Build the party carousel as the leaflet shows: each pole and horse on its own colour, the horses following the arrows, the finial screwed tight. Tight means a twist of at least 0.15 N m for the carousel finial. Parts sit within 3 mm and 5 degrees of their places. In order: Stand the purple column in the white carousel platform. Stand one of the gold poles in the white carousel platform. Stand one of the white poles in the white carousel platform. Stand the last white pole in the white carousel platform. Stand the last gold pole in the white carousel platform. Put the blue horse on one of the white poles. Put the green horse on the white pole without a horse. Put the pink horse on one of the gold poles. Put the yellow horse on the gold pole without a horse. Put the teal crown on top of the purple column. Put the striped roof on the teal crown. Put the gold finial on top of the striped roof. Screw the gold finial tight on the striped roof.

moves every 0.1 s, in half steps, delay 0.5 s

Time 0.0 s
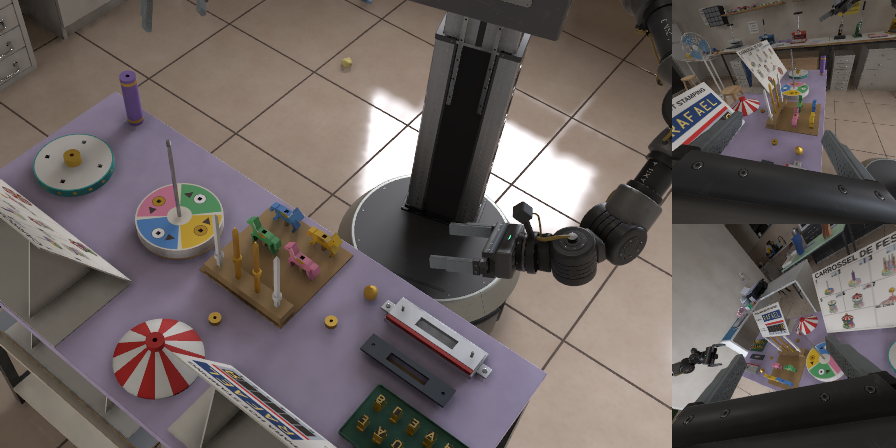C550 R439741576504531405410542510110e464748689 L560771469410530532541534585110e659715494

hold
R500494500 L500494500
R500480500e500482500 L500482500e500482500
R500464500e500464500 L500464500e500464500
R501450502e500452500 L500448500e500450500
R502444501e498448499 L501442502e502446499
R502444499e498448499 L501444502e502446499
R500450500e500450500 L500452500e500450500
R500462500e504456501 L502464499e498460501
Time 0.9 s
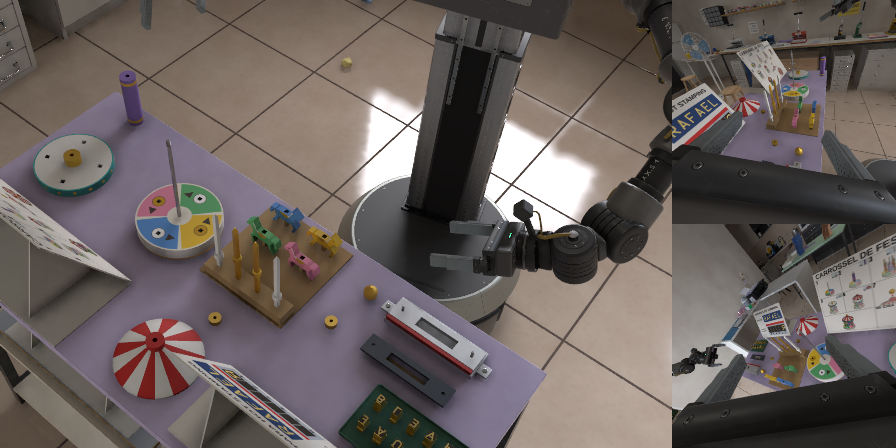C550 R438739576504530405410542510110e464747689 L560768469410530532541533585110e659714493

R500476500e505470503 L500476500e496474501
R500492500 L500490500
hold
hold
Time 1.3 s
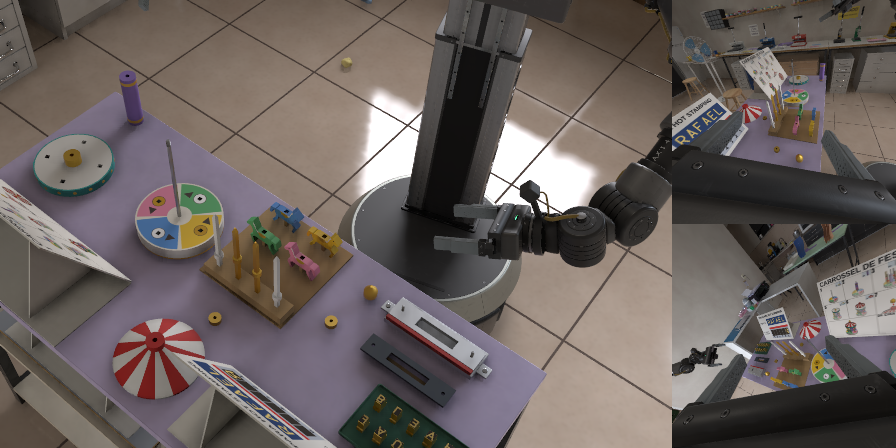C550 R439728576504531405410542510110e463737689 L560757469410530532541534585110e659703493

hold
hold
B500500499
B500500493
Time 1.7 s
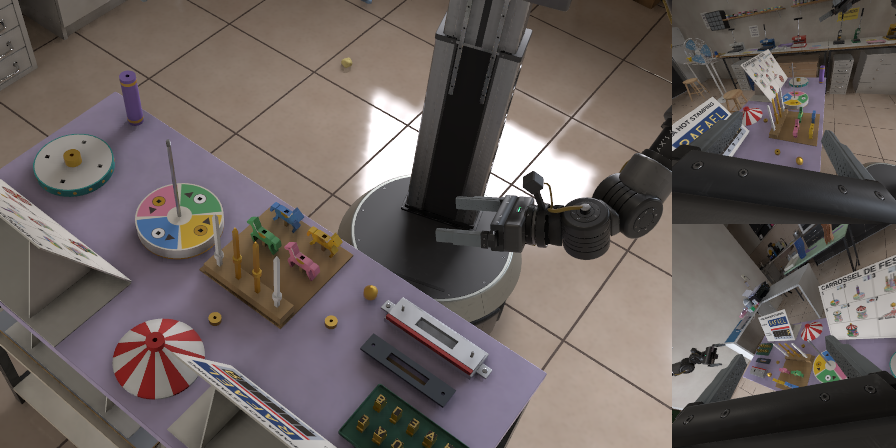C550 R439724576504531405410543510110e464731689 L560753469410530532541534585110e659698494

B500500483
B500500470
R497500505 L497500503 B500500459
L495500504 B500500450
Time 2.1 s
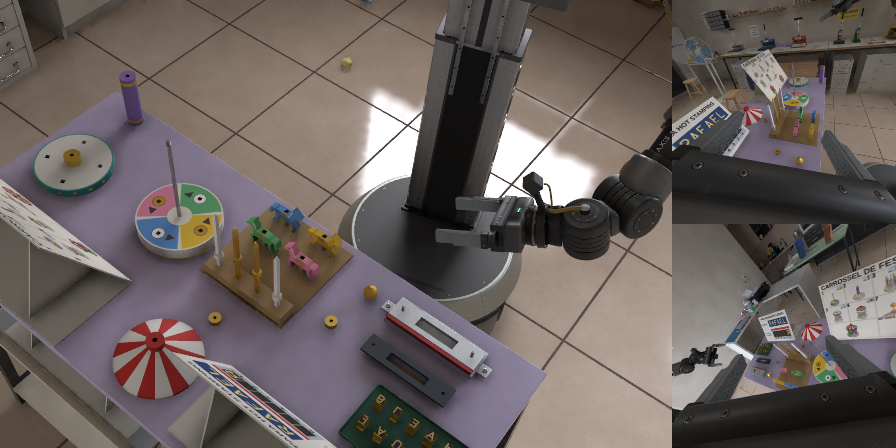C550 R438724576504531405410543510110e464731689 L560753469410530532541533585110e659698494

B500500441
R501500502 B500500434
R501500502 B500500428
L499498502 B500500424
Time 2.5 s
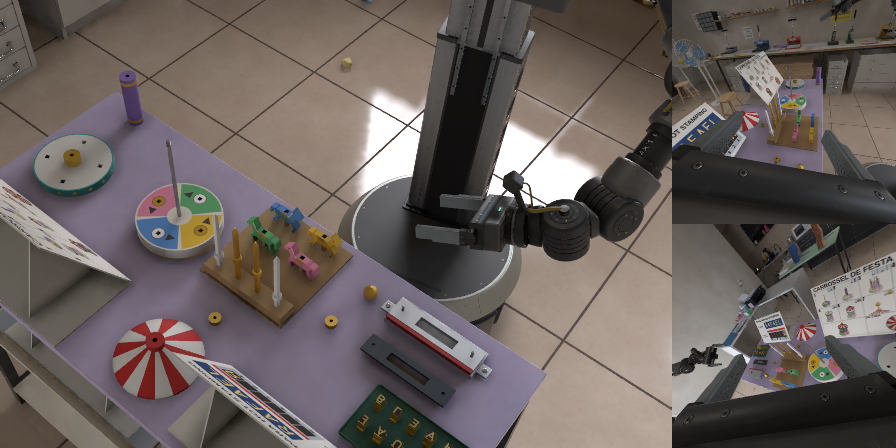C550 R436724586498531405411542515110e467731695 L550753471412530537546533582110e652698491

L499498502 B500500421
B500500420
B500500423
B500500427
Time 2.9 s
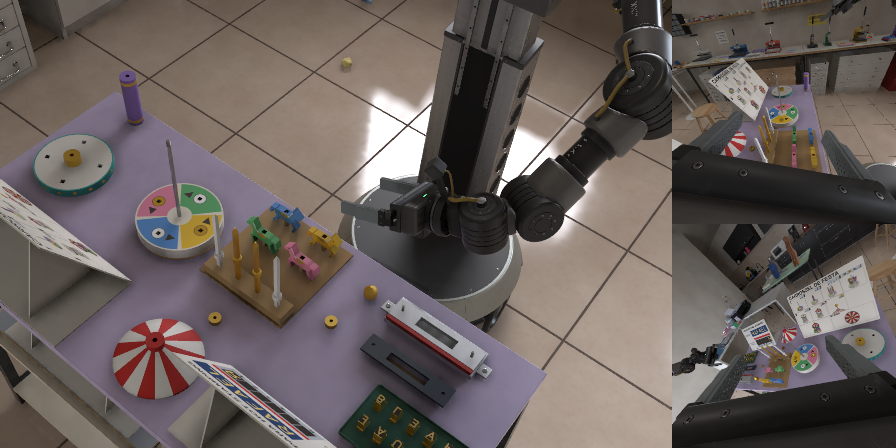C550 R431724612483531406414542529110e481731717 L526754481419530551559533574110e628698484

B500500431
B500500438
L501500498 B500500446
B500500454
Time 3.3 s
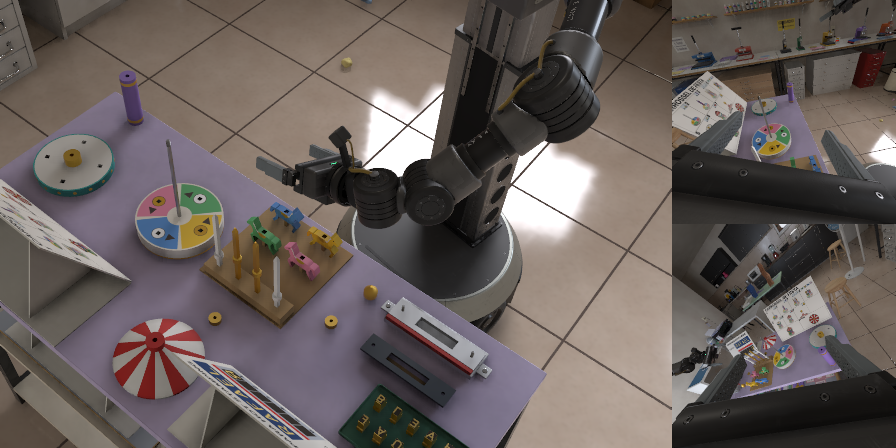C550 R432724656460531414425543550110e504731742 L489753505435530570576533556110e593698481

L501500498 B500500465
R499498496 L503500497 B500500477
L503500495 B500500489
R500498494 L502500493 B505500499
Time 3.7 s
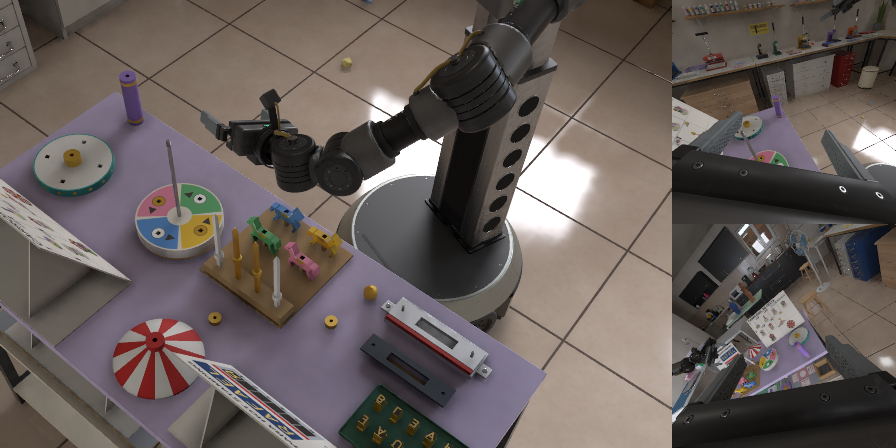C550 R441724689444530423436543564110e529731759 L467753529450530581585533540110e563698485

L501500496 B516500507
B530500514
B543501519
B553501523
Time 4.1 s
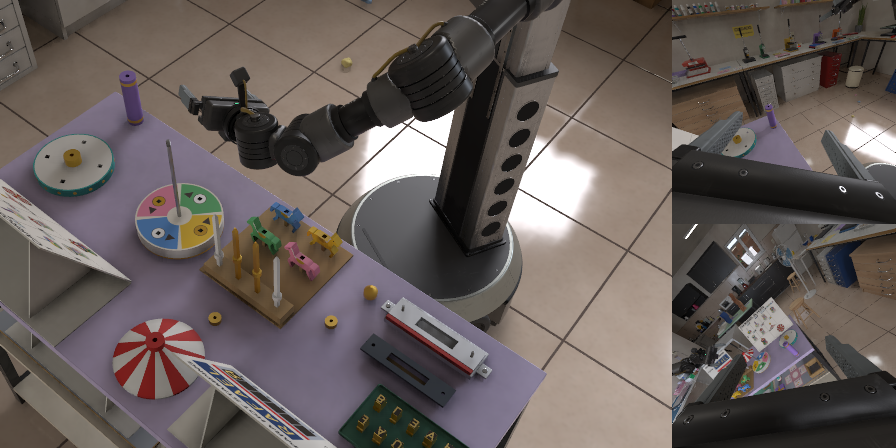C550 R447724703437530429442543570110e544731765 L459753541458530586589533532110e547698489

R489504493 L494506493 B559501524
B560501524
B558501524
B552501522
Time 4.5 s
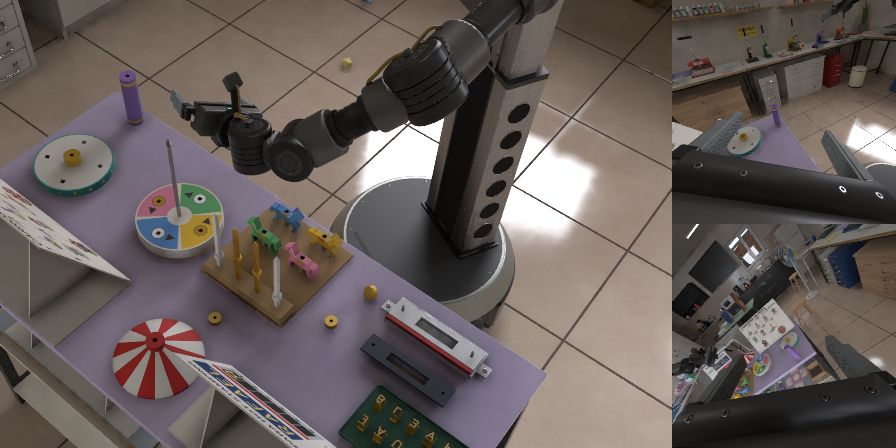C550 R442723698438530428441542569110e536731762 L456752537456530585588534533110e543698486

B542501518
L501498504 B529501512
R508496506 B515500505
hold
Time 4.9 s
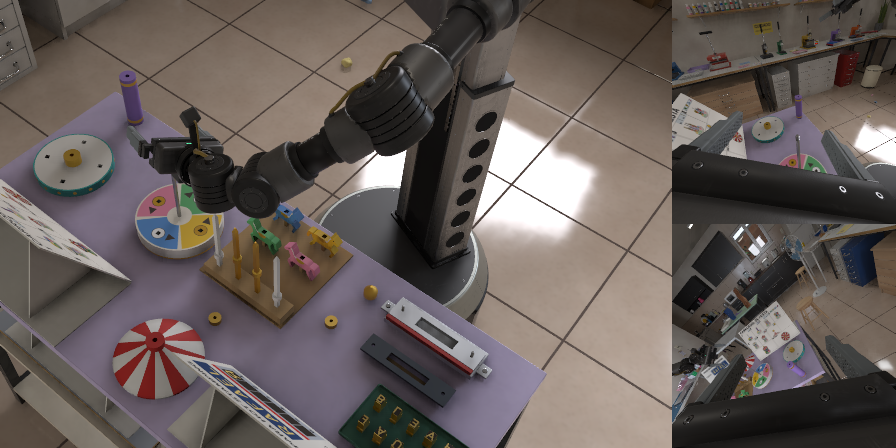C550 R413724676443531424437543565110e505731747 L439754516451530582586533539110e532698472

hold
hold
hold
hold
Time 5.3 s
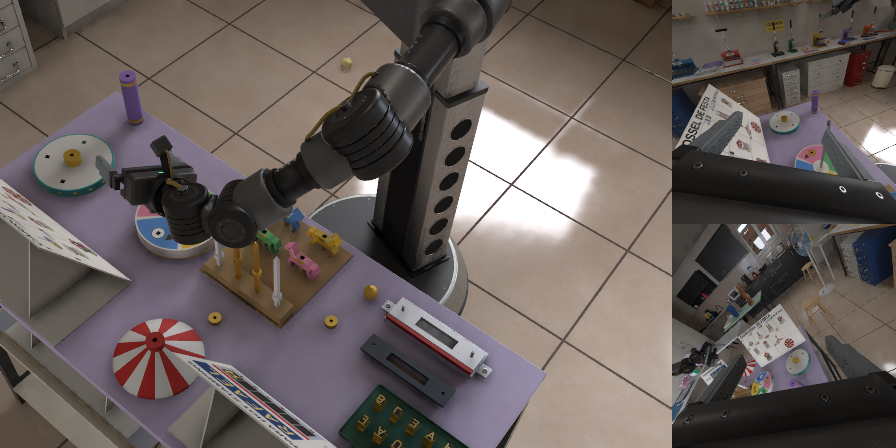C550 R393724657447531421433543561110e482731734 L428754499446530579583533544110e524698461

R498514486503500497460
R506526477507502494460
R510546464509504489460
R510564449514504485460
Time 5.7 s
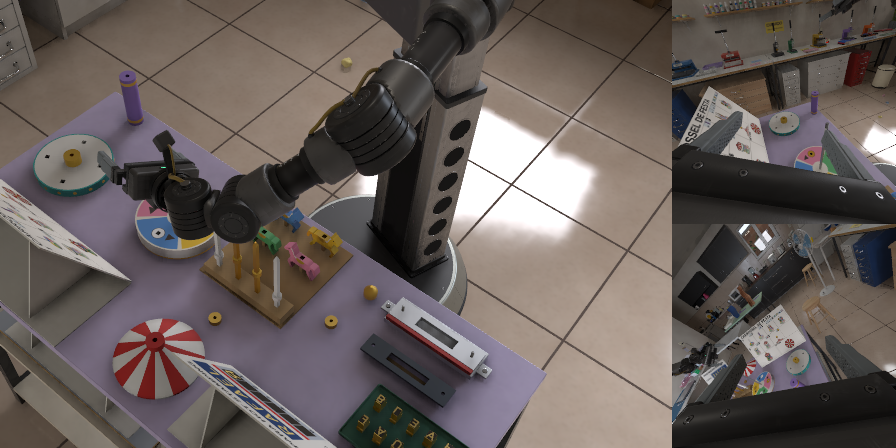C550 R395724658447530421433542561110e481731734 L429753500446530579583534544110e523698461

R507582433520504484466
R507588427524504482500
R509590426524504482500
R512588429526504482500
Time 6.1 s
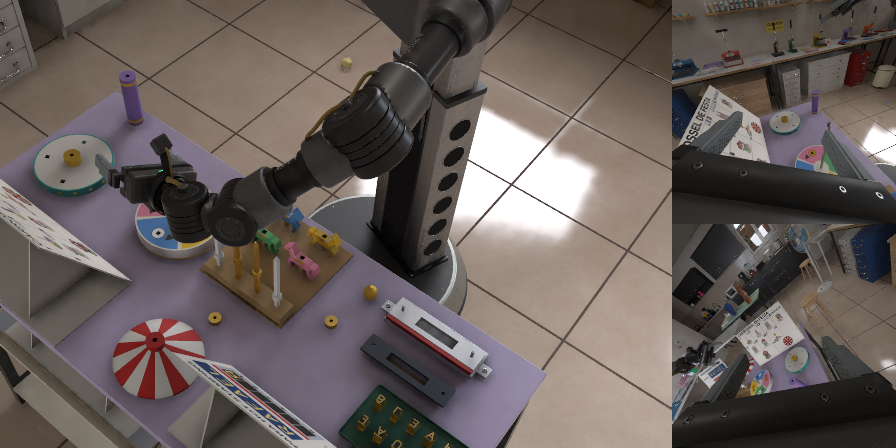C550 R394727655448534422435543563093e481731734 L429753499446530579583533544110e523698461

R513580438525502486500
R511568447524502489500
R508566452522502489500e427502453
R508568450524500491500e433550430
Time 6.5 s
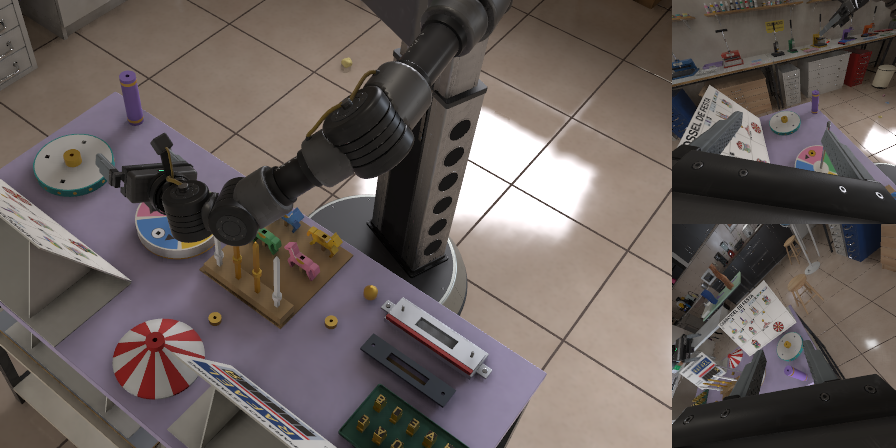C550 R396744641450550429441541570052e473728733 L428754499446530579583533544110e523698461

R509572445524498491500e437574408
R511576438529498491500
R511582432533498492500e426558380
R510582430536496493500e421532377
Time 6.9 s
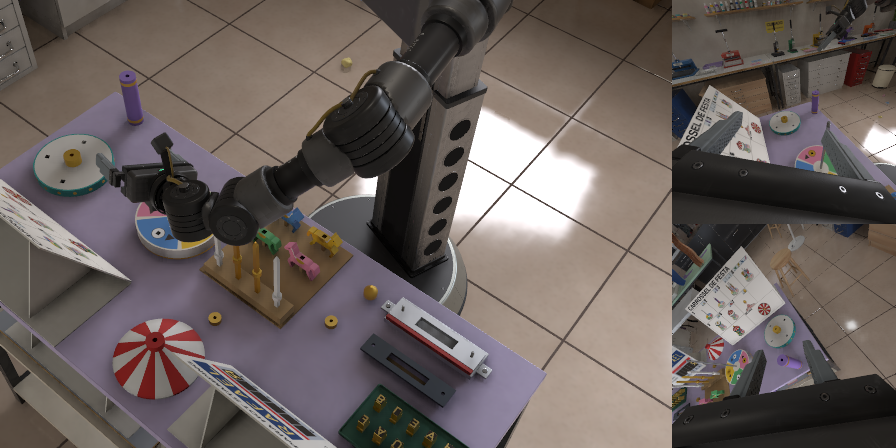C550 R398759629454566440446533577052e457719729 L429753499446530579583534544110e523697461

R509580433536496495500e423510381
R509572445530496497500e438498398
R508564458525496499500e454494418
R507552475516498499500e474496447
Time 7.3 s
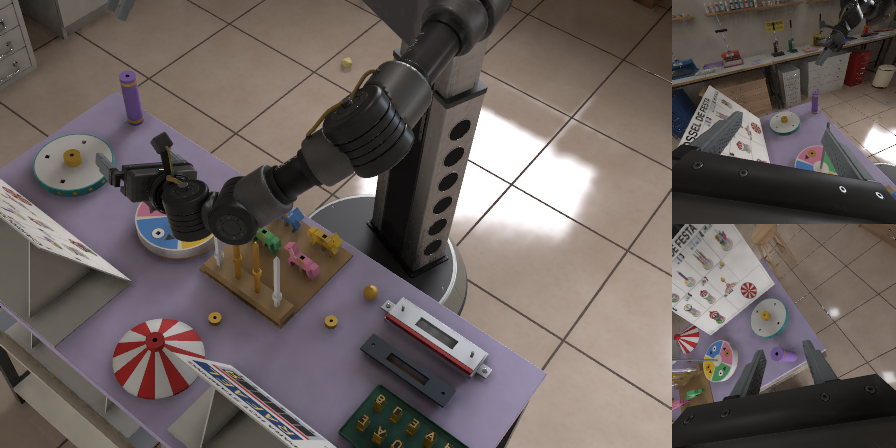C550 R400774618459578453448522582052e445731712 L428753500446530579583534544110e523697461

R505538488508498500500e490500474
R503522497e500502494
R500510500500500500500
hold
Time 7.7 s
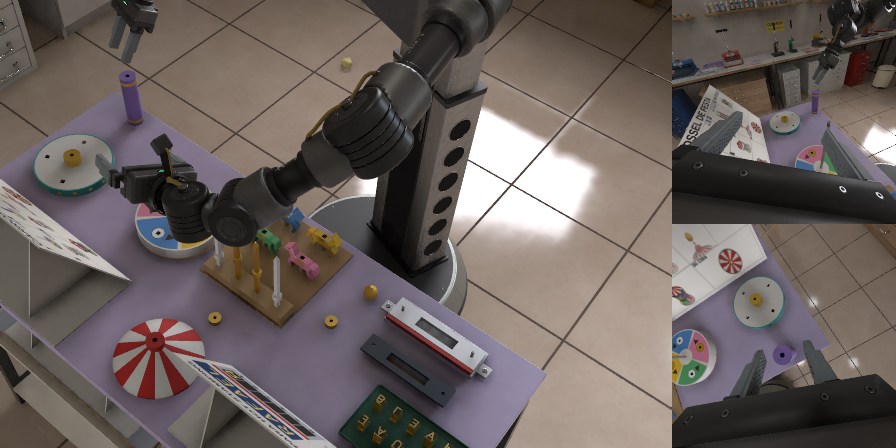C550 R401790605462588470446505584052e431735689 L428754499446530579583533544110e523698461

hold
hold
R502514501
R504530501
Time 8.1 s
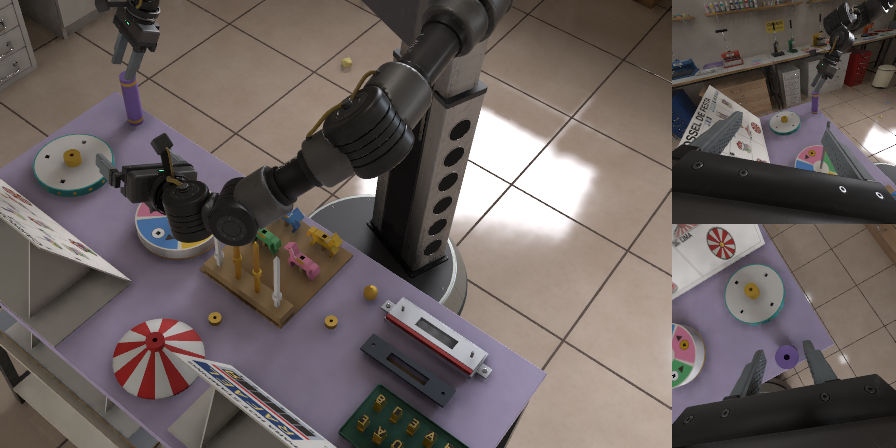C550 R402797603463589475444500583052e427735682 L429753499446530579583533544110e523698461

R505544503
R502544501
R501538502501500502500
R500526500
R500514500
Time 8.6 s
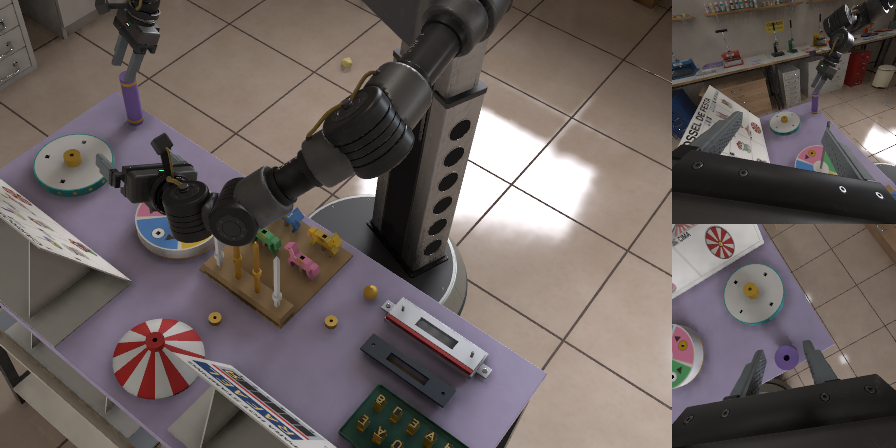C550 R402798603463589475445500583052e428735682 L429753499446530579583533544110e523698461

hold
hold
R502500499
hold
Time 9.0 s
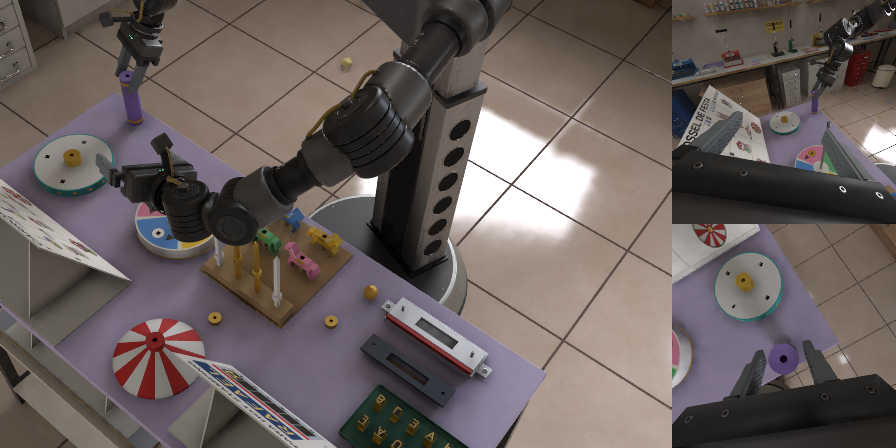C550 R403807603462589476445499583052e431739683 L429753499446530579583533544110e523698461

hold
R500500500500500500460
R500500500500500500460
R500500500500500500460
R500500500500500500461
hold
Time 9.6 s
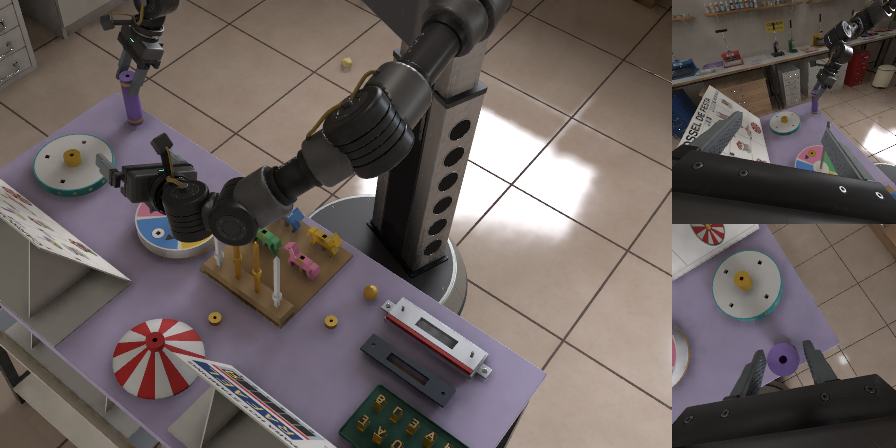C550 R403808603462589475445500583052e432740684 L429753499446530579583533544110e523698461

hold
R500496500
R500484500
R500466500
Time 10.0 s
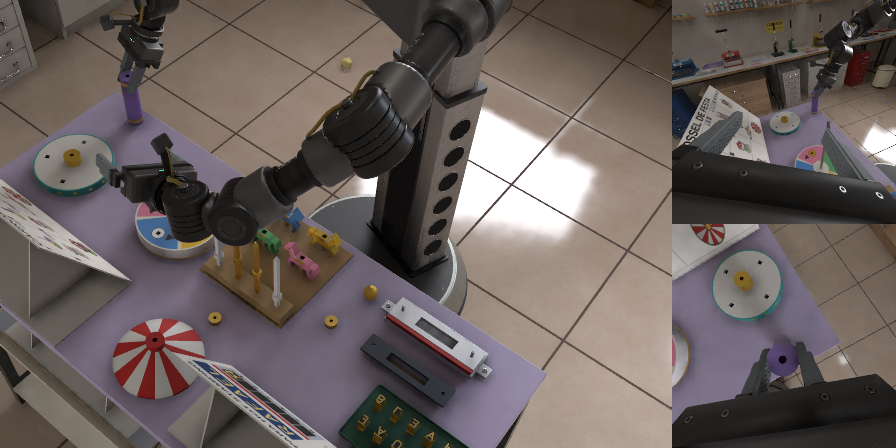C550 R403808603462589475445500583033e432740684 L429753499446530579583533544110e523698461

R503444495
R503424491e462454478
R510408476500498500500e444428460
R514400462e432406441
R523406445501496498500e430390421
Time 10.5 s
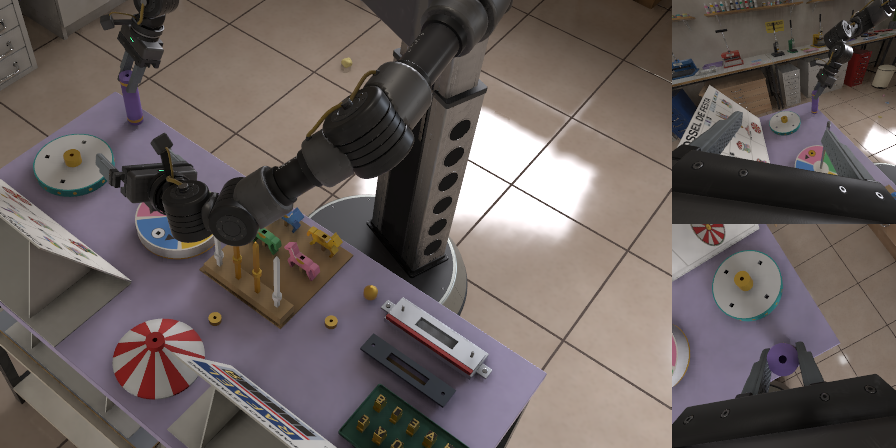C550 R403807603462589475445500583033e432740684 L429753499446530579583533544110e523698461

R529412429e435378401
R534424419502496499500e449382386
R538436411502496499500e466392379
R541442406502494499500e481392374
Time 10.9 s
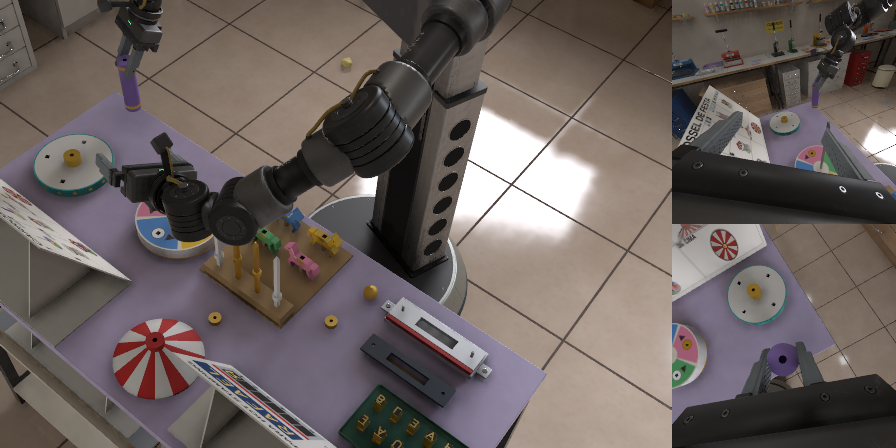C550 R403796602462589475445500583033e425731680 L429753500446530579583533544110e523697461

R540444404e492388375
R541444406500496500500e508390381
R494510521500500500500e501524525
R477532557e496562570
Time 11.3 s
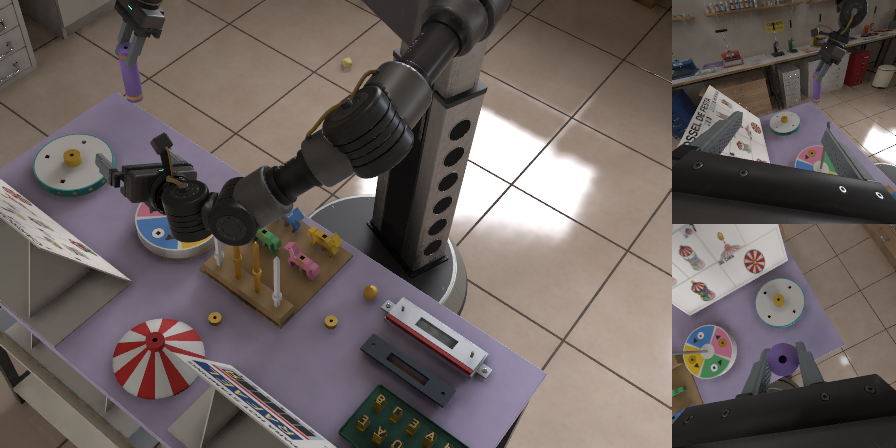C550 R409776588463589474442500582033e413710662 L428753499446530579583533544110e523698461

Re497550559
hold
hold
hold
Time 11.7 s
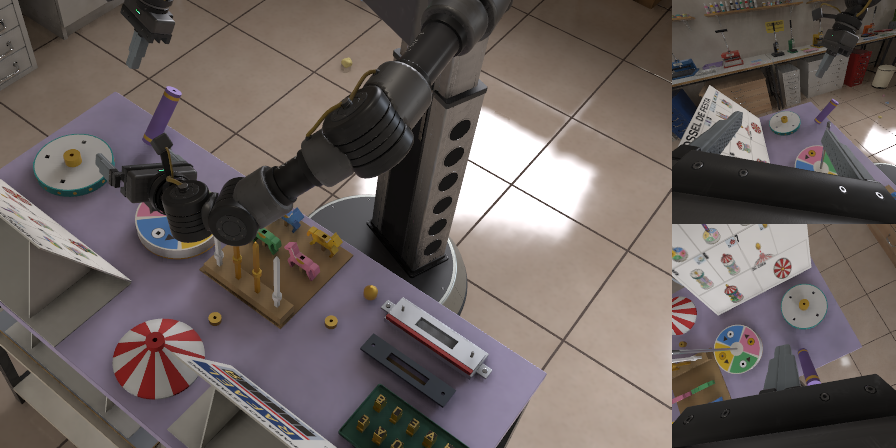C550 R416766572464589473440500580000e411688637 L429753499446530579583533544110e523697461

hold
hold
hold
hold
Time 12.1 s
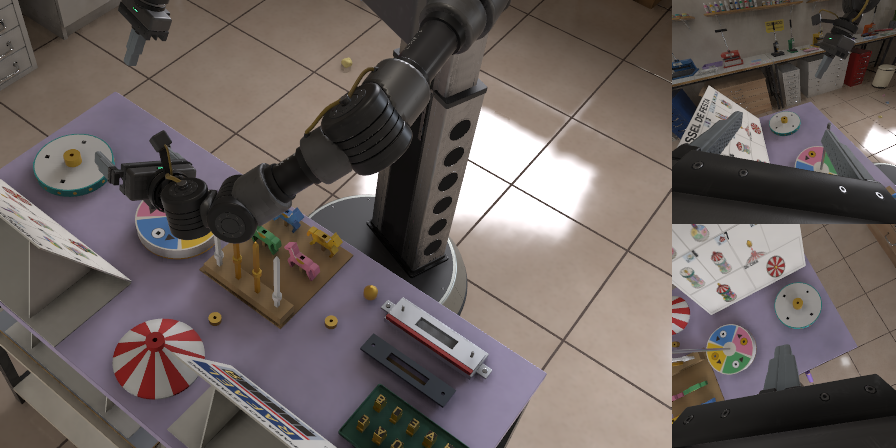C550 R414769577464589473440500580000e411696646 L428753501446531579583534544110e523698461

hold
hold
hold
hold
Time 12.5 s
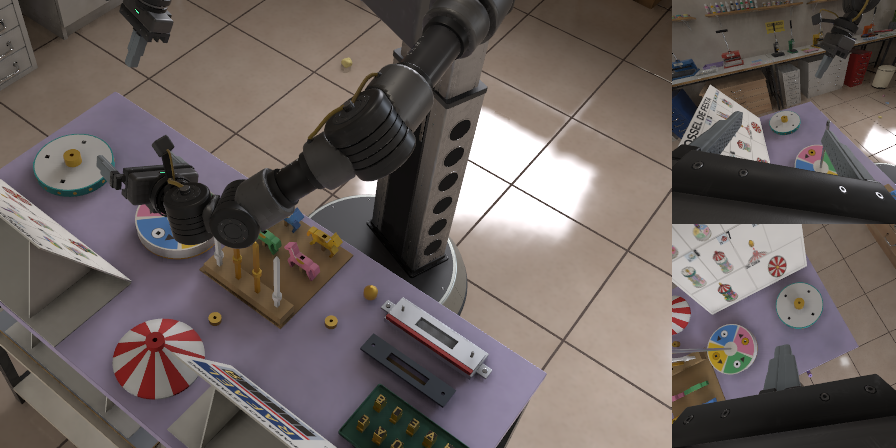C550 R415769576464589473440500580000e410696646 L429753499446530579583533544110e523698461

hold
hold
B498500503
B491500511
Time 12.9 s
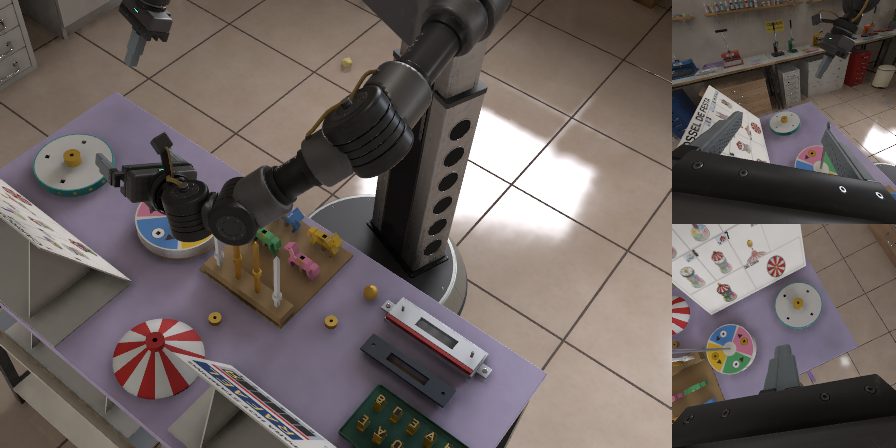C550 R414769576464589473440500580000e411696646 L429753499446530579583533544110e523698461

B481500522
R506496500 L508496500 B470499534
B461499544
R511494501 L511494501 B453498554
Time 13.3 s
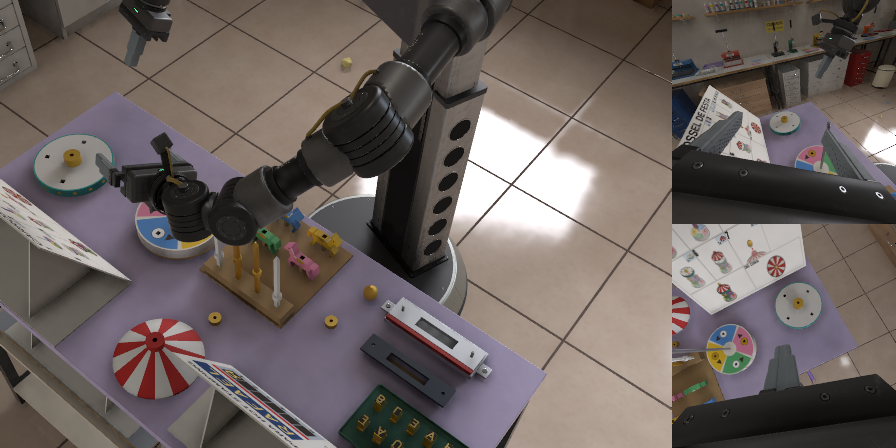C550 R414769577464589473440500580000e411696646 L428753500446530579583533544110e523698461

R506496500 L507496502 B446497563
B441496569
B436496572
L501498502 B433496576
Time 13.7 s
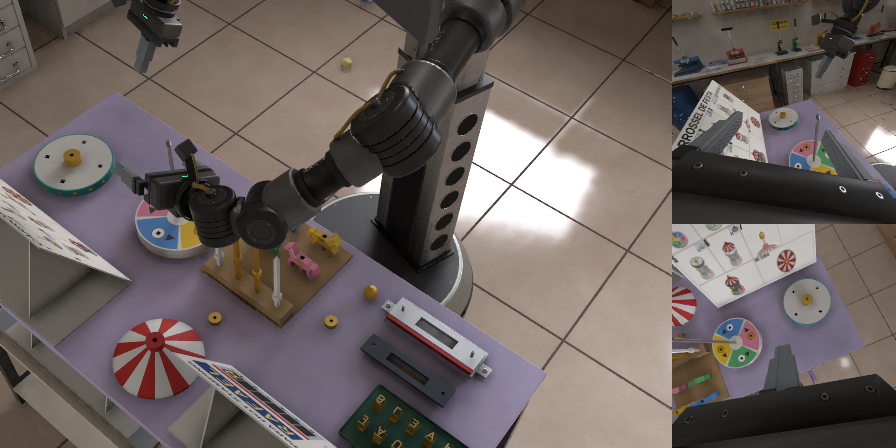C550 R419770573465589472437500577000e415696641 L437754496443530576581533548110e538698463

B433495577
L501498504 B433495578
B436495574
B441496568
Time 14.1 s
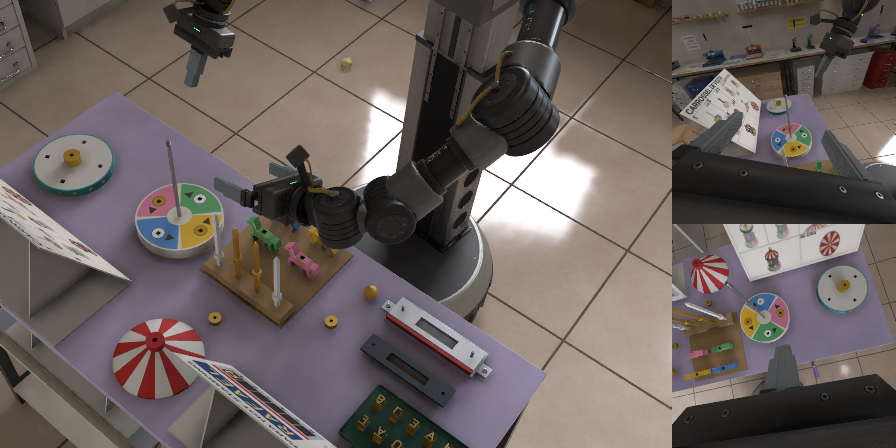C550 R449769561471589465423500563000e429696628 L482754490429530563570533563110e583697476

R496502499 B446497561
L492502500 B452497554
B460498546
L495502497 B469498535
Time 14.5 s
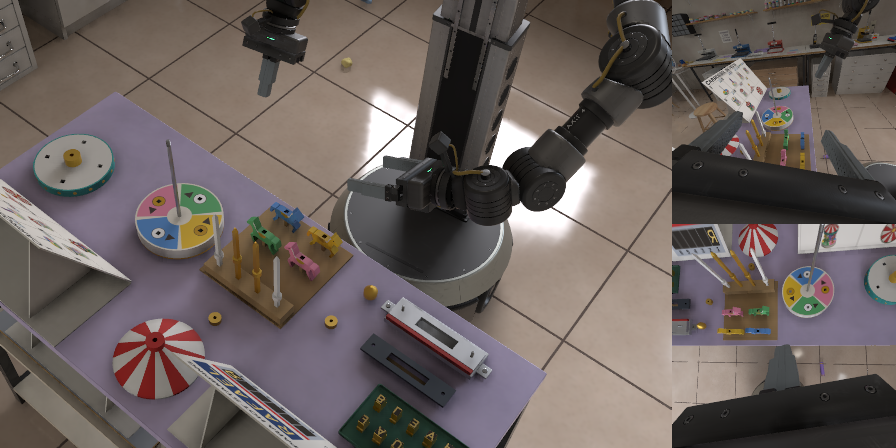C550 R481769556479589460411500546000e450696616 L528753493417530547556534576110e636698505

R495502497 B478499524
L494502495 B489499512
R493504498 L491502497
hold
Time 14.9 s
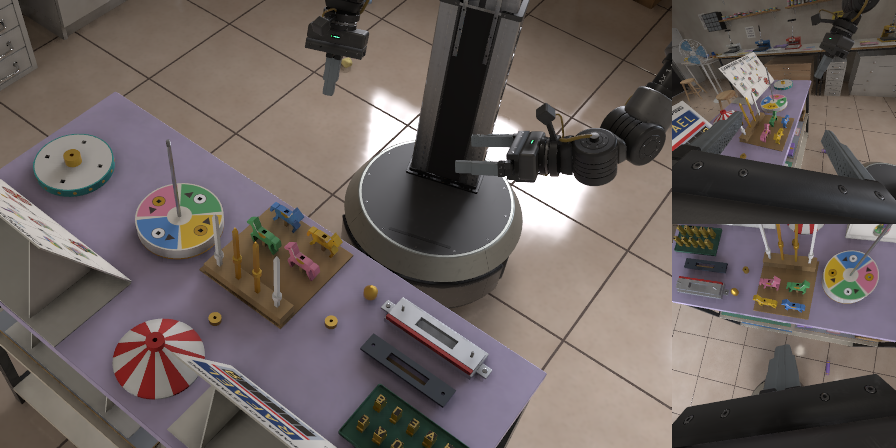C550 R516769559488589456403500526000e469696610 L575753508409530528538534586110e672697536

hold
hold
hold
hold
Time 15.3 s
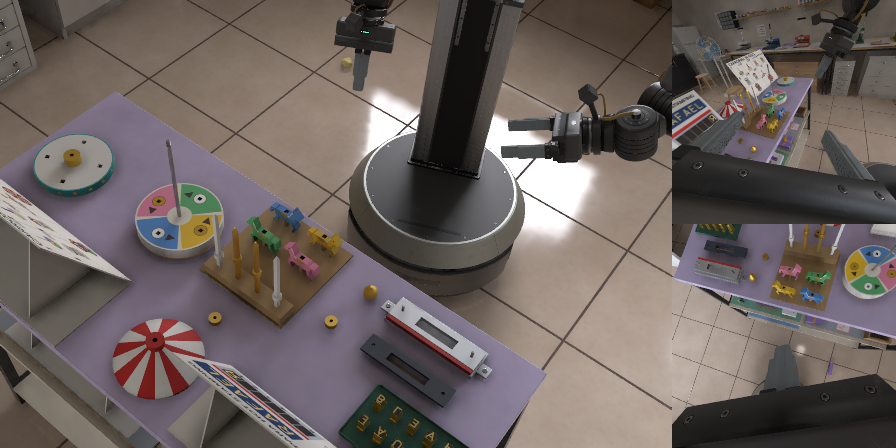C550 R527768562491589455402500518000e477696610 L591753516407530521531534589110e685698551

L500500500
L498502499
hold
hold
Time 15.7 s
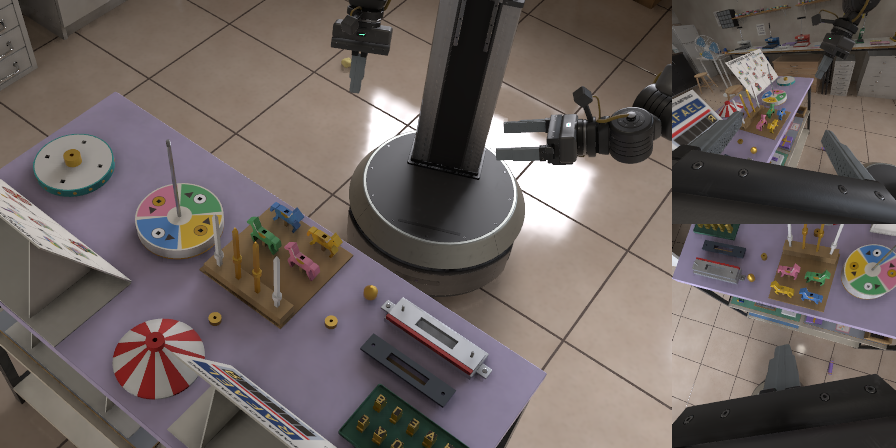C550 R526769561492589456402500518000e476696610 L589754515407530521531533589110e685697551

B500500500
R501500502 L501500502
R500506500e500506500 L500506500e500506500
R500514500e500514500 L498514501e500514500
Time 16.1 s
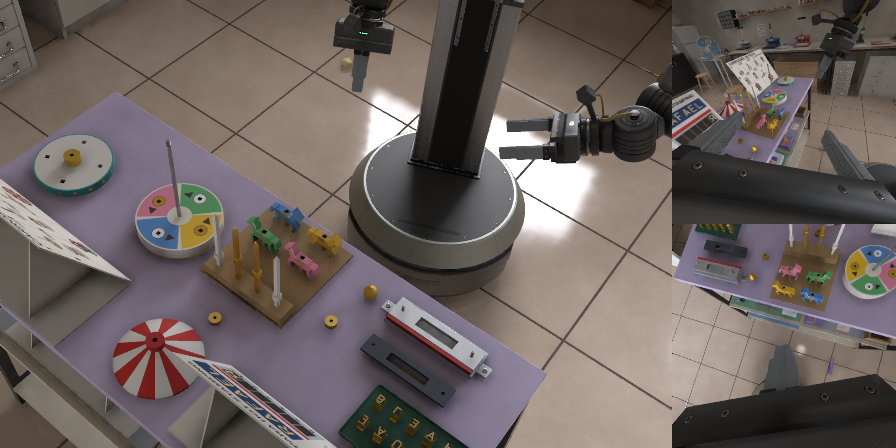C550 R527769561492589456402500518000e477696610 L590753515407530521531533589110e685697551

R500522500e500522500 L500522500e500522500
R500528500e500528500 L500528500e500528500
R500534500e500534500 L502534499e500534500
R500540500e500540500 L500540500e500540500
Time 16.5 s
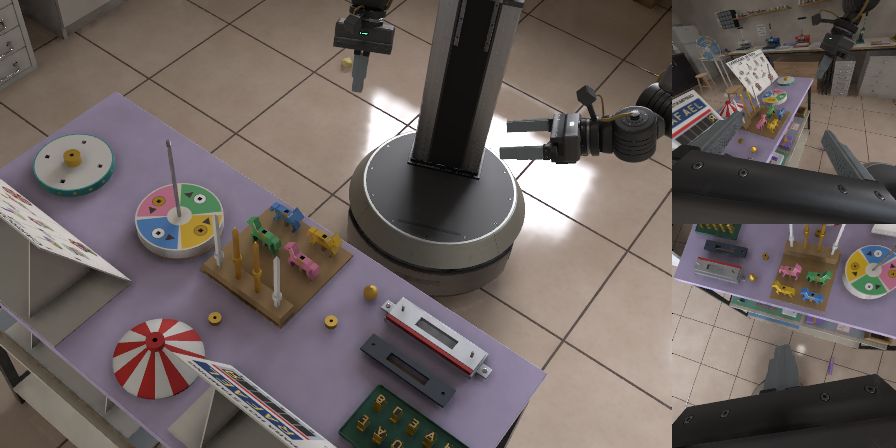C550 R527769561492589456402500518000e477696610 L590753515407530521531534589110e685698551

R500546500e500546500 L500546500e498546501
R500550500e500548500 L498550501e498550501
R500552500e500550500 L500552500e498550501
R500546500e500546500 L500546500e500546500
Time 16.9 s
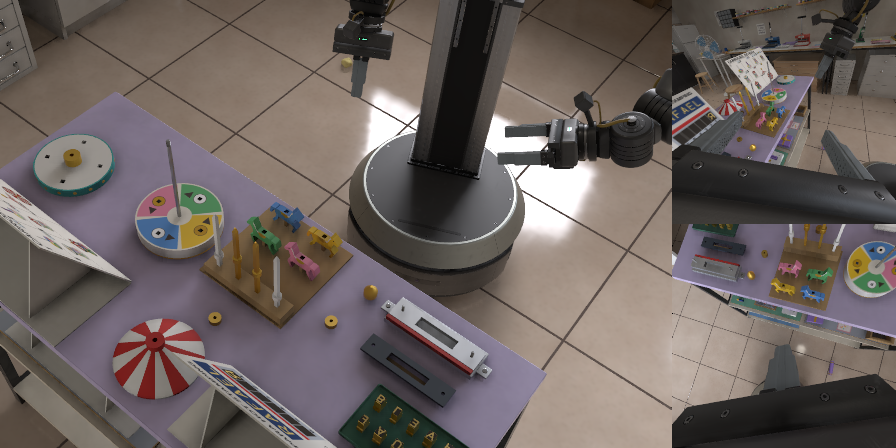C550 R527773561492589456402500518000e477700610 L590757515407530521531534589110e685701551

R500544500e500544500 L502542499e500544500
R500546500e500546500 L500546500e500546500
R500544500e500544500 L500544500e500544500
R500542500e500544500 L500544500e500544500
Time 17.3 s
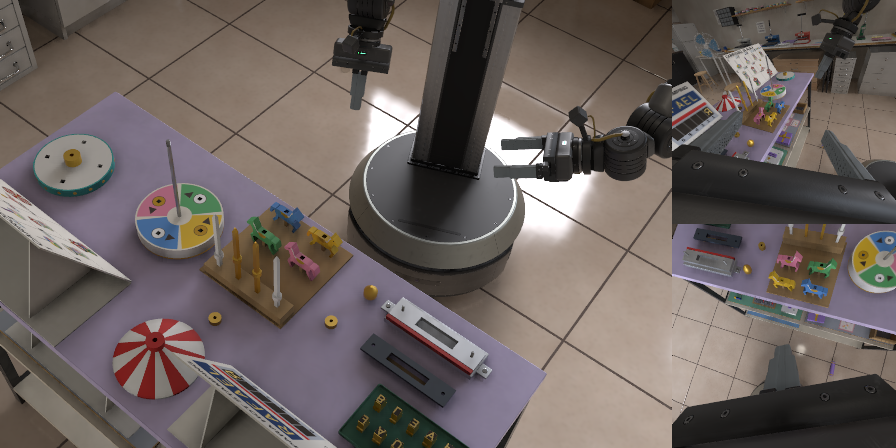C550 R527782561492589456402500518000e477709610 L590767515407530521531533589110e685710551

R500544500e500544500 L500544500e500544500
R501544502e500544500 L501544502e500544500
R500544500e500544500 L501544502e500544500
R500542500e500544500 L500542500e502544499
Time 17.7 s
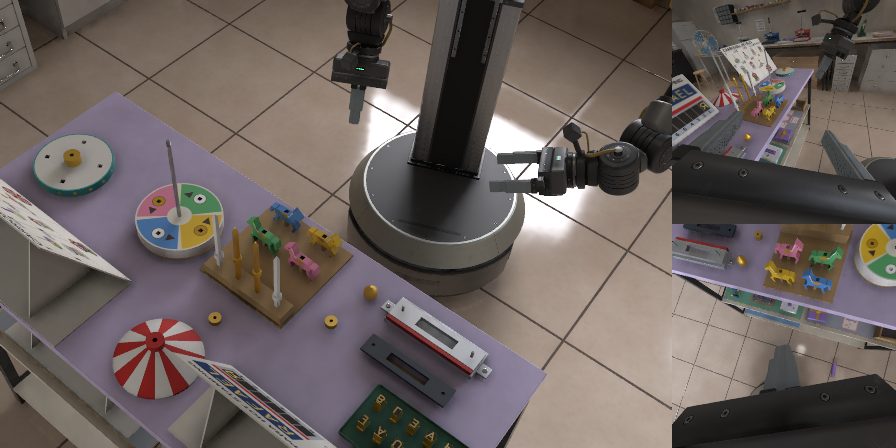C550 R527792561492589456402500518000e477718610 L590776515407530521531534589110e684720551

R500546500e500548500 L500546500e502548499
R500548500e500550500 L500548500e500548500
R501548502e500548500 L500548500e500548500
R500546500e500546500 L500546500e500546500
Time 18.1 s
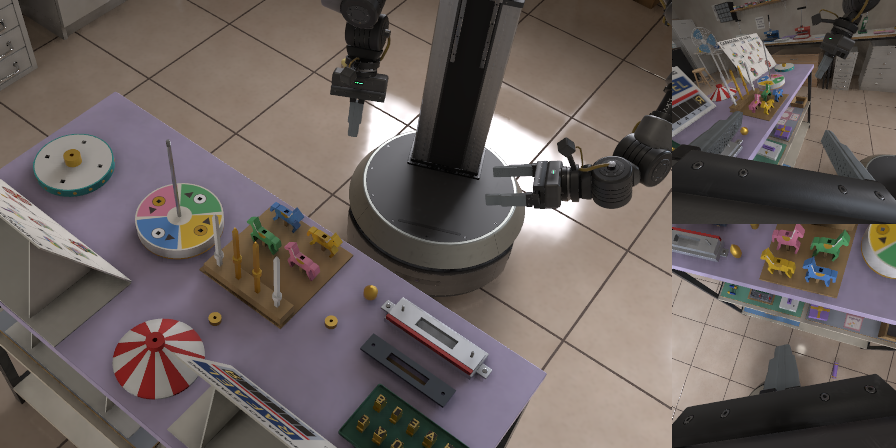C550 R527799561492589456402500518000e477727610 L590784515407530521531533589110e684729551

R500546500e500546500 L500546500e500546500
R500546500e500546500 L500544500e500544500
R500542500e500544500 L500542500e500544500
R500542500e500544500 L500542500e500544500
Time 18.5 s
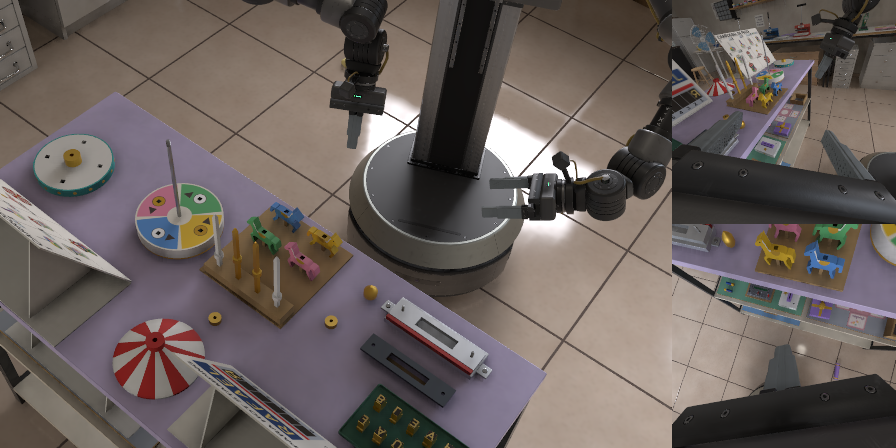C550 R527810561492589456402500518000e477737610 L590794515407530521531534589110e685738551

R500542500e500542500 L500542500e500542500
R499542502e500540500 L500542500e500542500
R499546502e500544500 L501546502e500546500
R500548500e500550500 L501548502e500548500
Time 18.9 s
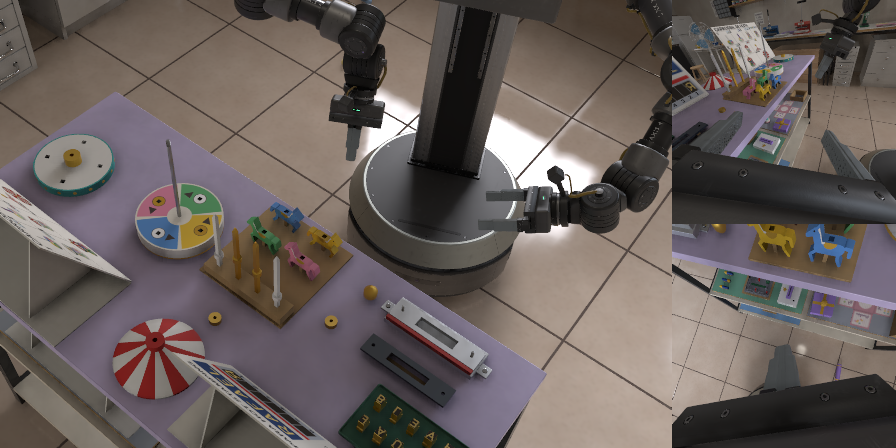C550 R527819561492589456402500518000e477746610 L590803515407530521531533589110e685747551

R500550500e500550500 L500550500e500548500
R500546500e500546500 L500546500e500546500
R500544500e500546500 L500546500e500546500
R500544500e500546500 L500544500e500546500
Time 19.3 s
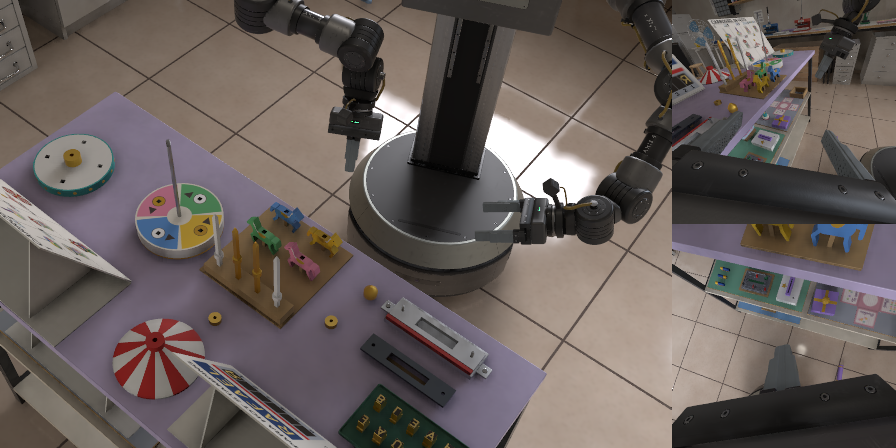C550 R527827561492589456402500518000e477754610 L590812515407530521531534589110e685756551

R500546500e500546500 L500544500e500546500
R500548500e500548500 L500548500e500548500
R500548500e500548500 L500548500e500548500
R500546500e500548500 L500548500e500548500
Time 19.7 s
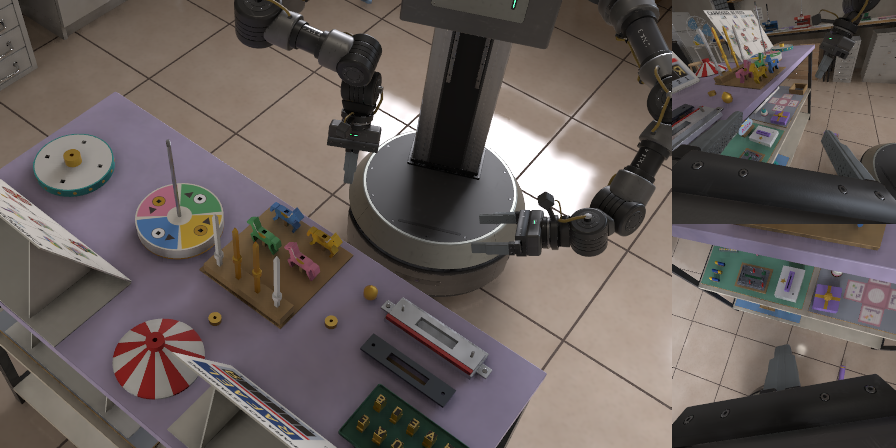C550 R527837561492589456402500518000e477764610 L590822515407530521531533589110e684765551

R500548500e500548500 L500548500e500548500
R501546502e500546500 L501546502e500546500
R501546502e500546500 L501546502e502546499
R500544500e500546500 L500544500e502546499
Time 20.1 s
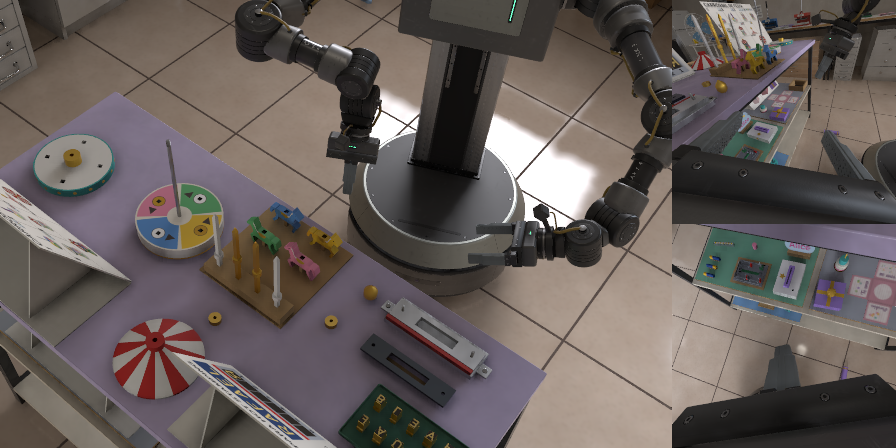C550 R527846561492589456402500518000e477773610 L590831515407530521531534589110e684775551

R500544500e500546500 L500544500e502546499
R500540500e500542500 L500540500e502542499
R500532500e499534498 L500532500e502534499
R500526500e500528500 L500524500e502528499
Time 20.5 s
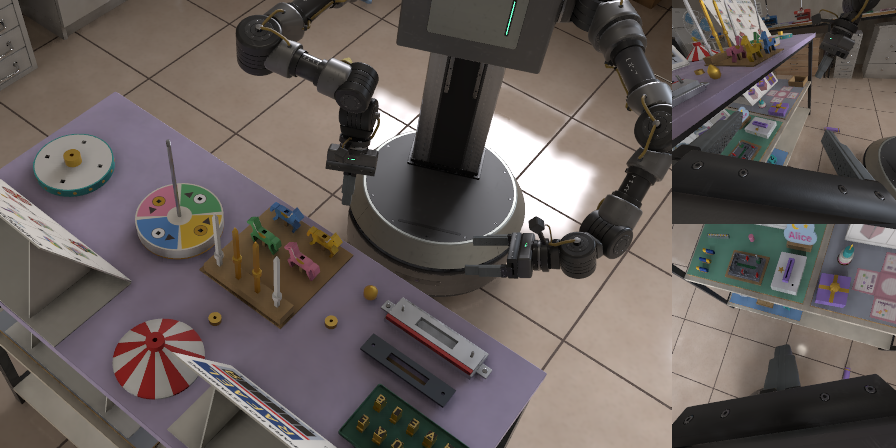C550 R527856561492589456402500518000e477783610 L590840515407530521531533589110e684784551

R501520502 L500520500
R500512500 L500510500
Re500506500 Le498506501
hold
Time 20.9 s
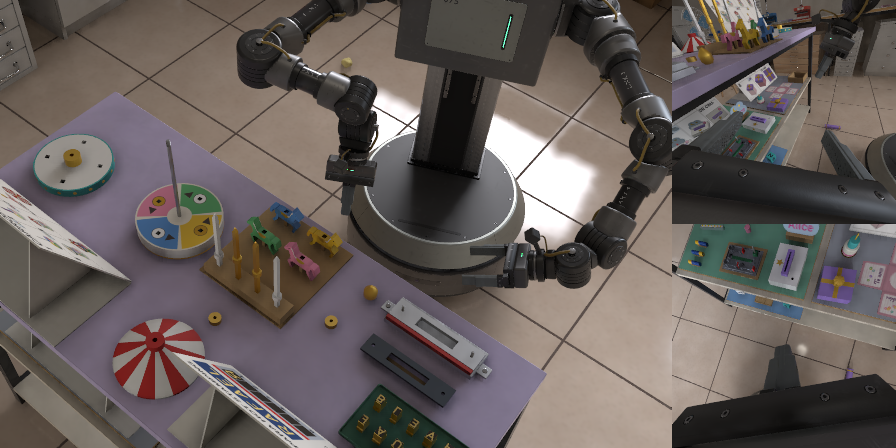C550 R527865561492589456402500518000e477792610 L590849515407530521531533589110e685793551

hold
hold
hold
hold
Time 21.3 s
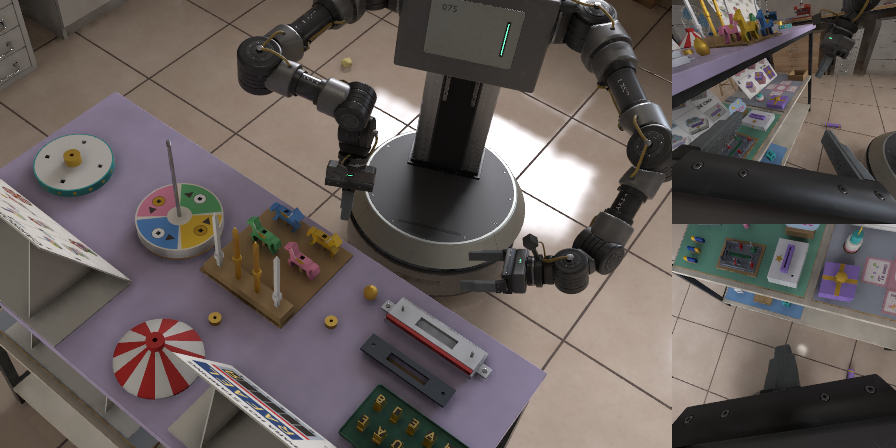C550 R527869561492589456402500518000e477796610 L590853515407530521531533589110e685797551

R500504500 L500504500
R500510500e500510500 L500512500e500510500
R501520502e500520500 L500520500e500522500
R500530500e500532500 L500530500e500532500
R500538500e500540500 L500538500e500540500
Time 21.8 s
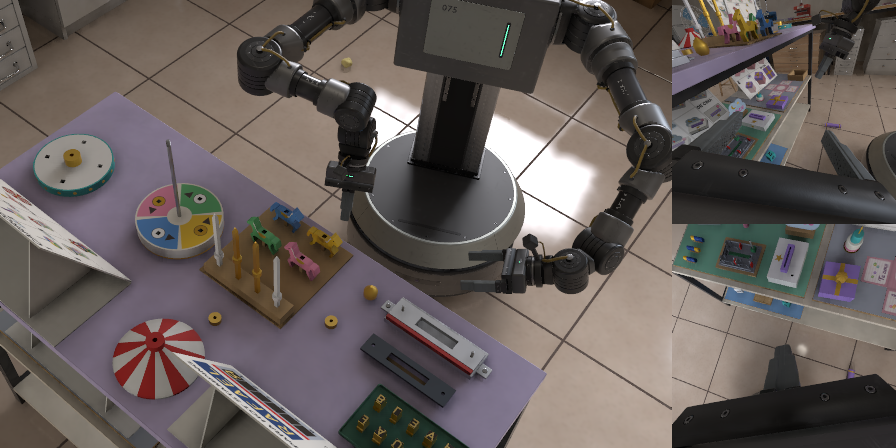C550 R527869561492589456402500518000e477796610 L590853515407530521531534589110e685797551

R500546500e500546500 L500548500e500546500
R500556500e500554500 L501556502e498554501
R500558500e500556500 L500558500e498556501
R500556500e500554500 L500556500e498554501
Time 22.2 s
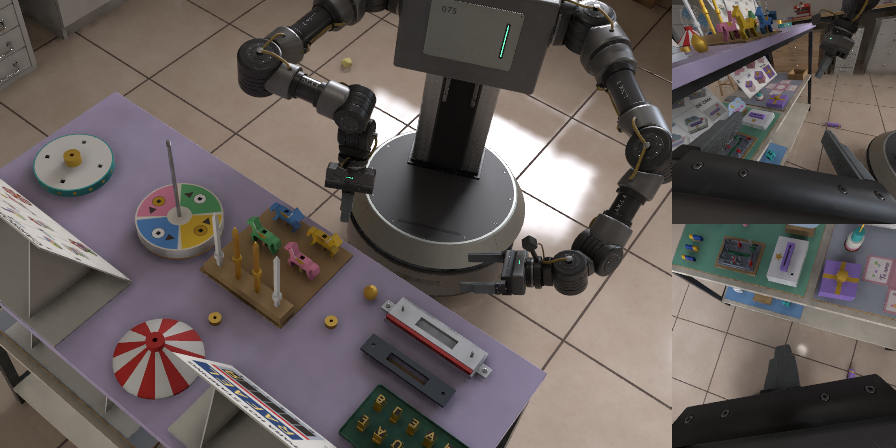C550 R527871561492589456402500518000e477798610 L590855515407530521531534589110e685799551

R500546500e500546500 L500548500e500548500
R500548500e500548500 L500548500e500548500
R500548500e500548500 L500548500e500548500
R500550500e500550500 L500548500e500548500
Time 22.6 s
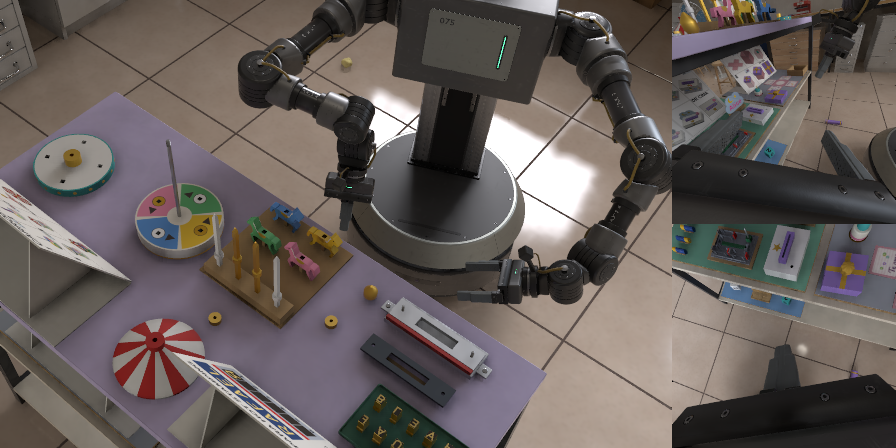C550 R527880561492589456402500518000e477807610 L590864515407530521531534589110e685808551

R500548500e500550500 L500548500e500548500
R500544500e500546500 L500544500e502546499
R500544500e500546500 L500546500e502546499
R500546500e500546500 L500546500e500546500
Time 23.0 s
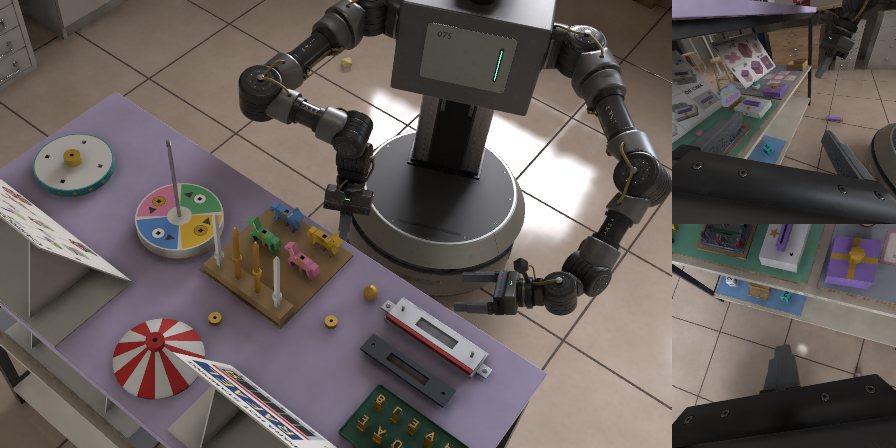C550 R527889561492589456402500518000e477817610 L590874515407530521531533589110e685819551

R501546502e500546500 L500546500e500546500
R500546500e500546500 L500544500e500544500
R500546500e500546500 L500546500e500546500
R500546500e500546500 L500546500e500546500
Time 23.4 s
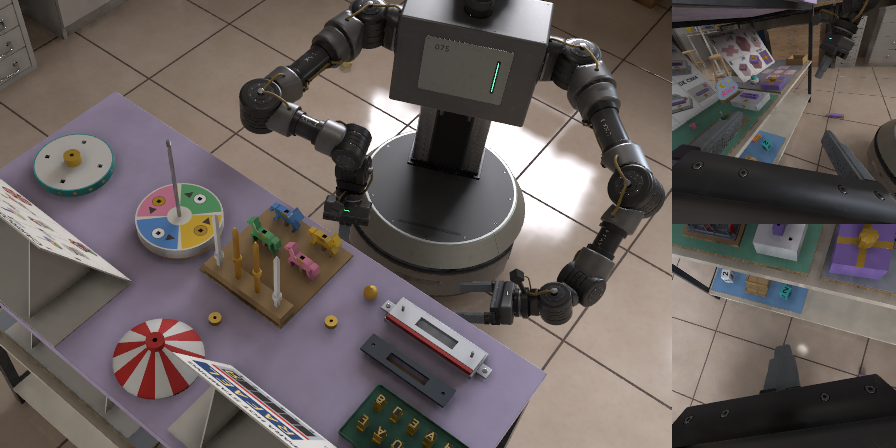C550 R527900561492589456402500518000e477827610 L590885515407530521531533589110e685829551

R500544500e500544500 L500544500e500544500
R500542500e500544500 L501542502e500542500
R500542500e500542500 L501540502e500542500
R500544500e500546500 L500546500e500546500
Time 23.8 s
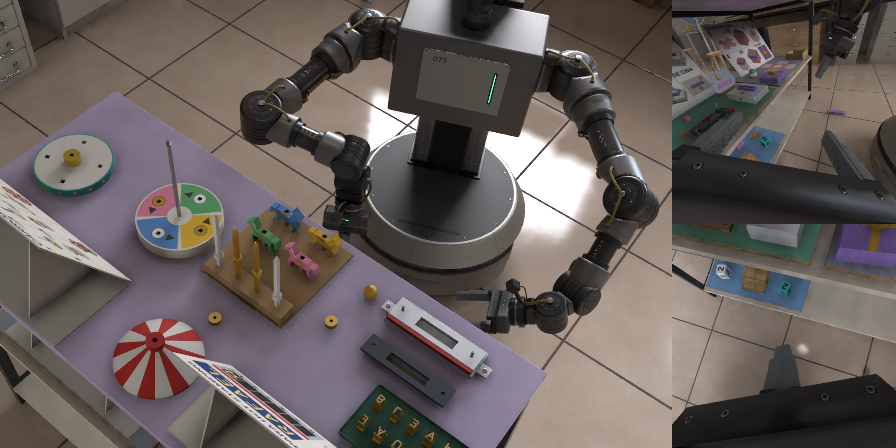C550 R527908561492589456402500518000e477836610 L590893515407530521531533589110e685838551

R500546500e500546500 L500546500e500546500
R500546500e500546500 L500546500e500546500
R500542500e500542500 L500542500e502544499
R500536500e500540500 L500538500e502540499
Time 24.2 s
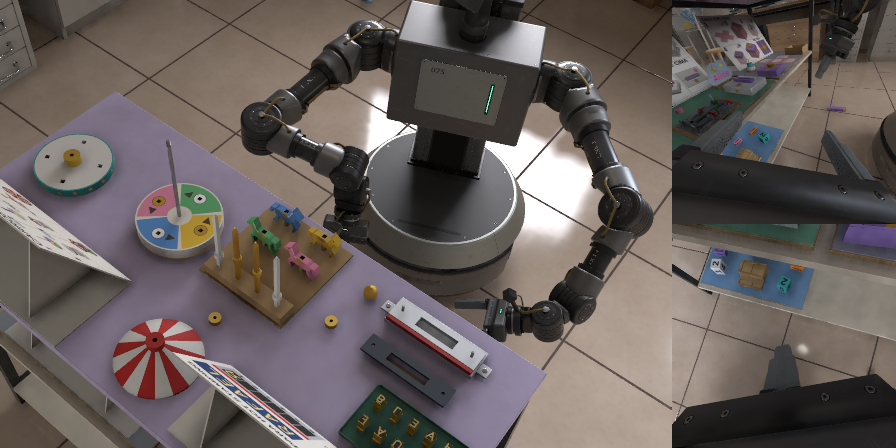C550 R527918561492589456402500518000e477845610 L590903515407530521531534589110e685847551

R500528500e499532498 L500528500e502532499
R501520502 L500518500e502520499
hold
hold
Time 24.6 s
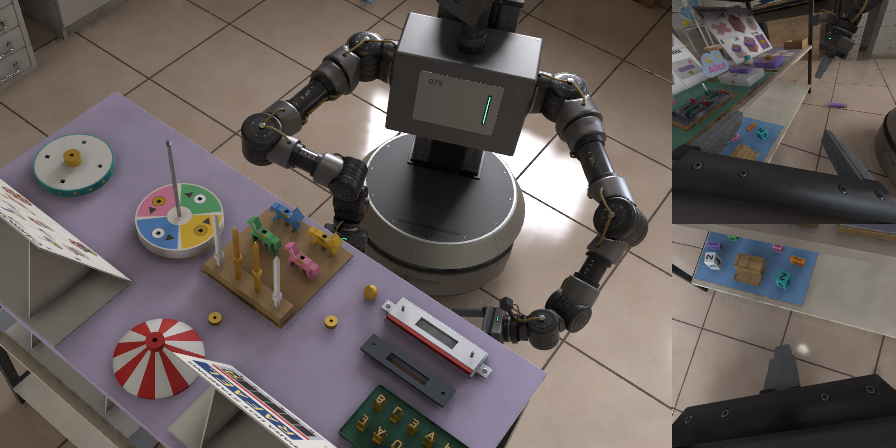C550 R527927561492589456402500518000e477854610 L590912515407530521531534589110e685856551

R500502500
hold
hold
hold
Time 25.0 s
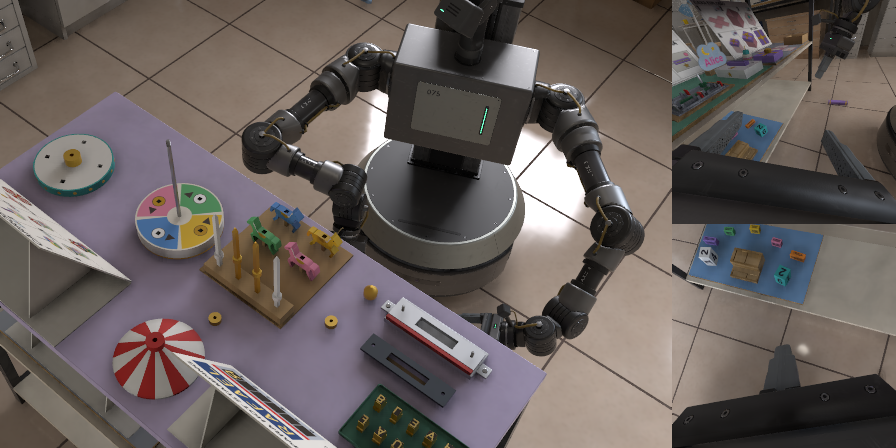C550 R527933561492589456402500518000e477861610 L590918515407530521531533589110e685862551

R489510514504502499540e490492507
R477522528508504498540e482484516
R460538548512506498540e472474525
R448550562516508497540e467474535
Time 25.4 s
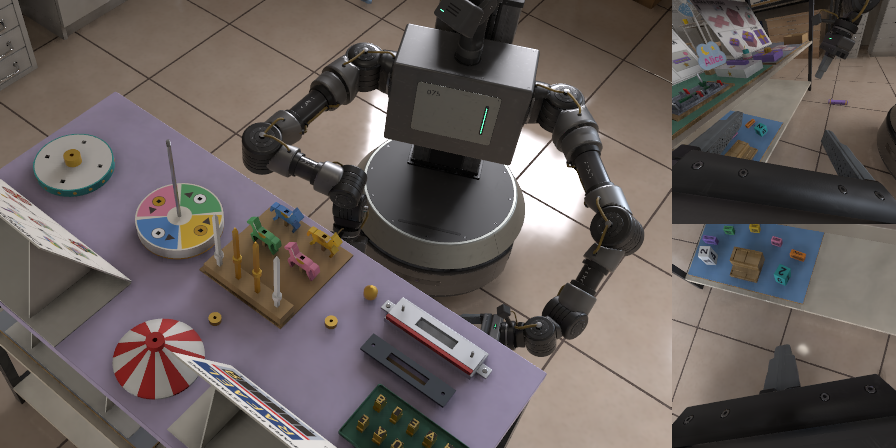C550 R527934561492589456402500518000e477861610 L590918515407530521531534589110e685862551

R439560575519510494540e455494551
R434564580523512493529
R433564583523512493500
R433564583523512493500
R435564582521512494500
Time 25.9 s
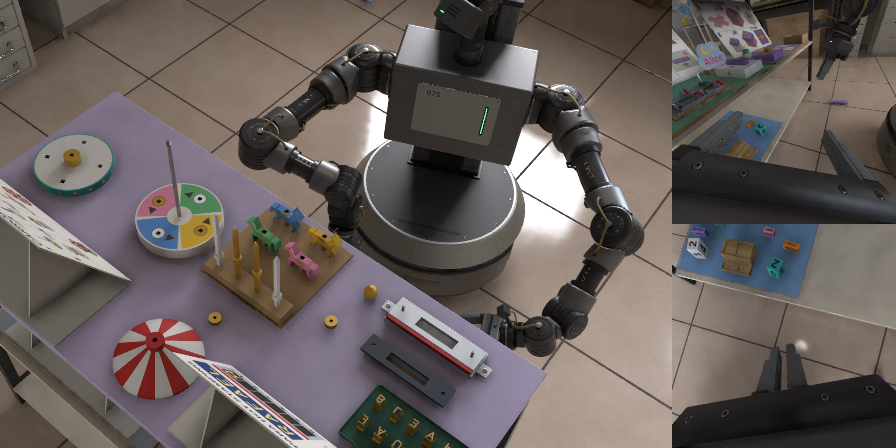C550 R523938566491591460402500520016e474858612 L590918515407530521531533589110e685862551

R436564580520512492500
R435564582520510492500
R432562581520510492500
R434562580520512492500
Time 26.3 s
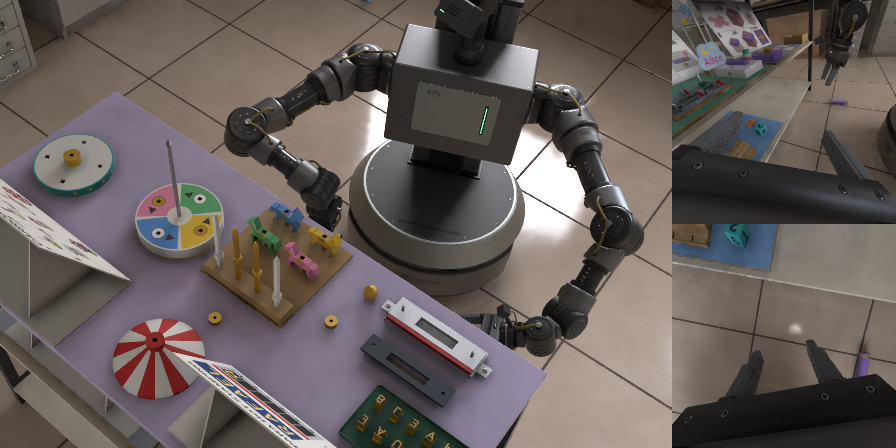C550 R510950582492596474404500528060e464860623 L590918515407530521531534589110e685862551

R435564582520512492500
R435562582520512490500
R435562582520512490500
R435562582520512490500
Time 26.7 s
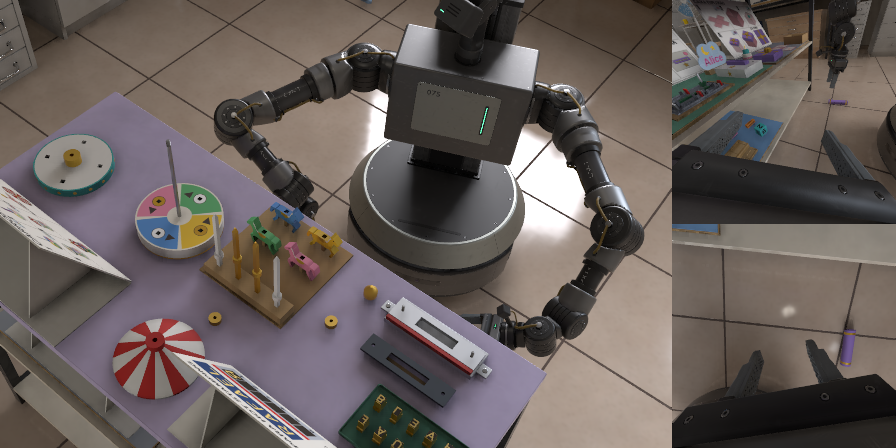C550 R496963598496599489406500535060e456866638 L590918515407530521531533589110e685862551

R436562580520510490500
R438562577518510490500
R439564575518510490500
R449570566516510491500
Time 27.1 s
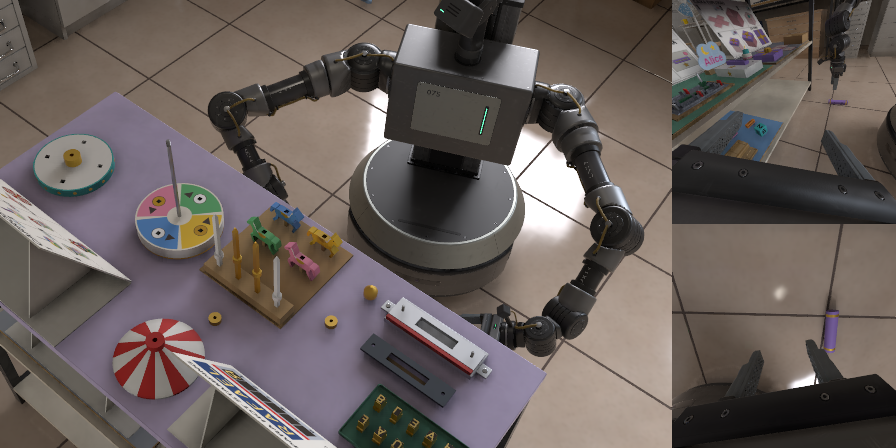C550 R483976614502600503410500543060e452871651 L590918515407530521531533589110e685862551

R459576552512508492500
R471578536507506496500
R482574522503502497500
R491560511502502499500
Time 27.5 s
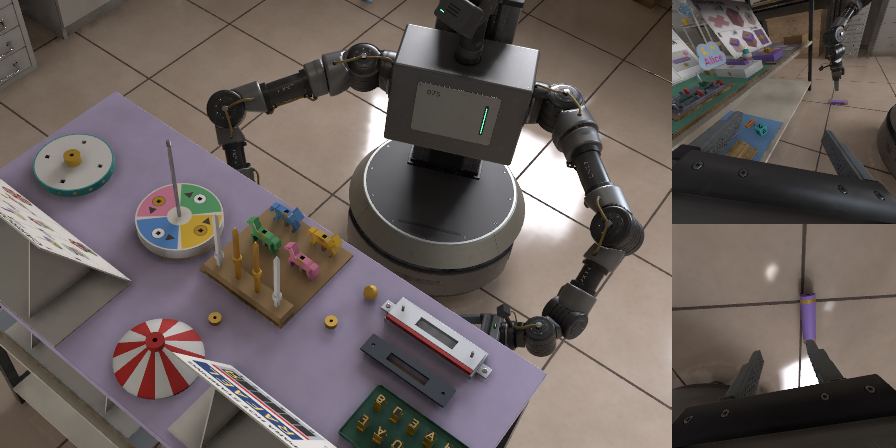C550 R472987628509598515413500549060e451875658 L590918515407530521531534589110e685862551

R497542505
R500522500
hold
hold
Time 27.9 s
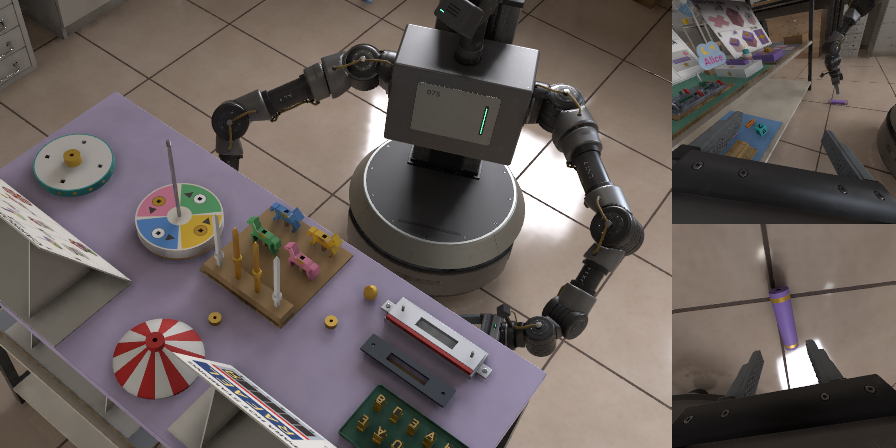C550 R461999641517595525416500554060e454885656 L590918515407530521531533589110e685862551

hold
R499514498
R501530496500498500500
R501548496
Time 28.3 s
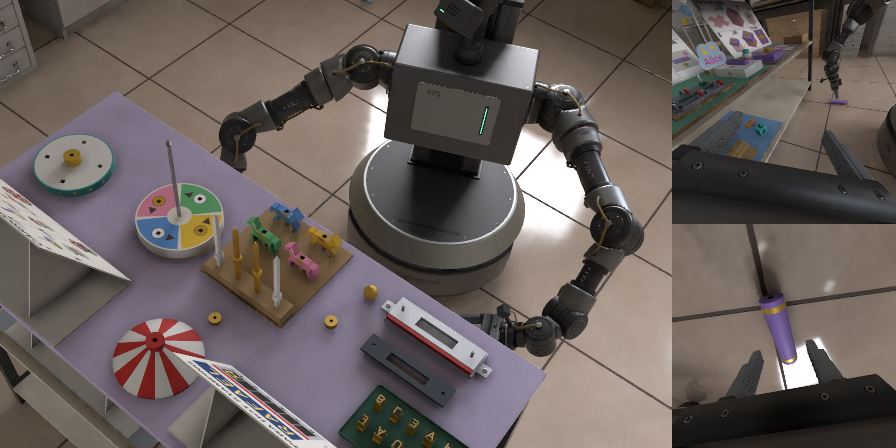C550 R460999642517595526417500555060e458892653 L590918515407530521531533589110e685862551

R501552498
R502550499
R500542500
R500532500
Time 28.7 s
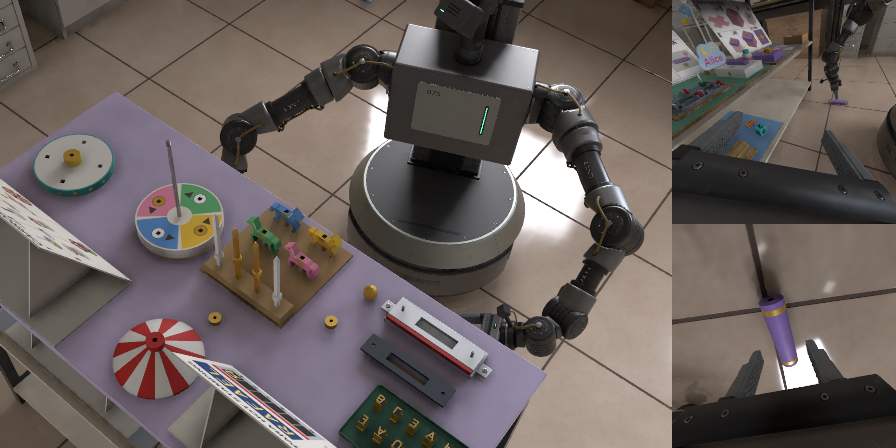C550 R460999642517595526417500555060e459893653 L590918515407530521531534589110e685862551

R500524500
R500514500
hold
hold
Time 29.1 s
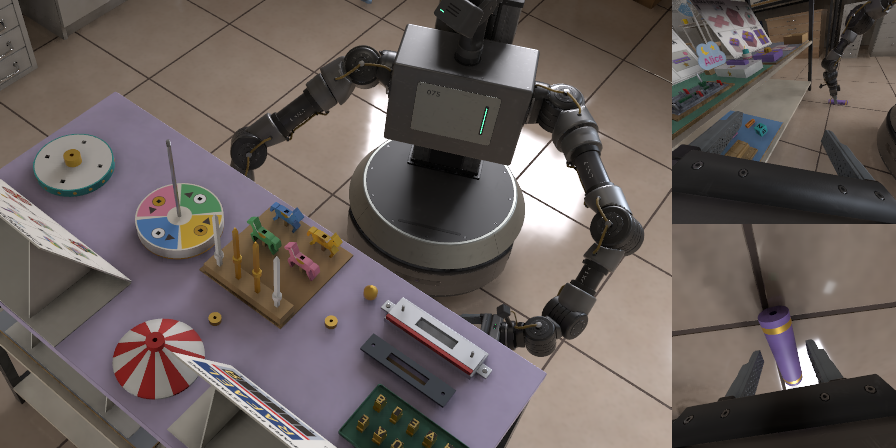C550 R461999642517595526416500554060e465902649 L590918515407530521531533589110e685862551

hold
R500498500500500500460
R500498500500500500460
R500500500500500500460
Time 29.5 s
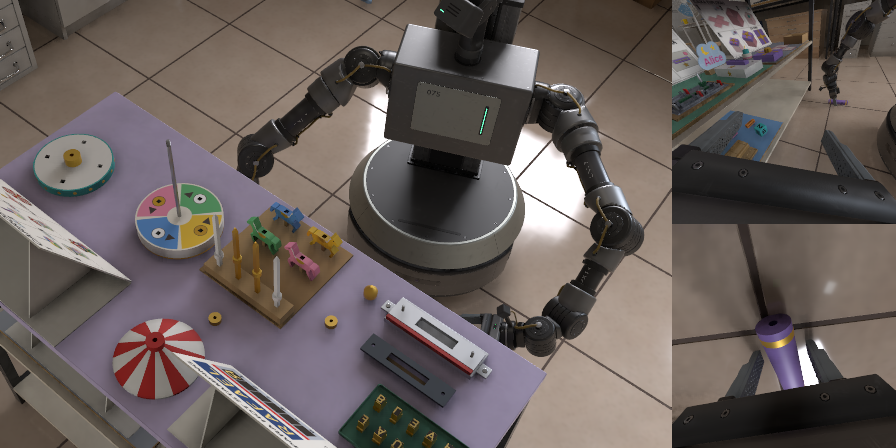C550 R461999641517595526416500554060e469907647 L590918515407530521531533589110e685862551

R500500500500500500460
R500500500500500500467
hold
R500492500
R500478500
R499456498
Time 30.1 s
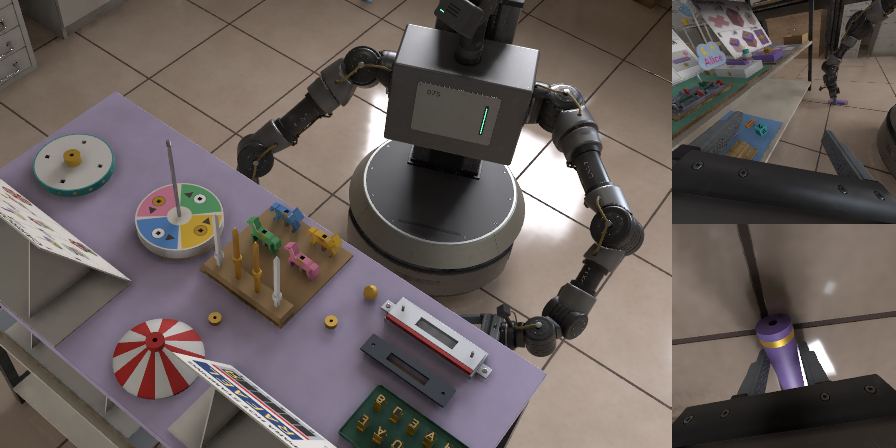C550 R461999642517595526416500554033e469907647 L590918515407530521531533589110e685862551

R503438495498500501500
R509420489497498503500e448422522
R518408476493496504500
R530404460490492507500
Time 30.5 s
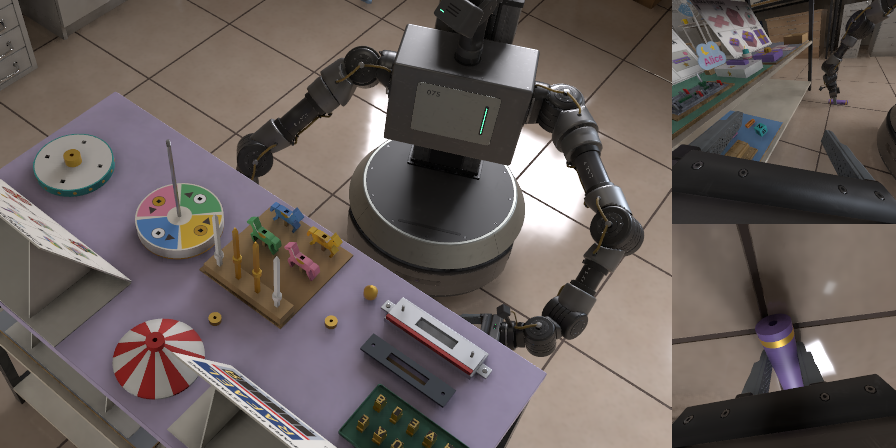C550 R461999642517595526416500554033e469907647 L590918515407530521531533589110e685862551

R540412446484490509500
R548420438480488510500
R551424434478488511500
R552422430478486511500
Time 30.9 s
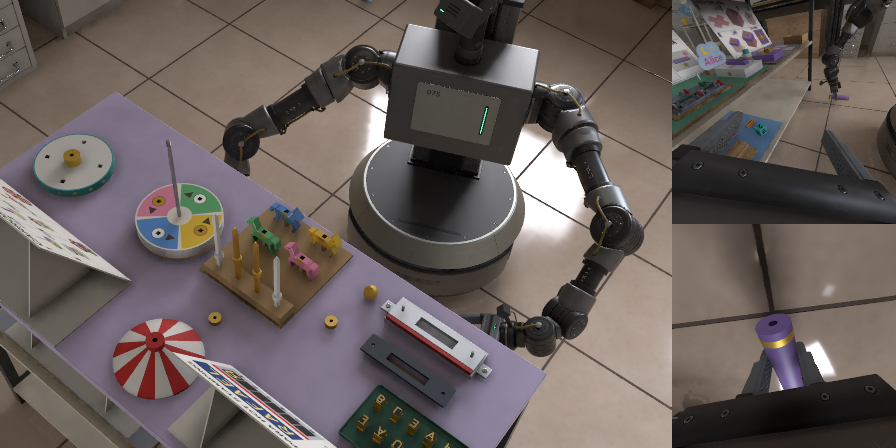C550 R462999640515596524416500554033e460895652 L590918515407530521531533589110e685862551

R552424430478486511500
R552424430478486511500
R552424430478488509500
R551422428476488509500e500470473
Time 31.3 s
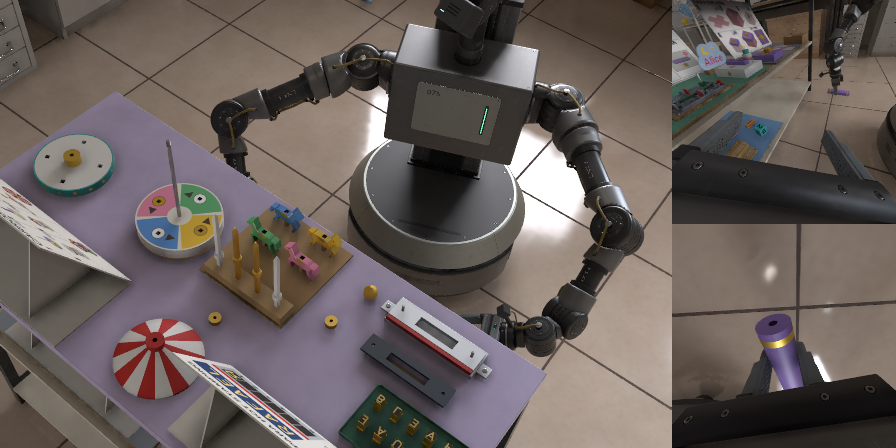C550 R468999631508599515412500548033e453881656 L590918515407530521531534589110e685863551

R553424432478488509500
R555422431476486509500
R554422429477486507500
R554422429477486507500
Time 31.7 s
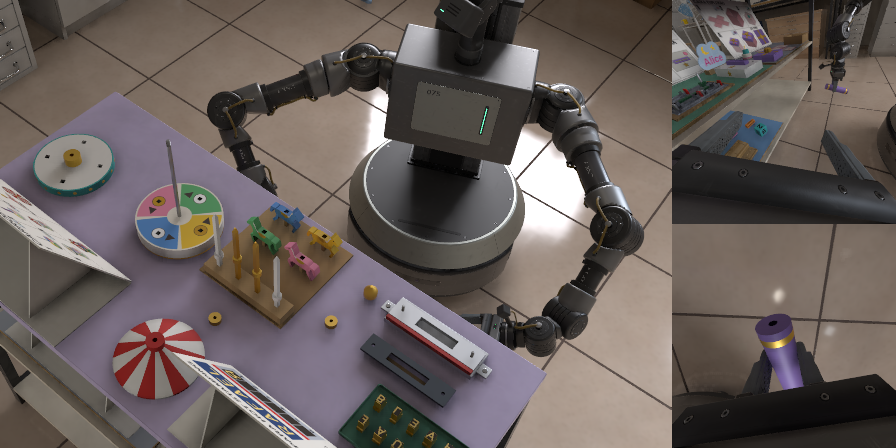C550 R480982615498600498408500539033e452875656 L590918515407530521531533589110e685862551

R554422429477488507500
R555422431475488506500
R554420429475486506500e521468446
R553420432475486506500e525462444
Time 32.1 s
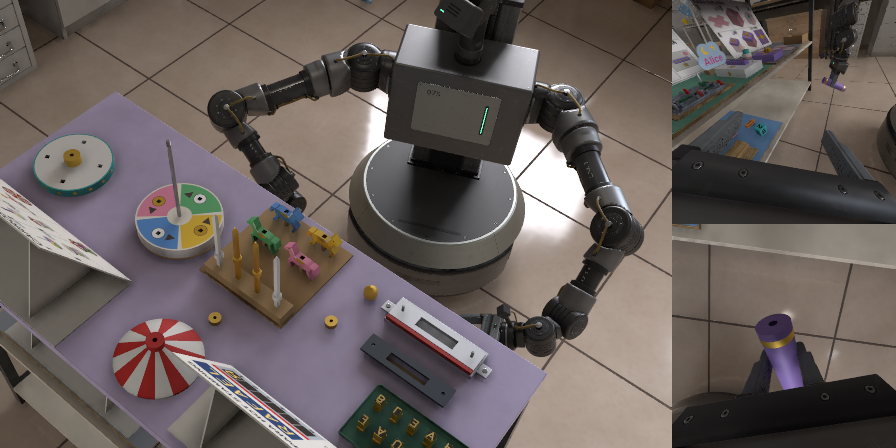C550 R491966602493598481405500530033e452869649 L590918515407530521531533589110e685862551

R553422432476488505500
R551428439478488504500
R543440447480490504500
R534452461484492503500
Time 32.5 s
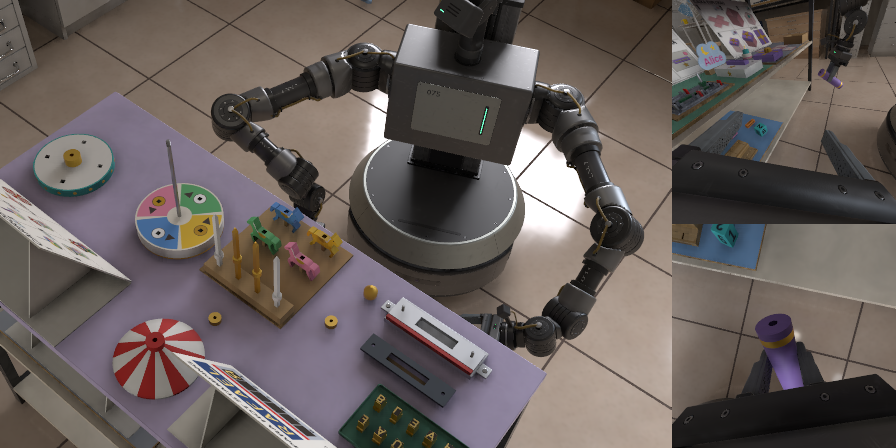C550 R502950588492593464402500522033e455865640 L590918515407530521531533589110e685862551

R523466472490496501500
R514480483494496500500
hold
hold
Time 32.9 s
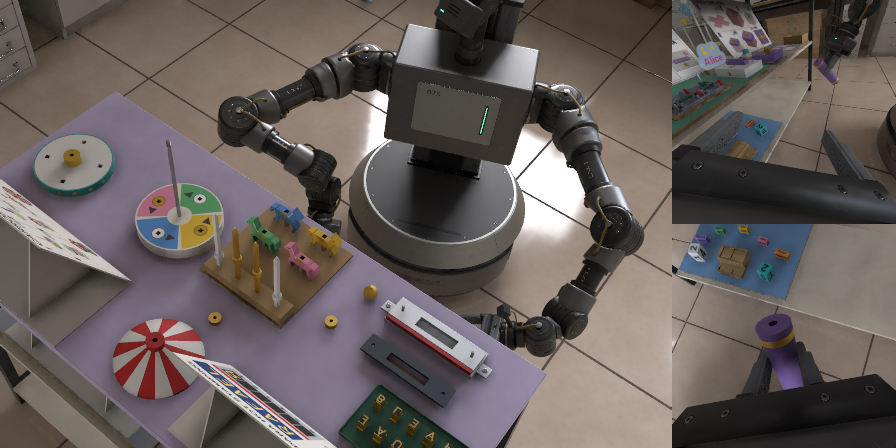C550 R512935575493586449401500513033e461857629 L590918515407530521531533589110e685862551

hold
R500498500
R500494500 L500494500
R500486500e501482498 L500486500e500486500
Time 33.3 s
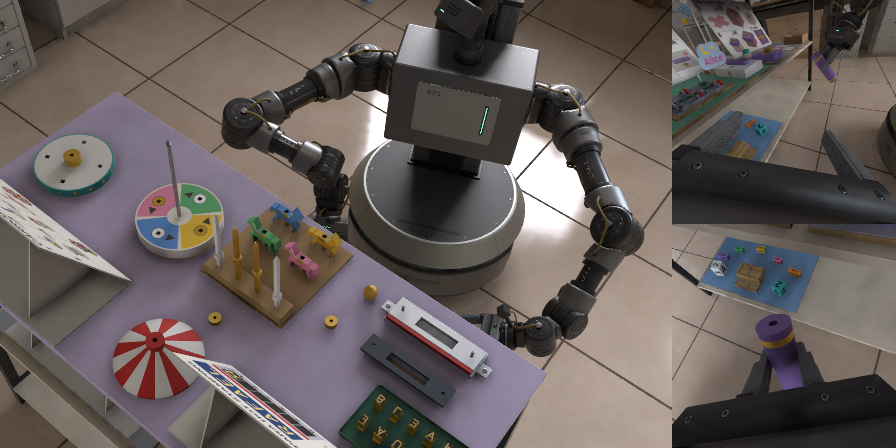C550 R517929570494582443400500510033e464854624 L590918515407530521531533589110e685862551

R500478500e501474498 L500478500e500478500
R500470500e500468500 L500472500e498472501
R501466502e500466500 L500468500e500466500
R501460502e500460500 L500460500e500458500
R500454500e500454500 L501454502e500454500
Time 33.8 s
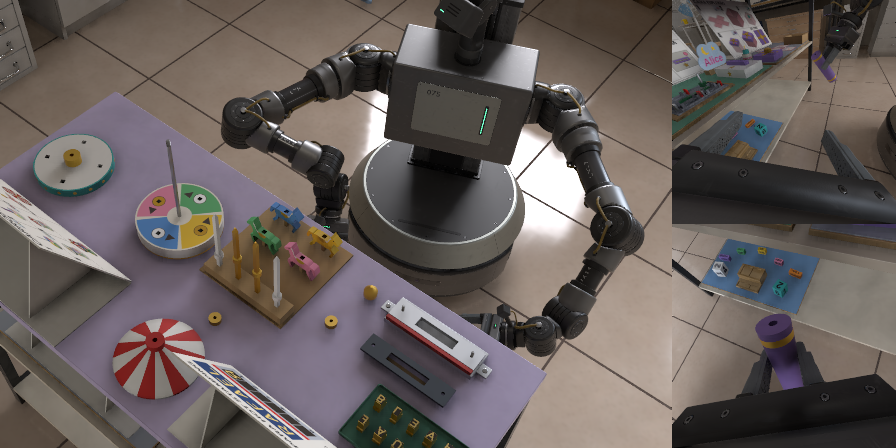C550 R517929569494582443400500510033e464854624 L590918515407530521531533589110e685862551

R500446500e500448500 L500446500e502448499
R500440500e501444498 L500440500e504444501
R500444500e501446498 L500444500e502446499
R500456500e502456499 L500456500e500456500
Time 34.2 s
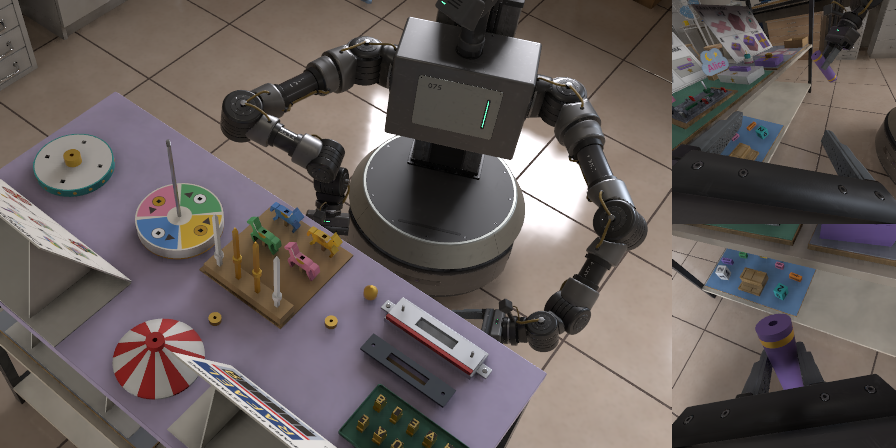C550 R517923570494582443400500510033e464848624 L590912515407530521531534589110e685857551

R500464500e500462500 L500464500e500464500
R500462500e500462500 L500462500e500462500
R500464500e500464500 L501464502e500464500
R500468500e500468500 L500468500e500468500
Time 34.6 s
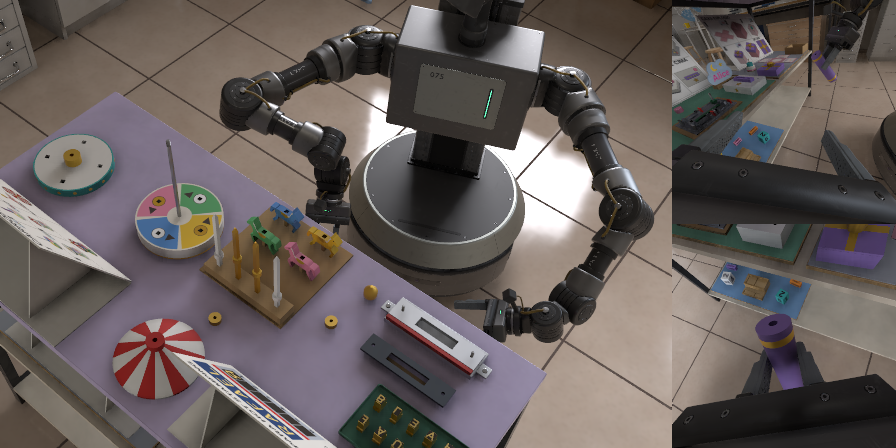C550 R517912570494582443400500510033e464838624 L590901515407530521531533589110e685847551

R500466500e500466500 L500468500e500466500
R501458502e500460500 L500458500e502460501
R501454502e500456500 L500456500e500456500
R500454500e500454500 L500454500e498454501
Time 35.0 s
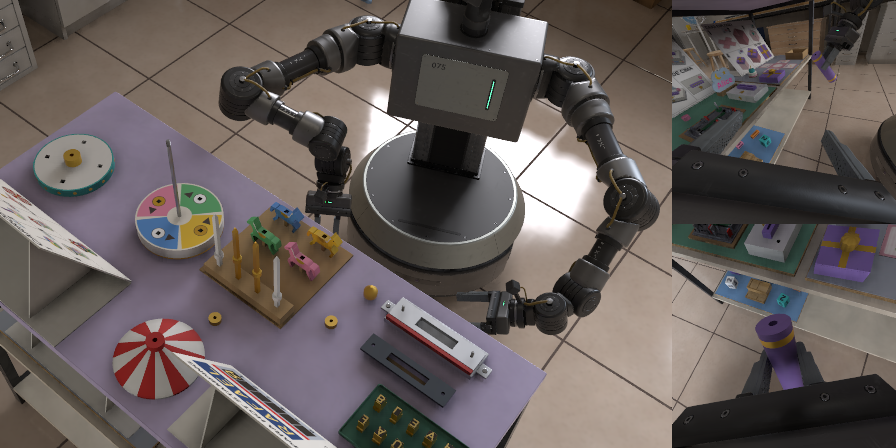C550 R517904570494582443400500510033e464829624 L590893515407530521531534589110e685838551

R500452500e500452500 L500452500e498452501
R500448500e500450500 L500448500e500448500
R501450502e500452500 L501450502e500450500
R500452500e500452500 L500452500e500452500
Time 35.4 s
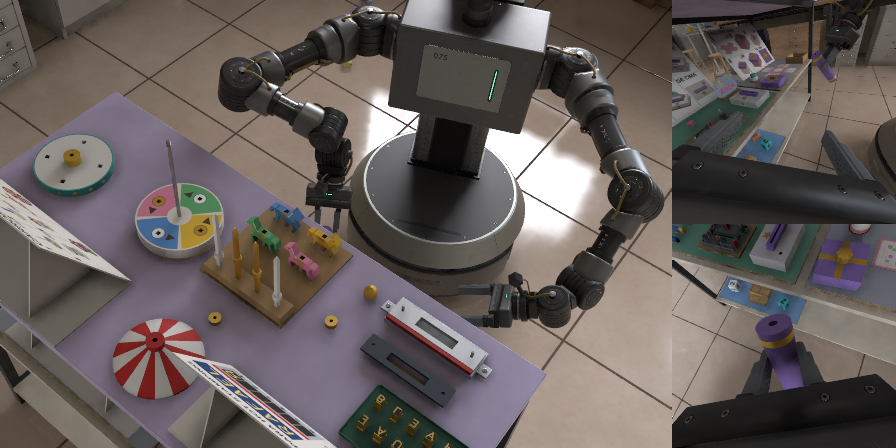C550 R517897570494582443400500510033e464822624 L590885515407530521531534589110e686831551

R500454500e500454500 L500454500e500454500
R500452500e502452499 L500452500e500452500
R500456500e502456499 L500456500e502458501
R500458500e500458500 L500458500e500460500
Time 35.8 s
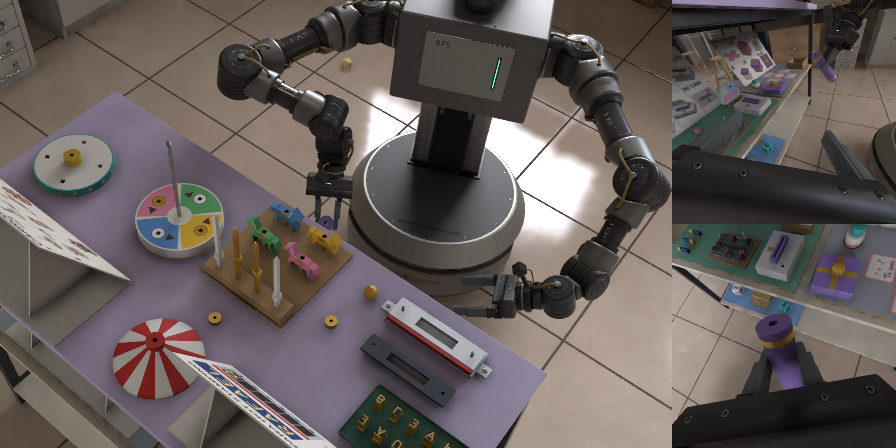C550 R517888570494582443400500510033e464813624 L590877515407530521531533589110e685822551

R500462500e500462500 L500464500e500462500
R500456500e500458500 L500458500e498456501
R500450500e500452500 L501452502e500452500
R501456502e500456500 L501454502e500456500
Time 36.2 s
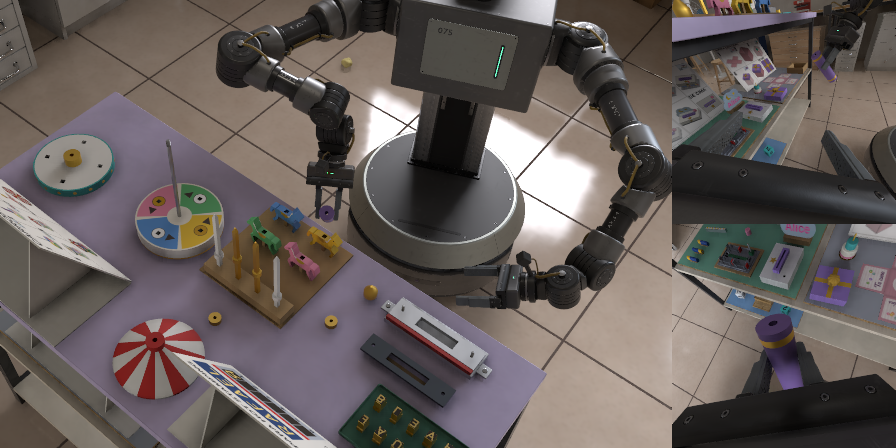C550 R516879570494582443400500510033e464803624 L590868515407530521531533589110e685812551

R501464502e500464500 L500464500e500464500
R500460500e500460500 L499460498e500460500
R499454498e500454500 L500454500e500454500
R500452500e500452500 L501452502e500452500
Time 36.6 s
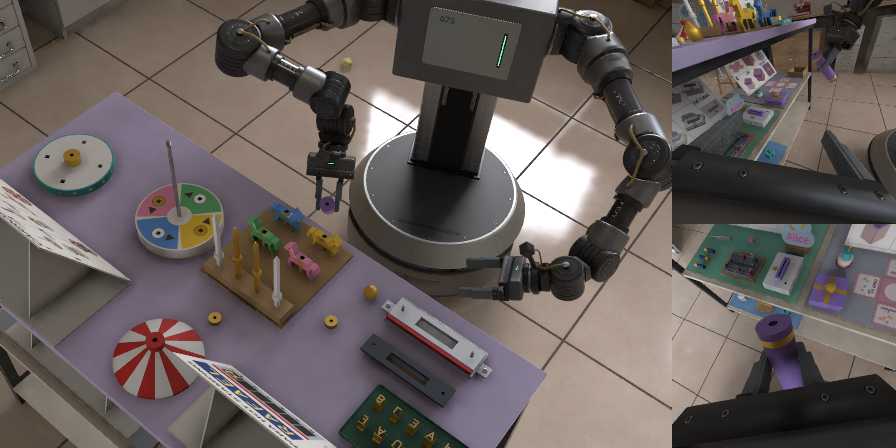C550 R517871569494582443400500510033e464795624 L590860515407530521531533589110e685804551

R501452502e500454500 L501454502e500454500
R500454500e500454500 L500456500e500456500
R500456500e500456500 L500456500e500456500
R500454500e502454499 L500454500e500454500
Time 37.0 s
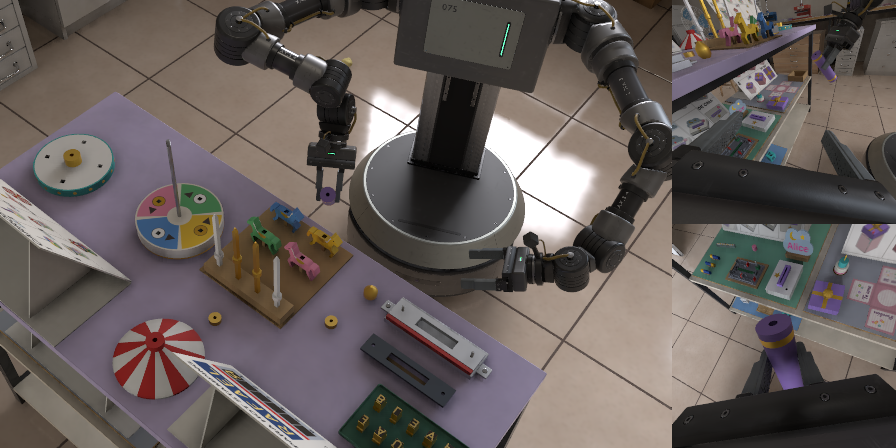C550 R517861569494582443400500510033e464787624 L590850515407530521531533589110e685796551

R501456502e502458499 L500456500e500456500
R500460500e500460500 L500460500e500460500
R500458500e500458500 L500458500e500458500
R500458500e500458500 L500458500e500460500
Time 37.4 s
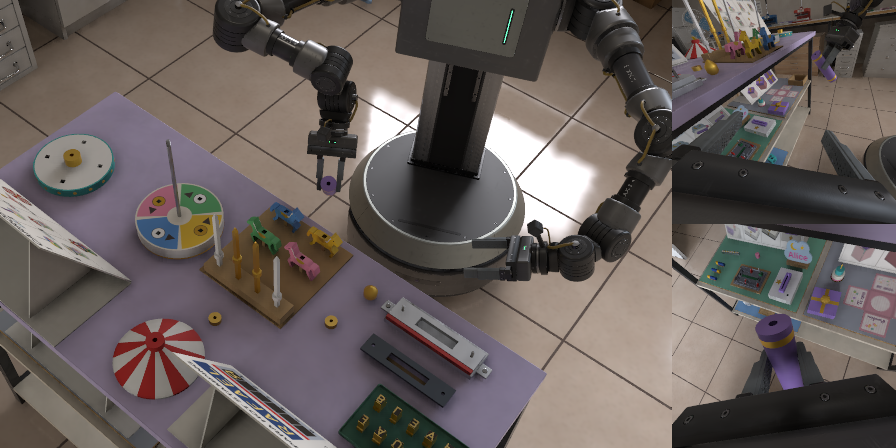C550 R516852570494582443400500510033e464778624 L590841515407530521531533589110e685786551

R501462502e500464500 L500462500e500464500
R500464500e500466500 L500466500e500466500
R500462500e500462500 L500464500e500462500
R500462500e500462500 L500464500e498462501
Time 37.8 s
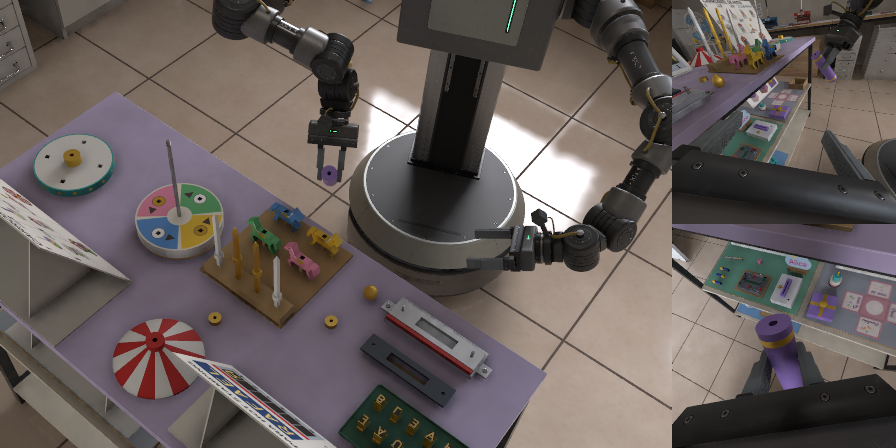C550 R517844570494582443400500510033e464769624 L590833515407530521531534589110e685778551

R501468502e500466500 L501468502e498466501
R500476500e500474500 L501476502e498474501
R500484500e500482500 L500482500e500482500
R500490500e500490500 Le500490500
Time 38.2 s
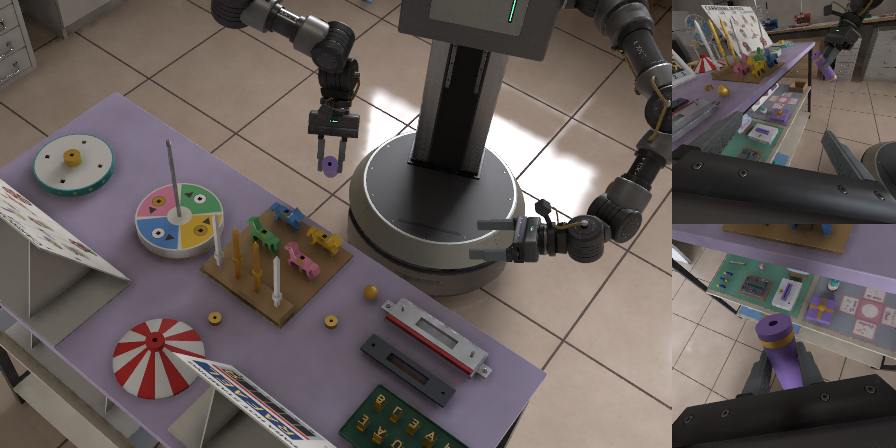C550 R516836570494582443400500510033e464762624 L590825515407530521531533589110e685770551

hold
hold
hold
hold
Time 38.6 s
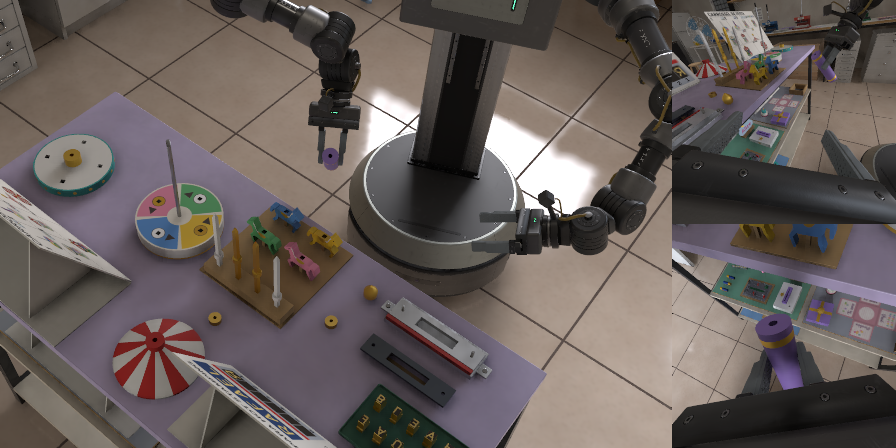C550 R517830570494582443400500510033e464755624 L590819515407530521531534589110e685764551

R500496500 L500496500
R500490500e500492500 L500490500e500490500
R500480500e500482500 L501480502e500480500
R501470502e500470500 L501470502e500470500
R501462502e500462500 L501462502e500464500
R500452500e502454499 L502452499e504454501
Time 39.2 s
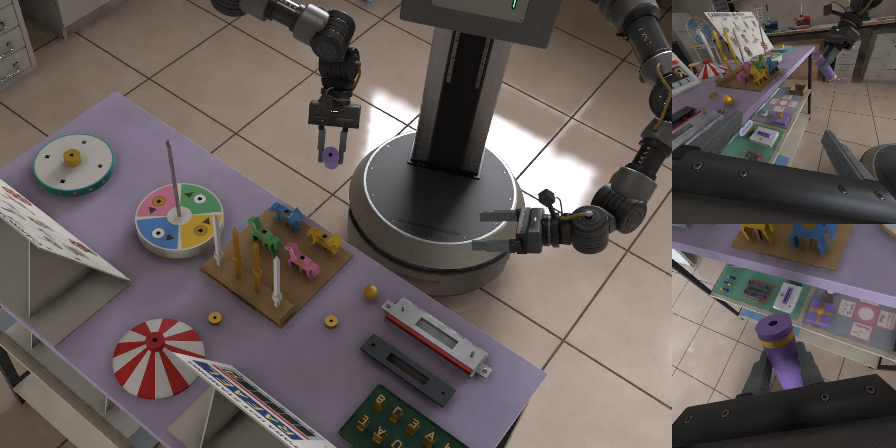C550 R517829570494582443400500510033e464754624 L590819515407530521531533589110e685763551

R500448500e501452498 L502448499e502450501
R501450502e502452499 L500448500e501452502
R501454502e500454500 L498454501e500456500
R500458500e500458500 L500458500e500458500
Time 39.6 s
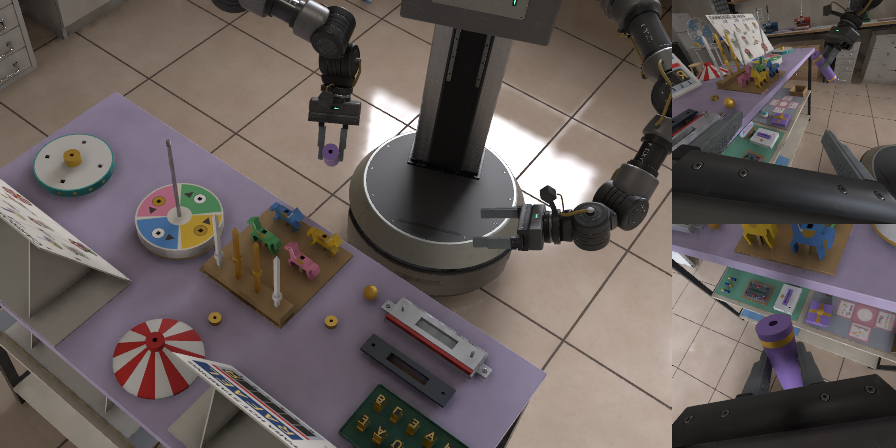C550 R517827569494582443400500510033e464751624 L590816515407530521531533589110e685759551

R500456500e500456500 L500458500e500456500
R500454500e500454500 L500454500e500454500
R500454500e500456500 L501456502e500456500
R500460500e500462500 L500460500e500462500
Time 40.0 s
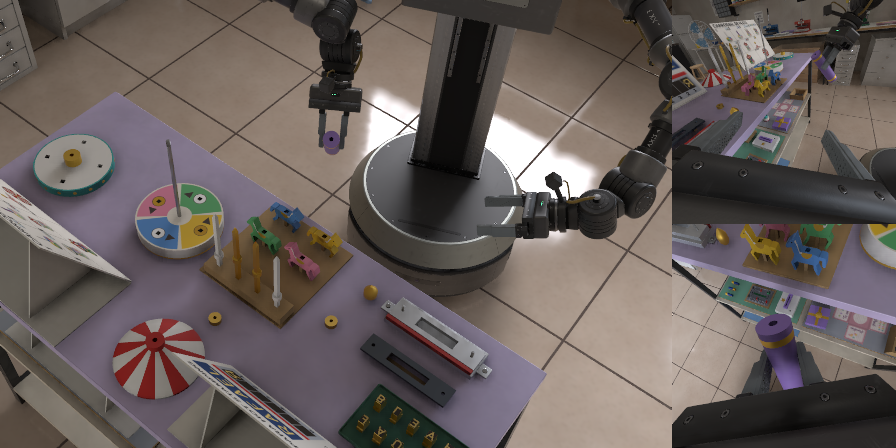C550 R517816570494582443400500510033e464741624 L590805515407530521531534589110e685750551

R500462500e502462499 L500462500e498462501
R500464500e502464499 L500464500e501464502
R500458500e502458499 L500458500e502458501
R501456502e500456500 L500458500e500458500
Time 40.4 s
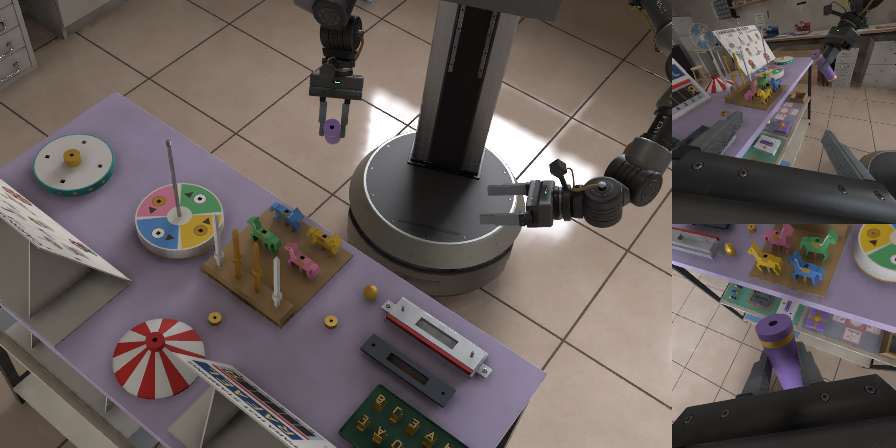C550 R516808570494582443400500510033e464732624 L590797515407530521531533589110e685741551

R501456502e500456500 L500456500e498456501
R501456502e500456500 L501456502e498456501
R500456500e500456500 L500456500e500456500
R500456500e500456500 L500456500e500456500
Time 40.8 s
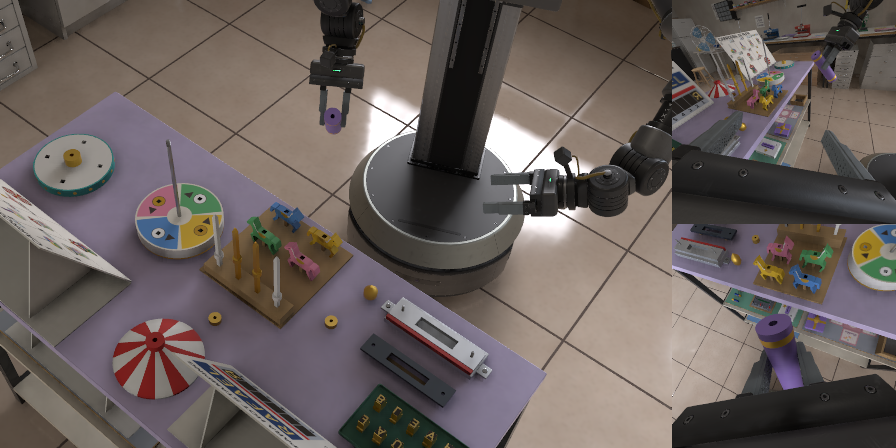C550 R516800569494582443400500510033e464725624 L590789515407530521531534589110e685733551

R500454500e500456500 L500454500e500454500
R500454500e500454500 L501454502e500454500
R501454502e500456500 L501456502e500456500
R500454500e502456499 L500456500e500456500
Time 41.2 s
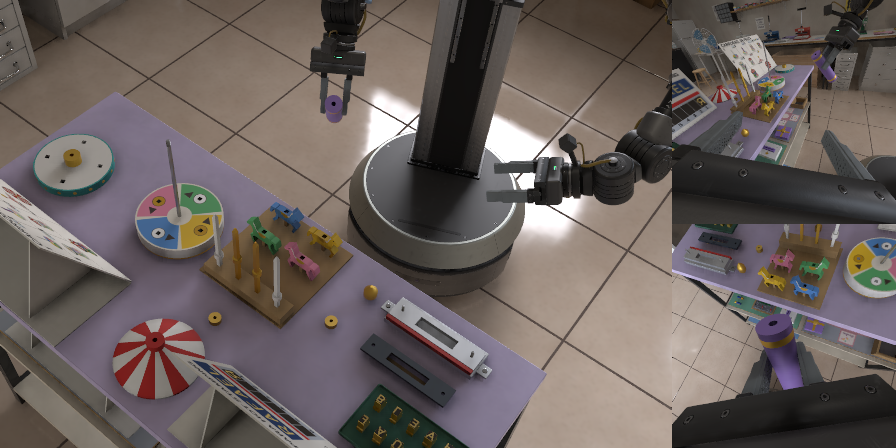C550 R517791570494582443400500510033e464716624 L590780515407530521531533589110e685725551

R500458500e502458499 L500456500e501458502
R500458500e502458499 L500458500e502458501
R500456500e500456500 L500458500e500456500
R501454502e500456500 L500456500e498456501
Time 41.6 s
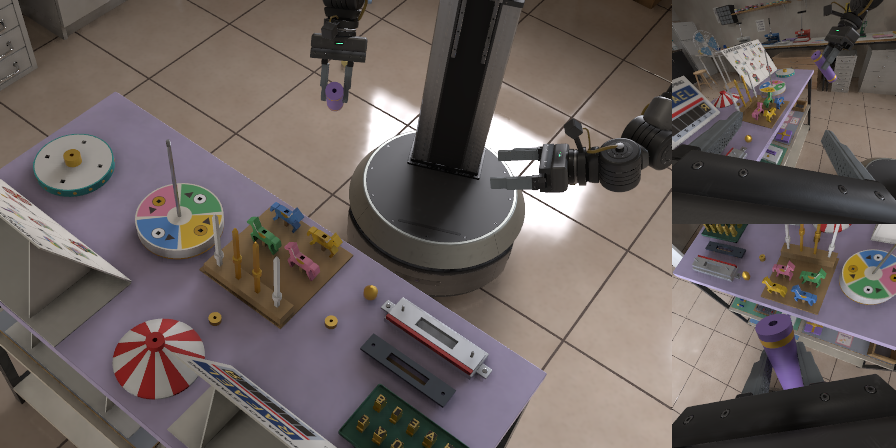C550 R516782570494582443400500510033e464707624 L590771515407530521531534589110e685716551

R501460502e500460500 L501460502e498458501
R500468500e500466500 L501466502e498464501
R500476500e500474500 L500476500e498474501
L500488500e498488501
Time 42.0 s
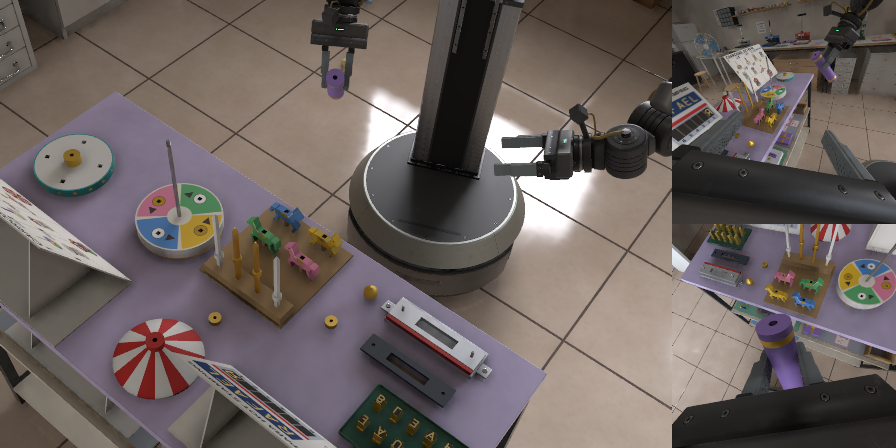C550 R516774570494582443400500510033e464698624 L590763515407530521531534589110e686707551

hold
hold
hold
R500496500
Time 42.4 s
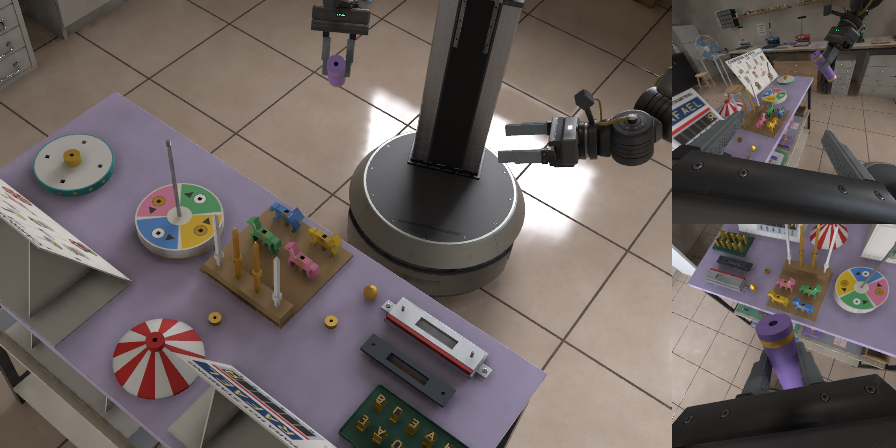C550 R517766570494582443400500510033e464690624 L590755515407530521531534589110e685699551

hold
B501500499
B506500493
B514500483
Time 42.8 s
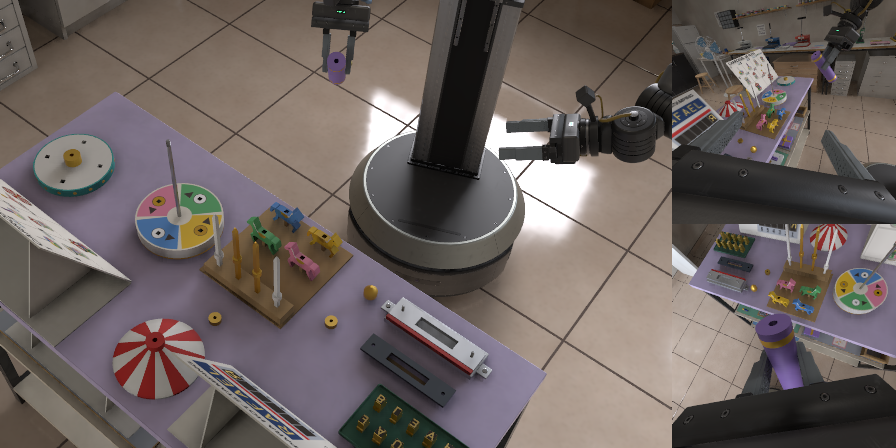C550 R516765570494582443400500510033e464689624 L590754515407530521531533589110e685698551

B524499471
R494504495 L492504494 B533499460
R493504496 B541498451
B549498442
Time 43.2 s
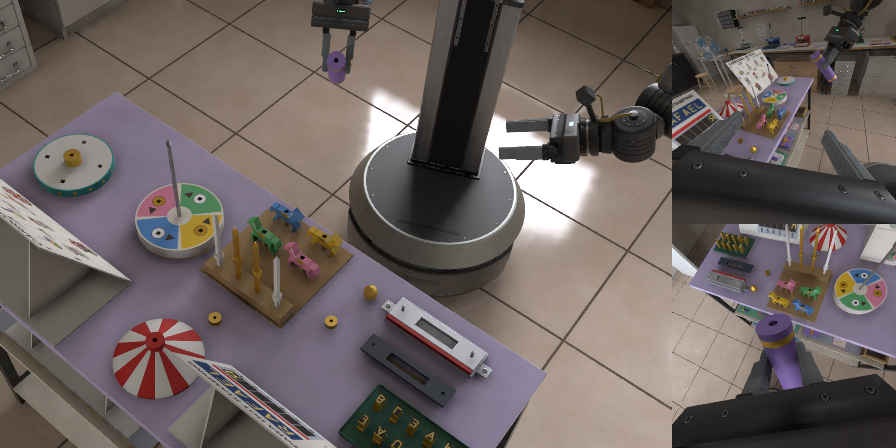C550 R516764570494582443400500510033e463689624 L589753515407530521531534589110e685698551

R496500501 L496500499 B555497435
B560496429
R496500501500502500500 L496500501 B564495423
B565495423
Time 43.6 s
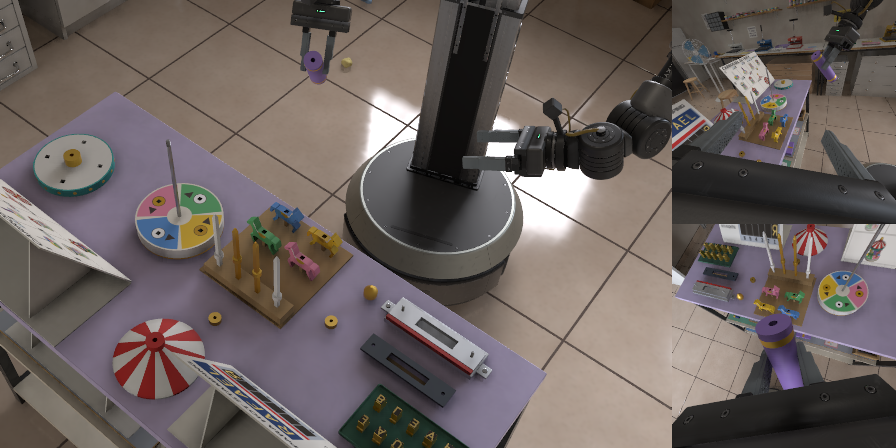C550 R503764568489582443402500519033e457689627 L570753507409530530539534586110e672698536

B567495422
B566495423
B563496426
B558496431
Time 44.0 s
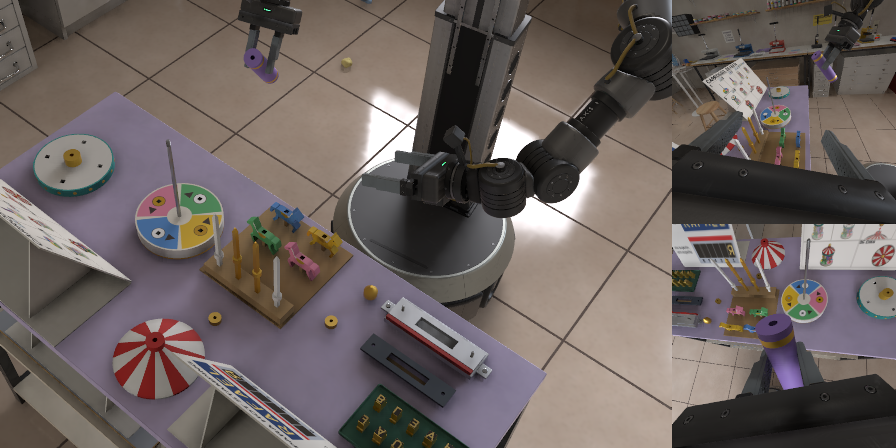C550 R474764569477582447408500539033e441689636 L527753495417530548556534576110e635698505

B554496436
B548497443
B539498456
L506496500 B531498465
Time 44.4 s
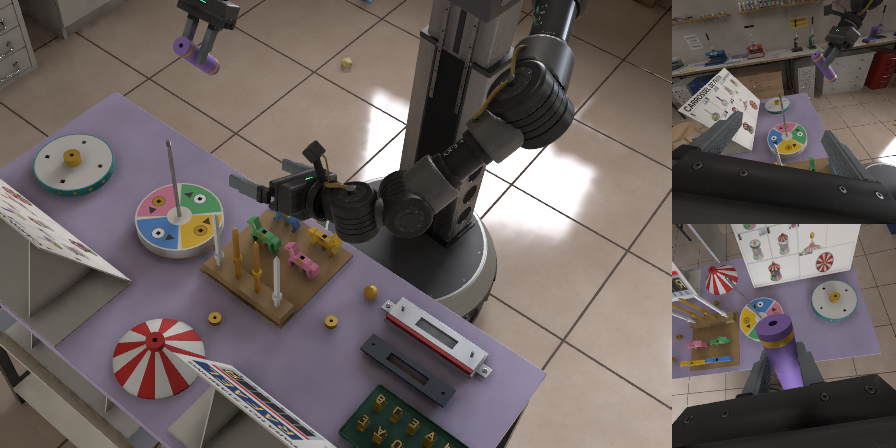C550 R445764576467582453418500558033e425689649 L482754492429530564570533563110e583698478

R508494500 B522499474
B512499486
R506496498 L508496498
hold
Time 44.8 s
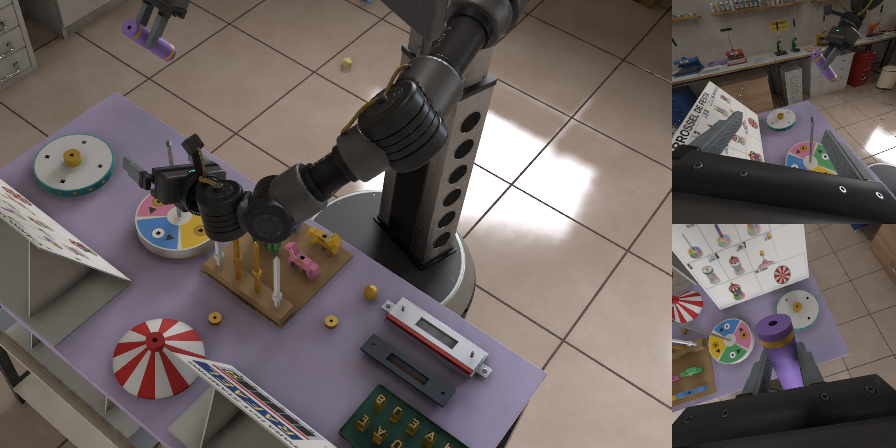C550 R417765589458582461432500573033e415689664 L436754500444530577582533546110e536698465

hold
hold
hold
hold
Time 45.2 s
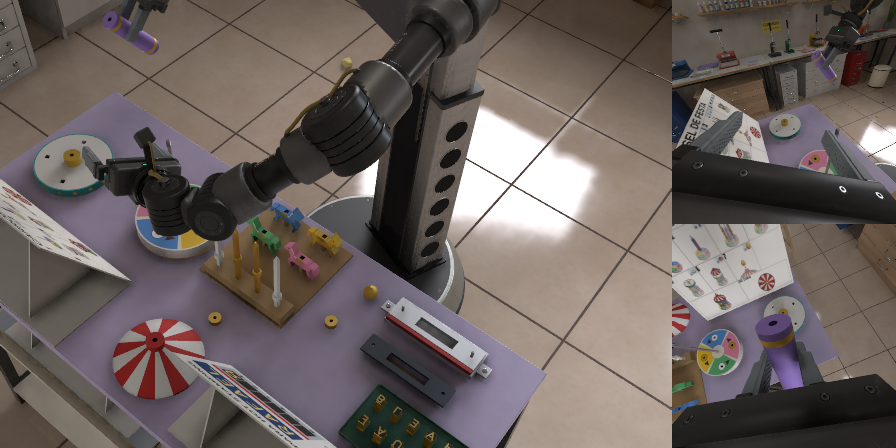C550 R409765594455582464437500578033e411689669 L422754503449530581585533541110e516698462

hold
R504498499500498500500
hold
hold
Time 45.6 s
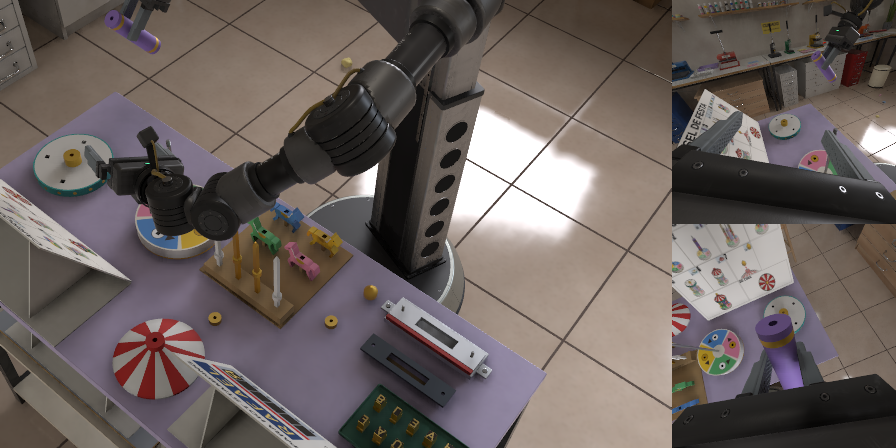C550 R410764594455582464437500578033e411689669 L423753503449530580585534541110e516698462

hold
R504496486497496503500 B500500500
R512492469495492506500
R521484446491486511500
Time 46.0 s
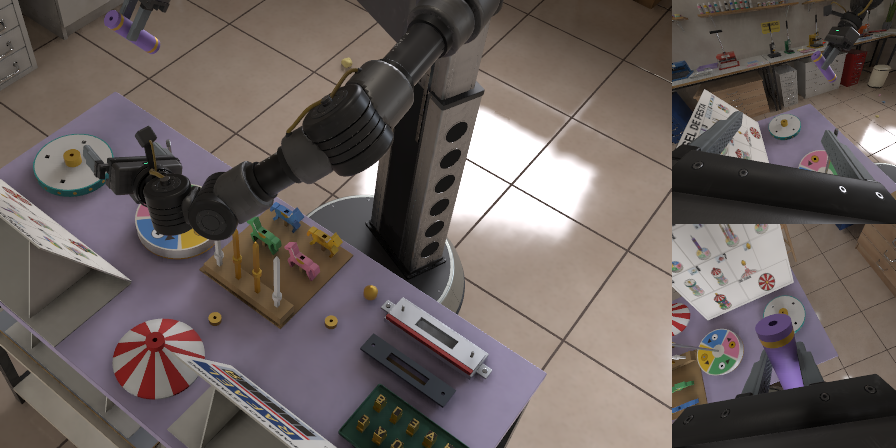C550 R410764594455582464437500577033e411689670 L423753504449530581585534541110e516698462

R528480425488480514500
R531476409482476518500
R535474400480474518500
R538472399478472517500e499544475
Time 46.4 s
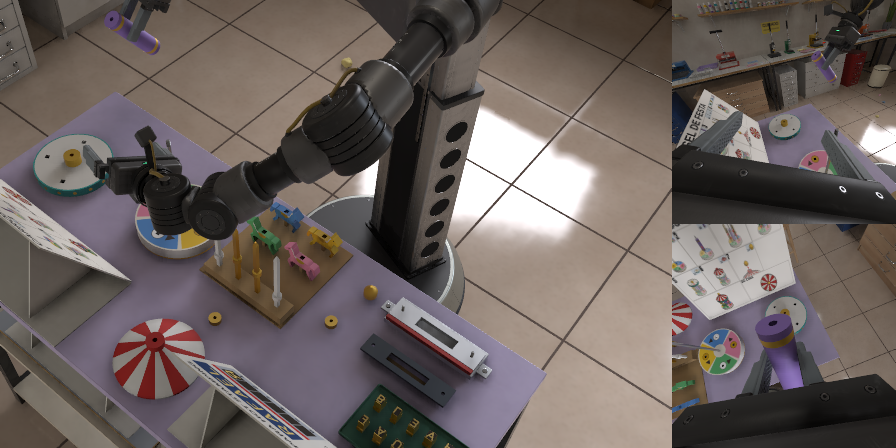C550 R410764593455581462435500576033e411689670 L423753504449530581585533541110e516698462

R540472396475472516500e507560488
R542472396475470516500
R542470396475470516500
R540468398475472514500
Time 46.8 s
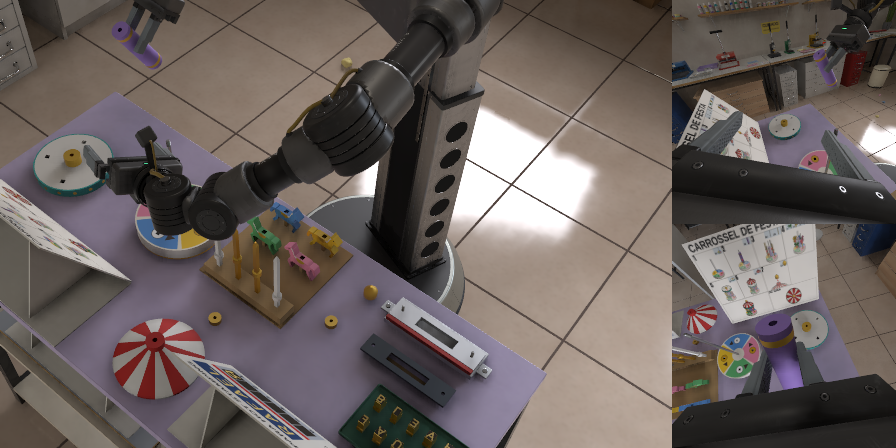C550 R415761580454574451427499568033e410692661 L423753503449530581585534541110e516697462

R539468401472472512500e527590492
R539468401472472511500
R537470407472474511500
R534476419476478509500
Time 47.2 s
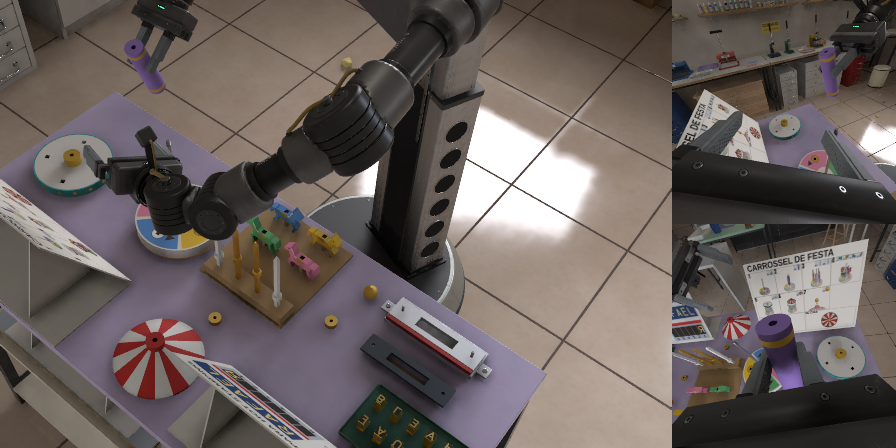C550 R423756559458560432415500553033e411703656 L423753504449530581585534541110e516698462

R527486436481482506500
R517502459487488504500
R509514481492494502500
R505514494
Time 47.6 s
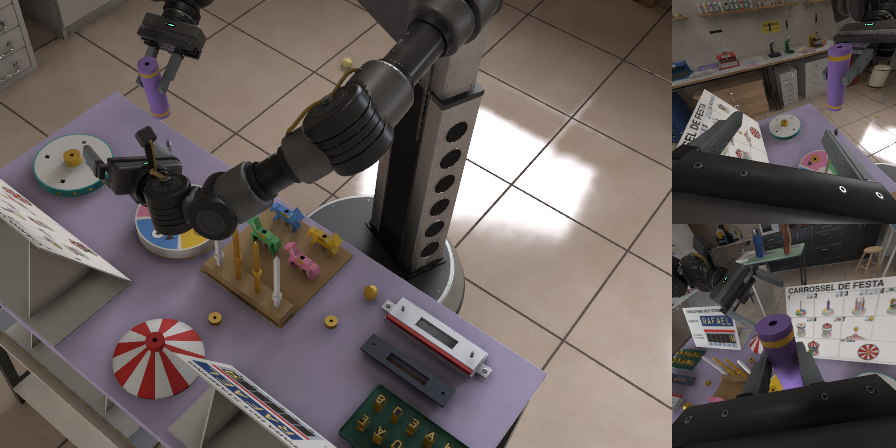C550 R432750536469543415406500534033e415719653 L423753504449530581585533541110e516697462

hold
hold
R500500500
hold
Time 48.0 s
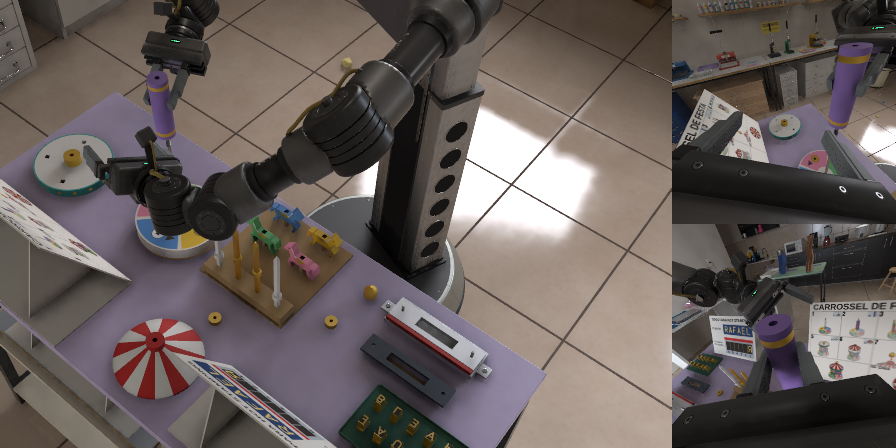C550 R437748525477532408403500524033e419728647 L423753503449530581585533541110e516697462

R500502500
R500506500
R502510499
R502512499
R502510499
R500508500
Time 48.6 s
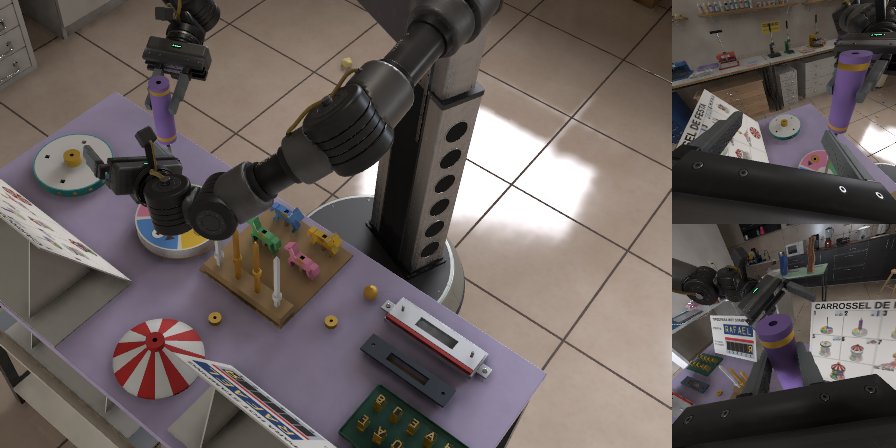C550 R437750524478531408403500523033e420731647 L423753503449530581585533541110e516697462

R501508502
hold
hold
hold
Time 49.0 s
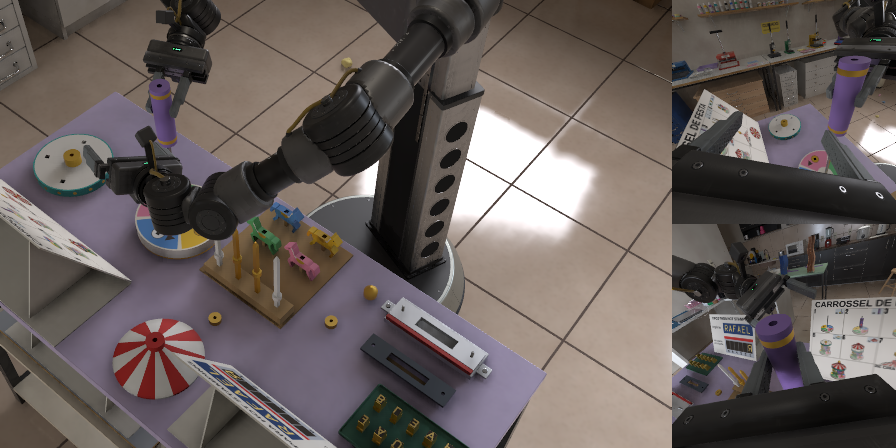C550 R437751524478531408403500523033e421732647 L423753504449530581585533541110e516698462

R500516500
R500536500
R500556500e518530503
R500566500e520534502
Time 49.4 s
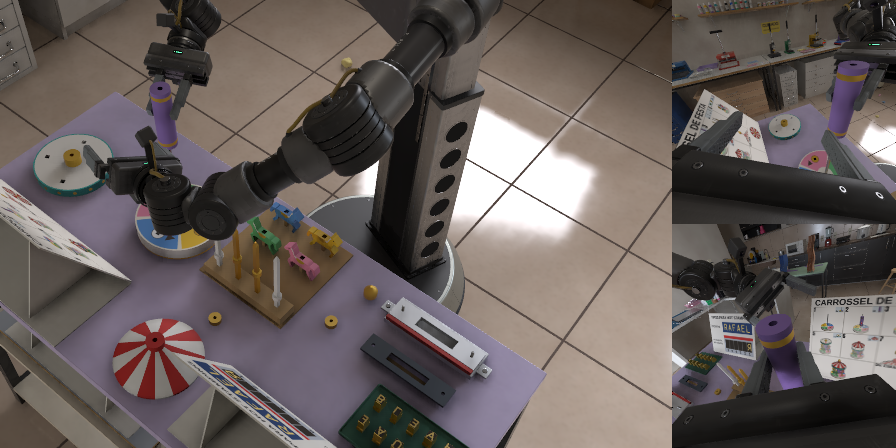C550 R437753524478531408403500523033e421733648 L423753504449530581585533541110e516698462

R501574502
R501576502
R500574500
R500574500
R500574500
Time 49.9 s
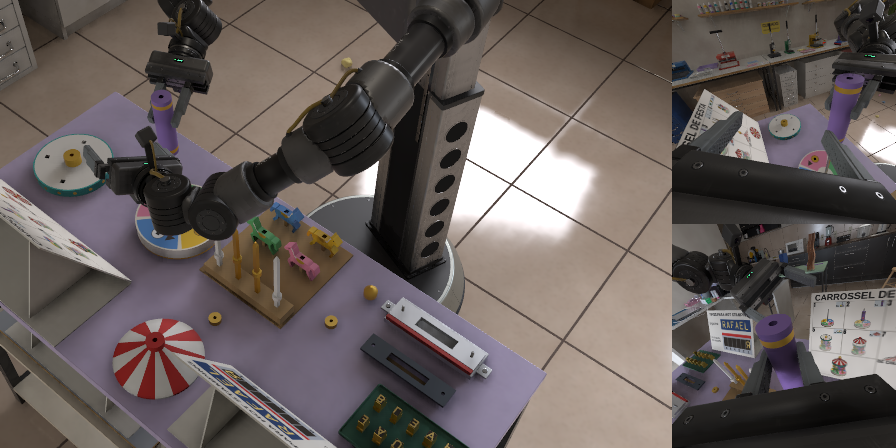C550 R437759524478531408403500523033e423737648 L423753503449530581585533541110e516697462

R501574502
R501574502
R500574500
R500572500
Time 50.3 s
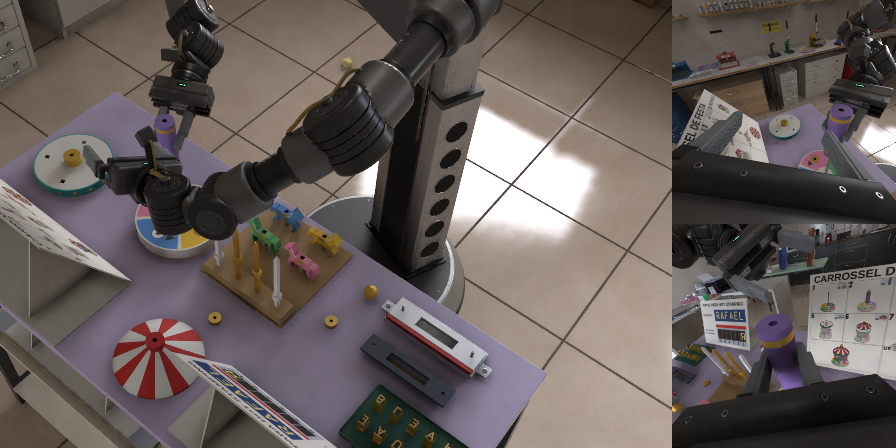C550 R437774524478531408403500523033e428745648 L423753504449530581585533541110e516698462

R501566502
R501554502
R500542500
R500526500
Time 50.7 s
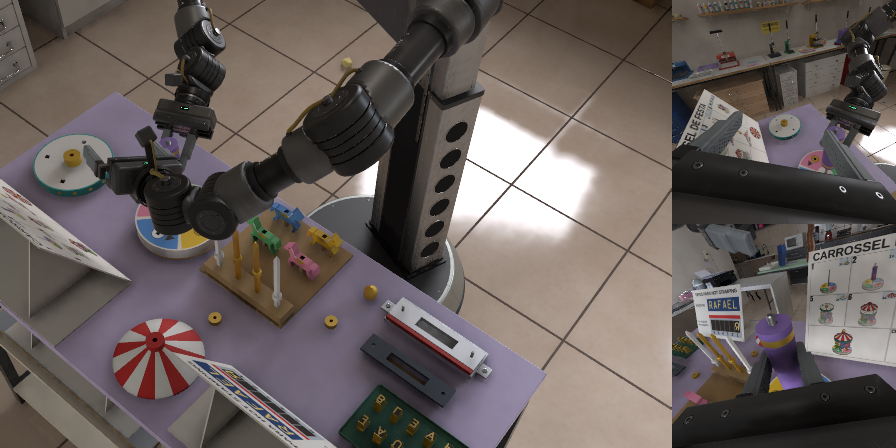C550 R437789524478531407403500523033e434751648 L423753504449530581585533541110e516697462

R500516500
hold
hold
hold
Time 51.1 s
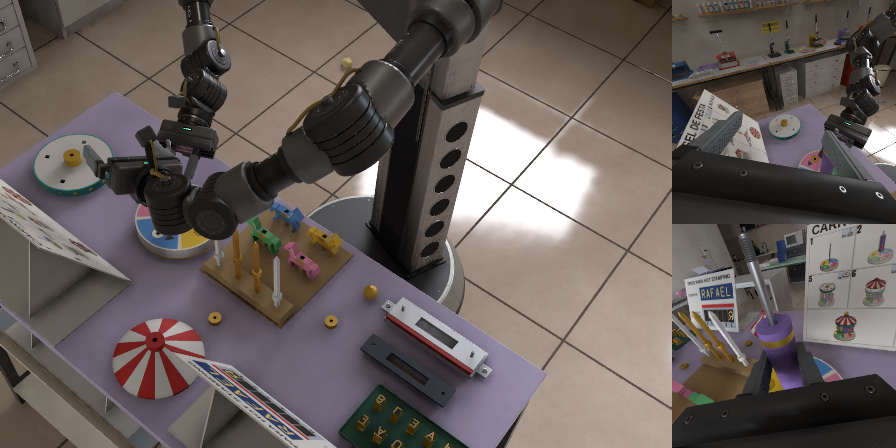C550 R437803524478531407403500523033e439757646 L423753504449530581585534541110e516697462

R500502500500500500523 L503504497498492499460
L509508495493482498460e531478478
L516512491491472497460e548472467
R503500503 L524516489488466495460e559482466
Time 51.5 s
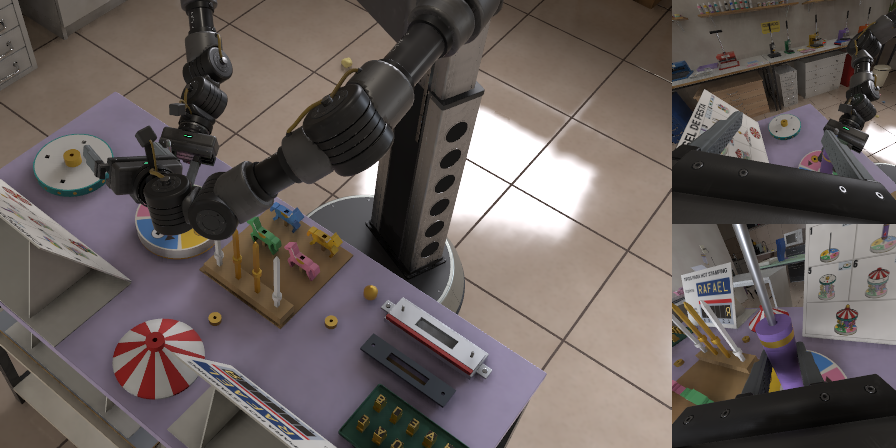C550 R437806524478531407403500523033e441758645 L423753504449530581585534541110e516698462

R505494517 L525518486488462493460e561490467
R508488535 L526518488487462491460e556498473
R512474553 L524518491489462491467e551500476
R516466568502500499500e478482565 L526518490488462489500e545506482
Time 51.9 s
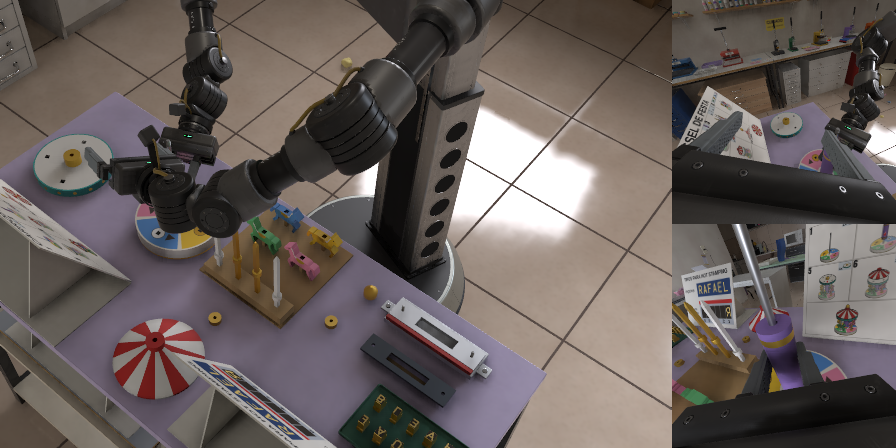C550 R437806524478531407403500523037e441758645 L423754503445532577583534545106e518695460

R515462585506502498500e474472579 L526518488490462488500e536506487
R509458598511504497500 L525514486492462488500
R500478604521506494500 L527522486493462485500
R491488607529510491500 L528518488493460485500
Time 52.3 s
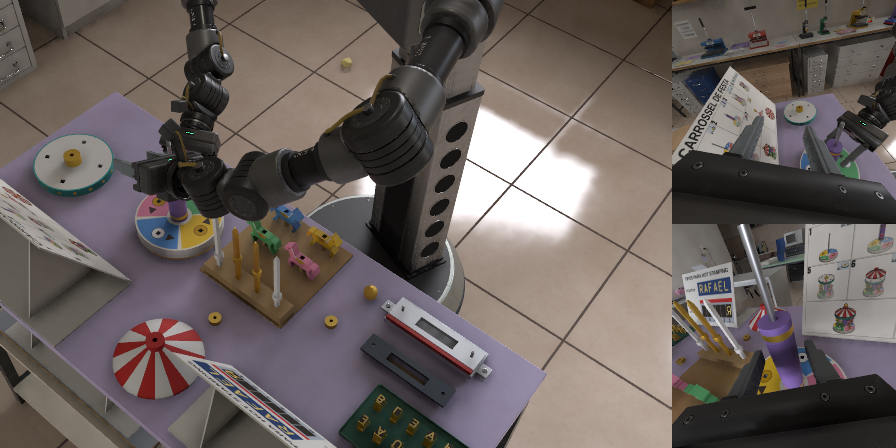C550 R438806527478531407403500523056e441758648 L428758501429540559571535562048e530693454

R484500605534512490500 L526516488495460485500
R481504604536512487500 L528518488497462484500
R480506600536512487500 L527518486500462485500
R479506603536512487500e465424544 L529518487500462485500
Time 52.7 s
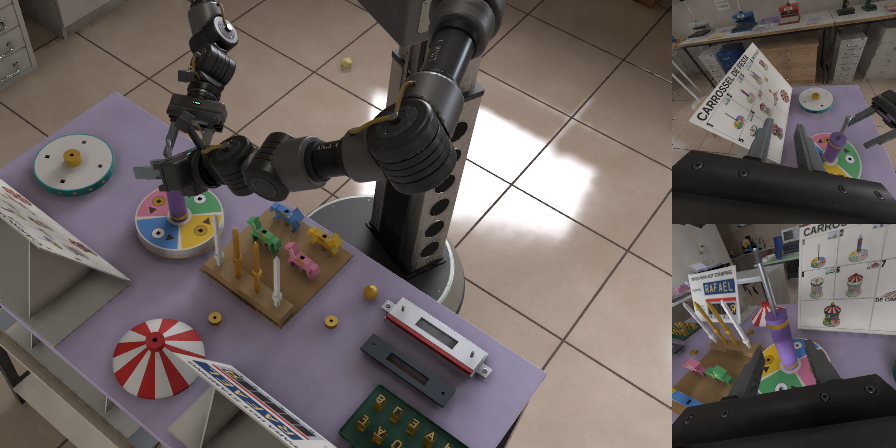C550 R441799543477535409403500525056e436753663 L433761498421549536555534576030e537694451

R481506602537512485500 L528518489502462485500
R481506604537512483500 L529518491503462482500
R481506604537512483500 L529518491504462484500e446470522
R481504602535512483500 L531516491506460484500
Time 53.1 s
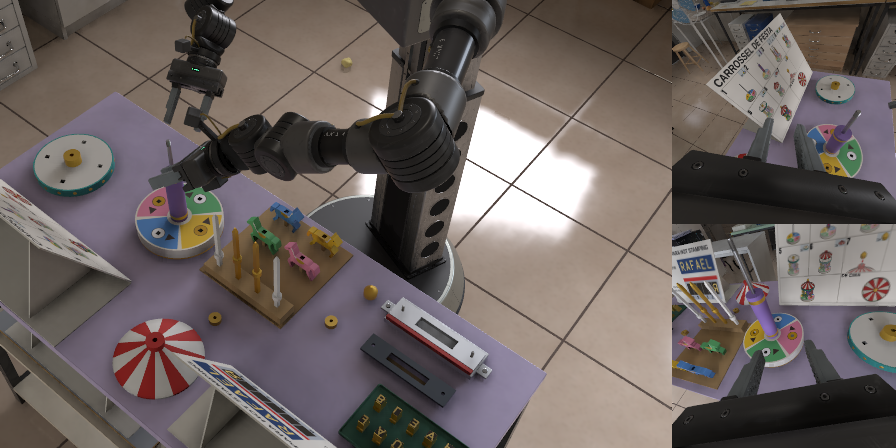C550 R438797564473555421405500532056e431743678 L439765496420558513537532587030e537693451

R483502591531512486500 L531518491508460485500
R488504577528510488500 L531518491508462485500
R490502555520508490500 L531518491509462487500
R493502538514506492500 L530516489509460487500
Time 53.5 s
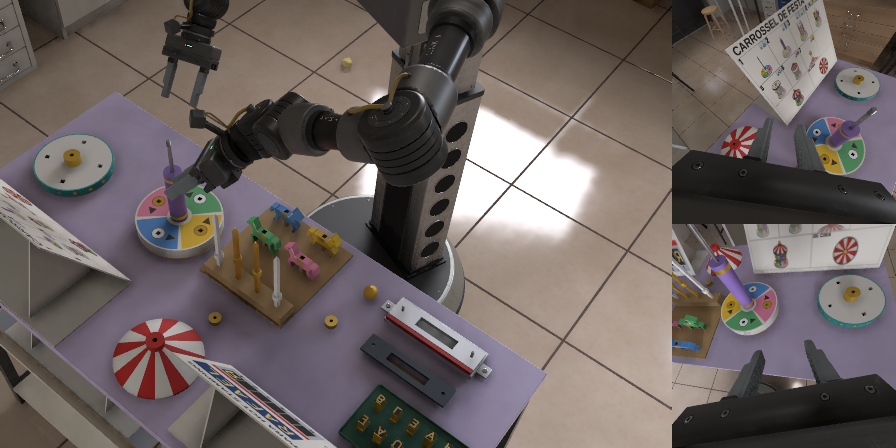C550 R434798584474574438408500539056e425728686 L445768494425566493516528595030e532691453

L531518491511460488500
R498502507 L531518493513460488500
R501500502502500499500 L531518493514460490500
L531516493514460492500e470492524
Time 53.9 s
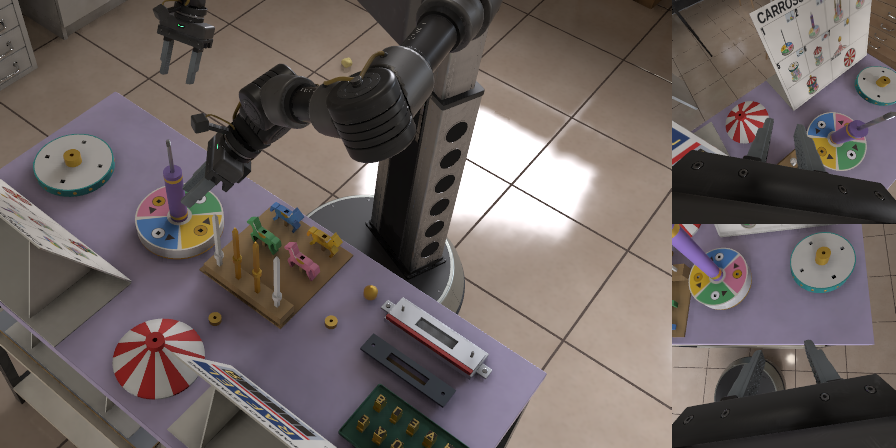C550 R431799602478587456411500546056e421716689 L451772492436574478493522597030e521685458

L532516495515460493500
R499500498 L532516495515462493500
L530516497515462495500
L529516498516462497500
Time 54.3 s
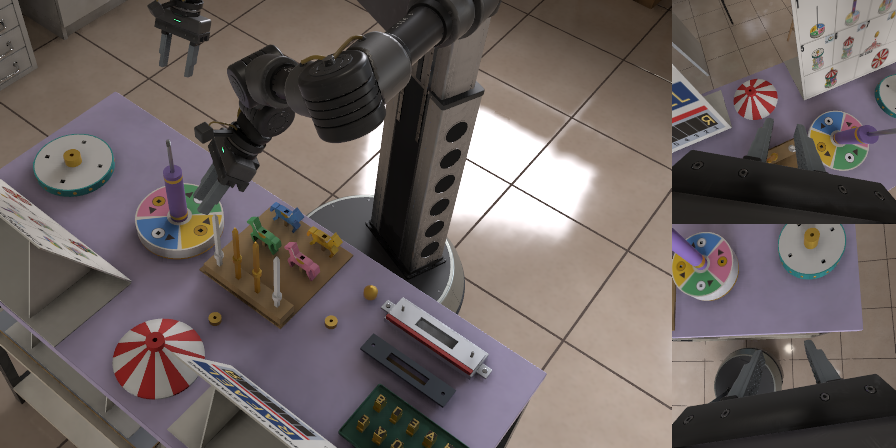C550 R430799607480590462413501549056e420713689 L457775491448580469469516594030e512683464

L528518496514462498500
L526522496512466498500
L518526499508478500500
L510526499506488500500
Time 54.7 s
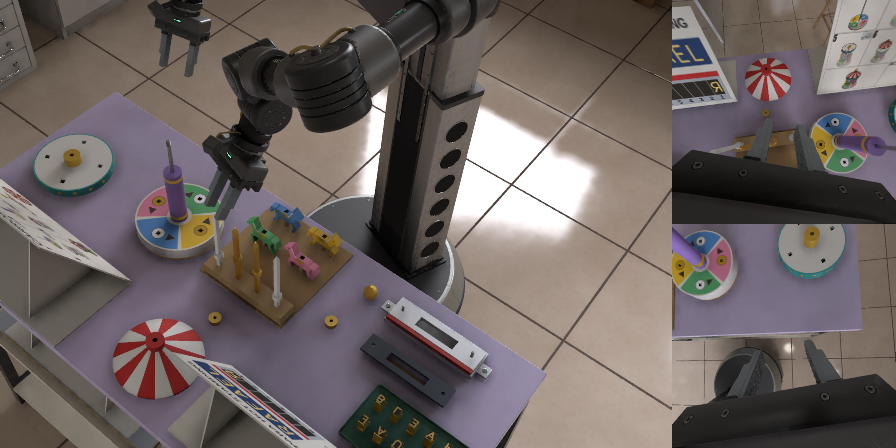C550 R430799607480591463413501548056e420713688 L463778489461585465445509583030e508683467

L504518499
hold
L500500500
R501500502
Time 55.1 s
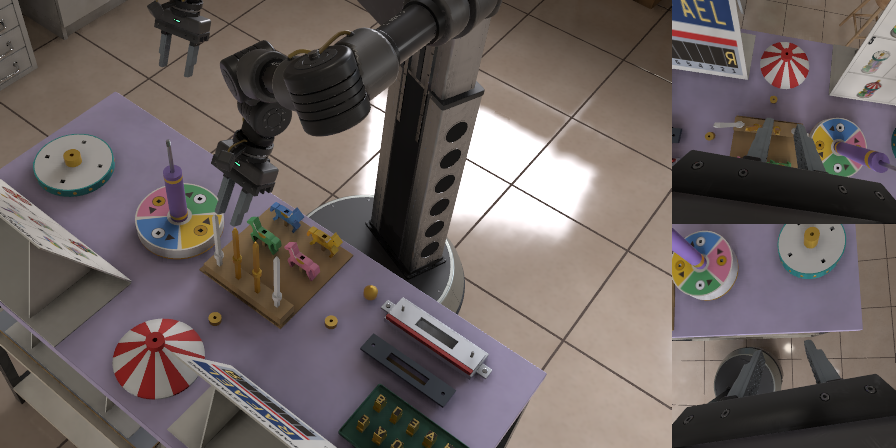C550 R430799607480591463413501548056e420713688 L468781489470589465428503569030e508685467

hold
L500506500
L500518500501498502500
L502532499
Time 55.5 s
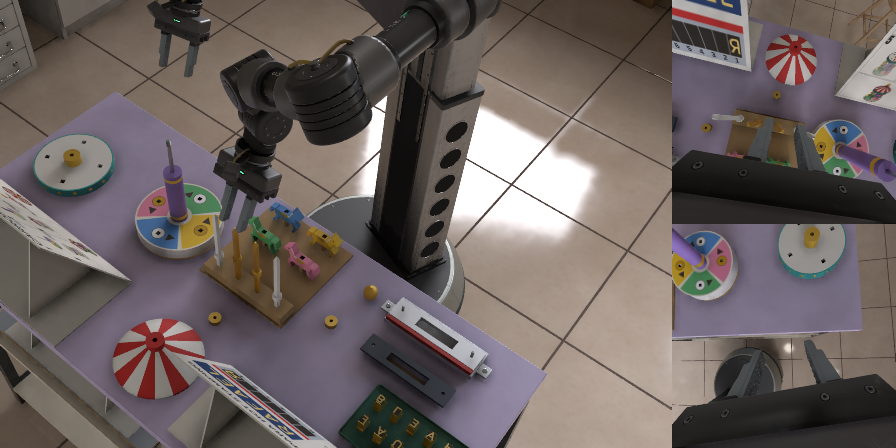C550 R430799607480591463413501548056e420713688 L470785489473590466423500563030e509688467

L502542501e495526504
L501544502e495530506
L500540500
L500534500
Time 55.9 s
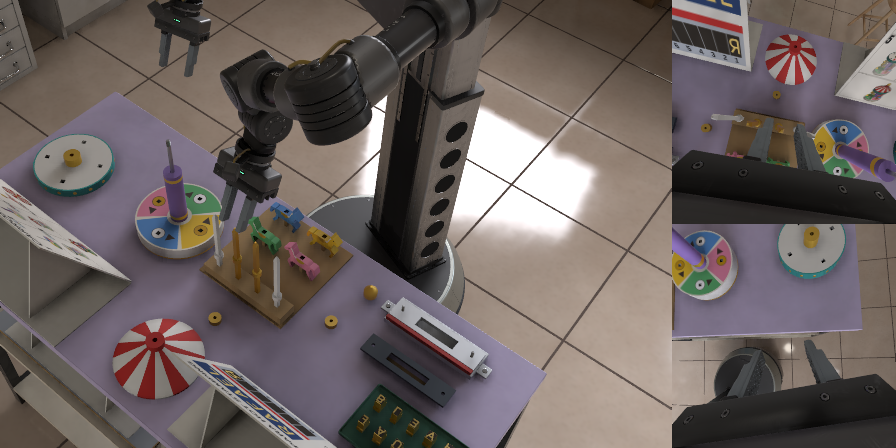C550 R430799607480591463413501548056e420713689 L470786489473590466423500563030e509688467

L500526500
L502516501
hold
L500502500
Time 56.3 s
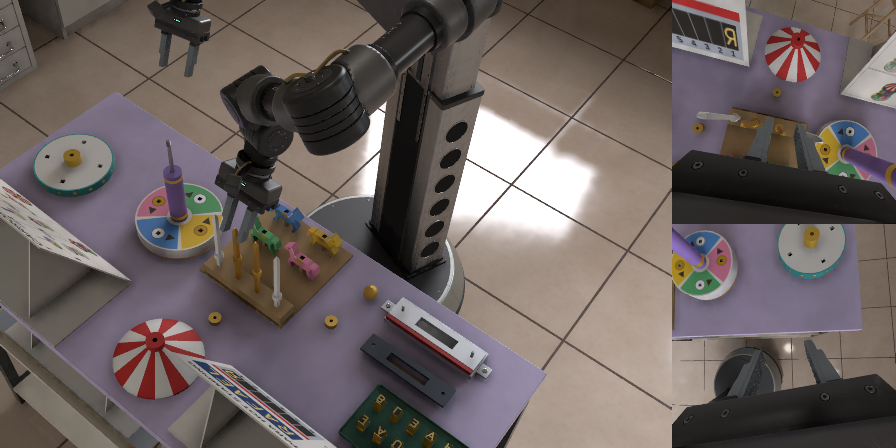C550 R430799607480591463413500548056e420713689 L470794489472590466422500563030e508693467

hold
L500500500
L500500500500500500470
hold
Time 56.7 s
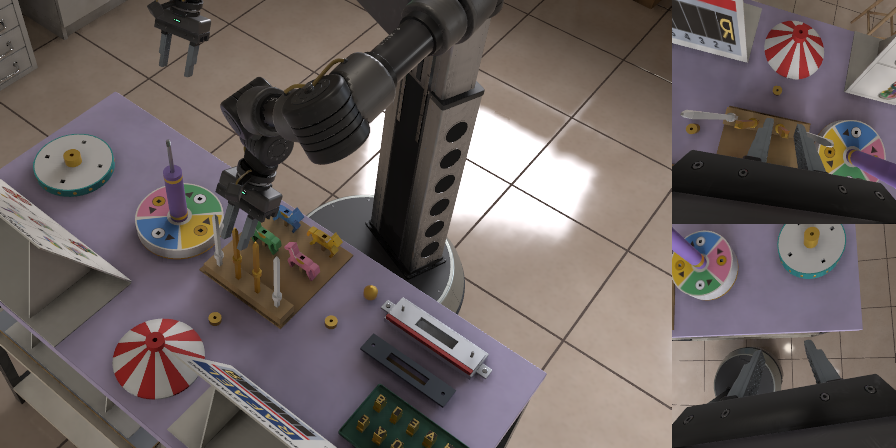C550 R430799607480591463413500548056e420713689 L470799489472590466422500563030e508698468

hold
hold
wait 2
L501496502
L501484502
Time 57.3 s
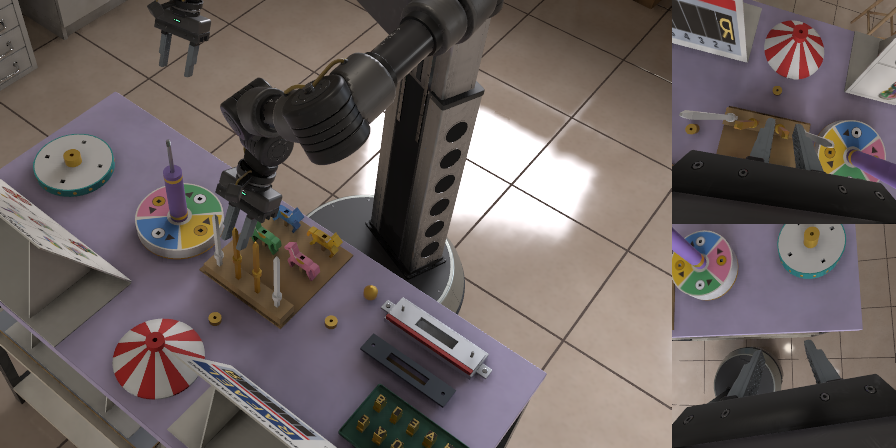C550 R430799607480591463413501548056e420713689 L470799489472590466422500563019e508698467

L500468500
L500456500
L501446502
L498432509
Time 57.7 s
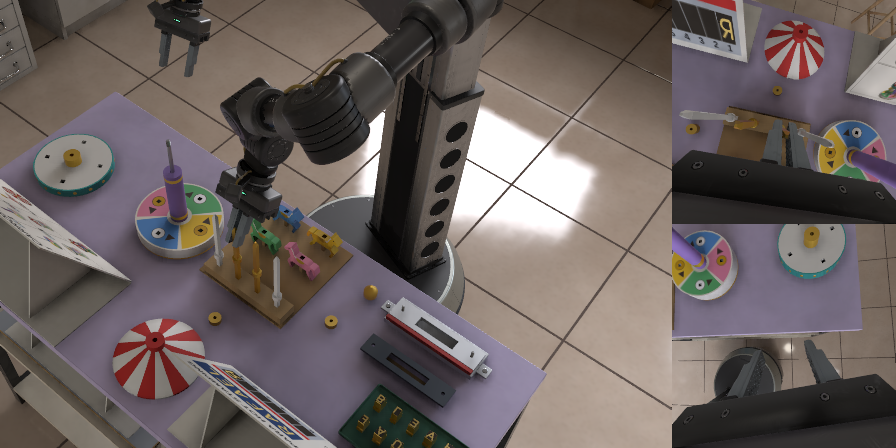C550 R430799607480591463413501548056e420713688 L470799489472590466422500563007e508698468

L493420519e482430516
L483422549e455418545
L476438578e428418580
L470468601e410438611
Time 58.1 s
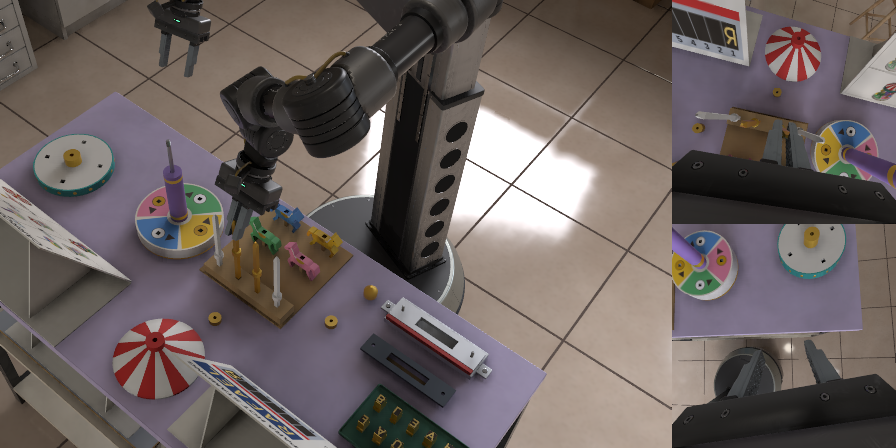C550 R430799607480591463413501548056e420713688 L470792489472590466422500563007e508694467

L466496610e411468621
L465516613499500498500e421504618
L467526612e431510623
L466526610e441508624
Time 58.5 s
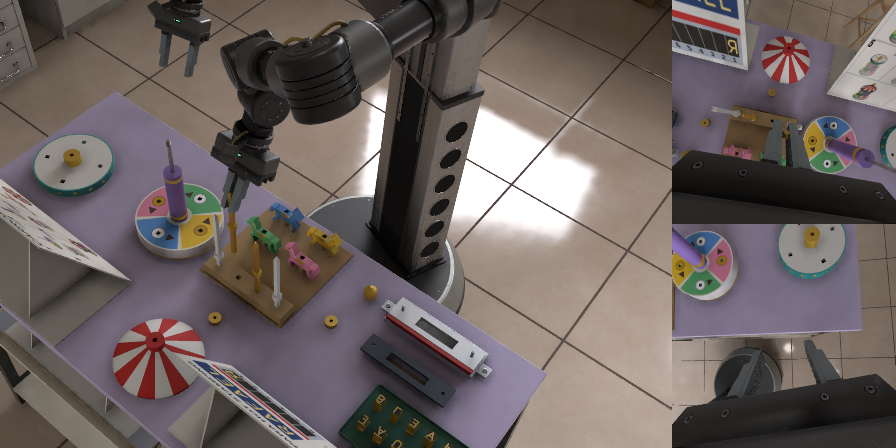C550 R430799607480591463413500549056e420713689 L468778495472590467422499563007e505682470

L461526608e454514616
L445524596e468524593
L424524573e477540570
L402522536e487540539
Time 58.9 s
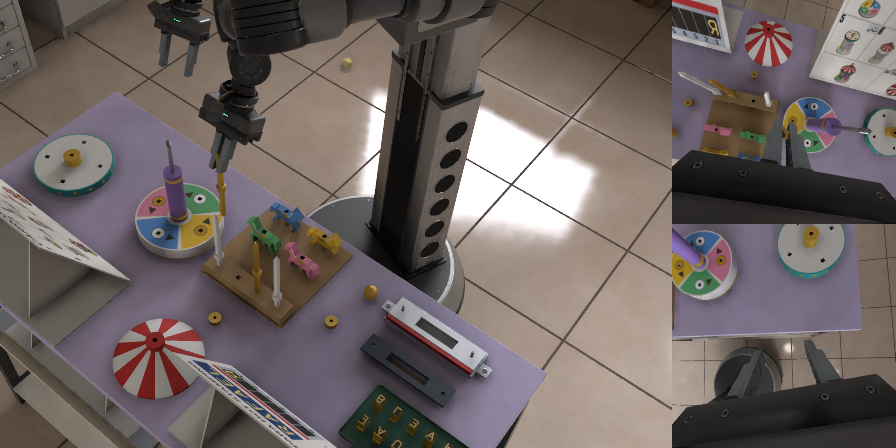C550 R430799608480591463413501549056e420713689 L461777517473590466422500563007e487675493

L393520499e494534516
L397516479e498538501
L413516476e499542496
L444522481
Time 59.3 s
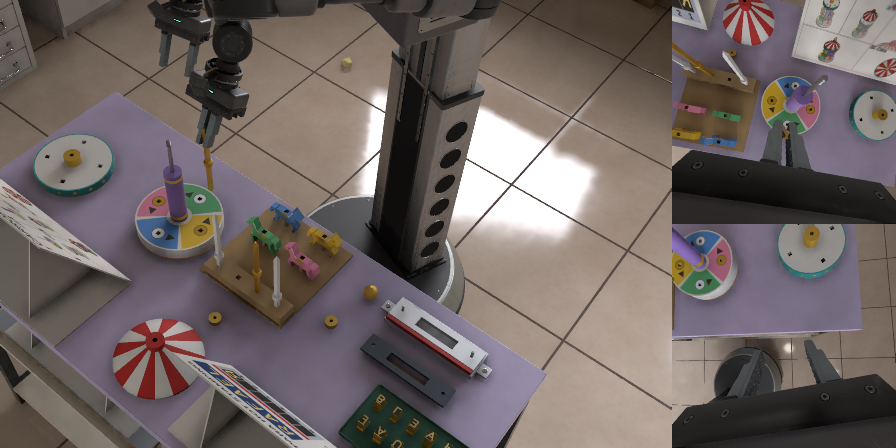C550 R430799608480591463413501548056e420713688 L451782537473590466422500563007e477678515

L472524490e501534498
L490518495
hold
hold
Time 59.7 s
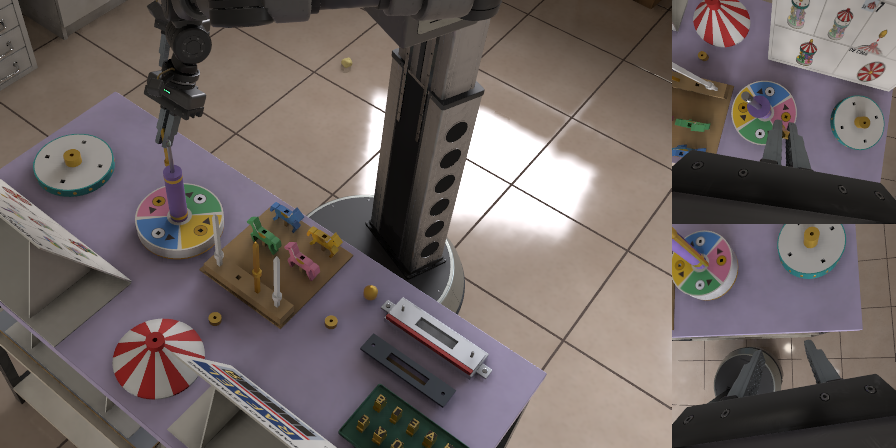C550 R430799607480591463413501548056e420713688 L431786538473590466422500562007e475685521

hold
hold
L502502499
L502506499500502500500
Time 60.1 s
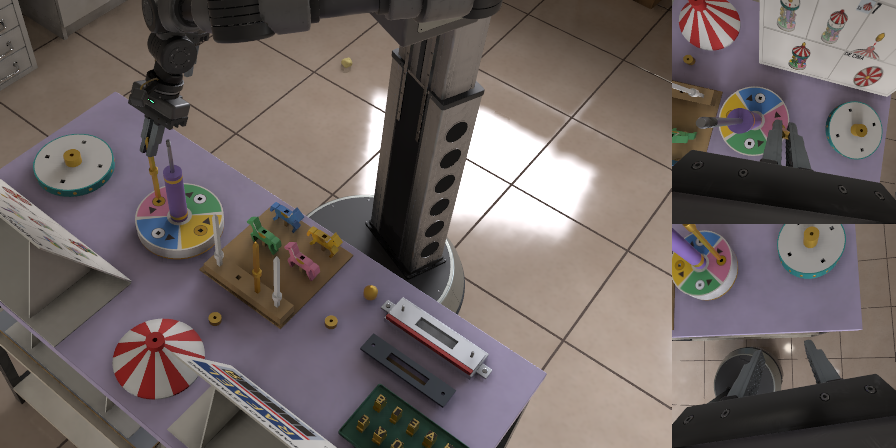C550 R430799607480591463413501549056e420713689 L425790536473590466422500563007e475692521

L501510498
L501512498500502500500
L500512500
L500512500
L501512502e503522495
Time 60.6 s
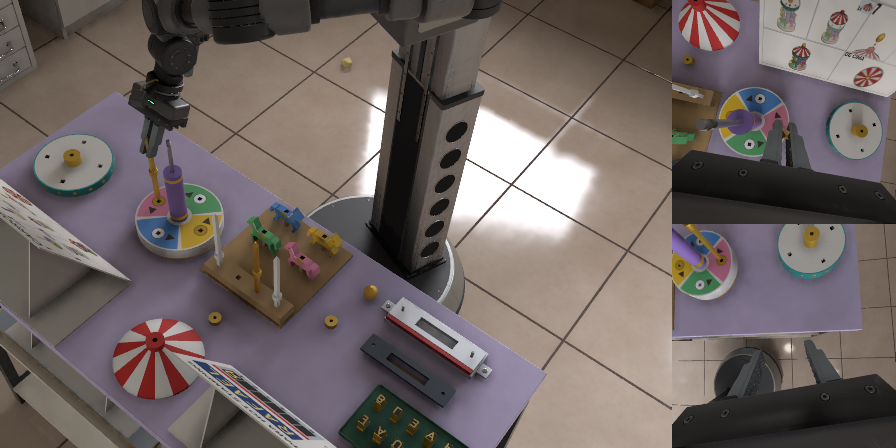C550 R430799607480591463413501548056e420713689 L425790536473590466422500563007e476693521

L500512500e503526495
L502512499e503522495
L502512499e501514498
L500512500
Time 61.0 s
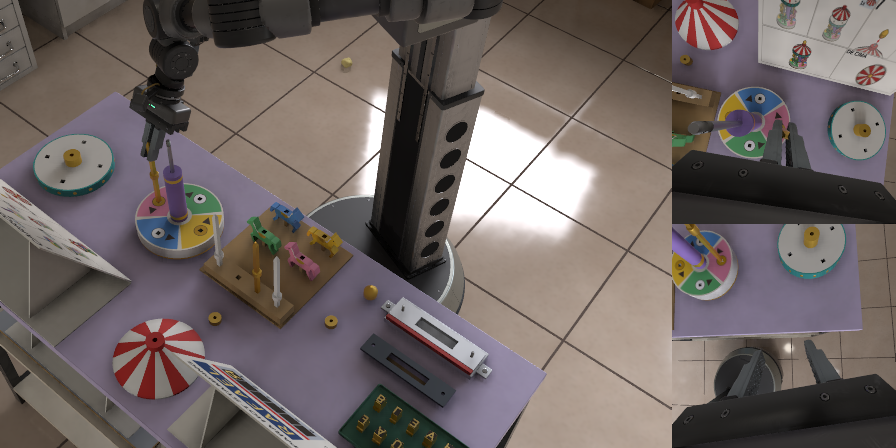C550 R430799607480591463413501548056e420713689 L425793535472590466423500564007e476694521

L500510500
L500510500
L500512500
L500510500
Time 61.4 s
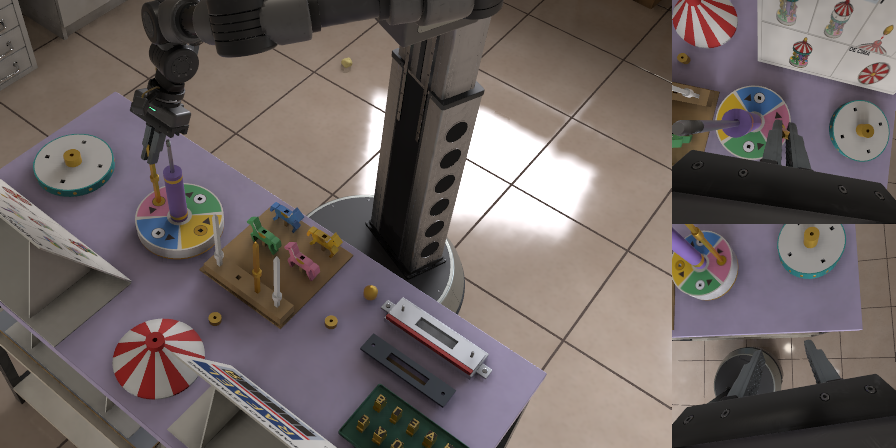C550 R430799607480591463413501548056e420713689 L425795535472590466423500564007e476698520

hold
hold
L502500499500500500523
hold
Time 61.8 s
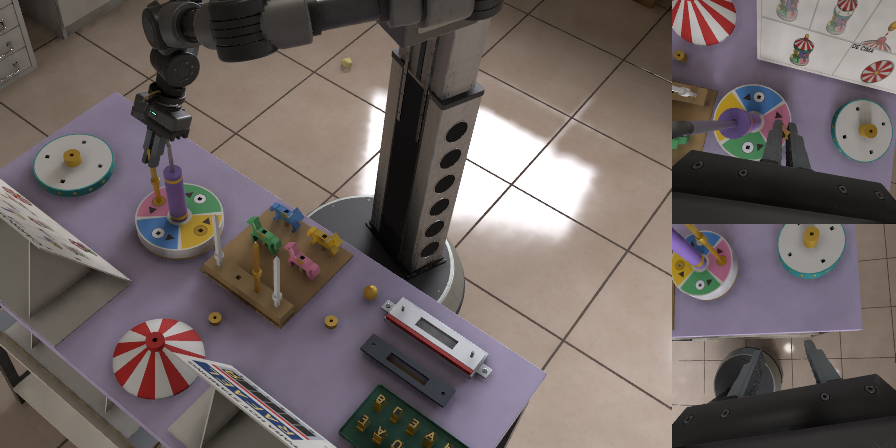C550 R430799607480591463413501548056e420713689 L425797535472590466423500564007e476700520

hold
L500500500
hold
hold
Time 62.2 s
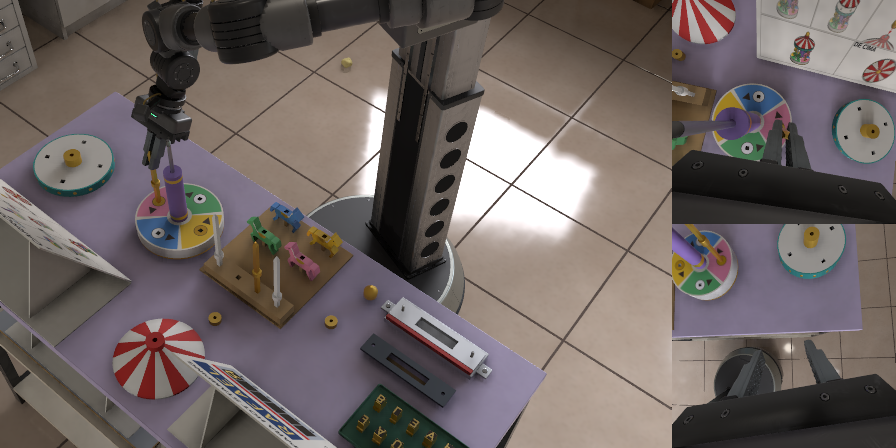C550 R430799607480591463413501548056e420713689 L425799535472590466423500564007e476701521

hold
L500488500
L500470500
L500452500
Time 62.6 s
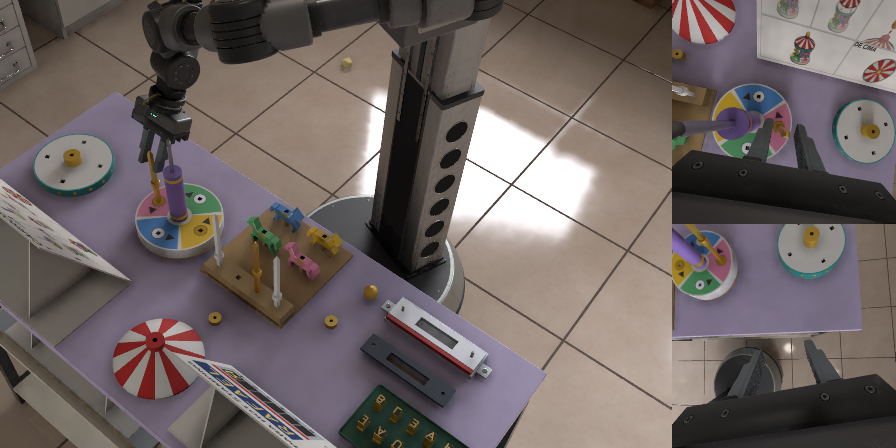C550 R430799607480591463413501548056e420713689 L426799535472590466423500564030e476701521

L500440500
L501420496
L500404487
L499418454501500498500
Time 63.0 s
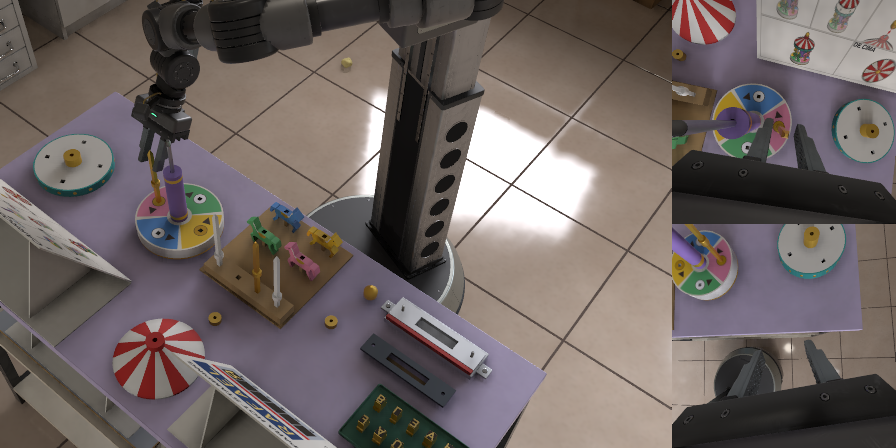C550 R430799607480591463413501548056e420713689 L425797535472590466423500564030e476701521

L501450418503500497500
L519486398505498494500
L542506397507498494500e541486402
L570516412507500494500
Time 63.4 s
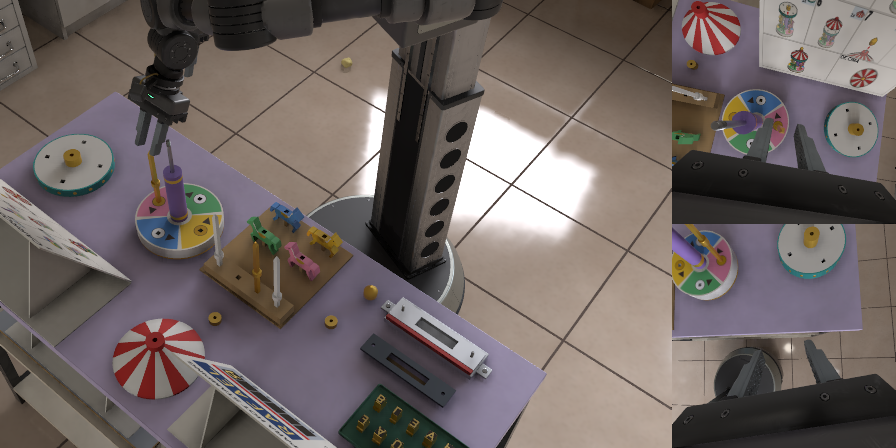C550 R430799607480591463413501548056e420713689 L425784535472590466423500564030e476692518

L589518429505500496500
L601518440505500496500
L604518442505500494500
L594520445505498494500
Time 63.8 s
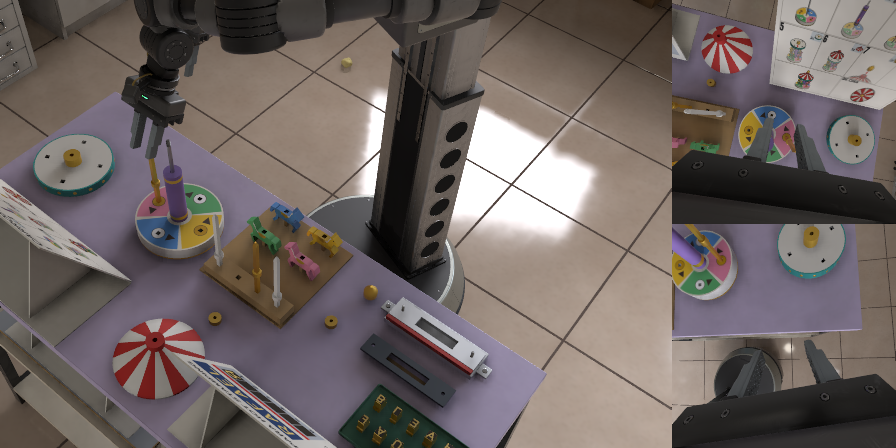C550 R430799607480591463413501548056e420713689 L428775520474591468423500563030e480683505

L577522452505498496500
L555524467e536506460
L526526484501500498500e516512483
L509518495
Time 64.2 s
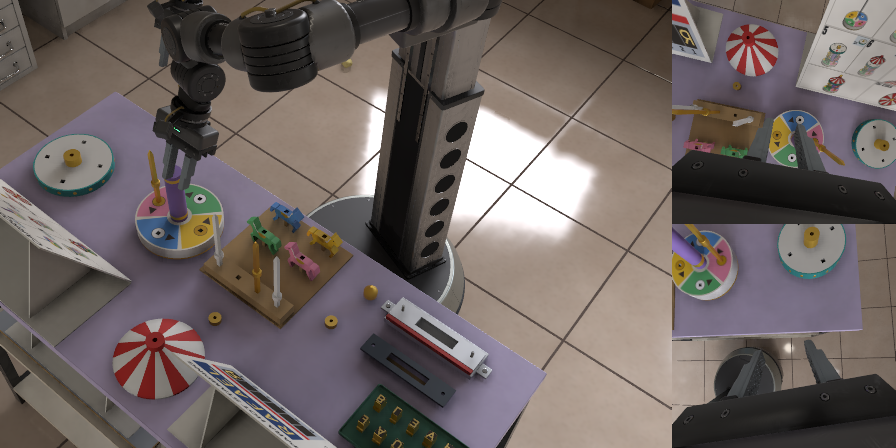C550 R430799607480591463413501548056e420713689 L446779506477593472423500564030e491683486

L502510501
hold
L500500500
hold
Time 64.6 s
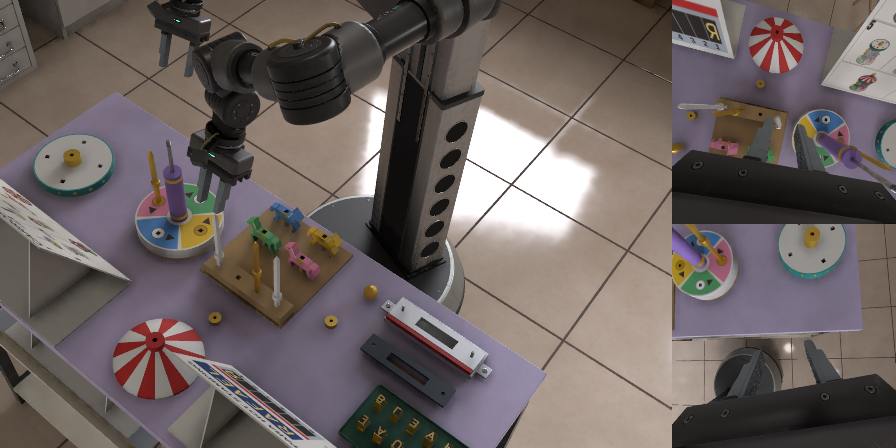C550 R430799607480591463413500548056e420713689 L460783497479594474422500563030e502685473

L500504500
L500516500
L500530500
L499540498
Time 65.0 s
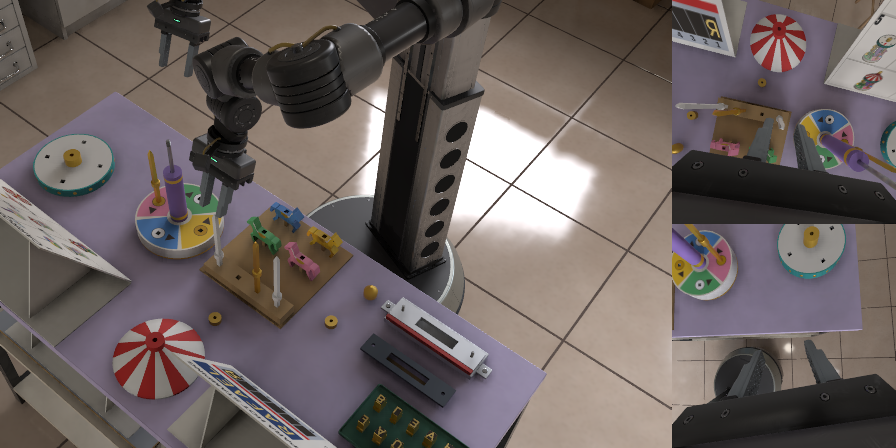C550 R430799607480591463413501548056e420713689 L460785497480594474422500563030e502686472

L502544499
L502542499
L501536502
L500526500
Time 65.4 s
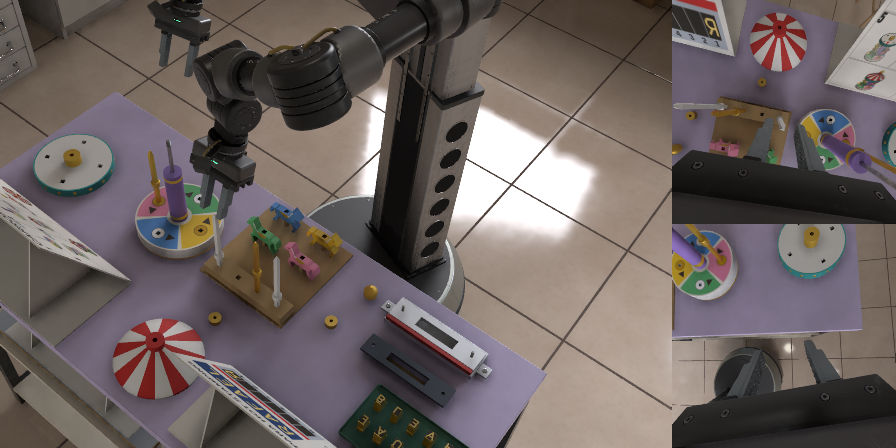C550 R430799607480591463413501548056e420713689 L460787497480594474422500563030e502687473

L500518500
L500508500
hold
L502500499
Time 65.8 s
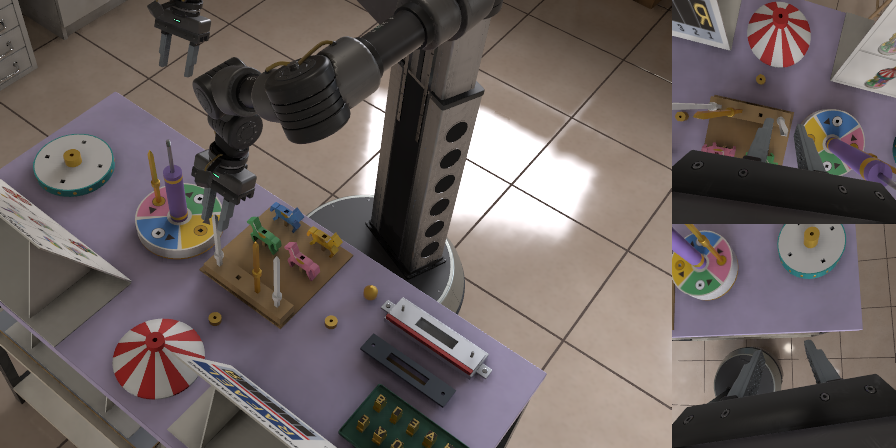C550 R430799607480591463413500548056e420713689 L460796497480595474422500563030e502694473

hold
hold
L500500500
L500500500500502500470
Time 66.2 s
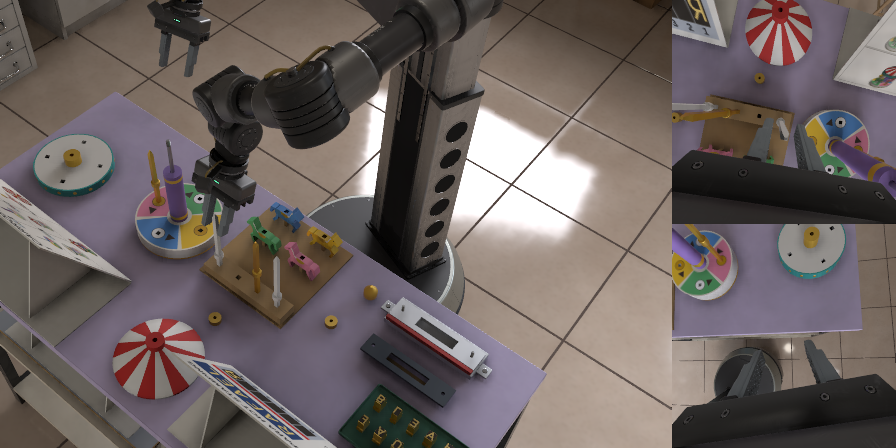C550 R430799607480591463413501548056e420713689 L460799497480594474422500563030e502697474

hold
hold
hold
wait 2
L500494500
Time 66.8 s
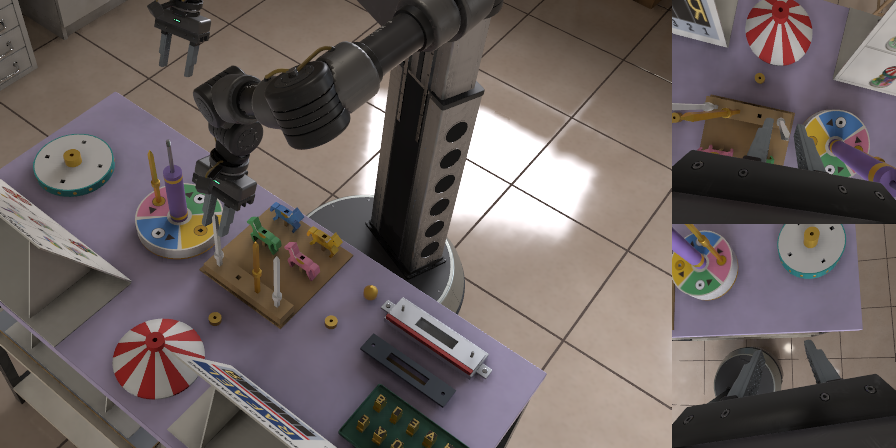C550 R430799607480591463413501548056e420713689 L460799497480594474423500563030e502697473

L500482500
L500468500
L500460500
L500454506e496462501
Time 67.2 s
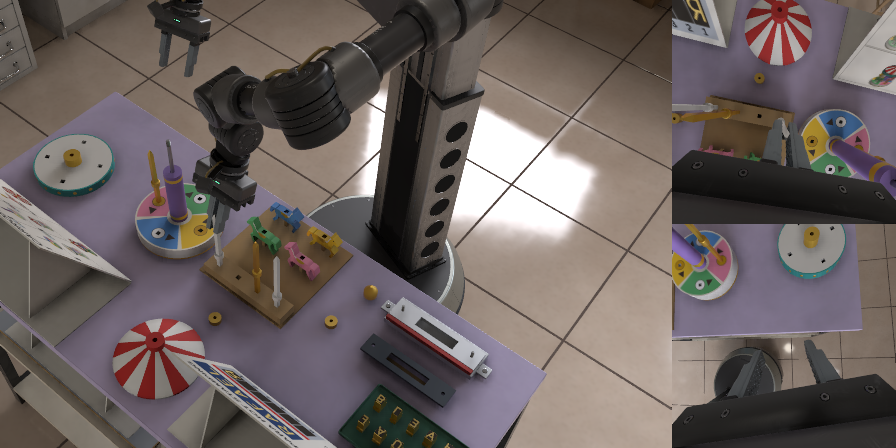C550 R430799607480591463413501548056e420713689 L460799497479594474423500564007e502697473

L495450518e488460510
L487454539e473466527
Re498500501 L477472570e455482551
L471494592500498500500e439500575
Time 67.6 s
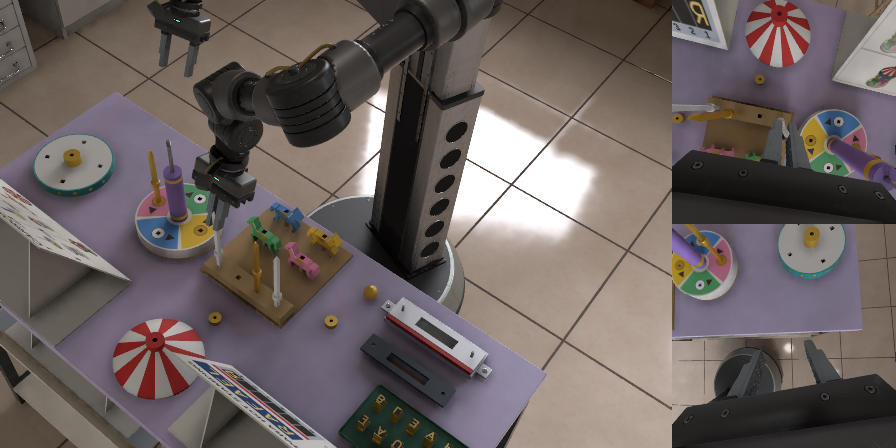C550 R430799607480591463413501548056e420713689 L460796497479594474423500564007e502695473

L468500602e437494588
L467502604e436490599
L468504603e443490601
L472508596
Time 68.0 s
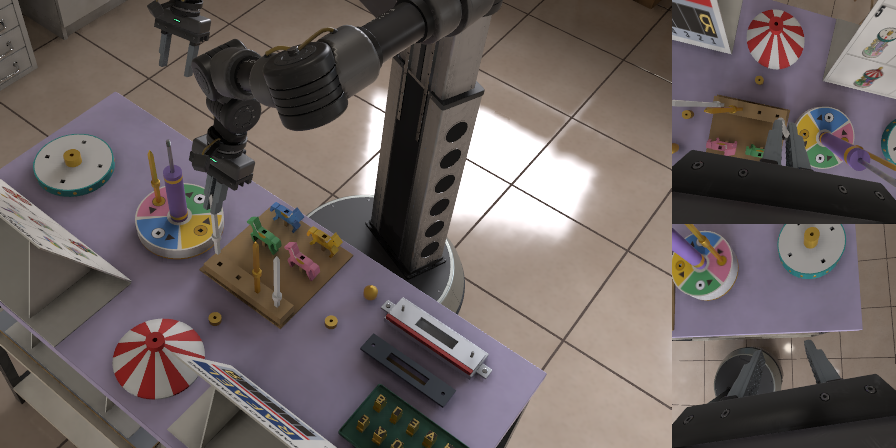C550 R430799607480591463413500548056e420713689 L459786500479594475423500564007e500687475

L475510583
L481514562
L488520535
L494520516
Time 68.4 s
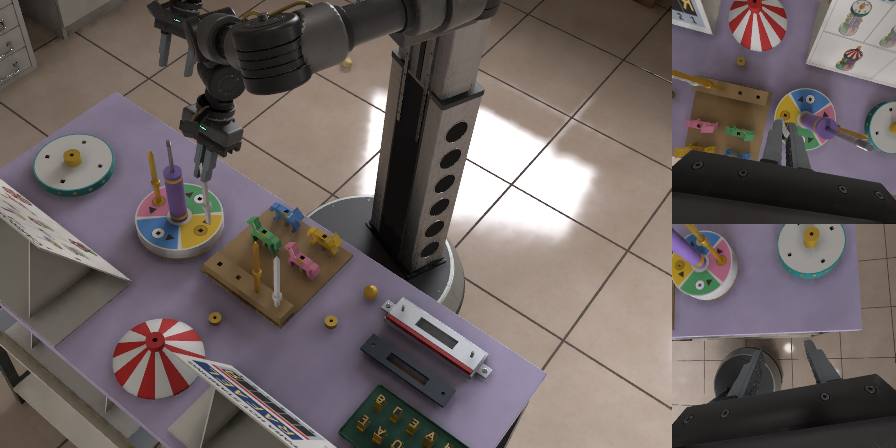C550 R430799607480591463413501548056e420713688 L453786519479594474422500563007e487686491

L499512502
hold
hold
hold
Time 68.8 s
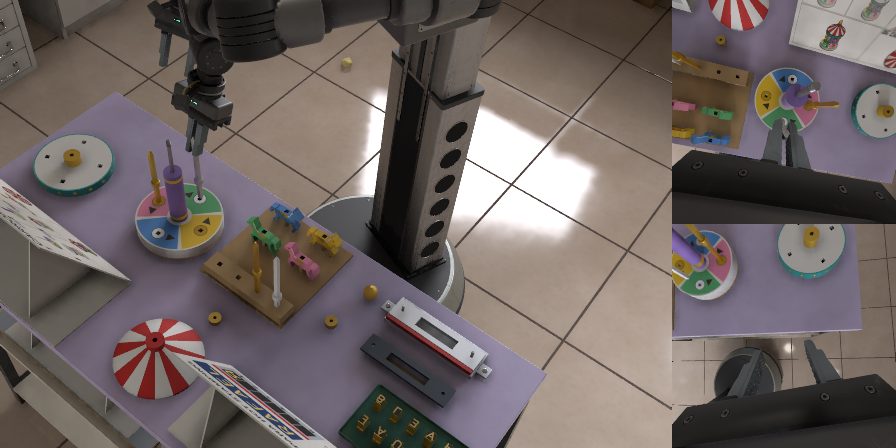C550 R430799607480591463413501549056e420713688 L448787535480594474422500563007e479688507

hold
L502504499
L502508499
L502512499500502500500
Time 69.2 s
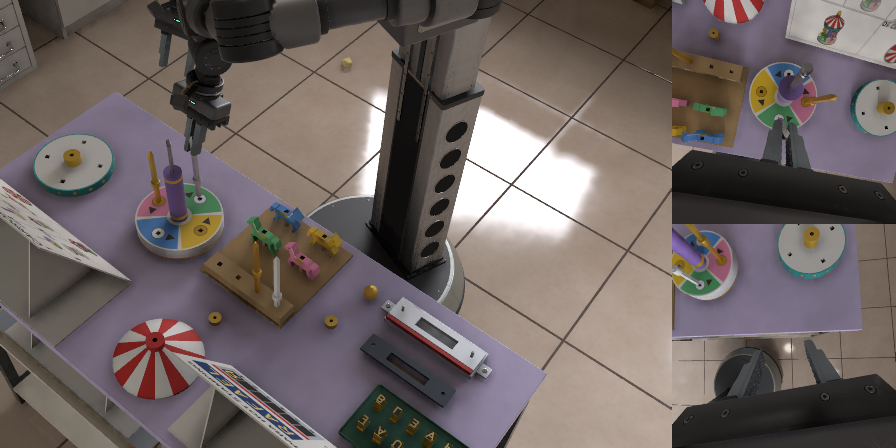C550 R430799607480591463413501548056e420713688 L447790538479594474422500563007e479691509

L500512500
L500512500
L500512500
L500512500
L500510500
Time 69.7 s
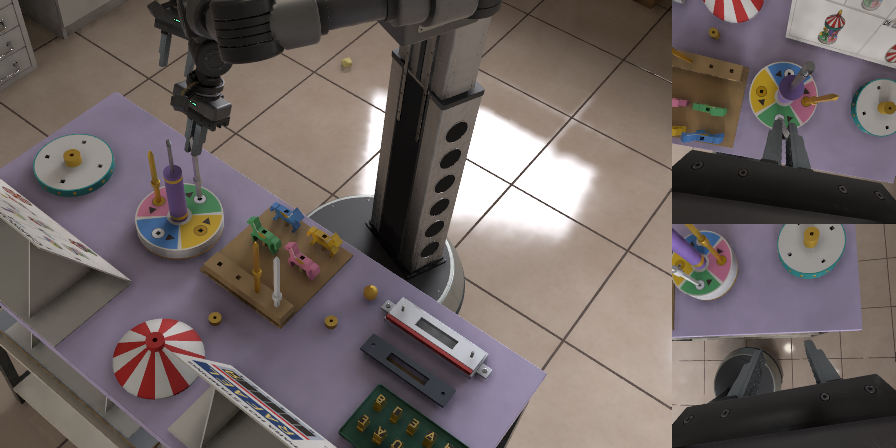C550 R430799607480591463413501548056e420713688 L447791538479594474422500563007e479691509

L502512499
L502512499
L500512500
L500512500
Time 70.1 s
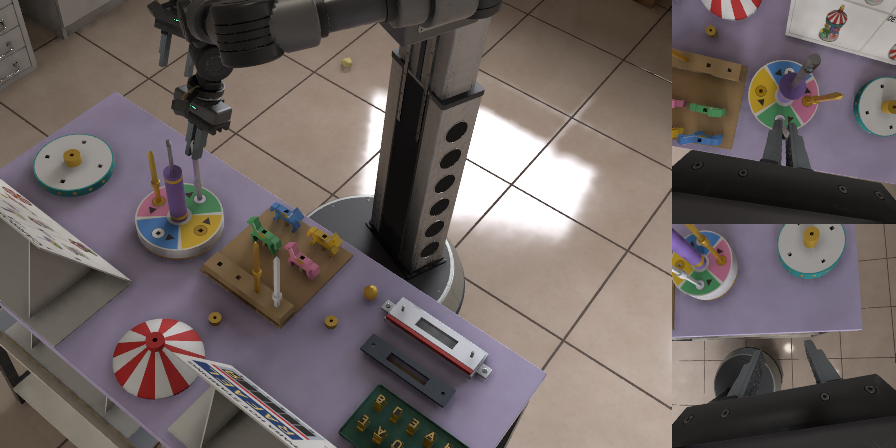C550 R430799607480591463413501549056e420713688 L447793538479594475423500564007e479693510

L500512500
L500510500
L500506500
hold
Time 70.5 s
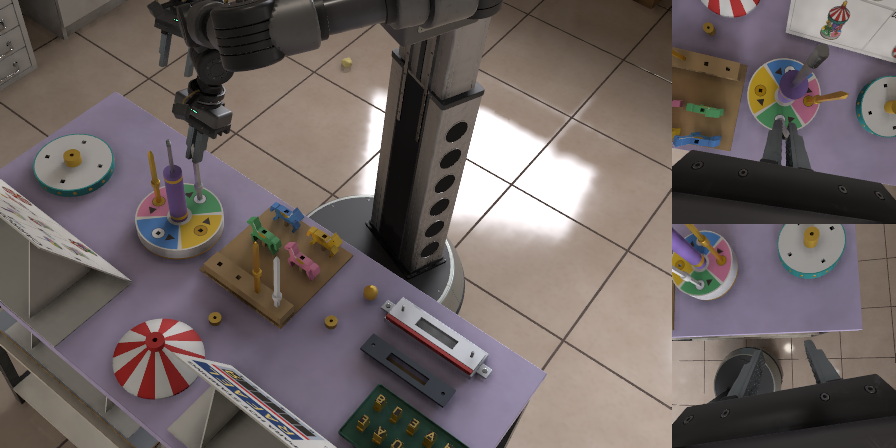C550 R430799607480591463413501548056e420713688 L447796538479594475423500564007e479695510

hold
L502502499500500500523
hold
hold
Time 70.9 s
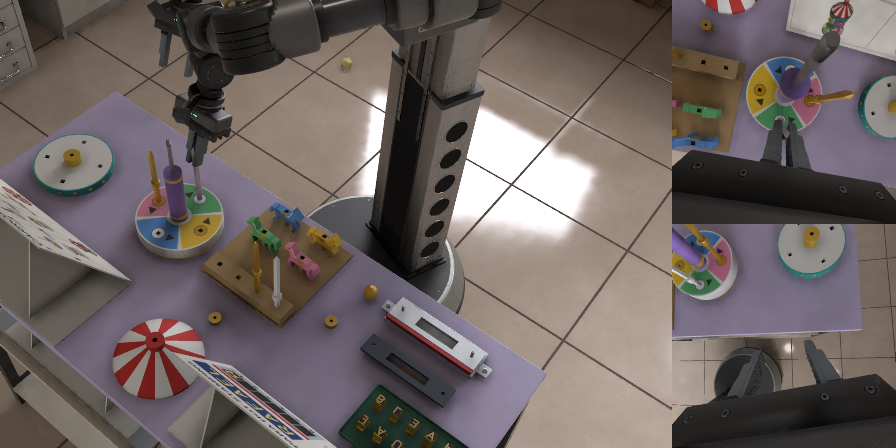C550 R430799607480591463413501548056e420713688 L447798538479594475423500564007e479697510

L500500500
hold
hold
L500496500
L500484500
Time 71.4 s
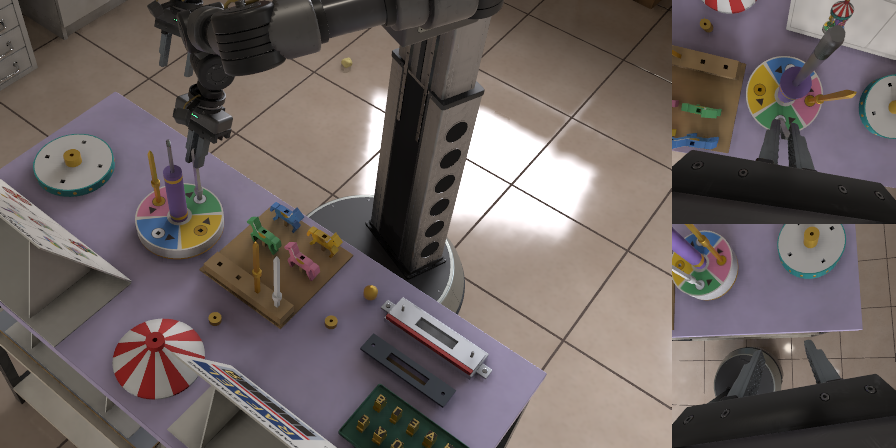C550 R430799607480591463413501548056e420713688 L447799538479594475423500564020e479697510

L500468500
L501452498
L506442492
L520434471e508428477
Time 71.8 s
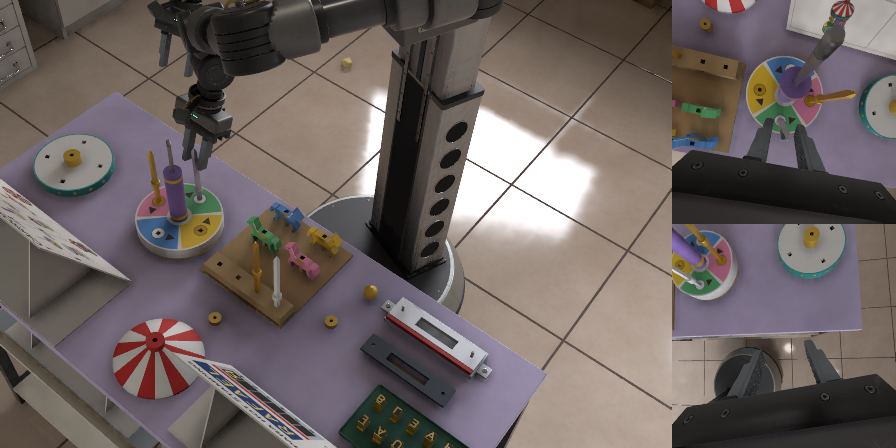C550 R430799607480591463413501548056e420713688 L447799538479594475423500564030e479697510

L536434445499500502500e518412461
L551454420497500503500
L559480405497500503500
L563498397496498501500
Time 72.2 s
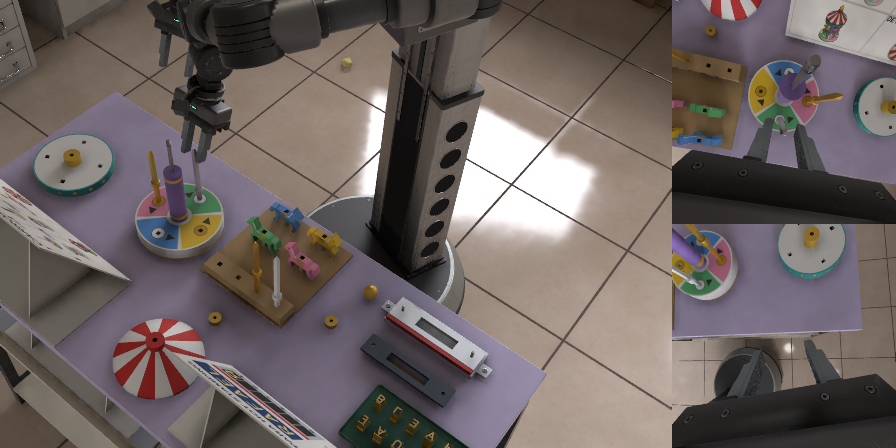C550 R430799607480591463413501548056e420713688 L447792538479594475423500564030e479693509

L564502395496498501500
L564502399495500504500
L564500401495500504500
L564500401495500504500
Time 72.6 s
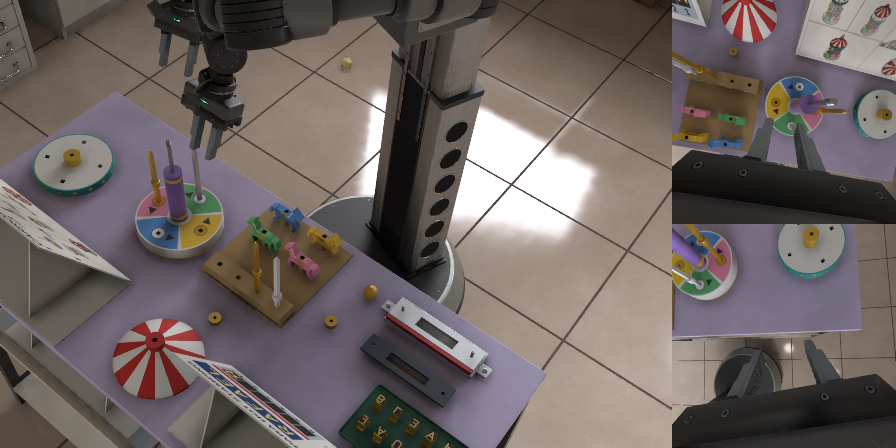C550 R430799608480591463413501548056e420713688 L455781526477594473423499564030e482679501

L564500399
L564502401497500503500
L562502402495500504500e614518414
L557504412e615526424
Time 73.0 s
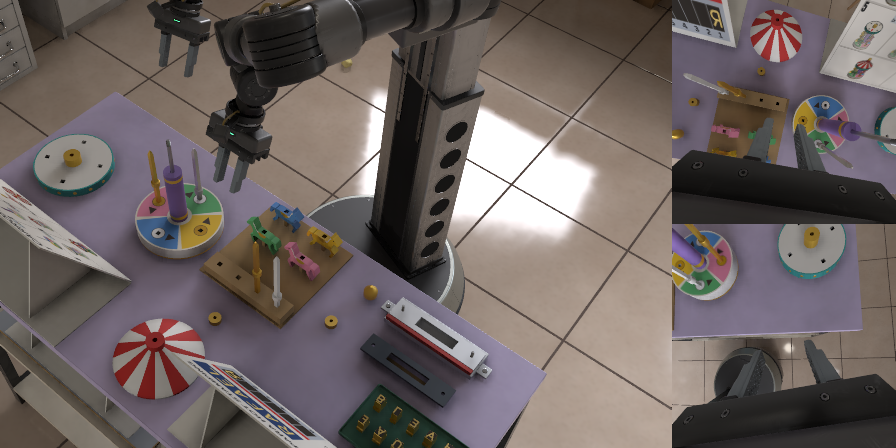C550 R430799607480591463413501548056e420713688 L467781506475592471423500563030e493678483

L547508427496500501500e607536439
L531516451
L515522475
L504518493
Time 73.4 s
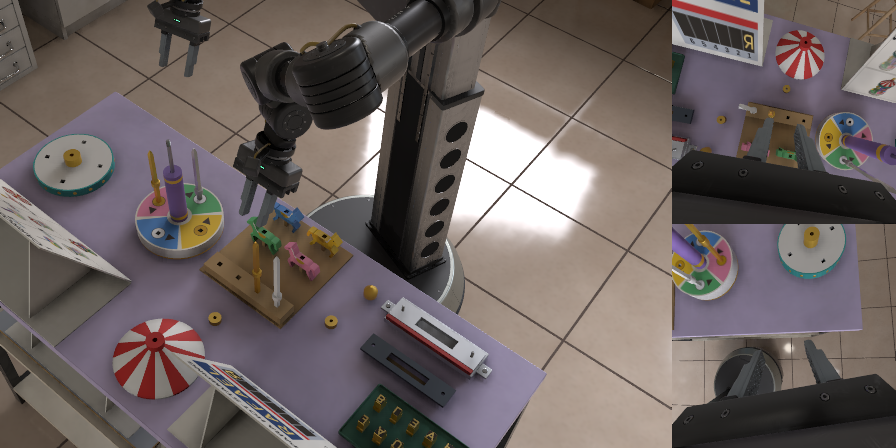C550 R430799607480591463413501548056e420713689 L480781486473591468423500564030e511679465

hold
hold
hold
hold
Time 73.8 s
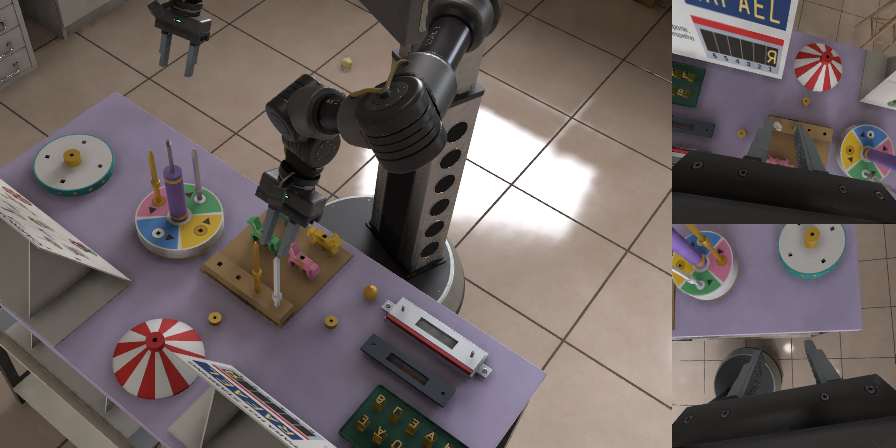C550 R430799607480591463413500548056e420713689 L489783473473590467423500564030e532685453

L500512500501500502500
L500526500
L501540502e506542500
L500544500e511552501
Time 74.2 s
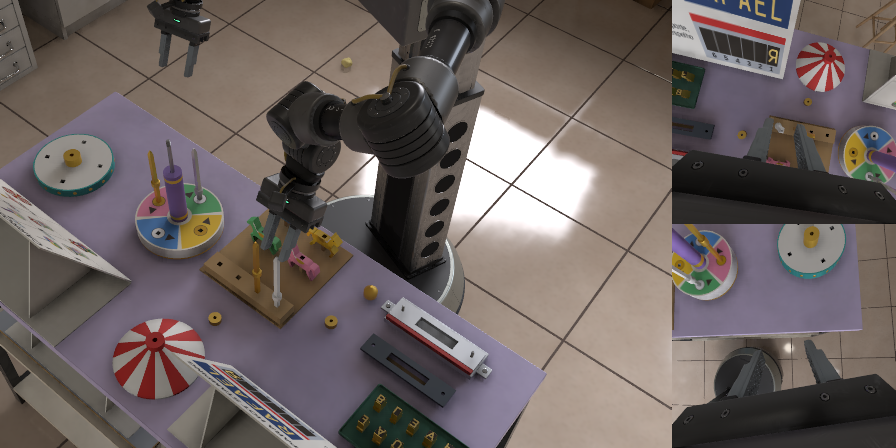C550 R430799607480591463413501548056e420713689 L489785473473590466423500564030e534687452

L500542500e512548498
L500536500
L500528500
L502522501
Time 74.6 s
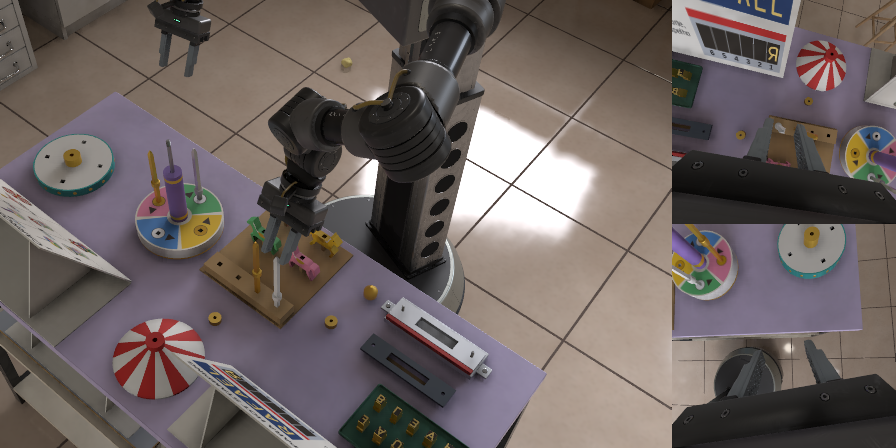C550 R430799607480591463413501548056e420713689 L489788473472590466423500563030e534689452

L502512499
hold
hold
hold
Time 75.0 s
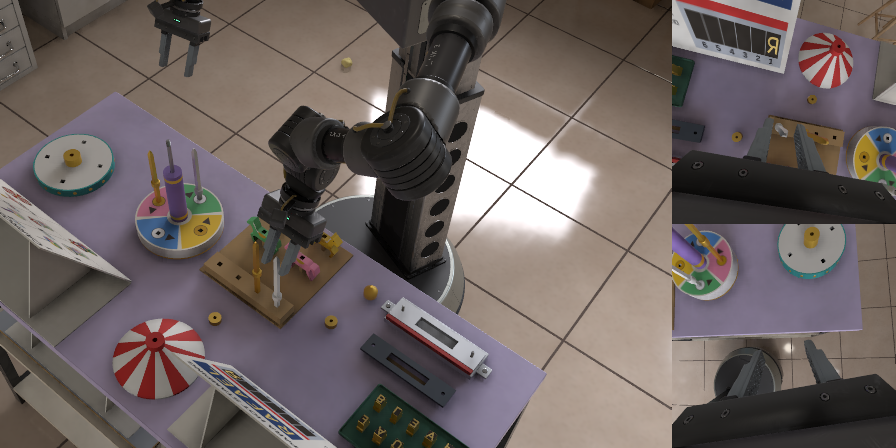C550 R430799607480591463413500548056e420713688 L489797473472590466423500564030e536698452

L501500502500500500470
hold
hold
hold
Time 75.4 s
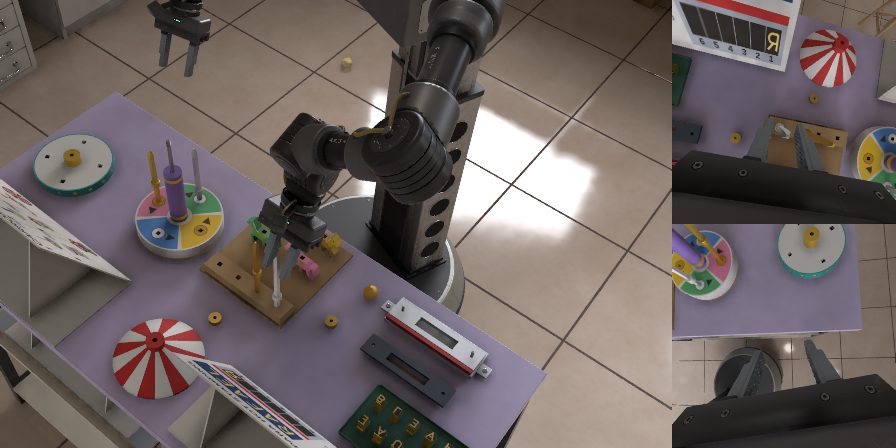C550 R430799607480591463413501548056e420713688 L489799473472590466423500564030e536700452

hold
hold
L500492500
L500476500
L498462501
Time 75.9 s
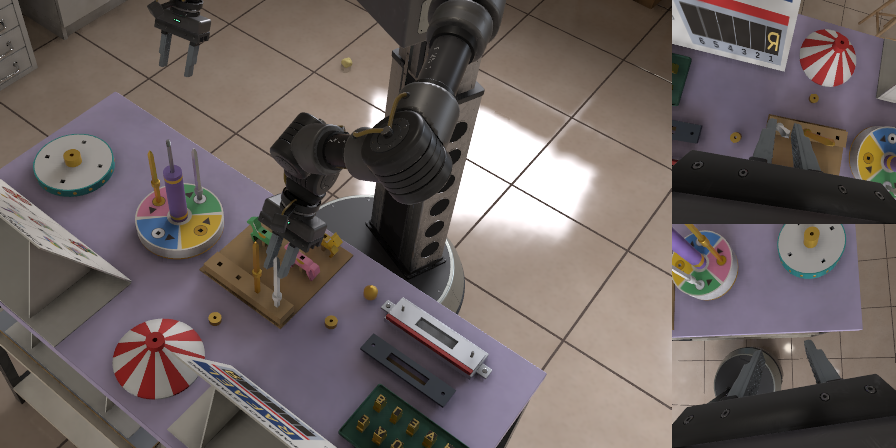C550 R430799607480591463413501548056e420713688 L489799473472590466423500564014e536700452

L500456500
L491452497500504500500
L477448492500512500500
L456458486500522500500
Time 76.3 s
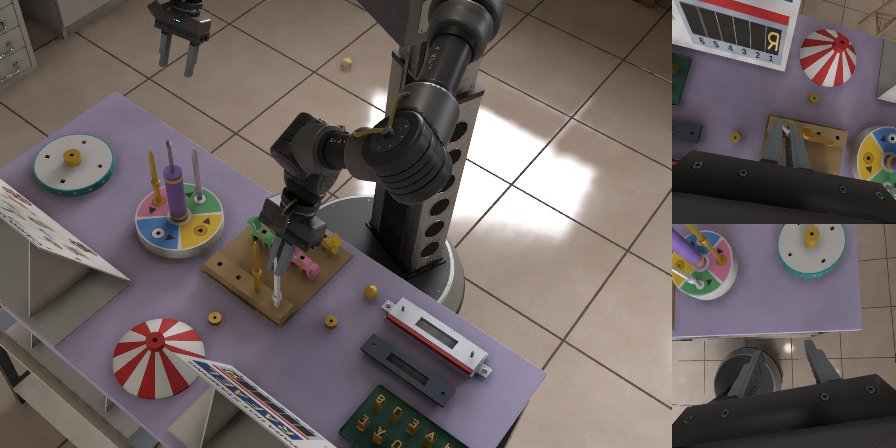C550 R430799607480591463413501548056e420713688 L489798473472590467423500564007e536700452

L437478479500530500500
L428494476500536500500e513492494
L424500477500540500500
L424500483501542502500
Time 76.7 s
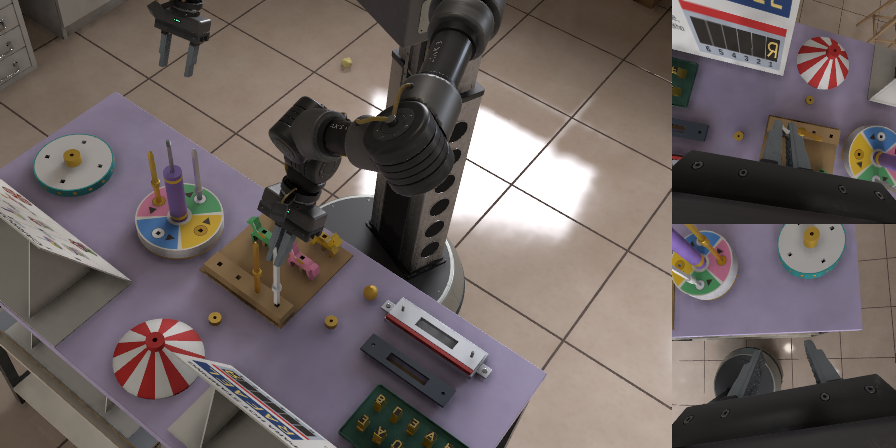C550 R430799607480591463413501548056e420713688 L489790473471590467423499564007e536694451

L429500494501540502500
L433500506501540502500
L437502519501540502500
L442502530500540500500
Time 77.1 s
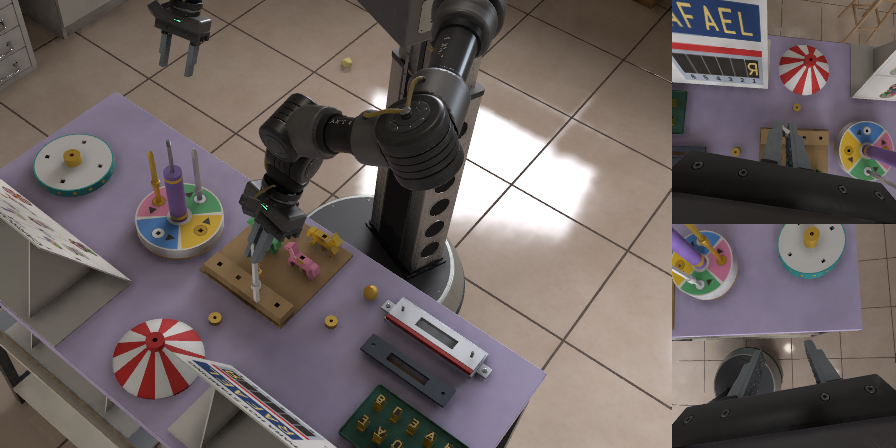C550 R430799607480591463413501548056e420713688 L478785469467590473437500577007e539691450

L446502543498540501500
L452500554500540500500
L455502566501540502500
L456500570501538502500e454498522
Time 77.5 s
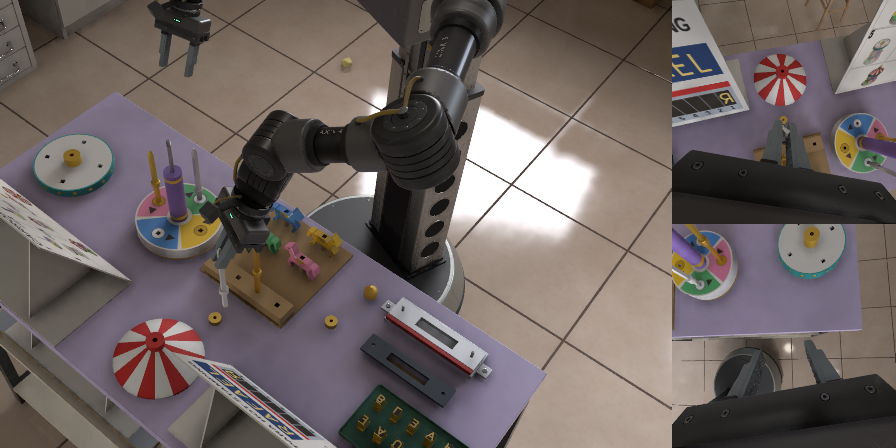C550 R430799607480591463413500549056e420713688 L465785467461590482457500590007e537691451

L459502571500538500500
L457500571500540500500
L459502573500540500500
L459502573500540500500
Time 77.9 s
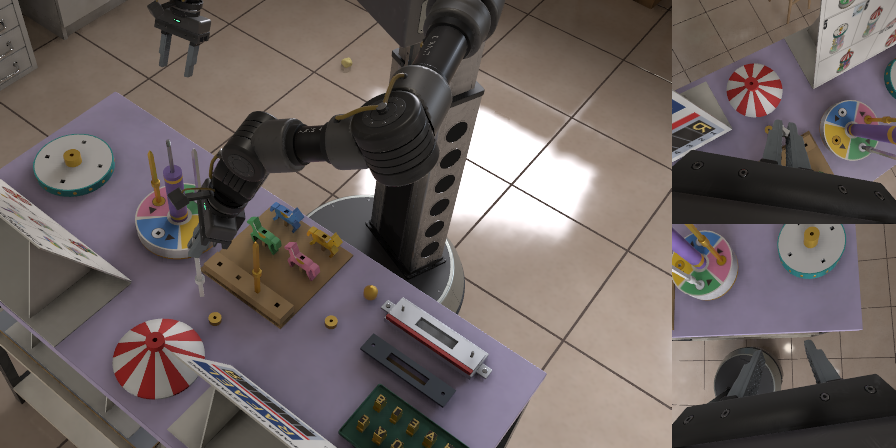C550 R430799607480591463413500548056e420713688 L452786475457590495488500599007e530692453

L459500573500540500500
L459500571500540500500
L461502570500538500500
L464504567501536502500
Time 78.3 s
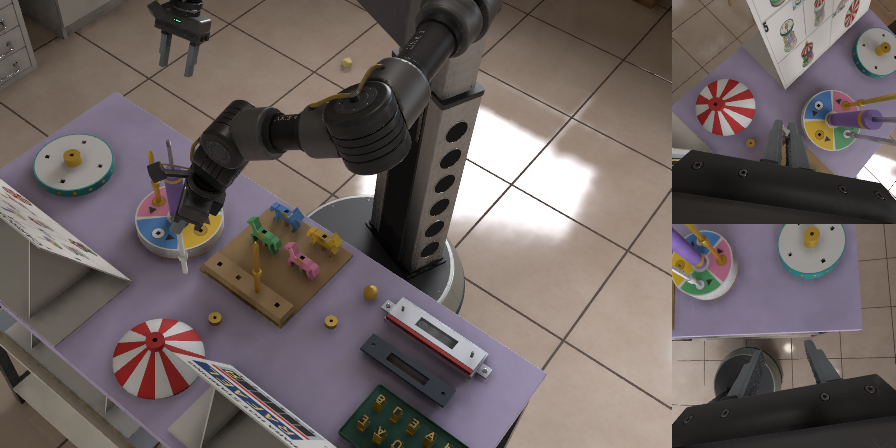C550 R430799607480591463413500548056e420713688 L443786489457590507515500599007e521692458

L468506560501532502500
L475512543500524500500
L487520525500514500500e473506527
L495520510500506500500e488508514
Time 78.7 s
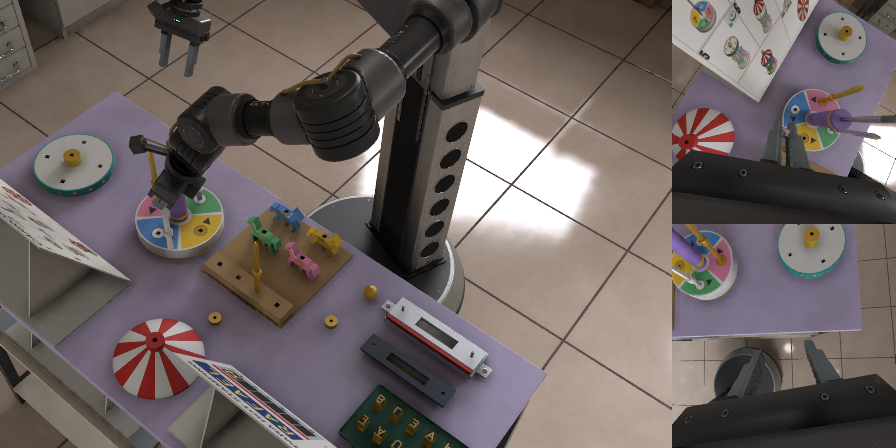C550 R430799607480591463413500548056e420713688 L435786503460590518541500591007e510693465

L501512502
hold
hold
hold
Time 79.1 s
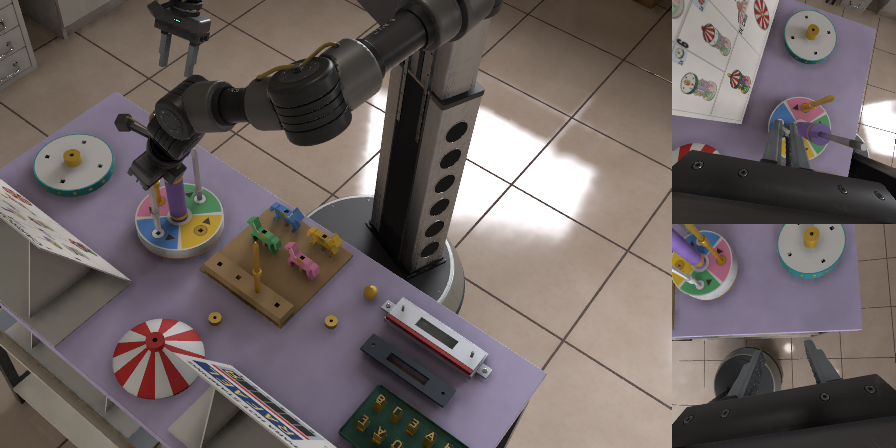C550 R430799607480591463413501548056e420713688 L428788515465590527561500580007e502694473

L500500500
L500504500500502500500
L499508498
L501512498
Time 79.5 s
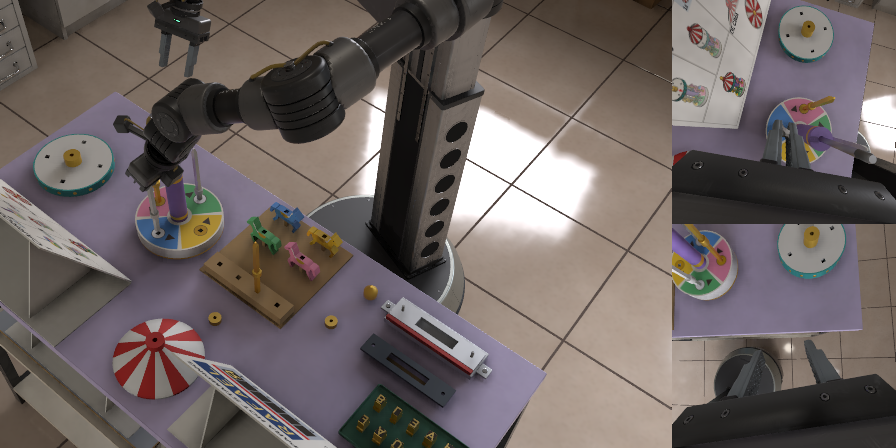C550 R430799607480591463413501548056e420713688 L428790516466590528563500578007e500696475

L502512499
L502512501
L501512502
L500512500
L500512500
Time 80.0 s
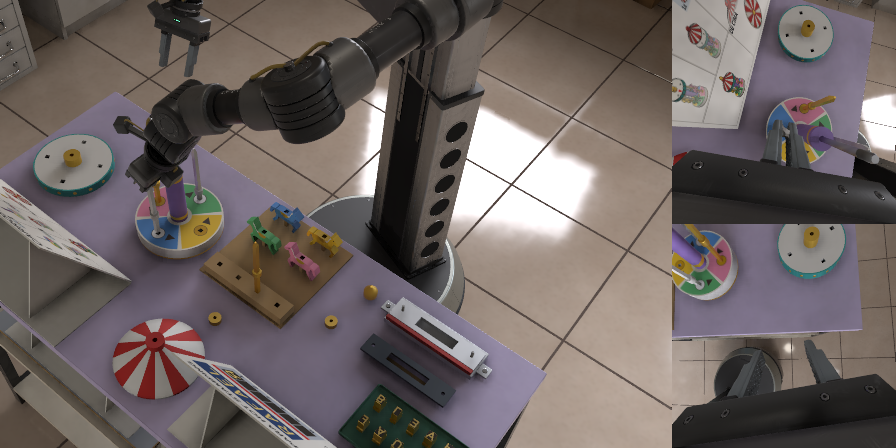C550 R430799607480591463413501548056e420713688 L427791516466590528563500577007e500696475

L500512500
L500512500
L500512500
L500512500
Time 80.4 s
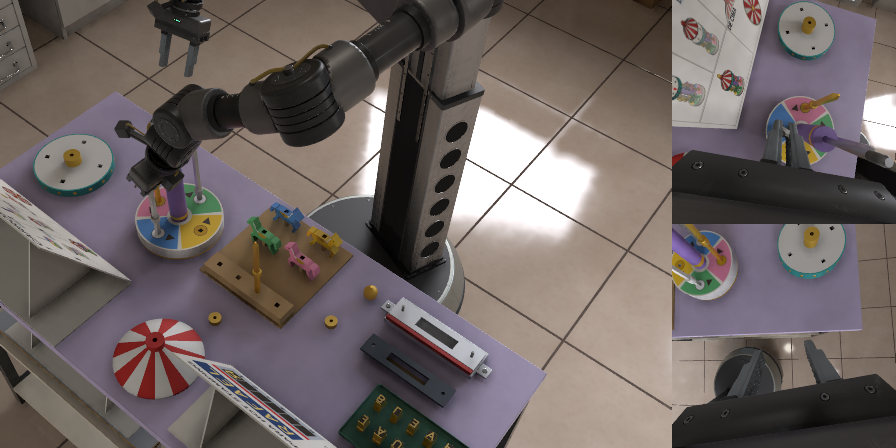C550 R430799607480591463413501548056e420713688 L428794516466590528563500577007e500698475

L500512500
L500510500
hold
hold
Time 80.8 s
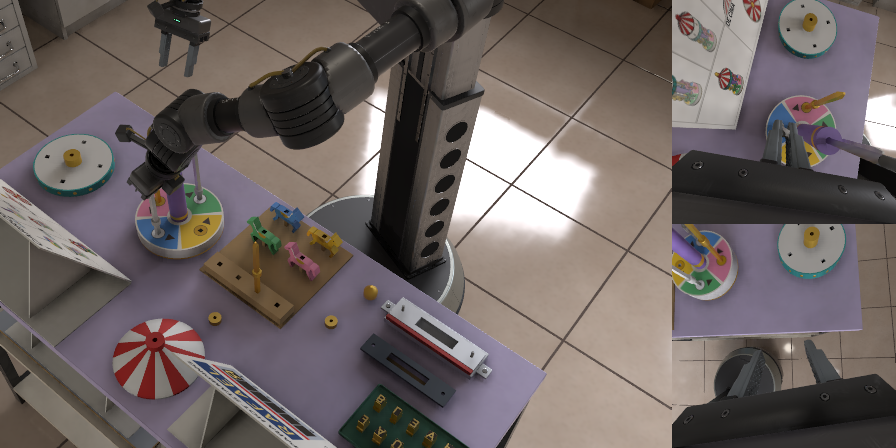C550 R430799607480591463413501548056e420713688 L428796516466590528563500577007e500700476

L500500500500500500523
hold
hold
hold
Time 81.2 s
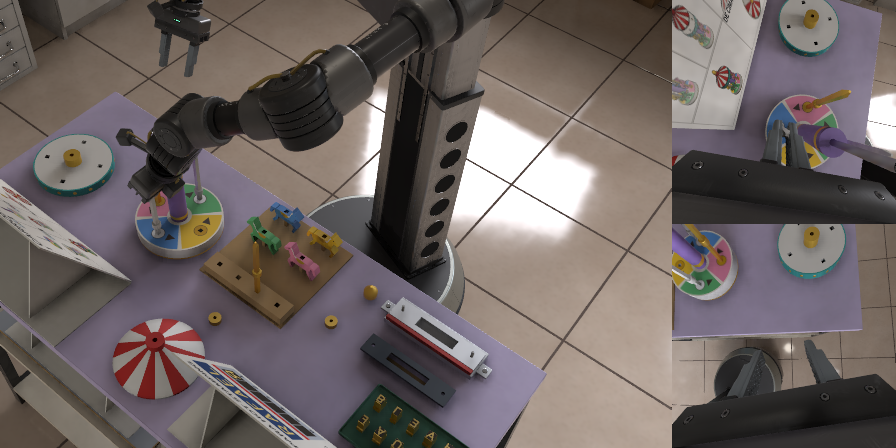C550 R430799607480591463413501548056e420713688 L428798516466590528563500577007e499701476

hold
L502488499
L502474499
L501460498
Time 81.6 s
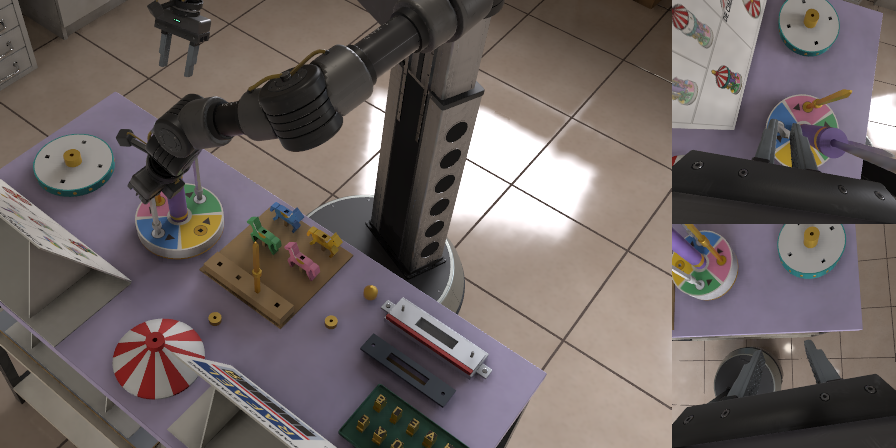C550 R430799607480591463413501548056e420713688 L428799516466590528563500577025e499701477

L505454496
L526452484499500498500
L554458465497500497500
L576470448496500495500
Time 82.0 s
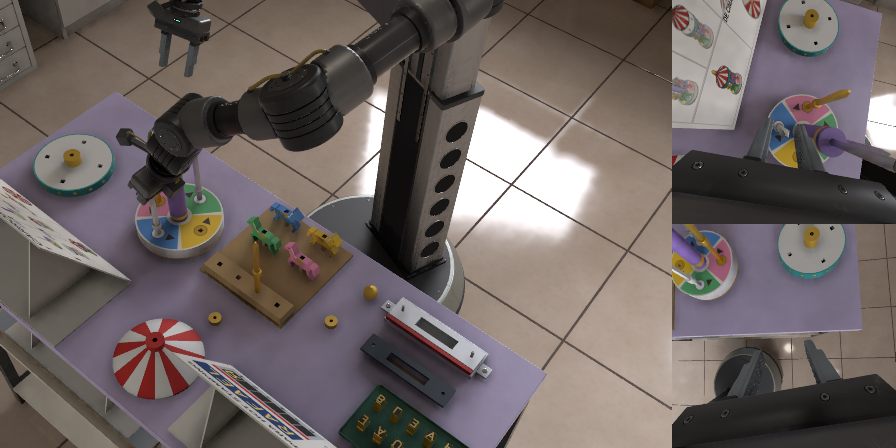C550 R430799607480591463413501548056e420713688 L428797516466590528563500577030e499701476

L588482440496500495500
L592490439496500495500e571474445
L594492438496500495500e576476448
L593490441496500495500e576474454
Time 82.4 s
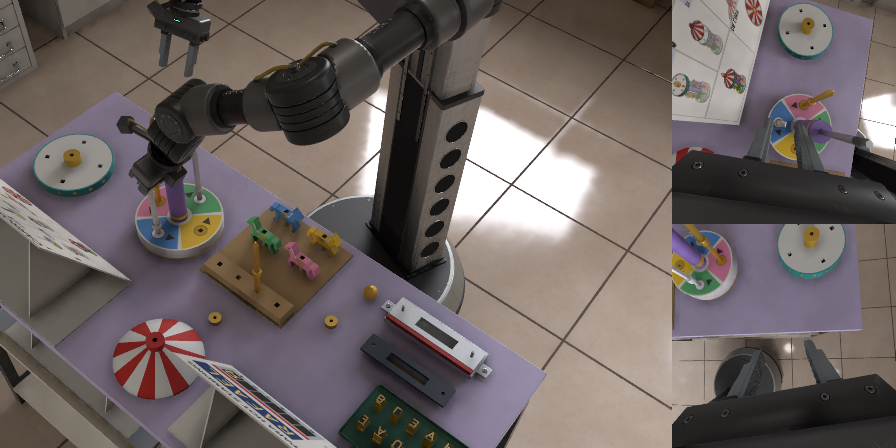C550 R430799607480591463413501548056e420713688 L431788514467590527563500577030e502695473

L590490439496500495500
L590490439496500495500
L591492441496500493500
L582496446e584504468
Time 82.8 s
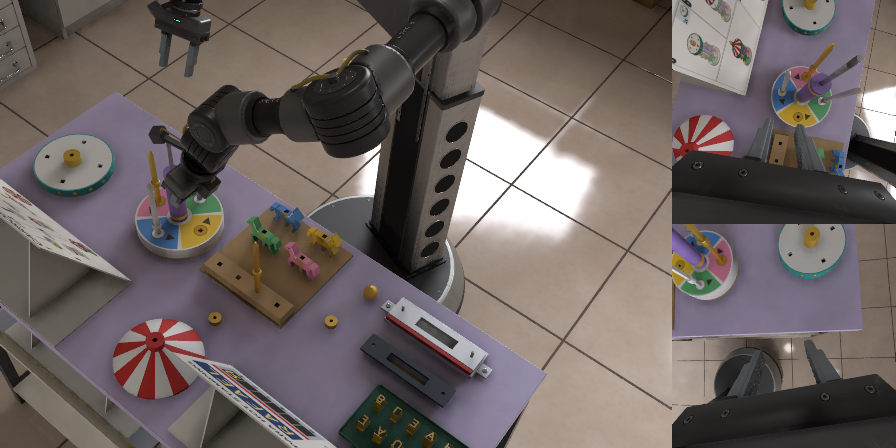C550 R430799607480591463413500548056e420713688 L448785503469592524563501578030e515689462

L568502455498500494500e570514477
L545512470499500496500e544514487
L521518485
L507518496
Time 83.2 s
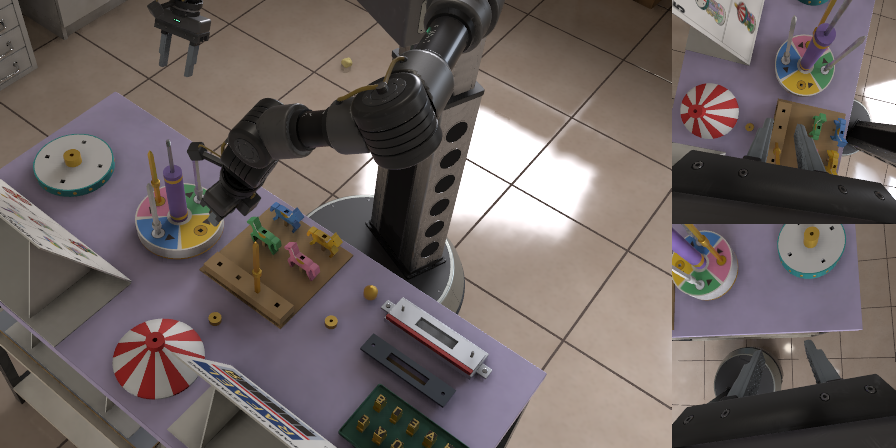C550 R430799607480591463413501548056e420713688 L464783492472593522563501578030e531684453

hold
hold
hold
L502512499
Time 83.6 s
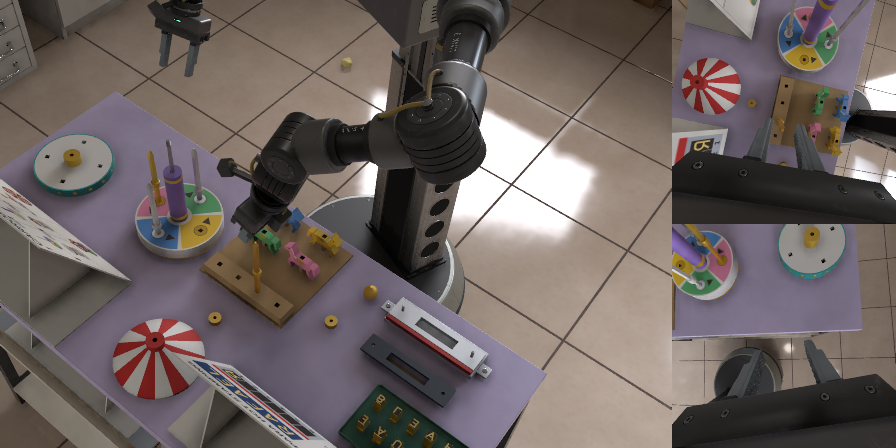C550 R430799607480591463413500548056e420713689 L479784483475594521563500578030e545685448

L502526499
L500540500499500498500
L500544500
L500542500
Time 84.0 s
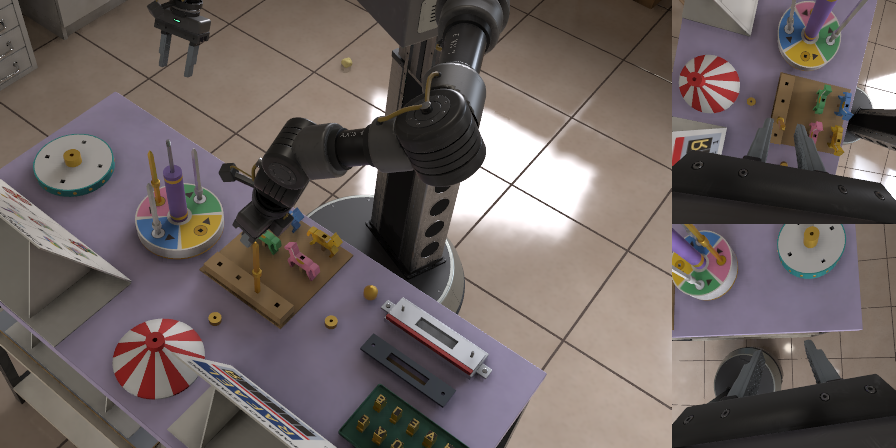C550 R430799607480591463413501548056e420713688 L479785483475595521563500578030e546687448

L501538502
L500528500
L500522500
L500512500
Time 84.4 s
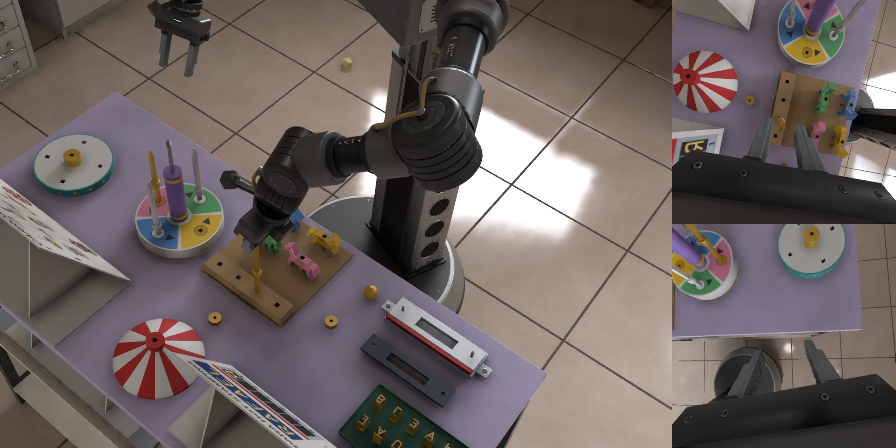C550 R430799607480591463413500548056e420713688 L479791483476595521563499578030e545689449

hold
L500500500
hold
hold
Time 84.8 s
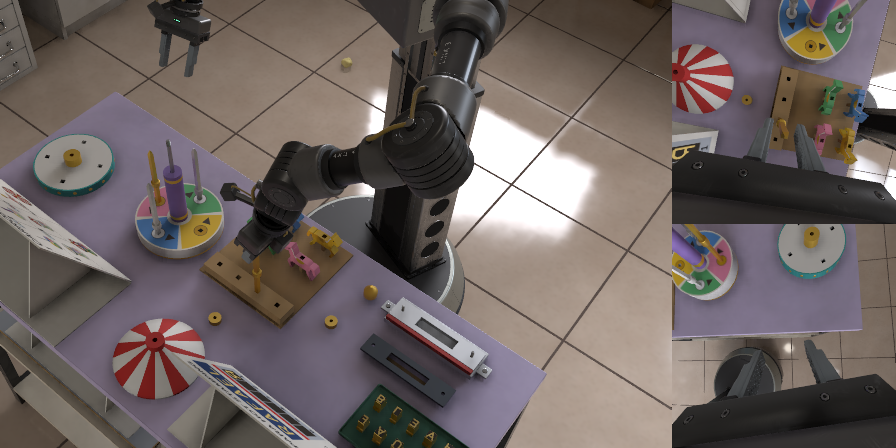C550 R430799607480591463413500548056e420713688 L479797483476595520563499578030e542694449

L500500500500500500470
hold
hold
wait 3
L500490500
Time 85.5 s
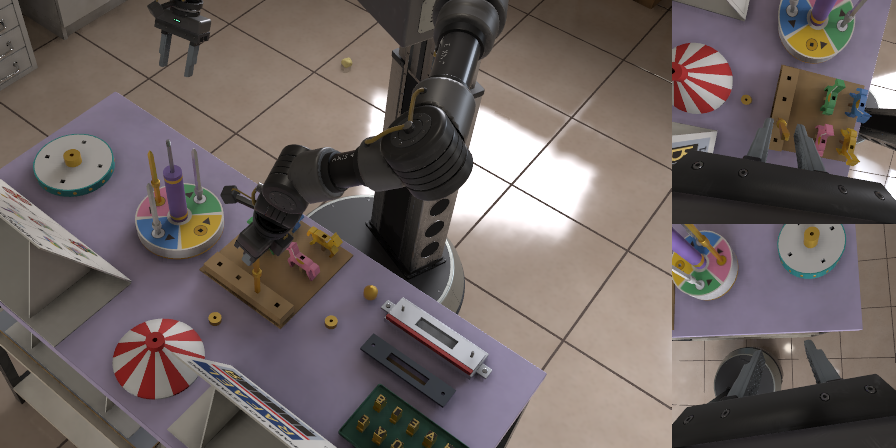C550 R430799607480591463413501548056e420713688 L479799483476595520563500578030e542695449

L500476500
L500464500
L502458501
L494452508
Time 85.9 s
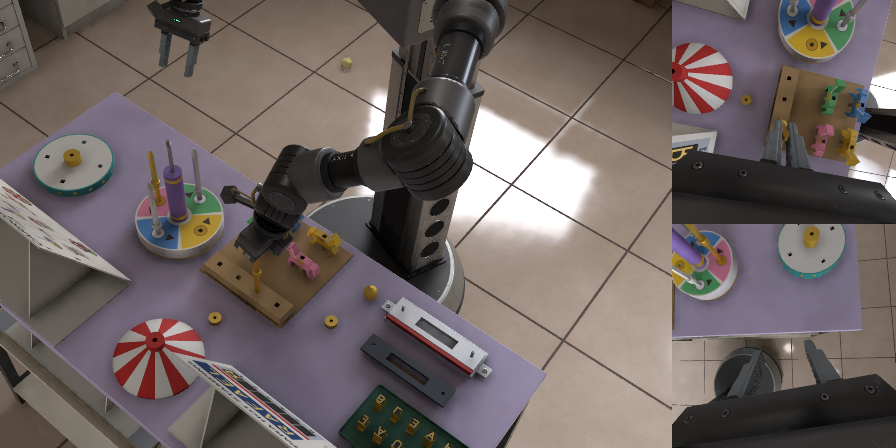C550 R430799607480591463413501548056e420713688 L479799483476595520563500578007e542695449

L482448522
L463458544e457474515
L443480567e426484524
L432498581
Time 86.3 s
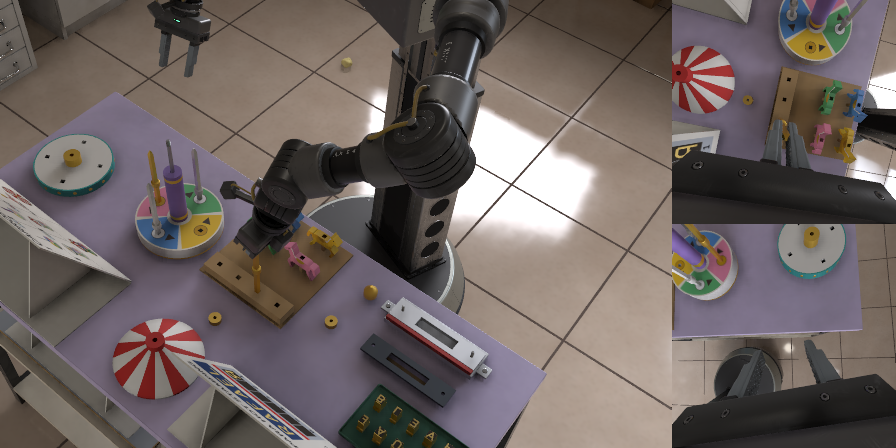C550 R430799607480591463413501548056e420713688 L479795482475595520563500578007e543693449

L426504587
L428506586
L428504586499500502500
L434504580
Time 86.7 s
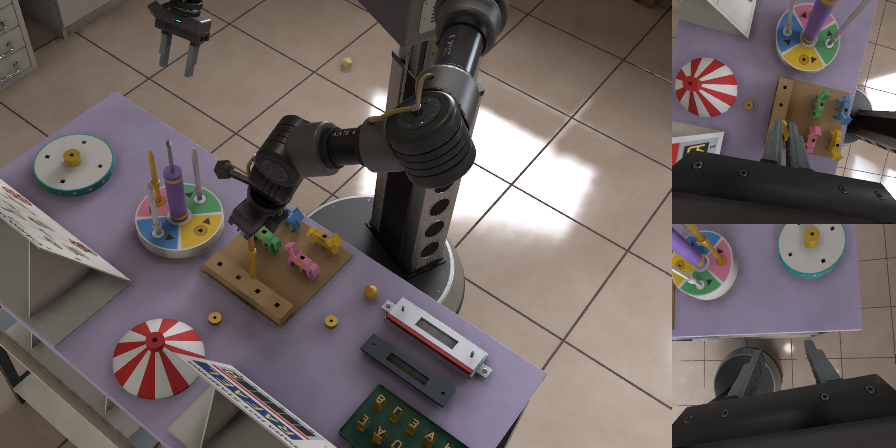C550 R430799607480591463413500549056e420713688 L477787485475595520563500578007e541688450

L444506571501500502500
L459514550e449510540
L477522528
L491520511
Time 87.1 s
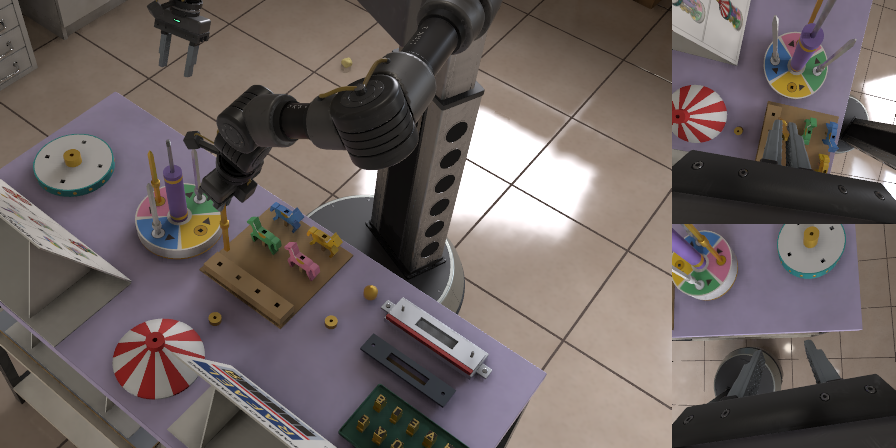C550 R430799607480591463413501549056e420713688 L462786503476595520563499578007e522689458

hold
L502502499
L502500499
hold
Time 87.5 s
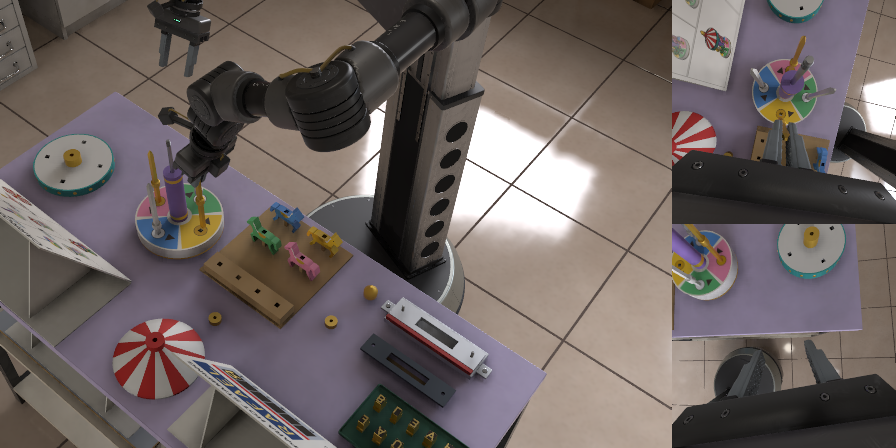C550 R430799607480591463413501548056e420713688 L450788517475595520563500578007e508691467

hold
L499504498
L501508498
L502512499
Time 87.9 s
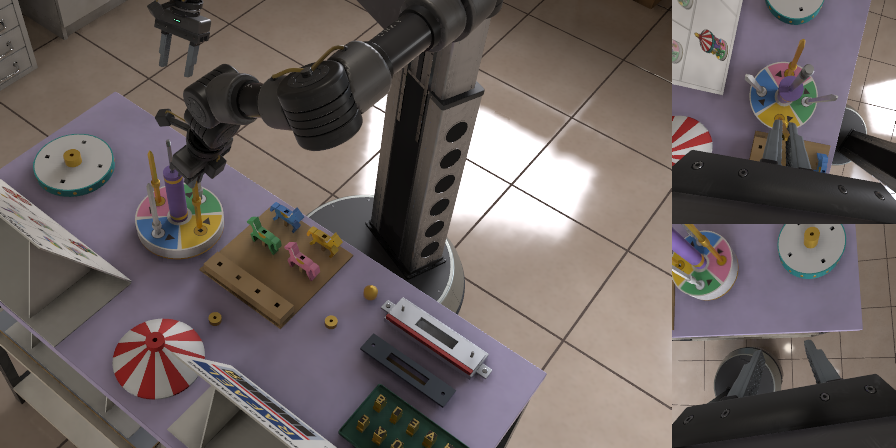C550 R430799607480591463413500548056e420713688 L449790518475595520563500578007e506693469

L502512499
L501512502
L500512500
L500512500
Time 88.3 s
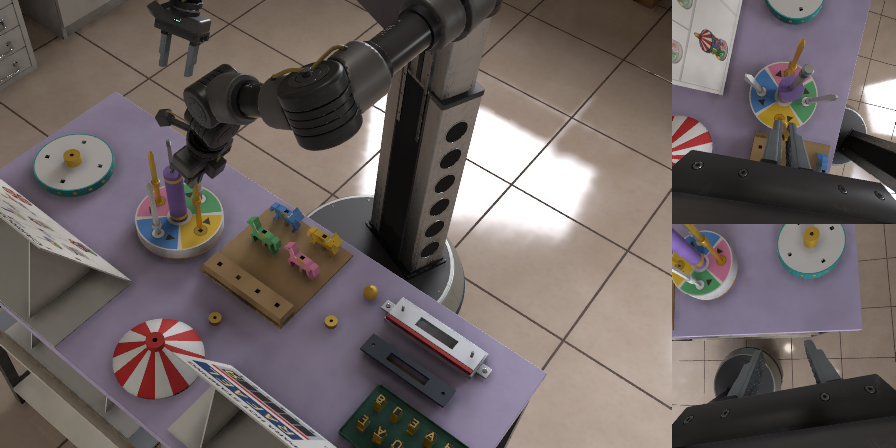C550 R430799607480591463413501548056e420713688 L449791518475595520563500578007e506693469

L500512500
L500512500
L500512500
L500512500
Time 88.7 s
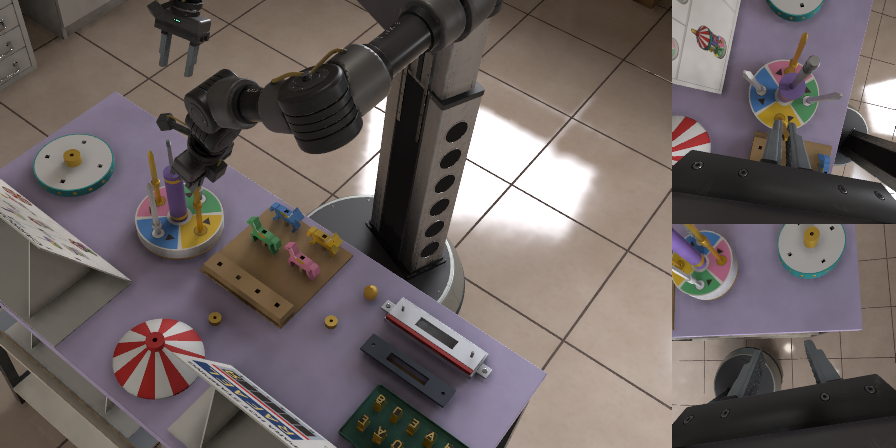C550 R430799607480591463413501548056e420713688 L449793518475595520563500578007e506695469

L501512502
L500512500
L500510500
L500508500
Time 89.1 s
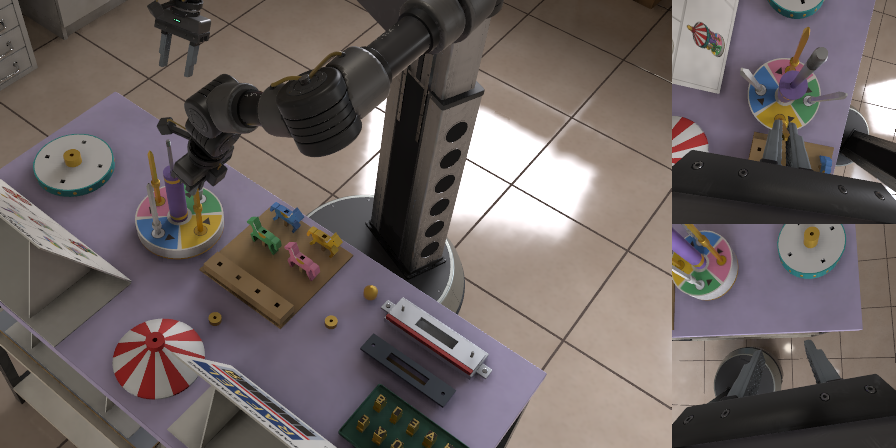C550 R430799607480591463413501548056e420713688 L449796518475595520563500578007e506697469

hold
hold
L502500499500500500523
hold
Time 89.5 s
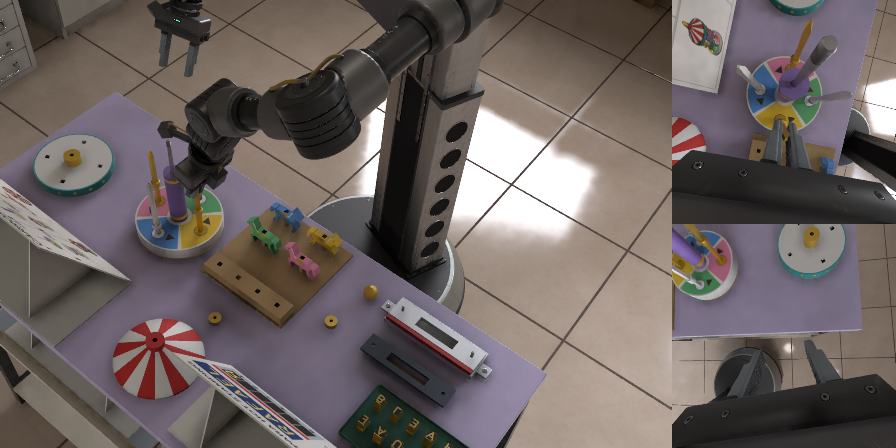C550 R430799607480591463413501548056e420713688 L449798518475595520563500578007e505698470

hold
L500500500
hold
hold
L500496500
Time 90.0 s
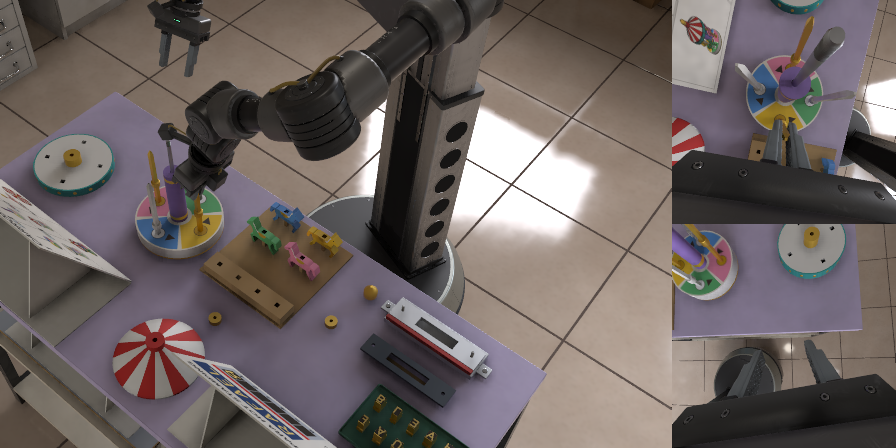C550 R430799607480591463413501548056e420713688 L449799518475595520563500578007e505699470

L500484500
L502466499
L506452500
L520448502
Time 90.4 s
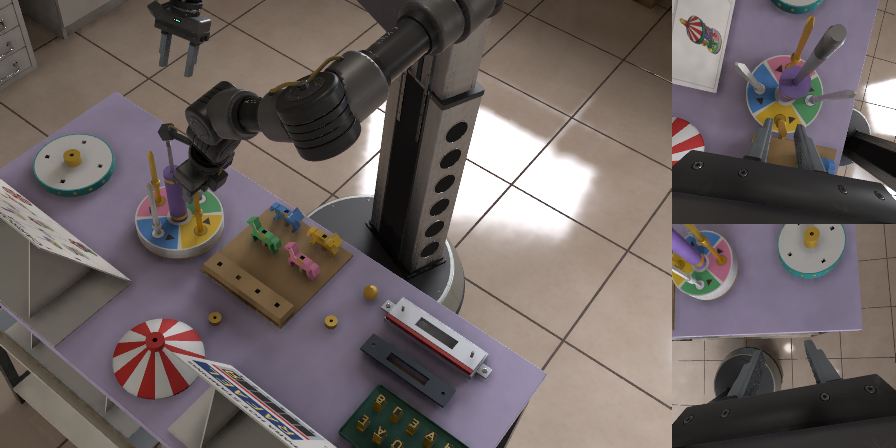C550 R430799607480591463413501548056e420713688 L449799518475595520563500578030e506699470

L552458507
L586478510
L608500511e545496468
L614520512e547514467
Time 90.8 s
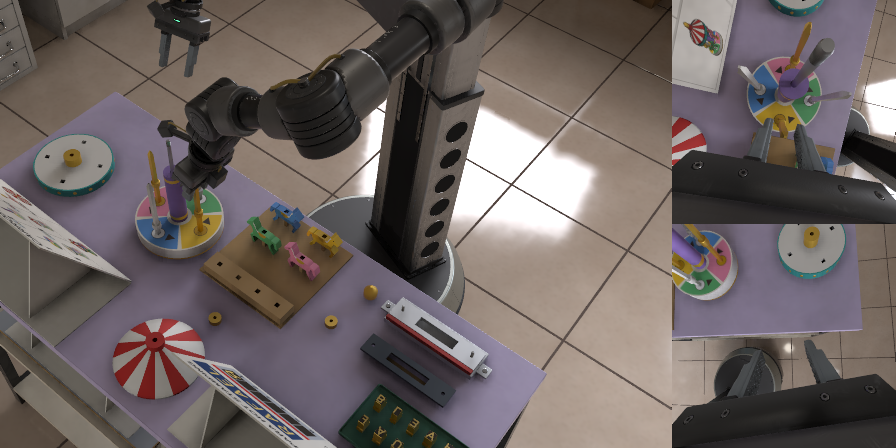C550 R430799607480591463413501548056e420713688 L449796518475595520563500578030e506697469

L608542511
L600558514
L591566512
L589572511
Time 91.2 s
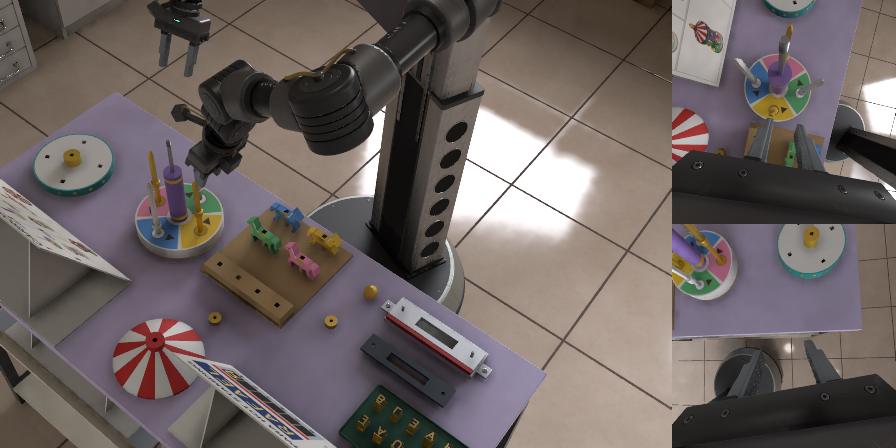C550 R430799607480591463413501548056e420713688 L456788519475595520563500578030e511692465

L578568508
L562560506
L537546504
L517534501e513524502
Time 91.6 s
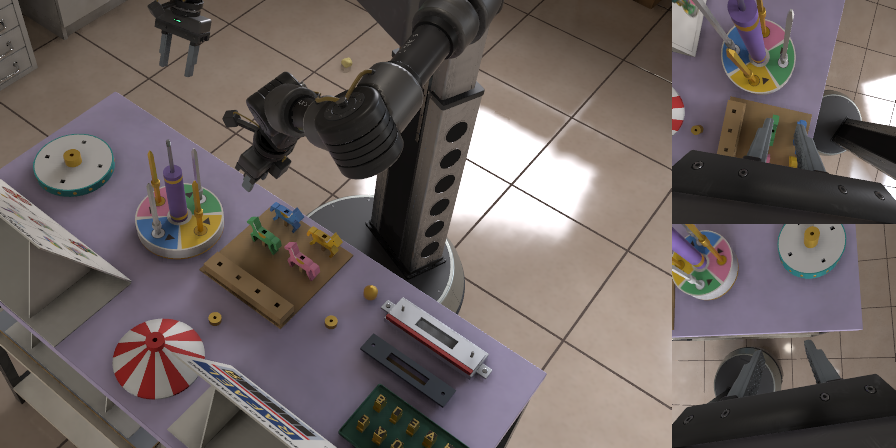C550 R430799607480591463413501548056e420713688 L477793522475595520563500578030e520698459

L504518501
hold
hold
L500500500
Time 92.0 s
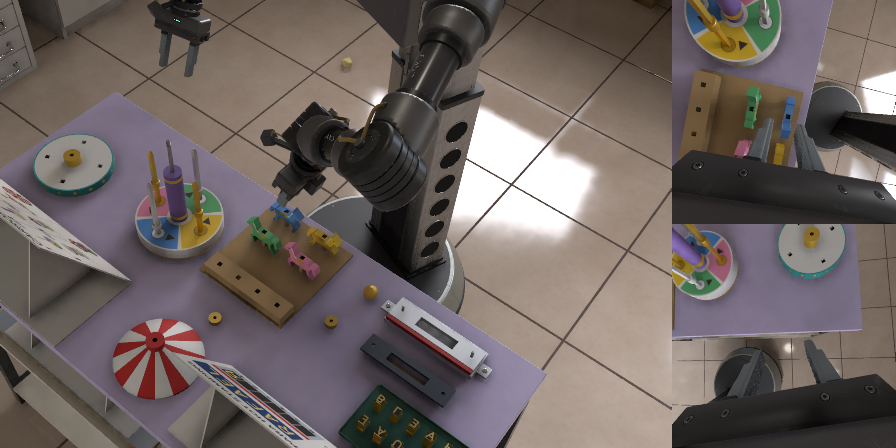C550 R430799607480591463413501548056e420713688 L495808524475595520563500578030e530712457

hold
L500510500
L498524499499500498500
L500536500
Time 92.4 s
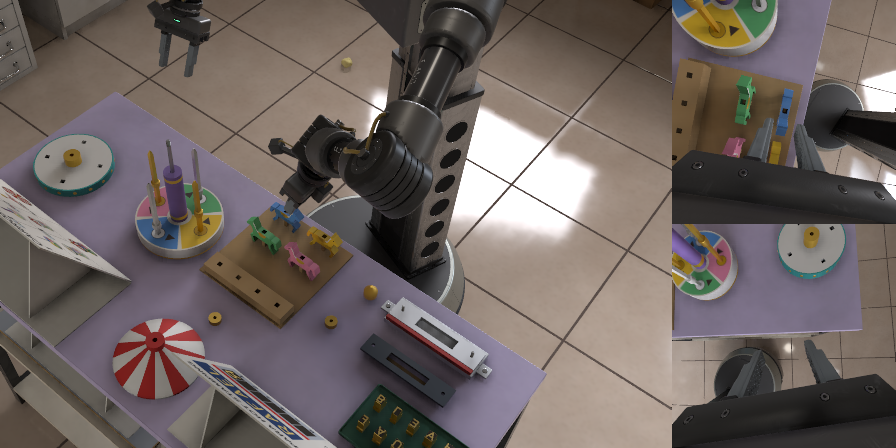C550 R430799607480591463413501549056e420713688 L497813524475595520563500578030e532715457

L500540500
L502538499
L500530500
L500518500
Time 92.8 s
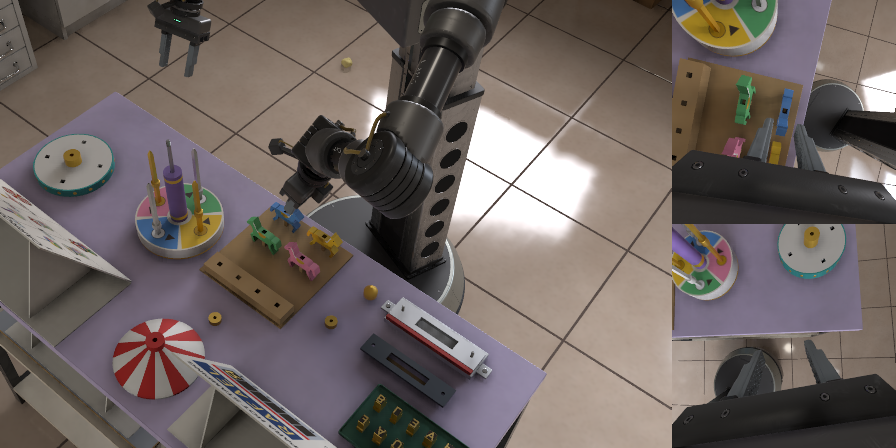C550 R430799607480591463413501548056e420713688 L497813524475595520563500578030e532715457

L501508502
L500502500
hold
hold
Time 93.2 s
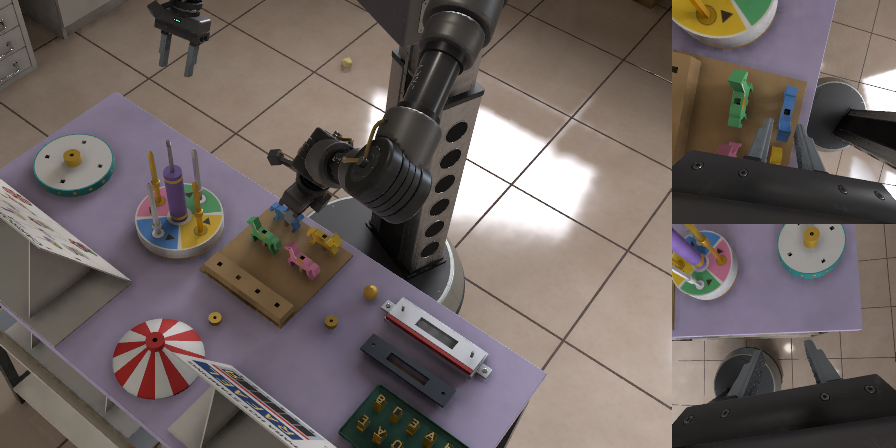C550 R430799607480591463413501548056e420713688 L497820524476595520563500578030e532721459

L500500500500500500470
hold
hold
hold
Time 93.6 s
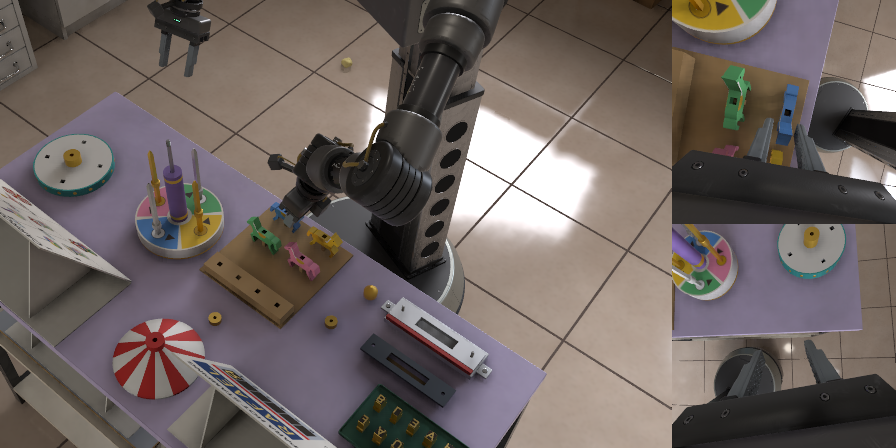C550 R430799607480591463413501548056e420713688 L497823524476595520563500578030e532722459

L500496500
L500482500
L500468500
L500456500
L497450497
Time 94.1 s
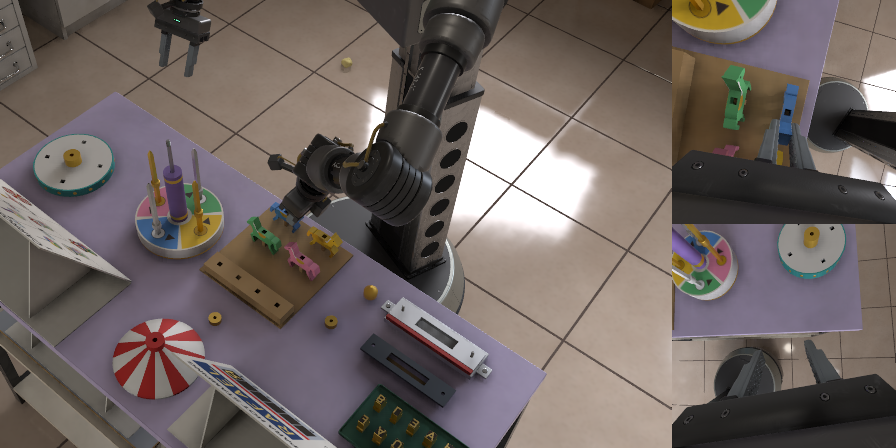C550 R430799607480591463413501548056e420713688 L497823524476595520563500578014e532722459

L481438487
L463434474e482434489
L439436456e482426489
L423442446e483430493
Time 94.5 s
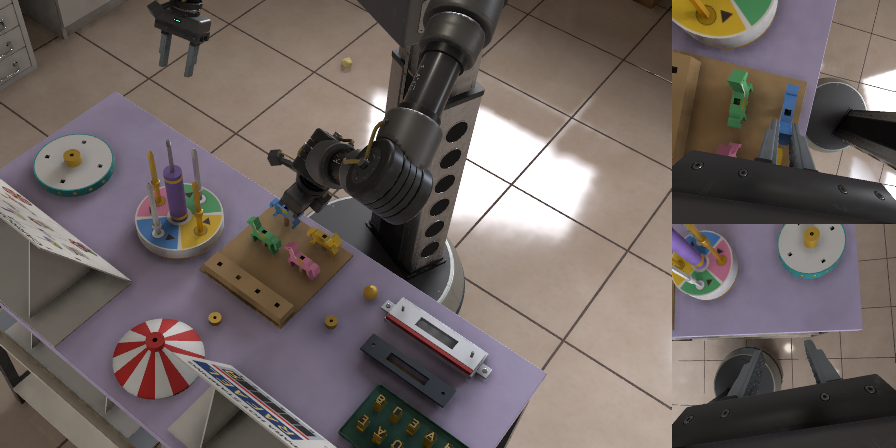C550 R430799607480591463413501548056e420713688 L497820524476595520563500578014e532720459

L415446440e486438496
L415448440e487444498
L415448438e484450503
L413448439e481452506
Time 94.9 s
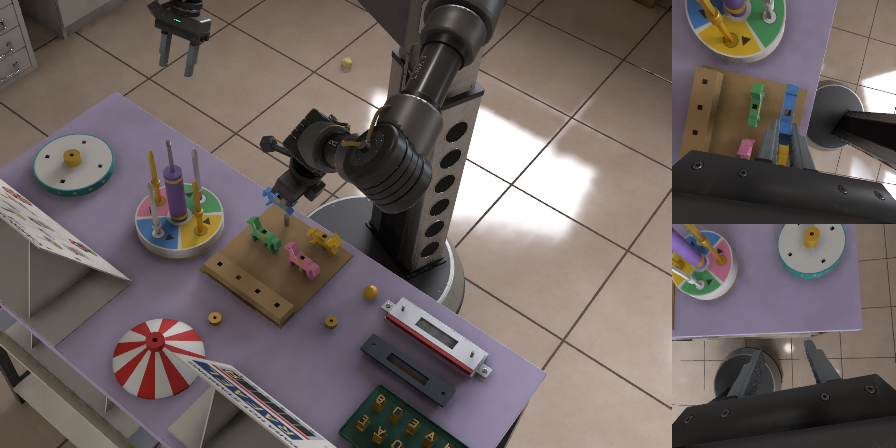C550 R430799607480591463413500548056e420713688 L493807521476595520563500578014e531711456

L415448440
L412448445
L409448461499500502500
L405446483
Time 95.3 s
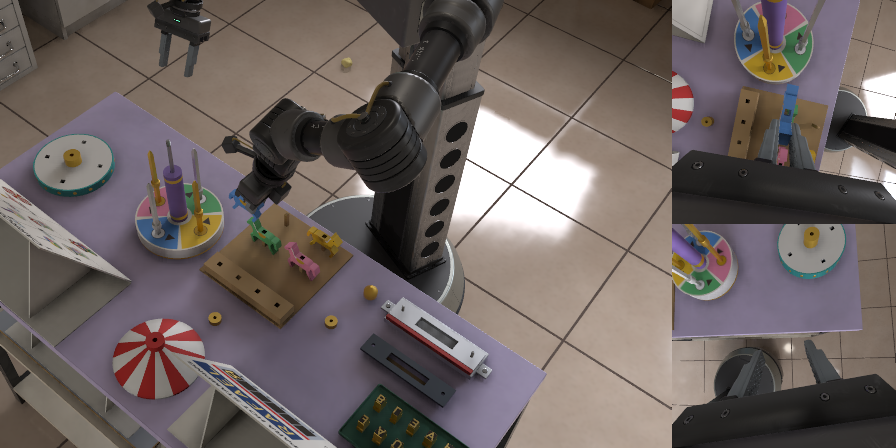C550 R430799607480591463413501548056e420713688 L476796509476595520563499578014e528698455

L408452521
L416458554
L423466577
L435478576
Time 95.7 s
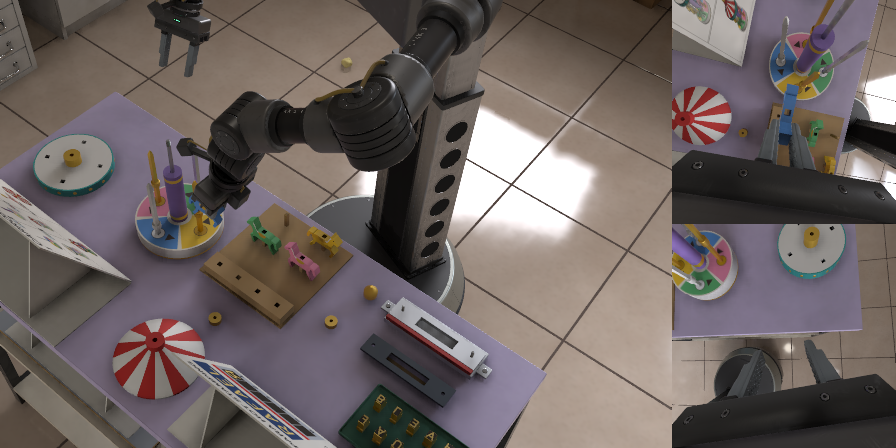C550 R430799607480591463413500549056e420713688 L459786497476595520563499578014e523690457

L457508557
L476534532
L493542511e486524515
L500534500
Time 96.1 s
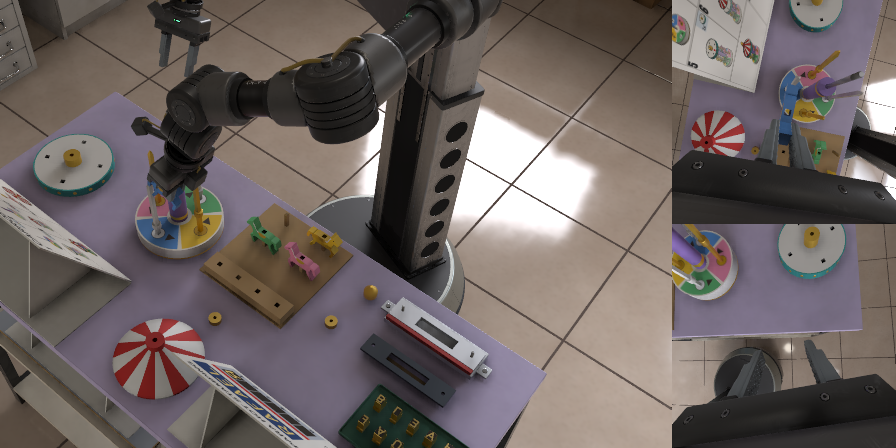C550 R430799607480591463413500549056e420713688 L441777502475595520563500578014e511685465

L501518498
hold
L501500502
hold
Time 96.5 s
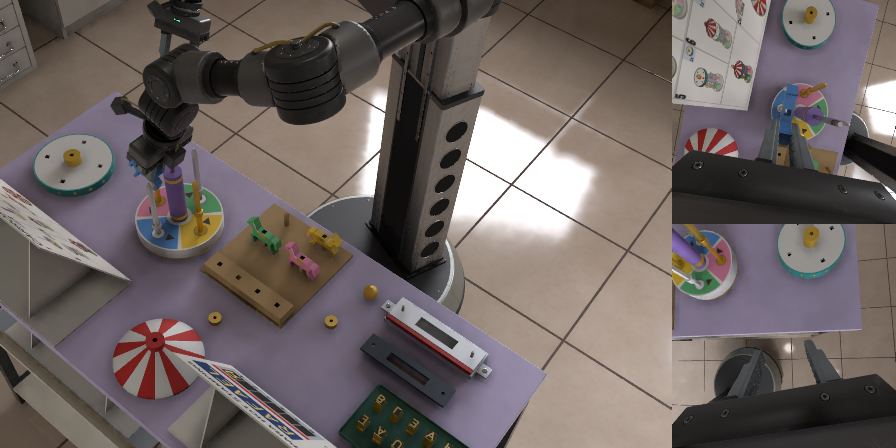C550 R430799608480591463413501548056e420713688 L433779512476595520563500578014e501686474

hold
L500504500
L500510500
L500518500499498498500
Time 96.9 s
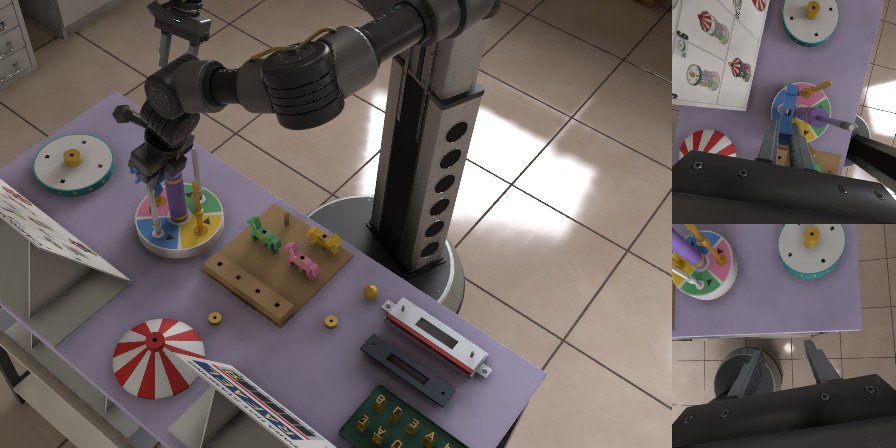C550 R430799607480591463413501548056e420713688 L433783512475595520563500578014e500689475

L500520500
L500526500
L501530502
L502542499502500499500
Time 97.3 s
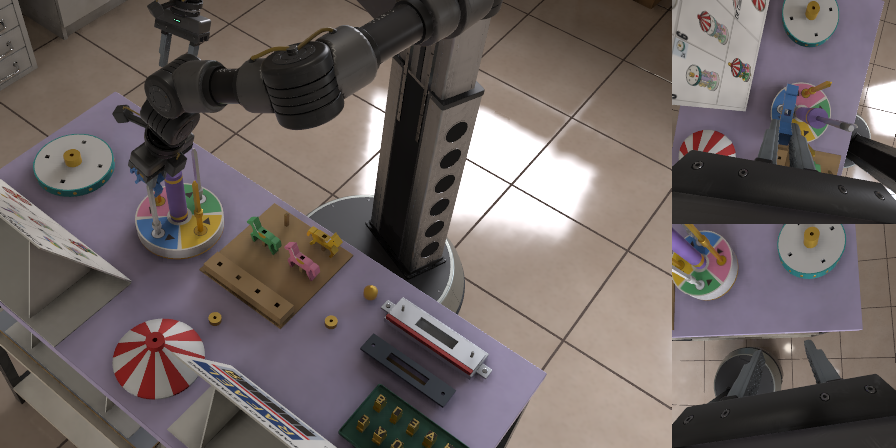C550 R430799607480591463413501548056e420713688 L433783512475595520563500578014e500689475

L502554499
L502566499504500499500
L500568500
L500566500502500499500
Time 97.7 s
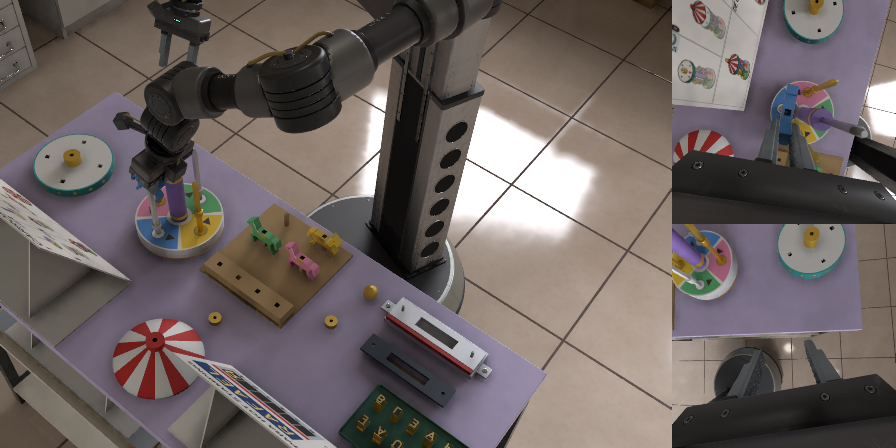C550 R430799607480591463413501548056e420713688 L433788512476595519562500578014e499692476

L500562500
L500552500
L502540499
L500528500
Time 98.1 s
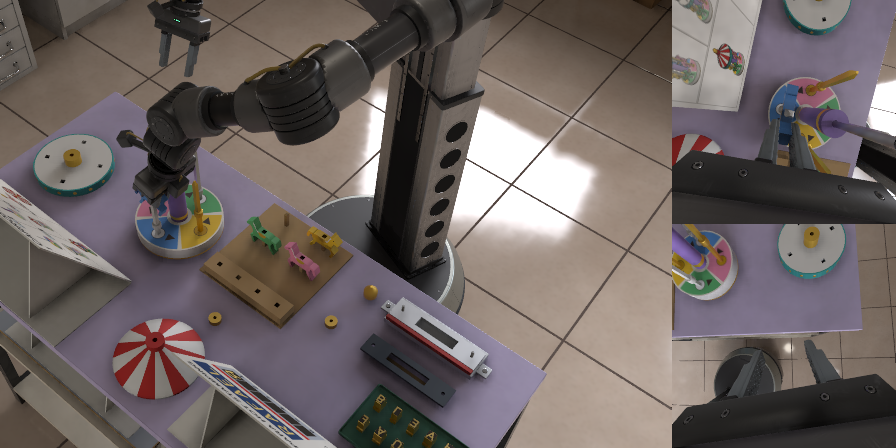C550 R430799607480591463413501548056e420713688 L433799512477595521562498578014e498699477

L500518500
L500510500
hold
hold
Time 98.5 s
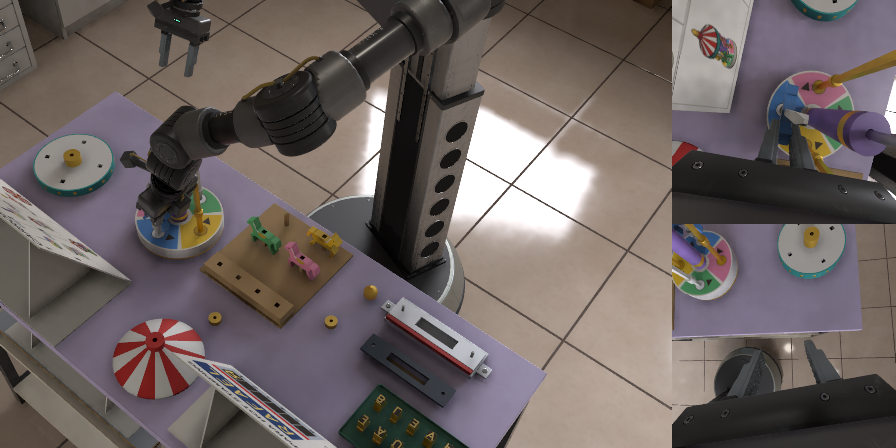C550 R430799607480591463413501548056e420713688 L433811512477595522563497578014e497708481

hold
L502500499499500498516
hold
L500500500
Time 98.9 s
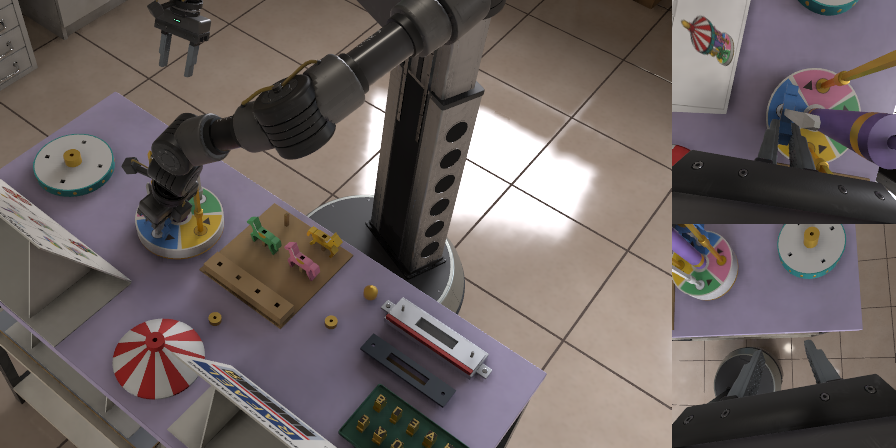C550 R430799607480591463413501548056e420713688 L433814512477595521563498578014e497711482

hold
hold
L500488500
L500474500
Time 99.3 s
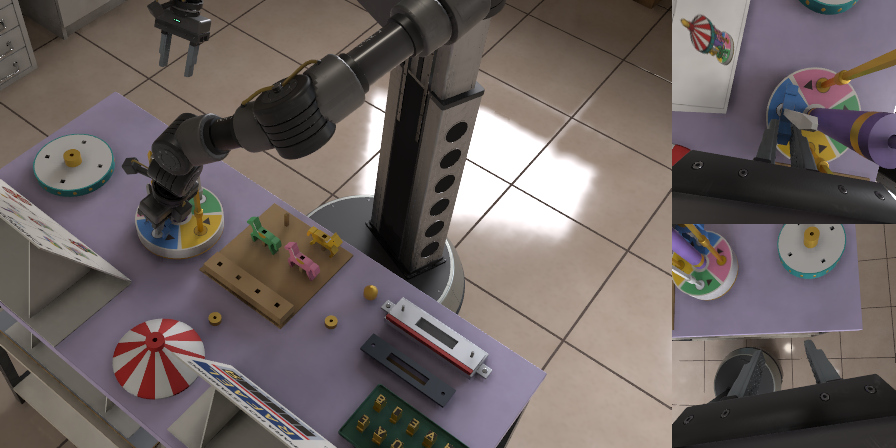C550 R430799607480591463413501548056e420713688 L433814512477595521563498578024e497711482

L500462500
L502456499
L513454488501500502500
L527454471
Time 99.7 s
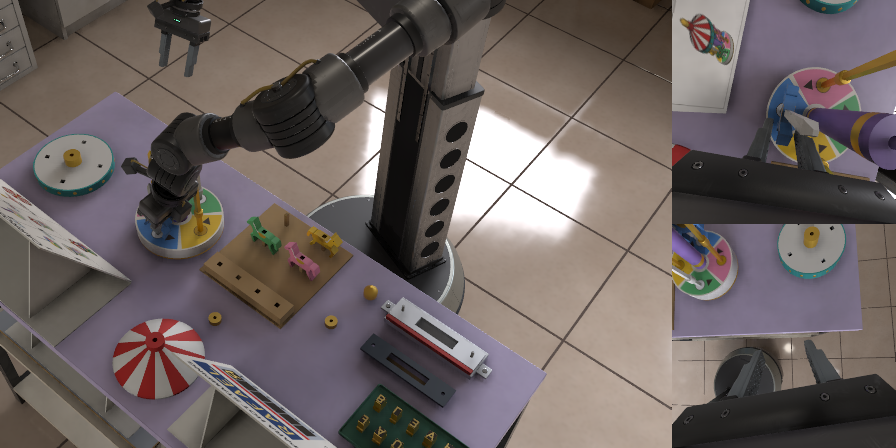C550 R430799607480591463413501548056e420713688 L433814512478595521563497578030e497711482

L553472455503500503500
L573492445
L594512457503500503500e578496433
L602518484502502506500e576500442
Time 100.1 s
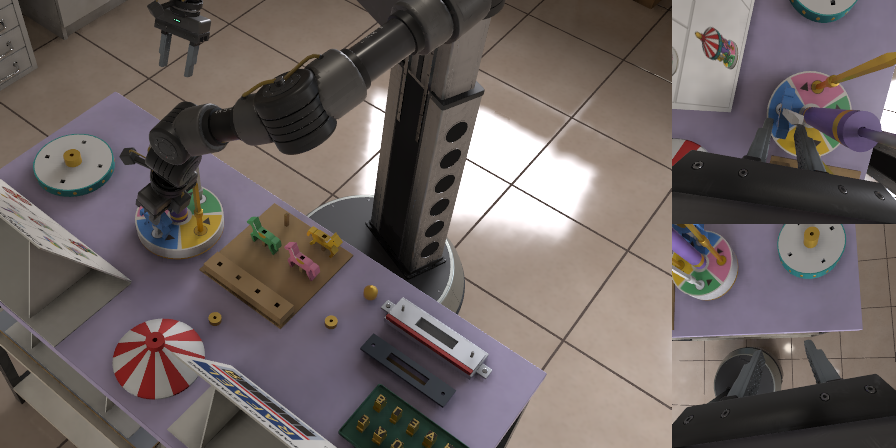C550 R430799607480591463413501548056e420713688 L433808512477595521563498578030e497707480

L606518512502502506500
L606516527503500503500
L606516533503500503500
L603518532503500503500
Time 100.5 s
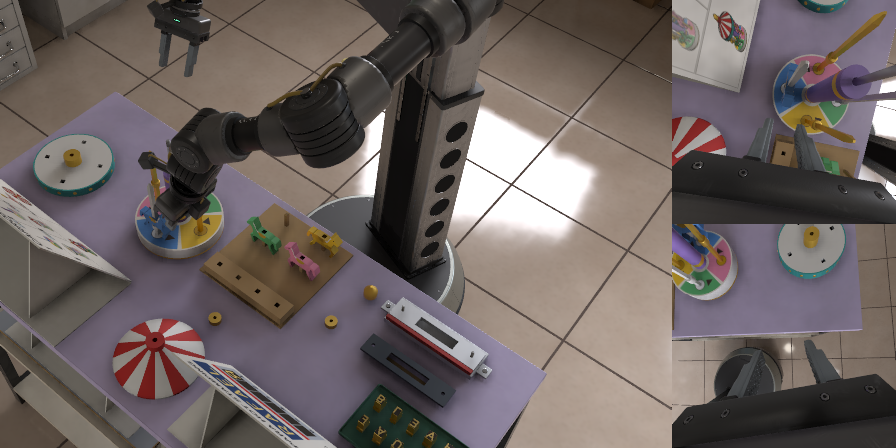C550 R430799607480591463413501548056e420713689 L442802505475594522562498578030e507702469

L594518526503500503500
L580520522503500503500
L555524517
L530526510
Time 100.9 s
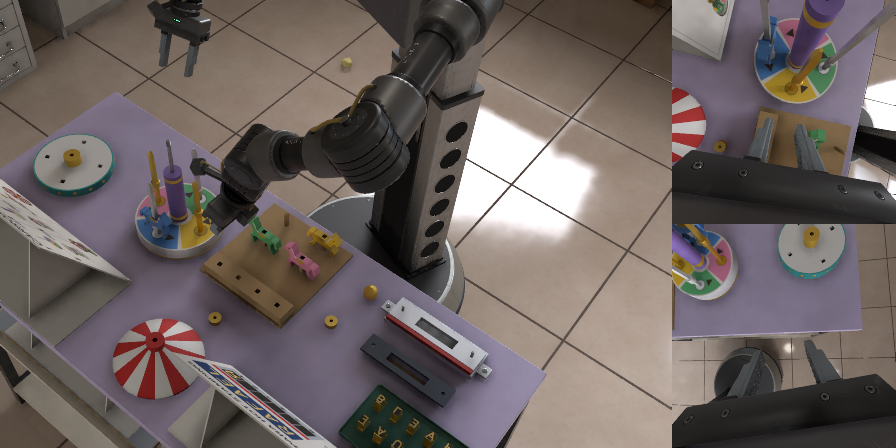C550 R430799607480591463413501548056e420713688 L463805505472593523563499578030e522703459

L509520503
L502510501
hold
hold
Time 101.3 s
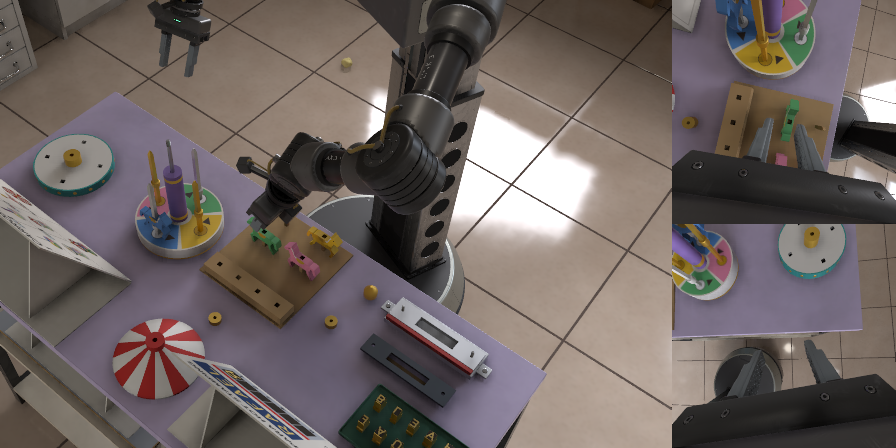C550 R430799607480591463413501548056e420713689 L483810511469592525563500578030e535708454

L500512500
L500526500
L500540500e492522509
L500544500
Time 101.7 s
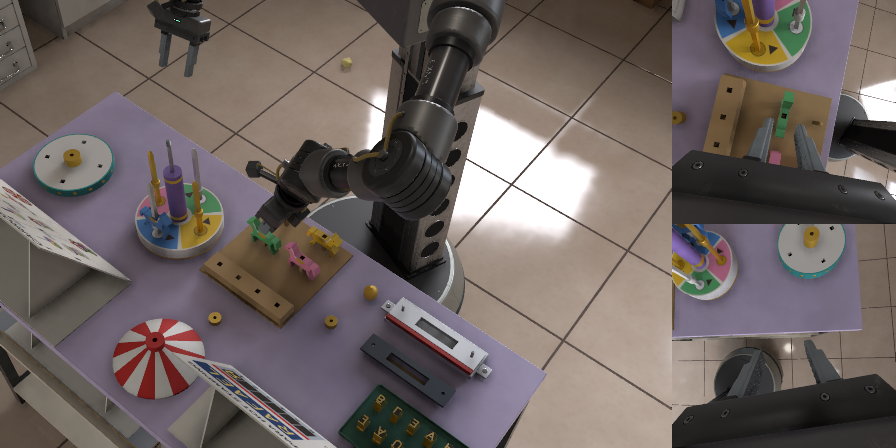C550 R430799607480591463413501548056e420713688 L485813512470592525563500578030e537711454

L499542498
L502536499
L500528500
L501522502
L500512500
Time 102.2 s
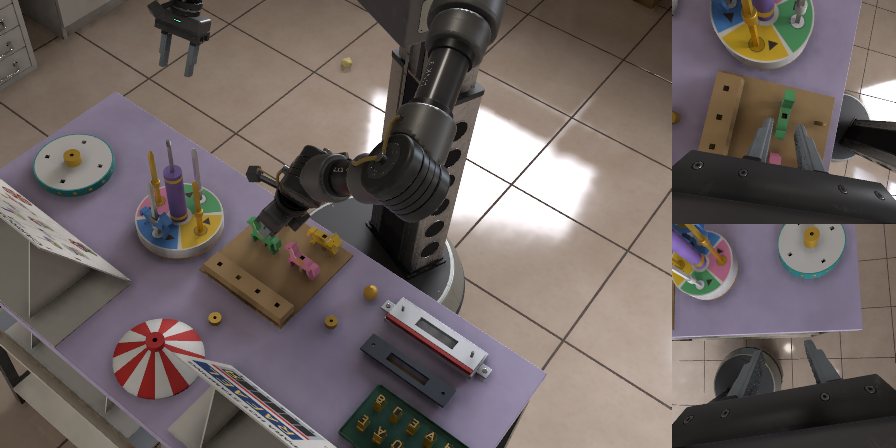C550 R430799607480591463413500548056e420713688 L485817512470592525563499578030e537714455

hold
hold
hold
L500500500500500500470
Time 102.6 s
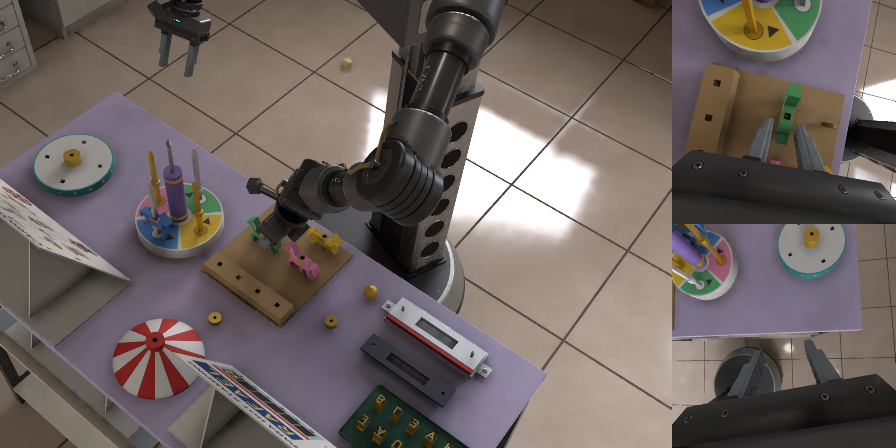C550 R430799607480591463413501548056e420713688 L485825512470592525563499578030e536719457

hold
L500500500
hold
hold
hold
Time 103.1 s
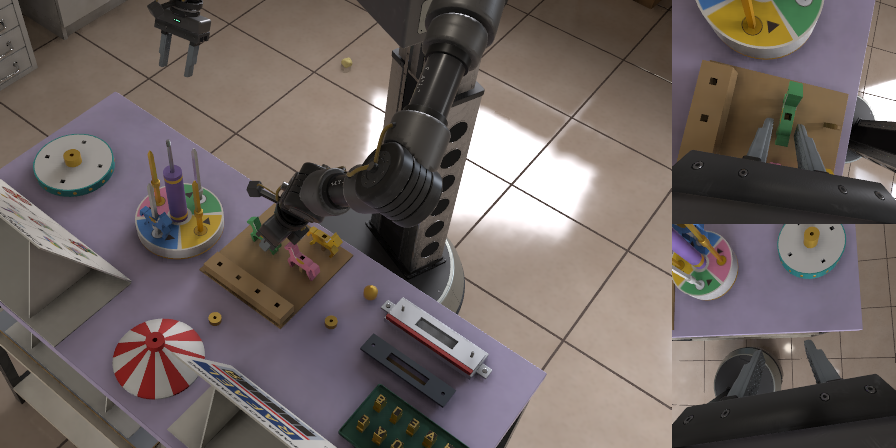C550 R430799607480591463413501548056e420713688 L485827512470592525563500578030e536720457

L500492500
L500478500
L500464500
L500456500
L500444500
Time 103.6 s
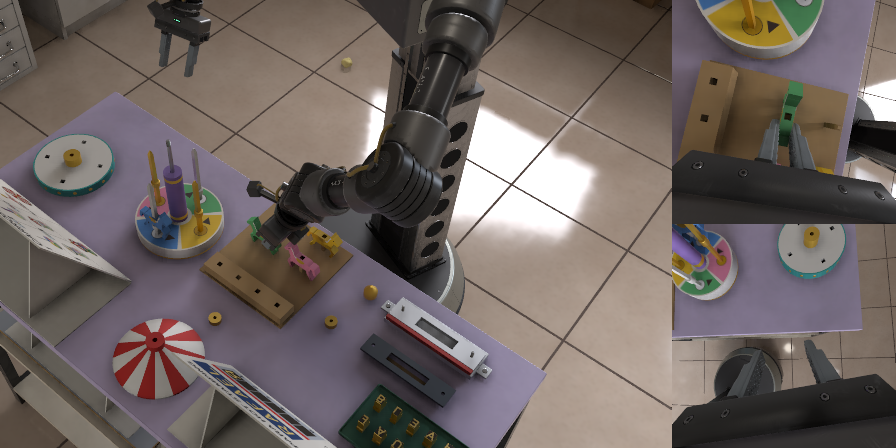C550 R430799607480591463413501548056e420713688 L485827512470592525563500578014e536720457

L498426501
L493410504e495434485
L484398511e484426490
L473398521e470428498
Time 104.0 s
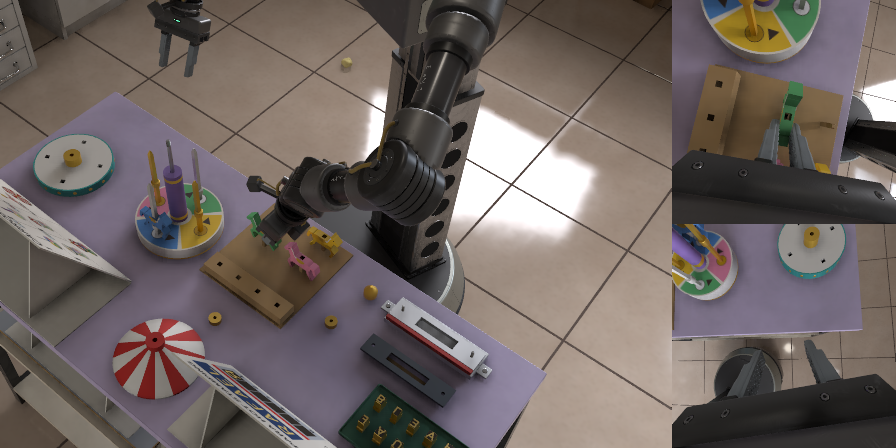C550 R430799607480591463413501548056e420713688 L485822512470592525563500578014e536718456

L458404534e449430511
L442418544
L428432551
L417446558
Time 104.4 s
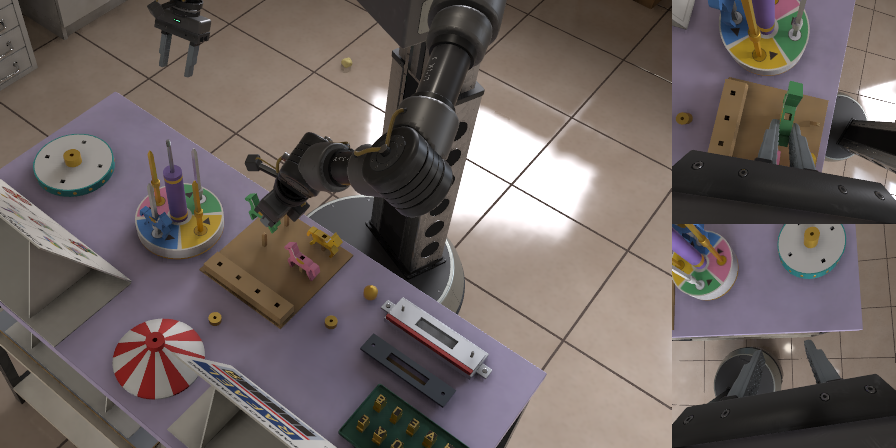C550 R430799607480591463413500548056e420713688 L485806512469592525563500578014e537709453

L413456564
L415464563
L418468560499500502500
L433488549
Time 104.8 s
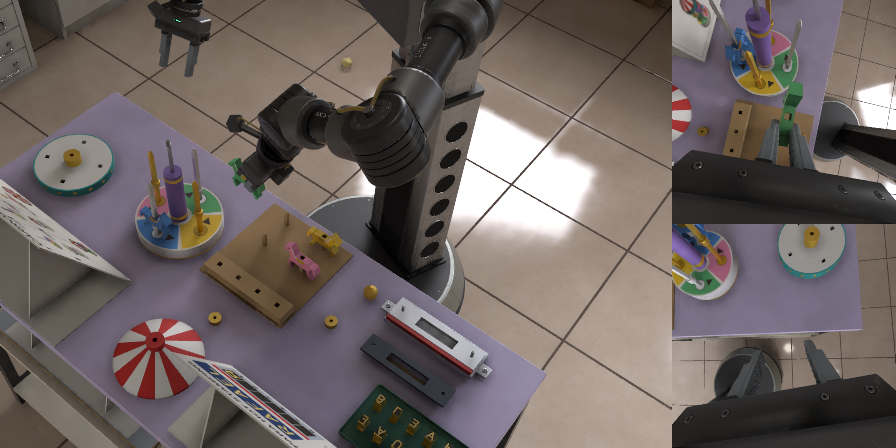C550 R430799607480591463413500549056e420713688 L475788519469592525563500578014e528695455

L457518532e458510535
L481538514
L495538504
L500528500
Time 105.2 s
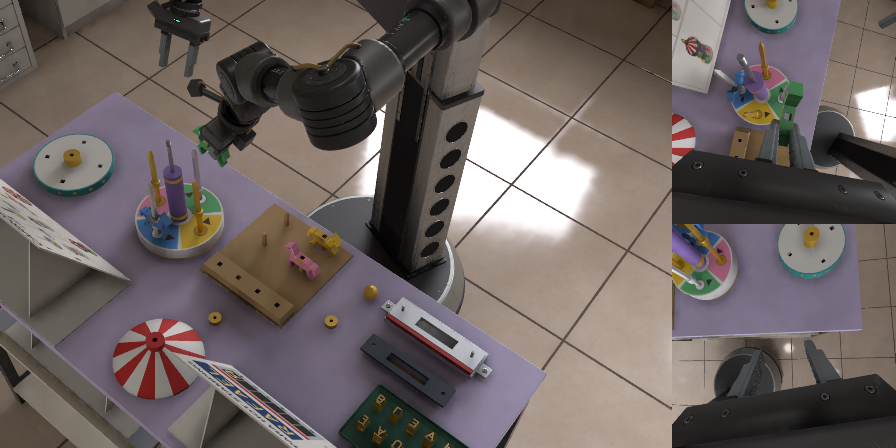C550 R430799607480591463413500548056e420713688 L460781529470592525563499578014e511688465

hold
hold
L500498500
hold
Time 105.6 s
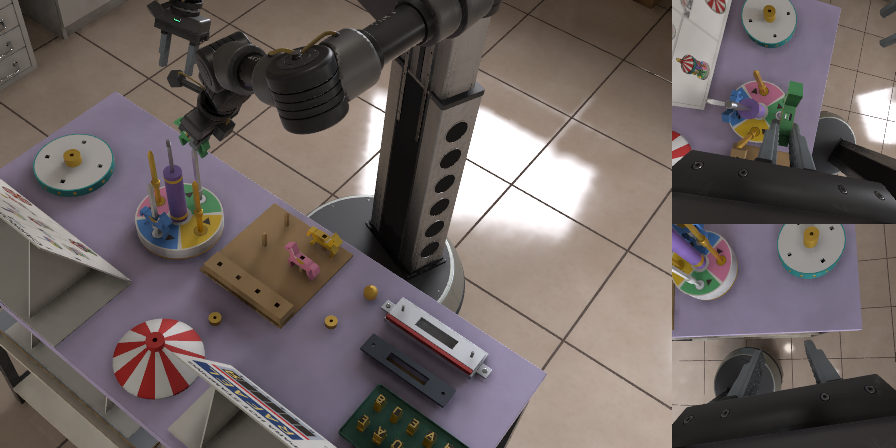C550 R430799607480591463413501548056e420713688 L450782536469592524563500578014e502690473

hold
hold
L502506499
L502514499
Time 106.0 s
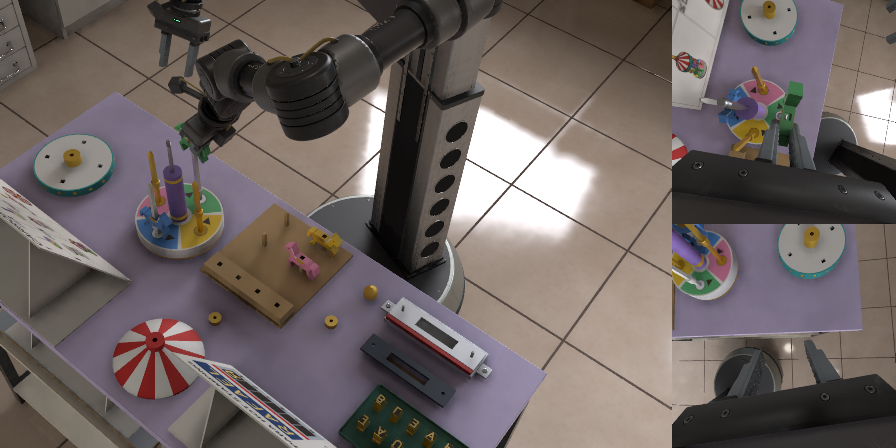C550 R430799607480591463413501548056e420713688 L450786537469592525563500578014e501693473

L502520499501500498500
L499522498
L500528500500498500500
L500536500
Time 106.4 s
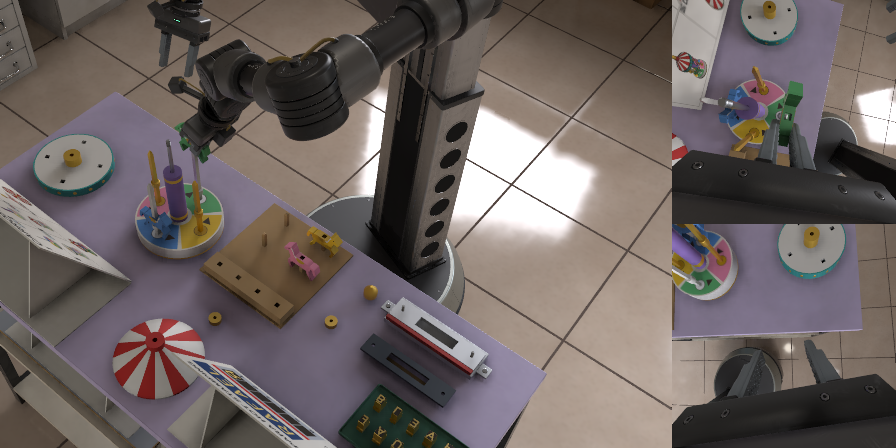C550 R430799607480591463413501548056e420713688 L450786536469592525563500578014e501692473

L500548500497500503500
L502560499
L502566499
L500566500499500502500
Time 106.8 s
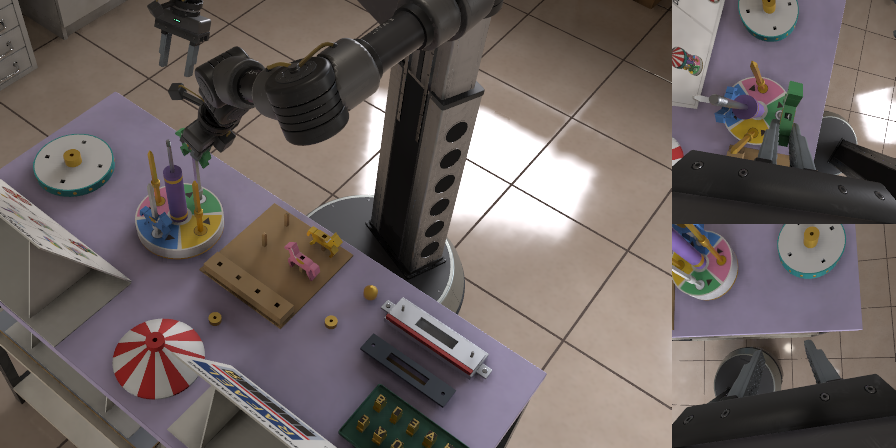C550 R430799607480591463413501548056e420713688 L450790536470592525563499578014e501695473

L500564500
L502560499
L502548499e498530513
L500536500
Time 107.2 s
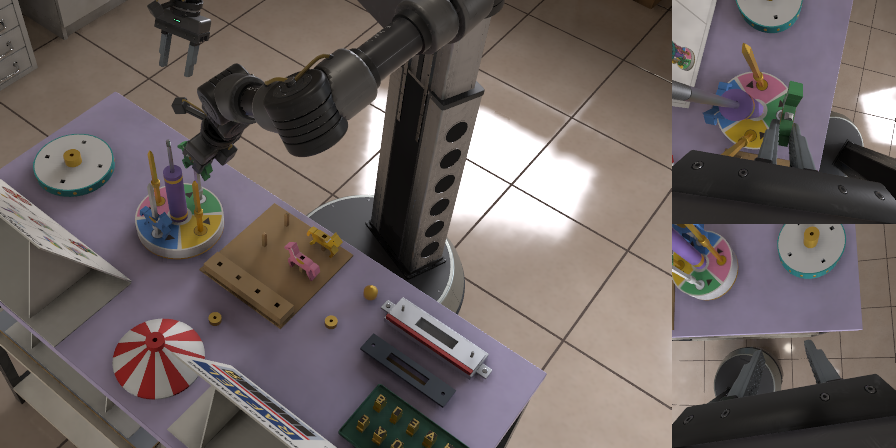C550 R430799607480591463413501548056e420713688 L451799536469592524563501578014e501702475

L500522500
L500514500
hold
L500502500
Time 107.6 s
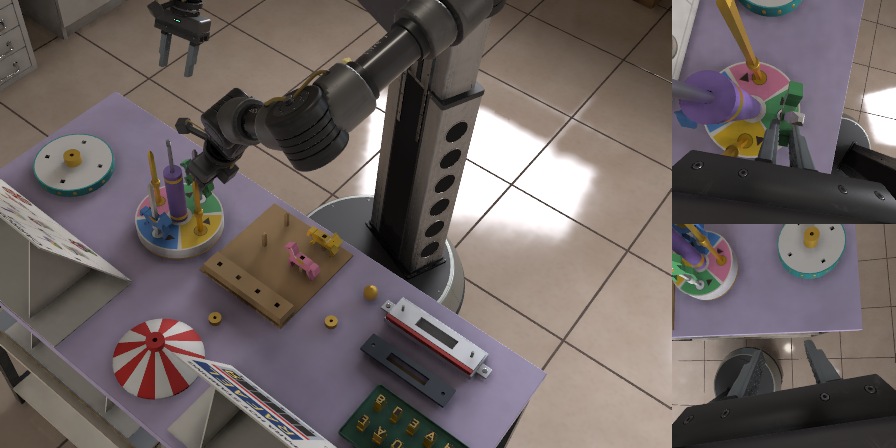C550 R430799607480591463413501548056e420713688 L451812536468592523563502578014e502712477

hold
hold
hold
L500500500500500500516
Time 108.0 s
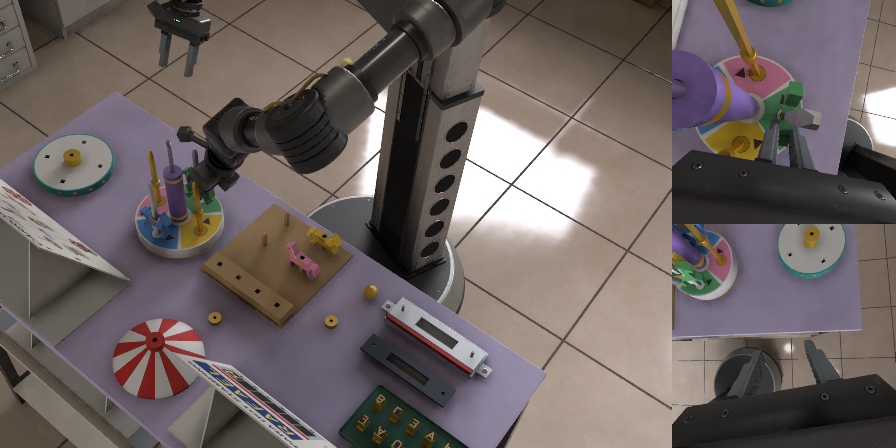C550 R430799607480591463413501548056e420713688 L451818536468592523563502578014e501716479

hold
hold
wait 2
L500486500
L500470500
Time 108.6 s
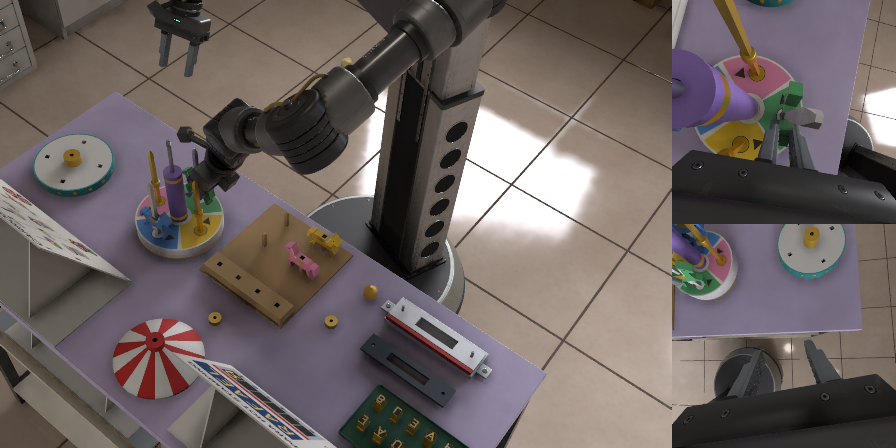C550 R430799607480591463413501548056e420713688 L451818536468592523563502578014e502716479

L499456498
L503452497
L524454482499500498500
L550460464
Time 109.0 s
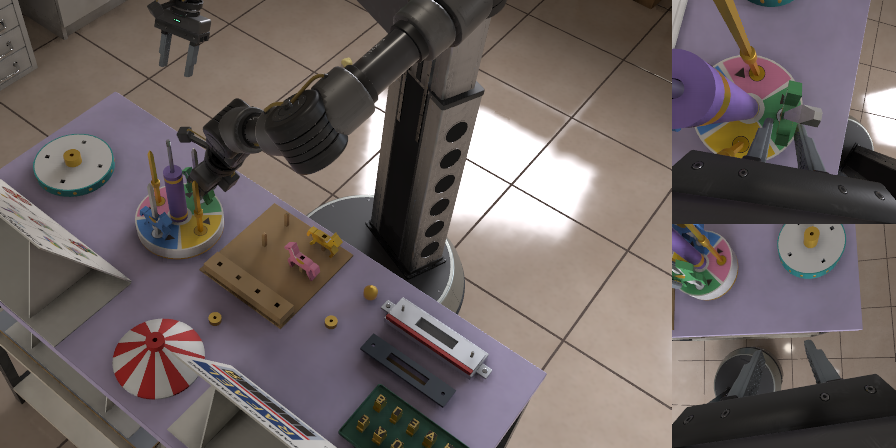C550 R430799607480591463413501548056e420713688 L451818536468592523563502578030e502716479

L575478444499500496500
L590496431499500496500
L596508425498500494500
L597510427e587490441
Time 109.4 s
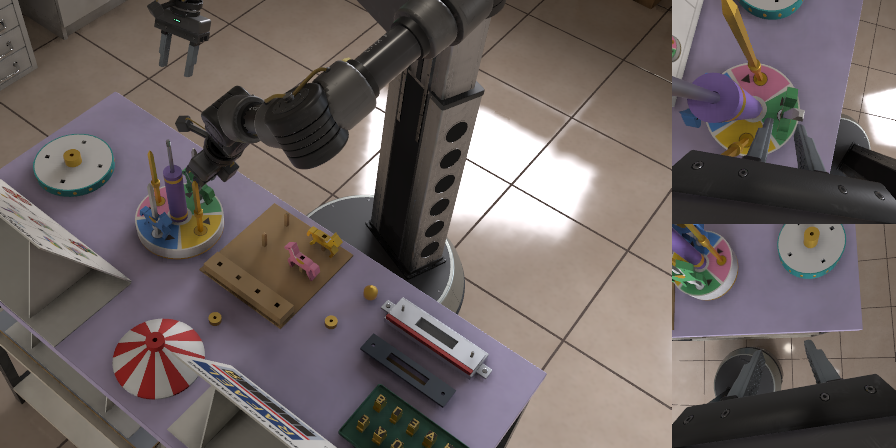C550 R430799607480591463413501548056e420713688 L451809536468592523563502578030e502711477

L597510427499500496500e606504441
L595510428499500496500e615508445
L599512426498500494500
L599510426498502494500
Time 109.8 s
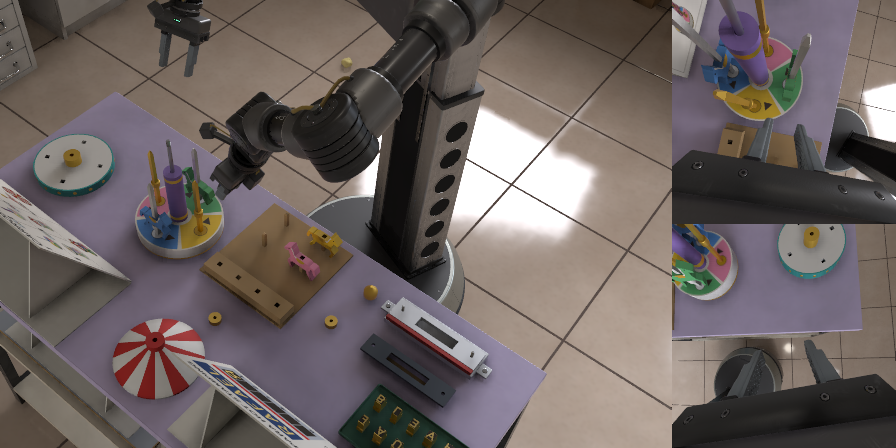C550 R430799607480591463413501548056e420713689 L464805526469593522563502578030e512706466

L589512434e608502472
L578514441499500496500e604508479
L552520459
L529524477
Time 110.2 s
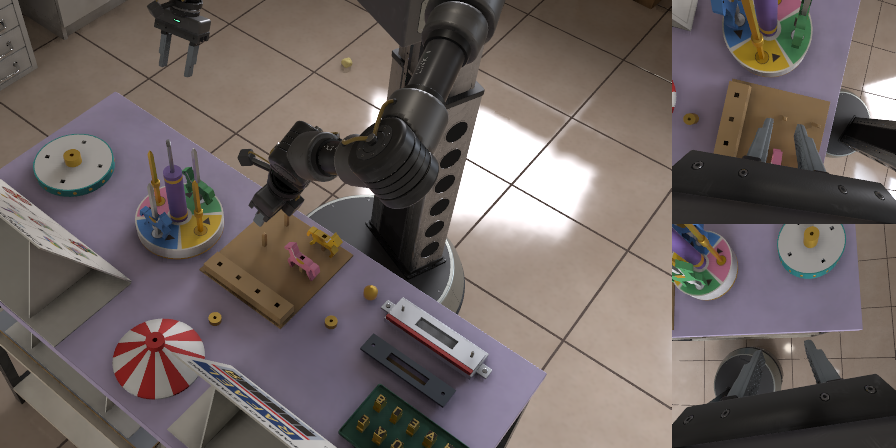C550 R430799607480591463413501548056e420713689 L485807510472594521563501578030e532706454

L508520493
hold
L500502500
hold
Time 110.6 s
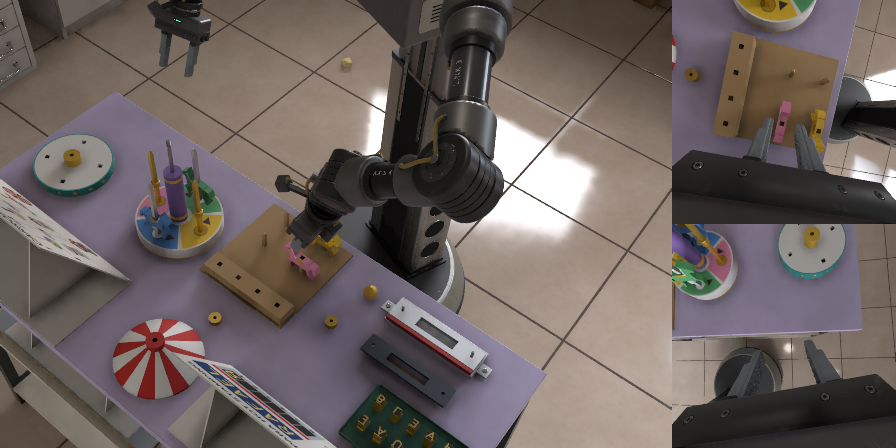C550 R430799607480591463413501548056e420713689 L503810497475595521563500578030e554706448

hold
hold
L500514500
L498526501499500498500
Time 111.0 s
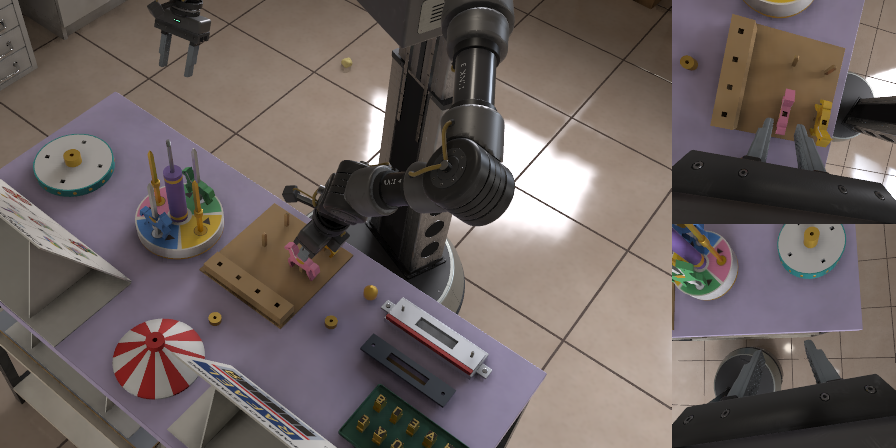C550 R430799607480591463413501548056e420713689 L505813496475595520563500578030e559708448

L501538502
L498544501
L501544502
L500536500
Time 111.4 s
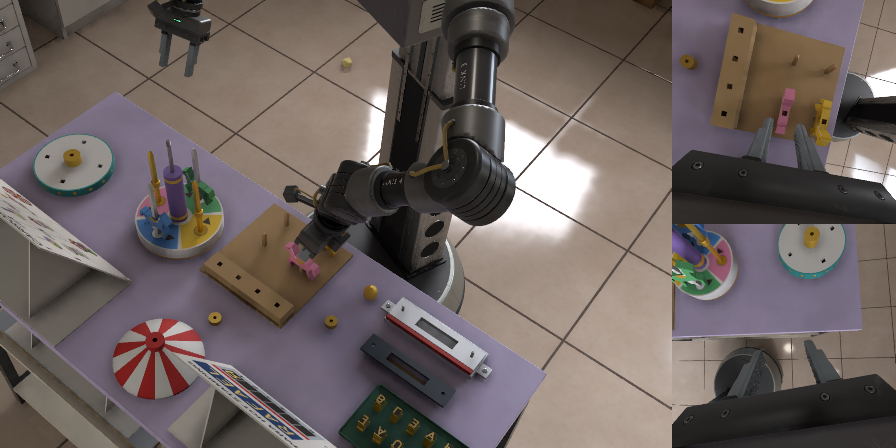C550 R430799607480591463413500548056e420713688 L505813496475595520563500578030e559708448

L500528500
L500522500
hold
hold
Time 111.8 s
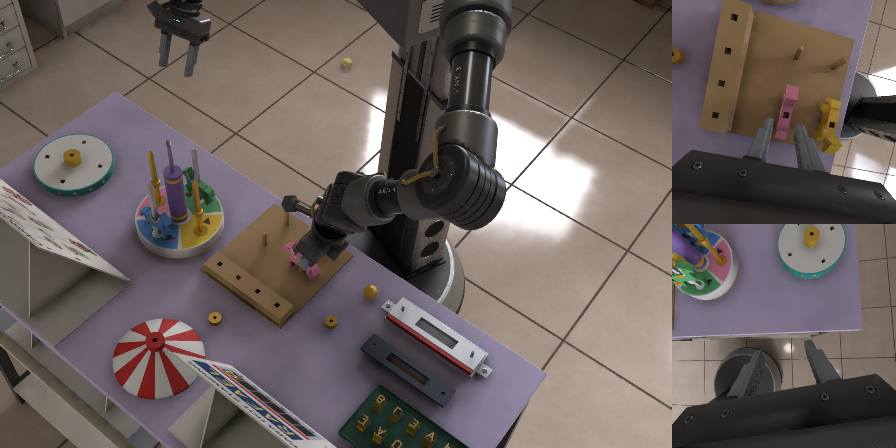C550 R430799607480591463413501548056e420713688 L505821496476595520563499578030e556712449

hold
L500500500498500501470
hold
hold
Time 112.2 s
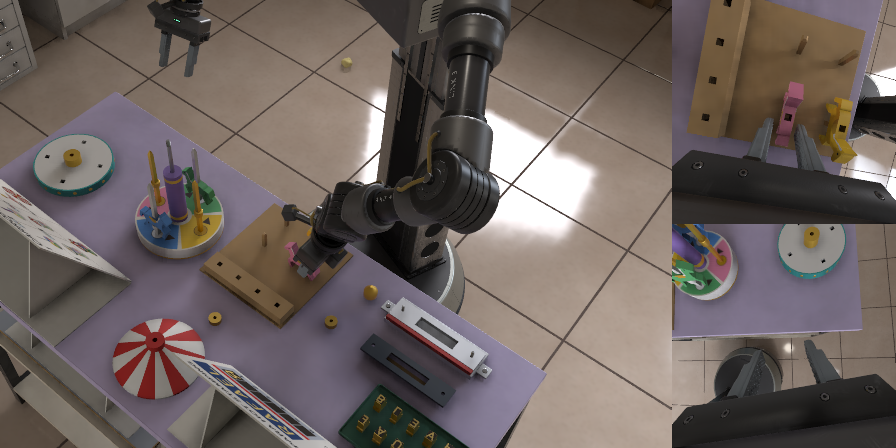C550 R430799607480591463413501548056e420713688 L505826496476595520563499578030e555717451

hold
hold
hold
L502498499
L502484499
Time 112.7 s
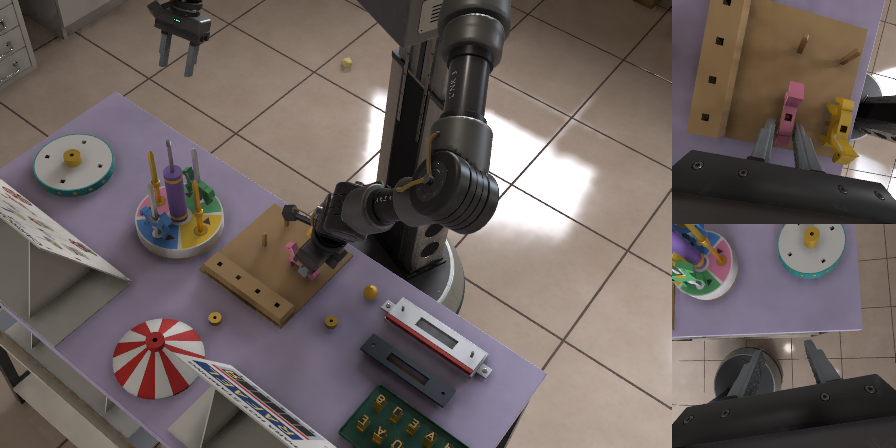C550 R430799607480591463413501548056e420713688 L505827496476595519563500578025e555717451

L500468500
L500456500
L499450502
L492434509500496500500e501458489
L481420520500488500500e489454491
L466420539500478500500e462464499
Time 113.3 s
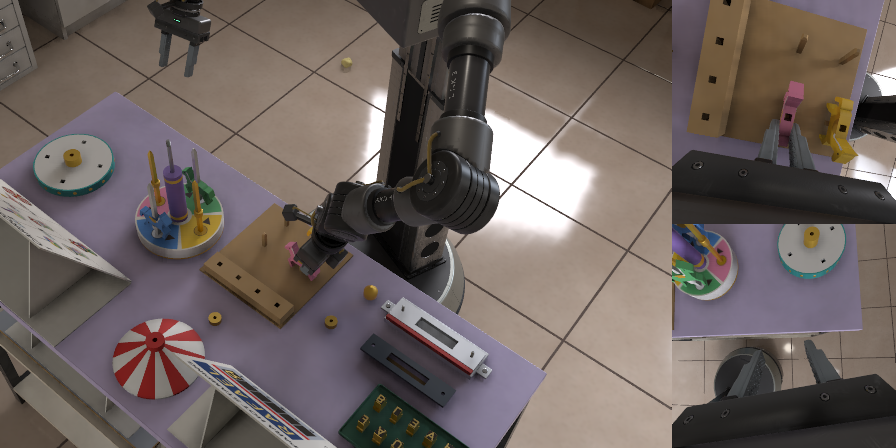C550 R430799607480591463413501548056e420713688 L505826496476595520563500578014e555716451

L451430559502468499500e431476508
L441446568500462500500
L438458571500460500500
L438464573500460500500
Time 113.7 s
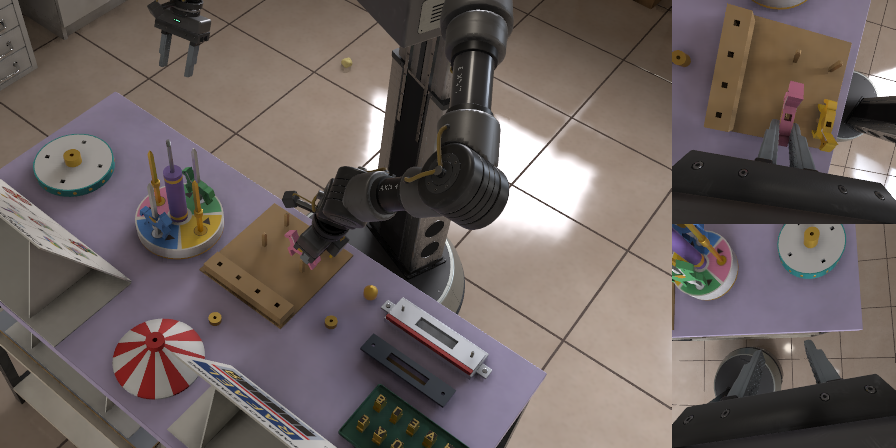C550 R430799607480591463413500548056e420713688 L505817496476595519563500578014e557710449

L440464572500458500500
L442464572499458498500e350466578
L440464572499458498500e352460592
L440464572500460500500e365454607
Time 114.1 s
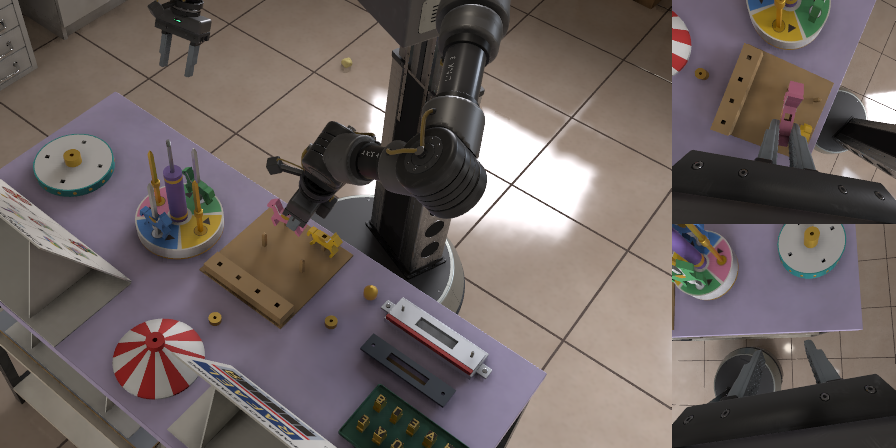C550 R430799607480591463413500549056e420713688 L497802504472595516549500587014e545704450

L440464572500458500500
L442464572500458500500
L444464569500458500500
L441464568500458500500
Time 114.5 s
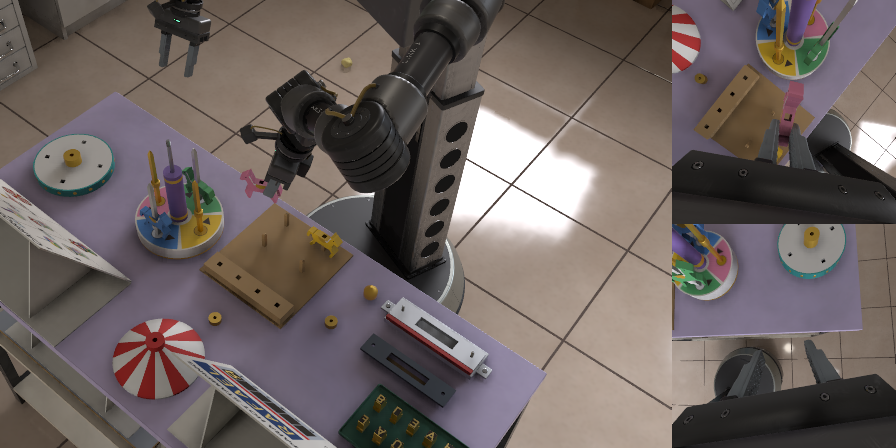C550 R430799607480591463413500548056e420713688 L484794520469595506519500598014e518701461

L441464560500458500500e440442612
L437466546500460500500e457442594
L430468530500460500500e473454571
L426472512500460500500
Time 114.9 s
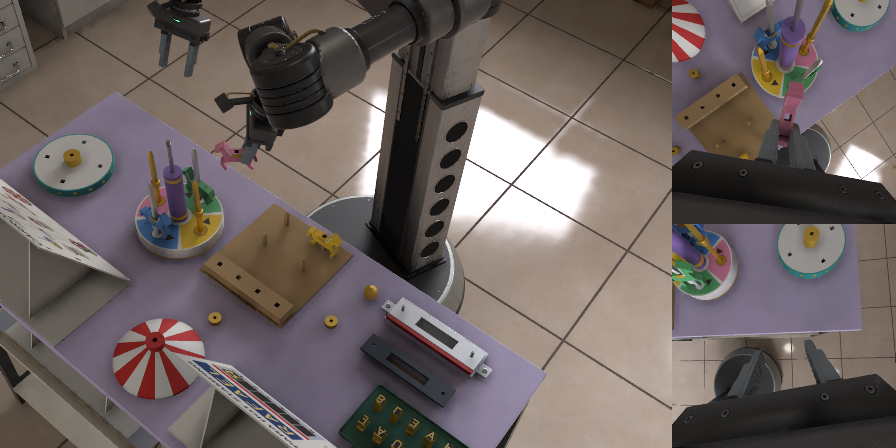C550 R430799607480591463413501549056e420713688 L472787534469595497491500600014e494692482

L421472495501460502500
L418474477500460500500
L415478467500460500500
L419498466500462500500
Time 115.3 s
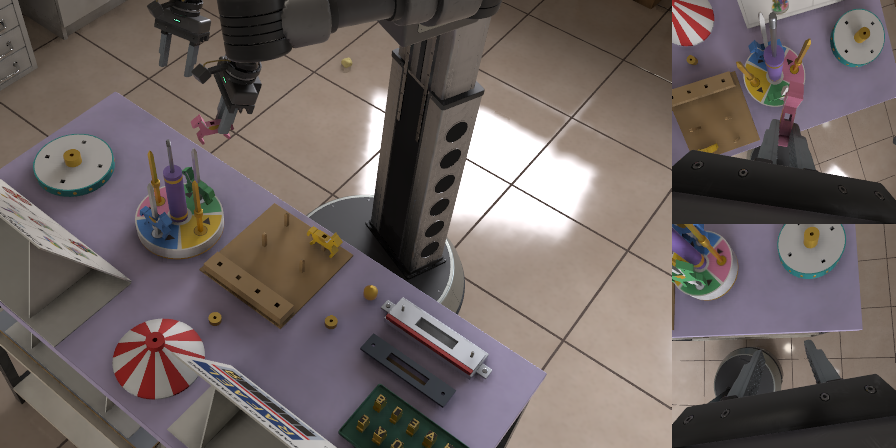C550 R430799607480591463413501549056e420713688 L459780546471595488463500593014e481682503

L430522469499468502500
L454546478499480502500
L478558490
L497554497501498502500
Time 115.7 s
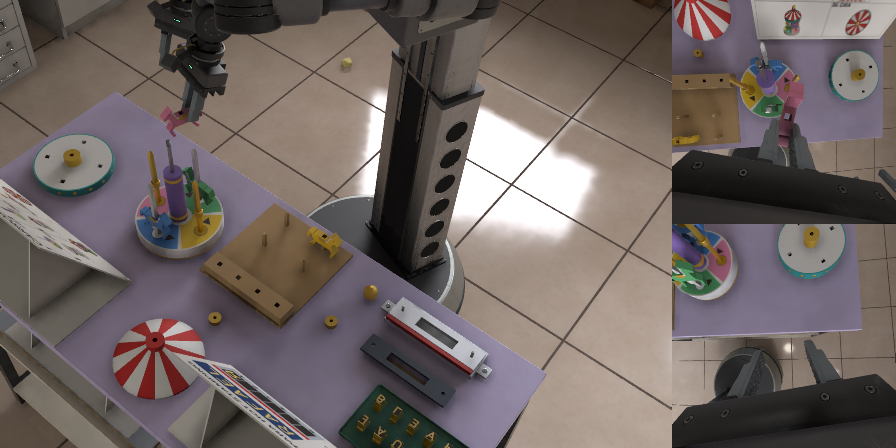C550 R430799607480591463413500548056e420713688 L444775546476595481439500579014e479678511

L502540499
L502520499500500500500
hold
L500500500
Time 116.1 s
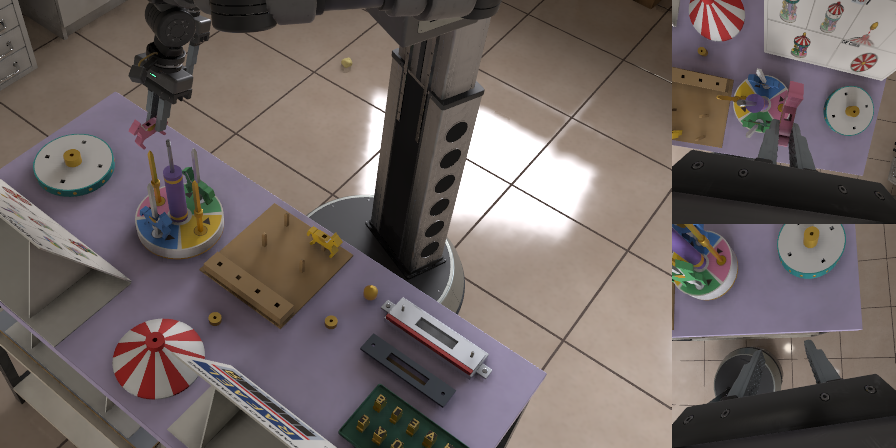C550 R430799607480591463413501549056e420713688 L430777540481595476423500564014e477683516

L500500500
hold
L500492500
L500480500
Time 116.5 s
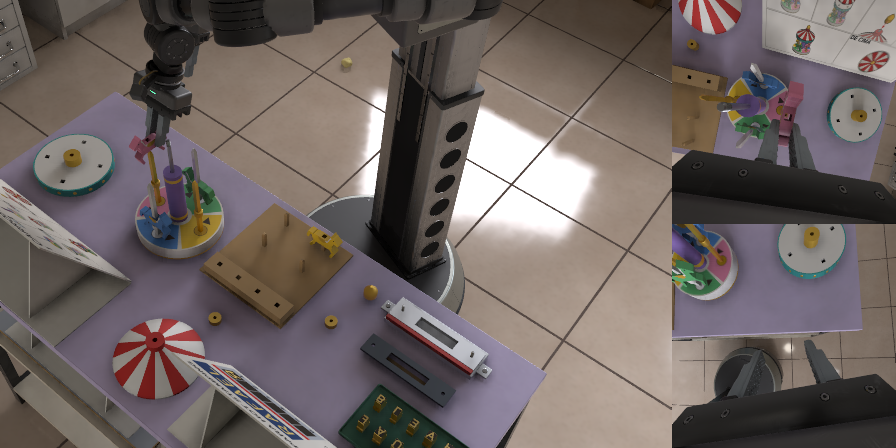C550 R430799607480591463413500548056e420713688 L429786540480595476422500563014e476690517

L500468500
L502466499500498500500
L502480499
L500512500
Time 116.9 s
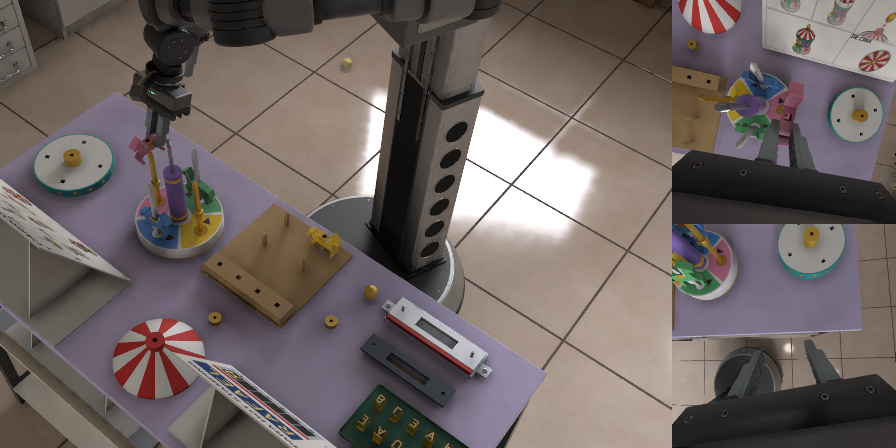C550 R430799607480591463413501548056e420713688 L429786540481595476422500563014e476690517

L500532500
L500534500
L500522500
hold
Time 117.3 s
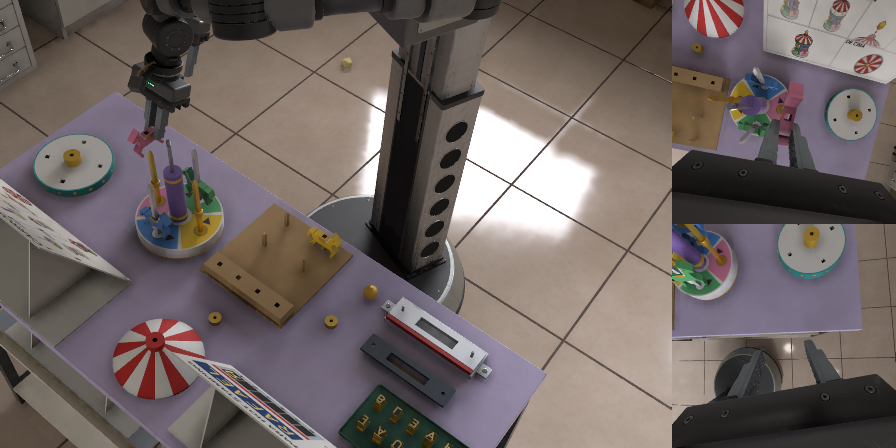C550 R430799607480591463413501548056e420713688 L429780540480595476422500563014e477686516

hold
hold
L502502493
L505506490
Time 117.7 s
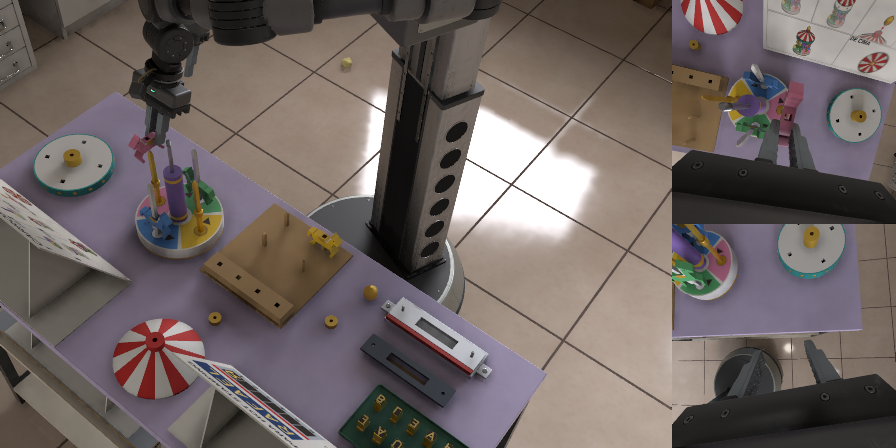C550 R430799607480591463413501548056e420713688 L429786540481595476422500562014e476689517

L504514493
L503520497
L502524499
L502534501499500498500
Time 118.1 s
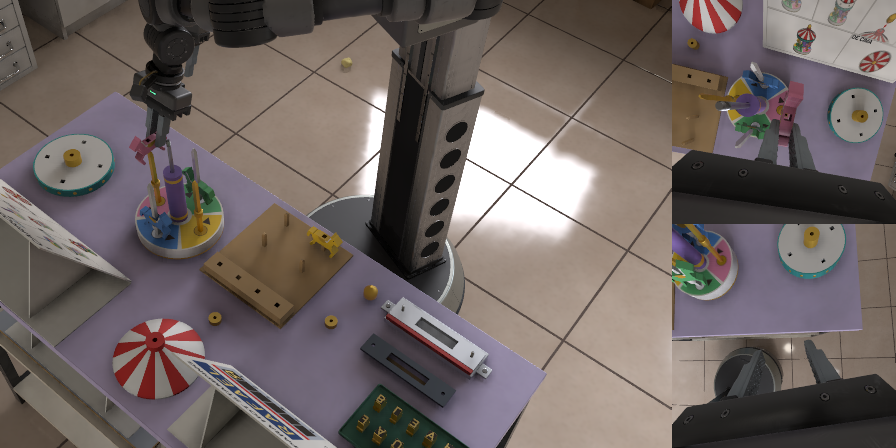C550 R430799607480591463413501548056e420713688 L429786540481595476422500562014e476690517

L501556502
L497572503499500496500
L497578503498500494500
L496574501
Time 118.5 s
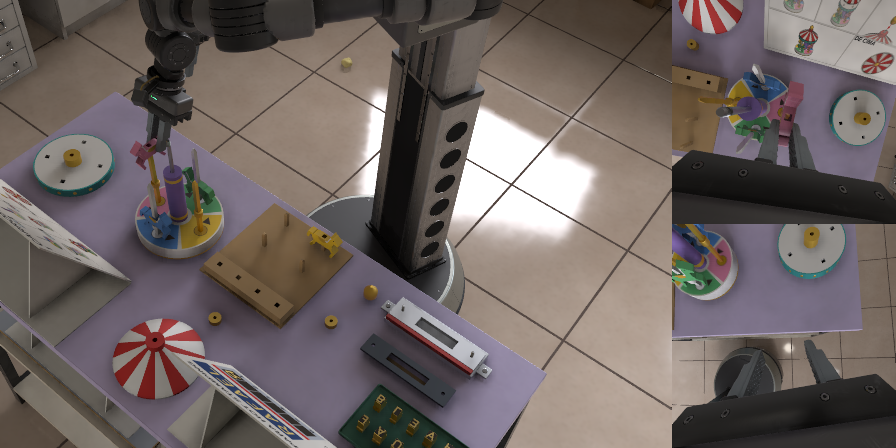C550 R430799607480591463413500548056e420713688 L429788538480595475422500562014e477691516

L502576501e508568512
L499566496e509560503
L500554492
L501552489
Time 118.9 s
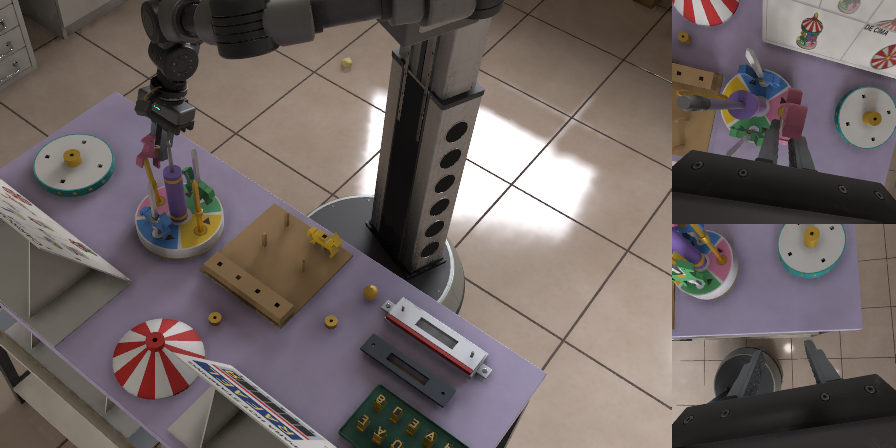C550 R431799608480591463413500549056e420713689 L429797539480594473422501562014e476697519

hold
L499544490
hold
hold
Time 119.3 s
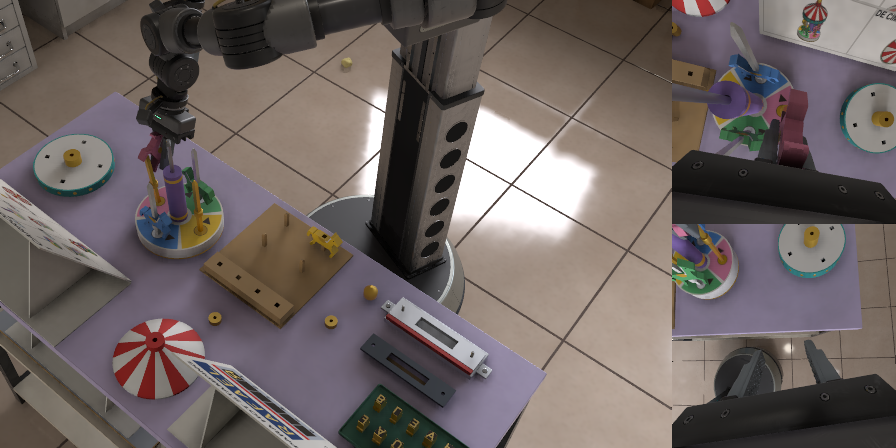C550 R431799608480590463413500548056e420713689 L429804541480594473422502562014e477706523

hold
hold
hold
L499534490
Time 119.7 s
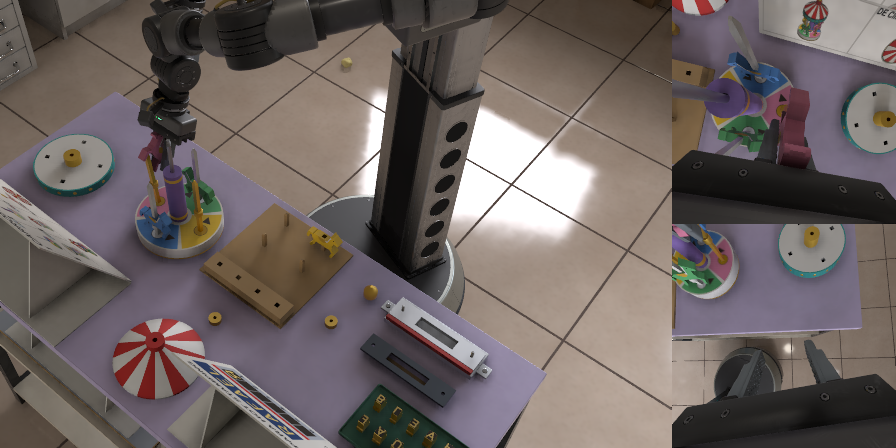C550 R431799608479590462413500549056e420713689 L429805541480594472422502562015e477707523

L499524490
L500514492
L500504494
L501494496
L501484498
L502472499
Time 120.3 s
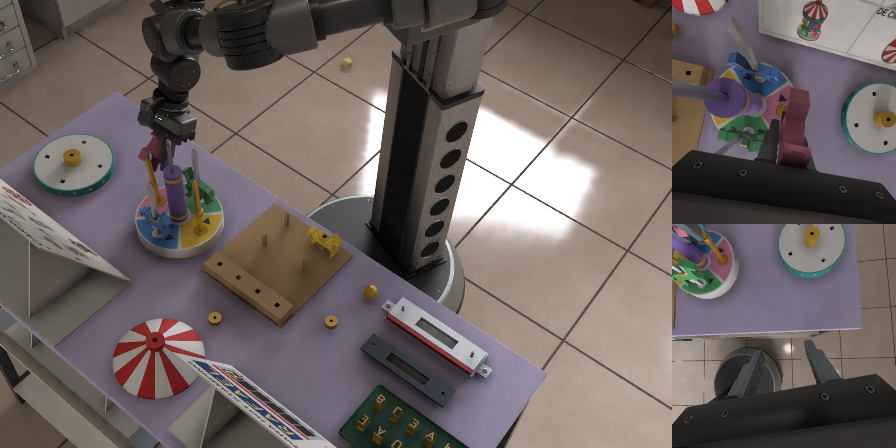C550 R431799608479590462413500548056e420713688 L429805541480594472422502562015e477707523

L502468501
L502464501
L503462503
L503456503
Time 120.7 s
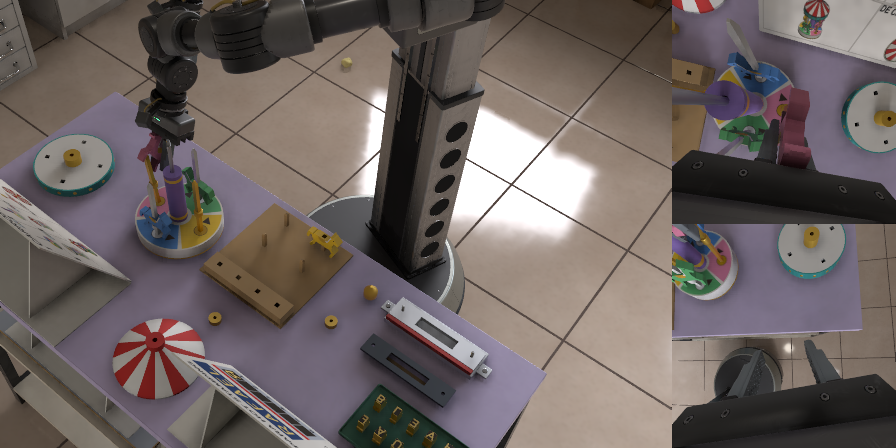C550 R430799607480591463413501548056e420713688 L429804541482595474422502562015e477706522

L503448503
L503442503
L503442503e499448496
L502452501e497448503
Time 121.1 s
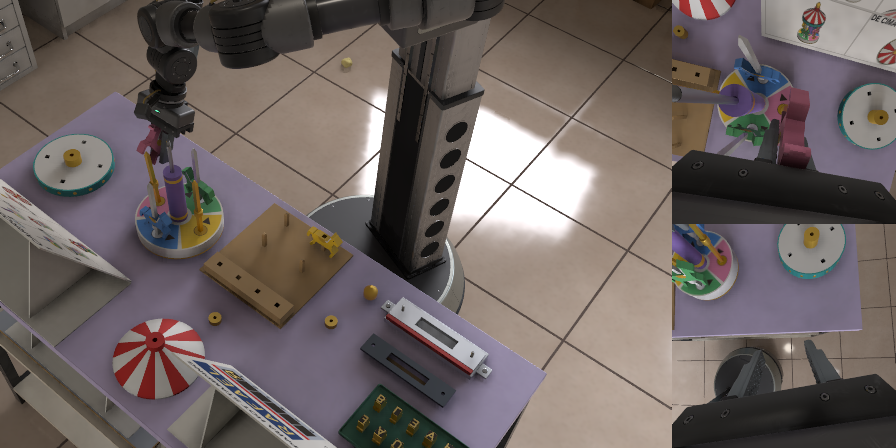C550 R430799607480591463413501548056e420713688 L429798541482595474422502562015e476702520

L500468500e499460504
L502484499
hold
hold
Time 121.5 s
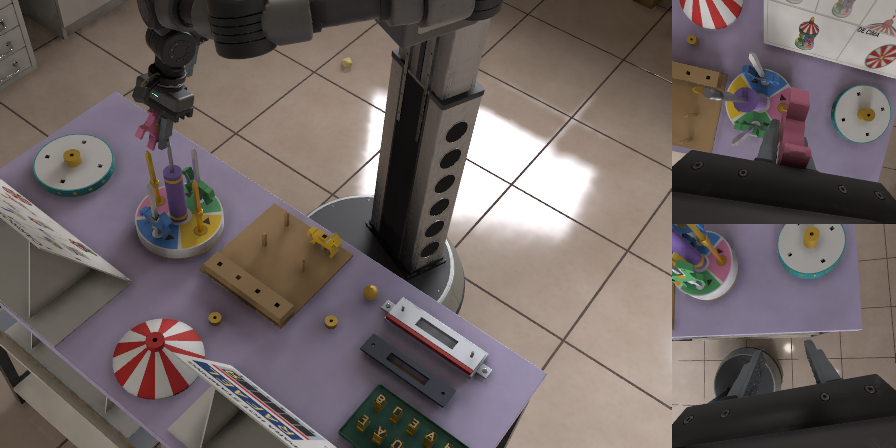C550 R430799607480591463413501548056e420713688 L430788542482595474422502562015e476695519

hold
hold
L502482501
L508464500501500498500e503464495
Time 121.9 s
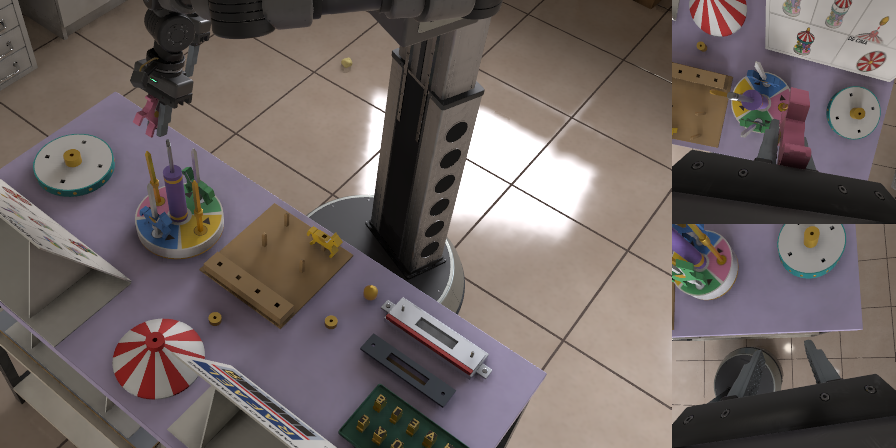C550 R430799607480591463413501548056e420713688 L430781542482595474422503562015e476687519

L534458496508500493500e510446472
L567470492515500487500e519446446
L595500488522500483500e527466423
L607530482525500480500e530502414
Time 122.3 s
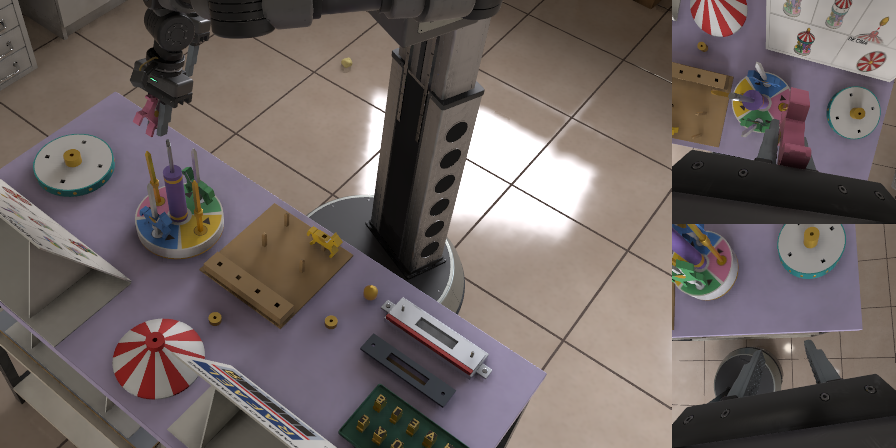C550 R430799607480591463413501548056e420713688 L430781542482595474422503562015e476687519

L611550475527500477500e537534401
L605556468529500477500e547556392
L597556456529500477500e558562393
L593556447527500477500
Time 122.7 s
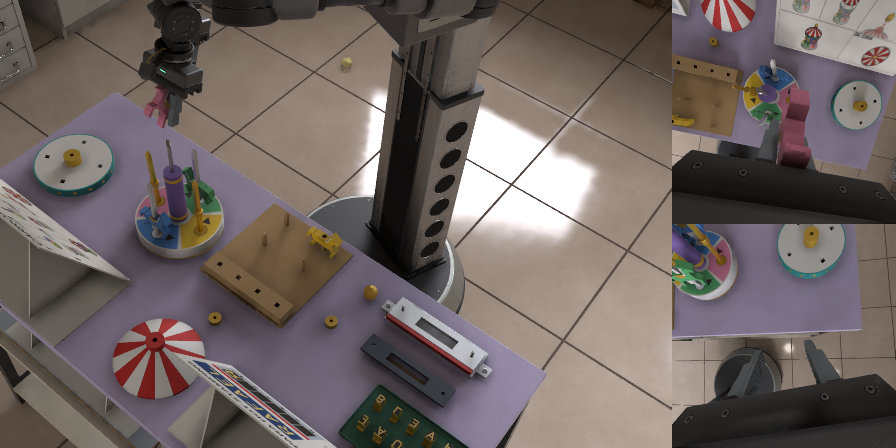C550 R430799608480591463413501548056e420713688 L439774541487597480422502563015e478678514

L588556438527500477500
L584554433527500479500
L582552432525498480500
L578552433525498480500
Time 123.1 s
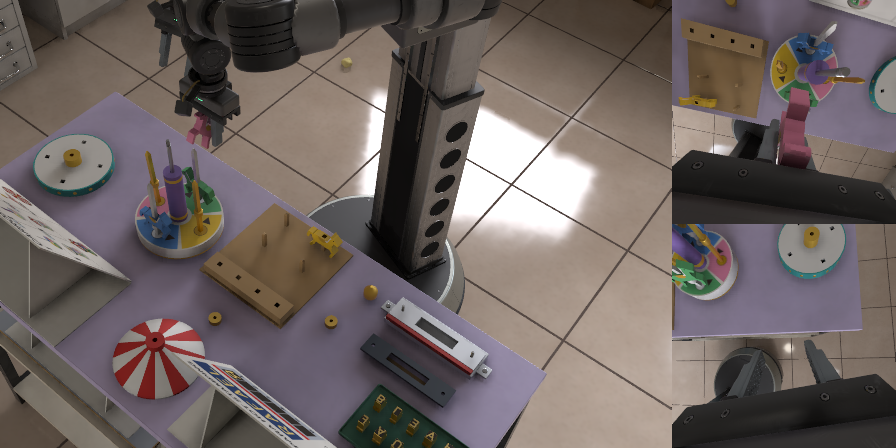C550 R430799607480591463413501548056e420713689 L460783536501600498422502563015e485682495

L578552433525500480500e567536446
L579552430525500480500e562532456
L579550430525500480500
L577550431525498480500
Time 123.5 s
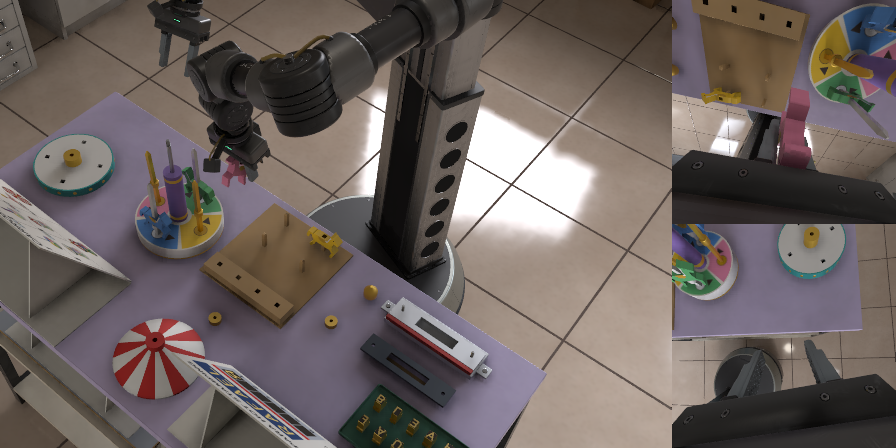C550 R430799607480591463413501548056e420713689 L477794524515597516423502563015e499693476

L575548431523498480500
L575548431523500480500e531554493
L572546434524500482500e523560501
L569548439522500483500e510566514
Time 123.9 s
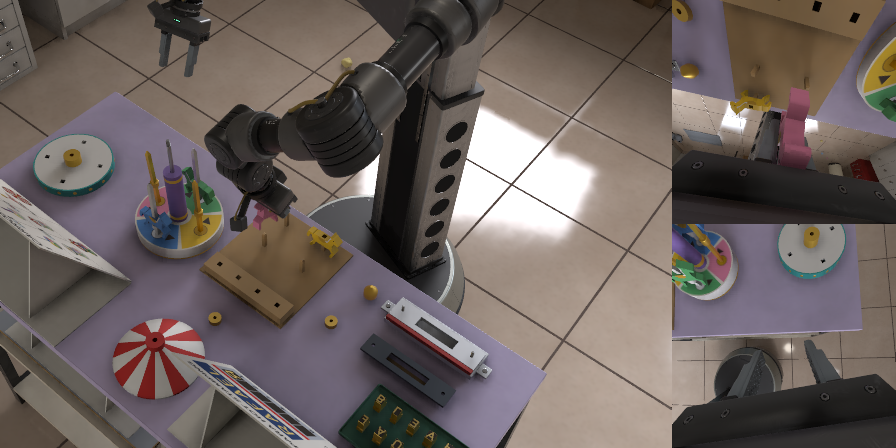C550 R430799607480591463413501549056e420713689 L493804510528590533423501563015e513701464

L548550458515500487500e496564528
L529556477
L510550493501500498500
L502540499
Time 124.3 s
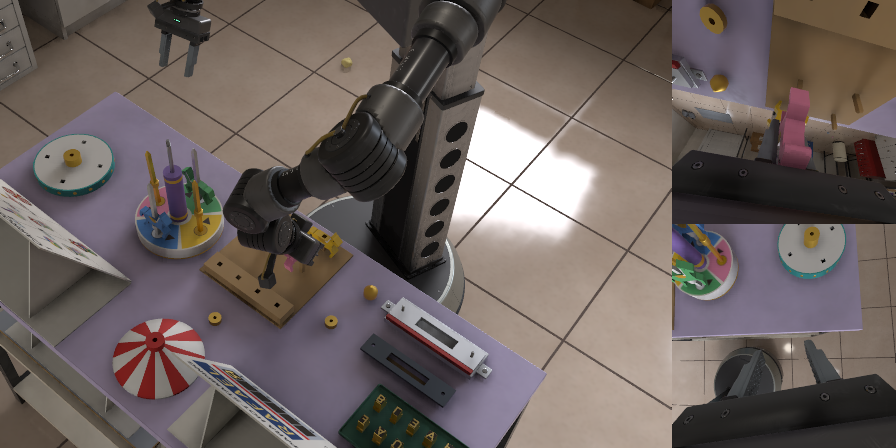C550 R430799607480591463413500548056e420713689 L508814497540578548422500563015e522710461

L500522500500500500500
hold
hold
hold
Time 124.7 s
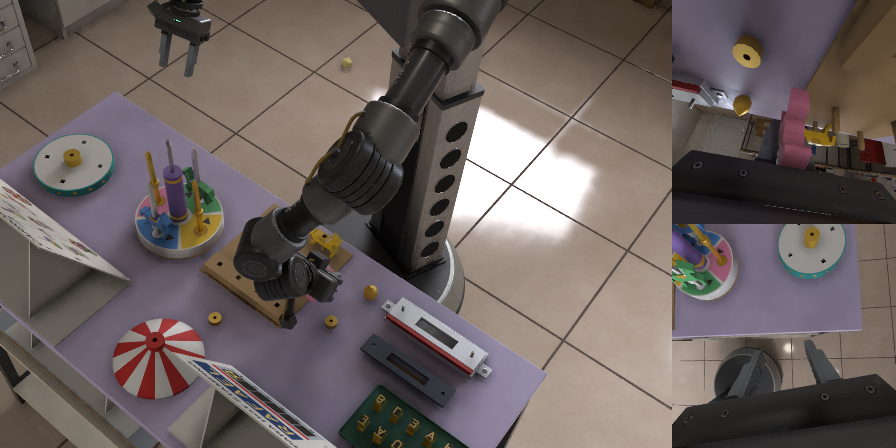C550 R430799607480591463413500548056e420713689 L517824489545570556422500563015e522722465

hold
L499502502
L501506502
L501510502
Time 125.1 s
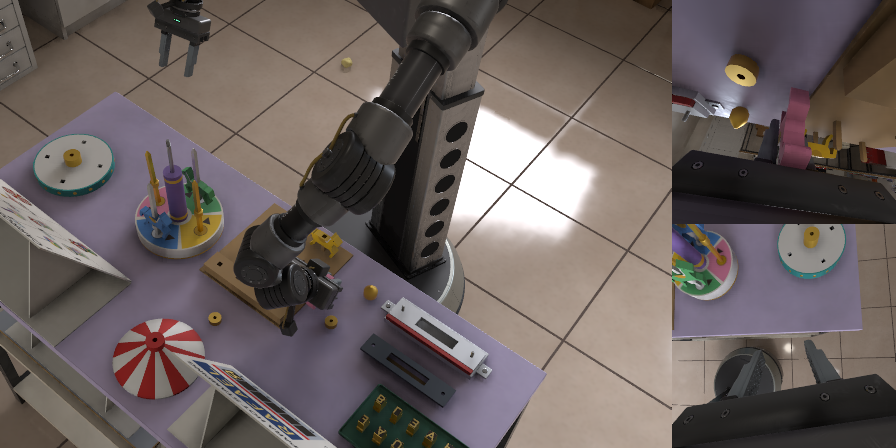C550 R430799607480591463413501548056e420713688 L517828489545570556422500563015e520727469

L500512500
L500510500
hold
hold
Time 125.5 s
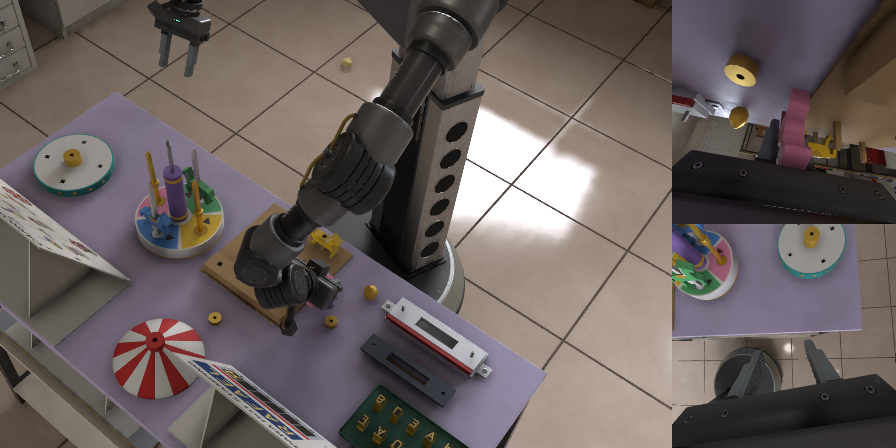C550 R430799607480591463413501548056e420713688 L517828489545570556422500563015e520727469

L500500500
hold
hold
hold
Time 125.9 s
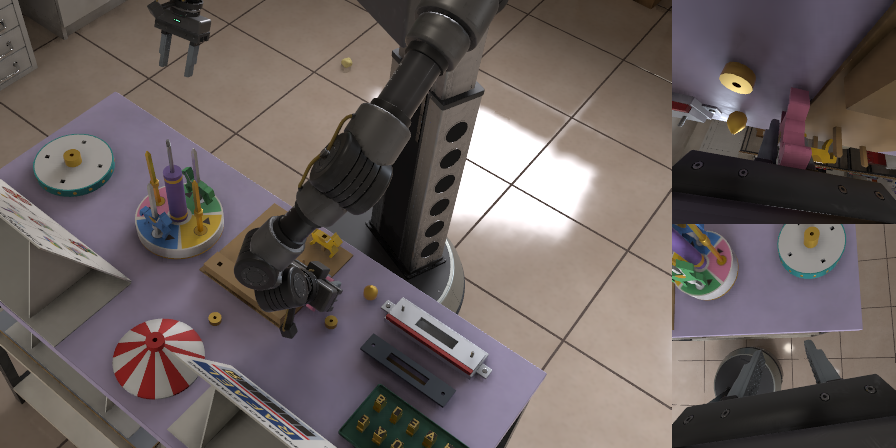C550 R430799607480591463413501548056e420713688 L517830489545570556422500563015e519729470

hold
hold
L500500500501500502519
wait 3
L499496496
L493486490
L490482486495500504500
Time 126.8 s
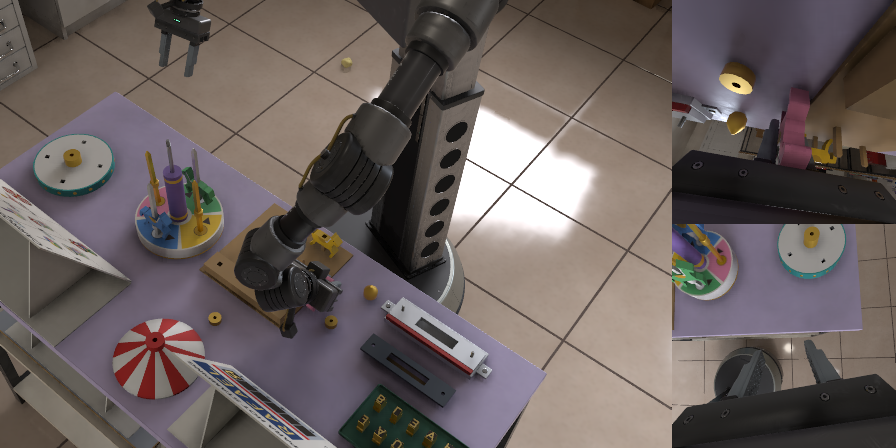C550 R430799607480591463413501548056e420713689 L517830489544570556422500563023e519729470

L493486490484500511500
L496492495476500518500
L497492497471500523500
L497492497470500526500
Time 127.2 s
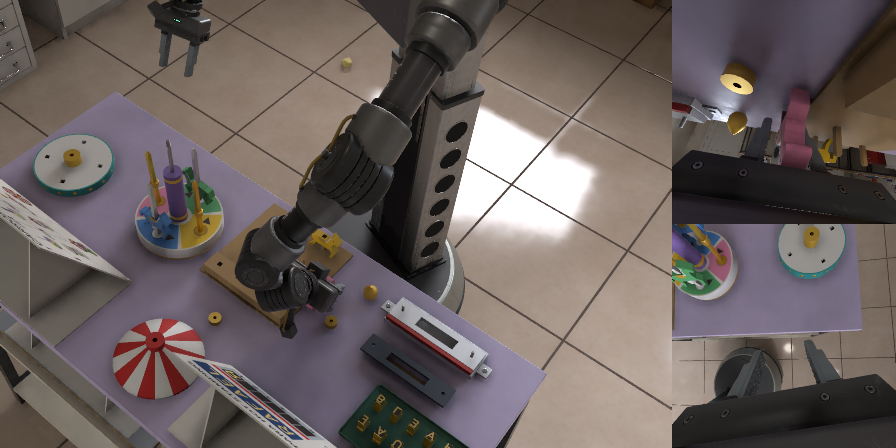C550 R430799607480591463413501548056e420713689 L517830489544570556422499563034e519729470

L497494497470500526500
L495494497470500526500
L495494497470500526500
L497494497470500526500
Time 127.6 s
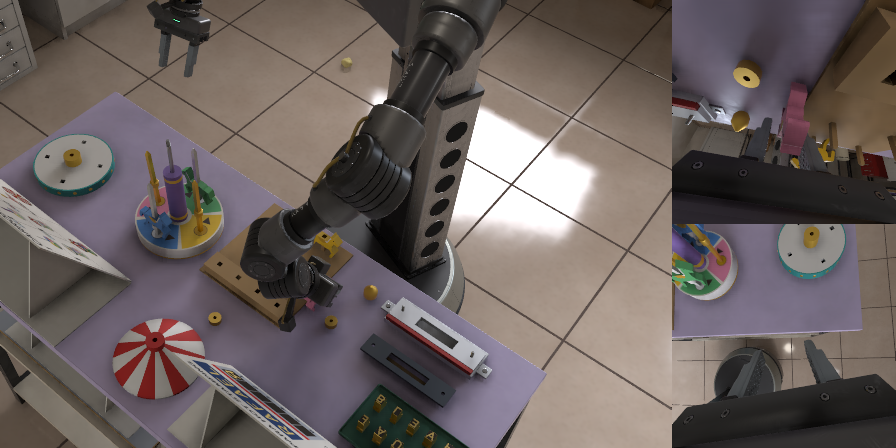C550 R430799607480591463413501548056e420713688 L515827487538580547422500563034e525723463

L499496496470500526500
L497498497470500524500
L497500497468500524500
L494502495468500526500
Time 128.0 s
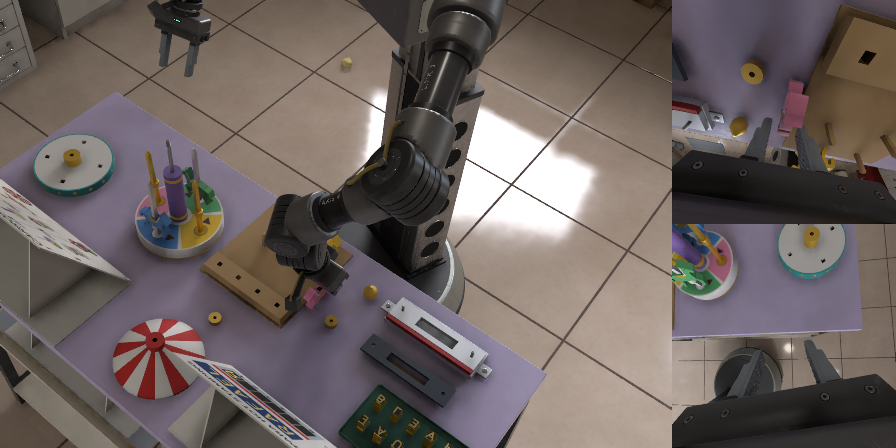C550 R430799607480591463413501548056e420713689 L514826486523593528422500563034e538717455

L496504495470500526500
L496504495470500526500
L496504495470500526500e508520506
L496506495475500520500
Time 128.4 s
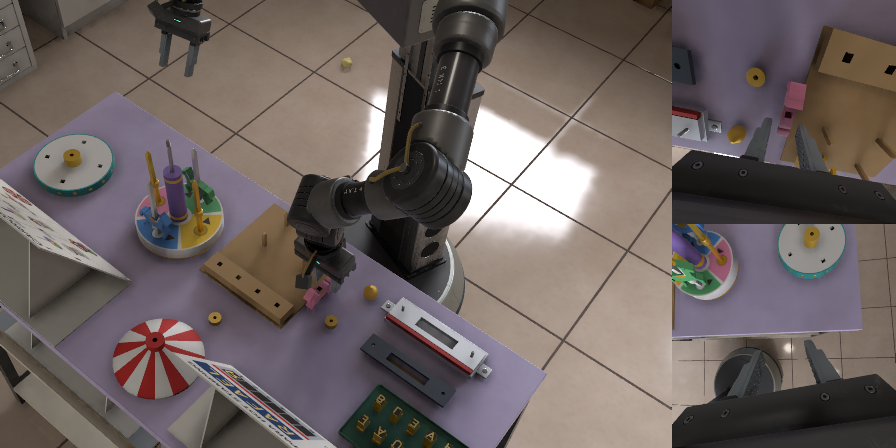C550 R430799607480591463413500548056e420713689 L514825486507599508422500563034e545715452

L497510497481500514500
L498512499490500509500
hold
hold
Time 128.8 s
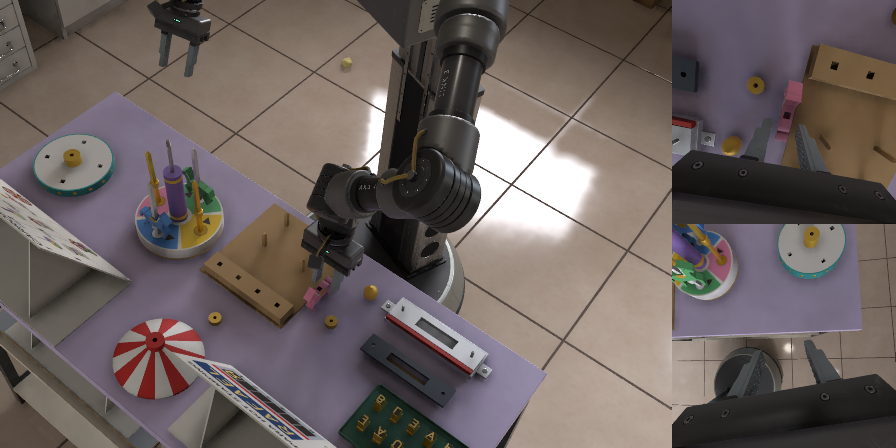C550 R430799607480591463413501548056e420713689 L513826485489598486422500563034e549718452

hold
hold
L500500500500500500466
hold
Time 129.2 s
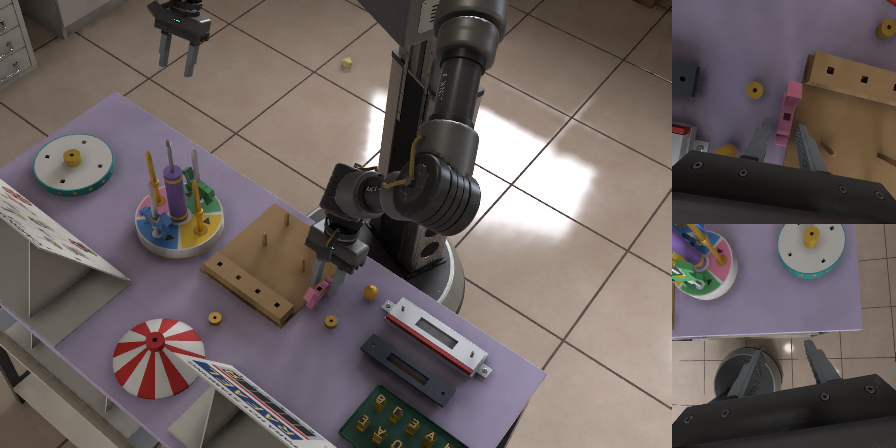C550 R430799607480591463413501548056e420713688 L513828484481595476422500563034e550722453

hold
hold
hold
hold
L501498502
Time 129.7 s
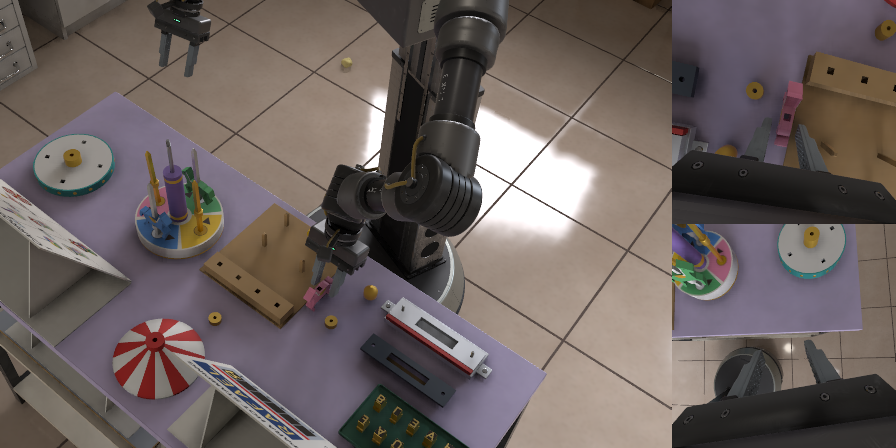C550 R430799607480591463413501548056e420713688 L513828484480595476422500563034e550722453

L501486502
L500470500
L499456498
L498448501
L484436511
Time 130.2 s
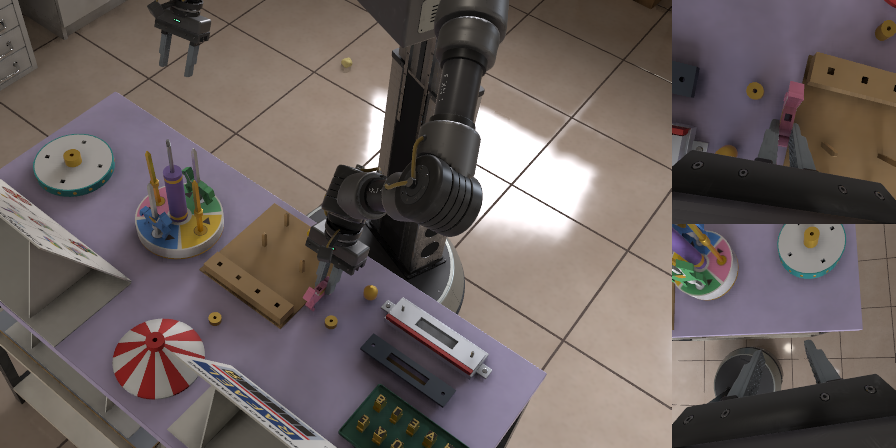C550 R430799607480591463413501548056e420713688 L513828484480595476422500563014e550722453

L467426522
L446424535e391456520
L430424544
L419426551e355438552
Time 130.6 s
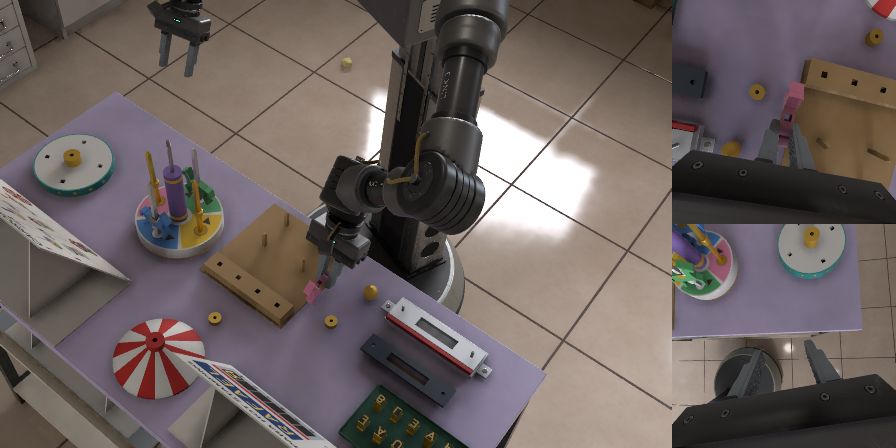C550 R430799607480591463413500548056e420713688 L513822484480595476422500563014e551719452

L420428553e362422560
L420426553e369402573
L422424553e393400574
L422426553e411408571
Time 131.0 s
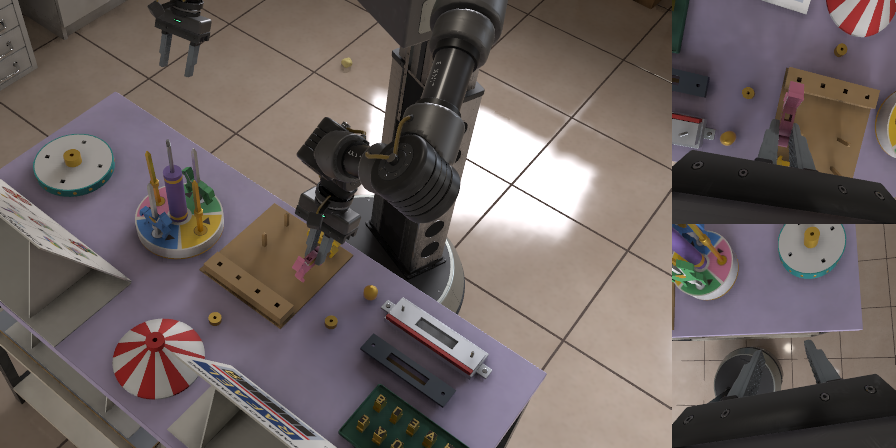C550 R430799607480591463413500549056e420713688 L507809488479595476422499563014e540712453

L420426553e426408574
L422428553e442416570
L420426553
L421432555
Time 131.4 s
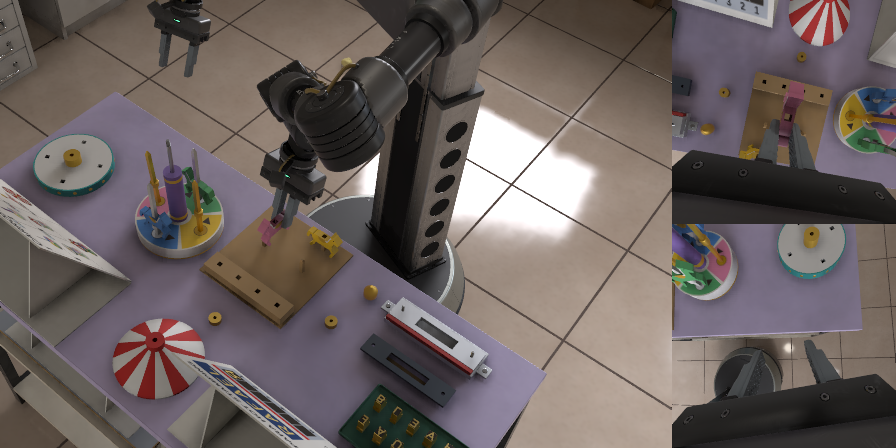C550 R430799607480591463413501548056e420713688 L489793499480595475422500563014e513697463

L419438556e464432574
L413448558e462438582
L408456561
L404472564
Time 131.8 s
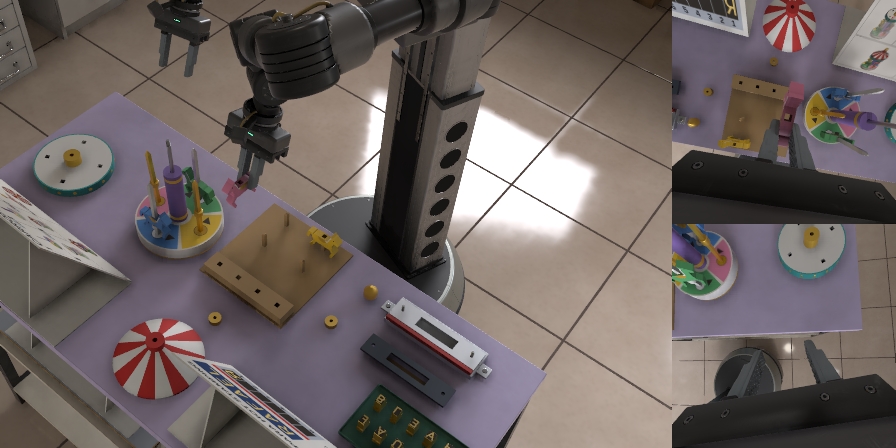C550 R430799607480591463413501549056e420713688 L473778510480595475422500563014e498678478

L404486564
L406506562
L411526558
L428554547
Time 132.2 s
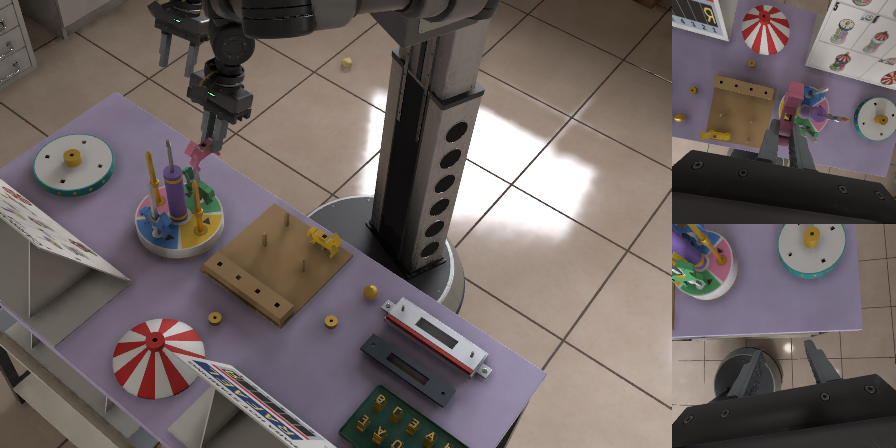C550 R430799607480591463413500548056e420713688 L456766521481595475422500563014e490666491

L450574534
L472582519
L489576505
L499560498e496554501
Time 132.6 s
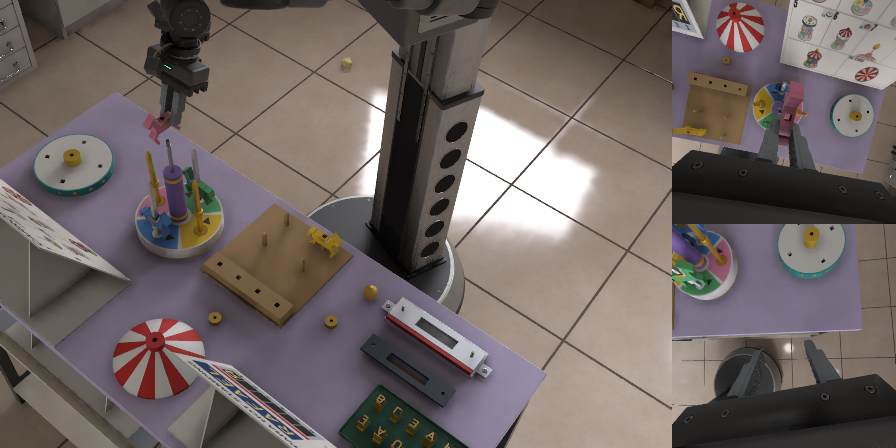C550 R430799607480591463413500549056e420713688 L437765533481595476422501563014e482666507

L502544499e498550494
L502524499e500534492
hold
hold
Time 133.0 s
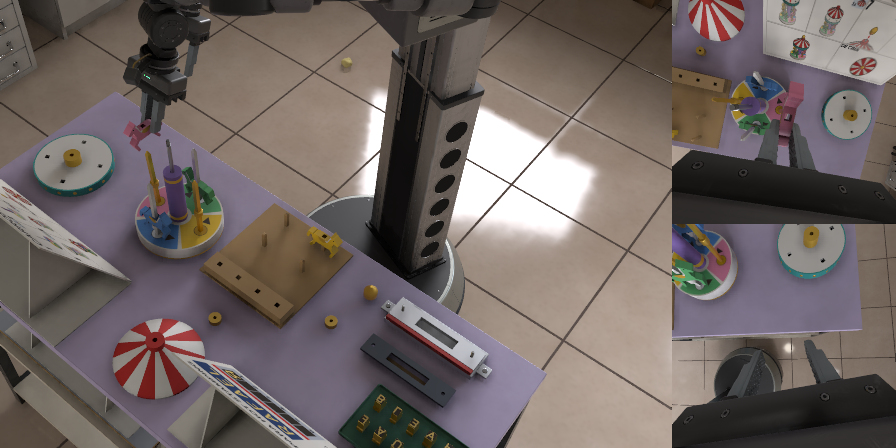C550 R430799607480591463413501548056e420713688 L428779540481595475422500563014e476679519

hold
hold
L502502499
L501506498498498501500
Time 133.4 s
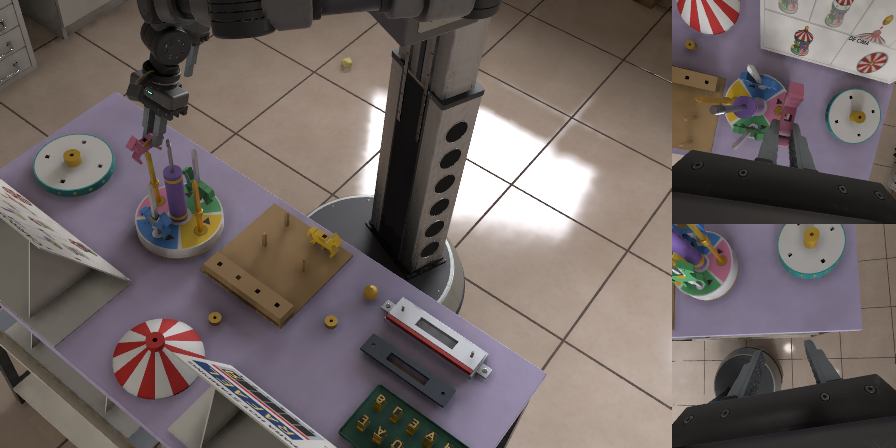C550 R430799607480591463413500549056e420713689 L428786540480595476422500563014e476688519

L499510498
L500510500
L500510500
L500510500
L500512500
L502512499
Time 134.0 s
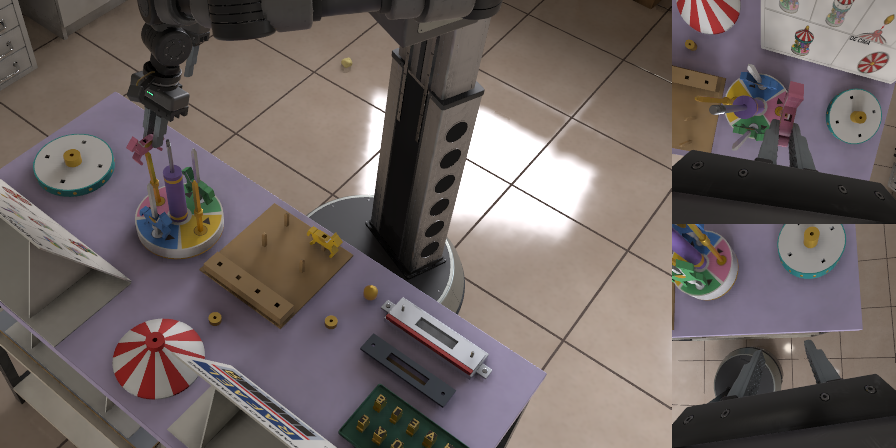C550 R430799607480591463413501548056e420713689 L428787539480595475422500562014e476689519

L502508499
hold
hold
L500516500
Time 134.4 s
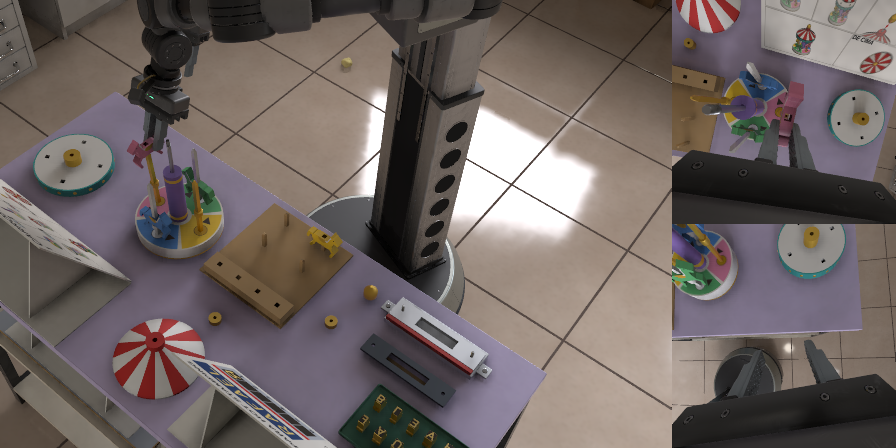C550 R430799607480591463413501548056e420713689 L428789539480595475422500562014e476690520

L502532501e502536499
L504548501499500498500e503554503
L506556500
L504560501498500499500
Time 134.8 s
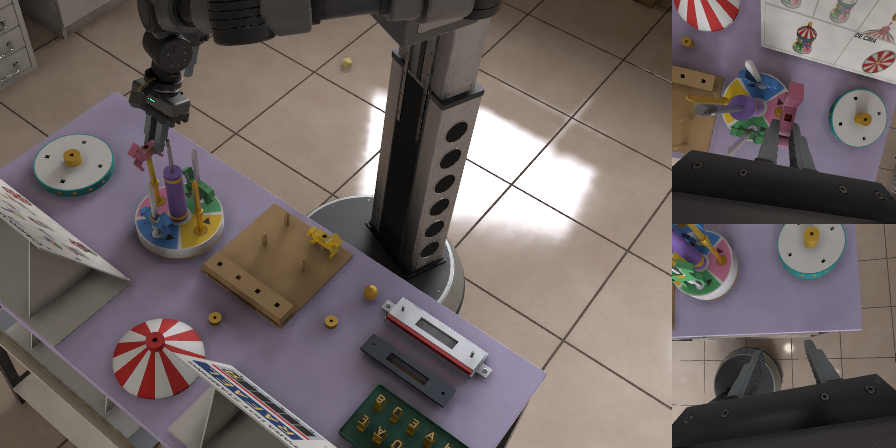C550 R430799607480591463413501548056e420713689 L428791539480595474422500562014e476692520

L504556501
L502542499e505544509
L502530499e505538503
L502520499500500500500e505526503
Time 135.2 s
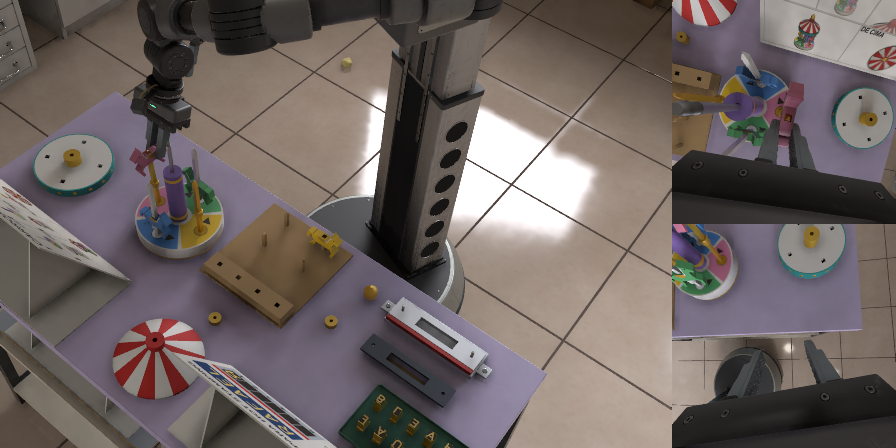C550 R430799607480591463413501548056e420713689 L428795540480595475422500562014e476698520

L500514500
hold
hold
L502500499
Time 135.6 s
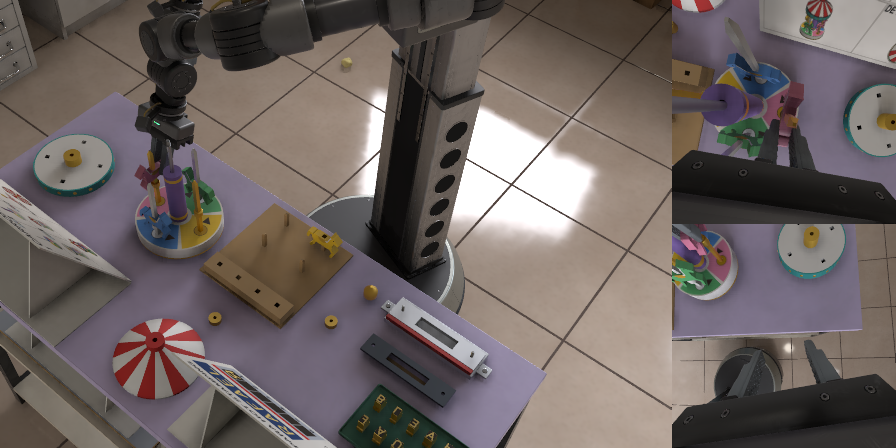C550 R430799607480591463413501549056e420713689 L429807540482595473422502562014e477707523

hold
hold
hold
L500500500500500500516
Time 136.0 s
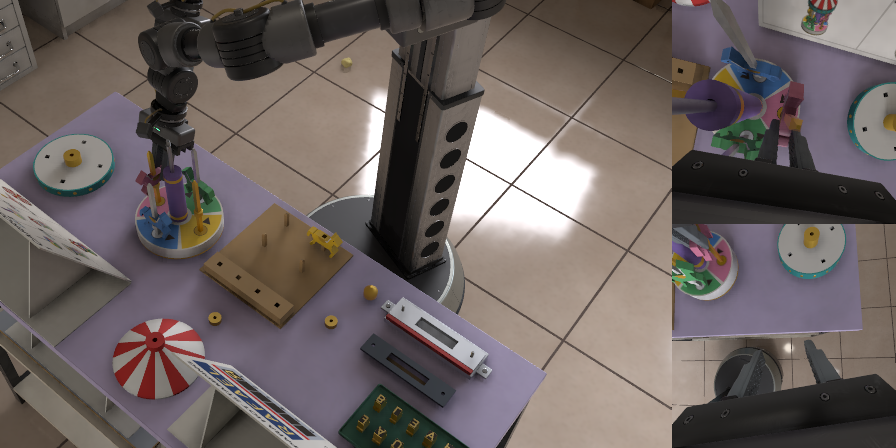C550 R430799607480591463413501549056e420713689 L429810540482595473421502562014e478711523

hold
hold
hold
L500498500
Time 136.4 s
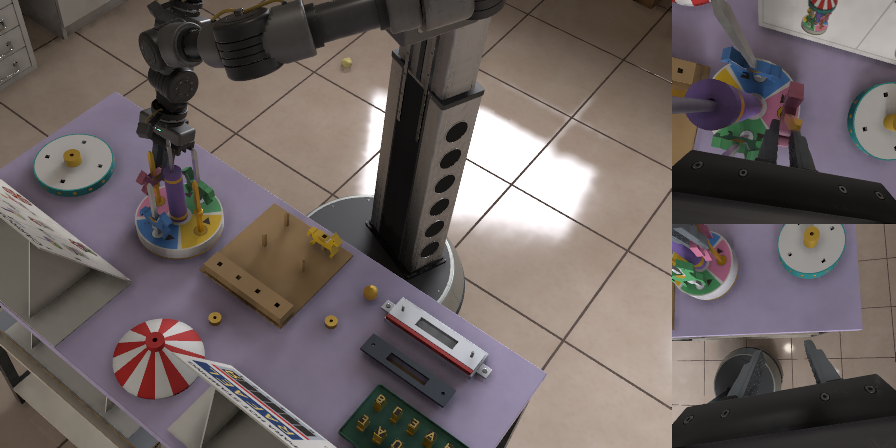C550 R430799607480591463413501548056e420713689 L429810540482595473422502562014e478711523

L500484500
L500468500
L500454500
L500446500
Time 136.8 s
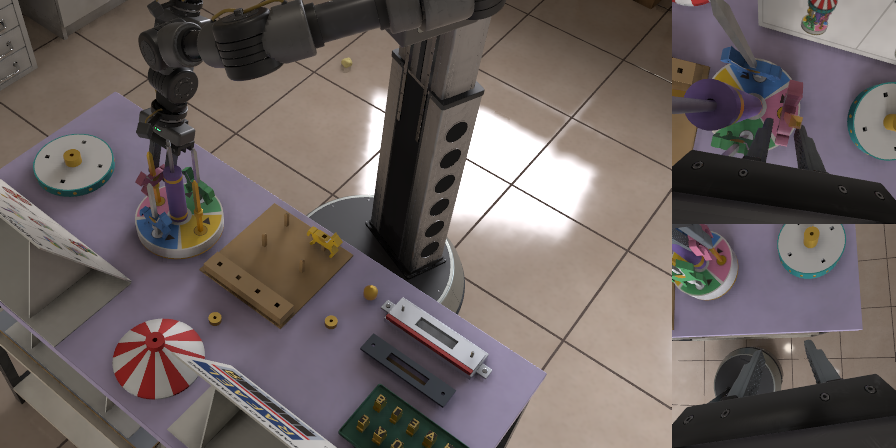C550 R430799607480591463413501548056e420713689 L429810540482595473422502562030e478711523

L501430498
L502410499
L509394502500504500500e494414481
L522394504499510498500e502402472
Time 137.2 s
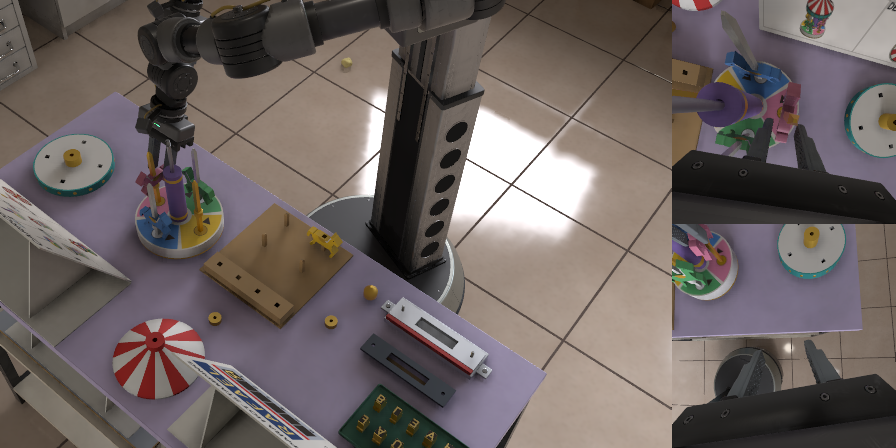C550 R430799607480591463413501548056e420713689 L429806540481595473422502562030e477709522

L550424506499522498500e509430462
L574462509501534498500
L586502508501540498500
L587520503502542499500
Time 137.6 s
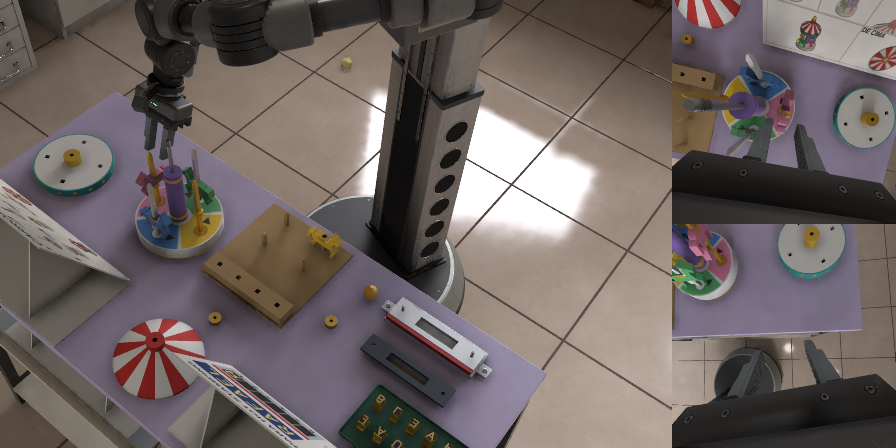C550 R430799607480591463413501548056e420713689 L429794540481595473422502562030e477699518

L587532499502542499500
L585532491501542498500
L582532482501542498500
L579532472499540498500
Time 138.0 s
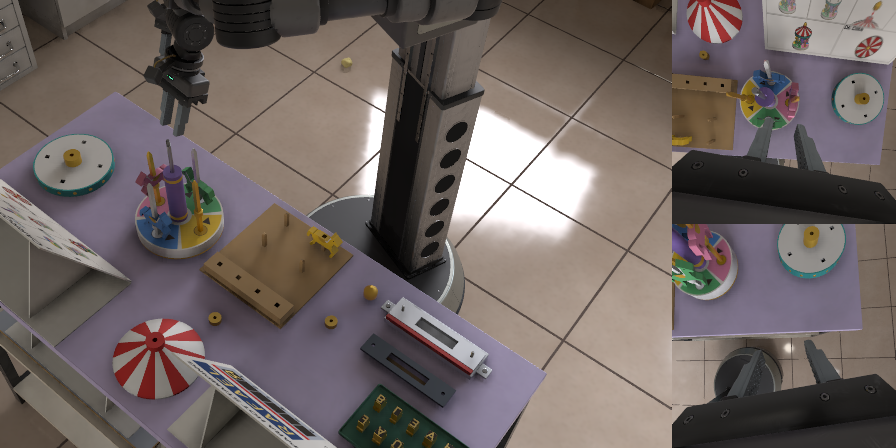C550 R430799608480591463413501548056e420714689 L440778541477595477434502575030e478685511

L579532464502540499500
L575532459502540499500
L575532457501540498500
L577534456499542498500
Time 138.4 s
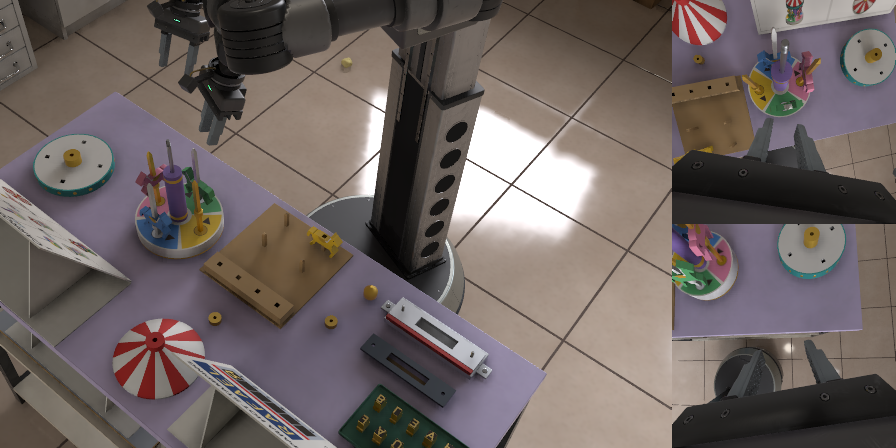C550 R430799607480591463413501548056e420713688 L456784541472595485458502591030e482688500

L579534455500542500500e590540410
L577532456502542499500
L577532456502542499500
L579534455502542499500
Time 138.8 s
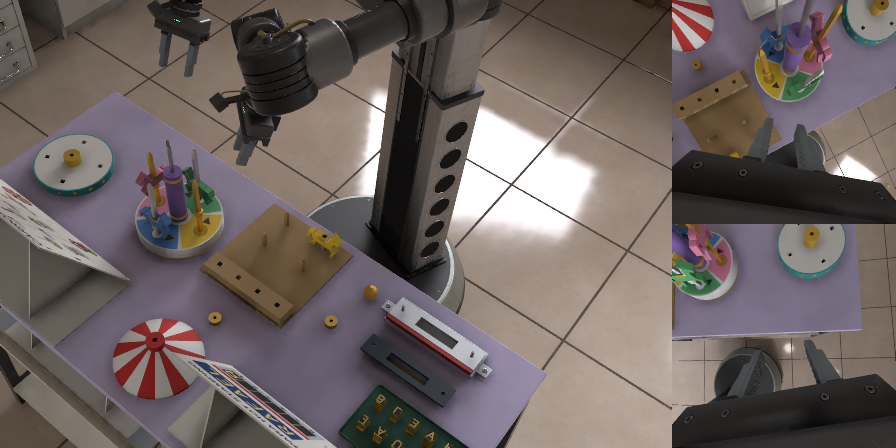C550 R430799607480591463413501548056e420713689 L472790534470595494485501599030e491694486

L579532455500542500500
L577530456500542500500
L577530458499542498500
L575532459499540498500
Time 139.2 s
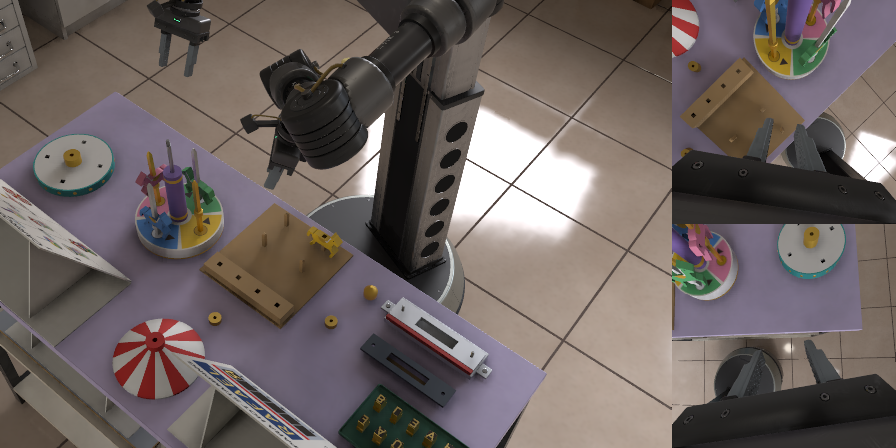C550 R430799607480591463413501548056e420713689 L487797525470595503514501599030e508702468

L566532463500536500500
L555532469502530499500e583500485
L535530479502520499500
L518528490500510500500
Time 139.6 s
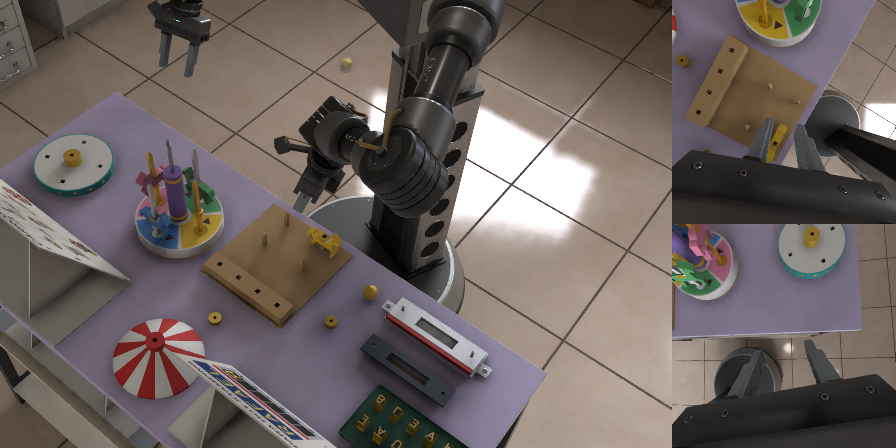C550 R430799607480591463413501548056e420713689 L503803516473595511541501591030e536710454

L505518496
hold
hold
hold
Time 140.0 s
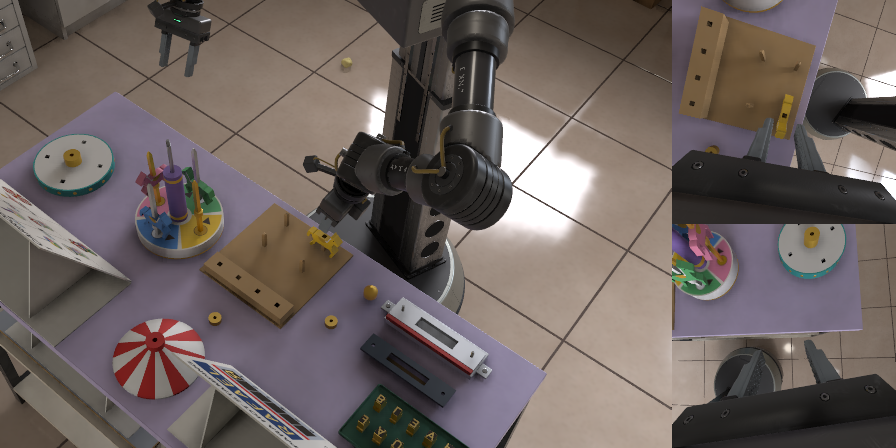C550 R430799607480591463413500548056e420713689 L516810509477596518561500579030e558712449

L500516500
L501532502500502500500
L501540502
L500540500
L500534500
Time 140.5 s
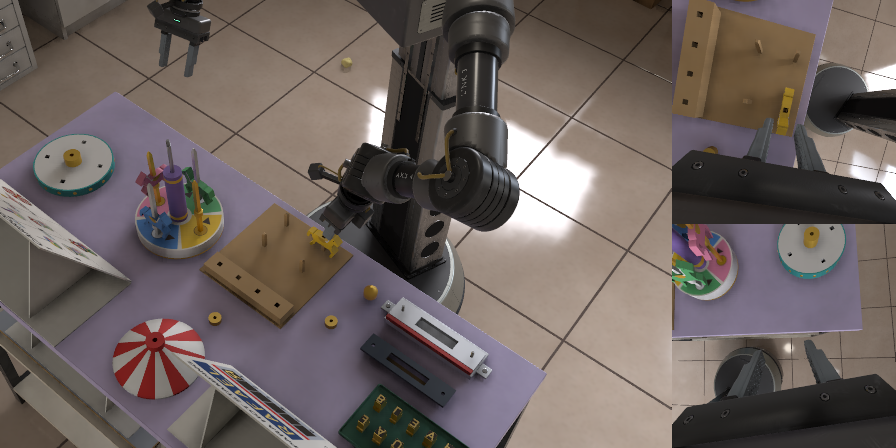C550 R430799607480591463413501548056e420713689 L517813509477596518563500578030e561713449

L500526500
L500514500
hold
hold
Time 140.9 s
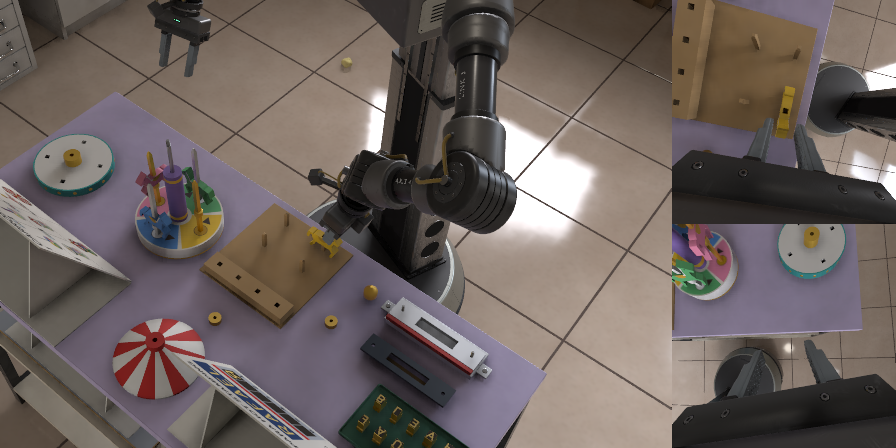C550 R430799607480591463413501548056e420713689 L517817509477596518563500577030e561716450

hold
L502500499500500500470
hold
hold
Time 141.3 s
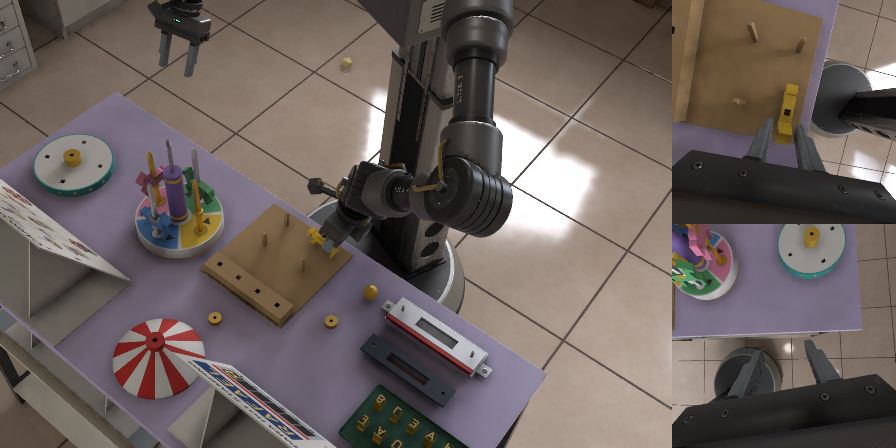C550 R430799607480591463413501548056e420713689 L517823509477596518563500577030e560720451

hold
hold
hold
L500490500
L500476500
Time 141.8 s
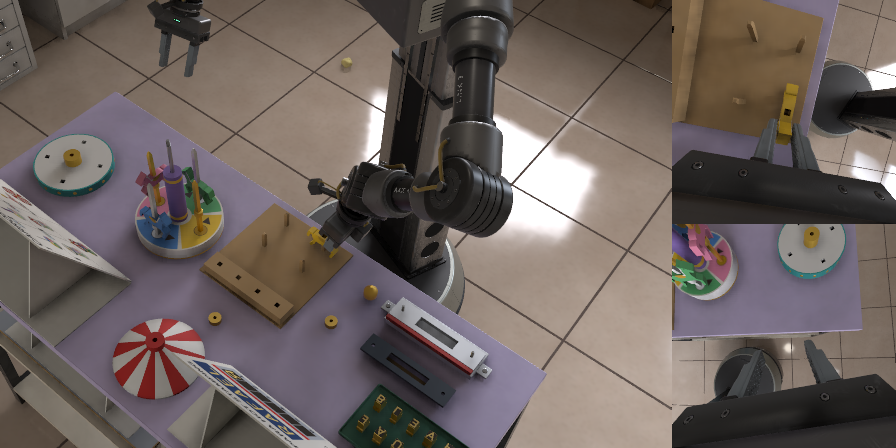C550 R430799607480591463413501548056e420713689 L517823509477596518563500577015e561720451

L498462501
L498452501
L491446497500492500500
L476442489499482498500e482458489
L457446482499472498500e466458491
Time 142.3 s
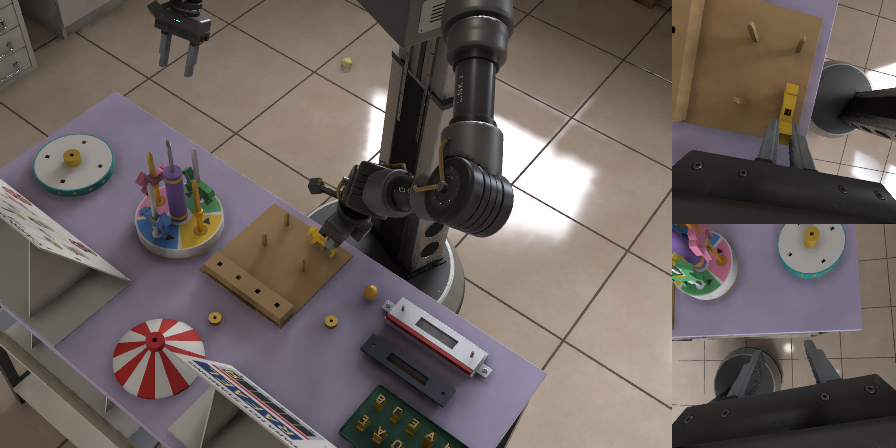C550 R430799607480591463413501548056e420713689 L517823509477596518563500577014e561719451

L443456477500466500500
L437466477500460500500
L437470479500460500500
L439470485500460500500
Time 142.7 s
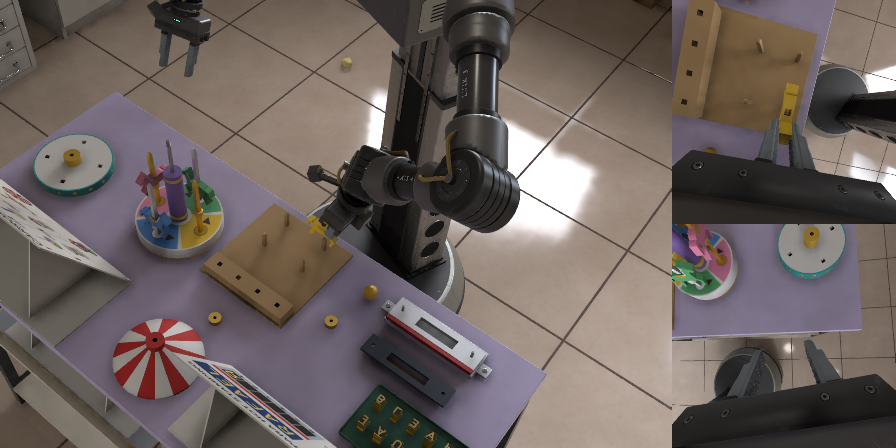C550 R430799607480591463413500548056e420713689 L516812508476596517561501580014e562714449

L438468494500458500500
L439468504500458500500
L439466512500458500500
L444466521500458500500e402468534
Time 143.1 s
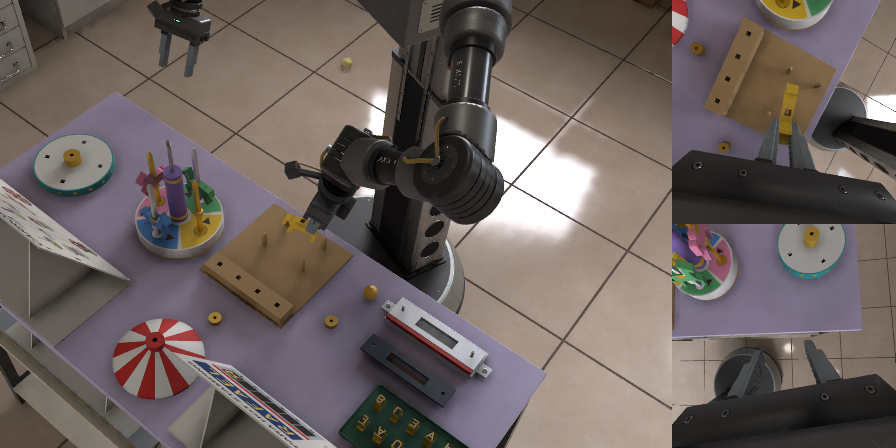C550 R430799607480591463413501549056e420713689 L505804504473596512540500592014e555707448

L443466526500458500500
L444466527498458499500
L442466528499458498500
L444466529500458500500
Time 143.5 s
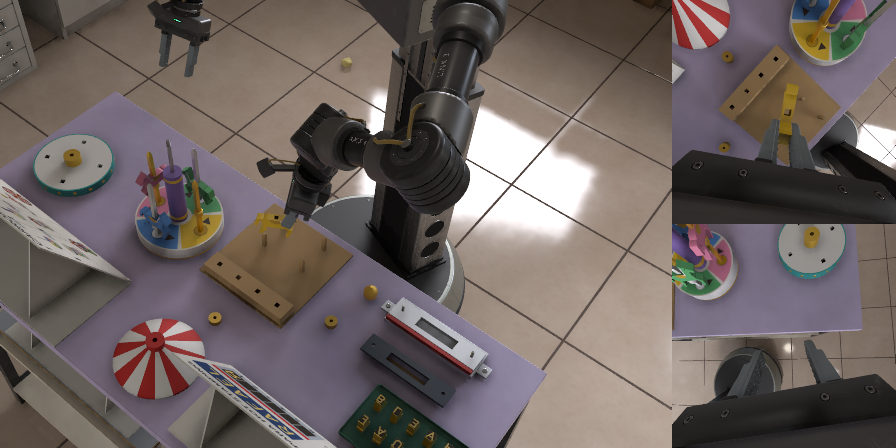C550 R430799607480591463413500548056e420713688 L493798503471596504512500599014e543704450

L446466529500458500500
L446464529500458500500
L444464529500458500500
L444466529500458500500e433454568
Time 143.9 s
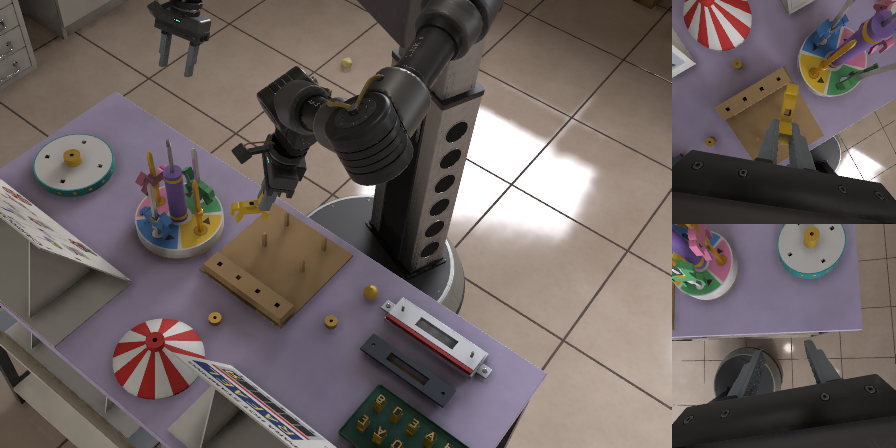C550 R430799607480591463413500549056e420713688 L481791507471596495484500599014e523697457

L446466529498460501500e436440573
L446466529498460501500e443448574
L448466530500460500500e451452573
L455484524500464500500e461466564
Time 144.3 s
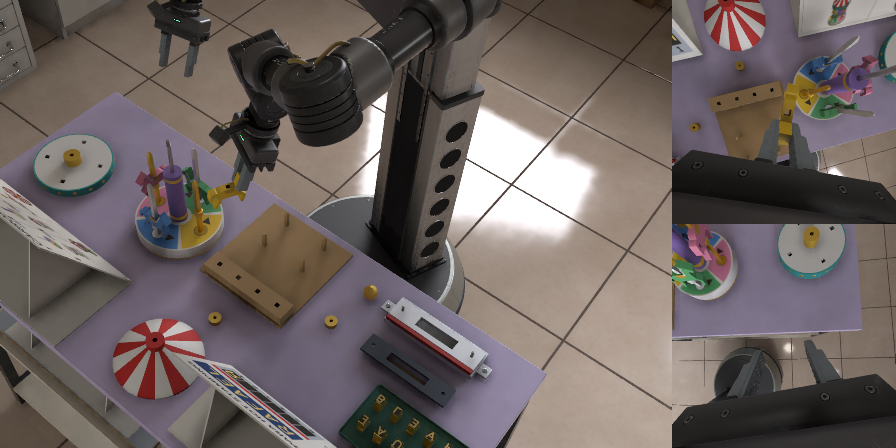C550 R430799607480591463413500548056e420713688 L470784513474596488456500590014e506690469

L469514516500476500500e472496546
L481534508500486500500
L494538502
L500528500
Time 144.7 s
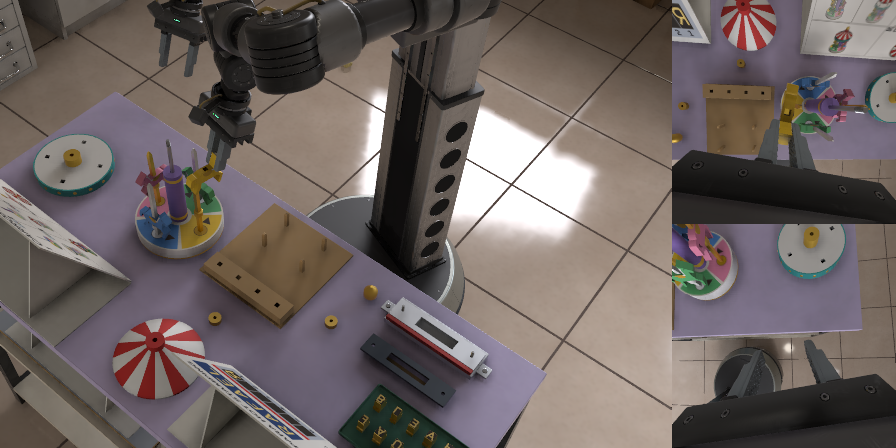C550 R430799607480591463413501549056e420713688 L459777519478596480433500574014e493681483

L502514499
hold
hold
hold
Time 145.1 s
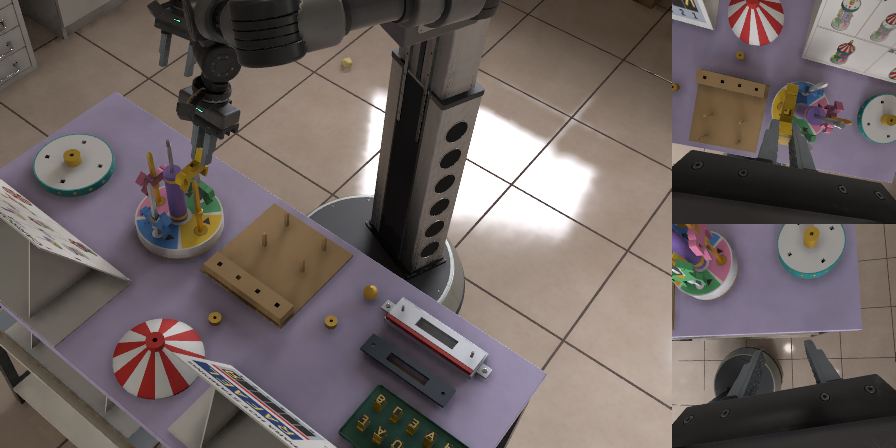C550 R430799607480591463413501548056e420713689 L453780522482596477422501562014e487679492

L500500500
L501504502
L501508502
L501510502
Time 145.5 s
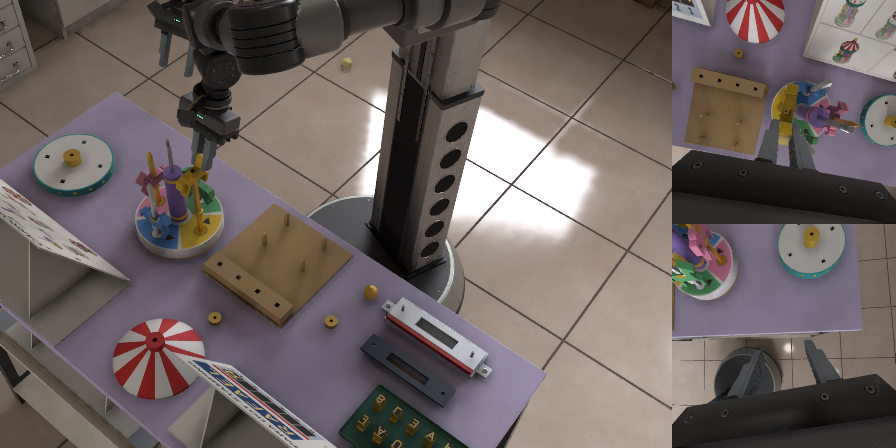C550 R430799607480591463413500548056e420713689 L453783522482596477422500562014e487682493

L500512500
L502512499
L502512499
L500510500
L500508500501500502500
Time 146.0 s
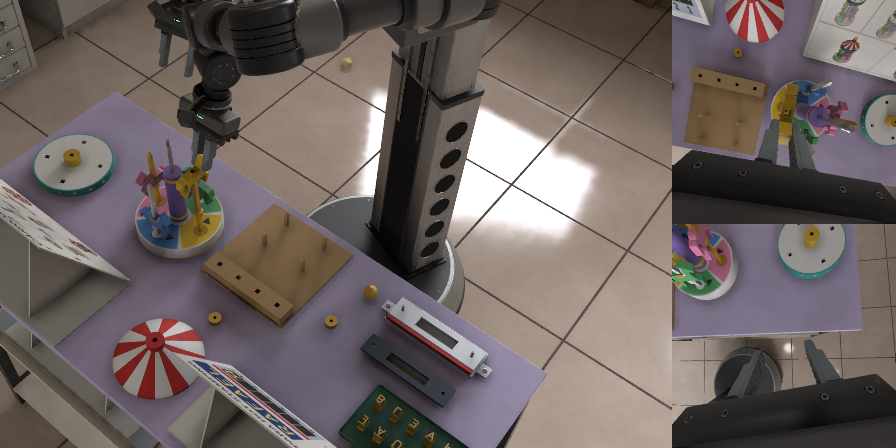C550 R430799607480591463413501548056e420713689 L453784522482596477422500563014e486682493

hold
L502502499
hold
hold
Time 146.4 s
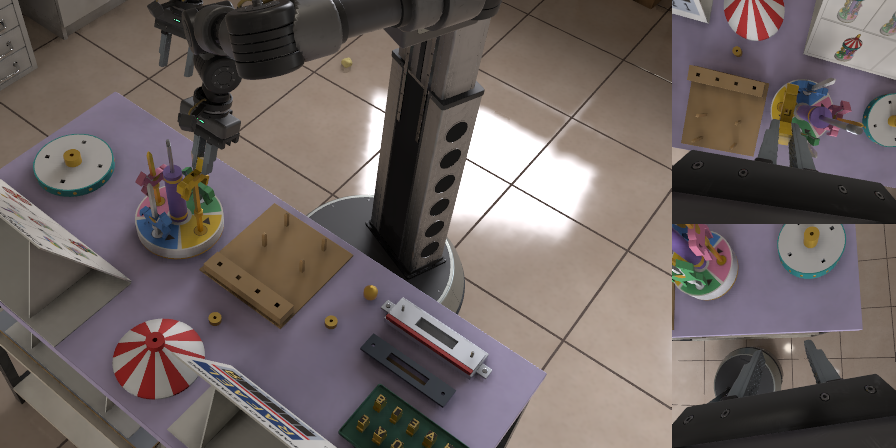C550 R430799607480591463413501548056e420713689 L453786522482596477422500563014e486684493

L500500500
L500508500
L500522500
L500540500502500501500
L500554500
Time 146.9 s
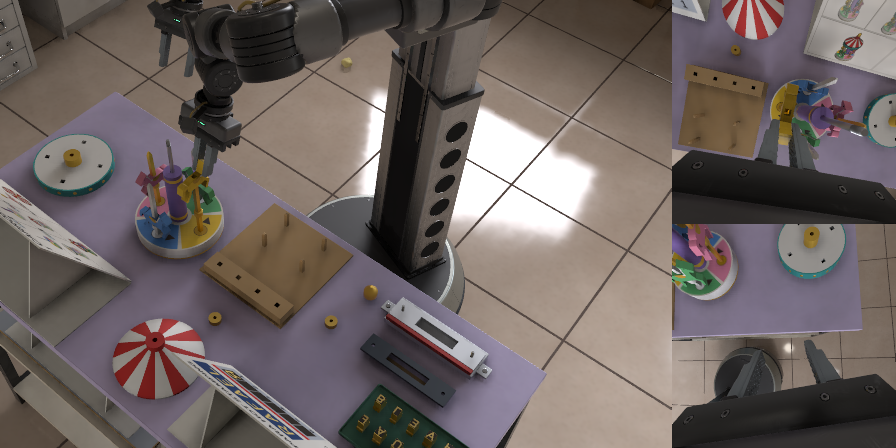C550 R430799607480591463413501548056e420713689 L453787522481596477422499563014e486685493

L500558500503500503500
L502558499
L502550499
L500538500
L500526500
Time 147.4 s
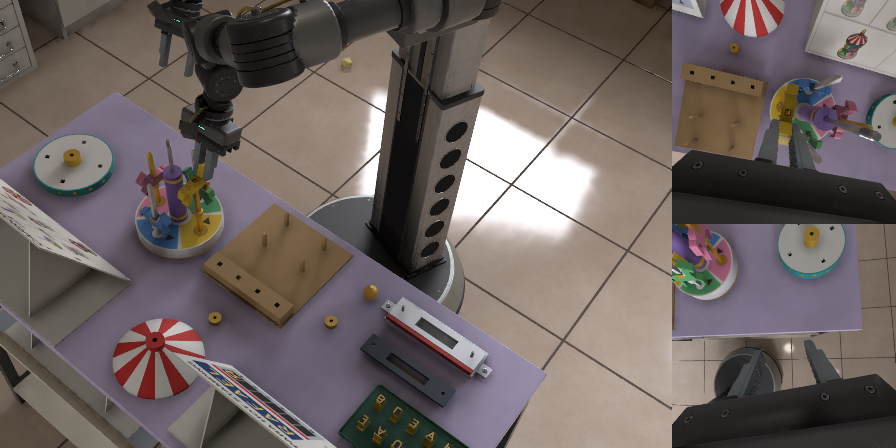C550 R430799607480591463413501548056e420713689 L453791522481596478422499563014e486689493

L500516500
L500508500
L500504500
hold
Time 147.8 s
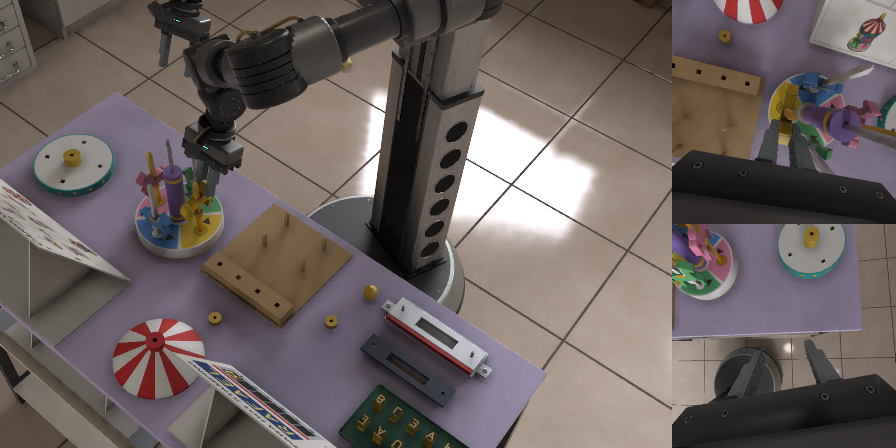C550 R430799607480591463413501548056e420713689 L453803522480596479422498562014e487698493

hold
R486504489500504500496 L502500501500500500516
R470510478500512500500
R449516461502520499500 L500500500
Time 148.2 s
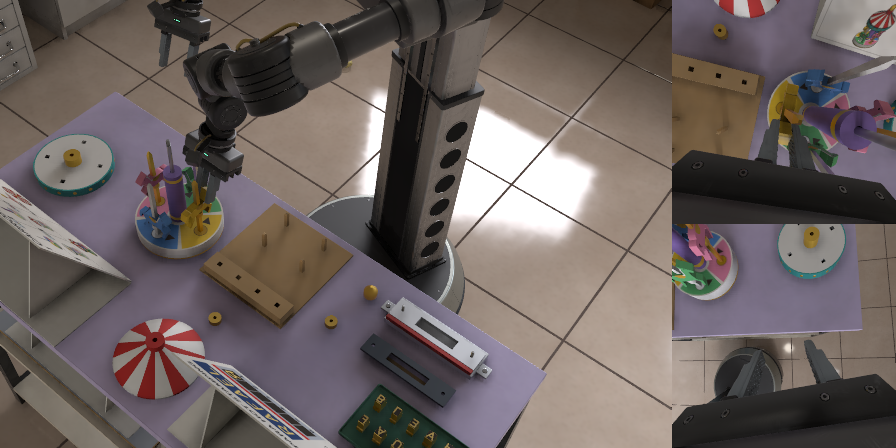C550 R430799607480591463413501548056e420713689 L453807522480596479422497563014e487701493

R430522448502526499500 L499498498
R416526437502532499500 L499486498e498480499
R409528433504534499500 L499470498
R408528430503536497500 L500456500
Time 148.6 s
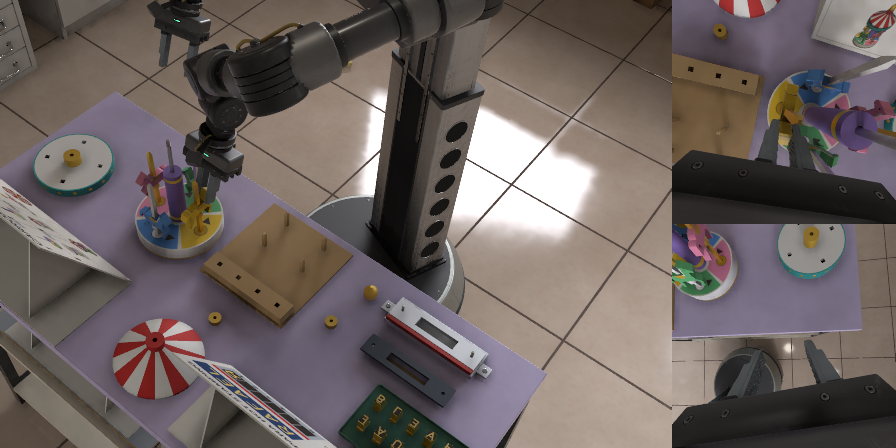C550 R429799607480591463413500549056e420713688 L453807522480596479422497563014e487702493

R408528431502536499500e491512400 L500450500
R408528431502536499500 L502434493
R406528430502536499500 L504420480
R408528431502536499500 L512422450496500501500
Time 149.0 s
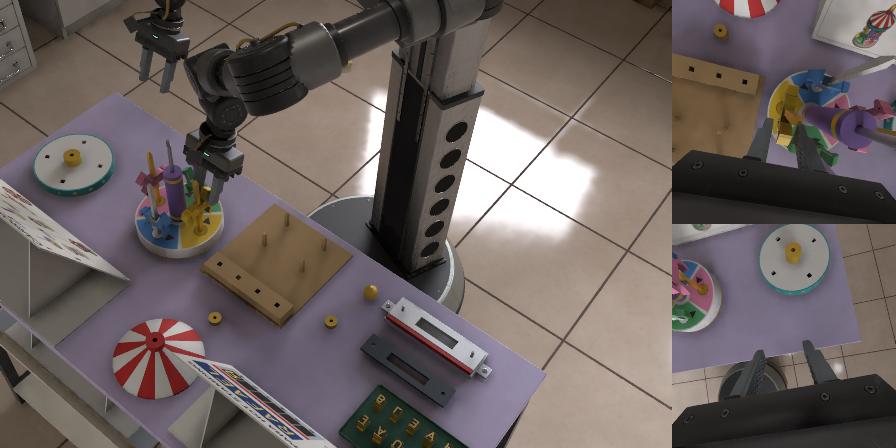C550 R417804597474591468423501563052e416716676 L453806522480596479422497563030e487701493

R413528434502534499500 L521442423495500504500
R424526441502530499500 L528472400495500504500
R438526452500524500500 L529500389495500504500e561490425
R462528470501514502500 L531520388494500502500e561504432
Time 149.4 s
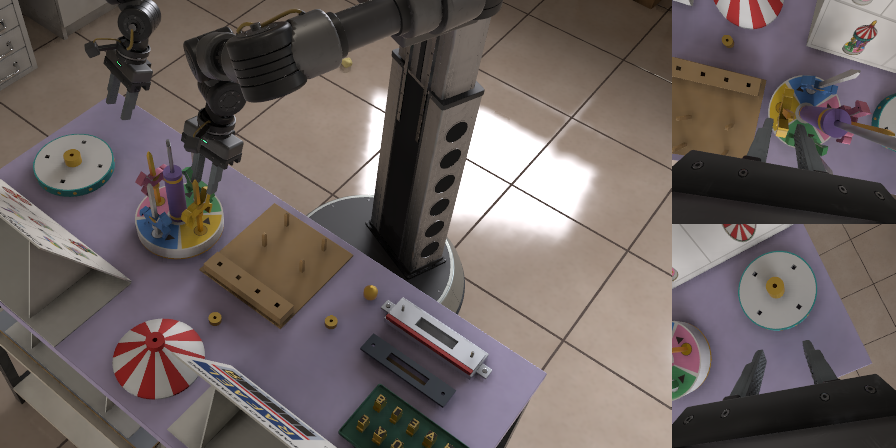C550 R398810583469592476440500580052e415718656 L453796522480596479422497563030e487692492

R481528487501506502500 L528524391492500502500e567526430
R493520498 L530526393492498502500e576540427
L530528393493498504500e583536435
L530528391493500504500
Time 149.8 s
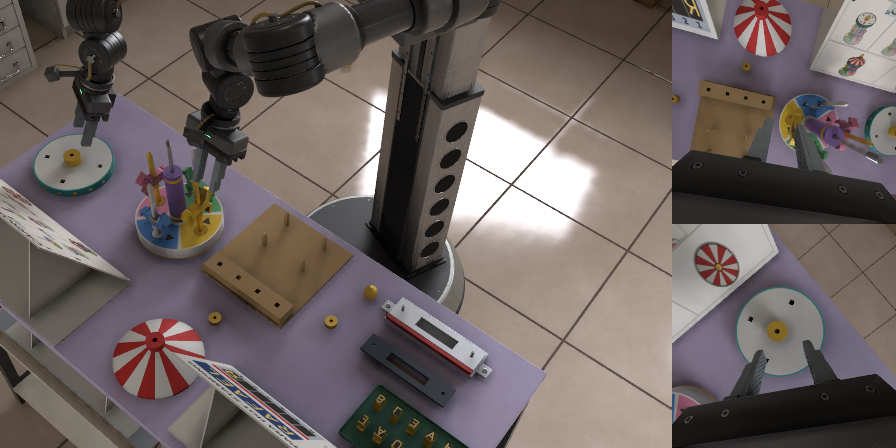C550 R381816570466593485460500592052e418722634 L457784508478595476422497563030e495682481

L528526391495500504500e586530445
L526526405495500504500e577530456
L523528422495500504500e558524470
L515530452e533524486
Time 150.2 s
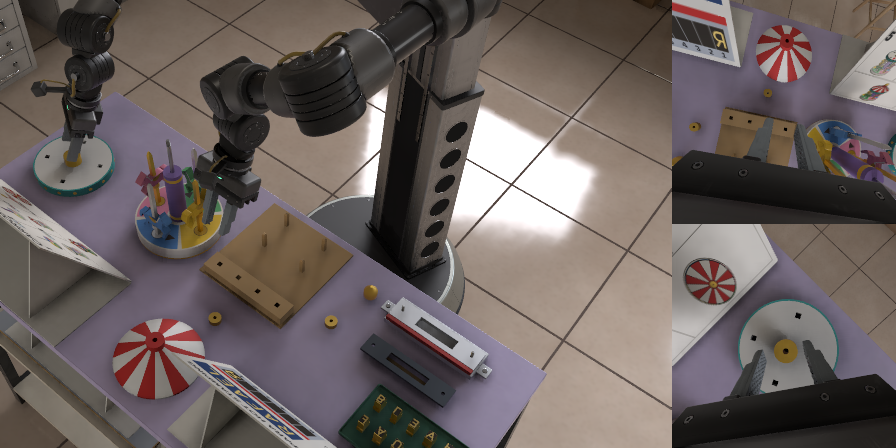C550 R376820566465593488467500594052e423726624 L462788489477593473422499563030e509686467

L506524477
L500516494
hold
hold
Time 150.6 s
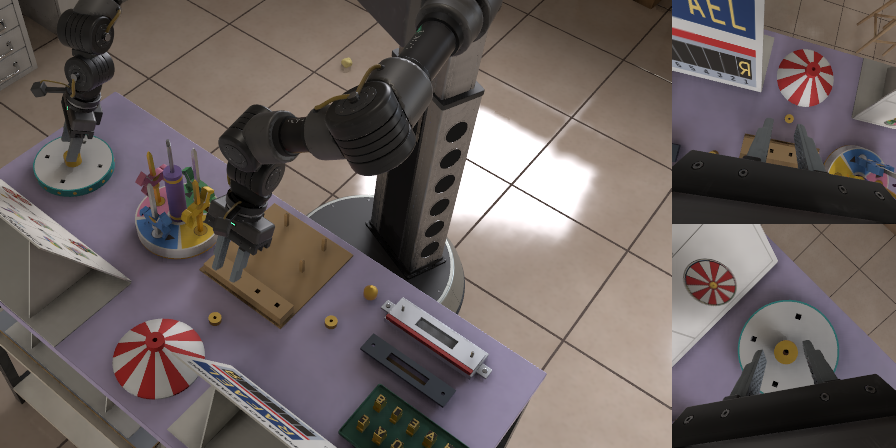C550 R376820566465593488467500594052e423725624 L469794465475591468422500562030e525692456

hold
R500510500499502498500
R501522502
R501528502
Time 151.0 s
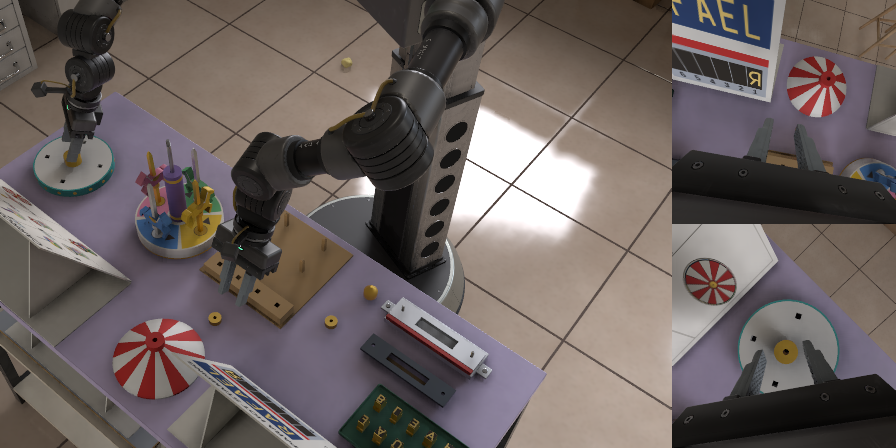C550 R376821566465593488466500594052e423726624 L471799458474591467422500562030e529696454

R500528500
R500522500
R500518500
R500510500
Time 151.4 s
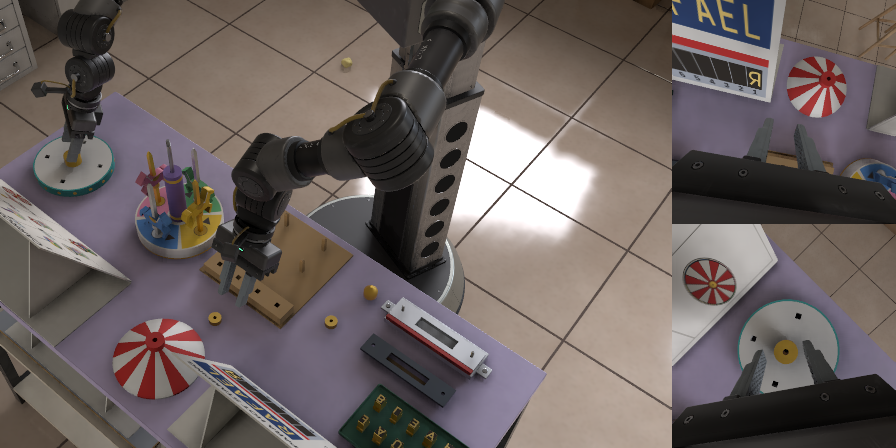C550 R376821566465593488467500594052e423726623 L471799458474591467422500562030e529696454

hold
hold
R501500502500500500460
R500500500500500500460
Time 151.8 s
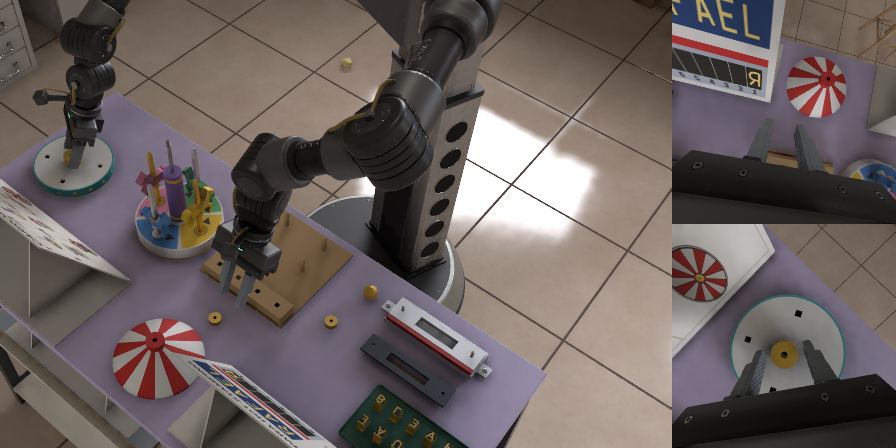C550 R376827566466593488467500594052e426729621 L471799458474591467422500562030e529696454

R500500500500500500460
R500500500500500500460
hold
hold
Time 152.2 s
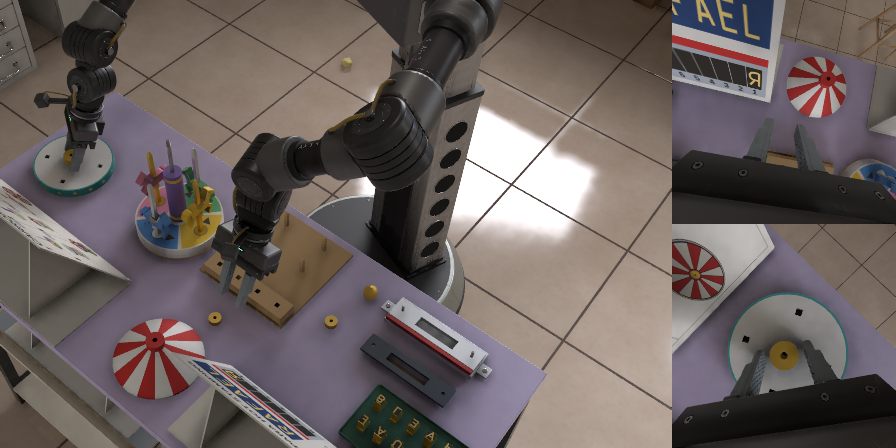C550 R376828566466593488467500594052e426730620 L471799458474591467422500562030e529696454

R500496500
R500484500
R500464500
R502440499500498500500
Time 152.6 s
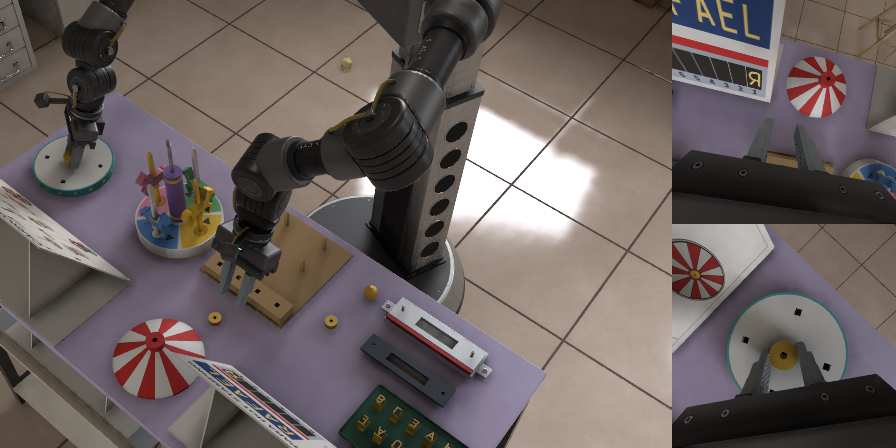C550 R376828566466593488467500594034e427730620 L471799458474591467422500562030e529696454

R507418496500496500500
R512398492500492500500
R521388485500486500500
R533386478500478500500
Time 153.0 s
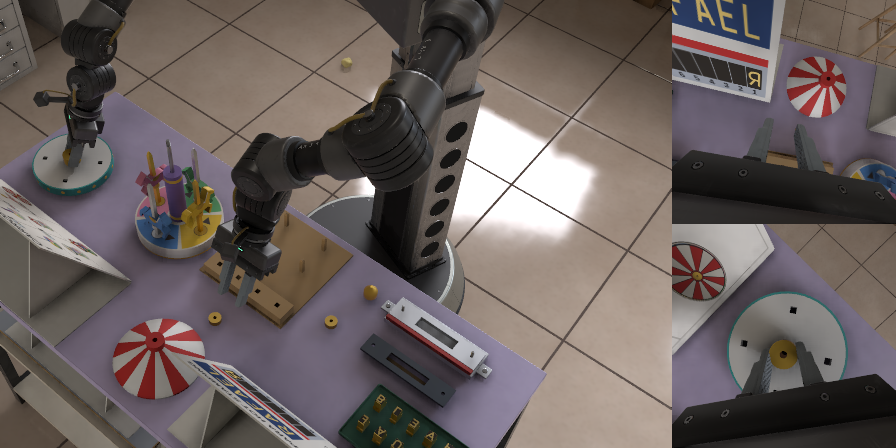C550 R376827566466593488467500594033e426730620 L470799458474591467422500562030e529696454

R543386470500472500500
R552394464502466499500
R557398460502462499500e486434502
R563400458499460498500e489432493
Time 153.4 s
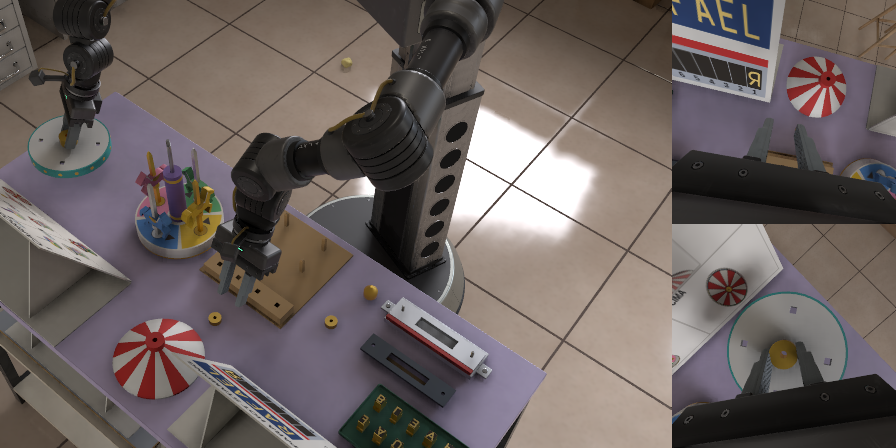C550 R377812565466593487465500594033e420721627 L470799458474591467422500562030e529696454

R565402458499458498500e493438492
R570410454500458500500
R575422450500458500500
R582436446502458499500
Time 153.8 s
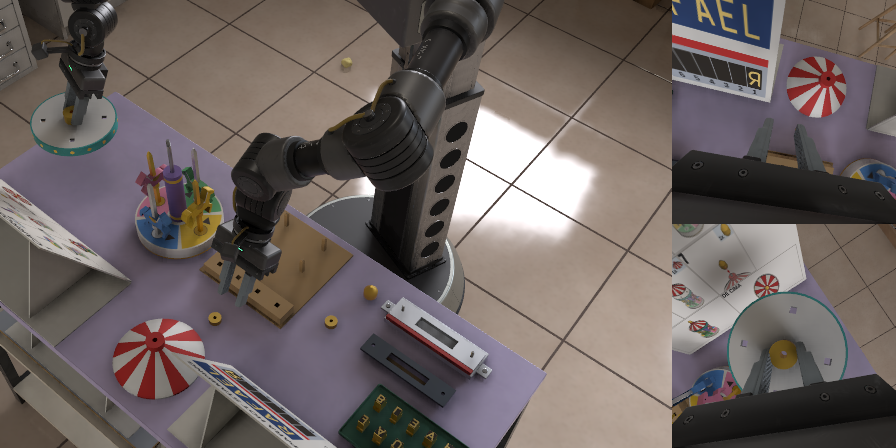C550 R386788559469593480446500584033e415709632 L471799458474591467422500562030e529696454

R587448442502458499500e508450458
R596468438500458500500e516454449
R600482437499458498500
R602492438499458498500
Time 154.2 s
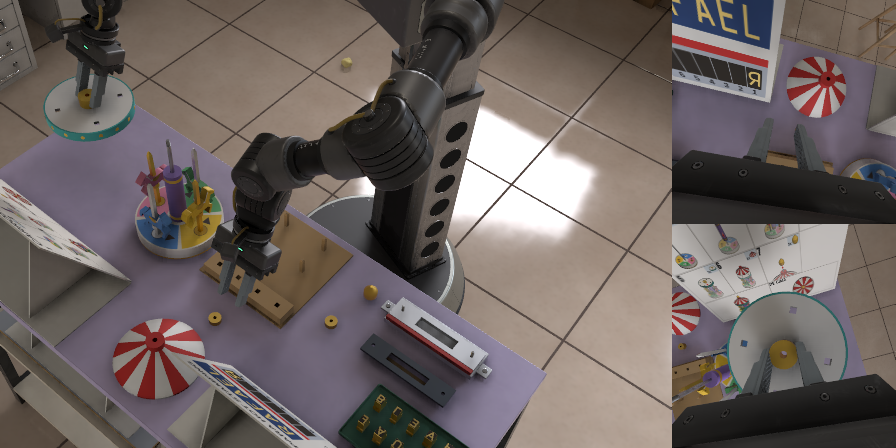C550 R399769551475593472424500566033e413697630 L470799458474591467422500562030e529696454

R597496440500462500500
R581512451500468500500
R560524463500478500500
R534532479499488498500
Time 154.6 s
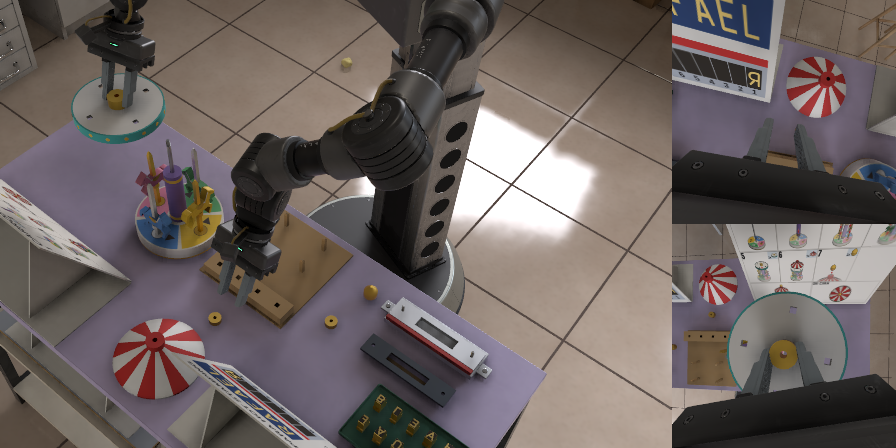C550 R414761541483593467410499544033e415687622 L470799458474591467422500562030e529696454

R513532494
R501520502
R499506502498500501500
hold
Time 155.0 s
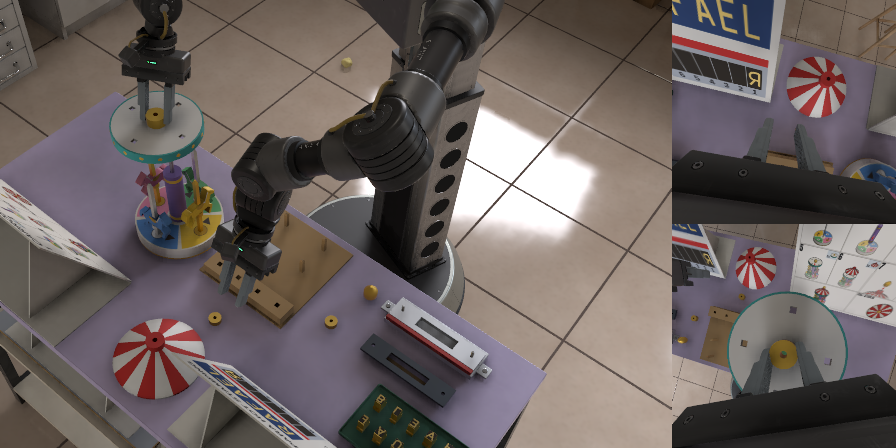C550 R434761529492593464402499519033e420687611 L471799458474591467422500562030e529696454

hold
hold
R500502500500504500500
R499504502500510500500
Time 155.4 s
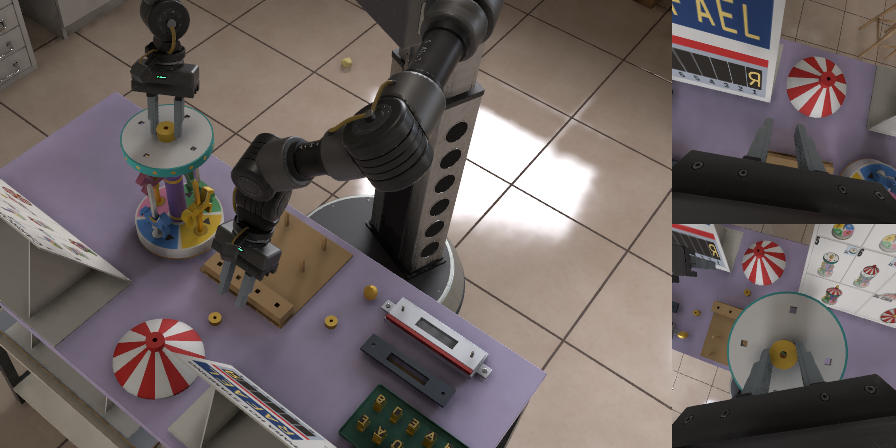C550 R438767526495593464401500514033e422691608 L470799458474591467422500562030e529696454

R501504502500514500500
R501504504502512499500
R502506501502508499500
R501510502
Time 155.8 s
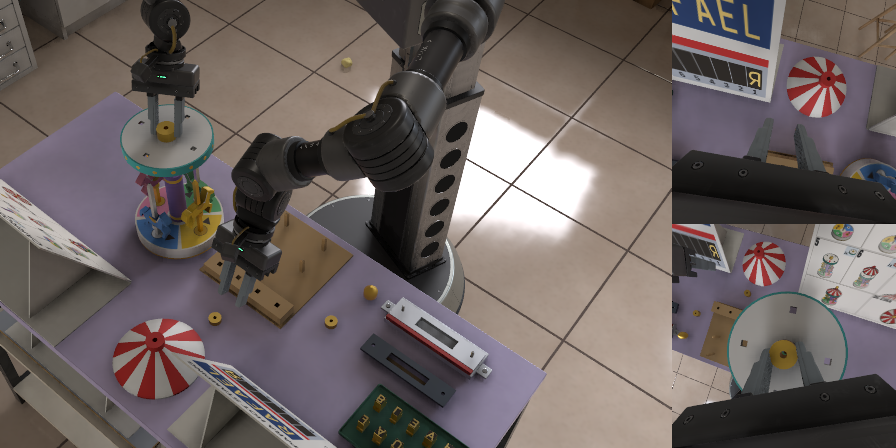C550 R438767526495593463401500514033e421691608 L471799458474591467422500562030e529696454

R500510500
R498510501
R500506500
hold
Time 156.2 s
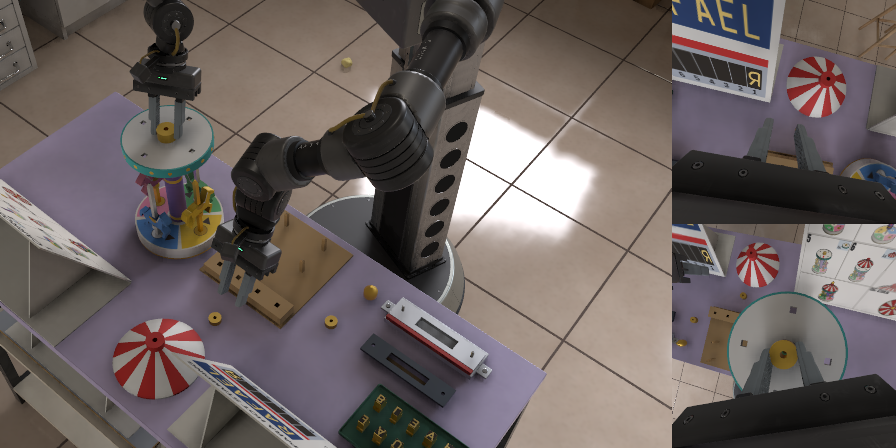C550 R438768527492593464402500522033e422692607 L471799458474591467422500562030e529696454

hold
hold
hold
R501512502
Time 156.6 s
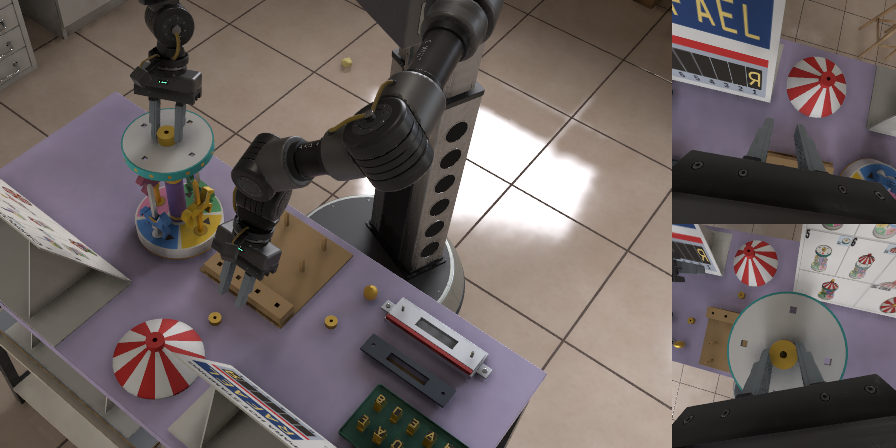C550 R438770527492593465403500523033e422693607 L470799458474591467422500562030e529696454

R501528502
R501542502
R500546500
R500540500
R501530502
R500514500
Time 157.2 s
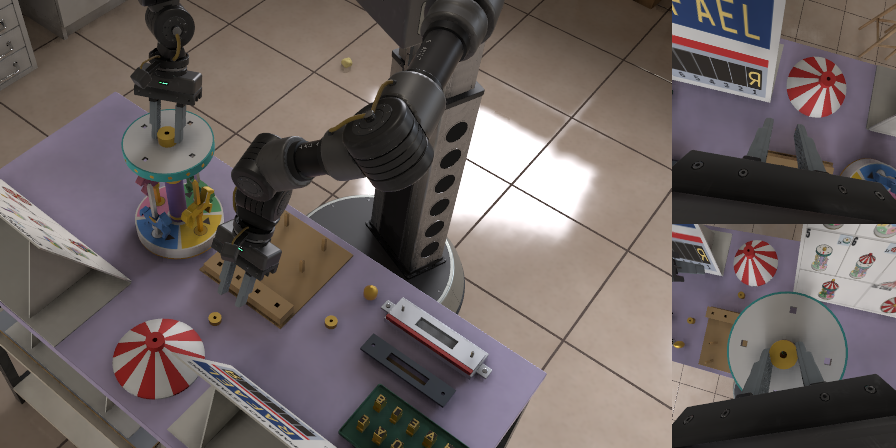C550 R438771527492593465403500523033e422694607 L471799458474591467422500562030e529696454

L501500502
hold
hold
hold
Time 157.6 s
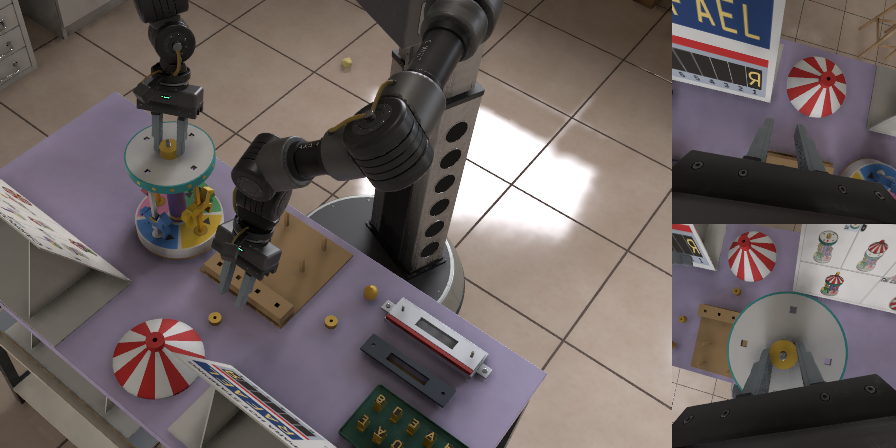C550 R438779527492593465403500523033e423700607 L471799458474591467422500562030e529696454

R501502502
R501506502
R501508502
R500510500
R500510500
R500510500
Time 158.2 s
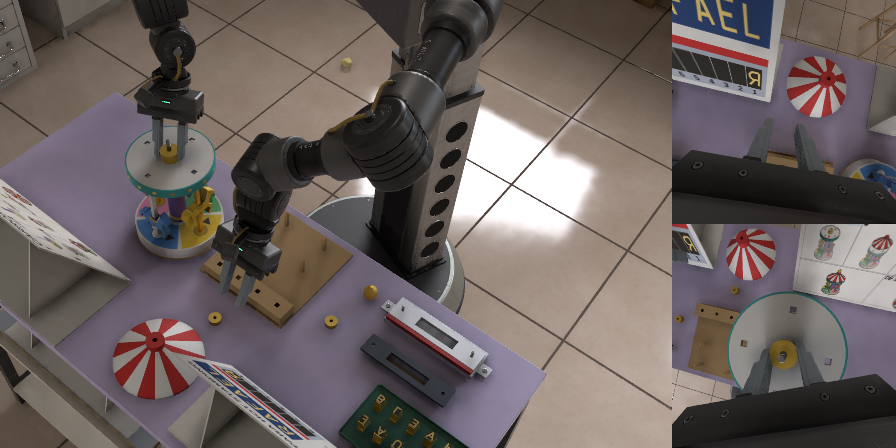C550 R438781527492593465403500523033e423701607 L471799458474591467422500562030e529696454

R500510500
R500510500
R500510500
R502510501
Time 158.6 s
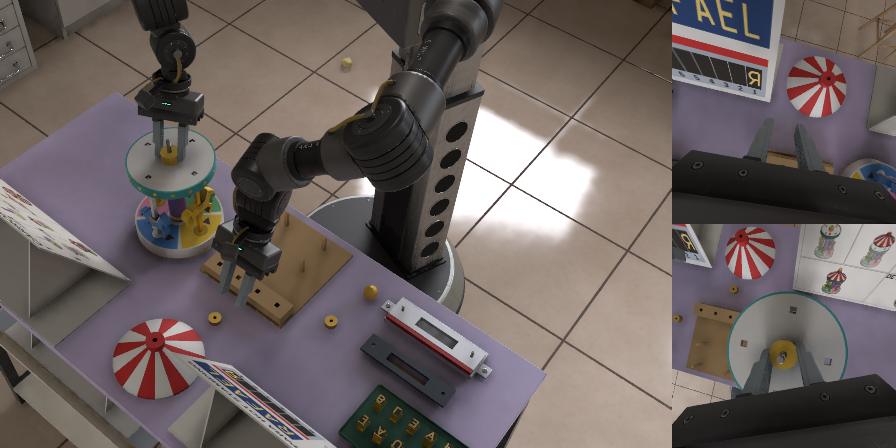C550 R438783527492593465403500523033e423702607 L471799458474591467422500562030e529696454

R502510501
R500510500500502500500
R500510500
R500510500498504501500
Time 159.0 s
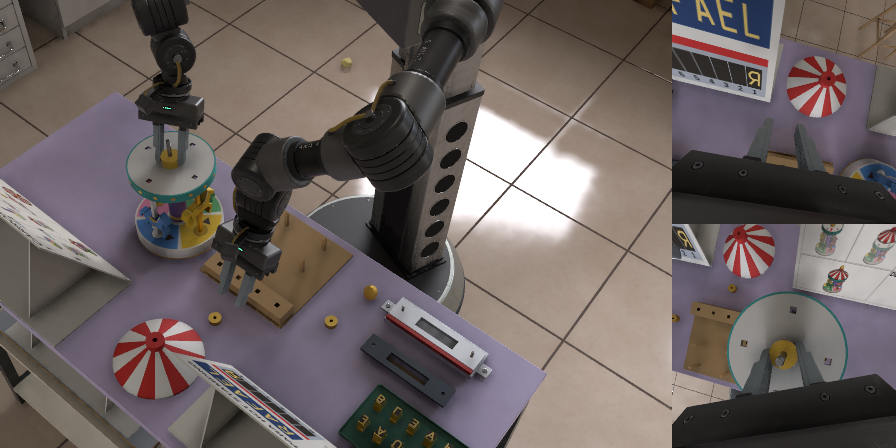C550 R438785527492593465403500523033e424704607 L471799458474591467422500562030e529696454

R500508500498504501500
R500508500500504500500
R501506502
hold
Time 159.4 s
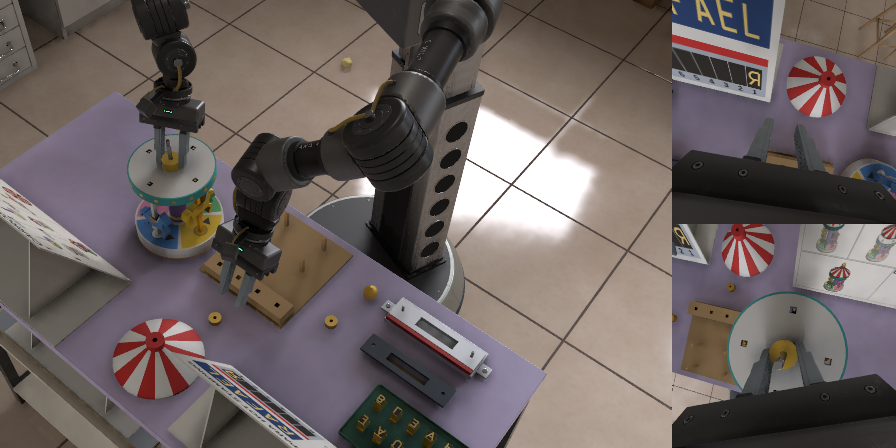C550 R438787527492593465403500523033e424706607 L471799458474591467422500562030e529696454

hold
R500502500500500500519 L486504496500504500522
L470508492500512500500
L448516486501522498500
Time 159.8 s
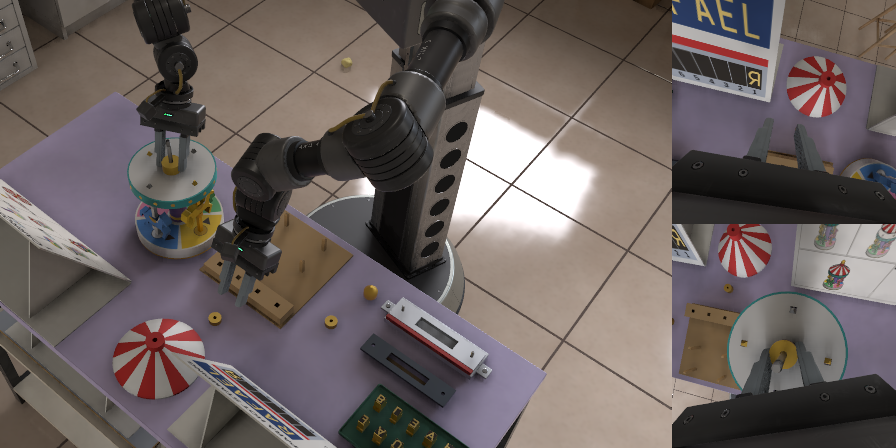C550 R438790527491593464403500526033e424707606 L471799458474591467422500562030e529696454

R500498500 L432522481503530497500
R500484500 L420524476503536497500
R500468500 L413526476503540497500
R499454504 L413526476501540498500e455536532
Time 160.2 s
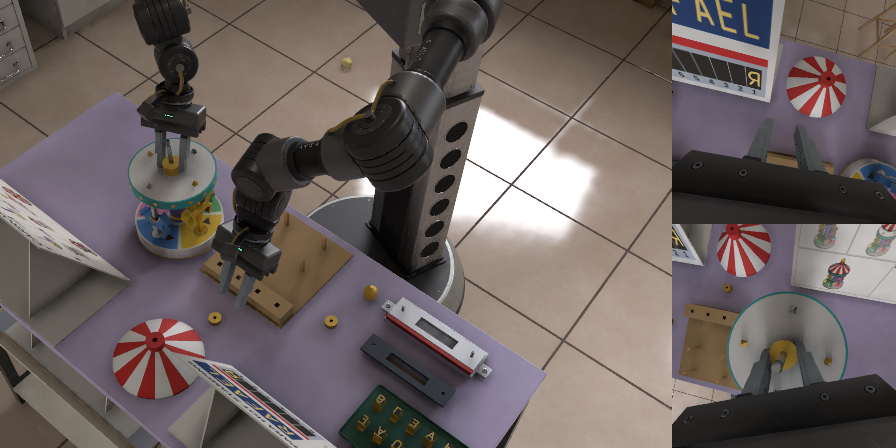C550 R438790527491593464403500526033e424707606 L470799458473591467422500563030e529697454

R498446515 L416526477501540498500e449538540
R492448544500502500500 L425526479502534499500e447536545
R485454575498504501500 L438526483502528499500
R480466600498506501500 L462528491499518498500
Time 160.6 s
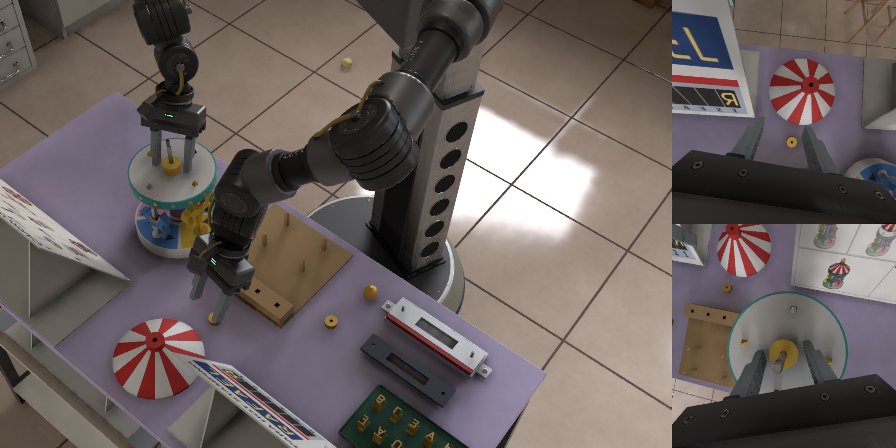C550 R438790527491593465403500526052e424707606 L459803455470592473433500574052e524699457

R478474609498506501500 L480524498
R482478612498506501500 L496518499500502500500
R482478612498506501500
R481478610498506501500
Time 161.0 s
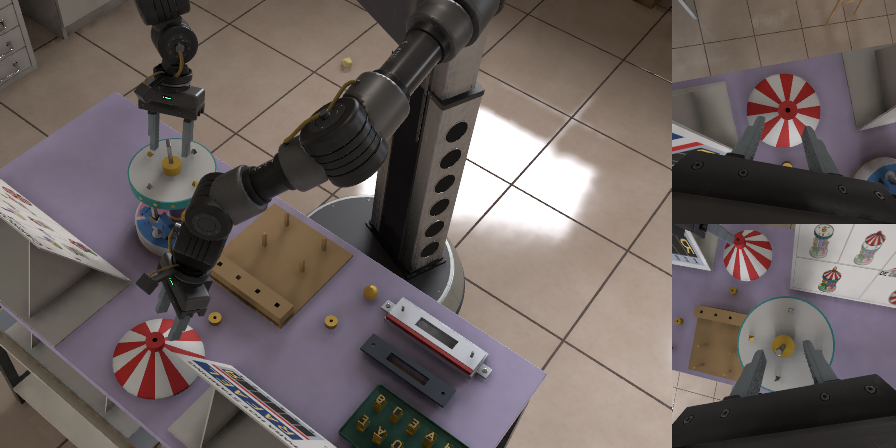C550 R438779530490593464404500526052e421700610 L441809449466593485458500591052e513706465

R480478613498506501500e483478616
R480478613498506501500
R481478610498506501500 L499498502
R484484599498506501500
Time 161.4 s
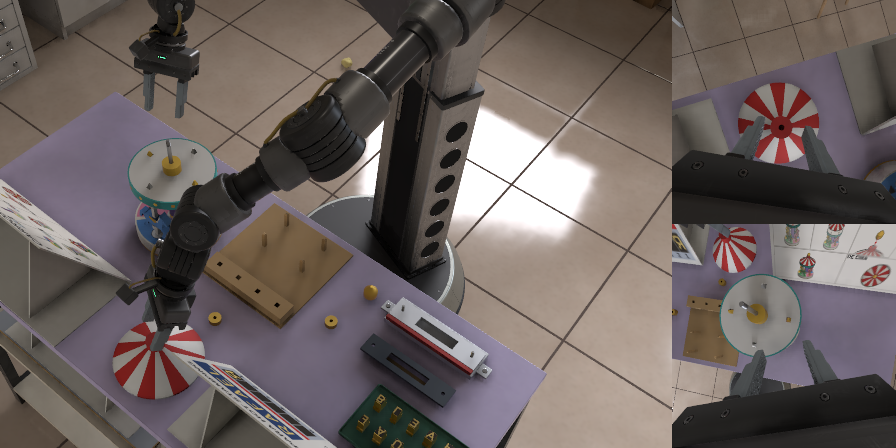C550 R433773551488592463405500530052e414697628 L435814448466593487465500594052e508712471

R486492579498504501500
R490506551
R495518525
R498516507
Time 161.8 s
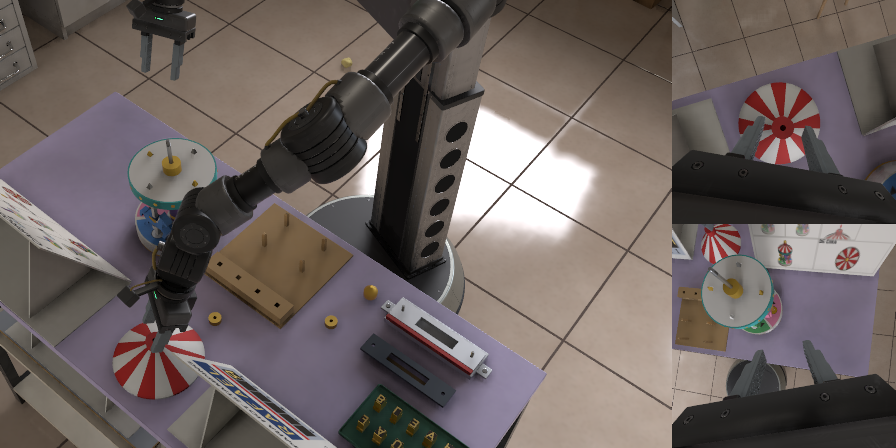C550 R430769570486591462406500534052e410693651 L436814448466593488465500594052e508712471

R499508502
hold
hold
hold
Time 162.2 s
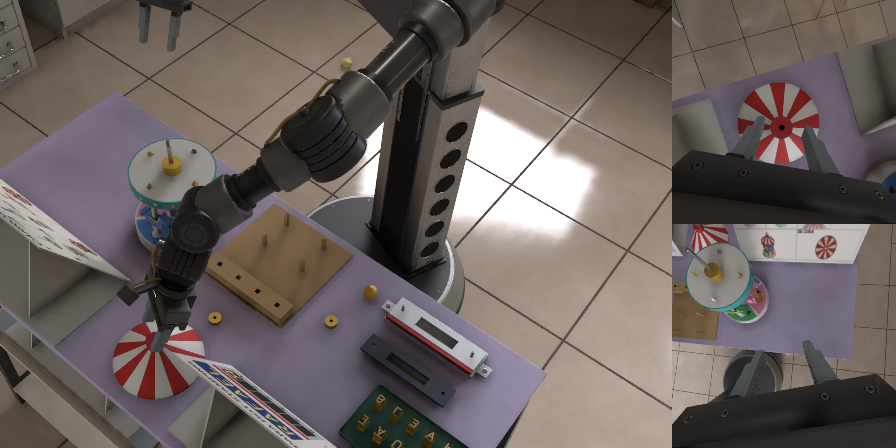C550 R426767589484591461407500537052e411693670 L435814448466593488465500594052e508712471

L502510499
L502522499500502500500
L502528499
L500526500
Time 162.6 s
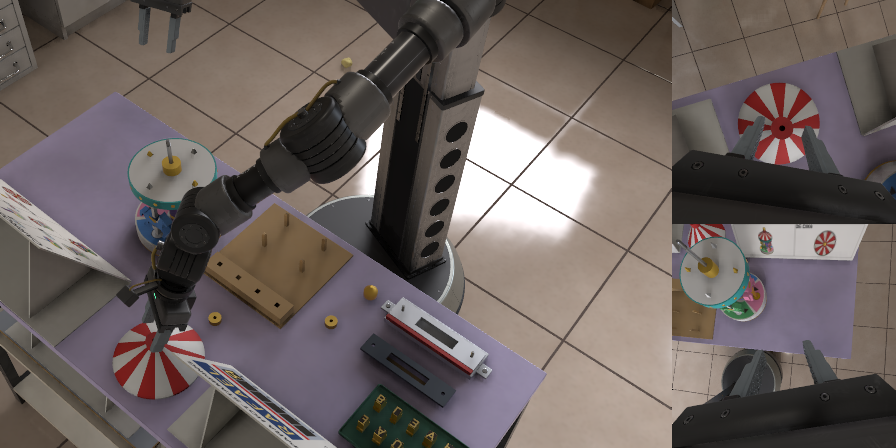C550 R426769590484591461407500537052e412695672 L435814448466593488465500594052e508712471

L501522502
L499518502
hold
hold
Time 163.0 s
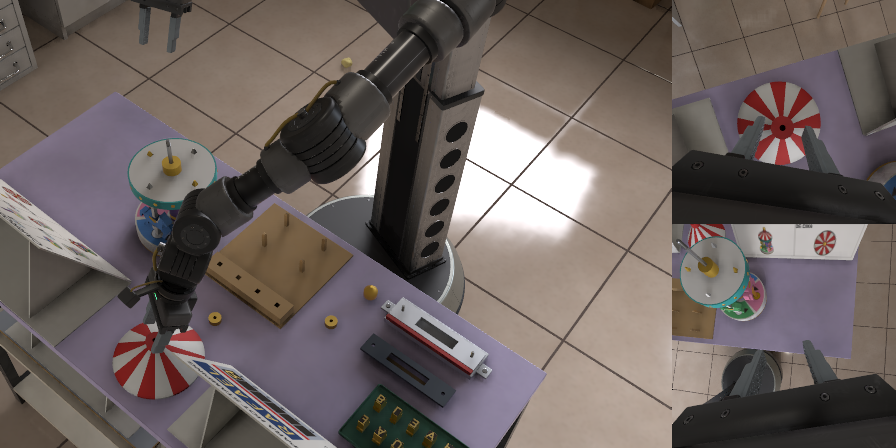C550 R426769590484591461407500537052e412695672 L436816448466593488466500594052e508714472

hold
hold
L502500499500500500460
L502500499500500500460
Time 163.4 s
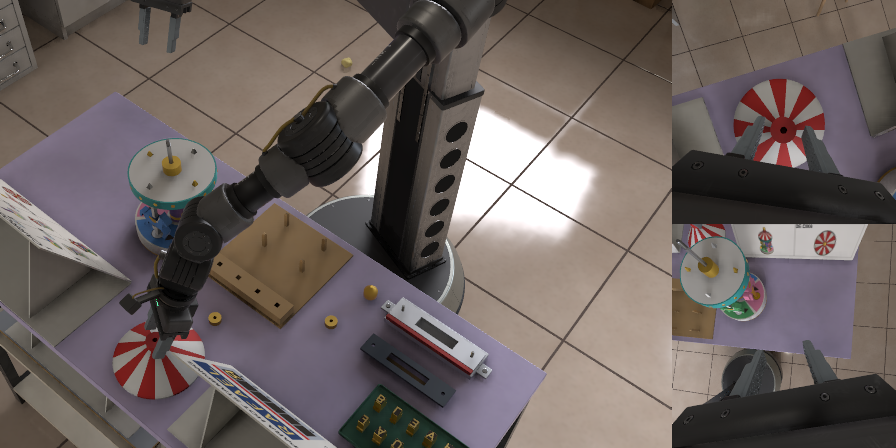C550 R426769590484591461407500537052e412695672 L435820448466593488466500594052e507718474

L500500500500500500460
L500500500500500500462
hold
hold
L500498500
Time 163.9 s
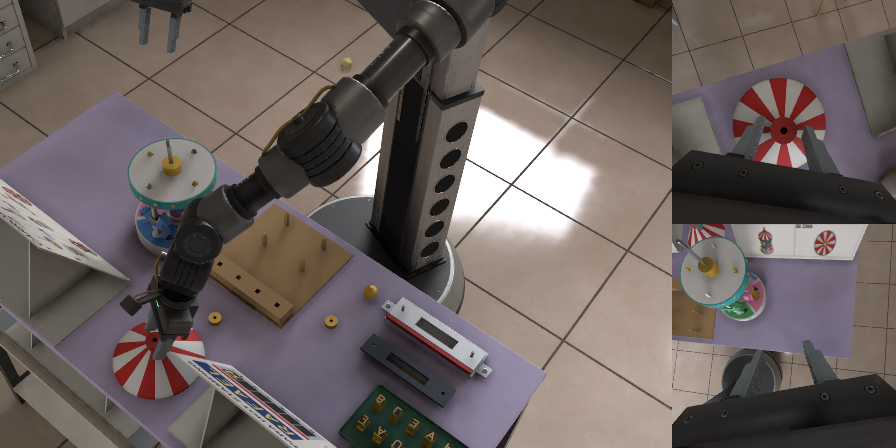C550 R426769590484591461407500537052e412695672 L436821448466593488466500594045e507718475

L500484500
L500466500
L501440504
L500420513
L501404531500498500500
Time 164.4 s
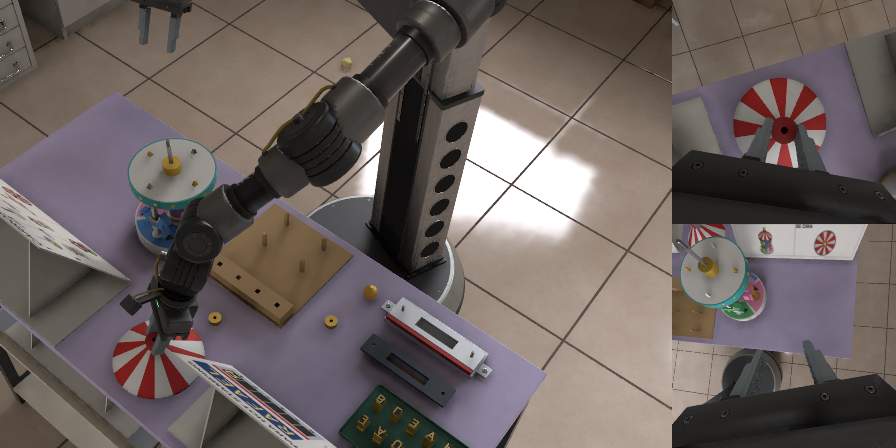C550 R426769590484591461407500537052e412695672 L436821448466593488466500594031e507718475

L503398551
L502400570500498500500
L503408580
L503414585499496498500e494434500
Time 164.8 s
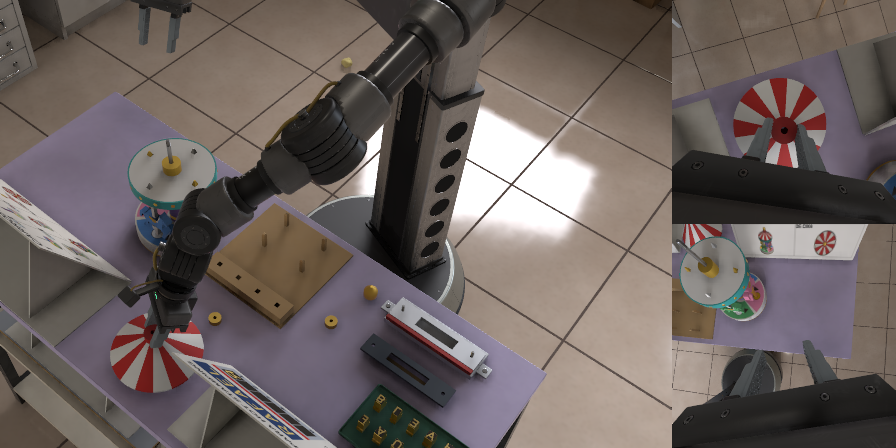C550 R426769590484591461407500537052e412695672 L436813448465593488466500594031e508713471

L503414585e486436508
L501414587e487438512
L503414587502498499500e480440518
L503416587502496499500
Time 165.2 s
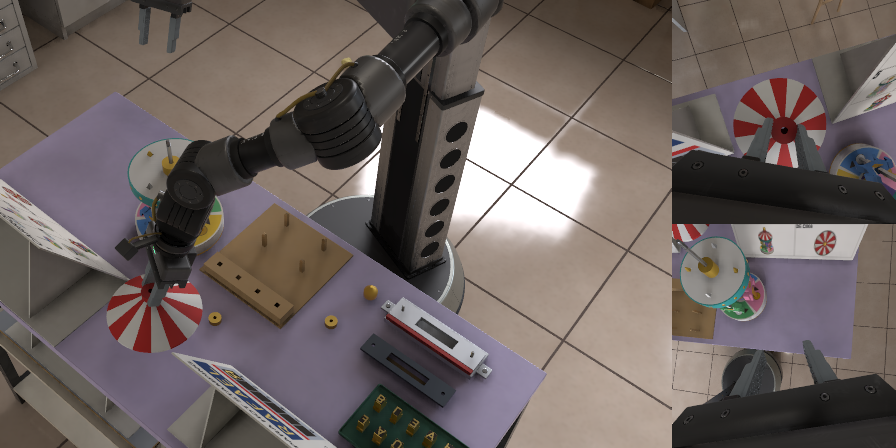C550 R426769590484591461407500537052e412695672 L436793459465593487465500594031e512697464

L503414587
L503420593499496498500
L502428598
L503444606499496498500
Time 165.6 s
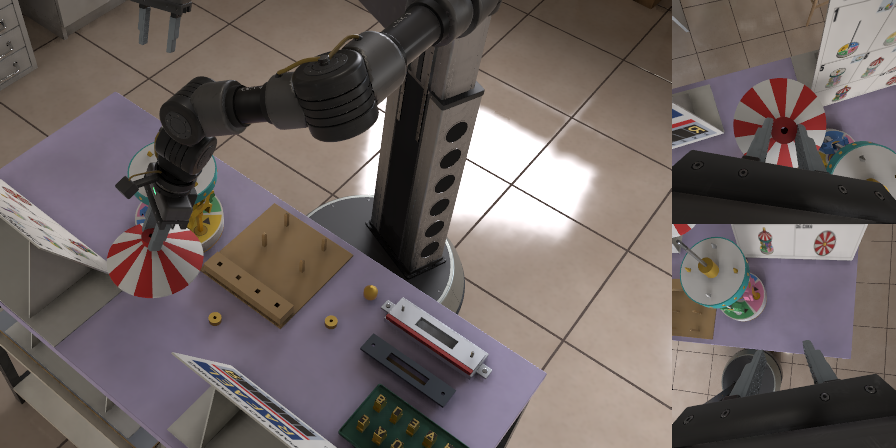C550 R426769590484591461407500537052e412694672 L436776476465593486463500593031e511684465

L503462614
L504482618500496500500e445476573
L505496613e445486575
L504518591e454504562
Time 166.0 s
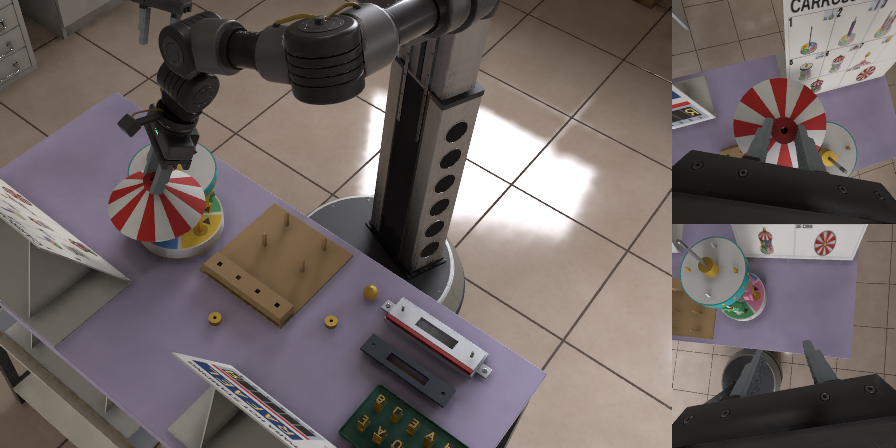C550 R426769590484591461407500537052e412695672 L437760493466593485461500592031e507673470

L503534560
L502542529502498499500
L500536508
L500522500
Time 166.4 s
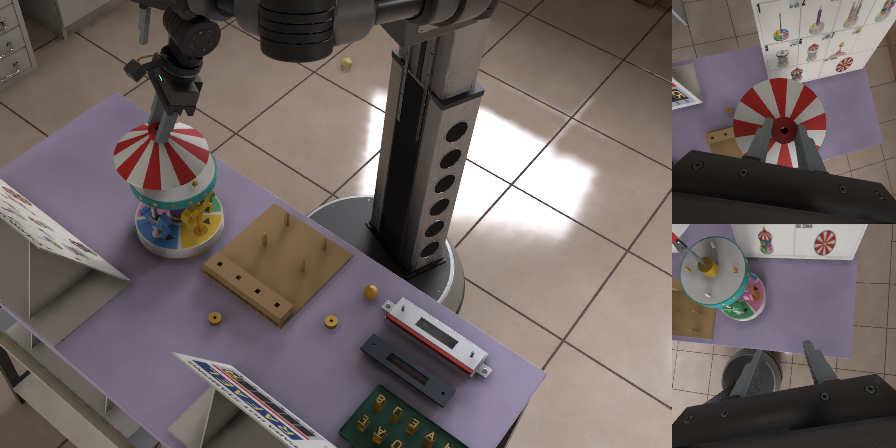C550 R426769590484591461407500537052e412695672 L437753516466593484458500591031e497666482

hold
hold
hold
hold
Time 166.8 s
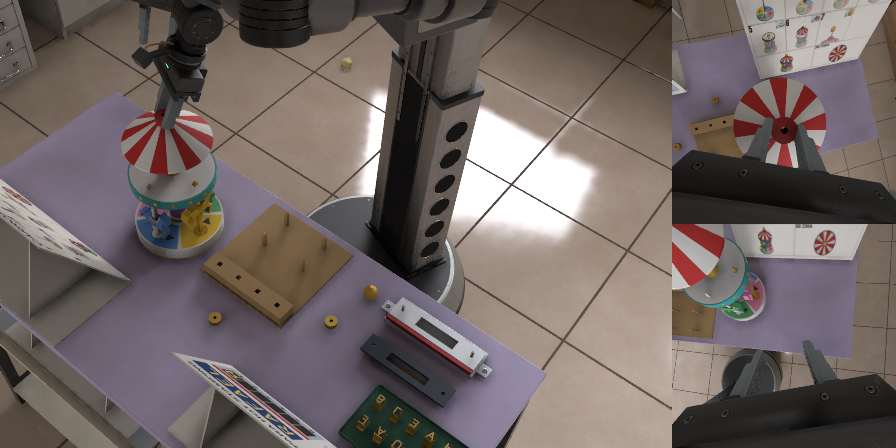C550 R426769590484591461407500537052e412695672 L437759527467593484458500591031e490669491

hold
L502504499
L502510499
L502512501
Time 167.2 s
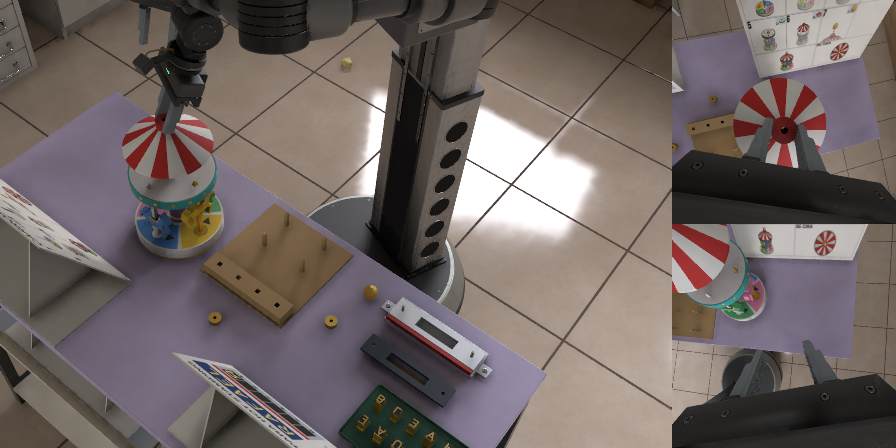C550 R426769590484591461407500537052e412695672 L437761527467593484458500591031e489671491

L501512502
L500512500
L500512500
hold
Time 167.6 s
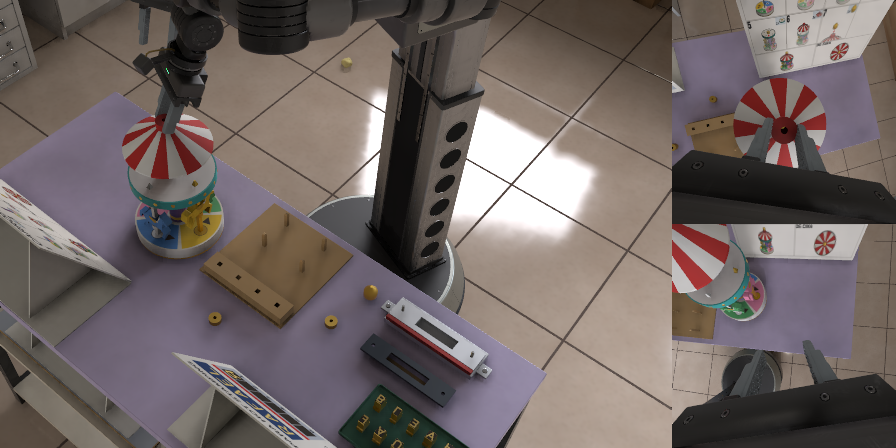C550 R426769590484591461407500537052e412695672 L438762527467593484458500591031e489671491

hold
hold
L500514500
L500530500
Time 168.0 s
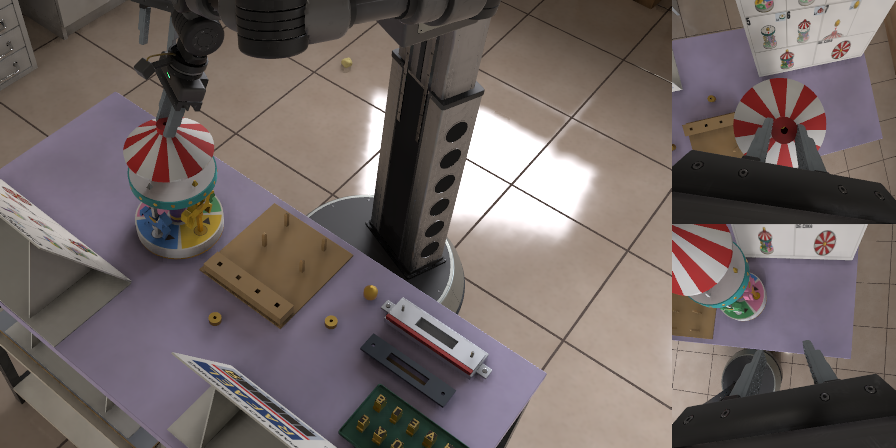C550 R426769590484591461407500537052e412695672 L438764527467593484458500591031e489673491

L502544499
L502548499
L500542500
L500532500
L500520500
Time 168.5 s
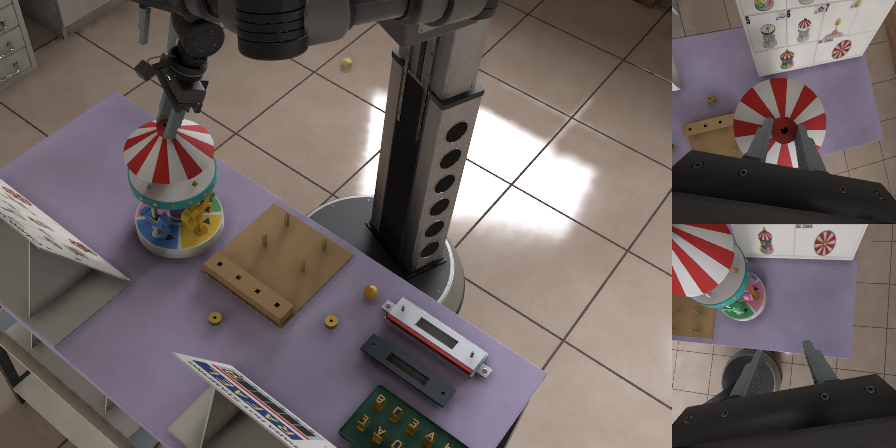C550 R426769590484591461407500537052e412695672 L438765527467593484458500591031e488674491

L502512501
hold
L500502500
L500500500
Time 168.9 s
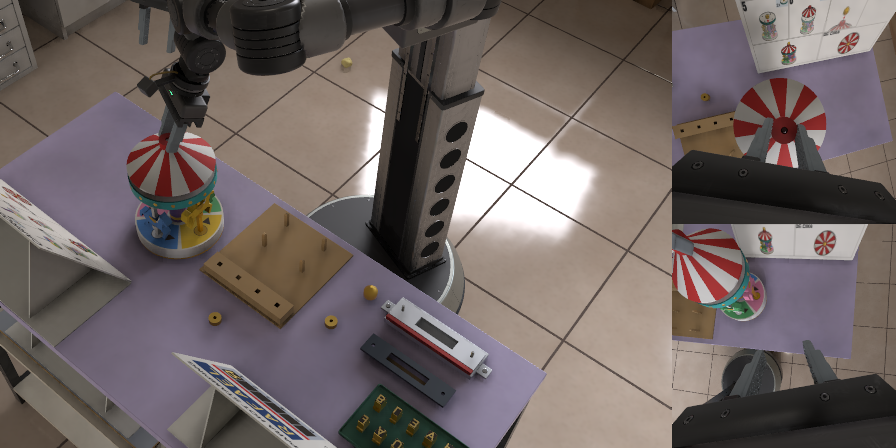C550 R426769590484591461407500537052e412695672 L438774527467593484458500591031e487681492

hold
hold
L500500500500500500521
hold
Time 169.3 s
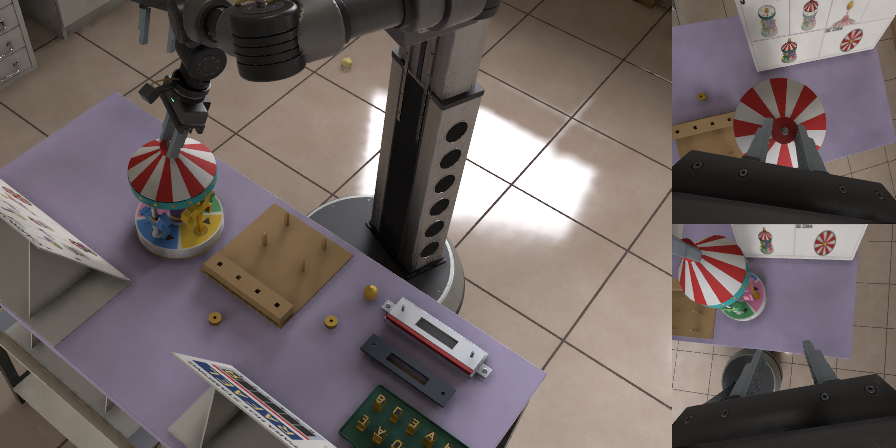C550 R426769590484591461407500537052e412695672 L438777527467593484458500591031e487683492

hold
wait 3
L500492500
L500476500
L504458499e502462501
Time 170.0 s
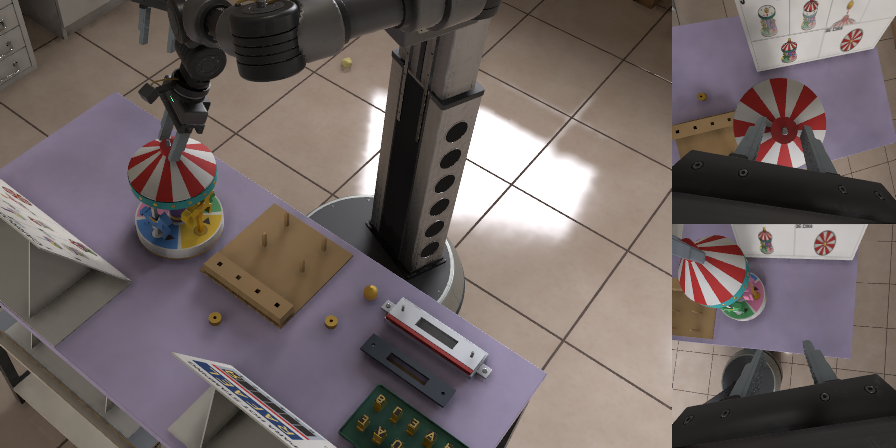C550 R426769590484591461407500537052e412695672 L438778527467593484458500591052e487683492

L509448495499496498500
L528450488501488498500
L556466473503476495500
L580482461505466494500e523458479
L591494456504460493500e524460476
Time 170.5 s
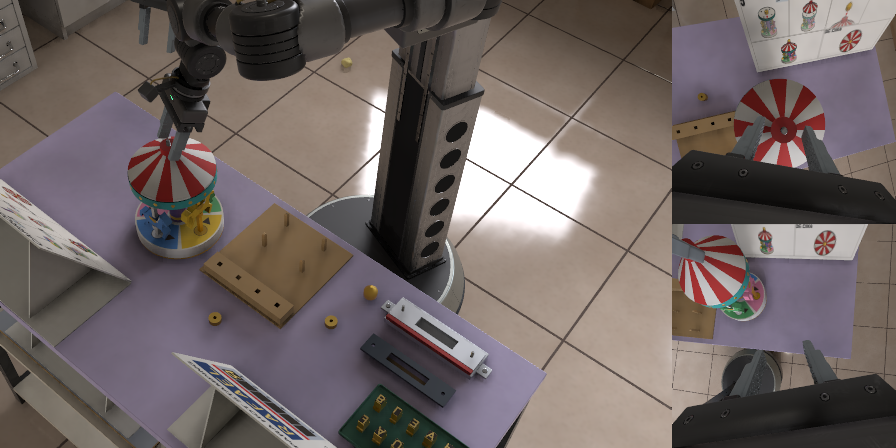C550 R426769590484591461407500537052e412695672 L438777527467593484458500591052e487682492

L593500455504460493500e525470474
L592504460506460492500e527472473
L592506458506460492500e529472472
L592512458506458492500
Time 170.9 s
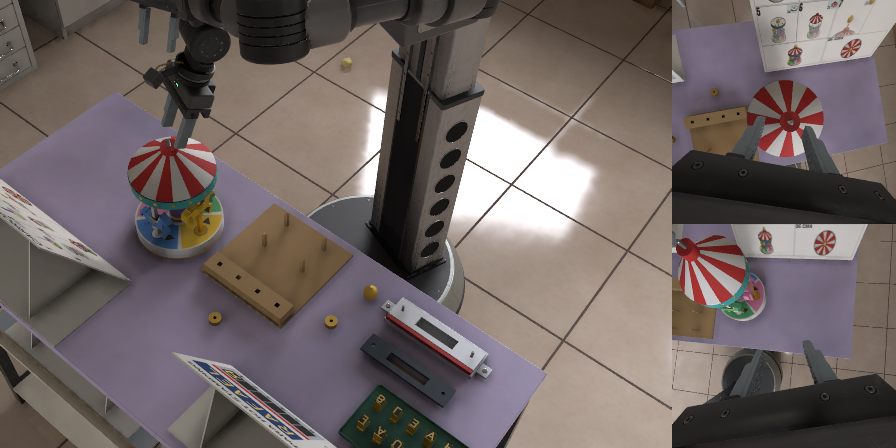C550 R426769590484591461407500537052e412695672 L443767525469594483451500587052e490674489

L588520461507460494500
L585526462508460493500
L581532463509460495500
L579538464507460496500
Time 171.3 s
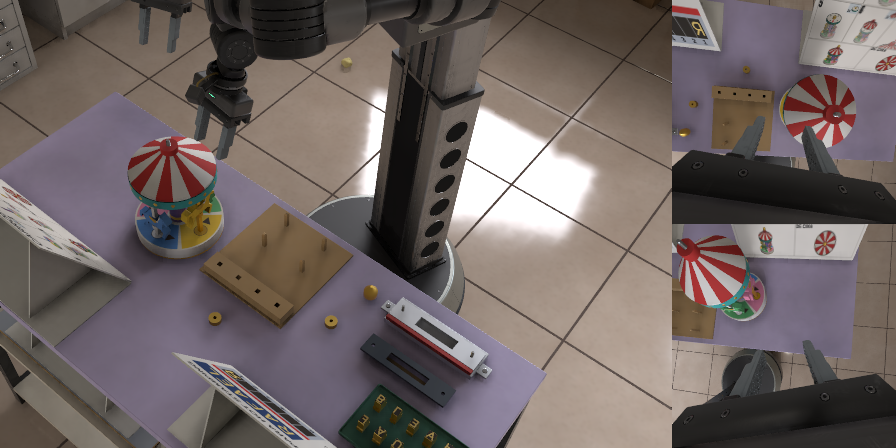C550 R426769590484591461407500537052e412695672 L461766516478595479429500571052e495667484

L578546466507460496500
L574552469507460496500
L570558470508458498500
L569562471508460500500
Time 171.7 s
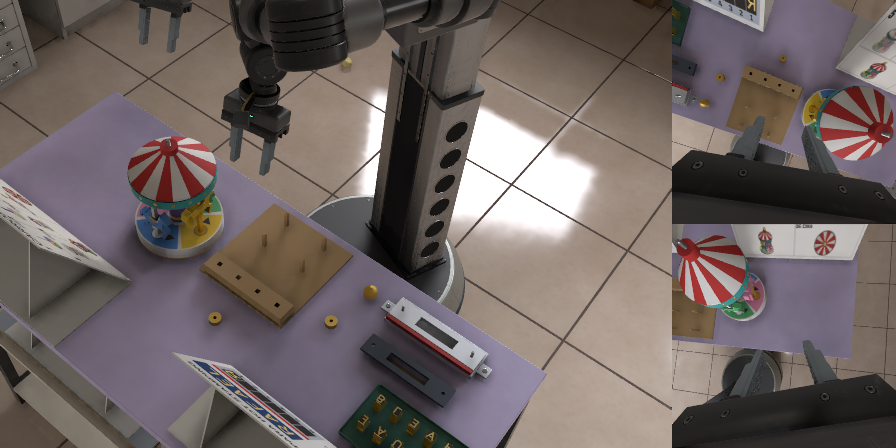C550 R426769590484591461407500537052e412695672 L479769509488597479412500548052e502668476

L569566471508460500500
L569568471508460500500
L569568471508460500500e595578448
L567566472509460502500e608576451
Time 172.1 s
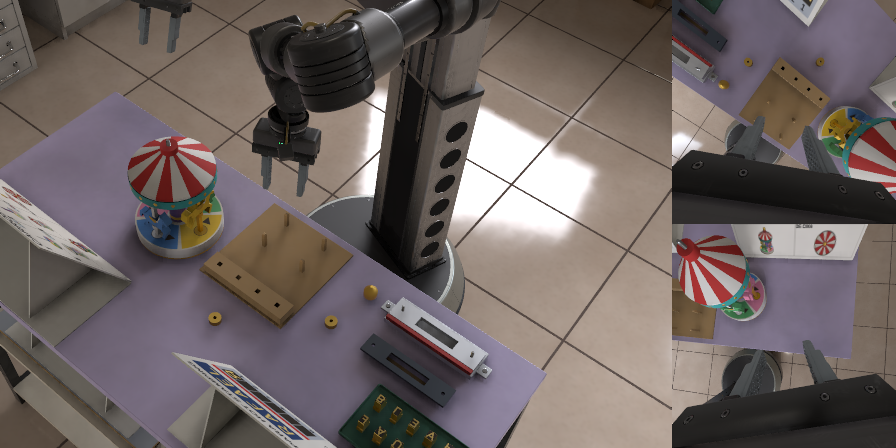C550 R426769590484591461407500537052e412695672 L492777503495598482403500525052e510676466

L568566469509460502500e615568459
R502500499 L568566469507460504500e614556470
L567564472507460504500
L565564472507460504500
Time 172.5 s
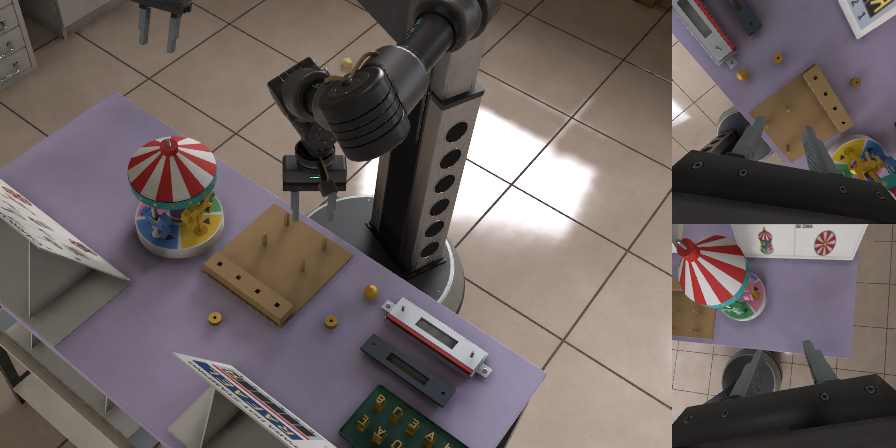C550 R426769590484591461407500537052e412695672 L508791496501599487400500494052e522688457

L559562474507464504500
L550556479506470505500
L537548485503478503500
L520538492502486501500
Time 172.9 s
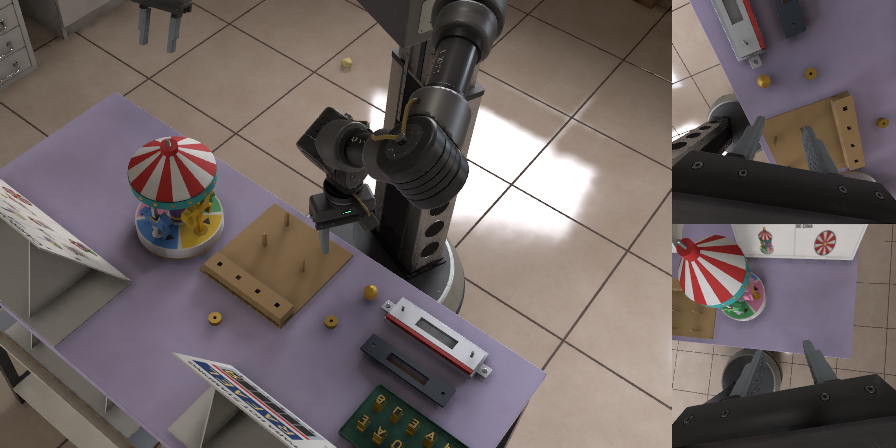C550 R426769590484591461407500537052e412695672 L520803491503600493405501470052e544702450

L507526496
L500512500
hold
hold
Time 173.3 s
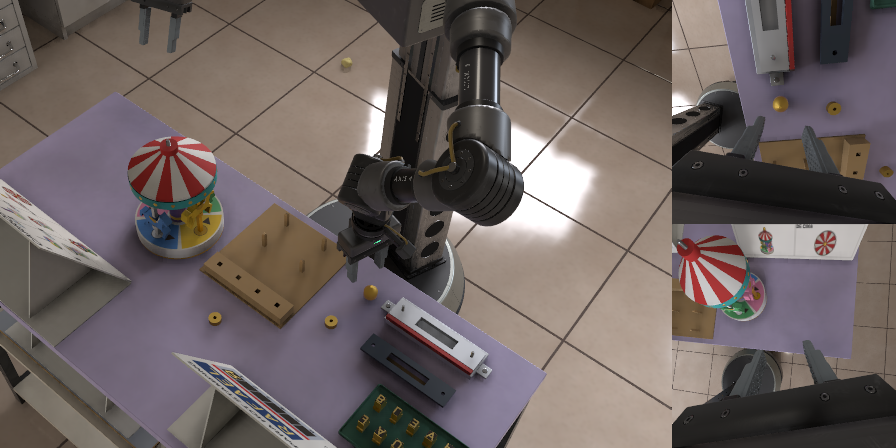C550 R426769590484591461407500537052e412695672 L533817485501600499417500444052e563709448

hold
L500514500
L500530500e508526506
L500538500e506530507
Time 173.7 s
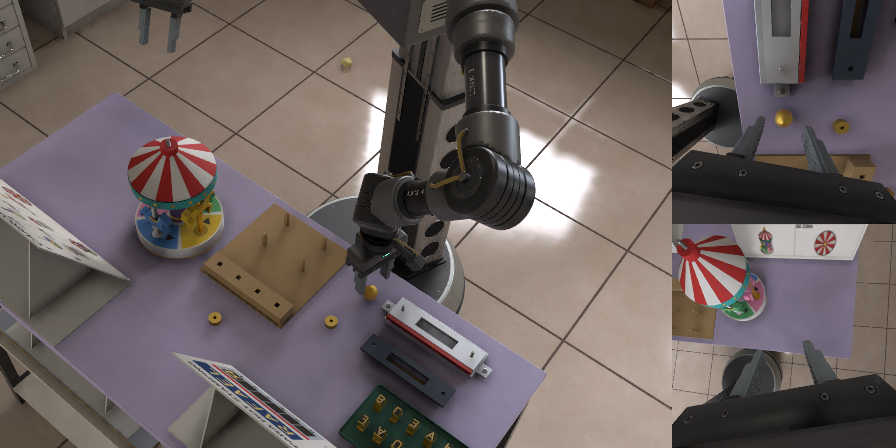C550 R426769590484591461407500537052e412695672 L536823484501600500421501439052e566712448

L500538500
L500532500
L500526500
L500514500
hold
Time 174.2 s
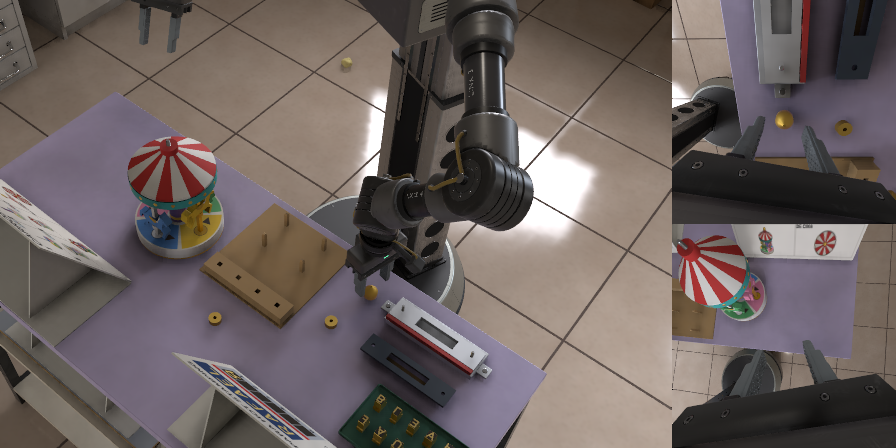C550 R426769590484591461407500537052e412695671 L536826484501600500421500439052e566714449

L500500500501500502500
hold
hold
hold
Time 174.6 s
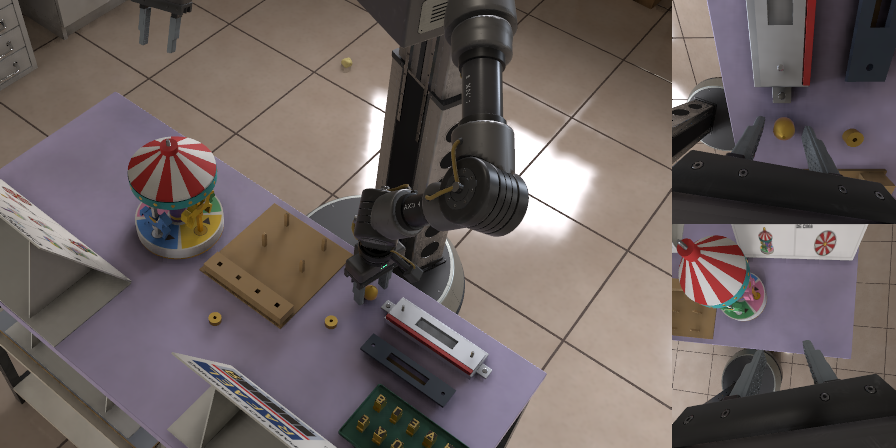C550 R426769590484591461407500537052e412695671 L536832484501600500421501439052e566719450

L500498500500500500460
L500500500500500500460
L500500500500500500460
L501500502500500500460
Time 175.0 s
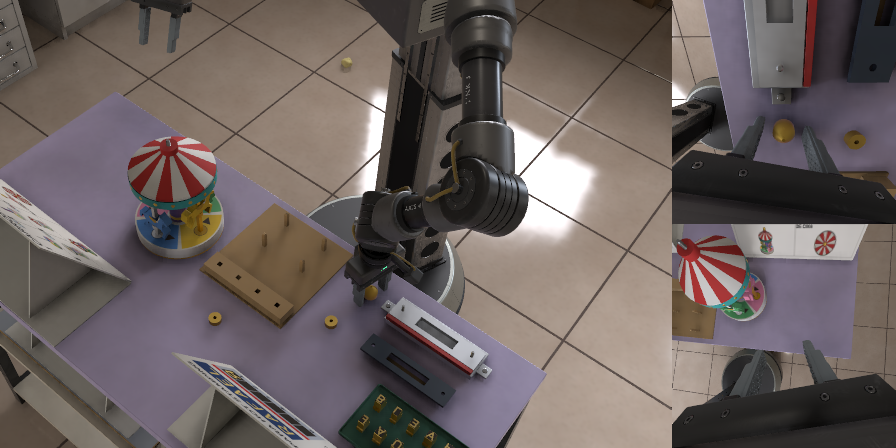C550 R426769590484591461407500537052e412695671 L536833484500600500421500439052e566719450

hold
hold
L500492500
L500478500
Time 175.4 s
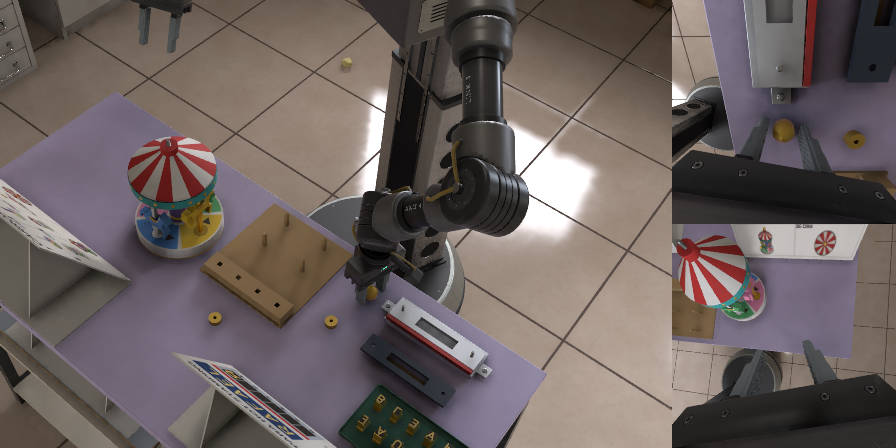C550 R426769590484591461407500537052e412695671 L536833484500600500421500439034e566719450

L498456501
L496436501
L485420507500502500500
L472408512499504498500e478452488
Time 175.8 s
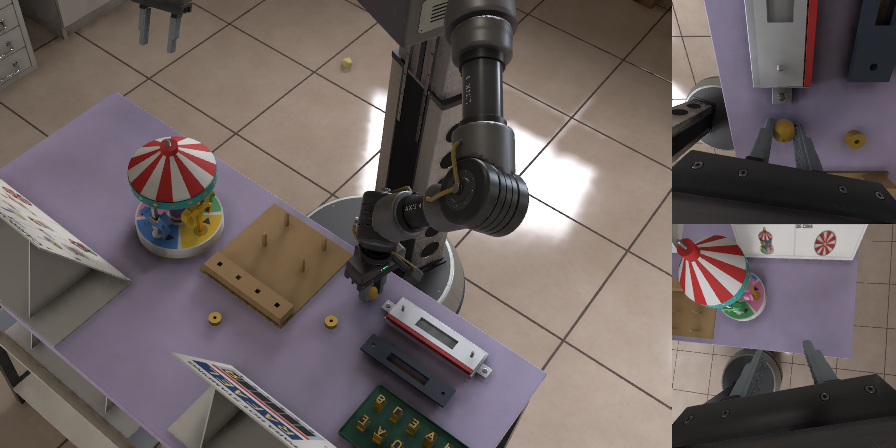C550 R426769590484591461407500537052e412695671 L536833484500600500421500439027e566719450

L454408520499506498500e450454492
L435416528499508498500e424458496
L421430536499512498500
L412444541499512498500
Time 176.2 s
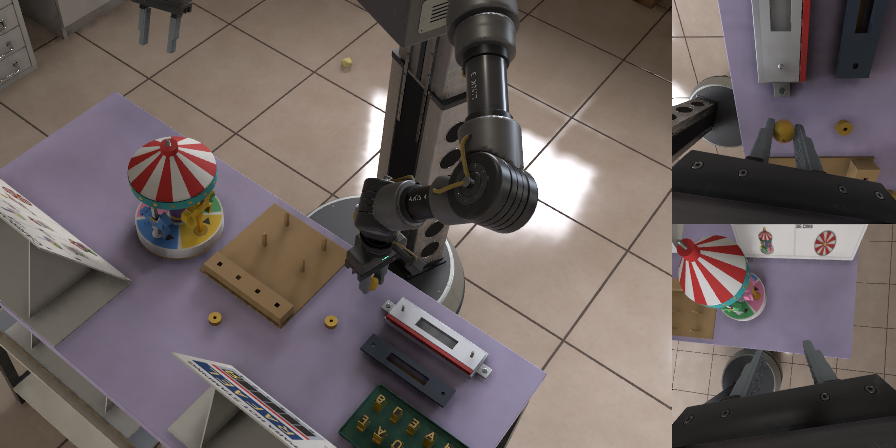C550 R426769590484591461407500537052e412695671 L535823484500600500421500439027e568715449

L404452543500512500500
L403456544500514500500
L404456543500514500500
L404456543500514500500
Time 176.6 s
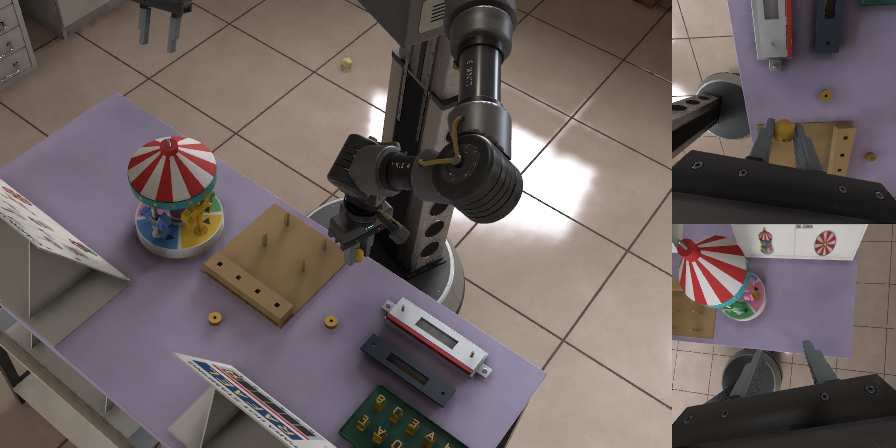C550 R426769590484591461407500537052e412695671 L525806489500600500418500443027e561705447

L404456543500512500500e404462543
L405456545500512500500
L404456543500514500500
Re500500500 L403454544501514502500e419448556
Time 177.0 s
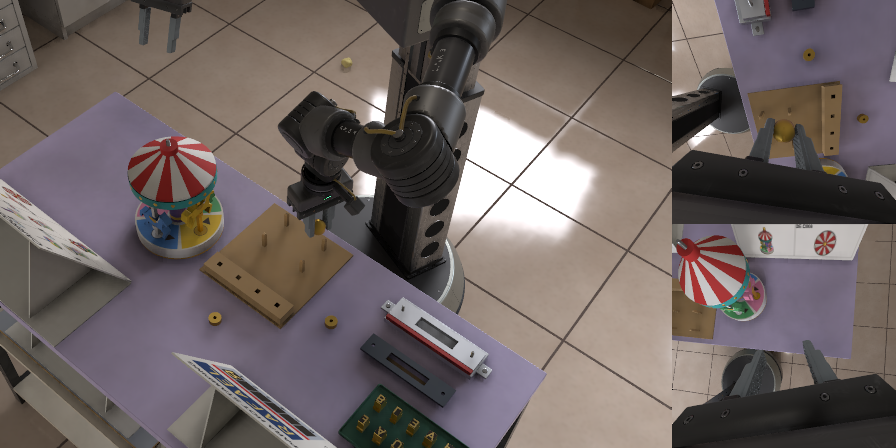C550 R426769590484591461407500537052e412695671 L506796497500600500413500451027e539701451

L404456543501514502500e424444560
L406456543501512502500e431450563
L406456543500512500500e437466563
L404456543500512500500
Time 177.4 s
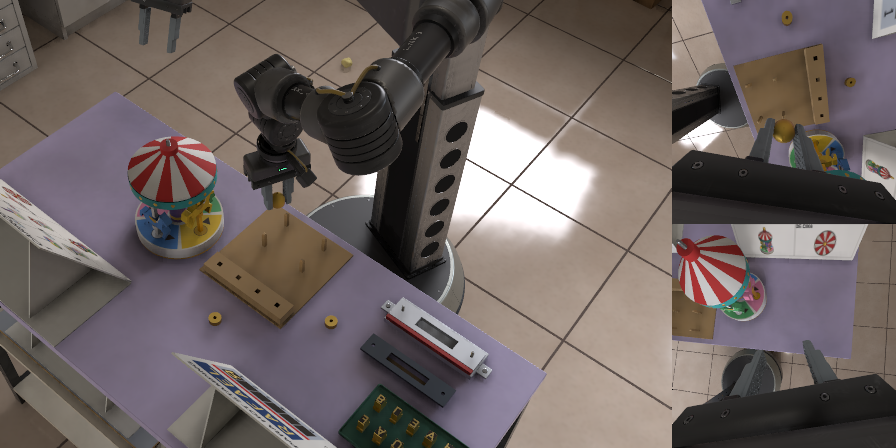C550 R426769590484591461407500537052e412695671 L487787506500600500409500459027e520694459

L404456543500514500500
L404456543501514502500e445454579
L412460539499512502500e449452582
L423468536499510502500e459466573
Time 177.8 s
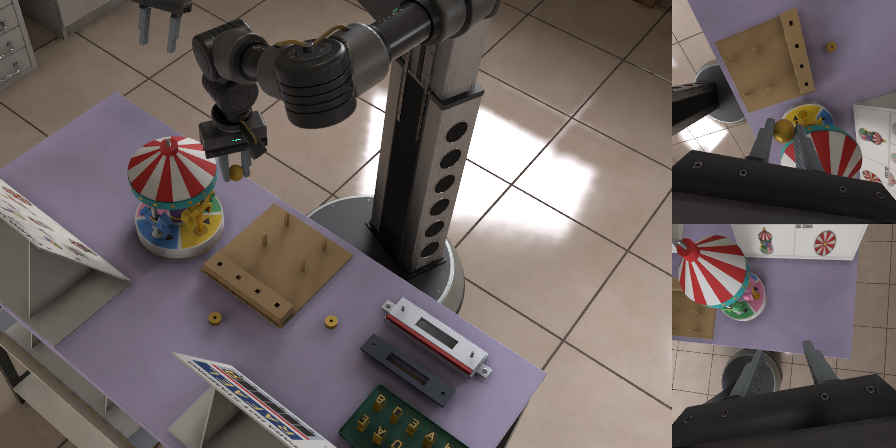C550 R426769590484591461407500537052e412695671 L468778514500600500405500467027e504684470

L444484527501508502500
L467504514
L487516504500502500500
hold
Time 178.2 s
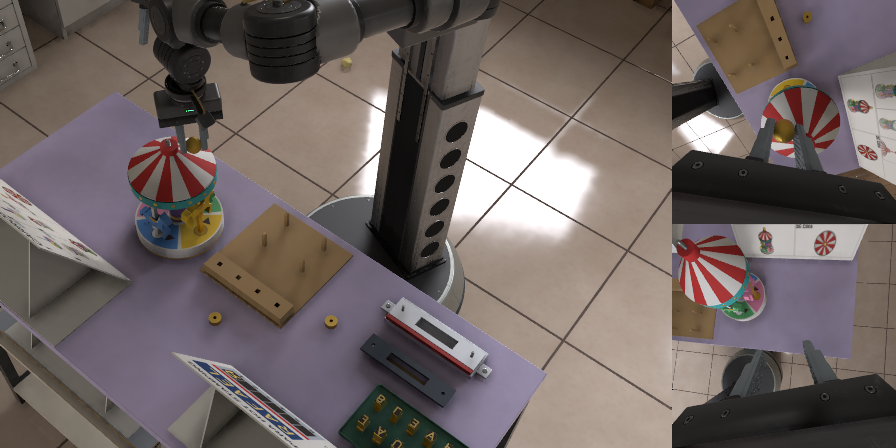C550 R426769590484591461407500537052e412695671 L448770522500600500403500476027e492677485

hold
hold
hold
hold
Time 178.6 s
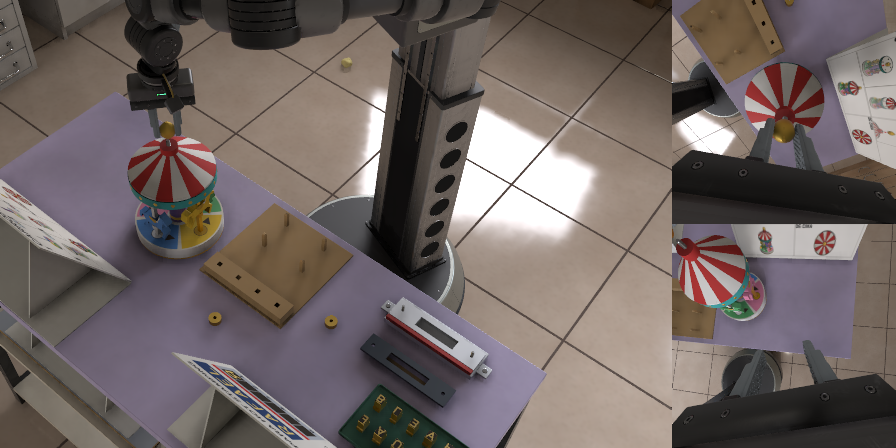C550 R426769590484591461407500537052e412695671 L438768527500600500402500481027e486674496

hold
L501504498
L499510498502500499500
L500512500
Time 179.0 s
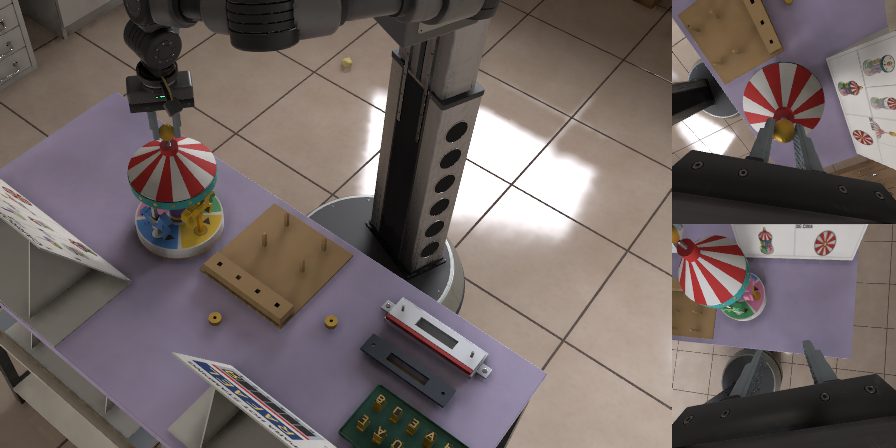C550 R426769590484591461407500537052e412695671 L438769527500600500402500481027e485675497

L500512500
L502512499
L502512499
hold
L500502500
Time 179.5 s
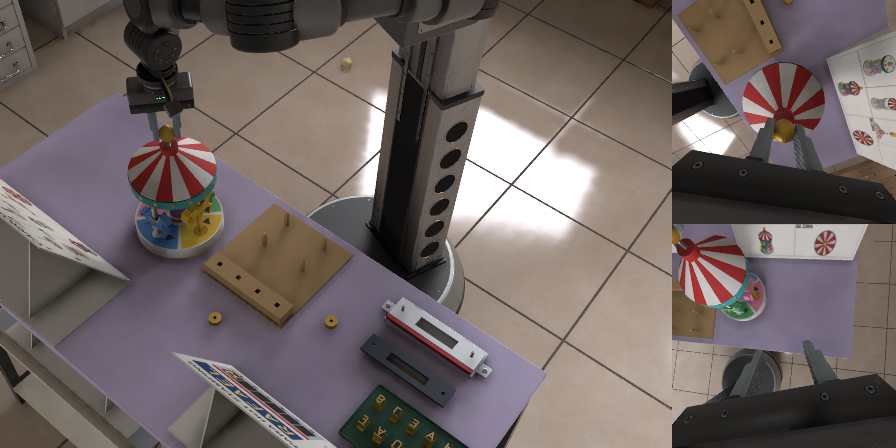C550 R426769590484591461407500537052e412695671 L438770527500600500402500481027e485675496

hold
hold
L500502500500542500500
L500502500500584500500
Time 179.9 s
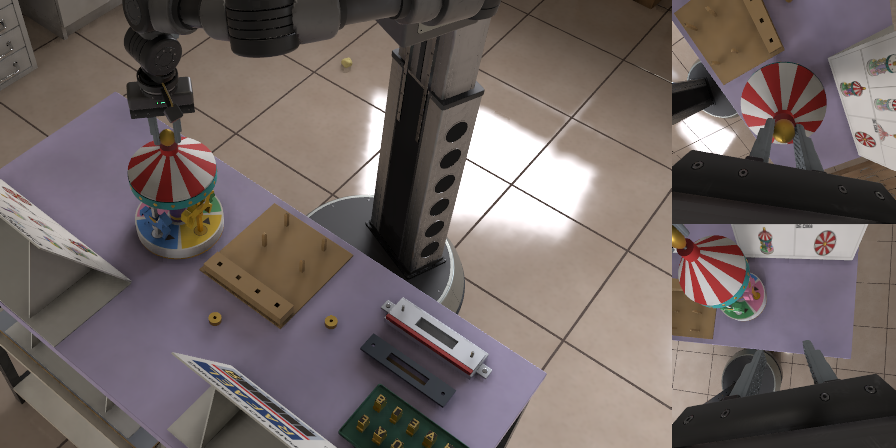C550 R426769590484591461407500537052e412695671 L438772527500600501402500481027e485677496

L500502500501606502500
L500502500501608502500e498472513
L500502500501608502500
L500502500499608502500
L500502500499608502500
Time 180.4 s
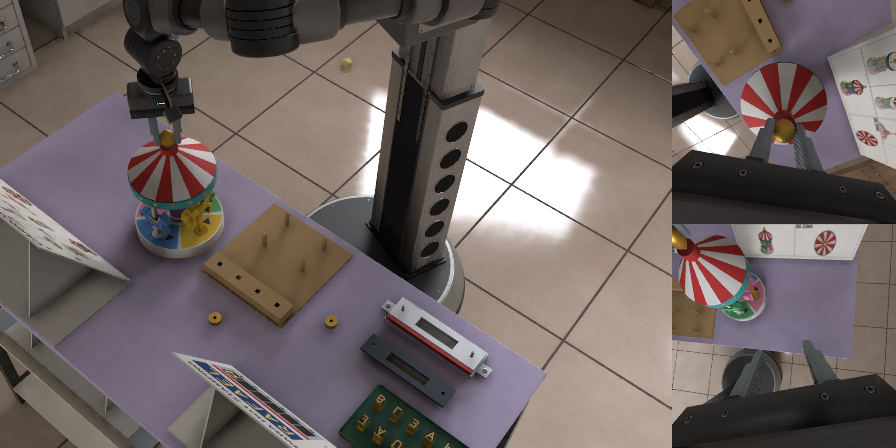C550 R426769590484591461407500537052e412695671 L438772527500600501401500490027e485677497

L502502499500610500500e498490509
L502502499500608500500e500502500
L502502499500608500500
L502502499500608500500e500502500
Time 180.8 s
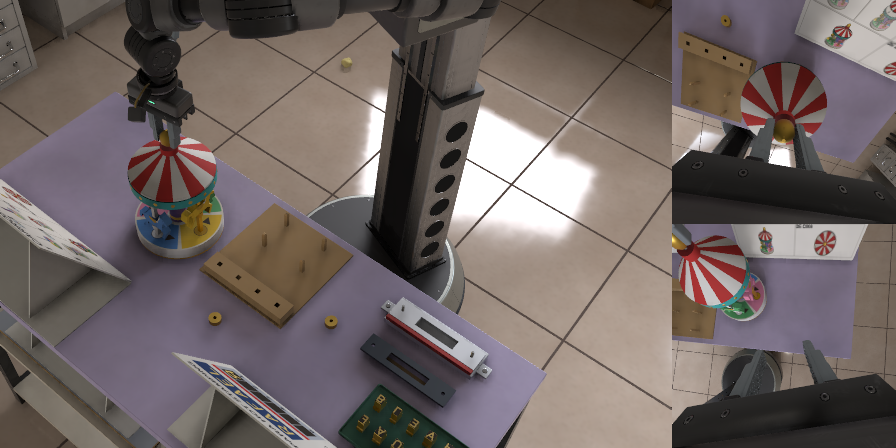C550 R426769590484591461407500537052e412695671 L438772527500600501420500560027e484672499

L502502499500608500500e500500500
L502502499500608500500e501504496
L502502499500608500500
L501502498500610500500e500500500
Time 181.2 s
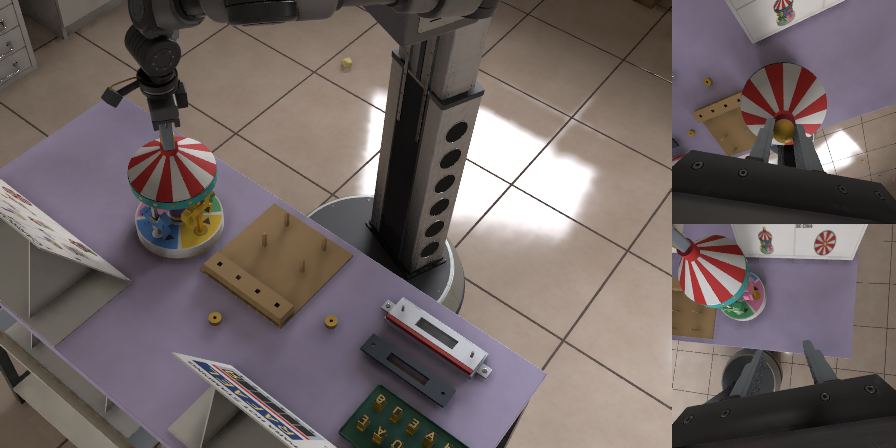C550 R426769590484591461407500537052e412695671 L438772527500600500482500598027e484669501

L501502498501610502500e501506496
L501502498500608500500
L501502498500606500500e500500500
L501502498500608500500
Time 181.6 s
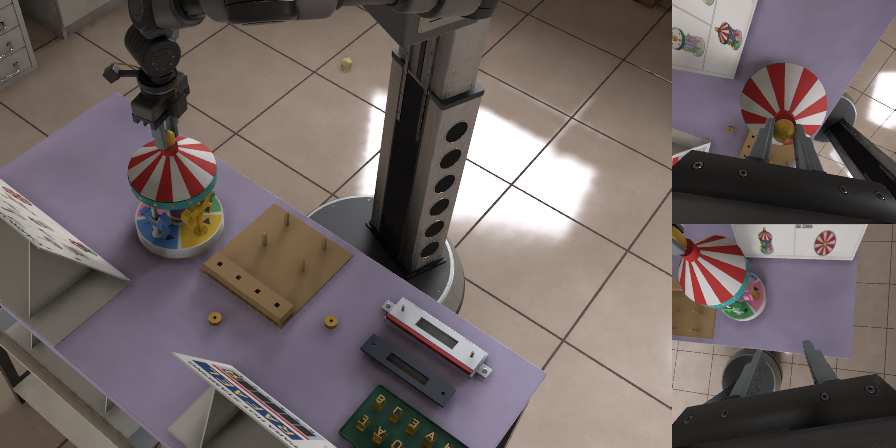C550 R426769590484591461407500537052e412695671 L438772527500600500553500585027e484669501

L501502498500600500500
L499502498500566500500
L499502498500530500500
hold
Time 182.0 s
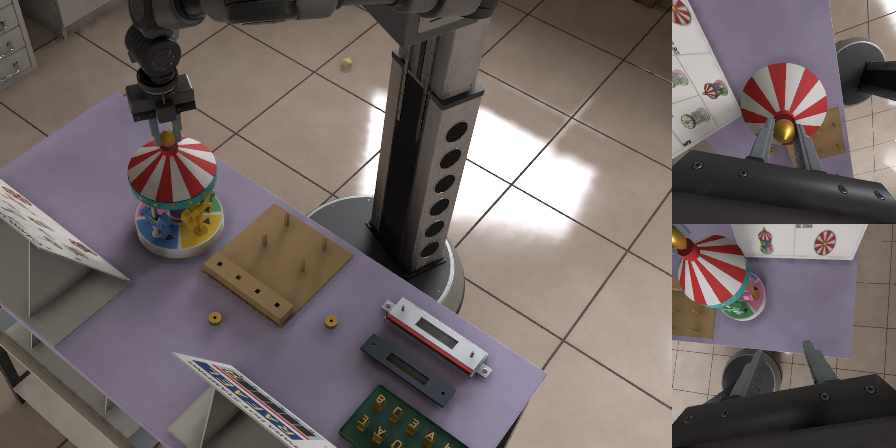C550 R426769590484591461407500537052e412695671 L438772527500600501594500534027e484668502

hold
L499500498500500500500
hold
hold
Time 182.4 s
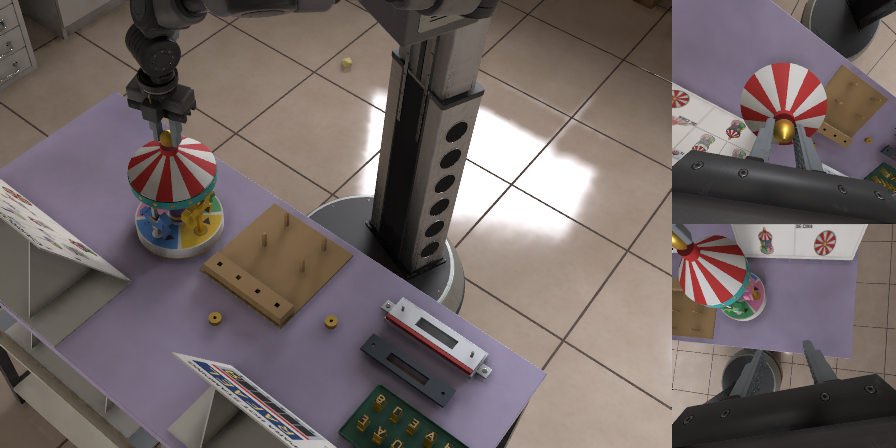C550 R426769590484591461407500537052e412695671 L438772527501600500592500462027e484666504

hold
L500500500500500500500
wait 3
L500500500500500500514
L500500500500500500509
hold
hold
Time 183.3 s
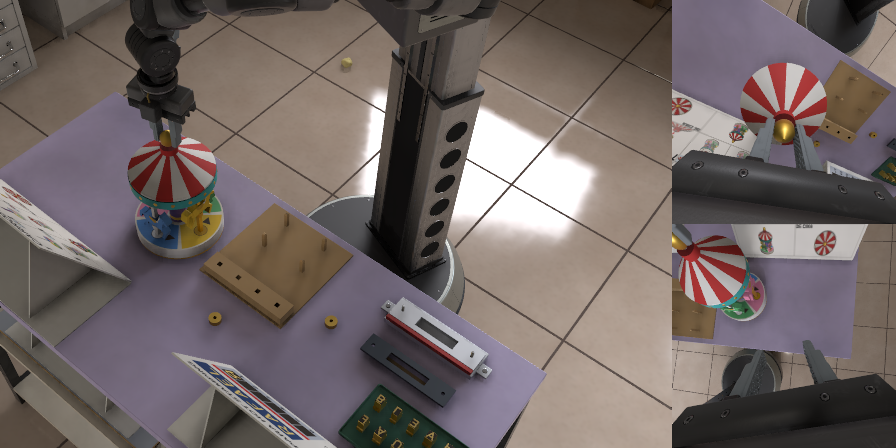C550 R426769590484591461407500537052e412695671 L438772527501600500591499458027e484666504

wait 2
L499500498500454500500
L499502498500410500500
L501502498500386500500
L502500499498388501500
L500500500498388501500
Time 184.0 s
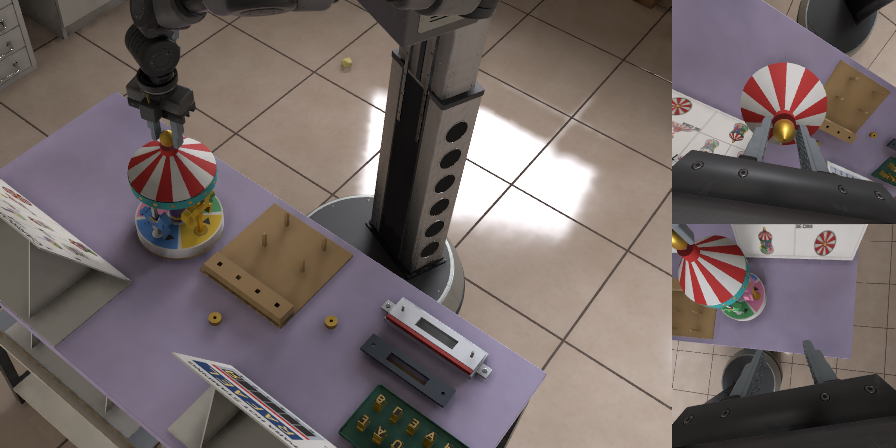C550 R426769590484591461407500537052e412695671 L438772527501600500591499458036e484666504

L501500502500388500500
L501500502500386500500
L500500500500386500500
L500500500500386500500
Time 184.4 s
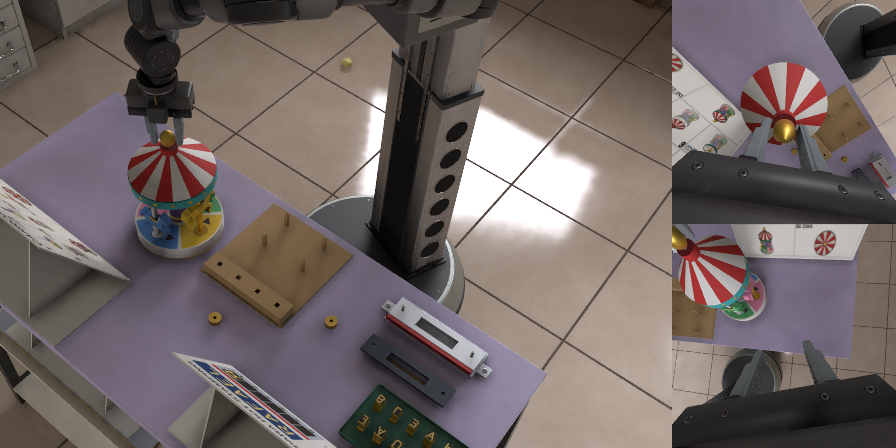C550 R426769590484591461407500537052e412695671 L438772527501600501600499496036e484670501

L502500499500386500500
L500500500498388501500e501510496
L500500500500388500500e500502500
L500500500500386500500e500496500
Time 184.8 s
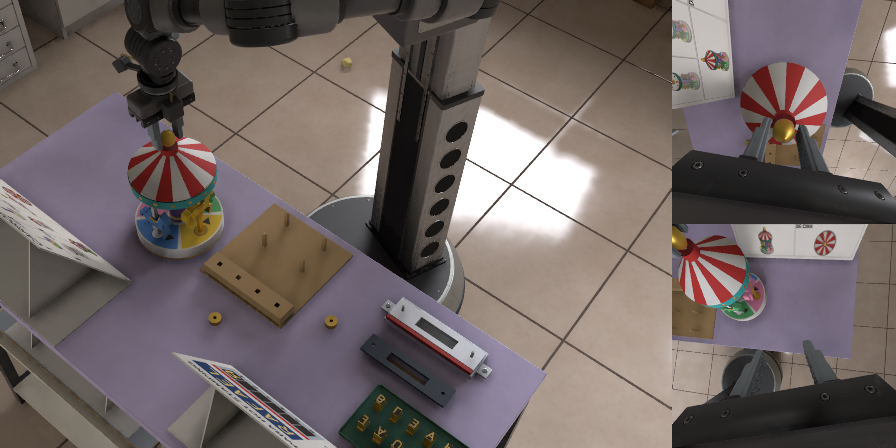C550 R426769590484591461407500537052e412695671 L438772527500600500567500574036e485675498

L500500500500384500500e500502500
L500500500500388500500e499492504
L500500500500388500500
L502498499500386500500e500498500
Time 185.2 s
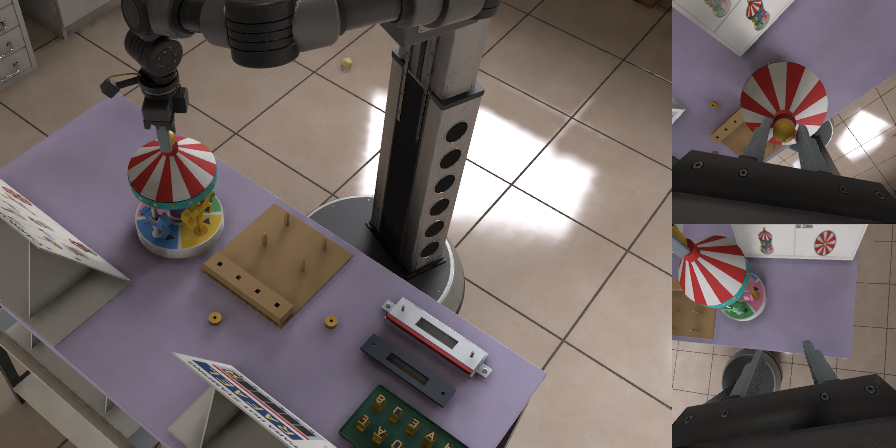C550 R426769590484591461407500537052e412695671 L438772527500600501504499600036e485680496

L502500499500384500500
L500500500500386500500e499496502
L500500500500388500500
L500498500500388500500e499492504
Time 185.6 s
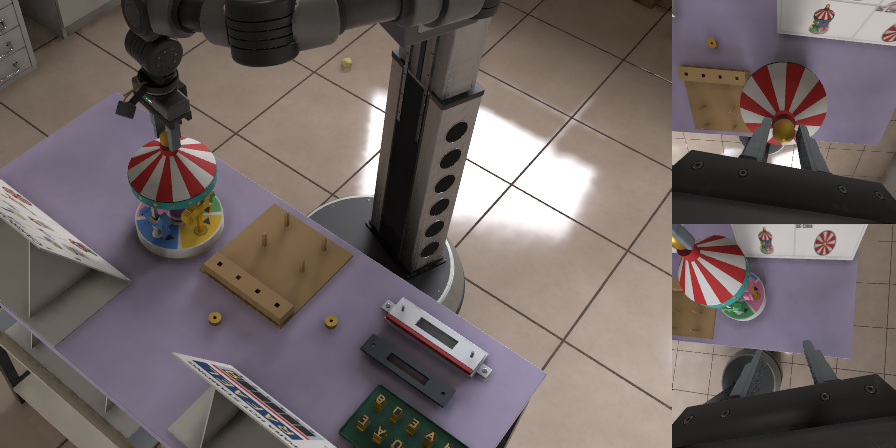C550 R426769590484591461407500537052e412695671 L438773527500600500426500567036e485680496

L502500499500388500500e500498500
L500500500500388500500e500494500
L501500502502386499500e500502500
L500502500502386499500e500500500
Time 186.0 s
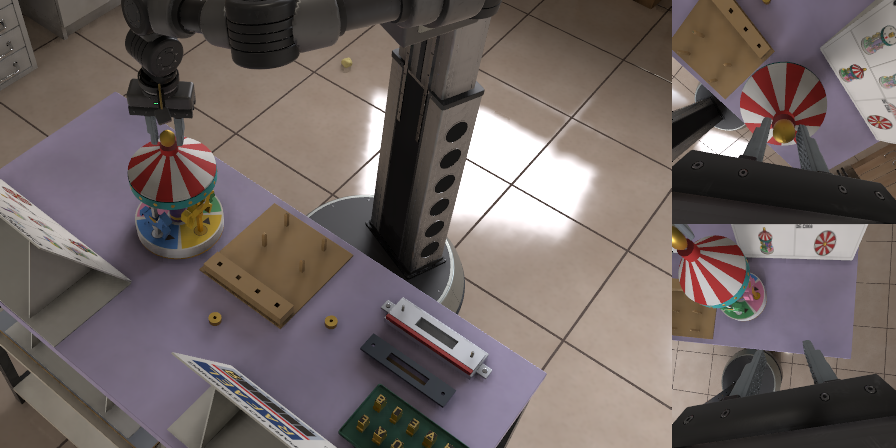C550 R426769590484591461407500537052e412695671 L438772527499600500400499504036e485680495

L500498500500386500500
L499498498500386500500e500502500
L502502499500394500500
L502500499500430500500e500502500
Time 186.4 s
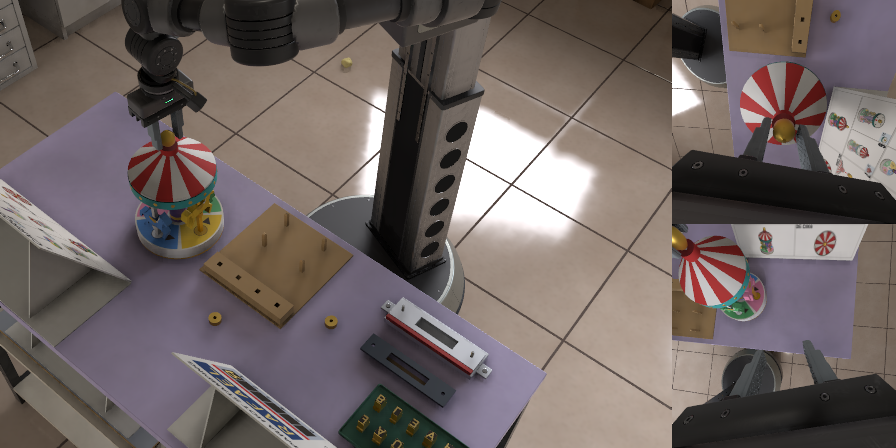C550 R426769590484591461407500537052e412694671 L438772527500600500433499426036e485680496

hold
hold
hold
hold
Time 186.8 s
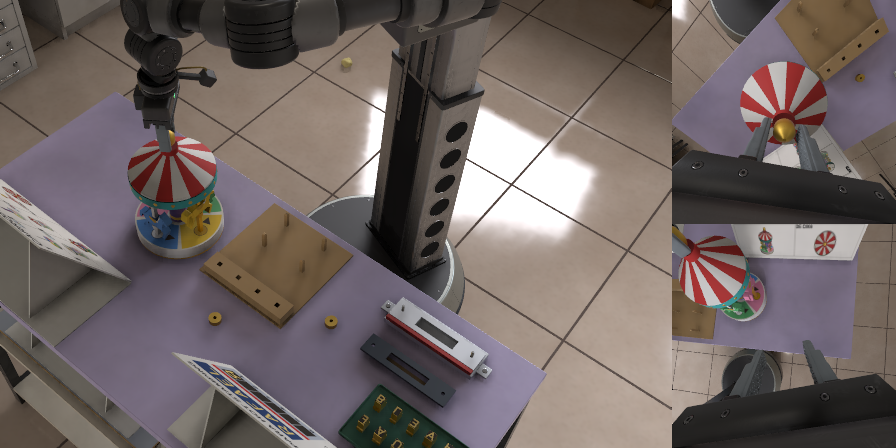C550 R426769590484591461407500537052e412695671 L438772527500600500506500400036e485681496

L500498500500500500483
hold
hold
hold
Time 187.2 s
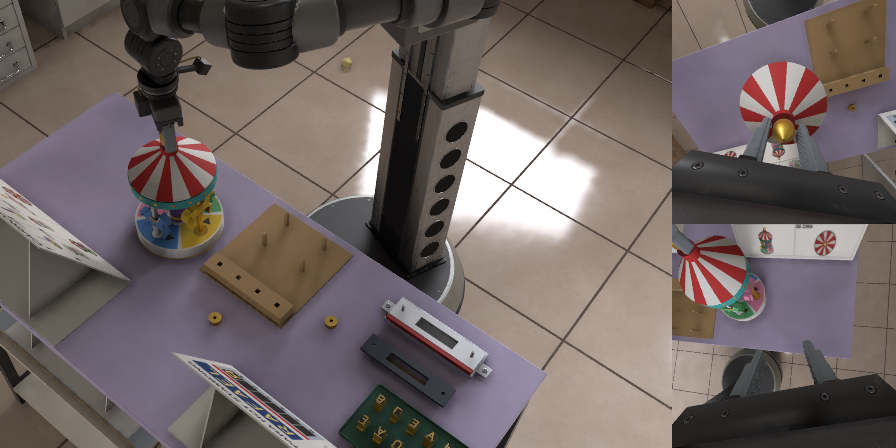C550 R426769590484591461407500537052e412695672 L438773527500600500536500407036e485681496

hold
L500500500500500500491
L500500500500524500500
L500500500500566500500
L500500500500600500500
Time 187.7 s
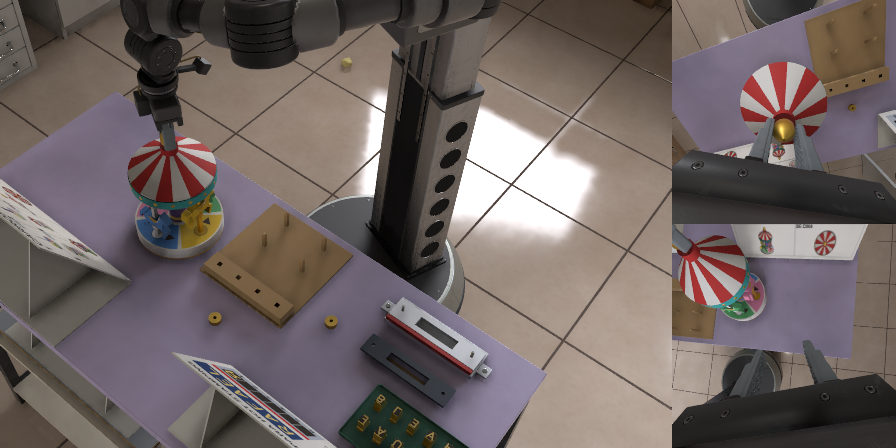C550 R426769590484591461407500537052e412695672 L438772527500600500536500407027e485681496

L500500500500610500500e498474509
L502500499500614500500
L502500499500612500500e496470516
L502500499500612500500
L500500500500614500500
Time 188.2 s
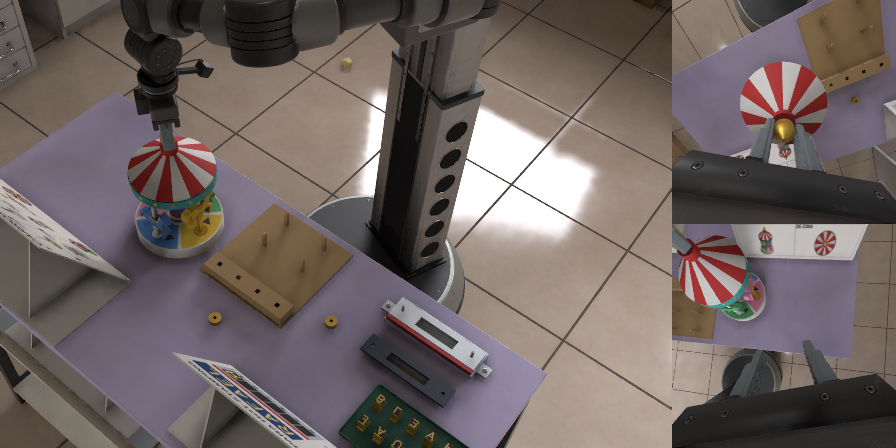C550 R426769590484591461407500537052e412695671 L438772527500600500517500401027e485680496

L500500500500614500500e498470520
L502500499500614500500
L502500499500614500500e497488511
L502500499498612501500e498504501
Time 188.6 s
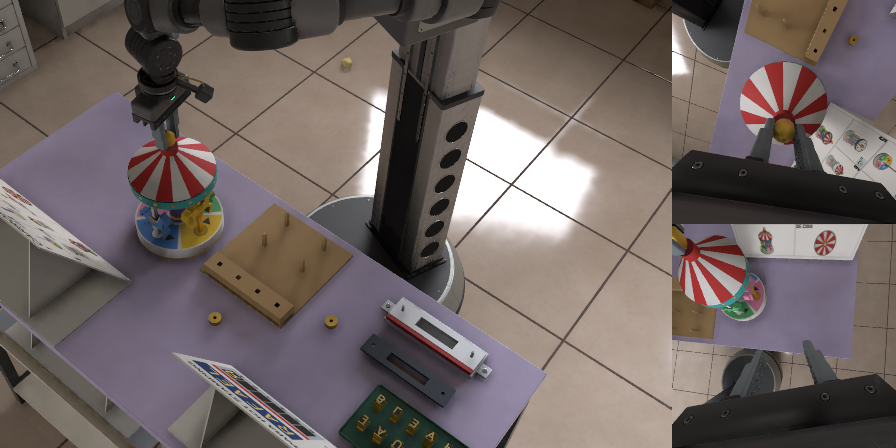C550 R426769590484591461407500537052e412695672 L438772527500600500444500417027e485675498

L502500499500612500500
L500500500500614500500e499502502
L500500500500614500500e499506498
L500500500500614500500
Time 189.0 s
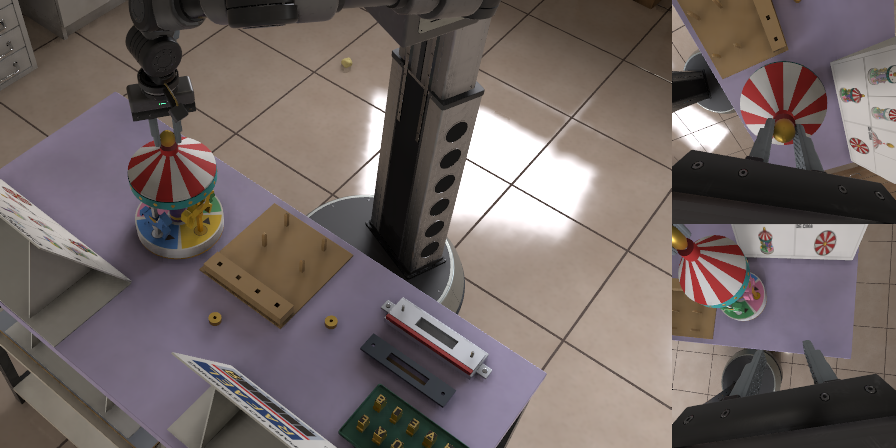C550 R426769590484591461407500537052e412695671 L438772527500600500404500472027e484669501

L502500499500612500500e499504498
L502500499500614500500
L500500500500612500500e501502498
L500500500500614500500e499506498
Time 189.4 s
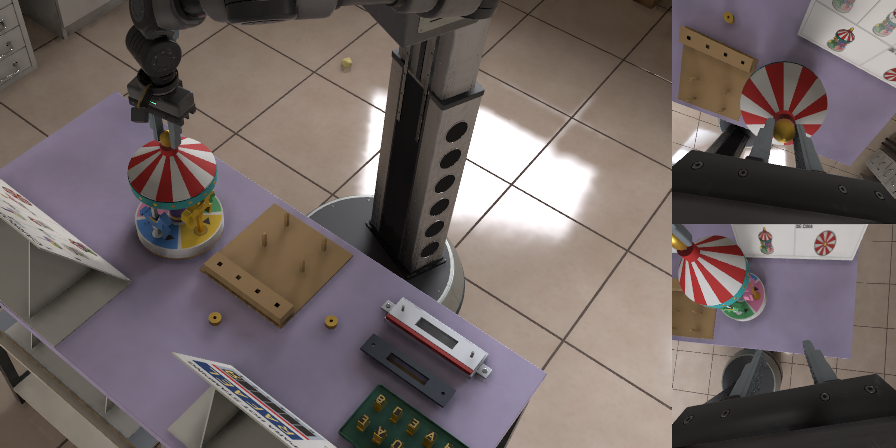C550 R426769590484591461407500537052e412695671 L438772527500600500417500556027e484668502

L502500499500614500500
L502500499500614500500e500498500
L502500499500614500500e500500500
L502500499500612500500e500500500
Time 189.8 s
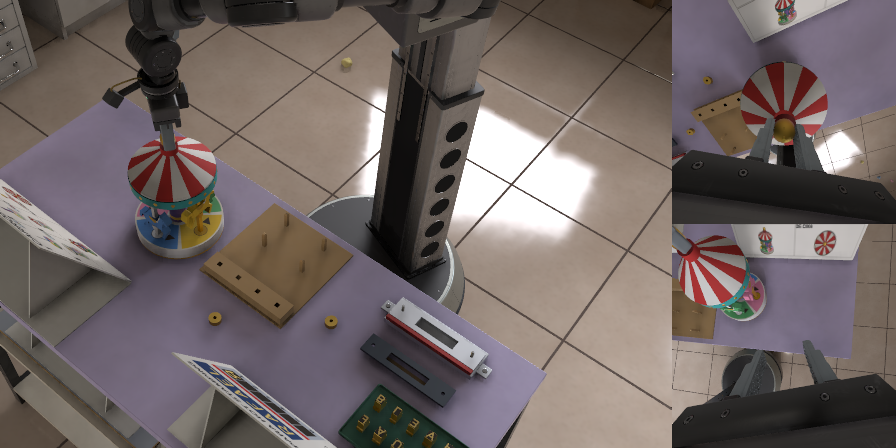C550 R426769590484591461407500537052e412695671 L438773527500600500481500598027e484669501

L502500499500614500500e500502500
L502500499500614500500
L502500499500612500500e500500500
L502500499500614500500
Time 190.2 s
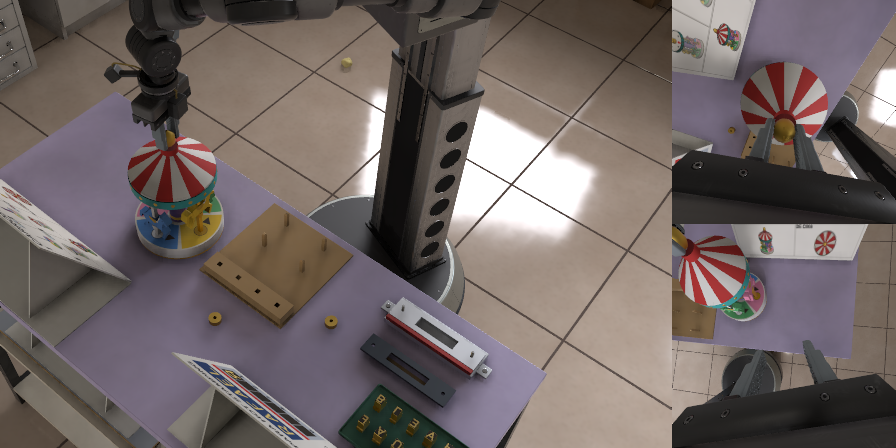C550 R426769590484591461407500537052e412695671 L438773527500600500556500583027e484669502

L502500499500592500500
L502500499500550500500
hold
hold
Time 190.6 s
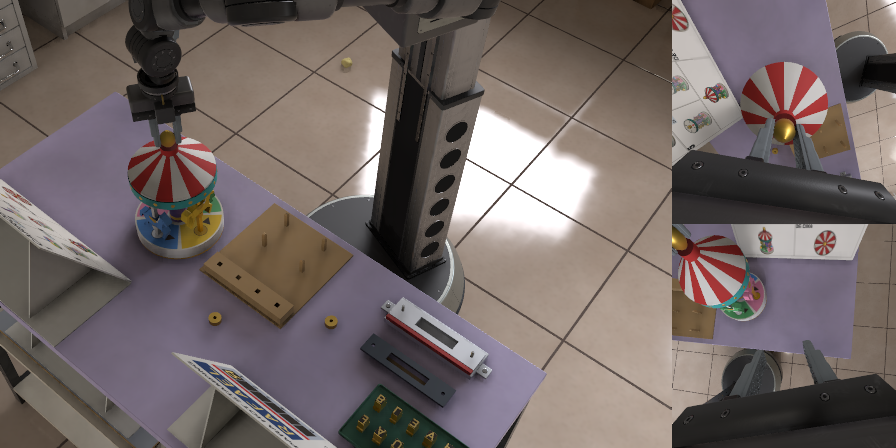C550 R426769590484591461407500537052e412695671 L438773527500600500598500519027e484669502

hold
L502500499500500500514
L502500499500500500509
hold
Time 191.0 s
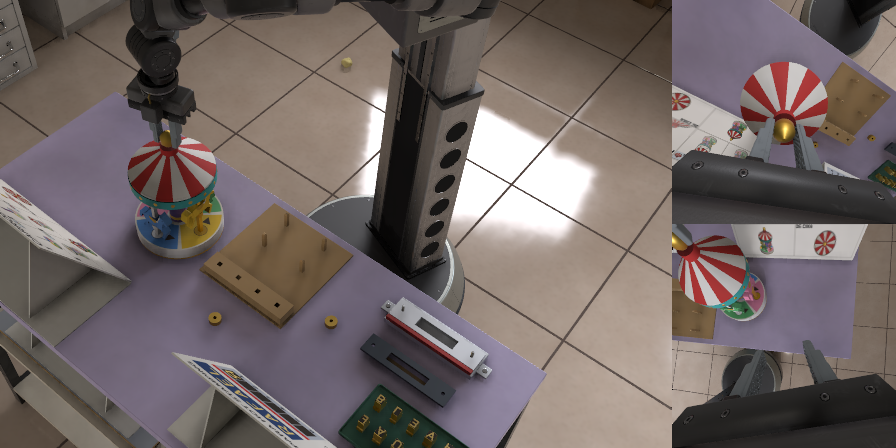C550 R426769590484591461407500537052e412695671 L438773527500600500592500460027e484667503

hold
hold
hold
hold
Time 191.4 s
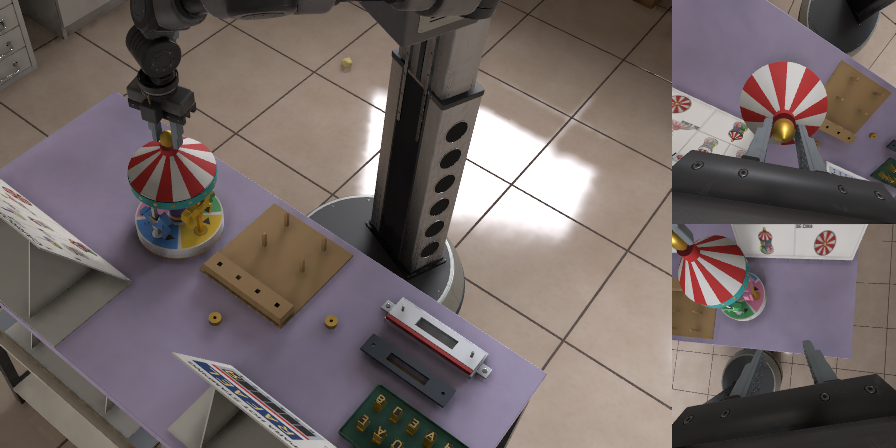C550 R426769590484591461407500537052e412695671 L438773527500600500591500459039e484667503

hold
L501500502500476500500
L501500502500434500500
L500500500500402500500
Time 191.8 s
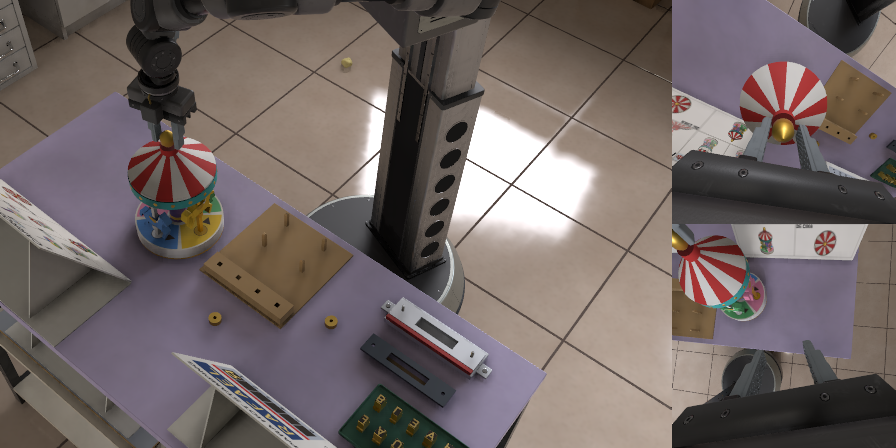C550 R426769590484591461407500537052e412695671 L438773527500600500591500460036e484667503

L499500498500388500500
L499500498500386500500
L500500500500388500500
L500500500500386500500
L500500500500386500500
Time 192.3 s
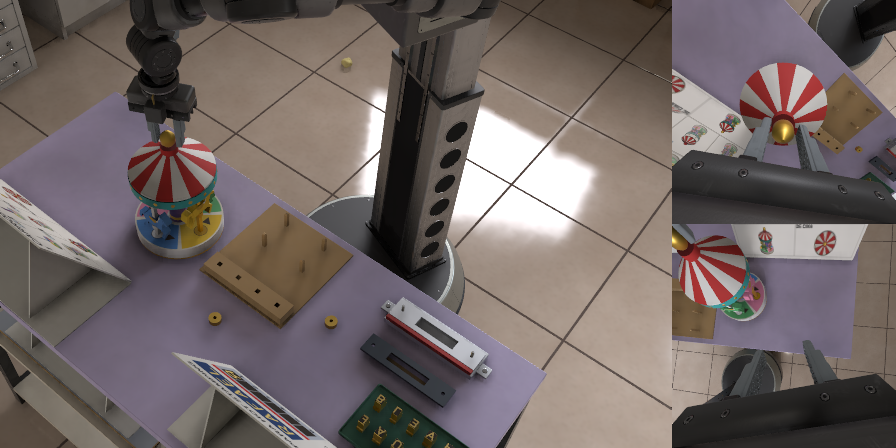C550 R426769590484591461407500537052e412695671 L438773527500600500599500486036e484668502

L500500500500386500500
L502500499500388500500
L500500500500386500500e501514496
L500500500500386500500e500502500
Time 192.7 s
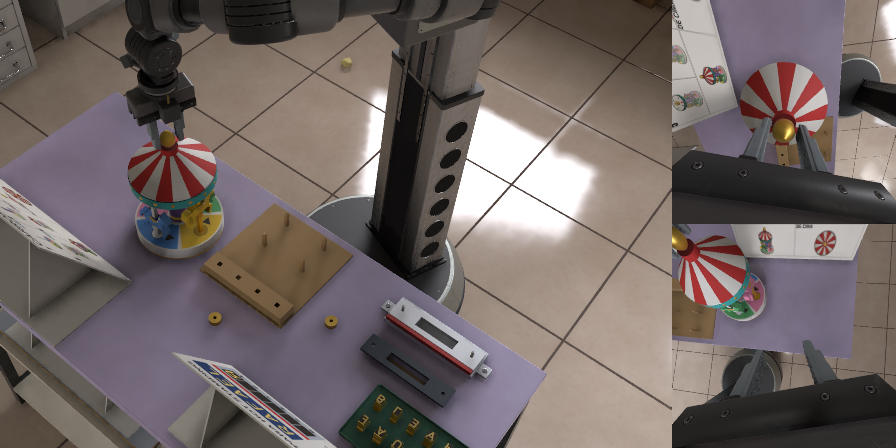C550 R426769590484591461407500537052e412695671 L438773527500600500580500560036e484674498

L500500500498386501500e499498502
L500500500500386500500e500500500
L501500502500388500500e500496500
L500500500500386500500e499500502
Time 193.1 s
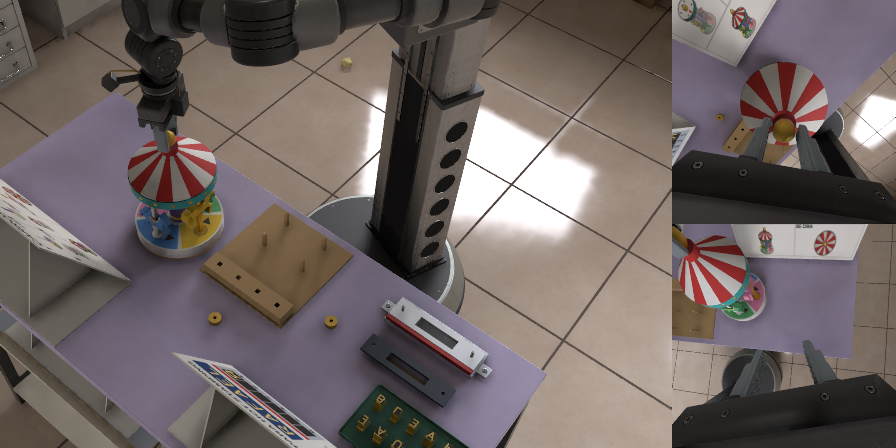C550 R426769590484591461407500537052e412695671 L438773527500600501514499599036e485680496

L502498499500386500500e499500502
L502500499500384500500e500504500
L500500500500384500500e500498500
L500500500500386500500e500498500
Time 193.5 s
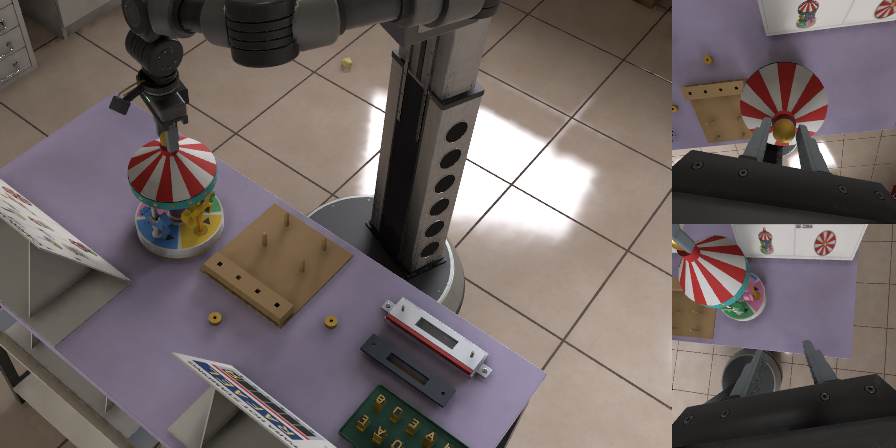C550 R426769590484591461407500537052e412695671 L438773527500600500440500580036e485680496

L500498500500388500500e500496500
L500500500502386499500e500500500
L500500500502386499500e500500500
L500500500500388500500e500500500
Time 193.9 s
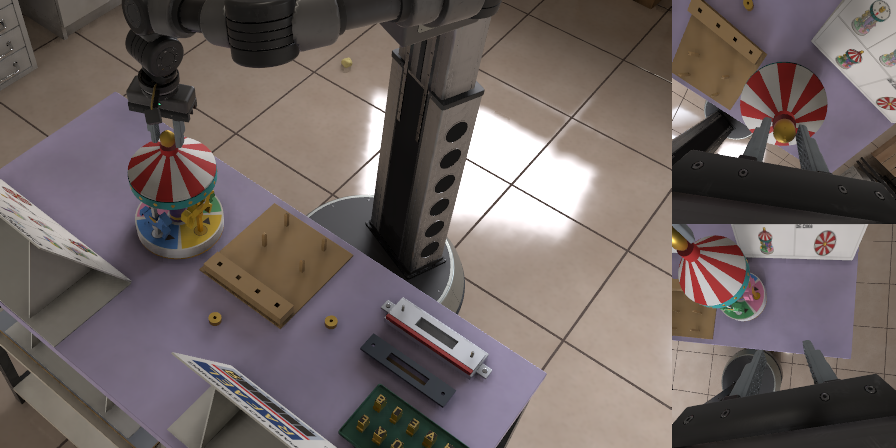C550 R426769590484591461407500537052e412695672 L438773527500600500401500514036e485680496

L502500499500386500500e500502500
L500500500500386500500e500496500
L500500500500386500500e500500500
L500500500500384500500
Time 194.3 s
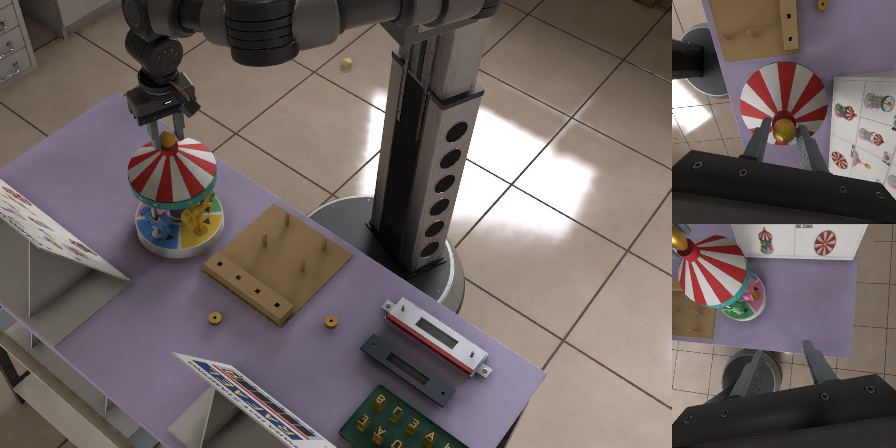C550 R426769590484591461407500537052e412695672 L438773527500600500420500440036e485680496

L500500500500410500500
L500500500500450500500
hold
hold
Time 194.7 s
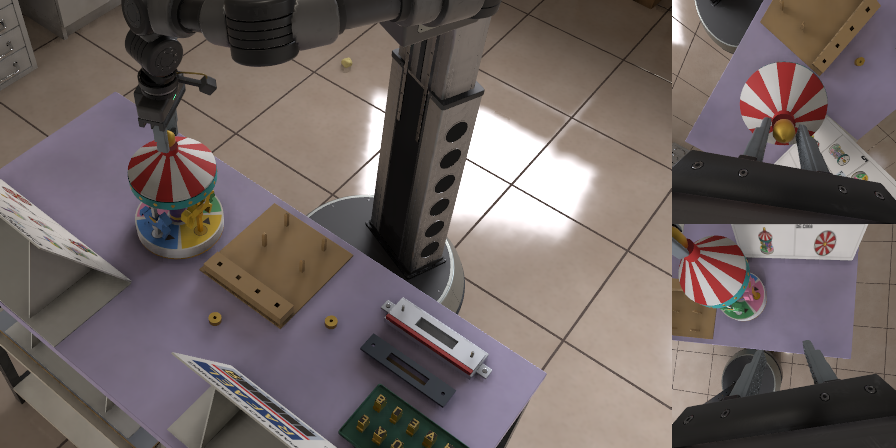C550 R426769590484591461407500537052e412695672 L438773527500600500486500401036e485680496

hold
L502498499500500500483
hold
hold
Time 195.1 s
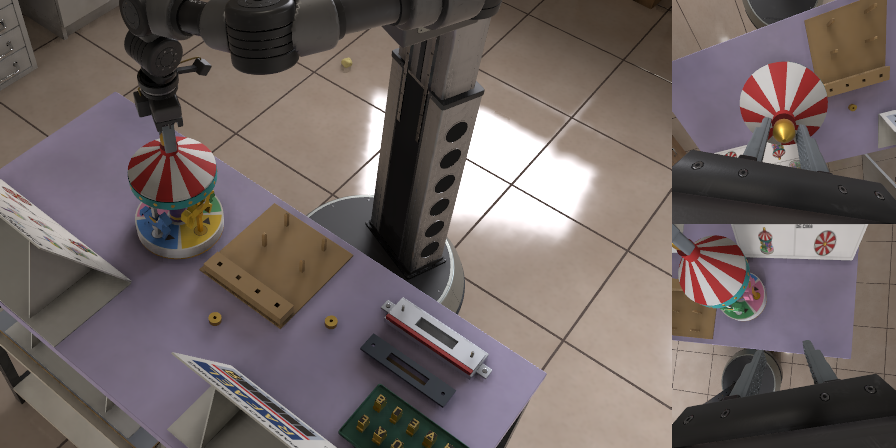C550 R426769590484591461407500537052e412695672 L438773527500600500536500407036e485683495

L500500500
L500500500500524500500
L500500500500566500491e499480504
L500500500500598500500
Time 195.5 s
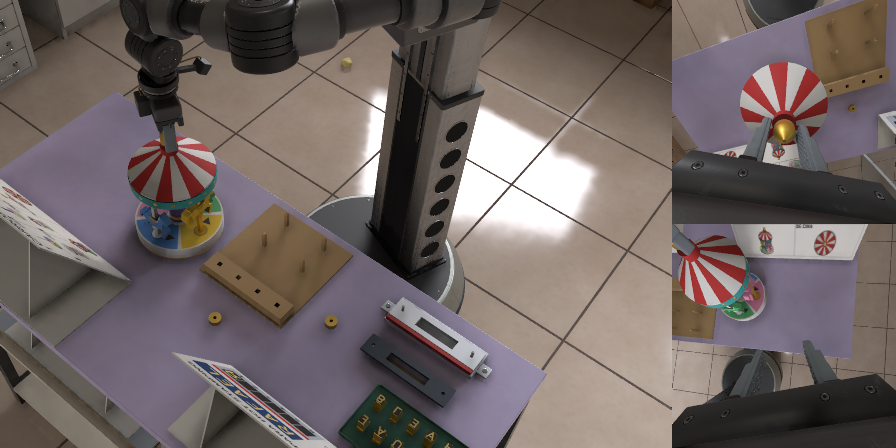C550 R426769590484591461407500537052e412695671 L438773527500600500536500407036e485683495

L500500500500610500500
L500500500500614500500e497474511
L500500500500612500500
L501500502500612500500
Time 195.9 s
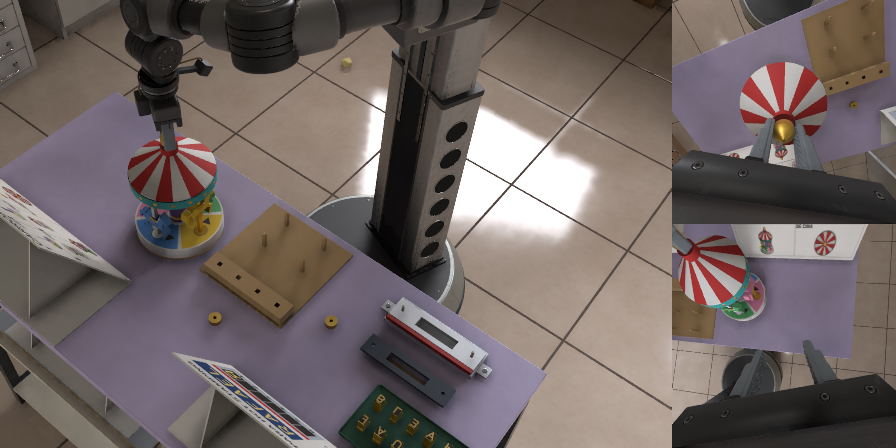C550 R426769590484591461407500537052e412695671 L438773527500600500526500403027e485682495

L501500502500614500500e497470518
L501500502500614500500
L501500502500614500500
L501500502499614498500
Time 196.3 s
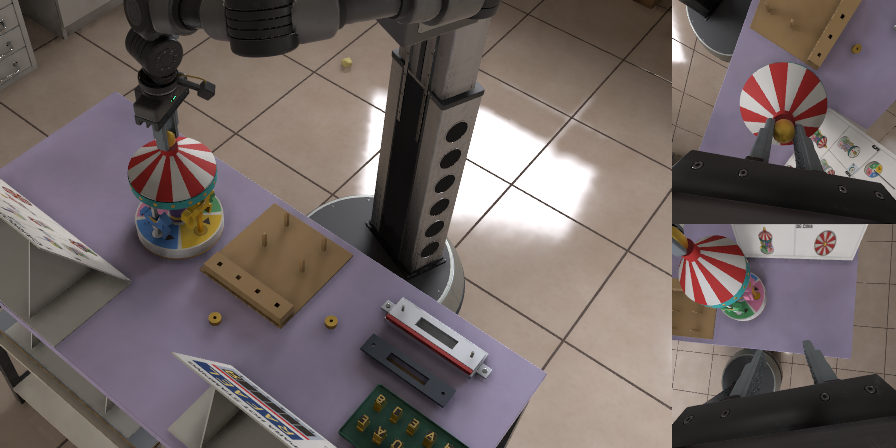C550 R426769590484591461407500537052e412695671 L438773527500600500453500412027e485677497

L501500502500614500500e497492509
L501500502500614500500e499498502
L501500502500614500500e499504498
L501500502500614500500
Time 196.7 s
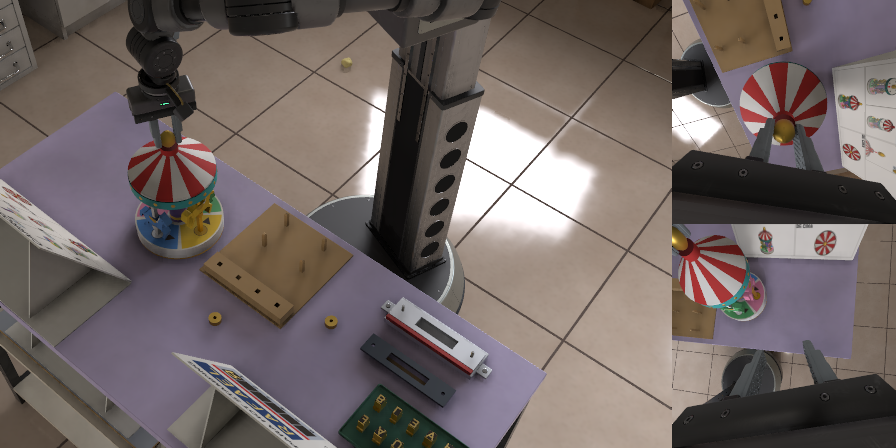C550 R426769590484591461407500537052e412695671 L438773527500600500404500471027e484672500

L502500501500612500500e500500500
L502500501500612500500e500502500
L502500501500612500500e501506496
L502500499500612500500e501500498
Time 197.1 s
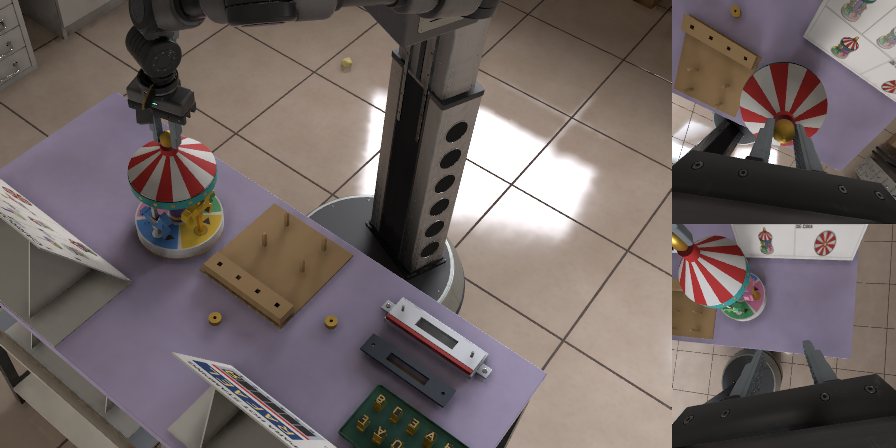C550 R426769590484591461407500537052e412695671 L438773527500600500412500548027e484669501

L502500499500614500500e500498500
L502500499500614500500e500500500
L502500499500614500500e501506496
L502500499500614500500e499506498
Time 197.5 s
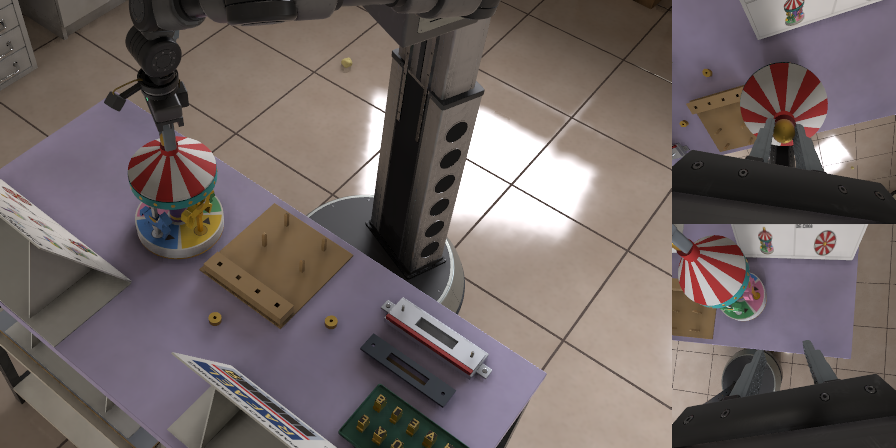C550 R426769590484591461407500537052e412695671 L438773527500600500462500593027e484669502

L502500499500612500500e499504498
L502500499500614500500
L502500499500612500500e500500500
L502500499500614500500e500500500
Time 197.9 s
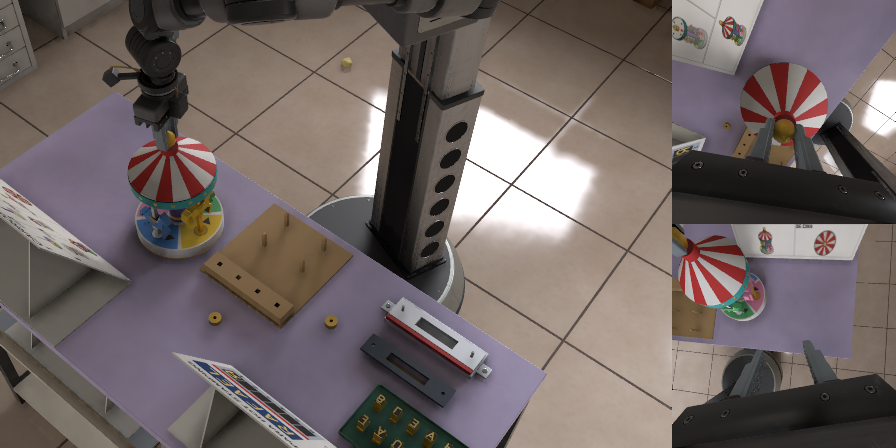C550 R426769590484591461407500537052e412695672 L438773527500600500538500592027e484669502

L502500499500614500500e500500500
L502500499500590500500
L500500500500548500500
hold
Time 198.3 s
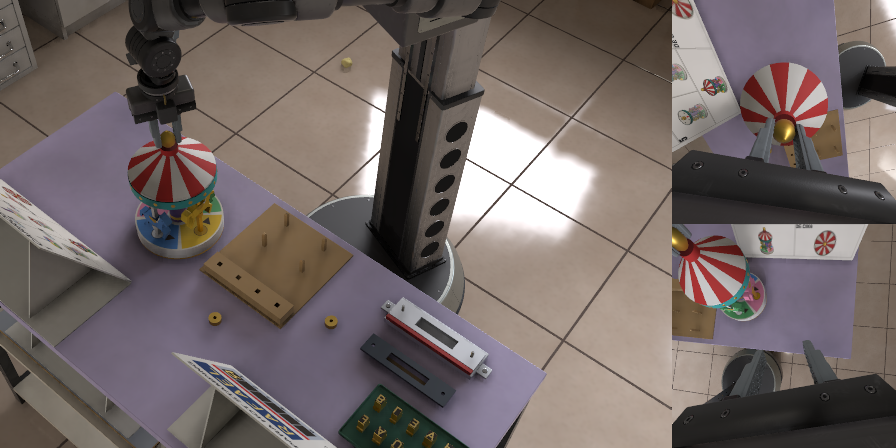C550 R426769590484591461407500537052e412695672 L438773527500600500596500529027e484669502

hold
hold
L500500500500500500514
L500500500500500500509
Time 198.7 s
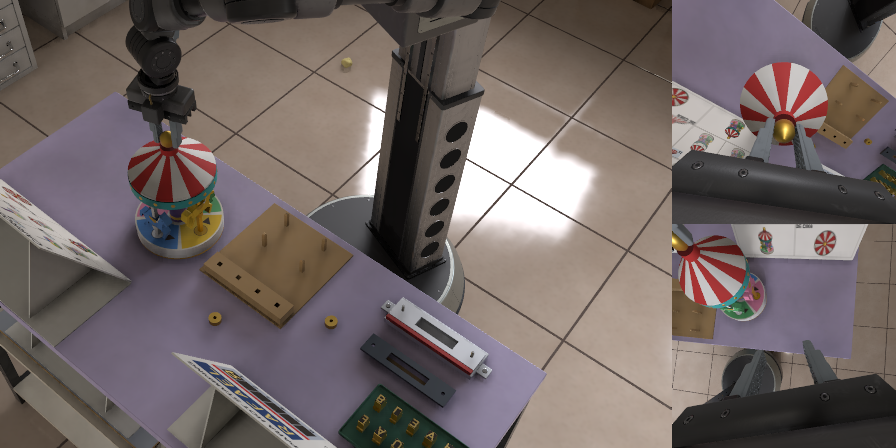C550 R426769590484591461407500537052e412695672 L438773527500600500593500462027e484668502

hold
hold
L502500499500476500500
L502500499500434500500
L500500500500402500500
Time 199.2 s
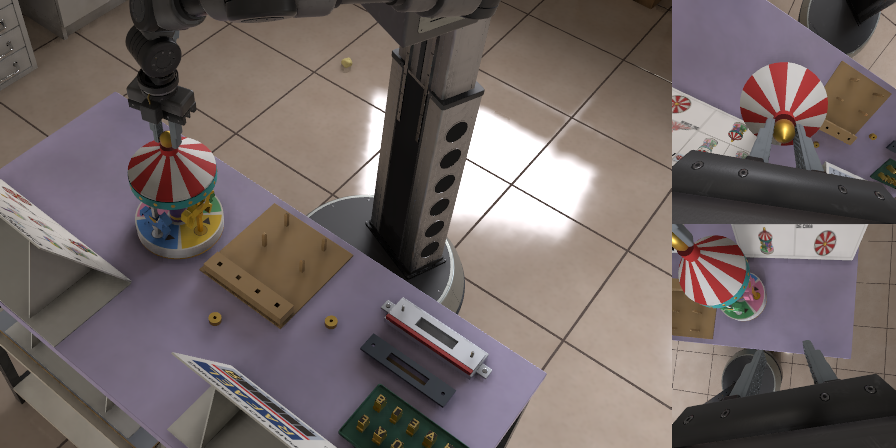C550 R426769590484591461407500537052e412695671 L438773527500600500592500460027e484668502

L499500498500388500500
L499500498500386500500
L500500500500386500500
L500500500500388500500
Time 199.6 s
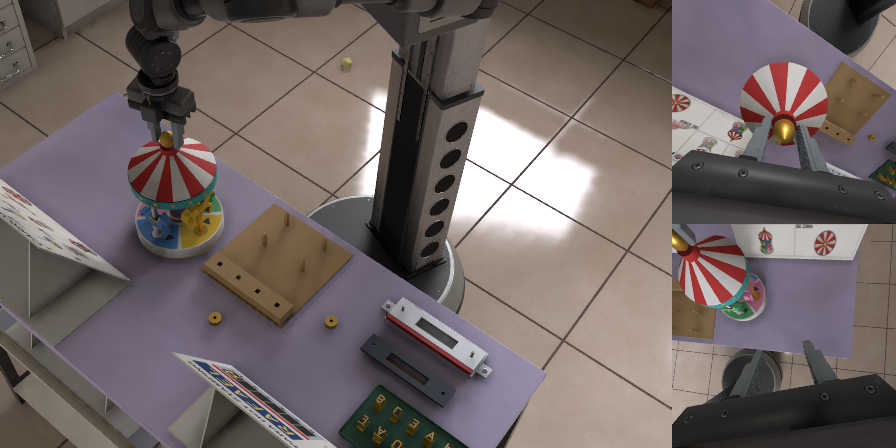C550 R426769590484591461407500537052e412695671 L438773527500600500594500465036e484668502

L501500502500388500500
L502500501500386500500
L502500499500388500500e501518496
L500500500500386500500e500506500
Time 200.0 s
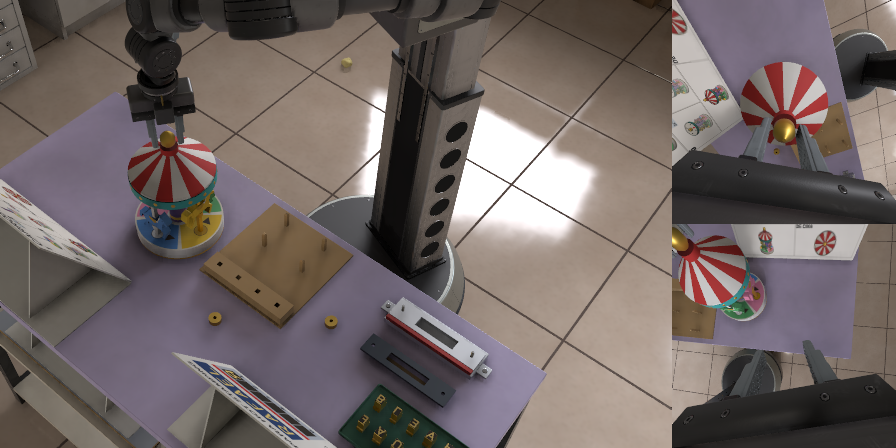C550 R426769590484591461407500537052e412695672 L438773527500600500594500535036e484674499

L500500500498386501500e500496500
L500500500500386500500e499502502
L500500500500386500500e499498502
L500500500500386500500
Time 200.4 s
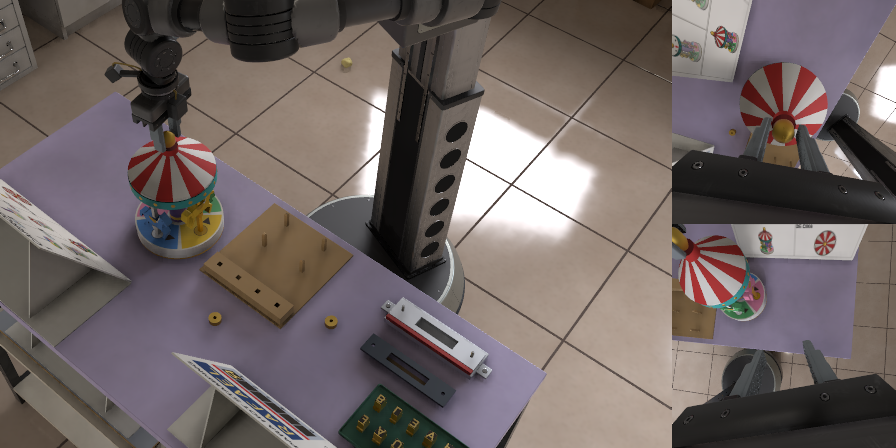C550 R426769590484591461407500537052e412695672 L438773527500600500542500591036e485680496

L500498500500388500500e500498500
L502500499500388500500e500498500
L500500500500388500500e499490504
L500500500500386500500
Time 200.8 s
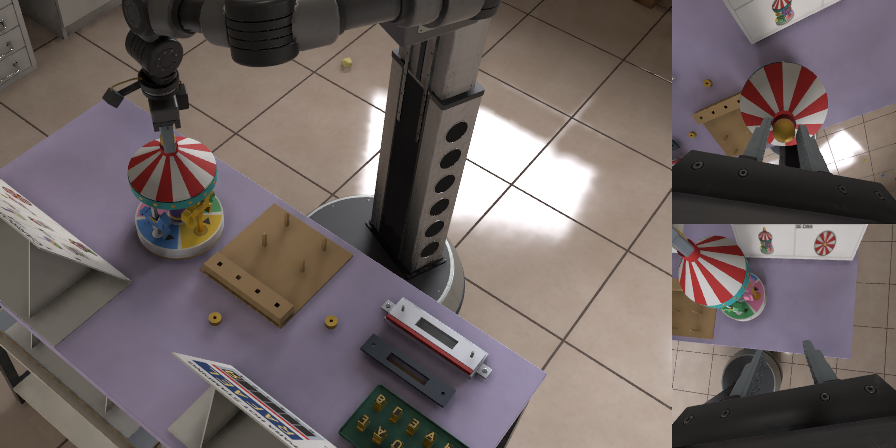C550 R426769590484591461407500537052e412695671 L438773527500600500465500594036e485680496

L500498500500386500500e500500500
L502500499500384500500e500500500
L500500500500386500500e499496502
L502500499500386500500e499500502
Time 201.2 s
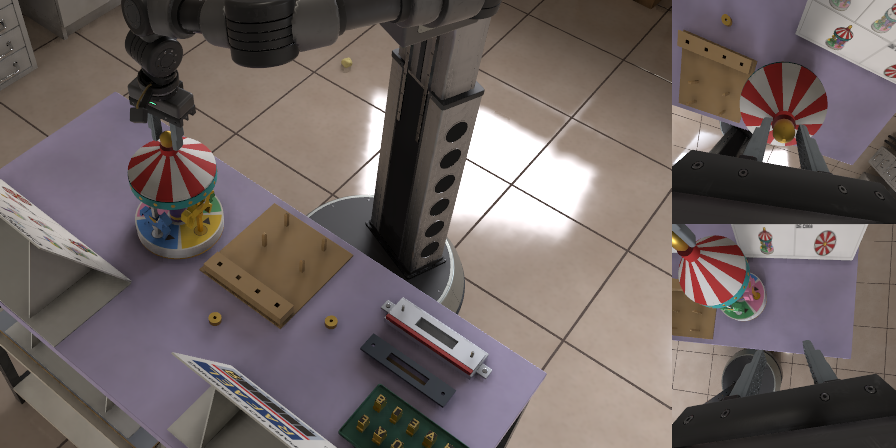C550 R426769590484591461407500537052e412695672 L438773527500600500409500542036e485680496

L500498500500386500500e500498500
L500500500500388500500e500500500
L500500500502386499500e500500500
L500500500502386499500
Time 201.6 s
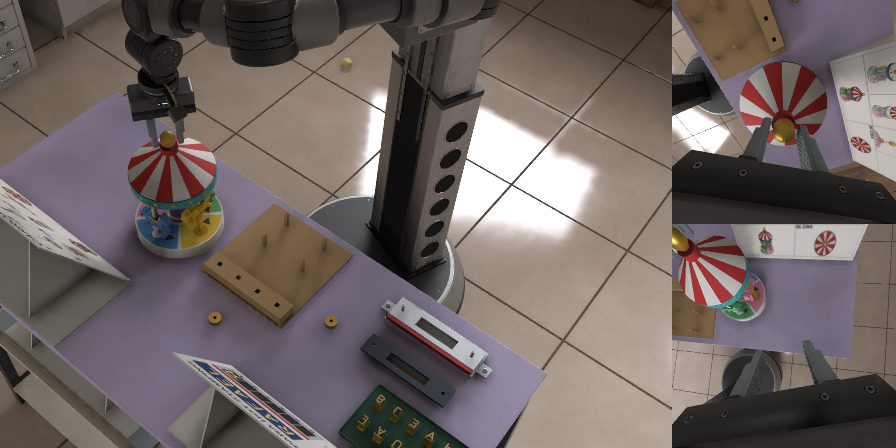C550 R426769590484591461407500537052e412695671 L438773527500600500406500465036e485680496

L502500499500386500500
L502500499500408500500
L500500500500452500500
hold
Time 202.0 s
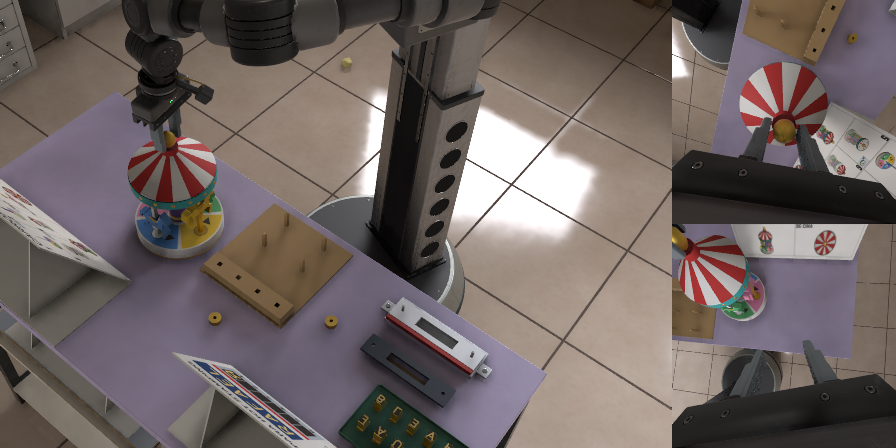C550 R426769590484591461407500537052e412695671 L438773527500600499458499409036e485680496

hold
hold
L502500499500500500483
hold
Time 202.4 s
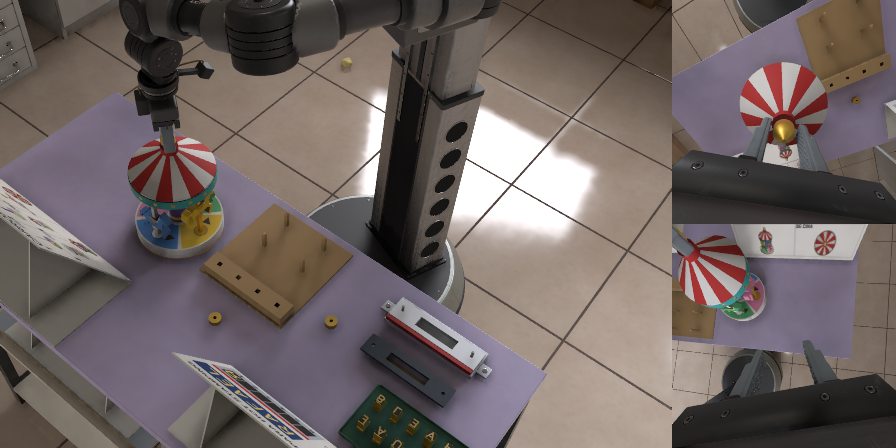C550 R426769590484591461407500537052e412695672 L438773527500600500525500403036e485684495

hold
hold
L500500500500508500500
L500500500500544500492e498484507
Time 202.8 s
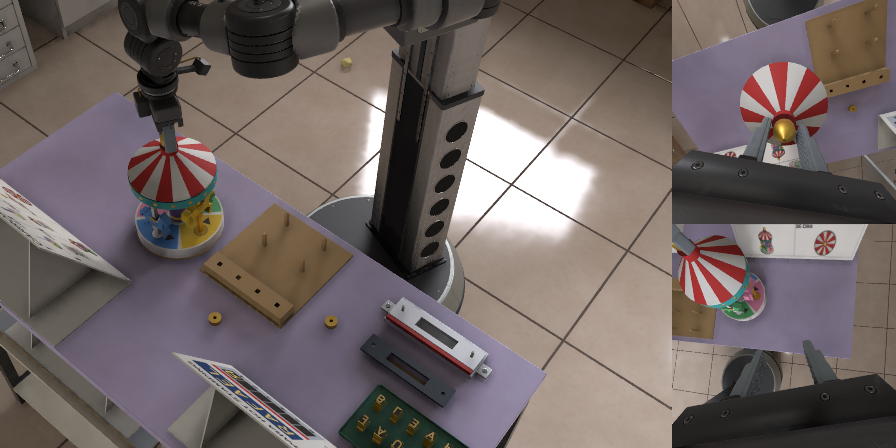C550 R426769590484591461407500537052e412695672 L438773527500600500536500407036e485684495

L500500500500584500500
L500500500500608500500
L500500500500612500500
L500500500500612500500e497470511
L500500500500614500500
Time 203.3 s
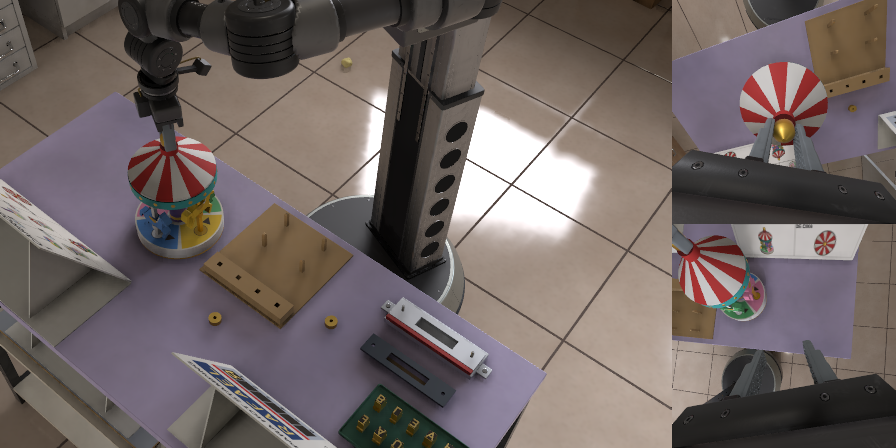C550 R426769590484591461407500537052e412695672 L438773527500600500535500406027e485684495

L500500500500614500500
L500500500500612500500
L500500500500614500500e497470518
L500500500500612500500
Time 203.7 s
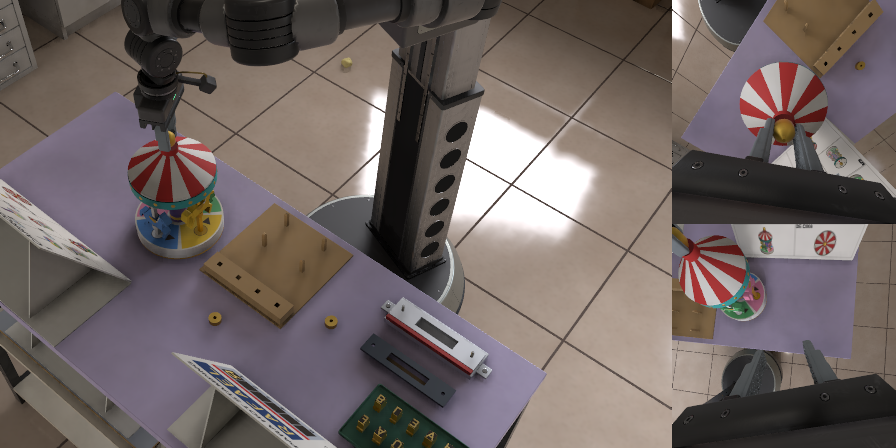C550 R426769590484591461407500537052e412695671 L438773527500600500471500404027e485680496

L500500500500612500500
L500500500500612500500e500488506
L500500500500614500500e500500500
L500500500500614500500
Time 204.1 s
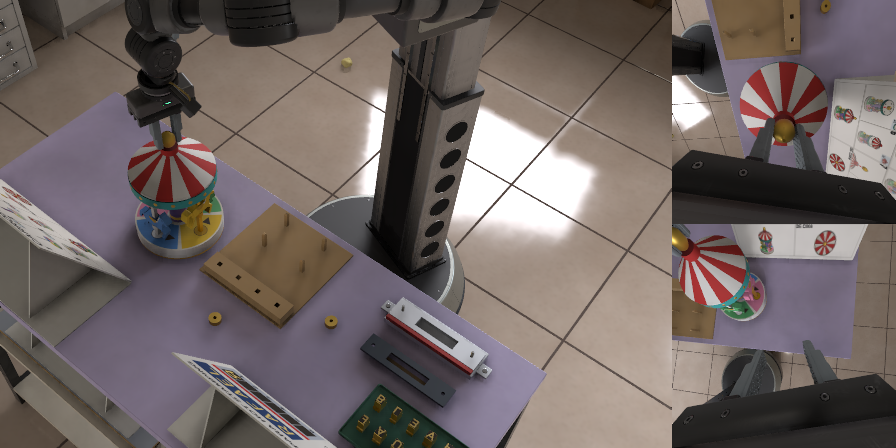C550 R426769590484591461407500537052e412695671 L438773527500600500417500445027e484674499

L500500500501614502500e500500500
L500500500501612502500e501504496
L500500500500614500500e503500495
L500500500500614500500e501500498
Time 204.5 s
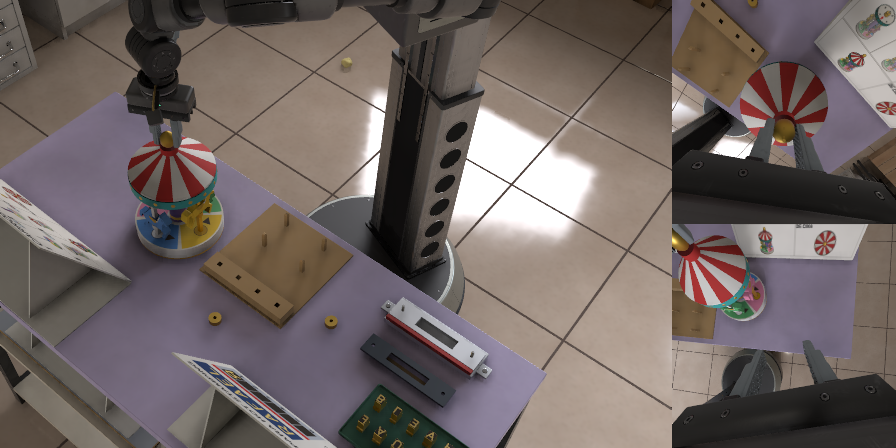C550 R426769590484591461407500537052e412695671 L438773527500600500404500529027e484669501

L500500500500614500500e500500500
L500500500500614500500e501500498
L502500499500614500500e501500498
L502500499500612500500
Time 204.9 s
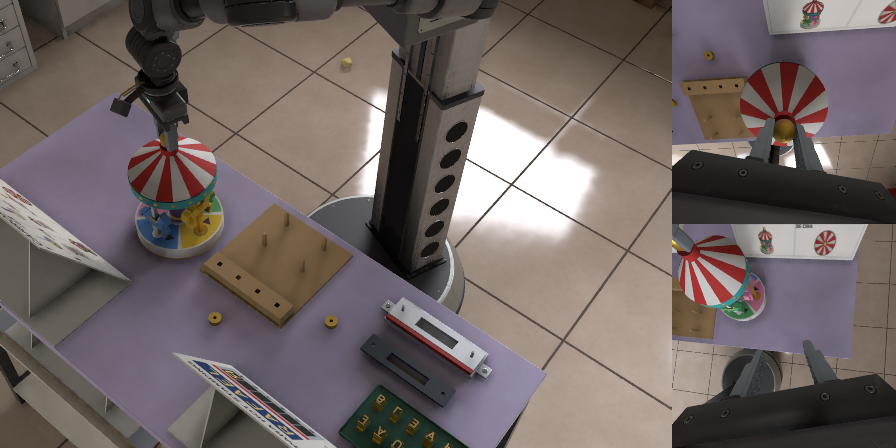C550 R426769590484591461407500537052e412695671 L438773527500600500452500588027e484670501

L502500499500614500500e500500500
L502500499500614500500e500500500
L502500499500614500500e499504498
L502500499500614500500e500500500
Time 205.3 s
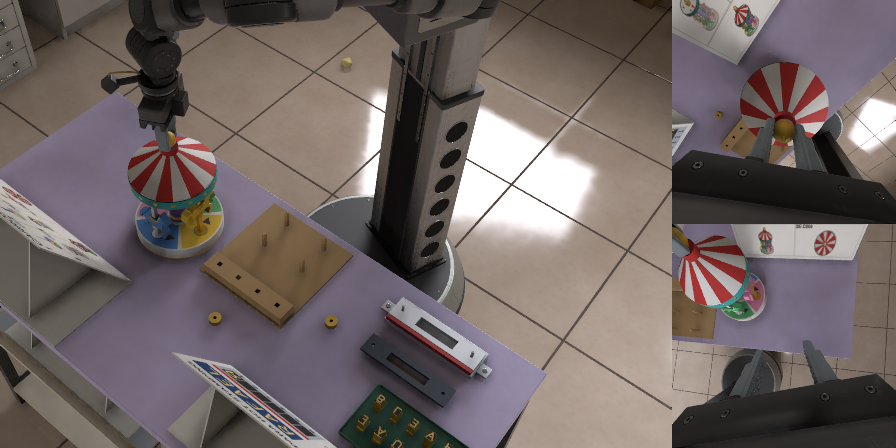C550 R426769590484591461407500537052e412695672 L438773527500600500520500598027e484670501

L502500499500614500500e500500500
L502500499500604500500
L502500499500570500500
L500500500500530500500
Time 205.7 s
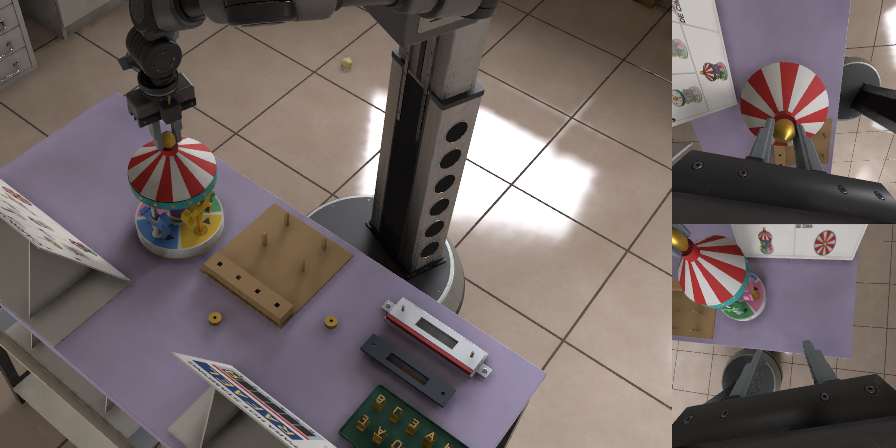C550 R426769590484591461407500537052e412695672 L438773527500600500583500556027e484669501

hold
hold
L502500499500500500514
L502500499500500500509
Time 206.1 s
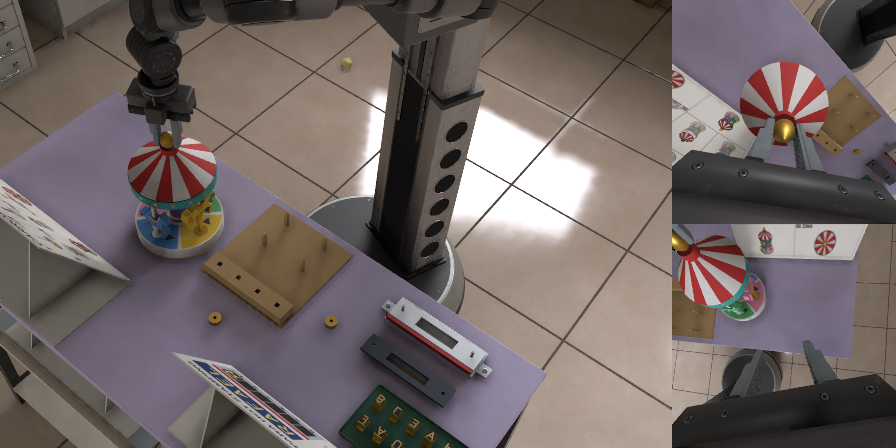C550 R426769590484591461407500537052e412695672 L438773527500600500596500473027e484669502

hold
hold
L500500500500492500500
L500500500500456500500
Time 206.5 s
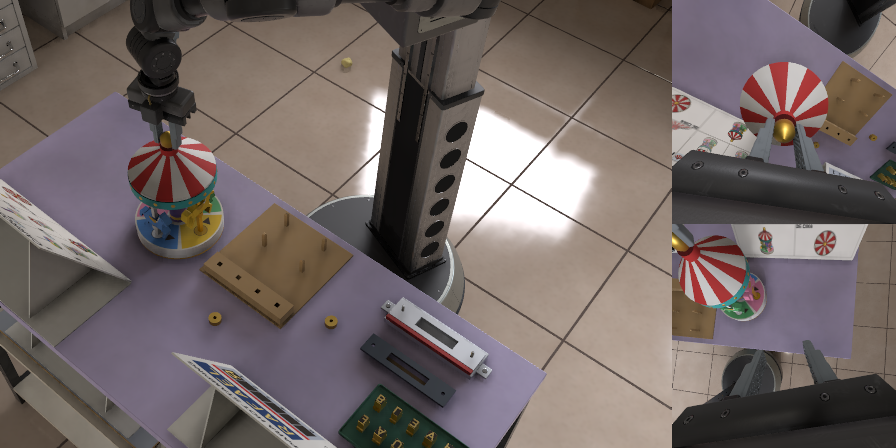C550 R426769590484591461407500537052e412695671 L438773527500600500592500461027e484668503

L500500500500416500500
L500500500500392500500
L500500500500388500500
L500500500500386500500
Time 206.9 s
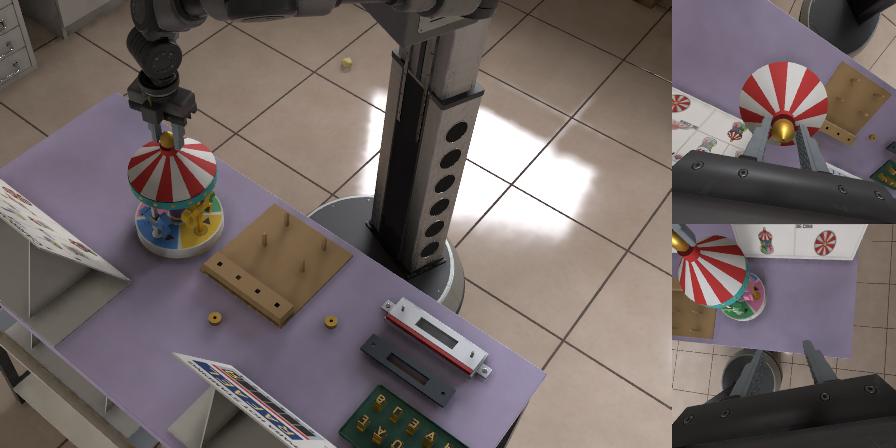C550 R426769590484591461407500537052e412695671 L438773527500600500592500461036e484668503

L500500500500388500500
L500500500500388500500
L500500500500388500500
L501500502500386500500
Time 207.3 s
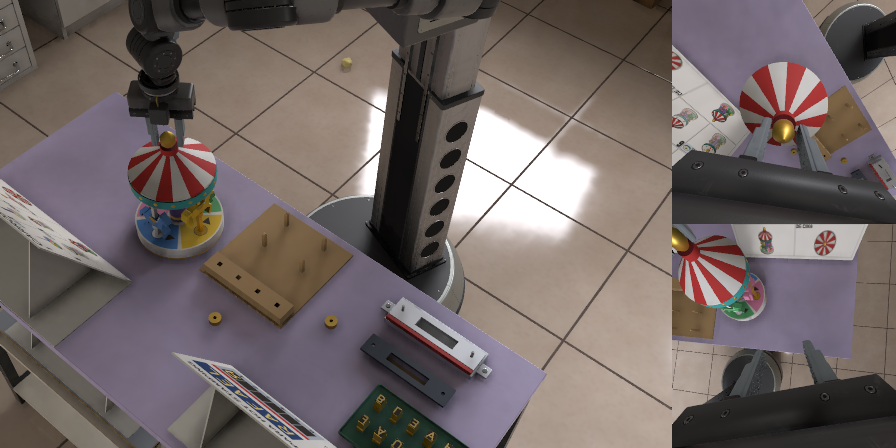C550 R426769590484591461407500537052e412695671 L438773527500600500600500507036e484671500

L500500500500386500500e501514496
L502500499500386500500e500502500
L500500500500386500500
L500498500500388500500e500502500
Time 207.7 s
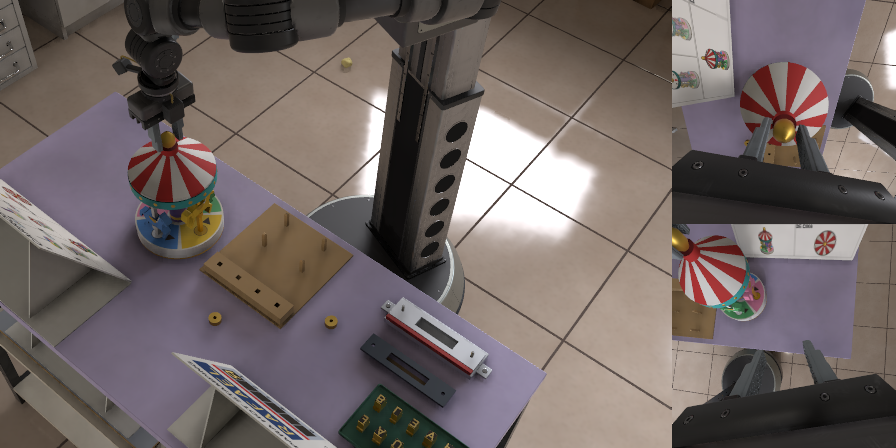C550 R426769590484591461407500537052e412695672 L438773527500600500566500575036e485677497

L500500500500386500500e500494500
L500500500500386500500e500494500
L502500499500388500500e500498500
L502500499500386500500e500504500
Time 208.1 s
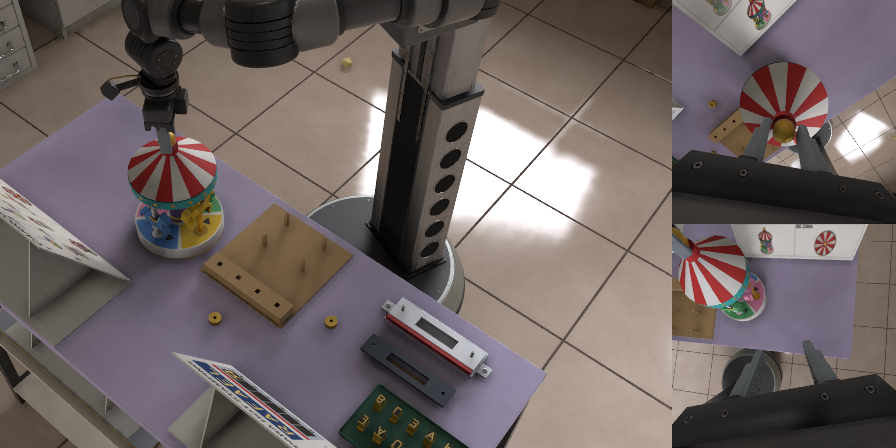C550 R426769590484591461407500537052e412695672 L438773527500600500492500600036e485680496

L500500500500386500500e500500500
L500500500500386500500e499504502
L500498500500386500500e498492507
L501500502500388500500
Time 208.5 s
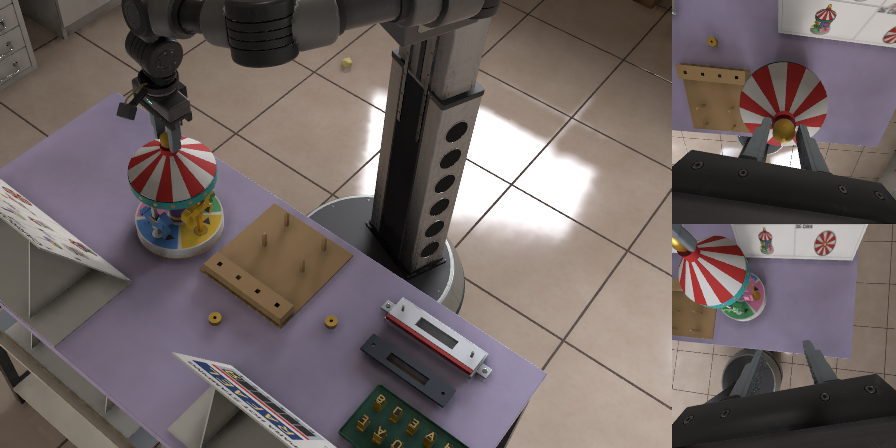C550 R426769590484591461407500537052e412695672 L438773527500600500431500573036e485680496

L500500500500388500500e499500502
L502500499502386499500e500502500
L500498500502386499500e500494500
L502500499500386500500e500500500
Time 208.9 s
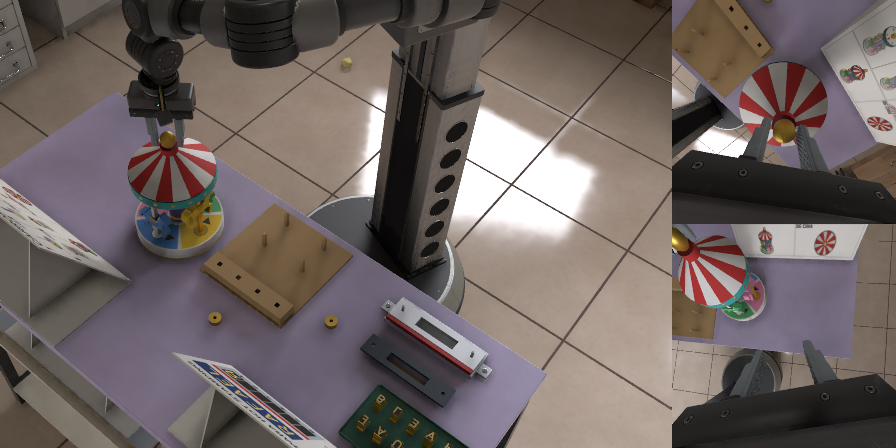C550 R426769590484591461407500537052e412695672 L438773527499600500400499493036e485681496

L500498500500386500500e500496500
L500502500500386500500
L500500500500394500500
L502500499500430500500
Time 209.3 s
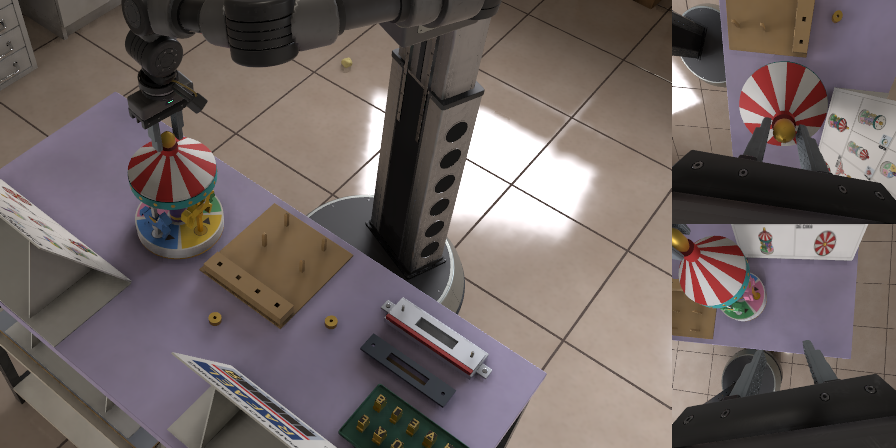C550 R426769590484591461407500537052e412695671 L438773527500600500427500432036e485680496

hold
L500500500500494500500
hold
hold
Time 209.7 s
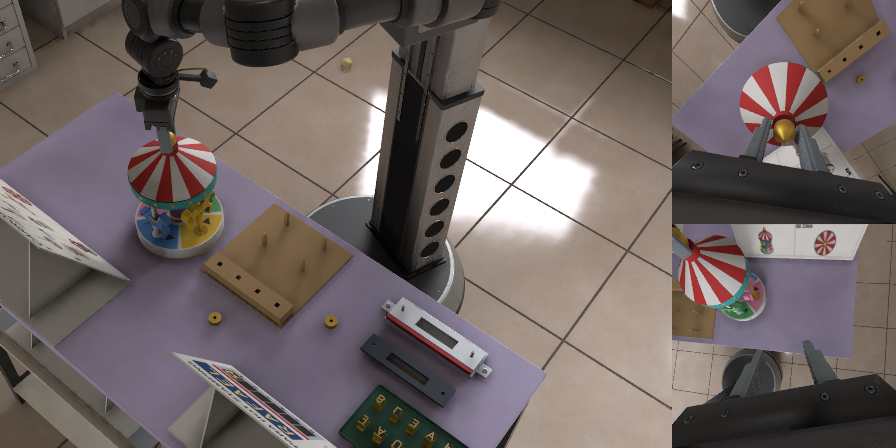C550 R426769590484591461407500537052e412695672 L438773527500600500507500400036e485681496

L500500500500502500483
hold
hold
hold
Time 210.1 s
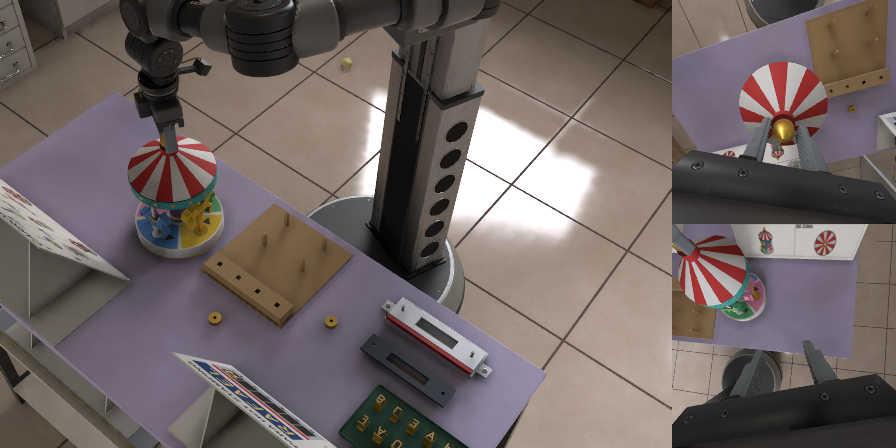C550 R426769590484591461407500537052e412695672 L438773527500600500538500407036e485683495

L501498502500524500500e500488500
L501500502500566500492
L501500502500600500500
L500500500500614500500e498472509
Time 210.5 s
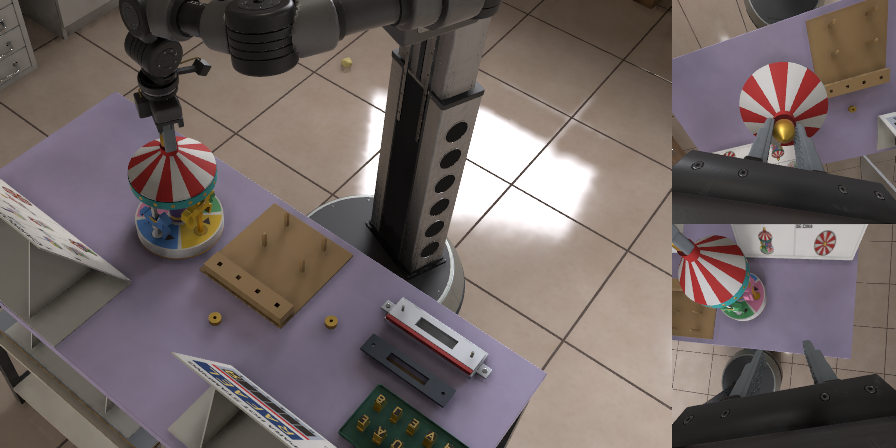C550 R426769590484591461407500537052e412695672 L438773527500600500537500407027e485684495

L500500500500618500500
L500500500500616500500e498468513
L500500500500616500500
L500500500500616500500
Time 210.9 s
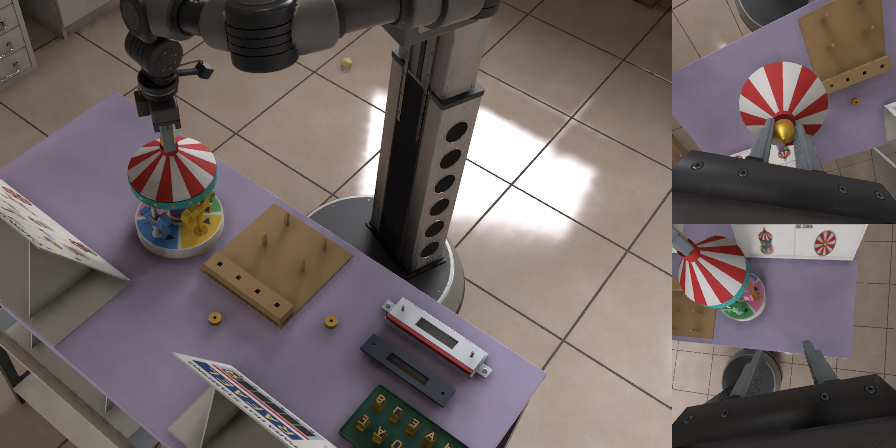C550 R426769590484591461407500537052e412695672 L438773527500600500519500402027e485682496

L500500500500616500500e497470518
L500500500500614500500
L500500500500616500500e499482511
L500500500498618501500e499496504
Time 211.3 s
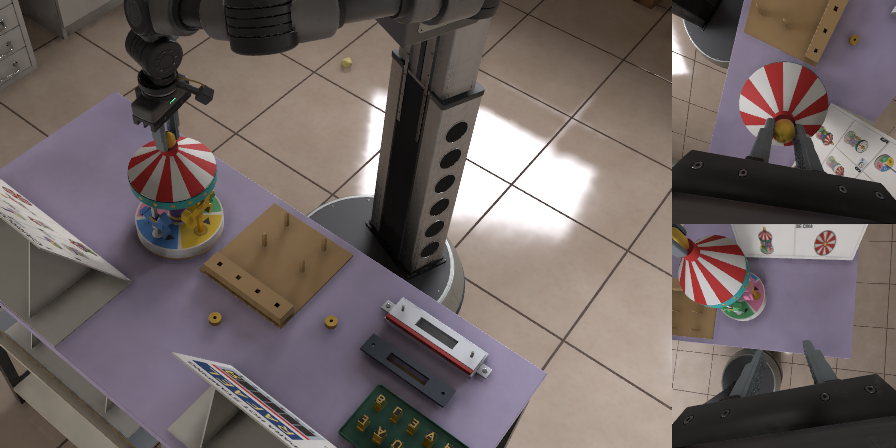C550 R426769590484591461407500537052e412695671 L438773527500600500443500418027e485676498

L500500500498618501500
L500500500500616500500e500500500
L500500500500614500500
L500500500500616500500e501504496
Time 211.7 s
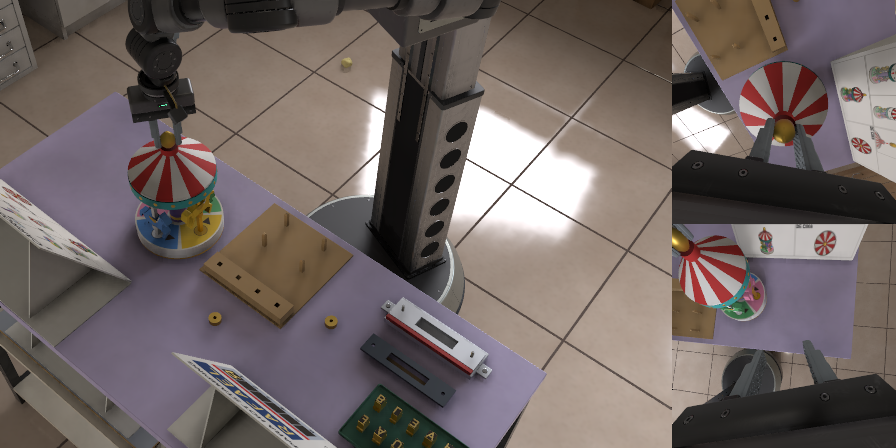C550 R426769590484591461407500537052e412695672 L438773527500600500401500483027e484671501

L500500500500616500500e500510494
L500500500500616500500
L500500500500616500500e500500500
L500502500500616500500e500500500
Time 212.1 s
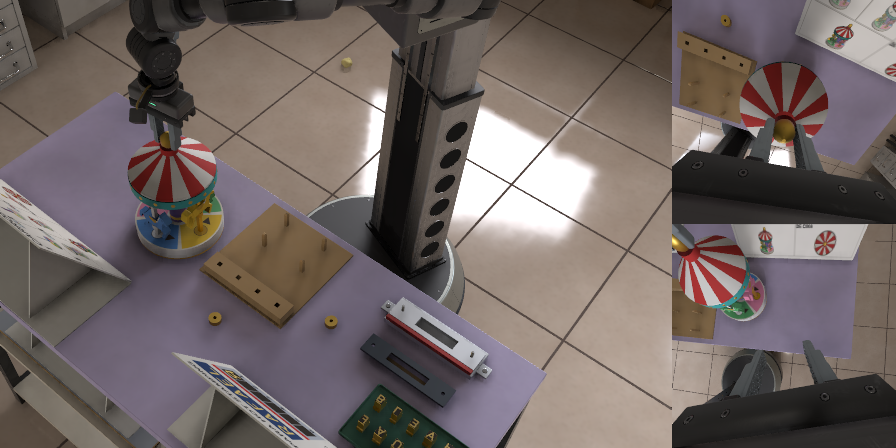C550 R426769590484591461407500537052e412695671 L438774527500600500420500560027e484669502

L500502500500616500500e500500500
L500502500500618500500e500500500
L500502500500616500500e499502502
L500502500500616500500e500502500
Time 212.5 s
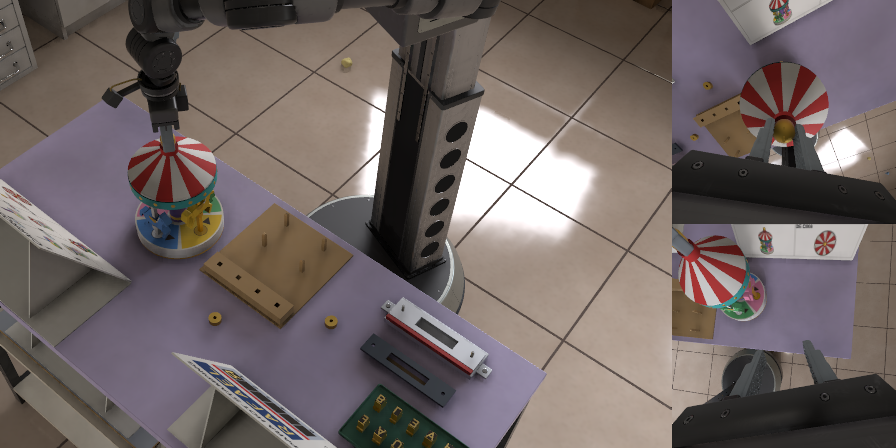C550 R426769590484591461407500537052e412695672 L438774527500600500487500599027e484670501

L500502500500602500500
L500502500500574500500e501506496
L500502500500550500500
L500502500500542500500
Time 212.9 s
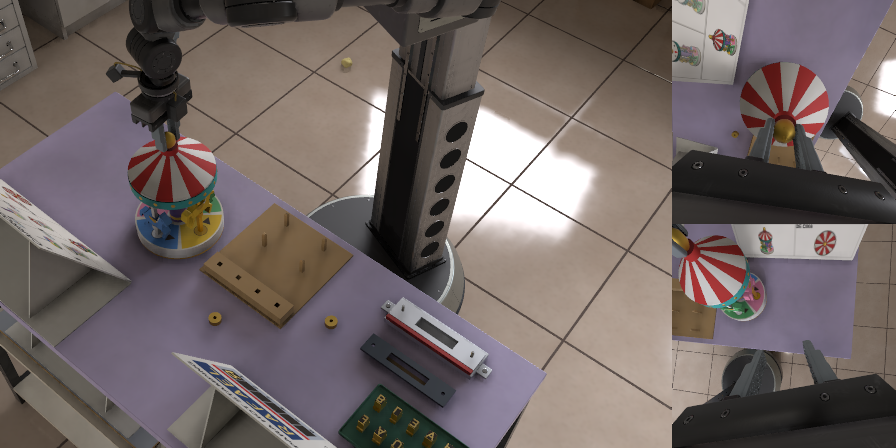C550 R426769590484591461407500537052e412695672 L438774527500600500563500578027e484670502

L500502500500542500500
L500502500500540500500e500500500
L500502500500534500500
L500502500500524500500e501506496
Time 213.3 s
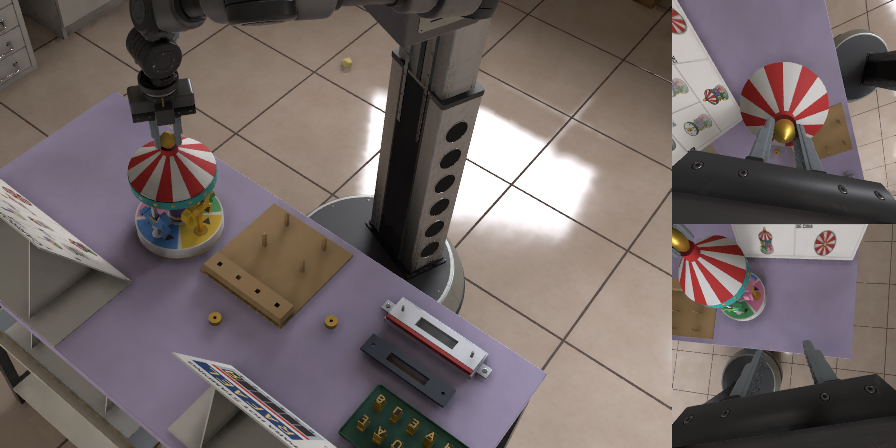C550 R426769590484591461407500537052e412695671 L438774527500600500597500526027e484670502

L500502500500518500500
L500502500500516500500
L500502500500514500500
L500502500500514500500
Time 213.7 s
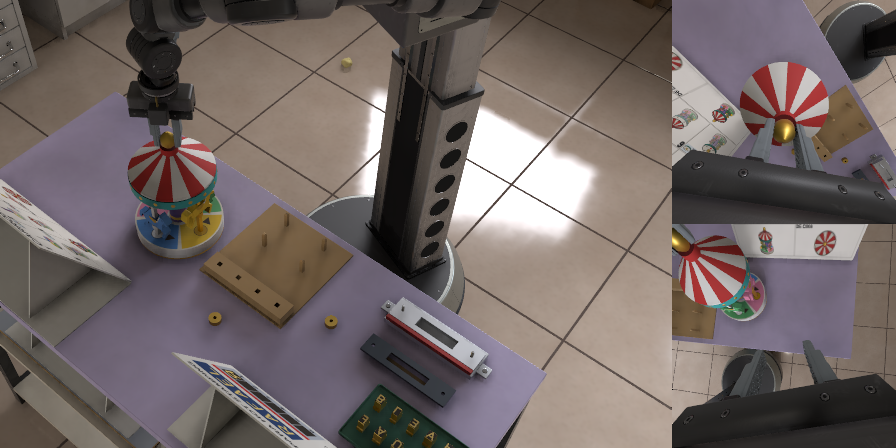C550 R426769590484591461407500537052e412695672 L438774527500600500600500493027e484669502

L500502500500512500500
hold
hold
L500502500500502500540
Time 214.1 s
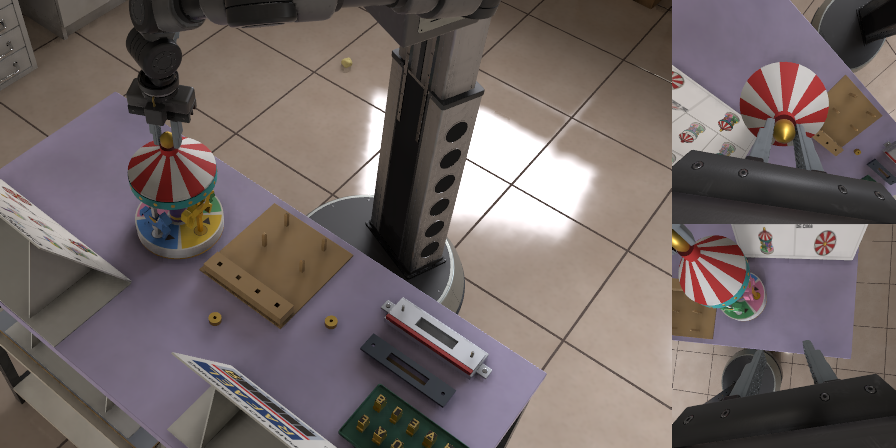C550 R426769590484591461407500537052e412695672 L438774527500600500598500481027e484670502

L500502500500502500540
L500502500500500500540
L500502500500500500540
L500502500500500500540
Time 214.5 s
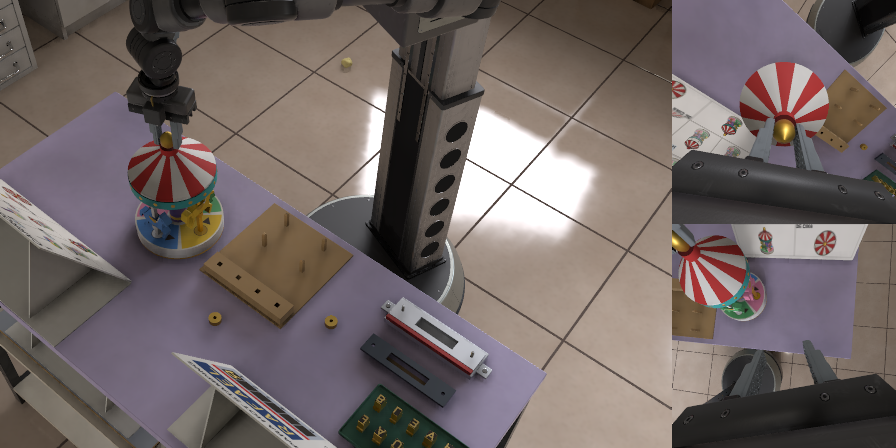C550 R426769590484591461407500537052e412695672 L438774527500600500596500473027e484669502

L500502500500500500540
L500500500500500500535
hold
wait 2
L500496500
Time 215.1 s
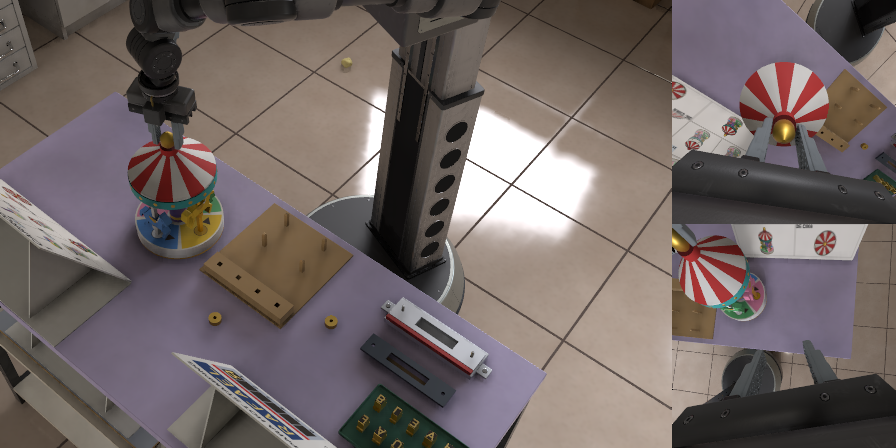C550 R426769590484591461407500537052e412695672 L438774527500600500596500472039e484669502

L500484500
L500468500
L502454499
L506444500
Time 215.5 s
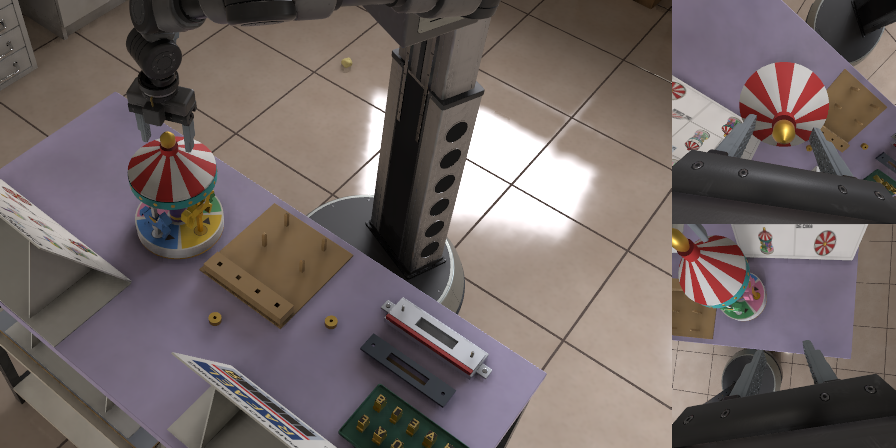C550 R426769590484591461407500537052e412695672 L438774527500600500596500472074e484669502

L525442501
L545444503
L573454505
L588464507
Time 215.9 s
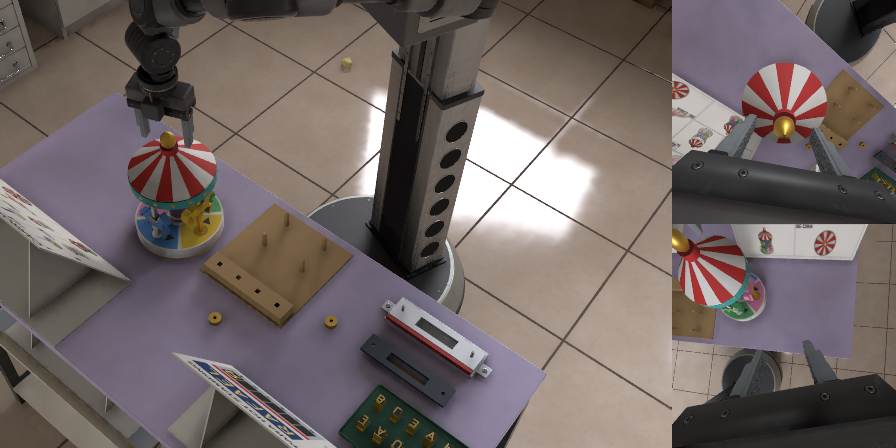C550 R426769590484591461407500537052e412695672 L438770527500600500596500472074e484667502

L588474507
L573480507
L552486505
L532490503
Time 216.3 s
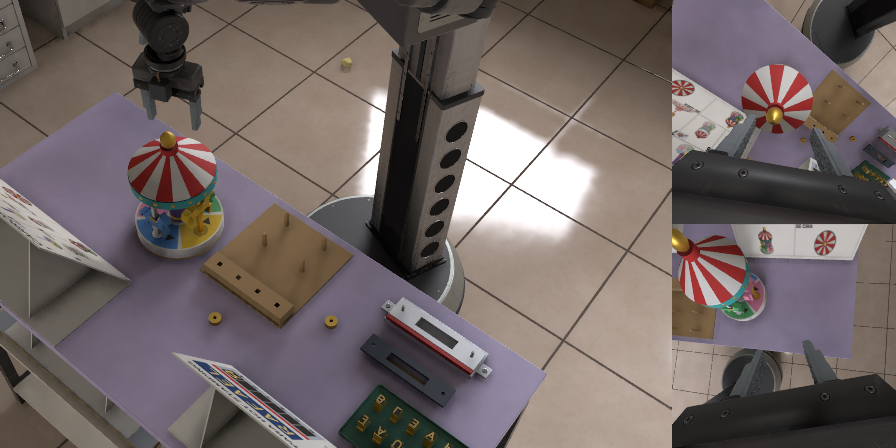C550 R426769590485591461407500537052e412695672 L444759528500600500596500472074e488658499

L517494501
hold
hold
hold
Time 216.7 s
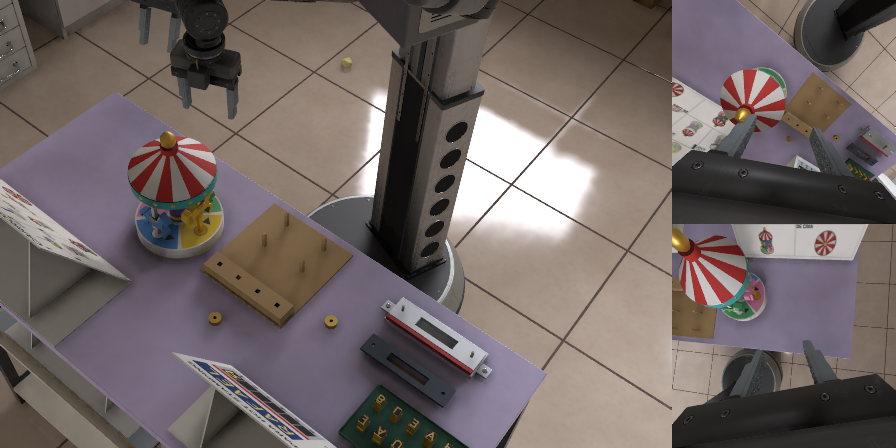C550 R426769590484591461407500537052e412695672 L460754529499600500596501472074e496652492

hold
hold
hold
hold
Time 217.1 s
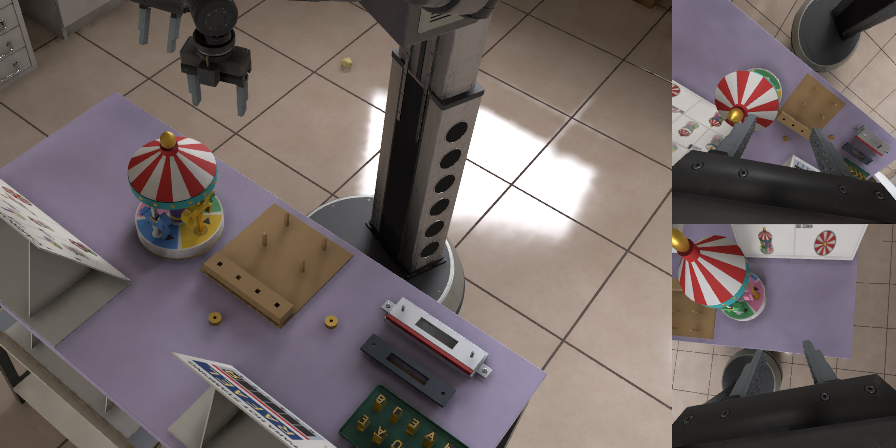C550 R426769590484591461407500537052e412695672 L463752530500600500596500472074e498650490

hold
hold
hold
hold
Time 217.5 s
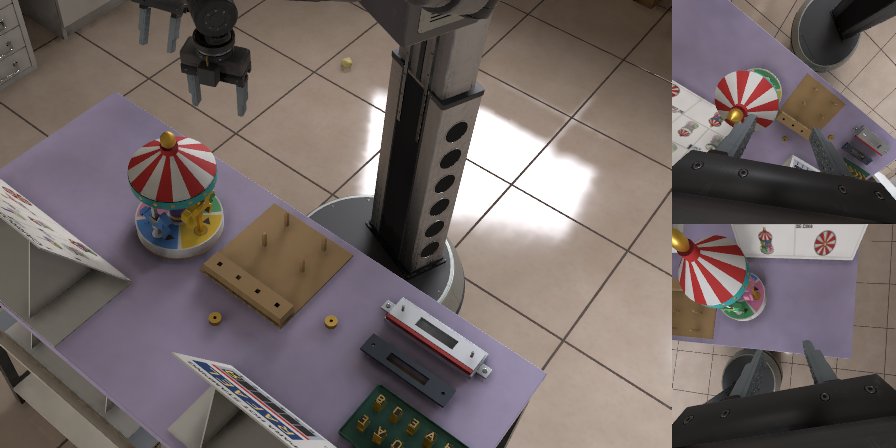C550 R426769590484591461407500537052e412695671 L463753530500600500596500472074e498650490

hold
hold
hold
hold
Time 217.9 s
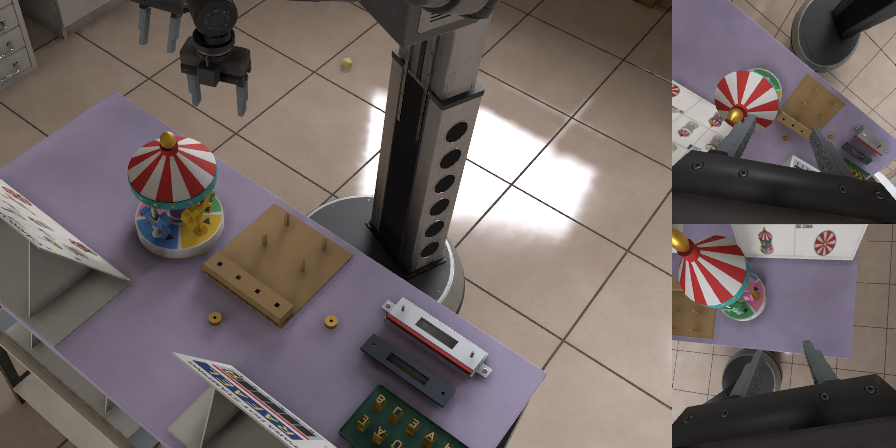C550 R426769590484591461407500537052e412695671 L463753530500600500596500472074e498650490

done
